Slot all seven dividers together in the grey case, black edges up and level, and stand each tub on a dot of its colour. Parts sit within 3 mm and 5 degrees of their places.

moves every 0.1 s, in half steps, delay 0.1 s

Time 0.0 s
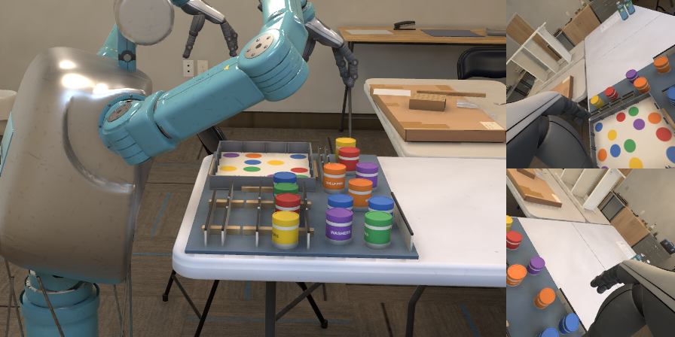C517 R538577633500600500595500532096t515488623i521606624m504606625e511556557 L476574707500600500405500468096t515512623i521394624m504394625e425555760

hold
R500502500
Re499498498 L500502500e498498501
Re497492497 Le494494502
Re496488495 L500502500e492488502
R500502500e496486495 Le490486503
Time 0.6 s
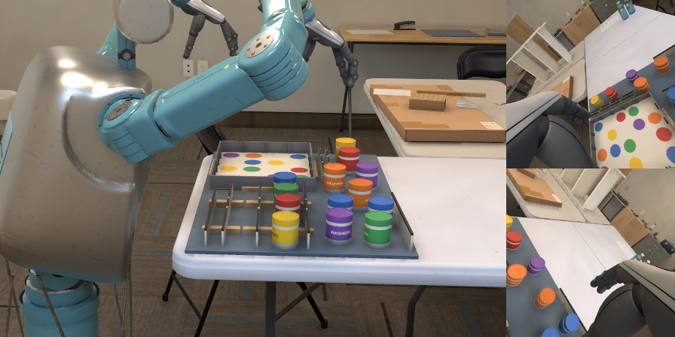C517 R538577633500600500595500532096t515488623i521606624m504606625e511555556 L476574707500600500405500468096t515512623i521394624m504394625e424554760

Re494484494 Le489484504
R502504499e493480492 Le486482502
Re491478492 Le486478502
Re491476492 Le486476502
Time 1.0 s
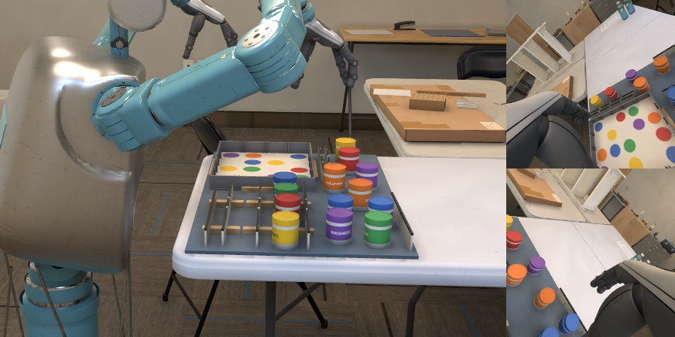C517 R538577633500600500595500532096t515488623i521606624m504606625e509551555 L476574707500600500405500468096t515512623i521394624m504394625e422550761

Re492474494 Le486476502
Re492474494 Le486476502
Re492474494 Le486474502
Re492474494 Le485472501
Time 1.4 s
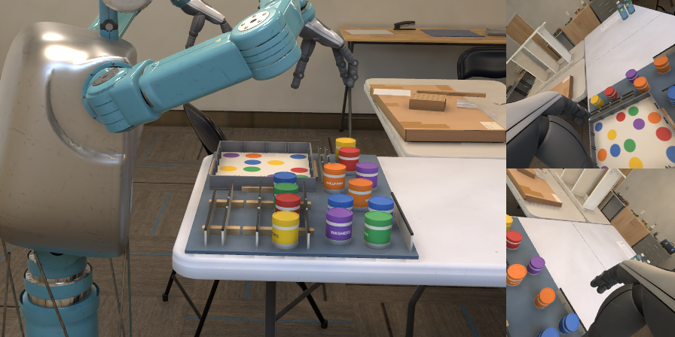C517 R538577633500600500595500532096t515488623i521606624m504606625e508546554 L476574707500600500405500468096t515512623i521394624m504394625e419545761

R500500500e492474494 Le487474500
Re492476496 Le490478501
R500500500e492478496 Le492480501
Re495482497 L500498500e494482500
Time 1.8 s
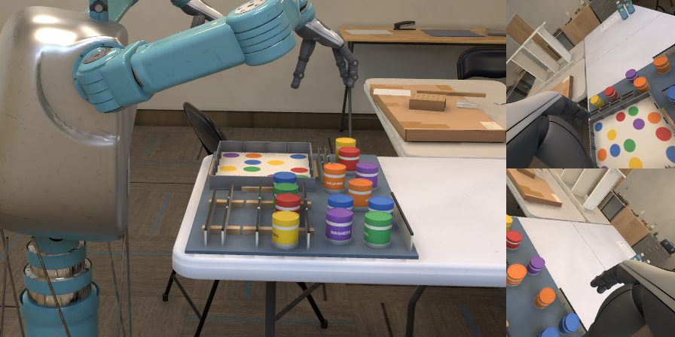C517 R538577633500600500595500532096t515488623i521606624m504606625e506540553 L476574707500600500405500468096t515512623i521394624m504394625e416540762

Re495486497 Le494484500
R500498500e496488499 L500498500e496486499
Re497490499 Le496490499
hold
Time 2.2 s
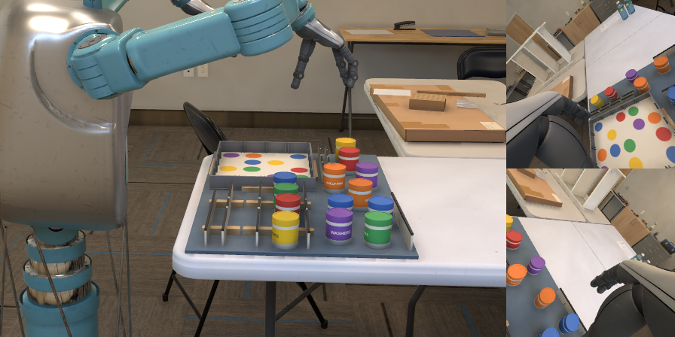C517 R538577633500600500595500532096t515488623i521606624m504606625e505537552 L476574707500600500405500468096t515512623i521394624m504394625e415536762

hold
hold
hold
hold
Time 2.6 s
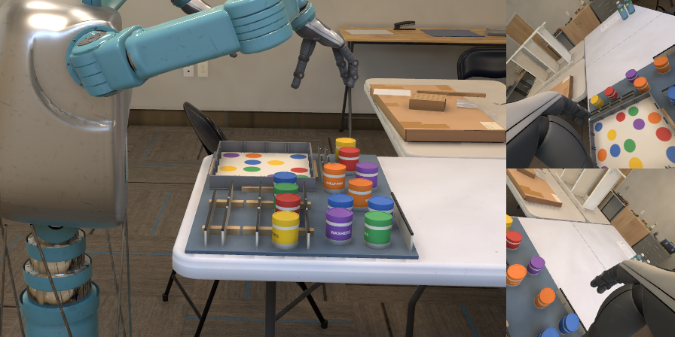C517 R538577633500600500595500532096t515488623i521606624m504606625e505536552 L476574707500600500405500468096t515512623i521394624m504394625e415536762

R499502496500498500500 L499500504m500501500
R491512480500492500500 L499510523500498500500t500494501i500506501m500506500
R480522458500484500500 L499522549500496500500t500489501i500511501m500512500
R471534436500476500500 L497534575500494500500t500488501i500512501m500512500
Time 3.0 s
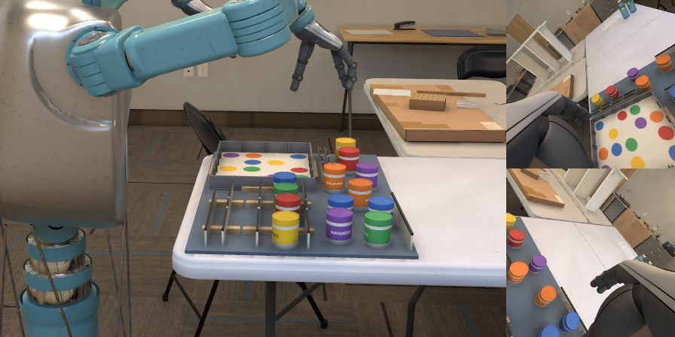C517 R537578630500600500593500536096t515488623i521606624m504606625e504537550 L476576710500600500405500468096t515509624i521399625m504398625e413537762

R466542421500470500500 L494542592500494500500t500487500i500512500m500512500
R461546414500466500500 L495546601500494500500t500496500i500502500m500501500
R461546412500466500500 L497546602502494499500t500482500i500511500m500506500
R461548412499466503500 L497546602502492499500t500496500i500503500
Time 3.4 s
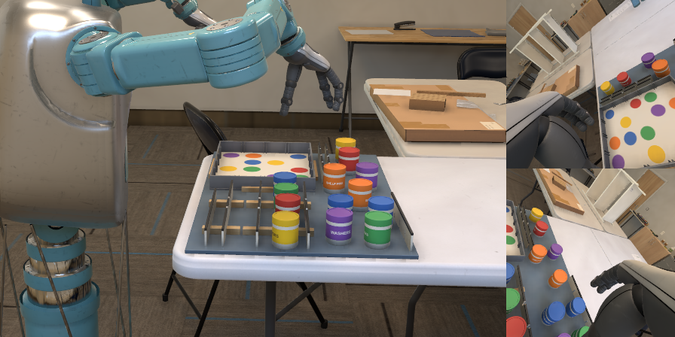C517 R529587613501600500583499556096t515488623i521606624m504606625e495546530 L475585730500600499407500464072t515496624i521410626m504408625e398549766

R461548414499466503500 L497546600500492500500t500498500i500503500
R461548414500466500500 L495546601500494500500t500495500i500505500m500503500
R461548412500466500500 L495544601502494499500t500502500i500500499
R461548412498466501500 L497544600502492499500i500499500
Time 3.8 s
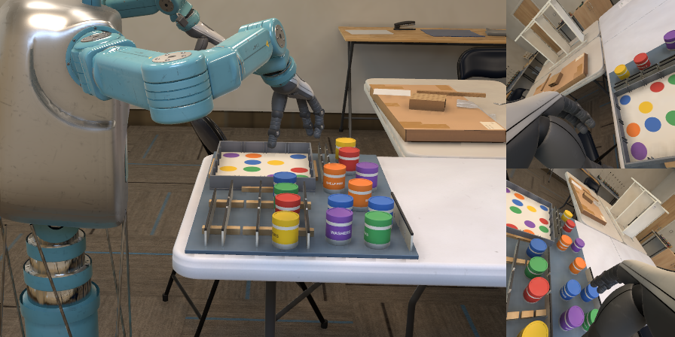C517 R521598594501600500567499575096t515488623i521606624m504606625e476556513 L475595751500600499409499459057t515488625i521417626m504414625e385557766

R463548413498466501500 L497546600502492499500
R463548413498464501500e411522472 L497546602502492499500i500499500
R464546415500466500500e420522480 L495546602500492500500
R470538432500472500500e439518488 L497546600500494500500
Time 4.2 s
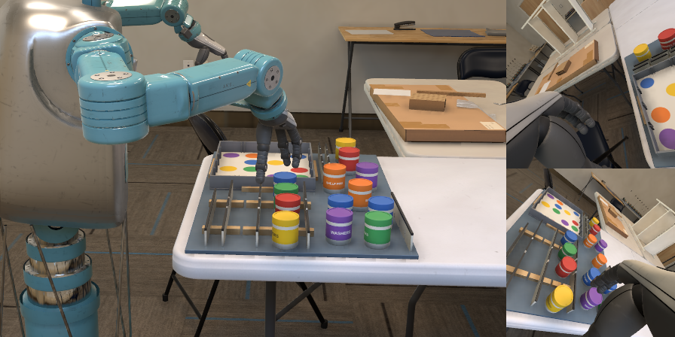C517 R512608576500600500546500589096t515488623i521606624m504606625e455562504 L474605773500600500411500454062t515491625i521415625m504415625e379560765

R478526452498480501500 L497544600501494497500
R489514474498490501500 L497546600502492499500
L497546600502492499500
L497546600502494499500
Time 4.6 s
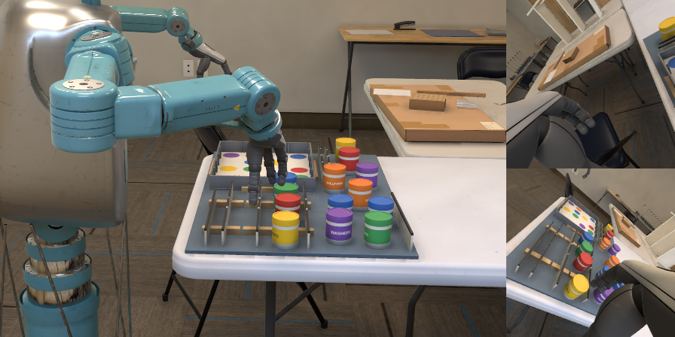C517 R508613567500600501535499594096t515488623i521606624m504606625e445564502 L473614795500600500414500450062t515492625i521415625m504415625e381560765

L497544595502494499500
L498536578500494500500
L499524555
L499512530502498499500
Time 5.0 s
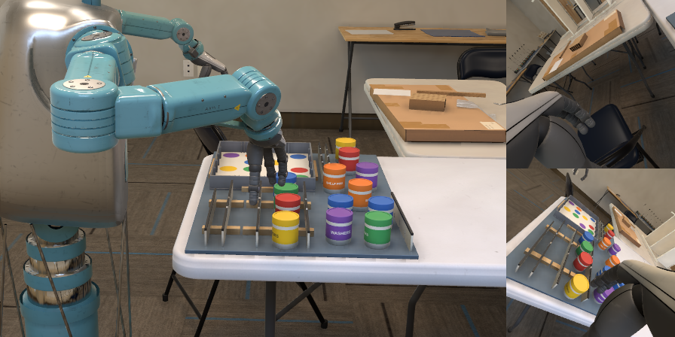C517 R509613567500600500535500594096t515488623i521606624m504606625e445564502 L472623813500600500416500446062t515492625i521415625m504415625e389561767

hold
hold
hold
hold
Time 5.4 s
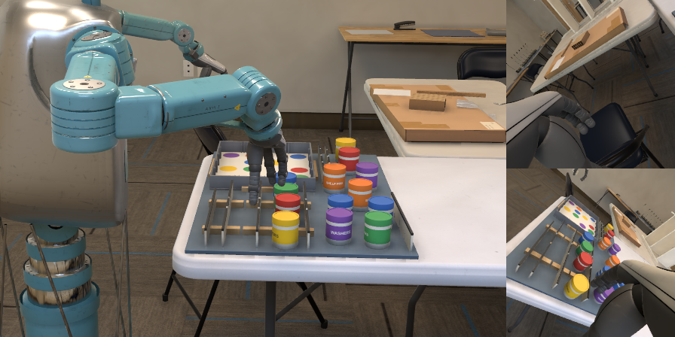C517 R509613567500600500535500594096t515488623i521606624m504606625e445564502 L472624816500600500416500446062t515492625i521415625m504415625e391561767

B500500499
B500500493
B500501482
B500501468
B500501455
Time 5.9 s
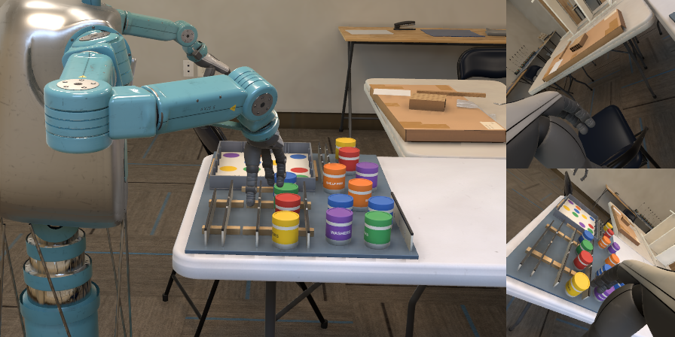C517 R507613564500600500538500593096t515488623i521606624m504606625e441564501 L477624814500600500415500448062t515492625i521415625m504415625e395561767

B499502445
B499502438
B500502432
B500503428
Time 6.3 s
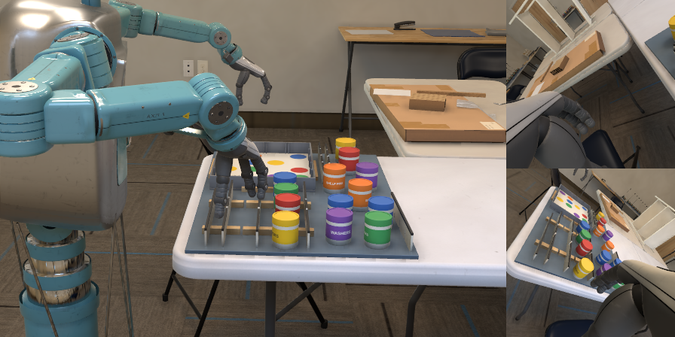C517 R495613548500600500552500585096t515488623i521606624m504606625e420564496 L506624799500600500407500463062t515492625i521415625m504415625e417561766

L502500499 B500503427
B499502430
B499502434
B500502440
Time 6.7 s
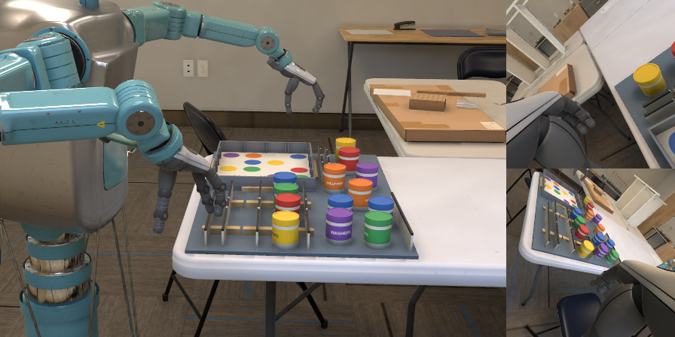C517 R474613529500600500570500571096t515488623i521606624m504606625e389564495 L541624771500600500401500484062t515492625i521415625m504415625e447561759

B500502448
B500501459
B500501472
B500501485
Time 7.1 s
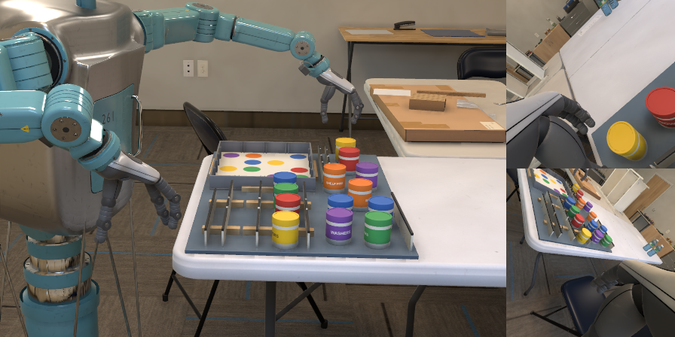C517 R456613518500600500581500559096t515488623i521606624m504606625e367564499 L563624746500600501400500501062t515492625i521415625m504415625e468561749

hold
hold
hold
hold
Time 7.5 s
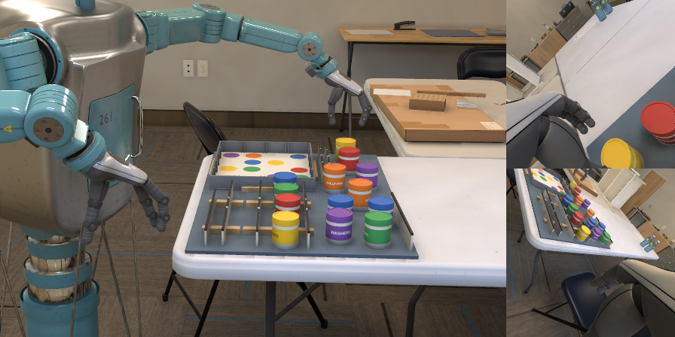C517 R454613517500600500582500557096t515488623i521606624m504606625e364564500 L566624742500600501400500503062t515492625i521415625m504415625e471561748

L500516500
L500534500
L499546498
L500546500
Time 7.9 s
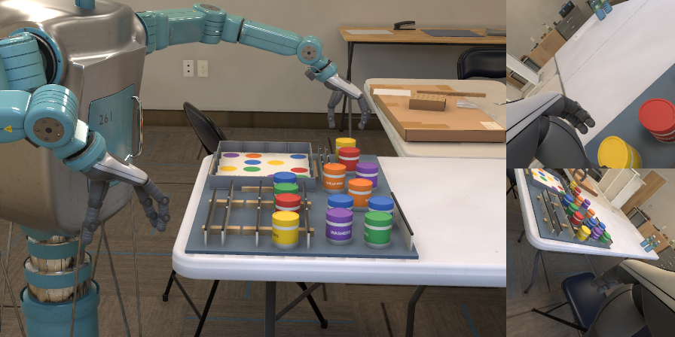C517 R454613517500600500582500557096t515488623i521606624m504606625e364564500 L566627742500600500400500503062t515492625i521415625m504415625e472562747

L500542500
L499536498t500498500i500503500m500503500
L500524500t500492500i500509500m500508500
L500512500t500489500i500512500m500512500
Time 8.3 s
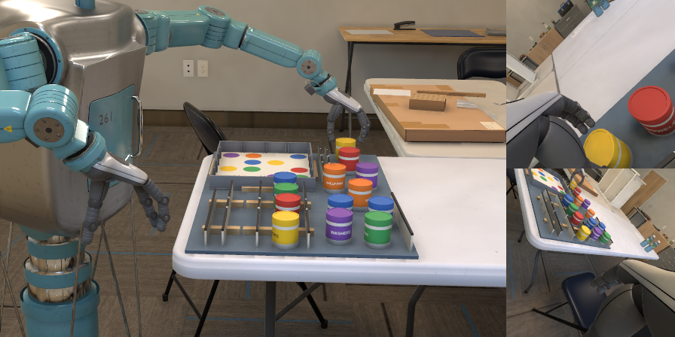C517 R454613517500600500582500557096t515488623i521606624m504606625e364564500 L566636741500600500400500503061t515491625i521415625m504415625e474564746

Lt500489500i500510500m500510500
Lt500498500i500501500m500499500
L500502500t501492499i500503499m500499499
Lt501485498i500507499m500502499
Lm500503499
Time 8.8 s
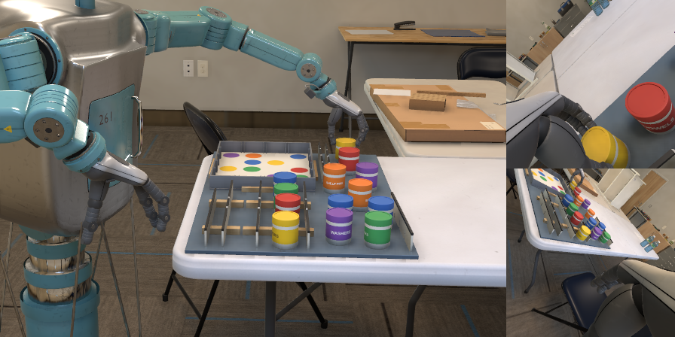C517 R454613517500600500582500557096t515488623i521606624m504606625e364564500 L566638741500600500400500503048t515485625i521422625m504422625e474564746

Lt501484497i499512498m500507498
L500498500m500507499
L500480500
L500458500t501484497
L500442500
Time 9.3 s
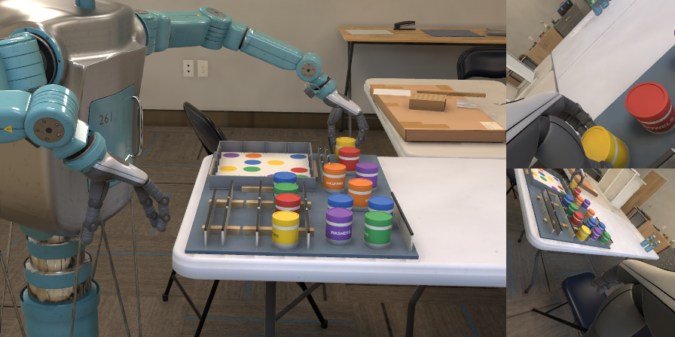C517 R454613517500600500582500557096t515488623i521606624m504606625e364564500 L566636741500600500400500503047t515485624i521423625m504423625e474564746

L500436500
L500436500
L501440504
L506452513
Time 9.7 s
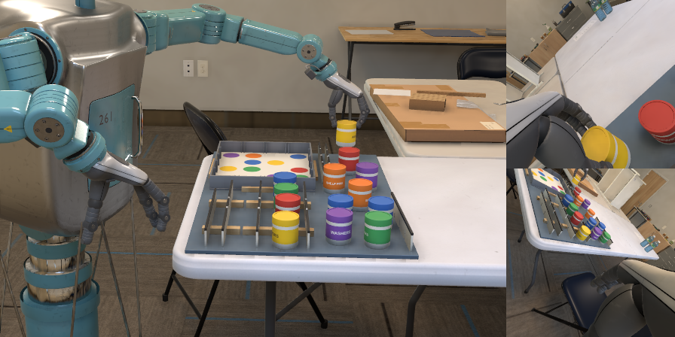C517 R454613517500600500582500557096t515488623i521606624m504606625e364564500 L565624741500600500400500503047t515484624i521423625m504423625e471561748

L511468522
L512496525
L510522524
L507540515
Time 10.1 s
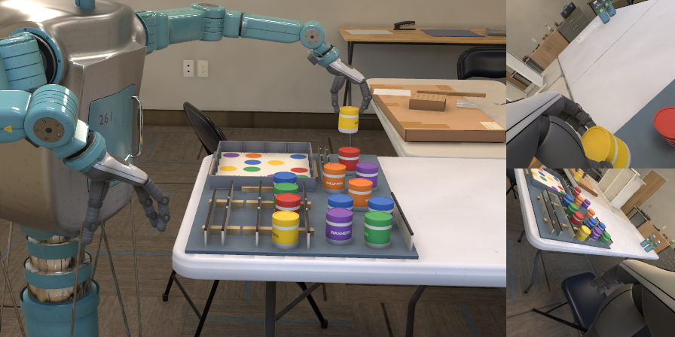C517 R454613517500600500582500557096t515488623i521606624m504606625e364564500 L567617745500600500400500503047t515484624i521423625m504423625e472560747

L504544505
L500530500
hold
hold
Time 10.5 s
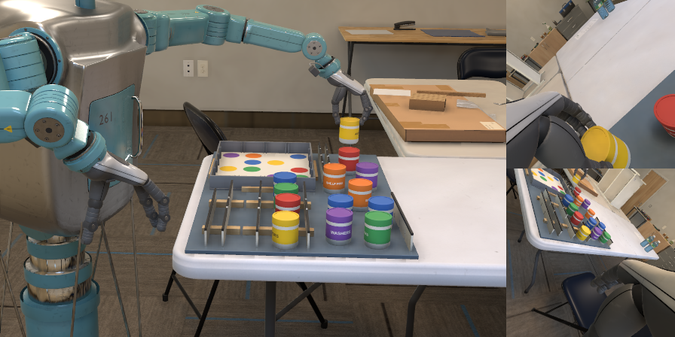C517 R454613517500600500582500557096t515488623i521606624m504606625e364564500 L568625747500600500400500503047t515484624i521423625m504423625e474562746

hold
L500514500
L500530500502500499500
L498540501
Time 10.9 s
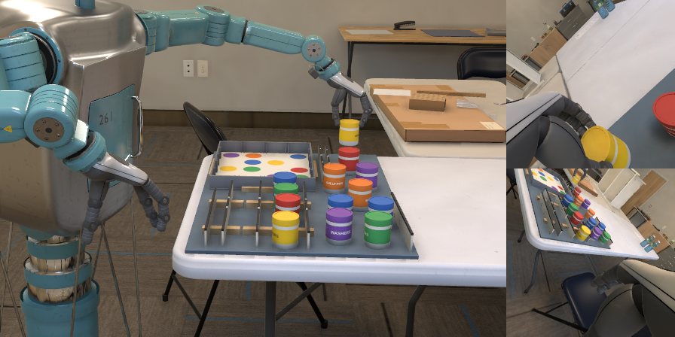C517 R454613517500600500582500557096t515488623i521606624m504606625e364564500 L568627747500600501400500503047t515484624i521423625m504423625e474562746

L500542500
L500540500e512504492
L500534500
L500518500
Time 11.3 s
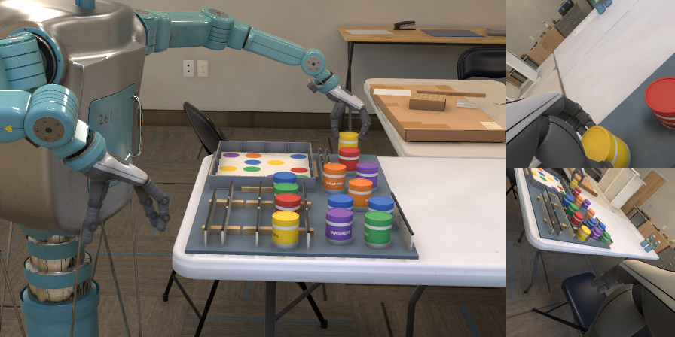C517 R454613517500600500582500557096t515488623i521606624m504606625e364564500 L568636747500600501400500503047t515484624i521423625m504423625e476564745

hold
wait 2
L500502500t500492499i500506499m500503499
L501504502t499500500i500501500m500501500
Lt500501500i500499500m500499500
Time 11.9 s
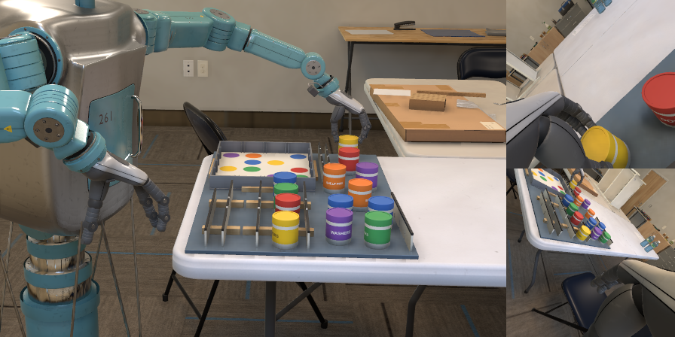C517 R454613517500600500582500557096t515488623i521606624m504606625e364564500 L568638747501600501400500503047t515485624i521423625m504423625e477565744

Lt500501500i500498500m500498500
Lt500501500i500497500m500497500
L500498500t500502500i500497500m500497500
L499478498t500504500i500496500m500495500
L497452497501500502500t500503500
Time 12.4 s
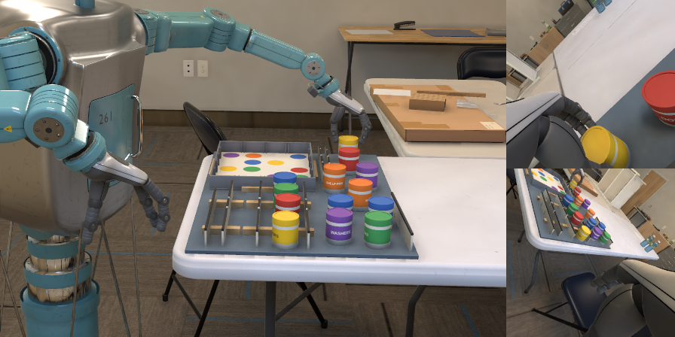C517 R454613517500600500582500557096t515488623i521606624m504606625e364564500 L568638747500600501400500503053t515488624i521420625m504420625e477565744

L494438494500500506500
L489440487499500511500t500496500i500503500m500503500
L482458476499502517500t500490500i500509500m500510500
L474476471499500523500t500487500i500512500m500512500
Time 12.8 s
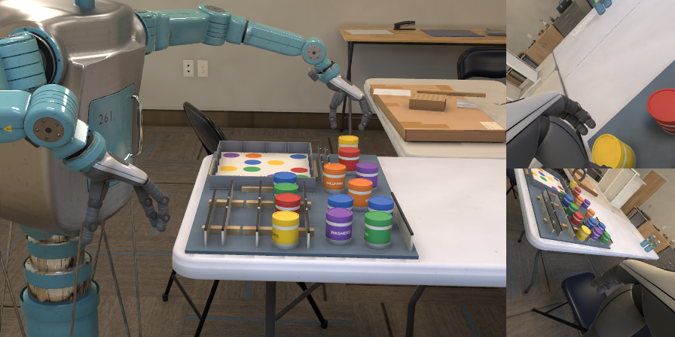C517 R454613517500600500582500557096t515488623i521606624m504606625e364564500 L567626746496600501400496503057t515490624i521418625m504417625e474562746

L471488468500500527500t500489500i500512500m500512500
L472496465501500529500t500490500i500512500m500512500
L472504465501500529500t500490500i500512500m500512500
L472512467500500525500t500490500i500505500m500506500
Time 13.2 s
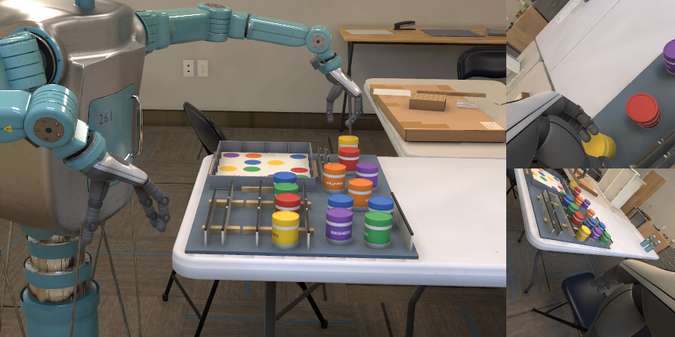C517 R454613517500600500582500557096t515488623i521606624m504606625e364564500 L560623739478597502403478504029t515476624i521432625m504432626e476560745

L476532472499500521500t500496500i500505500m500506500
L481552481499500517500t500496500i500503500
L491558490t500499499i500502499m501501499
L497552497t501492498i500504499m501503499
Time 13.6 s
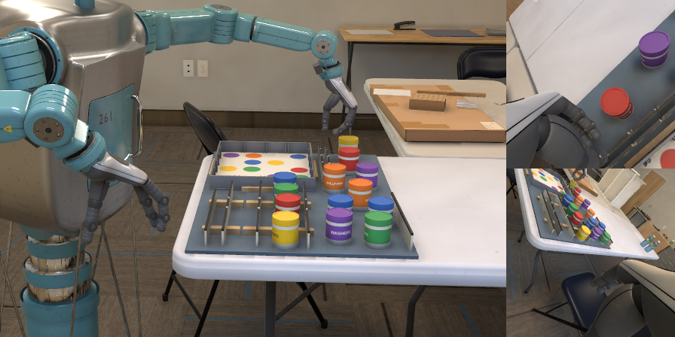C517 R454613517500600500582500557096t515488623i521606624m504606625e364564500 L554629733462593502407462504013t515468625i521440626m504441626e480561742

L499532498500500500500t500499500i500501500m500501500e509504495
Lt500495499i500503500m500503500e505494496
Lt500491497i499506498m500503499
Lt500501500i500499500m500499500
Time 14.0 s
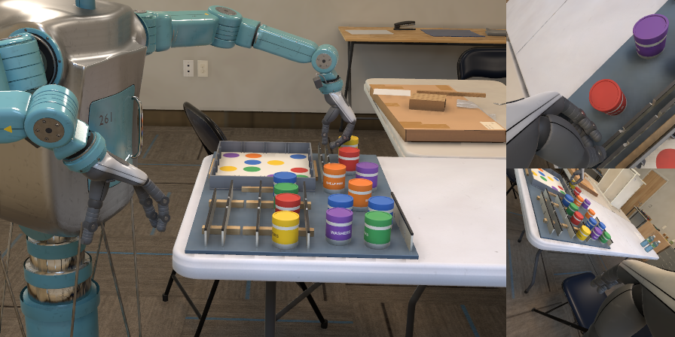C517 R454613517500600500582500557096t515488623i521606624m504606625e364564500 L554636733461592502408461503006t516464624i521443625m504443625e482562741

Lt500504502i500497501
hold
L496506501
L492514502
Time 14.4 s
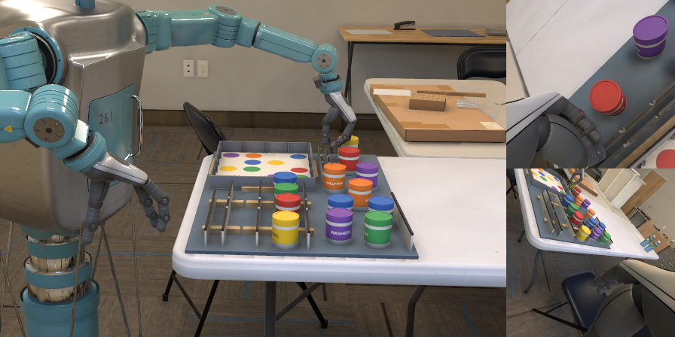C517 R454613517500600500582500557096t515488623i521606624m504606625e364564500 L554636733461592502408461504007t515464624i521442625m504442625e482562741

L492522502
L496522501
L500518500
L500512500
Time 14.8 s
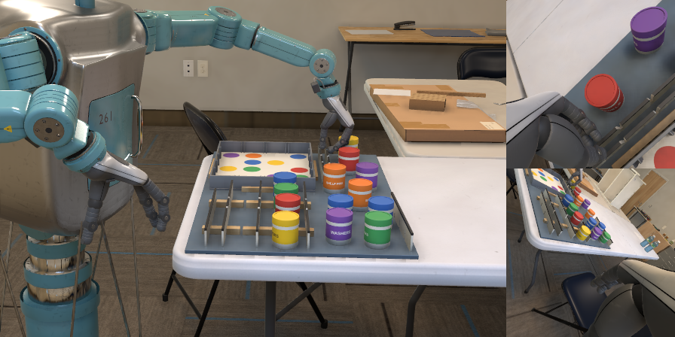C517 R454613517500600500582500557096t515488623i521606624m504606625e364564500 L553640733461592502408461504008t515465625i521442625m504442625e481563741

L500508500
hold
L502504499t500499499
L506504500
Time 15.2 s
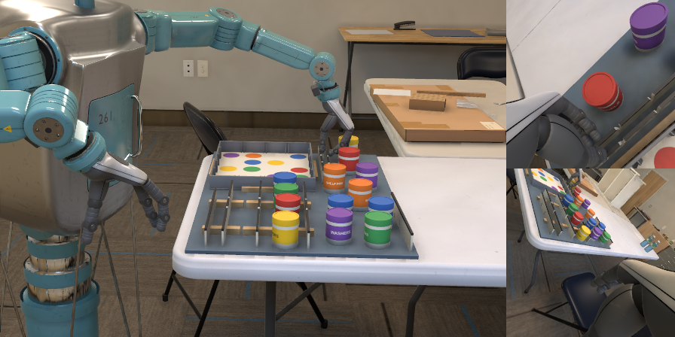C517 R453613517500600500582500557096t515488623i521606624m504606625e364564500 L553642733461592502408461503009t515466625i521442625m504442625e482564741

L511502501t500498499
L515502499
L513502500t500498500
L506502500t500498500
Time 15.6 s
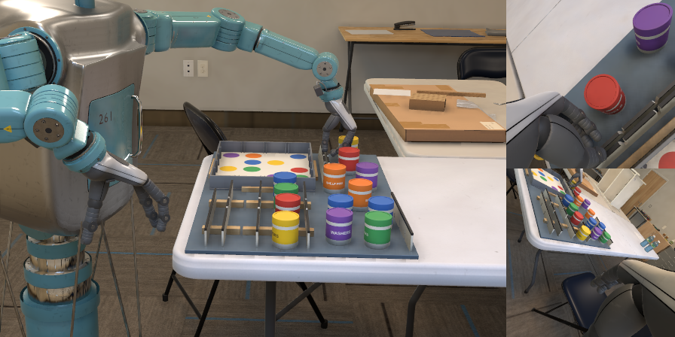C517 R454613517500600500582500557096t515488623i521606624m504606625e364564500 L555642733461592502408461504008t515465624i521442625m504442625e484564739

L502502499500502500500
hold
Lt500501500
hold
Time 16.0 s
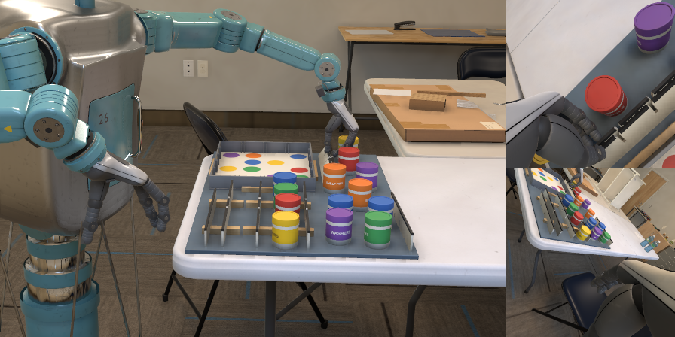C517 R454613517500600500582500557096t515488623i521606624m504606625e364564500 L556642733461592502408461504007t515464624i521442625m504442625e484565738

hold
L502504499
L502510499500498500500
L502512499
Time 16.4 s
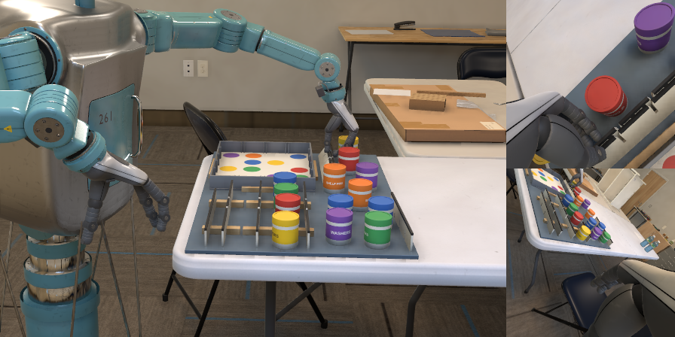C517 R454613517500600500582500557096t515488623i521606624m504606625e364564500 L556642733461592502408461504008t515465624i521442625m504442625e485565738

L503512501t500498500i500503500m500503500
L503510501t500496500i500505500m500505500
L500508500t500498500i500505500m500505500
Lt500497499i500502499m500500499
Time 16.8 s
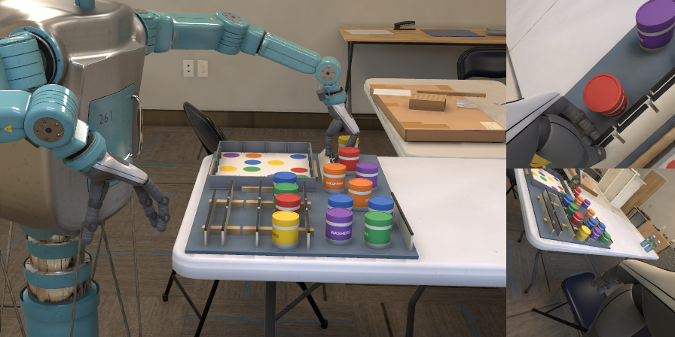C517 R454613517500600500582500557096t515488623i521606624m504606625e364564500 L556645733461592502408461503006t515464624i521443626m504443626e486566737

Lt501491497i500505497m500501498
Lt502484494i499508496m500503497
Lt502482493i499511495m500506497
hold
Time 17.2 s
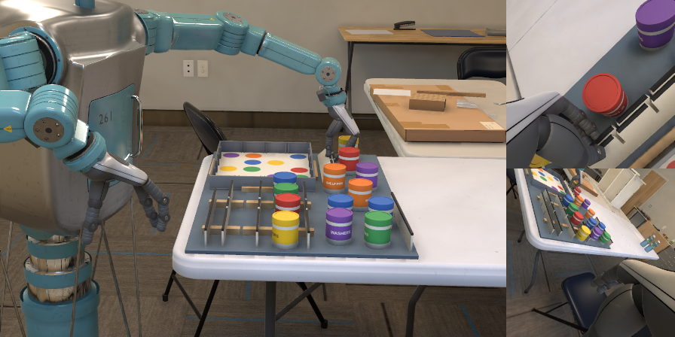C517 R454613517500600500582500557096t515488623i521606624m504606625e364564500 L556645733461592502408461503004t515463624i521444625m504443625e486566737

Lt502484494i499512495
hold
hold
hold
hold
hold
hold
Lt502484494
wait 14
Lt501484494
hold
hold
hold
hold
hold
hold
hold
hold
hold
hold
L500486500
L500472500499500496500
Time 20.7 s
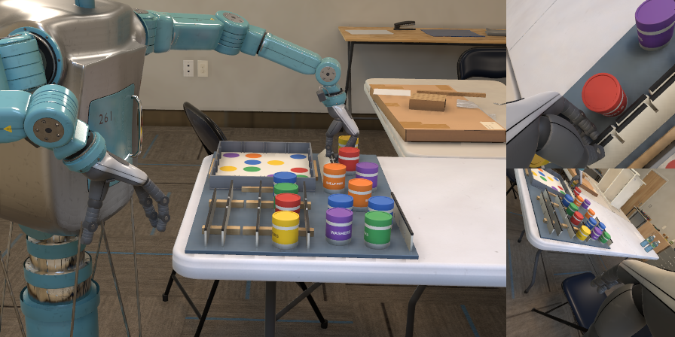C517 R454613517500600500582500557096t515488623i521606624m504606625e364564500 L556645733461592502408461503003t515462624i520444625m504443625e486566737

L500474500499500490500t502484494i500511496
L496482501499500485500t502487495
L496484501500500479500
L496482501500500473500i499510496
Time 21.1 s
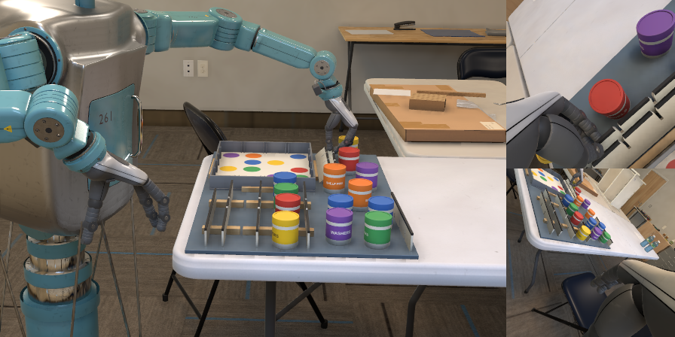C517 R454613517500600500582500557096t515488623i521606624m504606625e364564500 L556640733469595501405469504000t515460623i521446625m504445624e481564741

L496480499498500469500
L494480500498500467500
L494482500498500469500
L496484499497500472500
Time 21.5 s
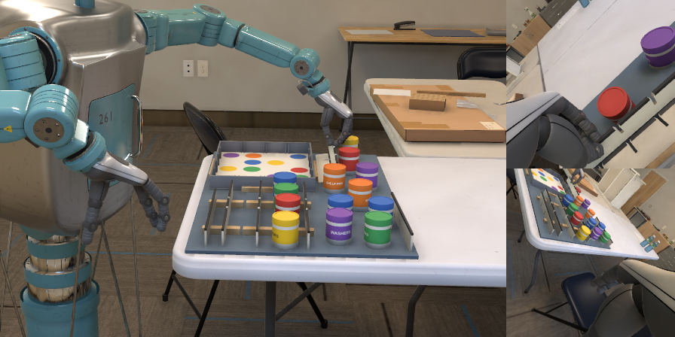C517 R454613517500600500582500557096t515488623i521606624m504606625e364564500 L556636733491600501400491504000t515460623i521446625m504445624e471562748

L497488499497500478500
L498492501499500485500
L498496501500500494500
hold
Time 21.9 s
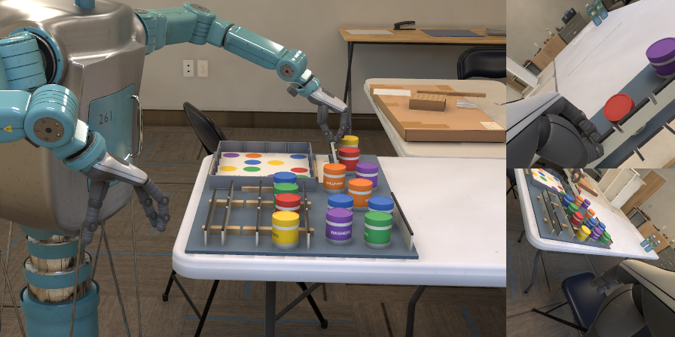C517 R454613517500600500582500557096t515488623i521606624m504606625e364564500 L556634733506600500400506504000t515460623i521446625m504445624e463562751

hold
L500480500
L498458501500502500500
L494444502500506500500
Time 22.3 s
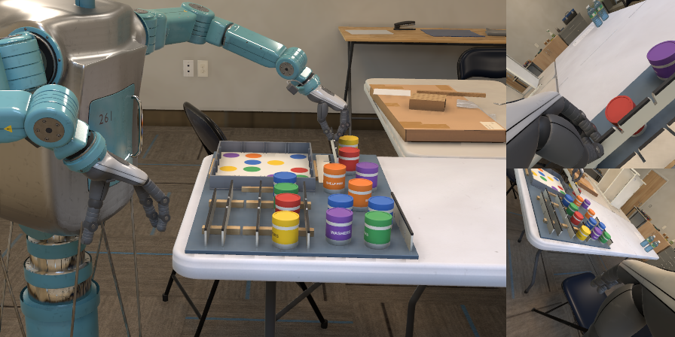C517 R454613517500600500582500557096t515488623i521606624m504606625e364564500 L556631733506600500400506504000t515460623i521446625m504445624e463562752

L492446502500512500500
L485458505500520500500
L479472507498528501500
L475486508499532503500
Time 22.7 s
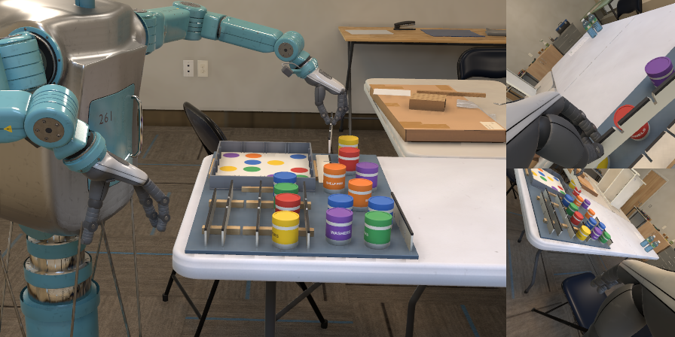C517 R454613517500600500582500557096t515488623i521606624m504606625e364564500 L553621734506600499401506515000t515460623i521446625m504445624e458560753

L473496509499534503500
L471500509500536500500e485506505
L471500509500538500500e489506504
L471500507499538503500e492504502
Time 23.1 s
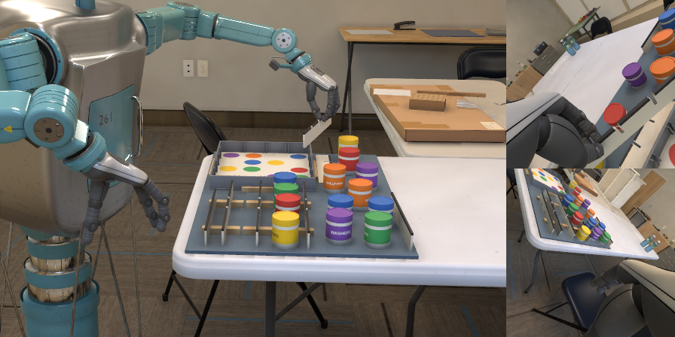C517 R454613517500600500582500557096t515488623i521606624m504606625e364565500 L547620735504600497408505540000t515460623i521446625m504445624e454560755

L473500507499536503500e498502501
Re499502498 L471502509501536502500e500504500
L473500509501538502500
L473498509500538500500
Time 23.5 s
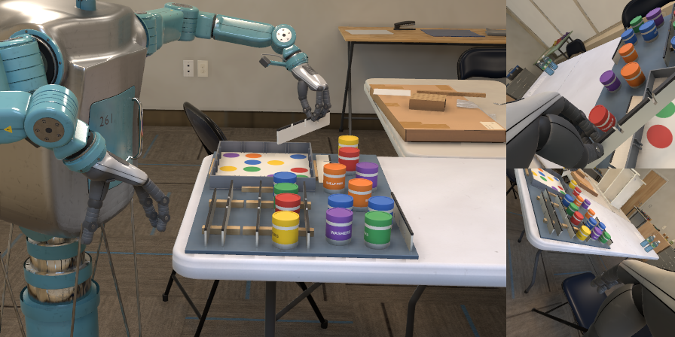C517 R454613517500600500582500557096t515488623i521606624m504606625e364565500 L541620737502600496422504563000t515460623i521446625m504445624e453561755

L473500507498536501500
L471500507499536503500
L473500509501538502500
L473500509501536502500
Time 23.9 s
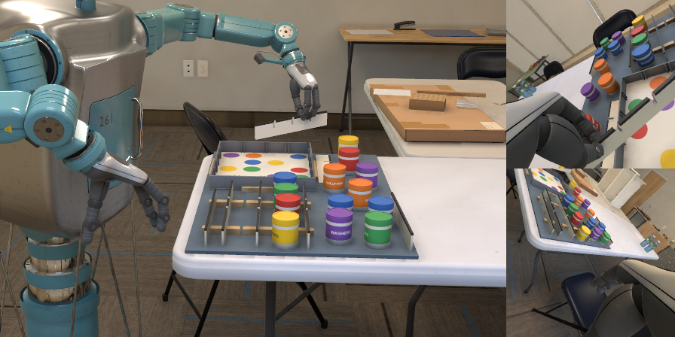C517 R454613517500600500582500557096t515488623i521606624m504606625e364565500 L535620739500600495442504582000t515460623i521446625m504445624e454561755

L471500509501536502500
L471500507501536502500
L473500507501536502500
L473502509501536502500
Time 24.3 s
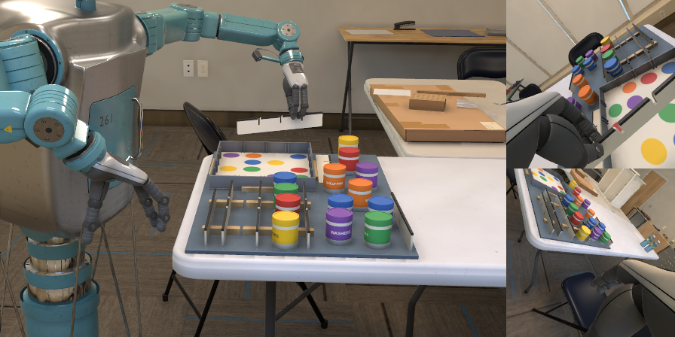C517 R454613517500600500582500557096t515488623i521606624m504606625e364565500 L529620741498600495466504594000t515460623i521446625m504445624e457561754

L471502509501536502500
L473504507501536502500
L475512506503534501500
L481530506503526501500
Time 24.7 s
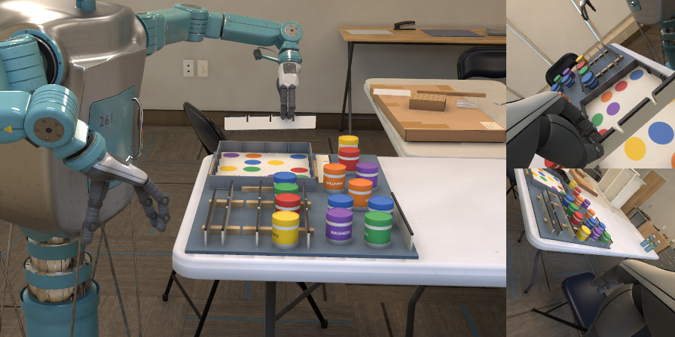C517 R454613517500600500582500557096t515488623i521606624m504606625e364565500 L523620742497600496492503600000t515460623i521446625m504445624e459561753

L485548505501518502500
L492554502
L496548501500504500500
L500528500
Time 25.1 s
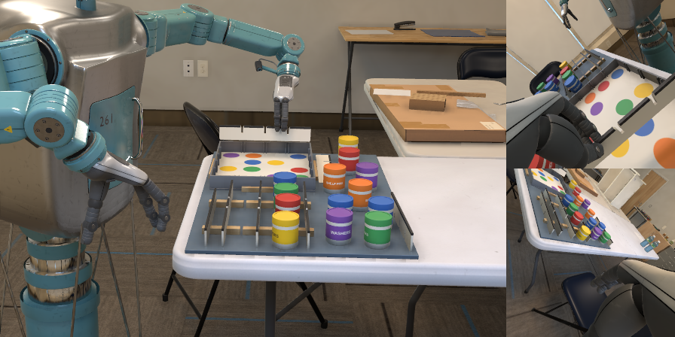C517 R454613517500600500582500557096t515488623i521606624m504606625e364565500 L520630743496600497504503600000t515460623i521446625m504445624e462562752

L500510500
hold
hold
L500506500
L499514498500498500500
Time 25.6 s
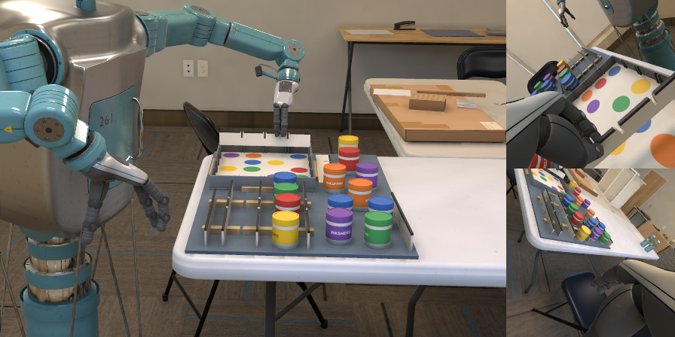C517 R454613517500600500582500557096t515488623i521606624m504606625e364565500 L520633743496600497505503600000t515460623i521446625m504445624e463563751

L499516498
L500514500
L500510500t501488495i500511495
hold
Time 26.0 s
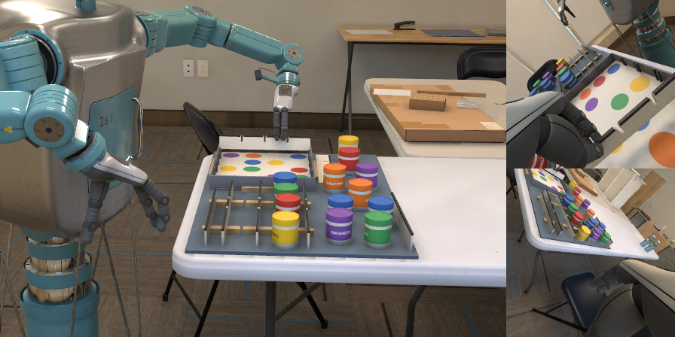C517 R454613517500600500582500557096t515488623i521606624m504606625e364565500 L520636743496600497504503600000t515460623i521446625m504445624e464564751

hold
hold
L500510500
L500522500
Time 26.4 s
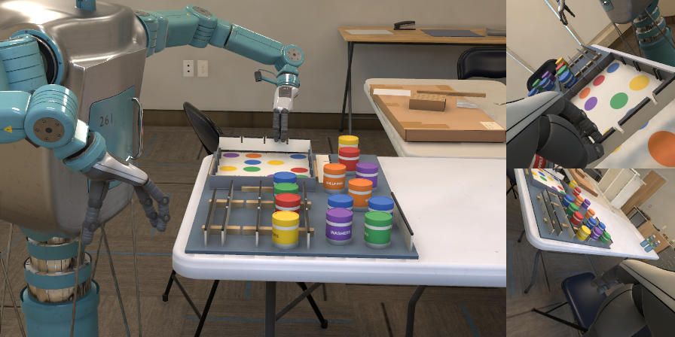C517 R454613517500600500582500557096t515488623i521606624m504606625e364565500 L520636743496600497504503600000t515460623i522446624m504445624e464564751

L500526500
L499524503502500499500
L498516501
hold
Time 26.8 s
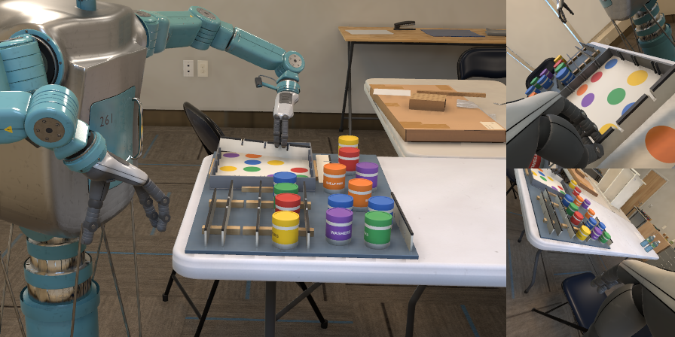C517 R454613517500600500582500557096t515488623i521606624m504606625e364565500 L521641743496600498503502600000t515460623i522446624m504445624e466565750

hold
hold
L500502500t501490497i499508497m501503499
L500504500t500497499i499503499m500501500
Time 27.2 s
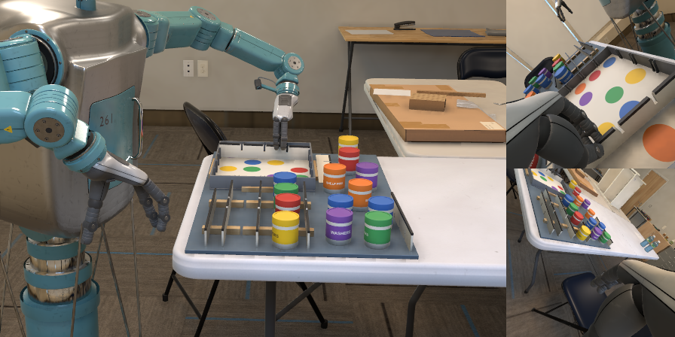C517 R454613517500600500582500557096t515488623i521606624m504606625e364565500 L520642743496600498504502600000t515460623i522446624m504445624e466565750

Lt500501500i500499500m500499500
Lt500501500i500499500
Lt500502500i500498500m500498500
L500498500i500498500m500498500
L500478500
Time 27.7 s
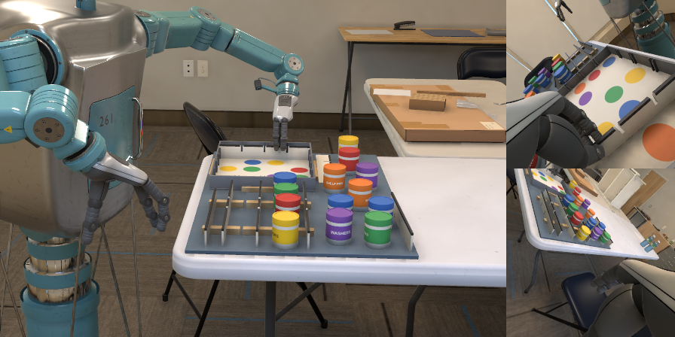C517 R454613517500600500582500557096t515488623i521606624m504606625e364565500 L520642743496600498504502600003t515462623i522444625m504444624e466565750

L502454499t500501500i500498500m500498500
L505438496500498500500t500502500i500498500m500497500
L513434494500492500500t500505501i500496501m500496501
L529440484500484500500t500510501i500490501m500491501
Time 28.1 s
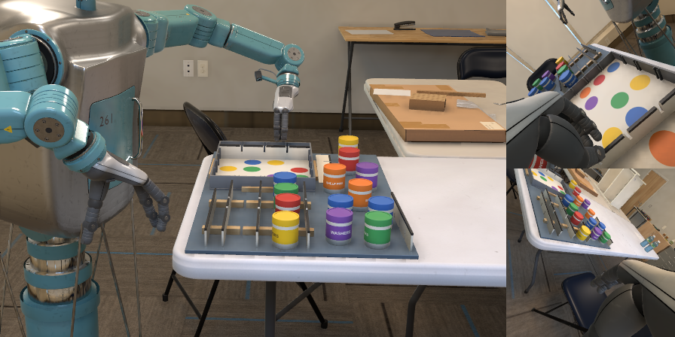C517 R454613517500600500582500557096t515488623i521606624m504606625e364565500 L521634743496600498503502600007t515464623i522442625m504441624e463563751

L543450476500478500500t500515501i499486500m500486501
L558470466500472500500t500518500i499483500m500483500
L569488461501466497500t500519500i500482500m500482500
L573496459501462497500i500487500
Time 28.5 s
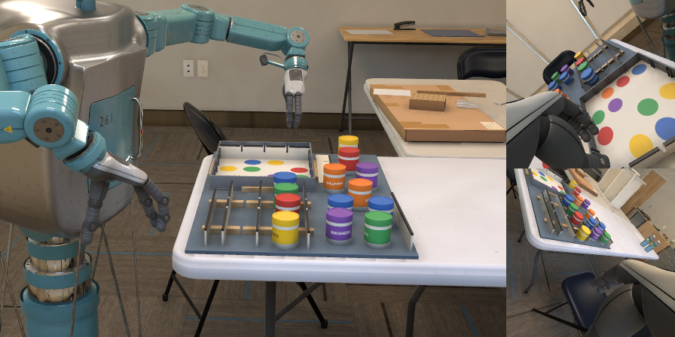C517 R454613517500600500582500557096t515488623i521606624m504606625e364565500 L529623738497600498488502599036t515478624i521428625m504427625e464562751

L571500460501462497500
L571500460501462497500
L573500459501462497500
L573500459501462497500
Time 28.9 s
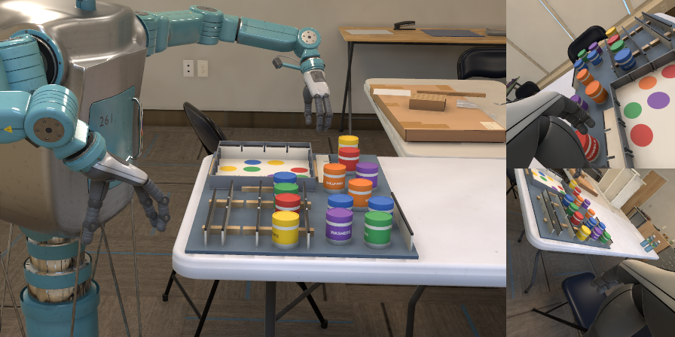C517 R454613517500600500582500557096t515488623i521606624m504606625e364565500 L545623729498600499460501592061t515491624i521415625m504415625e470563748

L569502461501464497500e537494479
L560506466502468499500
L550510473502474499500
L532526483501484497500
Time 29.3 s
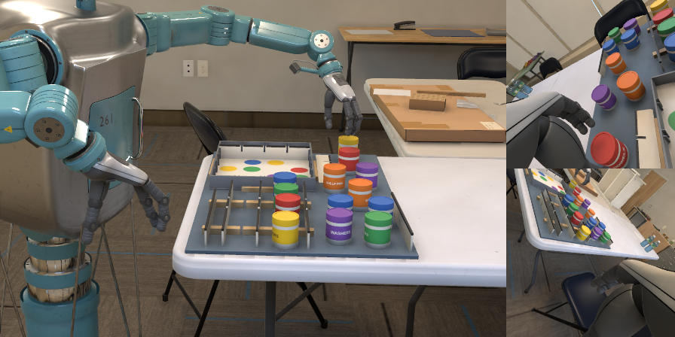C517 R454613517500600500582500557096t515488623i521606624m504606625e364565500 L560623721499600499438500578062t515492624i521415625m504415625e478562744

L517534493501492497500
L505526496500496500500
hold
hold
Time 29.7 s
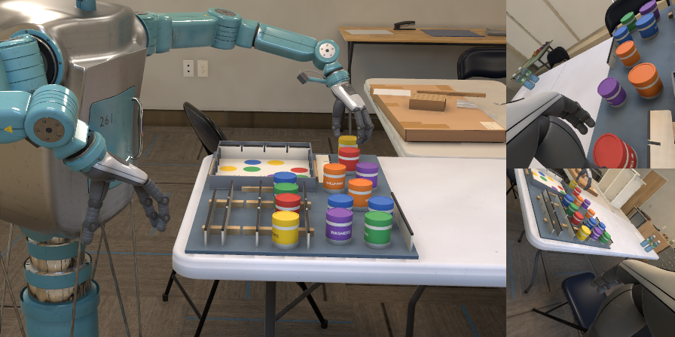C517 R454613517500600500582500557096t515488623i521606624m504606625e364565500 L564629718500600500432500573062t515492624i521415625m504415625e481564741

hold
L501516502
L501532502
L500538500
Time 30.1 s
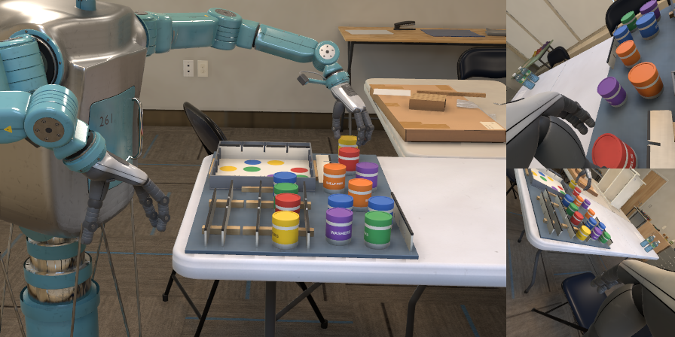C517 R454613517500600500582500557096t515488623i521606624m504606625e364565500 L564630718500600500431500573062t515492624i521415625m504415625e482564741

L500534500t500496500i500503500m500503500
L500524500t500490500i500509500m500508500
L502512499t500487500i500512500m500512500
L502504499t500498500i500501500m500501500
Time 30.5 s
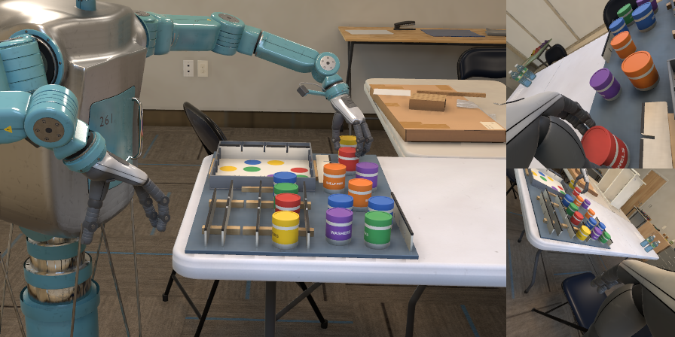C517 R454613517500600500582500557096t515488623i521606624m504606625e364565500 L564637718499600500432500573055t515488624i521418625m504418625e483567739

Lt501495500i500501500m500499500
Lt501488498i500505499m500500499
Lt501485498i500508499m500504499
Lt501487498i500508499
Lt501485498i499512499m501507499
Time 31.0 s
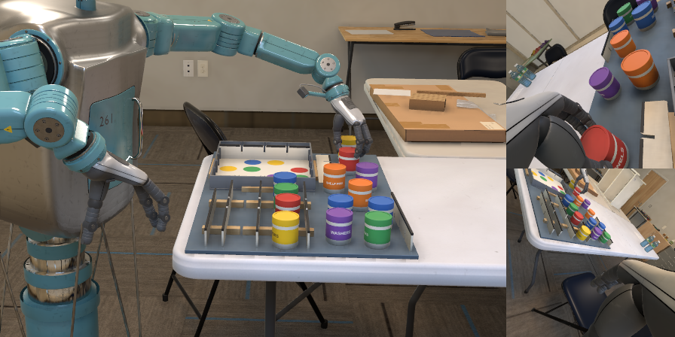C517 R454613517500600500582500557096t515488623i521606624m504606625e364565500 L565638718500600500432500573047t515483624i521421625m504420625e483567739

L500498500
L500482500
L500462500m500506499
L500446500
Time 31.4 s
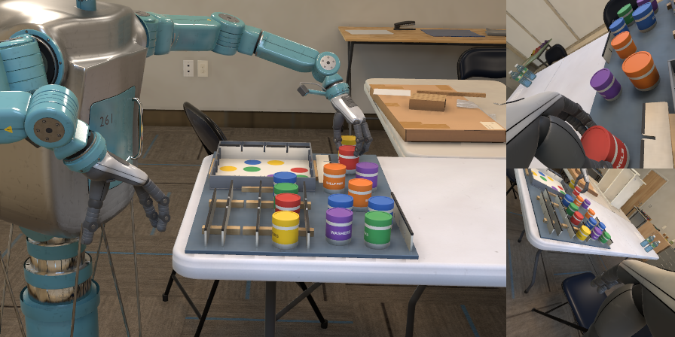C517 R454613517500600500582500557096t515488623i521606624m504606625e364565500 L565635718500600500431500573047t515484624i521422626m504422625e483567740

L499442498
L503444497500498500500
L508446493500496500500
L519450481500492500500
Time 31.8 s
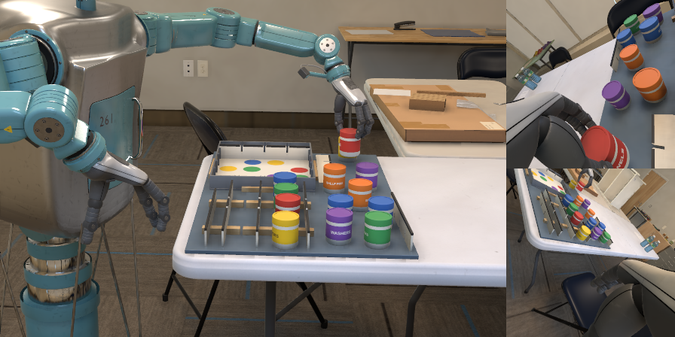C517 R454613517500600500582500557096t515488623i521606624m504606625e364565500 L565624718500600500431500572047t515484624i521422626m504422625e481563741

L530458469500486500500e517480486
L547474455500478500500
L555490449500472500500
L550514452500474500500
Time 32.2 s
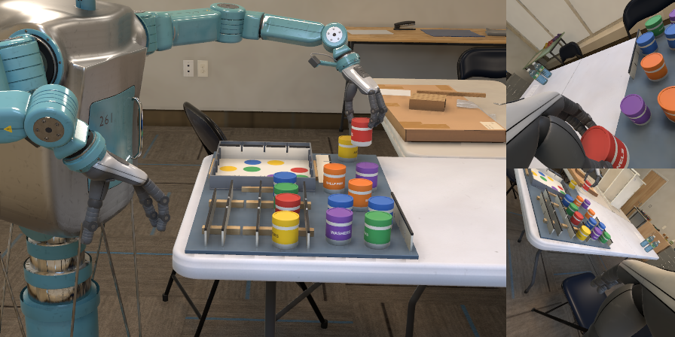C517 R453613517500600500582500557096t515488623i521606624m504606625e364565500 L573616711500600500422500563047t515484624i521422626m504422625e485560738

L539530464501482497500
L521540481501490497500
L508538491500496500500
L502526499500498500500
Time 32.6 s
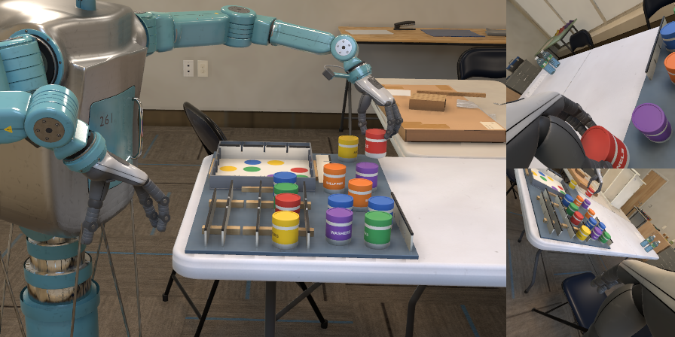C517 R454613517500600500582500557096t515488623i521606624m504606625e364565500 L579623704500600500415500553047t515484624i521422626m504422625e491561732

hold
hold
hold
L502512499498500501500
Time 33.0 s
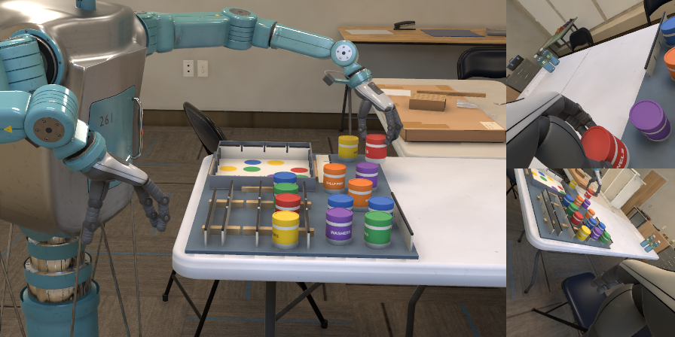C517 R454613517500600500582500557096t515488623i521606624m504606625e364565500 L580625704500600500415500553047t515484624i521422626m504422625e492562731

L502528499496500501500
L502540499
L500542500
L500540500
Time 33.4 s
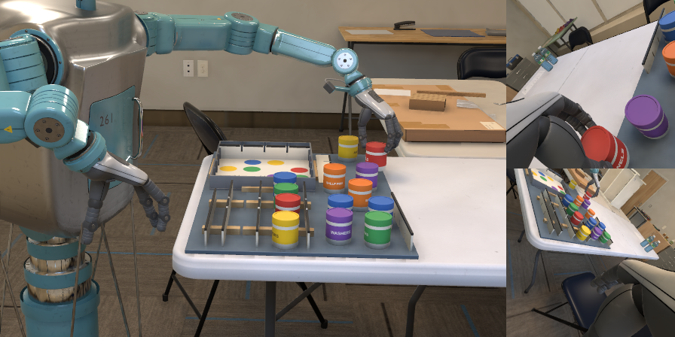C517 R454613517500600500582500557096t515488623i521606624m504606625e364565500 L580631704499600498415500553047t515484624i521422626m504422625e493565730

L500534500
L500520500
hold
hold
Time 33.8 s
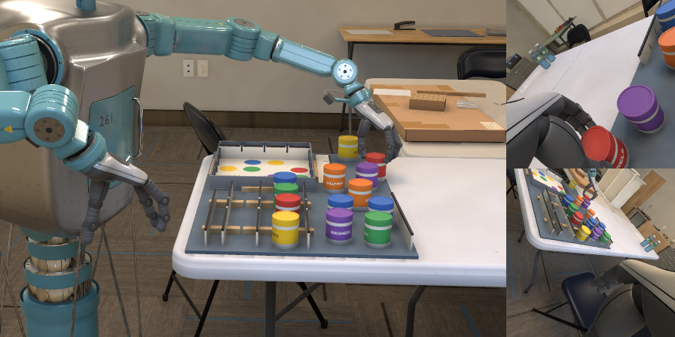C517 R454613517500600500582500557096t515488623i521606624m504606625e364565500 L580637704499600498415500553047t515484624i521422626m504422625e493569729

L500500500501500502500
L500500500
hold
Lt500488498i500508498m500504499
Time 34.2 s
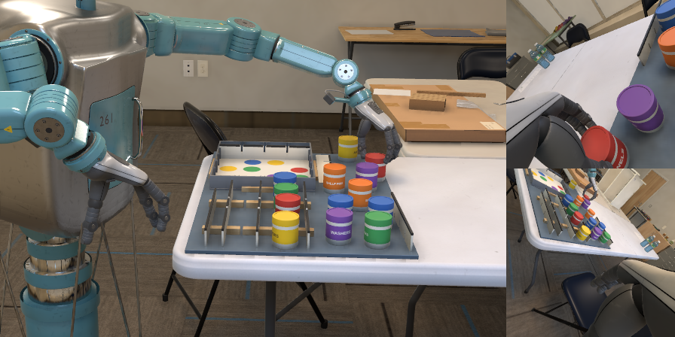C517 R454613517500600500582500557096t515488623i521606624m504606625e364565500 L580637704499600499415499553047t515484624i521422626m504422625e494569728

L500502500t500496500i500503500m500501500e502494499
L499504498t500501500i500499500m500499500
L499502498t500501500i500499500m500499500
Lt500501500i500498500m500498500
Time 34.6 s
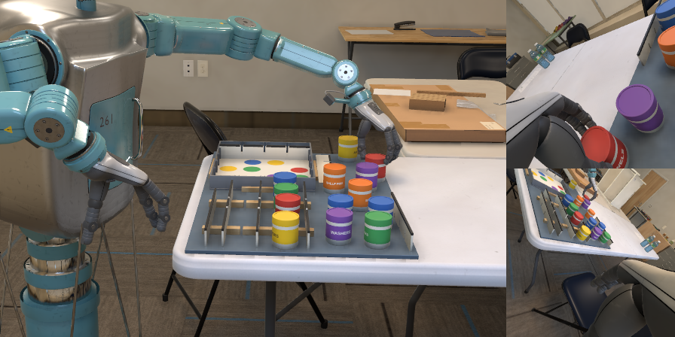C517 R454613517500600500582500557096t515488623i521606624m504606625e364565500 L580638703499600499415500553050t515486625i521421626m504421625e494568728

Lt500502500i500498500m500497500
L498498501t500505500i500495500m500495500
L498476501i500496500m500497500
L495454504500498500500t501496500i500503500m501504500
L483446512500490500500
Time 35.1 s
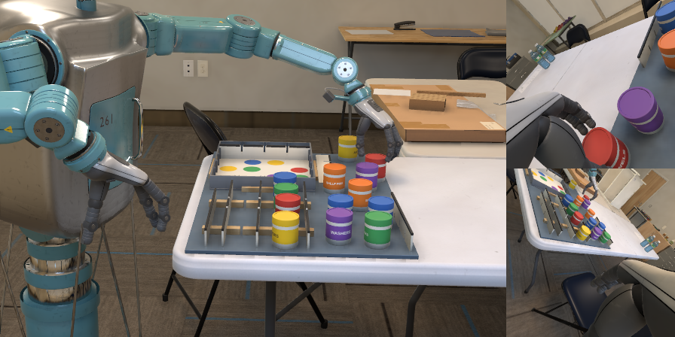C517 R454613517500600500582500557096t515488623i521606624m504606625e364565500 L580634704499600499415500553058t514490625i521416626m504416625e493567729

L468454519500482500500m500505500
L449474531500474500500t500495500i500505500m500505500
L435490538500466500500t500496500i500505500m500505500
L429498540500462500500t500496500i500506500m500505500
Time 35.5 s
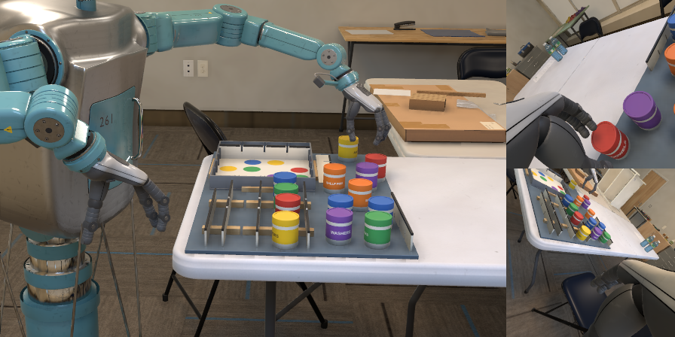C517 R454613517500600500582500557096t515488623i521606624m504606625e364565500 L571627709499600499408500539045t515483625i521423626m504424625e485561738

L429500540502462499500t500496500i500506500m500505500
L435506538502464499500t500496500i500506500m500505500
L442516534500468500500t500496500i500506500m500505500
L457538524500476500500t500495500i500506500m500505500
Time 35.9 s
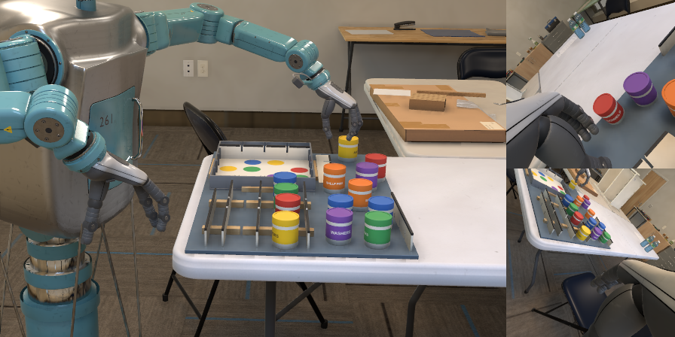C517 R454613517500600500582500557096t515488623i521606624m504606625e364565500 L557627717500600500401500513033t515478625i521430626m504430625e470561749

L473558515501484502500t500495500i500506500m500505500
L487564506t500495500i500506500m500505500
L497556503t500495500i500507500m500505500
L500534500t500495500i500507500m500505500
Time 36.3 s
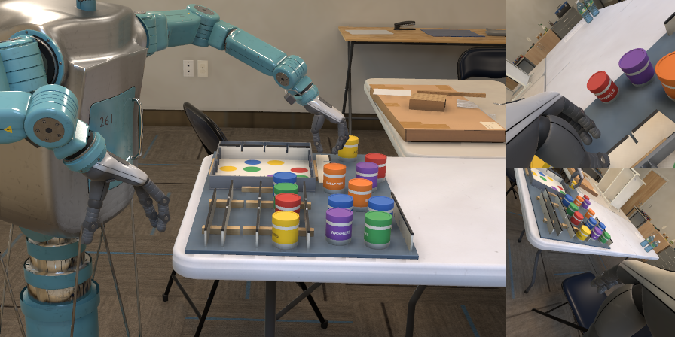C517 R454613517500600500582500557096t515488623i521606624m504606625e364565500 L552639720500600500400500503021t516473625i521438626m504436625e466563750

Lt500495500i500507500m500505500
Lt499495500i500507500m500505500
Lt499494500i500507500m500505500
Lt500494500m500506500
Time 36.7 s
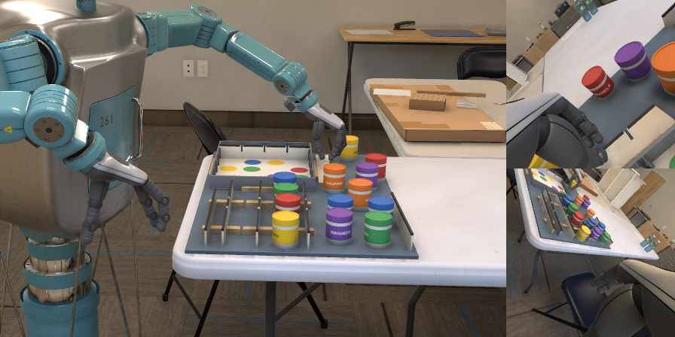C517 R454613517500600500582500557096t515488623i521606624m504606625e364565500 L552642720500600500400500503008t515467625i521446626m504442626e467564750

L500502500t500494500m500506500
L500514500t500494500m500505500
L500528500t500497499m500501499
L500532500499500498500t501493498i500502499m500502499
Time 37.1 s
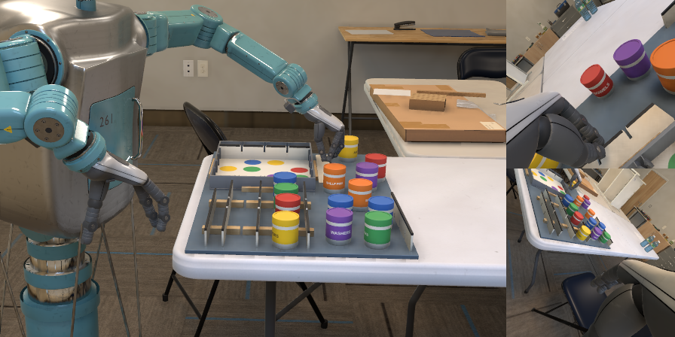C517 R454613517500600500582500557096t515488623i521606624m504606625e364565500 L552644720500600500400500503000t515461625i521451625m504449626e468564750

L498528501t501495498i500501499e513500494
L498520501t501495498i500502499
L502512499t501496499i499500500
L504510499500496500500t501495499
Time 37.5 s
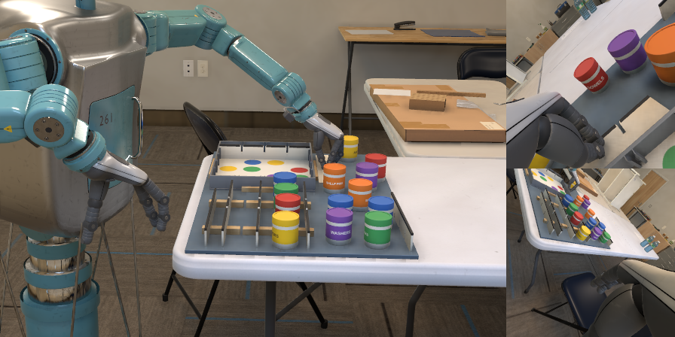C517 R454613517500600500582500557096t515488623i521606624m504606625e364565500 L552649720500600500400501503000t515461624i521452625m504450625e470564748

L508506499500494500500t501492498i500502499m500501500
L513506500501492502500t502486495i500506497m500503498
L513506500503492501500t502484494i500507496m500504498
L512506498502492499500t502488496i500504498m500502499
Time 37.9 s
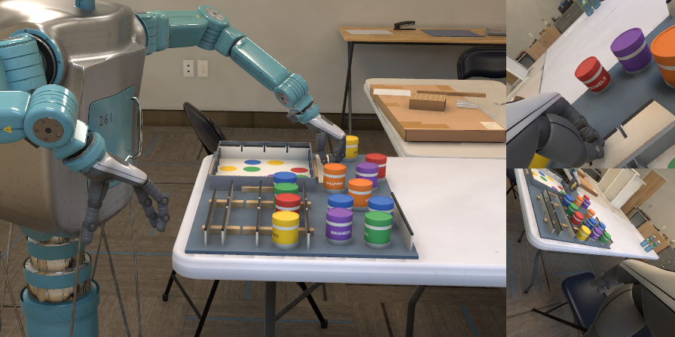C517 R453613517500600500582500557096t515488623i521606624m504606625e364565500 L553649720500600500400500499000t513460624i521453624m504451624e472564747

L510506499500494500500
L511506501500494500500t503488495i499503498m500502499
L513506500500492500500t502489495i499502498
L513506500500492500500t502488495i500503498
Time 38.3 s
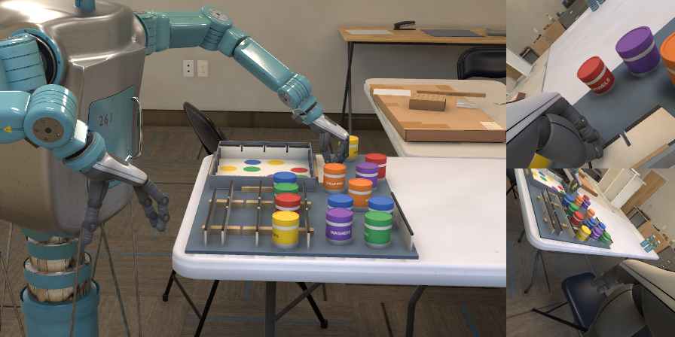C517 R453613517500600500582500557096t515488623i521606624m504606625e364565500 L556649720500600500400500494000t513460624i521454624m504451624e474564746

L512504498500492500500t503486494i500505497m501503498
L512504498500492500500t503486494i500504497
L513504500500492500500t502489496i500501498m500502499
L511502501500492500500t501498499i500496501m500499501
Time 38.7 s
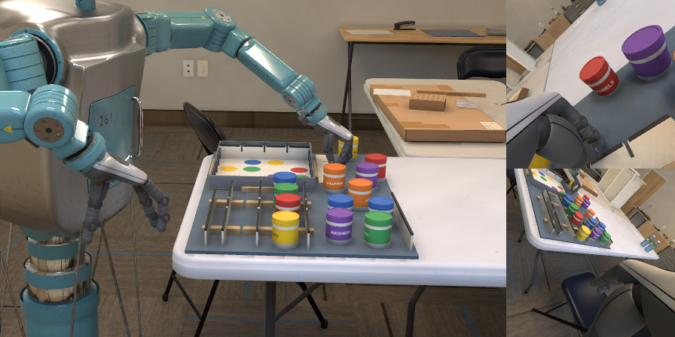C517 R454613517500600500582500557096t515488623i521606624m504606625e364565500 L558650719500600500401500488000t513459623i523454624m505451624e477565744

L510498499500492500500t500499500i500496501
L512498498502494499500
L512500498499494498500
L510500499500492500500i499501499
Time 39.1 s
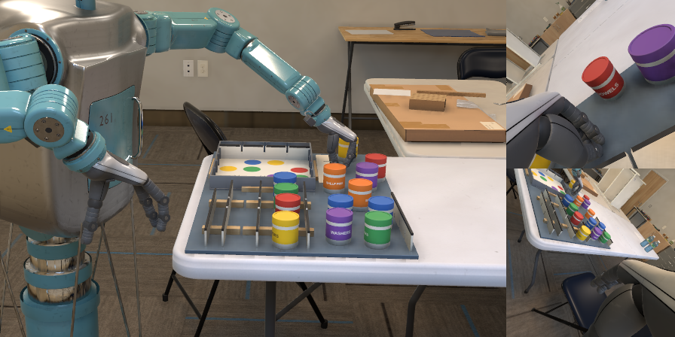C517 R454613517500600500582500557096t515488623i521606624m504606625e364565500 L561649719500600500401500483000t514459623i523449626m505450625e479565743

L510500499500492500500
L512500498500494500500i499501499
L510500499500494500500e512496492
L506500498i499502500e510492492
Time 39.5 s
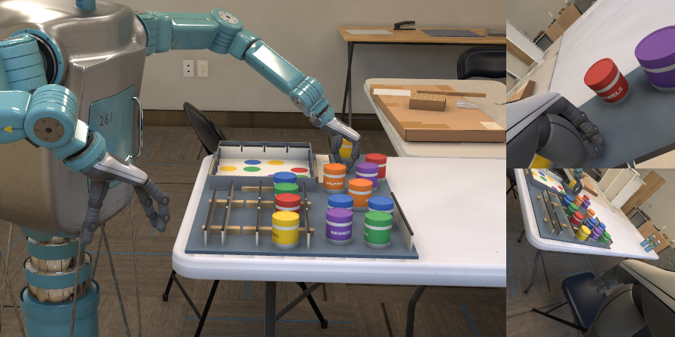C517 R454613517500600500582500557096t515488623i521606624m504606625e364565500 L563650719500600500403500478000t513459623i522450625m505450625e481566741

L502496499t500498500e502496499
L500482500
L499466503
L495452510t500504500i500495501m499493501
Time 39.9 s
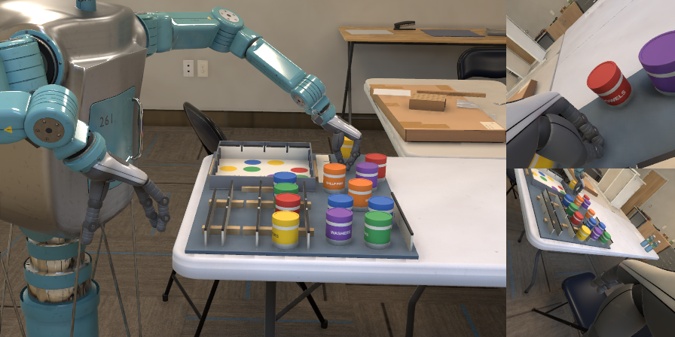C517 R454613517500600500582500557096t515488623i521606624m504606625e364565500 L563647719500600500403500476000t513460624i521450625m505450625e482564741

L487450519t500517501i501482502m499482502
L487454523t500525500i501475500m500479500
L488464521500502500500t500521500i500478499m500480499
L492480513m500487499
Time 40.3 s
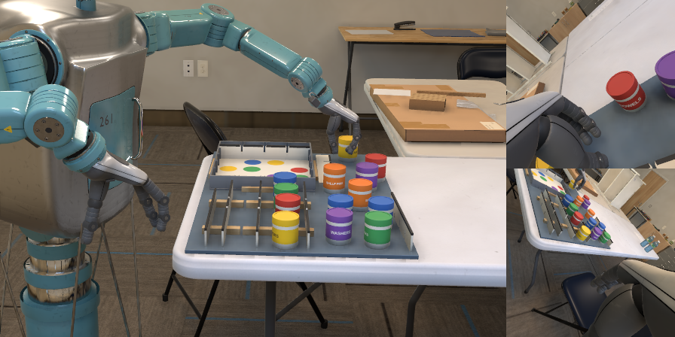C517 R454613517500600500582500557096t515488623i521606624m504606625e364565500 L561637723500600500403500477031t513477625i522431626m504432626e476562745

Lt501504500m500493500
hold
hold
L495502497500504500500t501494500i500503500m500503500
L488502495500510500500t501493500i499505500m500505500
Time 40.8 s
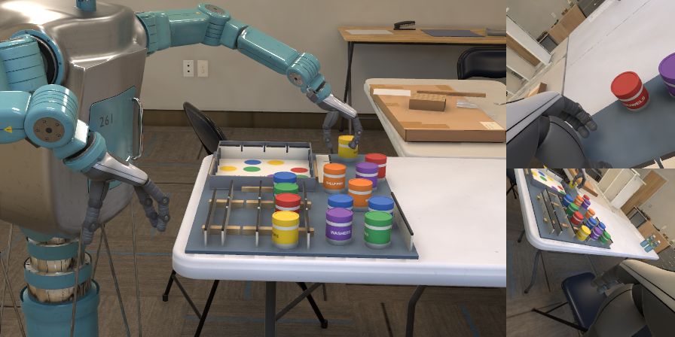C517 R454613517500600500582500557096t515488623i521606624m504606625e364565500 L560635723500600500403500477047t514485624i522422625m504422625e474562746

L485504494500512500500t501494500m500505500
L485504494500512500500t500495500i500505500m500505500
L486504496500512500500t500496500i500505500m500505500
L485504494500514500500t500496500i500505500m500505500
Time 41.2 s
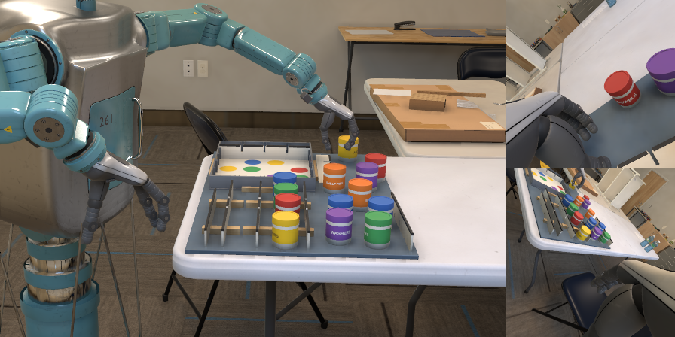C517 R454613517500600500582500557096t515488623i521606624m504606625e364565500 L558636722500600500401500485035t515478624i521428625m504428625e471562748

L483504493500514500500t500496500i500505500m500505500
L484504495500512500500t500496500i500505500m500505500
L485506494500512500500t500495500i500505500m500505500
L485508494500512500500t500495500i500505500m500505500
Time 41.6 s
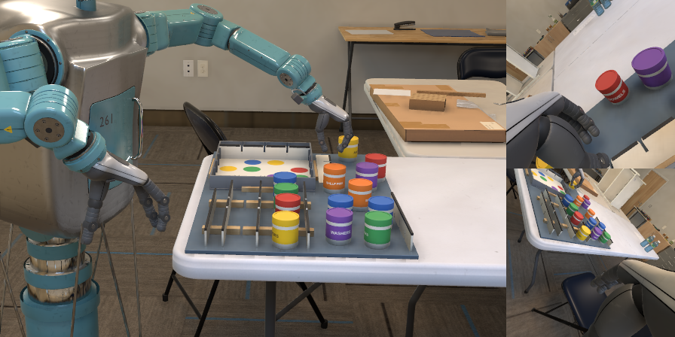C517 R454613517500600500582500557096t515488623i521606624m504606625e364565500 L554637721501600500400501495024t515473625i521434625m504434625e468563749

L488516495500510500500t500495500i500505500m500505500
L491522497500508500500t500495500i500505500m500505500
L495526497t500495500i500506500m500505500
L497528499499502503500t500495500i500506500m500505500
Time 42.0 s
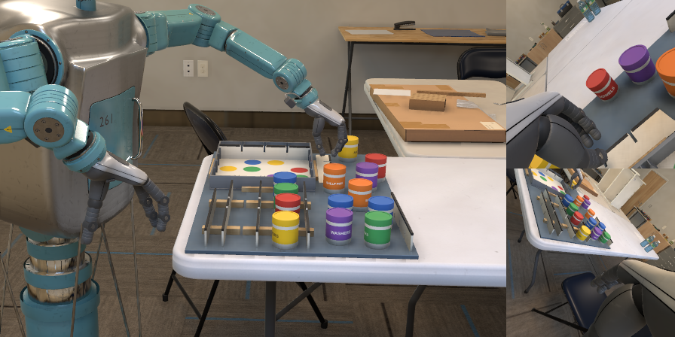C517 R454613517500600500582500557096t515488623i521606624m504606625e364565500 L552640720501600500400501502012t515467625i521440626m504440625e467563750

L499528498t500495500i500506500m500506500
L500526500500500500500t500495500i500506500m500506500
L500524500t500495500
L500522500t500497499i500504499m500502499
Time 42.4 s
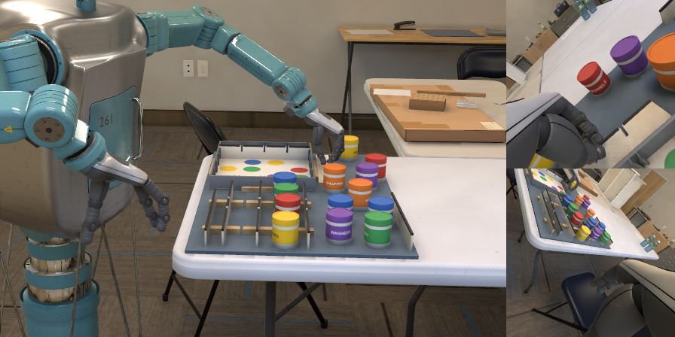C517 R454613517500600500582500557096t515488623i521606624m504606625e364565500 L551646720500600500400500503000t515461625i521447626m504447626e469564749

L500518500t500492498i499506498m500503499
L500514500t501488496i499508497m500504498
Li499508497
Lt502488495i499509496
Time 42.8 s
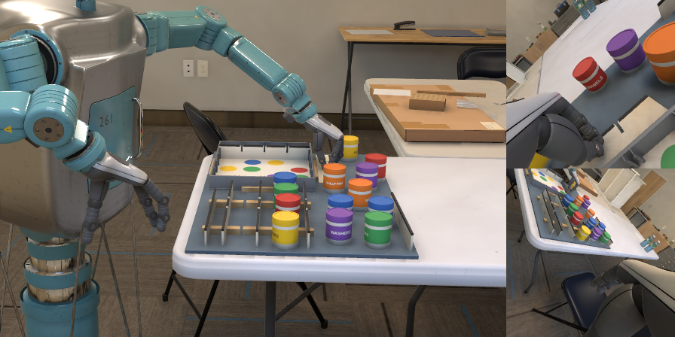C517 R453613517500600500582500557096t515488623i521606624m504606625e364565500 L551649720500600500400500503000t515458624i521449626m504451625e470564748

hold
Lt502488495m501503498
Lt503485494i499511495m501504498
L499508503
hold
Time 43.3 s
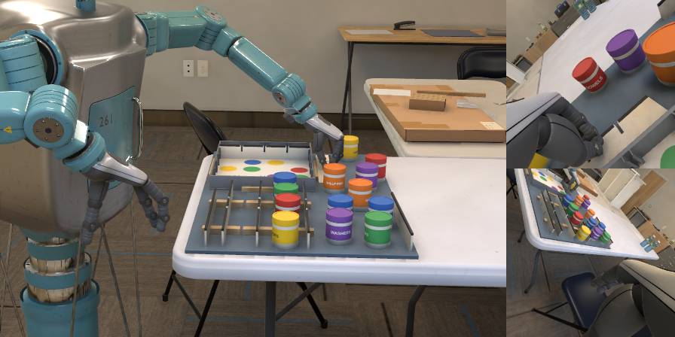C517 R453613517500600500582500557096t515488623i521606624m504606625e364565500 L552649720500600500400500503000t514457624i520450625m505451624e470565748

L503508503
L509508503
L513506502i500510496
L513506502
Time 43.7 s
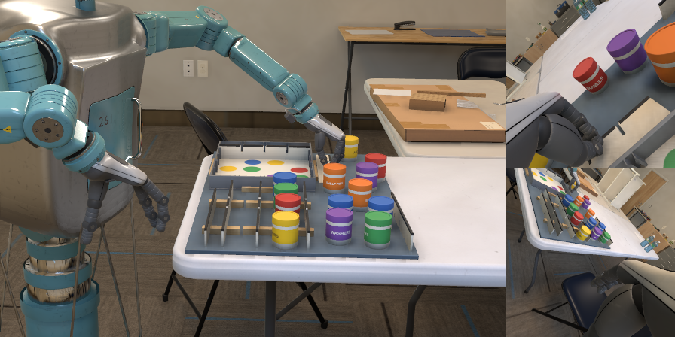C517 R453613517500600500582500557096t515488623i521606624m504606625e364565500 L553649720500600500400500503000t514457624i520450625m505451624e471565748

L509506501
hold
hold
hold
L500482500t502490497i499508497m500502499
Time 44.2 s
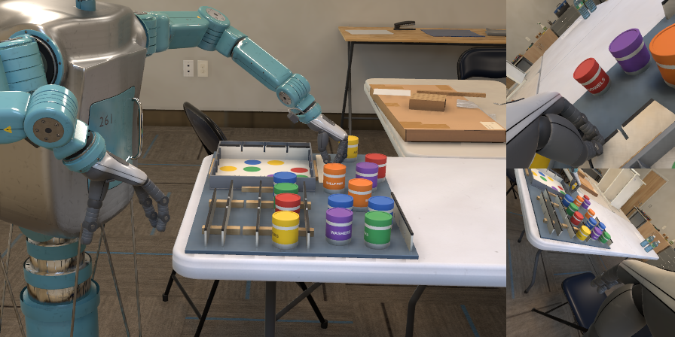C517 R453613517500600500582500557096t515488623i521606624m504606625e364565500 L554649720500600500400500503000t514457624i522450625m505451624e473565747

L500458500t501495499i499505499m500501500
L500436500t501494498
L499430503
L505430509
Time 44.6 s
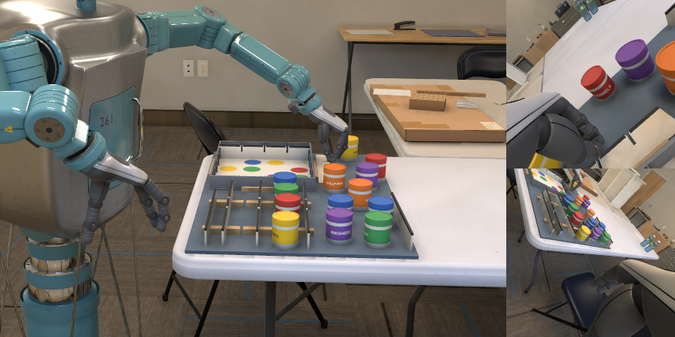C517 R454613517500600500582500557096t515488623i521606624m504606625e364565500 L554641720500600500400500503000t515458624i522449626m504451625e469563749

L510434518i499505498m500501499
L518440536t501503500i500496500m499492501
L529452558t500521502i501480502m499477502
L538472578t501530501i500472501m500466502
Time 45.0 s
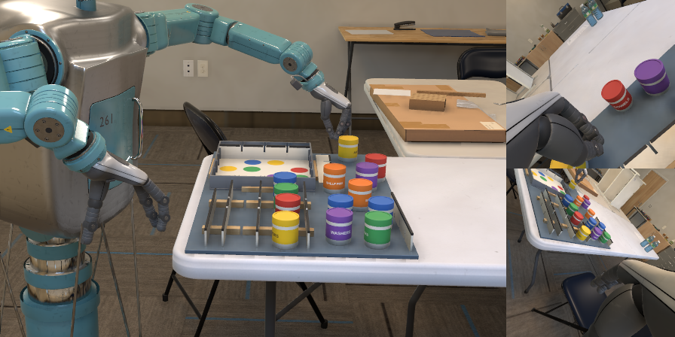C517 R454613517500600500582500557096t515488623i521606624m504606625e364565500 L556627724500600500400500503000t515458624i521448626m504449625e466562751

L544488589t500529500i499473499m500476499e526492489
L542502583i499482498m501485498e535490484
L535510569
L521526544
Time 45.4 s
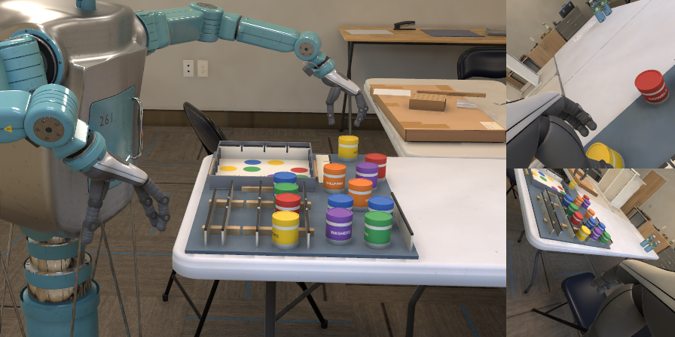C517 R454613517500600500582500557096t515488623i521606624m504606625e364565500 L565624741500600499400500503055t515489625i521419626m504418626e471560748

L509536522m500499500
L503526510
hold
hold
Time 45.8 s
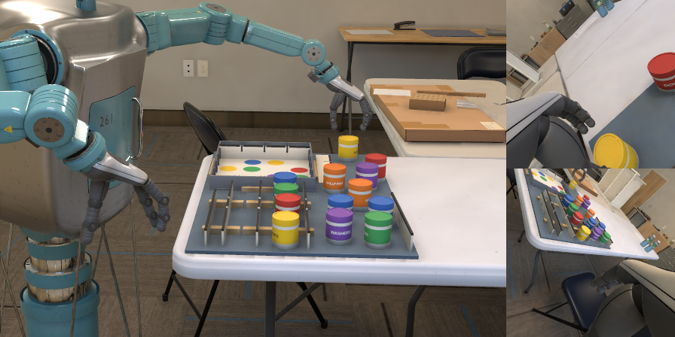C517 R454613517500600500582500557096t515488623i521606624m504606625e364565500 L568629748500600500400500503062t515492624i521415625m504415625e475561746

hold
L501516497
L501532497
L499540498
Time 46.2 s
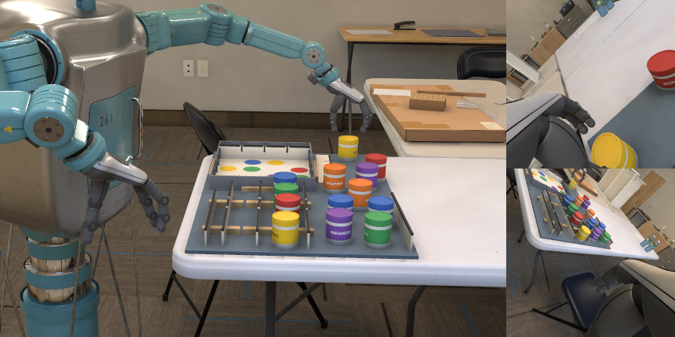C517 R454613517500600500582500557096t515488623i521606624m504606625e364565500 L568631747500600500400500503062t515492624i521415625m504415625e475561745

L500534500t500497500i500503500m500503500
L500522500t500492500i500508500m500508500
L500512500t500488500i500512500m500512500
Lt500498500i500504500m500504500
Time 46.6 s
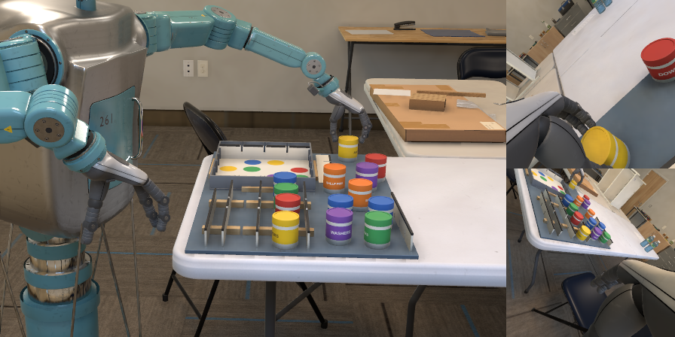C517 R454613517500600500582500557096t515488623i521606624m504606625e364565500 L568637747500600500400500503052t515487625i521420625m504420625e477563744

Lt501496500i500501500
Lt501489498i500504499m500501499
L500502500t501484498i500508499m500503499
Lm500504499
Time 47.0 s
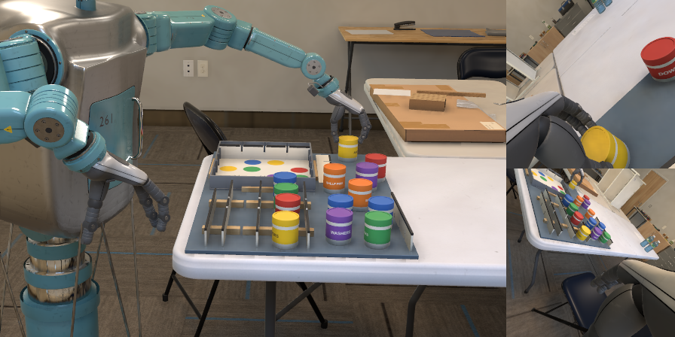C517 R454613517500600500582500557096t515488623i521606624m504606625e364565500 L568638747500600500400500503048t515484624i521422625m504421625e477563744

Lt501484498i499511499m500507499
L500498500
L500478500
L500456500
L501440496
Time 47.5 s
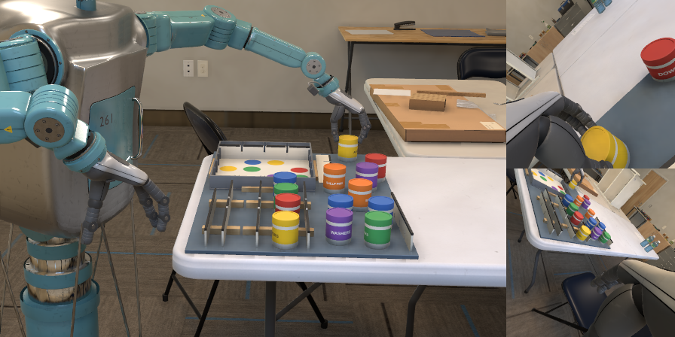C517 R454613517500600500582500557096t515488623i521606624m504606625e364565500 L568636747500600500400500503047t515484625i521423626m504422625e477563744

L502436493
L503438482
L505444469
L509454443
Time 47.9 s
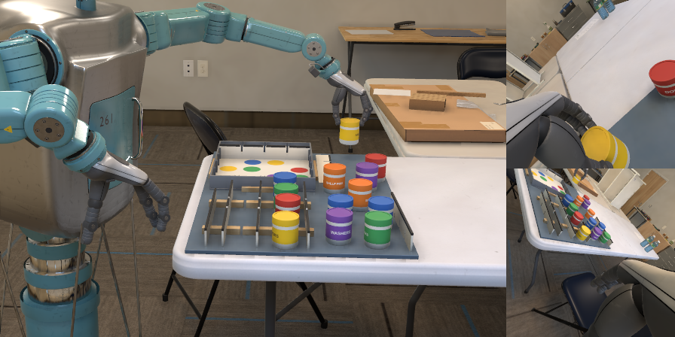C517 R454613517500600500582500557096t515488623i521606624m504606625e364565500 L568623745500600500400500503047t515484625i521423626m504422625e474560746

L511466419
L514480401e523484486
L516494394e531482479
L517498389t500484497i500511498
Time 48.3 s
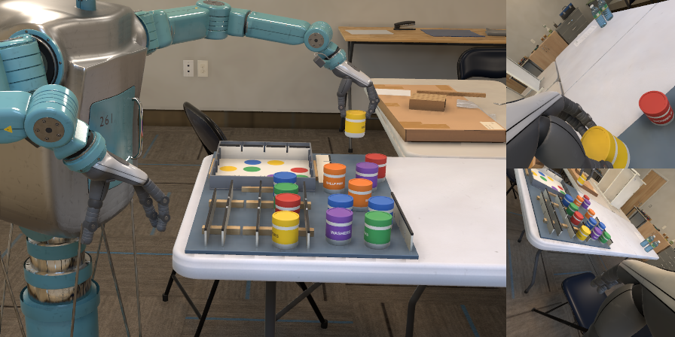C517 R454613517500600500582500557096t515488623i521606624m504606625e364565500 L570616730500600500400500503047t515484625i521423626m504422625e476558745

L517500389
L517500389
L515500390
L515500390e549486450
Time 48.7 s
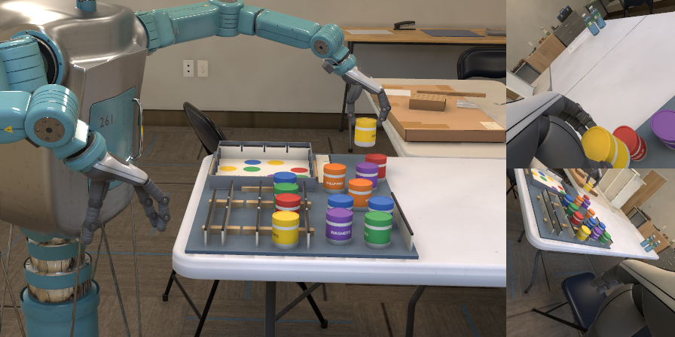C517 R454613517500600500582500557096t515488623i521606624m504606625e364566500 L574616706500600500400500503046t515484624i521423625m504423625e485555738

L517500389e549484444
L515500390e551488437
L514502394e547496436
L513512410e540500441
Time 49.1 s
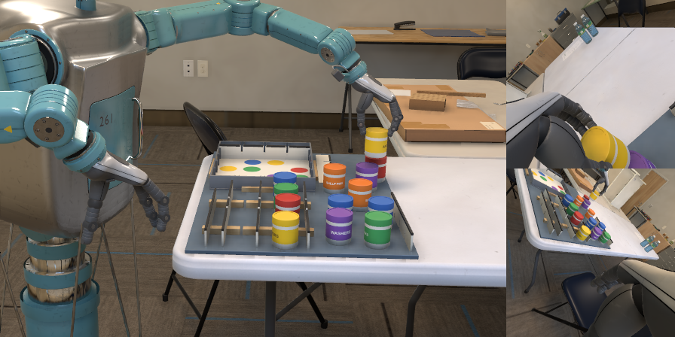C517 R454613517500600500582500557096t515488623i521606624m504606625e364565500 L577616682500600500400500503046t515484624i521423625m504423625e495552726

L511526429
L507540458
L503542482
L499530496
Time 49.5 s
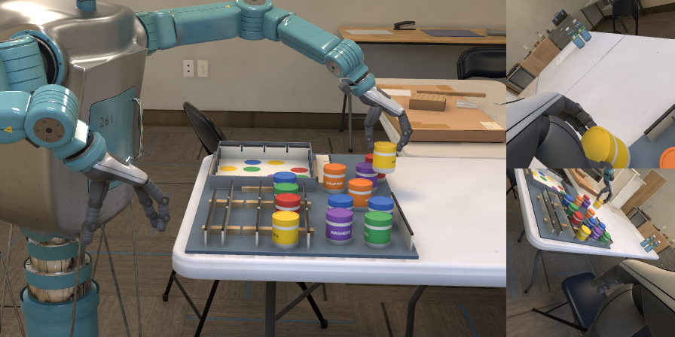C517 R454613517500600500582500557096t515488623i521606624m504606625e364565500 L579621667500600500400500503046t515484624i521423625m504423625e502554715

hold
L500500500
hold
L500500500
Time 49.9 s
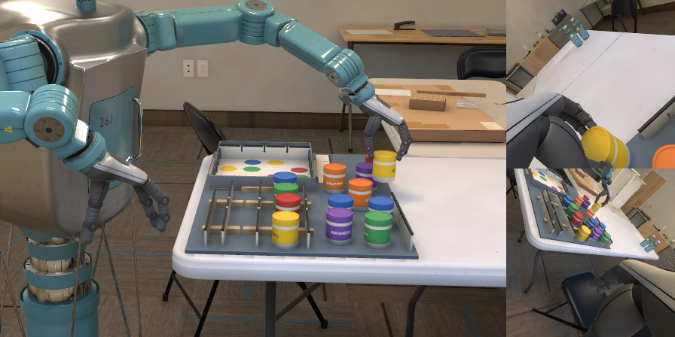C517 R454613517500600500582500557096t515488623i521606624m504606625e364565500 L579625666500600500400500503046t515484624i521423625m504423625e503556715

L502514499
L501528497
L501538497
L500542500
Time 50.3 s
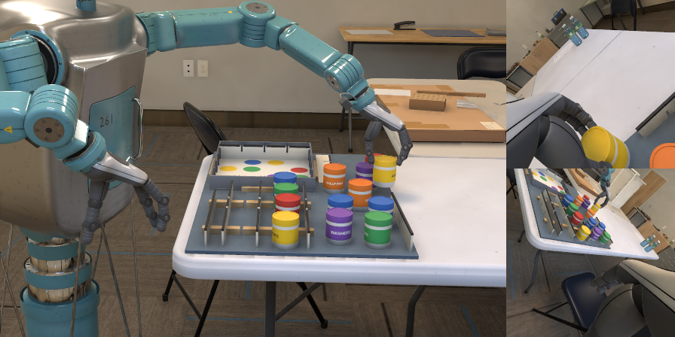C517 R454613517500600500582500557096t515488623i521606624m504606625e364565500 L580629666500600500400500503046t515484624i521423625m504423625e503557714

L500540500
L500534500e503510491
L500520500
hold
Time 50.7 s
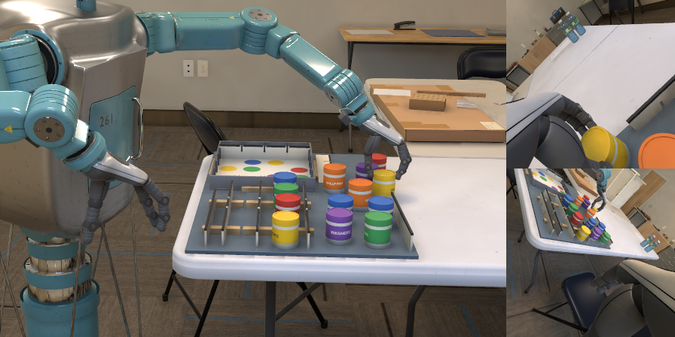C517 R454613517500600500582500557096t515488623i521606624m504606625e364565500 L580637666500600500400500503046t515484624i521423625m504423625e504561712

hold
hold
L500502500t501492499i499505499m500503499
L498504501t501500500i500501500m500501500
Lt500501500i500499500m500499500
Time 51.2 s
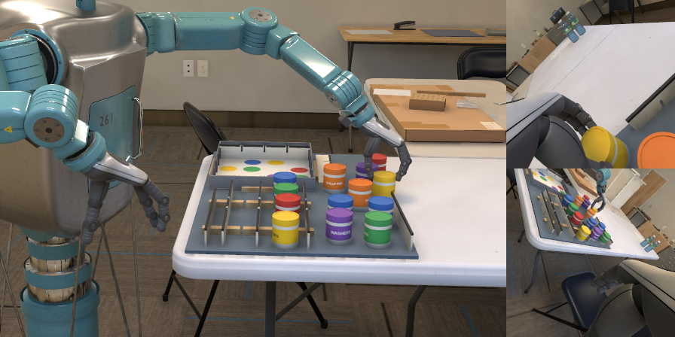C517 R454613517500600500582500557096t515488623i521606624m504606625e364565500 L580638666500600500400500503047t515485624i521423625m504422625e504561712

Lt500501500i500498500m500498500
Lt499501500i500498500m500497500
L500498500t500502500i500497500m500497500
L498476501t500504500i500495500m500496500
L496454506500502500500t500502500i500497500m500498500
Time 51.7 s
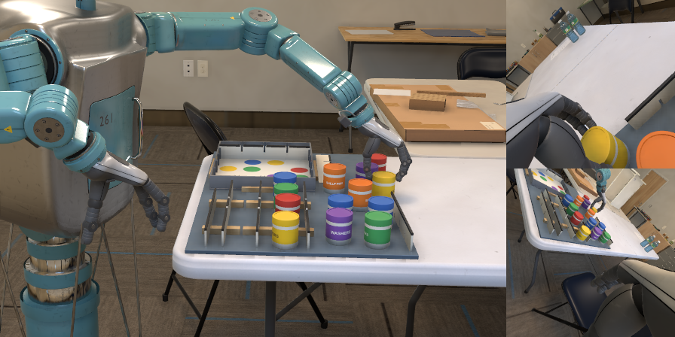C517 R454613517500600500582500557096t515488623i521606624m504606625e364565500 L579637666500600500400500503053t515488624i521420625m504419625e504561712

L485448518501506502500t500506500i500493500m500493500
L469456535499510504500t500511500i500489500m500489500
L451472556500516506500t500516500i500485500m500484500
L436488573501522510500
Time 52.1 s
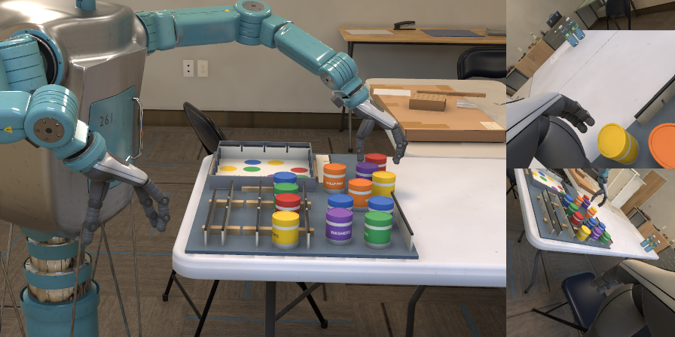C517 R454613517500600500582500557096t515488623i521606624m504606625e364565500 L575627671498600500400498509072t515497625i521409626m504409625e500557719

L427498580501524510500m500494500e437496579
L427502580501524510500e430498575
L427502580501524510500
L429502580504524511500
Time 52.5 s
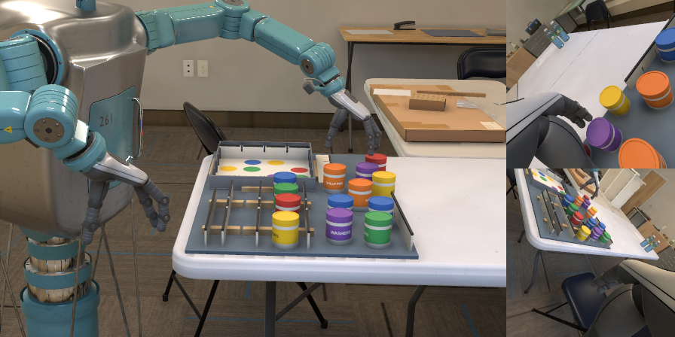C517 R454613517500600500582500557096t515488623i521606624m504606625e364565500 L559626688492600502404492526090t515506624i522401625m504401626e487556736

L438512568503522510500
L452524551502516508500
L473538532502510506500
L488542514
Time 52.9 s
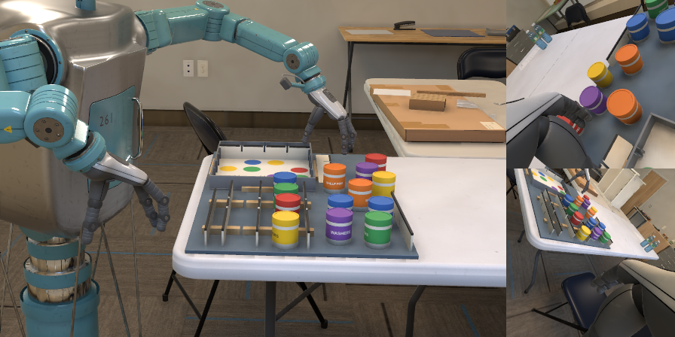C517 R454613517500600500582500557096t515488623i521606624m504606625e364565500 L547630702487599505409486539090t515506624i522401625m504401626e473559747

L496530506
hold
L500502500
hold
L500502500
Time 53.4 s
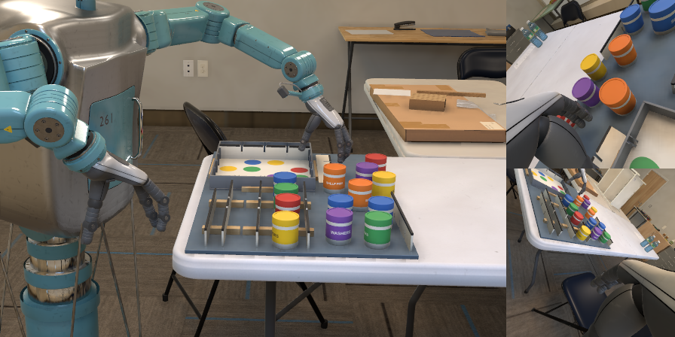C517 R454613517500600500582500557096t515488623i521606624m504606625e364565500 L546635703486599506409485540090t515506624i522401625m504401626e473560747

L501514502
L501530502
L501538502
L500540500
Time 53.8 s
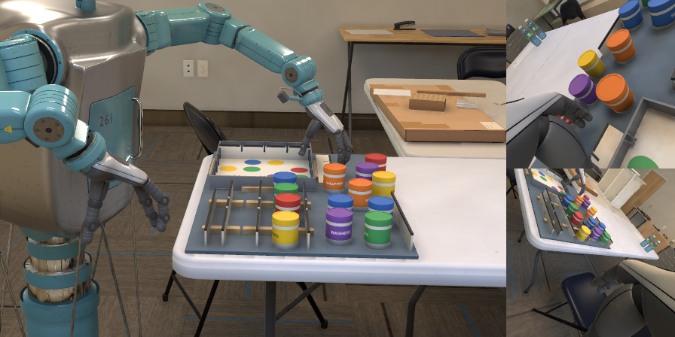C517 R454613517500600500582500557096t515488623i521606624m504606625e364565500 L546639703486599506409485540090t515506624i522401625m504401626e474561746

L500534500
L500528500
L501522502
L500516500
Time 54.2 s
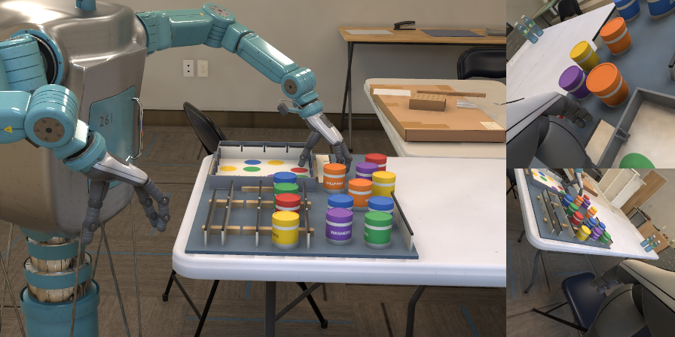C517 R454613517500600500582500557096t515488623i521606624m504606625e364565500 L546646703486599506409485540090t515506624i522401625m504401626e476562745

L496508499
L492502501
L491500499
L491500497
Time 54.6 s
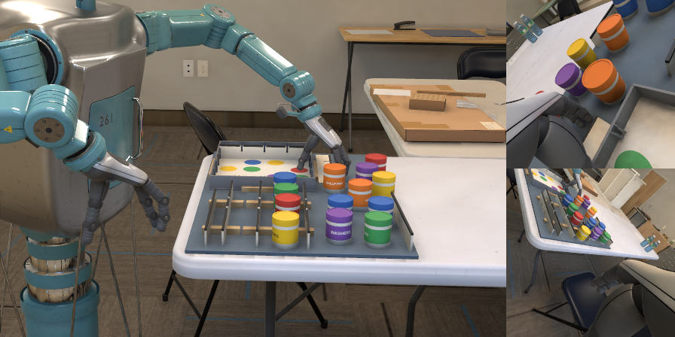C517 R454613517500600500582500557096t515488623i521606624m504606625e364565500 L545648703486599506409485540090t515506624i522401625m504401626e476563745

L492500494
L496500493
L496500493
L495500491
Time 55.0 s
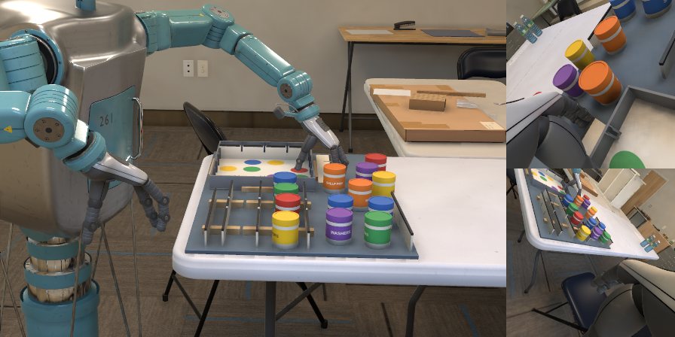C517 R454613517500600500582500557096t515488623i521606624m504606625e364565500 L544648702486599506409485539091t515506624i521401625m504401626e476563745

L493500492
L493500492
L494502494
L496502493
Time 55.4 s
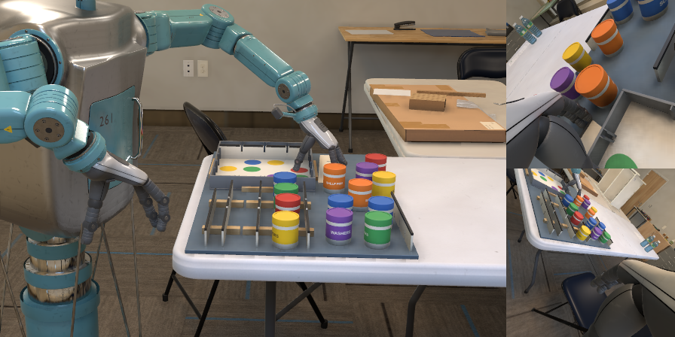C517 R454613517500600500582500557096t515488623i521606624m504606625e364565500 L543648700486599506409485539091t515506624i521400625m504401626e475563745

L496500495i500501500
hold
L503492501
L506480504
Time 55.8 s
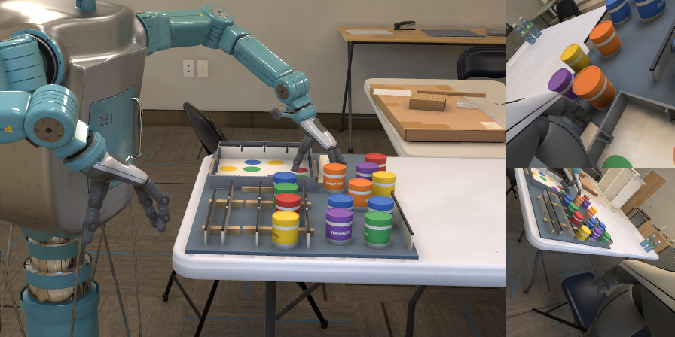C517 R454613517500600500582500557096t515488623i521606624m504606625e364565500 L542647700486599506409485540091t515506624i521401625m504401626e475563745

L505462509
L504450513t501498500i500503500m500502500
L512452525499500496500t501492500i500509500m500508500
L523460539498500494500t500489500i500512500m500511500
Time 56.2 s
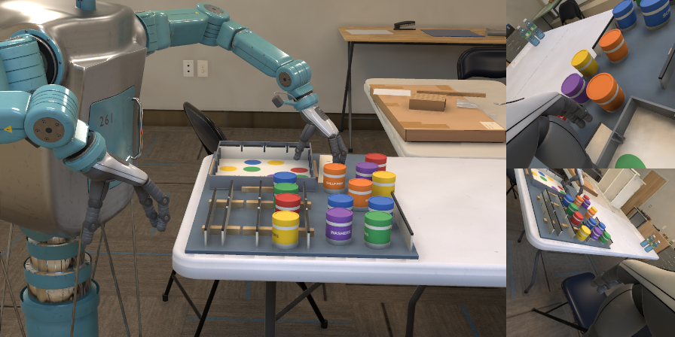C517 R454613517500600500582500557096t515488623i521606624m504606625e364565500 L543639702487599506409486540087t515505625i521403625m504402626e473562747

L534476554498500492500t500489500i500510500m500512500
L544490564496500489500t500496500i500505500m500505500
L548498569496500489500t500497500i500503500m500504500
L547496567496500489500t500497500
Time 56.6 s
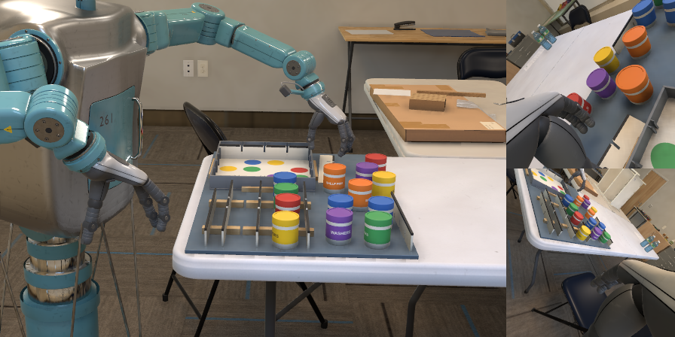C517 R454613517500600500582500557096t515488623i521606624m504606625e364565500 L551635714493600503409493540065t515494625i521415625m504413626e470562749

L542496558496500489500
L534498546497500490500i500502500
L519500525t500493500i500505500m500503500
Lt500499500i500501500m500501500
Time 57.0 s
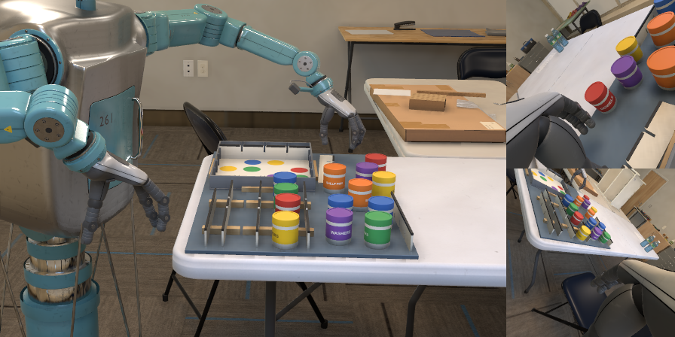C517 R454613517500600500582500557096t515488623i521606624m504606625e364565500 L560634725500600500408500540060t515491625i521417625m504415626e472562748

Li500498500
L500500500m500499500
hold
L501500502t500503500i500497500m500497500
L499504511500494500500t500508500i500492500m500492500
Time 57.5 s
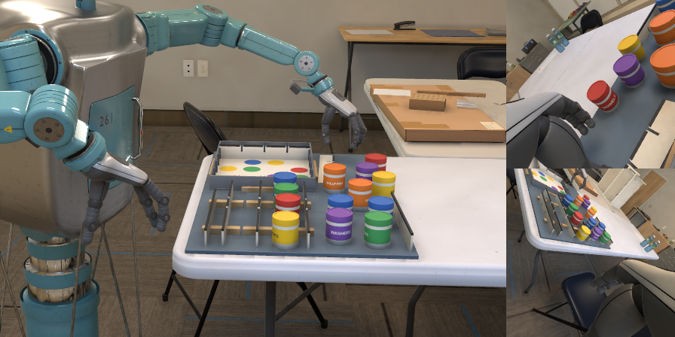C517 R454613517500600500582500557096t515488623i521606624m504606625e364565500 L560634725500600500408500540059t515490625i521416625m504416626e472562747

L499506521500486500500t500514500i500487500m500487500
L500508532499482498500t500517499i500485500m500483500
L502508533499480498500t500514498i500489499m500485499
L503508535499480498500t500508498i500492498
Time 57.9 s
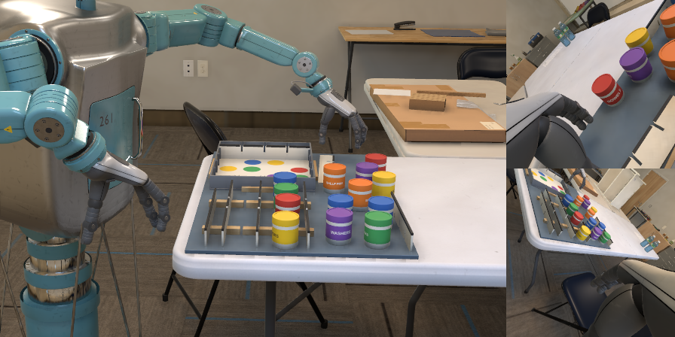C517 R454613517500600500582500557096t515488623i521606624m504606625e364565500 L560635729501600500405501532087t515504625i521402626m504403626e471563748

L502508533499480498500
L502508533499480498500m500499500
L503508535499480498500
L501508535500480500500
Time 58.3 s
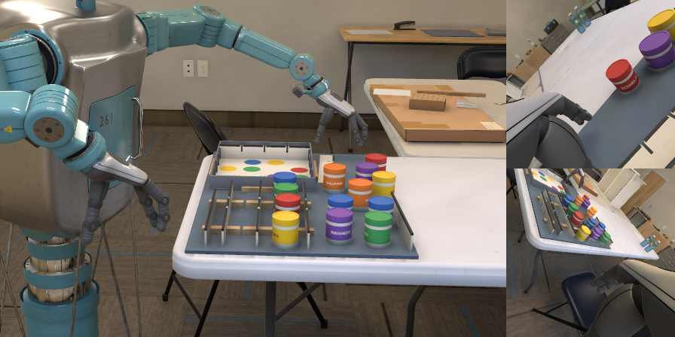C517 R454613517500600500582500557096t515488623i521606624m504606625e364565500 L561637736502600500402502518096t515512623i521399626m504394625e470563749

L500508534500480500500
L502508531499482498500
L502506525501486497500
L501504515502492499500
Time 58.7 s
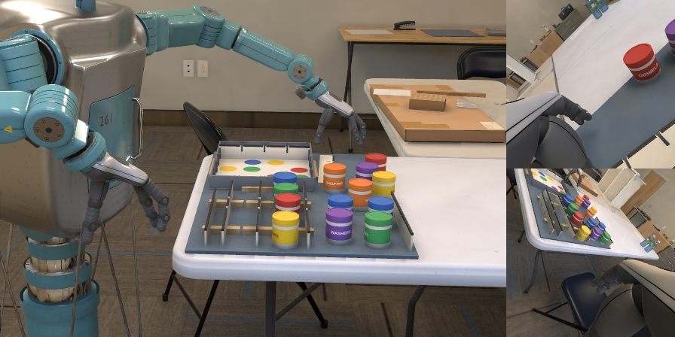C517 R454613517500600500582500557096t515488623i521606624m504606625e364565500 L561639744503600499400503503096t515512623i521398626m504394625e469563749

hold
hold
hold
hold
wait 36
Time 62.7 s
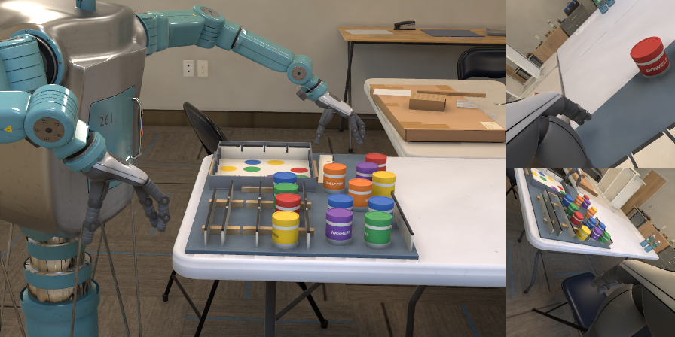C517 R454613517500600500582500557096t515488623i521606624m504606625e364565500 L561639745503600500400503500096t515512623i521398625m504394625e469563749

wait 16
L500518500t500499500i500498499m500501500
L500536500
L500544500i500497499e520504489
L500540500e522504489
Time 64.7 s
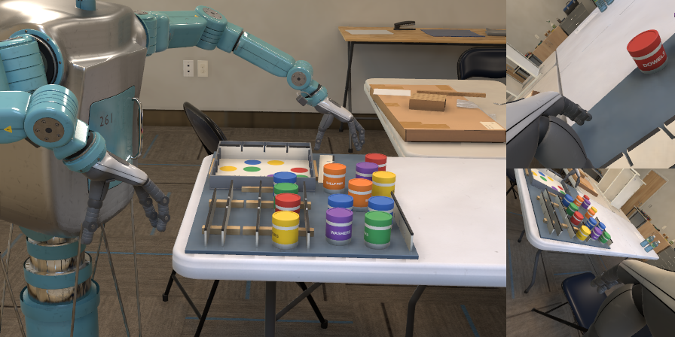C517 R454613517500600500582500557096t515488623i521606624m504606625e364565500 L561644745503600500400503500096t515511623i521399626m504394625e471564748

L502528499499498498500
L502522499
L510512499500500500500
L522502497
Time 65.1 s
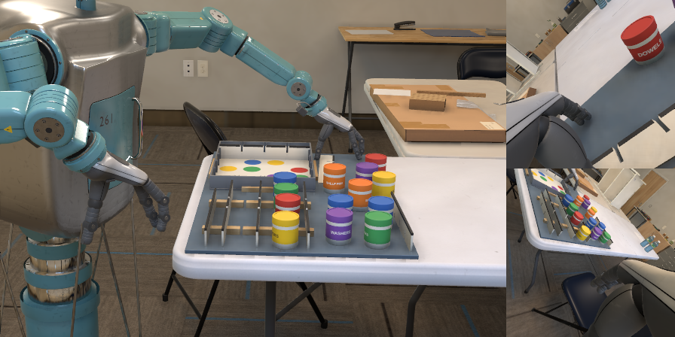C517 R454613517500600500582500557096t515488623i521606624m504606625e364565500 L562650745503600500400503499096t515511623i521397625m504394625e474565746

L528500497
L528500495
L528500495
L528500495
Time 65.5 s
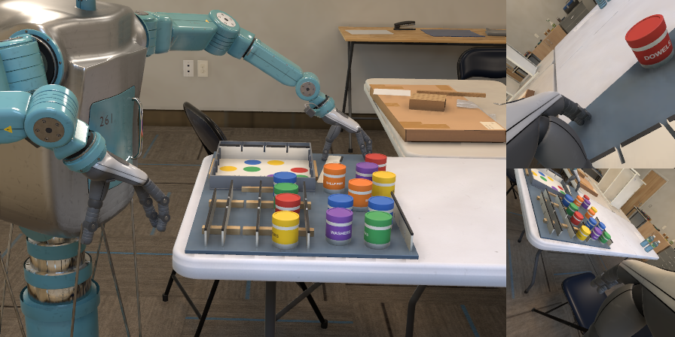C517 R454613517500600500582500557096t515488623i521606624m504606625e364565500 L567650744503600500400503499096t515511623i521397625m504394625e479567743

L527500493
L527500493
L527500491
L523498493
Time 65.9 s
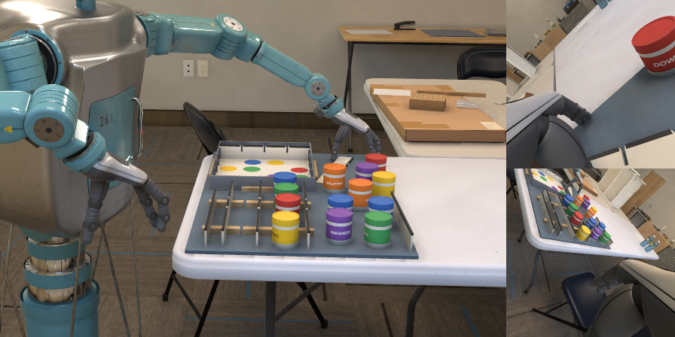C517 R454613517500600500582500557096t515488623i521606624m504606625e364565500 L573650743503600500400503499096t515511623i521397625m504394625e484569739

L513482496
L499464498
L489456491500506500500
L482460483500512500500
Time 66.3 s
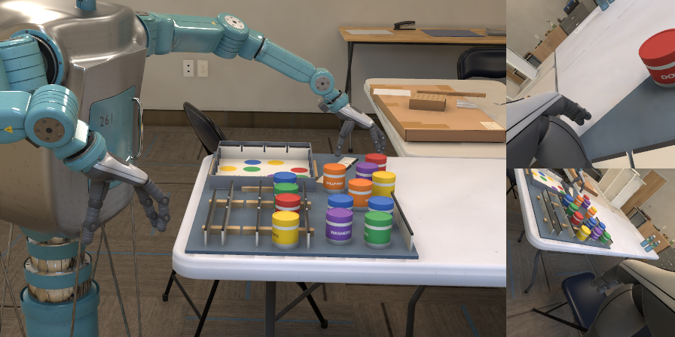C517 R454613517500600500582500557096t515488623i521606624m504606625e364565500 L575645742503600500400503500096t515511623i521397625m504394625e485568738

L474472473501518502500
L470480466499524503500e477484520
L468484460499528503500
L466486461501528502500
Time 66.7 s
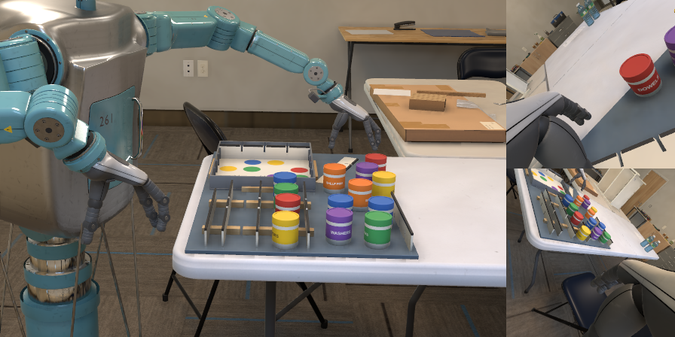C517 R454613517500600500582500557096t515488623i521606624m504606625e364565500 L569639736502600500401502515096t515511623i521397625m504394625e479564743

L466486461501528502500
L466486461499526503500
L472488465499522503500
L479492473501518502500
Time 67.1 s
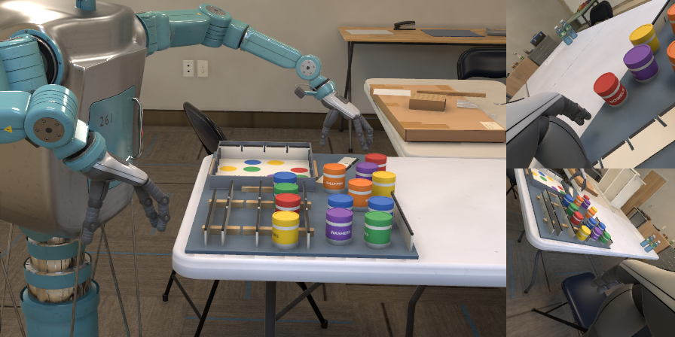C517 R454613517500600500582500557096t515488623i521606624m504606625e364565500 L562636727501600500406501534096t515511623i521397625m504394625e474563746

L489494485
L496498495498504501500
hold
hold
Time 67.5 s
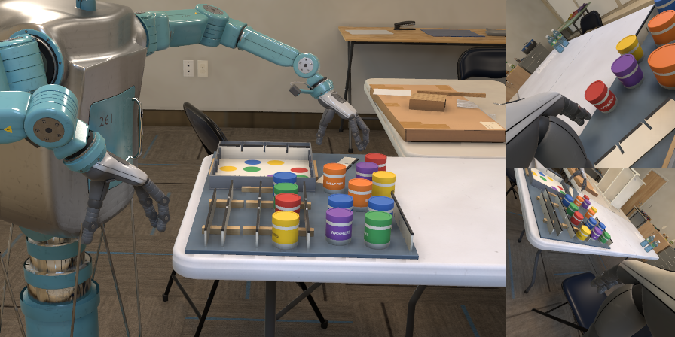C517 R454613517500600500582500557096t515488623i521606624m504606625e364565500 L560635725500600499408501540096t515511623i521397625m504394625e472562747

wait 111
Lm500504500
Li498498499m500523497
Lt500501500i496498499m501550480
Li495498499m502554457
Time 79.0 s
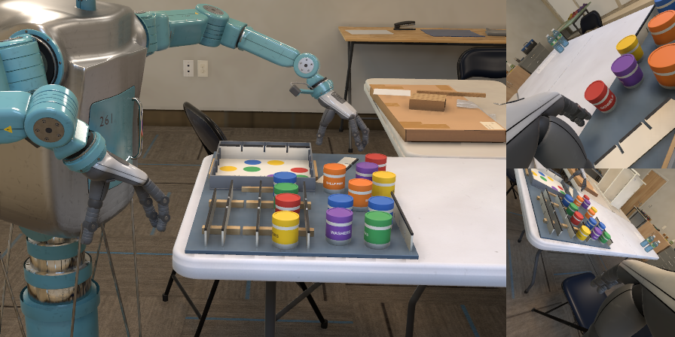C517 R454613517500600500582500557096t515488623i521606624m504606625e364565500 L560635725500600499408500540096t515511623i520397625m504402625e472562747

Lm502534457
Lm501512474
hold
Lm500501495
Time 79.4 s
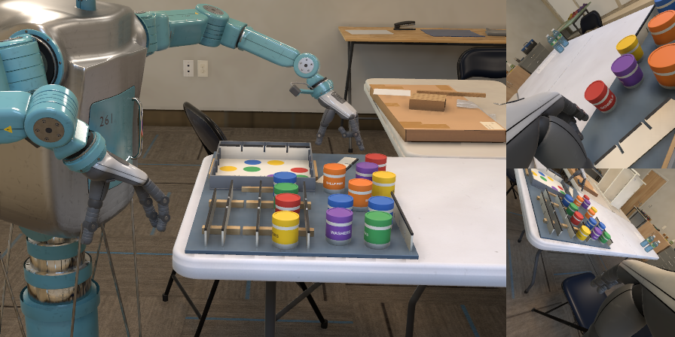C517 R454613517500600500582500557096t515488623i521606624m504606625e364565500 L560635725500600499408501540072t515512623i516395624m506455580e472562747

hold
Lt501498501i500501500
Lt500490502i499506502
Li499508501
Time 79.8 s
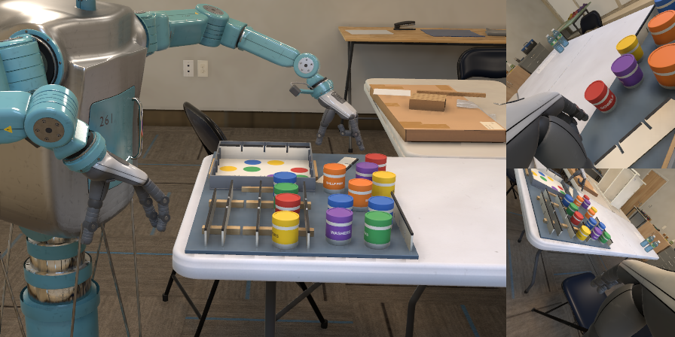C517 R454613517500600500582500557096t515488623i521606624m504606625e364565500 L560635725500600499408501540071t515512623i516395624m506456575e472562747

Li500508501
Lt500496500
Li500504500
Lt500497500i500504500
Lt500499500i500502500m500500499
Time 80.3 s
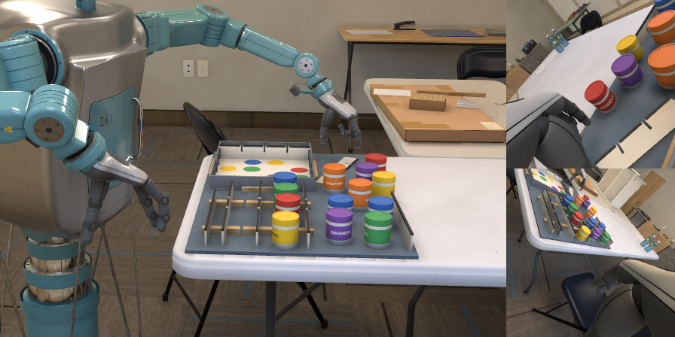C517 R454613517500600500582500557096t515488623i521606624m504606625e364565500 L560635725500600499408500540054t515500625i515407626m506456575e472562747

Lt500495500i500505500m500500497
Lt500501500i500501500m500501500
Lt500497500i500504500m500500499
L500506500t500499500i500502497m500500501
L501518502t500495497i500507488
L501526502t500492490i501510482
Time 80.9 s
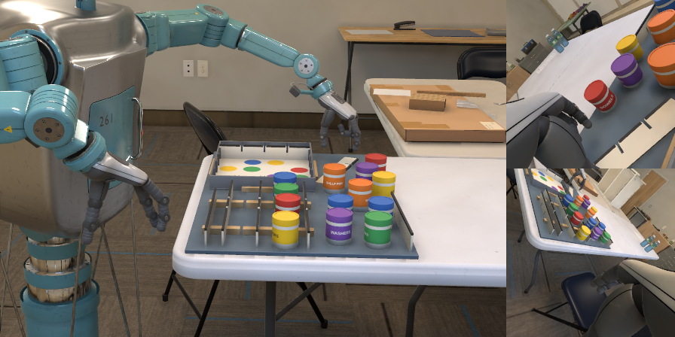C517 R454613517500600500582500557096t515488623i521606624m504606625e364565500 L560636725500600499408501540047t515497625i515413624m506456574e472563747

L501528502503500501500t501488483i501506488
L501526502i500503493
L499528503t500499499i500501499
L501528502t499499502i500504498m500500497
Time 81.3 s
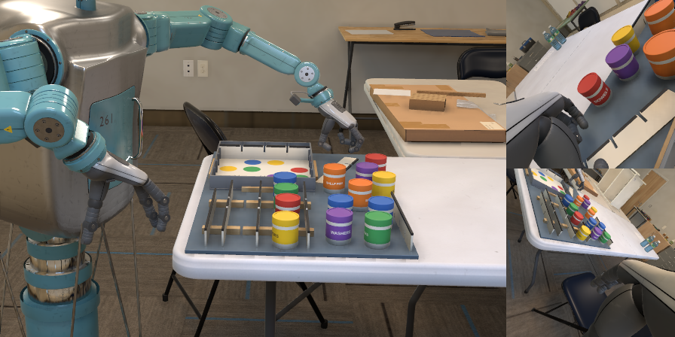C517 R454613517500600500582500557096t515488623i521606624m504606625e364565500 L560642725500600500408500540030t516485609i516422608m506456574e474564746

L501526502t499500499i500499500m501500500
L501526502t499496495i500502499m500500499
L501526502t500499496i500498500m500500502
L500526500t501500498
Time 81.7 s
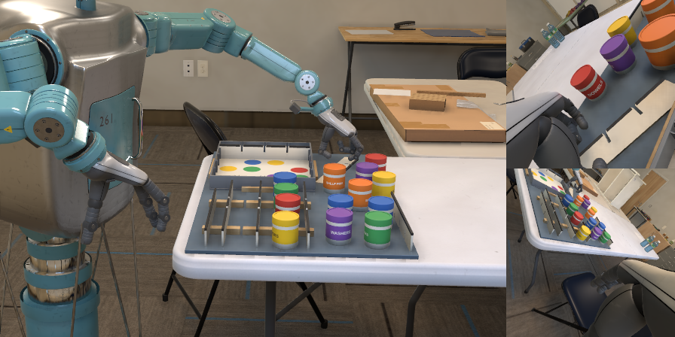C517 R454613517500600500582500557096t515488623i521606624m504606625e364565500 L560648726500600500408500540028t515483609i516424607m506456573e476566745

L500524500
L501524502t500501499
L500522500
L500516500
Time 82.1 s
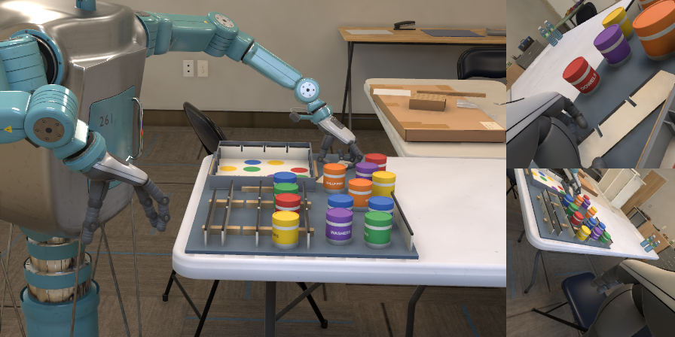C517 R454613517500600500582500557096t515488623i521606624m504606625e364565500 L560653726500600500408500540030t516484607i516422607m506456574e478568743

hold
hold
Lt500497499i500503500
Lt501495499i501505500
hold
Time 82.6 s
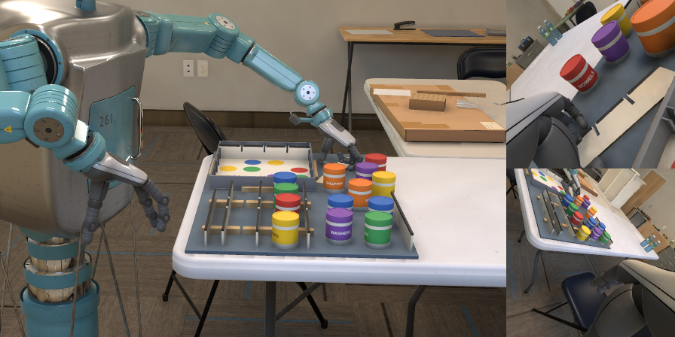C517 R454613517500600500582500557096t515488623i521606624m504606625e364565500 L560654726500600500408500540028t516483606i516423607m506456574e479569743

Lt501496500i501505500
Li500505500
Lt500498500i500505500
Lt500502500i500501500
Lt499499499i500502499m500500498
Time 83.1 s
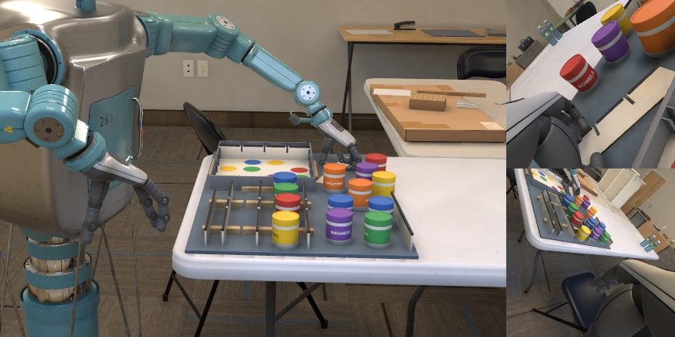C517 R454613517500600500582500557096t515488623i521606624m504606625e364565500 L560654726500600500408500540022t517479606i517428608m506456574e479569743

Lt500498499m500500497
L500502500t500496499i500504499m500500497
Lm500500497
Lm500500497
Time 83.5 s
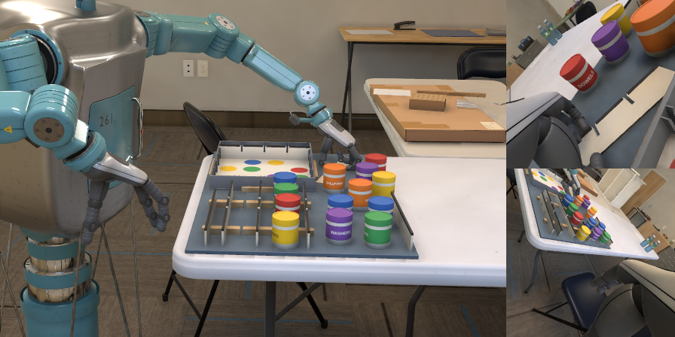C517 R454613517500600500582500557096t515488623i521606624m504606625e364565500 L560655726500600500408500540022t517479606i517428607m506456572e478569743

Lm500500497
L500500500i501504499m500500497
L500494500
L500488500m500500497
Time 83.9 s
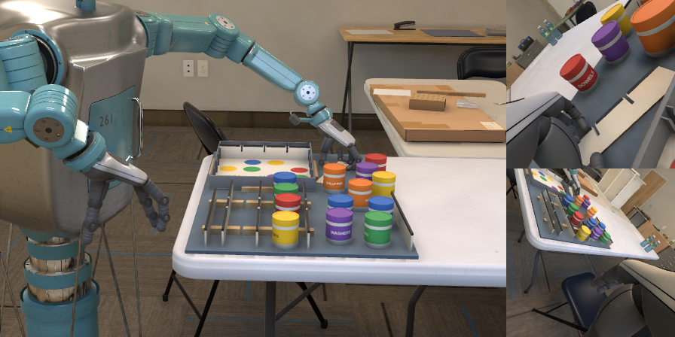C517 R454613517500600500582500557096t515488623i521606624m504606625e364565500 L560654726500600500408500540022t517479606i517428607m506456568e478569743

L500482500
L502482499
L502482499e501488502
L500482500
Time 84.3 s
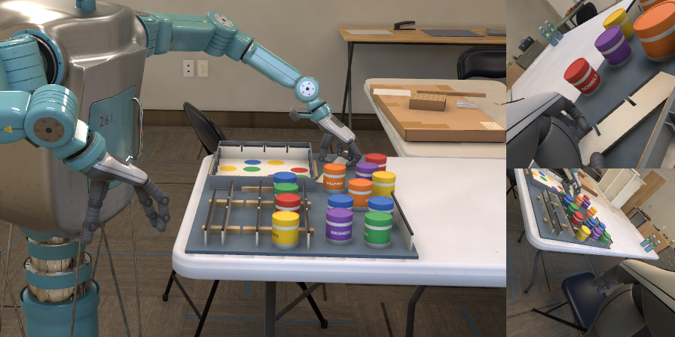C517 R454613517500600500582500557096t515488623i521606624m504606625e364565500 L560651726500600500408500540021t517479606i517428607m506456565e477567744

L500476500
L500470500
L500460500
L500452500
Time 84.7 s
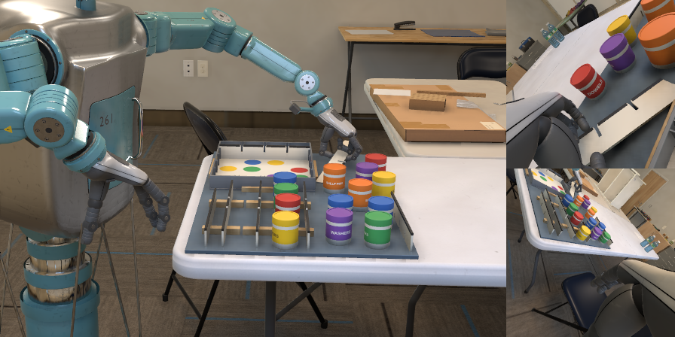C517 R454613517500600500582500557096t515488623i521606624m504606625e364565500 L560646726500600500408500540021t517478606i517428607m506456565e476565745

L500450500
L500450500
L500450500
L500450500
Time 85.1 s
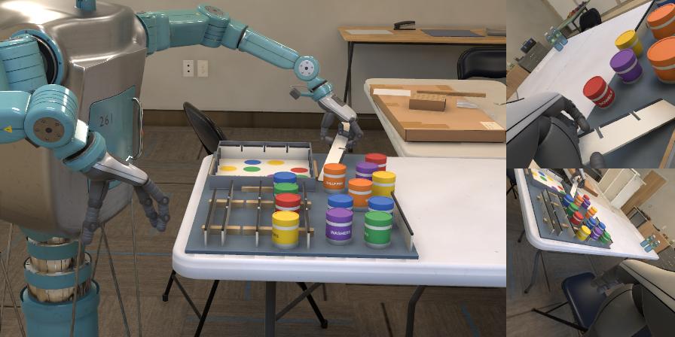C517 R454613517500600500582500557096t515488623i521606624m504606625e364565500 L560636726500600500408500540021t517478606i517428607m506456565e473563747

L500450500
L502450499
L500456500
L500462500
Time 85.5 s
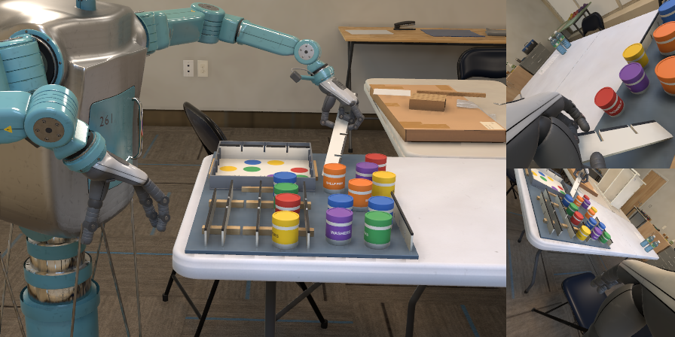C517 R454613517500600500582500557096t515488623i521606624m504606625e364565500 L560625726500600500408500540021t517478606i517428608m506456565e470561748

L500478500
hold
hold
hold
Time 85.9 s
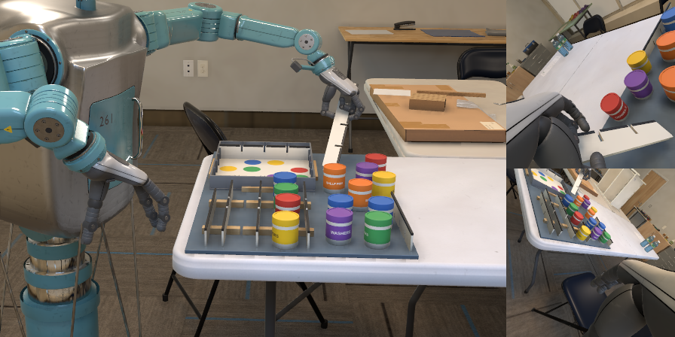C517 R454613517500600500582500557096t515488623i521606624m504606625e364565500 L560620726500600500408500540021t517478606i517428608m506456565e469560749

hold
hold
Le497506499
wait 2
Le499506498
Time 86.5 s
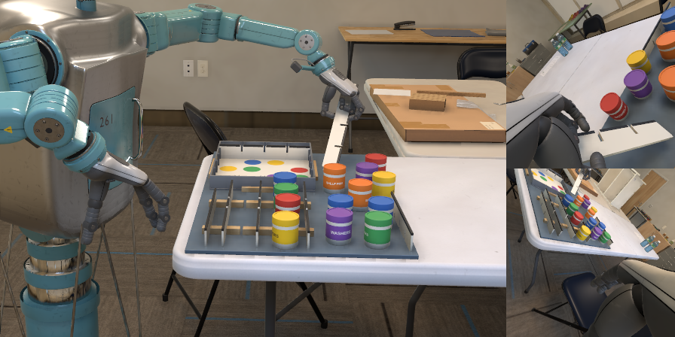C517 R454613517500600500582500557096t515488623i521606624m504606625e364566500 L560621726500600500408499540021t517478606i517428608m506456565e469561749

Le497510499
Le497510499
Le497508499
Le499510498
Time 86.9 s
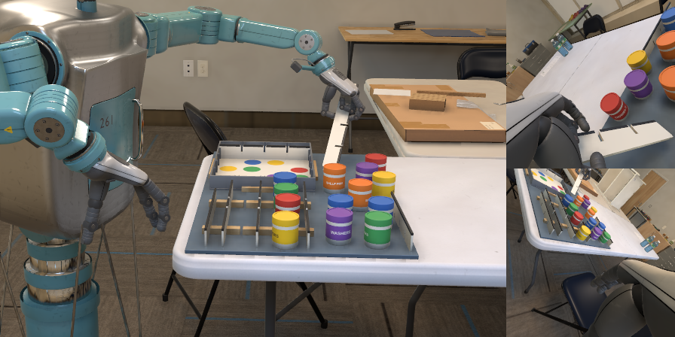C517 R454613517500600500582500557096t515488623i521606624m504606625e364566500 L560620726500600500408500540021t517478606i517428608m506456565e469563749

Le499512498
Le499516498
Le496518499
hold
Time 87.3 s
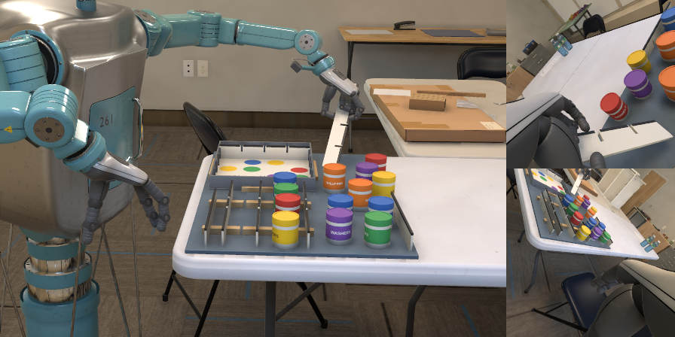C517 R454613517500600500582500557096t515488623i521606624m504606625e364565500 L560620726500600500408499540021t517478606i517428608m506456565e469565749

Le496518499
hold
Le501520497
L502496499e499528496
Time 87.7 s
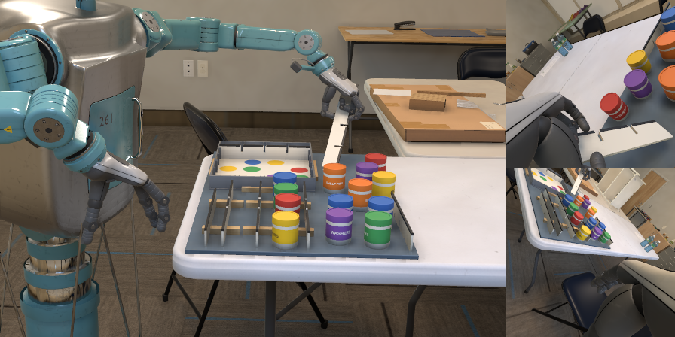C517 R454613517500600500582500557096t515488623i521606624m504606625e364565500 L560621726499600500408499540021t517478606i517428608m506456565e468569749

Le498534494
Le498538492
Le501542489
R503500503500502500500t500502501i500498501m500497500 L499498498e502546487
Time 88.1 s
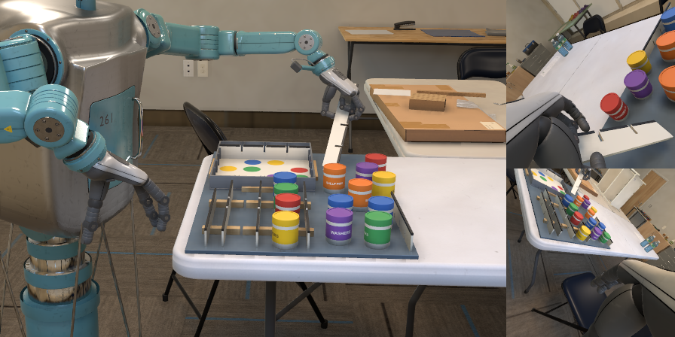C517 R454613517500600500582500557096t515488623i521606624m504606625e364565500 L560620726500600500408500540021t517478606i517428608m506456565e468575748

R522494516501508502500t500508501i500492501m500492500 L499490498498502494500e494532494
R542486533501518504500t500511501i500489501m500488500 L497484497496504489500e484514503
R564480549502526506500t500512500i500487500m500488500 L494478496494504487500
R578474559504534507500t500512500i500489500m500488500 L494476496494504487500
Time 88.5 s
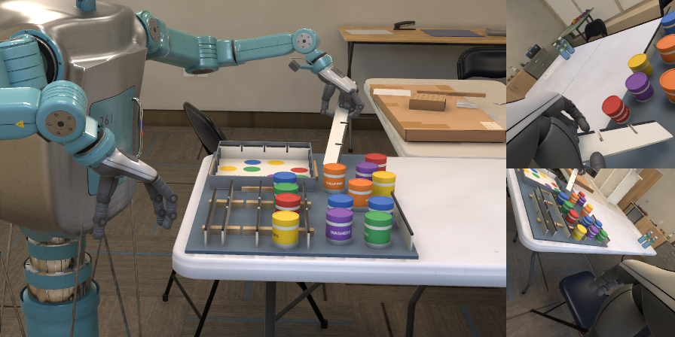C517 R458611520499600500586501551088t515495624i521597626m504599625e369564498 L560619725504600499409504541021t517478606i517428608m506456565e467582746

R586474565506536506500t500512500i500489500m500488500 L496474495494504487500
R587474566506538506500t500514500i500488500m500488500 L496476493493504485500
R586472565506538506500t500513500i500489500m500488500 L494476494491506486500
R586472565508538506500t500511500i500488500m500488500 L492476494491506486500
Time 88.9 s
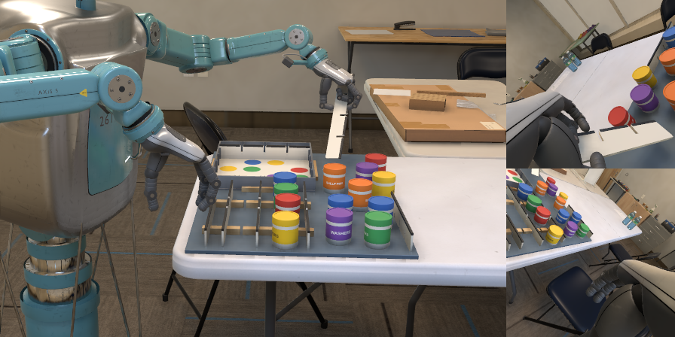C517 R475606533494600505596505528058t515510624i521583626m504583625e391559491 L559613724514599494411515543021t517478606i517428608m506456565e462582748

R586472565508538506500t500509500i500488500m500488500e626466512 L494476496493504485500e482514502
R584474565508538504500t500509500i500494500m500495500e621462522 L494478494493504485500
R584472565508538504500t500502500i500495500m500495500 L494480494491506486500
R584474565508538504500t500503500m500497500 L491484492492506488500
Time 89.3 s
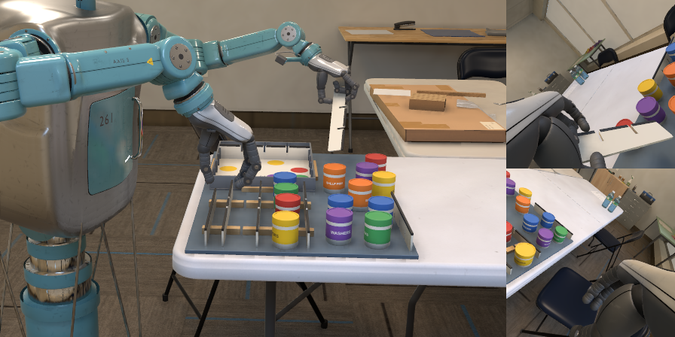C517 R494600547491599512600508501031t515523624i521569626m504570625e418552493 L558608723524596488415527545021t517478606i517428608m506456565e458586749

R584472565508538504500t500502499i500497499m500498499 L491484492491508486500
R584472563509538501500t501515496i500490497m500495498 L490488489491508484500
R584474563509538501500t500501500i500499500m500499500 L489492487490510482500
R584474563509538501500t501507499i500495499m500497500e583474574 L486494483488512481500
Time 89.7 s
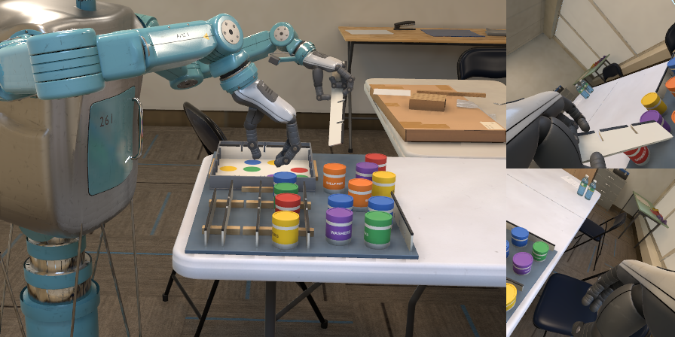C517 R512594561493598520596512474022t515529623i521564624m504566624e442546504 L557605720533592480421539548021t517478606i517428608m506456565e455592747

R582474566509538501500t499495502i500505501m500501501e577474582 L486496482486512482500
R579474563508536499500i500504501e570482585 L486498482486512482500
R565480550506530498500e553490573 L486498483488512481500
R547486535504522499500m500501500e535490556 L488500483486512483500
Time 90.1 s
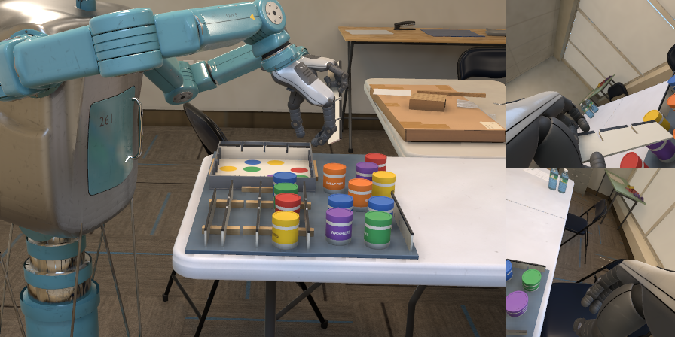C517 R530589575498596528585517450021t515529624i521565625m504565625e459541521 L554603716544584468432554550021t517478606i517428608m506456565e452601743

R523492520504512499500t500499500e519494532 L486498482486512483500
L488500481486514483500
L488498481484514482500
R499500498 L486500483484512484500
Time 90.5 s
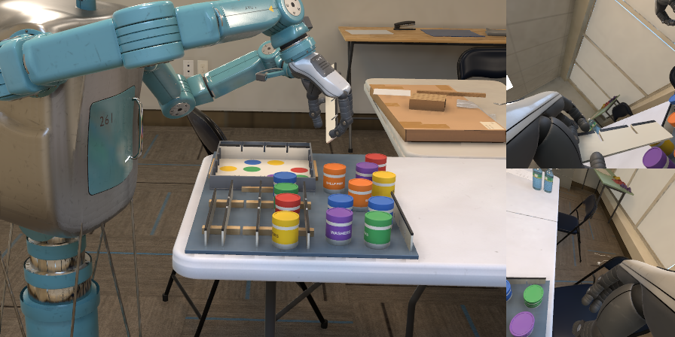C517 R537587581501595530579518441024t515528624i521566625m504566625e464540529 L551603712550574456444567549021t517478606i517428608m506456565e451609737

L488498483484512484500
L488500483484512484500
L488500483482512485500
L488500483482512485500
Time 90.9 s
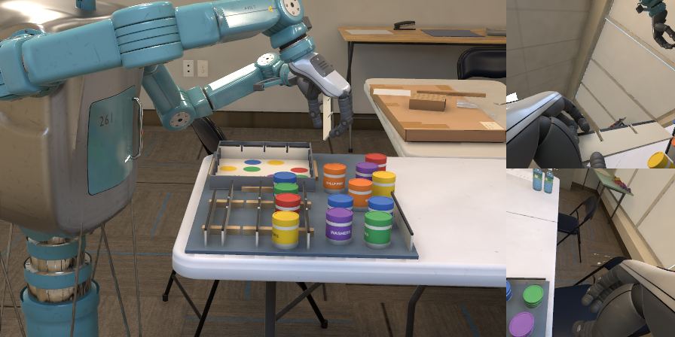C517 R537587580501595530579517442024t515527624i521566625m504566625e464540529 L549602708554562443458579545021t517478606i517428608m506456565e451615731

L488500483483514487500
L488500481483514487500
L488500481483512487500
L490500482483512487500
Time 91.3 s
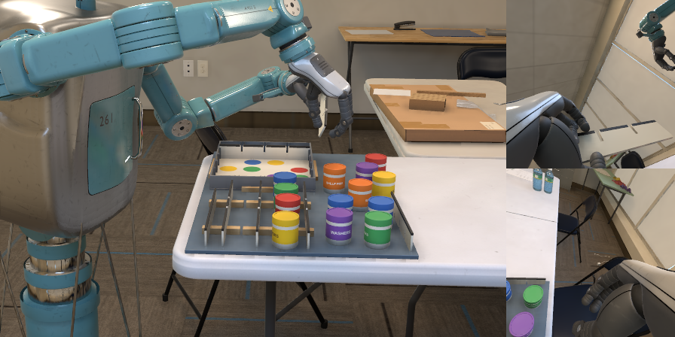C517 R537587580501595530579517442024t515527624i521566625m504566625e464540529 L546601703554548431471588538021t517478606i517428608m506456565e453620724

L491500486484510490500
L494500489487508494500
L496500495494504496500
hold
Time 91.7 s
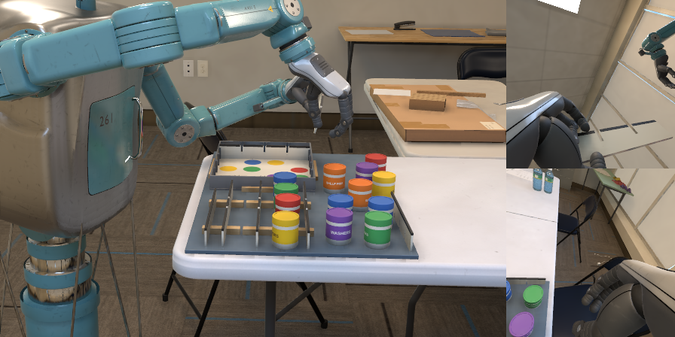C517 R537587580501595530579517442024t515527624i521566625m504566625e464540529 L544601700552535422480594529021t517478606i517428608m506456565e454623719

hold
L499500498
L501500496 B500500501
L502500493500502500500 B500501503
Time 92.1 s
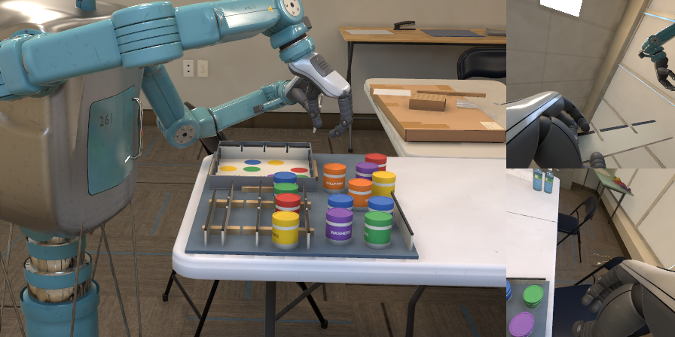C517 R537587580501595530579517442024t515527624i521566625m504566625e464540529 L544601700552534422481594529021t517478606i517428608m506456565e455623719

L505500488 B500501504
L506500485500502500500 B500502506
L506500479500504500500 B500502507
L507500477500504500500 B500503509
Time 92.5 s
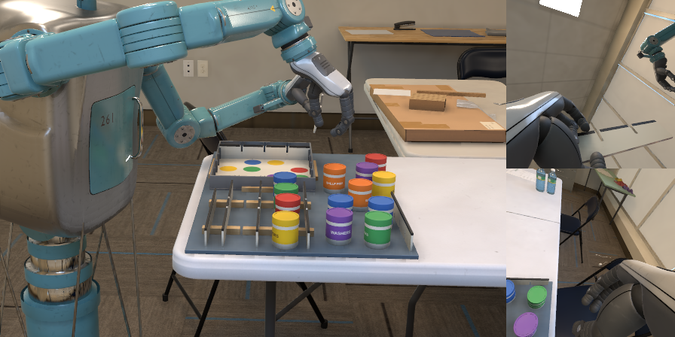C517 R538587583501595530580517443024t515527624i521566625m504566625e465540530 L544601700552534422481594529021t517478606i517428608m506456565e454623719

L510500472500504500500 B500503511
L510500467500506500500 B500503512
L511500463500506500500 B500504513
L512500460500506500500 B500505515
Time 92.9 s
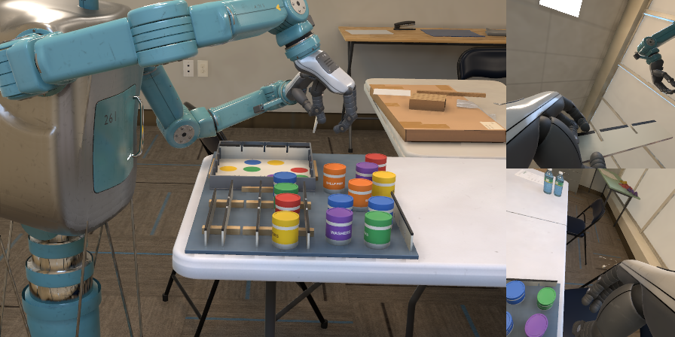C517 R539587589500595530582517446024t515527624i521566625m504566625e469540533 L544601699551534421481594529021t517478606i517428608m506456565e454623721

L514500458500506500500e512500492 B500505516
L514500453500508500500 B500505517
L515498449500508500500 B500505519
L516500446500508500500 B500505520
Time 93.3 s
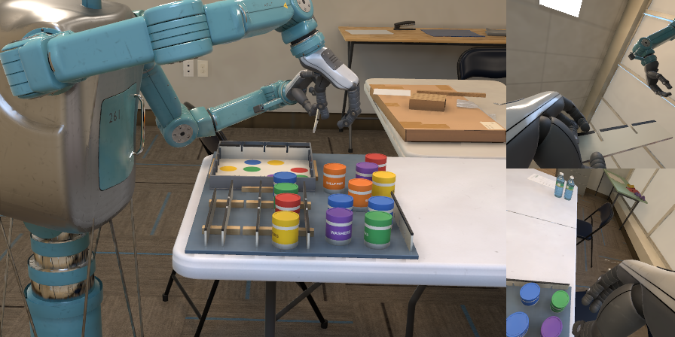C517 R542586599498595530585517450024t515527624i521566625m504566625e474540539 L544601700551534421482594529021t517478606i517428608m506456565e453624723

L518500446500508500500 B501506520
L518500444500508500500 B501506521
L519500441500510500500 B500506522
L518500439500510500500 B500507523
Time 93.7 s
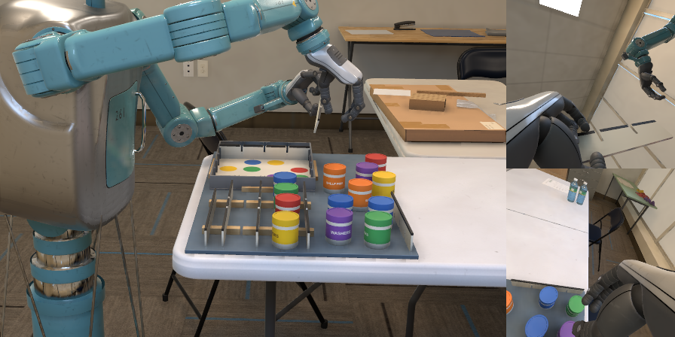C517 R545587611496595530588517456024t515527624i521566625m504566625e481540547 L544601700552535422481594529021t517478606i517428608m506456565e453624725

L518498438500510500500 B500507523
L519502437498510501500 B500507523
L519500437500510500500 B500507523
L519500437500510500500 B500507523
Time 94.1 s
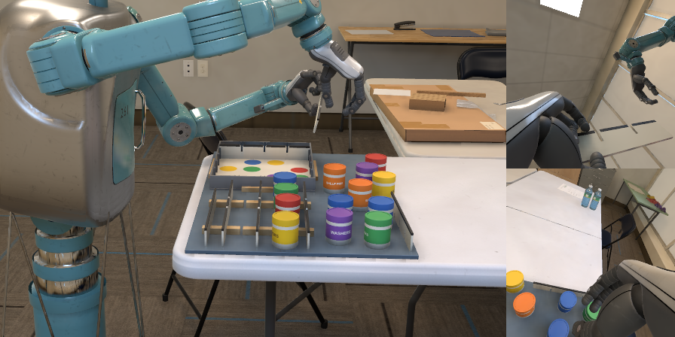C517 R546587625494595529591517462024t515527624i521566625m504566625e487540556 L544601700551534421481594528021t517478606i517428608m506456565e452624727

L519500437500508500500 B500506524
L519500435500508500500 B500506524
L518500438500510500500e524496482 B500507523
L518500439500510500500 B500507523
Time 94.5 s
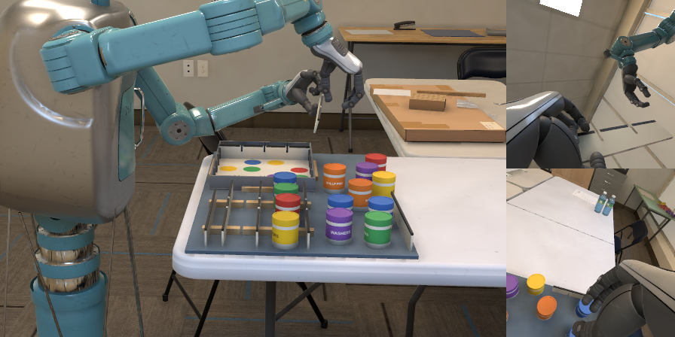C517 R547587639492595529594517469024t515527624i521566625m504566625e493540566 L544601699552534422481594529021t517478606i517428608m506456565e452624728

L519498441500510500500 B500507522
L518498439500510500500 B500506522
L517500442500508500500 B500506521
L516502446500508500500 B500506520
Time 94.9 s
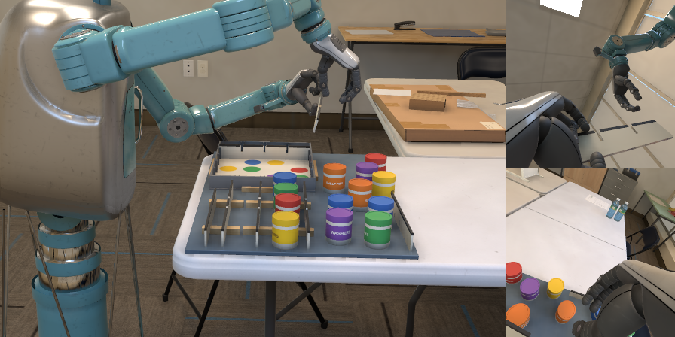C517 R547587652490595528595517476024t515527624i521566625m504566625e498540576 L544601700551534421481594529021t517478606i517428608m506456565e451623731

L515500449500508500500 B500506519
L514500451500508500500 B500505518
L515498455500506500500 B500504517
L514498458500506500500 B500504516
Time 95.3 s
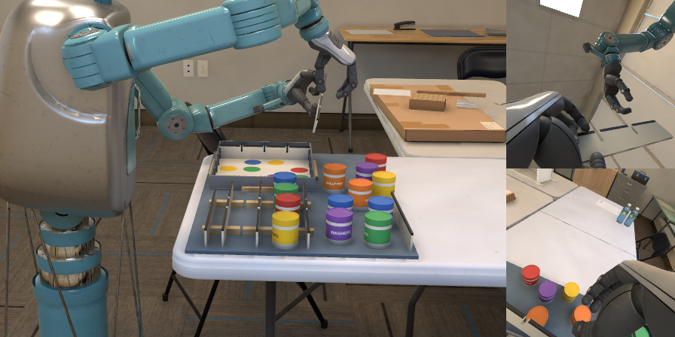C517 R546587664488595528597517481024t515527624i521566625m504566625e502540585 L544601700551534421481594529021t517478606i517428608m506456565e450622731

L512500460500506500500 B500504514
L510500465500506500500 B500504513
L508500468500504500500 B501504512
L508500472500504500500 B501503510
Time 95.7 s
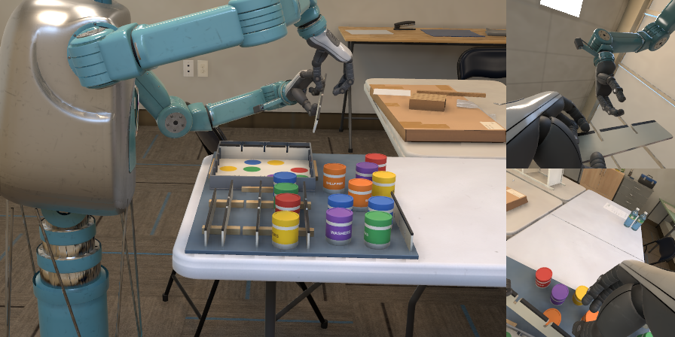C517 R545587672487595527597517486024t515527624i521566625m504566625e505540591 L544601700551534421481594529021t517478606i517428608m506456565e450621732

L508500479 B500502508
L506500481500502500500 B500502507
L503500484500502500500 B500502506
L503500491500502500500 B500501504
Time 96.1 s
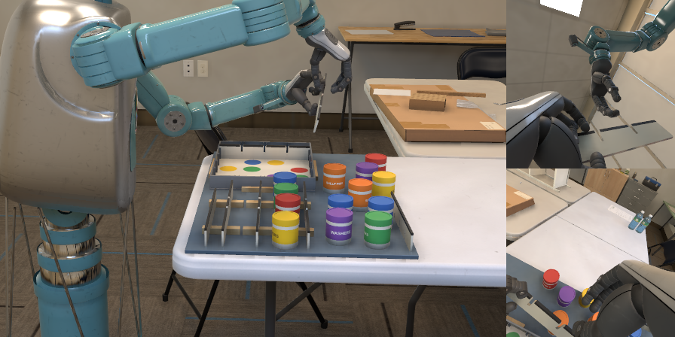C517 R544586677486595527598517488024t515527624i521566625m504566625e506540596 L544601700552534422481594528021t517478606i517428608m506456565e450620732

L503500495
hold
hold
hold
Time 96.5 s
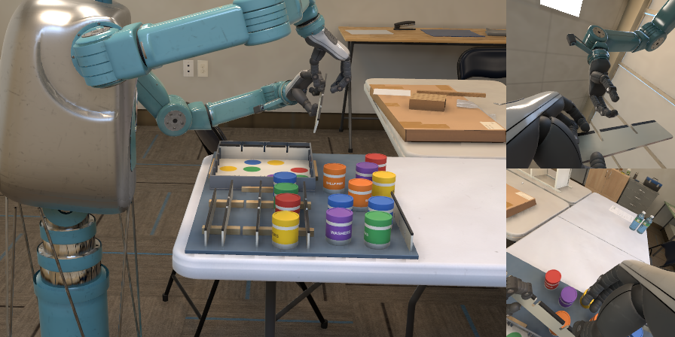C517 R544587677486595527598517489024t515527624i521566625m504566625e506540597 L544601700552534422481594529021t517478606i517428608m506456565e450619732

R499514515t500502500i500497500m500498500 L500500500
R497528528t500505500i500495500m500495500
R495536535500498500500t500502500i500498500m500498500
R496536533t500505499i500497499m500499500
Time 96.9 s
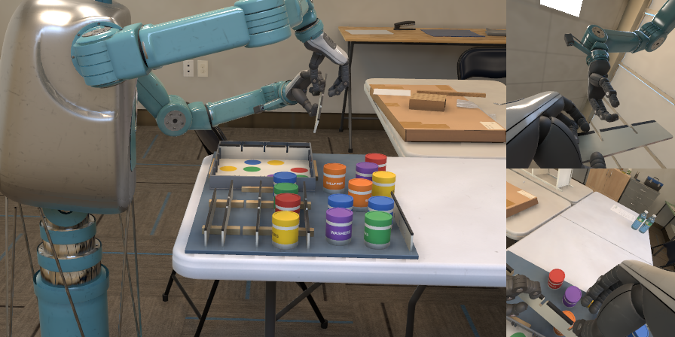C517 R544590681486595527598518489018t515530624i521563626m504563625e507542599 L544601700552534422481594529021t517478606i517428608m506456565e450619732

R495534525t500501500i500499500m500499500
R495534516t500504499i500496499
R495532512t501510497i500493498m500496499
R494530508t500500501i500500501m500499500
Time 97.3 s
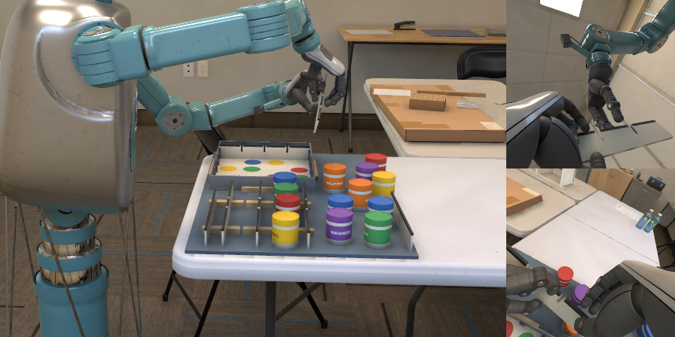C517 R543598686486595526598517489013t515533624i521560625m504562625e507546604 L544601700552534422481594529021t517478606i517428608m506456565e450620732

R497518505t500502500i500499500m500499500
Rt499495502i500504501m500501501
hold
Rt500501500i500499500m500498500
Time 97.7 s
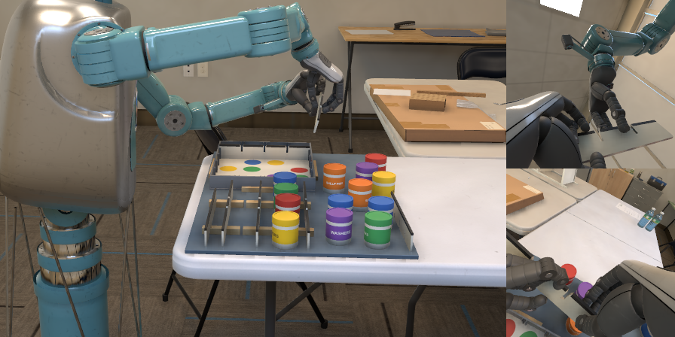C517 R542601687486595527598517490011t515535624i521560625m504561625e508548605 L544601700552534422481594528021t517478606i517428608m506456565e450620732

Rt500505500i500496500m500495500
Rm500495500
Rt500504500i500496500m500495500
Rt500504500i500496500m500495500
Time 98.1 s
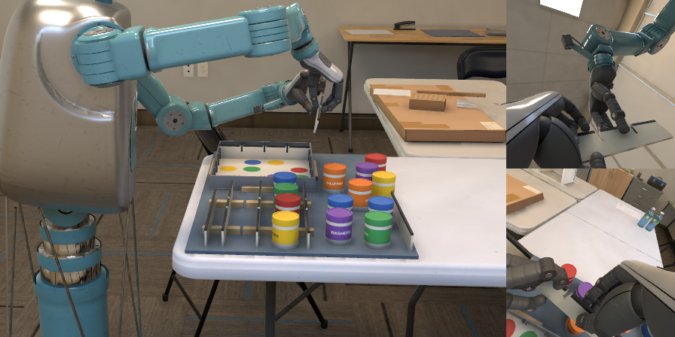C517 R542601687486595527598517489004t515538624i521557625m504557626e508548605 L544601700552534422481594528021t517478606i517428608m506456565e450619732

Rt500503500i500496500m500494500
Rt500501500i500499500m500499500
Rt501508497i500496498m500498498
Rt502516494i499492497m500496497
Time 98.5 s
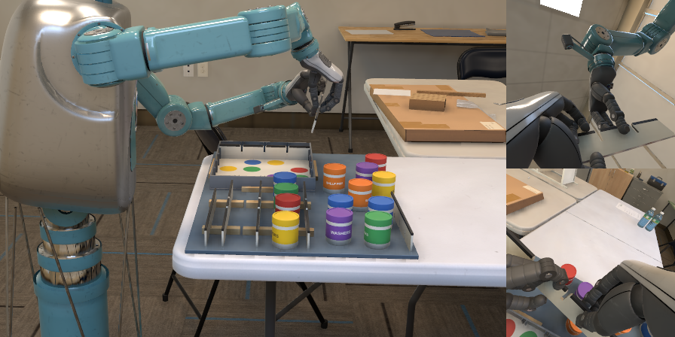C517 R542601687486595527598517489002t515538625i521555626m504554626e508548605 L544601700552534422481594529021t517478606i517428608m506456565e450619732

Rt502519492i499489495m500494496
hold
Ri499489495m501493496
Rm501493497
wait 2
Lt500499500i500502500
Lt500501500i500501500
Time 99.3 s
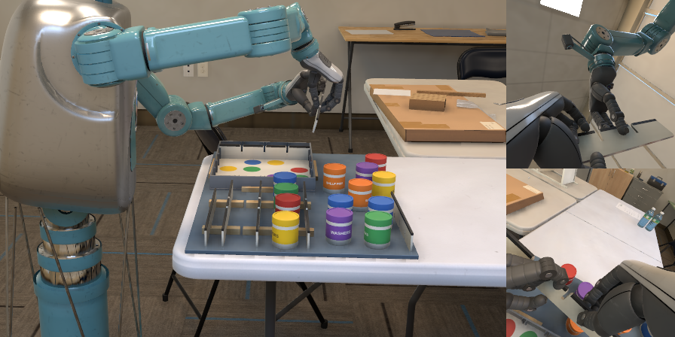C517 R542601687486595527598517489000t515540624i521554625m504554625e508548605 L544601700552534422481594528021t517478606i517428608m506456565e450620732

Li500499500
Lt500502500i500498500
Lt500503500i500496500m500500501
Lt499505501i499494500m500500505
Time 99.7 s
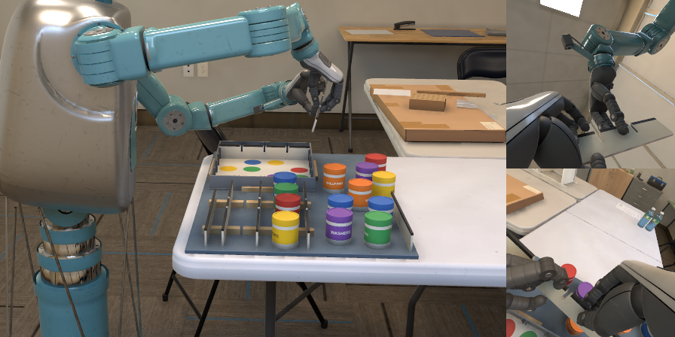C517 R542601687486595527598517489000t515540624i521554625m504554625e508548605 L544601700552534422481594528023t517480606i517427608m506456565e450620732

Lm500500506
Lm500500506
Lm500500504
Lm500500503
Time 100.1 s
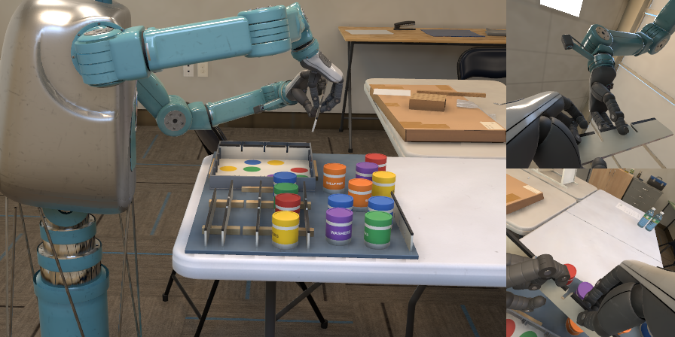C517 R542601687486595527598517489000t515540624i521554625m504554625e508548605 L544601700552534422481594528030t516484607i516422608m506456572e450620732

L494496508
L485490524e486502530
L476484535e477500547
L471484541e475500546
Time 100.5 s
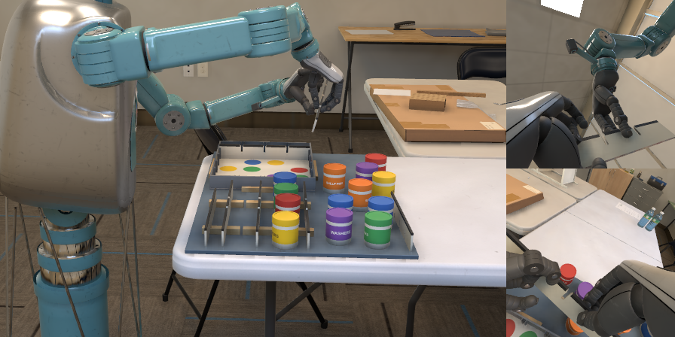C517 R542601687486595527598517489000t515540624i521554625m504554625e508548605 L542599703552534422481594529031t516485607i516422608m506456574e448620734

L469484541501500502500
L467486540505500503500
L460490538510498505500
L451496537516494510500
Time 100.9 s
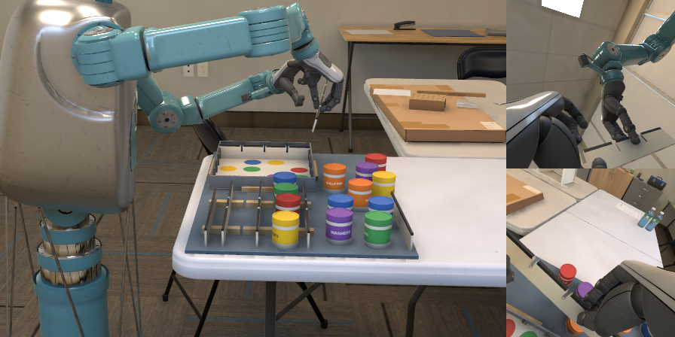C517 R542601687486595527598517489000t515540624i521554625m504554625e508548605 L535596712552537423479593531031t516485607i516422608m506456574e443620743

L447500536519494515500
L442502536520494517500
L440502536522494516500
L441502538522494516500
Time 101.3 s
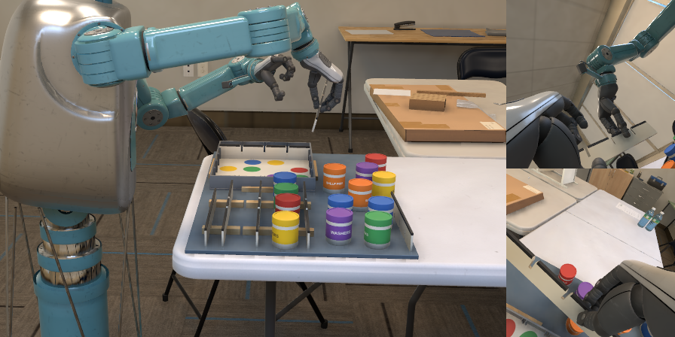C517 R542601687486595527598517489000t515540624i521554625m504554625e508548605 L523597720551553432468585543031t516485607i516422608m506456574e431620754

L443500537523494518500
L442502536521494519500
L442502536521492519500
L443504537521492519500
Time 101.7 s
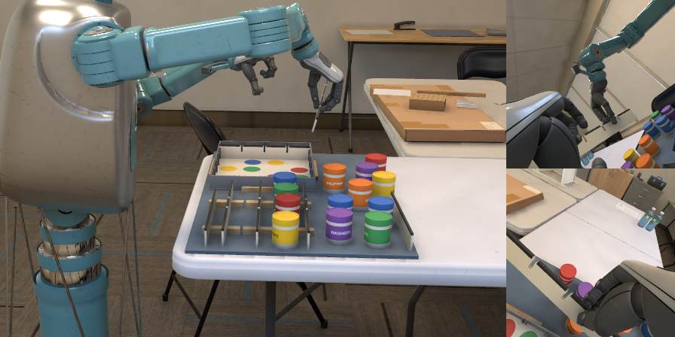C517 R542601687486595527598517489000t515540624i521554625m504554625e508548605 L511598729546570445455572553031t516485607i516422608m506456574e419615765

L443504537521494519500
L442504536521494519500
L442502536521494519500
L443502537521494519500
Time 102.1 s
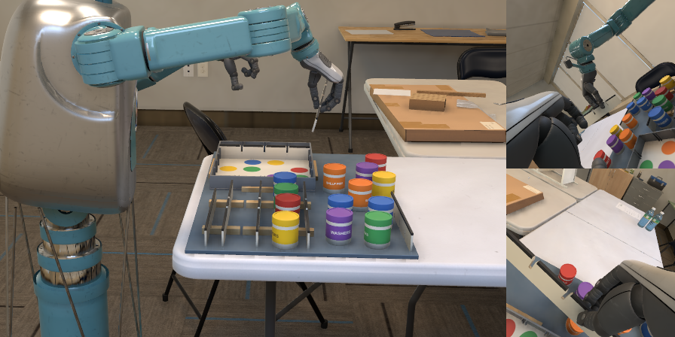C517 R542601687486595527598517489000t515540624i521554625m504554625e508548605 L498599737538583459443556561031t516485607i516422608m506456574e407608774

L443504537519494521500
L442504536519494521500
L442504536519494521500
L443504537519492521500
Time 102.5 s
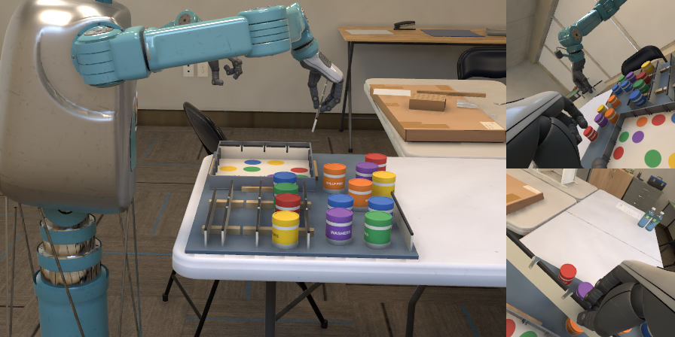C517 R542601687486595527598517489000t515540624i521554625m504554625e508548605 L485600746527593474434538565031t516485607i516422608m506456574e396599779

L445506537519492521500
Rt501517494 L444506535519494521500
L444504535518494522500
L445504537518494522500
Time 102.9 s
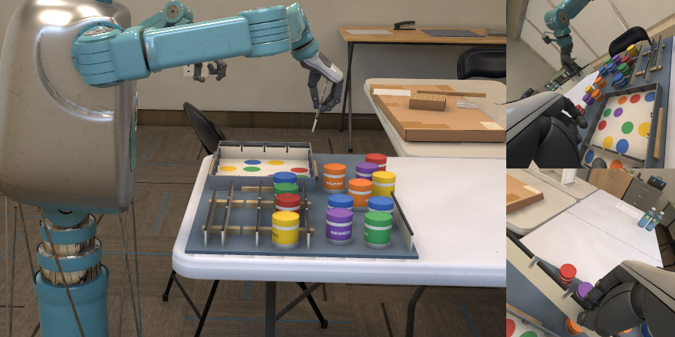C517 R542601687486595527598517489000t515540624i521554625m504554625e508548605 L472602754514598489426518565031t516485607i516422608m506456574e389594781

L450506533515494520500
L462504525512494517500e482484504
L476502516508496512500e485480505
Le493484504
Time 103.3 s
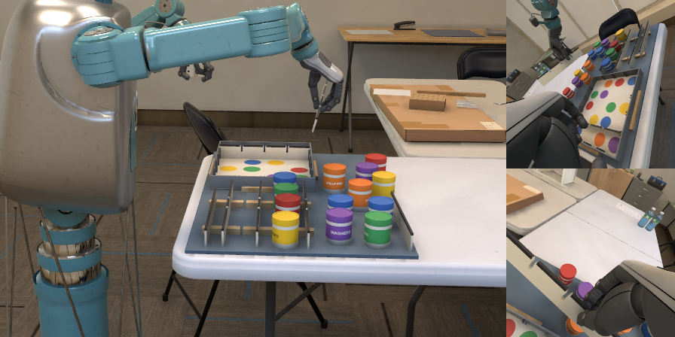C517 R542601687486595527598517489000t515540624i521554625m504554625e508548605 L462603761501600499422501562031t516485607i516422608m506456574e385592780

hold
hold
hold
Lt500500501i500499502m500500501
Lt501504508i500493510m500499512
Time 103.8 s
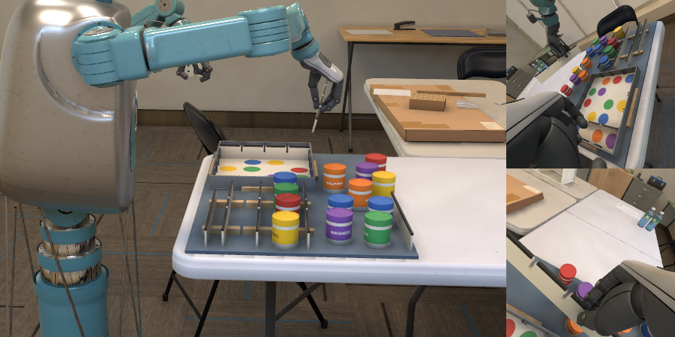C517 R542601687486595527598517489000t515540624i521554625m504554625e508548605 L462603761500600500421500562031t516485607i516422608m506456574e384590781

Lt502513515i502483516m499491532
Lt498522514i503479513m498462546
Lt499522507i505485506m498441537
Lt499514502i504494502m499456519
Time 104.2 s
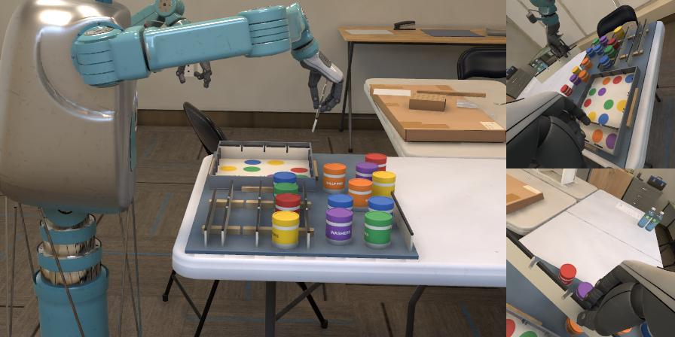C517 R542601687486595527598517489000t515540624i521554625m504554625e508548605 L462603761500600500421500562057t517497622i517404624m505446608e384590781

Lt500506500i502496500m500474502
Lt499502499m500488499
hold
Lt500501500
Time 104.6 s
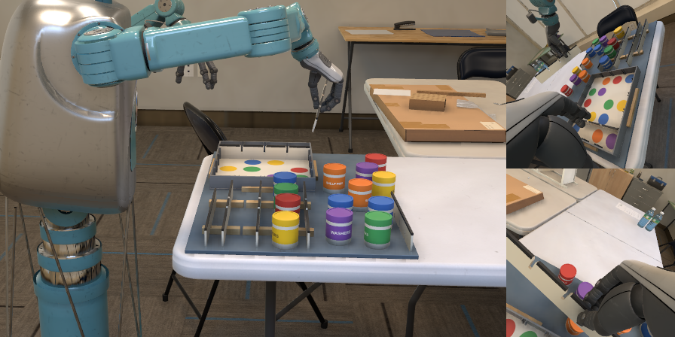C517 R542601687486595527598517489000t515540624i521554625m504554625e508548605 L462603761500600500421500562096t515511623i521395624m504398625e384590781

Lt500491501i500505501m500507500
Lt500488502i500510501m500512500
Lt500486501i500512501m500512500
Lt500494500i500510500m500505500
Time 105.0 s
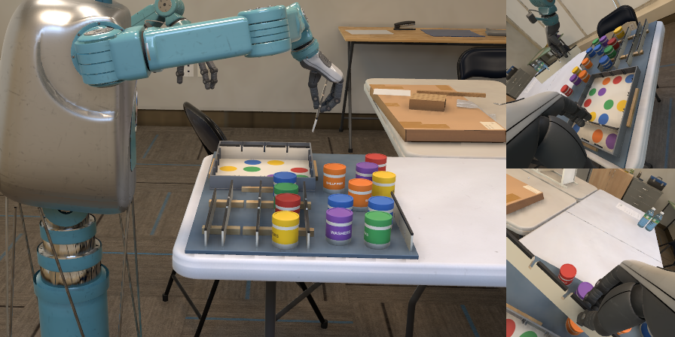C517 R542601687486595527598517489000t515540624i521554625m504554625e508548605 L462603761500600500421500562088t515504624i521401626m504401625e384590781

Lt500496500i500504500m500505500
Lt500499500i500499500m500501500
Lt500494500i500501500m500502500
Lt500499500i500501500m500502500
Lt500498500i500501500m500501500
Lt500502500i500501500m500502500
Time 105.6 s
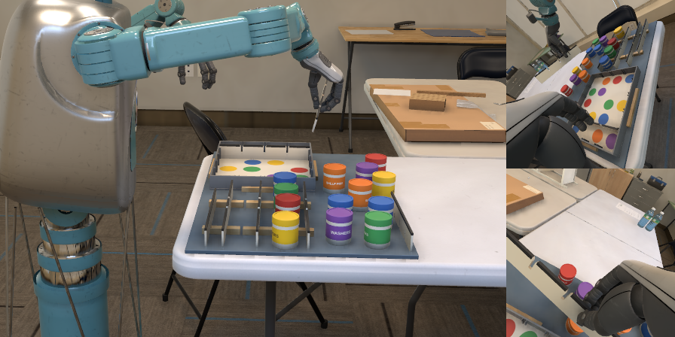C517 R542601687486595527598517489000t515540624i521554625m504554625e508548605 L462603761500600500421500562070t515494624i521409626m504409625e384590781

Lt500501500
Rt500518493i500489496
hold
hold
R496504501500490500500
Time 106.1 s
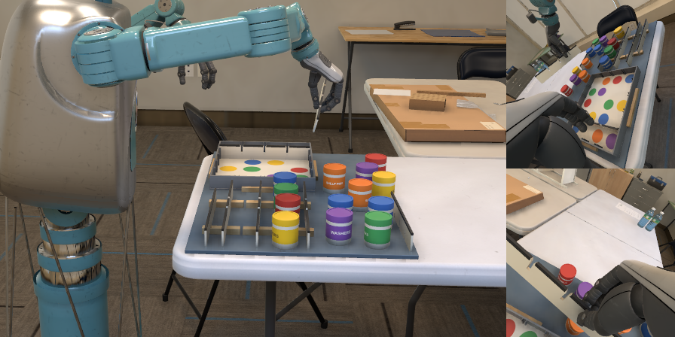C517 R542601687486595527598517489000t515540624i522554625m504554625e508548605 L462603761500600500421500562070t515495625i521410626m504410625e384590781

R491508505497480499500
R487512506497472497500e501498496
R484514509496466495500e501502489
R482516508496462493500e502504493
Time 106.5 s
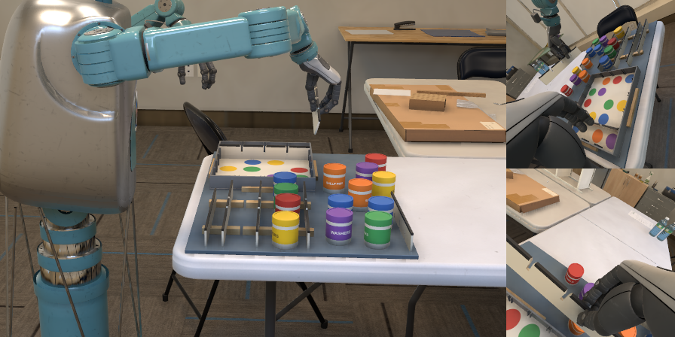C517 R540603688484596522599516505000t515540624i522554625m504554625e508548604 L462603761500600500421500562070t515495625i521410626m504410625e384590781

R480516509496460493500e502508493
R480514511496460493500
R482516508498462494500
R482518508498462494500
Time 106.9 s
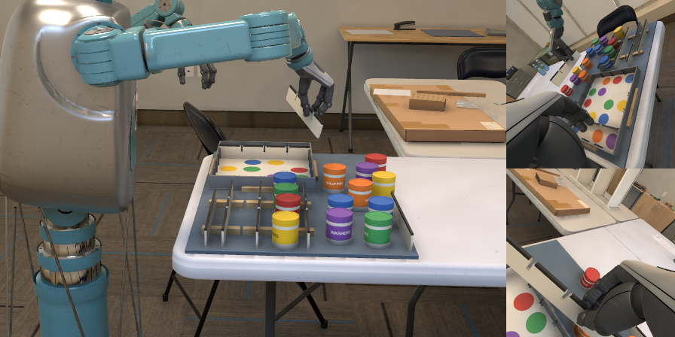C517 R536606690483598514594511533000t515540624i522554625m504554625e508550603 L462603761500600500421500562070t515495625i521410626m504410625e384590781

R482516508498462492500
R482514508499462492500
R480516509500462494500t501518493
R480518509500462494500
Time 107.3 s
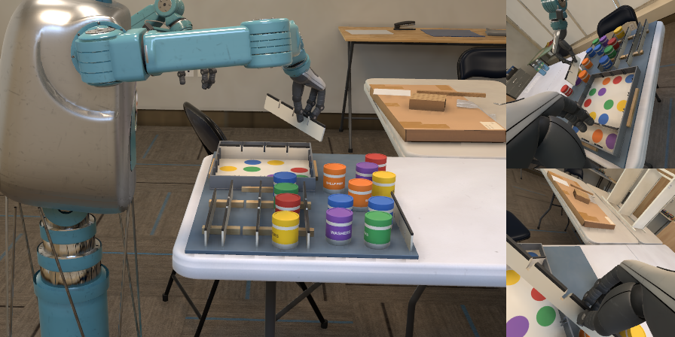C517 R532610691486599508581507558000t515540624i522554625m504554625e509553601 L462603761500600500421500562070t515495625i521410626m504410625e384590781

R482516508499462492500
R482516508499462492500e501508496
R482516508502462493500e501508496
R482516508502462493500
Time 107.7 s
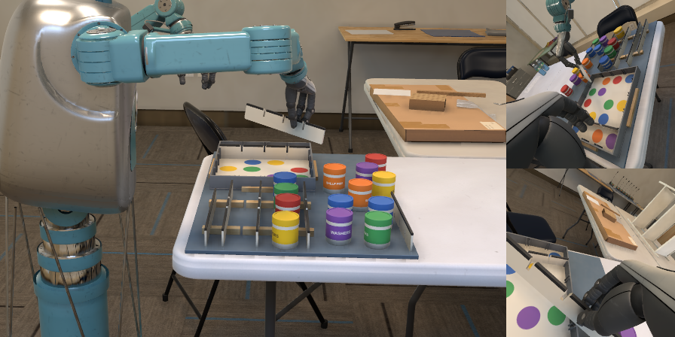C517 R528614693490599505562503578000t515540624i522554625m504554625e509556600 L462603761500600500421500562070t515495625i521410626m504410625e384590781

R481516506502462493500
R479516507502462493500
R481516506504464494500
R482516508504464494500
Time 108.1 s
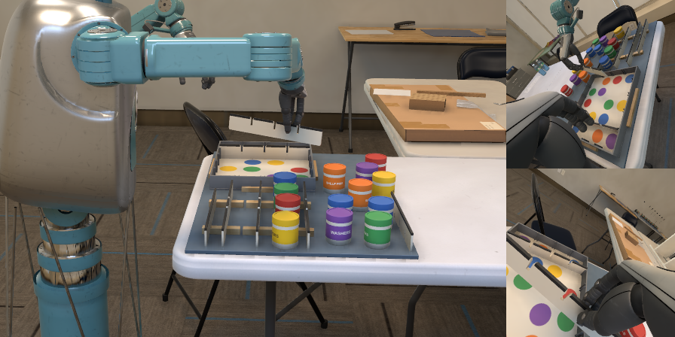C517 R524617695494600504538499593000t515540624i522554625m504554625e509559599 L462603761500600500421500562070t515495625i521410626m504410625e384590781

R482518508504462494500
R481520506504462494500
R483526506504466494500
R487540504503474495500e498526507
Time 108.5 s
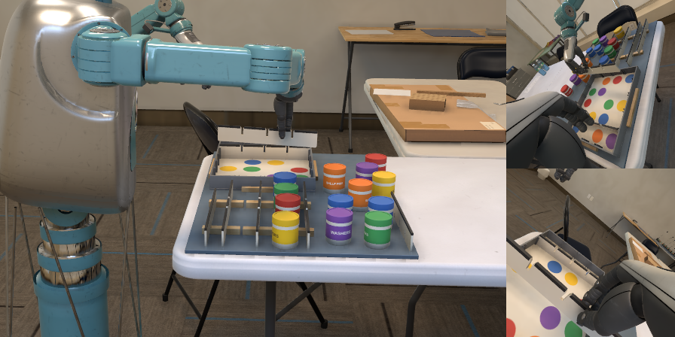C517 R520621696497600506511494599000t515540624i522554625m504554625e509564599 L462603761500600500421500562070t515495625i521410626m504410625e384590781

R490554503501482497500
R496556501t502518493
R498550501
R500530500
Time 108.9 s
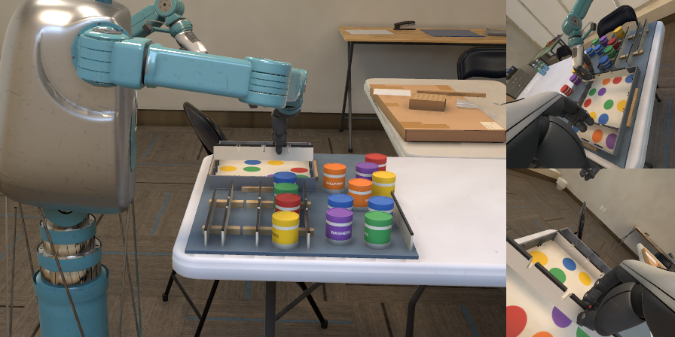C517 R519632697498600507500493600000t515540624i522554625m504554625e508571600 L462603761500600500421500562070t515495625i521410626m504410625e384590781

hold
R500502500500498500500
hold
hold
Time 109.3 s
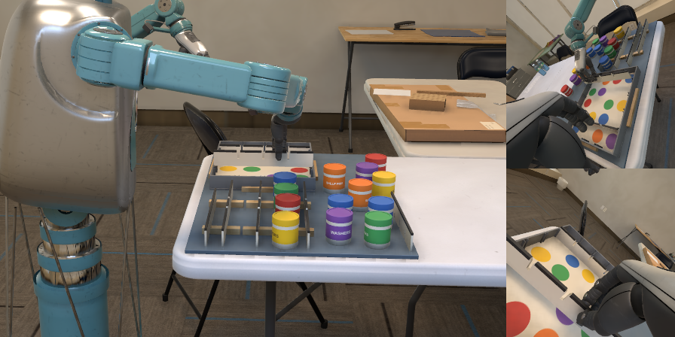C517 R519635697498600507500493600000t515540624i522554625m504554625e508574601 L462603761500600500421500562070t515495625i521410626m504410625e384590781

R499500498502502499500
R499504498
R501508497503502501500
R501510497
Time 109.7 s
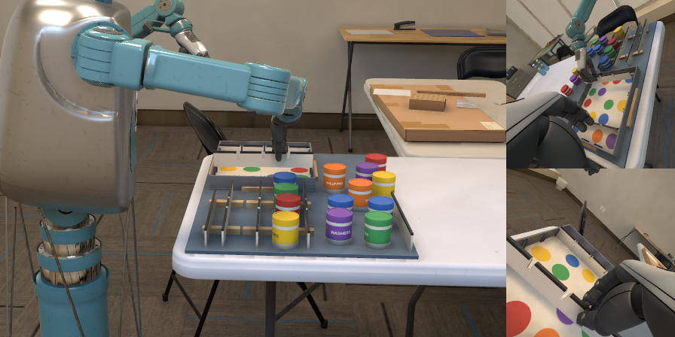C517 R519635697498600508500492600000t515540624i522554625m504554625e508574600 L462603761500600500421500562070t515495625i521410626m504410625e384590781

R501512497
R499514498
hold
hold
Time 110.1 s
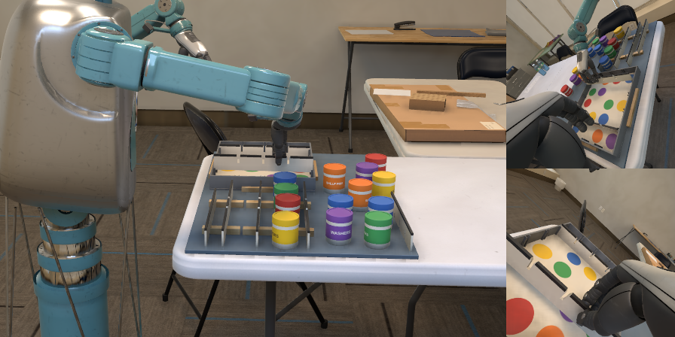C517 R519638696497600508501492600000t515540624i522554625m504554625e507576600 L462603761500600500421500562070t515495625i521410626m504410625e384590781

R500500500
hold
R500502500
R500512500
R500522500
R500524500
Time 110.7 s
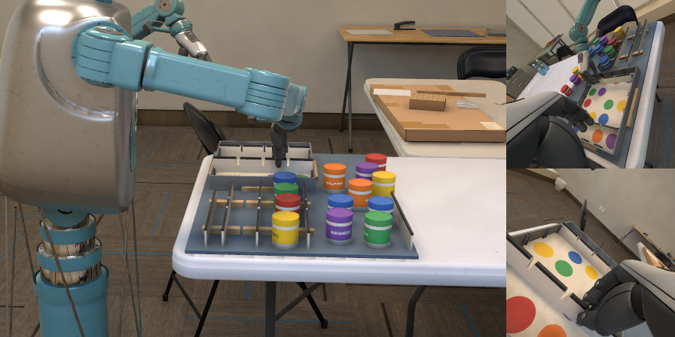C517 R519640696497600508501492600000t515540624i522554625m504554625e507577600 L462603761500600500421500562070t515495625i521410626m504410625e384590781

R500522500
R500514500
hold
hold
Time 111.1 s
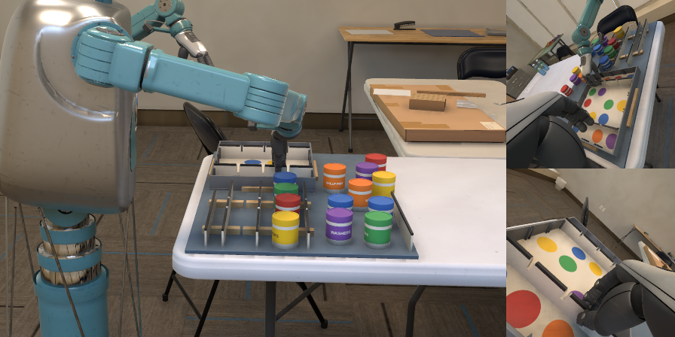C517 R519644696497600508501492600000t515540624i522554625m504554625e506580601 L462603761500600500421500562070t515495625i521410626m504410625e384590781

R500502500t502514495i498491497m500495498
R501504502t501505498i499497499m500498499
R501504502t500499500i500501500m500501500
Rt500499500i501501500m500501500
Rt500499500i501502500m500502500
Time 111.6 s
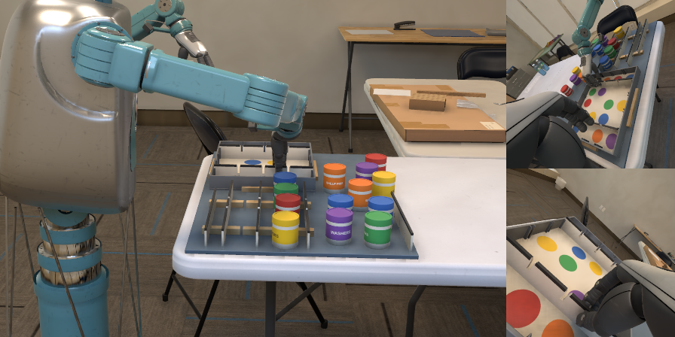C517 R519644696497600508501492600002t515539625i522555626m504555626e506580601 L462603761500600500421500562070t515495625i521410626m504410625e384590781

R497498499t500498500i500502500m500503500 L500504500
R497478499t500494500i500505500m500505500e506478498 L500522500
R500454500 L499540498
R502436499i499503500 L499546498
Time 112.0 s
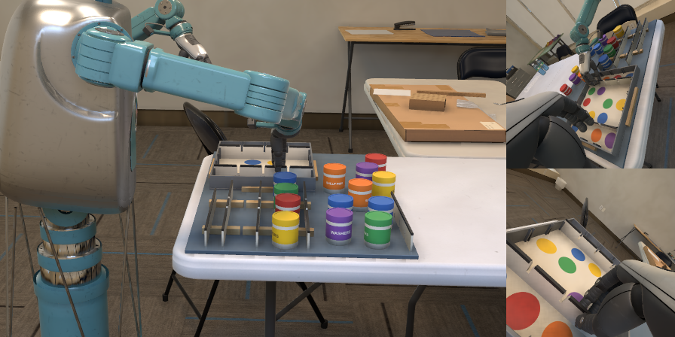C517 R519641696497600508501492600009t515535625i522559626m504559626e507578601 L462606761500600500421500562070t515495625i521410626m504410625e383591780

R501432497500502500500t500499500 L500542500
R503430491500504500500 L500526500502500499500
R506434481498506501500i500501500m500501500
R512442460498512501500
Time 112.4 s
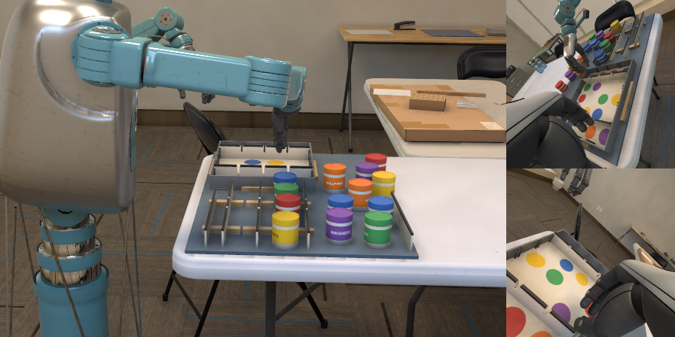C517 R519627695498600508503492600013t515533625i521561626m504561626e508570598 L462613761500600500421500562070t515495625i521410626m504410625e381595777

R520454439500518500500e499460437
R526472418500526500500
R530488404500530500500
R532498397500530500500
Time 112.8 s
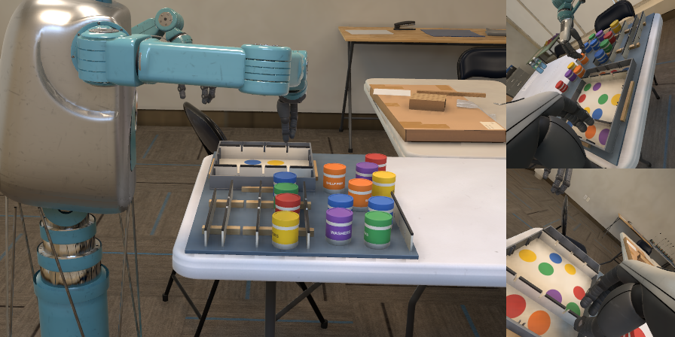C517 R524618681499600508518492598014t515533625i521562626m504561626e508563585 L462613761500600500421500562070t515495625i521410626m504410625e381595777

R532500397498532501500
R531500400498532501500e467490418
R531500400498532501500e465490423
R532500397498532501500e459494425
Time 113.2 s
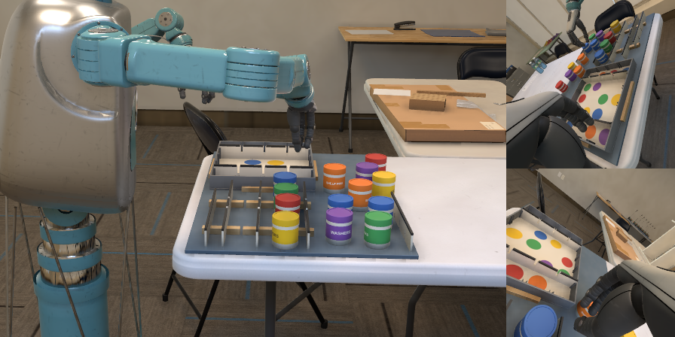C517 R530618659501600508541492591014t515533625i521562626m504561626e502561566 L462613761500600500421500562070t515495625i521410626m504410625e381595777

R534502397498530501500e456498430
R532500399499530498500
R531500400499532498500
R532500399498532501500
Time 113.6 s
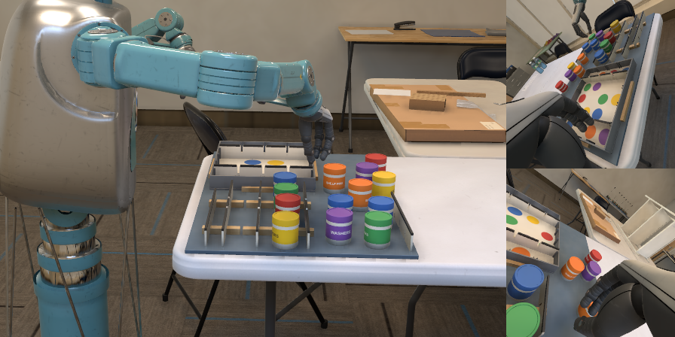C517 R537618636503600507561492579014t515533625i521562626m504561626e492561550 L462613761500600500421500562070t515495625i521410626m504410625e381596777

R532500399498532501500
R532500399498532501500
R532500397498532501500
R532500397498532501500e458492467
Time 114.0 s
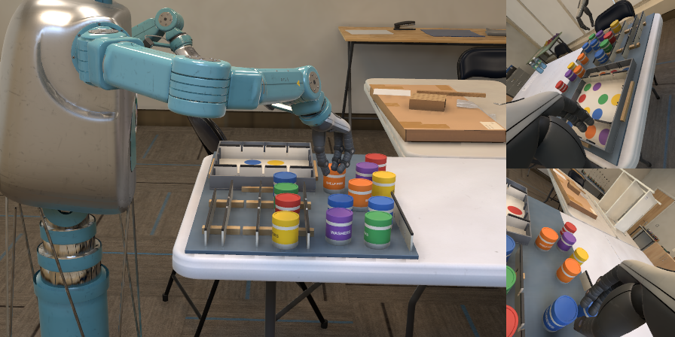C517 R544618615504600505578493562014t515533625i521562626m504561626e482561540 L462613761500600500421500562070t515495625i521410626m504410625e381596777

R532500399498532501500
R532500399500532500500
R532502399500532500500
R532500399497532499500
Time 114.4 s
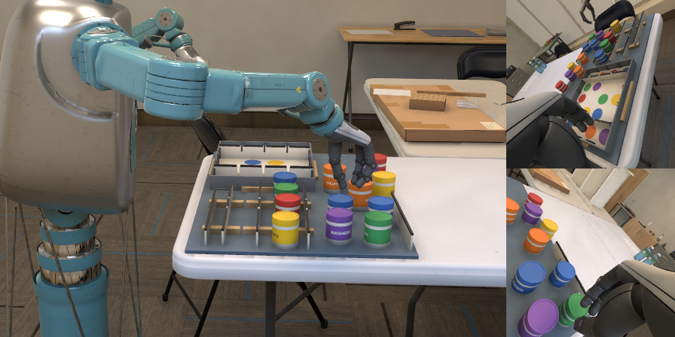C517 R551618593505600504590494542014t515533625i521562626m504561626e473561534 L462613761500600500421500562070t515495625i521410626m504410625e381596777

R532500399497532499500
R532500399498532501500
R531502400498530501500
R527506414498526501500
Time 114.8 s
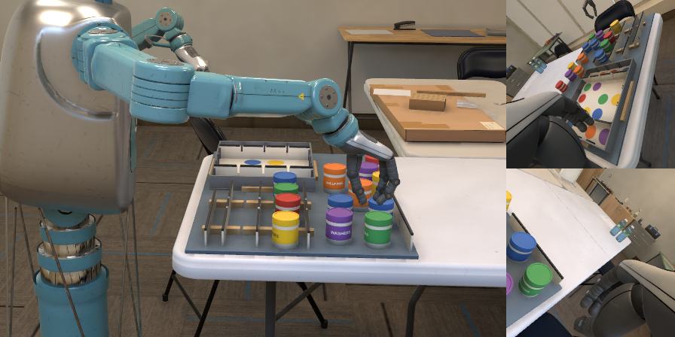C517 R558618571506600502598494520014t515533625i521562626m504561626e468561531 L462613761500600500421500562070t515495625i521410626m504410625e381596778

R523512429500522500500
R515524455499514498500
R508534479497506499500
R502524493
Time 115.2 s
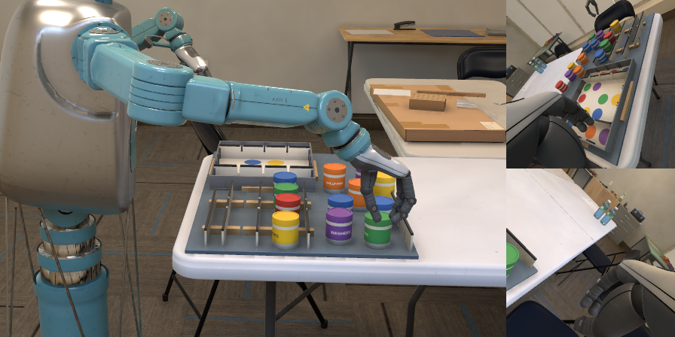C517 R562622558506600501600494507014t515533625i521562626m504561626e467562530 L462613761500600500421500562070t515495625i521410626m504410625e381596778

R500508500500502500500
R500500500
hold
hold
B498505499
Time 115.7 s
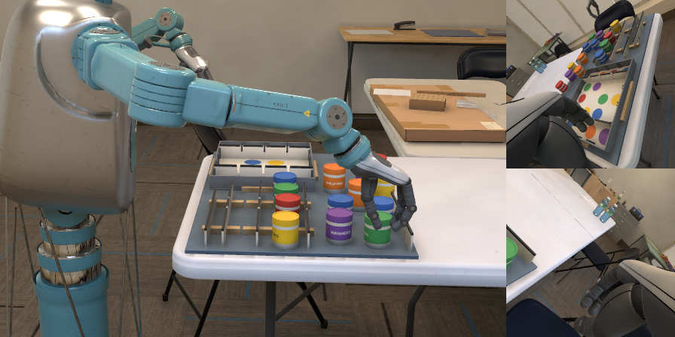C517 R562624557506600501600494505014t515533625i521562626m504561626e468563531 L462613761500600500421500562070t515495625i521410626m504410625e381596778

B494514498
B490524496
B487533495
B484541494
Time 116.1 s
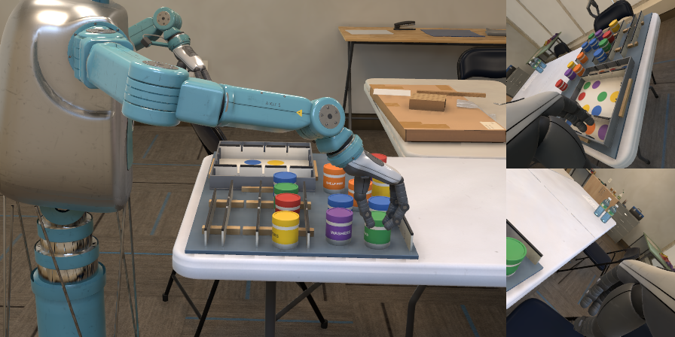C517 R558624561506600501600494505014t515533625i521562626m504561626e464563535 L459613766500600501422499562070t515495625i521410626m504410625e378596783

B481548493
B478554492
B477558491
B476559491
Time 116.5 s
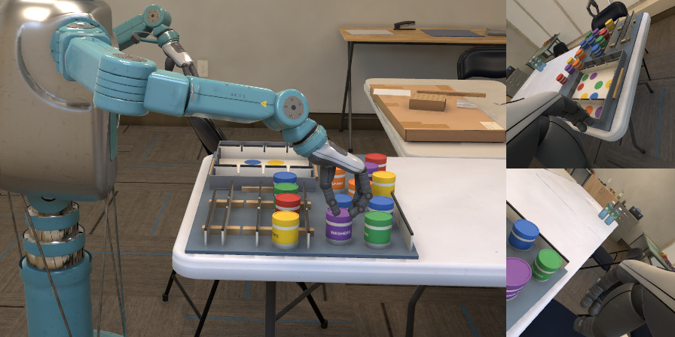C517 R543624576506600501600494503014t515533625i521562626m504561626e448563552 L448613783500600501423499564070t515495625i521410626m504410625e368596802

B476560491
B477559491
B478556492
B479552492
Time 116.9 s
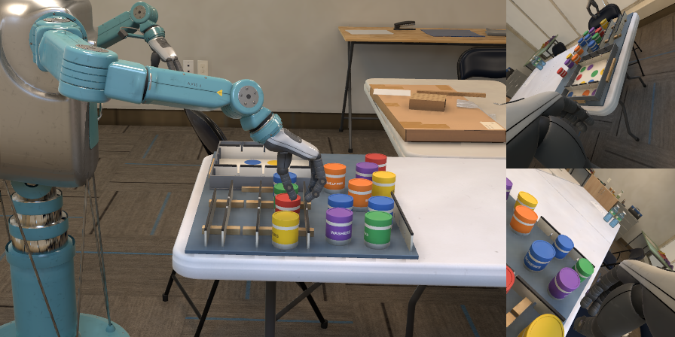C517 R524624596506600500600494500014t515533625i521562626m504561626e429563575 L435613805500600500425500566070t515495625i521410626m504410625e356596826

B481546493
B484539494
B488531495
B492522497
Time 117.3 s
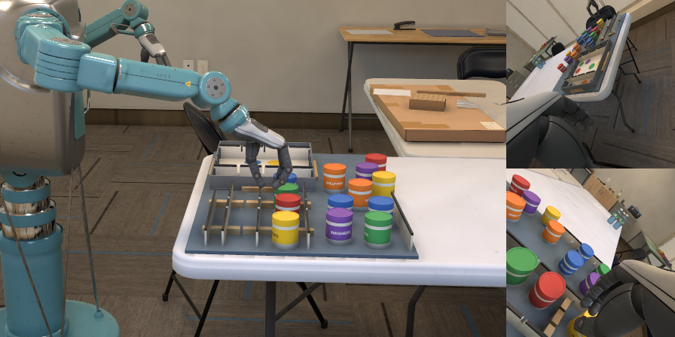C517 R510624612506600500600494498014t515533625i521562626m504561626e414563593 L426613823500600500427500568070t515495625i521410626m504410625e347596846

B495512498
hold
hold
hold
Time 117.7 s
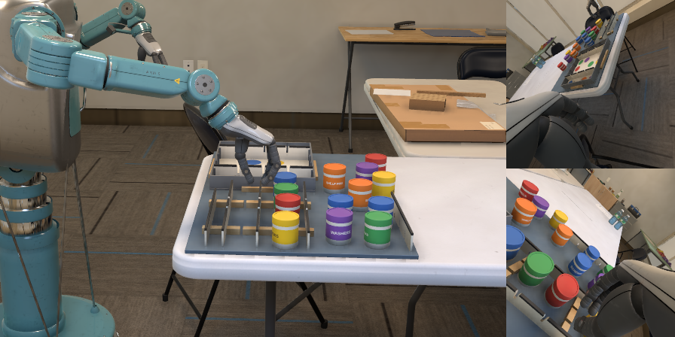C517 R505624617506600500600494497014t515533625i521562626m504561626e410563598 L423613829500600500427500568070t515495625i521410626m504410625e344596852

hold
hold
hold
R500518500
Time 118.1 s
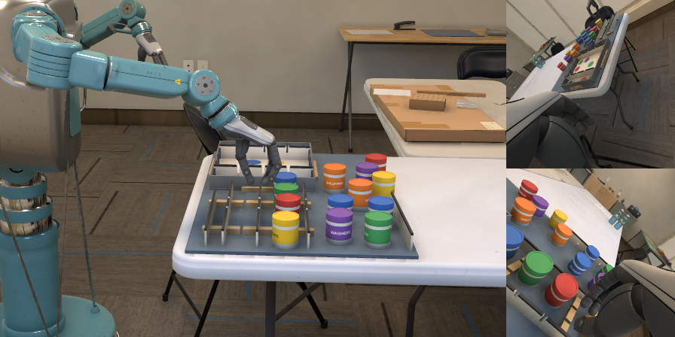C517 R506624616506600500600494497014t515533625i521562626m504561626e410563598 L423613828500600500427500568070t515495625i521410626m504410625e344596852

R500536500
R500550500
R500554500
R501554502
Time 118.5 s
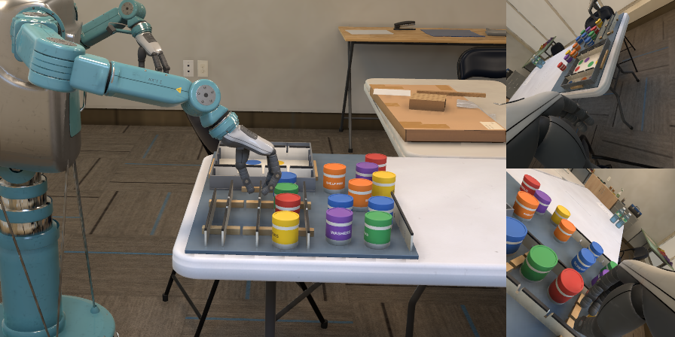C517 R506631617506600500600494497014t515533625i521562626m504561626e411564599 L423613828500600500427500568070t515495625i521410626m504410625e344596852

R501552502
R500548500
R499540498t500504500i500496500m500496500
R500526500t500506500i500494500m500494500
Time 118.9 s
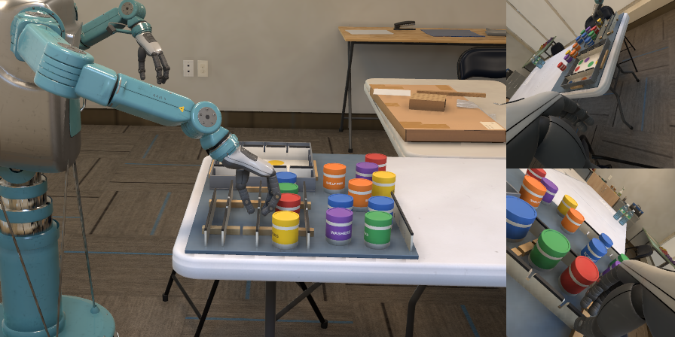C517 R506642617506600500600494497014t515533625i521562626m504561626e414567600 L423613828500600500427500568070t515495625i521410626m504410625e344596852

R500512500i500494500m500494500
R502504499t500505500i500494500m500494500
Rt500505500i500494500m500494500
Rt500503499i500497499m500498499
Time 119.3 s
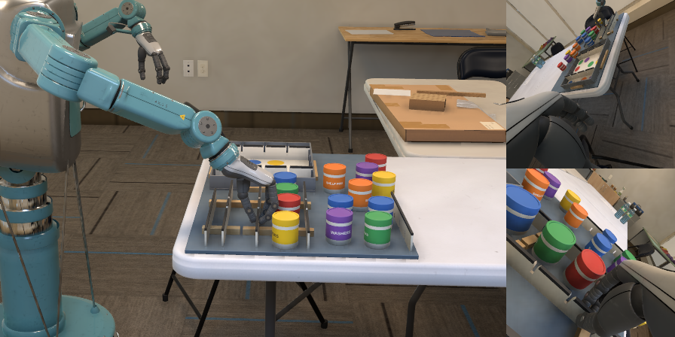C517 R506645617506600500600494497002t515538625i521556626m504555626e415568601 L423613828500600500427500568070t515495625i521410626m504410625e344596852

Rt501510496i499494497m500497497
Rt502517493i499490494m501495496
Rt502520492i499490495m501494497
R498498501t502521492i499488494m501493497
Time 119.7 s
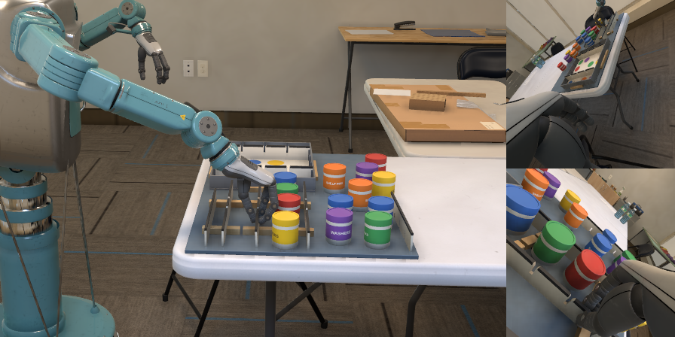C517 R506645617506600500600494497000t515539625i521553626m504554625e415568601 L423613828500600500427500568070t515495625i521410626m504410625e344596852

R500482500
R500466500t502519493m500492497
R500460500
R500466500
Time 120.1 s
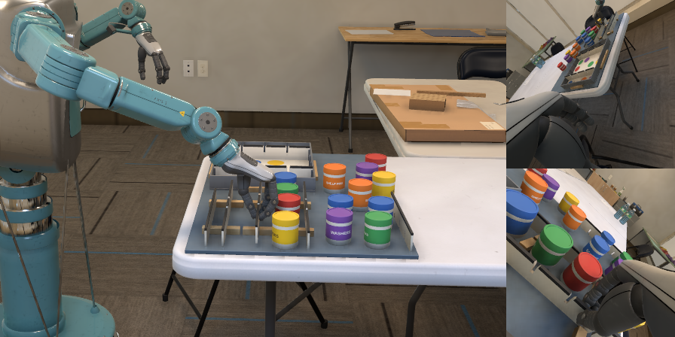C517 R506642617506600500600494497000t515540624i522553626m505554625e414567600 L423613828500600500427500568070t515495625i521410626m504410625e344596852

R500478500
R500492500
hold
hold
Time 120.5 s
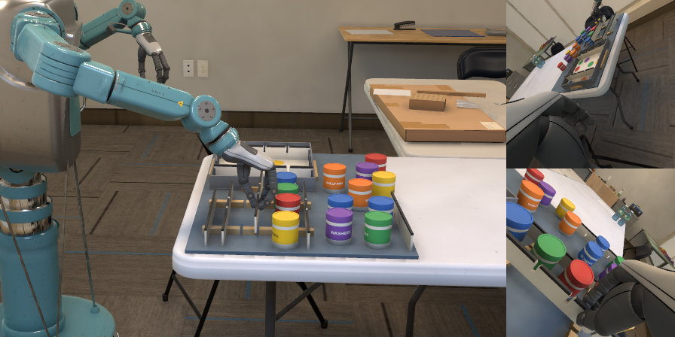C517 R506637617506600500600494497000t515540624i522553626m504553626e413566600 L423613828500600500427500568070t515495625i521410626m504410625e344596852

hold
R501480502
R499458504
R501446515
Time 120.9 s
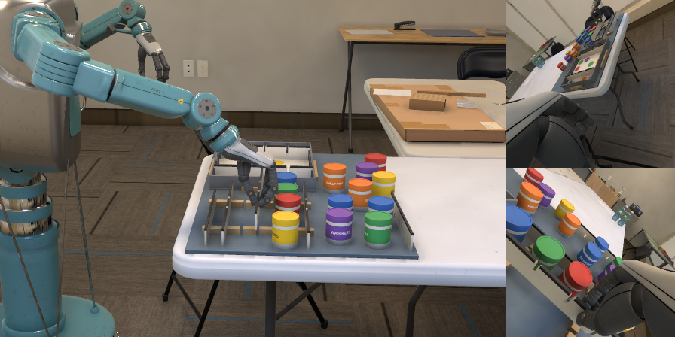C517 R506635617506600500600494497000t515540624i522553626m504553626e412566600 L423613828500600500427500568070t515495625i521410626m504410625e344596852

R501448529
R503458554
R504470577
R504484596500498500500e535490516
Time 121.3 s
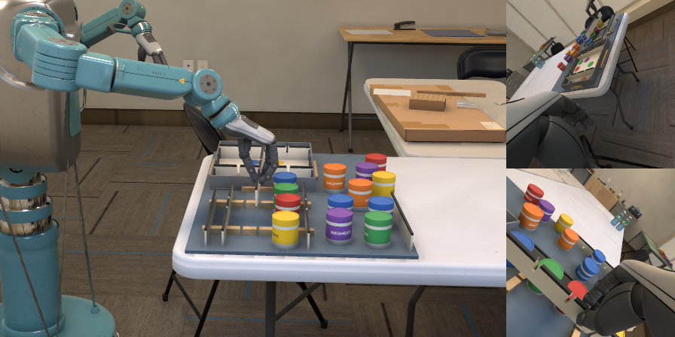C517 R506625625506600500600494497000t515540624i522553626m504553626e412564599 L423613828500600501427500568070t515495625i521410626m504410625e344596852

R504494604e543494522
R505498606
R505500606501500502500
R503500606501498502500
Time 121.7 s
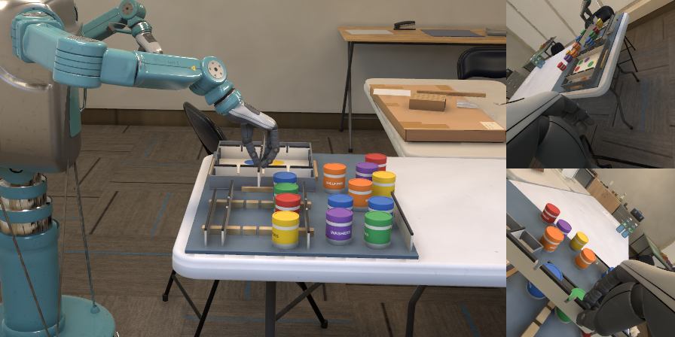C517 R507623647506600500600494498000t515540624i522553626m504553626e420563604 L423613828500600501427500568070t515495625i521410626m504410625e344596852

R503500606
R503500606e559502552
R505500606e558502557
R505500606e558502563
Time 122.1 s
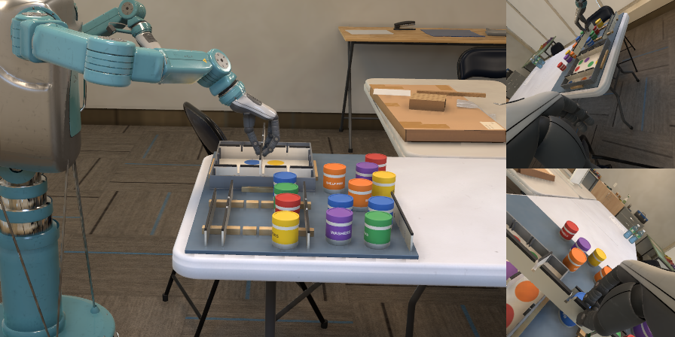C517 R508623670505600500600495498000t515540624i522553626m504553626e433564613 L423613828500600501427499568070t515495625i521410626m504410625e344595852

R505500606e556504568
R505498606500498500500e551504572
R504502602e545506574
R502516585e537512568
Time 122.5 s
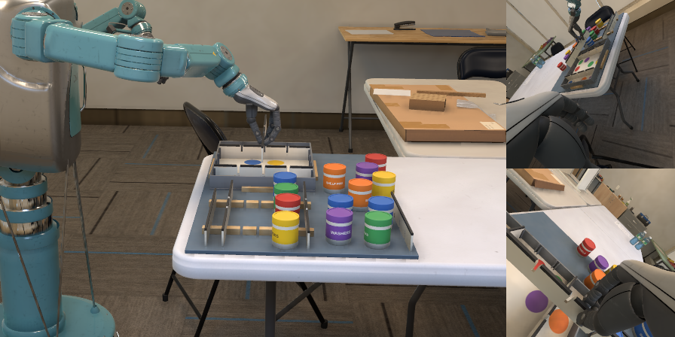C517 R509623693505600500600495499000t515540624i522553626m504553626e445565627 L423613828500600501427499568070t515495625i521410626m504410625e344595852

R501532563
R501542535
R501542515
R499528504
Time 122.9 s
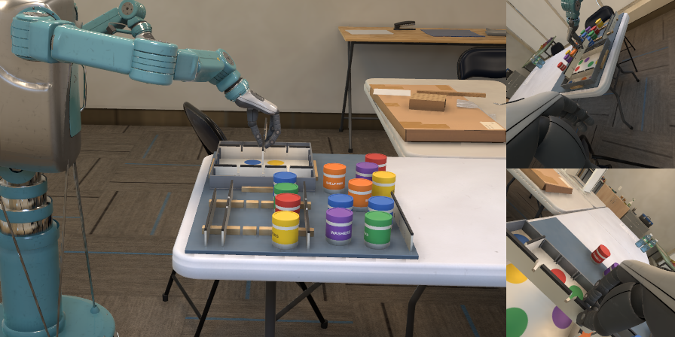C517 R509630704505600500600495499000t515540624i522553626m504553626e450569639 L423613828500600501427499568070t515495625i521410626m504410625e344596852

hold
R500502500
hold
hold
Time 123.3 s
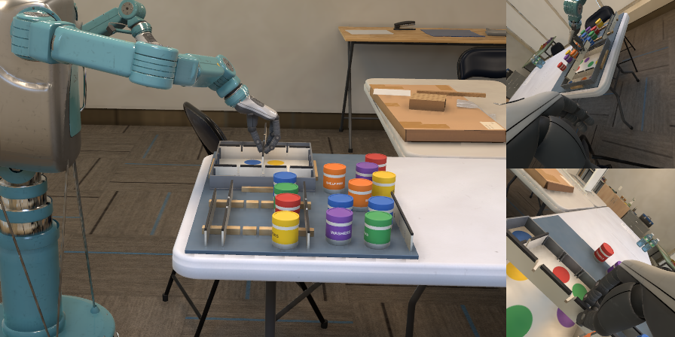C517 R509633705505600500600495499000t515540624i522553626m504553626e451571640 L423613828500600500427500568070t515495625i521410626m504410625e344596852

hold
R500506500499500503500
R500514500
R500518500
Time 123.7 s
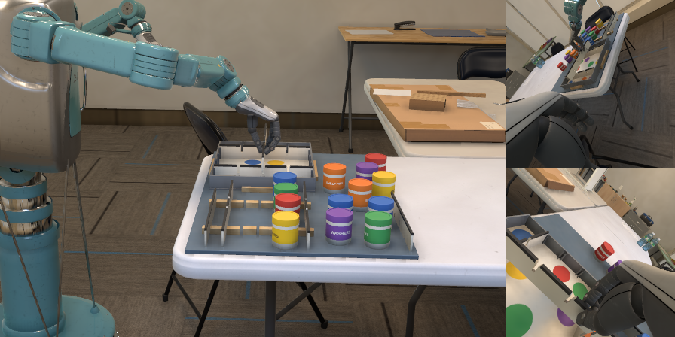C517 R509634705504600499600496499000t515540624i522553626m504553626e451571640 L423613828500600500427500568070t515495625i521410626m504410625e344596852

R502516499
R500516500
R500516500
R500510500
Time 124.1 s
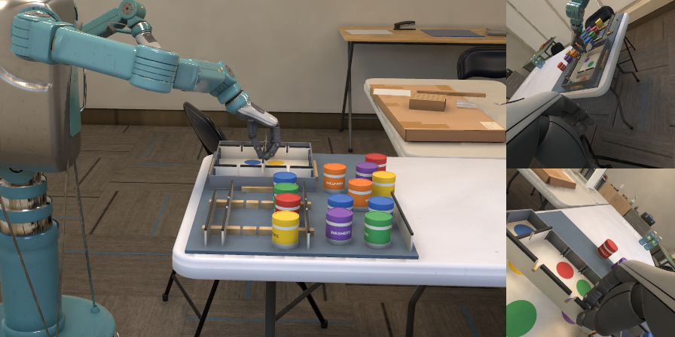C517 R509637705504600499600496499000t515540624i522553626m504553626e451573641 L423613828500600500427500568070t515495625i521410626m504410625e344596852

hold
hold
R500510500
R500522500
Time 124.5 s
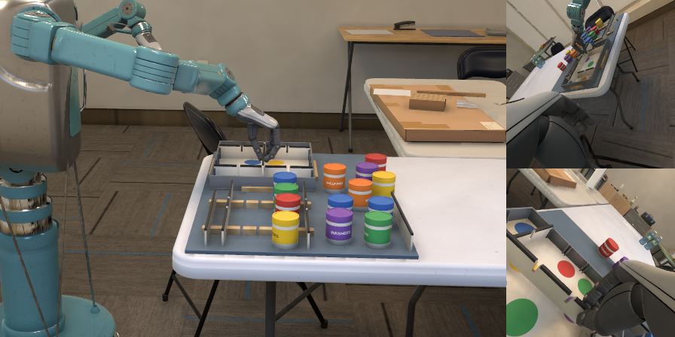C517 R510638705504600499600496499000t515540624i522553626m504553626e451574641 L423613828500600500427500568070t515495625i521410626m504410625e344596852

R500526500
R500524500e502504506
R500514500e501500502
hold
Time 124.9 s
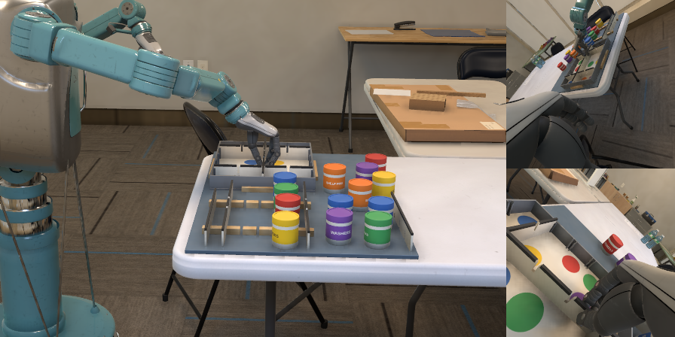C517 R510644705504600499600496499000t515540624i522553626m504553626e451576642 L423613828500600500427500568070t515495625i521410626m504410625e344596852

hold
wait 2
R500502500t502515495i499490496m500495498
R500504500t501505499i500497499m500498500
R500504500t500499500i500501500m500501500
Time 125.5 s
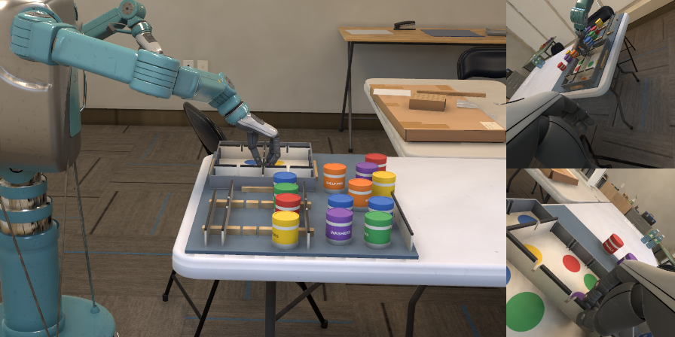C517 R510644705504600499600496499000t515540625i522554626m504554626e451576642 L423613828500600500427500568070t515495625i521410626m504410625e344596852

Rt500499500i500501500m500501500
Rt500499500i500502500m500502500
R500498500t500498500i500502500m500503500
R499478498t500495499i500506499m500506499
R499454496t500495499
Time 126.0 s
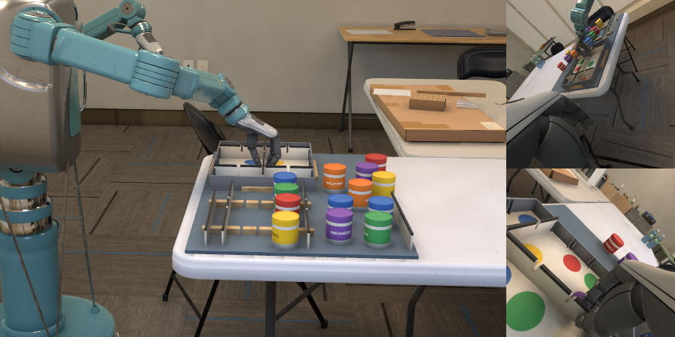C517 R509644705504600499600496499005t515537625i522557626m504557626e450576642 L423613828500600500427500568070t515495625i521410626m504410625e344596852

R497440490i499504500
R494438477t499500500i499500500m500499500
R492444454t500501500m500499500e483464453
R487456433501500502500e471468436
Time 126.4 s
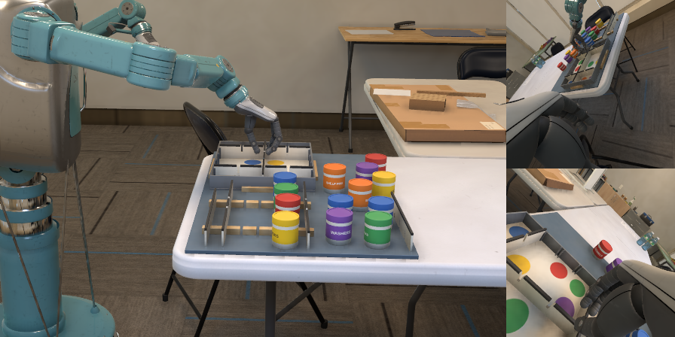C517 R509631701504600499600496499012t515533624i521561625m504560625e450571638 L423613828500600500427500568070t515495625i521410626m504410625e344596852

R480474414501500504500i500499500e459480425
R477490402499500504500e449488422
R477498396e444488426
R476500394499500504500
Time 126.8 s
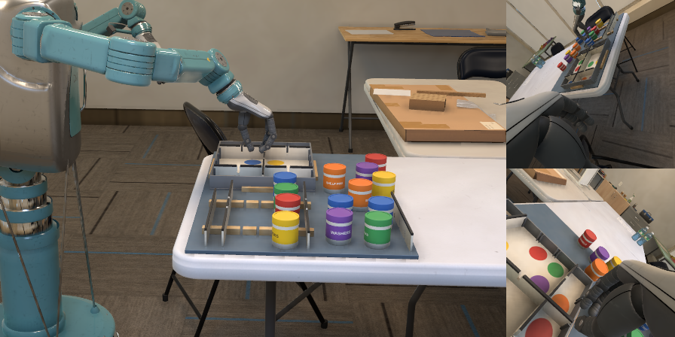C517 R504626682502600500600498499011t515534624i521559625m504560625e441566623 L423613828500600500427500568070t515495625i521410626m504410625e344596852

R476500394
R477500396501502504500
R477502396
R477502396499502504500
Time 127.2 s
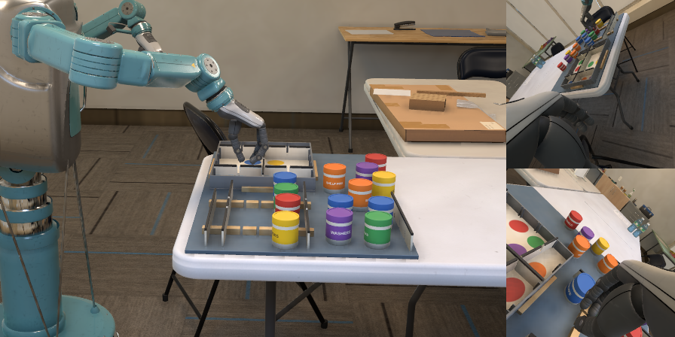C517 R499627660500600500600500498011t515534624i521559625m504560625e427564608 L423613828500600500427500568070t515495625i521410626m504410625e344596852

R477500396
R479500395
R479500395501500504500
R478504400
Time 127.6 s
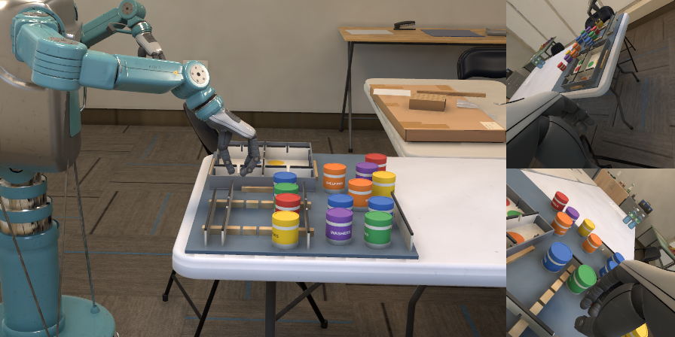C517 R494627637498600500600502498011t515534624i521559625m504560625e412563599 L423613828500600500427500568070t515495625i521410626m504410625e344596852

R481516416499502503500
R485530435499502503500
R492542463
R497546484
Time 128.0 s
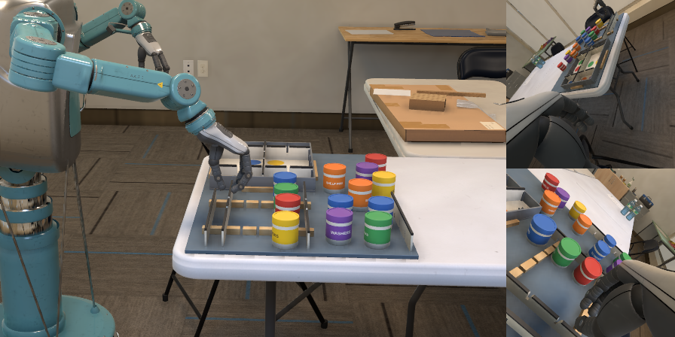C517 R490631621496600500600504497011t515534624i521559625m504560625e402563596 L423613828500600500427500568070t515495625i521410626m504410625e344596852

R499530496
hold
hold
hold
R501516502
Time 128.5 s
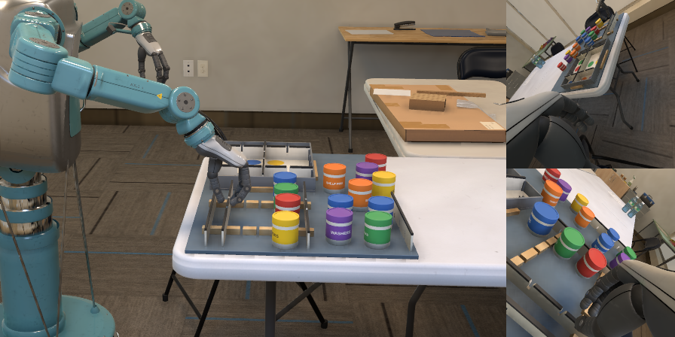C517 R490636620496600500600504497011t515534624i521559625m504560625e403564596 L423613828500600500427500568070t515495625i521410626m504410625e344596852

R501532502
R498538501
R498532501t500502500i500498500m500497500
R499522498t500504500i500496500m500495500
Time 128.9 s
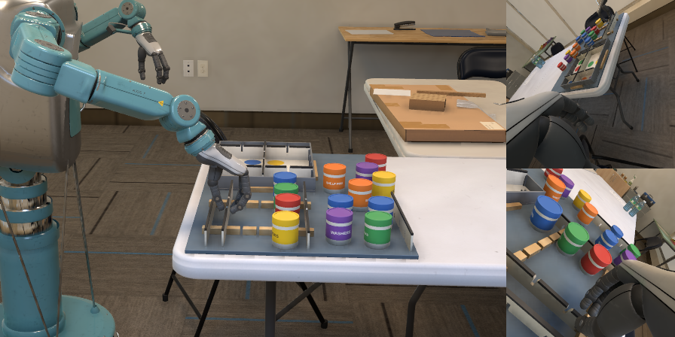C517 R490641620496600500600504497011t515534624i521559625m504560625e404565596 L423613828500600501427500568070t515495625i521410626m504410625e344596852

R500512500i500495500m500495500
Rt500504500i500495500m500495500
Rt500504500i500495500m500495500
Rt500503499i500498499m500499499
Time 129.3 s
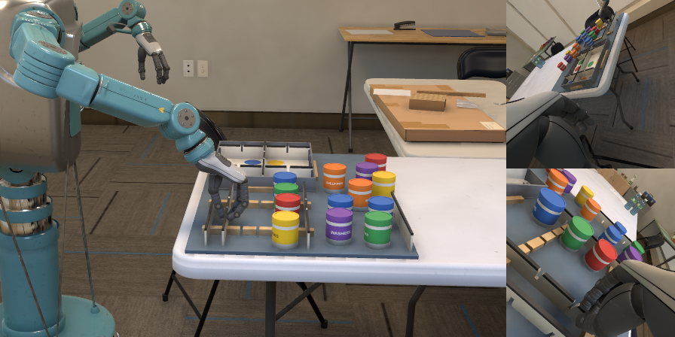C517 R490645620496600500600504497002t515537624i521555626m504555626e405565597 L423613828500600500427500568070t515495625i521410626m504410625e344596852

Rt501510496i500495497m500498498
Rt502516494i499491496m501496497
Rt502517493i499490495m501495497
R500498500i499489496m500494497
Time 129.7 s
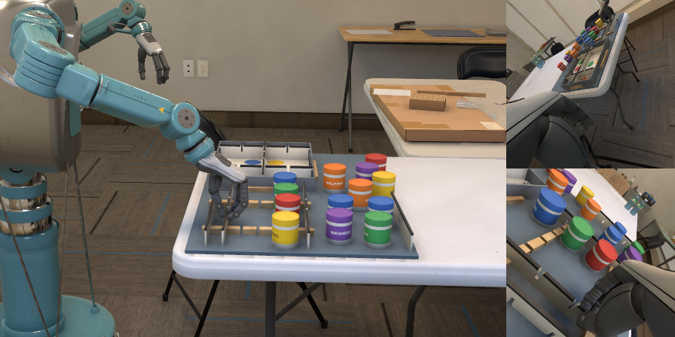C517 R490645620496600500600504497000t515539624i521554625m504554625e405565597 L423613828500600500427500568070t515495625i521410626m504410625e344596852

R500484500
R500466500501500497500
R500458500499500492500i499489495
R497460499500500487500
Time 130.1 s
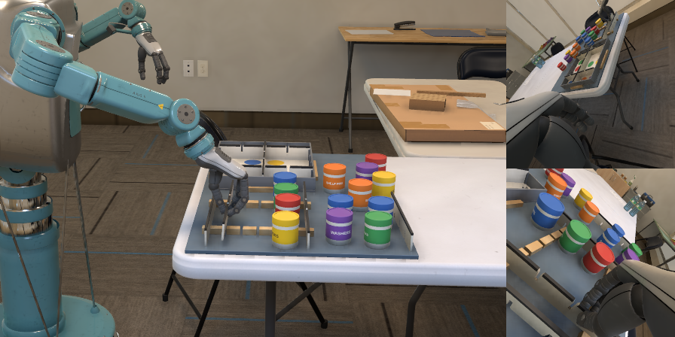C517 R490641620497600500600503497000t515540623i521553625m503554625e404565596 L423613828500600500427500568070t515495625i521410626m504410625e344596852

R498466501500500487500
R498472501501500489500
R500484500
hold
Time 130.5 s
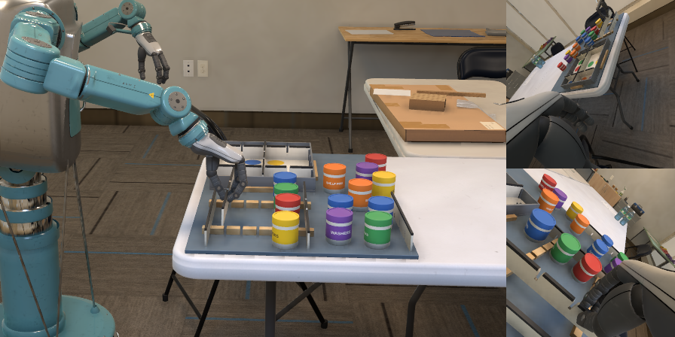C517 R490634620505600500600495497000t515540623i521553625m503554625e399563595 L423613828500600500427500568070t515495625i521410626m504410625e344596852

hold
hold
hold
R501478502
R500456506
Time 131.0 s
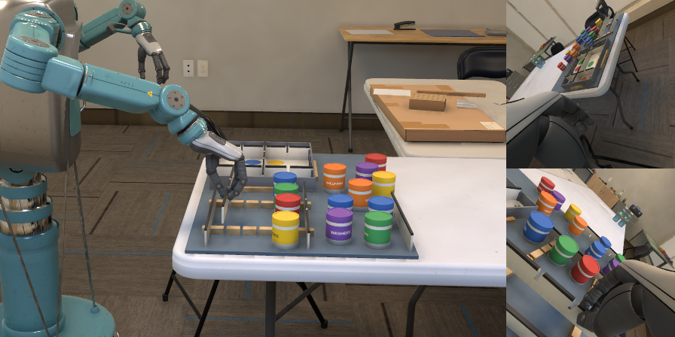C517 R490633620506600500600494497000t515540623i521553625m503554625e398563595 L423613828500600500427500568070t515495625i521410626m504410625e344596852

R501446515
R501448529
R503458556
R503470581502500499500
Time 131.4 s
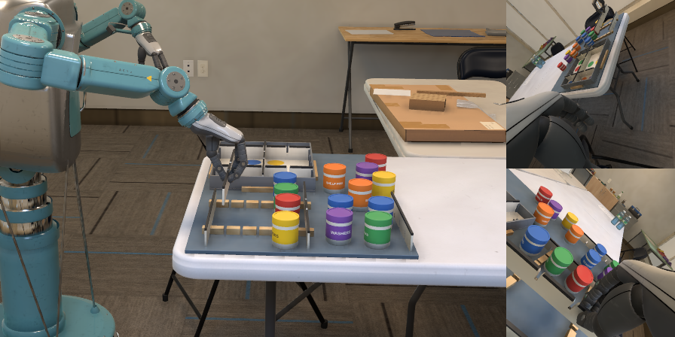C517 R490623623506600500600494497000t515540623i521553625m503554625e397562594 L423613828500600501427500568070t515495625i521410626m504410625e344596852

R506484595
R506496603e561502518
R505500608502498499500e567498525
R505498608
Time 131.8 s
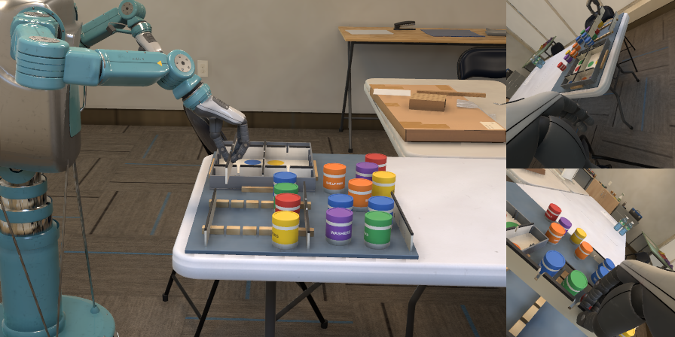C517 R491619642506600501600494497000t515540623i521553625m503554625e407562597 L423613828500600501427499568070t515495625i521410626m504410625e344596852

R503500606502500499500
R504500608504500499500
R505502608
R505500608502498499500
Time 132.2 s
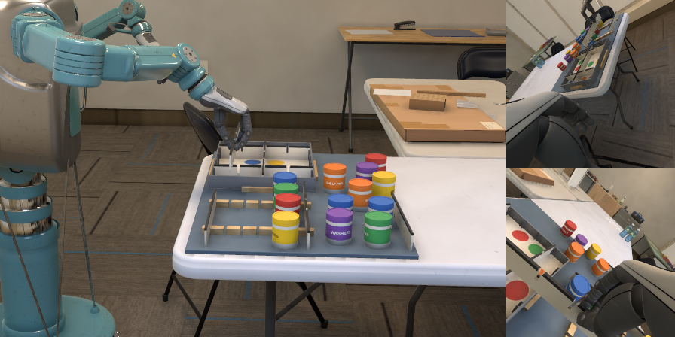C517 R492619665507600502600493497000t515540623i521553625m503554625e422563605 L423613828500600501427499568070t515495625i521410626m504410625e344596852

R505500608502498499500e574502566
R503500606e570502572
R504502604502500499500e565504578
R505510599e557510578
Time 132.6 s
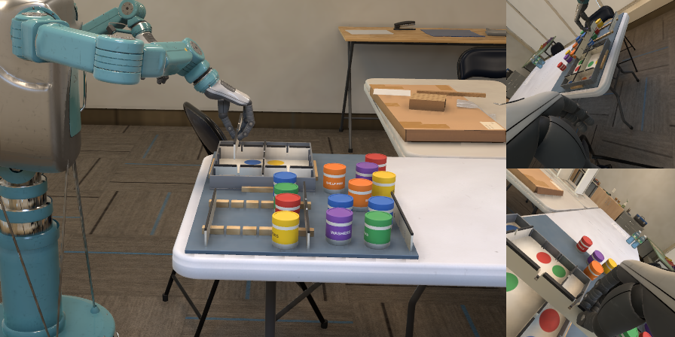C517 R493619689508600503600493498000t515540623i521553625m503554625e438564619 L423613828500600501427499568070t515495625i521410626m504410625e344595852

R505530580502498499500e541520567
R501548556e525528551
R499556530502500499500e512530530
R500550513e504526513
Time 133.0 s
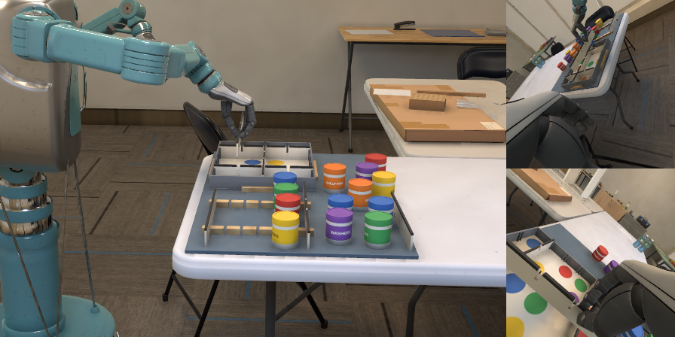C517 R494625706508600504600492499000t515540623i521553625m503554625e448568633 L423613828500600501427499568070t515495625i521410626m504410625e344595852

R501530502
hold
hold
hold
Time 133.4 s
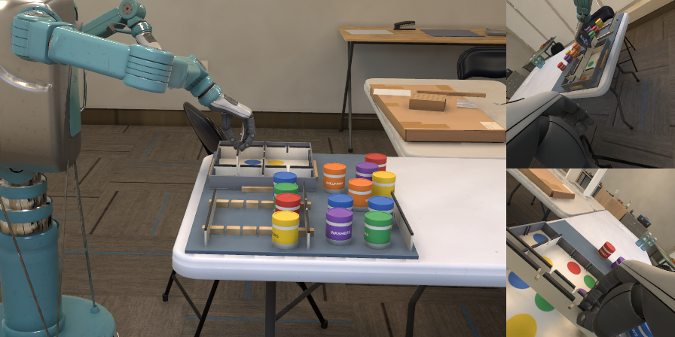C517 R494632708508600505600492498000t515540623i521553625m503554625e448572635 L423613828500600500427500568070t515495625i521410626m504410625e344596852

R500508500t501515494m501494497
R500514500
R500518500
R500518500
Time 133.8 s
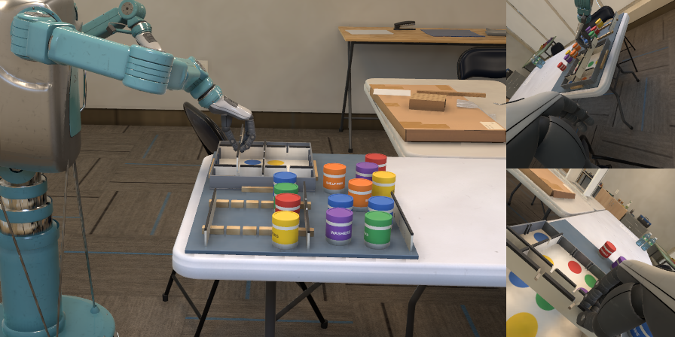C517 R494633708508600505600492498000t515540623i521553625m504554625e448572635 L423613828500600500427500568070t515495625i521410626m504410625e344596852

R499518498
R499516498
hold
hold
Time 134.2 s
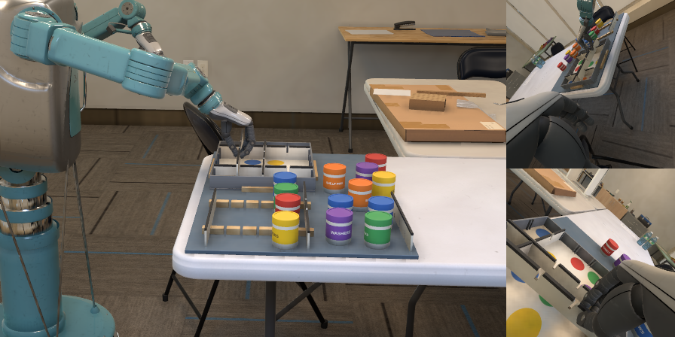C517 R494637707508600505600492498000t515540623i521553625m504554625e448575636 L423613828500600500427500568070t515495625i521410626m504410625e344596852

hold
R500510500
R500522500
R500528500
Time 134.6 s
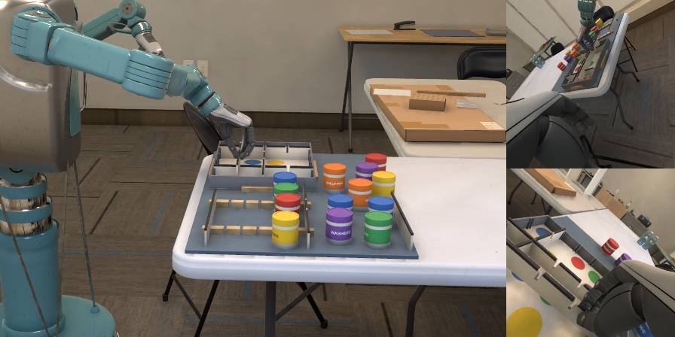C517 R494638707508600505600492498000t515540623i521553625m504553625e448575636 L423613828500600500427500568070t515495625i521410626m504410625e344596852

R500524500
R500514500
hold
hold
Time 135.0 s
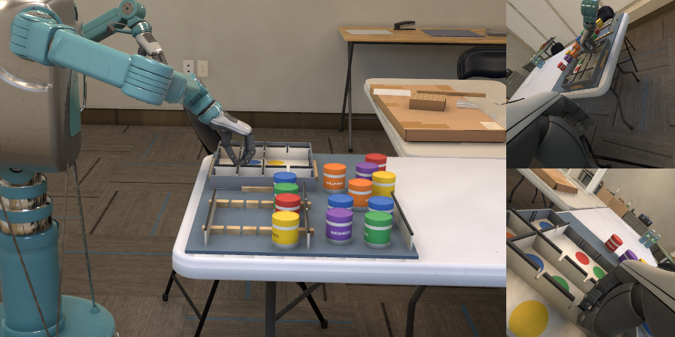C517 R494643707508600505600492498000t515540623i521553625m504553625e448578636 L423613828500600500427500568070t515495625i521410626m504410625e344596852

hold
R500502500t500508498i499494498m500497499
R500504500t499500500i500499500m500499500
R500504500t500499500i500501500m500501500
Rt500499500i500502500m500502500
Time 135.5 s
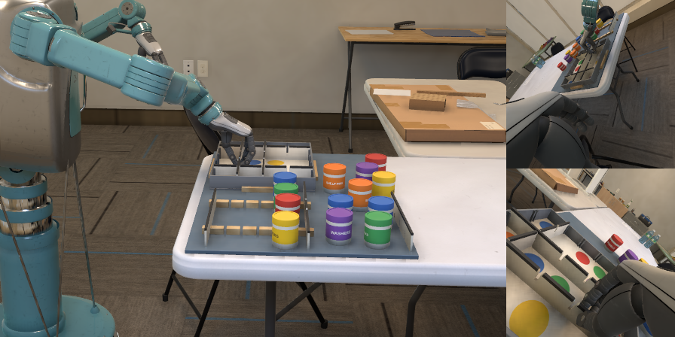C517 R494643707508600505600492498000t515539624i521554625m504554625e447578636 L423613828500600500427500568070t515495625i521410626m504410625e344596852

Rt500499500i500502500m500503500
R500498500t500498500i500503500m500503500
R500478500t500497500i500503500m500503500
R501454497i500504500m500503500e504470494
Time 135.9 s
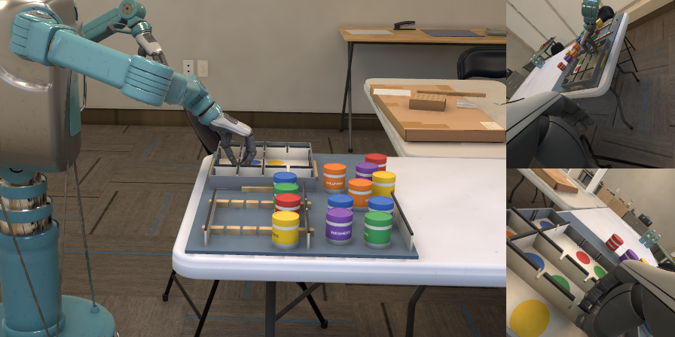C517 R494644707508600505600492498005t515537624i521556625m504557625e447578636 L423613828500600500427500568070t515495625i521410626m504410625e344596852

R505442488t500498500m500503500
R509438476t501500500i500501500m500501500
R519446454497500499500
R527458434
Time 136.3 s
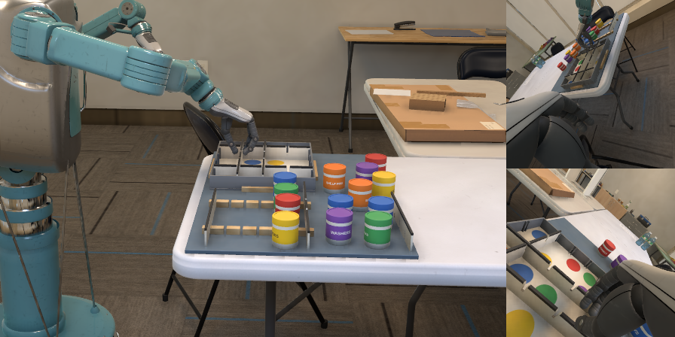C517 R495632705508600505600492498011t515534624i521560625m504560625e447572633 L423613828500600500427500568070t515495625i521410626m504410625e344596852

R534476416499502498500e468474445
R537490406499502498500
R539498401t499499500
R539500401497500497500
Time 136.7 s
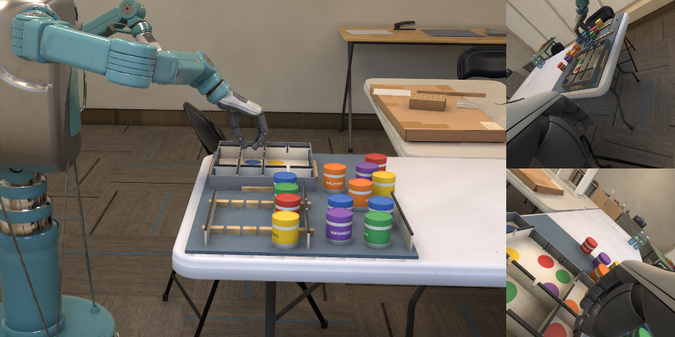C517 R502626688509599504600491498010t516535624i521559625m504560625e440567622 L423613828500600500427500568070t515495625i521410626m504410625e344596852

R539500401
R539500401
R539502401499502496500e467488469
R537502402
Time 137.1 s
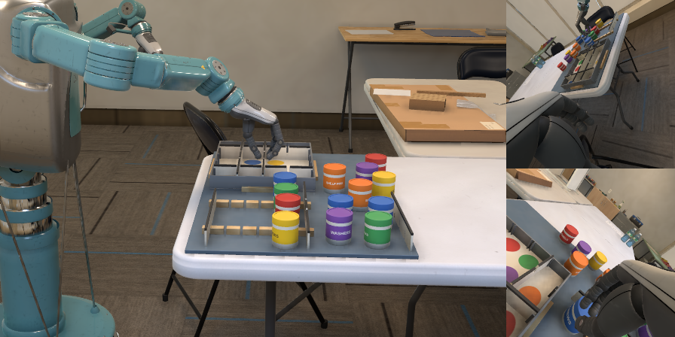C517 R510626667511599502599489498011t515534624i521559625m504560625e432566613 L423613828500600500427500568070t515495625i521410626m504410625e344596852

R537500402
R539500401499500498500
R539500401497500497500
R539500401497502497500
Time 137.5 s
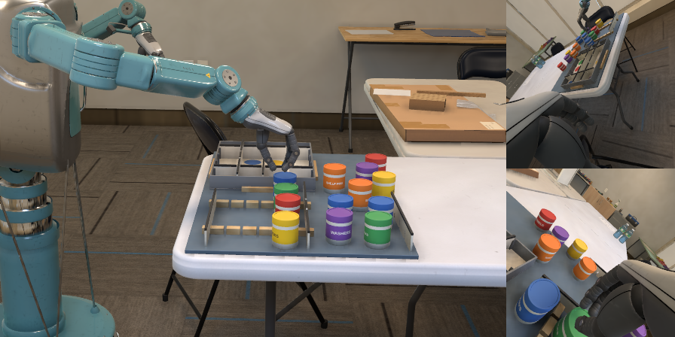C517 R518627645513599502599488497011t515534624i521559625m504560625e427565608 L423613828500600500427500568070t515495625i521410626m504410625e344596852

R537500402499502496500
R536500404499500496500
R532508418497500497500
R528518436e518506515
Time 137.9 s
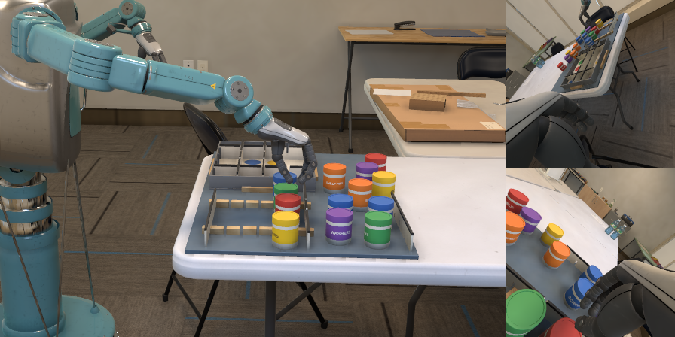C517 R526627624515599501599485497011t515534624i521559625m504560625e427565608 L423613828500600500427500568070t515495625i521410626m504410625e344596852

R517530461e518506515
R508534480e510514511
R502526493e504510507
Re501504502
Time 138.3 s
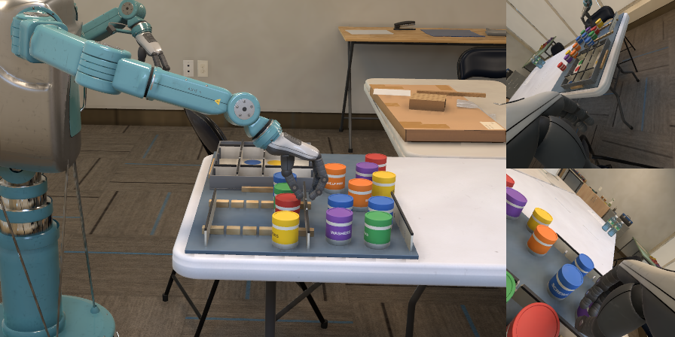C517 R530632615515599500599485497011t515534624i521559625m504560625e430568611 L423613828500600500427500568070t515495625i521410626m504410625e344596852

hold
hold
R500522500
R498544501
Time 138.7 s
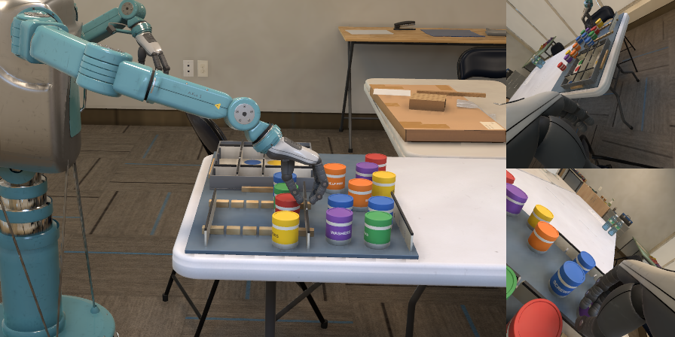C517 R530633615516599500599484497011t515534624i521559625m504560625e430568611 L423613828500600500427500568070t515495625i521410626m504410625e344596852

R498552501
R500546500t500502500i500498500m500498500
R500530500t500504500i500495500m500496500
R500514500m500495500
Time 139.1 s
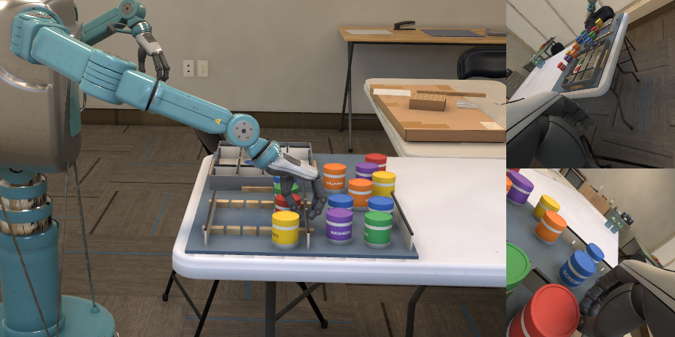C517 R530643615515599500599485497010t515534624i521559625m504559625e432573614 L423613828500600500427500568070t515495625i521410626m504410625e344596852

R500504500t500503500i500495500m500495500
Rt500503500i499500500m500501500
R498502501500500500500t500503501m500501500
Rt500504501
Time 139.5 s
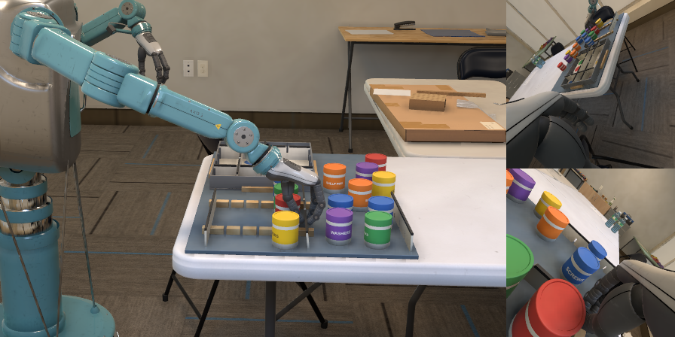C517 R530645615516599499599484497002t515538624i521555626m504556626e432574614 L423613828500600500427500568070t515495625i521410626m504410625e344596852

Rt500504500
Rt501506497i500494498m501497499
R500498500t501512494i500489496m501494497
R502484499t502516493i499486495m501493497
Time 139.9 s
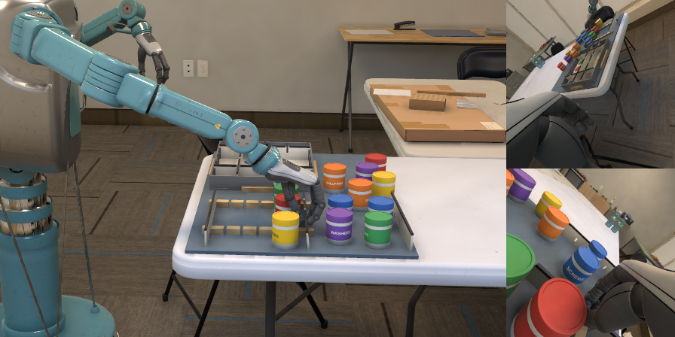C517 R530645615516599500599484497001t515541625i521557626m504557626e432574614 L423613828500600500427500568070t515495625i521410626m504410625e344596852

R502468499501500502500i499487495
R502458499500500506500
R502458499500500513500t502516493
R502464499500500513500
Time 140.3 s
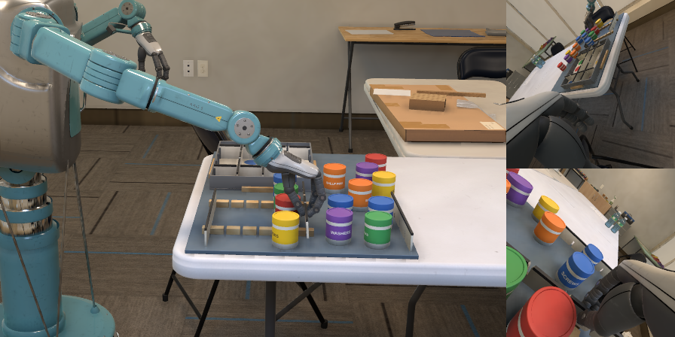C517 R530639614514599499599486497000t515541624i521554625m505555625e432571613 L423613828500600500427500568070t515495625i521410626m504410625e344596852

R502472499501500510500
R500484500
R501494502
hold
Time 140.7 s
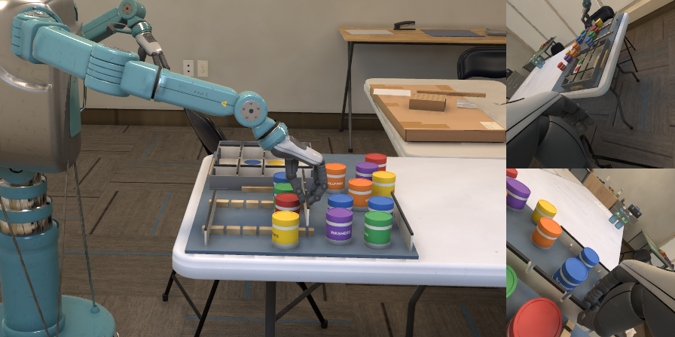C517 R530634614506600500600494497000t515541624i521554625m505555625e433569614 L423613828500600500427500568070t515495625i521410626m504410625e344596852

R500500500
R500496500
R498478501
R499458504
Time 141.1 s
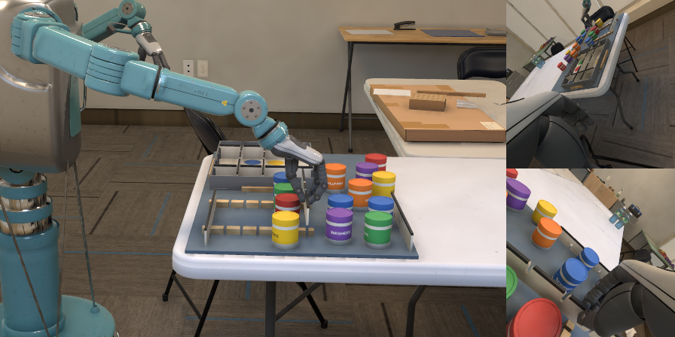C517 R530633614506600500600494497000t515541624i521554625m505555625e433569614 L423613828500600500427500568070t515495625i521410626m504410625e344596852

R499448515e496470493
R499448530
R495458556503500501500
R494472580
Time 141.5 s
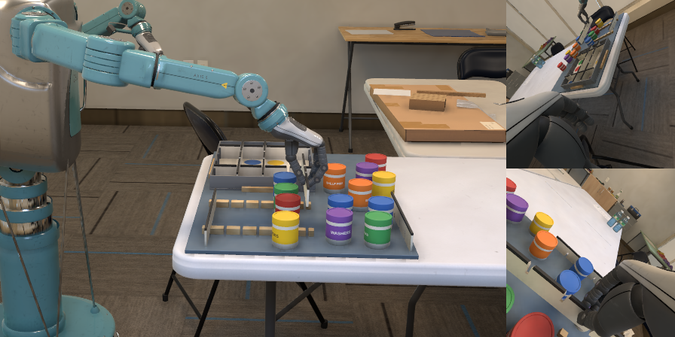C517 R530623618507600500600493497000t515541624i521554625m505555625e432563613 L423613828500600501427500568070t515495625i521410626m504410625e344595852

R494484597
R492494606502500499500
R493500607504500499500e521492519
R493500607
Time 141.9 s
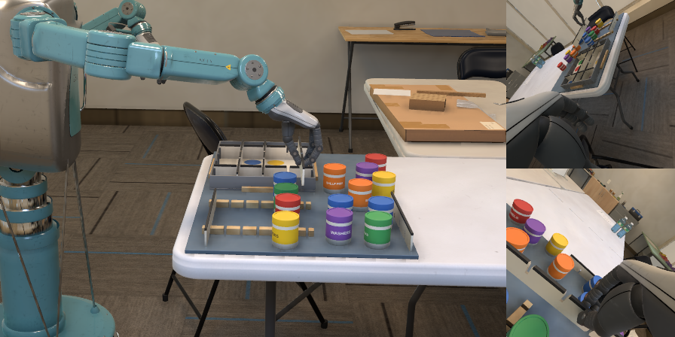C517 R529619637506600501600494497000t515541624i521554625m505555625e433561614 L423613828500600500427500568070t515495625i521410626m504410625e344595852

R493500609504500501500
R493500607
R491500608
R493500607504500499500e534496546
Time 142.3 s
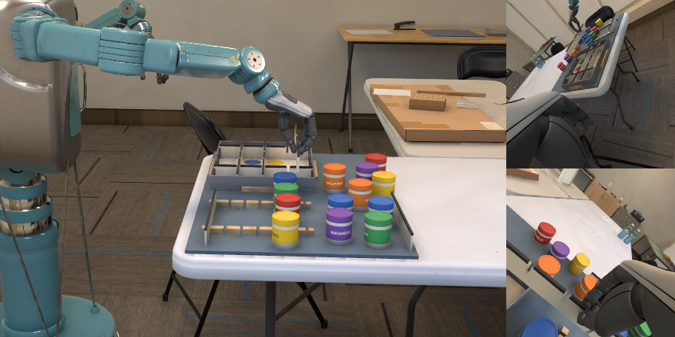C517 R527619660507600503600494496000t515541624i521554625m505555625e439561620 L423613828500600501427500568070t515495625i521410626m504410625e344596852

R493500607e533496550
R492500606504500499500e535498556
R492504606
R492510599502500499500
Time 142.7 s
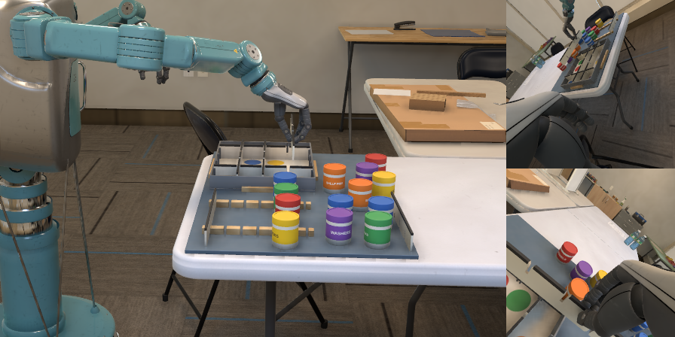C517 R526619684507600505600493496000t515541624i521554625m505555625e447560631 L423613828500600501427499568070t515495625i521410626m504410625e344595852

R494530580
R495548556502500499500
R497556530
R500550513e506520517
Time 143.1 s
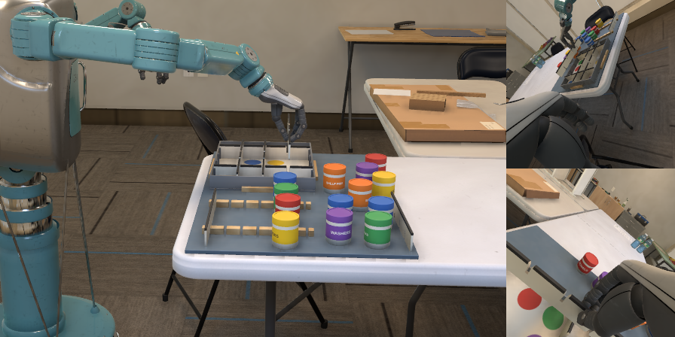C517 R525625701508600506600493496000t515541624i521554625m505555625e452564642 L423613828500600501427499568070t515495625i521410626m504410625e344595852

R501530502
hold
hold
hold
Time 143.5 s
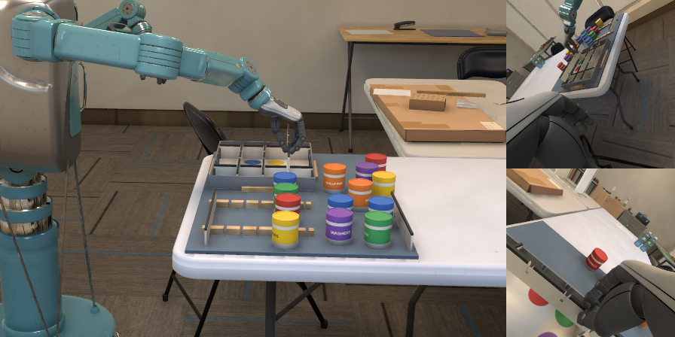C517 R525632703508599506600493496000t515541624i521554625m505555625e453567644 L423613828500600500427500568070t515495625i521410626m504410625e344596852

R500500500
R500502500
R500508500
R500514500
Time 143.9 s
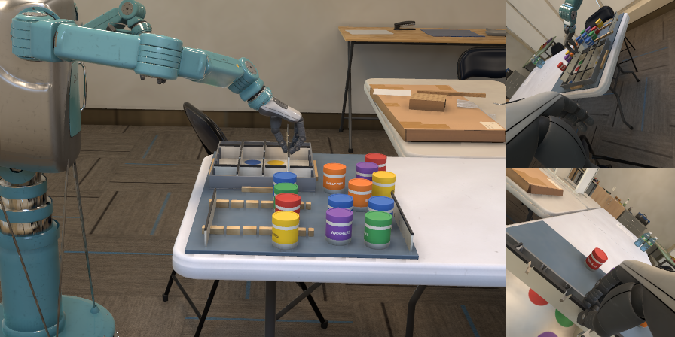C517 R525633703508599506600493496000t515541624i521554625m505555625e453567644 L423613828500600500427500568070t515495625i521410626m504410625e344596852

R500516500
R500516500t503516494
R500516500
R500516500
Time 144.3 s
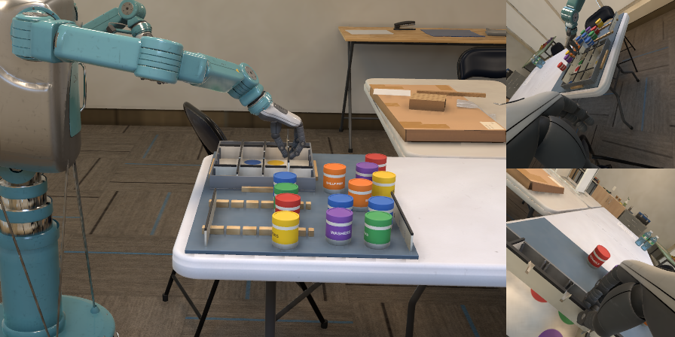C517 R525636703508600506600493496000t515541624i521554625m505555625e453569645 L423613828500600500427500568070t515495625i521410626m504410625e344596852

hold
hold
hold
hold
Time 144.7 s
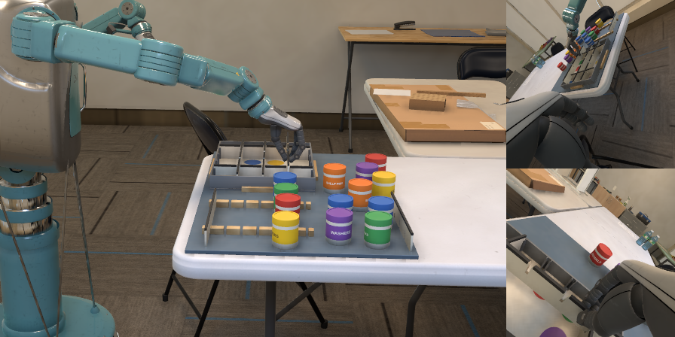C517 R525638703508599506600493496000t516541624i521554625m505555625e453570645 L423613828500600500427500568070t515495625i521410626m504410625e344596852

hold
hold
R501500497
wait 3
R500510500
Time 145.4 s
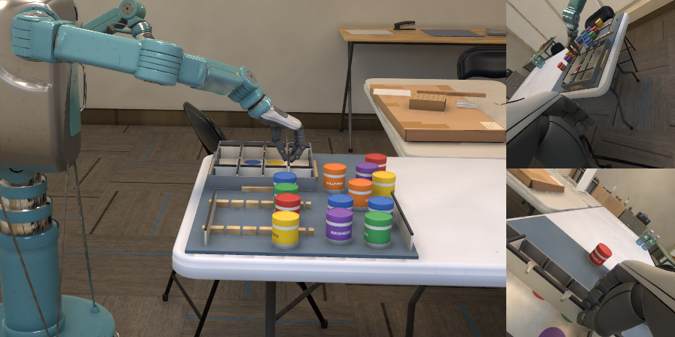C517 R525638702508599506600493496000t516541624i521554625m505555625e453570645 L423613828500600500427500568070t515495625i521410626m504410625e344596852

R500522500
R500526500
R498524501
R500514500
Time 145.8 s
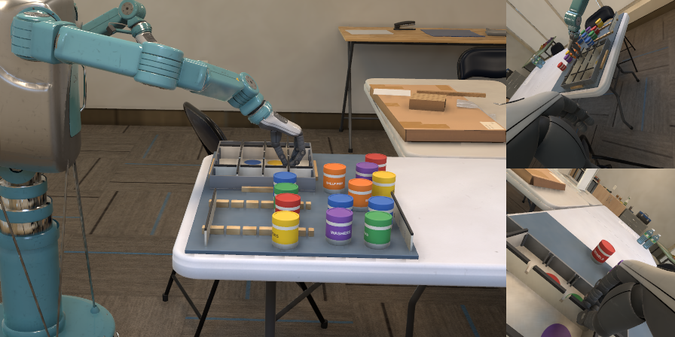C517 R525642702508600506600493496000t516541624i521554625m505555625e452572646 L423613828500600500427500568070t515495625i521410626m504410625e344596852

hold
R500500500
hold
Rt502512496i500491497m500496499
R500502500t501504499i500497499m500499500
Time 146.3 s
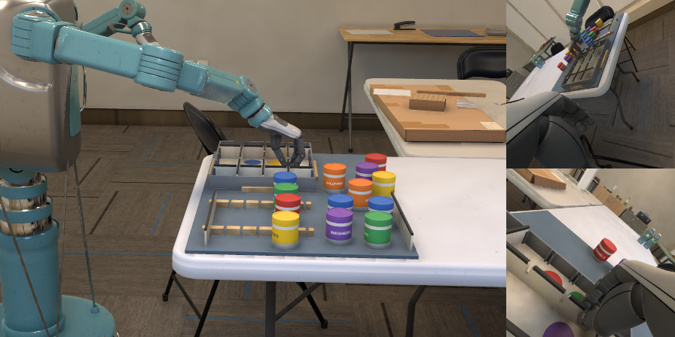C517 R525643702508599506600493496000t516541624i521554625m505555625e452573646 L423613828500600500427500568070t515495625i521410626m504410625e344596852

R500504500t500499500i500501500m500501500
R500504500t500499500
Rt500499500i499502500m500502500
Rt500498500i500502500m500503500
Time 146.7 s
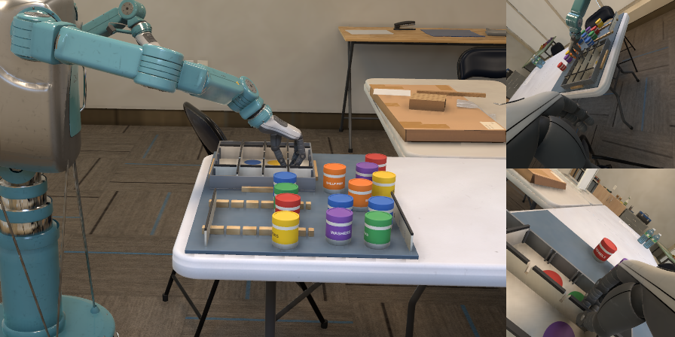C517 R525644702508599507600492496003t516539624i521556626m505556625e452574646 L423613828500600500427500568070t515495625i521410626m504410625e344596852

R500498500t500496500i500504500m500504500
R500478500m500502500
R497456499t500497500i500503500m500501500
R493444492t500498500m500501500e497464478
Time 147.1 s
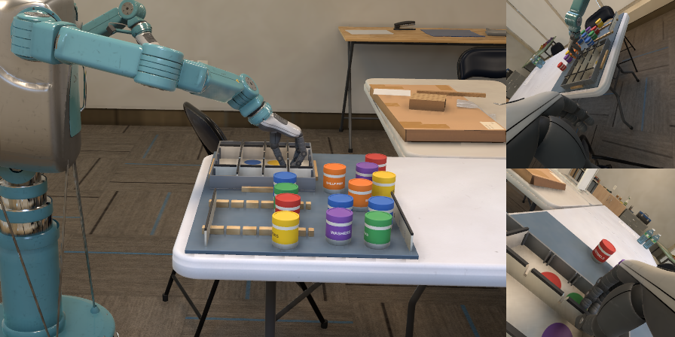C517 R525641702508599507600493496010t515535624i521560625m505560625e452573646 L423613828500600500427500568070t515495625i521410626m504410625e344596852

R489440480t500498500e494460468
R478446463i500501500m499501500
R468456445498500501500
R456472428t500499500
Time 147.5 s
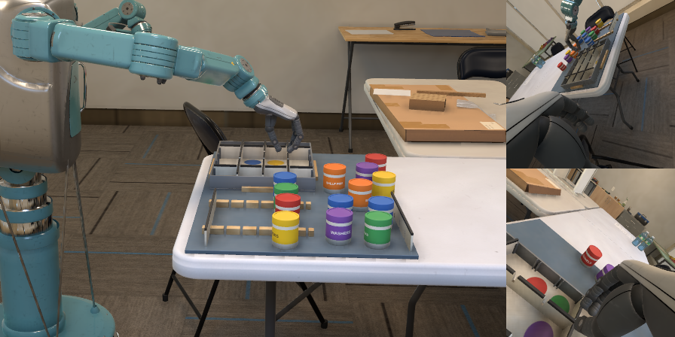C517 R521629697508599506600492496013t515533624i521561625m504561625e451566639 L423613828500600500427500568070t515495625i521410626m504410625e344596852

R448490418498498501500m500501500
R447498414496498501500
R447500414e443488428
R445500415
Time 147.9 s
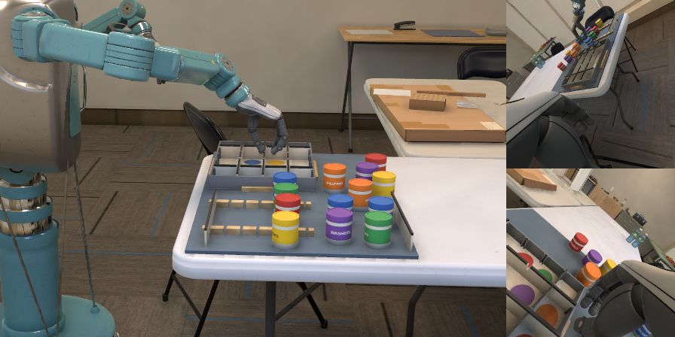C517 R510626679508600504600492497014t515532624i521561625m504561625e441563622 L423613828500600500427500568070t515495625i521410626m504410625e344596852

R445500415499500503500
R446502412497500503500
R447500414
R447500414496500501500
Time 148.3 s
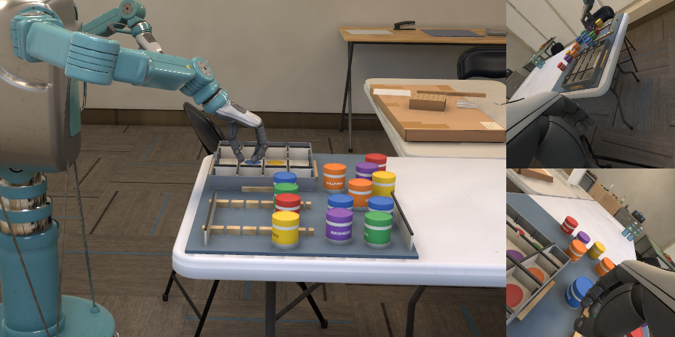C517 R498627661507600503600493497014t515532624i521561625m504562625e426562607 L423613828500600500427500568070t515495625i521410626m504410625e344596852

R447500414
R447502414497500503500
R448506418
R458520434498500501500
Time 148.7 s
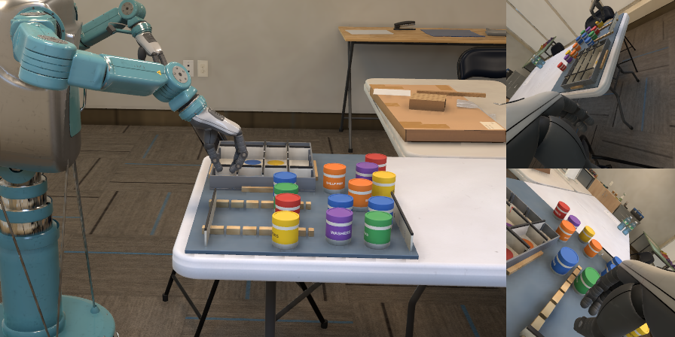C517 R487627642506600501600494497014t515532624i521561625m504562625e407562597 L423613828500600500427500568070t515495625i521410626m504410625e344596852

R470536453498500501500
R483544472
R494544487
R499528496
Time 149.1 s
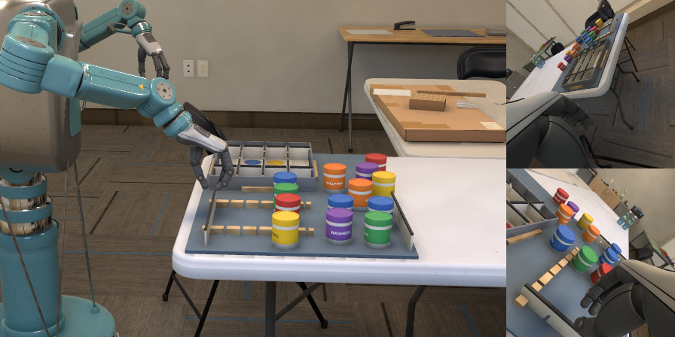C517 R481634633506600500600494497014t515532624i521561625m504562625e397563594 L423613828500600500427500568070t515495625i521410626m504410625e344596852

hold
hold
hold
R501516502
R501532502
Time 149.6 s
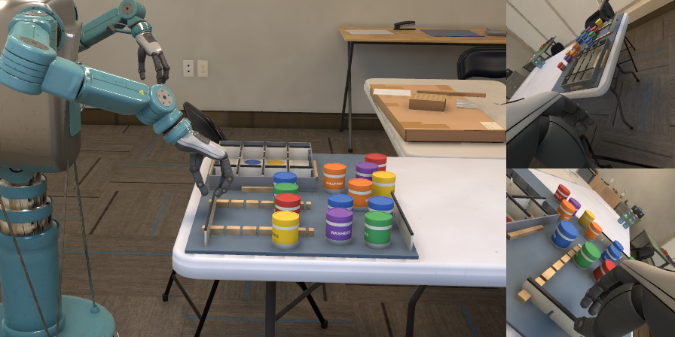C517 R481637633506600500600494497014t515532624i521561625m504562625e397563594 L423613828500600500427500568070t515495625i521410626m504410625e344595852

R498538501
R500534500t500503500i500497500m500498500
R499524498t500505500i500495500m500495500
R500512500t500505500i500494500
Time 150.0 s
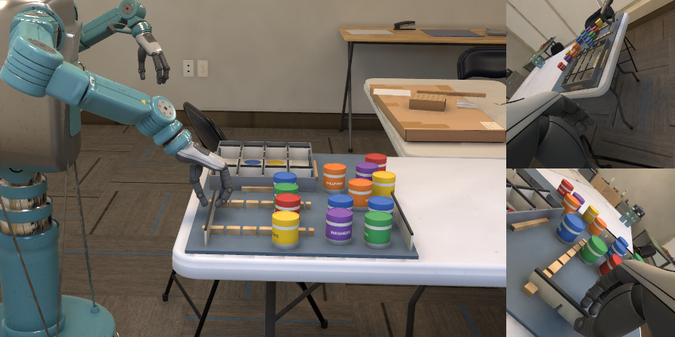C517 R481644633506600500600494497013t515533624i521561626m504561625e400564595 L423613828500600500427500568070t515495625i521410626m504410625e344595852

Rt500505500i500494500m500495500
Rt500504500i500494500m500495500
Rt500504500i500495500m500495500
Rt500501500i500497499m500499500
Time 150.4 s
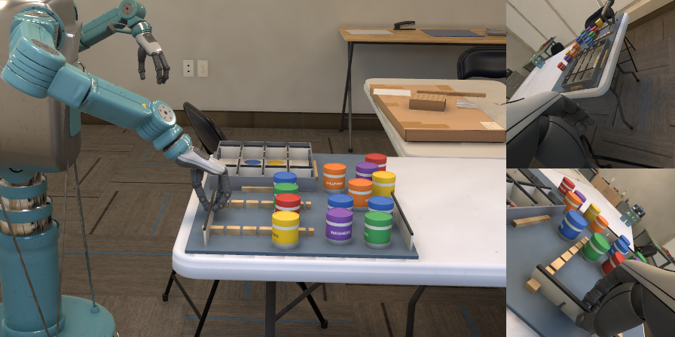C517 R481645633506600500600494497002t515538625i521555626m504555625e401565595 L423613828500600500427500568070t515495625i521410626m504410625e344595852

Rt501508497i499493497m500499498
Rt501515494i499489495m500496497
R498498501t502520491i499489494m501495497
R498484501t502520492
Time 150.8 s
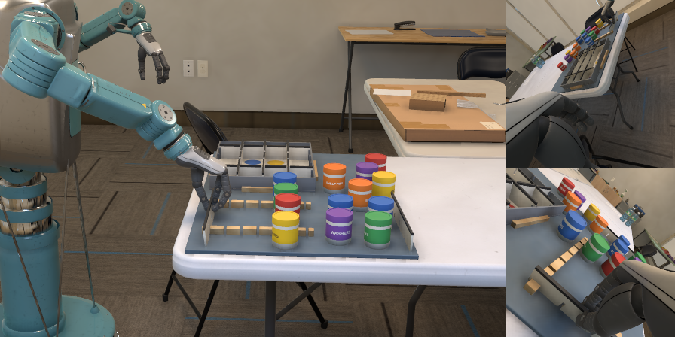C517 R481645633506600500600494497000t515538625i521552626m504554624e401565595 L423613828500600500427500568070t515495625i521410626m504410625e344595852

R500468500i499488494
R500462500t502517493
R500466500
R500478500
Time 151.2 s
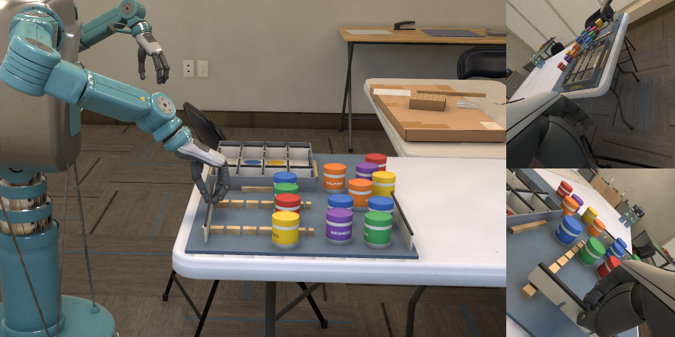C517 R480640633506600500600494497000t515540624i521553626m505554625e399564595 L423613828500600500427500568070t515495625i521410626m504410625e344595852

hold
hold
hold
R501478502
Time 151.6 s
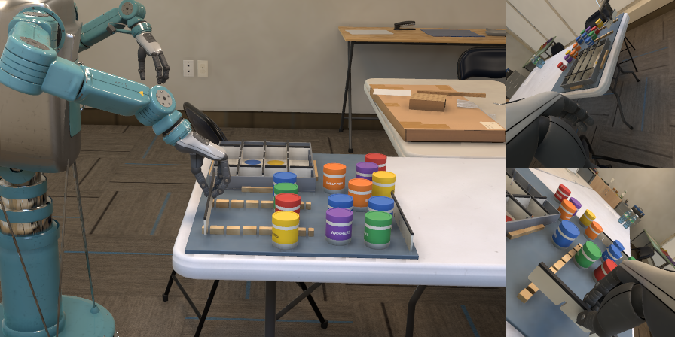C517 R480637633506600500600494497000t515540624i521553626m505554625e398563594 L423613828500600500427500568070t515495625i521410626m504410625e344595852

R502454506500498500500
R504442513500494500500
R506446525498488501500
R510460545498478501500
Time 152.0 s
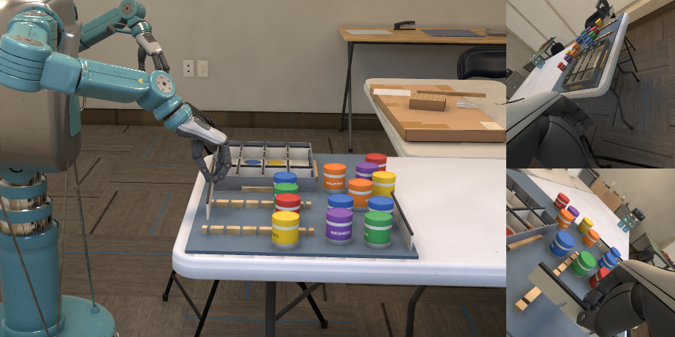C517 R481628635506600500600494500000t515540624i521553626m505554625e396562594 L423613828500600500427500568070t515495625i521410626m504410625e344595852

R515474565498470501500
R516488577500464500500
R518496580500462500500
R518500580500462500500e556492518
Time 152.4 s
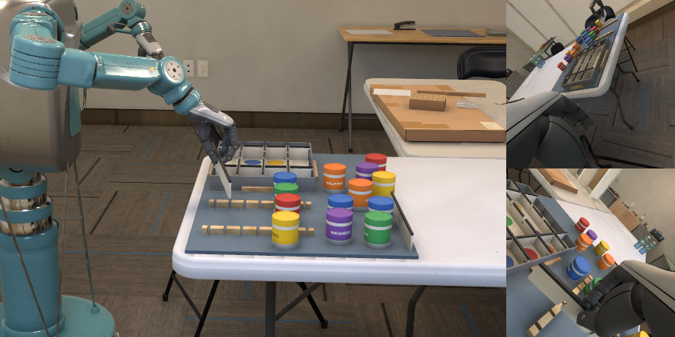C517 R484623649506600500597495523000t515540624i521553626m505554625e402562596 L423613828500600501427500568070t515495625i521410626m504410625e344595852

R520500580499462498500
R520498580497462499500
R518502580498462501500
R518500580500462500500
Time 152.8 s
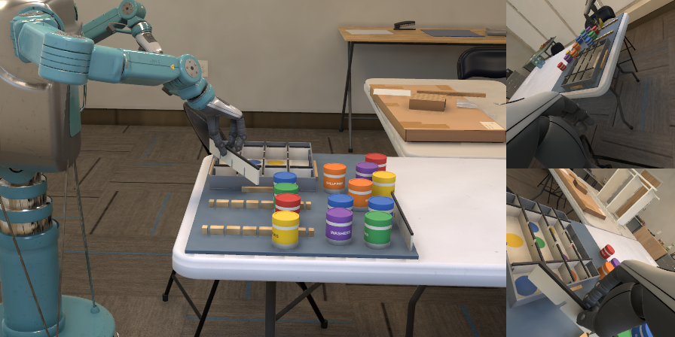C517 R488623666506600501587495550000t515540624i521553626m505554625e415561601 L423613828500600501427499568070t515495625i521410626m504410625e344595852

R518500580499462498500
R518500580499462498500
R518500580499462498500e560492550
R518500580499462498500
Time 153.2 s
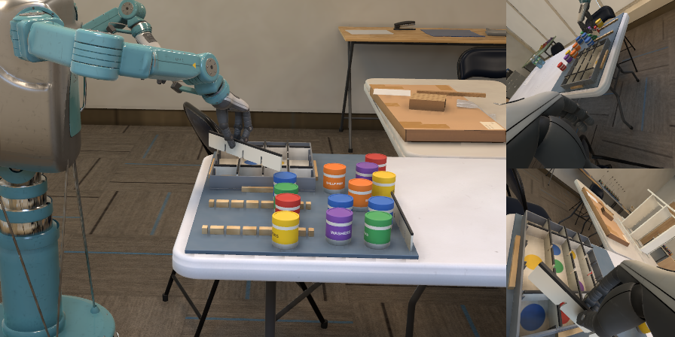C517 R492623684506600502569495572000t515540624i521553626m505554625e428560609 L423613828500600501427499568070t515495625i521410626m504410625e344595852

R518498580499462498500
R518500580499462498500
R520500580499462498500
R520500580499462498500
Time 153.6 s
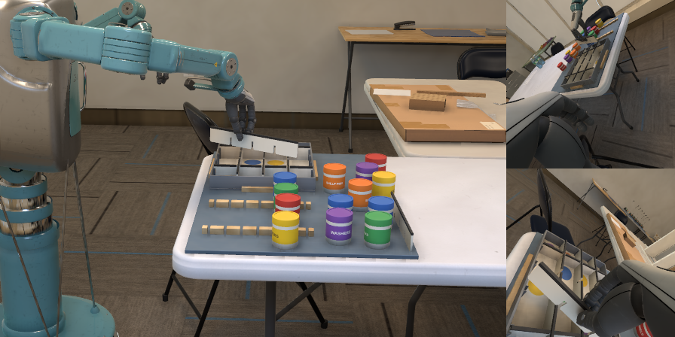C517 R496623701506600503546495589000t515540624i521553626m505554625e440560621 L423613828500600501427499568070t515495625i521410626m504410625e344595852

R518500580499462498500
R518500580499462498500e542514579
R516502577499464498500
R515512567499468498500
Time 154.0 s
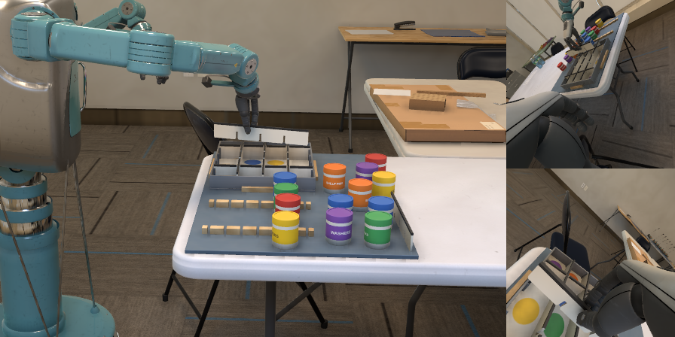C517 R500623718506600504520495598000t515540624i521553626m505554625e450564636 L423613828500600501427499568070t515495625i521410626m504410625e344595852

R510526551501474497500
R508540531501484497500
R504546513
R501532504
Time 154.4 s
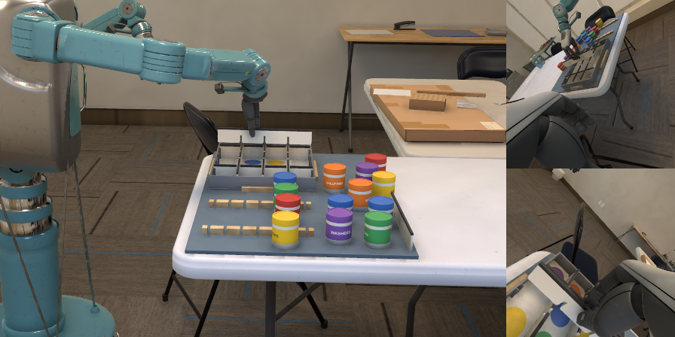C517 R502630728506600505504495600000t515540624i521553626m505554625e454570649 L423613828500600501427499568070t515495625i521410626m504410625e344596852

R500512500499500498500
R500500500
hold
hold
R499504498
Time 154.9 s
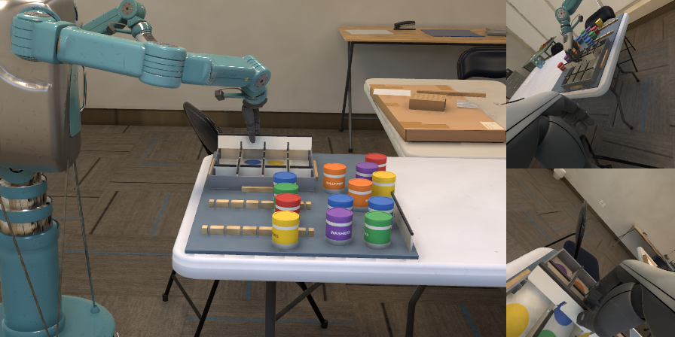C517 R502632728507600505503495600000t515540624i521553626m505554625e454572651 L423613828500600500427500568070t515495625i521410626m504410625e344596852

R499510496501498502500
R499516498
R500518500
R500518500
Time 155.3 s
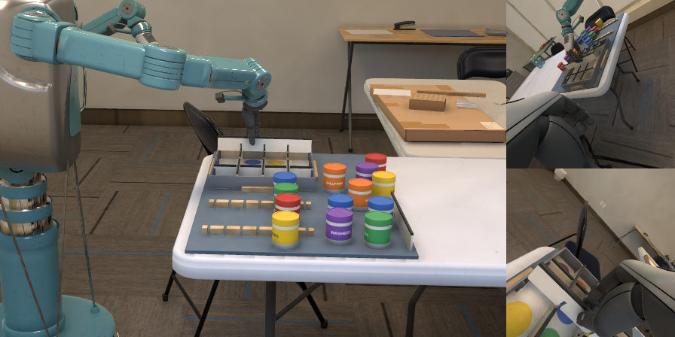C517 R502635728506600505503495600000t515540624i521553626m505554625e454574651 L423613828500600500427500568070t515495625i521410626m504410625e344596852

R500518500
R500512500
hold
hold
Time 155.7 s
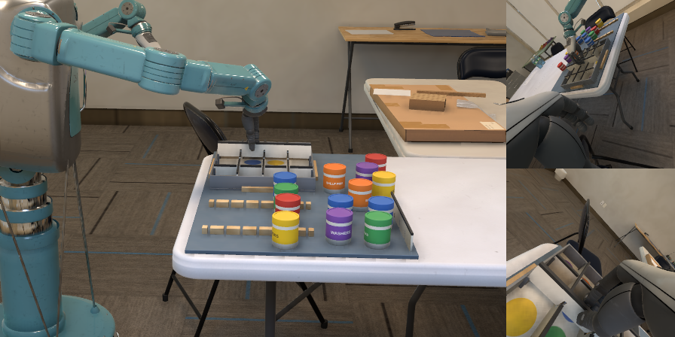C517 R502638728506600505503495600000t515540624i521553626m505554625e453576652 L423613828500600500427500568070t515495625i521410626m504410625e344596852

R500510500
R500522500
R500528500e497508505
R500524500t503516493m499496498
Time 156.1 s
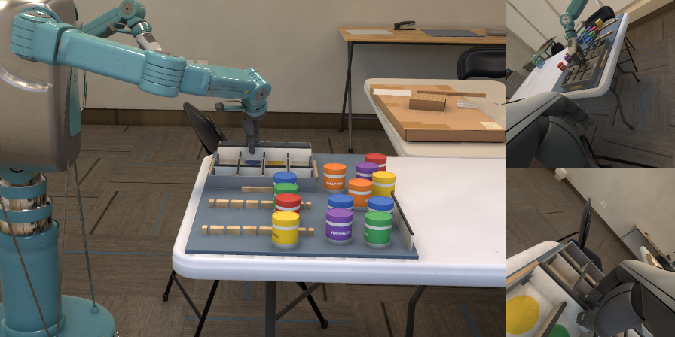C517 R502641728506600505503495600000t515540624i521553626m505554625e453577652 L423613828500600500427500568070t515495625i521410626m504410625e344596852

R500514500
hold
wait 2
R500502500t501508497i500493497m500498499
R500504500t500500501i500500501m501500500
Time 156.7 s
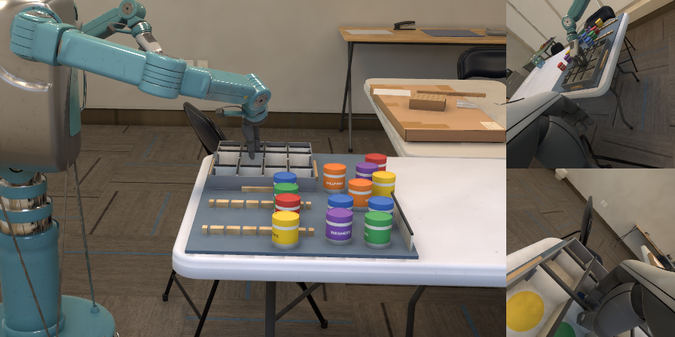C517 R502644728506600505503495600000t516540623i521553626m503554625e453578653 L423613828500600500427500568070t515495625i521410626m504410625e344595852

Rt500499500i500501500m500501500
Rt500499500i499502500m500502500
Rt500498499i500504500m499502500
R500498500t500498499i500504499m500503500 L504500501500498500500t500498500i500501500m500503500
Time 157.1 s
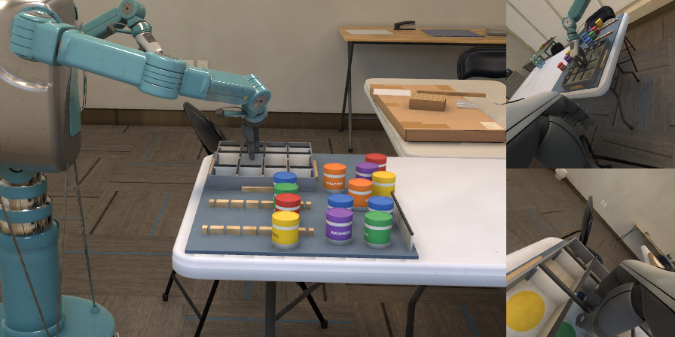C517 R502644728506600505503495600002t515538624i521554627m504556625e453578653 L423613828500600500427500568070t515495625i521410626m504410625e344595852

R500478500t500497500i500510500m500503500 L520502504500492500500t500492500i500507500m500508500
R500452500i500507498m500503500 L540506508500482500500t500489500i500511500m500512500
R500436500i500504499m500502500 L563510511499472498500t500489500i500511500m500512500
R500430500 L578510513499466498500t500490500i500511500m500512500
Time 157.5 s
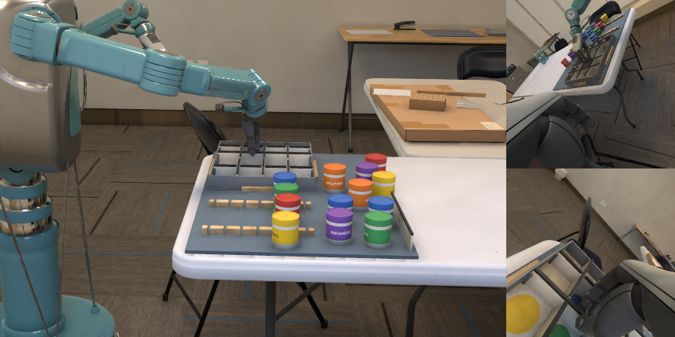C517 R502639728506600505503495600010t515535624i521561626m503559625e453576652 L428613829500600500423499563057t515489625i521417626m504418625e346594853

R500428500t500499500e502458487 L587510514499462498500t500490500i500512500m500512500
R500426500e503456489 L588510513499462496500t500491500i500513500m500512500
R499428496m501501500e500460487 L584512513499462496500t500490500i500512500m500505500e553458521
R495432491500502500500e496462482 L583512515501462496500t500491500i500507500m500505500e559488506
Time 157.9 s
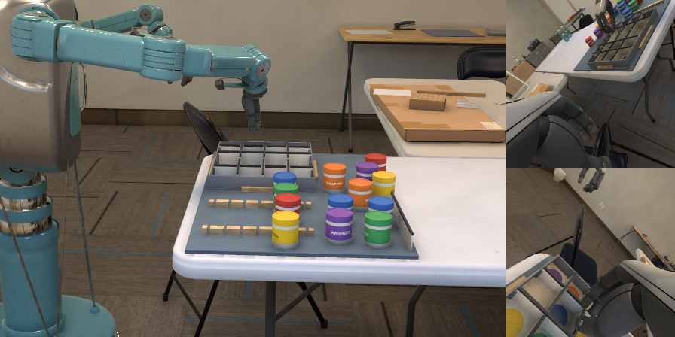C517 R502624728506600505503495600012t515534624i521561625m503560625e454567649 L445616832500600500409500541030t515477625i521431626m504433625e356584859

R487436479500504500500 L585510517501462496500t500498499i500503499e568530490
R478442463500506500500 L587510514499462496500t500499500m500502500e579556477
R462460441499510503500 L588512511499462496500t500499500i500501500
R449476422499514503500 L587510510501462497500t500494499i500504499m500501499
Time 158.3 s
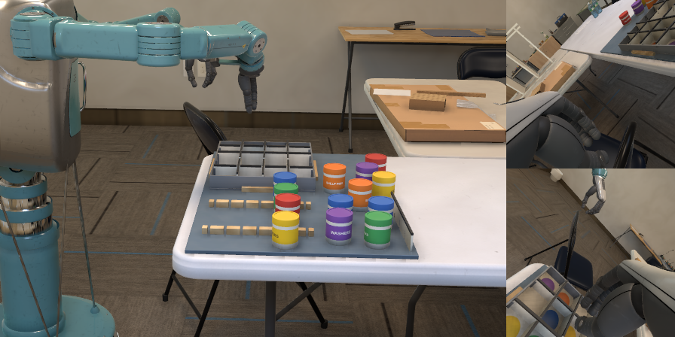C517 R499610724507600505505495600012t515534624i521561625m504561625e452559642 L463618835502600499401502514018t515471624i521438625m504438625e370588858

R444488411499516503500 L587510510503462497500t500497500i500501500m500501500
R443496409499516504500 L588510511501462497500t500497499i500501499m500502499
R441500410499514504500e432492413 L588512513501462497500t499501500i500498500m500500501
R441502408499514504500 L588512513501462497500
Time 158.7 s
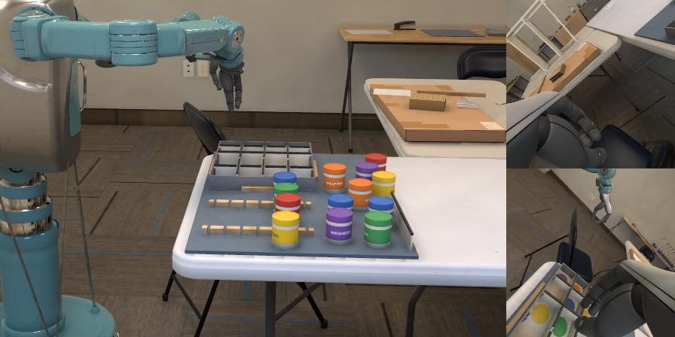C517 R488607706506600503517496598012t515534624i521561625m504561625e441557623 L481621838503600500401503486012t516467624i521440625m504439625e388596849

R441500408497516503500 L586512512503462497500i500499501
R441502408497516503500 L583512511503464497500
R443500407499516504500 L570508509501470497500m500500499
R443500407499516504500 L552506504501478497500
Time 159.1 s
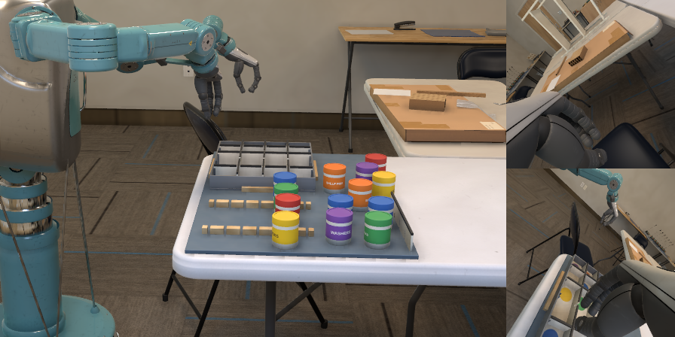C517 R475607686504600502528497596012t515534624i521561625m504561625e423557606 L500623841504600502408504460014t515468624i521439625m504438626e406597839

R441500408499516504500 L528502501501486497500
R441500410497514503500
R441500410497514503500
R443500409499516504500e388518479 L500502500
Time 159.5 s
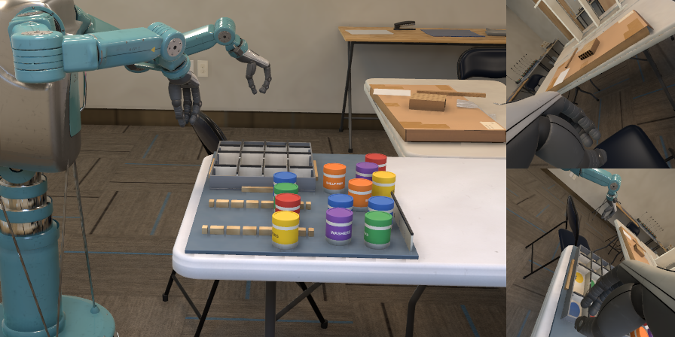C517 R462607666503600501539498592012t515534624i521561625m504561625e401560595 L507624842505600503414506450014t515468624i521439625m504438625e412595833

R448504418499514504500e402520490
R459512433499512503500e422520498
R474524458499508503500
R486534477
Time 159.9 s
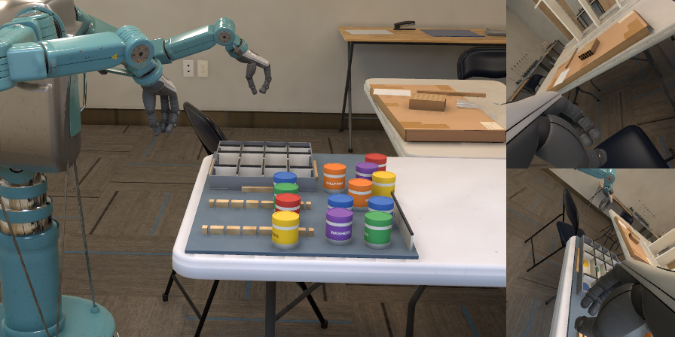C517 R451608649501600500549499587012t515534624i521561625m504561625e379564593 L507624842505600503413506450014t515468624i521439625m504438625e412596833

R495526491
R499512498
hold
hold
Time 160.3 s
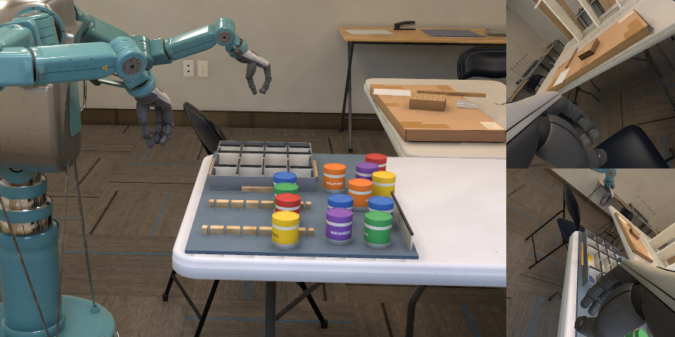C517 R449613646500600500550500587012t515534624i521561625m504561625e375564593 L507624842505600503413506450014t515468624i521439625m504438625e412596833

hold
B502496497
B505489492
B509481486
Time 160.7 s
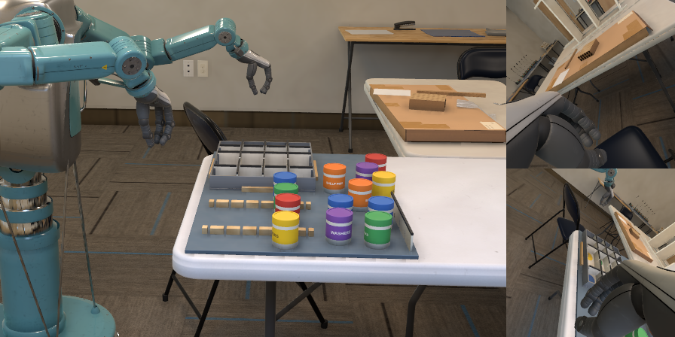C517 R449612644500600500551500586012t515534624i521561625m504561625e376564592 L508624840505600503413506451014t515468624i521439625m504438625e413596833

B513473480
B517465475
B520459470
B522453465
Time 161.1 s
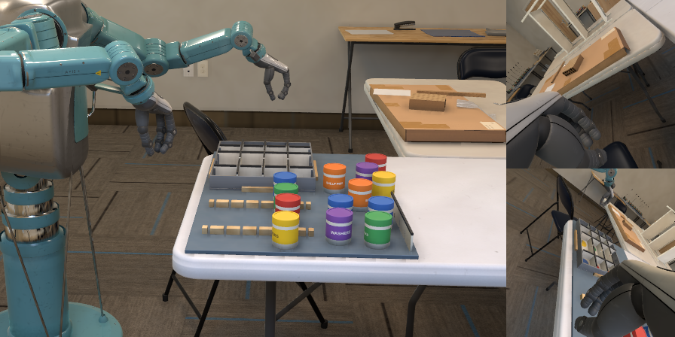C517 R452613626500600500556500583012t515534624i521561625m504561625e375564580 L523624817505600502410506457014t515468624i521439625m504438625e426596818

B524448462
R499500498 B525444459
B526441457
B527440456
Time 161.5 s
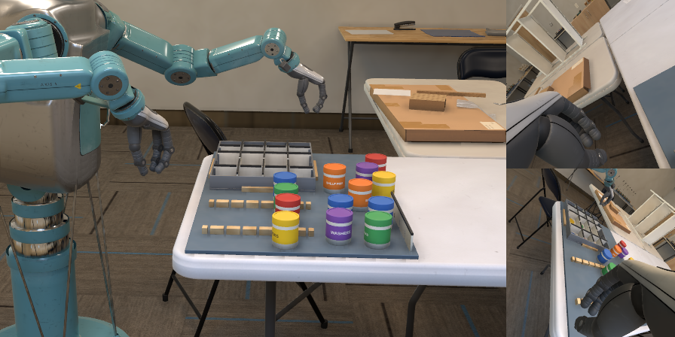C517 R453613591500600500566500575012t515534624i521561625m504561625e371564557 L547624772505600502405506468014t515468624i521439625m504438625e450596787

B528439455
B528439455
B527441457
B525444459
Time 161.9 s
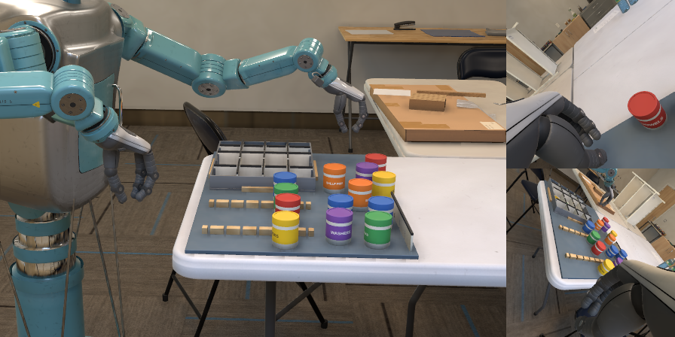C517 R449613552500600500576500565012t515534624i521561625m504561625e363564530 L568624718505600501402506482014t515468624i521439625m504438625e474596746

B524448461
B522453465
B519458469
B516464474
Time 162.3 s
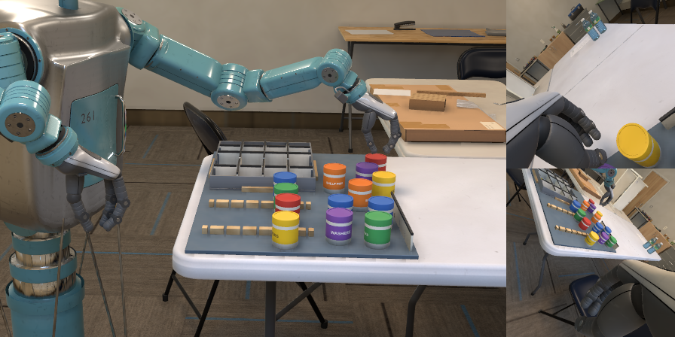C517 R441613520500600500583500556012t515534624i521561625m504561625e353564507 L579624671506600501400506493014t515468624i521439625m504438625e489596709

B514472479
B510480484
B506488490
B503495497
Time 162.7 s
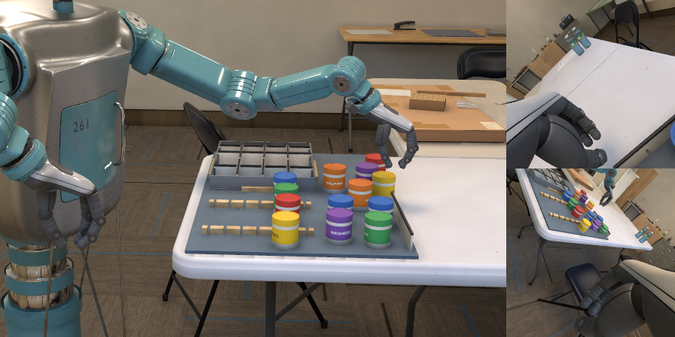C517 R435613504500600500586500551012t515534624i521561625m504561625e346564495 L582624646506600501400506499014t515468624i521439625m504438625e496596687

hold
hold
hold
hold
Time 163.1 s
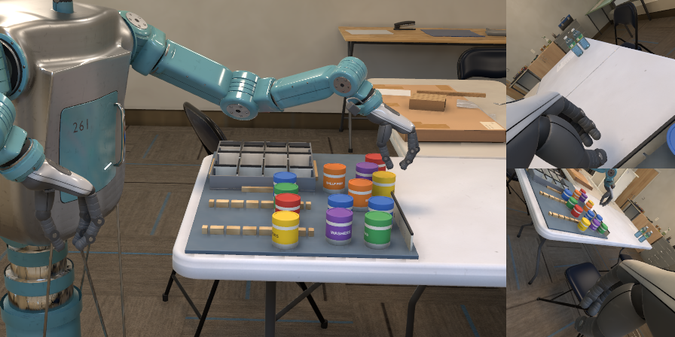C517 R435613504500600500586500551012t515534624i521561625m504561625e345564494 L582624646506600500400506499014t515468624i521439625m504438625e496596685

hold
hold
L499518498
L499536496
L498550492500502500500
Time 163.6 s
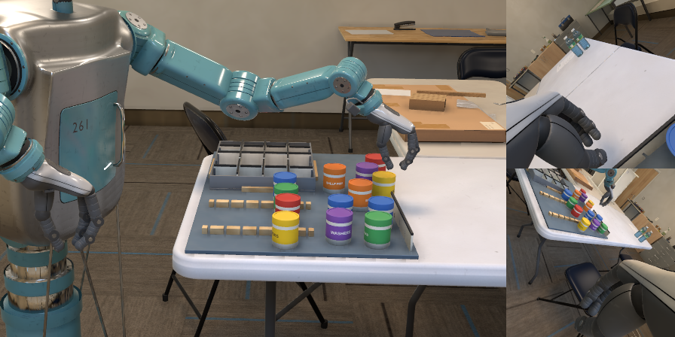C517 R435613504500600500586500551012t515534624i521561625m504561625e345564494 L582625646506600500400506499014t515468624i521439625m504438625e496596685

L498554492
L496556495
L499554496
L499548498
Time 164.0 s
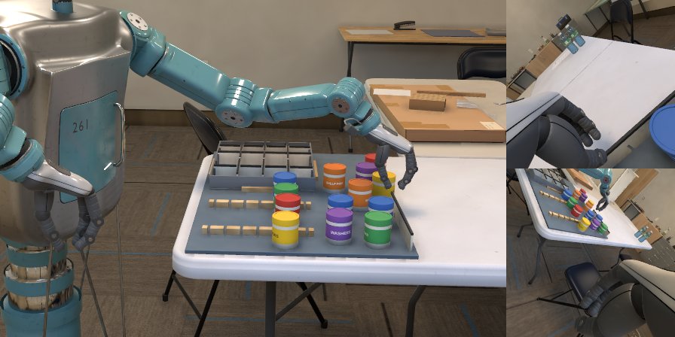C517 R435613504500600500586500551012t515534624i521561625m504561625e345564494 L582637644506600500400506500014t515468624i521439625m504438625e494600684

L500538500t500498500i500503500m500502500
L500524500t500496500i500505500m500504500
L500510500i500505500
L500504500t500497501i500506500m500504501
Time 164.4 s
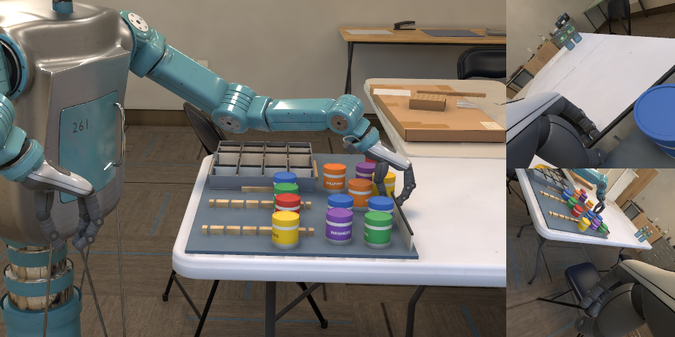C517 R435613504500600500586500551012t515534624i521561625m504561625e345564494 L582645644506600500400506500011t515466624i521441626m504440625e492603683

Lt500497501i500506500m500504501
L500500500t500496500i500505500m500505500
Li500502499m500506499
Lt501492497i500506497m500502498
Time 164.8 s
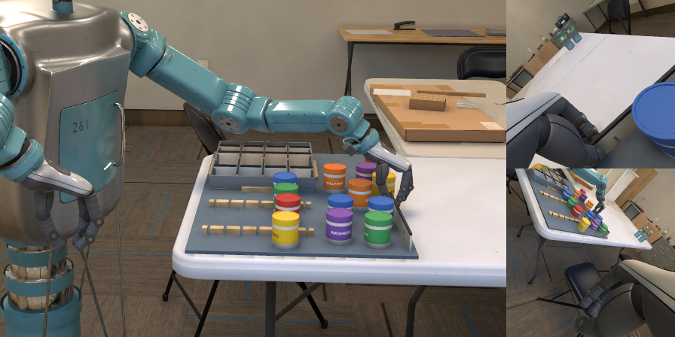C517 R435613504500600500586500551012t515534624i521561625m504561625e345564494 L581645644506600500400506500002t515463625i521447626m504445626e492603683

Lt502486495i499510496m500503498
L500496500t502480492i499513494m500504497
L500482500t502482493
L500468500i499513494
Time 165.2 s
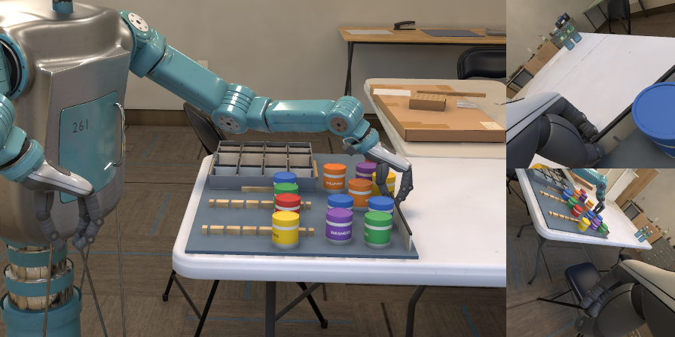C517 R435613504500600500586500551012t515534624i521561625m504561625e345564494 L581645644506600500400506500000t515461624i521448626m504447625e492603683

L500462500
L500466500
L500480500
L500492500
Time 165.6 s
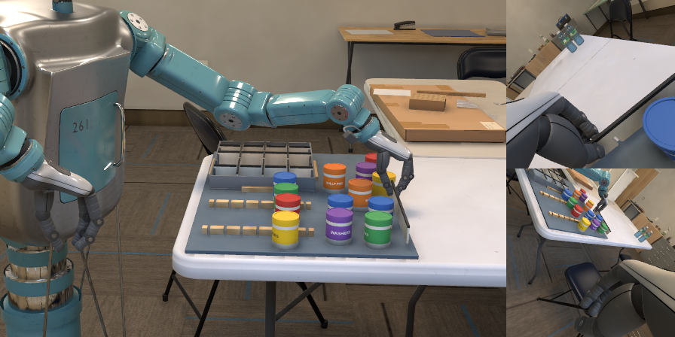C517 R435613504500600500586500551012t515534624i521561625m504561625e345564494 L581638644506600500400506500000t515461624i521448625m504447625e493601683

hold
hold
L500480500
L500458500
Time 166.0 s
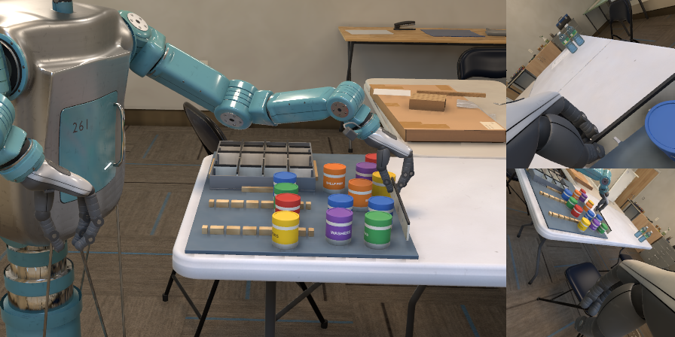C517 R435613504500600500586500551012t515534624i521561625m504561625e345564494 L581637644506600500400506500000t515461624i521448625m504447625e493601683

L497442503500504500500
L492444509500506500500
L484454522498514501500
L476470535498522501500e487490557
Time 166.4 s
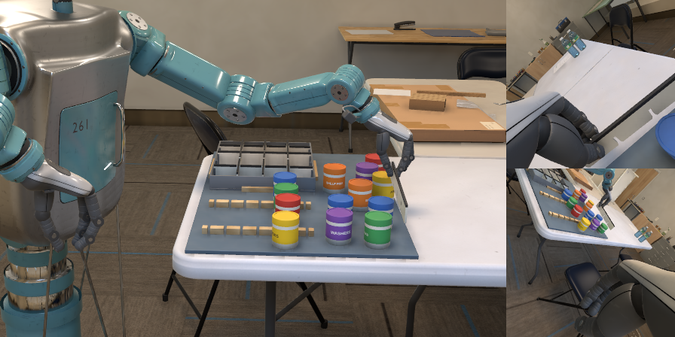C517 R435613504500600500586500551012t515534624i521561625m504561625e345564494 L581627645506600500400506503000t515461624i521448625m504447624e495598685

L467486547498530501500
L462496552498534501500
L458500553498536501500
L459500555498538501500
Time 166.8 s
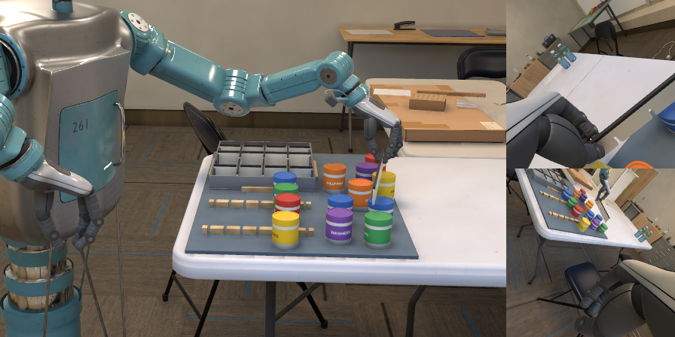C517 R435613504500600500586500551012t515534624i521561625m504561625e345564494 L574623654506600498403506523000t515461624i521448625m504447624e490597699

L459500555499538503500
L459500555499536503500
L459500555499536503500
L459500555498536501500
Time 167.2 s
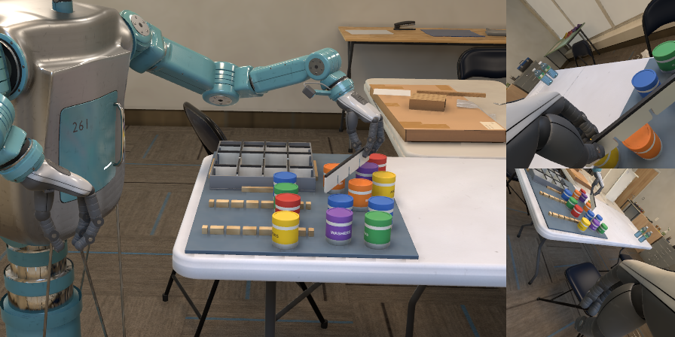C517 R435613504500600500586500551012t515534624i521561625m504561625e345564494 L565623666505600496413506548000t515461624i521448625m504447624e482594714

L459500555498538501500
L459500555499538503500
L461500555499536503500
L461500555499536503500
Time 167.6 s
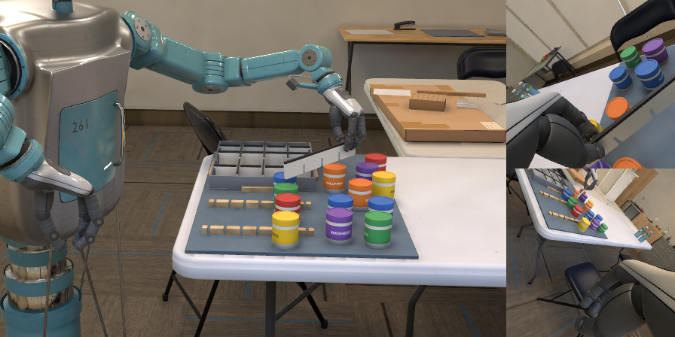C517 R435613504500600500586500551012t515534624i521561625m504561625e345564494 L556623678503600494429506570000t515461624i521448625m504447624e474589724

L459500555501538502500
L459500555501538502500
L458500553499538503500
L458500553499536503500
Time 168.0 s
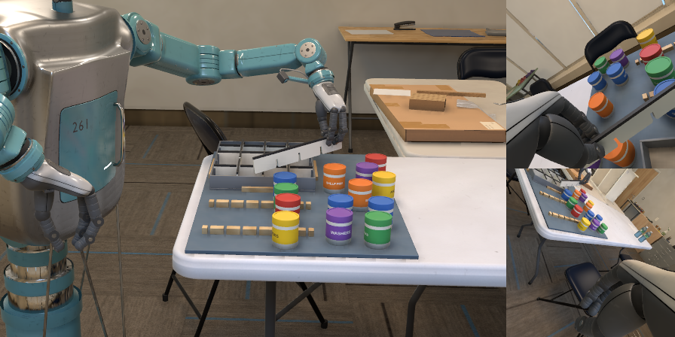C517 R435613504500600500586500551012t515534624i521561625m504561625e345564494 L548623689500600493451506587000t515461624i521448625m504447624e470585729

L459502555501536502500
L459500555501538502500
L460500553501538502500
L462504550501534502500
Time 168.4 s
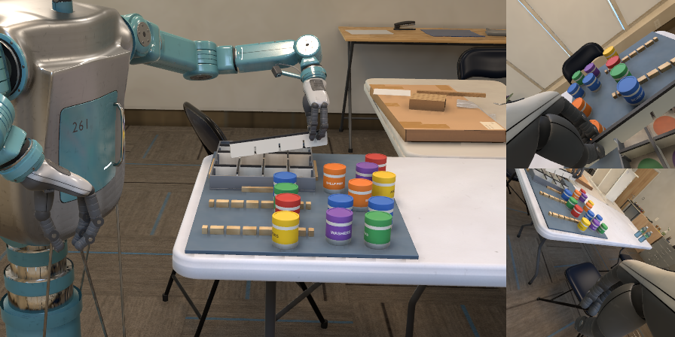C517 R435613504500600500586500551012t515534624i521561625m504561625e345564494 L539623701498600493476506597000t515461624i521448625m504447624e468583731

L467520542501528502500
L474536531501522502500
L487546519503514501500
L494546508
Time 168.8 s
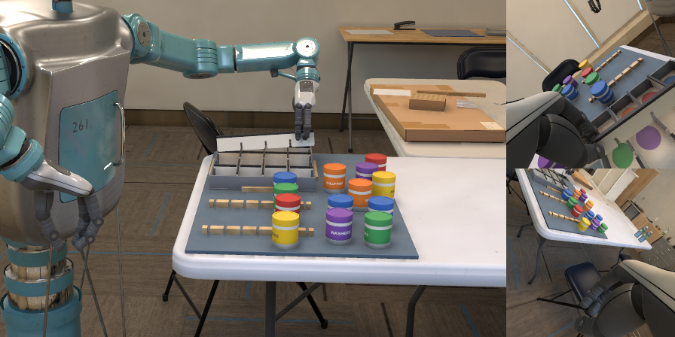C517 R435613504500600500586500551012t515534624i521561625m504561625e345564494 L532627710496600493497507600000t515461624i521448625m504447624e468583731

L498530501
hold
hold
hold
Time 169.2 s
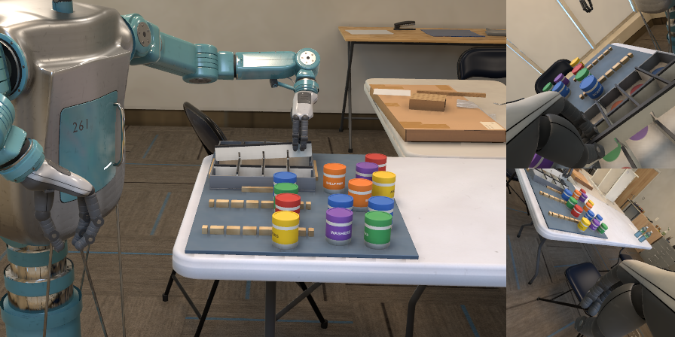C517 R435613504500600500586500551012t515534624i521561625m504561625e345564494 L531633711495600494500506600000t515461624i521448625m504447624e468585730

L502500499499500504500
L502498499501500508500
L501500497501498508500
L501500497501498508500
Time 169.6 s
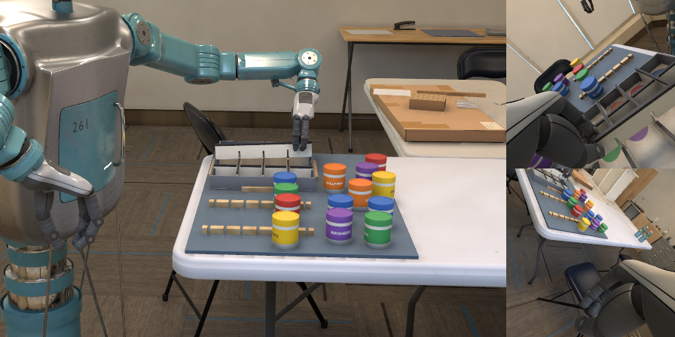C517 R435613504500600500586500551012t515534624i521561625m504561625e345564494 L531633711493600494500506600000t515461624i521448625m504447624e470585729

hold
L500500500501500502500
hold
Lt502482493i498514494m501504499
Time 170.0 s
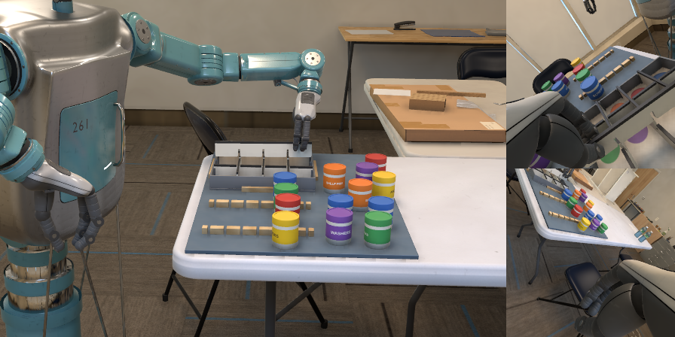C517 R435613504500600500586500551012t515534624i521561625m504561625e345564494 L531633711489599495499505600000t515461624i521448625m504447624e471586728

hold
L500506500
L501514502
L501518502
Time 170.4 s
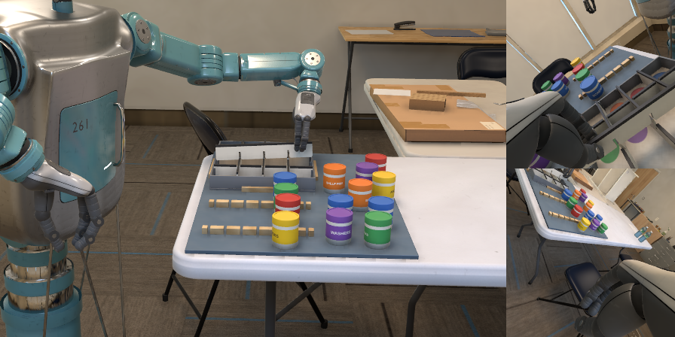C517 R435613504500600500586500551012t515534624i521561625m504561625e345564494 L531634711489599495499505600000t513461624i518448625m505447625e471586728

L500518500
L500518500
L500516500
hold
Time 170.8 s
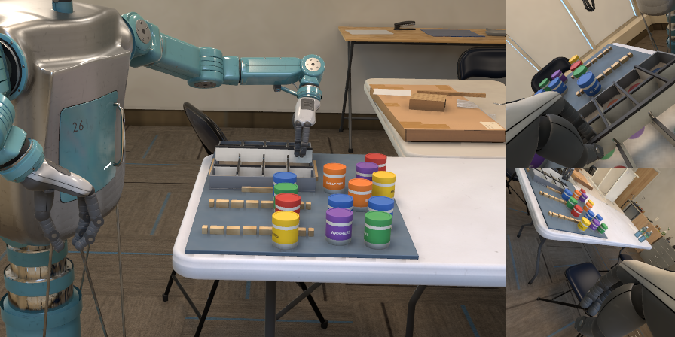C517 R435613504500600500586500551012t515534624i521561625m504561625e345564494 L531637711489599495499505600000t513461624i517448625m505447625e472587727

L500502500
hold
hold
L500486500
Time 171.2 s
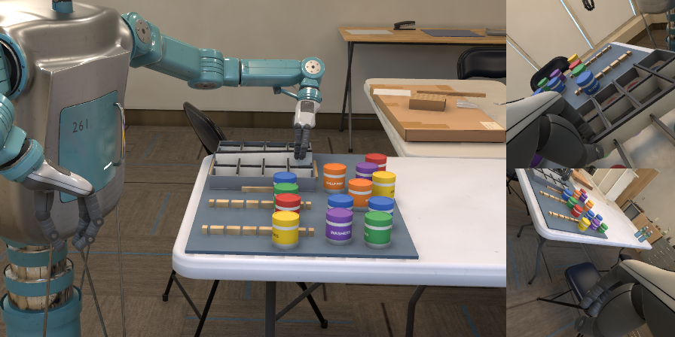C517 R435613504500600500586500551012t515534624i521561625m504561625e345564494 L531639711489599495499505600000t513461624i517448625m505447625e472588727

L500472500
L500466500
L500470500
L500482500
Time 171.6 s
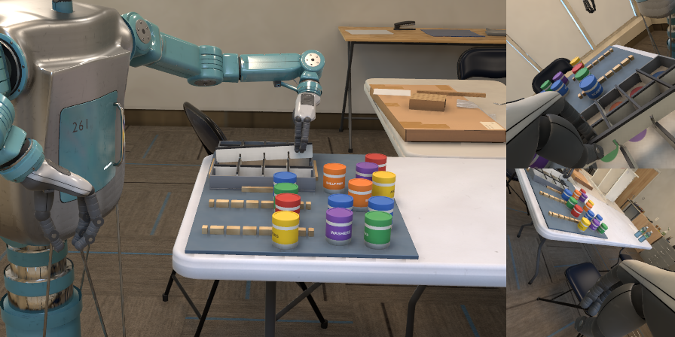C517 R435613504500600500586500551012t515534624i521561625m504561625e345564494 L531633711489599495499505600000t513461624i517448625m505447625e471586728

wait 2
L500500500
hold
L500504500499500504500
L502506499500500506500
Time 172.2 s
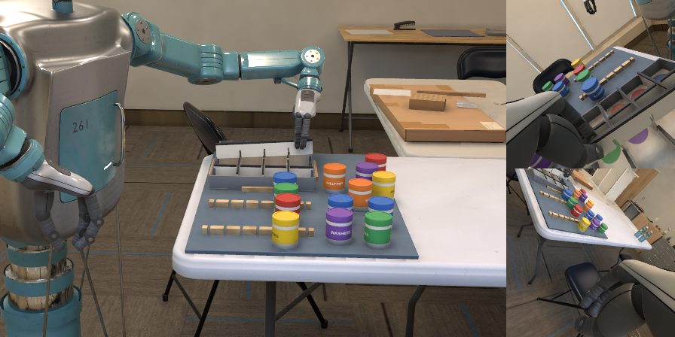C517 R435613504500600500586500551012t515534624i521561625m504561625e345564494 L531632711489599495499505600000t513461624i517448625m505447625e471585728

L501508497501500508500
L499508498501500508500
hold
hold
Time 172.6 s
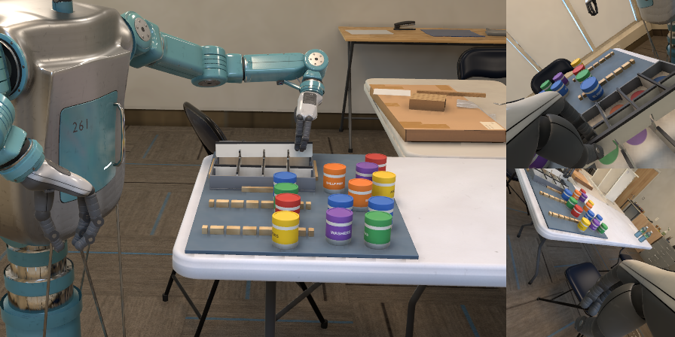C517 R435613504500600500586500551012t515534624i521561625m504561625e345564494 L531633711484599495498505600000t513461624i517448625m505447625e474586726

hold
L500506500
L500514500
L500518500
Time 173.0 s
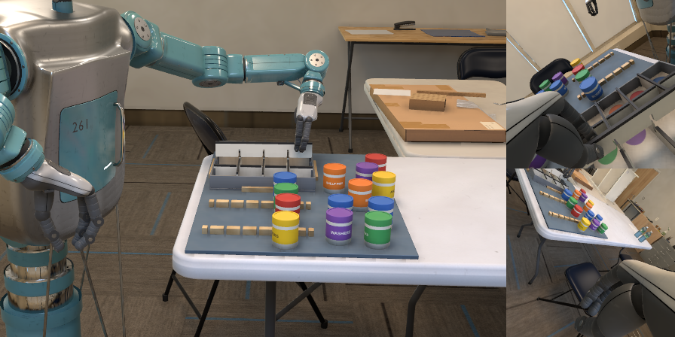C517 R435613504500600500586500551012t515534624i521561625m504561625e345564494 L531634711483598495498505600000t513461624i517448625m505447625e474586725

L500518500
L500518500500502500500
L500516500
L500510500
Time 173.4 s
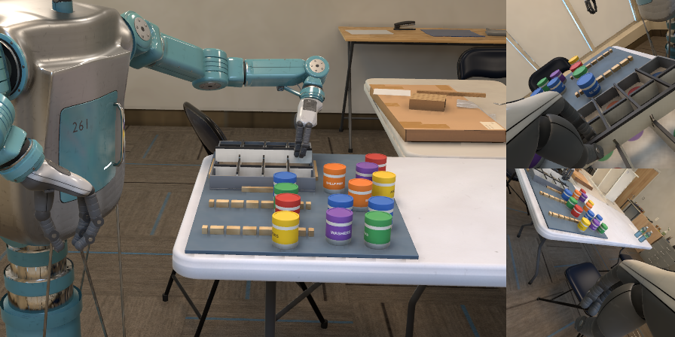C517 R435613504500600500586500551012t515534624i521561625m504561625e345564494 L531638711483598495499505600000t513461624i517448625m505447625e475588724

hold
hold
L500510500
L500522500
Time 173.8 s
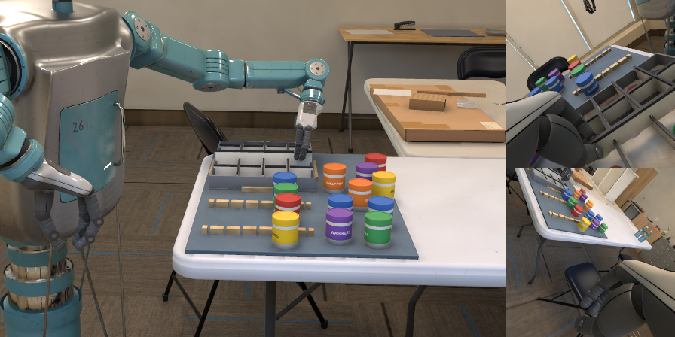C517 R435613504500600500586500551012t515534624i521561625m504561625e345564494 L531639711483598495499505600000t513461624i517448625m505447625e475588724

L500526500
L500524500
L500514500
hold
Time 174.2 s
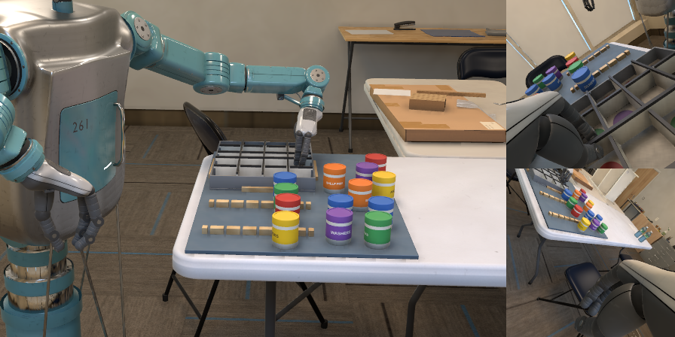C517 R435613504500600500586500551012t515534624i521561625m504561625e345564494 L531644711483598495499505600000t513461624i517448625m505447625e476590722

hold
L499502498t504486495i502512495m500503498
L499504498t501495499i501504499m500501500
L500504500t500501500i500499500m500499500
Lt500501500i499498500m500498500
Lt500501500i499498500m500498500
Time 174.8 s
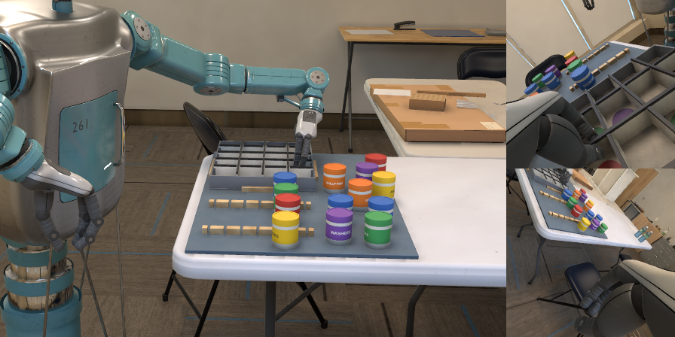C517 R435613504500600500586500551012t515534624i521561625m504561625e345564494 L531645711483598495499505600001t513462624i518447626m505446625e476590722

L500500500t500502500i499498500m500497500
L499478498t500505500i499494500m500495500
L499454498t501505500i501494500m500495500
L499436498499498498500t502503500
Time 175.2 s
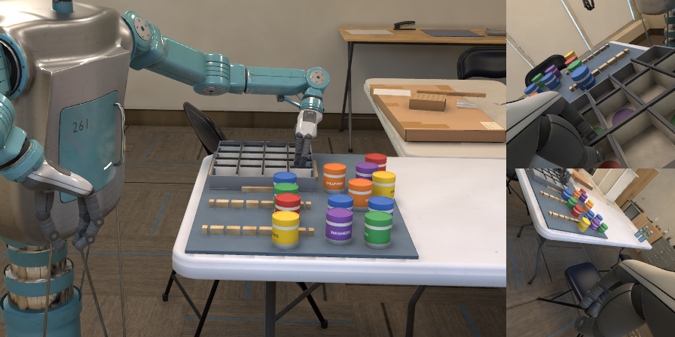C517 R435613504500600500586500551012t515534624i521561625m504561625e345564494 L531643711483598495499505600007t513465624i517444625m504443625e475590723

L498432494499496498500t502500500i503498500e483470526
L494434481499490498500e475468533
L491442465501484497500t500502500i502497500m500498500e465474535
L488458445501476496500t500508500i501492500m500492500e454492532
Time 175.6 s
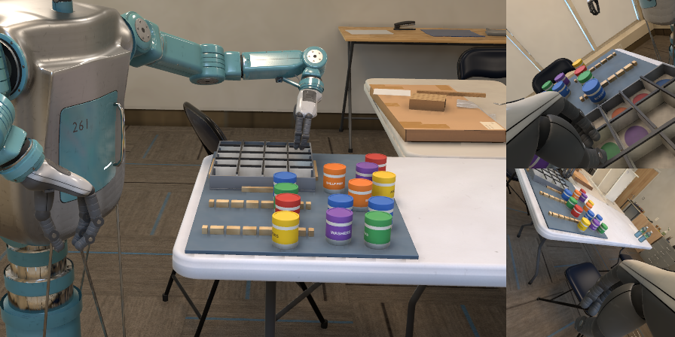C517 R435613504500600500586500551012t515534624i521561625m504561625e345564494 L531630709485599495496505600013t515468624i520440625m504439625e471584728

L485476429503468495500t500513500i501487500m500487500e447510526
L483490421503464495500t500516500i501483500m500483500
L480496418504462492500t500517500i500482500m500483500
L479500416504462492500i500488500
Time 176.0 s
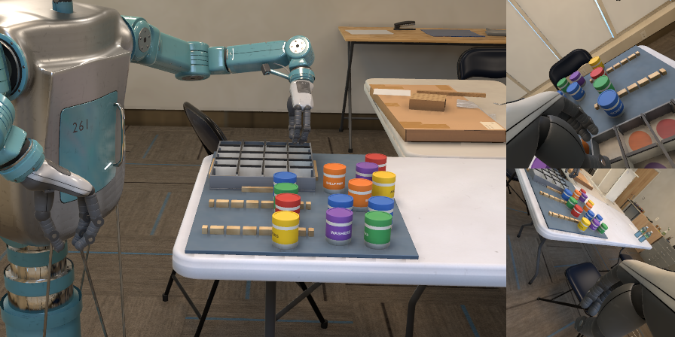C517 R435613504500600500586500551012t515534624i521561625m504561625e345564494 L528623695490599495474502597038t515479625i521427625m504426625e461585734

L480500414504462492500
L482500413504462494500
L481500416504464494500
L482502424504468494500
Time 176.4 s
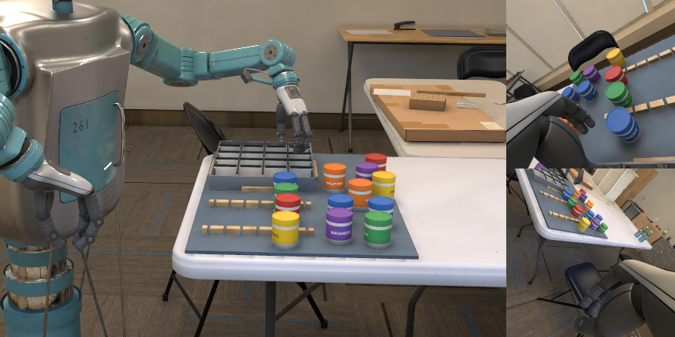C517 R435613504500600500586500551012t515534624i521561625m504561625e345564494 L524623677496600497449500586061t515491625i521415625m504415625e455588735

L486508437503472495500
L491524459501482497500
L495536478500490500500
L498526492
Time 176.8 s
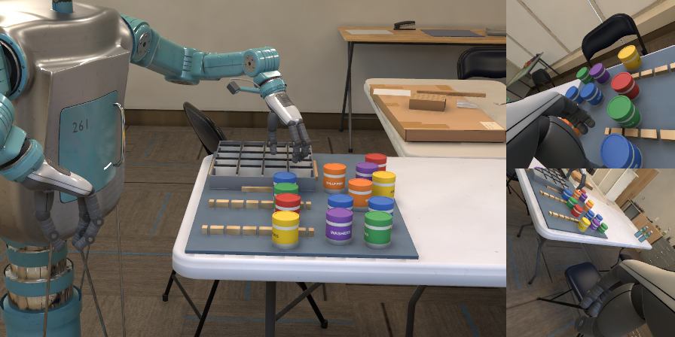C517 R435613504500600500586500551012t515534624i521561625m504561625e345564494 L521626664500600500433500574061t515491625i521415625m504415625e457588735

L499510498
hold
hold
hold
hold
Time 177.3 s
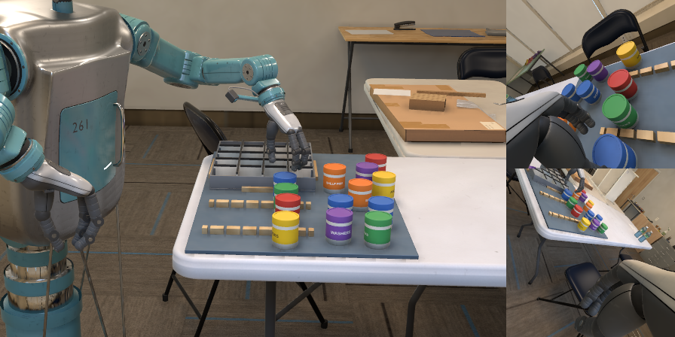C517 R435613504500600500586500551012t515534624i521561625m504561625e345564494 L521629663500600500432500573061t515491625i521415625m504415625e457589734

hold
L501500502
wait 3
L500518500
L500534500
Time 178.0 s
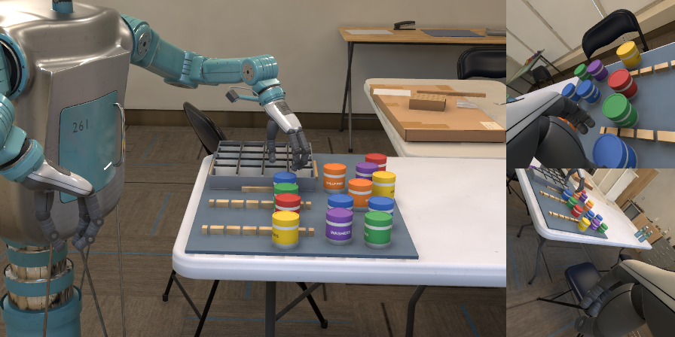C517 R435613504500600500586500551012t515534624i521561625m504561625e345564494 L521629663500600500432500573061t515491625i521415625m504415625e457589734

L502540499
L502534499t500496500i500503500m500503500
L500524500502500499500t500490500i500508500m500508500
L500512500t500488500i500512500m500512500
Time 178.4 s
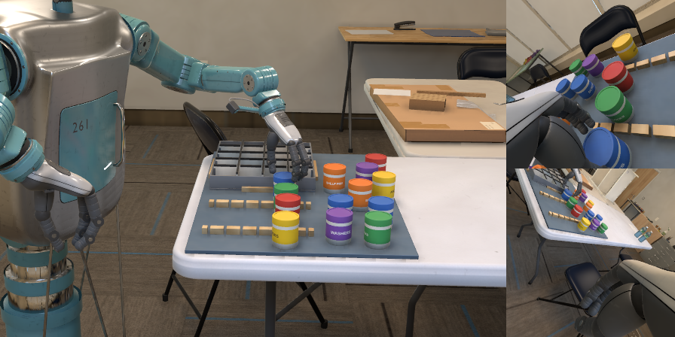C517 R435613504500600500586500551012t515534624i521561625m504561625e345564494 L521636663500600500432500573060t515491624i521415625m504416625e456592733

Lt500498500i500501500m500501500
Lt501495499i500502499m500499499
Lt501487498i500505499m500501499
Lt501485498i500509499m500504499
hold
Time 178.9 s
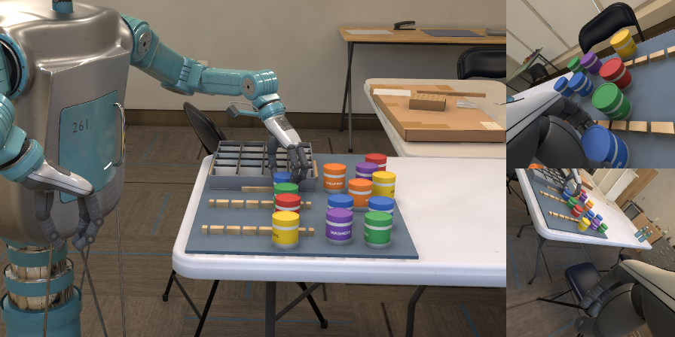C517 R435613504500600500586500551012t515534624i521561625m504561625e345564494 L521638663500600501432499573048t515483624i521421625m504420625e456593733

Lt501485498i499511499m500507499
L500498500
L500480500
L500458500t501484497
L498442501
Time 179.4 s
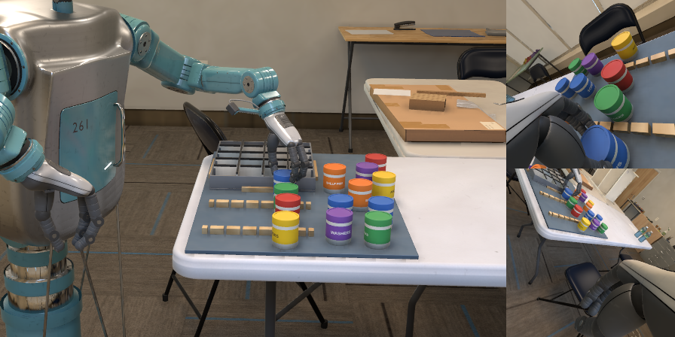C517 R435613504500600500586500551012t515534624i521561625m504561625e345564494 L521635663500600501432500573047t515483624i521422625m504422625e456592733

L498436501
L493438504500504500500
L487440511500508500500
L473448519500516500500
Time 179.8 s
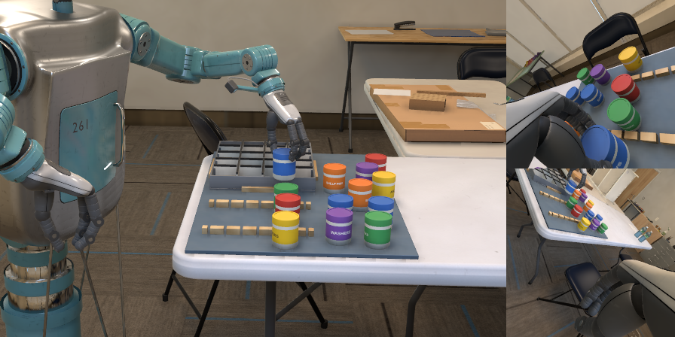C517 R435613504500600500586500551012t515534624i521561625m504561625e345564494 L520622664500600501433500574047t515483624i521422625m504422625e458586735

L461458529500524500500
L451476537500532500500
L444490541500536500500
L441498544501538502500
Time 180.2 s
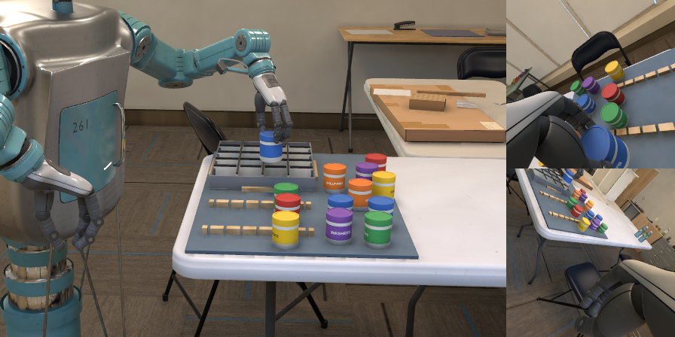C517 R435613504500600500586500551012t515534624i521561625m504561625e345564494 L511615670501600500448500586047t515483624i521422625m504422625e451589736

L441502544501538502500
L441502544501538502500
L439502545501538502500
L441500544501538502500
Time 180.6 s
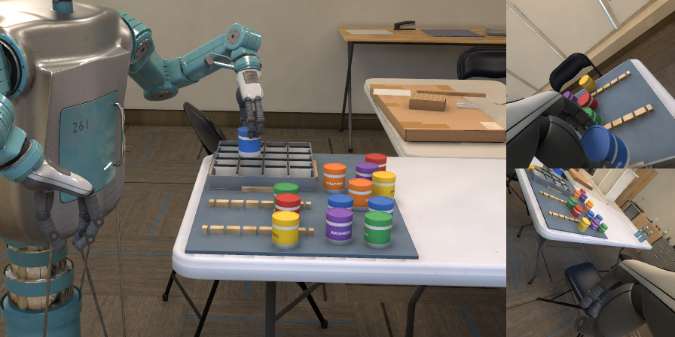C517 R435613504500600500586500551012t515534624i521561625m504561625e345564494 L499614680501600500474500596047t515483624i521422625m504422625e441597735

L442502542501536502500
L450514535501532502500e461502502
L461530529501524502500e459492505
L476542518501514502500e466498500
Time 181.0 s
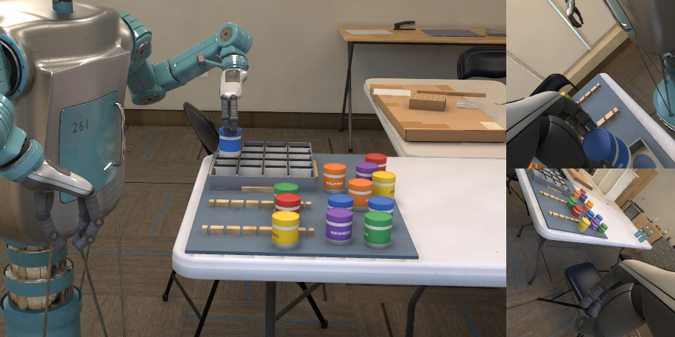C517 R435613504500600500586500551012t515534624i521561625m504561625e345564494 L487616688500600500498500600046t515483624i521422625m504422625e432599734

L490544508501506502500e475508495
L497530503e489504497
hold
hold
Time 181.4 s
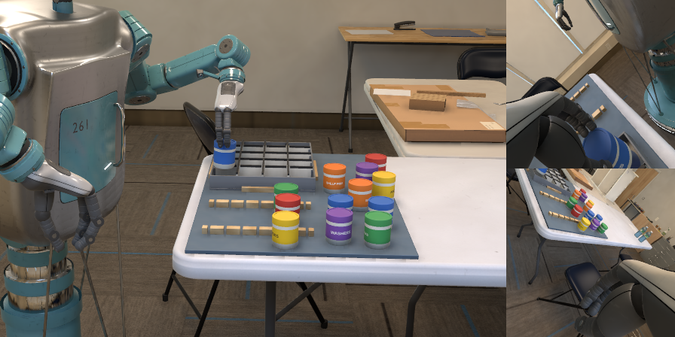C517 R435613504500600500586500551012t515534624i521561625m504561625e345564494 L485624690499600500503500600046t515483624i521422625m504422625e427600734

hold
hold
L501502497501500497500t499485497
L503506495501500496500
L501510496501502496500
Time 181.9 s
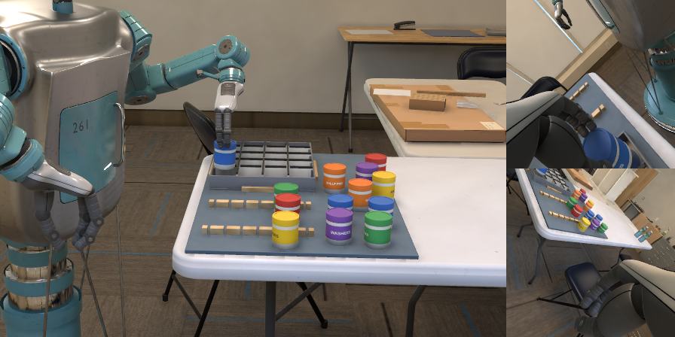C517 R435613504500600500586500551012t515534624i521561625m504561625e345564494 L485624690501600501503499600046t515483624i521422625m504421625e426600734

L501516496501502496500
L499528498
L499540498
L500544500
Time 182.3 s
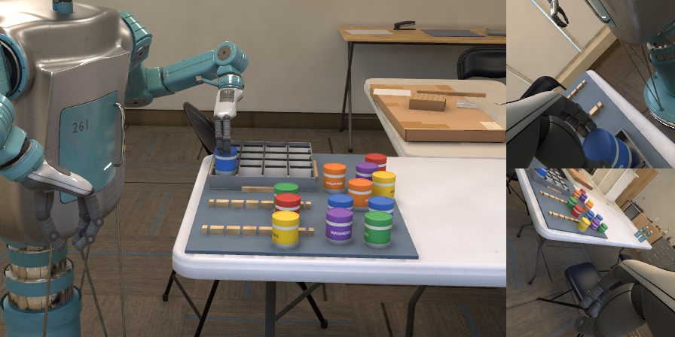C517 R435613504500600500586500551012t515534624i521561625m504561625e345564494 L485629689503600501503499600046t514483624i521423625m504421625e425601733

L500538500
L500522500t502485498
hold
hold
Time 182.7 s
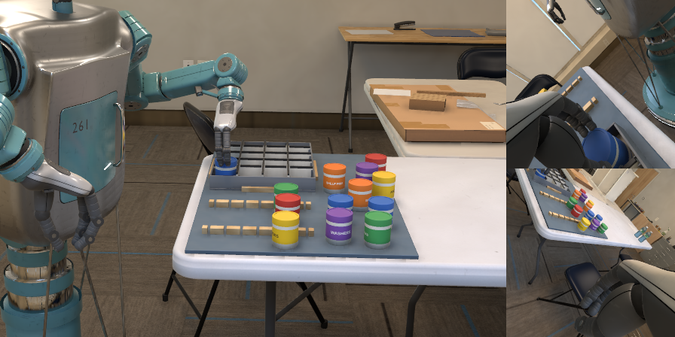C517 R435613504500600500586500551012t515534624i521561625m504561625e345564494 L485635689503600501503499600046t514483624i521423625m504422625e423603731

L500504500
Lt501488498i500506499m501504499
L500506500t500496500i500502500m500501500
L498508501t500501500i500499500m500499500
L498508501t500501500i500498500m500498500
Lt500501500i500498500m500498500
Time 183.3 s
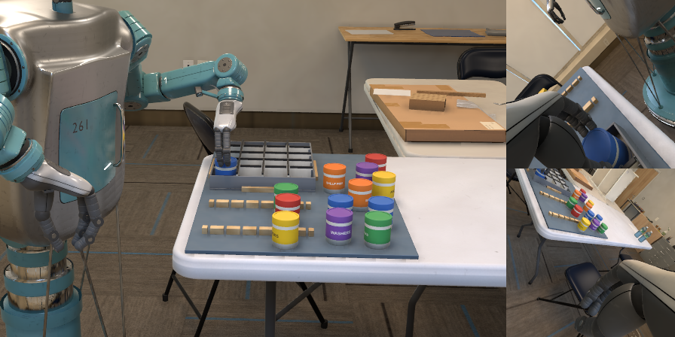C517 R435613504500600500586500551012t515534624i521561625m504561625e345564494 L485635689503600501503499600048t514485624i521422625m504421625e422603731

Lt500502500i500498500m500498500
L500496500t500505500i500495500m500495500
L502478499
L506456500500498500500t501503500m500498500
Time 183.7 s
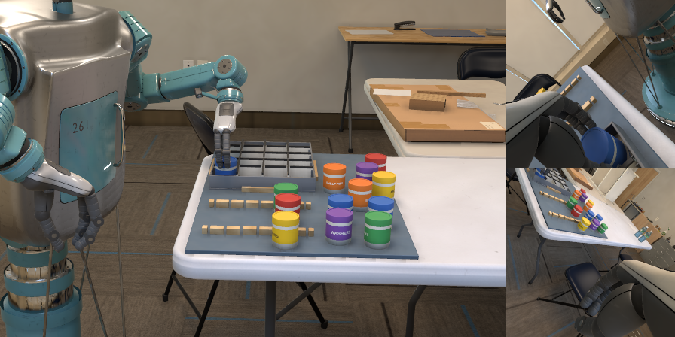C517 R435613504500600500586500551012t515534624i521561625m504561625e345564494 L485636689503600501503499600054t514487624i521419625m504418625e422603731

L516444499
L532442496500496500500t501502500i500498500m500499501
L559454494500494500500
L581470491499490503500
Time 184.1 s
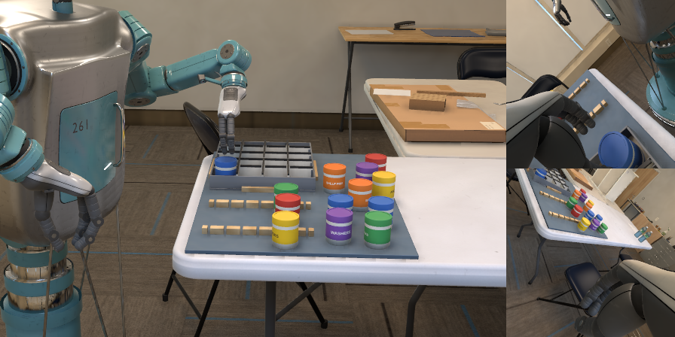C517 R435613504500600500586500551012t515534624i521561625m504561625e345564494 L489625689503600501502499600060t515490624i521416625m504416625e429600734

L596486490499488503500
L602496490500488500500
L605500487500488500500
L603500488498488501500
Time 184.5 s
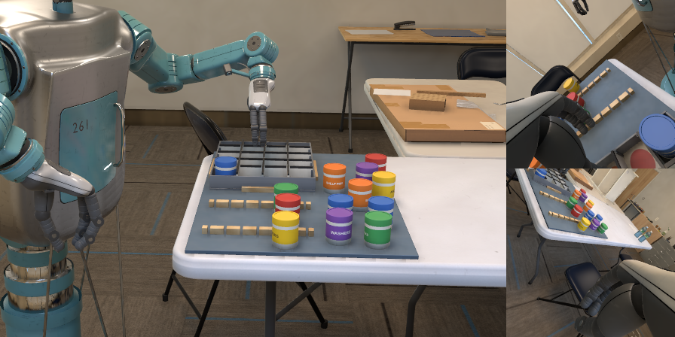C517 R435613504500600500586500551012t515534624i521561625m504561625e345564494 L508621687501600501494499600062t515492624i521415625m504414626e447591736

L584500492499490498500e563430501
L561502493499494498500e545426502
L549502495499494498500e539444496
L549502497499494498500e534486487
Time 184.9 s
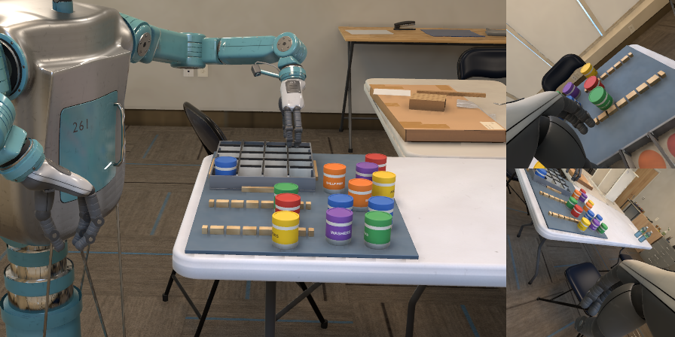C517 R435613504500600500586500551012t515534624i521561625m504561625e345564494 L526621684500600501487499599062t515492624i521415625m504414626e461576737

L558502498499492498500e541542470
L572502494500492500500e554576447
L578502487500492500500e563568435
L572510487500492500500
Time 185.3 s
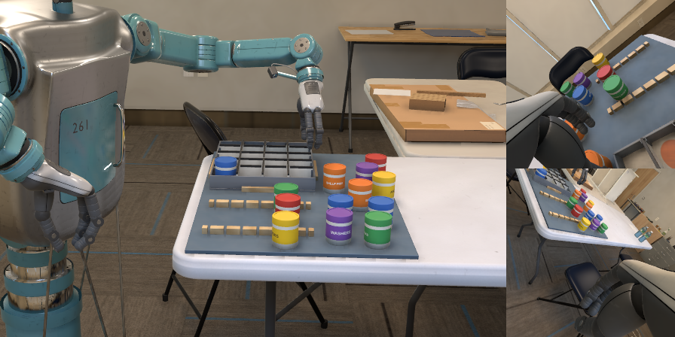C517 R435613504500600500586500551012t515534624i521561625m504561625e345564494 L538621684500600500482500598062t515492624i521415625m504414626e470581730

L560522491500494500500
L541532495500496500500
L518538498
L506528500
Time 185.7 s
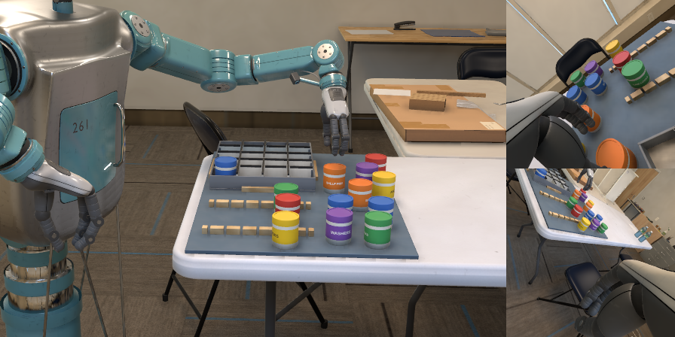C517 R435613504500600500586500551012t515534624i521561625m504561625e345564494 L551626682499600500478500597062t515492624i521415625m504414626e481588719

hold
hold
hold
hold
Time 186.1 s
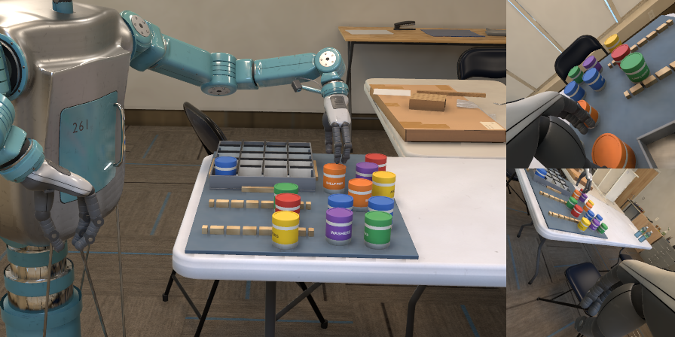C517 R435613504500600500586500551012t515534624i521561625m504561625e345564494 L551629682500600500477500597062t515492624i521415625m504414626e481590718

hold
L500516500
L500532500500498500500
L502538499
L500534500t500497500i500503500m500503500
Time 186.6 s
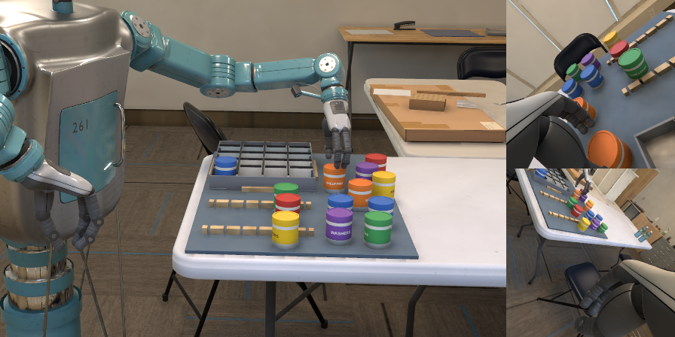C517 R435613504500600500586500551012t515534624i521561625m504561625e345564494 L551634682500600500477500597062t515492624i521415625m504414626e480591718

L500522500t500491500i500509500m500509500
L500512500t500488500i500512500m500512500
Lt500499500i500501500m500501499
Lt500496500i500502500m500499499
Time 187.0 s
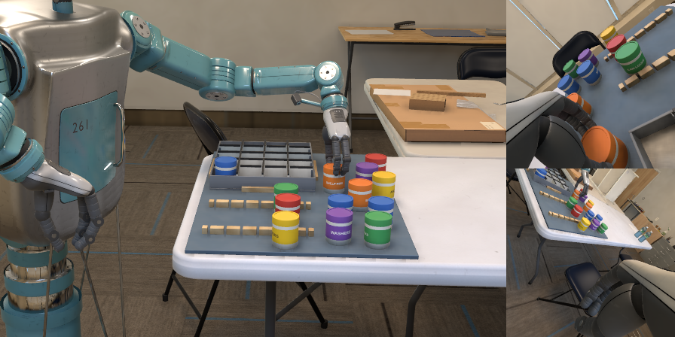C517 R435613504500600500586500551012t515534624i521561625m504561625e345564494 L552637682500600500476500597048t515486625i521422625m504422626e480593717

Lt501489499i500505500m500501499
L500502500t501485498i499509499m500504499
hold
Lt501484497i499512498m500507499
L500498500i500512498
L500480500
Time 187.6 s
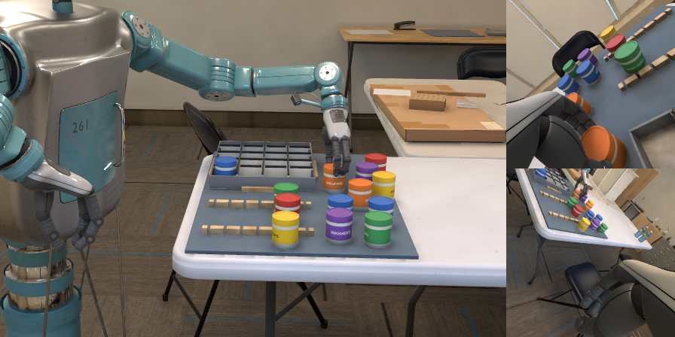C517 R435613504500600500586500551012t515534624i521561625m504561625e345564494 L552638682500600500476500597047t515484624i521422625m504421625e480593717

L500460500
L500446500
L498440501
L492440502
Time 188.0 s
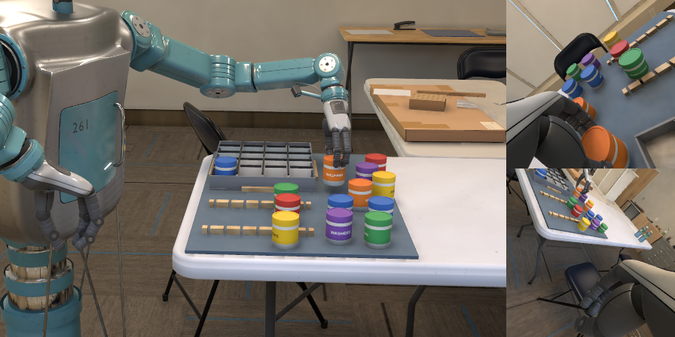C517 R435613504500600500586500551012t515534624i521561625m504561625e345564494 L552631682500600500476500597047t515484624i521422625m504422625e480590718

L482442504
L466448507
L451458510
L447474511e455466548
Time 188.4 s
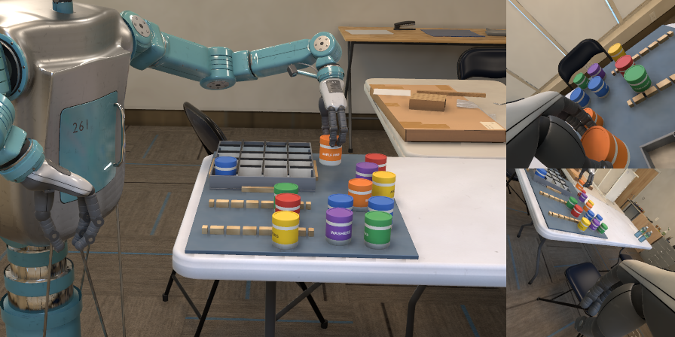C517 R435613504500600500586500551012t515534624i521561625m504561625e345564494 L548619682500600500476500597047t515484624i521422625m504422625e478586723

L451488512e453454549
L455494510
L454496508e459460534
L454496507e456484527
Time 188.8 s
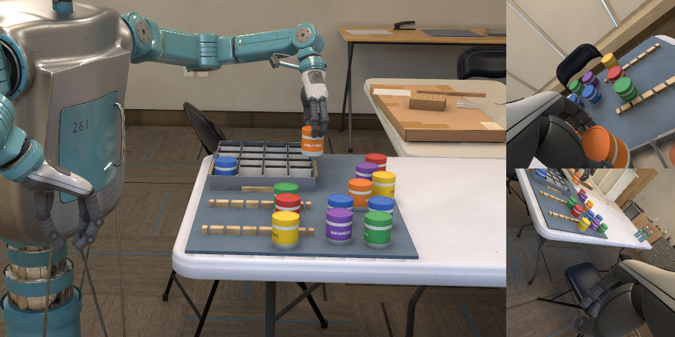C517 R435613504500600500586500551012t515534624i521561625m504561625e345564494 L537615685500600500476500597047t515484624i521422625m504422625e469577733

L450500508e458528514
L447502511
L447502513
L449514512
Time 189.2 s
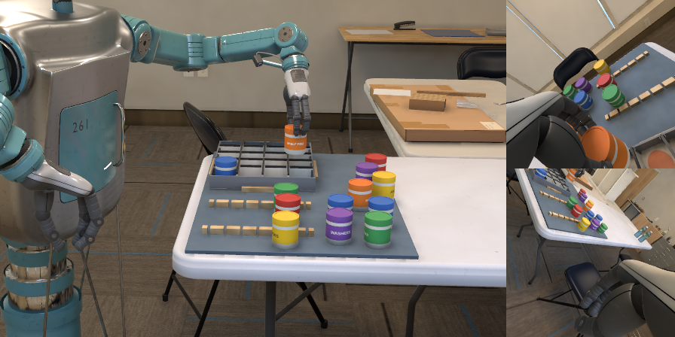C517 R435613504500600500586500551012t515534624i521561625m504561625e345564494 L526615686500600500477500597047t515484624i521422625m504422625e460580736

L451528512
L466538507
L484540503
L496528501
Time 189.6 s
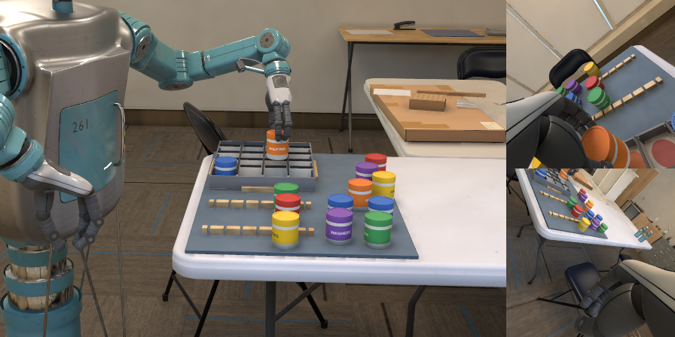C517 R435613504500600500586500551012t515534624i521561625m504561625e345564494 L517620689500600500476500597047t515484624i521422625m504422625e450591735

L498512501
hold
hold
L502514499
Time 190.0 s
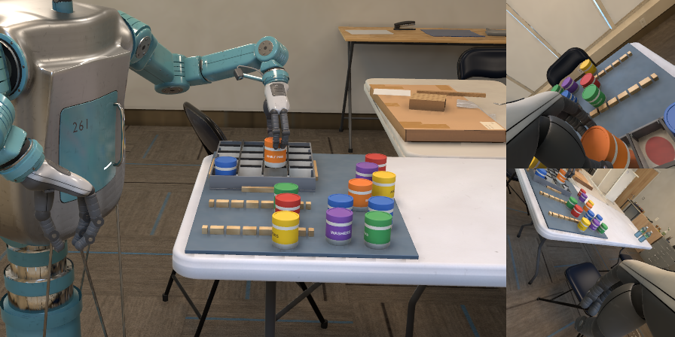C517 R435613504500600500586500551012t515534624i521561625m504561625e345564494 L516624689500600500476500597047t515484624i521422625m504422625e449593735

L503528497501502497500
L501538497
L500542500
L500540500
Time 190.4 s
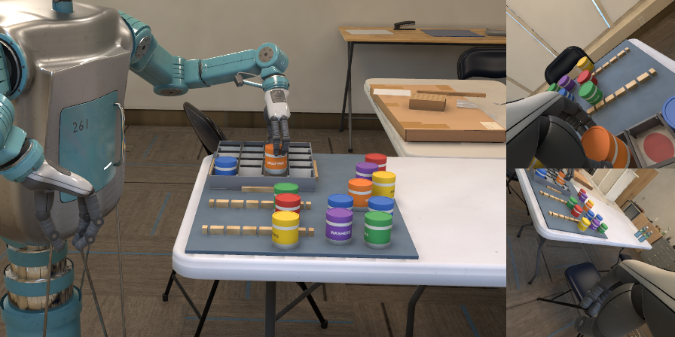C517 R435613504500600500586500551012t515534624i521561625m504561625e345564494 L516629689501600501477500597047t515484624i521422625m504422625e448594734

L500534500
L500520500
hold
hold
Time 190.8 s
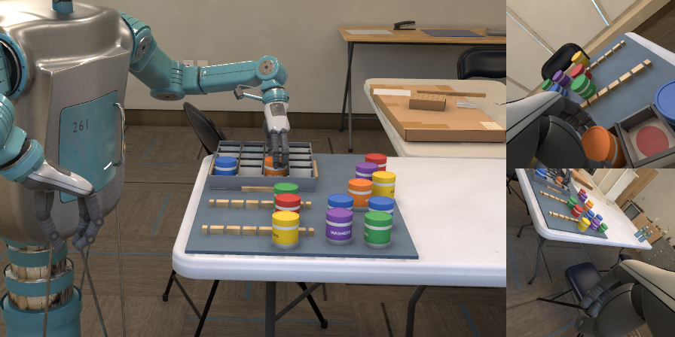C517 R435613504500600500586500551012t515534624i521561625m504561625e345564494 L516636689501600501477500597047t515484624i521422625m504422625e447597733

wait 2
L500502500t500488498i499508499m501504499
L500504500t500496500i500503500m500501500
Lt500501500i500499500m500499500
Lt500501500i500499500
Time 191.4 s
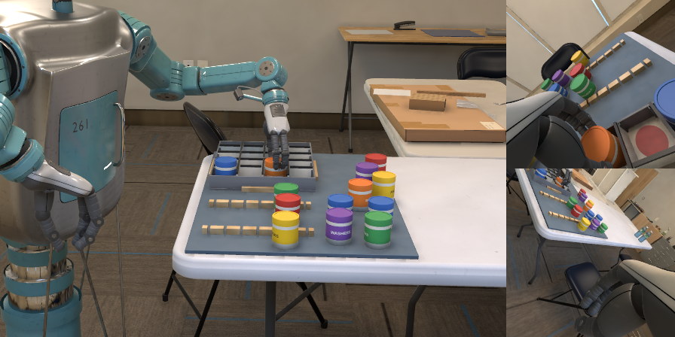C517 R435613504500600500586500551012t515534624i521561625m504561625e345564494 L516636689501600501477500597048t515485624i521422625m504422625e447597733

Lt500501500i500498500m500498500
L500498500t500502500i500497500m500497500
L499480498t500504500i500496500m500495500
L500458494500498500500m500497500
L501446485500496500500i500498500m500498500
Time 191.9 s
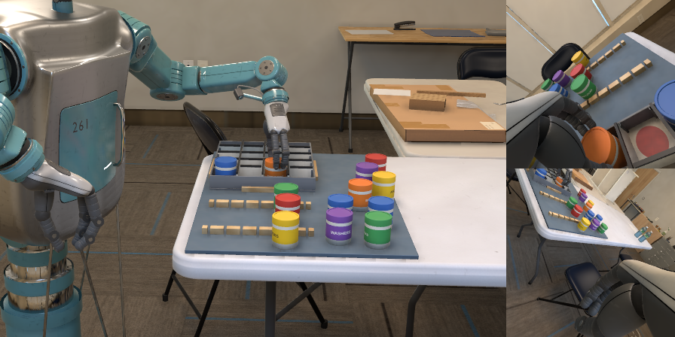C517 R435613504500600500586500551012t515534624i521561625m504561625e345564494 L516635689501600501477500597055t515488624i521418625m504418625e447597734

L503444472500494500500t500502500i500498500m500498500
L506454448498488501500t500502500i500498500
L507468424498482501500e529472505
L506482410500478500500e537468503
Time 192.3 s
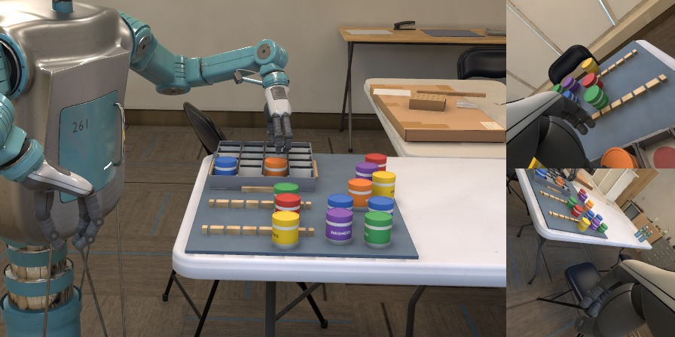C517 R435613504500600500586500551012t515534624i521561625m504561625e345564494 L517624682501600500472500596060t515491624i521416625m504415625e451593735

L508494401500476500500
L508500396498476501500
L509502398498476501500e562498471
L509500398497476499500e561546447
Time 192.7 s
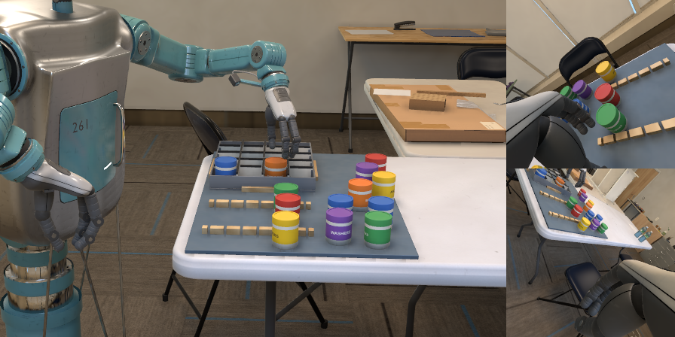C517 R435613504500600500586500551012t515534624i521561625m504561625e345564494 L518622662500600501456499590062t515492624i521415625m504415625e461585734

L508500396497476499500
L508500396497476499500
L510500400500476500500
L506508416500480500500
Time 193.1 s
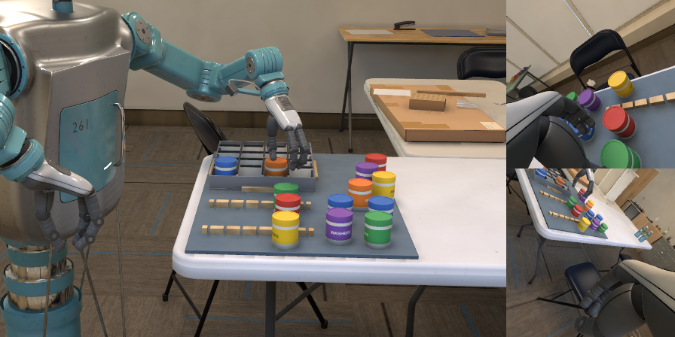C517 R435613504500600500586500551012t515534624i521561625m504561625e345564494 L520622640500600500441500581062t515492624i521415625m504415625e474597720

L504520436499484498500
L503534463
L501538483498496501500
L499526496
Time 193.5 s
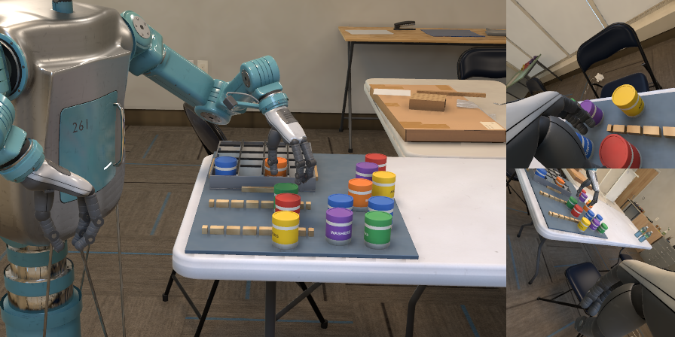C517 R435613504500600500586500551012t515534624i521561625m504561625e345564494 L521626626500600501432500573062t515492624i521415625m504415625e480605706

L500510500
hold
hold
L500516500
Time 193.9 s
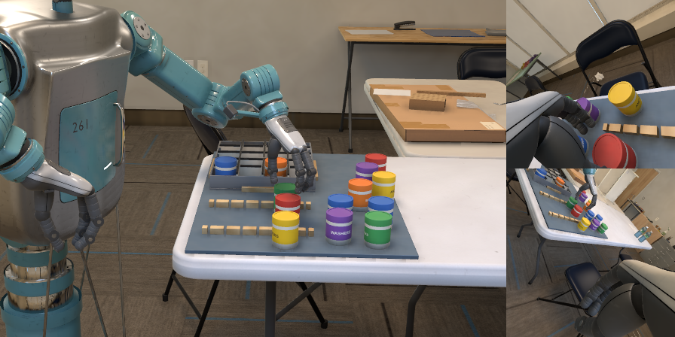C517 R435613504500600500586500551012t515534624i521561625m504561625e345564494 L521629625500600500431500573062t515492624i521415625m504415625e479606706

L500532500
L500538500
L500534500t500497500i500503500m500503500
L500524500t500491500i500509500m500508500
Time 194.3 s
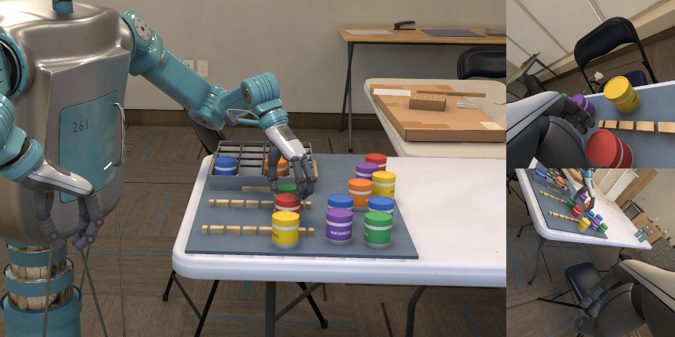C517 R435613504500600500586500551012t515534624i521561625m504561625e345564494 L521634625500600500431500573062t515492624i521415625m504415625e477608706

L500514500t500488500i500512500m500512500
Lt500499500i500501500m501500500
L500502500t501496500i500501500m501498500
Lt501489498i499505499m500500499
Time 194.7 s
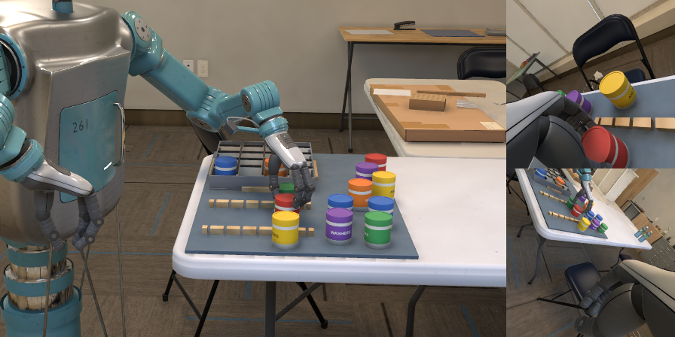C517 R435613504500600500586500551012t515534624i521561625m504561625e345564494 L521638625500600500431500573049t515486625i521422626m504422625e476609706

Lt501485498i499509499m500504499
Lt501487498
Lt501485498i500513498m500507499
L500496500
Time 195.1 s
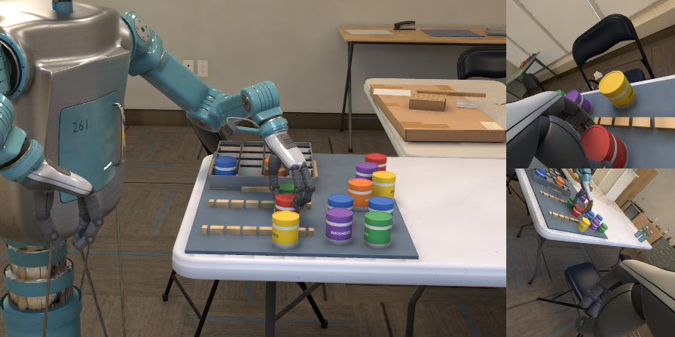C517 R435613504500600500586500551012t515534624i521561625m504561625e345564494 L521638625500600500431500573047t515483624i521421625m504421625e475609706

L500478500
L500456500499500498500i499511498m500505499
L502442499
L500438500
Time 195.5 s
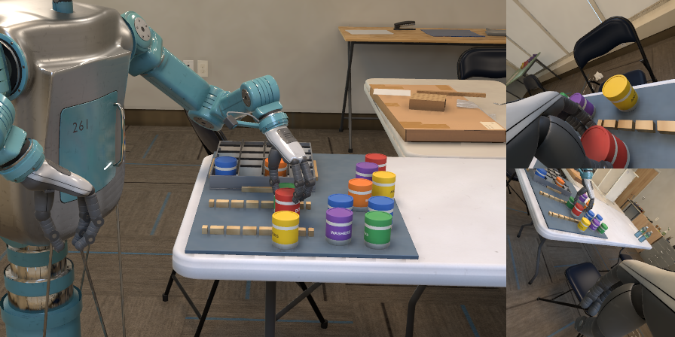C517 R435613504500600500586500551012t515534624i521561625m504561625e345564494 L521633625500600500431500573047t515484624i521423625m504422625e477608706

L499436504
L497438509500502500500
L494442521500506500500
L488448535500508500500
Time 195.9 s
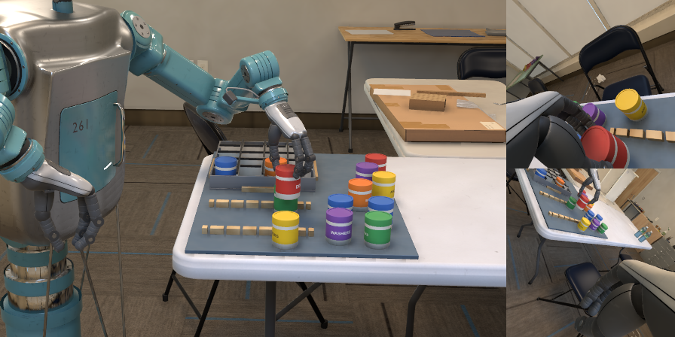C517 R435613504500600500586500551012t515534624i521561625m504561625e345564494 L521620626501600500432501573047t515484624i521423625m504422625e482603705

L479460559501514502500t500484497
L474474582501520502500
L471486591500522500500
L470496588500520500500e428444589
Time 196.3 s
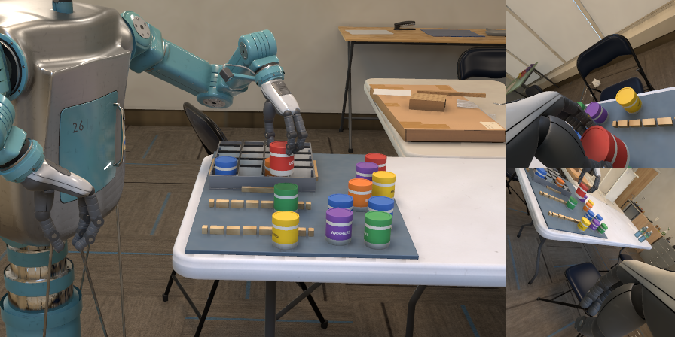C517 R435613504500600500586500551012t515534624i521561625m504561625e345564494 L517612638500600500439500580047t515484624i521423625m504422625e478595717

L472498583501520502500e427466566
L473498580501520502500e429498540
L475500584502520499500e429528521
L471502593502520499500
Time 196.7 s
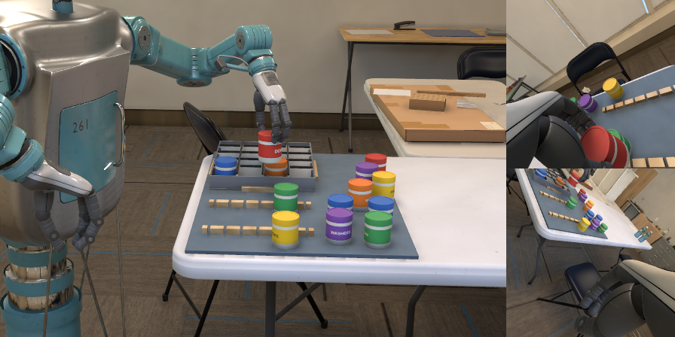C517 R435613504500600500586500551012t515534624i521561625m504561625e345564494 L511611656500600499452500588047t515484624i521423625m504422625e462588732

L468502601501522502500
L466504603501522502500
L468514597503522501500
L475534578503518501500
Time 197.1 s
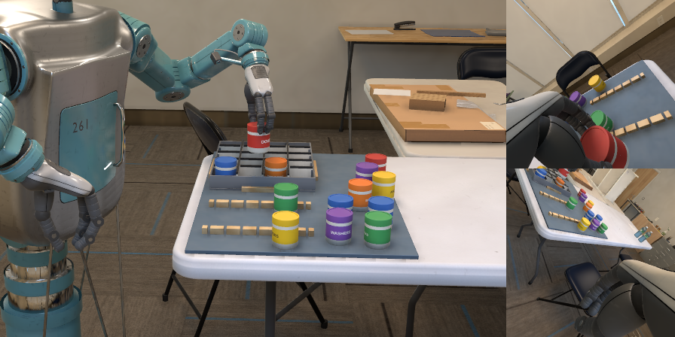C517 R435613504500600500586500551012t515534624i521561625m504561625e345564494 L505611677501600499467501595047t515484624i521423625m504422625e447598733

L482552556503512501500
L491556530
L495550512501502502500
L499530503
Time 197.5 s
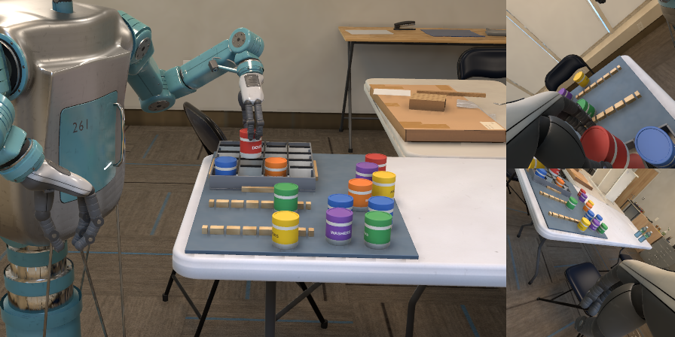C517 R435613504500600500586500551012t515534624i521561625m504561625e345564494 L501620689501600500477500597047t515484624i521423625m504422625e438604731

hold
hold
hold
hold
L500514500502500499500
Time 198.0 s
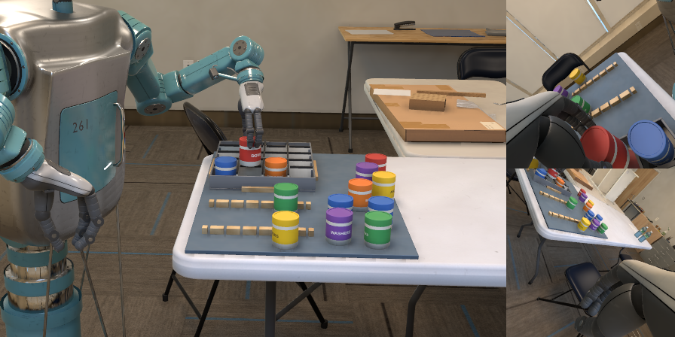C517 R435613504500600500586500551012t515534624i521561625m504561625e345564494 L501624689500600500477500597047t515484624i521423625m504422625e437605730

L501530497
L499540498
L500542500
L500540500
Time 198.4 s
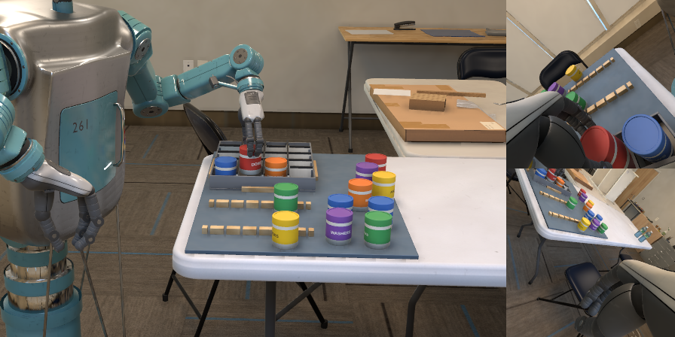C517 R435613504500600500586500551012t515534624i521561625m504561625e345564494 L501630689500600501477499597047t515484624i521423625m504422625e435607729

L500534500
L500520500
hold
hold
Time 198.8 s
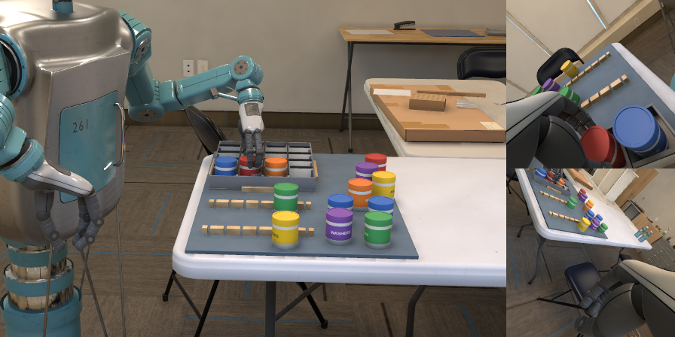C517 R435613504500600500586500551012t515534624i521561625m504561625e345564494 L501636689500600501477499597047t515484624i521423625m504422625e433608728

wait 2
L500502500t500488498i500508499m501504499
L500504500t500496500i500503500m500501500
L498504501t500501500i500499500m500499500
Lt500501500i500499500m500499500
L500500500t500501500i500498500m500498500
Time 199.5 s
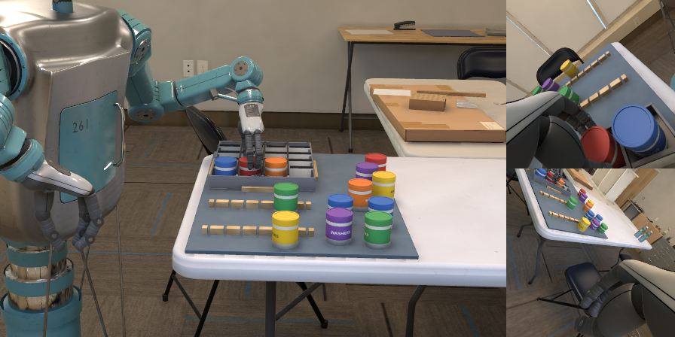C517 R435613504500600500586500551012t515534624i521561625m504561625e345564494 L501637689500600501477500597049t514486624i521422625m504422625e432609727

L500496500t500502500i500498500m500497500
L502478499t500505500i500495500m500495500
L503460495t501504500i500496500m500497500
L506448487m500498500
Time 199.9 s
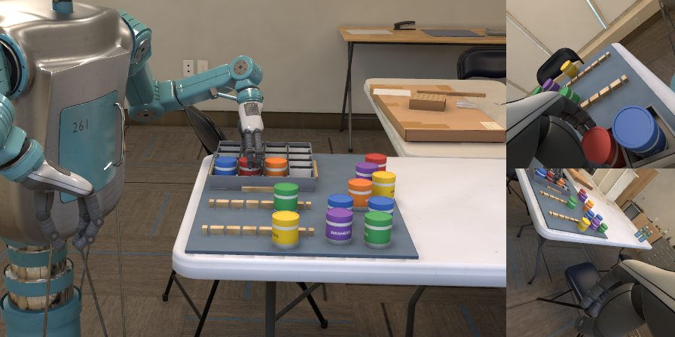C517 R435613504500600500586500551012t515534624i521561625m504561625e345564494 L501635689500600501477499597055t514488624i521419625m504418625e433608728

L511446475t501502500i500498500m500498500
L519454454
L528466436t500501500
L535480421
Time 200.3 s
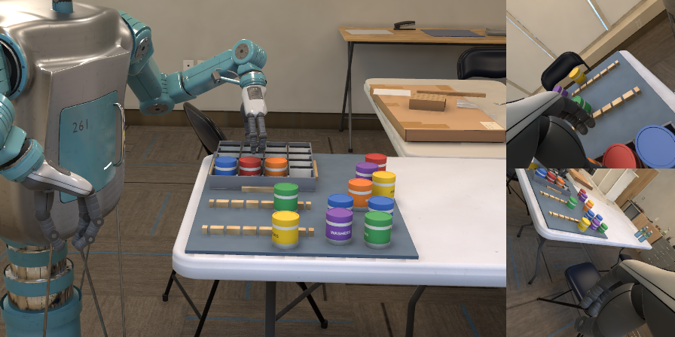C517 R435613504500600500586500551012t515534624i521561625m504561625e345564494 L503624683500600501477499597061t515491624i521415625m504416625e440604730

L539494414
L542500409
L542500409e578488475
L542500409e577506458
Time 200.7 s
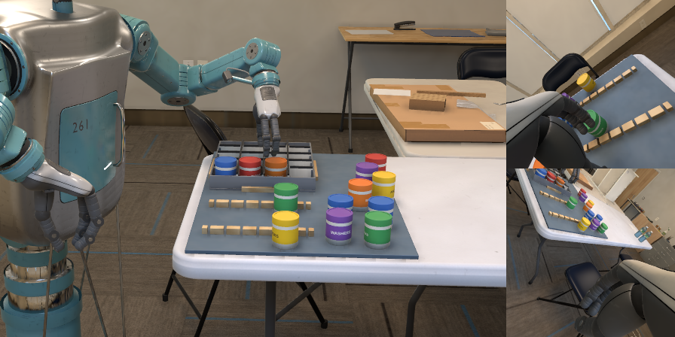C517 R435613504500600500586500551012t515534624i521561625m504561625e345564494 L511622666500600501477499597062t515492624i521415625m504415625e456598730

L539502412e571518446
L533512426
L526524443
L514534466
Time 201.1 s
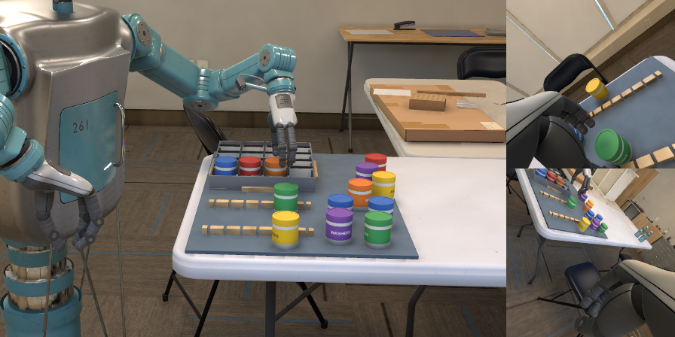C517 R435613504500600500586500551012t515534624i521561625m504561625e345564494 L519623648500600501477499597062t515492624i521415625m504415625e471601719

L505536484
L503524495
L502508499498500501500
L500502500
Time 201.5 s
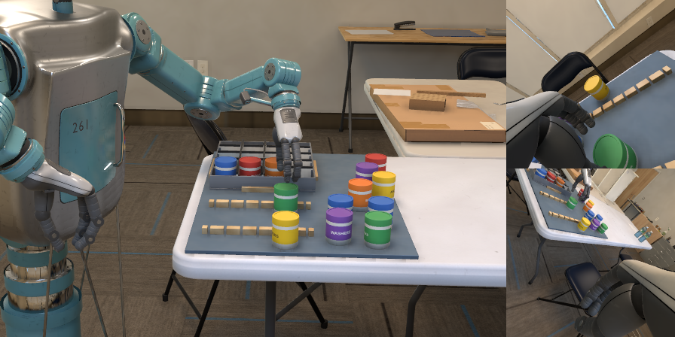C517 R435613504500600500586500551012t515534624i521561625m504561625e345564494 L521629643500600501477499597062t515492624i521415625m504415625e472604715

hold
hold
hold
L500516500
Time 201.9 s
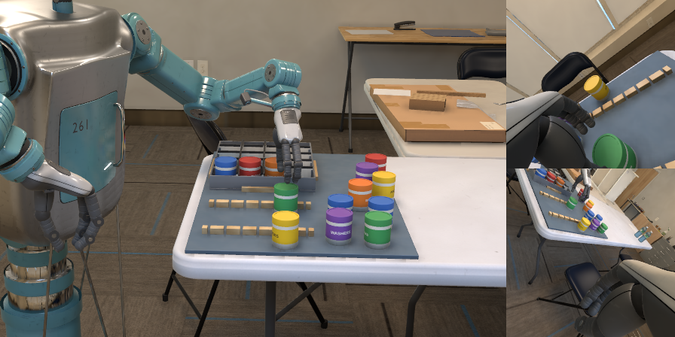C517 R435613504500600500586500551012t515534624i521561625m504561625e345564494 L521629643500600500477500597062t515492624i521415625m504415625e472604715

L500532500
L500538500
L500534500t500497500i500503500m500503500
L502522499t500491500i500509500m500508500
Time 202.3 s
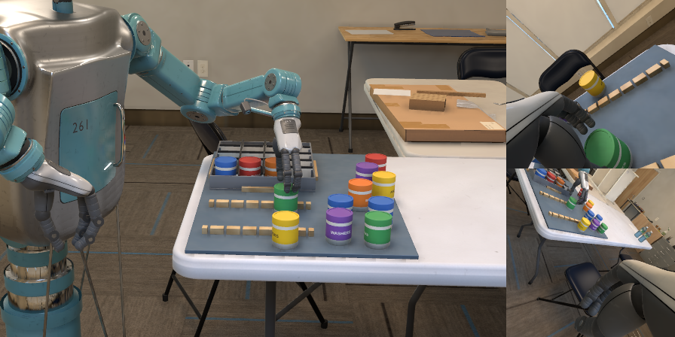C517 R435613504500600500586500551012t515534624i521561625m504561625e345564494 L521635643500600500477500597062t515492624i521415625m504415625e470606715

L502512499t500488500i500512500m500512500
Lt500499500i500501500m501500500
Lt500495500i500502500m500499500
L499502503t501488498i500505499m500501499
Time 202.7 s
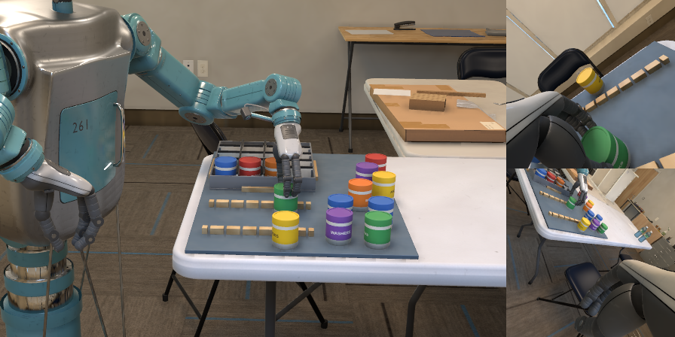C517 R435613504500600500586500551012t515534624i521561625m504561625e345564494 L521638643500600500477500597050t515487625i521421625m504421625e469607715

Lt501484498i500509499m500504499
Lt501487498
Lt501485498i499512498m500507499
L500496500
L500478500
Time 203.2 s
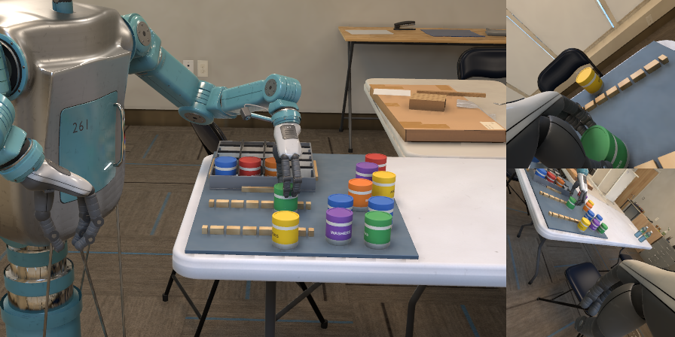C517 R435613504500600500586500551012t515534624i521561625m504561625e345564494 L521638643500600500477500597047t515484624i521422625m504422625e469607715

L500456500
L500442500
L499436503
L498436513
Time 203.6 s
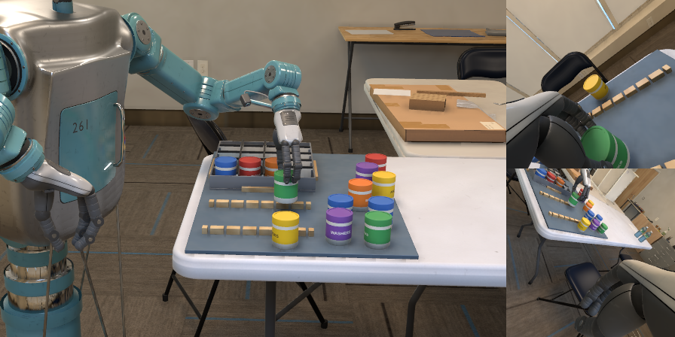C517 R435613504500600500586500551012t515534624i521561625m504561625e345564494 L521628643500600500477500597047t515484624i521422625m504422625e471604716

L493440525500500500500
L488450548
L480460569e465470547
L477476590e444476554
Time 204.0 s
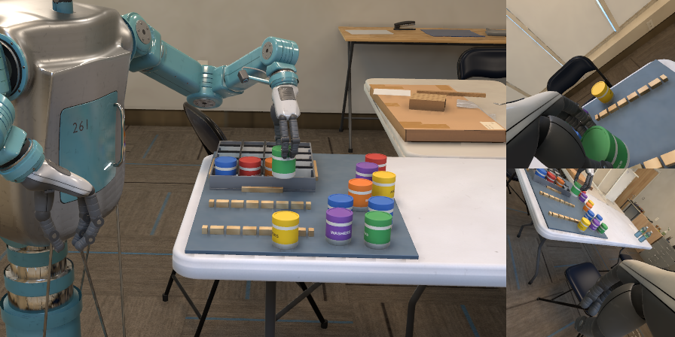C517 R435613504500600500586500551012t515534624i521561625m504561625e345564494 L519616651500600500477500597047t515484624i521422625m504422625e472598720

L474492601e430488550
L474500607e426506537
L473500610e430522518
L472500608
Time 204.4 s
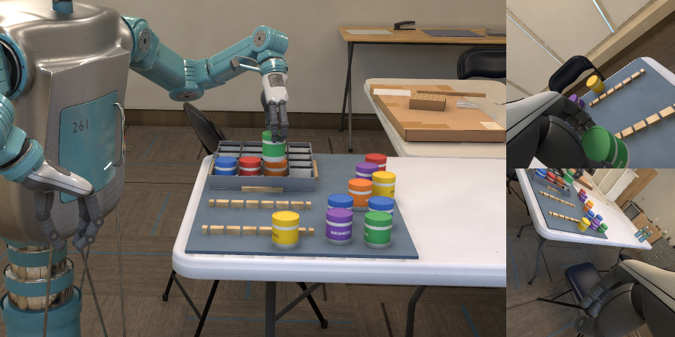C517 R435613504500600500586500551012t515534624i521561625m504561625e345564494 L514614673501600499477501597047t515484624i521422625m504422625e458596730

L472502608
L473502610e447504513
L473502610e445480524
L470502609e448470527
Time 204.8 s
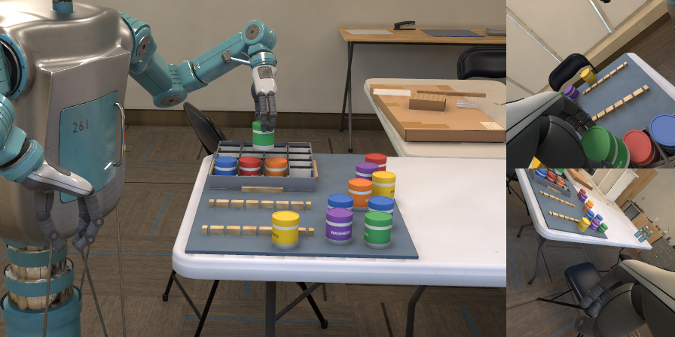C517 R435613504500600500586500551012t515534624i521561625m504561625e345564494 L508614696501600499477501597047t515484624i521422625m504422625e446600732

L471504606e454466526
L477516592e459466522
L483528571e468478512
L489540544e480496502
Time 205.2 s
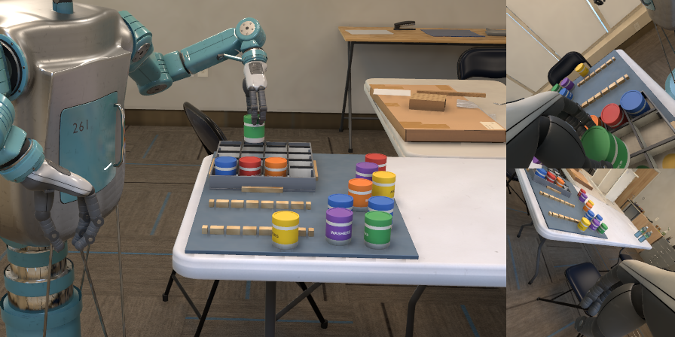C517 R435613504500600500586500551012t515534624i521561625m504561625e345565494 L502616716500600500477501597047t515484624i521422625m504422625e436593737

L494544521
L498532507
hold
hold
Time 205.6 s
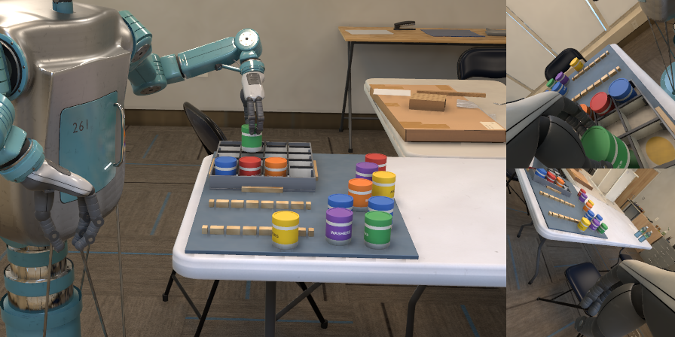C517 R435613504500600500586500551012t515534624i521561625m504561625e345564494 L501624720500600500477500597047t515484624i521422625m504422625e432594737

Lt500484497i500511499m501505499
L500502500
L501514497
L503528497502500499500
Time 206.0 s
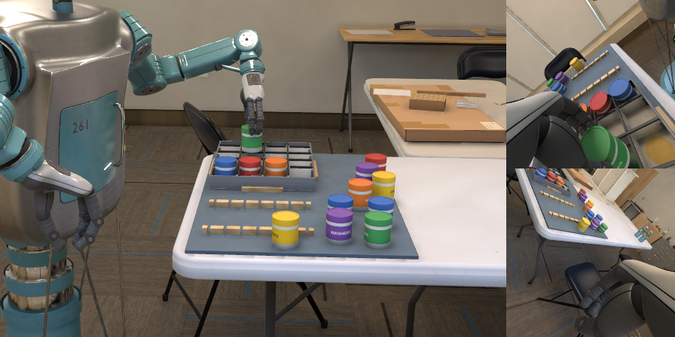C517 R435613504500600500586500551012t515534624i521561625m504561625e345564494 L501624720500600500477500597047t515484624i521423625m504422625e432594737

L501538497
L500542500
L500540500
L500534500
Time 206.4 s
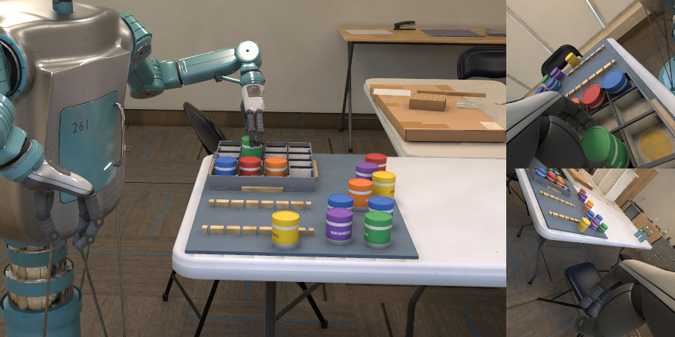C517 R435613504500600500586500551012t515534624i521561625m504561625e345564494 L502632720500600501477499597047t514484624i521423625m504422625e431596736

L500520500
hold
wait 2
Lt502484497
L500500500t502488498i499508499m500504499
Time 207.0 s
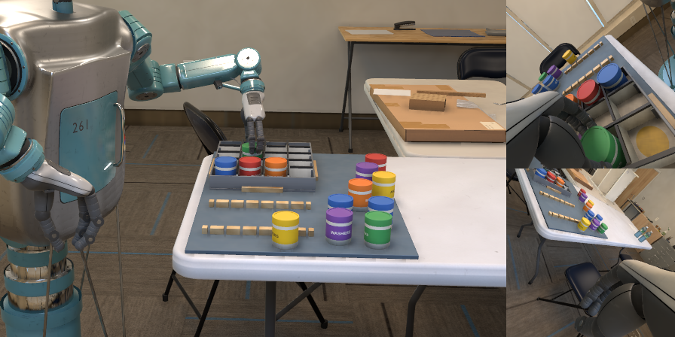C517 R435613504500600500586500551012t515534624i521561625m504561625e345564494 L502636720500600501477499597047t514484624i521423625m504422625e431597735

L500502500t500496500i500503500m500501500
L500504500t499500500i500499500m500499500
Lt499501500i500499500m500499500
Lt500501500i500498500m500498500
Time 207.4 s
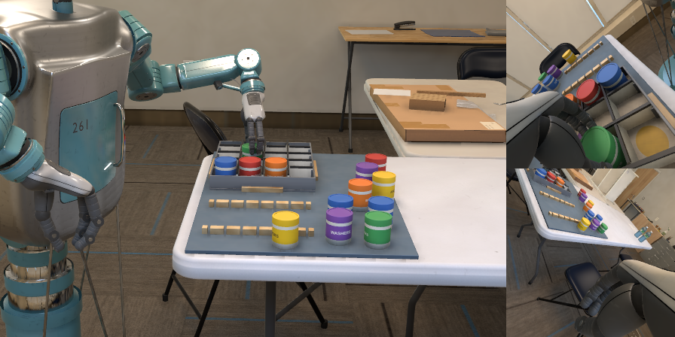C517 R435613504500600500586500551012t515534624i521561625m504561625e345564494 L502636720500600501477499597049t514486624i521422626m504421625e431597735

Lt500502500i500498500m500497500
L500498500t500505500i500495500m500495500
L500478500t501504500m500497500
L503456497500498500500
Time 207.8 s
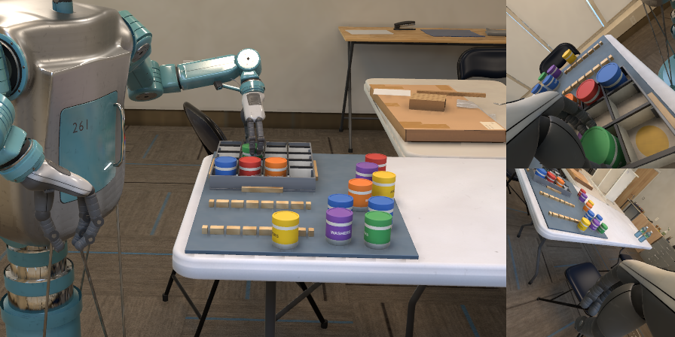C517 R435613504500600500586500551012t515534624i521561625m504561625e345564494 L502636720500600501477499597055t514488624i521419626m504418625e431597735

L512444492500494500500
L525444488501488502500t500501500i500498500m500498500
L548454478500480500500t500501500
L563468469500474500500e539476509
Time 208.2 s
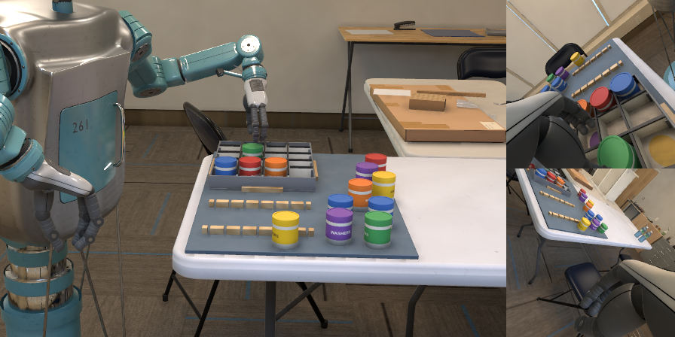C517 R435613504500600500586500551012t515534624i521561625m504561625e345564494 L504626719500600501473499596060t515491624i521416626m504416625e434595737

L574484461500468500500
L581496459500464500500
L585500458497464499500
L583500458499464498500
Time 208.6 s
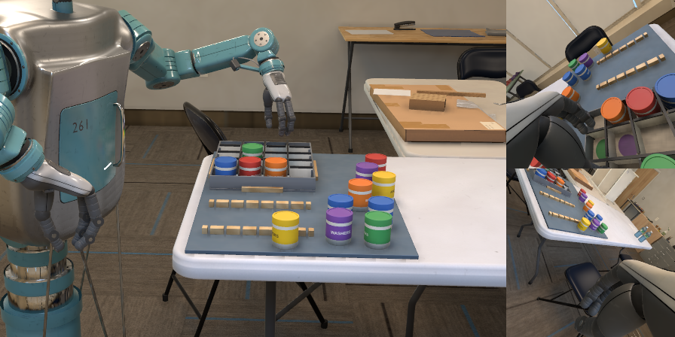C517 R435613504500600500586500551012t515534624i521561625m504561625e345564494 L520621711499600501452498588062t515491624i522415626m504415625e443589738

L583500458499464498500
L583502458499464498500e555444501
L581502459499466498500e559426500
L577500458499468496500e563398494
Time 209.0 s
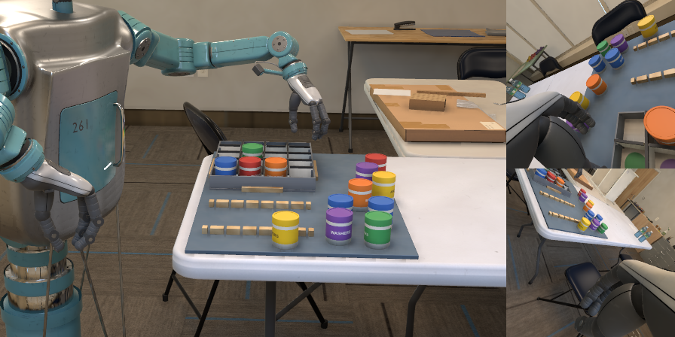C517 R435613504500600500586500551012t515534624i521561625m504561625e345564494 L537621702499600501431498572062t515491624i522415626m504415625e455580738

L569500467499470496500e568356482
L560500478499472498500e569352465
L556504478500474500500
L565502466499474498500
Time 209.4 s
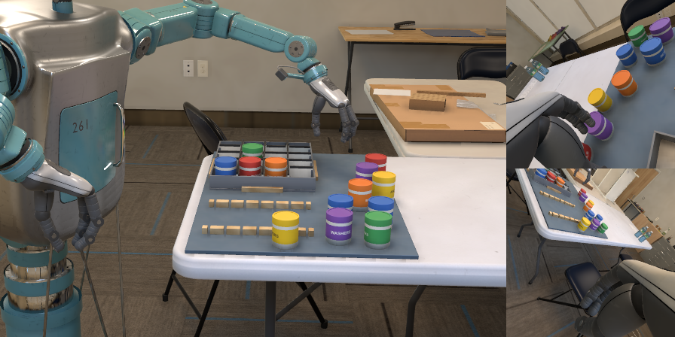C517 R435613504500600500586500551012t515534624i521561625m504561625e345564494 L552621695499600501416499555062t515491624i522415626m504415625e469553734

L574500463499470498500
L572508462499470498500
L559518468499476498500
L538530481499484498500
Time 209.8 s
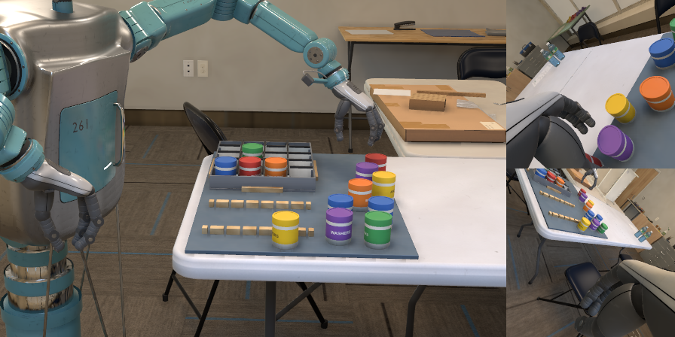C517 R435613504500600500586500551012t515534624i521561625m504561625e345564494 L566622687499600500407499536062t515491624i522415626m504415625e485541719

L518538492501492497500
L506530498
hold
L501502502
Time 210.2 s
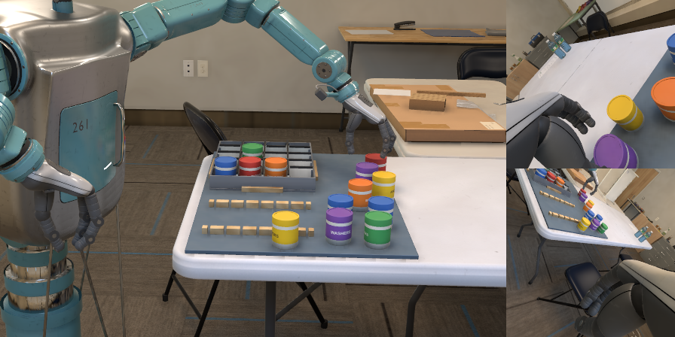C517 R435613504500600500586500551012t515534624i521561625m504561625e345564494 L572629684500600500404500529062t515491624i522415626m504415625e491542711

hold
hold
L500512500500498500500
L500528500
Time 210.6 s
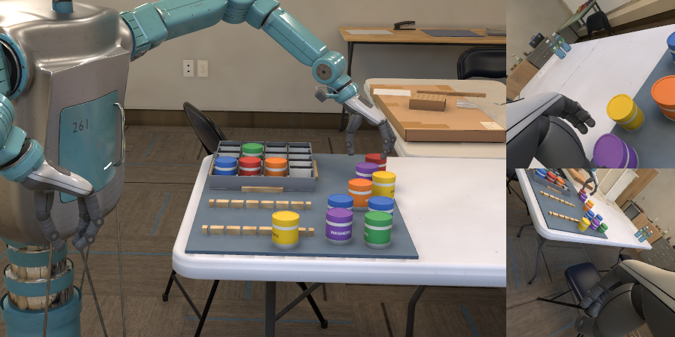C517 R435613504500600500586500551012t515534624i521561625m504561625e345564494 L572629684500600500404500529062t515491624i522415626m504415625e491542711

L500538500
L500538500t500499500i500501500m500501500
L500526500t500493500i500506500m500507500
L502514499t500488500i500511500m500512500
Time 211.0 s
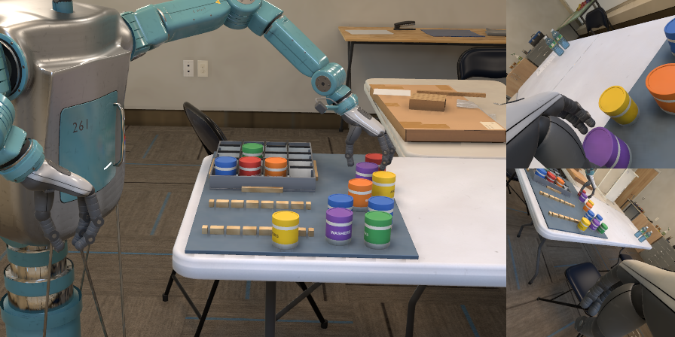C517 R435613504500600500586500551012t515534624i521561625m504561625e345564494 L572637684500600500404500528061t515491624i521415626m504415625e493545709

L502506499t500488500i500512500m500511500
Lt500498500i500501500m500500499
Lt501492499i499502499m500500499
Lt501485498i499506499m500502499
Lt501485498i499508499m500504500
Lt501484497i500511498m500507499
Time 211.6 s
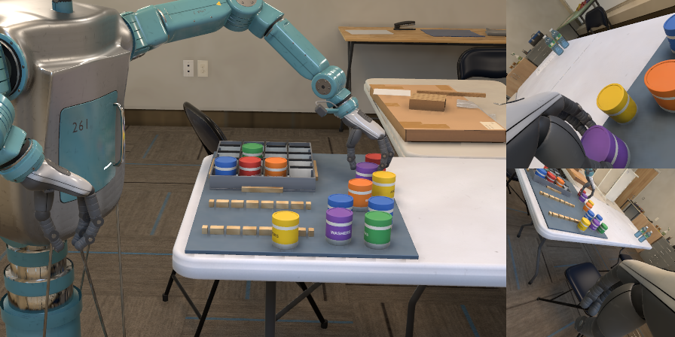C517 R435613504500600500586500551012t515534624i521561625m504561625e345564494 L572638684500600500404500528047t515484624i521421625m504421625e494547709

hold
L500486500
L500464500
L500446500
L498440501
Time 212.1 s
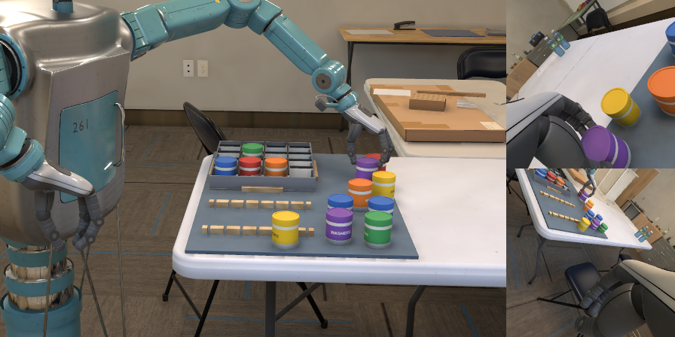C517 R435613504500600500586500551012t515534624i521561625m504561625e345564494 L572633684500600500404500528047t515484624i522422625m504422625e493545710

L493440504e480468515
L487440511e471468522
L473444521e462472533
L457452535e450476546
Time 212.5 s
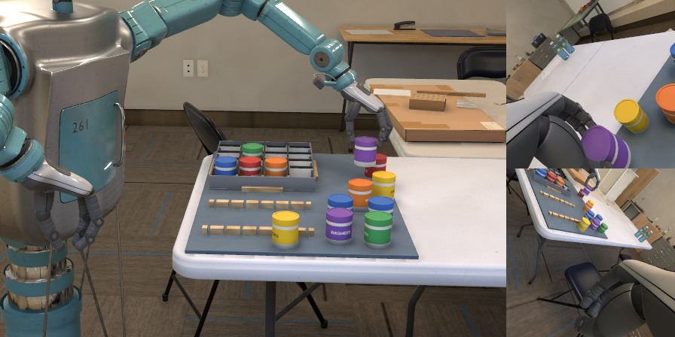C517 R435613504500600500586500551012t515534624i521561625m504561625e345564494 L570620686501600500404501528047t515484624i522422625m504422625e488538714

L440468549e436484556
L425484560e424492563
L419494562e419498560
L419498560e421494549
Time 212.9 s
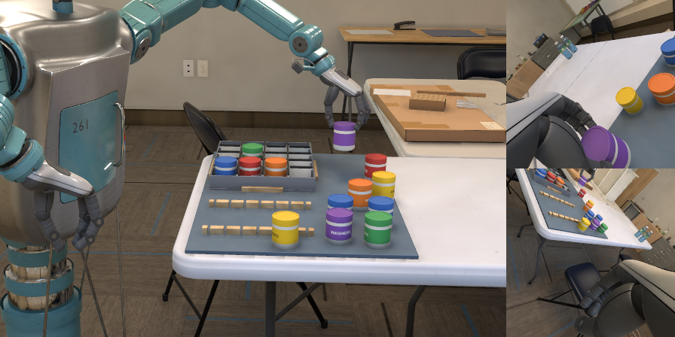C517 R435613504500600500586500551012t515534624i521561625m504561625e345564494 L556614697501600500404501528046t515484624i522423625m504422625e475534725

L419502562e424480533
L418500564501500502500e425470522
L417500567e423478521
L415498570e416488521
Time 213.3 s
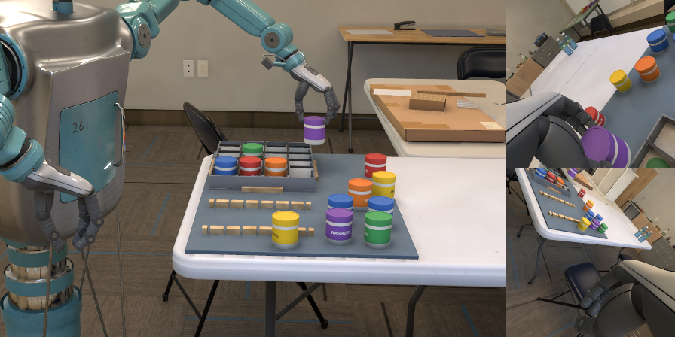C517 R435613504500600500586500551012t515534624i521561625m504561625e345564494 L539615710501600500404501529046t515484624i522423625m504422625e458531733

L415498570t500484498m501506499e412496520
L417498569e411504518
L417498569e410510514
L417498567
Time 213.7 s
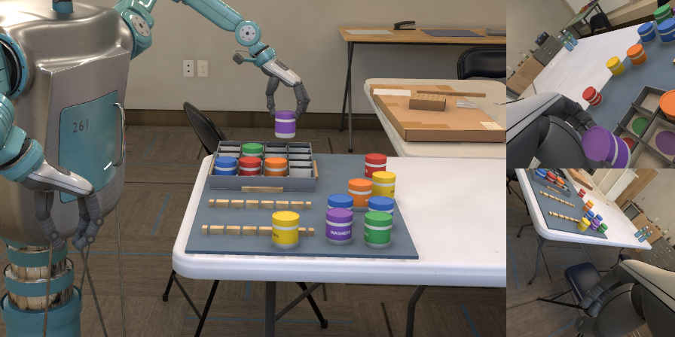C517 R435613504500600500586500551012t515534624i521561625m504561625e345564494 L521615725501600500404501529046t515484624i522423625m504422625e439530738

L417498567
L416500565
L416500565
L416500565
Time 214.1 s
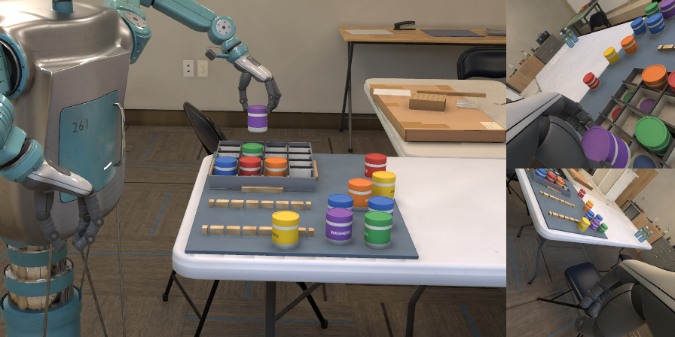C517 R435613504500600500586500551012t515534624i521561625m504561625e345564494 L503615739501600500404501529046t514484624i522423625m504422625e419535739

L426508558
L443522546
L464536531
L482544516e499520504
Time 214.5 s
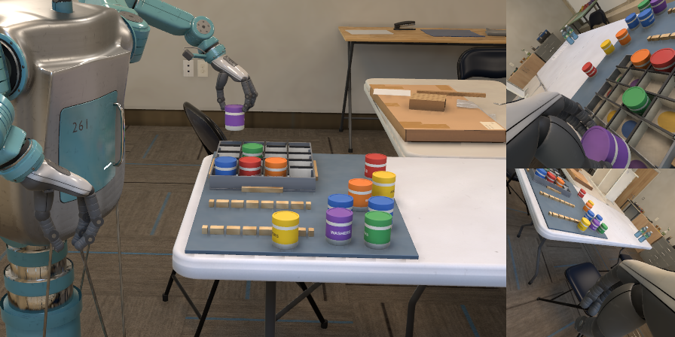C517 R435613504500600500586500551012t515534624i521561625m504561625e345564494 L489618750501600500404501529046t514484624i522423625m504422625e405542738

L494534506e506510504
L498516501
L500502500
hold
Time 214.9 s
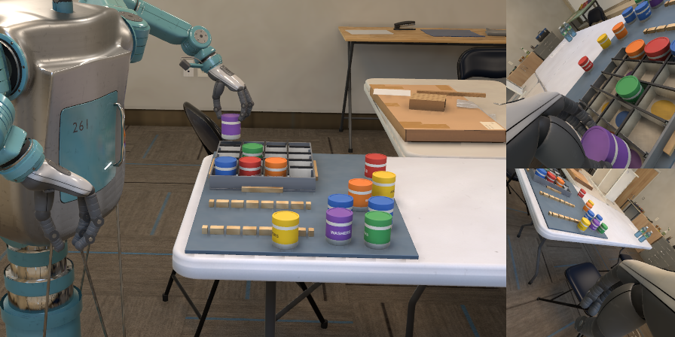C517 R435613504500600500586500551012t515534624i521561625m504561625e345564494 L487624751500600500404500528046t514484624i522423625m504422625e405545738

hold
hold
L499502498502500499500
L501506497504500501500
L501508497504500501500
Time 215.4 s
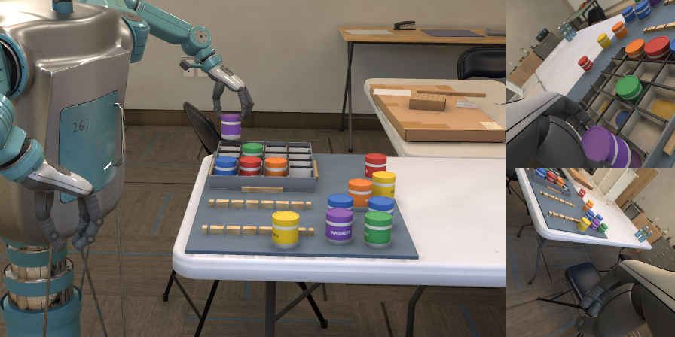C517 R435613504500600500586500551012t515534624i521561625m504561625e345564494 L487624751500600501404500529046t514484624i522423625m504422625e405545738

L501508497
L499510498504500499500t502483497
L500516500
L500530500503500501500
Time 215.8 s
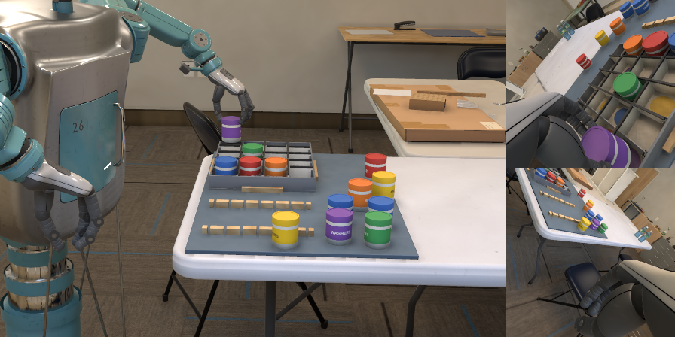C517 R435613504500600500586500551012t515534624i521561625m504561625e345564494 L487626751501600504404499529046t515484624i522423625m504422625e405544738

L500540500
L500540500
L500534500
L500520500
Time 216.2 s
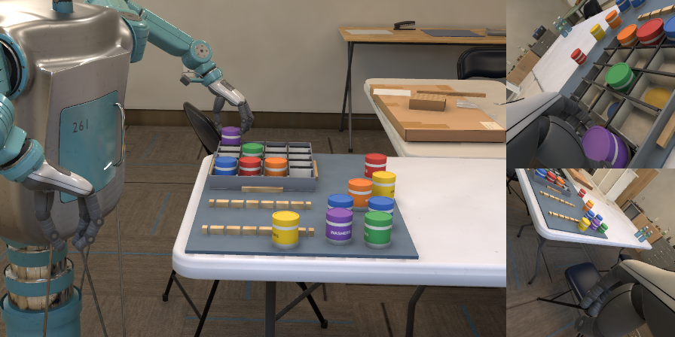C517 R435613504500600500586500551012t515534624i521561625m504561625e345564494 L487634751500600505404498529046t515484624i522423625m504422625e407547740

hold
hold
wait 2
L500502500t501488498i499507499m500505499
L500504500t500496500i500502500m500502500
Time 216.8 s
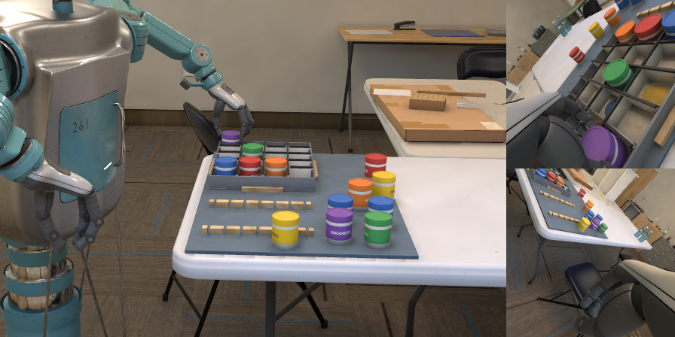C517 R435613504500600500586500551012t515534624i521561625m504561625e345564494 L487636751500600505404498529046t515484624i522423625m504422625e408549740

L500504500t500501500i500499500m500499500
Lt500501500i500499500m500498500
Lt500501500i500498500m500498500
L500498500t500502500i500498500m500497500
L502478499t500505500i500495500m500495500
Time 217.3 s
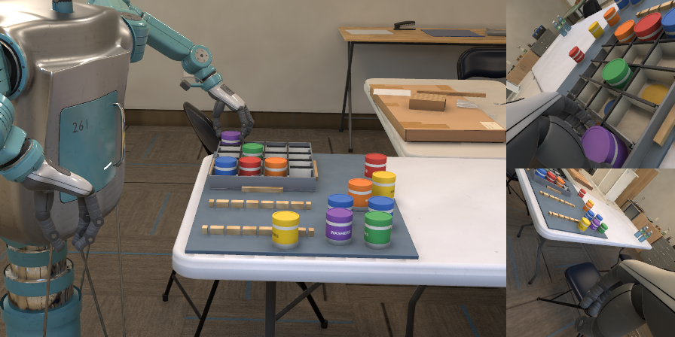C517 R435613504500600500586500551012t515534624i521561625m504561625e345564494 L487636751500600505404498529051t515486625i522420625m504420625e408549740

L505456496m500497500
L513444487i499498500
L524442477t500502500i499498500m500498500
L544454461e533456498
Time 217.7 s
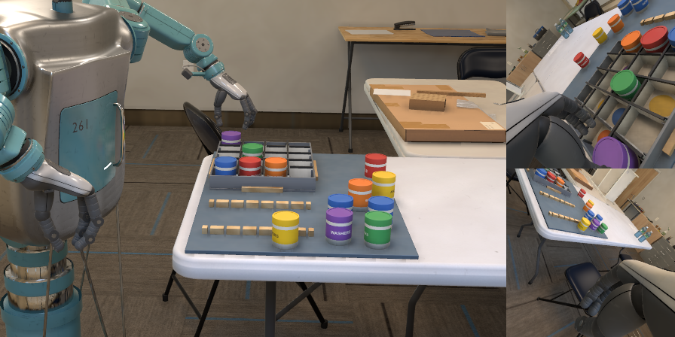C517 R435613504500600500586500551012t515534624i521561625m504561625e345564494 L489627749500600505404498529059t515491625i522416625m504417625e407545739

L561470447e555452501
L571486435497500499500e575458503
L578496430
L580500428
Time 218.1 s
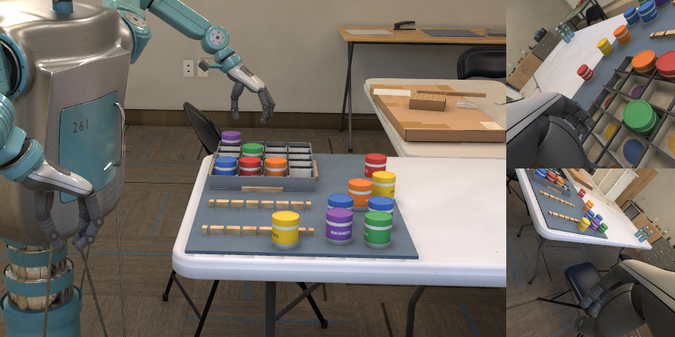C517 R435613504500600500586500551012t515534624i521561625m504561625e345564494 L503621737500600504404499528061t515491625i521415625m504415625e418535739

L580500428
L578500429
L578500429497500499500
L578500429
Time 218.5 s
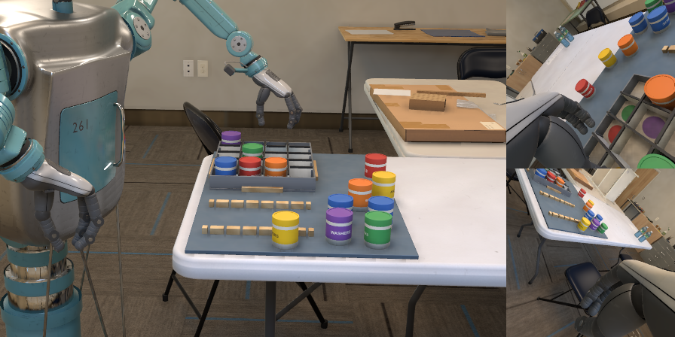C517 R435613504500600500586500551012t515534624i521561625m504561625e345564494 L520621722500600504404499529061t515491625i521415625m504415625e441526736

L578500429
L577502427498500501500
L577502427
L578500429
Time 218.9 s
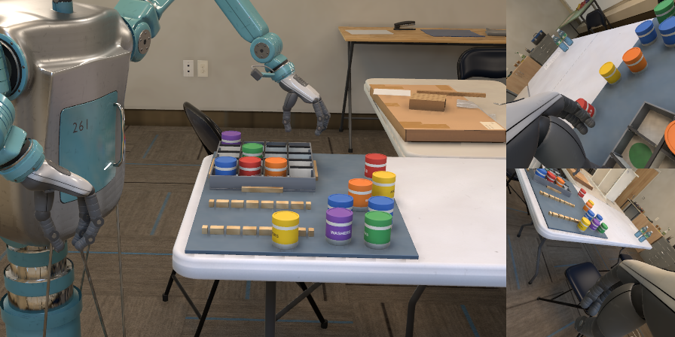C517 R435613504500600500586500551012t515534624i521561625m504561625e345564494 L536621706499600502404499528061t515491625i521415625m504415625e464520724

L580500428
L580500428497500499500
L577500427
L578500429e555524449
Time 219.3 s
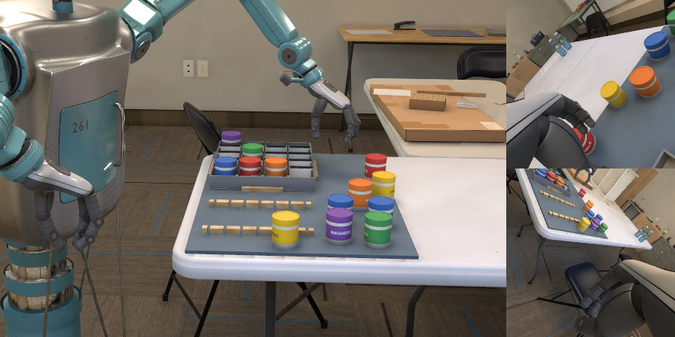C517 R435613504500600500586500551012t515534624i521561625m504561625e345564494 L553622691499600502404499528061t515491625i521415625m504415625e480521711

L578500429e553530449
L578500429497502499500e551536450
L576500431e544540454
L565510441e538546462
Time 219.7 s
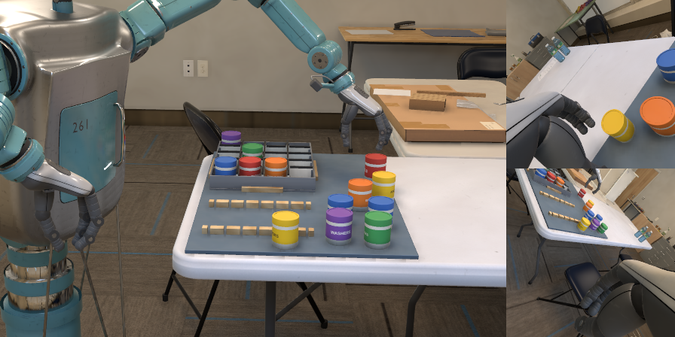C517 R435613504500600500586500551012t515534624i521561625m504561625e345564494 L570622675499600501404499529061t515491625i521415625m504415625e492528700

L550520454e533550472
L531532473
L515538489
L505526496
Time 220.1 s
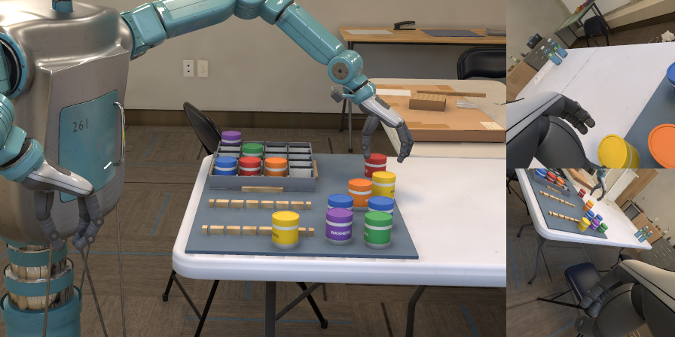C517 R435613504500600500586500551012t515534624i521561625m504561625e345564494 L579627667499600501404499529061t515491625i521415625m504415625e499538694

L502508499499500498500
hold
hold
L498518501
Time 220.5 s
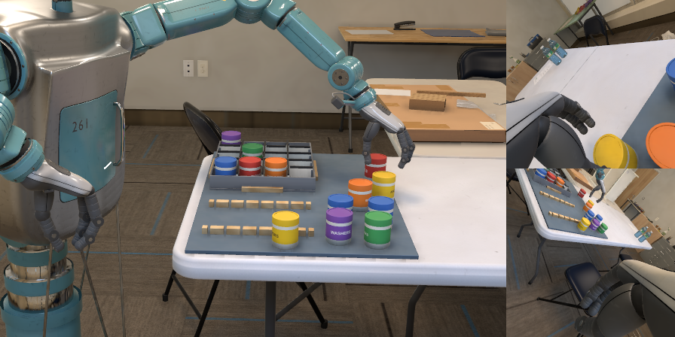C517 R435613504500600500586500551012t515534624i521561625m504561625e345564494 L579629666500600500404500529061t515491625i521415625m504415625e500540693

L498534501
L500540500
L500534500t500497500i500503500m500503500
L500522500t500492500i500509500m500508500
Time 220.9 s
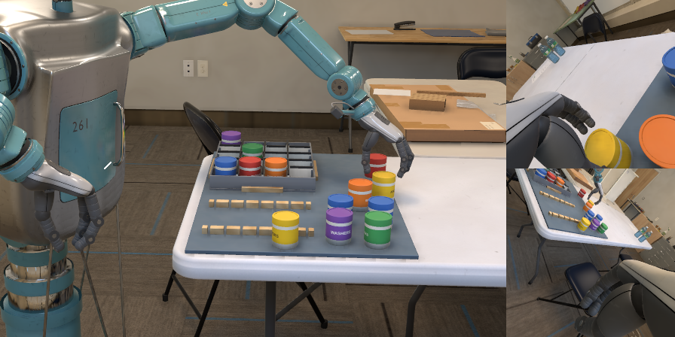C517 R435613504500600500586500551012t515534624i521561625m504561625e345564494 L579636666500600500404500529061t515491625i521415625m504415625e501544692

L500512500t500488500i500512500m500512500
Lt500499500i500501500m500501500
Lt501497500i500502500m500499500
Lt501490498i500505499m500500499
Lt501485498i500509499m501504499
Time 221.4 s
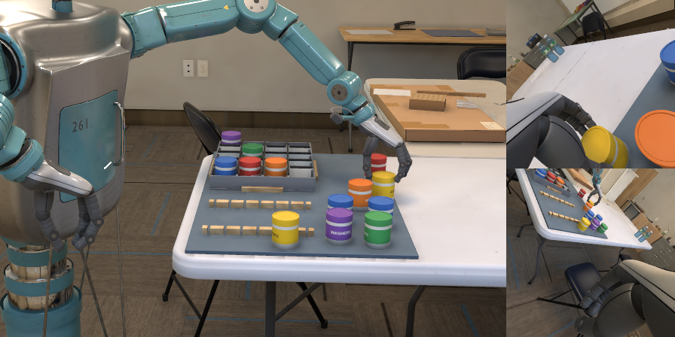C517 R435613504500600500586500551012t515534624i521561625m504561625e345564494 L579638666500600500404500529050t515486625i521421625m504421626e502546692

Lt501487498
Lt501485498i499513499m500507499
L500498500
L500480500m500506499
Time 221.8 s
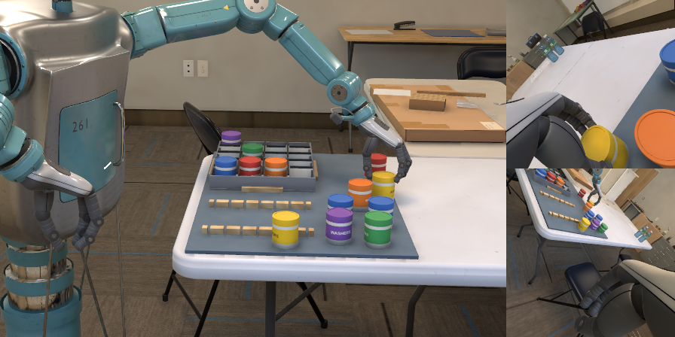C517 R435613504500600500586500551012t515534624i521561625m504561625e345564494 L579638666500600500404500529047t515484624i521422625m504422625e502546692

L500458500t501484497
L500442500
L496438501
L491440505500502500500
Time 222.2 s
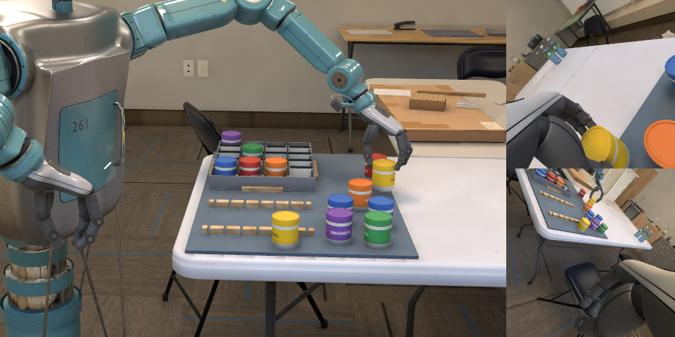C517 R435613504500600500586500551012t515534624i521561625m504561625e345564494 L579629666500600500404500529047t515484624i521423626m504423625e500541693

L482442510500504500500
L465448522500508500500
L447456532500512500500
L429472542501516502500e445472570
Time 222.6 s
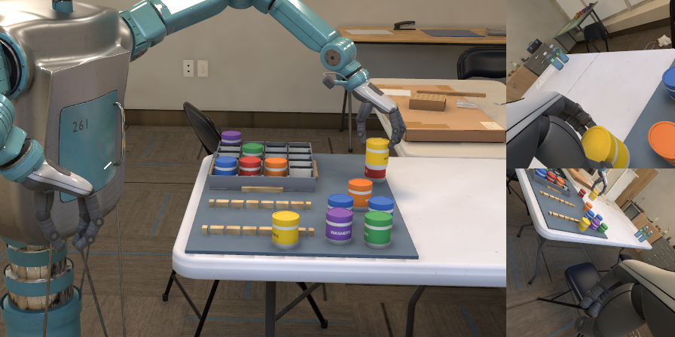C517 R435613504500600500586500551012t515534624i521561625m504561625e345564494 L573617670501600500406501533047t515484624i521423626m504423625e495532699

L415488549501520502500e436486582
L408496553499522503500e428500589
L408498553498524501500
L412502552500522500500
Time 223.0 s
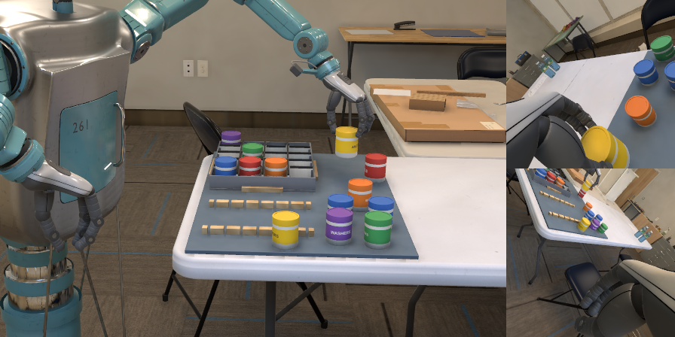C517 R435613504500600500586500551012t515534624i521561625m504561625e345564494 L556614681500600500411500546047t515484624i521423626m504423625e481528716

L415502549501520502500e419522568
L415502549501520502500e419516556
L415500549501522502500e418510546
L413500549501522502500
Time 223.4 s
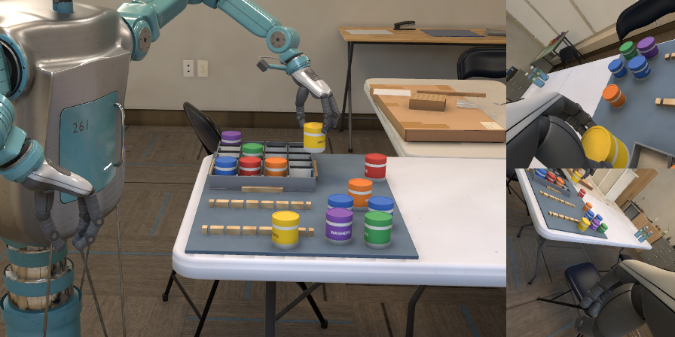C517 R435613504500600500586500551012t515534624i521561625m504561625e345564494 L537614691501600499420501560047t515484624i521423626m504423625e463533732

L410502552501522502500
L407500556503522501500
L407500557503522501500
L407500557501522502500
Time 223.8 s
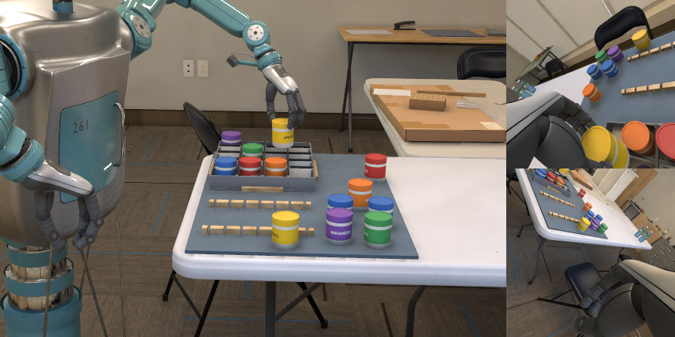C517 R435613504500600500586500551012t515534624i521561625m504561625e345564494 L518615701501600500431501572047t515484624i521423626m504423625e445534738

L407500557501522502500
L405500558501522502500e420498499
L405500558501522502500
L417508550501518502500
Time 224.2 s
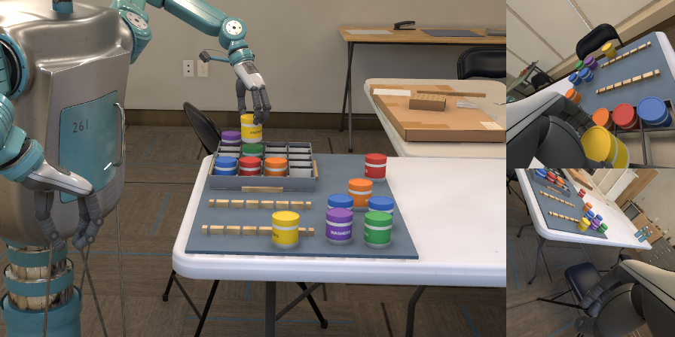C517 R435613504500600500586500551012t515534624i521561625m504561625e345564494 L499615713501600500444501583047t515484624i521423626m504423625e426535740

L436522542501514502500
L457536529501510502500
L478544516
L492534507501502502500
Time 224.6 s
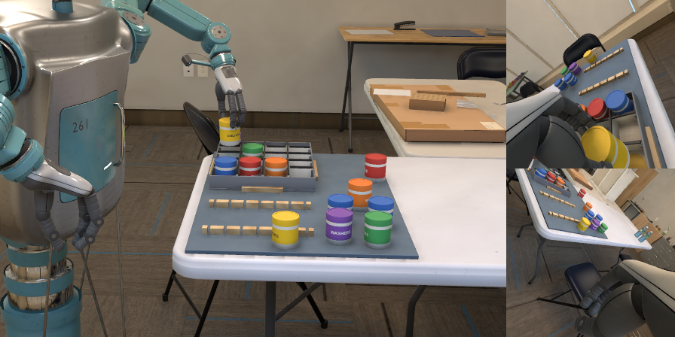C517 R435613504500600500586500551012t515534624i521561625m504561625e345564494 L487620720501600499452501588047t515484624i521423626m504423625e416537740

L499514503
hold
hold
L500504500501500502500
L503510501499500503500
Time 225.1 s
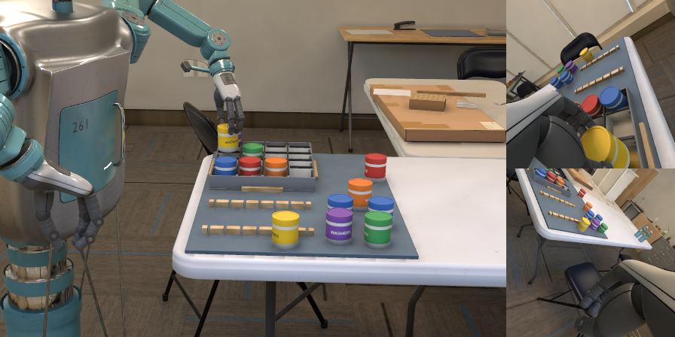C517 R435613504500600500586500551012t515534624i521561625m504561625e345564494 L486624720500600499453500588047t515484624i521423626m504423625e417539740

L503516501497500503500
L502520499
L500530500
L500540500
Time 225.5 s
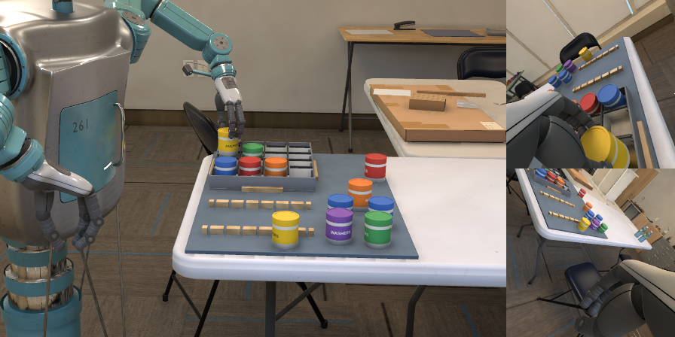C517 R435613504500600500586500551012t515534624i521561625m504561625e345564494 L486627720498600498453501588047t515484624i521423626m504423625e419541741

L500542500
L500536500
L500520500
hold
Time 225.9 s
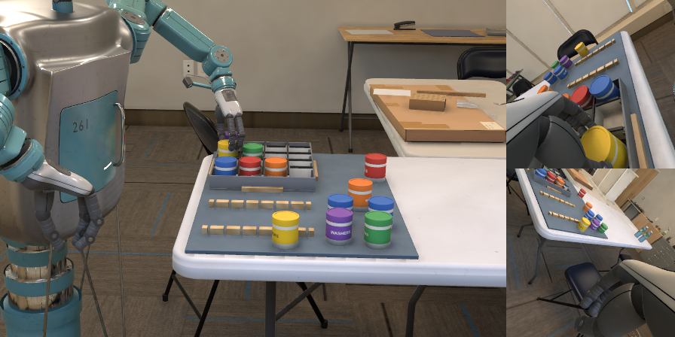C517 R435613504500600500586500551012t515534624i521561625m504561625e345564494 L486635721498600498453501588047t515484624i521423626m504423625e422545743

hold
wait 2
L500502500t500492499i500506499m500502500
L499504498t501500500i500501500m500501500
Lt500501500i500499500m500499500
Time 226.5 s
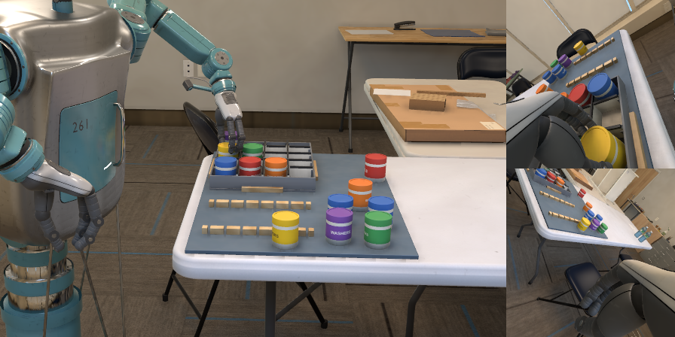C517 R435613504500600500586500551012t515534624i521561625m504561625e345564494 L486636720498600498453501588047t515485624i521422626m504422625e423545743

Lt500501500i500498500m500498500
Lt500501500i500497500m500497500
L500498500t500502500i500497500m500497500
L502478499t500504500i500495500m500496500e499486496
L503456497t500503500e491474492
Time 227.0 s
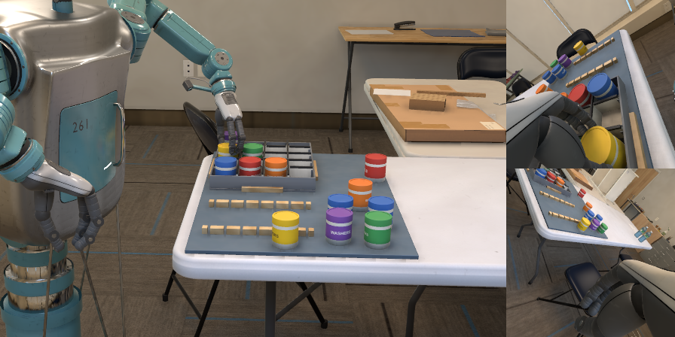C517 R435613504500600500586500551012t515534624i521561625m504561625e345564494 L486636720498600498453501588054t515488624i521419626m504419625e423545743

L511444488i500498500
L524442477t500502500i500498500m500497500
L546456462
L564472444
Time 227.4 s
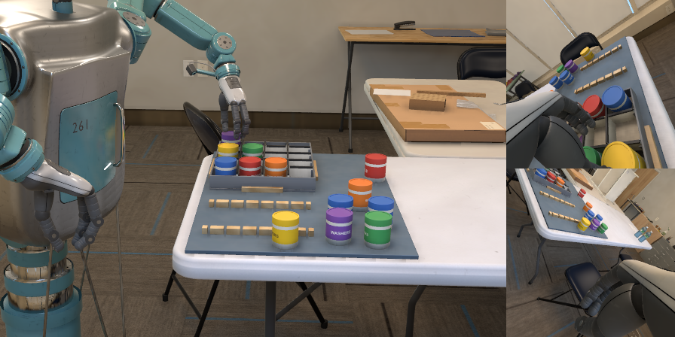C517 R435613504500600500586500551012t515534624i521561625m504561625e345564494 L490624717498600499452500588060t515491624i521415626m504416625e422540741

L575486434
L578494430
L580500430
L580500430501500497500
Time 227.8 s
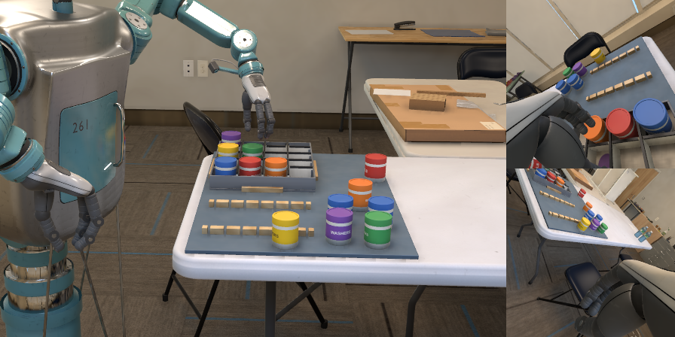C517 R435613504500600500586500551012t515534624i521561625m504561625e345564494 L506622703498600498453500588062t515492624i521415626m504415625e435541742

L580500430
L580500430
L580500430
L580500430
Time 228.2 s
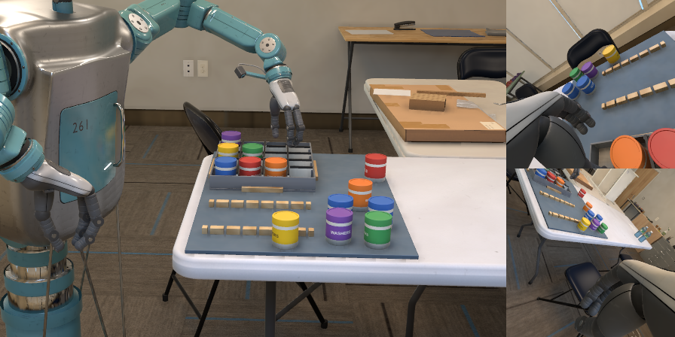C517 R435613504500600500586500551012t515534624i521561625m504561625e345564494 L523622688498600499453500588062t515492624i521415626m504415625e453550741

L578500429
L580500428501498497500
L580500430
L580500430
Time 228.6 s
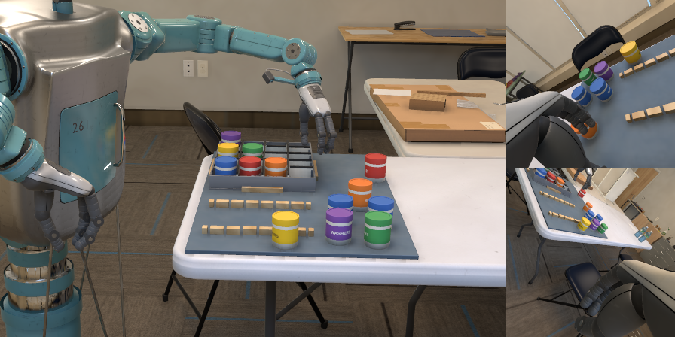C517 R435613504500600500586500551012t515534624i521561625m504561625e345564494 L541622672499600499452500588062t515492624i521415626m504415625e470566734

L580500430
L578500430501502497500
L566508439
L550520452501500497500
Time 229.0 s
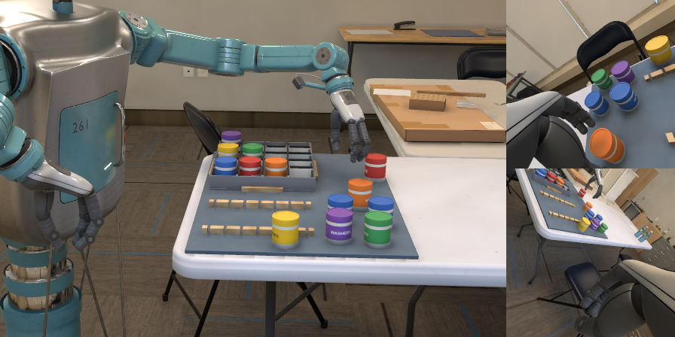C517 R435613504500600500586500551012t515534624i521561625m504561625e345564494 L557622657499600500453500588062t515492624i521415626m504415625e486579718

L531534473
L515538489
L504528499
L500510500
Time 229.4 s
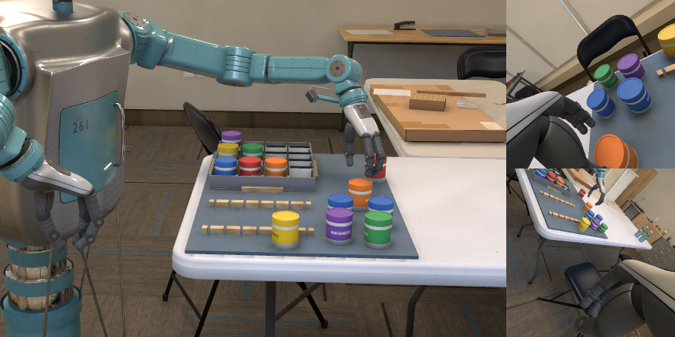C517 R435613504500600500586500551012t515534624i521561625m504561625e345564494 L563629652499600500453500588062t515492624i521415626m504415625e492583708

hold
hold
L500516500
L500532500
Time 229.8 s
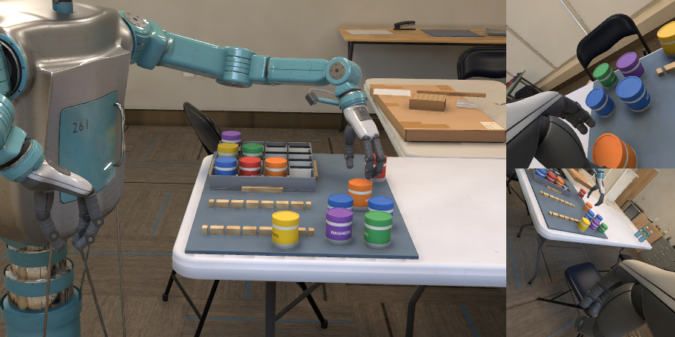C517 R435613504500600500586500551012t515534624i521561625m504561625e345564494 L563629652500600500452500588062t515492624i521415626m504415625e492583708

L500540500
L502534499t500497500i500501500m500503500
L502522499t500491500i500507500m500508500
L500512500t500488500i500511500m500512500
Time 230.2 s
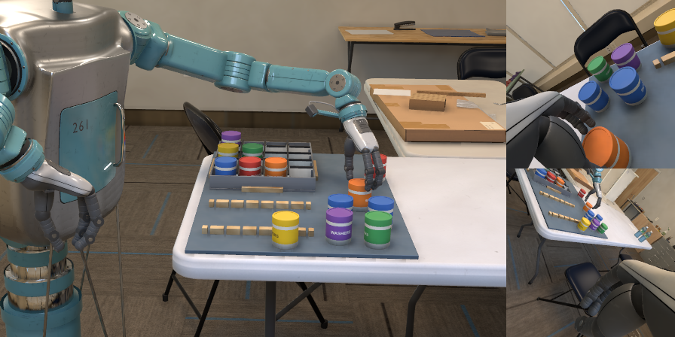C517 R435613504500600500586500551012t515534624i521561625m504561625e345564494 L563637652500600500453500588060t515490624i521415626m504416625e491586707

Lt500490500i500511500m500510500
L500502500t500501500i500501500m501500500
L500502500t500494499i499502499m501500499
Lt501487498i499506498m500502498
Lt501483497i499509498m500505498
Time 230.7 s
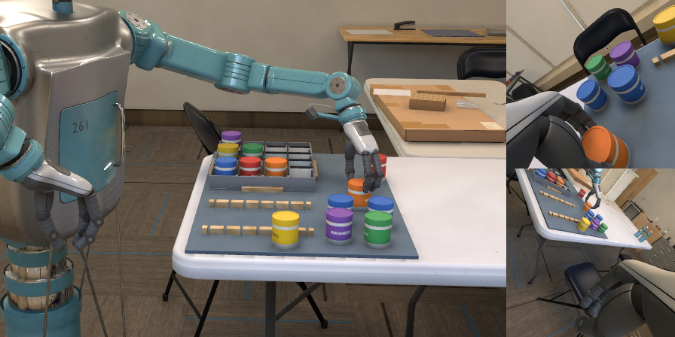C517 R435613504500600500586500551012t515534624i521561625m504561625e345564494 L563638652500600500452500588048t515485624i521422626m504422625e491587707

Lm500505499
Lt501484498i500511499m500506500
hold
Lm500506499
L499500498
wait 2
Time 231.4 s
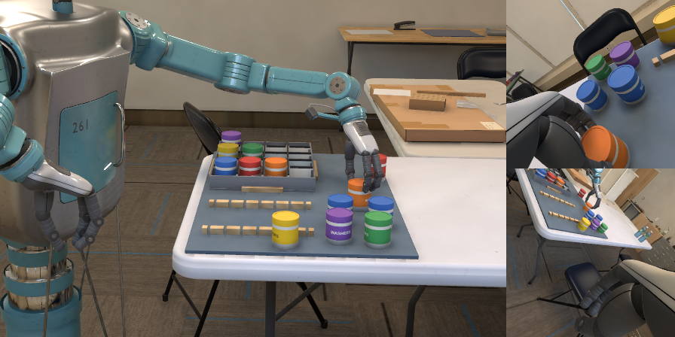C517 R435613504500600500586500551012t515534624i521561625m504561625e345564494 L563638652500600500452500588047t515484624i521423625m504423625e491587707

hold
L500478500e502484506
L500454500
L501438502
L497438505
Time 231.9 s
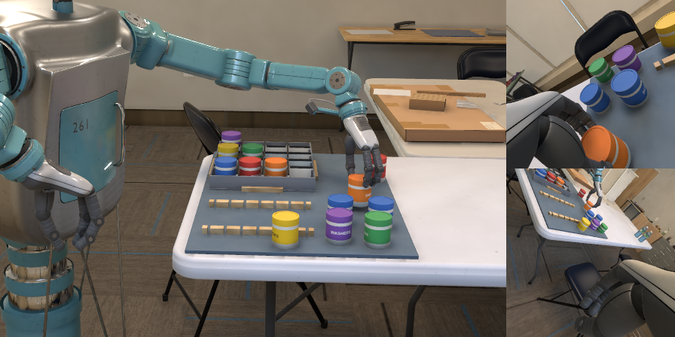C517 R435613504500600500586500551012t515534624i521561625m504561625e345564494 L563633652500600500452500588047t515484624i521423625m504423625e492584708

L494436513
L486440521
L474448542
L462462563
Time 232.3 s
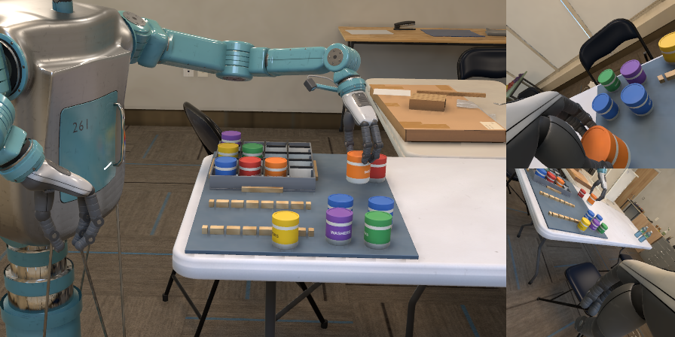C517 R435613504500600500586500551012t515534624i521561625m504561625e345564494 L562620654500600500452500588047t515484624i521423625m504423625e491579711

L451478581
L443490590
L442498594
L442500594
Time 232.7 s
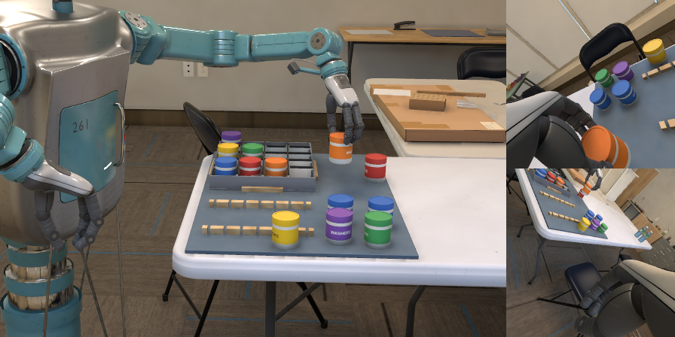C517 R435613504500600500586500551012t515534624i521561625m504561625e345564494 L552614671500600500452500588046t515484624i521423625m504423625e480573725

L442500594
L440500595
L440500595
L440500595e432432522
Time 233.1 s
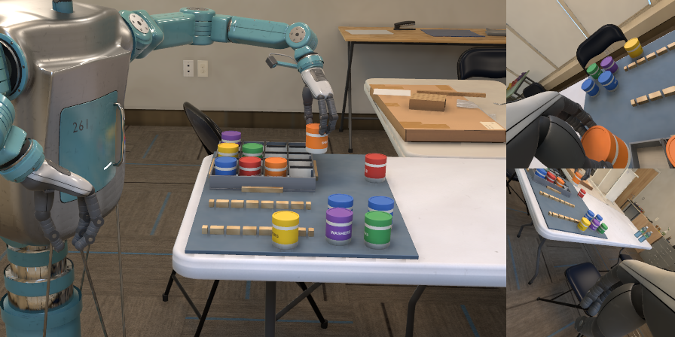C517 R435613504500600500586500551012t515534624i521561625m504561625e345564494 L539615691500600500452500588046t515484624i522423625m504423625e464559737

L442500594e440450515
L442498594
L442498594
L440500595
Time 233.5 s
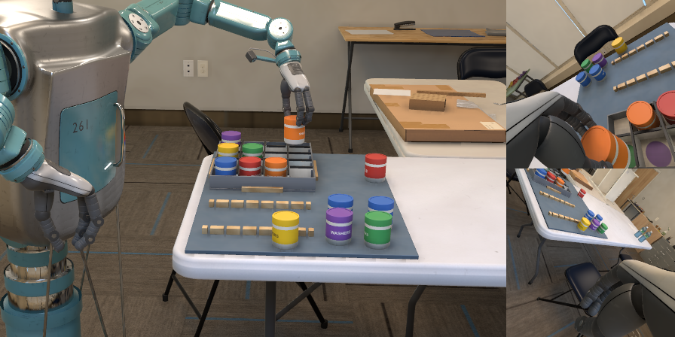C517 R435613504500600500586500551012t515534624i521561625m504561625e345564494 L527615711500600500452500588046t515484624i522423625m504423625e450547741

L440500595
L442500594
L442500594e462506506
L444502592e465520507
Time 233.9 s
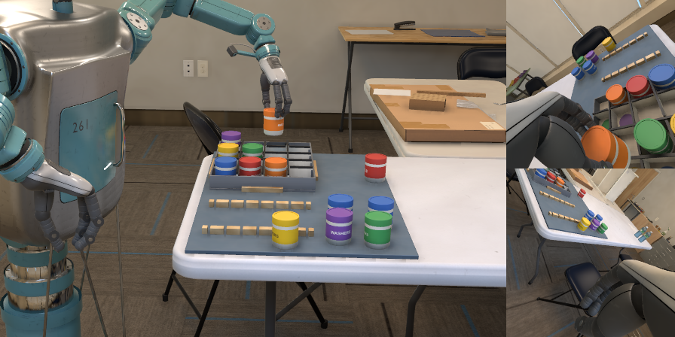C517 R435613504500600500586500551012t515534624i521561625m504561625e345564494 L514614732500600500452500588046t515484624i522423625m504423625e440543742

L450514579e475524506
L461528561e485528505
L478540537e496534506
L490544516
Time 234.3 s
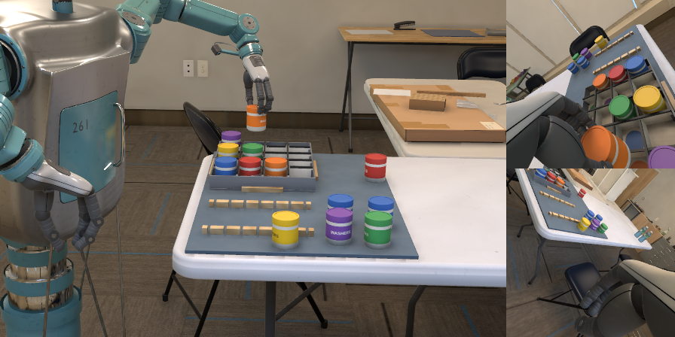C517 R435613504500600500586500551012t515534624i521561625m504561625e345564494 L504617749500600500452500588046t515484624i521423625m504423625e435548744

L497528505
L500510500
hold
hold
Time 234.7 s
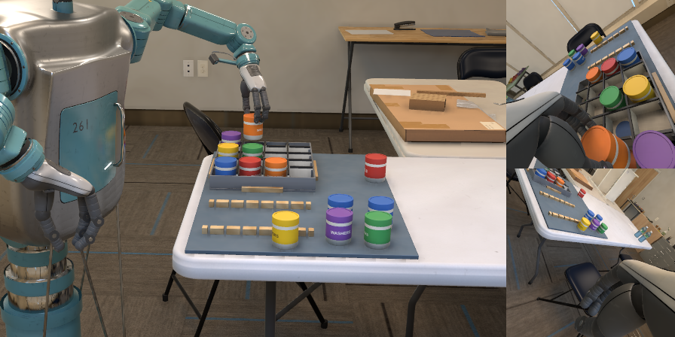C517 R435613504500600500586500551012t515534624i521561625m504561625e345564494 L502624751500600500453500588046t515484624i522423625m504423625e435552744

L502514499
L504528499502500499500
L502538499
L500542500
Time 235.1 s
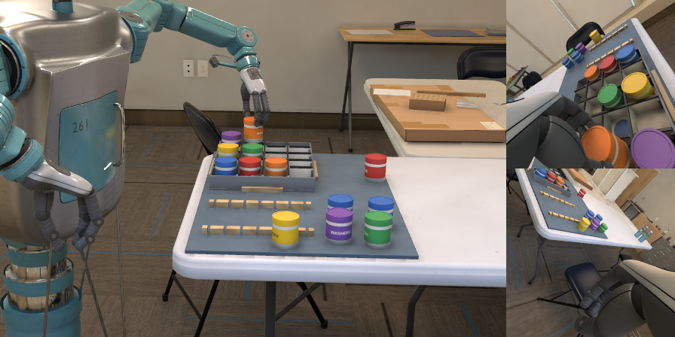C517 R435613504500600500586500551012t515534624i521561625m504561625e345564494 L503627751500600501453500588046t515484624i522423625m504423625e436553744

L500540500
L500534500e506518500
L500520500t500483497i499510499m501505499e503518501
hold
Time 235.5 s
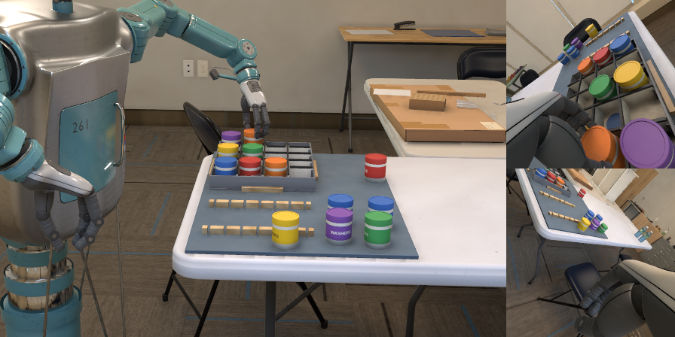C517 R435613504500600500586500551012t515534624i521561625m504561625e345564494 L503635751500600501453499588046t515484624i522423625m504423625e439556744

hold
hold
hold
L500502500t500488498i500508499m500505499
L500504500t500496500i500503500m500502500
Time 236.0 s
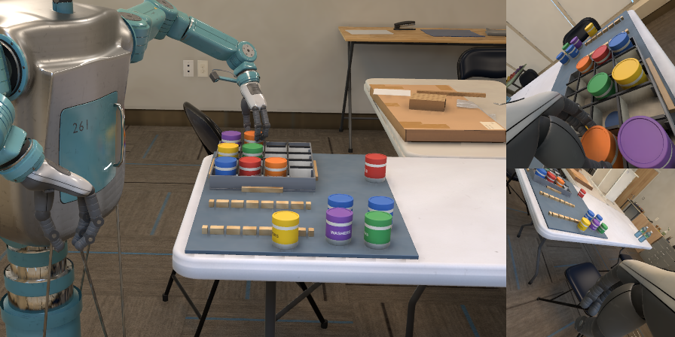C517 R435613504500600500586500551012t515534624i521561625m504561625e345565494 L503636751500600501453499588047t515484624i521422626m504423625e439557744

Lt500501500i500499500m500499500
Lt500501500i500498500m500498500
Lt500501500i500498500m500498500
L502498499t500502500i500497500m500497500
L502478499t500505500i500495500m500495500
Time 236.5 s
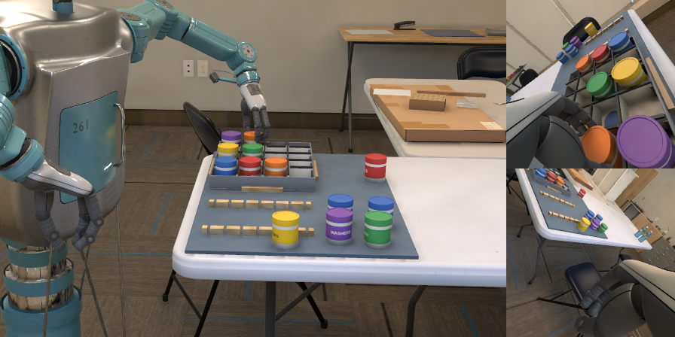C517 R435613504500600500586500551012t515534624i521561625m504561625e345565494 L503636751500600501452499588051t514487624i522420626m504421626e439557744

L503456497500498500500
L512444492500494500500t501502500i500498500
L528442483500490500500t501502500i500498500m500498500
L551454469500480500500
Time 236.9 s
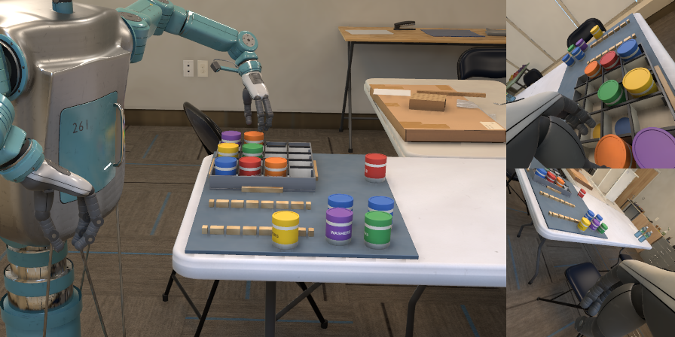C517 R435613504500600500586500551012t515534624i521561625m504561625e345565494 L505627750500600501450499587060t515491624i522416626m504416626e436555744

L572470456500472500500t500501500
L585486449498468501500
L590496448498466501500
L592500445499464498500
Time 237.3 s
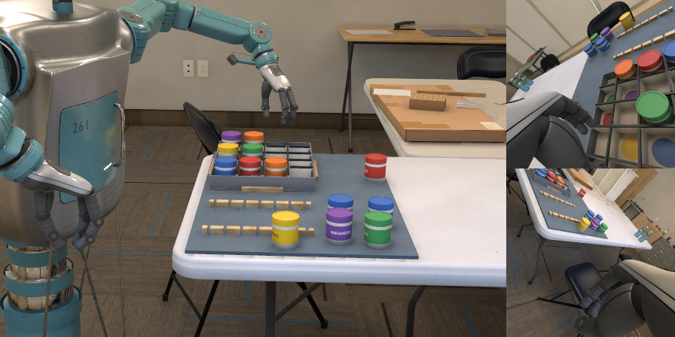C517 R435613504500600500586500551012t515534624i521561625m504561625e345565494 L520621740499600501433499574062t515492624i522415626m504415626e440553744

L591500443499464498500
L589500444499464498500
L592500445499464498500
L592500445499464498500
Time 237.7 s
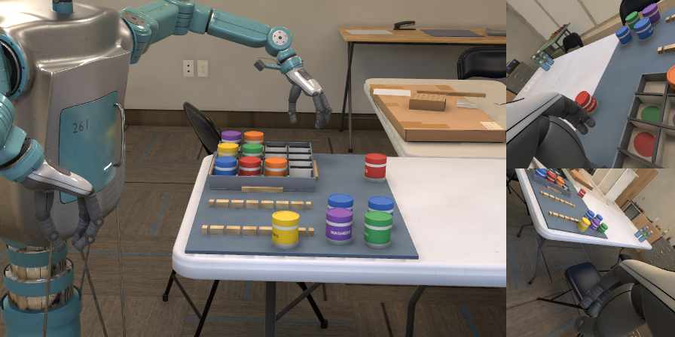C517 R435613504500600500586500551012t515534624i521561625m504561625e345565494 L540622728500600500416499554062t515492624i522415626m504415626e451555742

L592500445500464500500
L590500446500464500500
L590500446501464497500
L592498447501464497500
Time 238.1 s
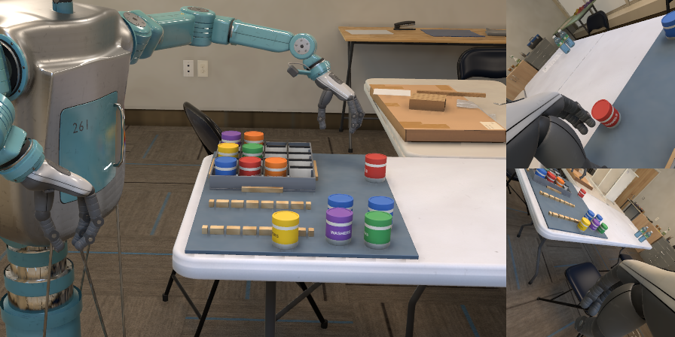C517 R435613504500600500586500551012t515534624i521561625m504561625e345565494 L559622716499600500405499531062t515492624i522415626m504415626e465562737

L590500448500464500500
L576510454500470500500e568522444
L558520466502476499500e553518449
L536532482502484499500e533516464
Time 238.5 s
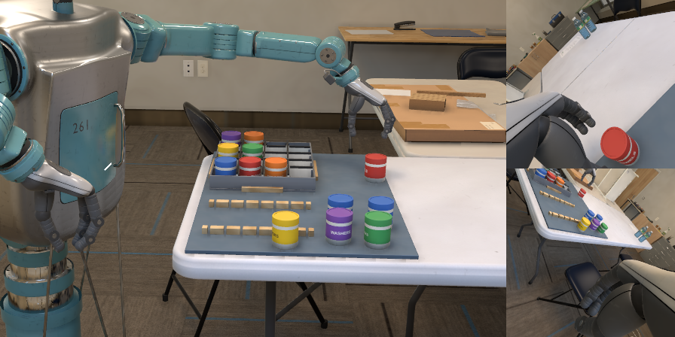C517 R435613504500600500586500551012t515534624i521561625m504561625e345565494 L577623706500600499400500508062t515492624i522415626m504415626e481569725

L514542491
L504528499
L500510500
hold
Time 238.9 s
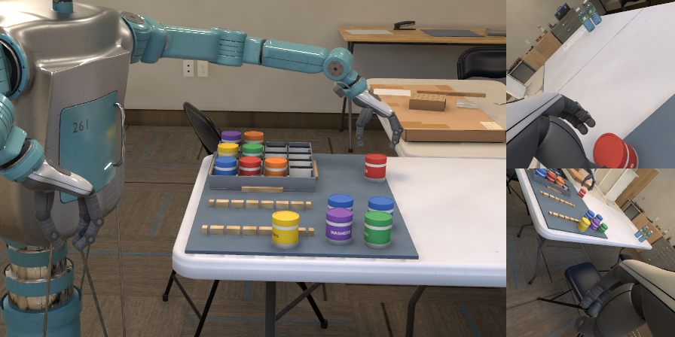C517 R435613504500600500586500551012t515534624i521561625m504561625e345564494 L580629704500600500400500503062t515492624i522415626m504415626e486572720

hold
L500516500
L500532500
L501540497
L502534499t500497500i500501500m500503500
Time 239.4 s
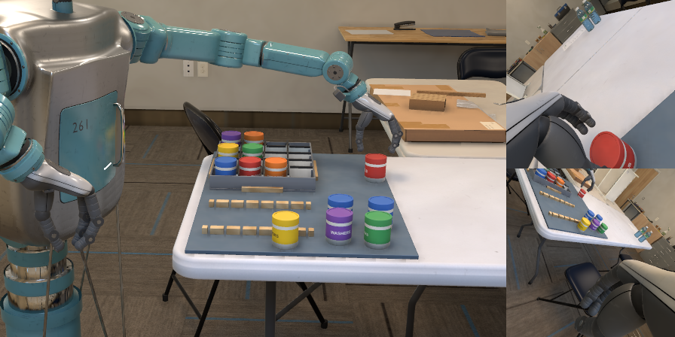C517 R435613504500600500586500551012t515534624i521561625m504561625e345564494 L580632704500600500400500503062t515492624i522415626m504415626e486574720

L499524498t500492500i500507500m500509500
L500512500t500488500i500510500m500512500
L500504500t500489500i500511500m500505500
Lt500499499i499500499m500501499
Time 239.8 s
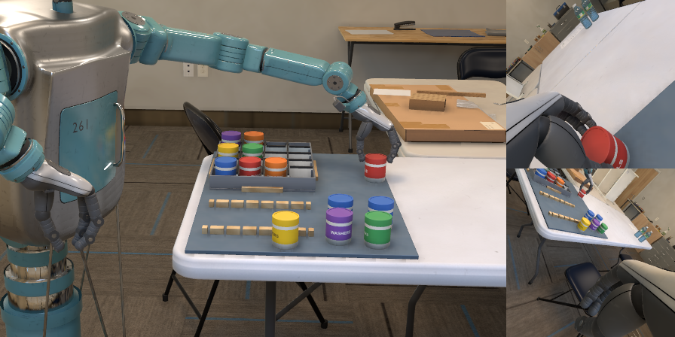C517 R435613504500600500586500551012t515534624i521561625m504561625e345564494 L580638703500600500400500503050t515486625i522421626m504422626e486576718

Lt500493499i499502499m500502499
Lt501487498i499506499m501505499
Lt501485498i500508499m501506499
Lt500484498i500510499m500508499
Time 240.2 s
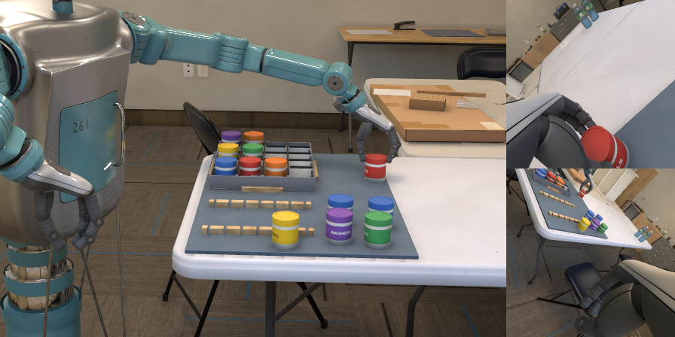C517 R435613504500600500586500551012t515534624i521561625m504561625e345564494 L580638703500600500400500503047t516484624i521422625m504422625e486576718

L501496502
L501480502
L500458500m501508498
L497444499
L496440499
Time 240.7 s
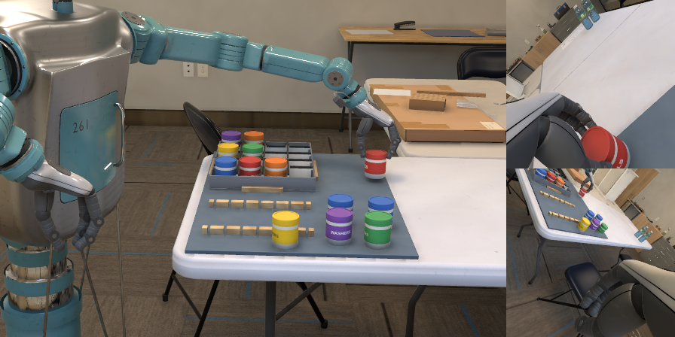C517 R435613504500600500586500551012t515534624i521561625m504561625e345564494 L580634704500600500400500503047t515484624i521423625m504423626e486574719

L490440503
L481442506
L464448512
L445456518
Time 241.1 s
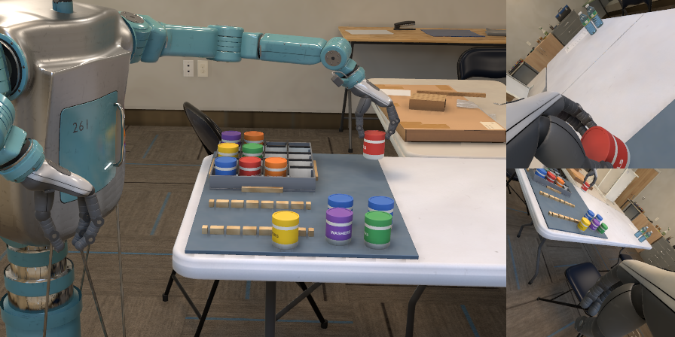C517 R435613504500600500586500551012t515534624i521561625m504561625e345564494 L578621704500600500400500503047t515485624i522423625m504423626e483570723

L424472525
L409488530500500500500
L401496532
L401500532
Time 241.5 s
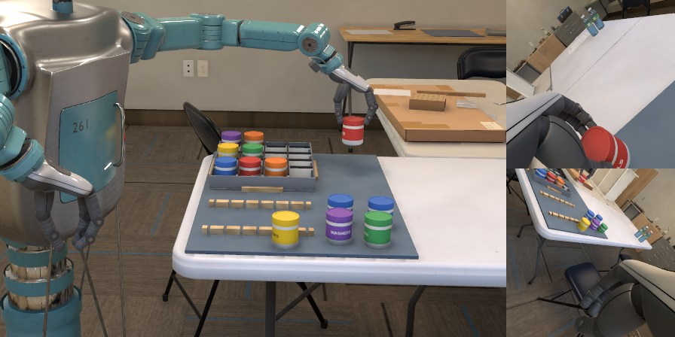C517 R435613504500600500586500551012t515534624i521561625m504561625e345564494 L563615709501600501400501503047t515485624i522423625m504423626e470563734

L401500532e409458536
L405504531e412462526
L420516526e427464515
L439532518e452474507
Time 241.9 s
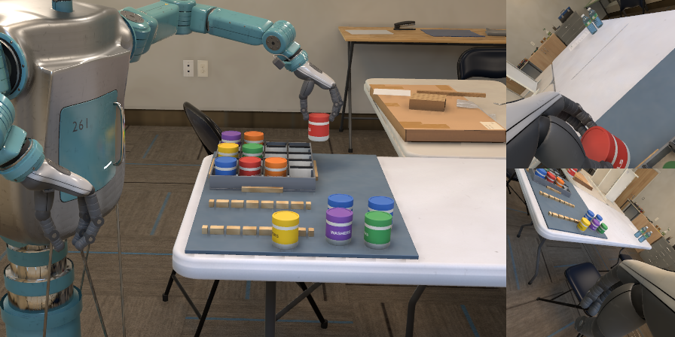C517 R435612504500600500586500551012t515534624i521561625m504561625e345564494 L542614716501600500400501503047t515485624i522423625m504423626e450554742

L465540509
L485540505
L495528504
L500510500
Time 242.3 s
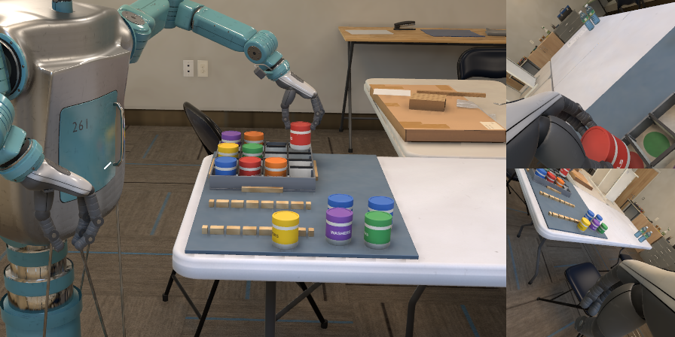C517 R435613504500600500586500551012t515534624i521561625m504561625e345564494 L533622719500600500400500503047t515485624i522423625m504423626e444551743

hold
hold
L502514499
L503530497503500501500
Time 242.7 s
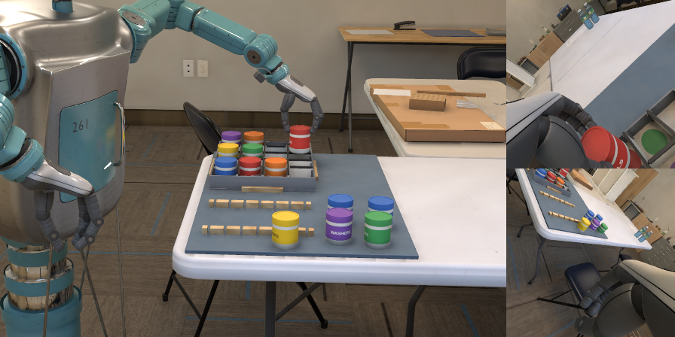C517 R435613504500600500586500551012t515534624i521561625m504561625e345564494 L533624719500600500400500503047t515485624i522423625m504423626e444551743

L501540497
L500542500
L500540500
L500534500
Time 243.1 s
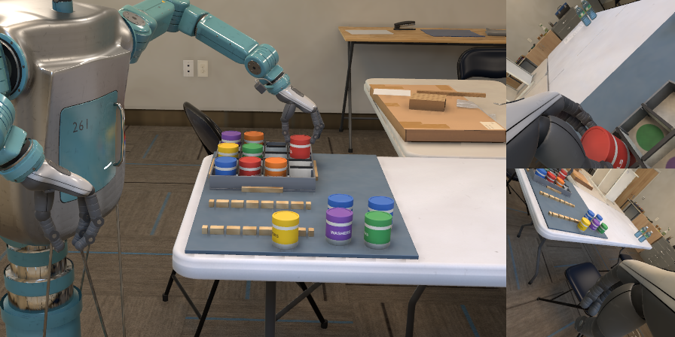C517 R435613504500600500586500551012t515534624i521561625m504561625e345564494 L533631718500600501400500503047t515485624i522423625m504423626e447553743

L500520500
hold
hold
hold
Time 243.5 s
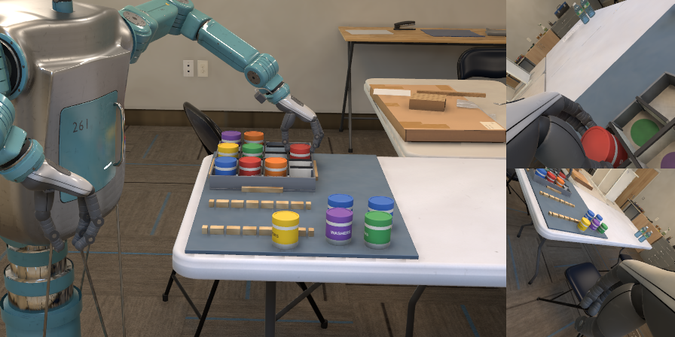C517 R435613504500600500586500551012t515534624i521561625m504561625e345564494 L533636718500600501400500503047t515485624i522423625m504423626e449554742

L500502500t500491499i500504499m500504499
L500504500t499500500i500501500m500501500
Lt500501500i500499500m500499500
Lt500501500i500498500m500498500
Lt500502500i500498500m500498500
L498496501t500502500i500497500m500497500
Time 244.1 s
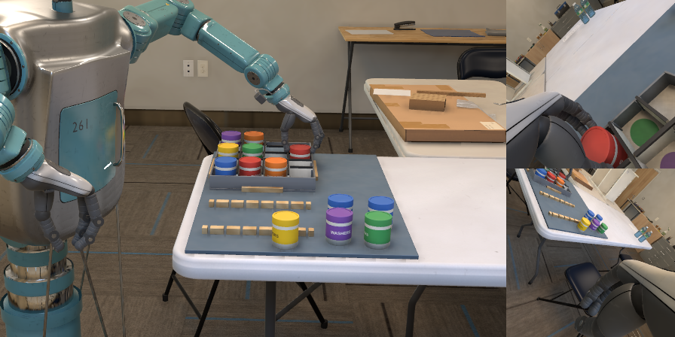C517 R435613504500600500586500551012t515534624i521561625m504561625e345564494 L533637718500600501400500503051t515487625i522421625m504421626e450554742

L500476500t500504500i500495500m500495500
L501454496
L504442480500504500500t500502500i499498500
L507442462500510500500t500502500i499498500m500498500
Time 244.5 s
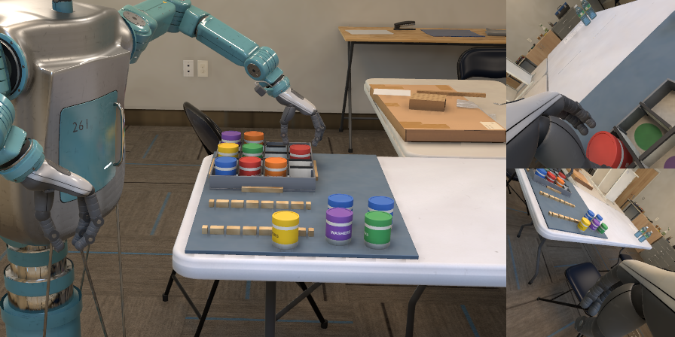C517 R435613504500600500586500551012t515534624i521561625m504561625e345564494 L533630718500600501400500503059t515490625i522416625m504416626e448553743

L511456436500516500500
L516472413500520500500
L520488399498524501500
L520496393498526501500
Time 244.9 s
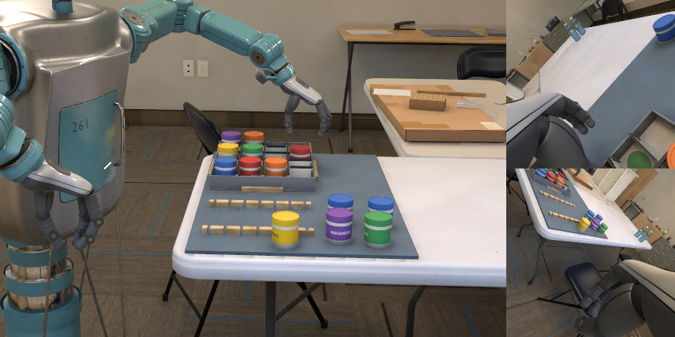C517 R435613504500600500586500551012t515534624i521561625m504561625e345564494 L536622703500600501401500516062t515492625i521415625m504415626e450553742

L519500391500526500500
L519500391500526500500
L519500391498526501500
L520500393497526499500
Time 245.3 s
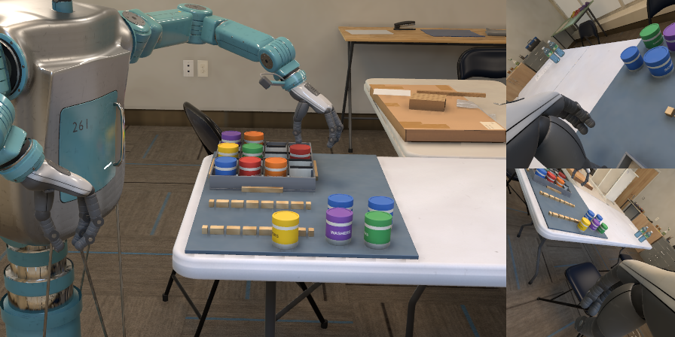C517 R435613504500600500586500551012t515534624i521561625m504561625e345564494 L540622679500600501406499535062t515492625i521415625m504415626e463560738

L520500393499526498500
L520500393500526500500e569532448
L519500391500526500500e569522442
L519500391500526500500e566522437
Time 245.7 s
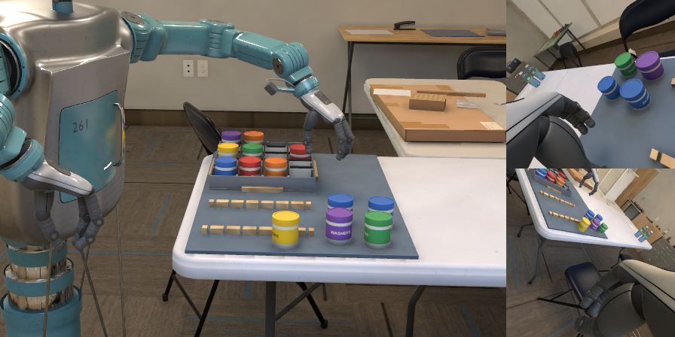C517 R435613504500600500586500551012t515534624i521561625m504561625e345564494 L544622656500600501415499552062t515492625i521415625m504415626e478568728

L518500393498526501500
L519502395497526499500
L517510408499522498500
L512518427500518500500
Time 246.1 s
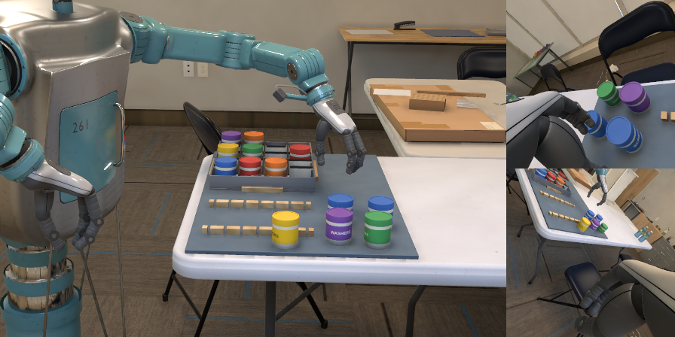C517 R435613504500600500586500551012t515534624i521561625m504561625e345564494 L548622633500600500426500568062t515492625i521415625m504415626e491573713

L507532456500512500500
L504540480
L503528495
L500510500
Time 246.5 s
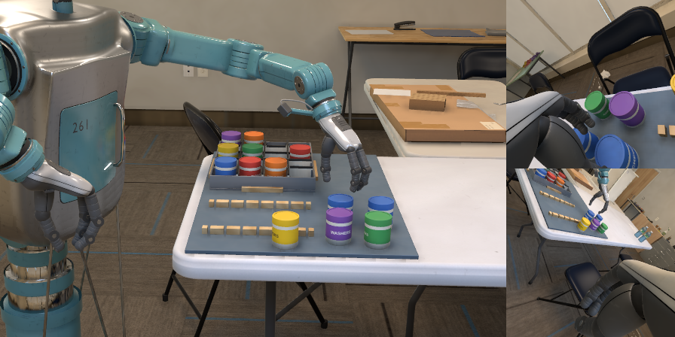C517 R435613504500600500586500551012t515534624i521561625m504561625e345564494 L549629625500600501431499573062t515492625i521415625m504415626e496577705

hold
hold
L500516500
L500534500
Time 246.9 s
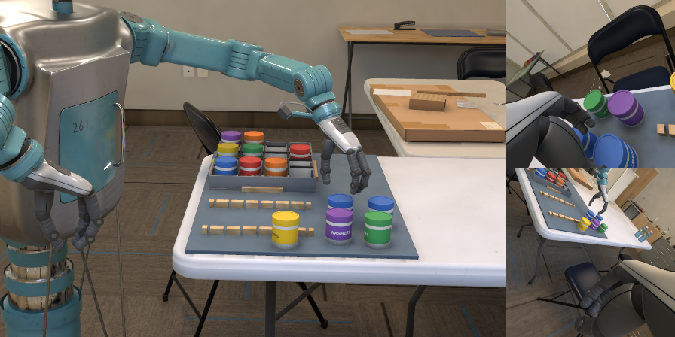C517 R435613504500600500586500551012t515534624i521561625m504561625e345564494 L549629625500600500431500572062t515492625i521415625m504415626e496578705

L500540500
L501534502t500497500i500503500m500503500
L500522500t500492500i500508500m500509500
L498514501t500488500i500512500m500512500
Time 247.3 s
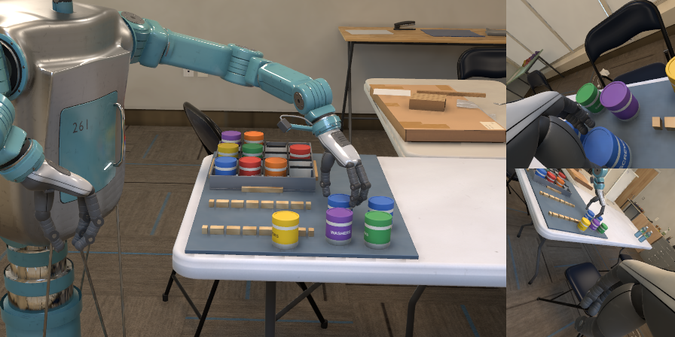C517 R435613504500600500586500551012t515534624i521561625m504561625e345564494 L549637625500600500431500572059t515490625i521416625m504416626e495581704

Lt500494500i500507500m500504500
Li500501499m500500499
L500502500t501491498i500504499m500502498
Lt501485498i500508499m500504499
Lt501486498i500509499
Lt501484498i500511499m501507499
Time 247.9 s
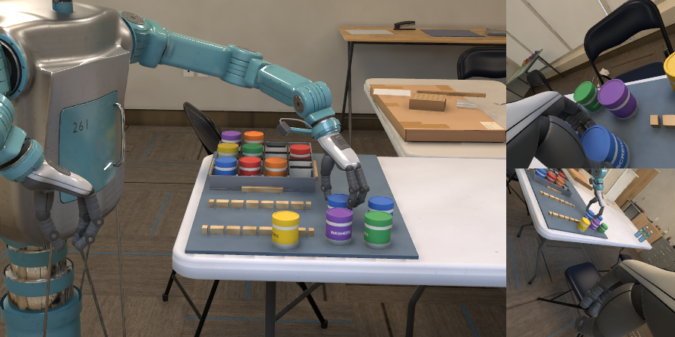C517 R435613504500600500586500551012t515534624i521561625m504561625e345564494 L549638625500600500431500572048t515484624i521422625m504422625e495582704

L500496500m501508499
L500478500i499511499
L500458500m500507499
L500444500e504472507
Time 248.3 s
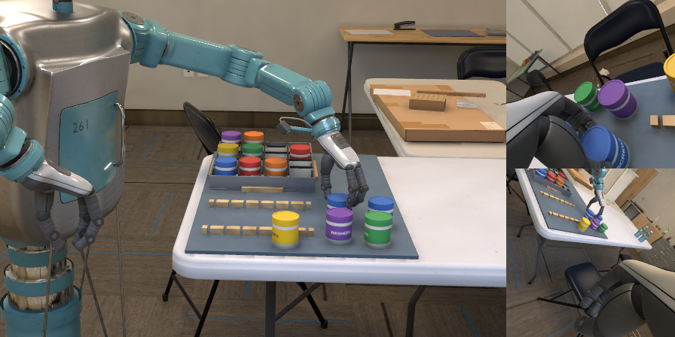C517 R435613504500600500586500551012t515534624i521561625m504561625e345564494 L549636625500600500431500572047t515485624i522423625m504423626e495581704

L499438504
L497438511
L492442520
L483448537498498501500
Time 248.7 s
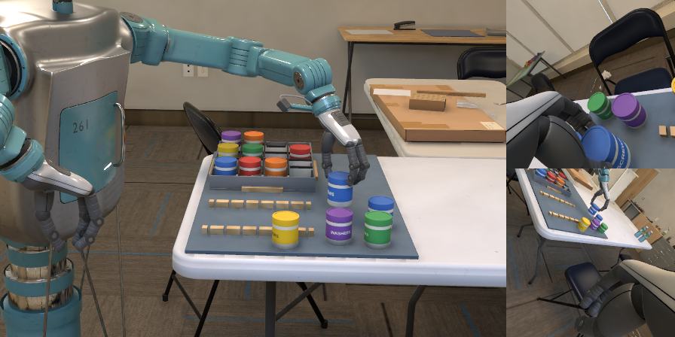C517 R435613504500600500586500551012t515534624i521561625m504561625e345564494 L549624626500600500431500572047t515485624i521423626m504423626e495576706

L476456556498496501500
L468472576500494500500
L462488590500494500500
L458498598500494500500
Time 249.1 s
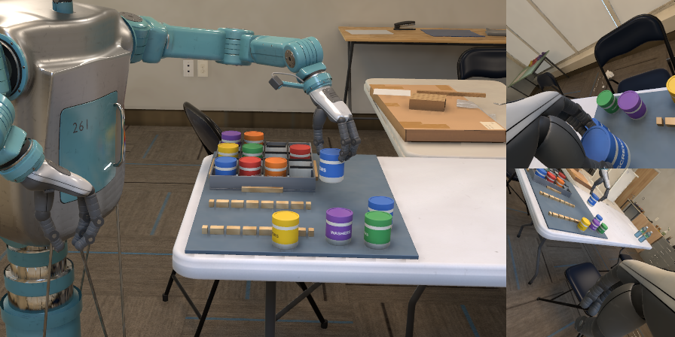C517 R435613504500600500586500551012t515534624i521561625m504561625e345564494 L544615637500600500429500571047t515485624i521423626m504423626e489571717

L456500598501494502500
L456500598501494502500
L458500598501494502500
L458500598500494500500
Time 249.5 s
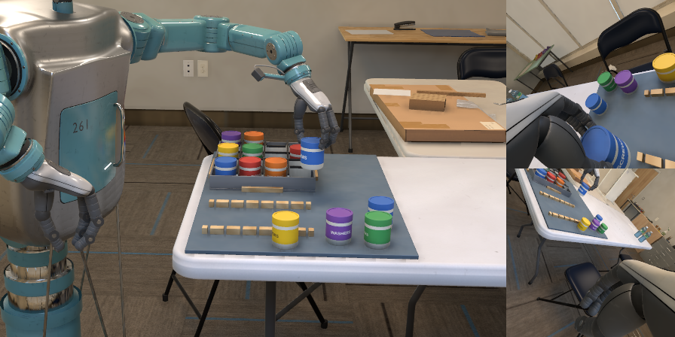C517 R435613504500600500586500551012t515534624i521561625m504561625e345564494 L535615658500600500426500567047t515485624i521423626m504423626e473565732

L458500598500492500500
L458500598501492502500
L458500598501494502500e414464521
L458500598500494500500e414470515
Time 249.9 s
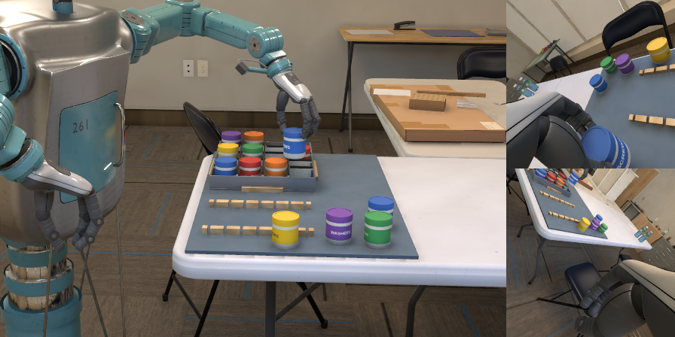C517 R435613504500600500586500551012t515534624i521561625m504561625e345564494 L526615679500600500422501563047t515485624i521423626m504423626e453555741

L458500598500494500500e415474511
L458500598501492502500e422476504
L458500598501492502500e425486501
L458500598503494501500e430498499
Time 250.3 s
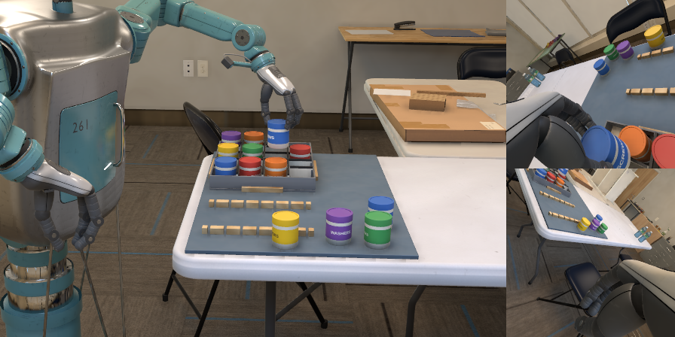C517 R435613504500600500586500551012t515534624i521561625m504561625e345564494 L517615701500600499419501559047t515485624i521423626m504423626e435549744

L458500598502494499500
L458500598500494500500
L459502595500494500500
L466514578501496502500
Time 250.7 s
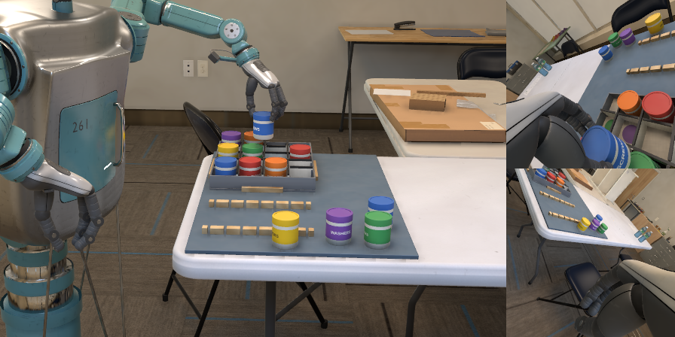C517 R435613504500600500586500551012t515534624i521561625m504561625e345564494 L508615722501600500417501555047t515485624i521423626m504423626e420550743

L473528559501496502500
L486540536
L493542517
L497528503
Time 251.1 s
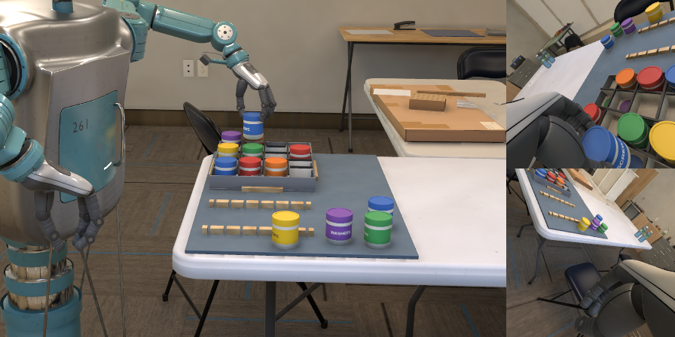C517 R435613504500600500586500551012t515534624i521561625m504561625e345564494 L502620735500600499415500553047t515485624i521423626m504423626e415553743

L500510500
hold
hold
L502512499
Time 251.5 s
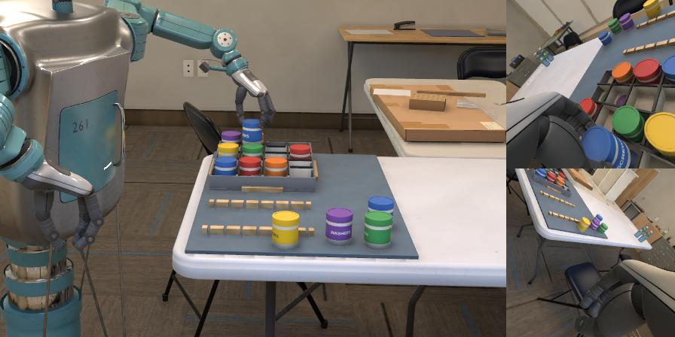C517 R435613504500600500586500551012t515534624i521561625m504561625e345564494 L502624735500600500415500553047t515485624i521423626m504423626e416554743

L502528499
L502538499
L502542499
L500540500
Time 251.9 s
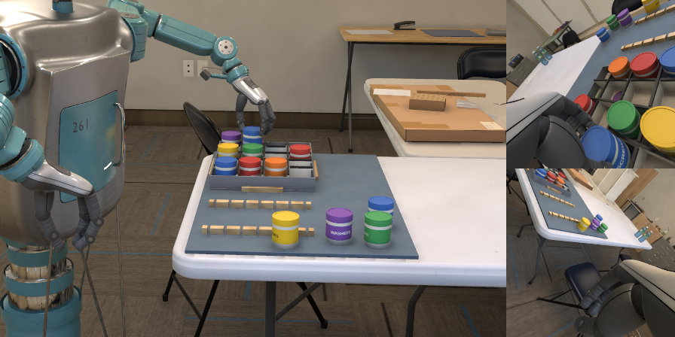C517 R435613504500600500586500551012t515534624i521561625m504561625e345564494 L503630735500600500415500553047t515485624i521423626m504423626e417556743

L500534500
L500520500
hold
hold
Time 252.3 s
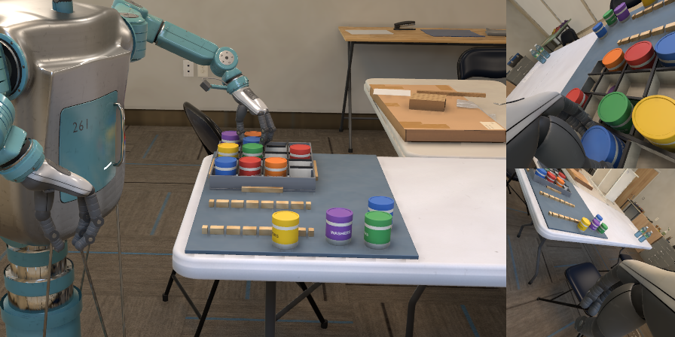C517 R435613504500600500586500551012t515534624i521561625m504561625e345564494 L503636735500600500415500553047t515485624i521423626m504423626e419558744

hold
L500502500t500492499i500505499m500503499
L500504500t499500500i500501500m500501500
Lt500501500i500499500m500499500
Lt500501500i500498500m500498500
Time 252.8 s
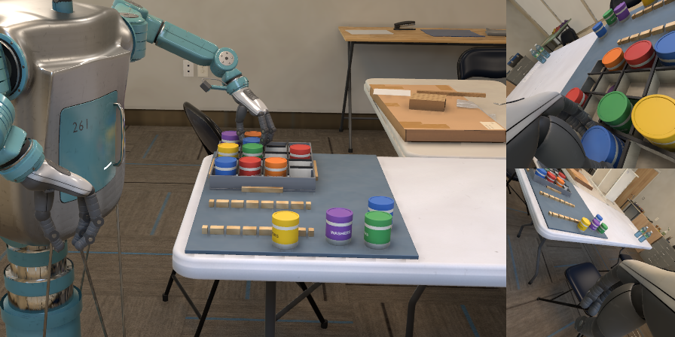C517 R435613504500600500586500551012t515534624i521561625m504561625e345564494 L503637735500600500415500553048t515486625i521423625m504423626e420558744

Lt500501500i500497500m500497500
L500496500t500502500i500497500m500497500
L499476498t500505500i500495500m500495500
L501456496t500503500i500497500
L505444484500502500500i500498500
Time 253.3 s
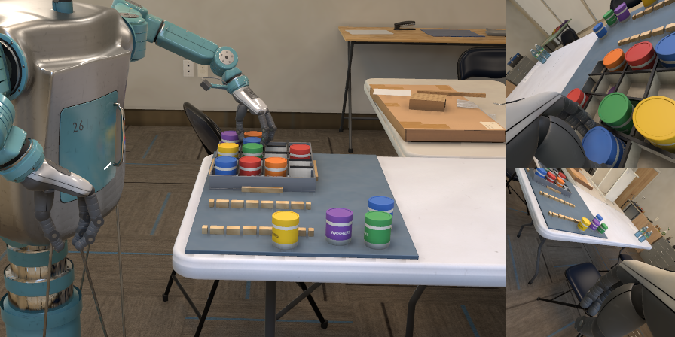C517 R435613504500600500586500551012t515534624i521561625m504561625e345564494 L503634735500600500415500553056t515489625i521418626m504418626e419558744

L512442467500504500500t500501500i500498500m500498500
L519456441500506500500
L527472420500508500500
L532486405500512500500
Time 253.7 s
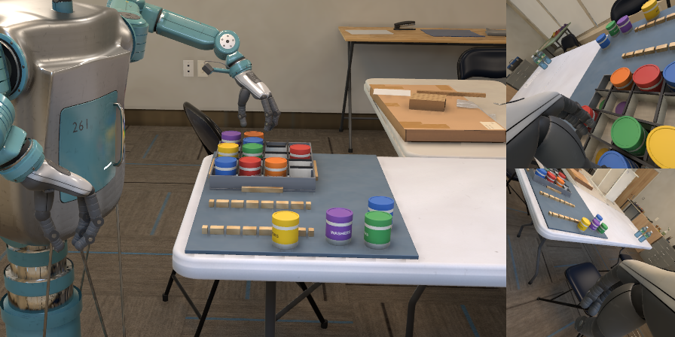C517 R435613504500600500586500551012t515534624i521561625m504561625e345564494 L505623728500600500416500555061t515491625i521415626m504415626e419552743

L534496398500512500500
L534500397500512500500
L534500398499512498500
L536500398499512498500
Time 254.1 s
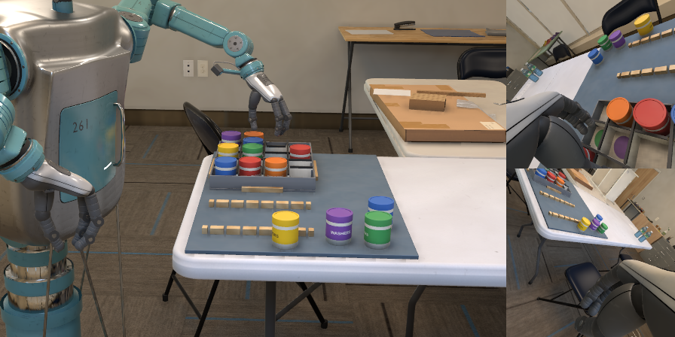C517 R435613504500600500586500551012t515534624i521561625m504561625e345564494 L512622707500600501421499562061t515491625i521415626m504415626e430549744

L534500397498512501500e578526494
L534500397498512501500e579534491
L536498398500512500500e584538485
L534498398500510500500
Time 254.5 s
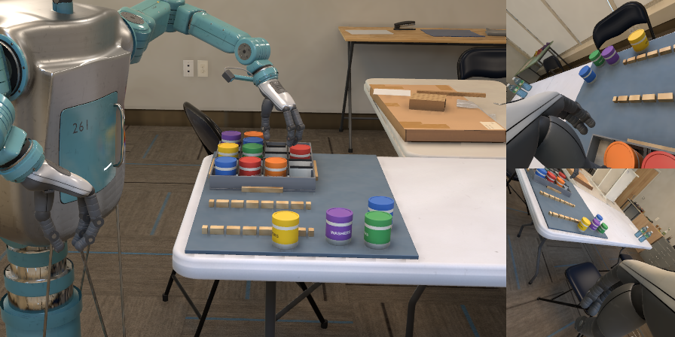C517 R435613504500600500586500551012t515534624i521561625m504561625e345564494 L519622685500600500427500569061t515491625i521415626m504415626e447554743

L534500398499510498500
L534500398499512498500
L534500398500512500500
L534500398500512500500
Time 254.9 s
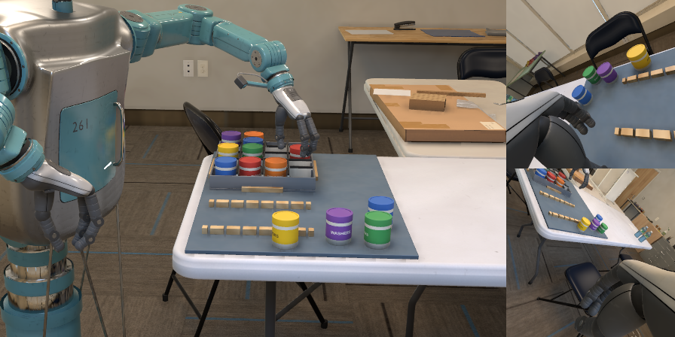C517 R435613504500600500586500551012t515534624i521561625m504561625e345564494 L527621663500600500433500574061t515491625i521415626m504415626e466562736

L534500398499512498500
L534500398499512498500
L534500397500512500500
L534500397500512500500
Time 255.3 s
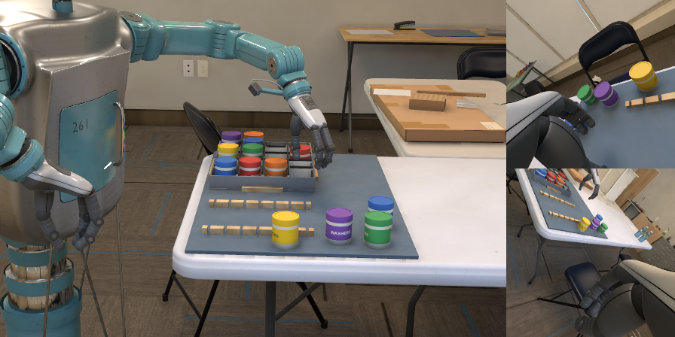C517 R435613504500600500586500551012t515534624i521561625m504561625e345564494 L534621641500600500440500580061t515491625i521415626m504415626e484569723

L534500398499512498500
L534500398497510499500
L533502401500510500500e546506409
L529510415500510500500e537504419
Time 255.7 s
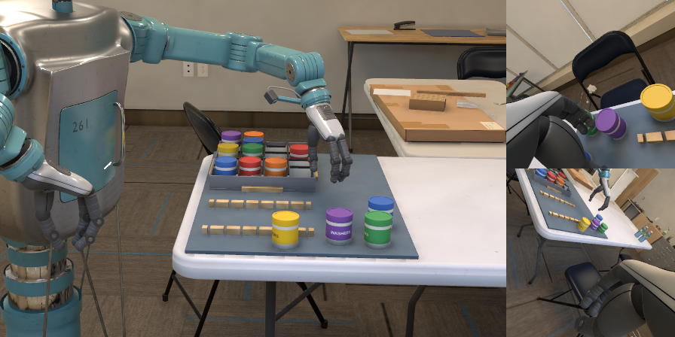C517 R435613504500600500586500551012t515534624i521561625m504561625e345564494 L541622619500600500447500585061t515491625i521415626m504415626e497574704

L523518434499508498500
L514532460
L506538481499502498500
L503528495
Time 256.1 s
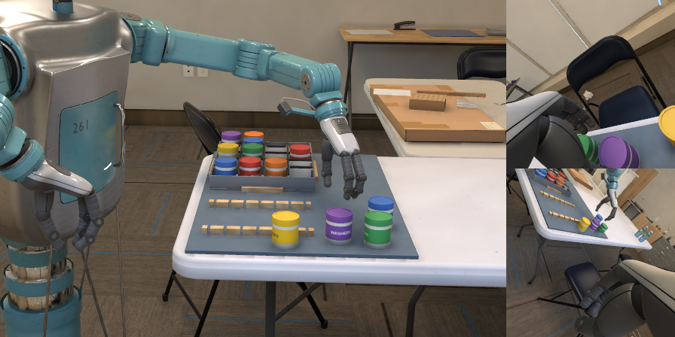C517 R435613504500600500586500551012t515534624i521561625m504561625e345564494 L546625604500600500452499588061t515491625i521415626m504415626e502576689

hold
hold
hold
hold
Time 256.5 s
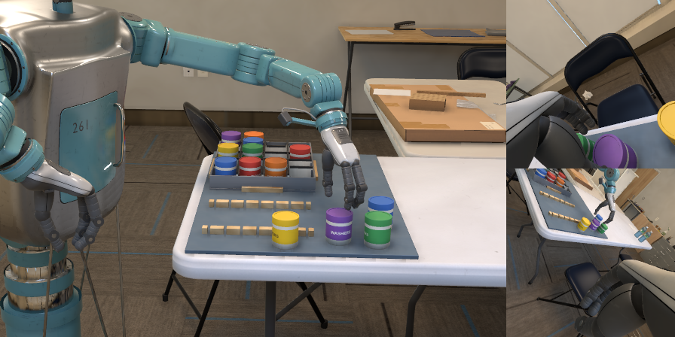C517 R435613504500600500586500551012t515534624i521561625m504561625e345564494 L546629603500600500453500588061t515491625i521415626m504415626e502578689

L500516500
L500532500
L501540502
L501536502t500498500i500502500m500503500
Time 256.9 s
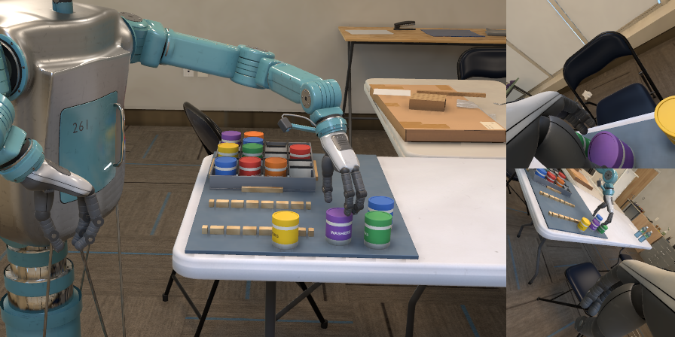C517 R435613504500600500586500551012t515534624i521561625m504561625e345564494 L546633603500600500452500588061t515491625i521415626m504415626e502579688

L500522500t500492500i500508500m500509500
L498512501t500489500i500512500m500512500
Lt500489500i500511500m500506500
L500502500t500501500i500501500m501501500
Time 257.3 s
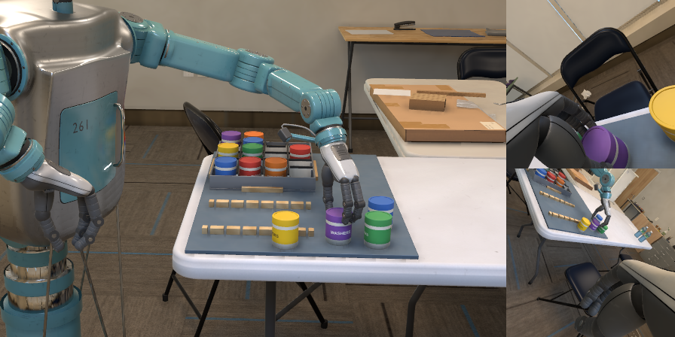C517 R435613504500600500586500551012t515534624i521561625m504561625e345564494 L546637604500600500453500588048t515485625i521422626m504423626e501582688

Lt501494499i500503499m501502499
Lt501488498i499507498m500504498
Lt501484497i499509498m500505498
Lm500505499
L500496500t501484498i500511499m500507499
L500478500
L500456500
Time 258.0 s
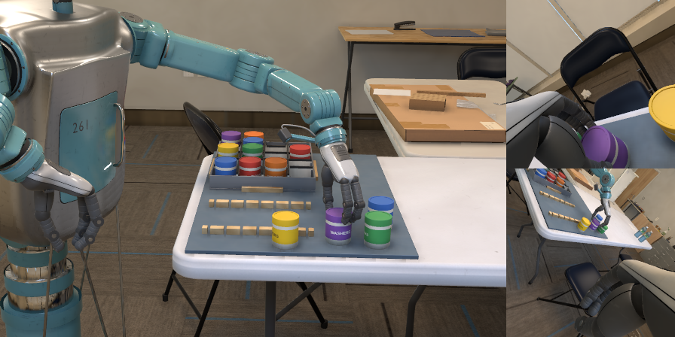C517 R435613504500600500586500551012t515534624i521561625m504561625e345564494 L546638604500600500453500588047t515484624i521423625m504423625e501582688

L501440502
L499434504
L496436514500498500500e503466516
L491440524500496500500e497466528
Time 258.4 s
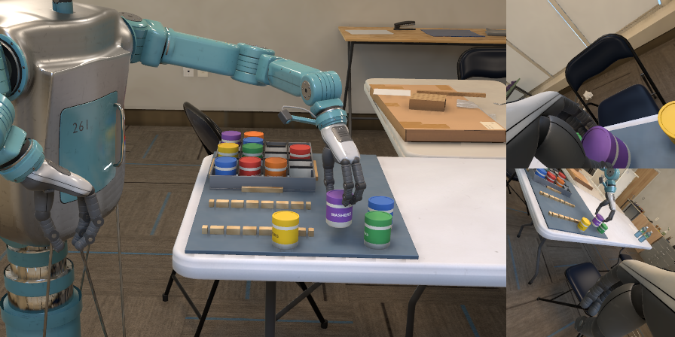C517 R435613504500600500586500551012t515534624i521561625m504561625e345564494 L546626604500600500452500588046t515485625i522424625m503424625e502577689

L484450549501492502500e486474549
L479462572501490502500e476480569
L473478591500486500500e463484586
L469490600500484500500e451486594
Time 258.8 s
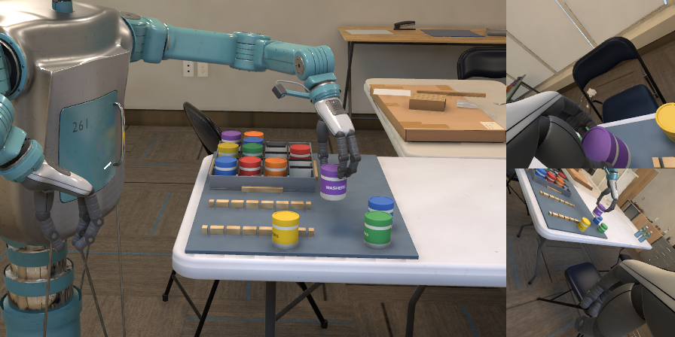C517 R435613504500600500586500551012t515534624i521561625m504561625e345564494 L543616614500600500448500585046t515485625i522424625m503424625e499571699

L468498607500484500500
L468500607501486502500
L468500607501486502500
L469500607500484500500
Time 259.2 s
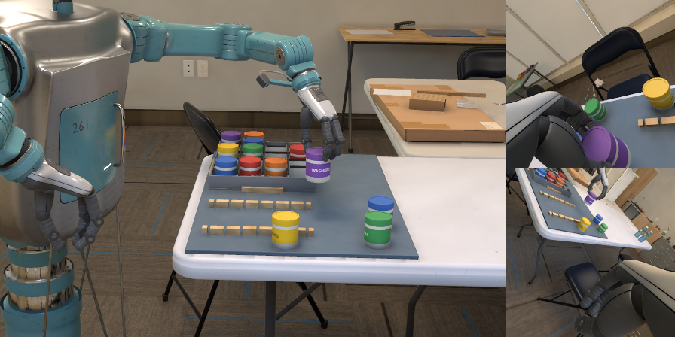C517 R435613504500600500586500551012t515534624i521561625m504561625e345564494 L537614636500600500438500579046t515485625i522424625m503424625e487568719

L469500607500484500500
L468500607501484502500
L468500607501484502500
L469500605501484502500
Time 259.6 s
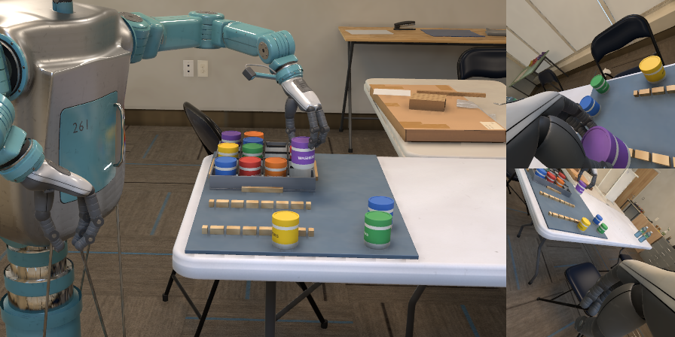C517 R435613504500600500586500551012t515534624i521561625m504561625e345564494 L530614660501600500429500571046t515485625i522424625m503424625e469563734

L469500605501484502500
L468500607500484500500
L468500609500484500500e408472519
L469502605500484500500e414482513
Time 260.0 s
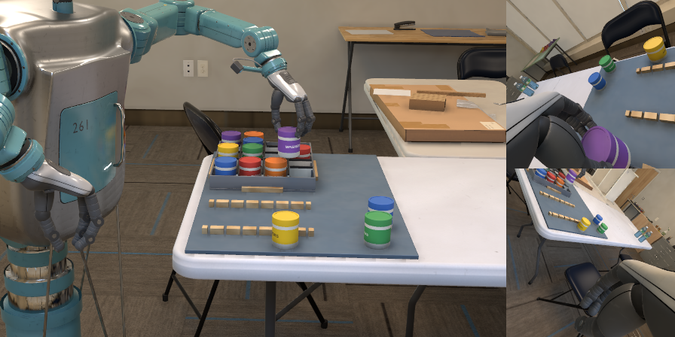C517 R435613504500600500586500551012t515534624i521561625m504561625e345564494 L523615682500600500421500562046t515485625i522424625m503424625e449554742

L474512588501486502500
L480526569503490501500
L488540542502494499500
L494544519
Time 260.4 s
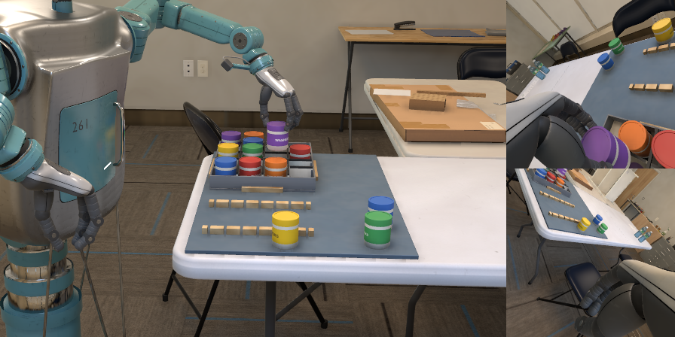C517 R435613504500600500586500551012t515534624i521561625m504561625e345564494 L518617701500600500416500554046t515485625i522424625m503424625e435551744

L497530505
L501510502501500502500
L500500500
hold
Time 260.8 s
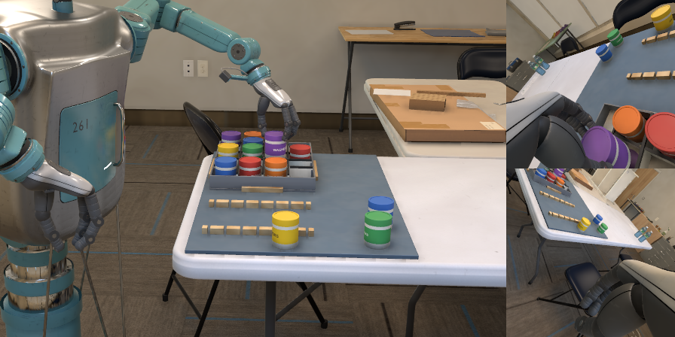C517 R435613504500600500586500551012t515534624i521561625m504561625e345564494 L517624704500600500415500553046t515485625i522424625m503424625e435551744

L500502500
L502514499
L503528497
L503538497
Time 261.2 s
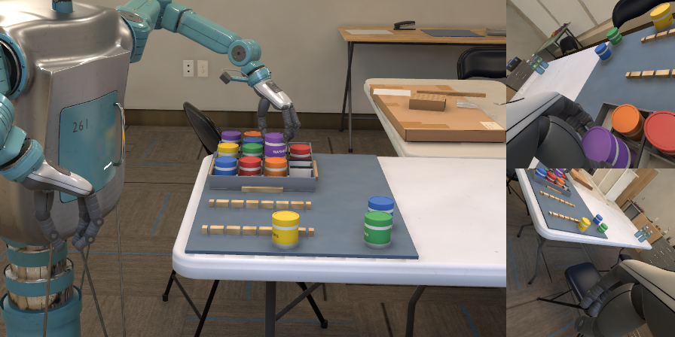C517 R435613504500600500586500551012t515534624i521561625m504561625e345564494 L517626704500600500415500553046t515485625i522424625m503424625e436551744

L502542499498500501500
L500540500
L500534500
L500520500
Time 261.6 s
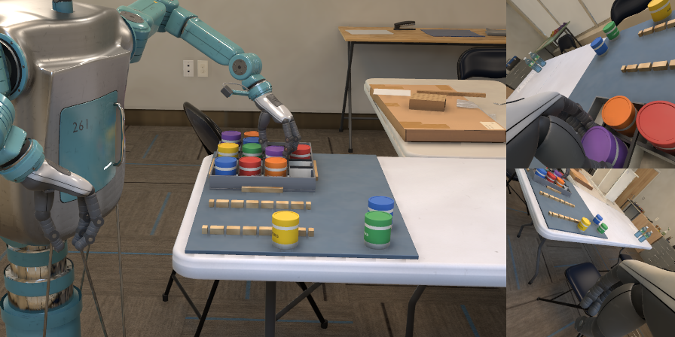C517 R435613504500600500586500551012t515534624i521561625m504561625e345564494 L517634704499600499415500553046t515485625i522424625m503424625e440553744

hold
hold
hold
L500502500t501491499i499505499m501503499
L498504501t499500500i500501500m500501500
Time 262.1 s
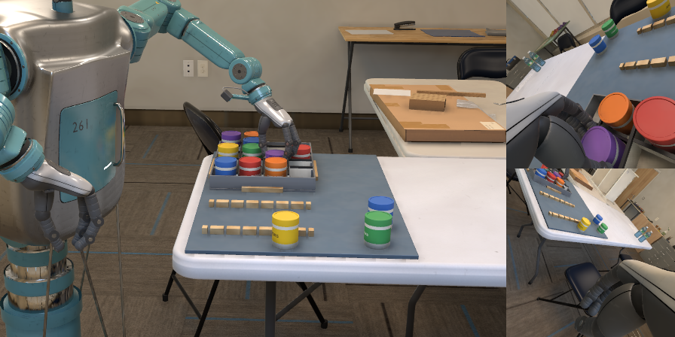C517 R435613504500600500586500551012t515534624i521561625m504561625e345564494 L517636704500600499415500553046t515485625i522424625m504424625e441553744

Lt500501500i500499500m500499500
Lt500501500i500498500m500498500
L500502500t500502500i500498500m500497500
L500498500t500503500i500497500m500497500
L501476497t500505500i500495500m500495500
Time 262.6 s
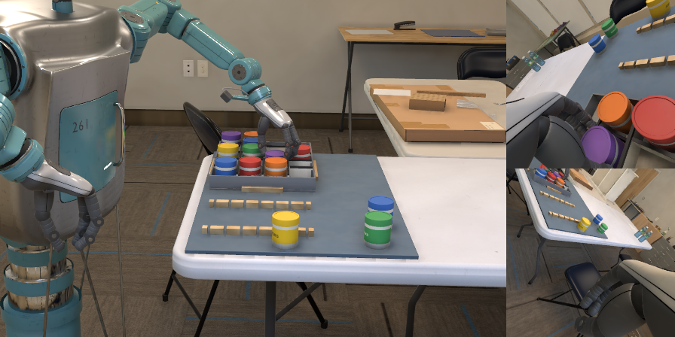C517 R435613504500600500586500551012t515534624i521561625m504561625e345564494 L517637704499600499415500553052t515488625i521421626m504421626e441553744

L500454494t500503500
L500442481500504500500t500501500
L501442464500508500500t500501500i500498500m500497500e492502501
L502456436500514500500e511510501
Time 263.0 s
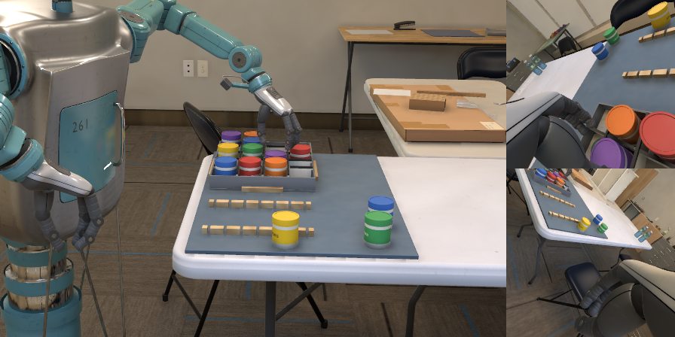C517 R435613504500600500586500551012t515534624i521561625m504561625e345564494 L517627701500600499416500554060t515491625i522416626m504416625e438551744

L503472413500518500500
L502486396500522500500
L503496392500522500500
L502500390500524500500
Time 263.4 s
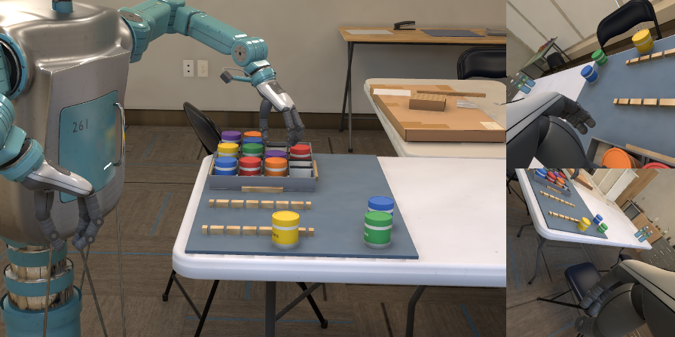C517 R435613504500600500586500551012t515534624i521561625m504561625e345564494 L518622682500600500424500565062t515492625i522415626m504414625e445554743

L502500390500524500500
L502500390499524498500
L502500390500524500500
L503500392498522501500
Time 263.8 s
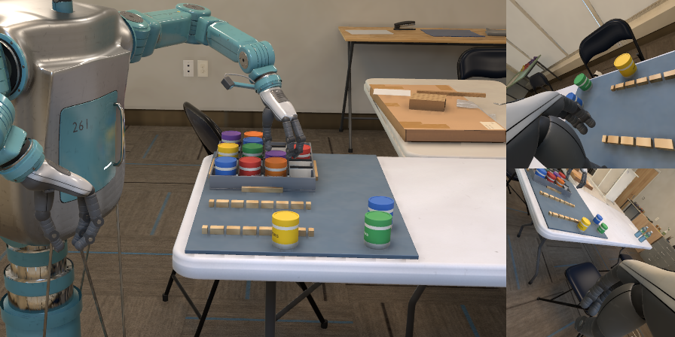C517 R435613504500600500586500551012t515534624i521561625m504561625e345564494 L518621658500600500437500578062t515492625i522415626m504414625e462560738

L503500392498522501500
L500500391500524500500e584526435
L502500390499524498500
L505500391499524498500
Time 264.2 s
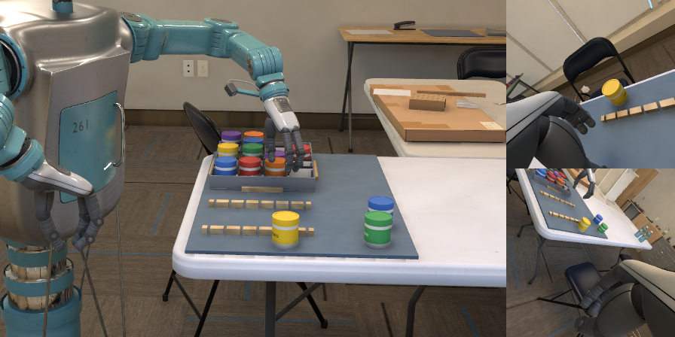C517 R435613504500600500586500551012t515534624i521561625m504561625e345564494 L518622635499600500452499587062t515492625i522415626m504414625e480568726

L503500392500522500500
L500500391500522500500
L501502394499522498500
L502508409497520499500
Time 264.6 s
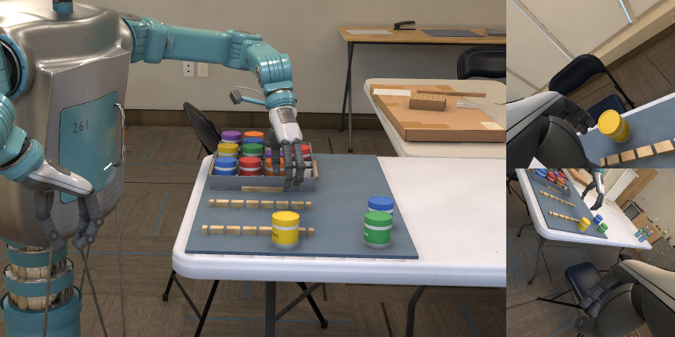C517 R435613504500600500586500551012t515534624i521561625m504561625e345565494 L519622611500600501467499594062t515492625i522415626m504414625e495572707

L502518428497516499500
L500532456500510500500
L500540479
L500528494
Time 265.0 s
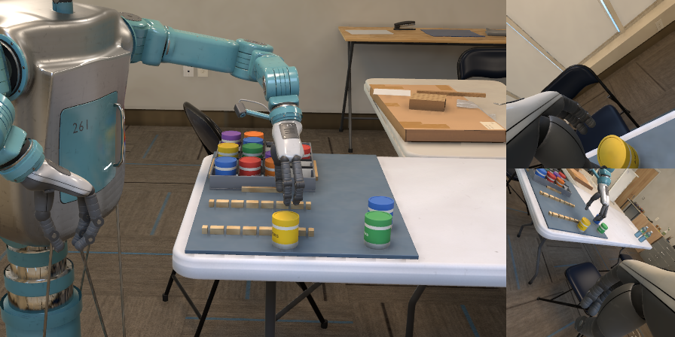C517 R435613504500600500586500551012t515534624i521561625m504561625e345565494 L519627598500600501477499597062t515492625i522415626m504414625e501576693

L500510500e500498500
hold
hold
L500518500
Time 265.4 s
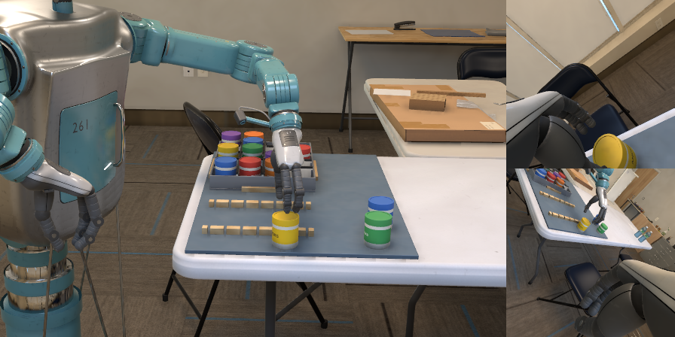C517 R435613504500600500586500551012t515534624i521561625m504561625e345564494 L519629598500600500477500597062t515492625i522415626m504414625e501577692

L500534500
L501538502500502500500
L501532502t500498500i500502500m501503500
L502522499t500492500i500508500m501509500
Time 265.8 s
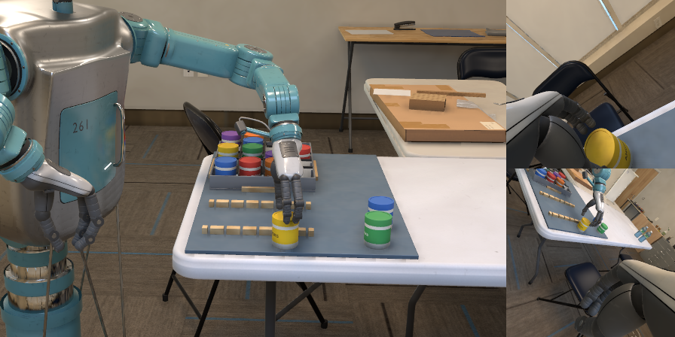C517 R435613504500600500586500551012t515534624i521561625m504561625e345564494 L519635598500600500477500597062t515492625i522415626m504414625e501580692

L500514500t500489500i500512500m500512500
Lt500489500i500510500m500510500
Lt501498499i499501499m500499499
Lt501492499i499503499m500500499
Lt501486498i499507499m500502499
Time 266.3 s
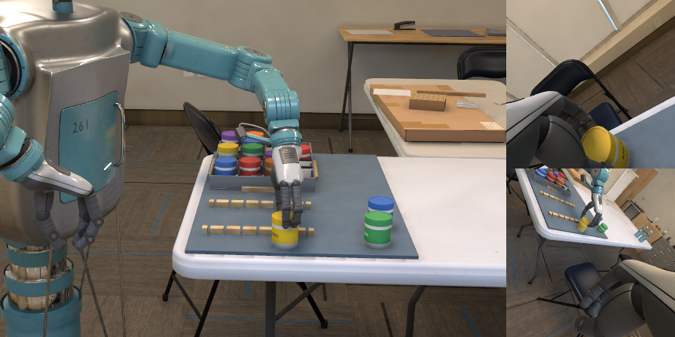C517 R435613504500600500586500551012t515534624i521561625m504561625e345564494 L519638598500600500477500597048t515486625i522423626m504423626e500581692

Lm500504499
Lt501484498i500512499m500507499
L501496497i500512498
L502478499m500507499
L500456500t501484497
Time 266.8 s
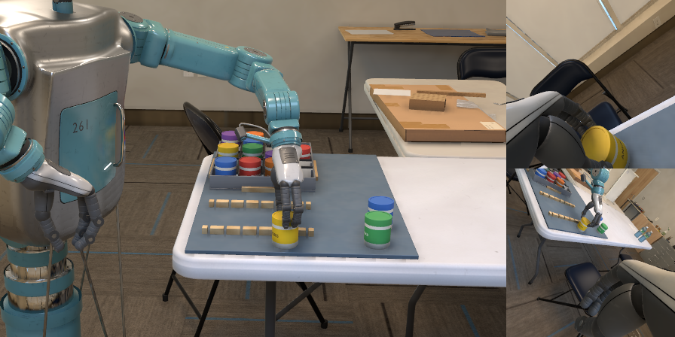C517 R435613504500600500586500551012t515534624i521561625m504561625e345564494 L519637598500600500477499597047t515484625i521423625m504423625e500581692

L499442503
L499436503
L500438513
L500442525e498466526
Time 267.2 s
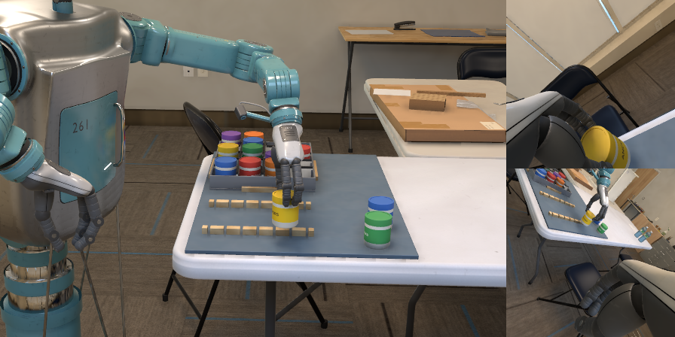C517 R435613504500600500586500551012t515534624i521561625m504561625e345564494 L519625598500600500477500597046t515485624i521423625m504423625e501577693

L499450549
L499458570
L498476591
L498490604500500500500
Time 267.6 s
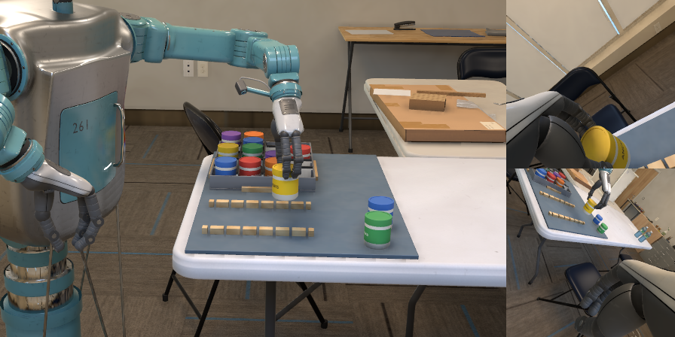C517 R435613504500600500586500551012t515534624i521561625m504561625e345565494 L519615610500600500477500597046t515485624i521423625m504423625e499571702

L498498610
L498500610
L499500608
L500500609
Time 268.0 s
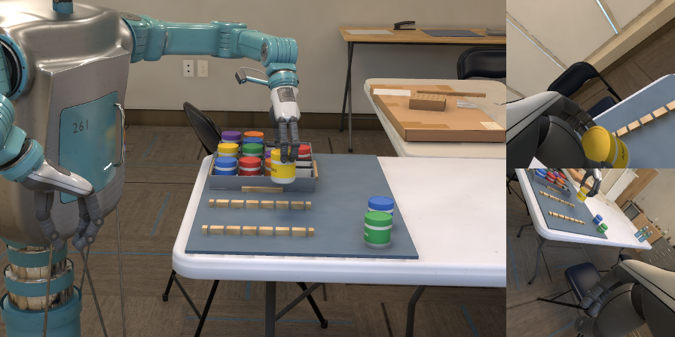C517 R435613504500600500586500551012t515534624i521561625m504561625e345565494 L519614634501600500477500597046t515485624i521423625m504423625e486568721

L498500610
L498500610
L500500609
L500500609
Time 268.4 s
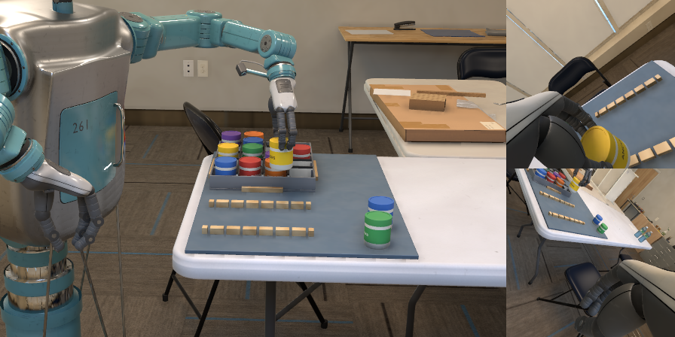C517 R435613504500600500586500551012t515534624i521561625m504561625e345565494 L518615657500600500477500597046t515485624i521423625m504423625e470563734

L498500610
L497500608
L497500608e449490519
L500500609e458490512
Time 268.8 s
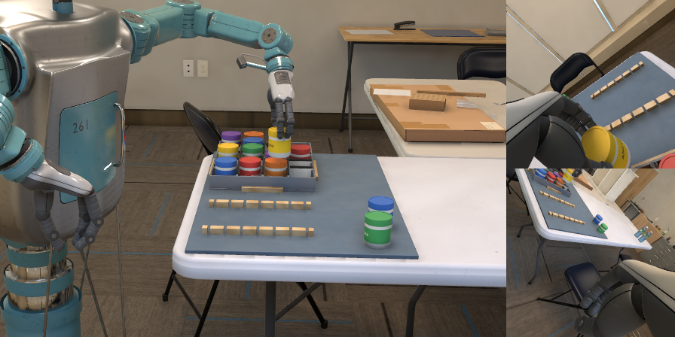C517 R435613504500600500586500551012t515534624i521561625m504561625e345565494 L518615681500600500477500597046t515485624i521423625m504423625e456557740

L500500609e463492510
L497502608
L500498609
L498502610
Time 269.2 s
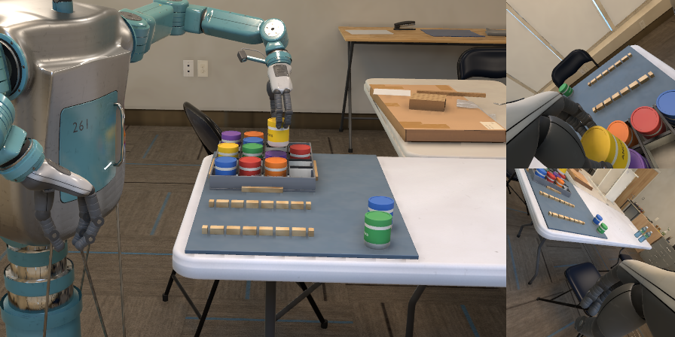C517 R435613504500600500586500551012t515534624i521561625m504561625e345564494 L518615704500600500477501597046t515485624i521423625m504423625e448556743

L500500609
L499502606t500483498m501506499
L497514589
L497528568
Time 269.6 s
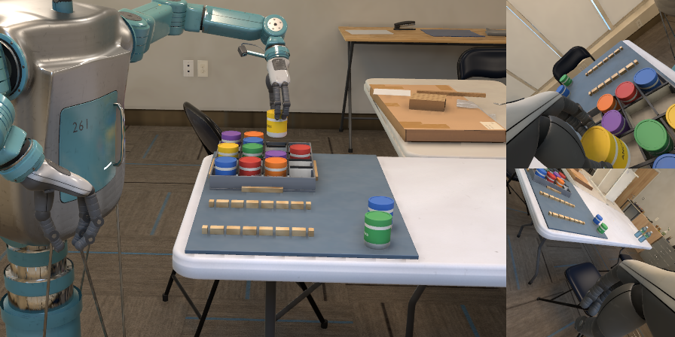C517 R435613504500600500586500551012t515534624i521561625m504561625e345564494 L518615727500600499477501597047t514485624i522424625m504423625e447556743

L499540542
L502542518
L500528506
L500510500
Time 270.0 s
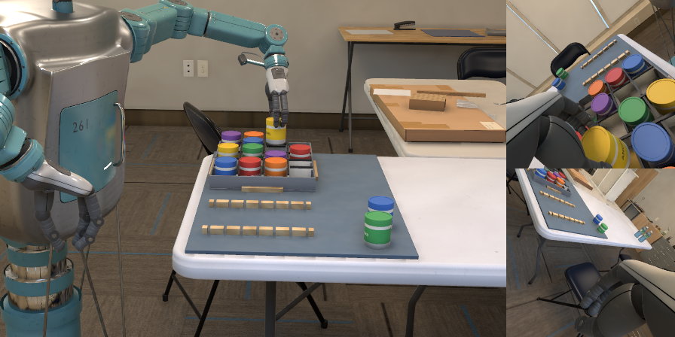C517 R435613504500600500586500551012t515534624i521561625m504561625e345564494 L518623735500600500477500597047t514485625i522424625m504423625e450557742

hold
hold
L501514497502498499500
L501530497
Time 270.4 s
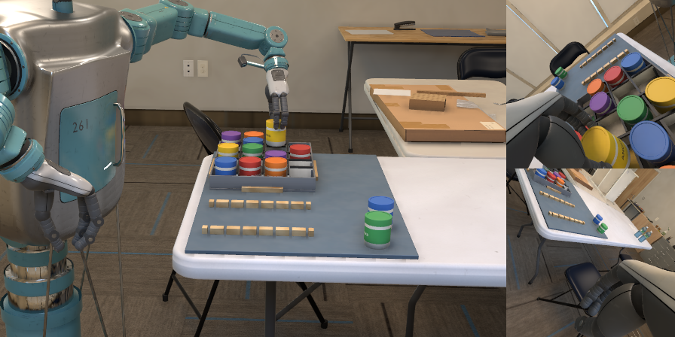C517 R435613504500600500586500551012t515534624i521561625m504561625e345564494 L518624735500600500477500597047t514485625i522424625m504423625e450557742

L501540497502500499500
L502542499
L500540500
L500534500t502483497
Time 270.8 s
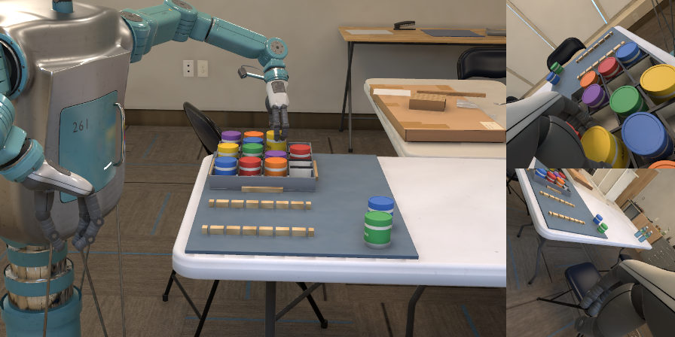C517 R435613504500600500586500551012t515534624i521561625m504561625e345564494 L518633735500600501477499597047t514485625i522424625m504423625e452558742

L500520500
hold
hold
hold
L500502500t501491499i499505499m500503499
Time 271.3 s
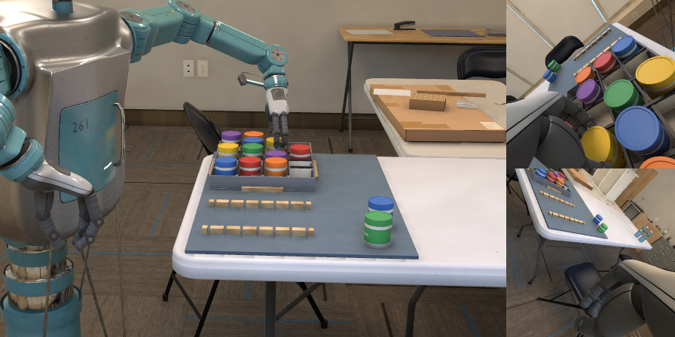C517 R435613504500600500586500551012t515534624i521561625m504561625e345564494 L518636735501600501477499597046t514485624i522424625m504423626e454559741

L500504500t499500500i500501500m500501500
Lt500501500i500499500m500499500
Lt500501500i500498500m500498500
Lt500501500i500498500m500497500
L500498500t500502500i500497500m500497500
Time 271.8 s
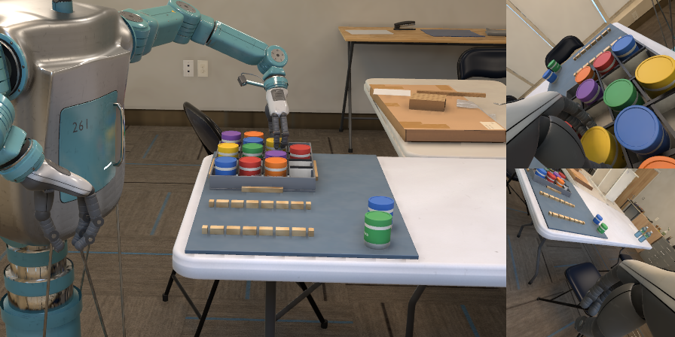C517 R435613504500600500586500551012t515534624i521561625m504561625e345564494 L518637735501600501477499597051t514487625i522422625m504421626e454559741

L499478498t500505500i500495500m500495500
L503456495t501503500
L508442485500498500500
L514442470500496500500t501501500i500498500m500498500
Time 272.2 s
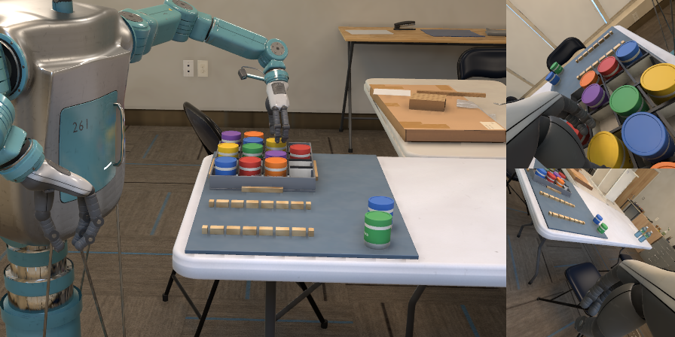C517 R435613504500600500586500551012t515534624i521561625m504561625e345564494 L518630734501600501477499597059t515491625i522417625m504416626e452558742

L524456446498492501500
L535470426498490501500
L542486411500488500500
L545496405500488500500
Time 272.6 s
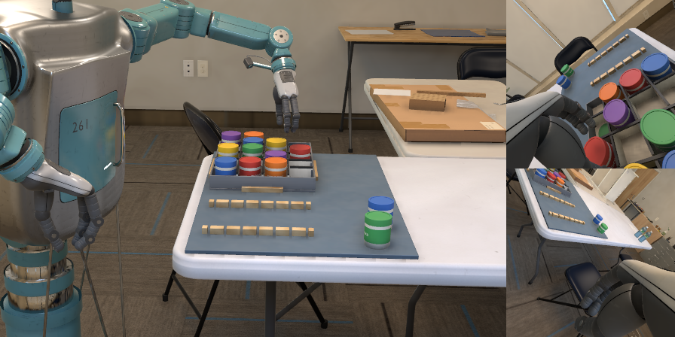C517 R435613504500600500586500551012t515534624i521561625m504561625e345564494 L524622721500600501471499596061t515491625i522415625m504415626e451557742

L544500404497488499500
L545500405497488499500
L545500405500486500500
L544500404500486500500
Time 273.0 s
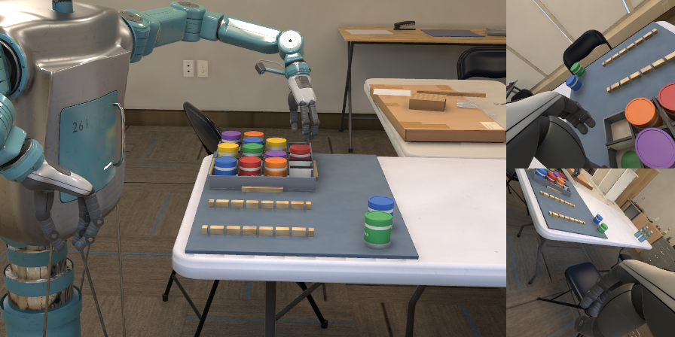C517 R435613504500600500586500551012t515534624i521561625m504561625e345564494 L534622701500600501462499593061t515491625i522415625m504415626e458559740

L546500403499488498500
L546500403497488499500
L544498404498486501500
L545500405500486500500e559512460
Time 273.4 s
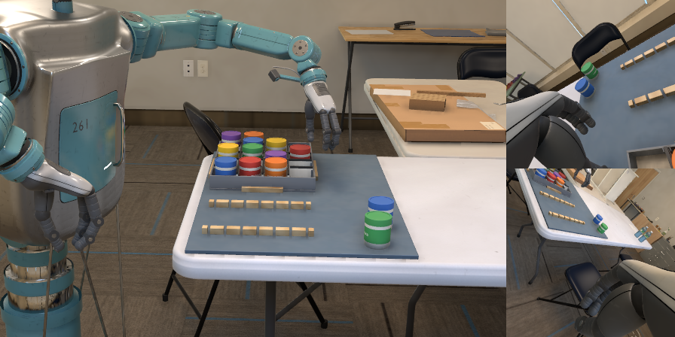C517 R435613504500600500586500551012t515534624i521561625m504561625e345564494 L543622680500600501453500588061t515491625i522415625m504415626e470563734

L545500405499486498500
L545498405499488498500
L544500404500488500500
L546500403500486500500
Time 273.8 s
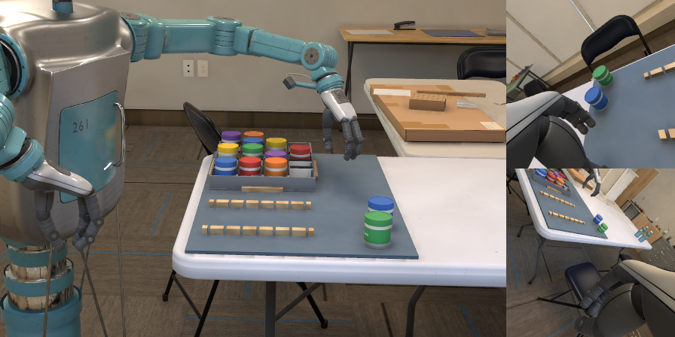C517 R435613504500600500586500551012t515534624i521561625m504561625e345564494 L553622659500600501445499584061t515491625i522415625m504415626e483566724

L544502404500486500500
L545500405499488498500
L545500405499488498500
L544502408499488498500e544498416
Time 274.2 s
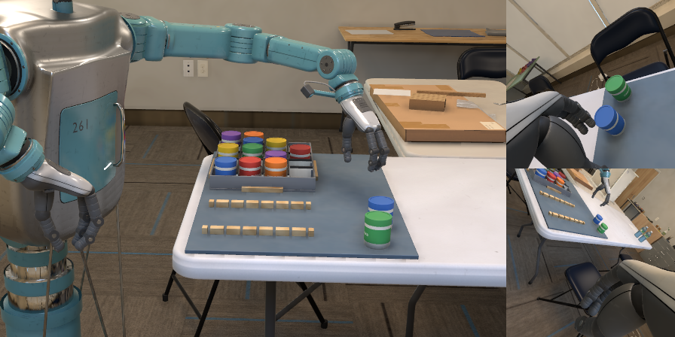C517 R435613504500600500586500551012t515534624i521561625m504561625e345564494 L563622639500600501437499578061t515491625i522415625m504415626e495568709

L537510421499488498500
L528518438499492498500
L515534463500496500500
L508540485500498500500
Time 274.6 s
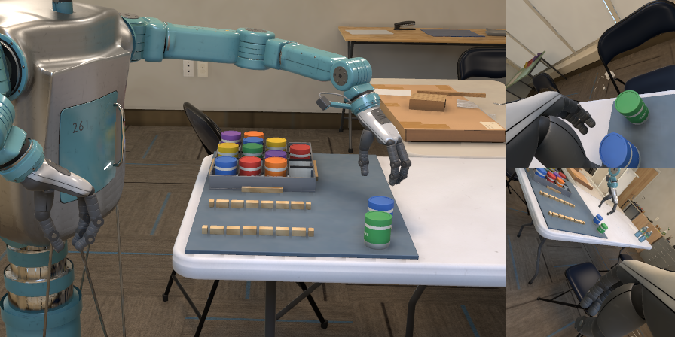C517 R435613504500600500586500551012t515534624i521561625m504561625e345564494 L570625623500600500432499573061t515491625i522415625m504415626e503569692

L503528497
hold
hold
hold
L500516500
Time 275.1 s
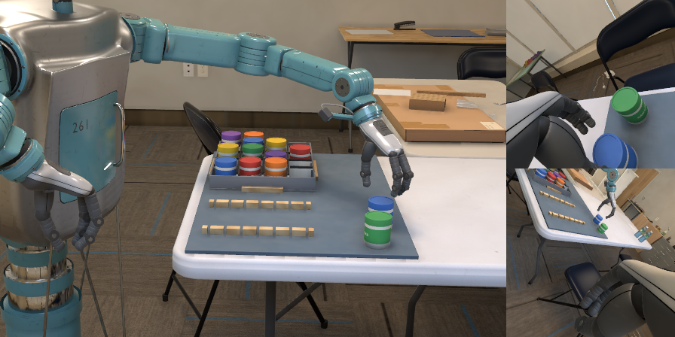C517 R435613504500600500586500551012t515534624i521561625m504561625e345564494 L570629622500600500432499573061t515491625i522415625m504415626e503572689

L500532500
L499538498
L499534498499500498500t500498500i499503500m500503500
L500522500t500492500i499509500m500509500
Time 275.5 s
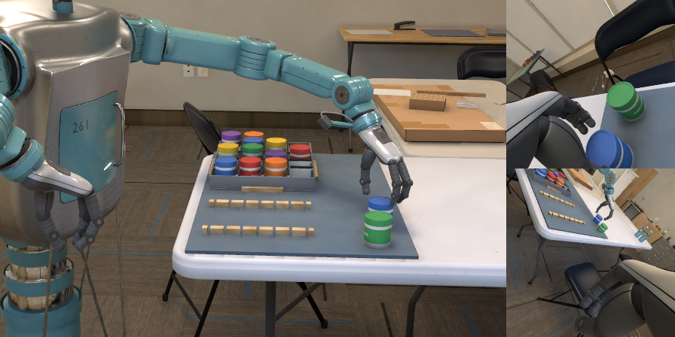C517 R435613504500600500586500551012t515534624i521561625m504561625e345564494 L570635622500600500432499573061t515491625i522415625m504415626e503574688

L501512502t500488500i500512500m500512500
Lt500494500i500503500m500503500
Li500501499
Lt501490499i500505499m500501499
Lt501485498i500509499m500505499
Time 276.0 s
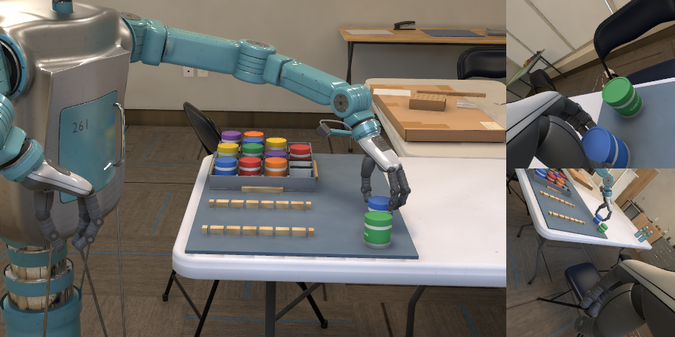C517 R435613504500600500586500551012t515534624i521561625m504561625e345564494 L570638622501600500432500573048t515485625i521422625m504422626e503576688

hold
Lt501484497i499512498m500507498
L500498500
L500480500
L500458500i500511499m501506499
L500442500
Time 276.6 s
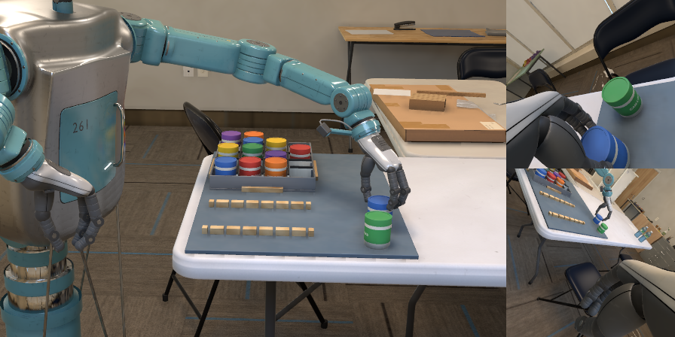C517 R435613504500600500586500551012t515534624i521561625m504561625e345564494 L570636622500600500432500573046t515485624i521423625m504423625e503576688

L499436503e502466512
L497438511500498500500e499466517
L495442523498496501500e496470527
L488448542499494503500
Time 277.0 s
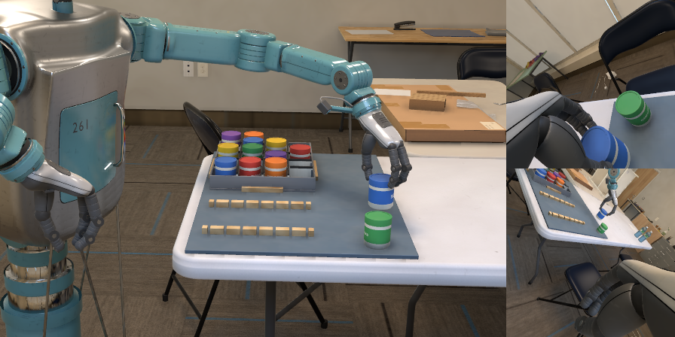C517 R435613504500600500586500551012t515534624i521561625m504561625e345564494 L570624623501600500431500572046t515484624i522423625m504423625e503569691

L482458561501492502500
L476474581500492500500
L471488598500490500500
L471498604500488500500
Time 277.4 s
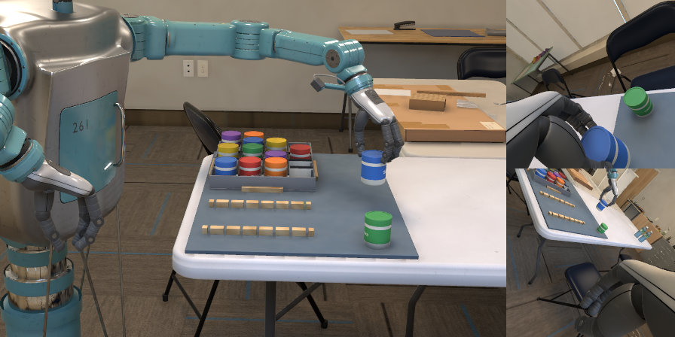C517 R435613504500600500586500551012t515534624i521561625m504561625e345564494 L567615635500600500427500569046t515484624i522423625m504423625e498565703

L470500602500488500500
L470500602501488502500
L470500602501488502500
L470500602500488500500
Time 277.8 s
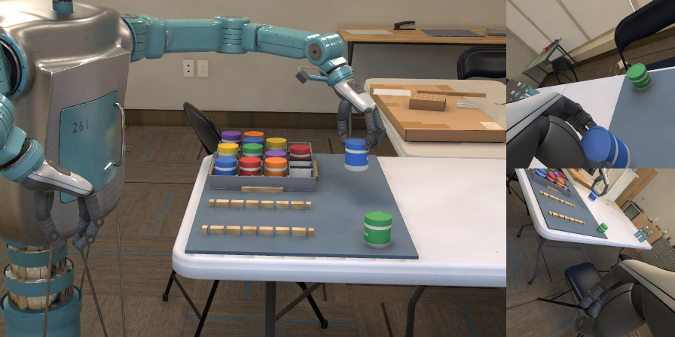C517 R435613504500600500586500551012t515534624i521561625m504561625e345564494 L560615658501600500421501562046t515484624i522423625m504423625e487564720

L470500602500488500500
L471500604501488502500
L471498604501488502500
L470500602500488500500
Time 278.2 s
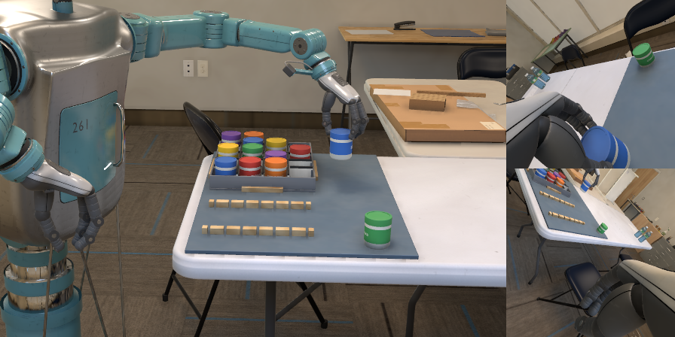C517 R435613504500600500586500551012t515534624i521561625m504561625e345564494 L554615680500600500416501555046t515484624i522423625m504423625e473563732

L470500602500488500500
L470500602501488502500
L471500604501488502500
L471500604500488500500e448498521
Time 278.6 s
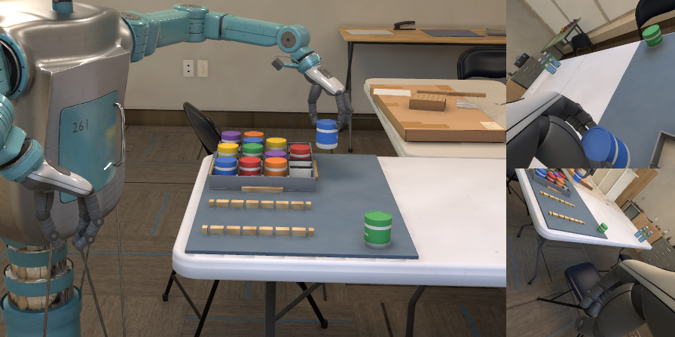C517 R435613504500600500586500551012t515534624i521561625m504561625e345564494 L547615702500600500412500547046t515484624i522423625m504423625e460560739

L471500604500488500500
L470498602500488500500
L470500602503488501500
L470500602503488501500
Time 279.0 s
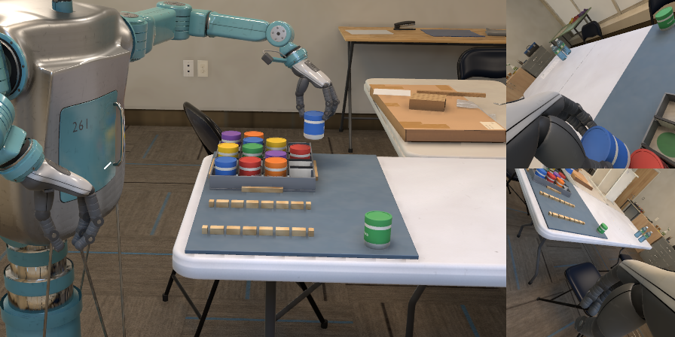C517 R435613504500600500586500551012t515534624i521561625m504561625e345564494 L541615724500600499408501539046t515484624i522423625m504423625e449559743

L471502600500488500500
L475514584500490500500
L481528563500492500500
L489538537
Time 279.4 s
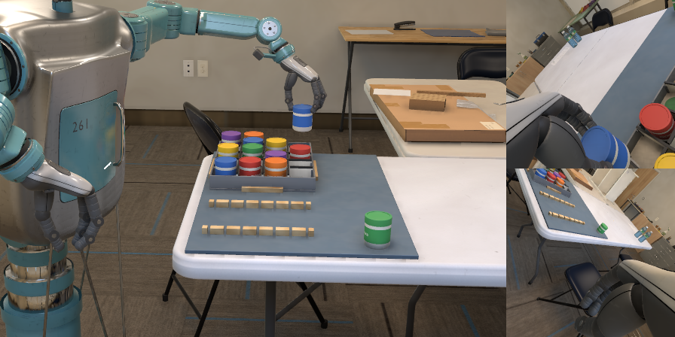C517 R435613504500600500586500551012t515534624i521561625m504561625e345564494 L535616745500600500405500531046t515484624i522423625m504423625e443559744

L497542518502498499500
L500528506
L500510500
hold
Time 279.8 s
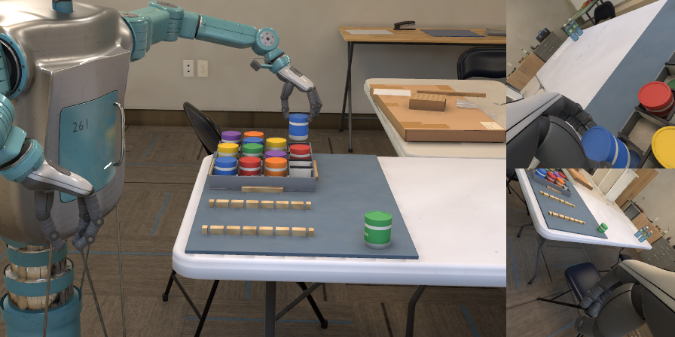C517 R435613504500600500586500551012t515534624i521561625m504561625e345564494 L534624750500600500404500529046t515484624i522423625m504423625e444560744

hold
L502512499498498501500
L502528499496498499500
L502538499496500499500
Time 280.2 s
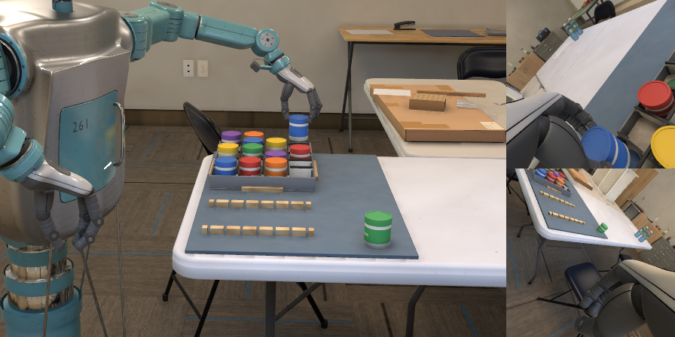C517 R435613504500600500586500551012t515534624i521561625m504561625e345564494 L534625750500600500404500528046t515484624i522423625m504423625e444560744

L502542499
L500540500
L500534500
L499520498
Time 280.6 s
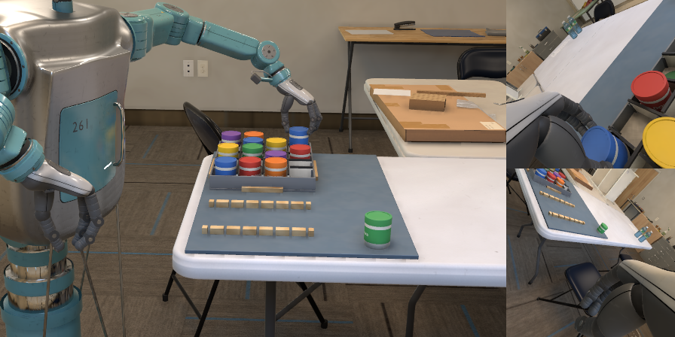C517 R435613504500600500586500551012t515534624i521561625m504561625e345564494 L534633750500600498404501528046t515484624i522423625m504423625e447561743

hold
hold
hold
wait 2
L501502502t501492499i499506499m500503499
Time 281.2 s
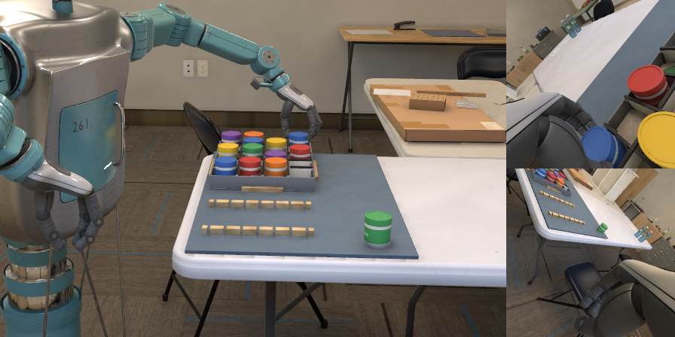C517 R435613504500600500586500551012t515534624i521561625m504561625e345564494 L534636750501600498404501528046t515484624i522423625m504423625e448562743

L501506502t500501500i500501500m500501500
Li500499500m500499500
Lt500501500i500498500m500498500
Lt500501500i500497500m500497500
L500496500t500502500i500497500m500497500
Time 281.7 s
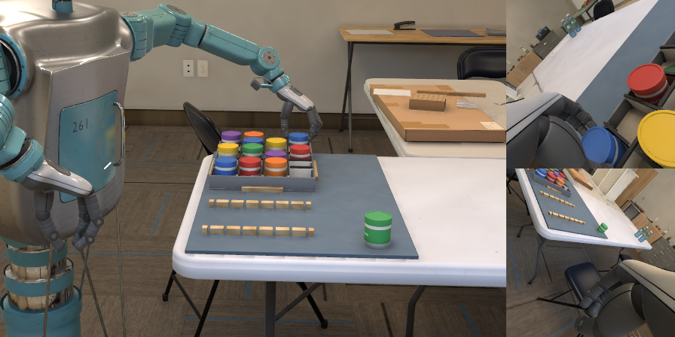C517 R435613504500600500586500551012t515534624i521561625m504561625e345564494 L534637750500600498404501528051t516487624i522422625m504421625e448562743

L501476497t500505500i500495500m500495500
L502454493t500503500
L503442482500502500500
L507442464t500501500i500498500m500498500
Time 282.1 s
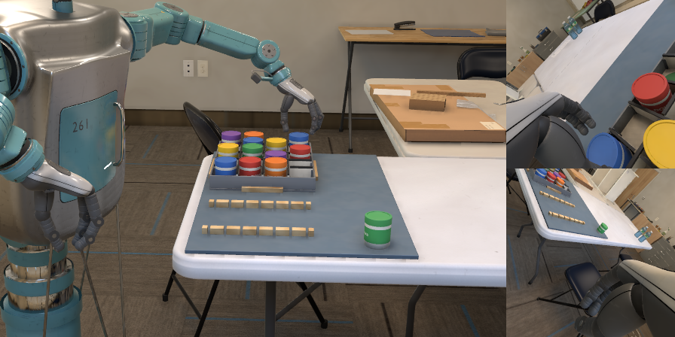C517 R435613504500600500586500551012t515534624i521561625m504561625e345564494 L534630749501600498404501529059t515491624i522417625m504417625e446561743

L513456437500502500500
L518472414500504500500
L522486398500506500500e516498497
L524496393500506500500e522502495
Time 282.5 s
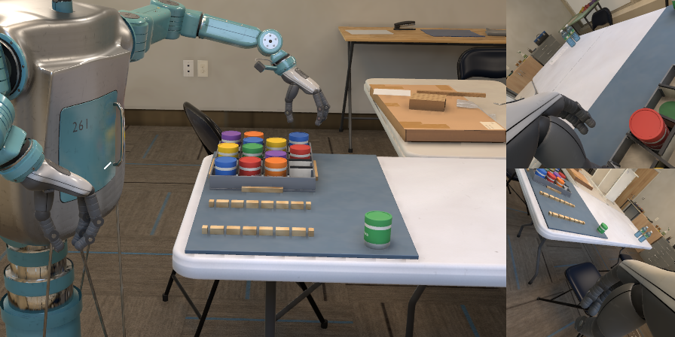C517 R435613504500600500586500551012t515534624i521561625m504561625e345564494 L537622734500600498405501531061t515491624i522415625m504415625e445558743

L524500391500506500500e534508493
L524500391500506500500
L524500391500504500500
L522502392500504500500
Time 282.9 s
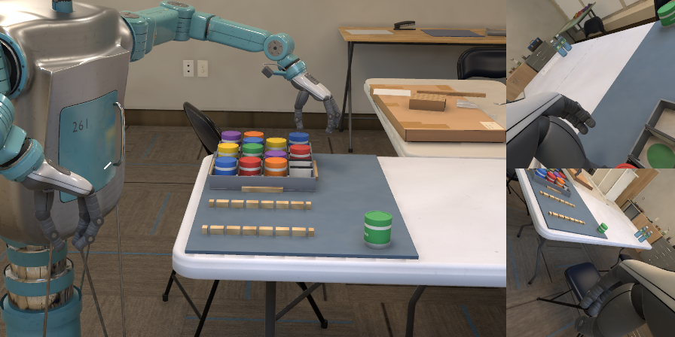C517 R435613504500600500586500551012t515534624i521561625m504561625e345564494 L542621711500600499406501535061t515491624i522415625m504415625e451559742

L524500391498506501500
L522500392498506501500
L522500392500506500500
L522500394500506500500
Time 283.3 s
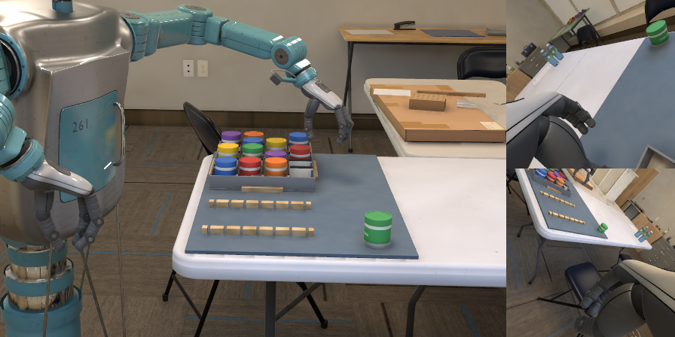C517 R435613504500600500586500551012t515534624i521561625m504561625e345564494 L547622688500600499408500539061t515491624i522415625m504415625e463561738

L524500391500506500500
L524500391
L522500394500504500500
L522500394499506498500
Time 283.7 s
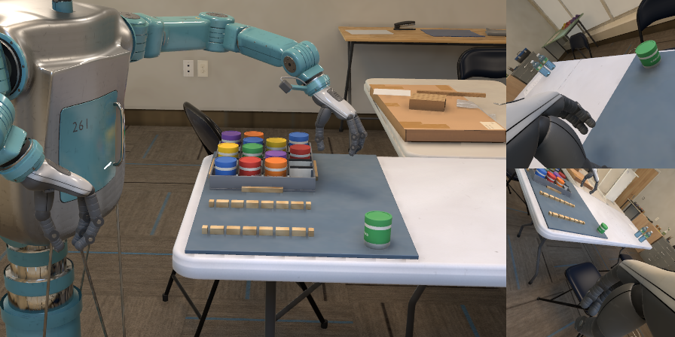C517 R435613504500600500586500551012t515534624i521561625m504561625e345564494 L552622664499600499409500542061t515491624i522415625m504415625e478564728

L524498393499506498500e563508435
L524500391500506500500e563504427
L524500391502506499500
L522500392502506499500
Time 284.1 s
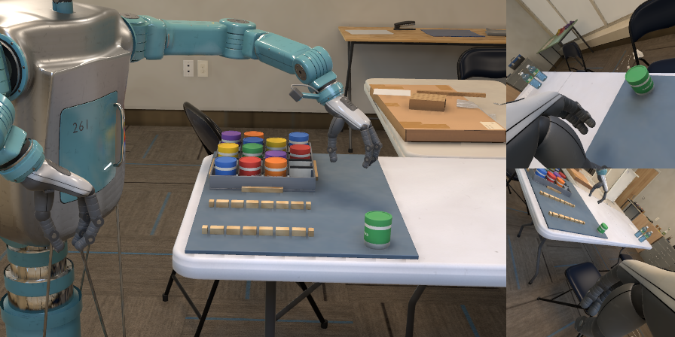C517 R435613504500600500586500551012t515534624i521561625m504561625e345564494 L557622641500600499411500546061t515491624i522415625m504415625e491566714

L522498394500506500500
L522498394499506498500
L522500392499504498500
L523502396499504498500e527500403
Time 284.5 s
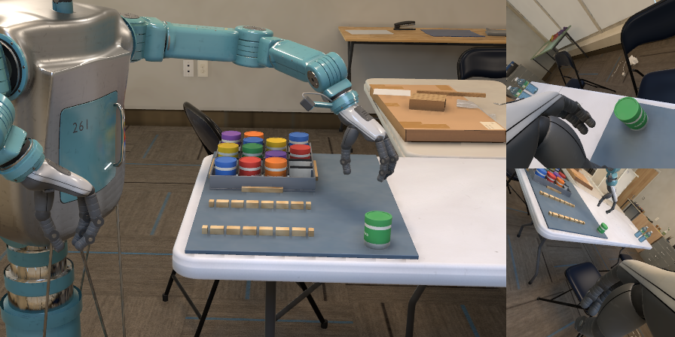C517 R435613504500600500586500551012t515534624i521561625m504561625e345564494 L562621618500600500413500550061t515491624i522415625m504415625e502568695

L519510410500504500500
L514518428500504500500
L509534455
L506540479499502498500
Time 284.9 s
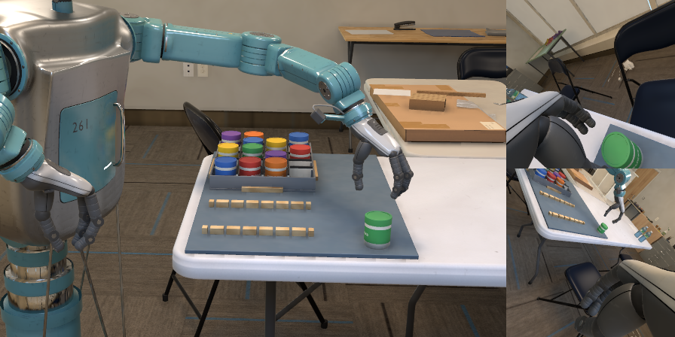C517 R435613504500600500586500551012t515534624i521561625m504561625e345564494 L565624600499600500415499552061t515491624i522415625m504415625e506569676

L503528495
hold
hold
hold
L498516501
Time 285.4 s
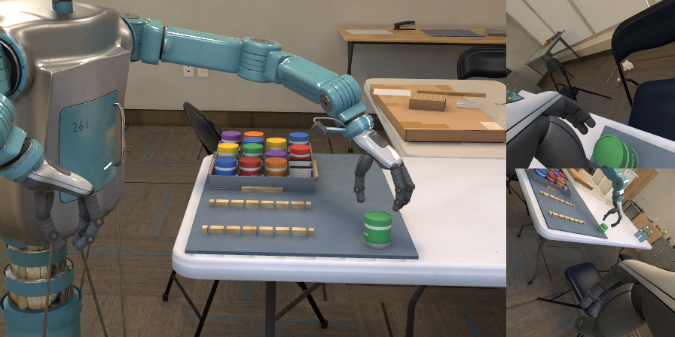C517 R435613504500600500586500551012t515534624i521561625m504561625e345564494 L566629599500600500415500553061t515491624i522415625m504415625e506572673

L498532501
L500540500
L501534502t500497500i499503500m500503500
L498524501t500491500i499508500m500508500
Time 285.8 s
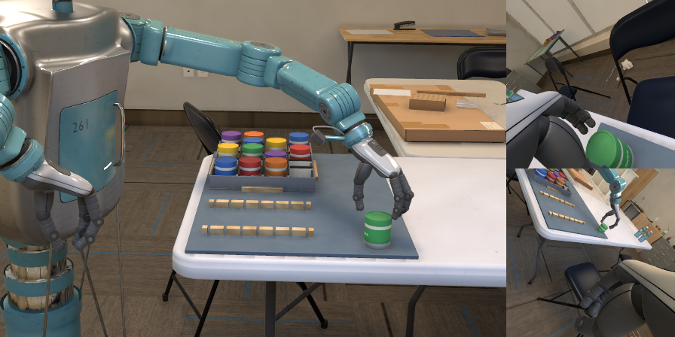C517 R435613504500600500586500551012t515534624i521561625m504561625e345564494 L566634599500600500415500553061t515491624i522415625m504415625e505575672

L500512500t500488500i500512500m500512500
L500504500t500498500i500501500m500501500
Lt500494499i500502499m500500499
Lt501487498i500505499m500501499
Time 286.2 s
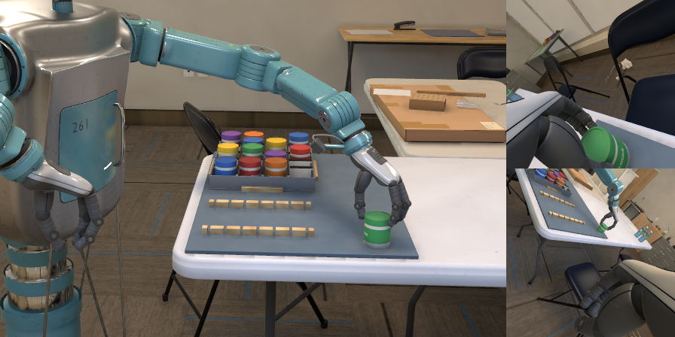C517 R435613504500600500586500551012t515534624i521561625m504561625e345564494 L565638599500600500415500553050t515486625i521421626m504421626e505577672

Lt501485498i500508499m500504499
Li500509499
Lt500485498i499512499m500507499
L500496500
L500478500m500507499
L502458499
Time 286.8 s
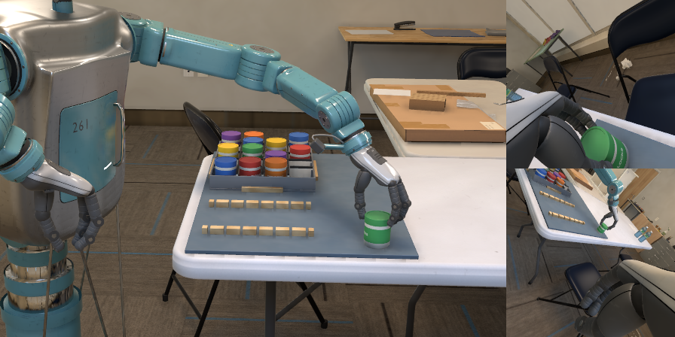C517 R435613504500600500586500551012t515534624i521561625m504561625e345564494 L565637599500600500415500553047t515484624i521423626m504422625e505577672

L500442500e505468509
L499438503e506464511
L497438511e504468520
L493444523500502500500e502472531
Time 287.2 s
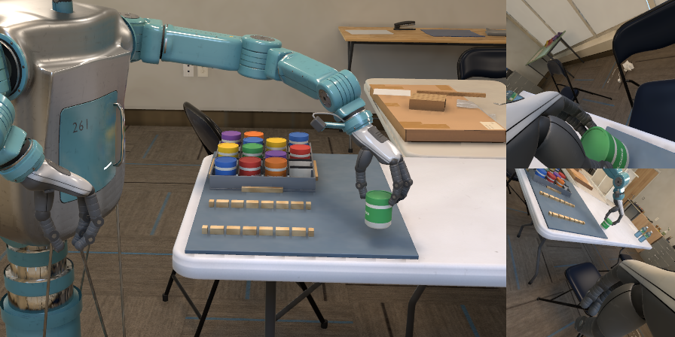C517 R435613504500600500586500551012t515534624i521561625m504561625e345564494 L565625600500600500415500553047t515484624i521423626m504422625e506571674

L486448540
L479456559500504500500
L474474582500506500500t501483497i500510498
L470490596501508502500
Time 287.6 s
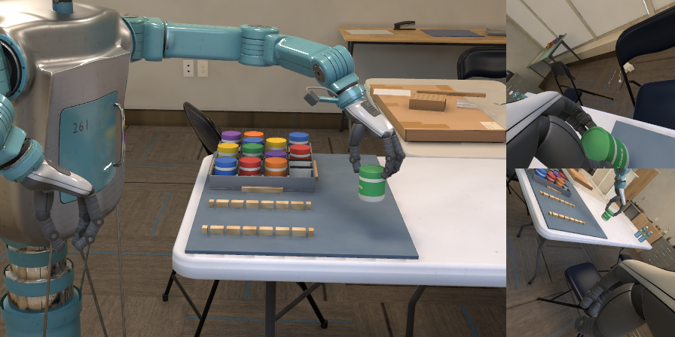C517 R435613504500600500586500551012t515534624i521561625m504561625e345565494 L562615610501600500416501555047t515484624i521423626m504422625e505566684

L468498601501508502500
L468500601501508502500
L468500601501508502500
L468500601500506500500e444490586
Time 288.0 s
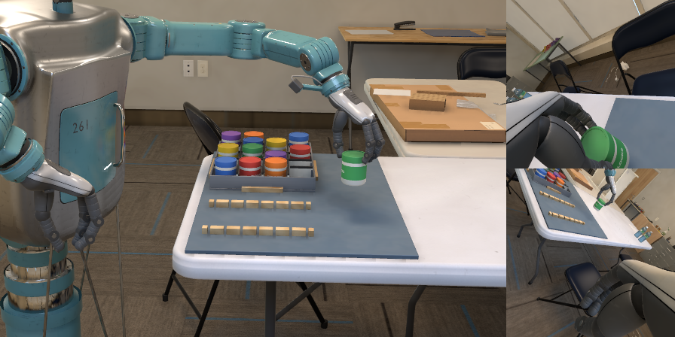C517 R435613504500600500586500551012t515534624i521561625m504561625e345565494 L555615632500600500420500559046t515484624i521423625m504422625e497566705

L466500602500506500500e438488581
L466500602501508502500e436488573
L468500603501508502500
L470500602501508502500
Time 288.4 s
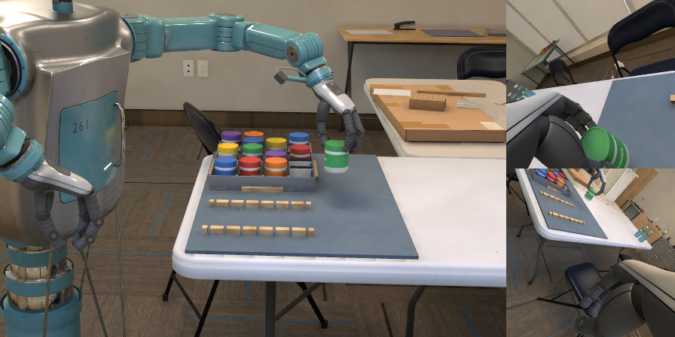C517 R435613504500600500586500551012t515534624i521561625m504561625e345564494 L548615653500600500423500564046t515484624i521423625m504422625e484564723

L468500601501508502500
L468500601500508500500
L468500601500506500500
L468500603501506502500
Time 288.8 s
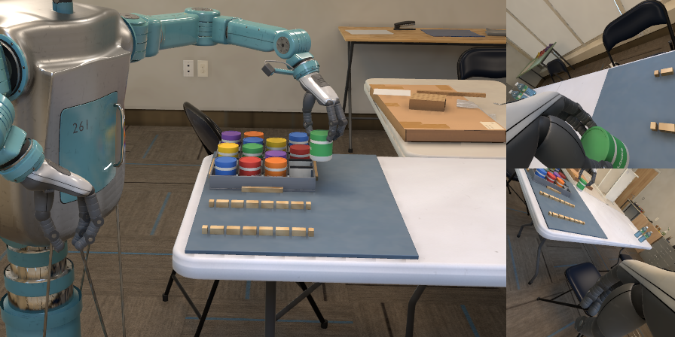C517 R435613504500600500586500551012t515534624i521561625m504561625e345565494 L541615675501600500427501568046t515484624i521423625m504422625e469562735

L468500603501508502500
L469502598500508500500
L472514583500506500500
L478528562
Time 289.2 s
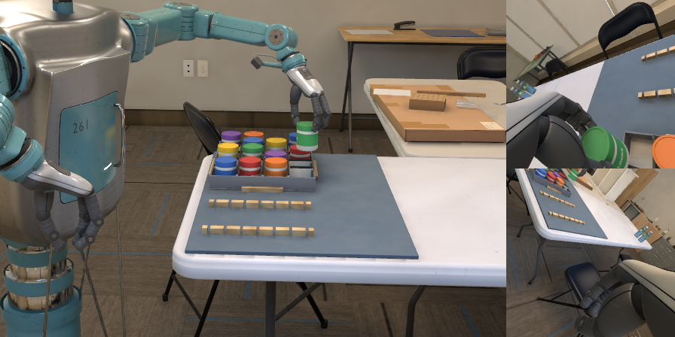C517 R435613504500600500586500551012t515534624i521561625m504561625e345565494 L534615697500600499430501571046t515484624i521423625m504422625e455559741

L489540537503504501500t502484498i499510499
L495544516
L499528504
hold
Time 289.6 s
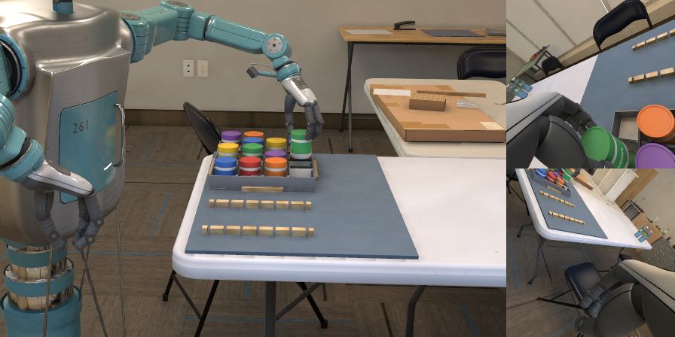C517 R435613504500600500586500551012t515534624i521561625m504561625e345565494 L532623703500600500432500573047t516484625i521423626m504422625e451559742

L500500500
L500500500
L500502500
L501514497
L501528497499500503500
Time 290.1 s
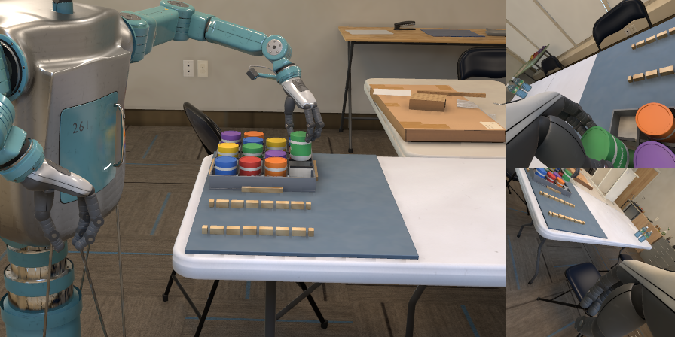C517 R435613504500600500586500551012t515534624i521561625m504561625e345565494 L532624704500600500432500573047t516484625i521423626m504422625e451559742

L501538497
L500542500
L498540501
L500534500
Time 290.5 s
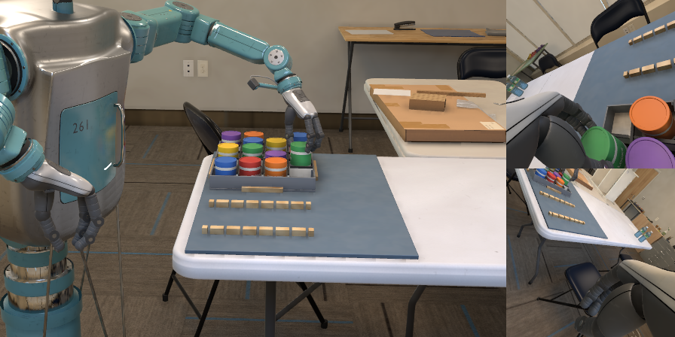C517 R435613504500600500586500551012t515534624i521561625m504561625e345565494 L532631703498600500432499573047t516484625i521423626m504422625e454560741

L502520499
hold
L498500501
Lt500484497m501505499
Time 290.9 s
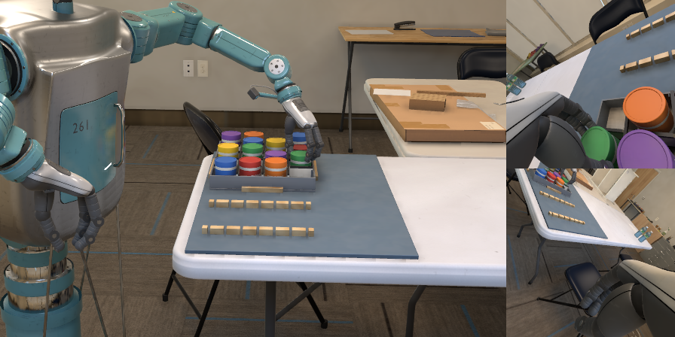C517 R435613504500600500586500551012t515534624i521561625m504561625e345565494 L532636703499600500432499573047t516484625i521423626m504422625e455560741

Lt500488498i499508499m501504499
L500502500t500496500i500503500m500501500
L500504500t500501500i500499500m499500500
Lt500501500i500499500m500499500
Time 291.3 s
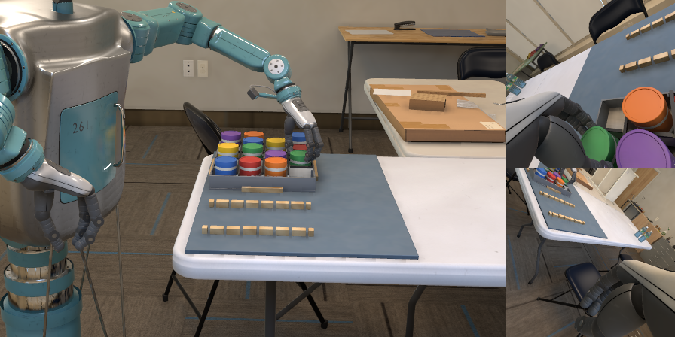C517 R435613504500600500586500551012t515534624i521561625m504561625e345565494 L532636703499600500432499573047t516484625i521422626m504422625e455560741

Lt500501500i500498500m500498500
Lt500502500i500497500m500497500
L500498500t500505500i500495500m500495500
L500478500m500496500
L500454500t500503500m500498500
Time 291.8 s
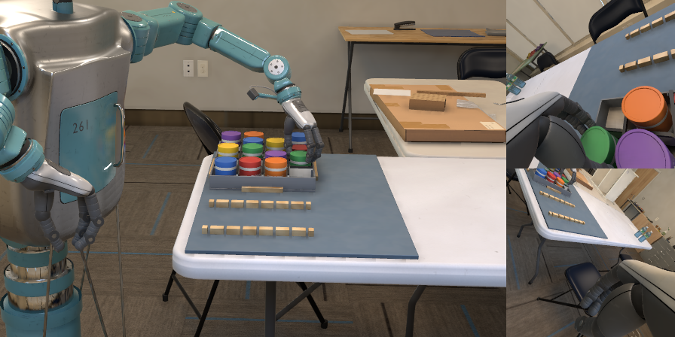C517 R435613504500600500586500551012t515534624i521561625m504561625e345565494 L532636703498600500432499573057t516489625i521417626m504417625e455560741

L500440500
L500432500
L499430498500498500500t499500500e483500506
L501430496
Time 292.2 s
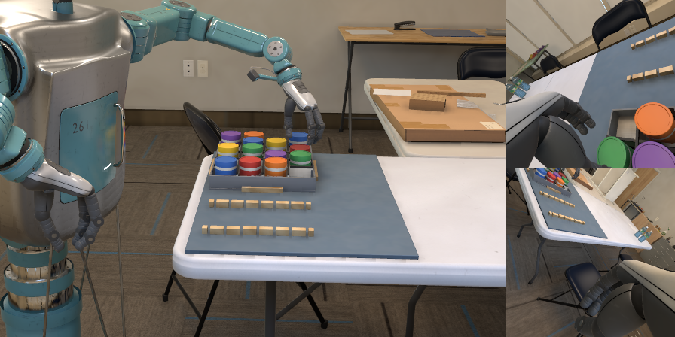C517 R435613504500600500586500551012t515534624i521561625m504561625e345565494 L532623703499600500431499573060t516491625i521416626m504416625e452559742

L502432487500496500500
L500438475500494500500t500501500i500499500m500498500
L502448453500486500500
L501458432500478500500
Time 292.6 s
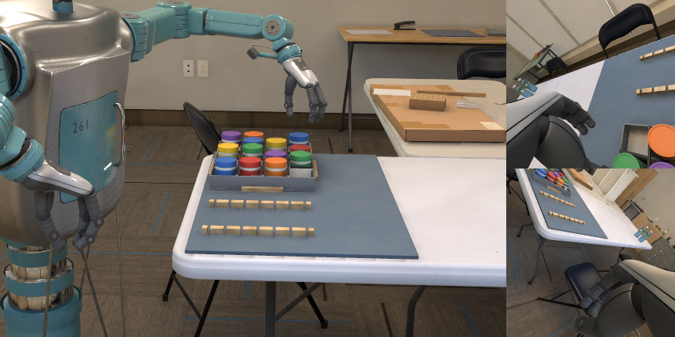C517 R435613504500600500586500551012t515534624i521561625m504561625e345564494 L532609699499600500428499570061t515491625i521416626m504415625e450558742

L501476411500474500500
L501490399499470498500
L503498394499468498500
L502500396497468499500
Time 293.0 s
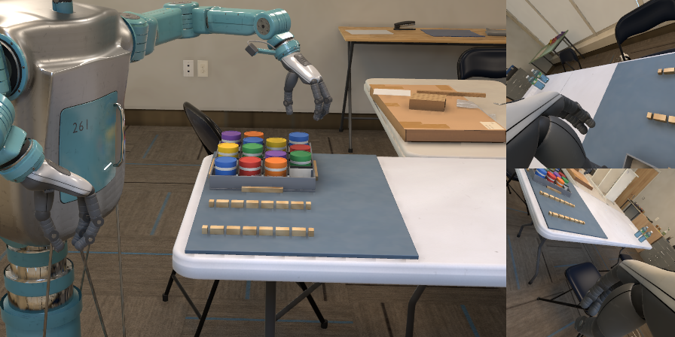C517 R435613504500600500586500551012t515534624i521561625m504561625e345564494 L532604680500600501416499554062t515492625i521415626m504414625e456558740

L503506411498472501500
L502514430500478500500
L500526456500486500500
L499534477
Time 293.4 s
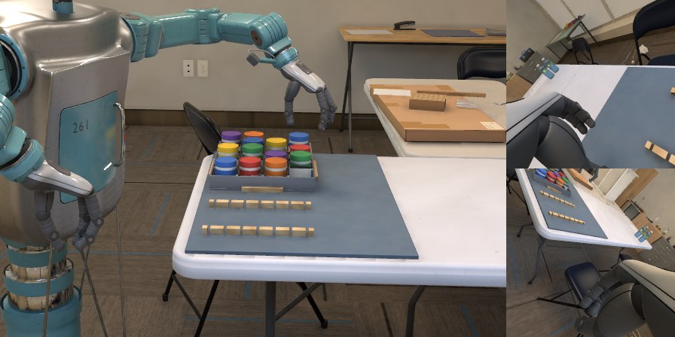C517 R435613504500600500586500551012t515534624i521561625m504561625e345564494 L533606662500600500408500538062t515492625i521415626m504414625e470561734

L500524494
hold
hold
L500500500500498500500
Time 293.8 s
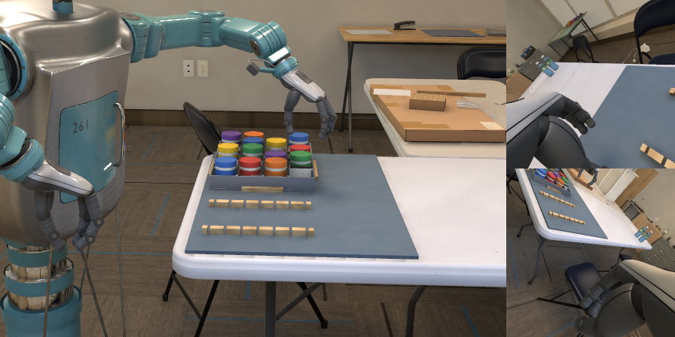C517 R435613504500600500586500551012t515534624i521561625m504561625e345564494 L533610661500600500407500537062t515492625i521415626m504414625e472563733

hold
hold
L490502508500510500500
L477506514500518500500
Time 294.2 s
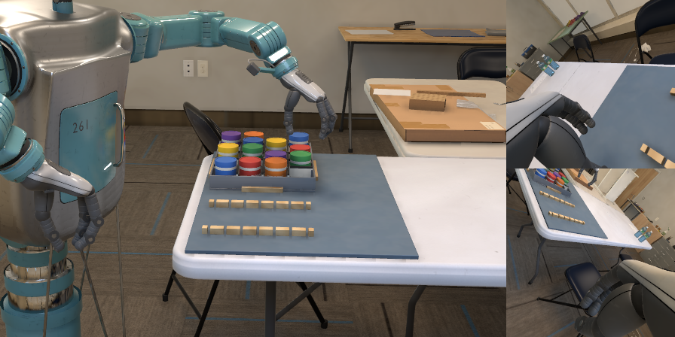C517 R435613504500600500586500551012t515534624i521561625m504561625e345564494 L533610661500600500407500537062t515492625i521415626m504414625e472563733

L463508522500526500500
L456510525500534500500
L452510528500536500500
L452512528498536501500
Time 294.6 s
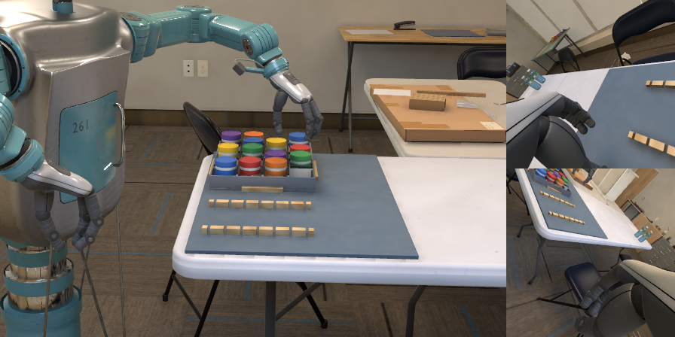C517 R435613504500600500586500551012t515534624i521561625m504561625e345564494 L525612666500600500417500556062t515492625i521415626m504414625e463560737

L452512528498536501500e445492520
L452512528500536500500
L452510528500536500500
L453512530501538502500
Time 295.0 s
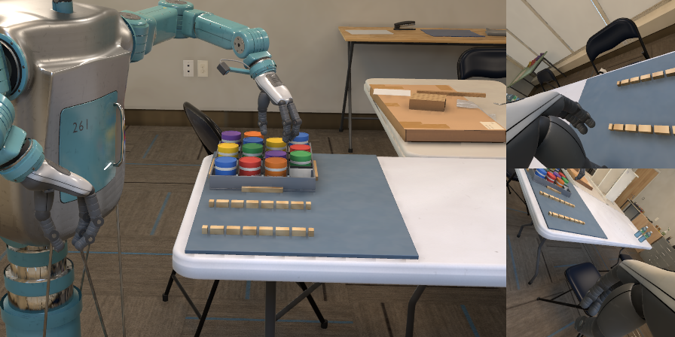C517 R435613504500600500586500551012t515534624i521561625m504561625e345564494 L514615672500600500434500575062t515492625i521415626m504414625e451558742

L455512529501538502500
L454512527500536500500
L452510528500536500500
L452510528502538499500
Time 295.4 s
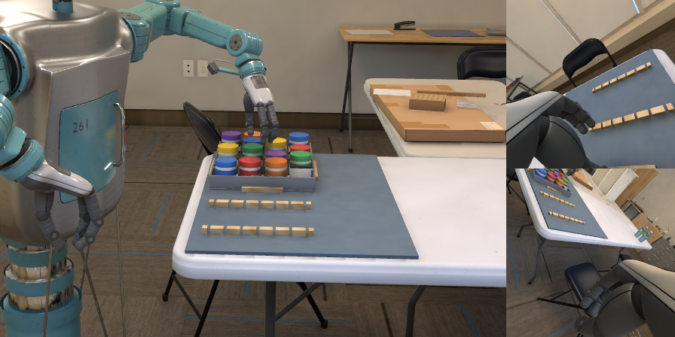C517 R435613504500600500586500551012t515534624i521561625m504561625e345564494 L504617678500600500457500590062t515492625i521415626m504414625e442556744

L452512528502538499500
L452512528500536500500
L452512528501536502500
L454512527501536502500e477508501
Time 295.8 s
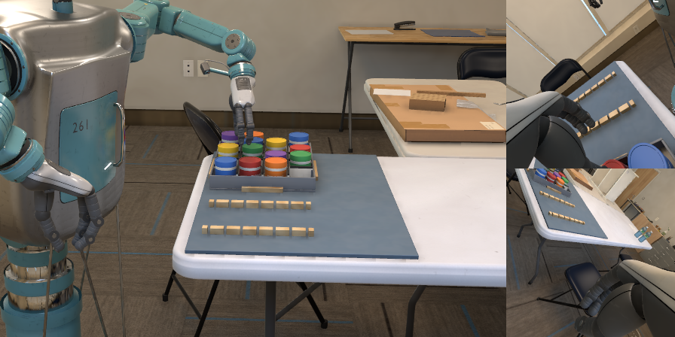C517 R435613504500600500586500551012t515534624i521561625m504561625e345564494 L494620684500600500483500598062t515492625i521415626m504414625e435555745

L462514525500532500500
L471520520500526500500
L480532511501516502500
L489538506
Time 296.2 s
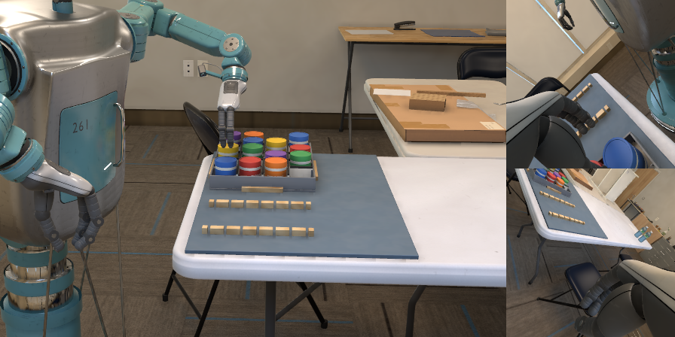C517 R435613504500600500586500551012t515534624i521561625m504561625e345564494 L486623689500600500504500600062t515492625i521415626m504414625e431556745

L497526503502502499500
hold
L500502500500500500500
L500500500
L500502500
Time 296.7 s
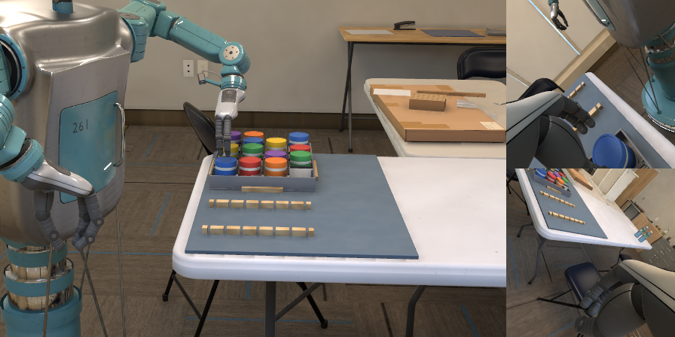C517 R435613504500600500586500551012t515534624i521561625m504561625e345564494 L486628689500600500506500600062t515492625i521415626m504414625e432556745

L500516500
L502532499
L502536499
L502534499t500498500i500502500m500503500
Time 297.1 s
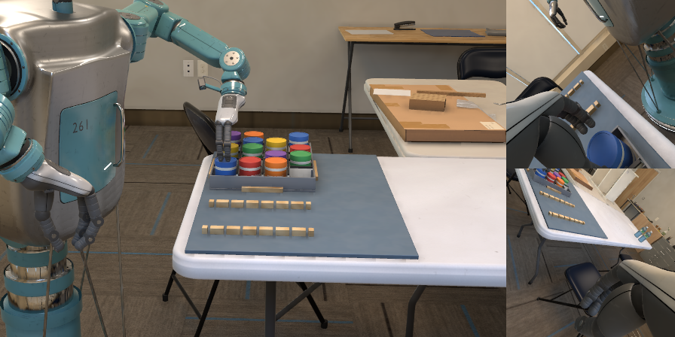C517 R435613504500600500586500551012t515534624i521561625m504561625e345564494 L486632689500600500506500600062t515492625i521415626m504414625e433557745

L500524500t500492500i500508500m500508500
L500512500t500489500i500511500m500512500
Lt500489500i500510500m500511500
Lt500501500i500501500m501500500
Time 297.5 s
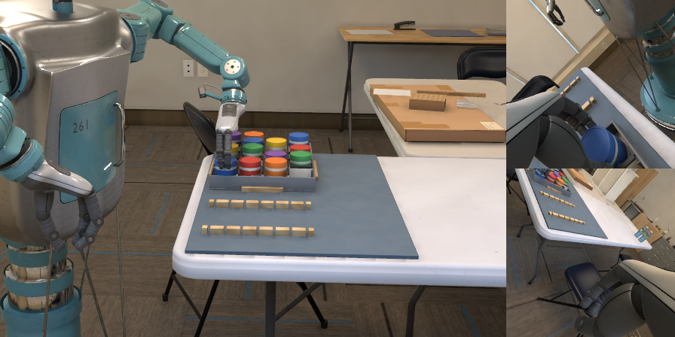C517 R435613504500600500586500551012t515534624i521561625m504561625e345564494 L486637689500600500506500600048t515485625i521422626m504423626e436557745

Lt500495499i500503499m501500499
Lt501488498i500507499m500502499
Lt501483497i500510498m500505499
hold
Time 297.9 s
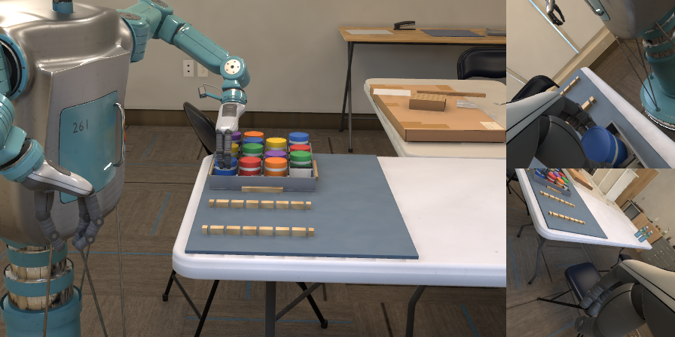C517 R435613504500600500586500551012t515534624i521561625m504561625e345564494 L486637689500600500506500600047t515485624i521423626m504422625e436557745

Lt501484498i499512498m500507499
L500498500
L498496501
Lt501483497
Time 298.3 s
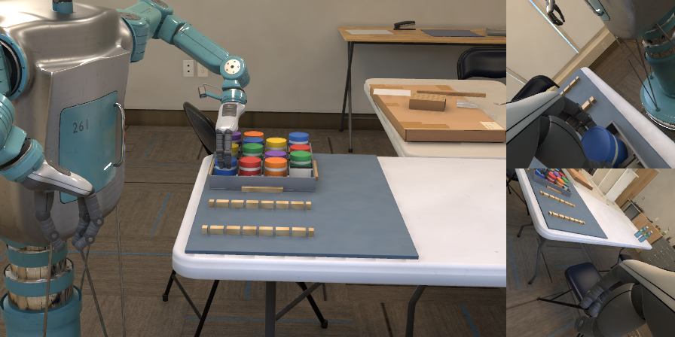C517 R435613504500600500586500551012t515534624i521561625m504561625e345564494 L486636689500600500506500600046t515485625i521424625m504423625e436557745

L498498501
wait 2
L498502501t501487498i500508499m500504499
L498504501t500496500i500503500m500501500
Lt500501500i500499500m500499500
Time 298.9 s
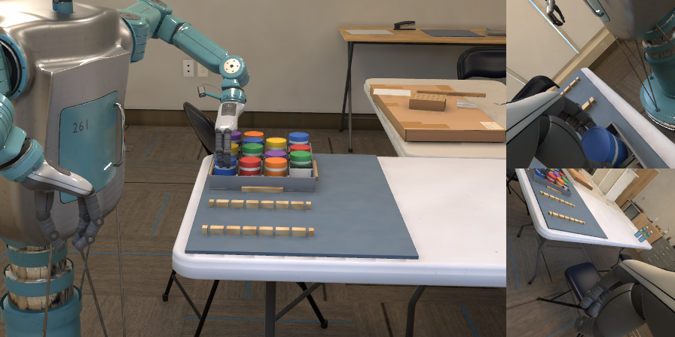C517 R435613504500600500586500551012t515534624i521561625m504561625e345564494 L485636689500600500506500600047t515485624i521424625m504423625e435557745

Lt500501500i500499500m500499500
Lt500501500i500498500m500498500
L500498500t500502500i500498500m500497500
L500480500t500505500i500494500m500494500
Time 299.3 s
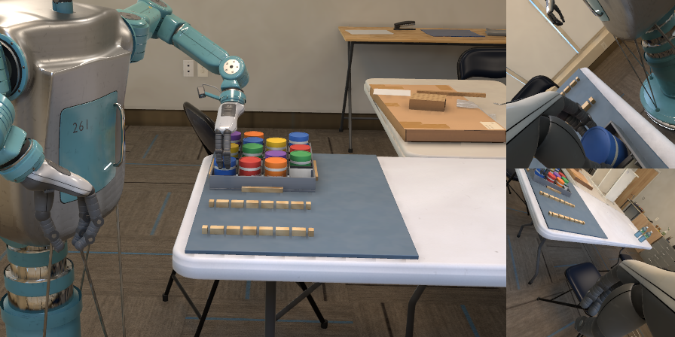C517 R435613504500600500586500551012t515534624i521561625m504561625e345564494 L485637690500600500506500600051t515487625i521421626m504421626e435557745

L500462500t500506500i500494500m500493500
L500454500t500503500
L500458500m501498500
L500474500
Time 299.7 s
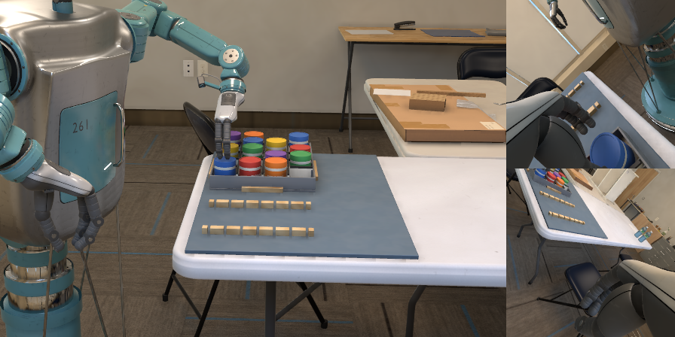C517 R435613504500600500586500551012t515534624i521561625m504561625e345564494 L485629690500600500506500600062t515492625i522416626m504415626e432556745

hold
hold
hold
L503480495e498504501
L507462489e498506501
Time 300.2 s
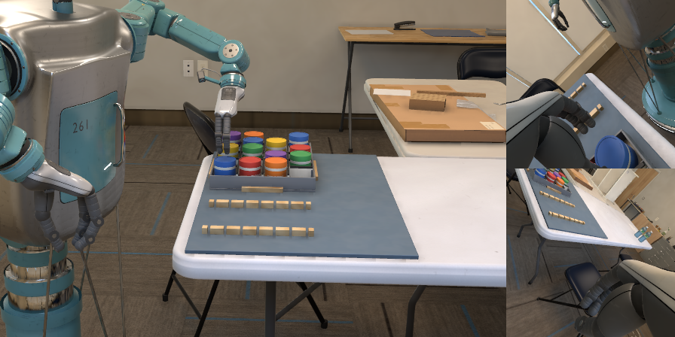C517 R435613504500600500586500551012t515534624i521561625m504561625e345564494 L485627690500600500506500600062t515492625i522415626m504414626e431555745

L517458474500498500500
L527464453
L538468437500496500500
L544470427
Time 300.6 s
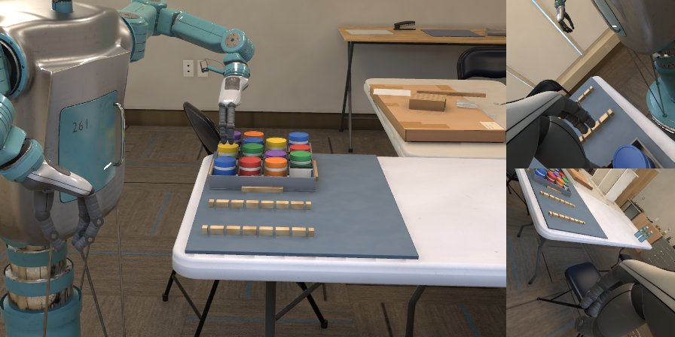C517 R435613504500600500586500551012t515534624i521561625m504561625e345564494 L489619684500600500505500600062t515492625i522415626m504414626e435556745

L546472422500496500500
L545474424498494501500
L536478442
L525484460499498498500
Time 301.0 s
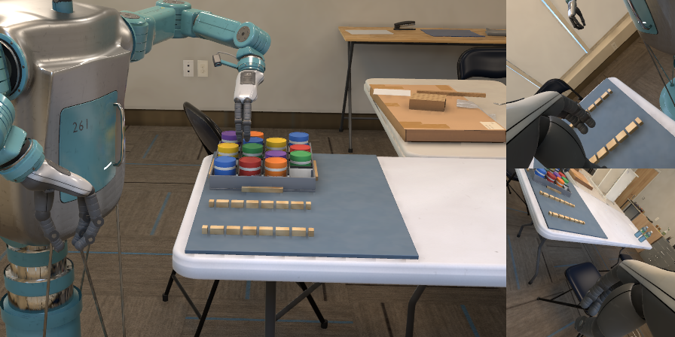C517 R435613504500600500586500551012t515534624i521561625m504561625e345564494 L498612668499600500501500600062t515492625i521415626m504414626e452558742

L512492479499498498500
hold
hold
hold
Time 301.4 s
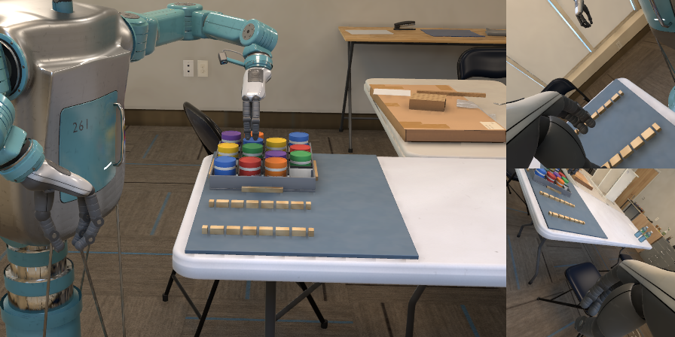C517 R435613504500600500586500551012t515534624i521561625m504561625e345564494 L501610662500600500500500600062t515492625i521415626m504414626e458559740

L500500500
hold
hold
hold
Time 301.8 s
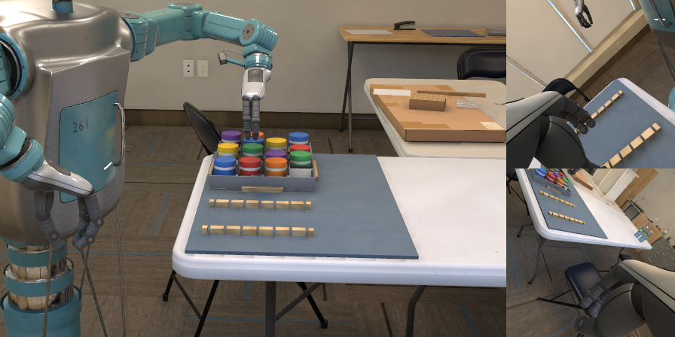C517 R435613504500600500586500551012t515534624i521561625m504561625e345564494 L501610662500600500500500600062t515492625i521415626m504414626e458559740

hold
hold
hold
hold
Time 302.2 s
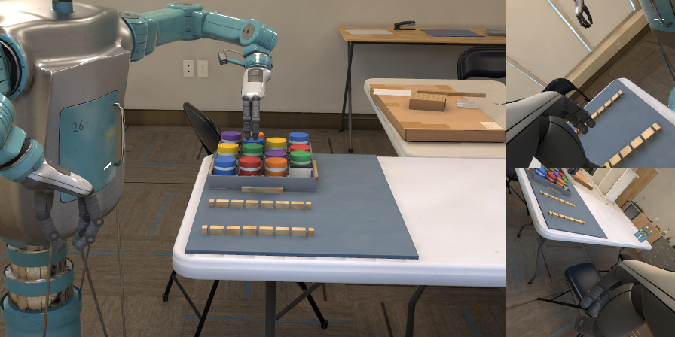C517 R435613504500600500586500551012t515534624i521561625m504561625e345564494 L501610662500600500500500600062t515492625i521415626m504414626e458559740

done
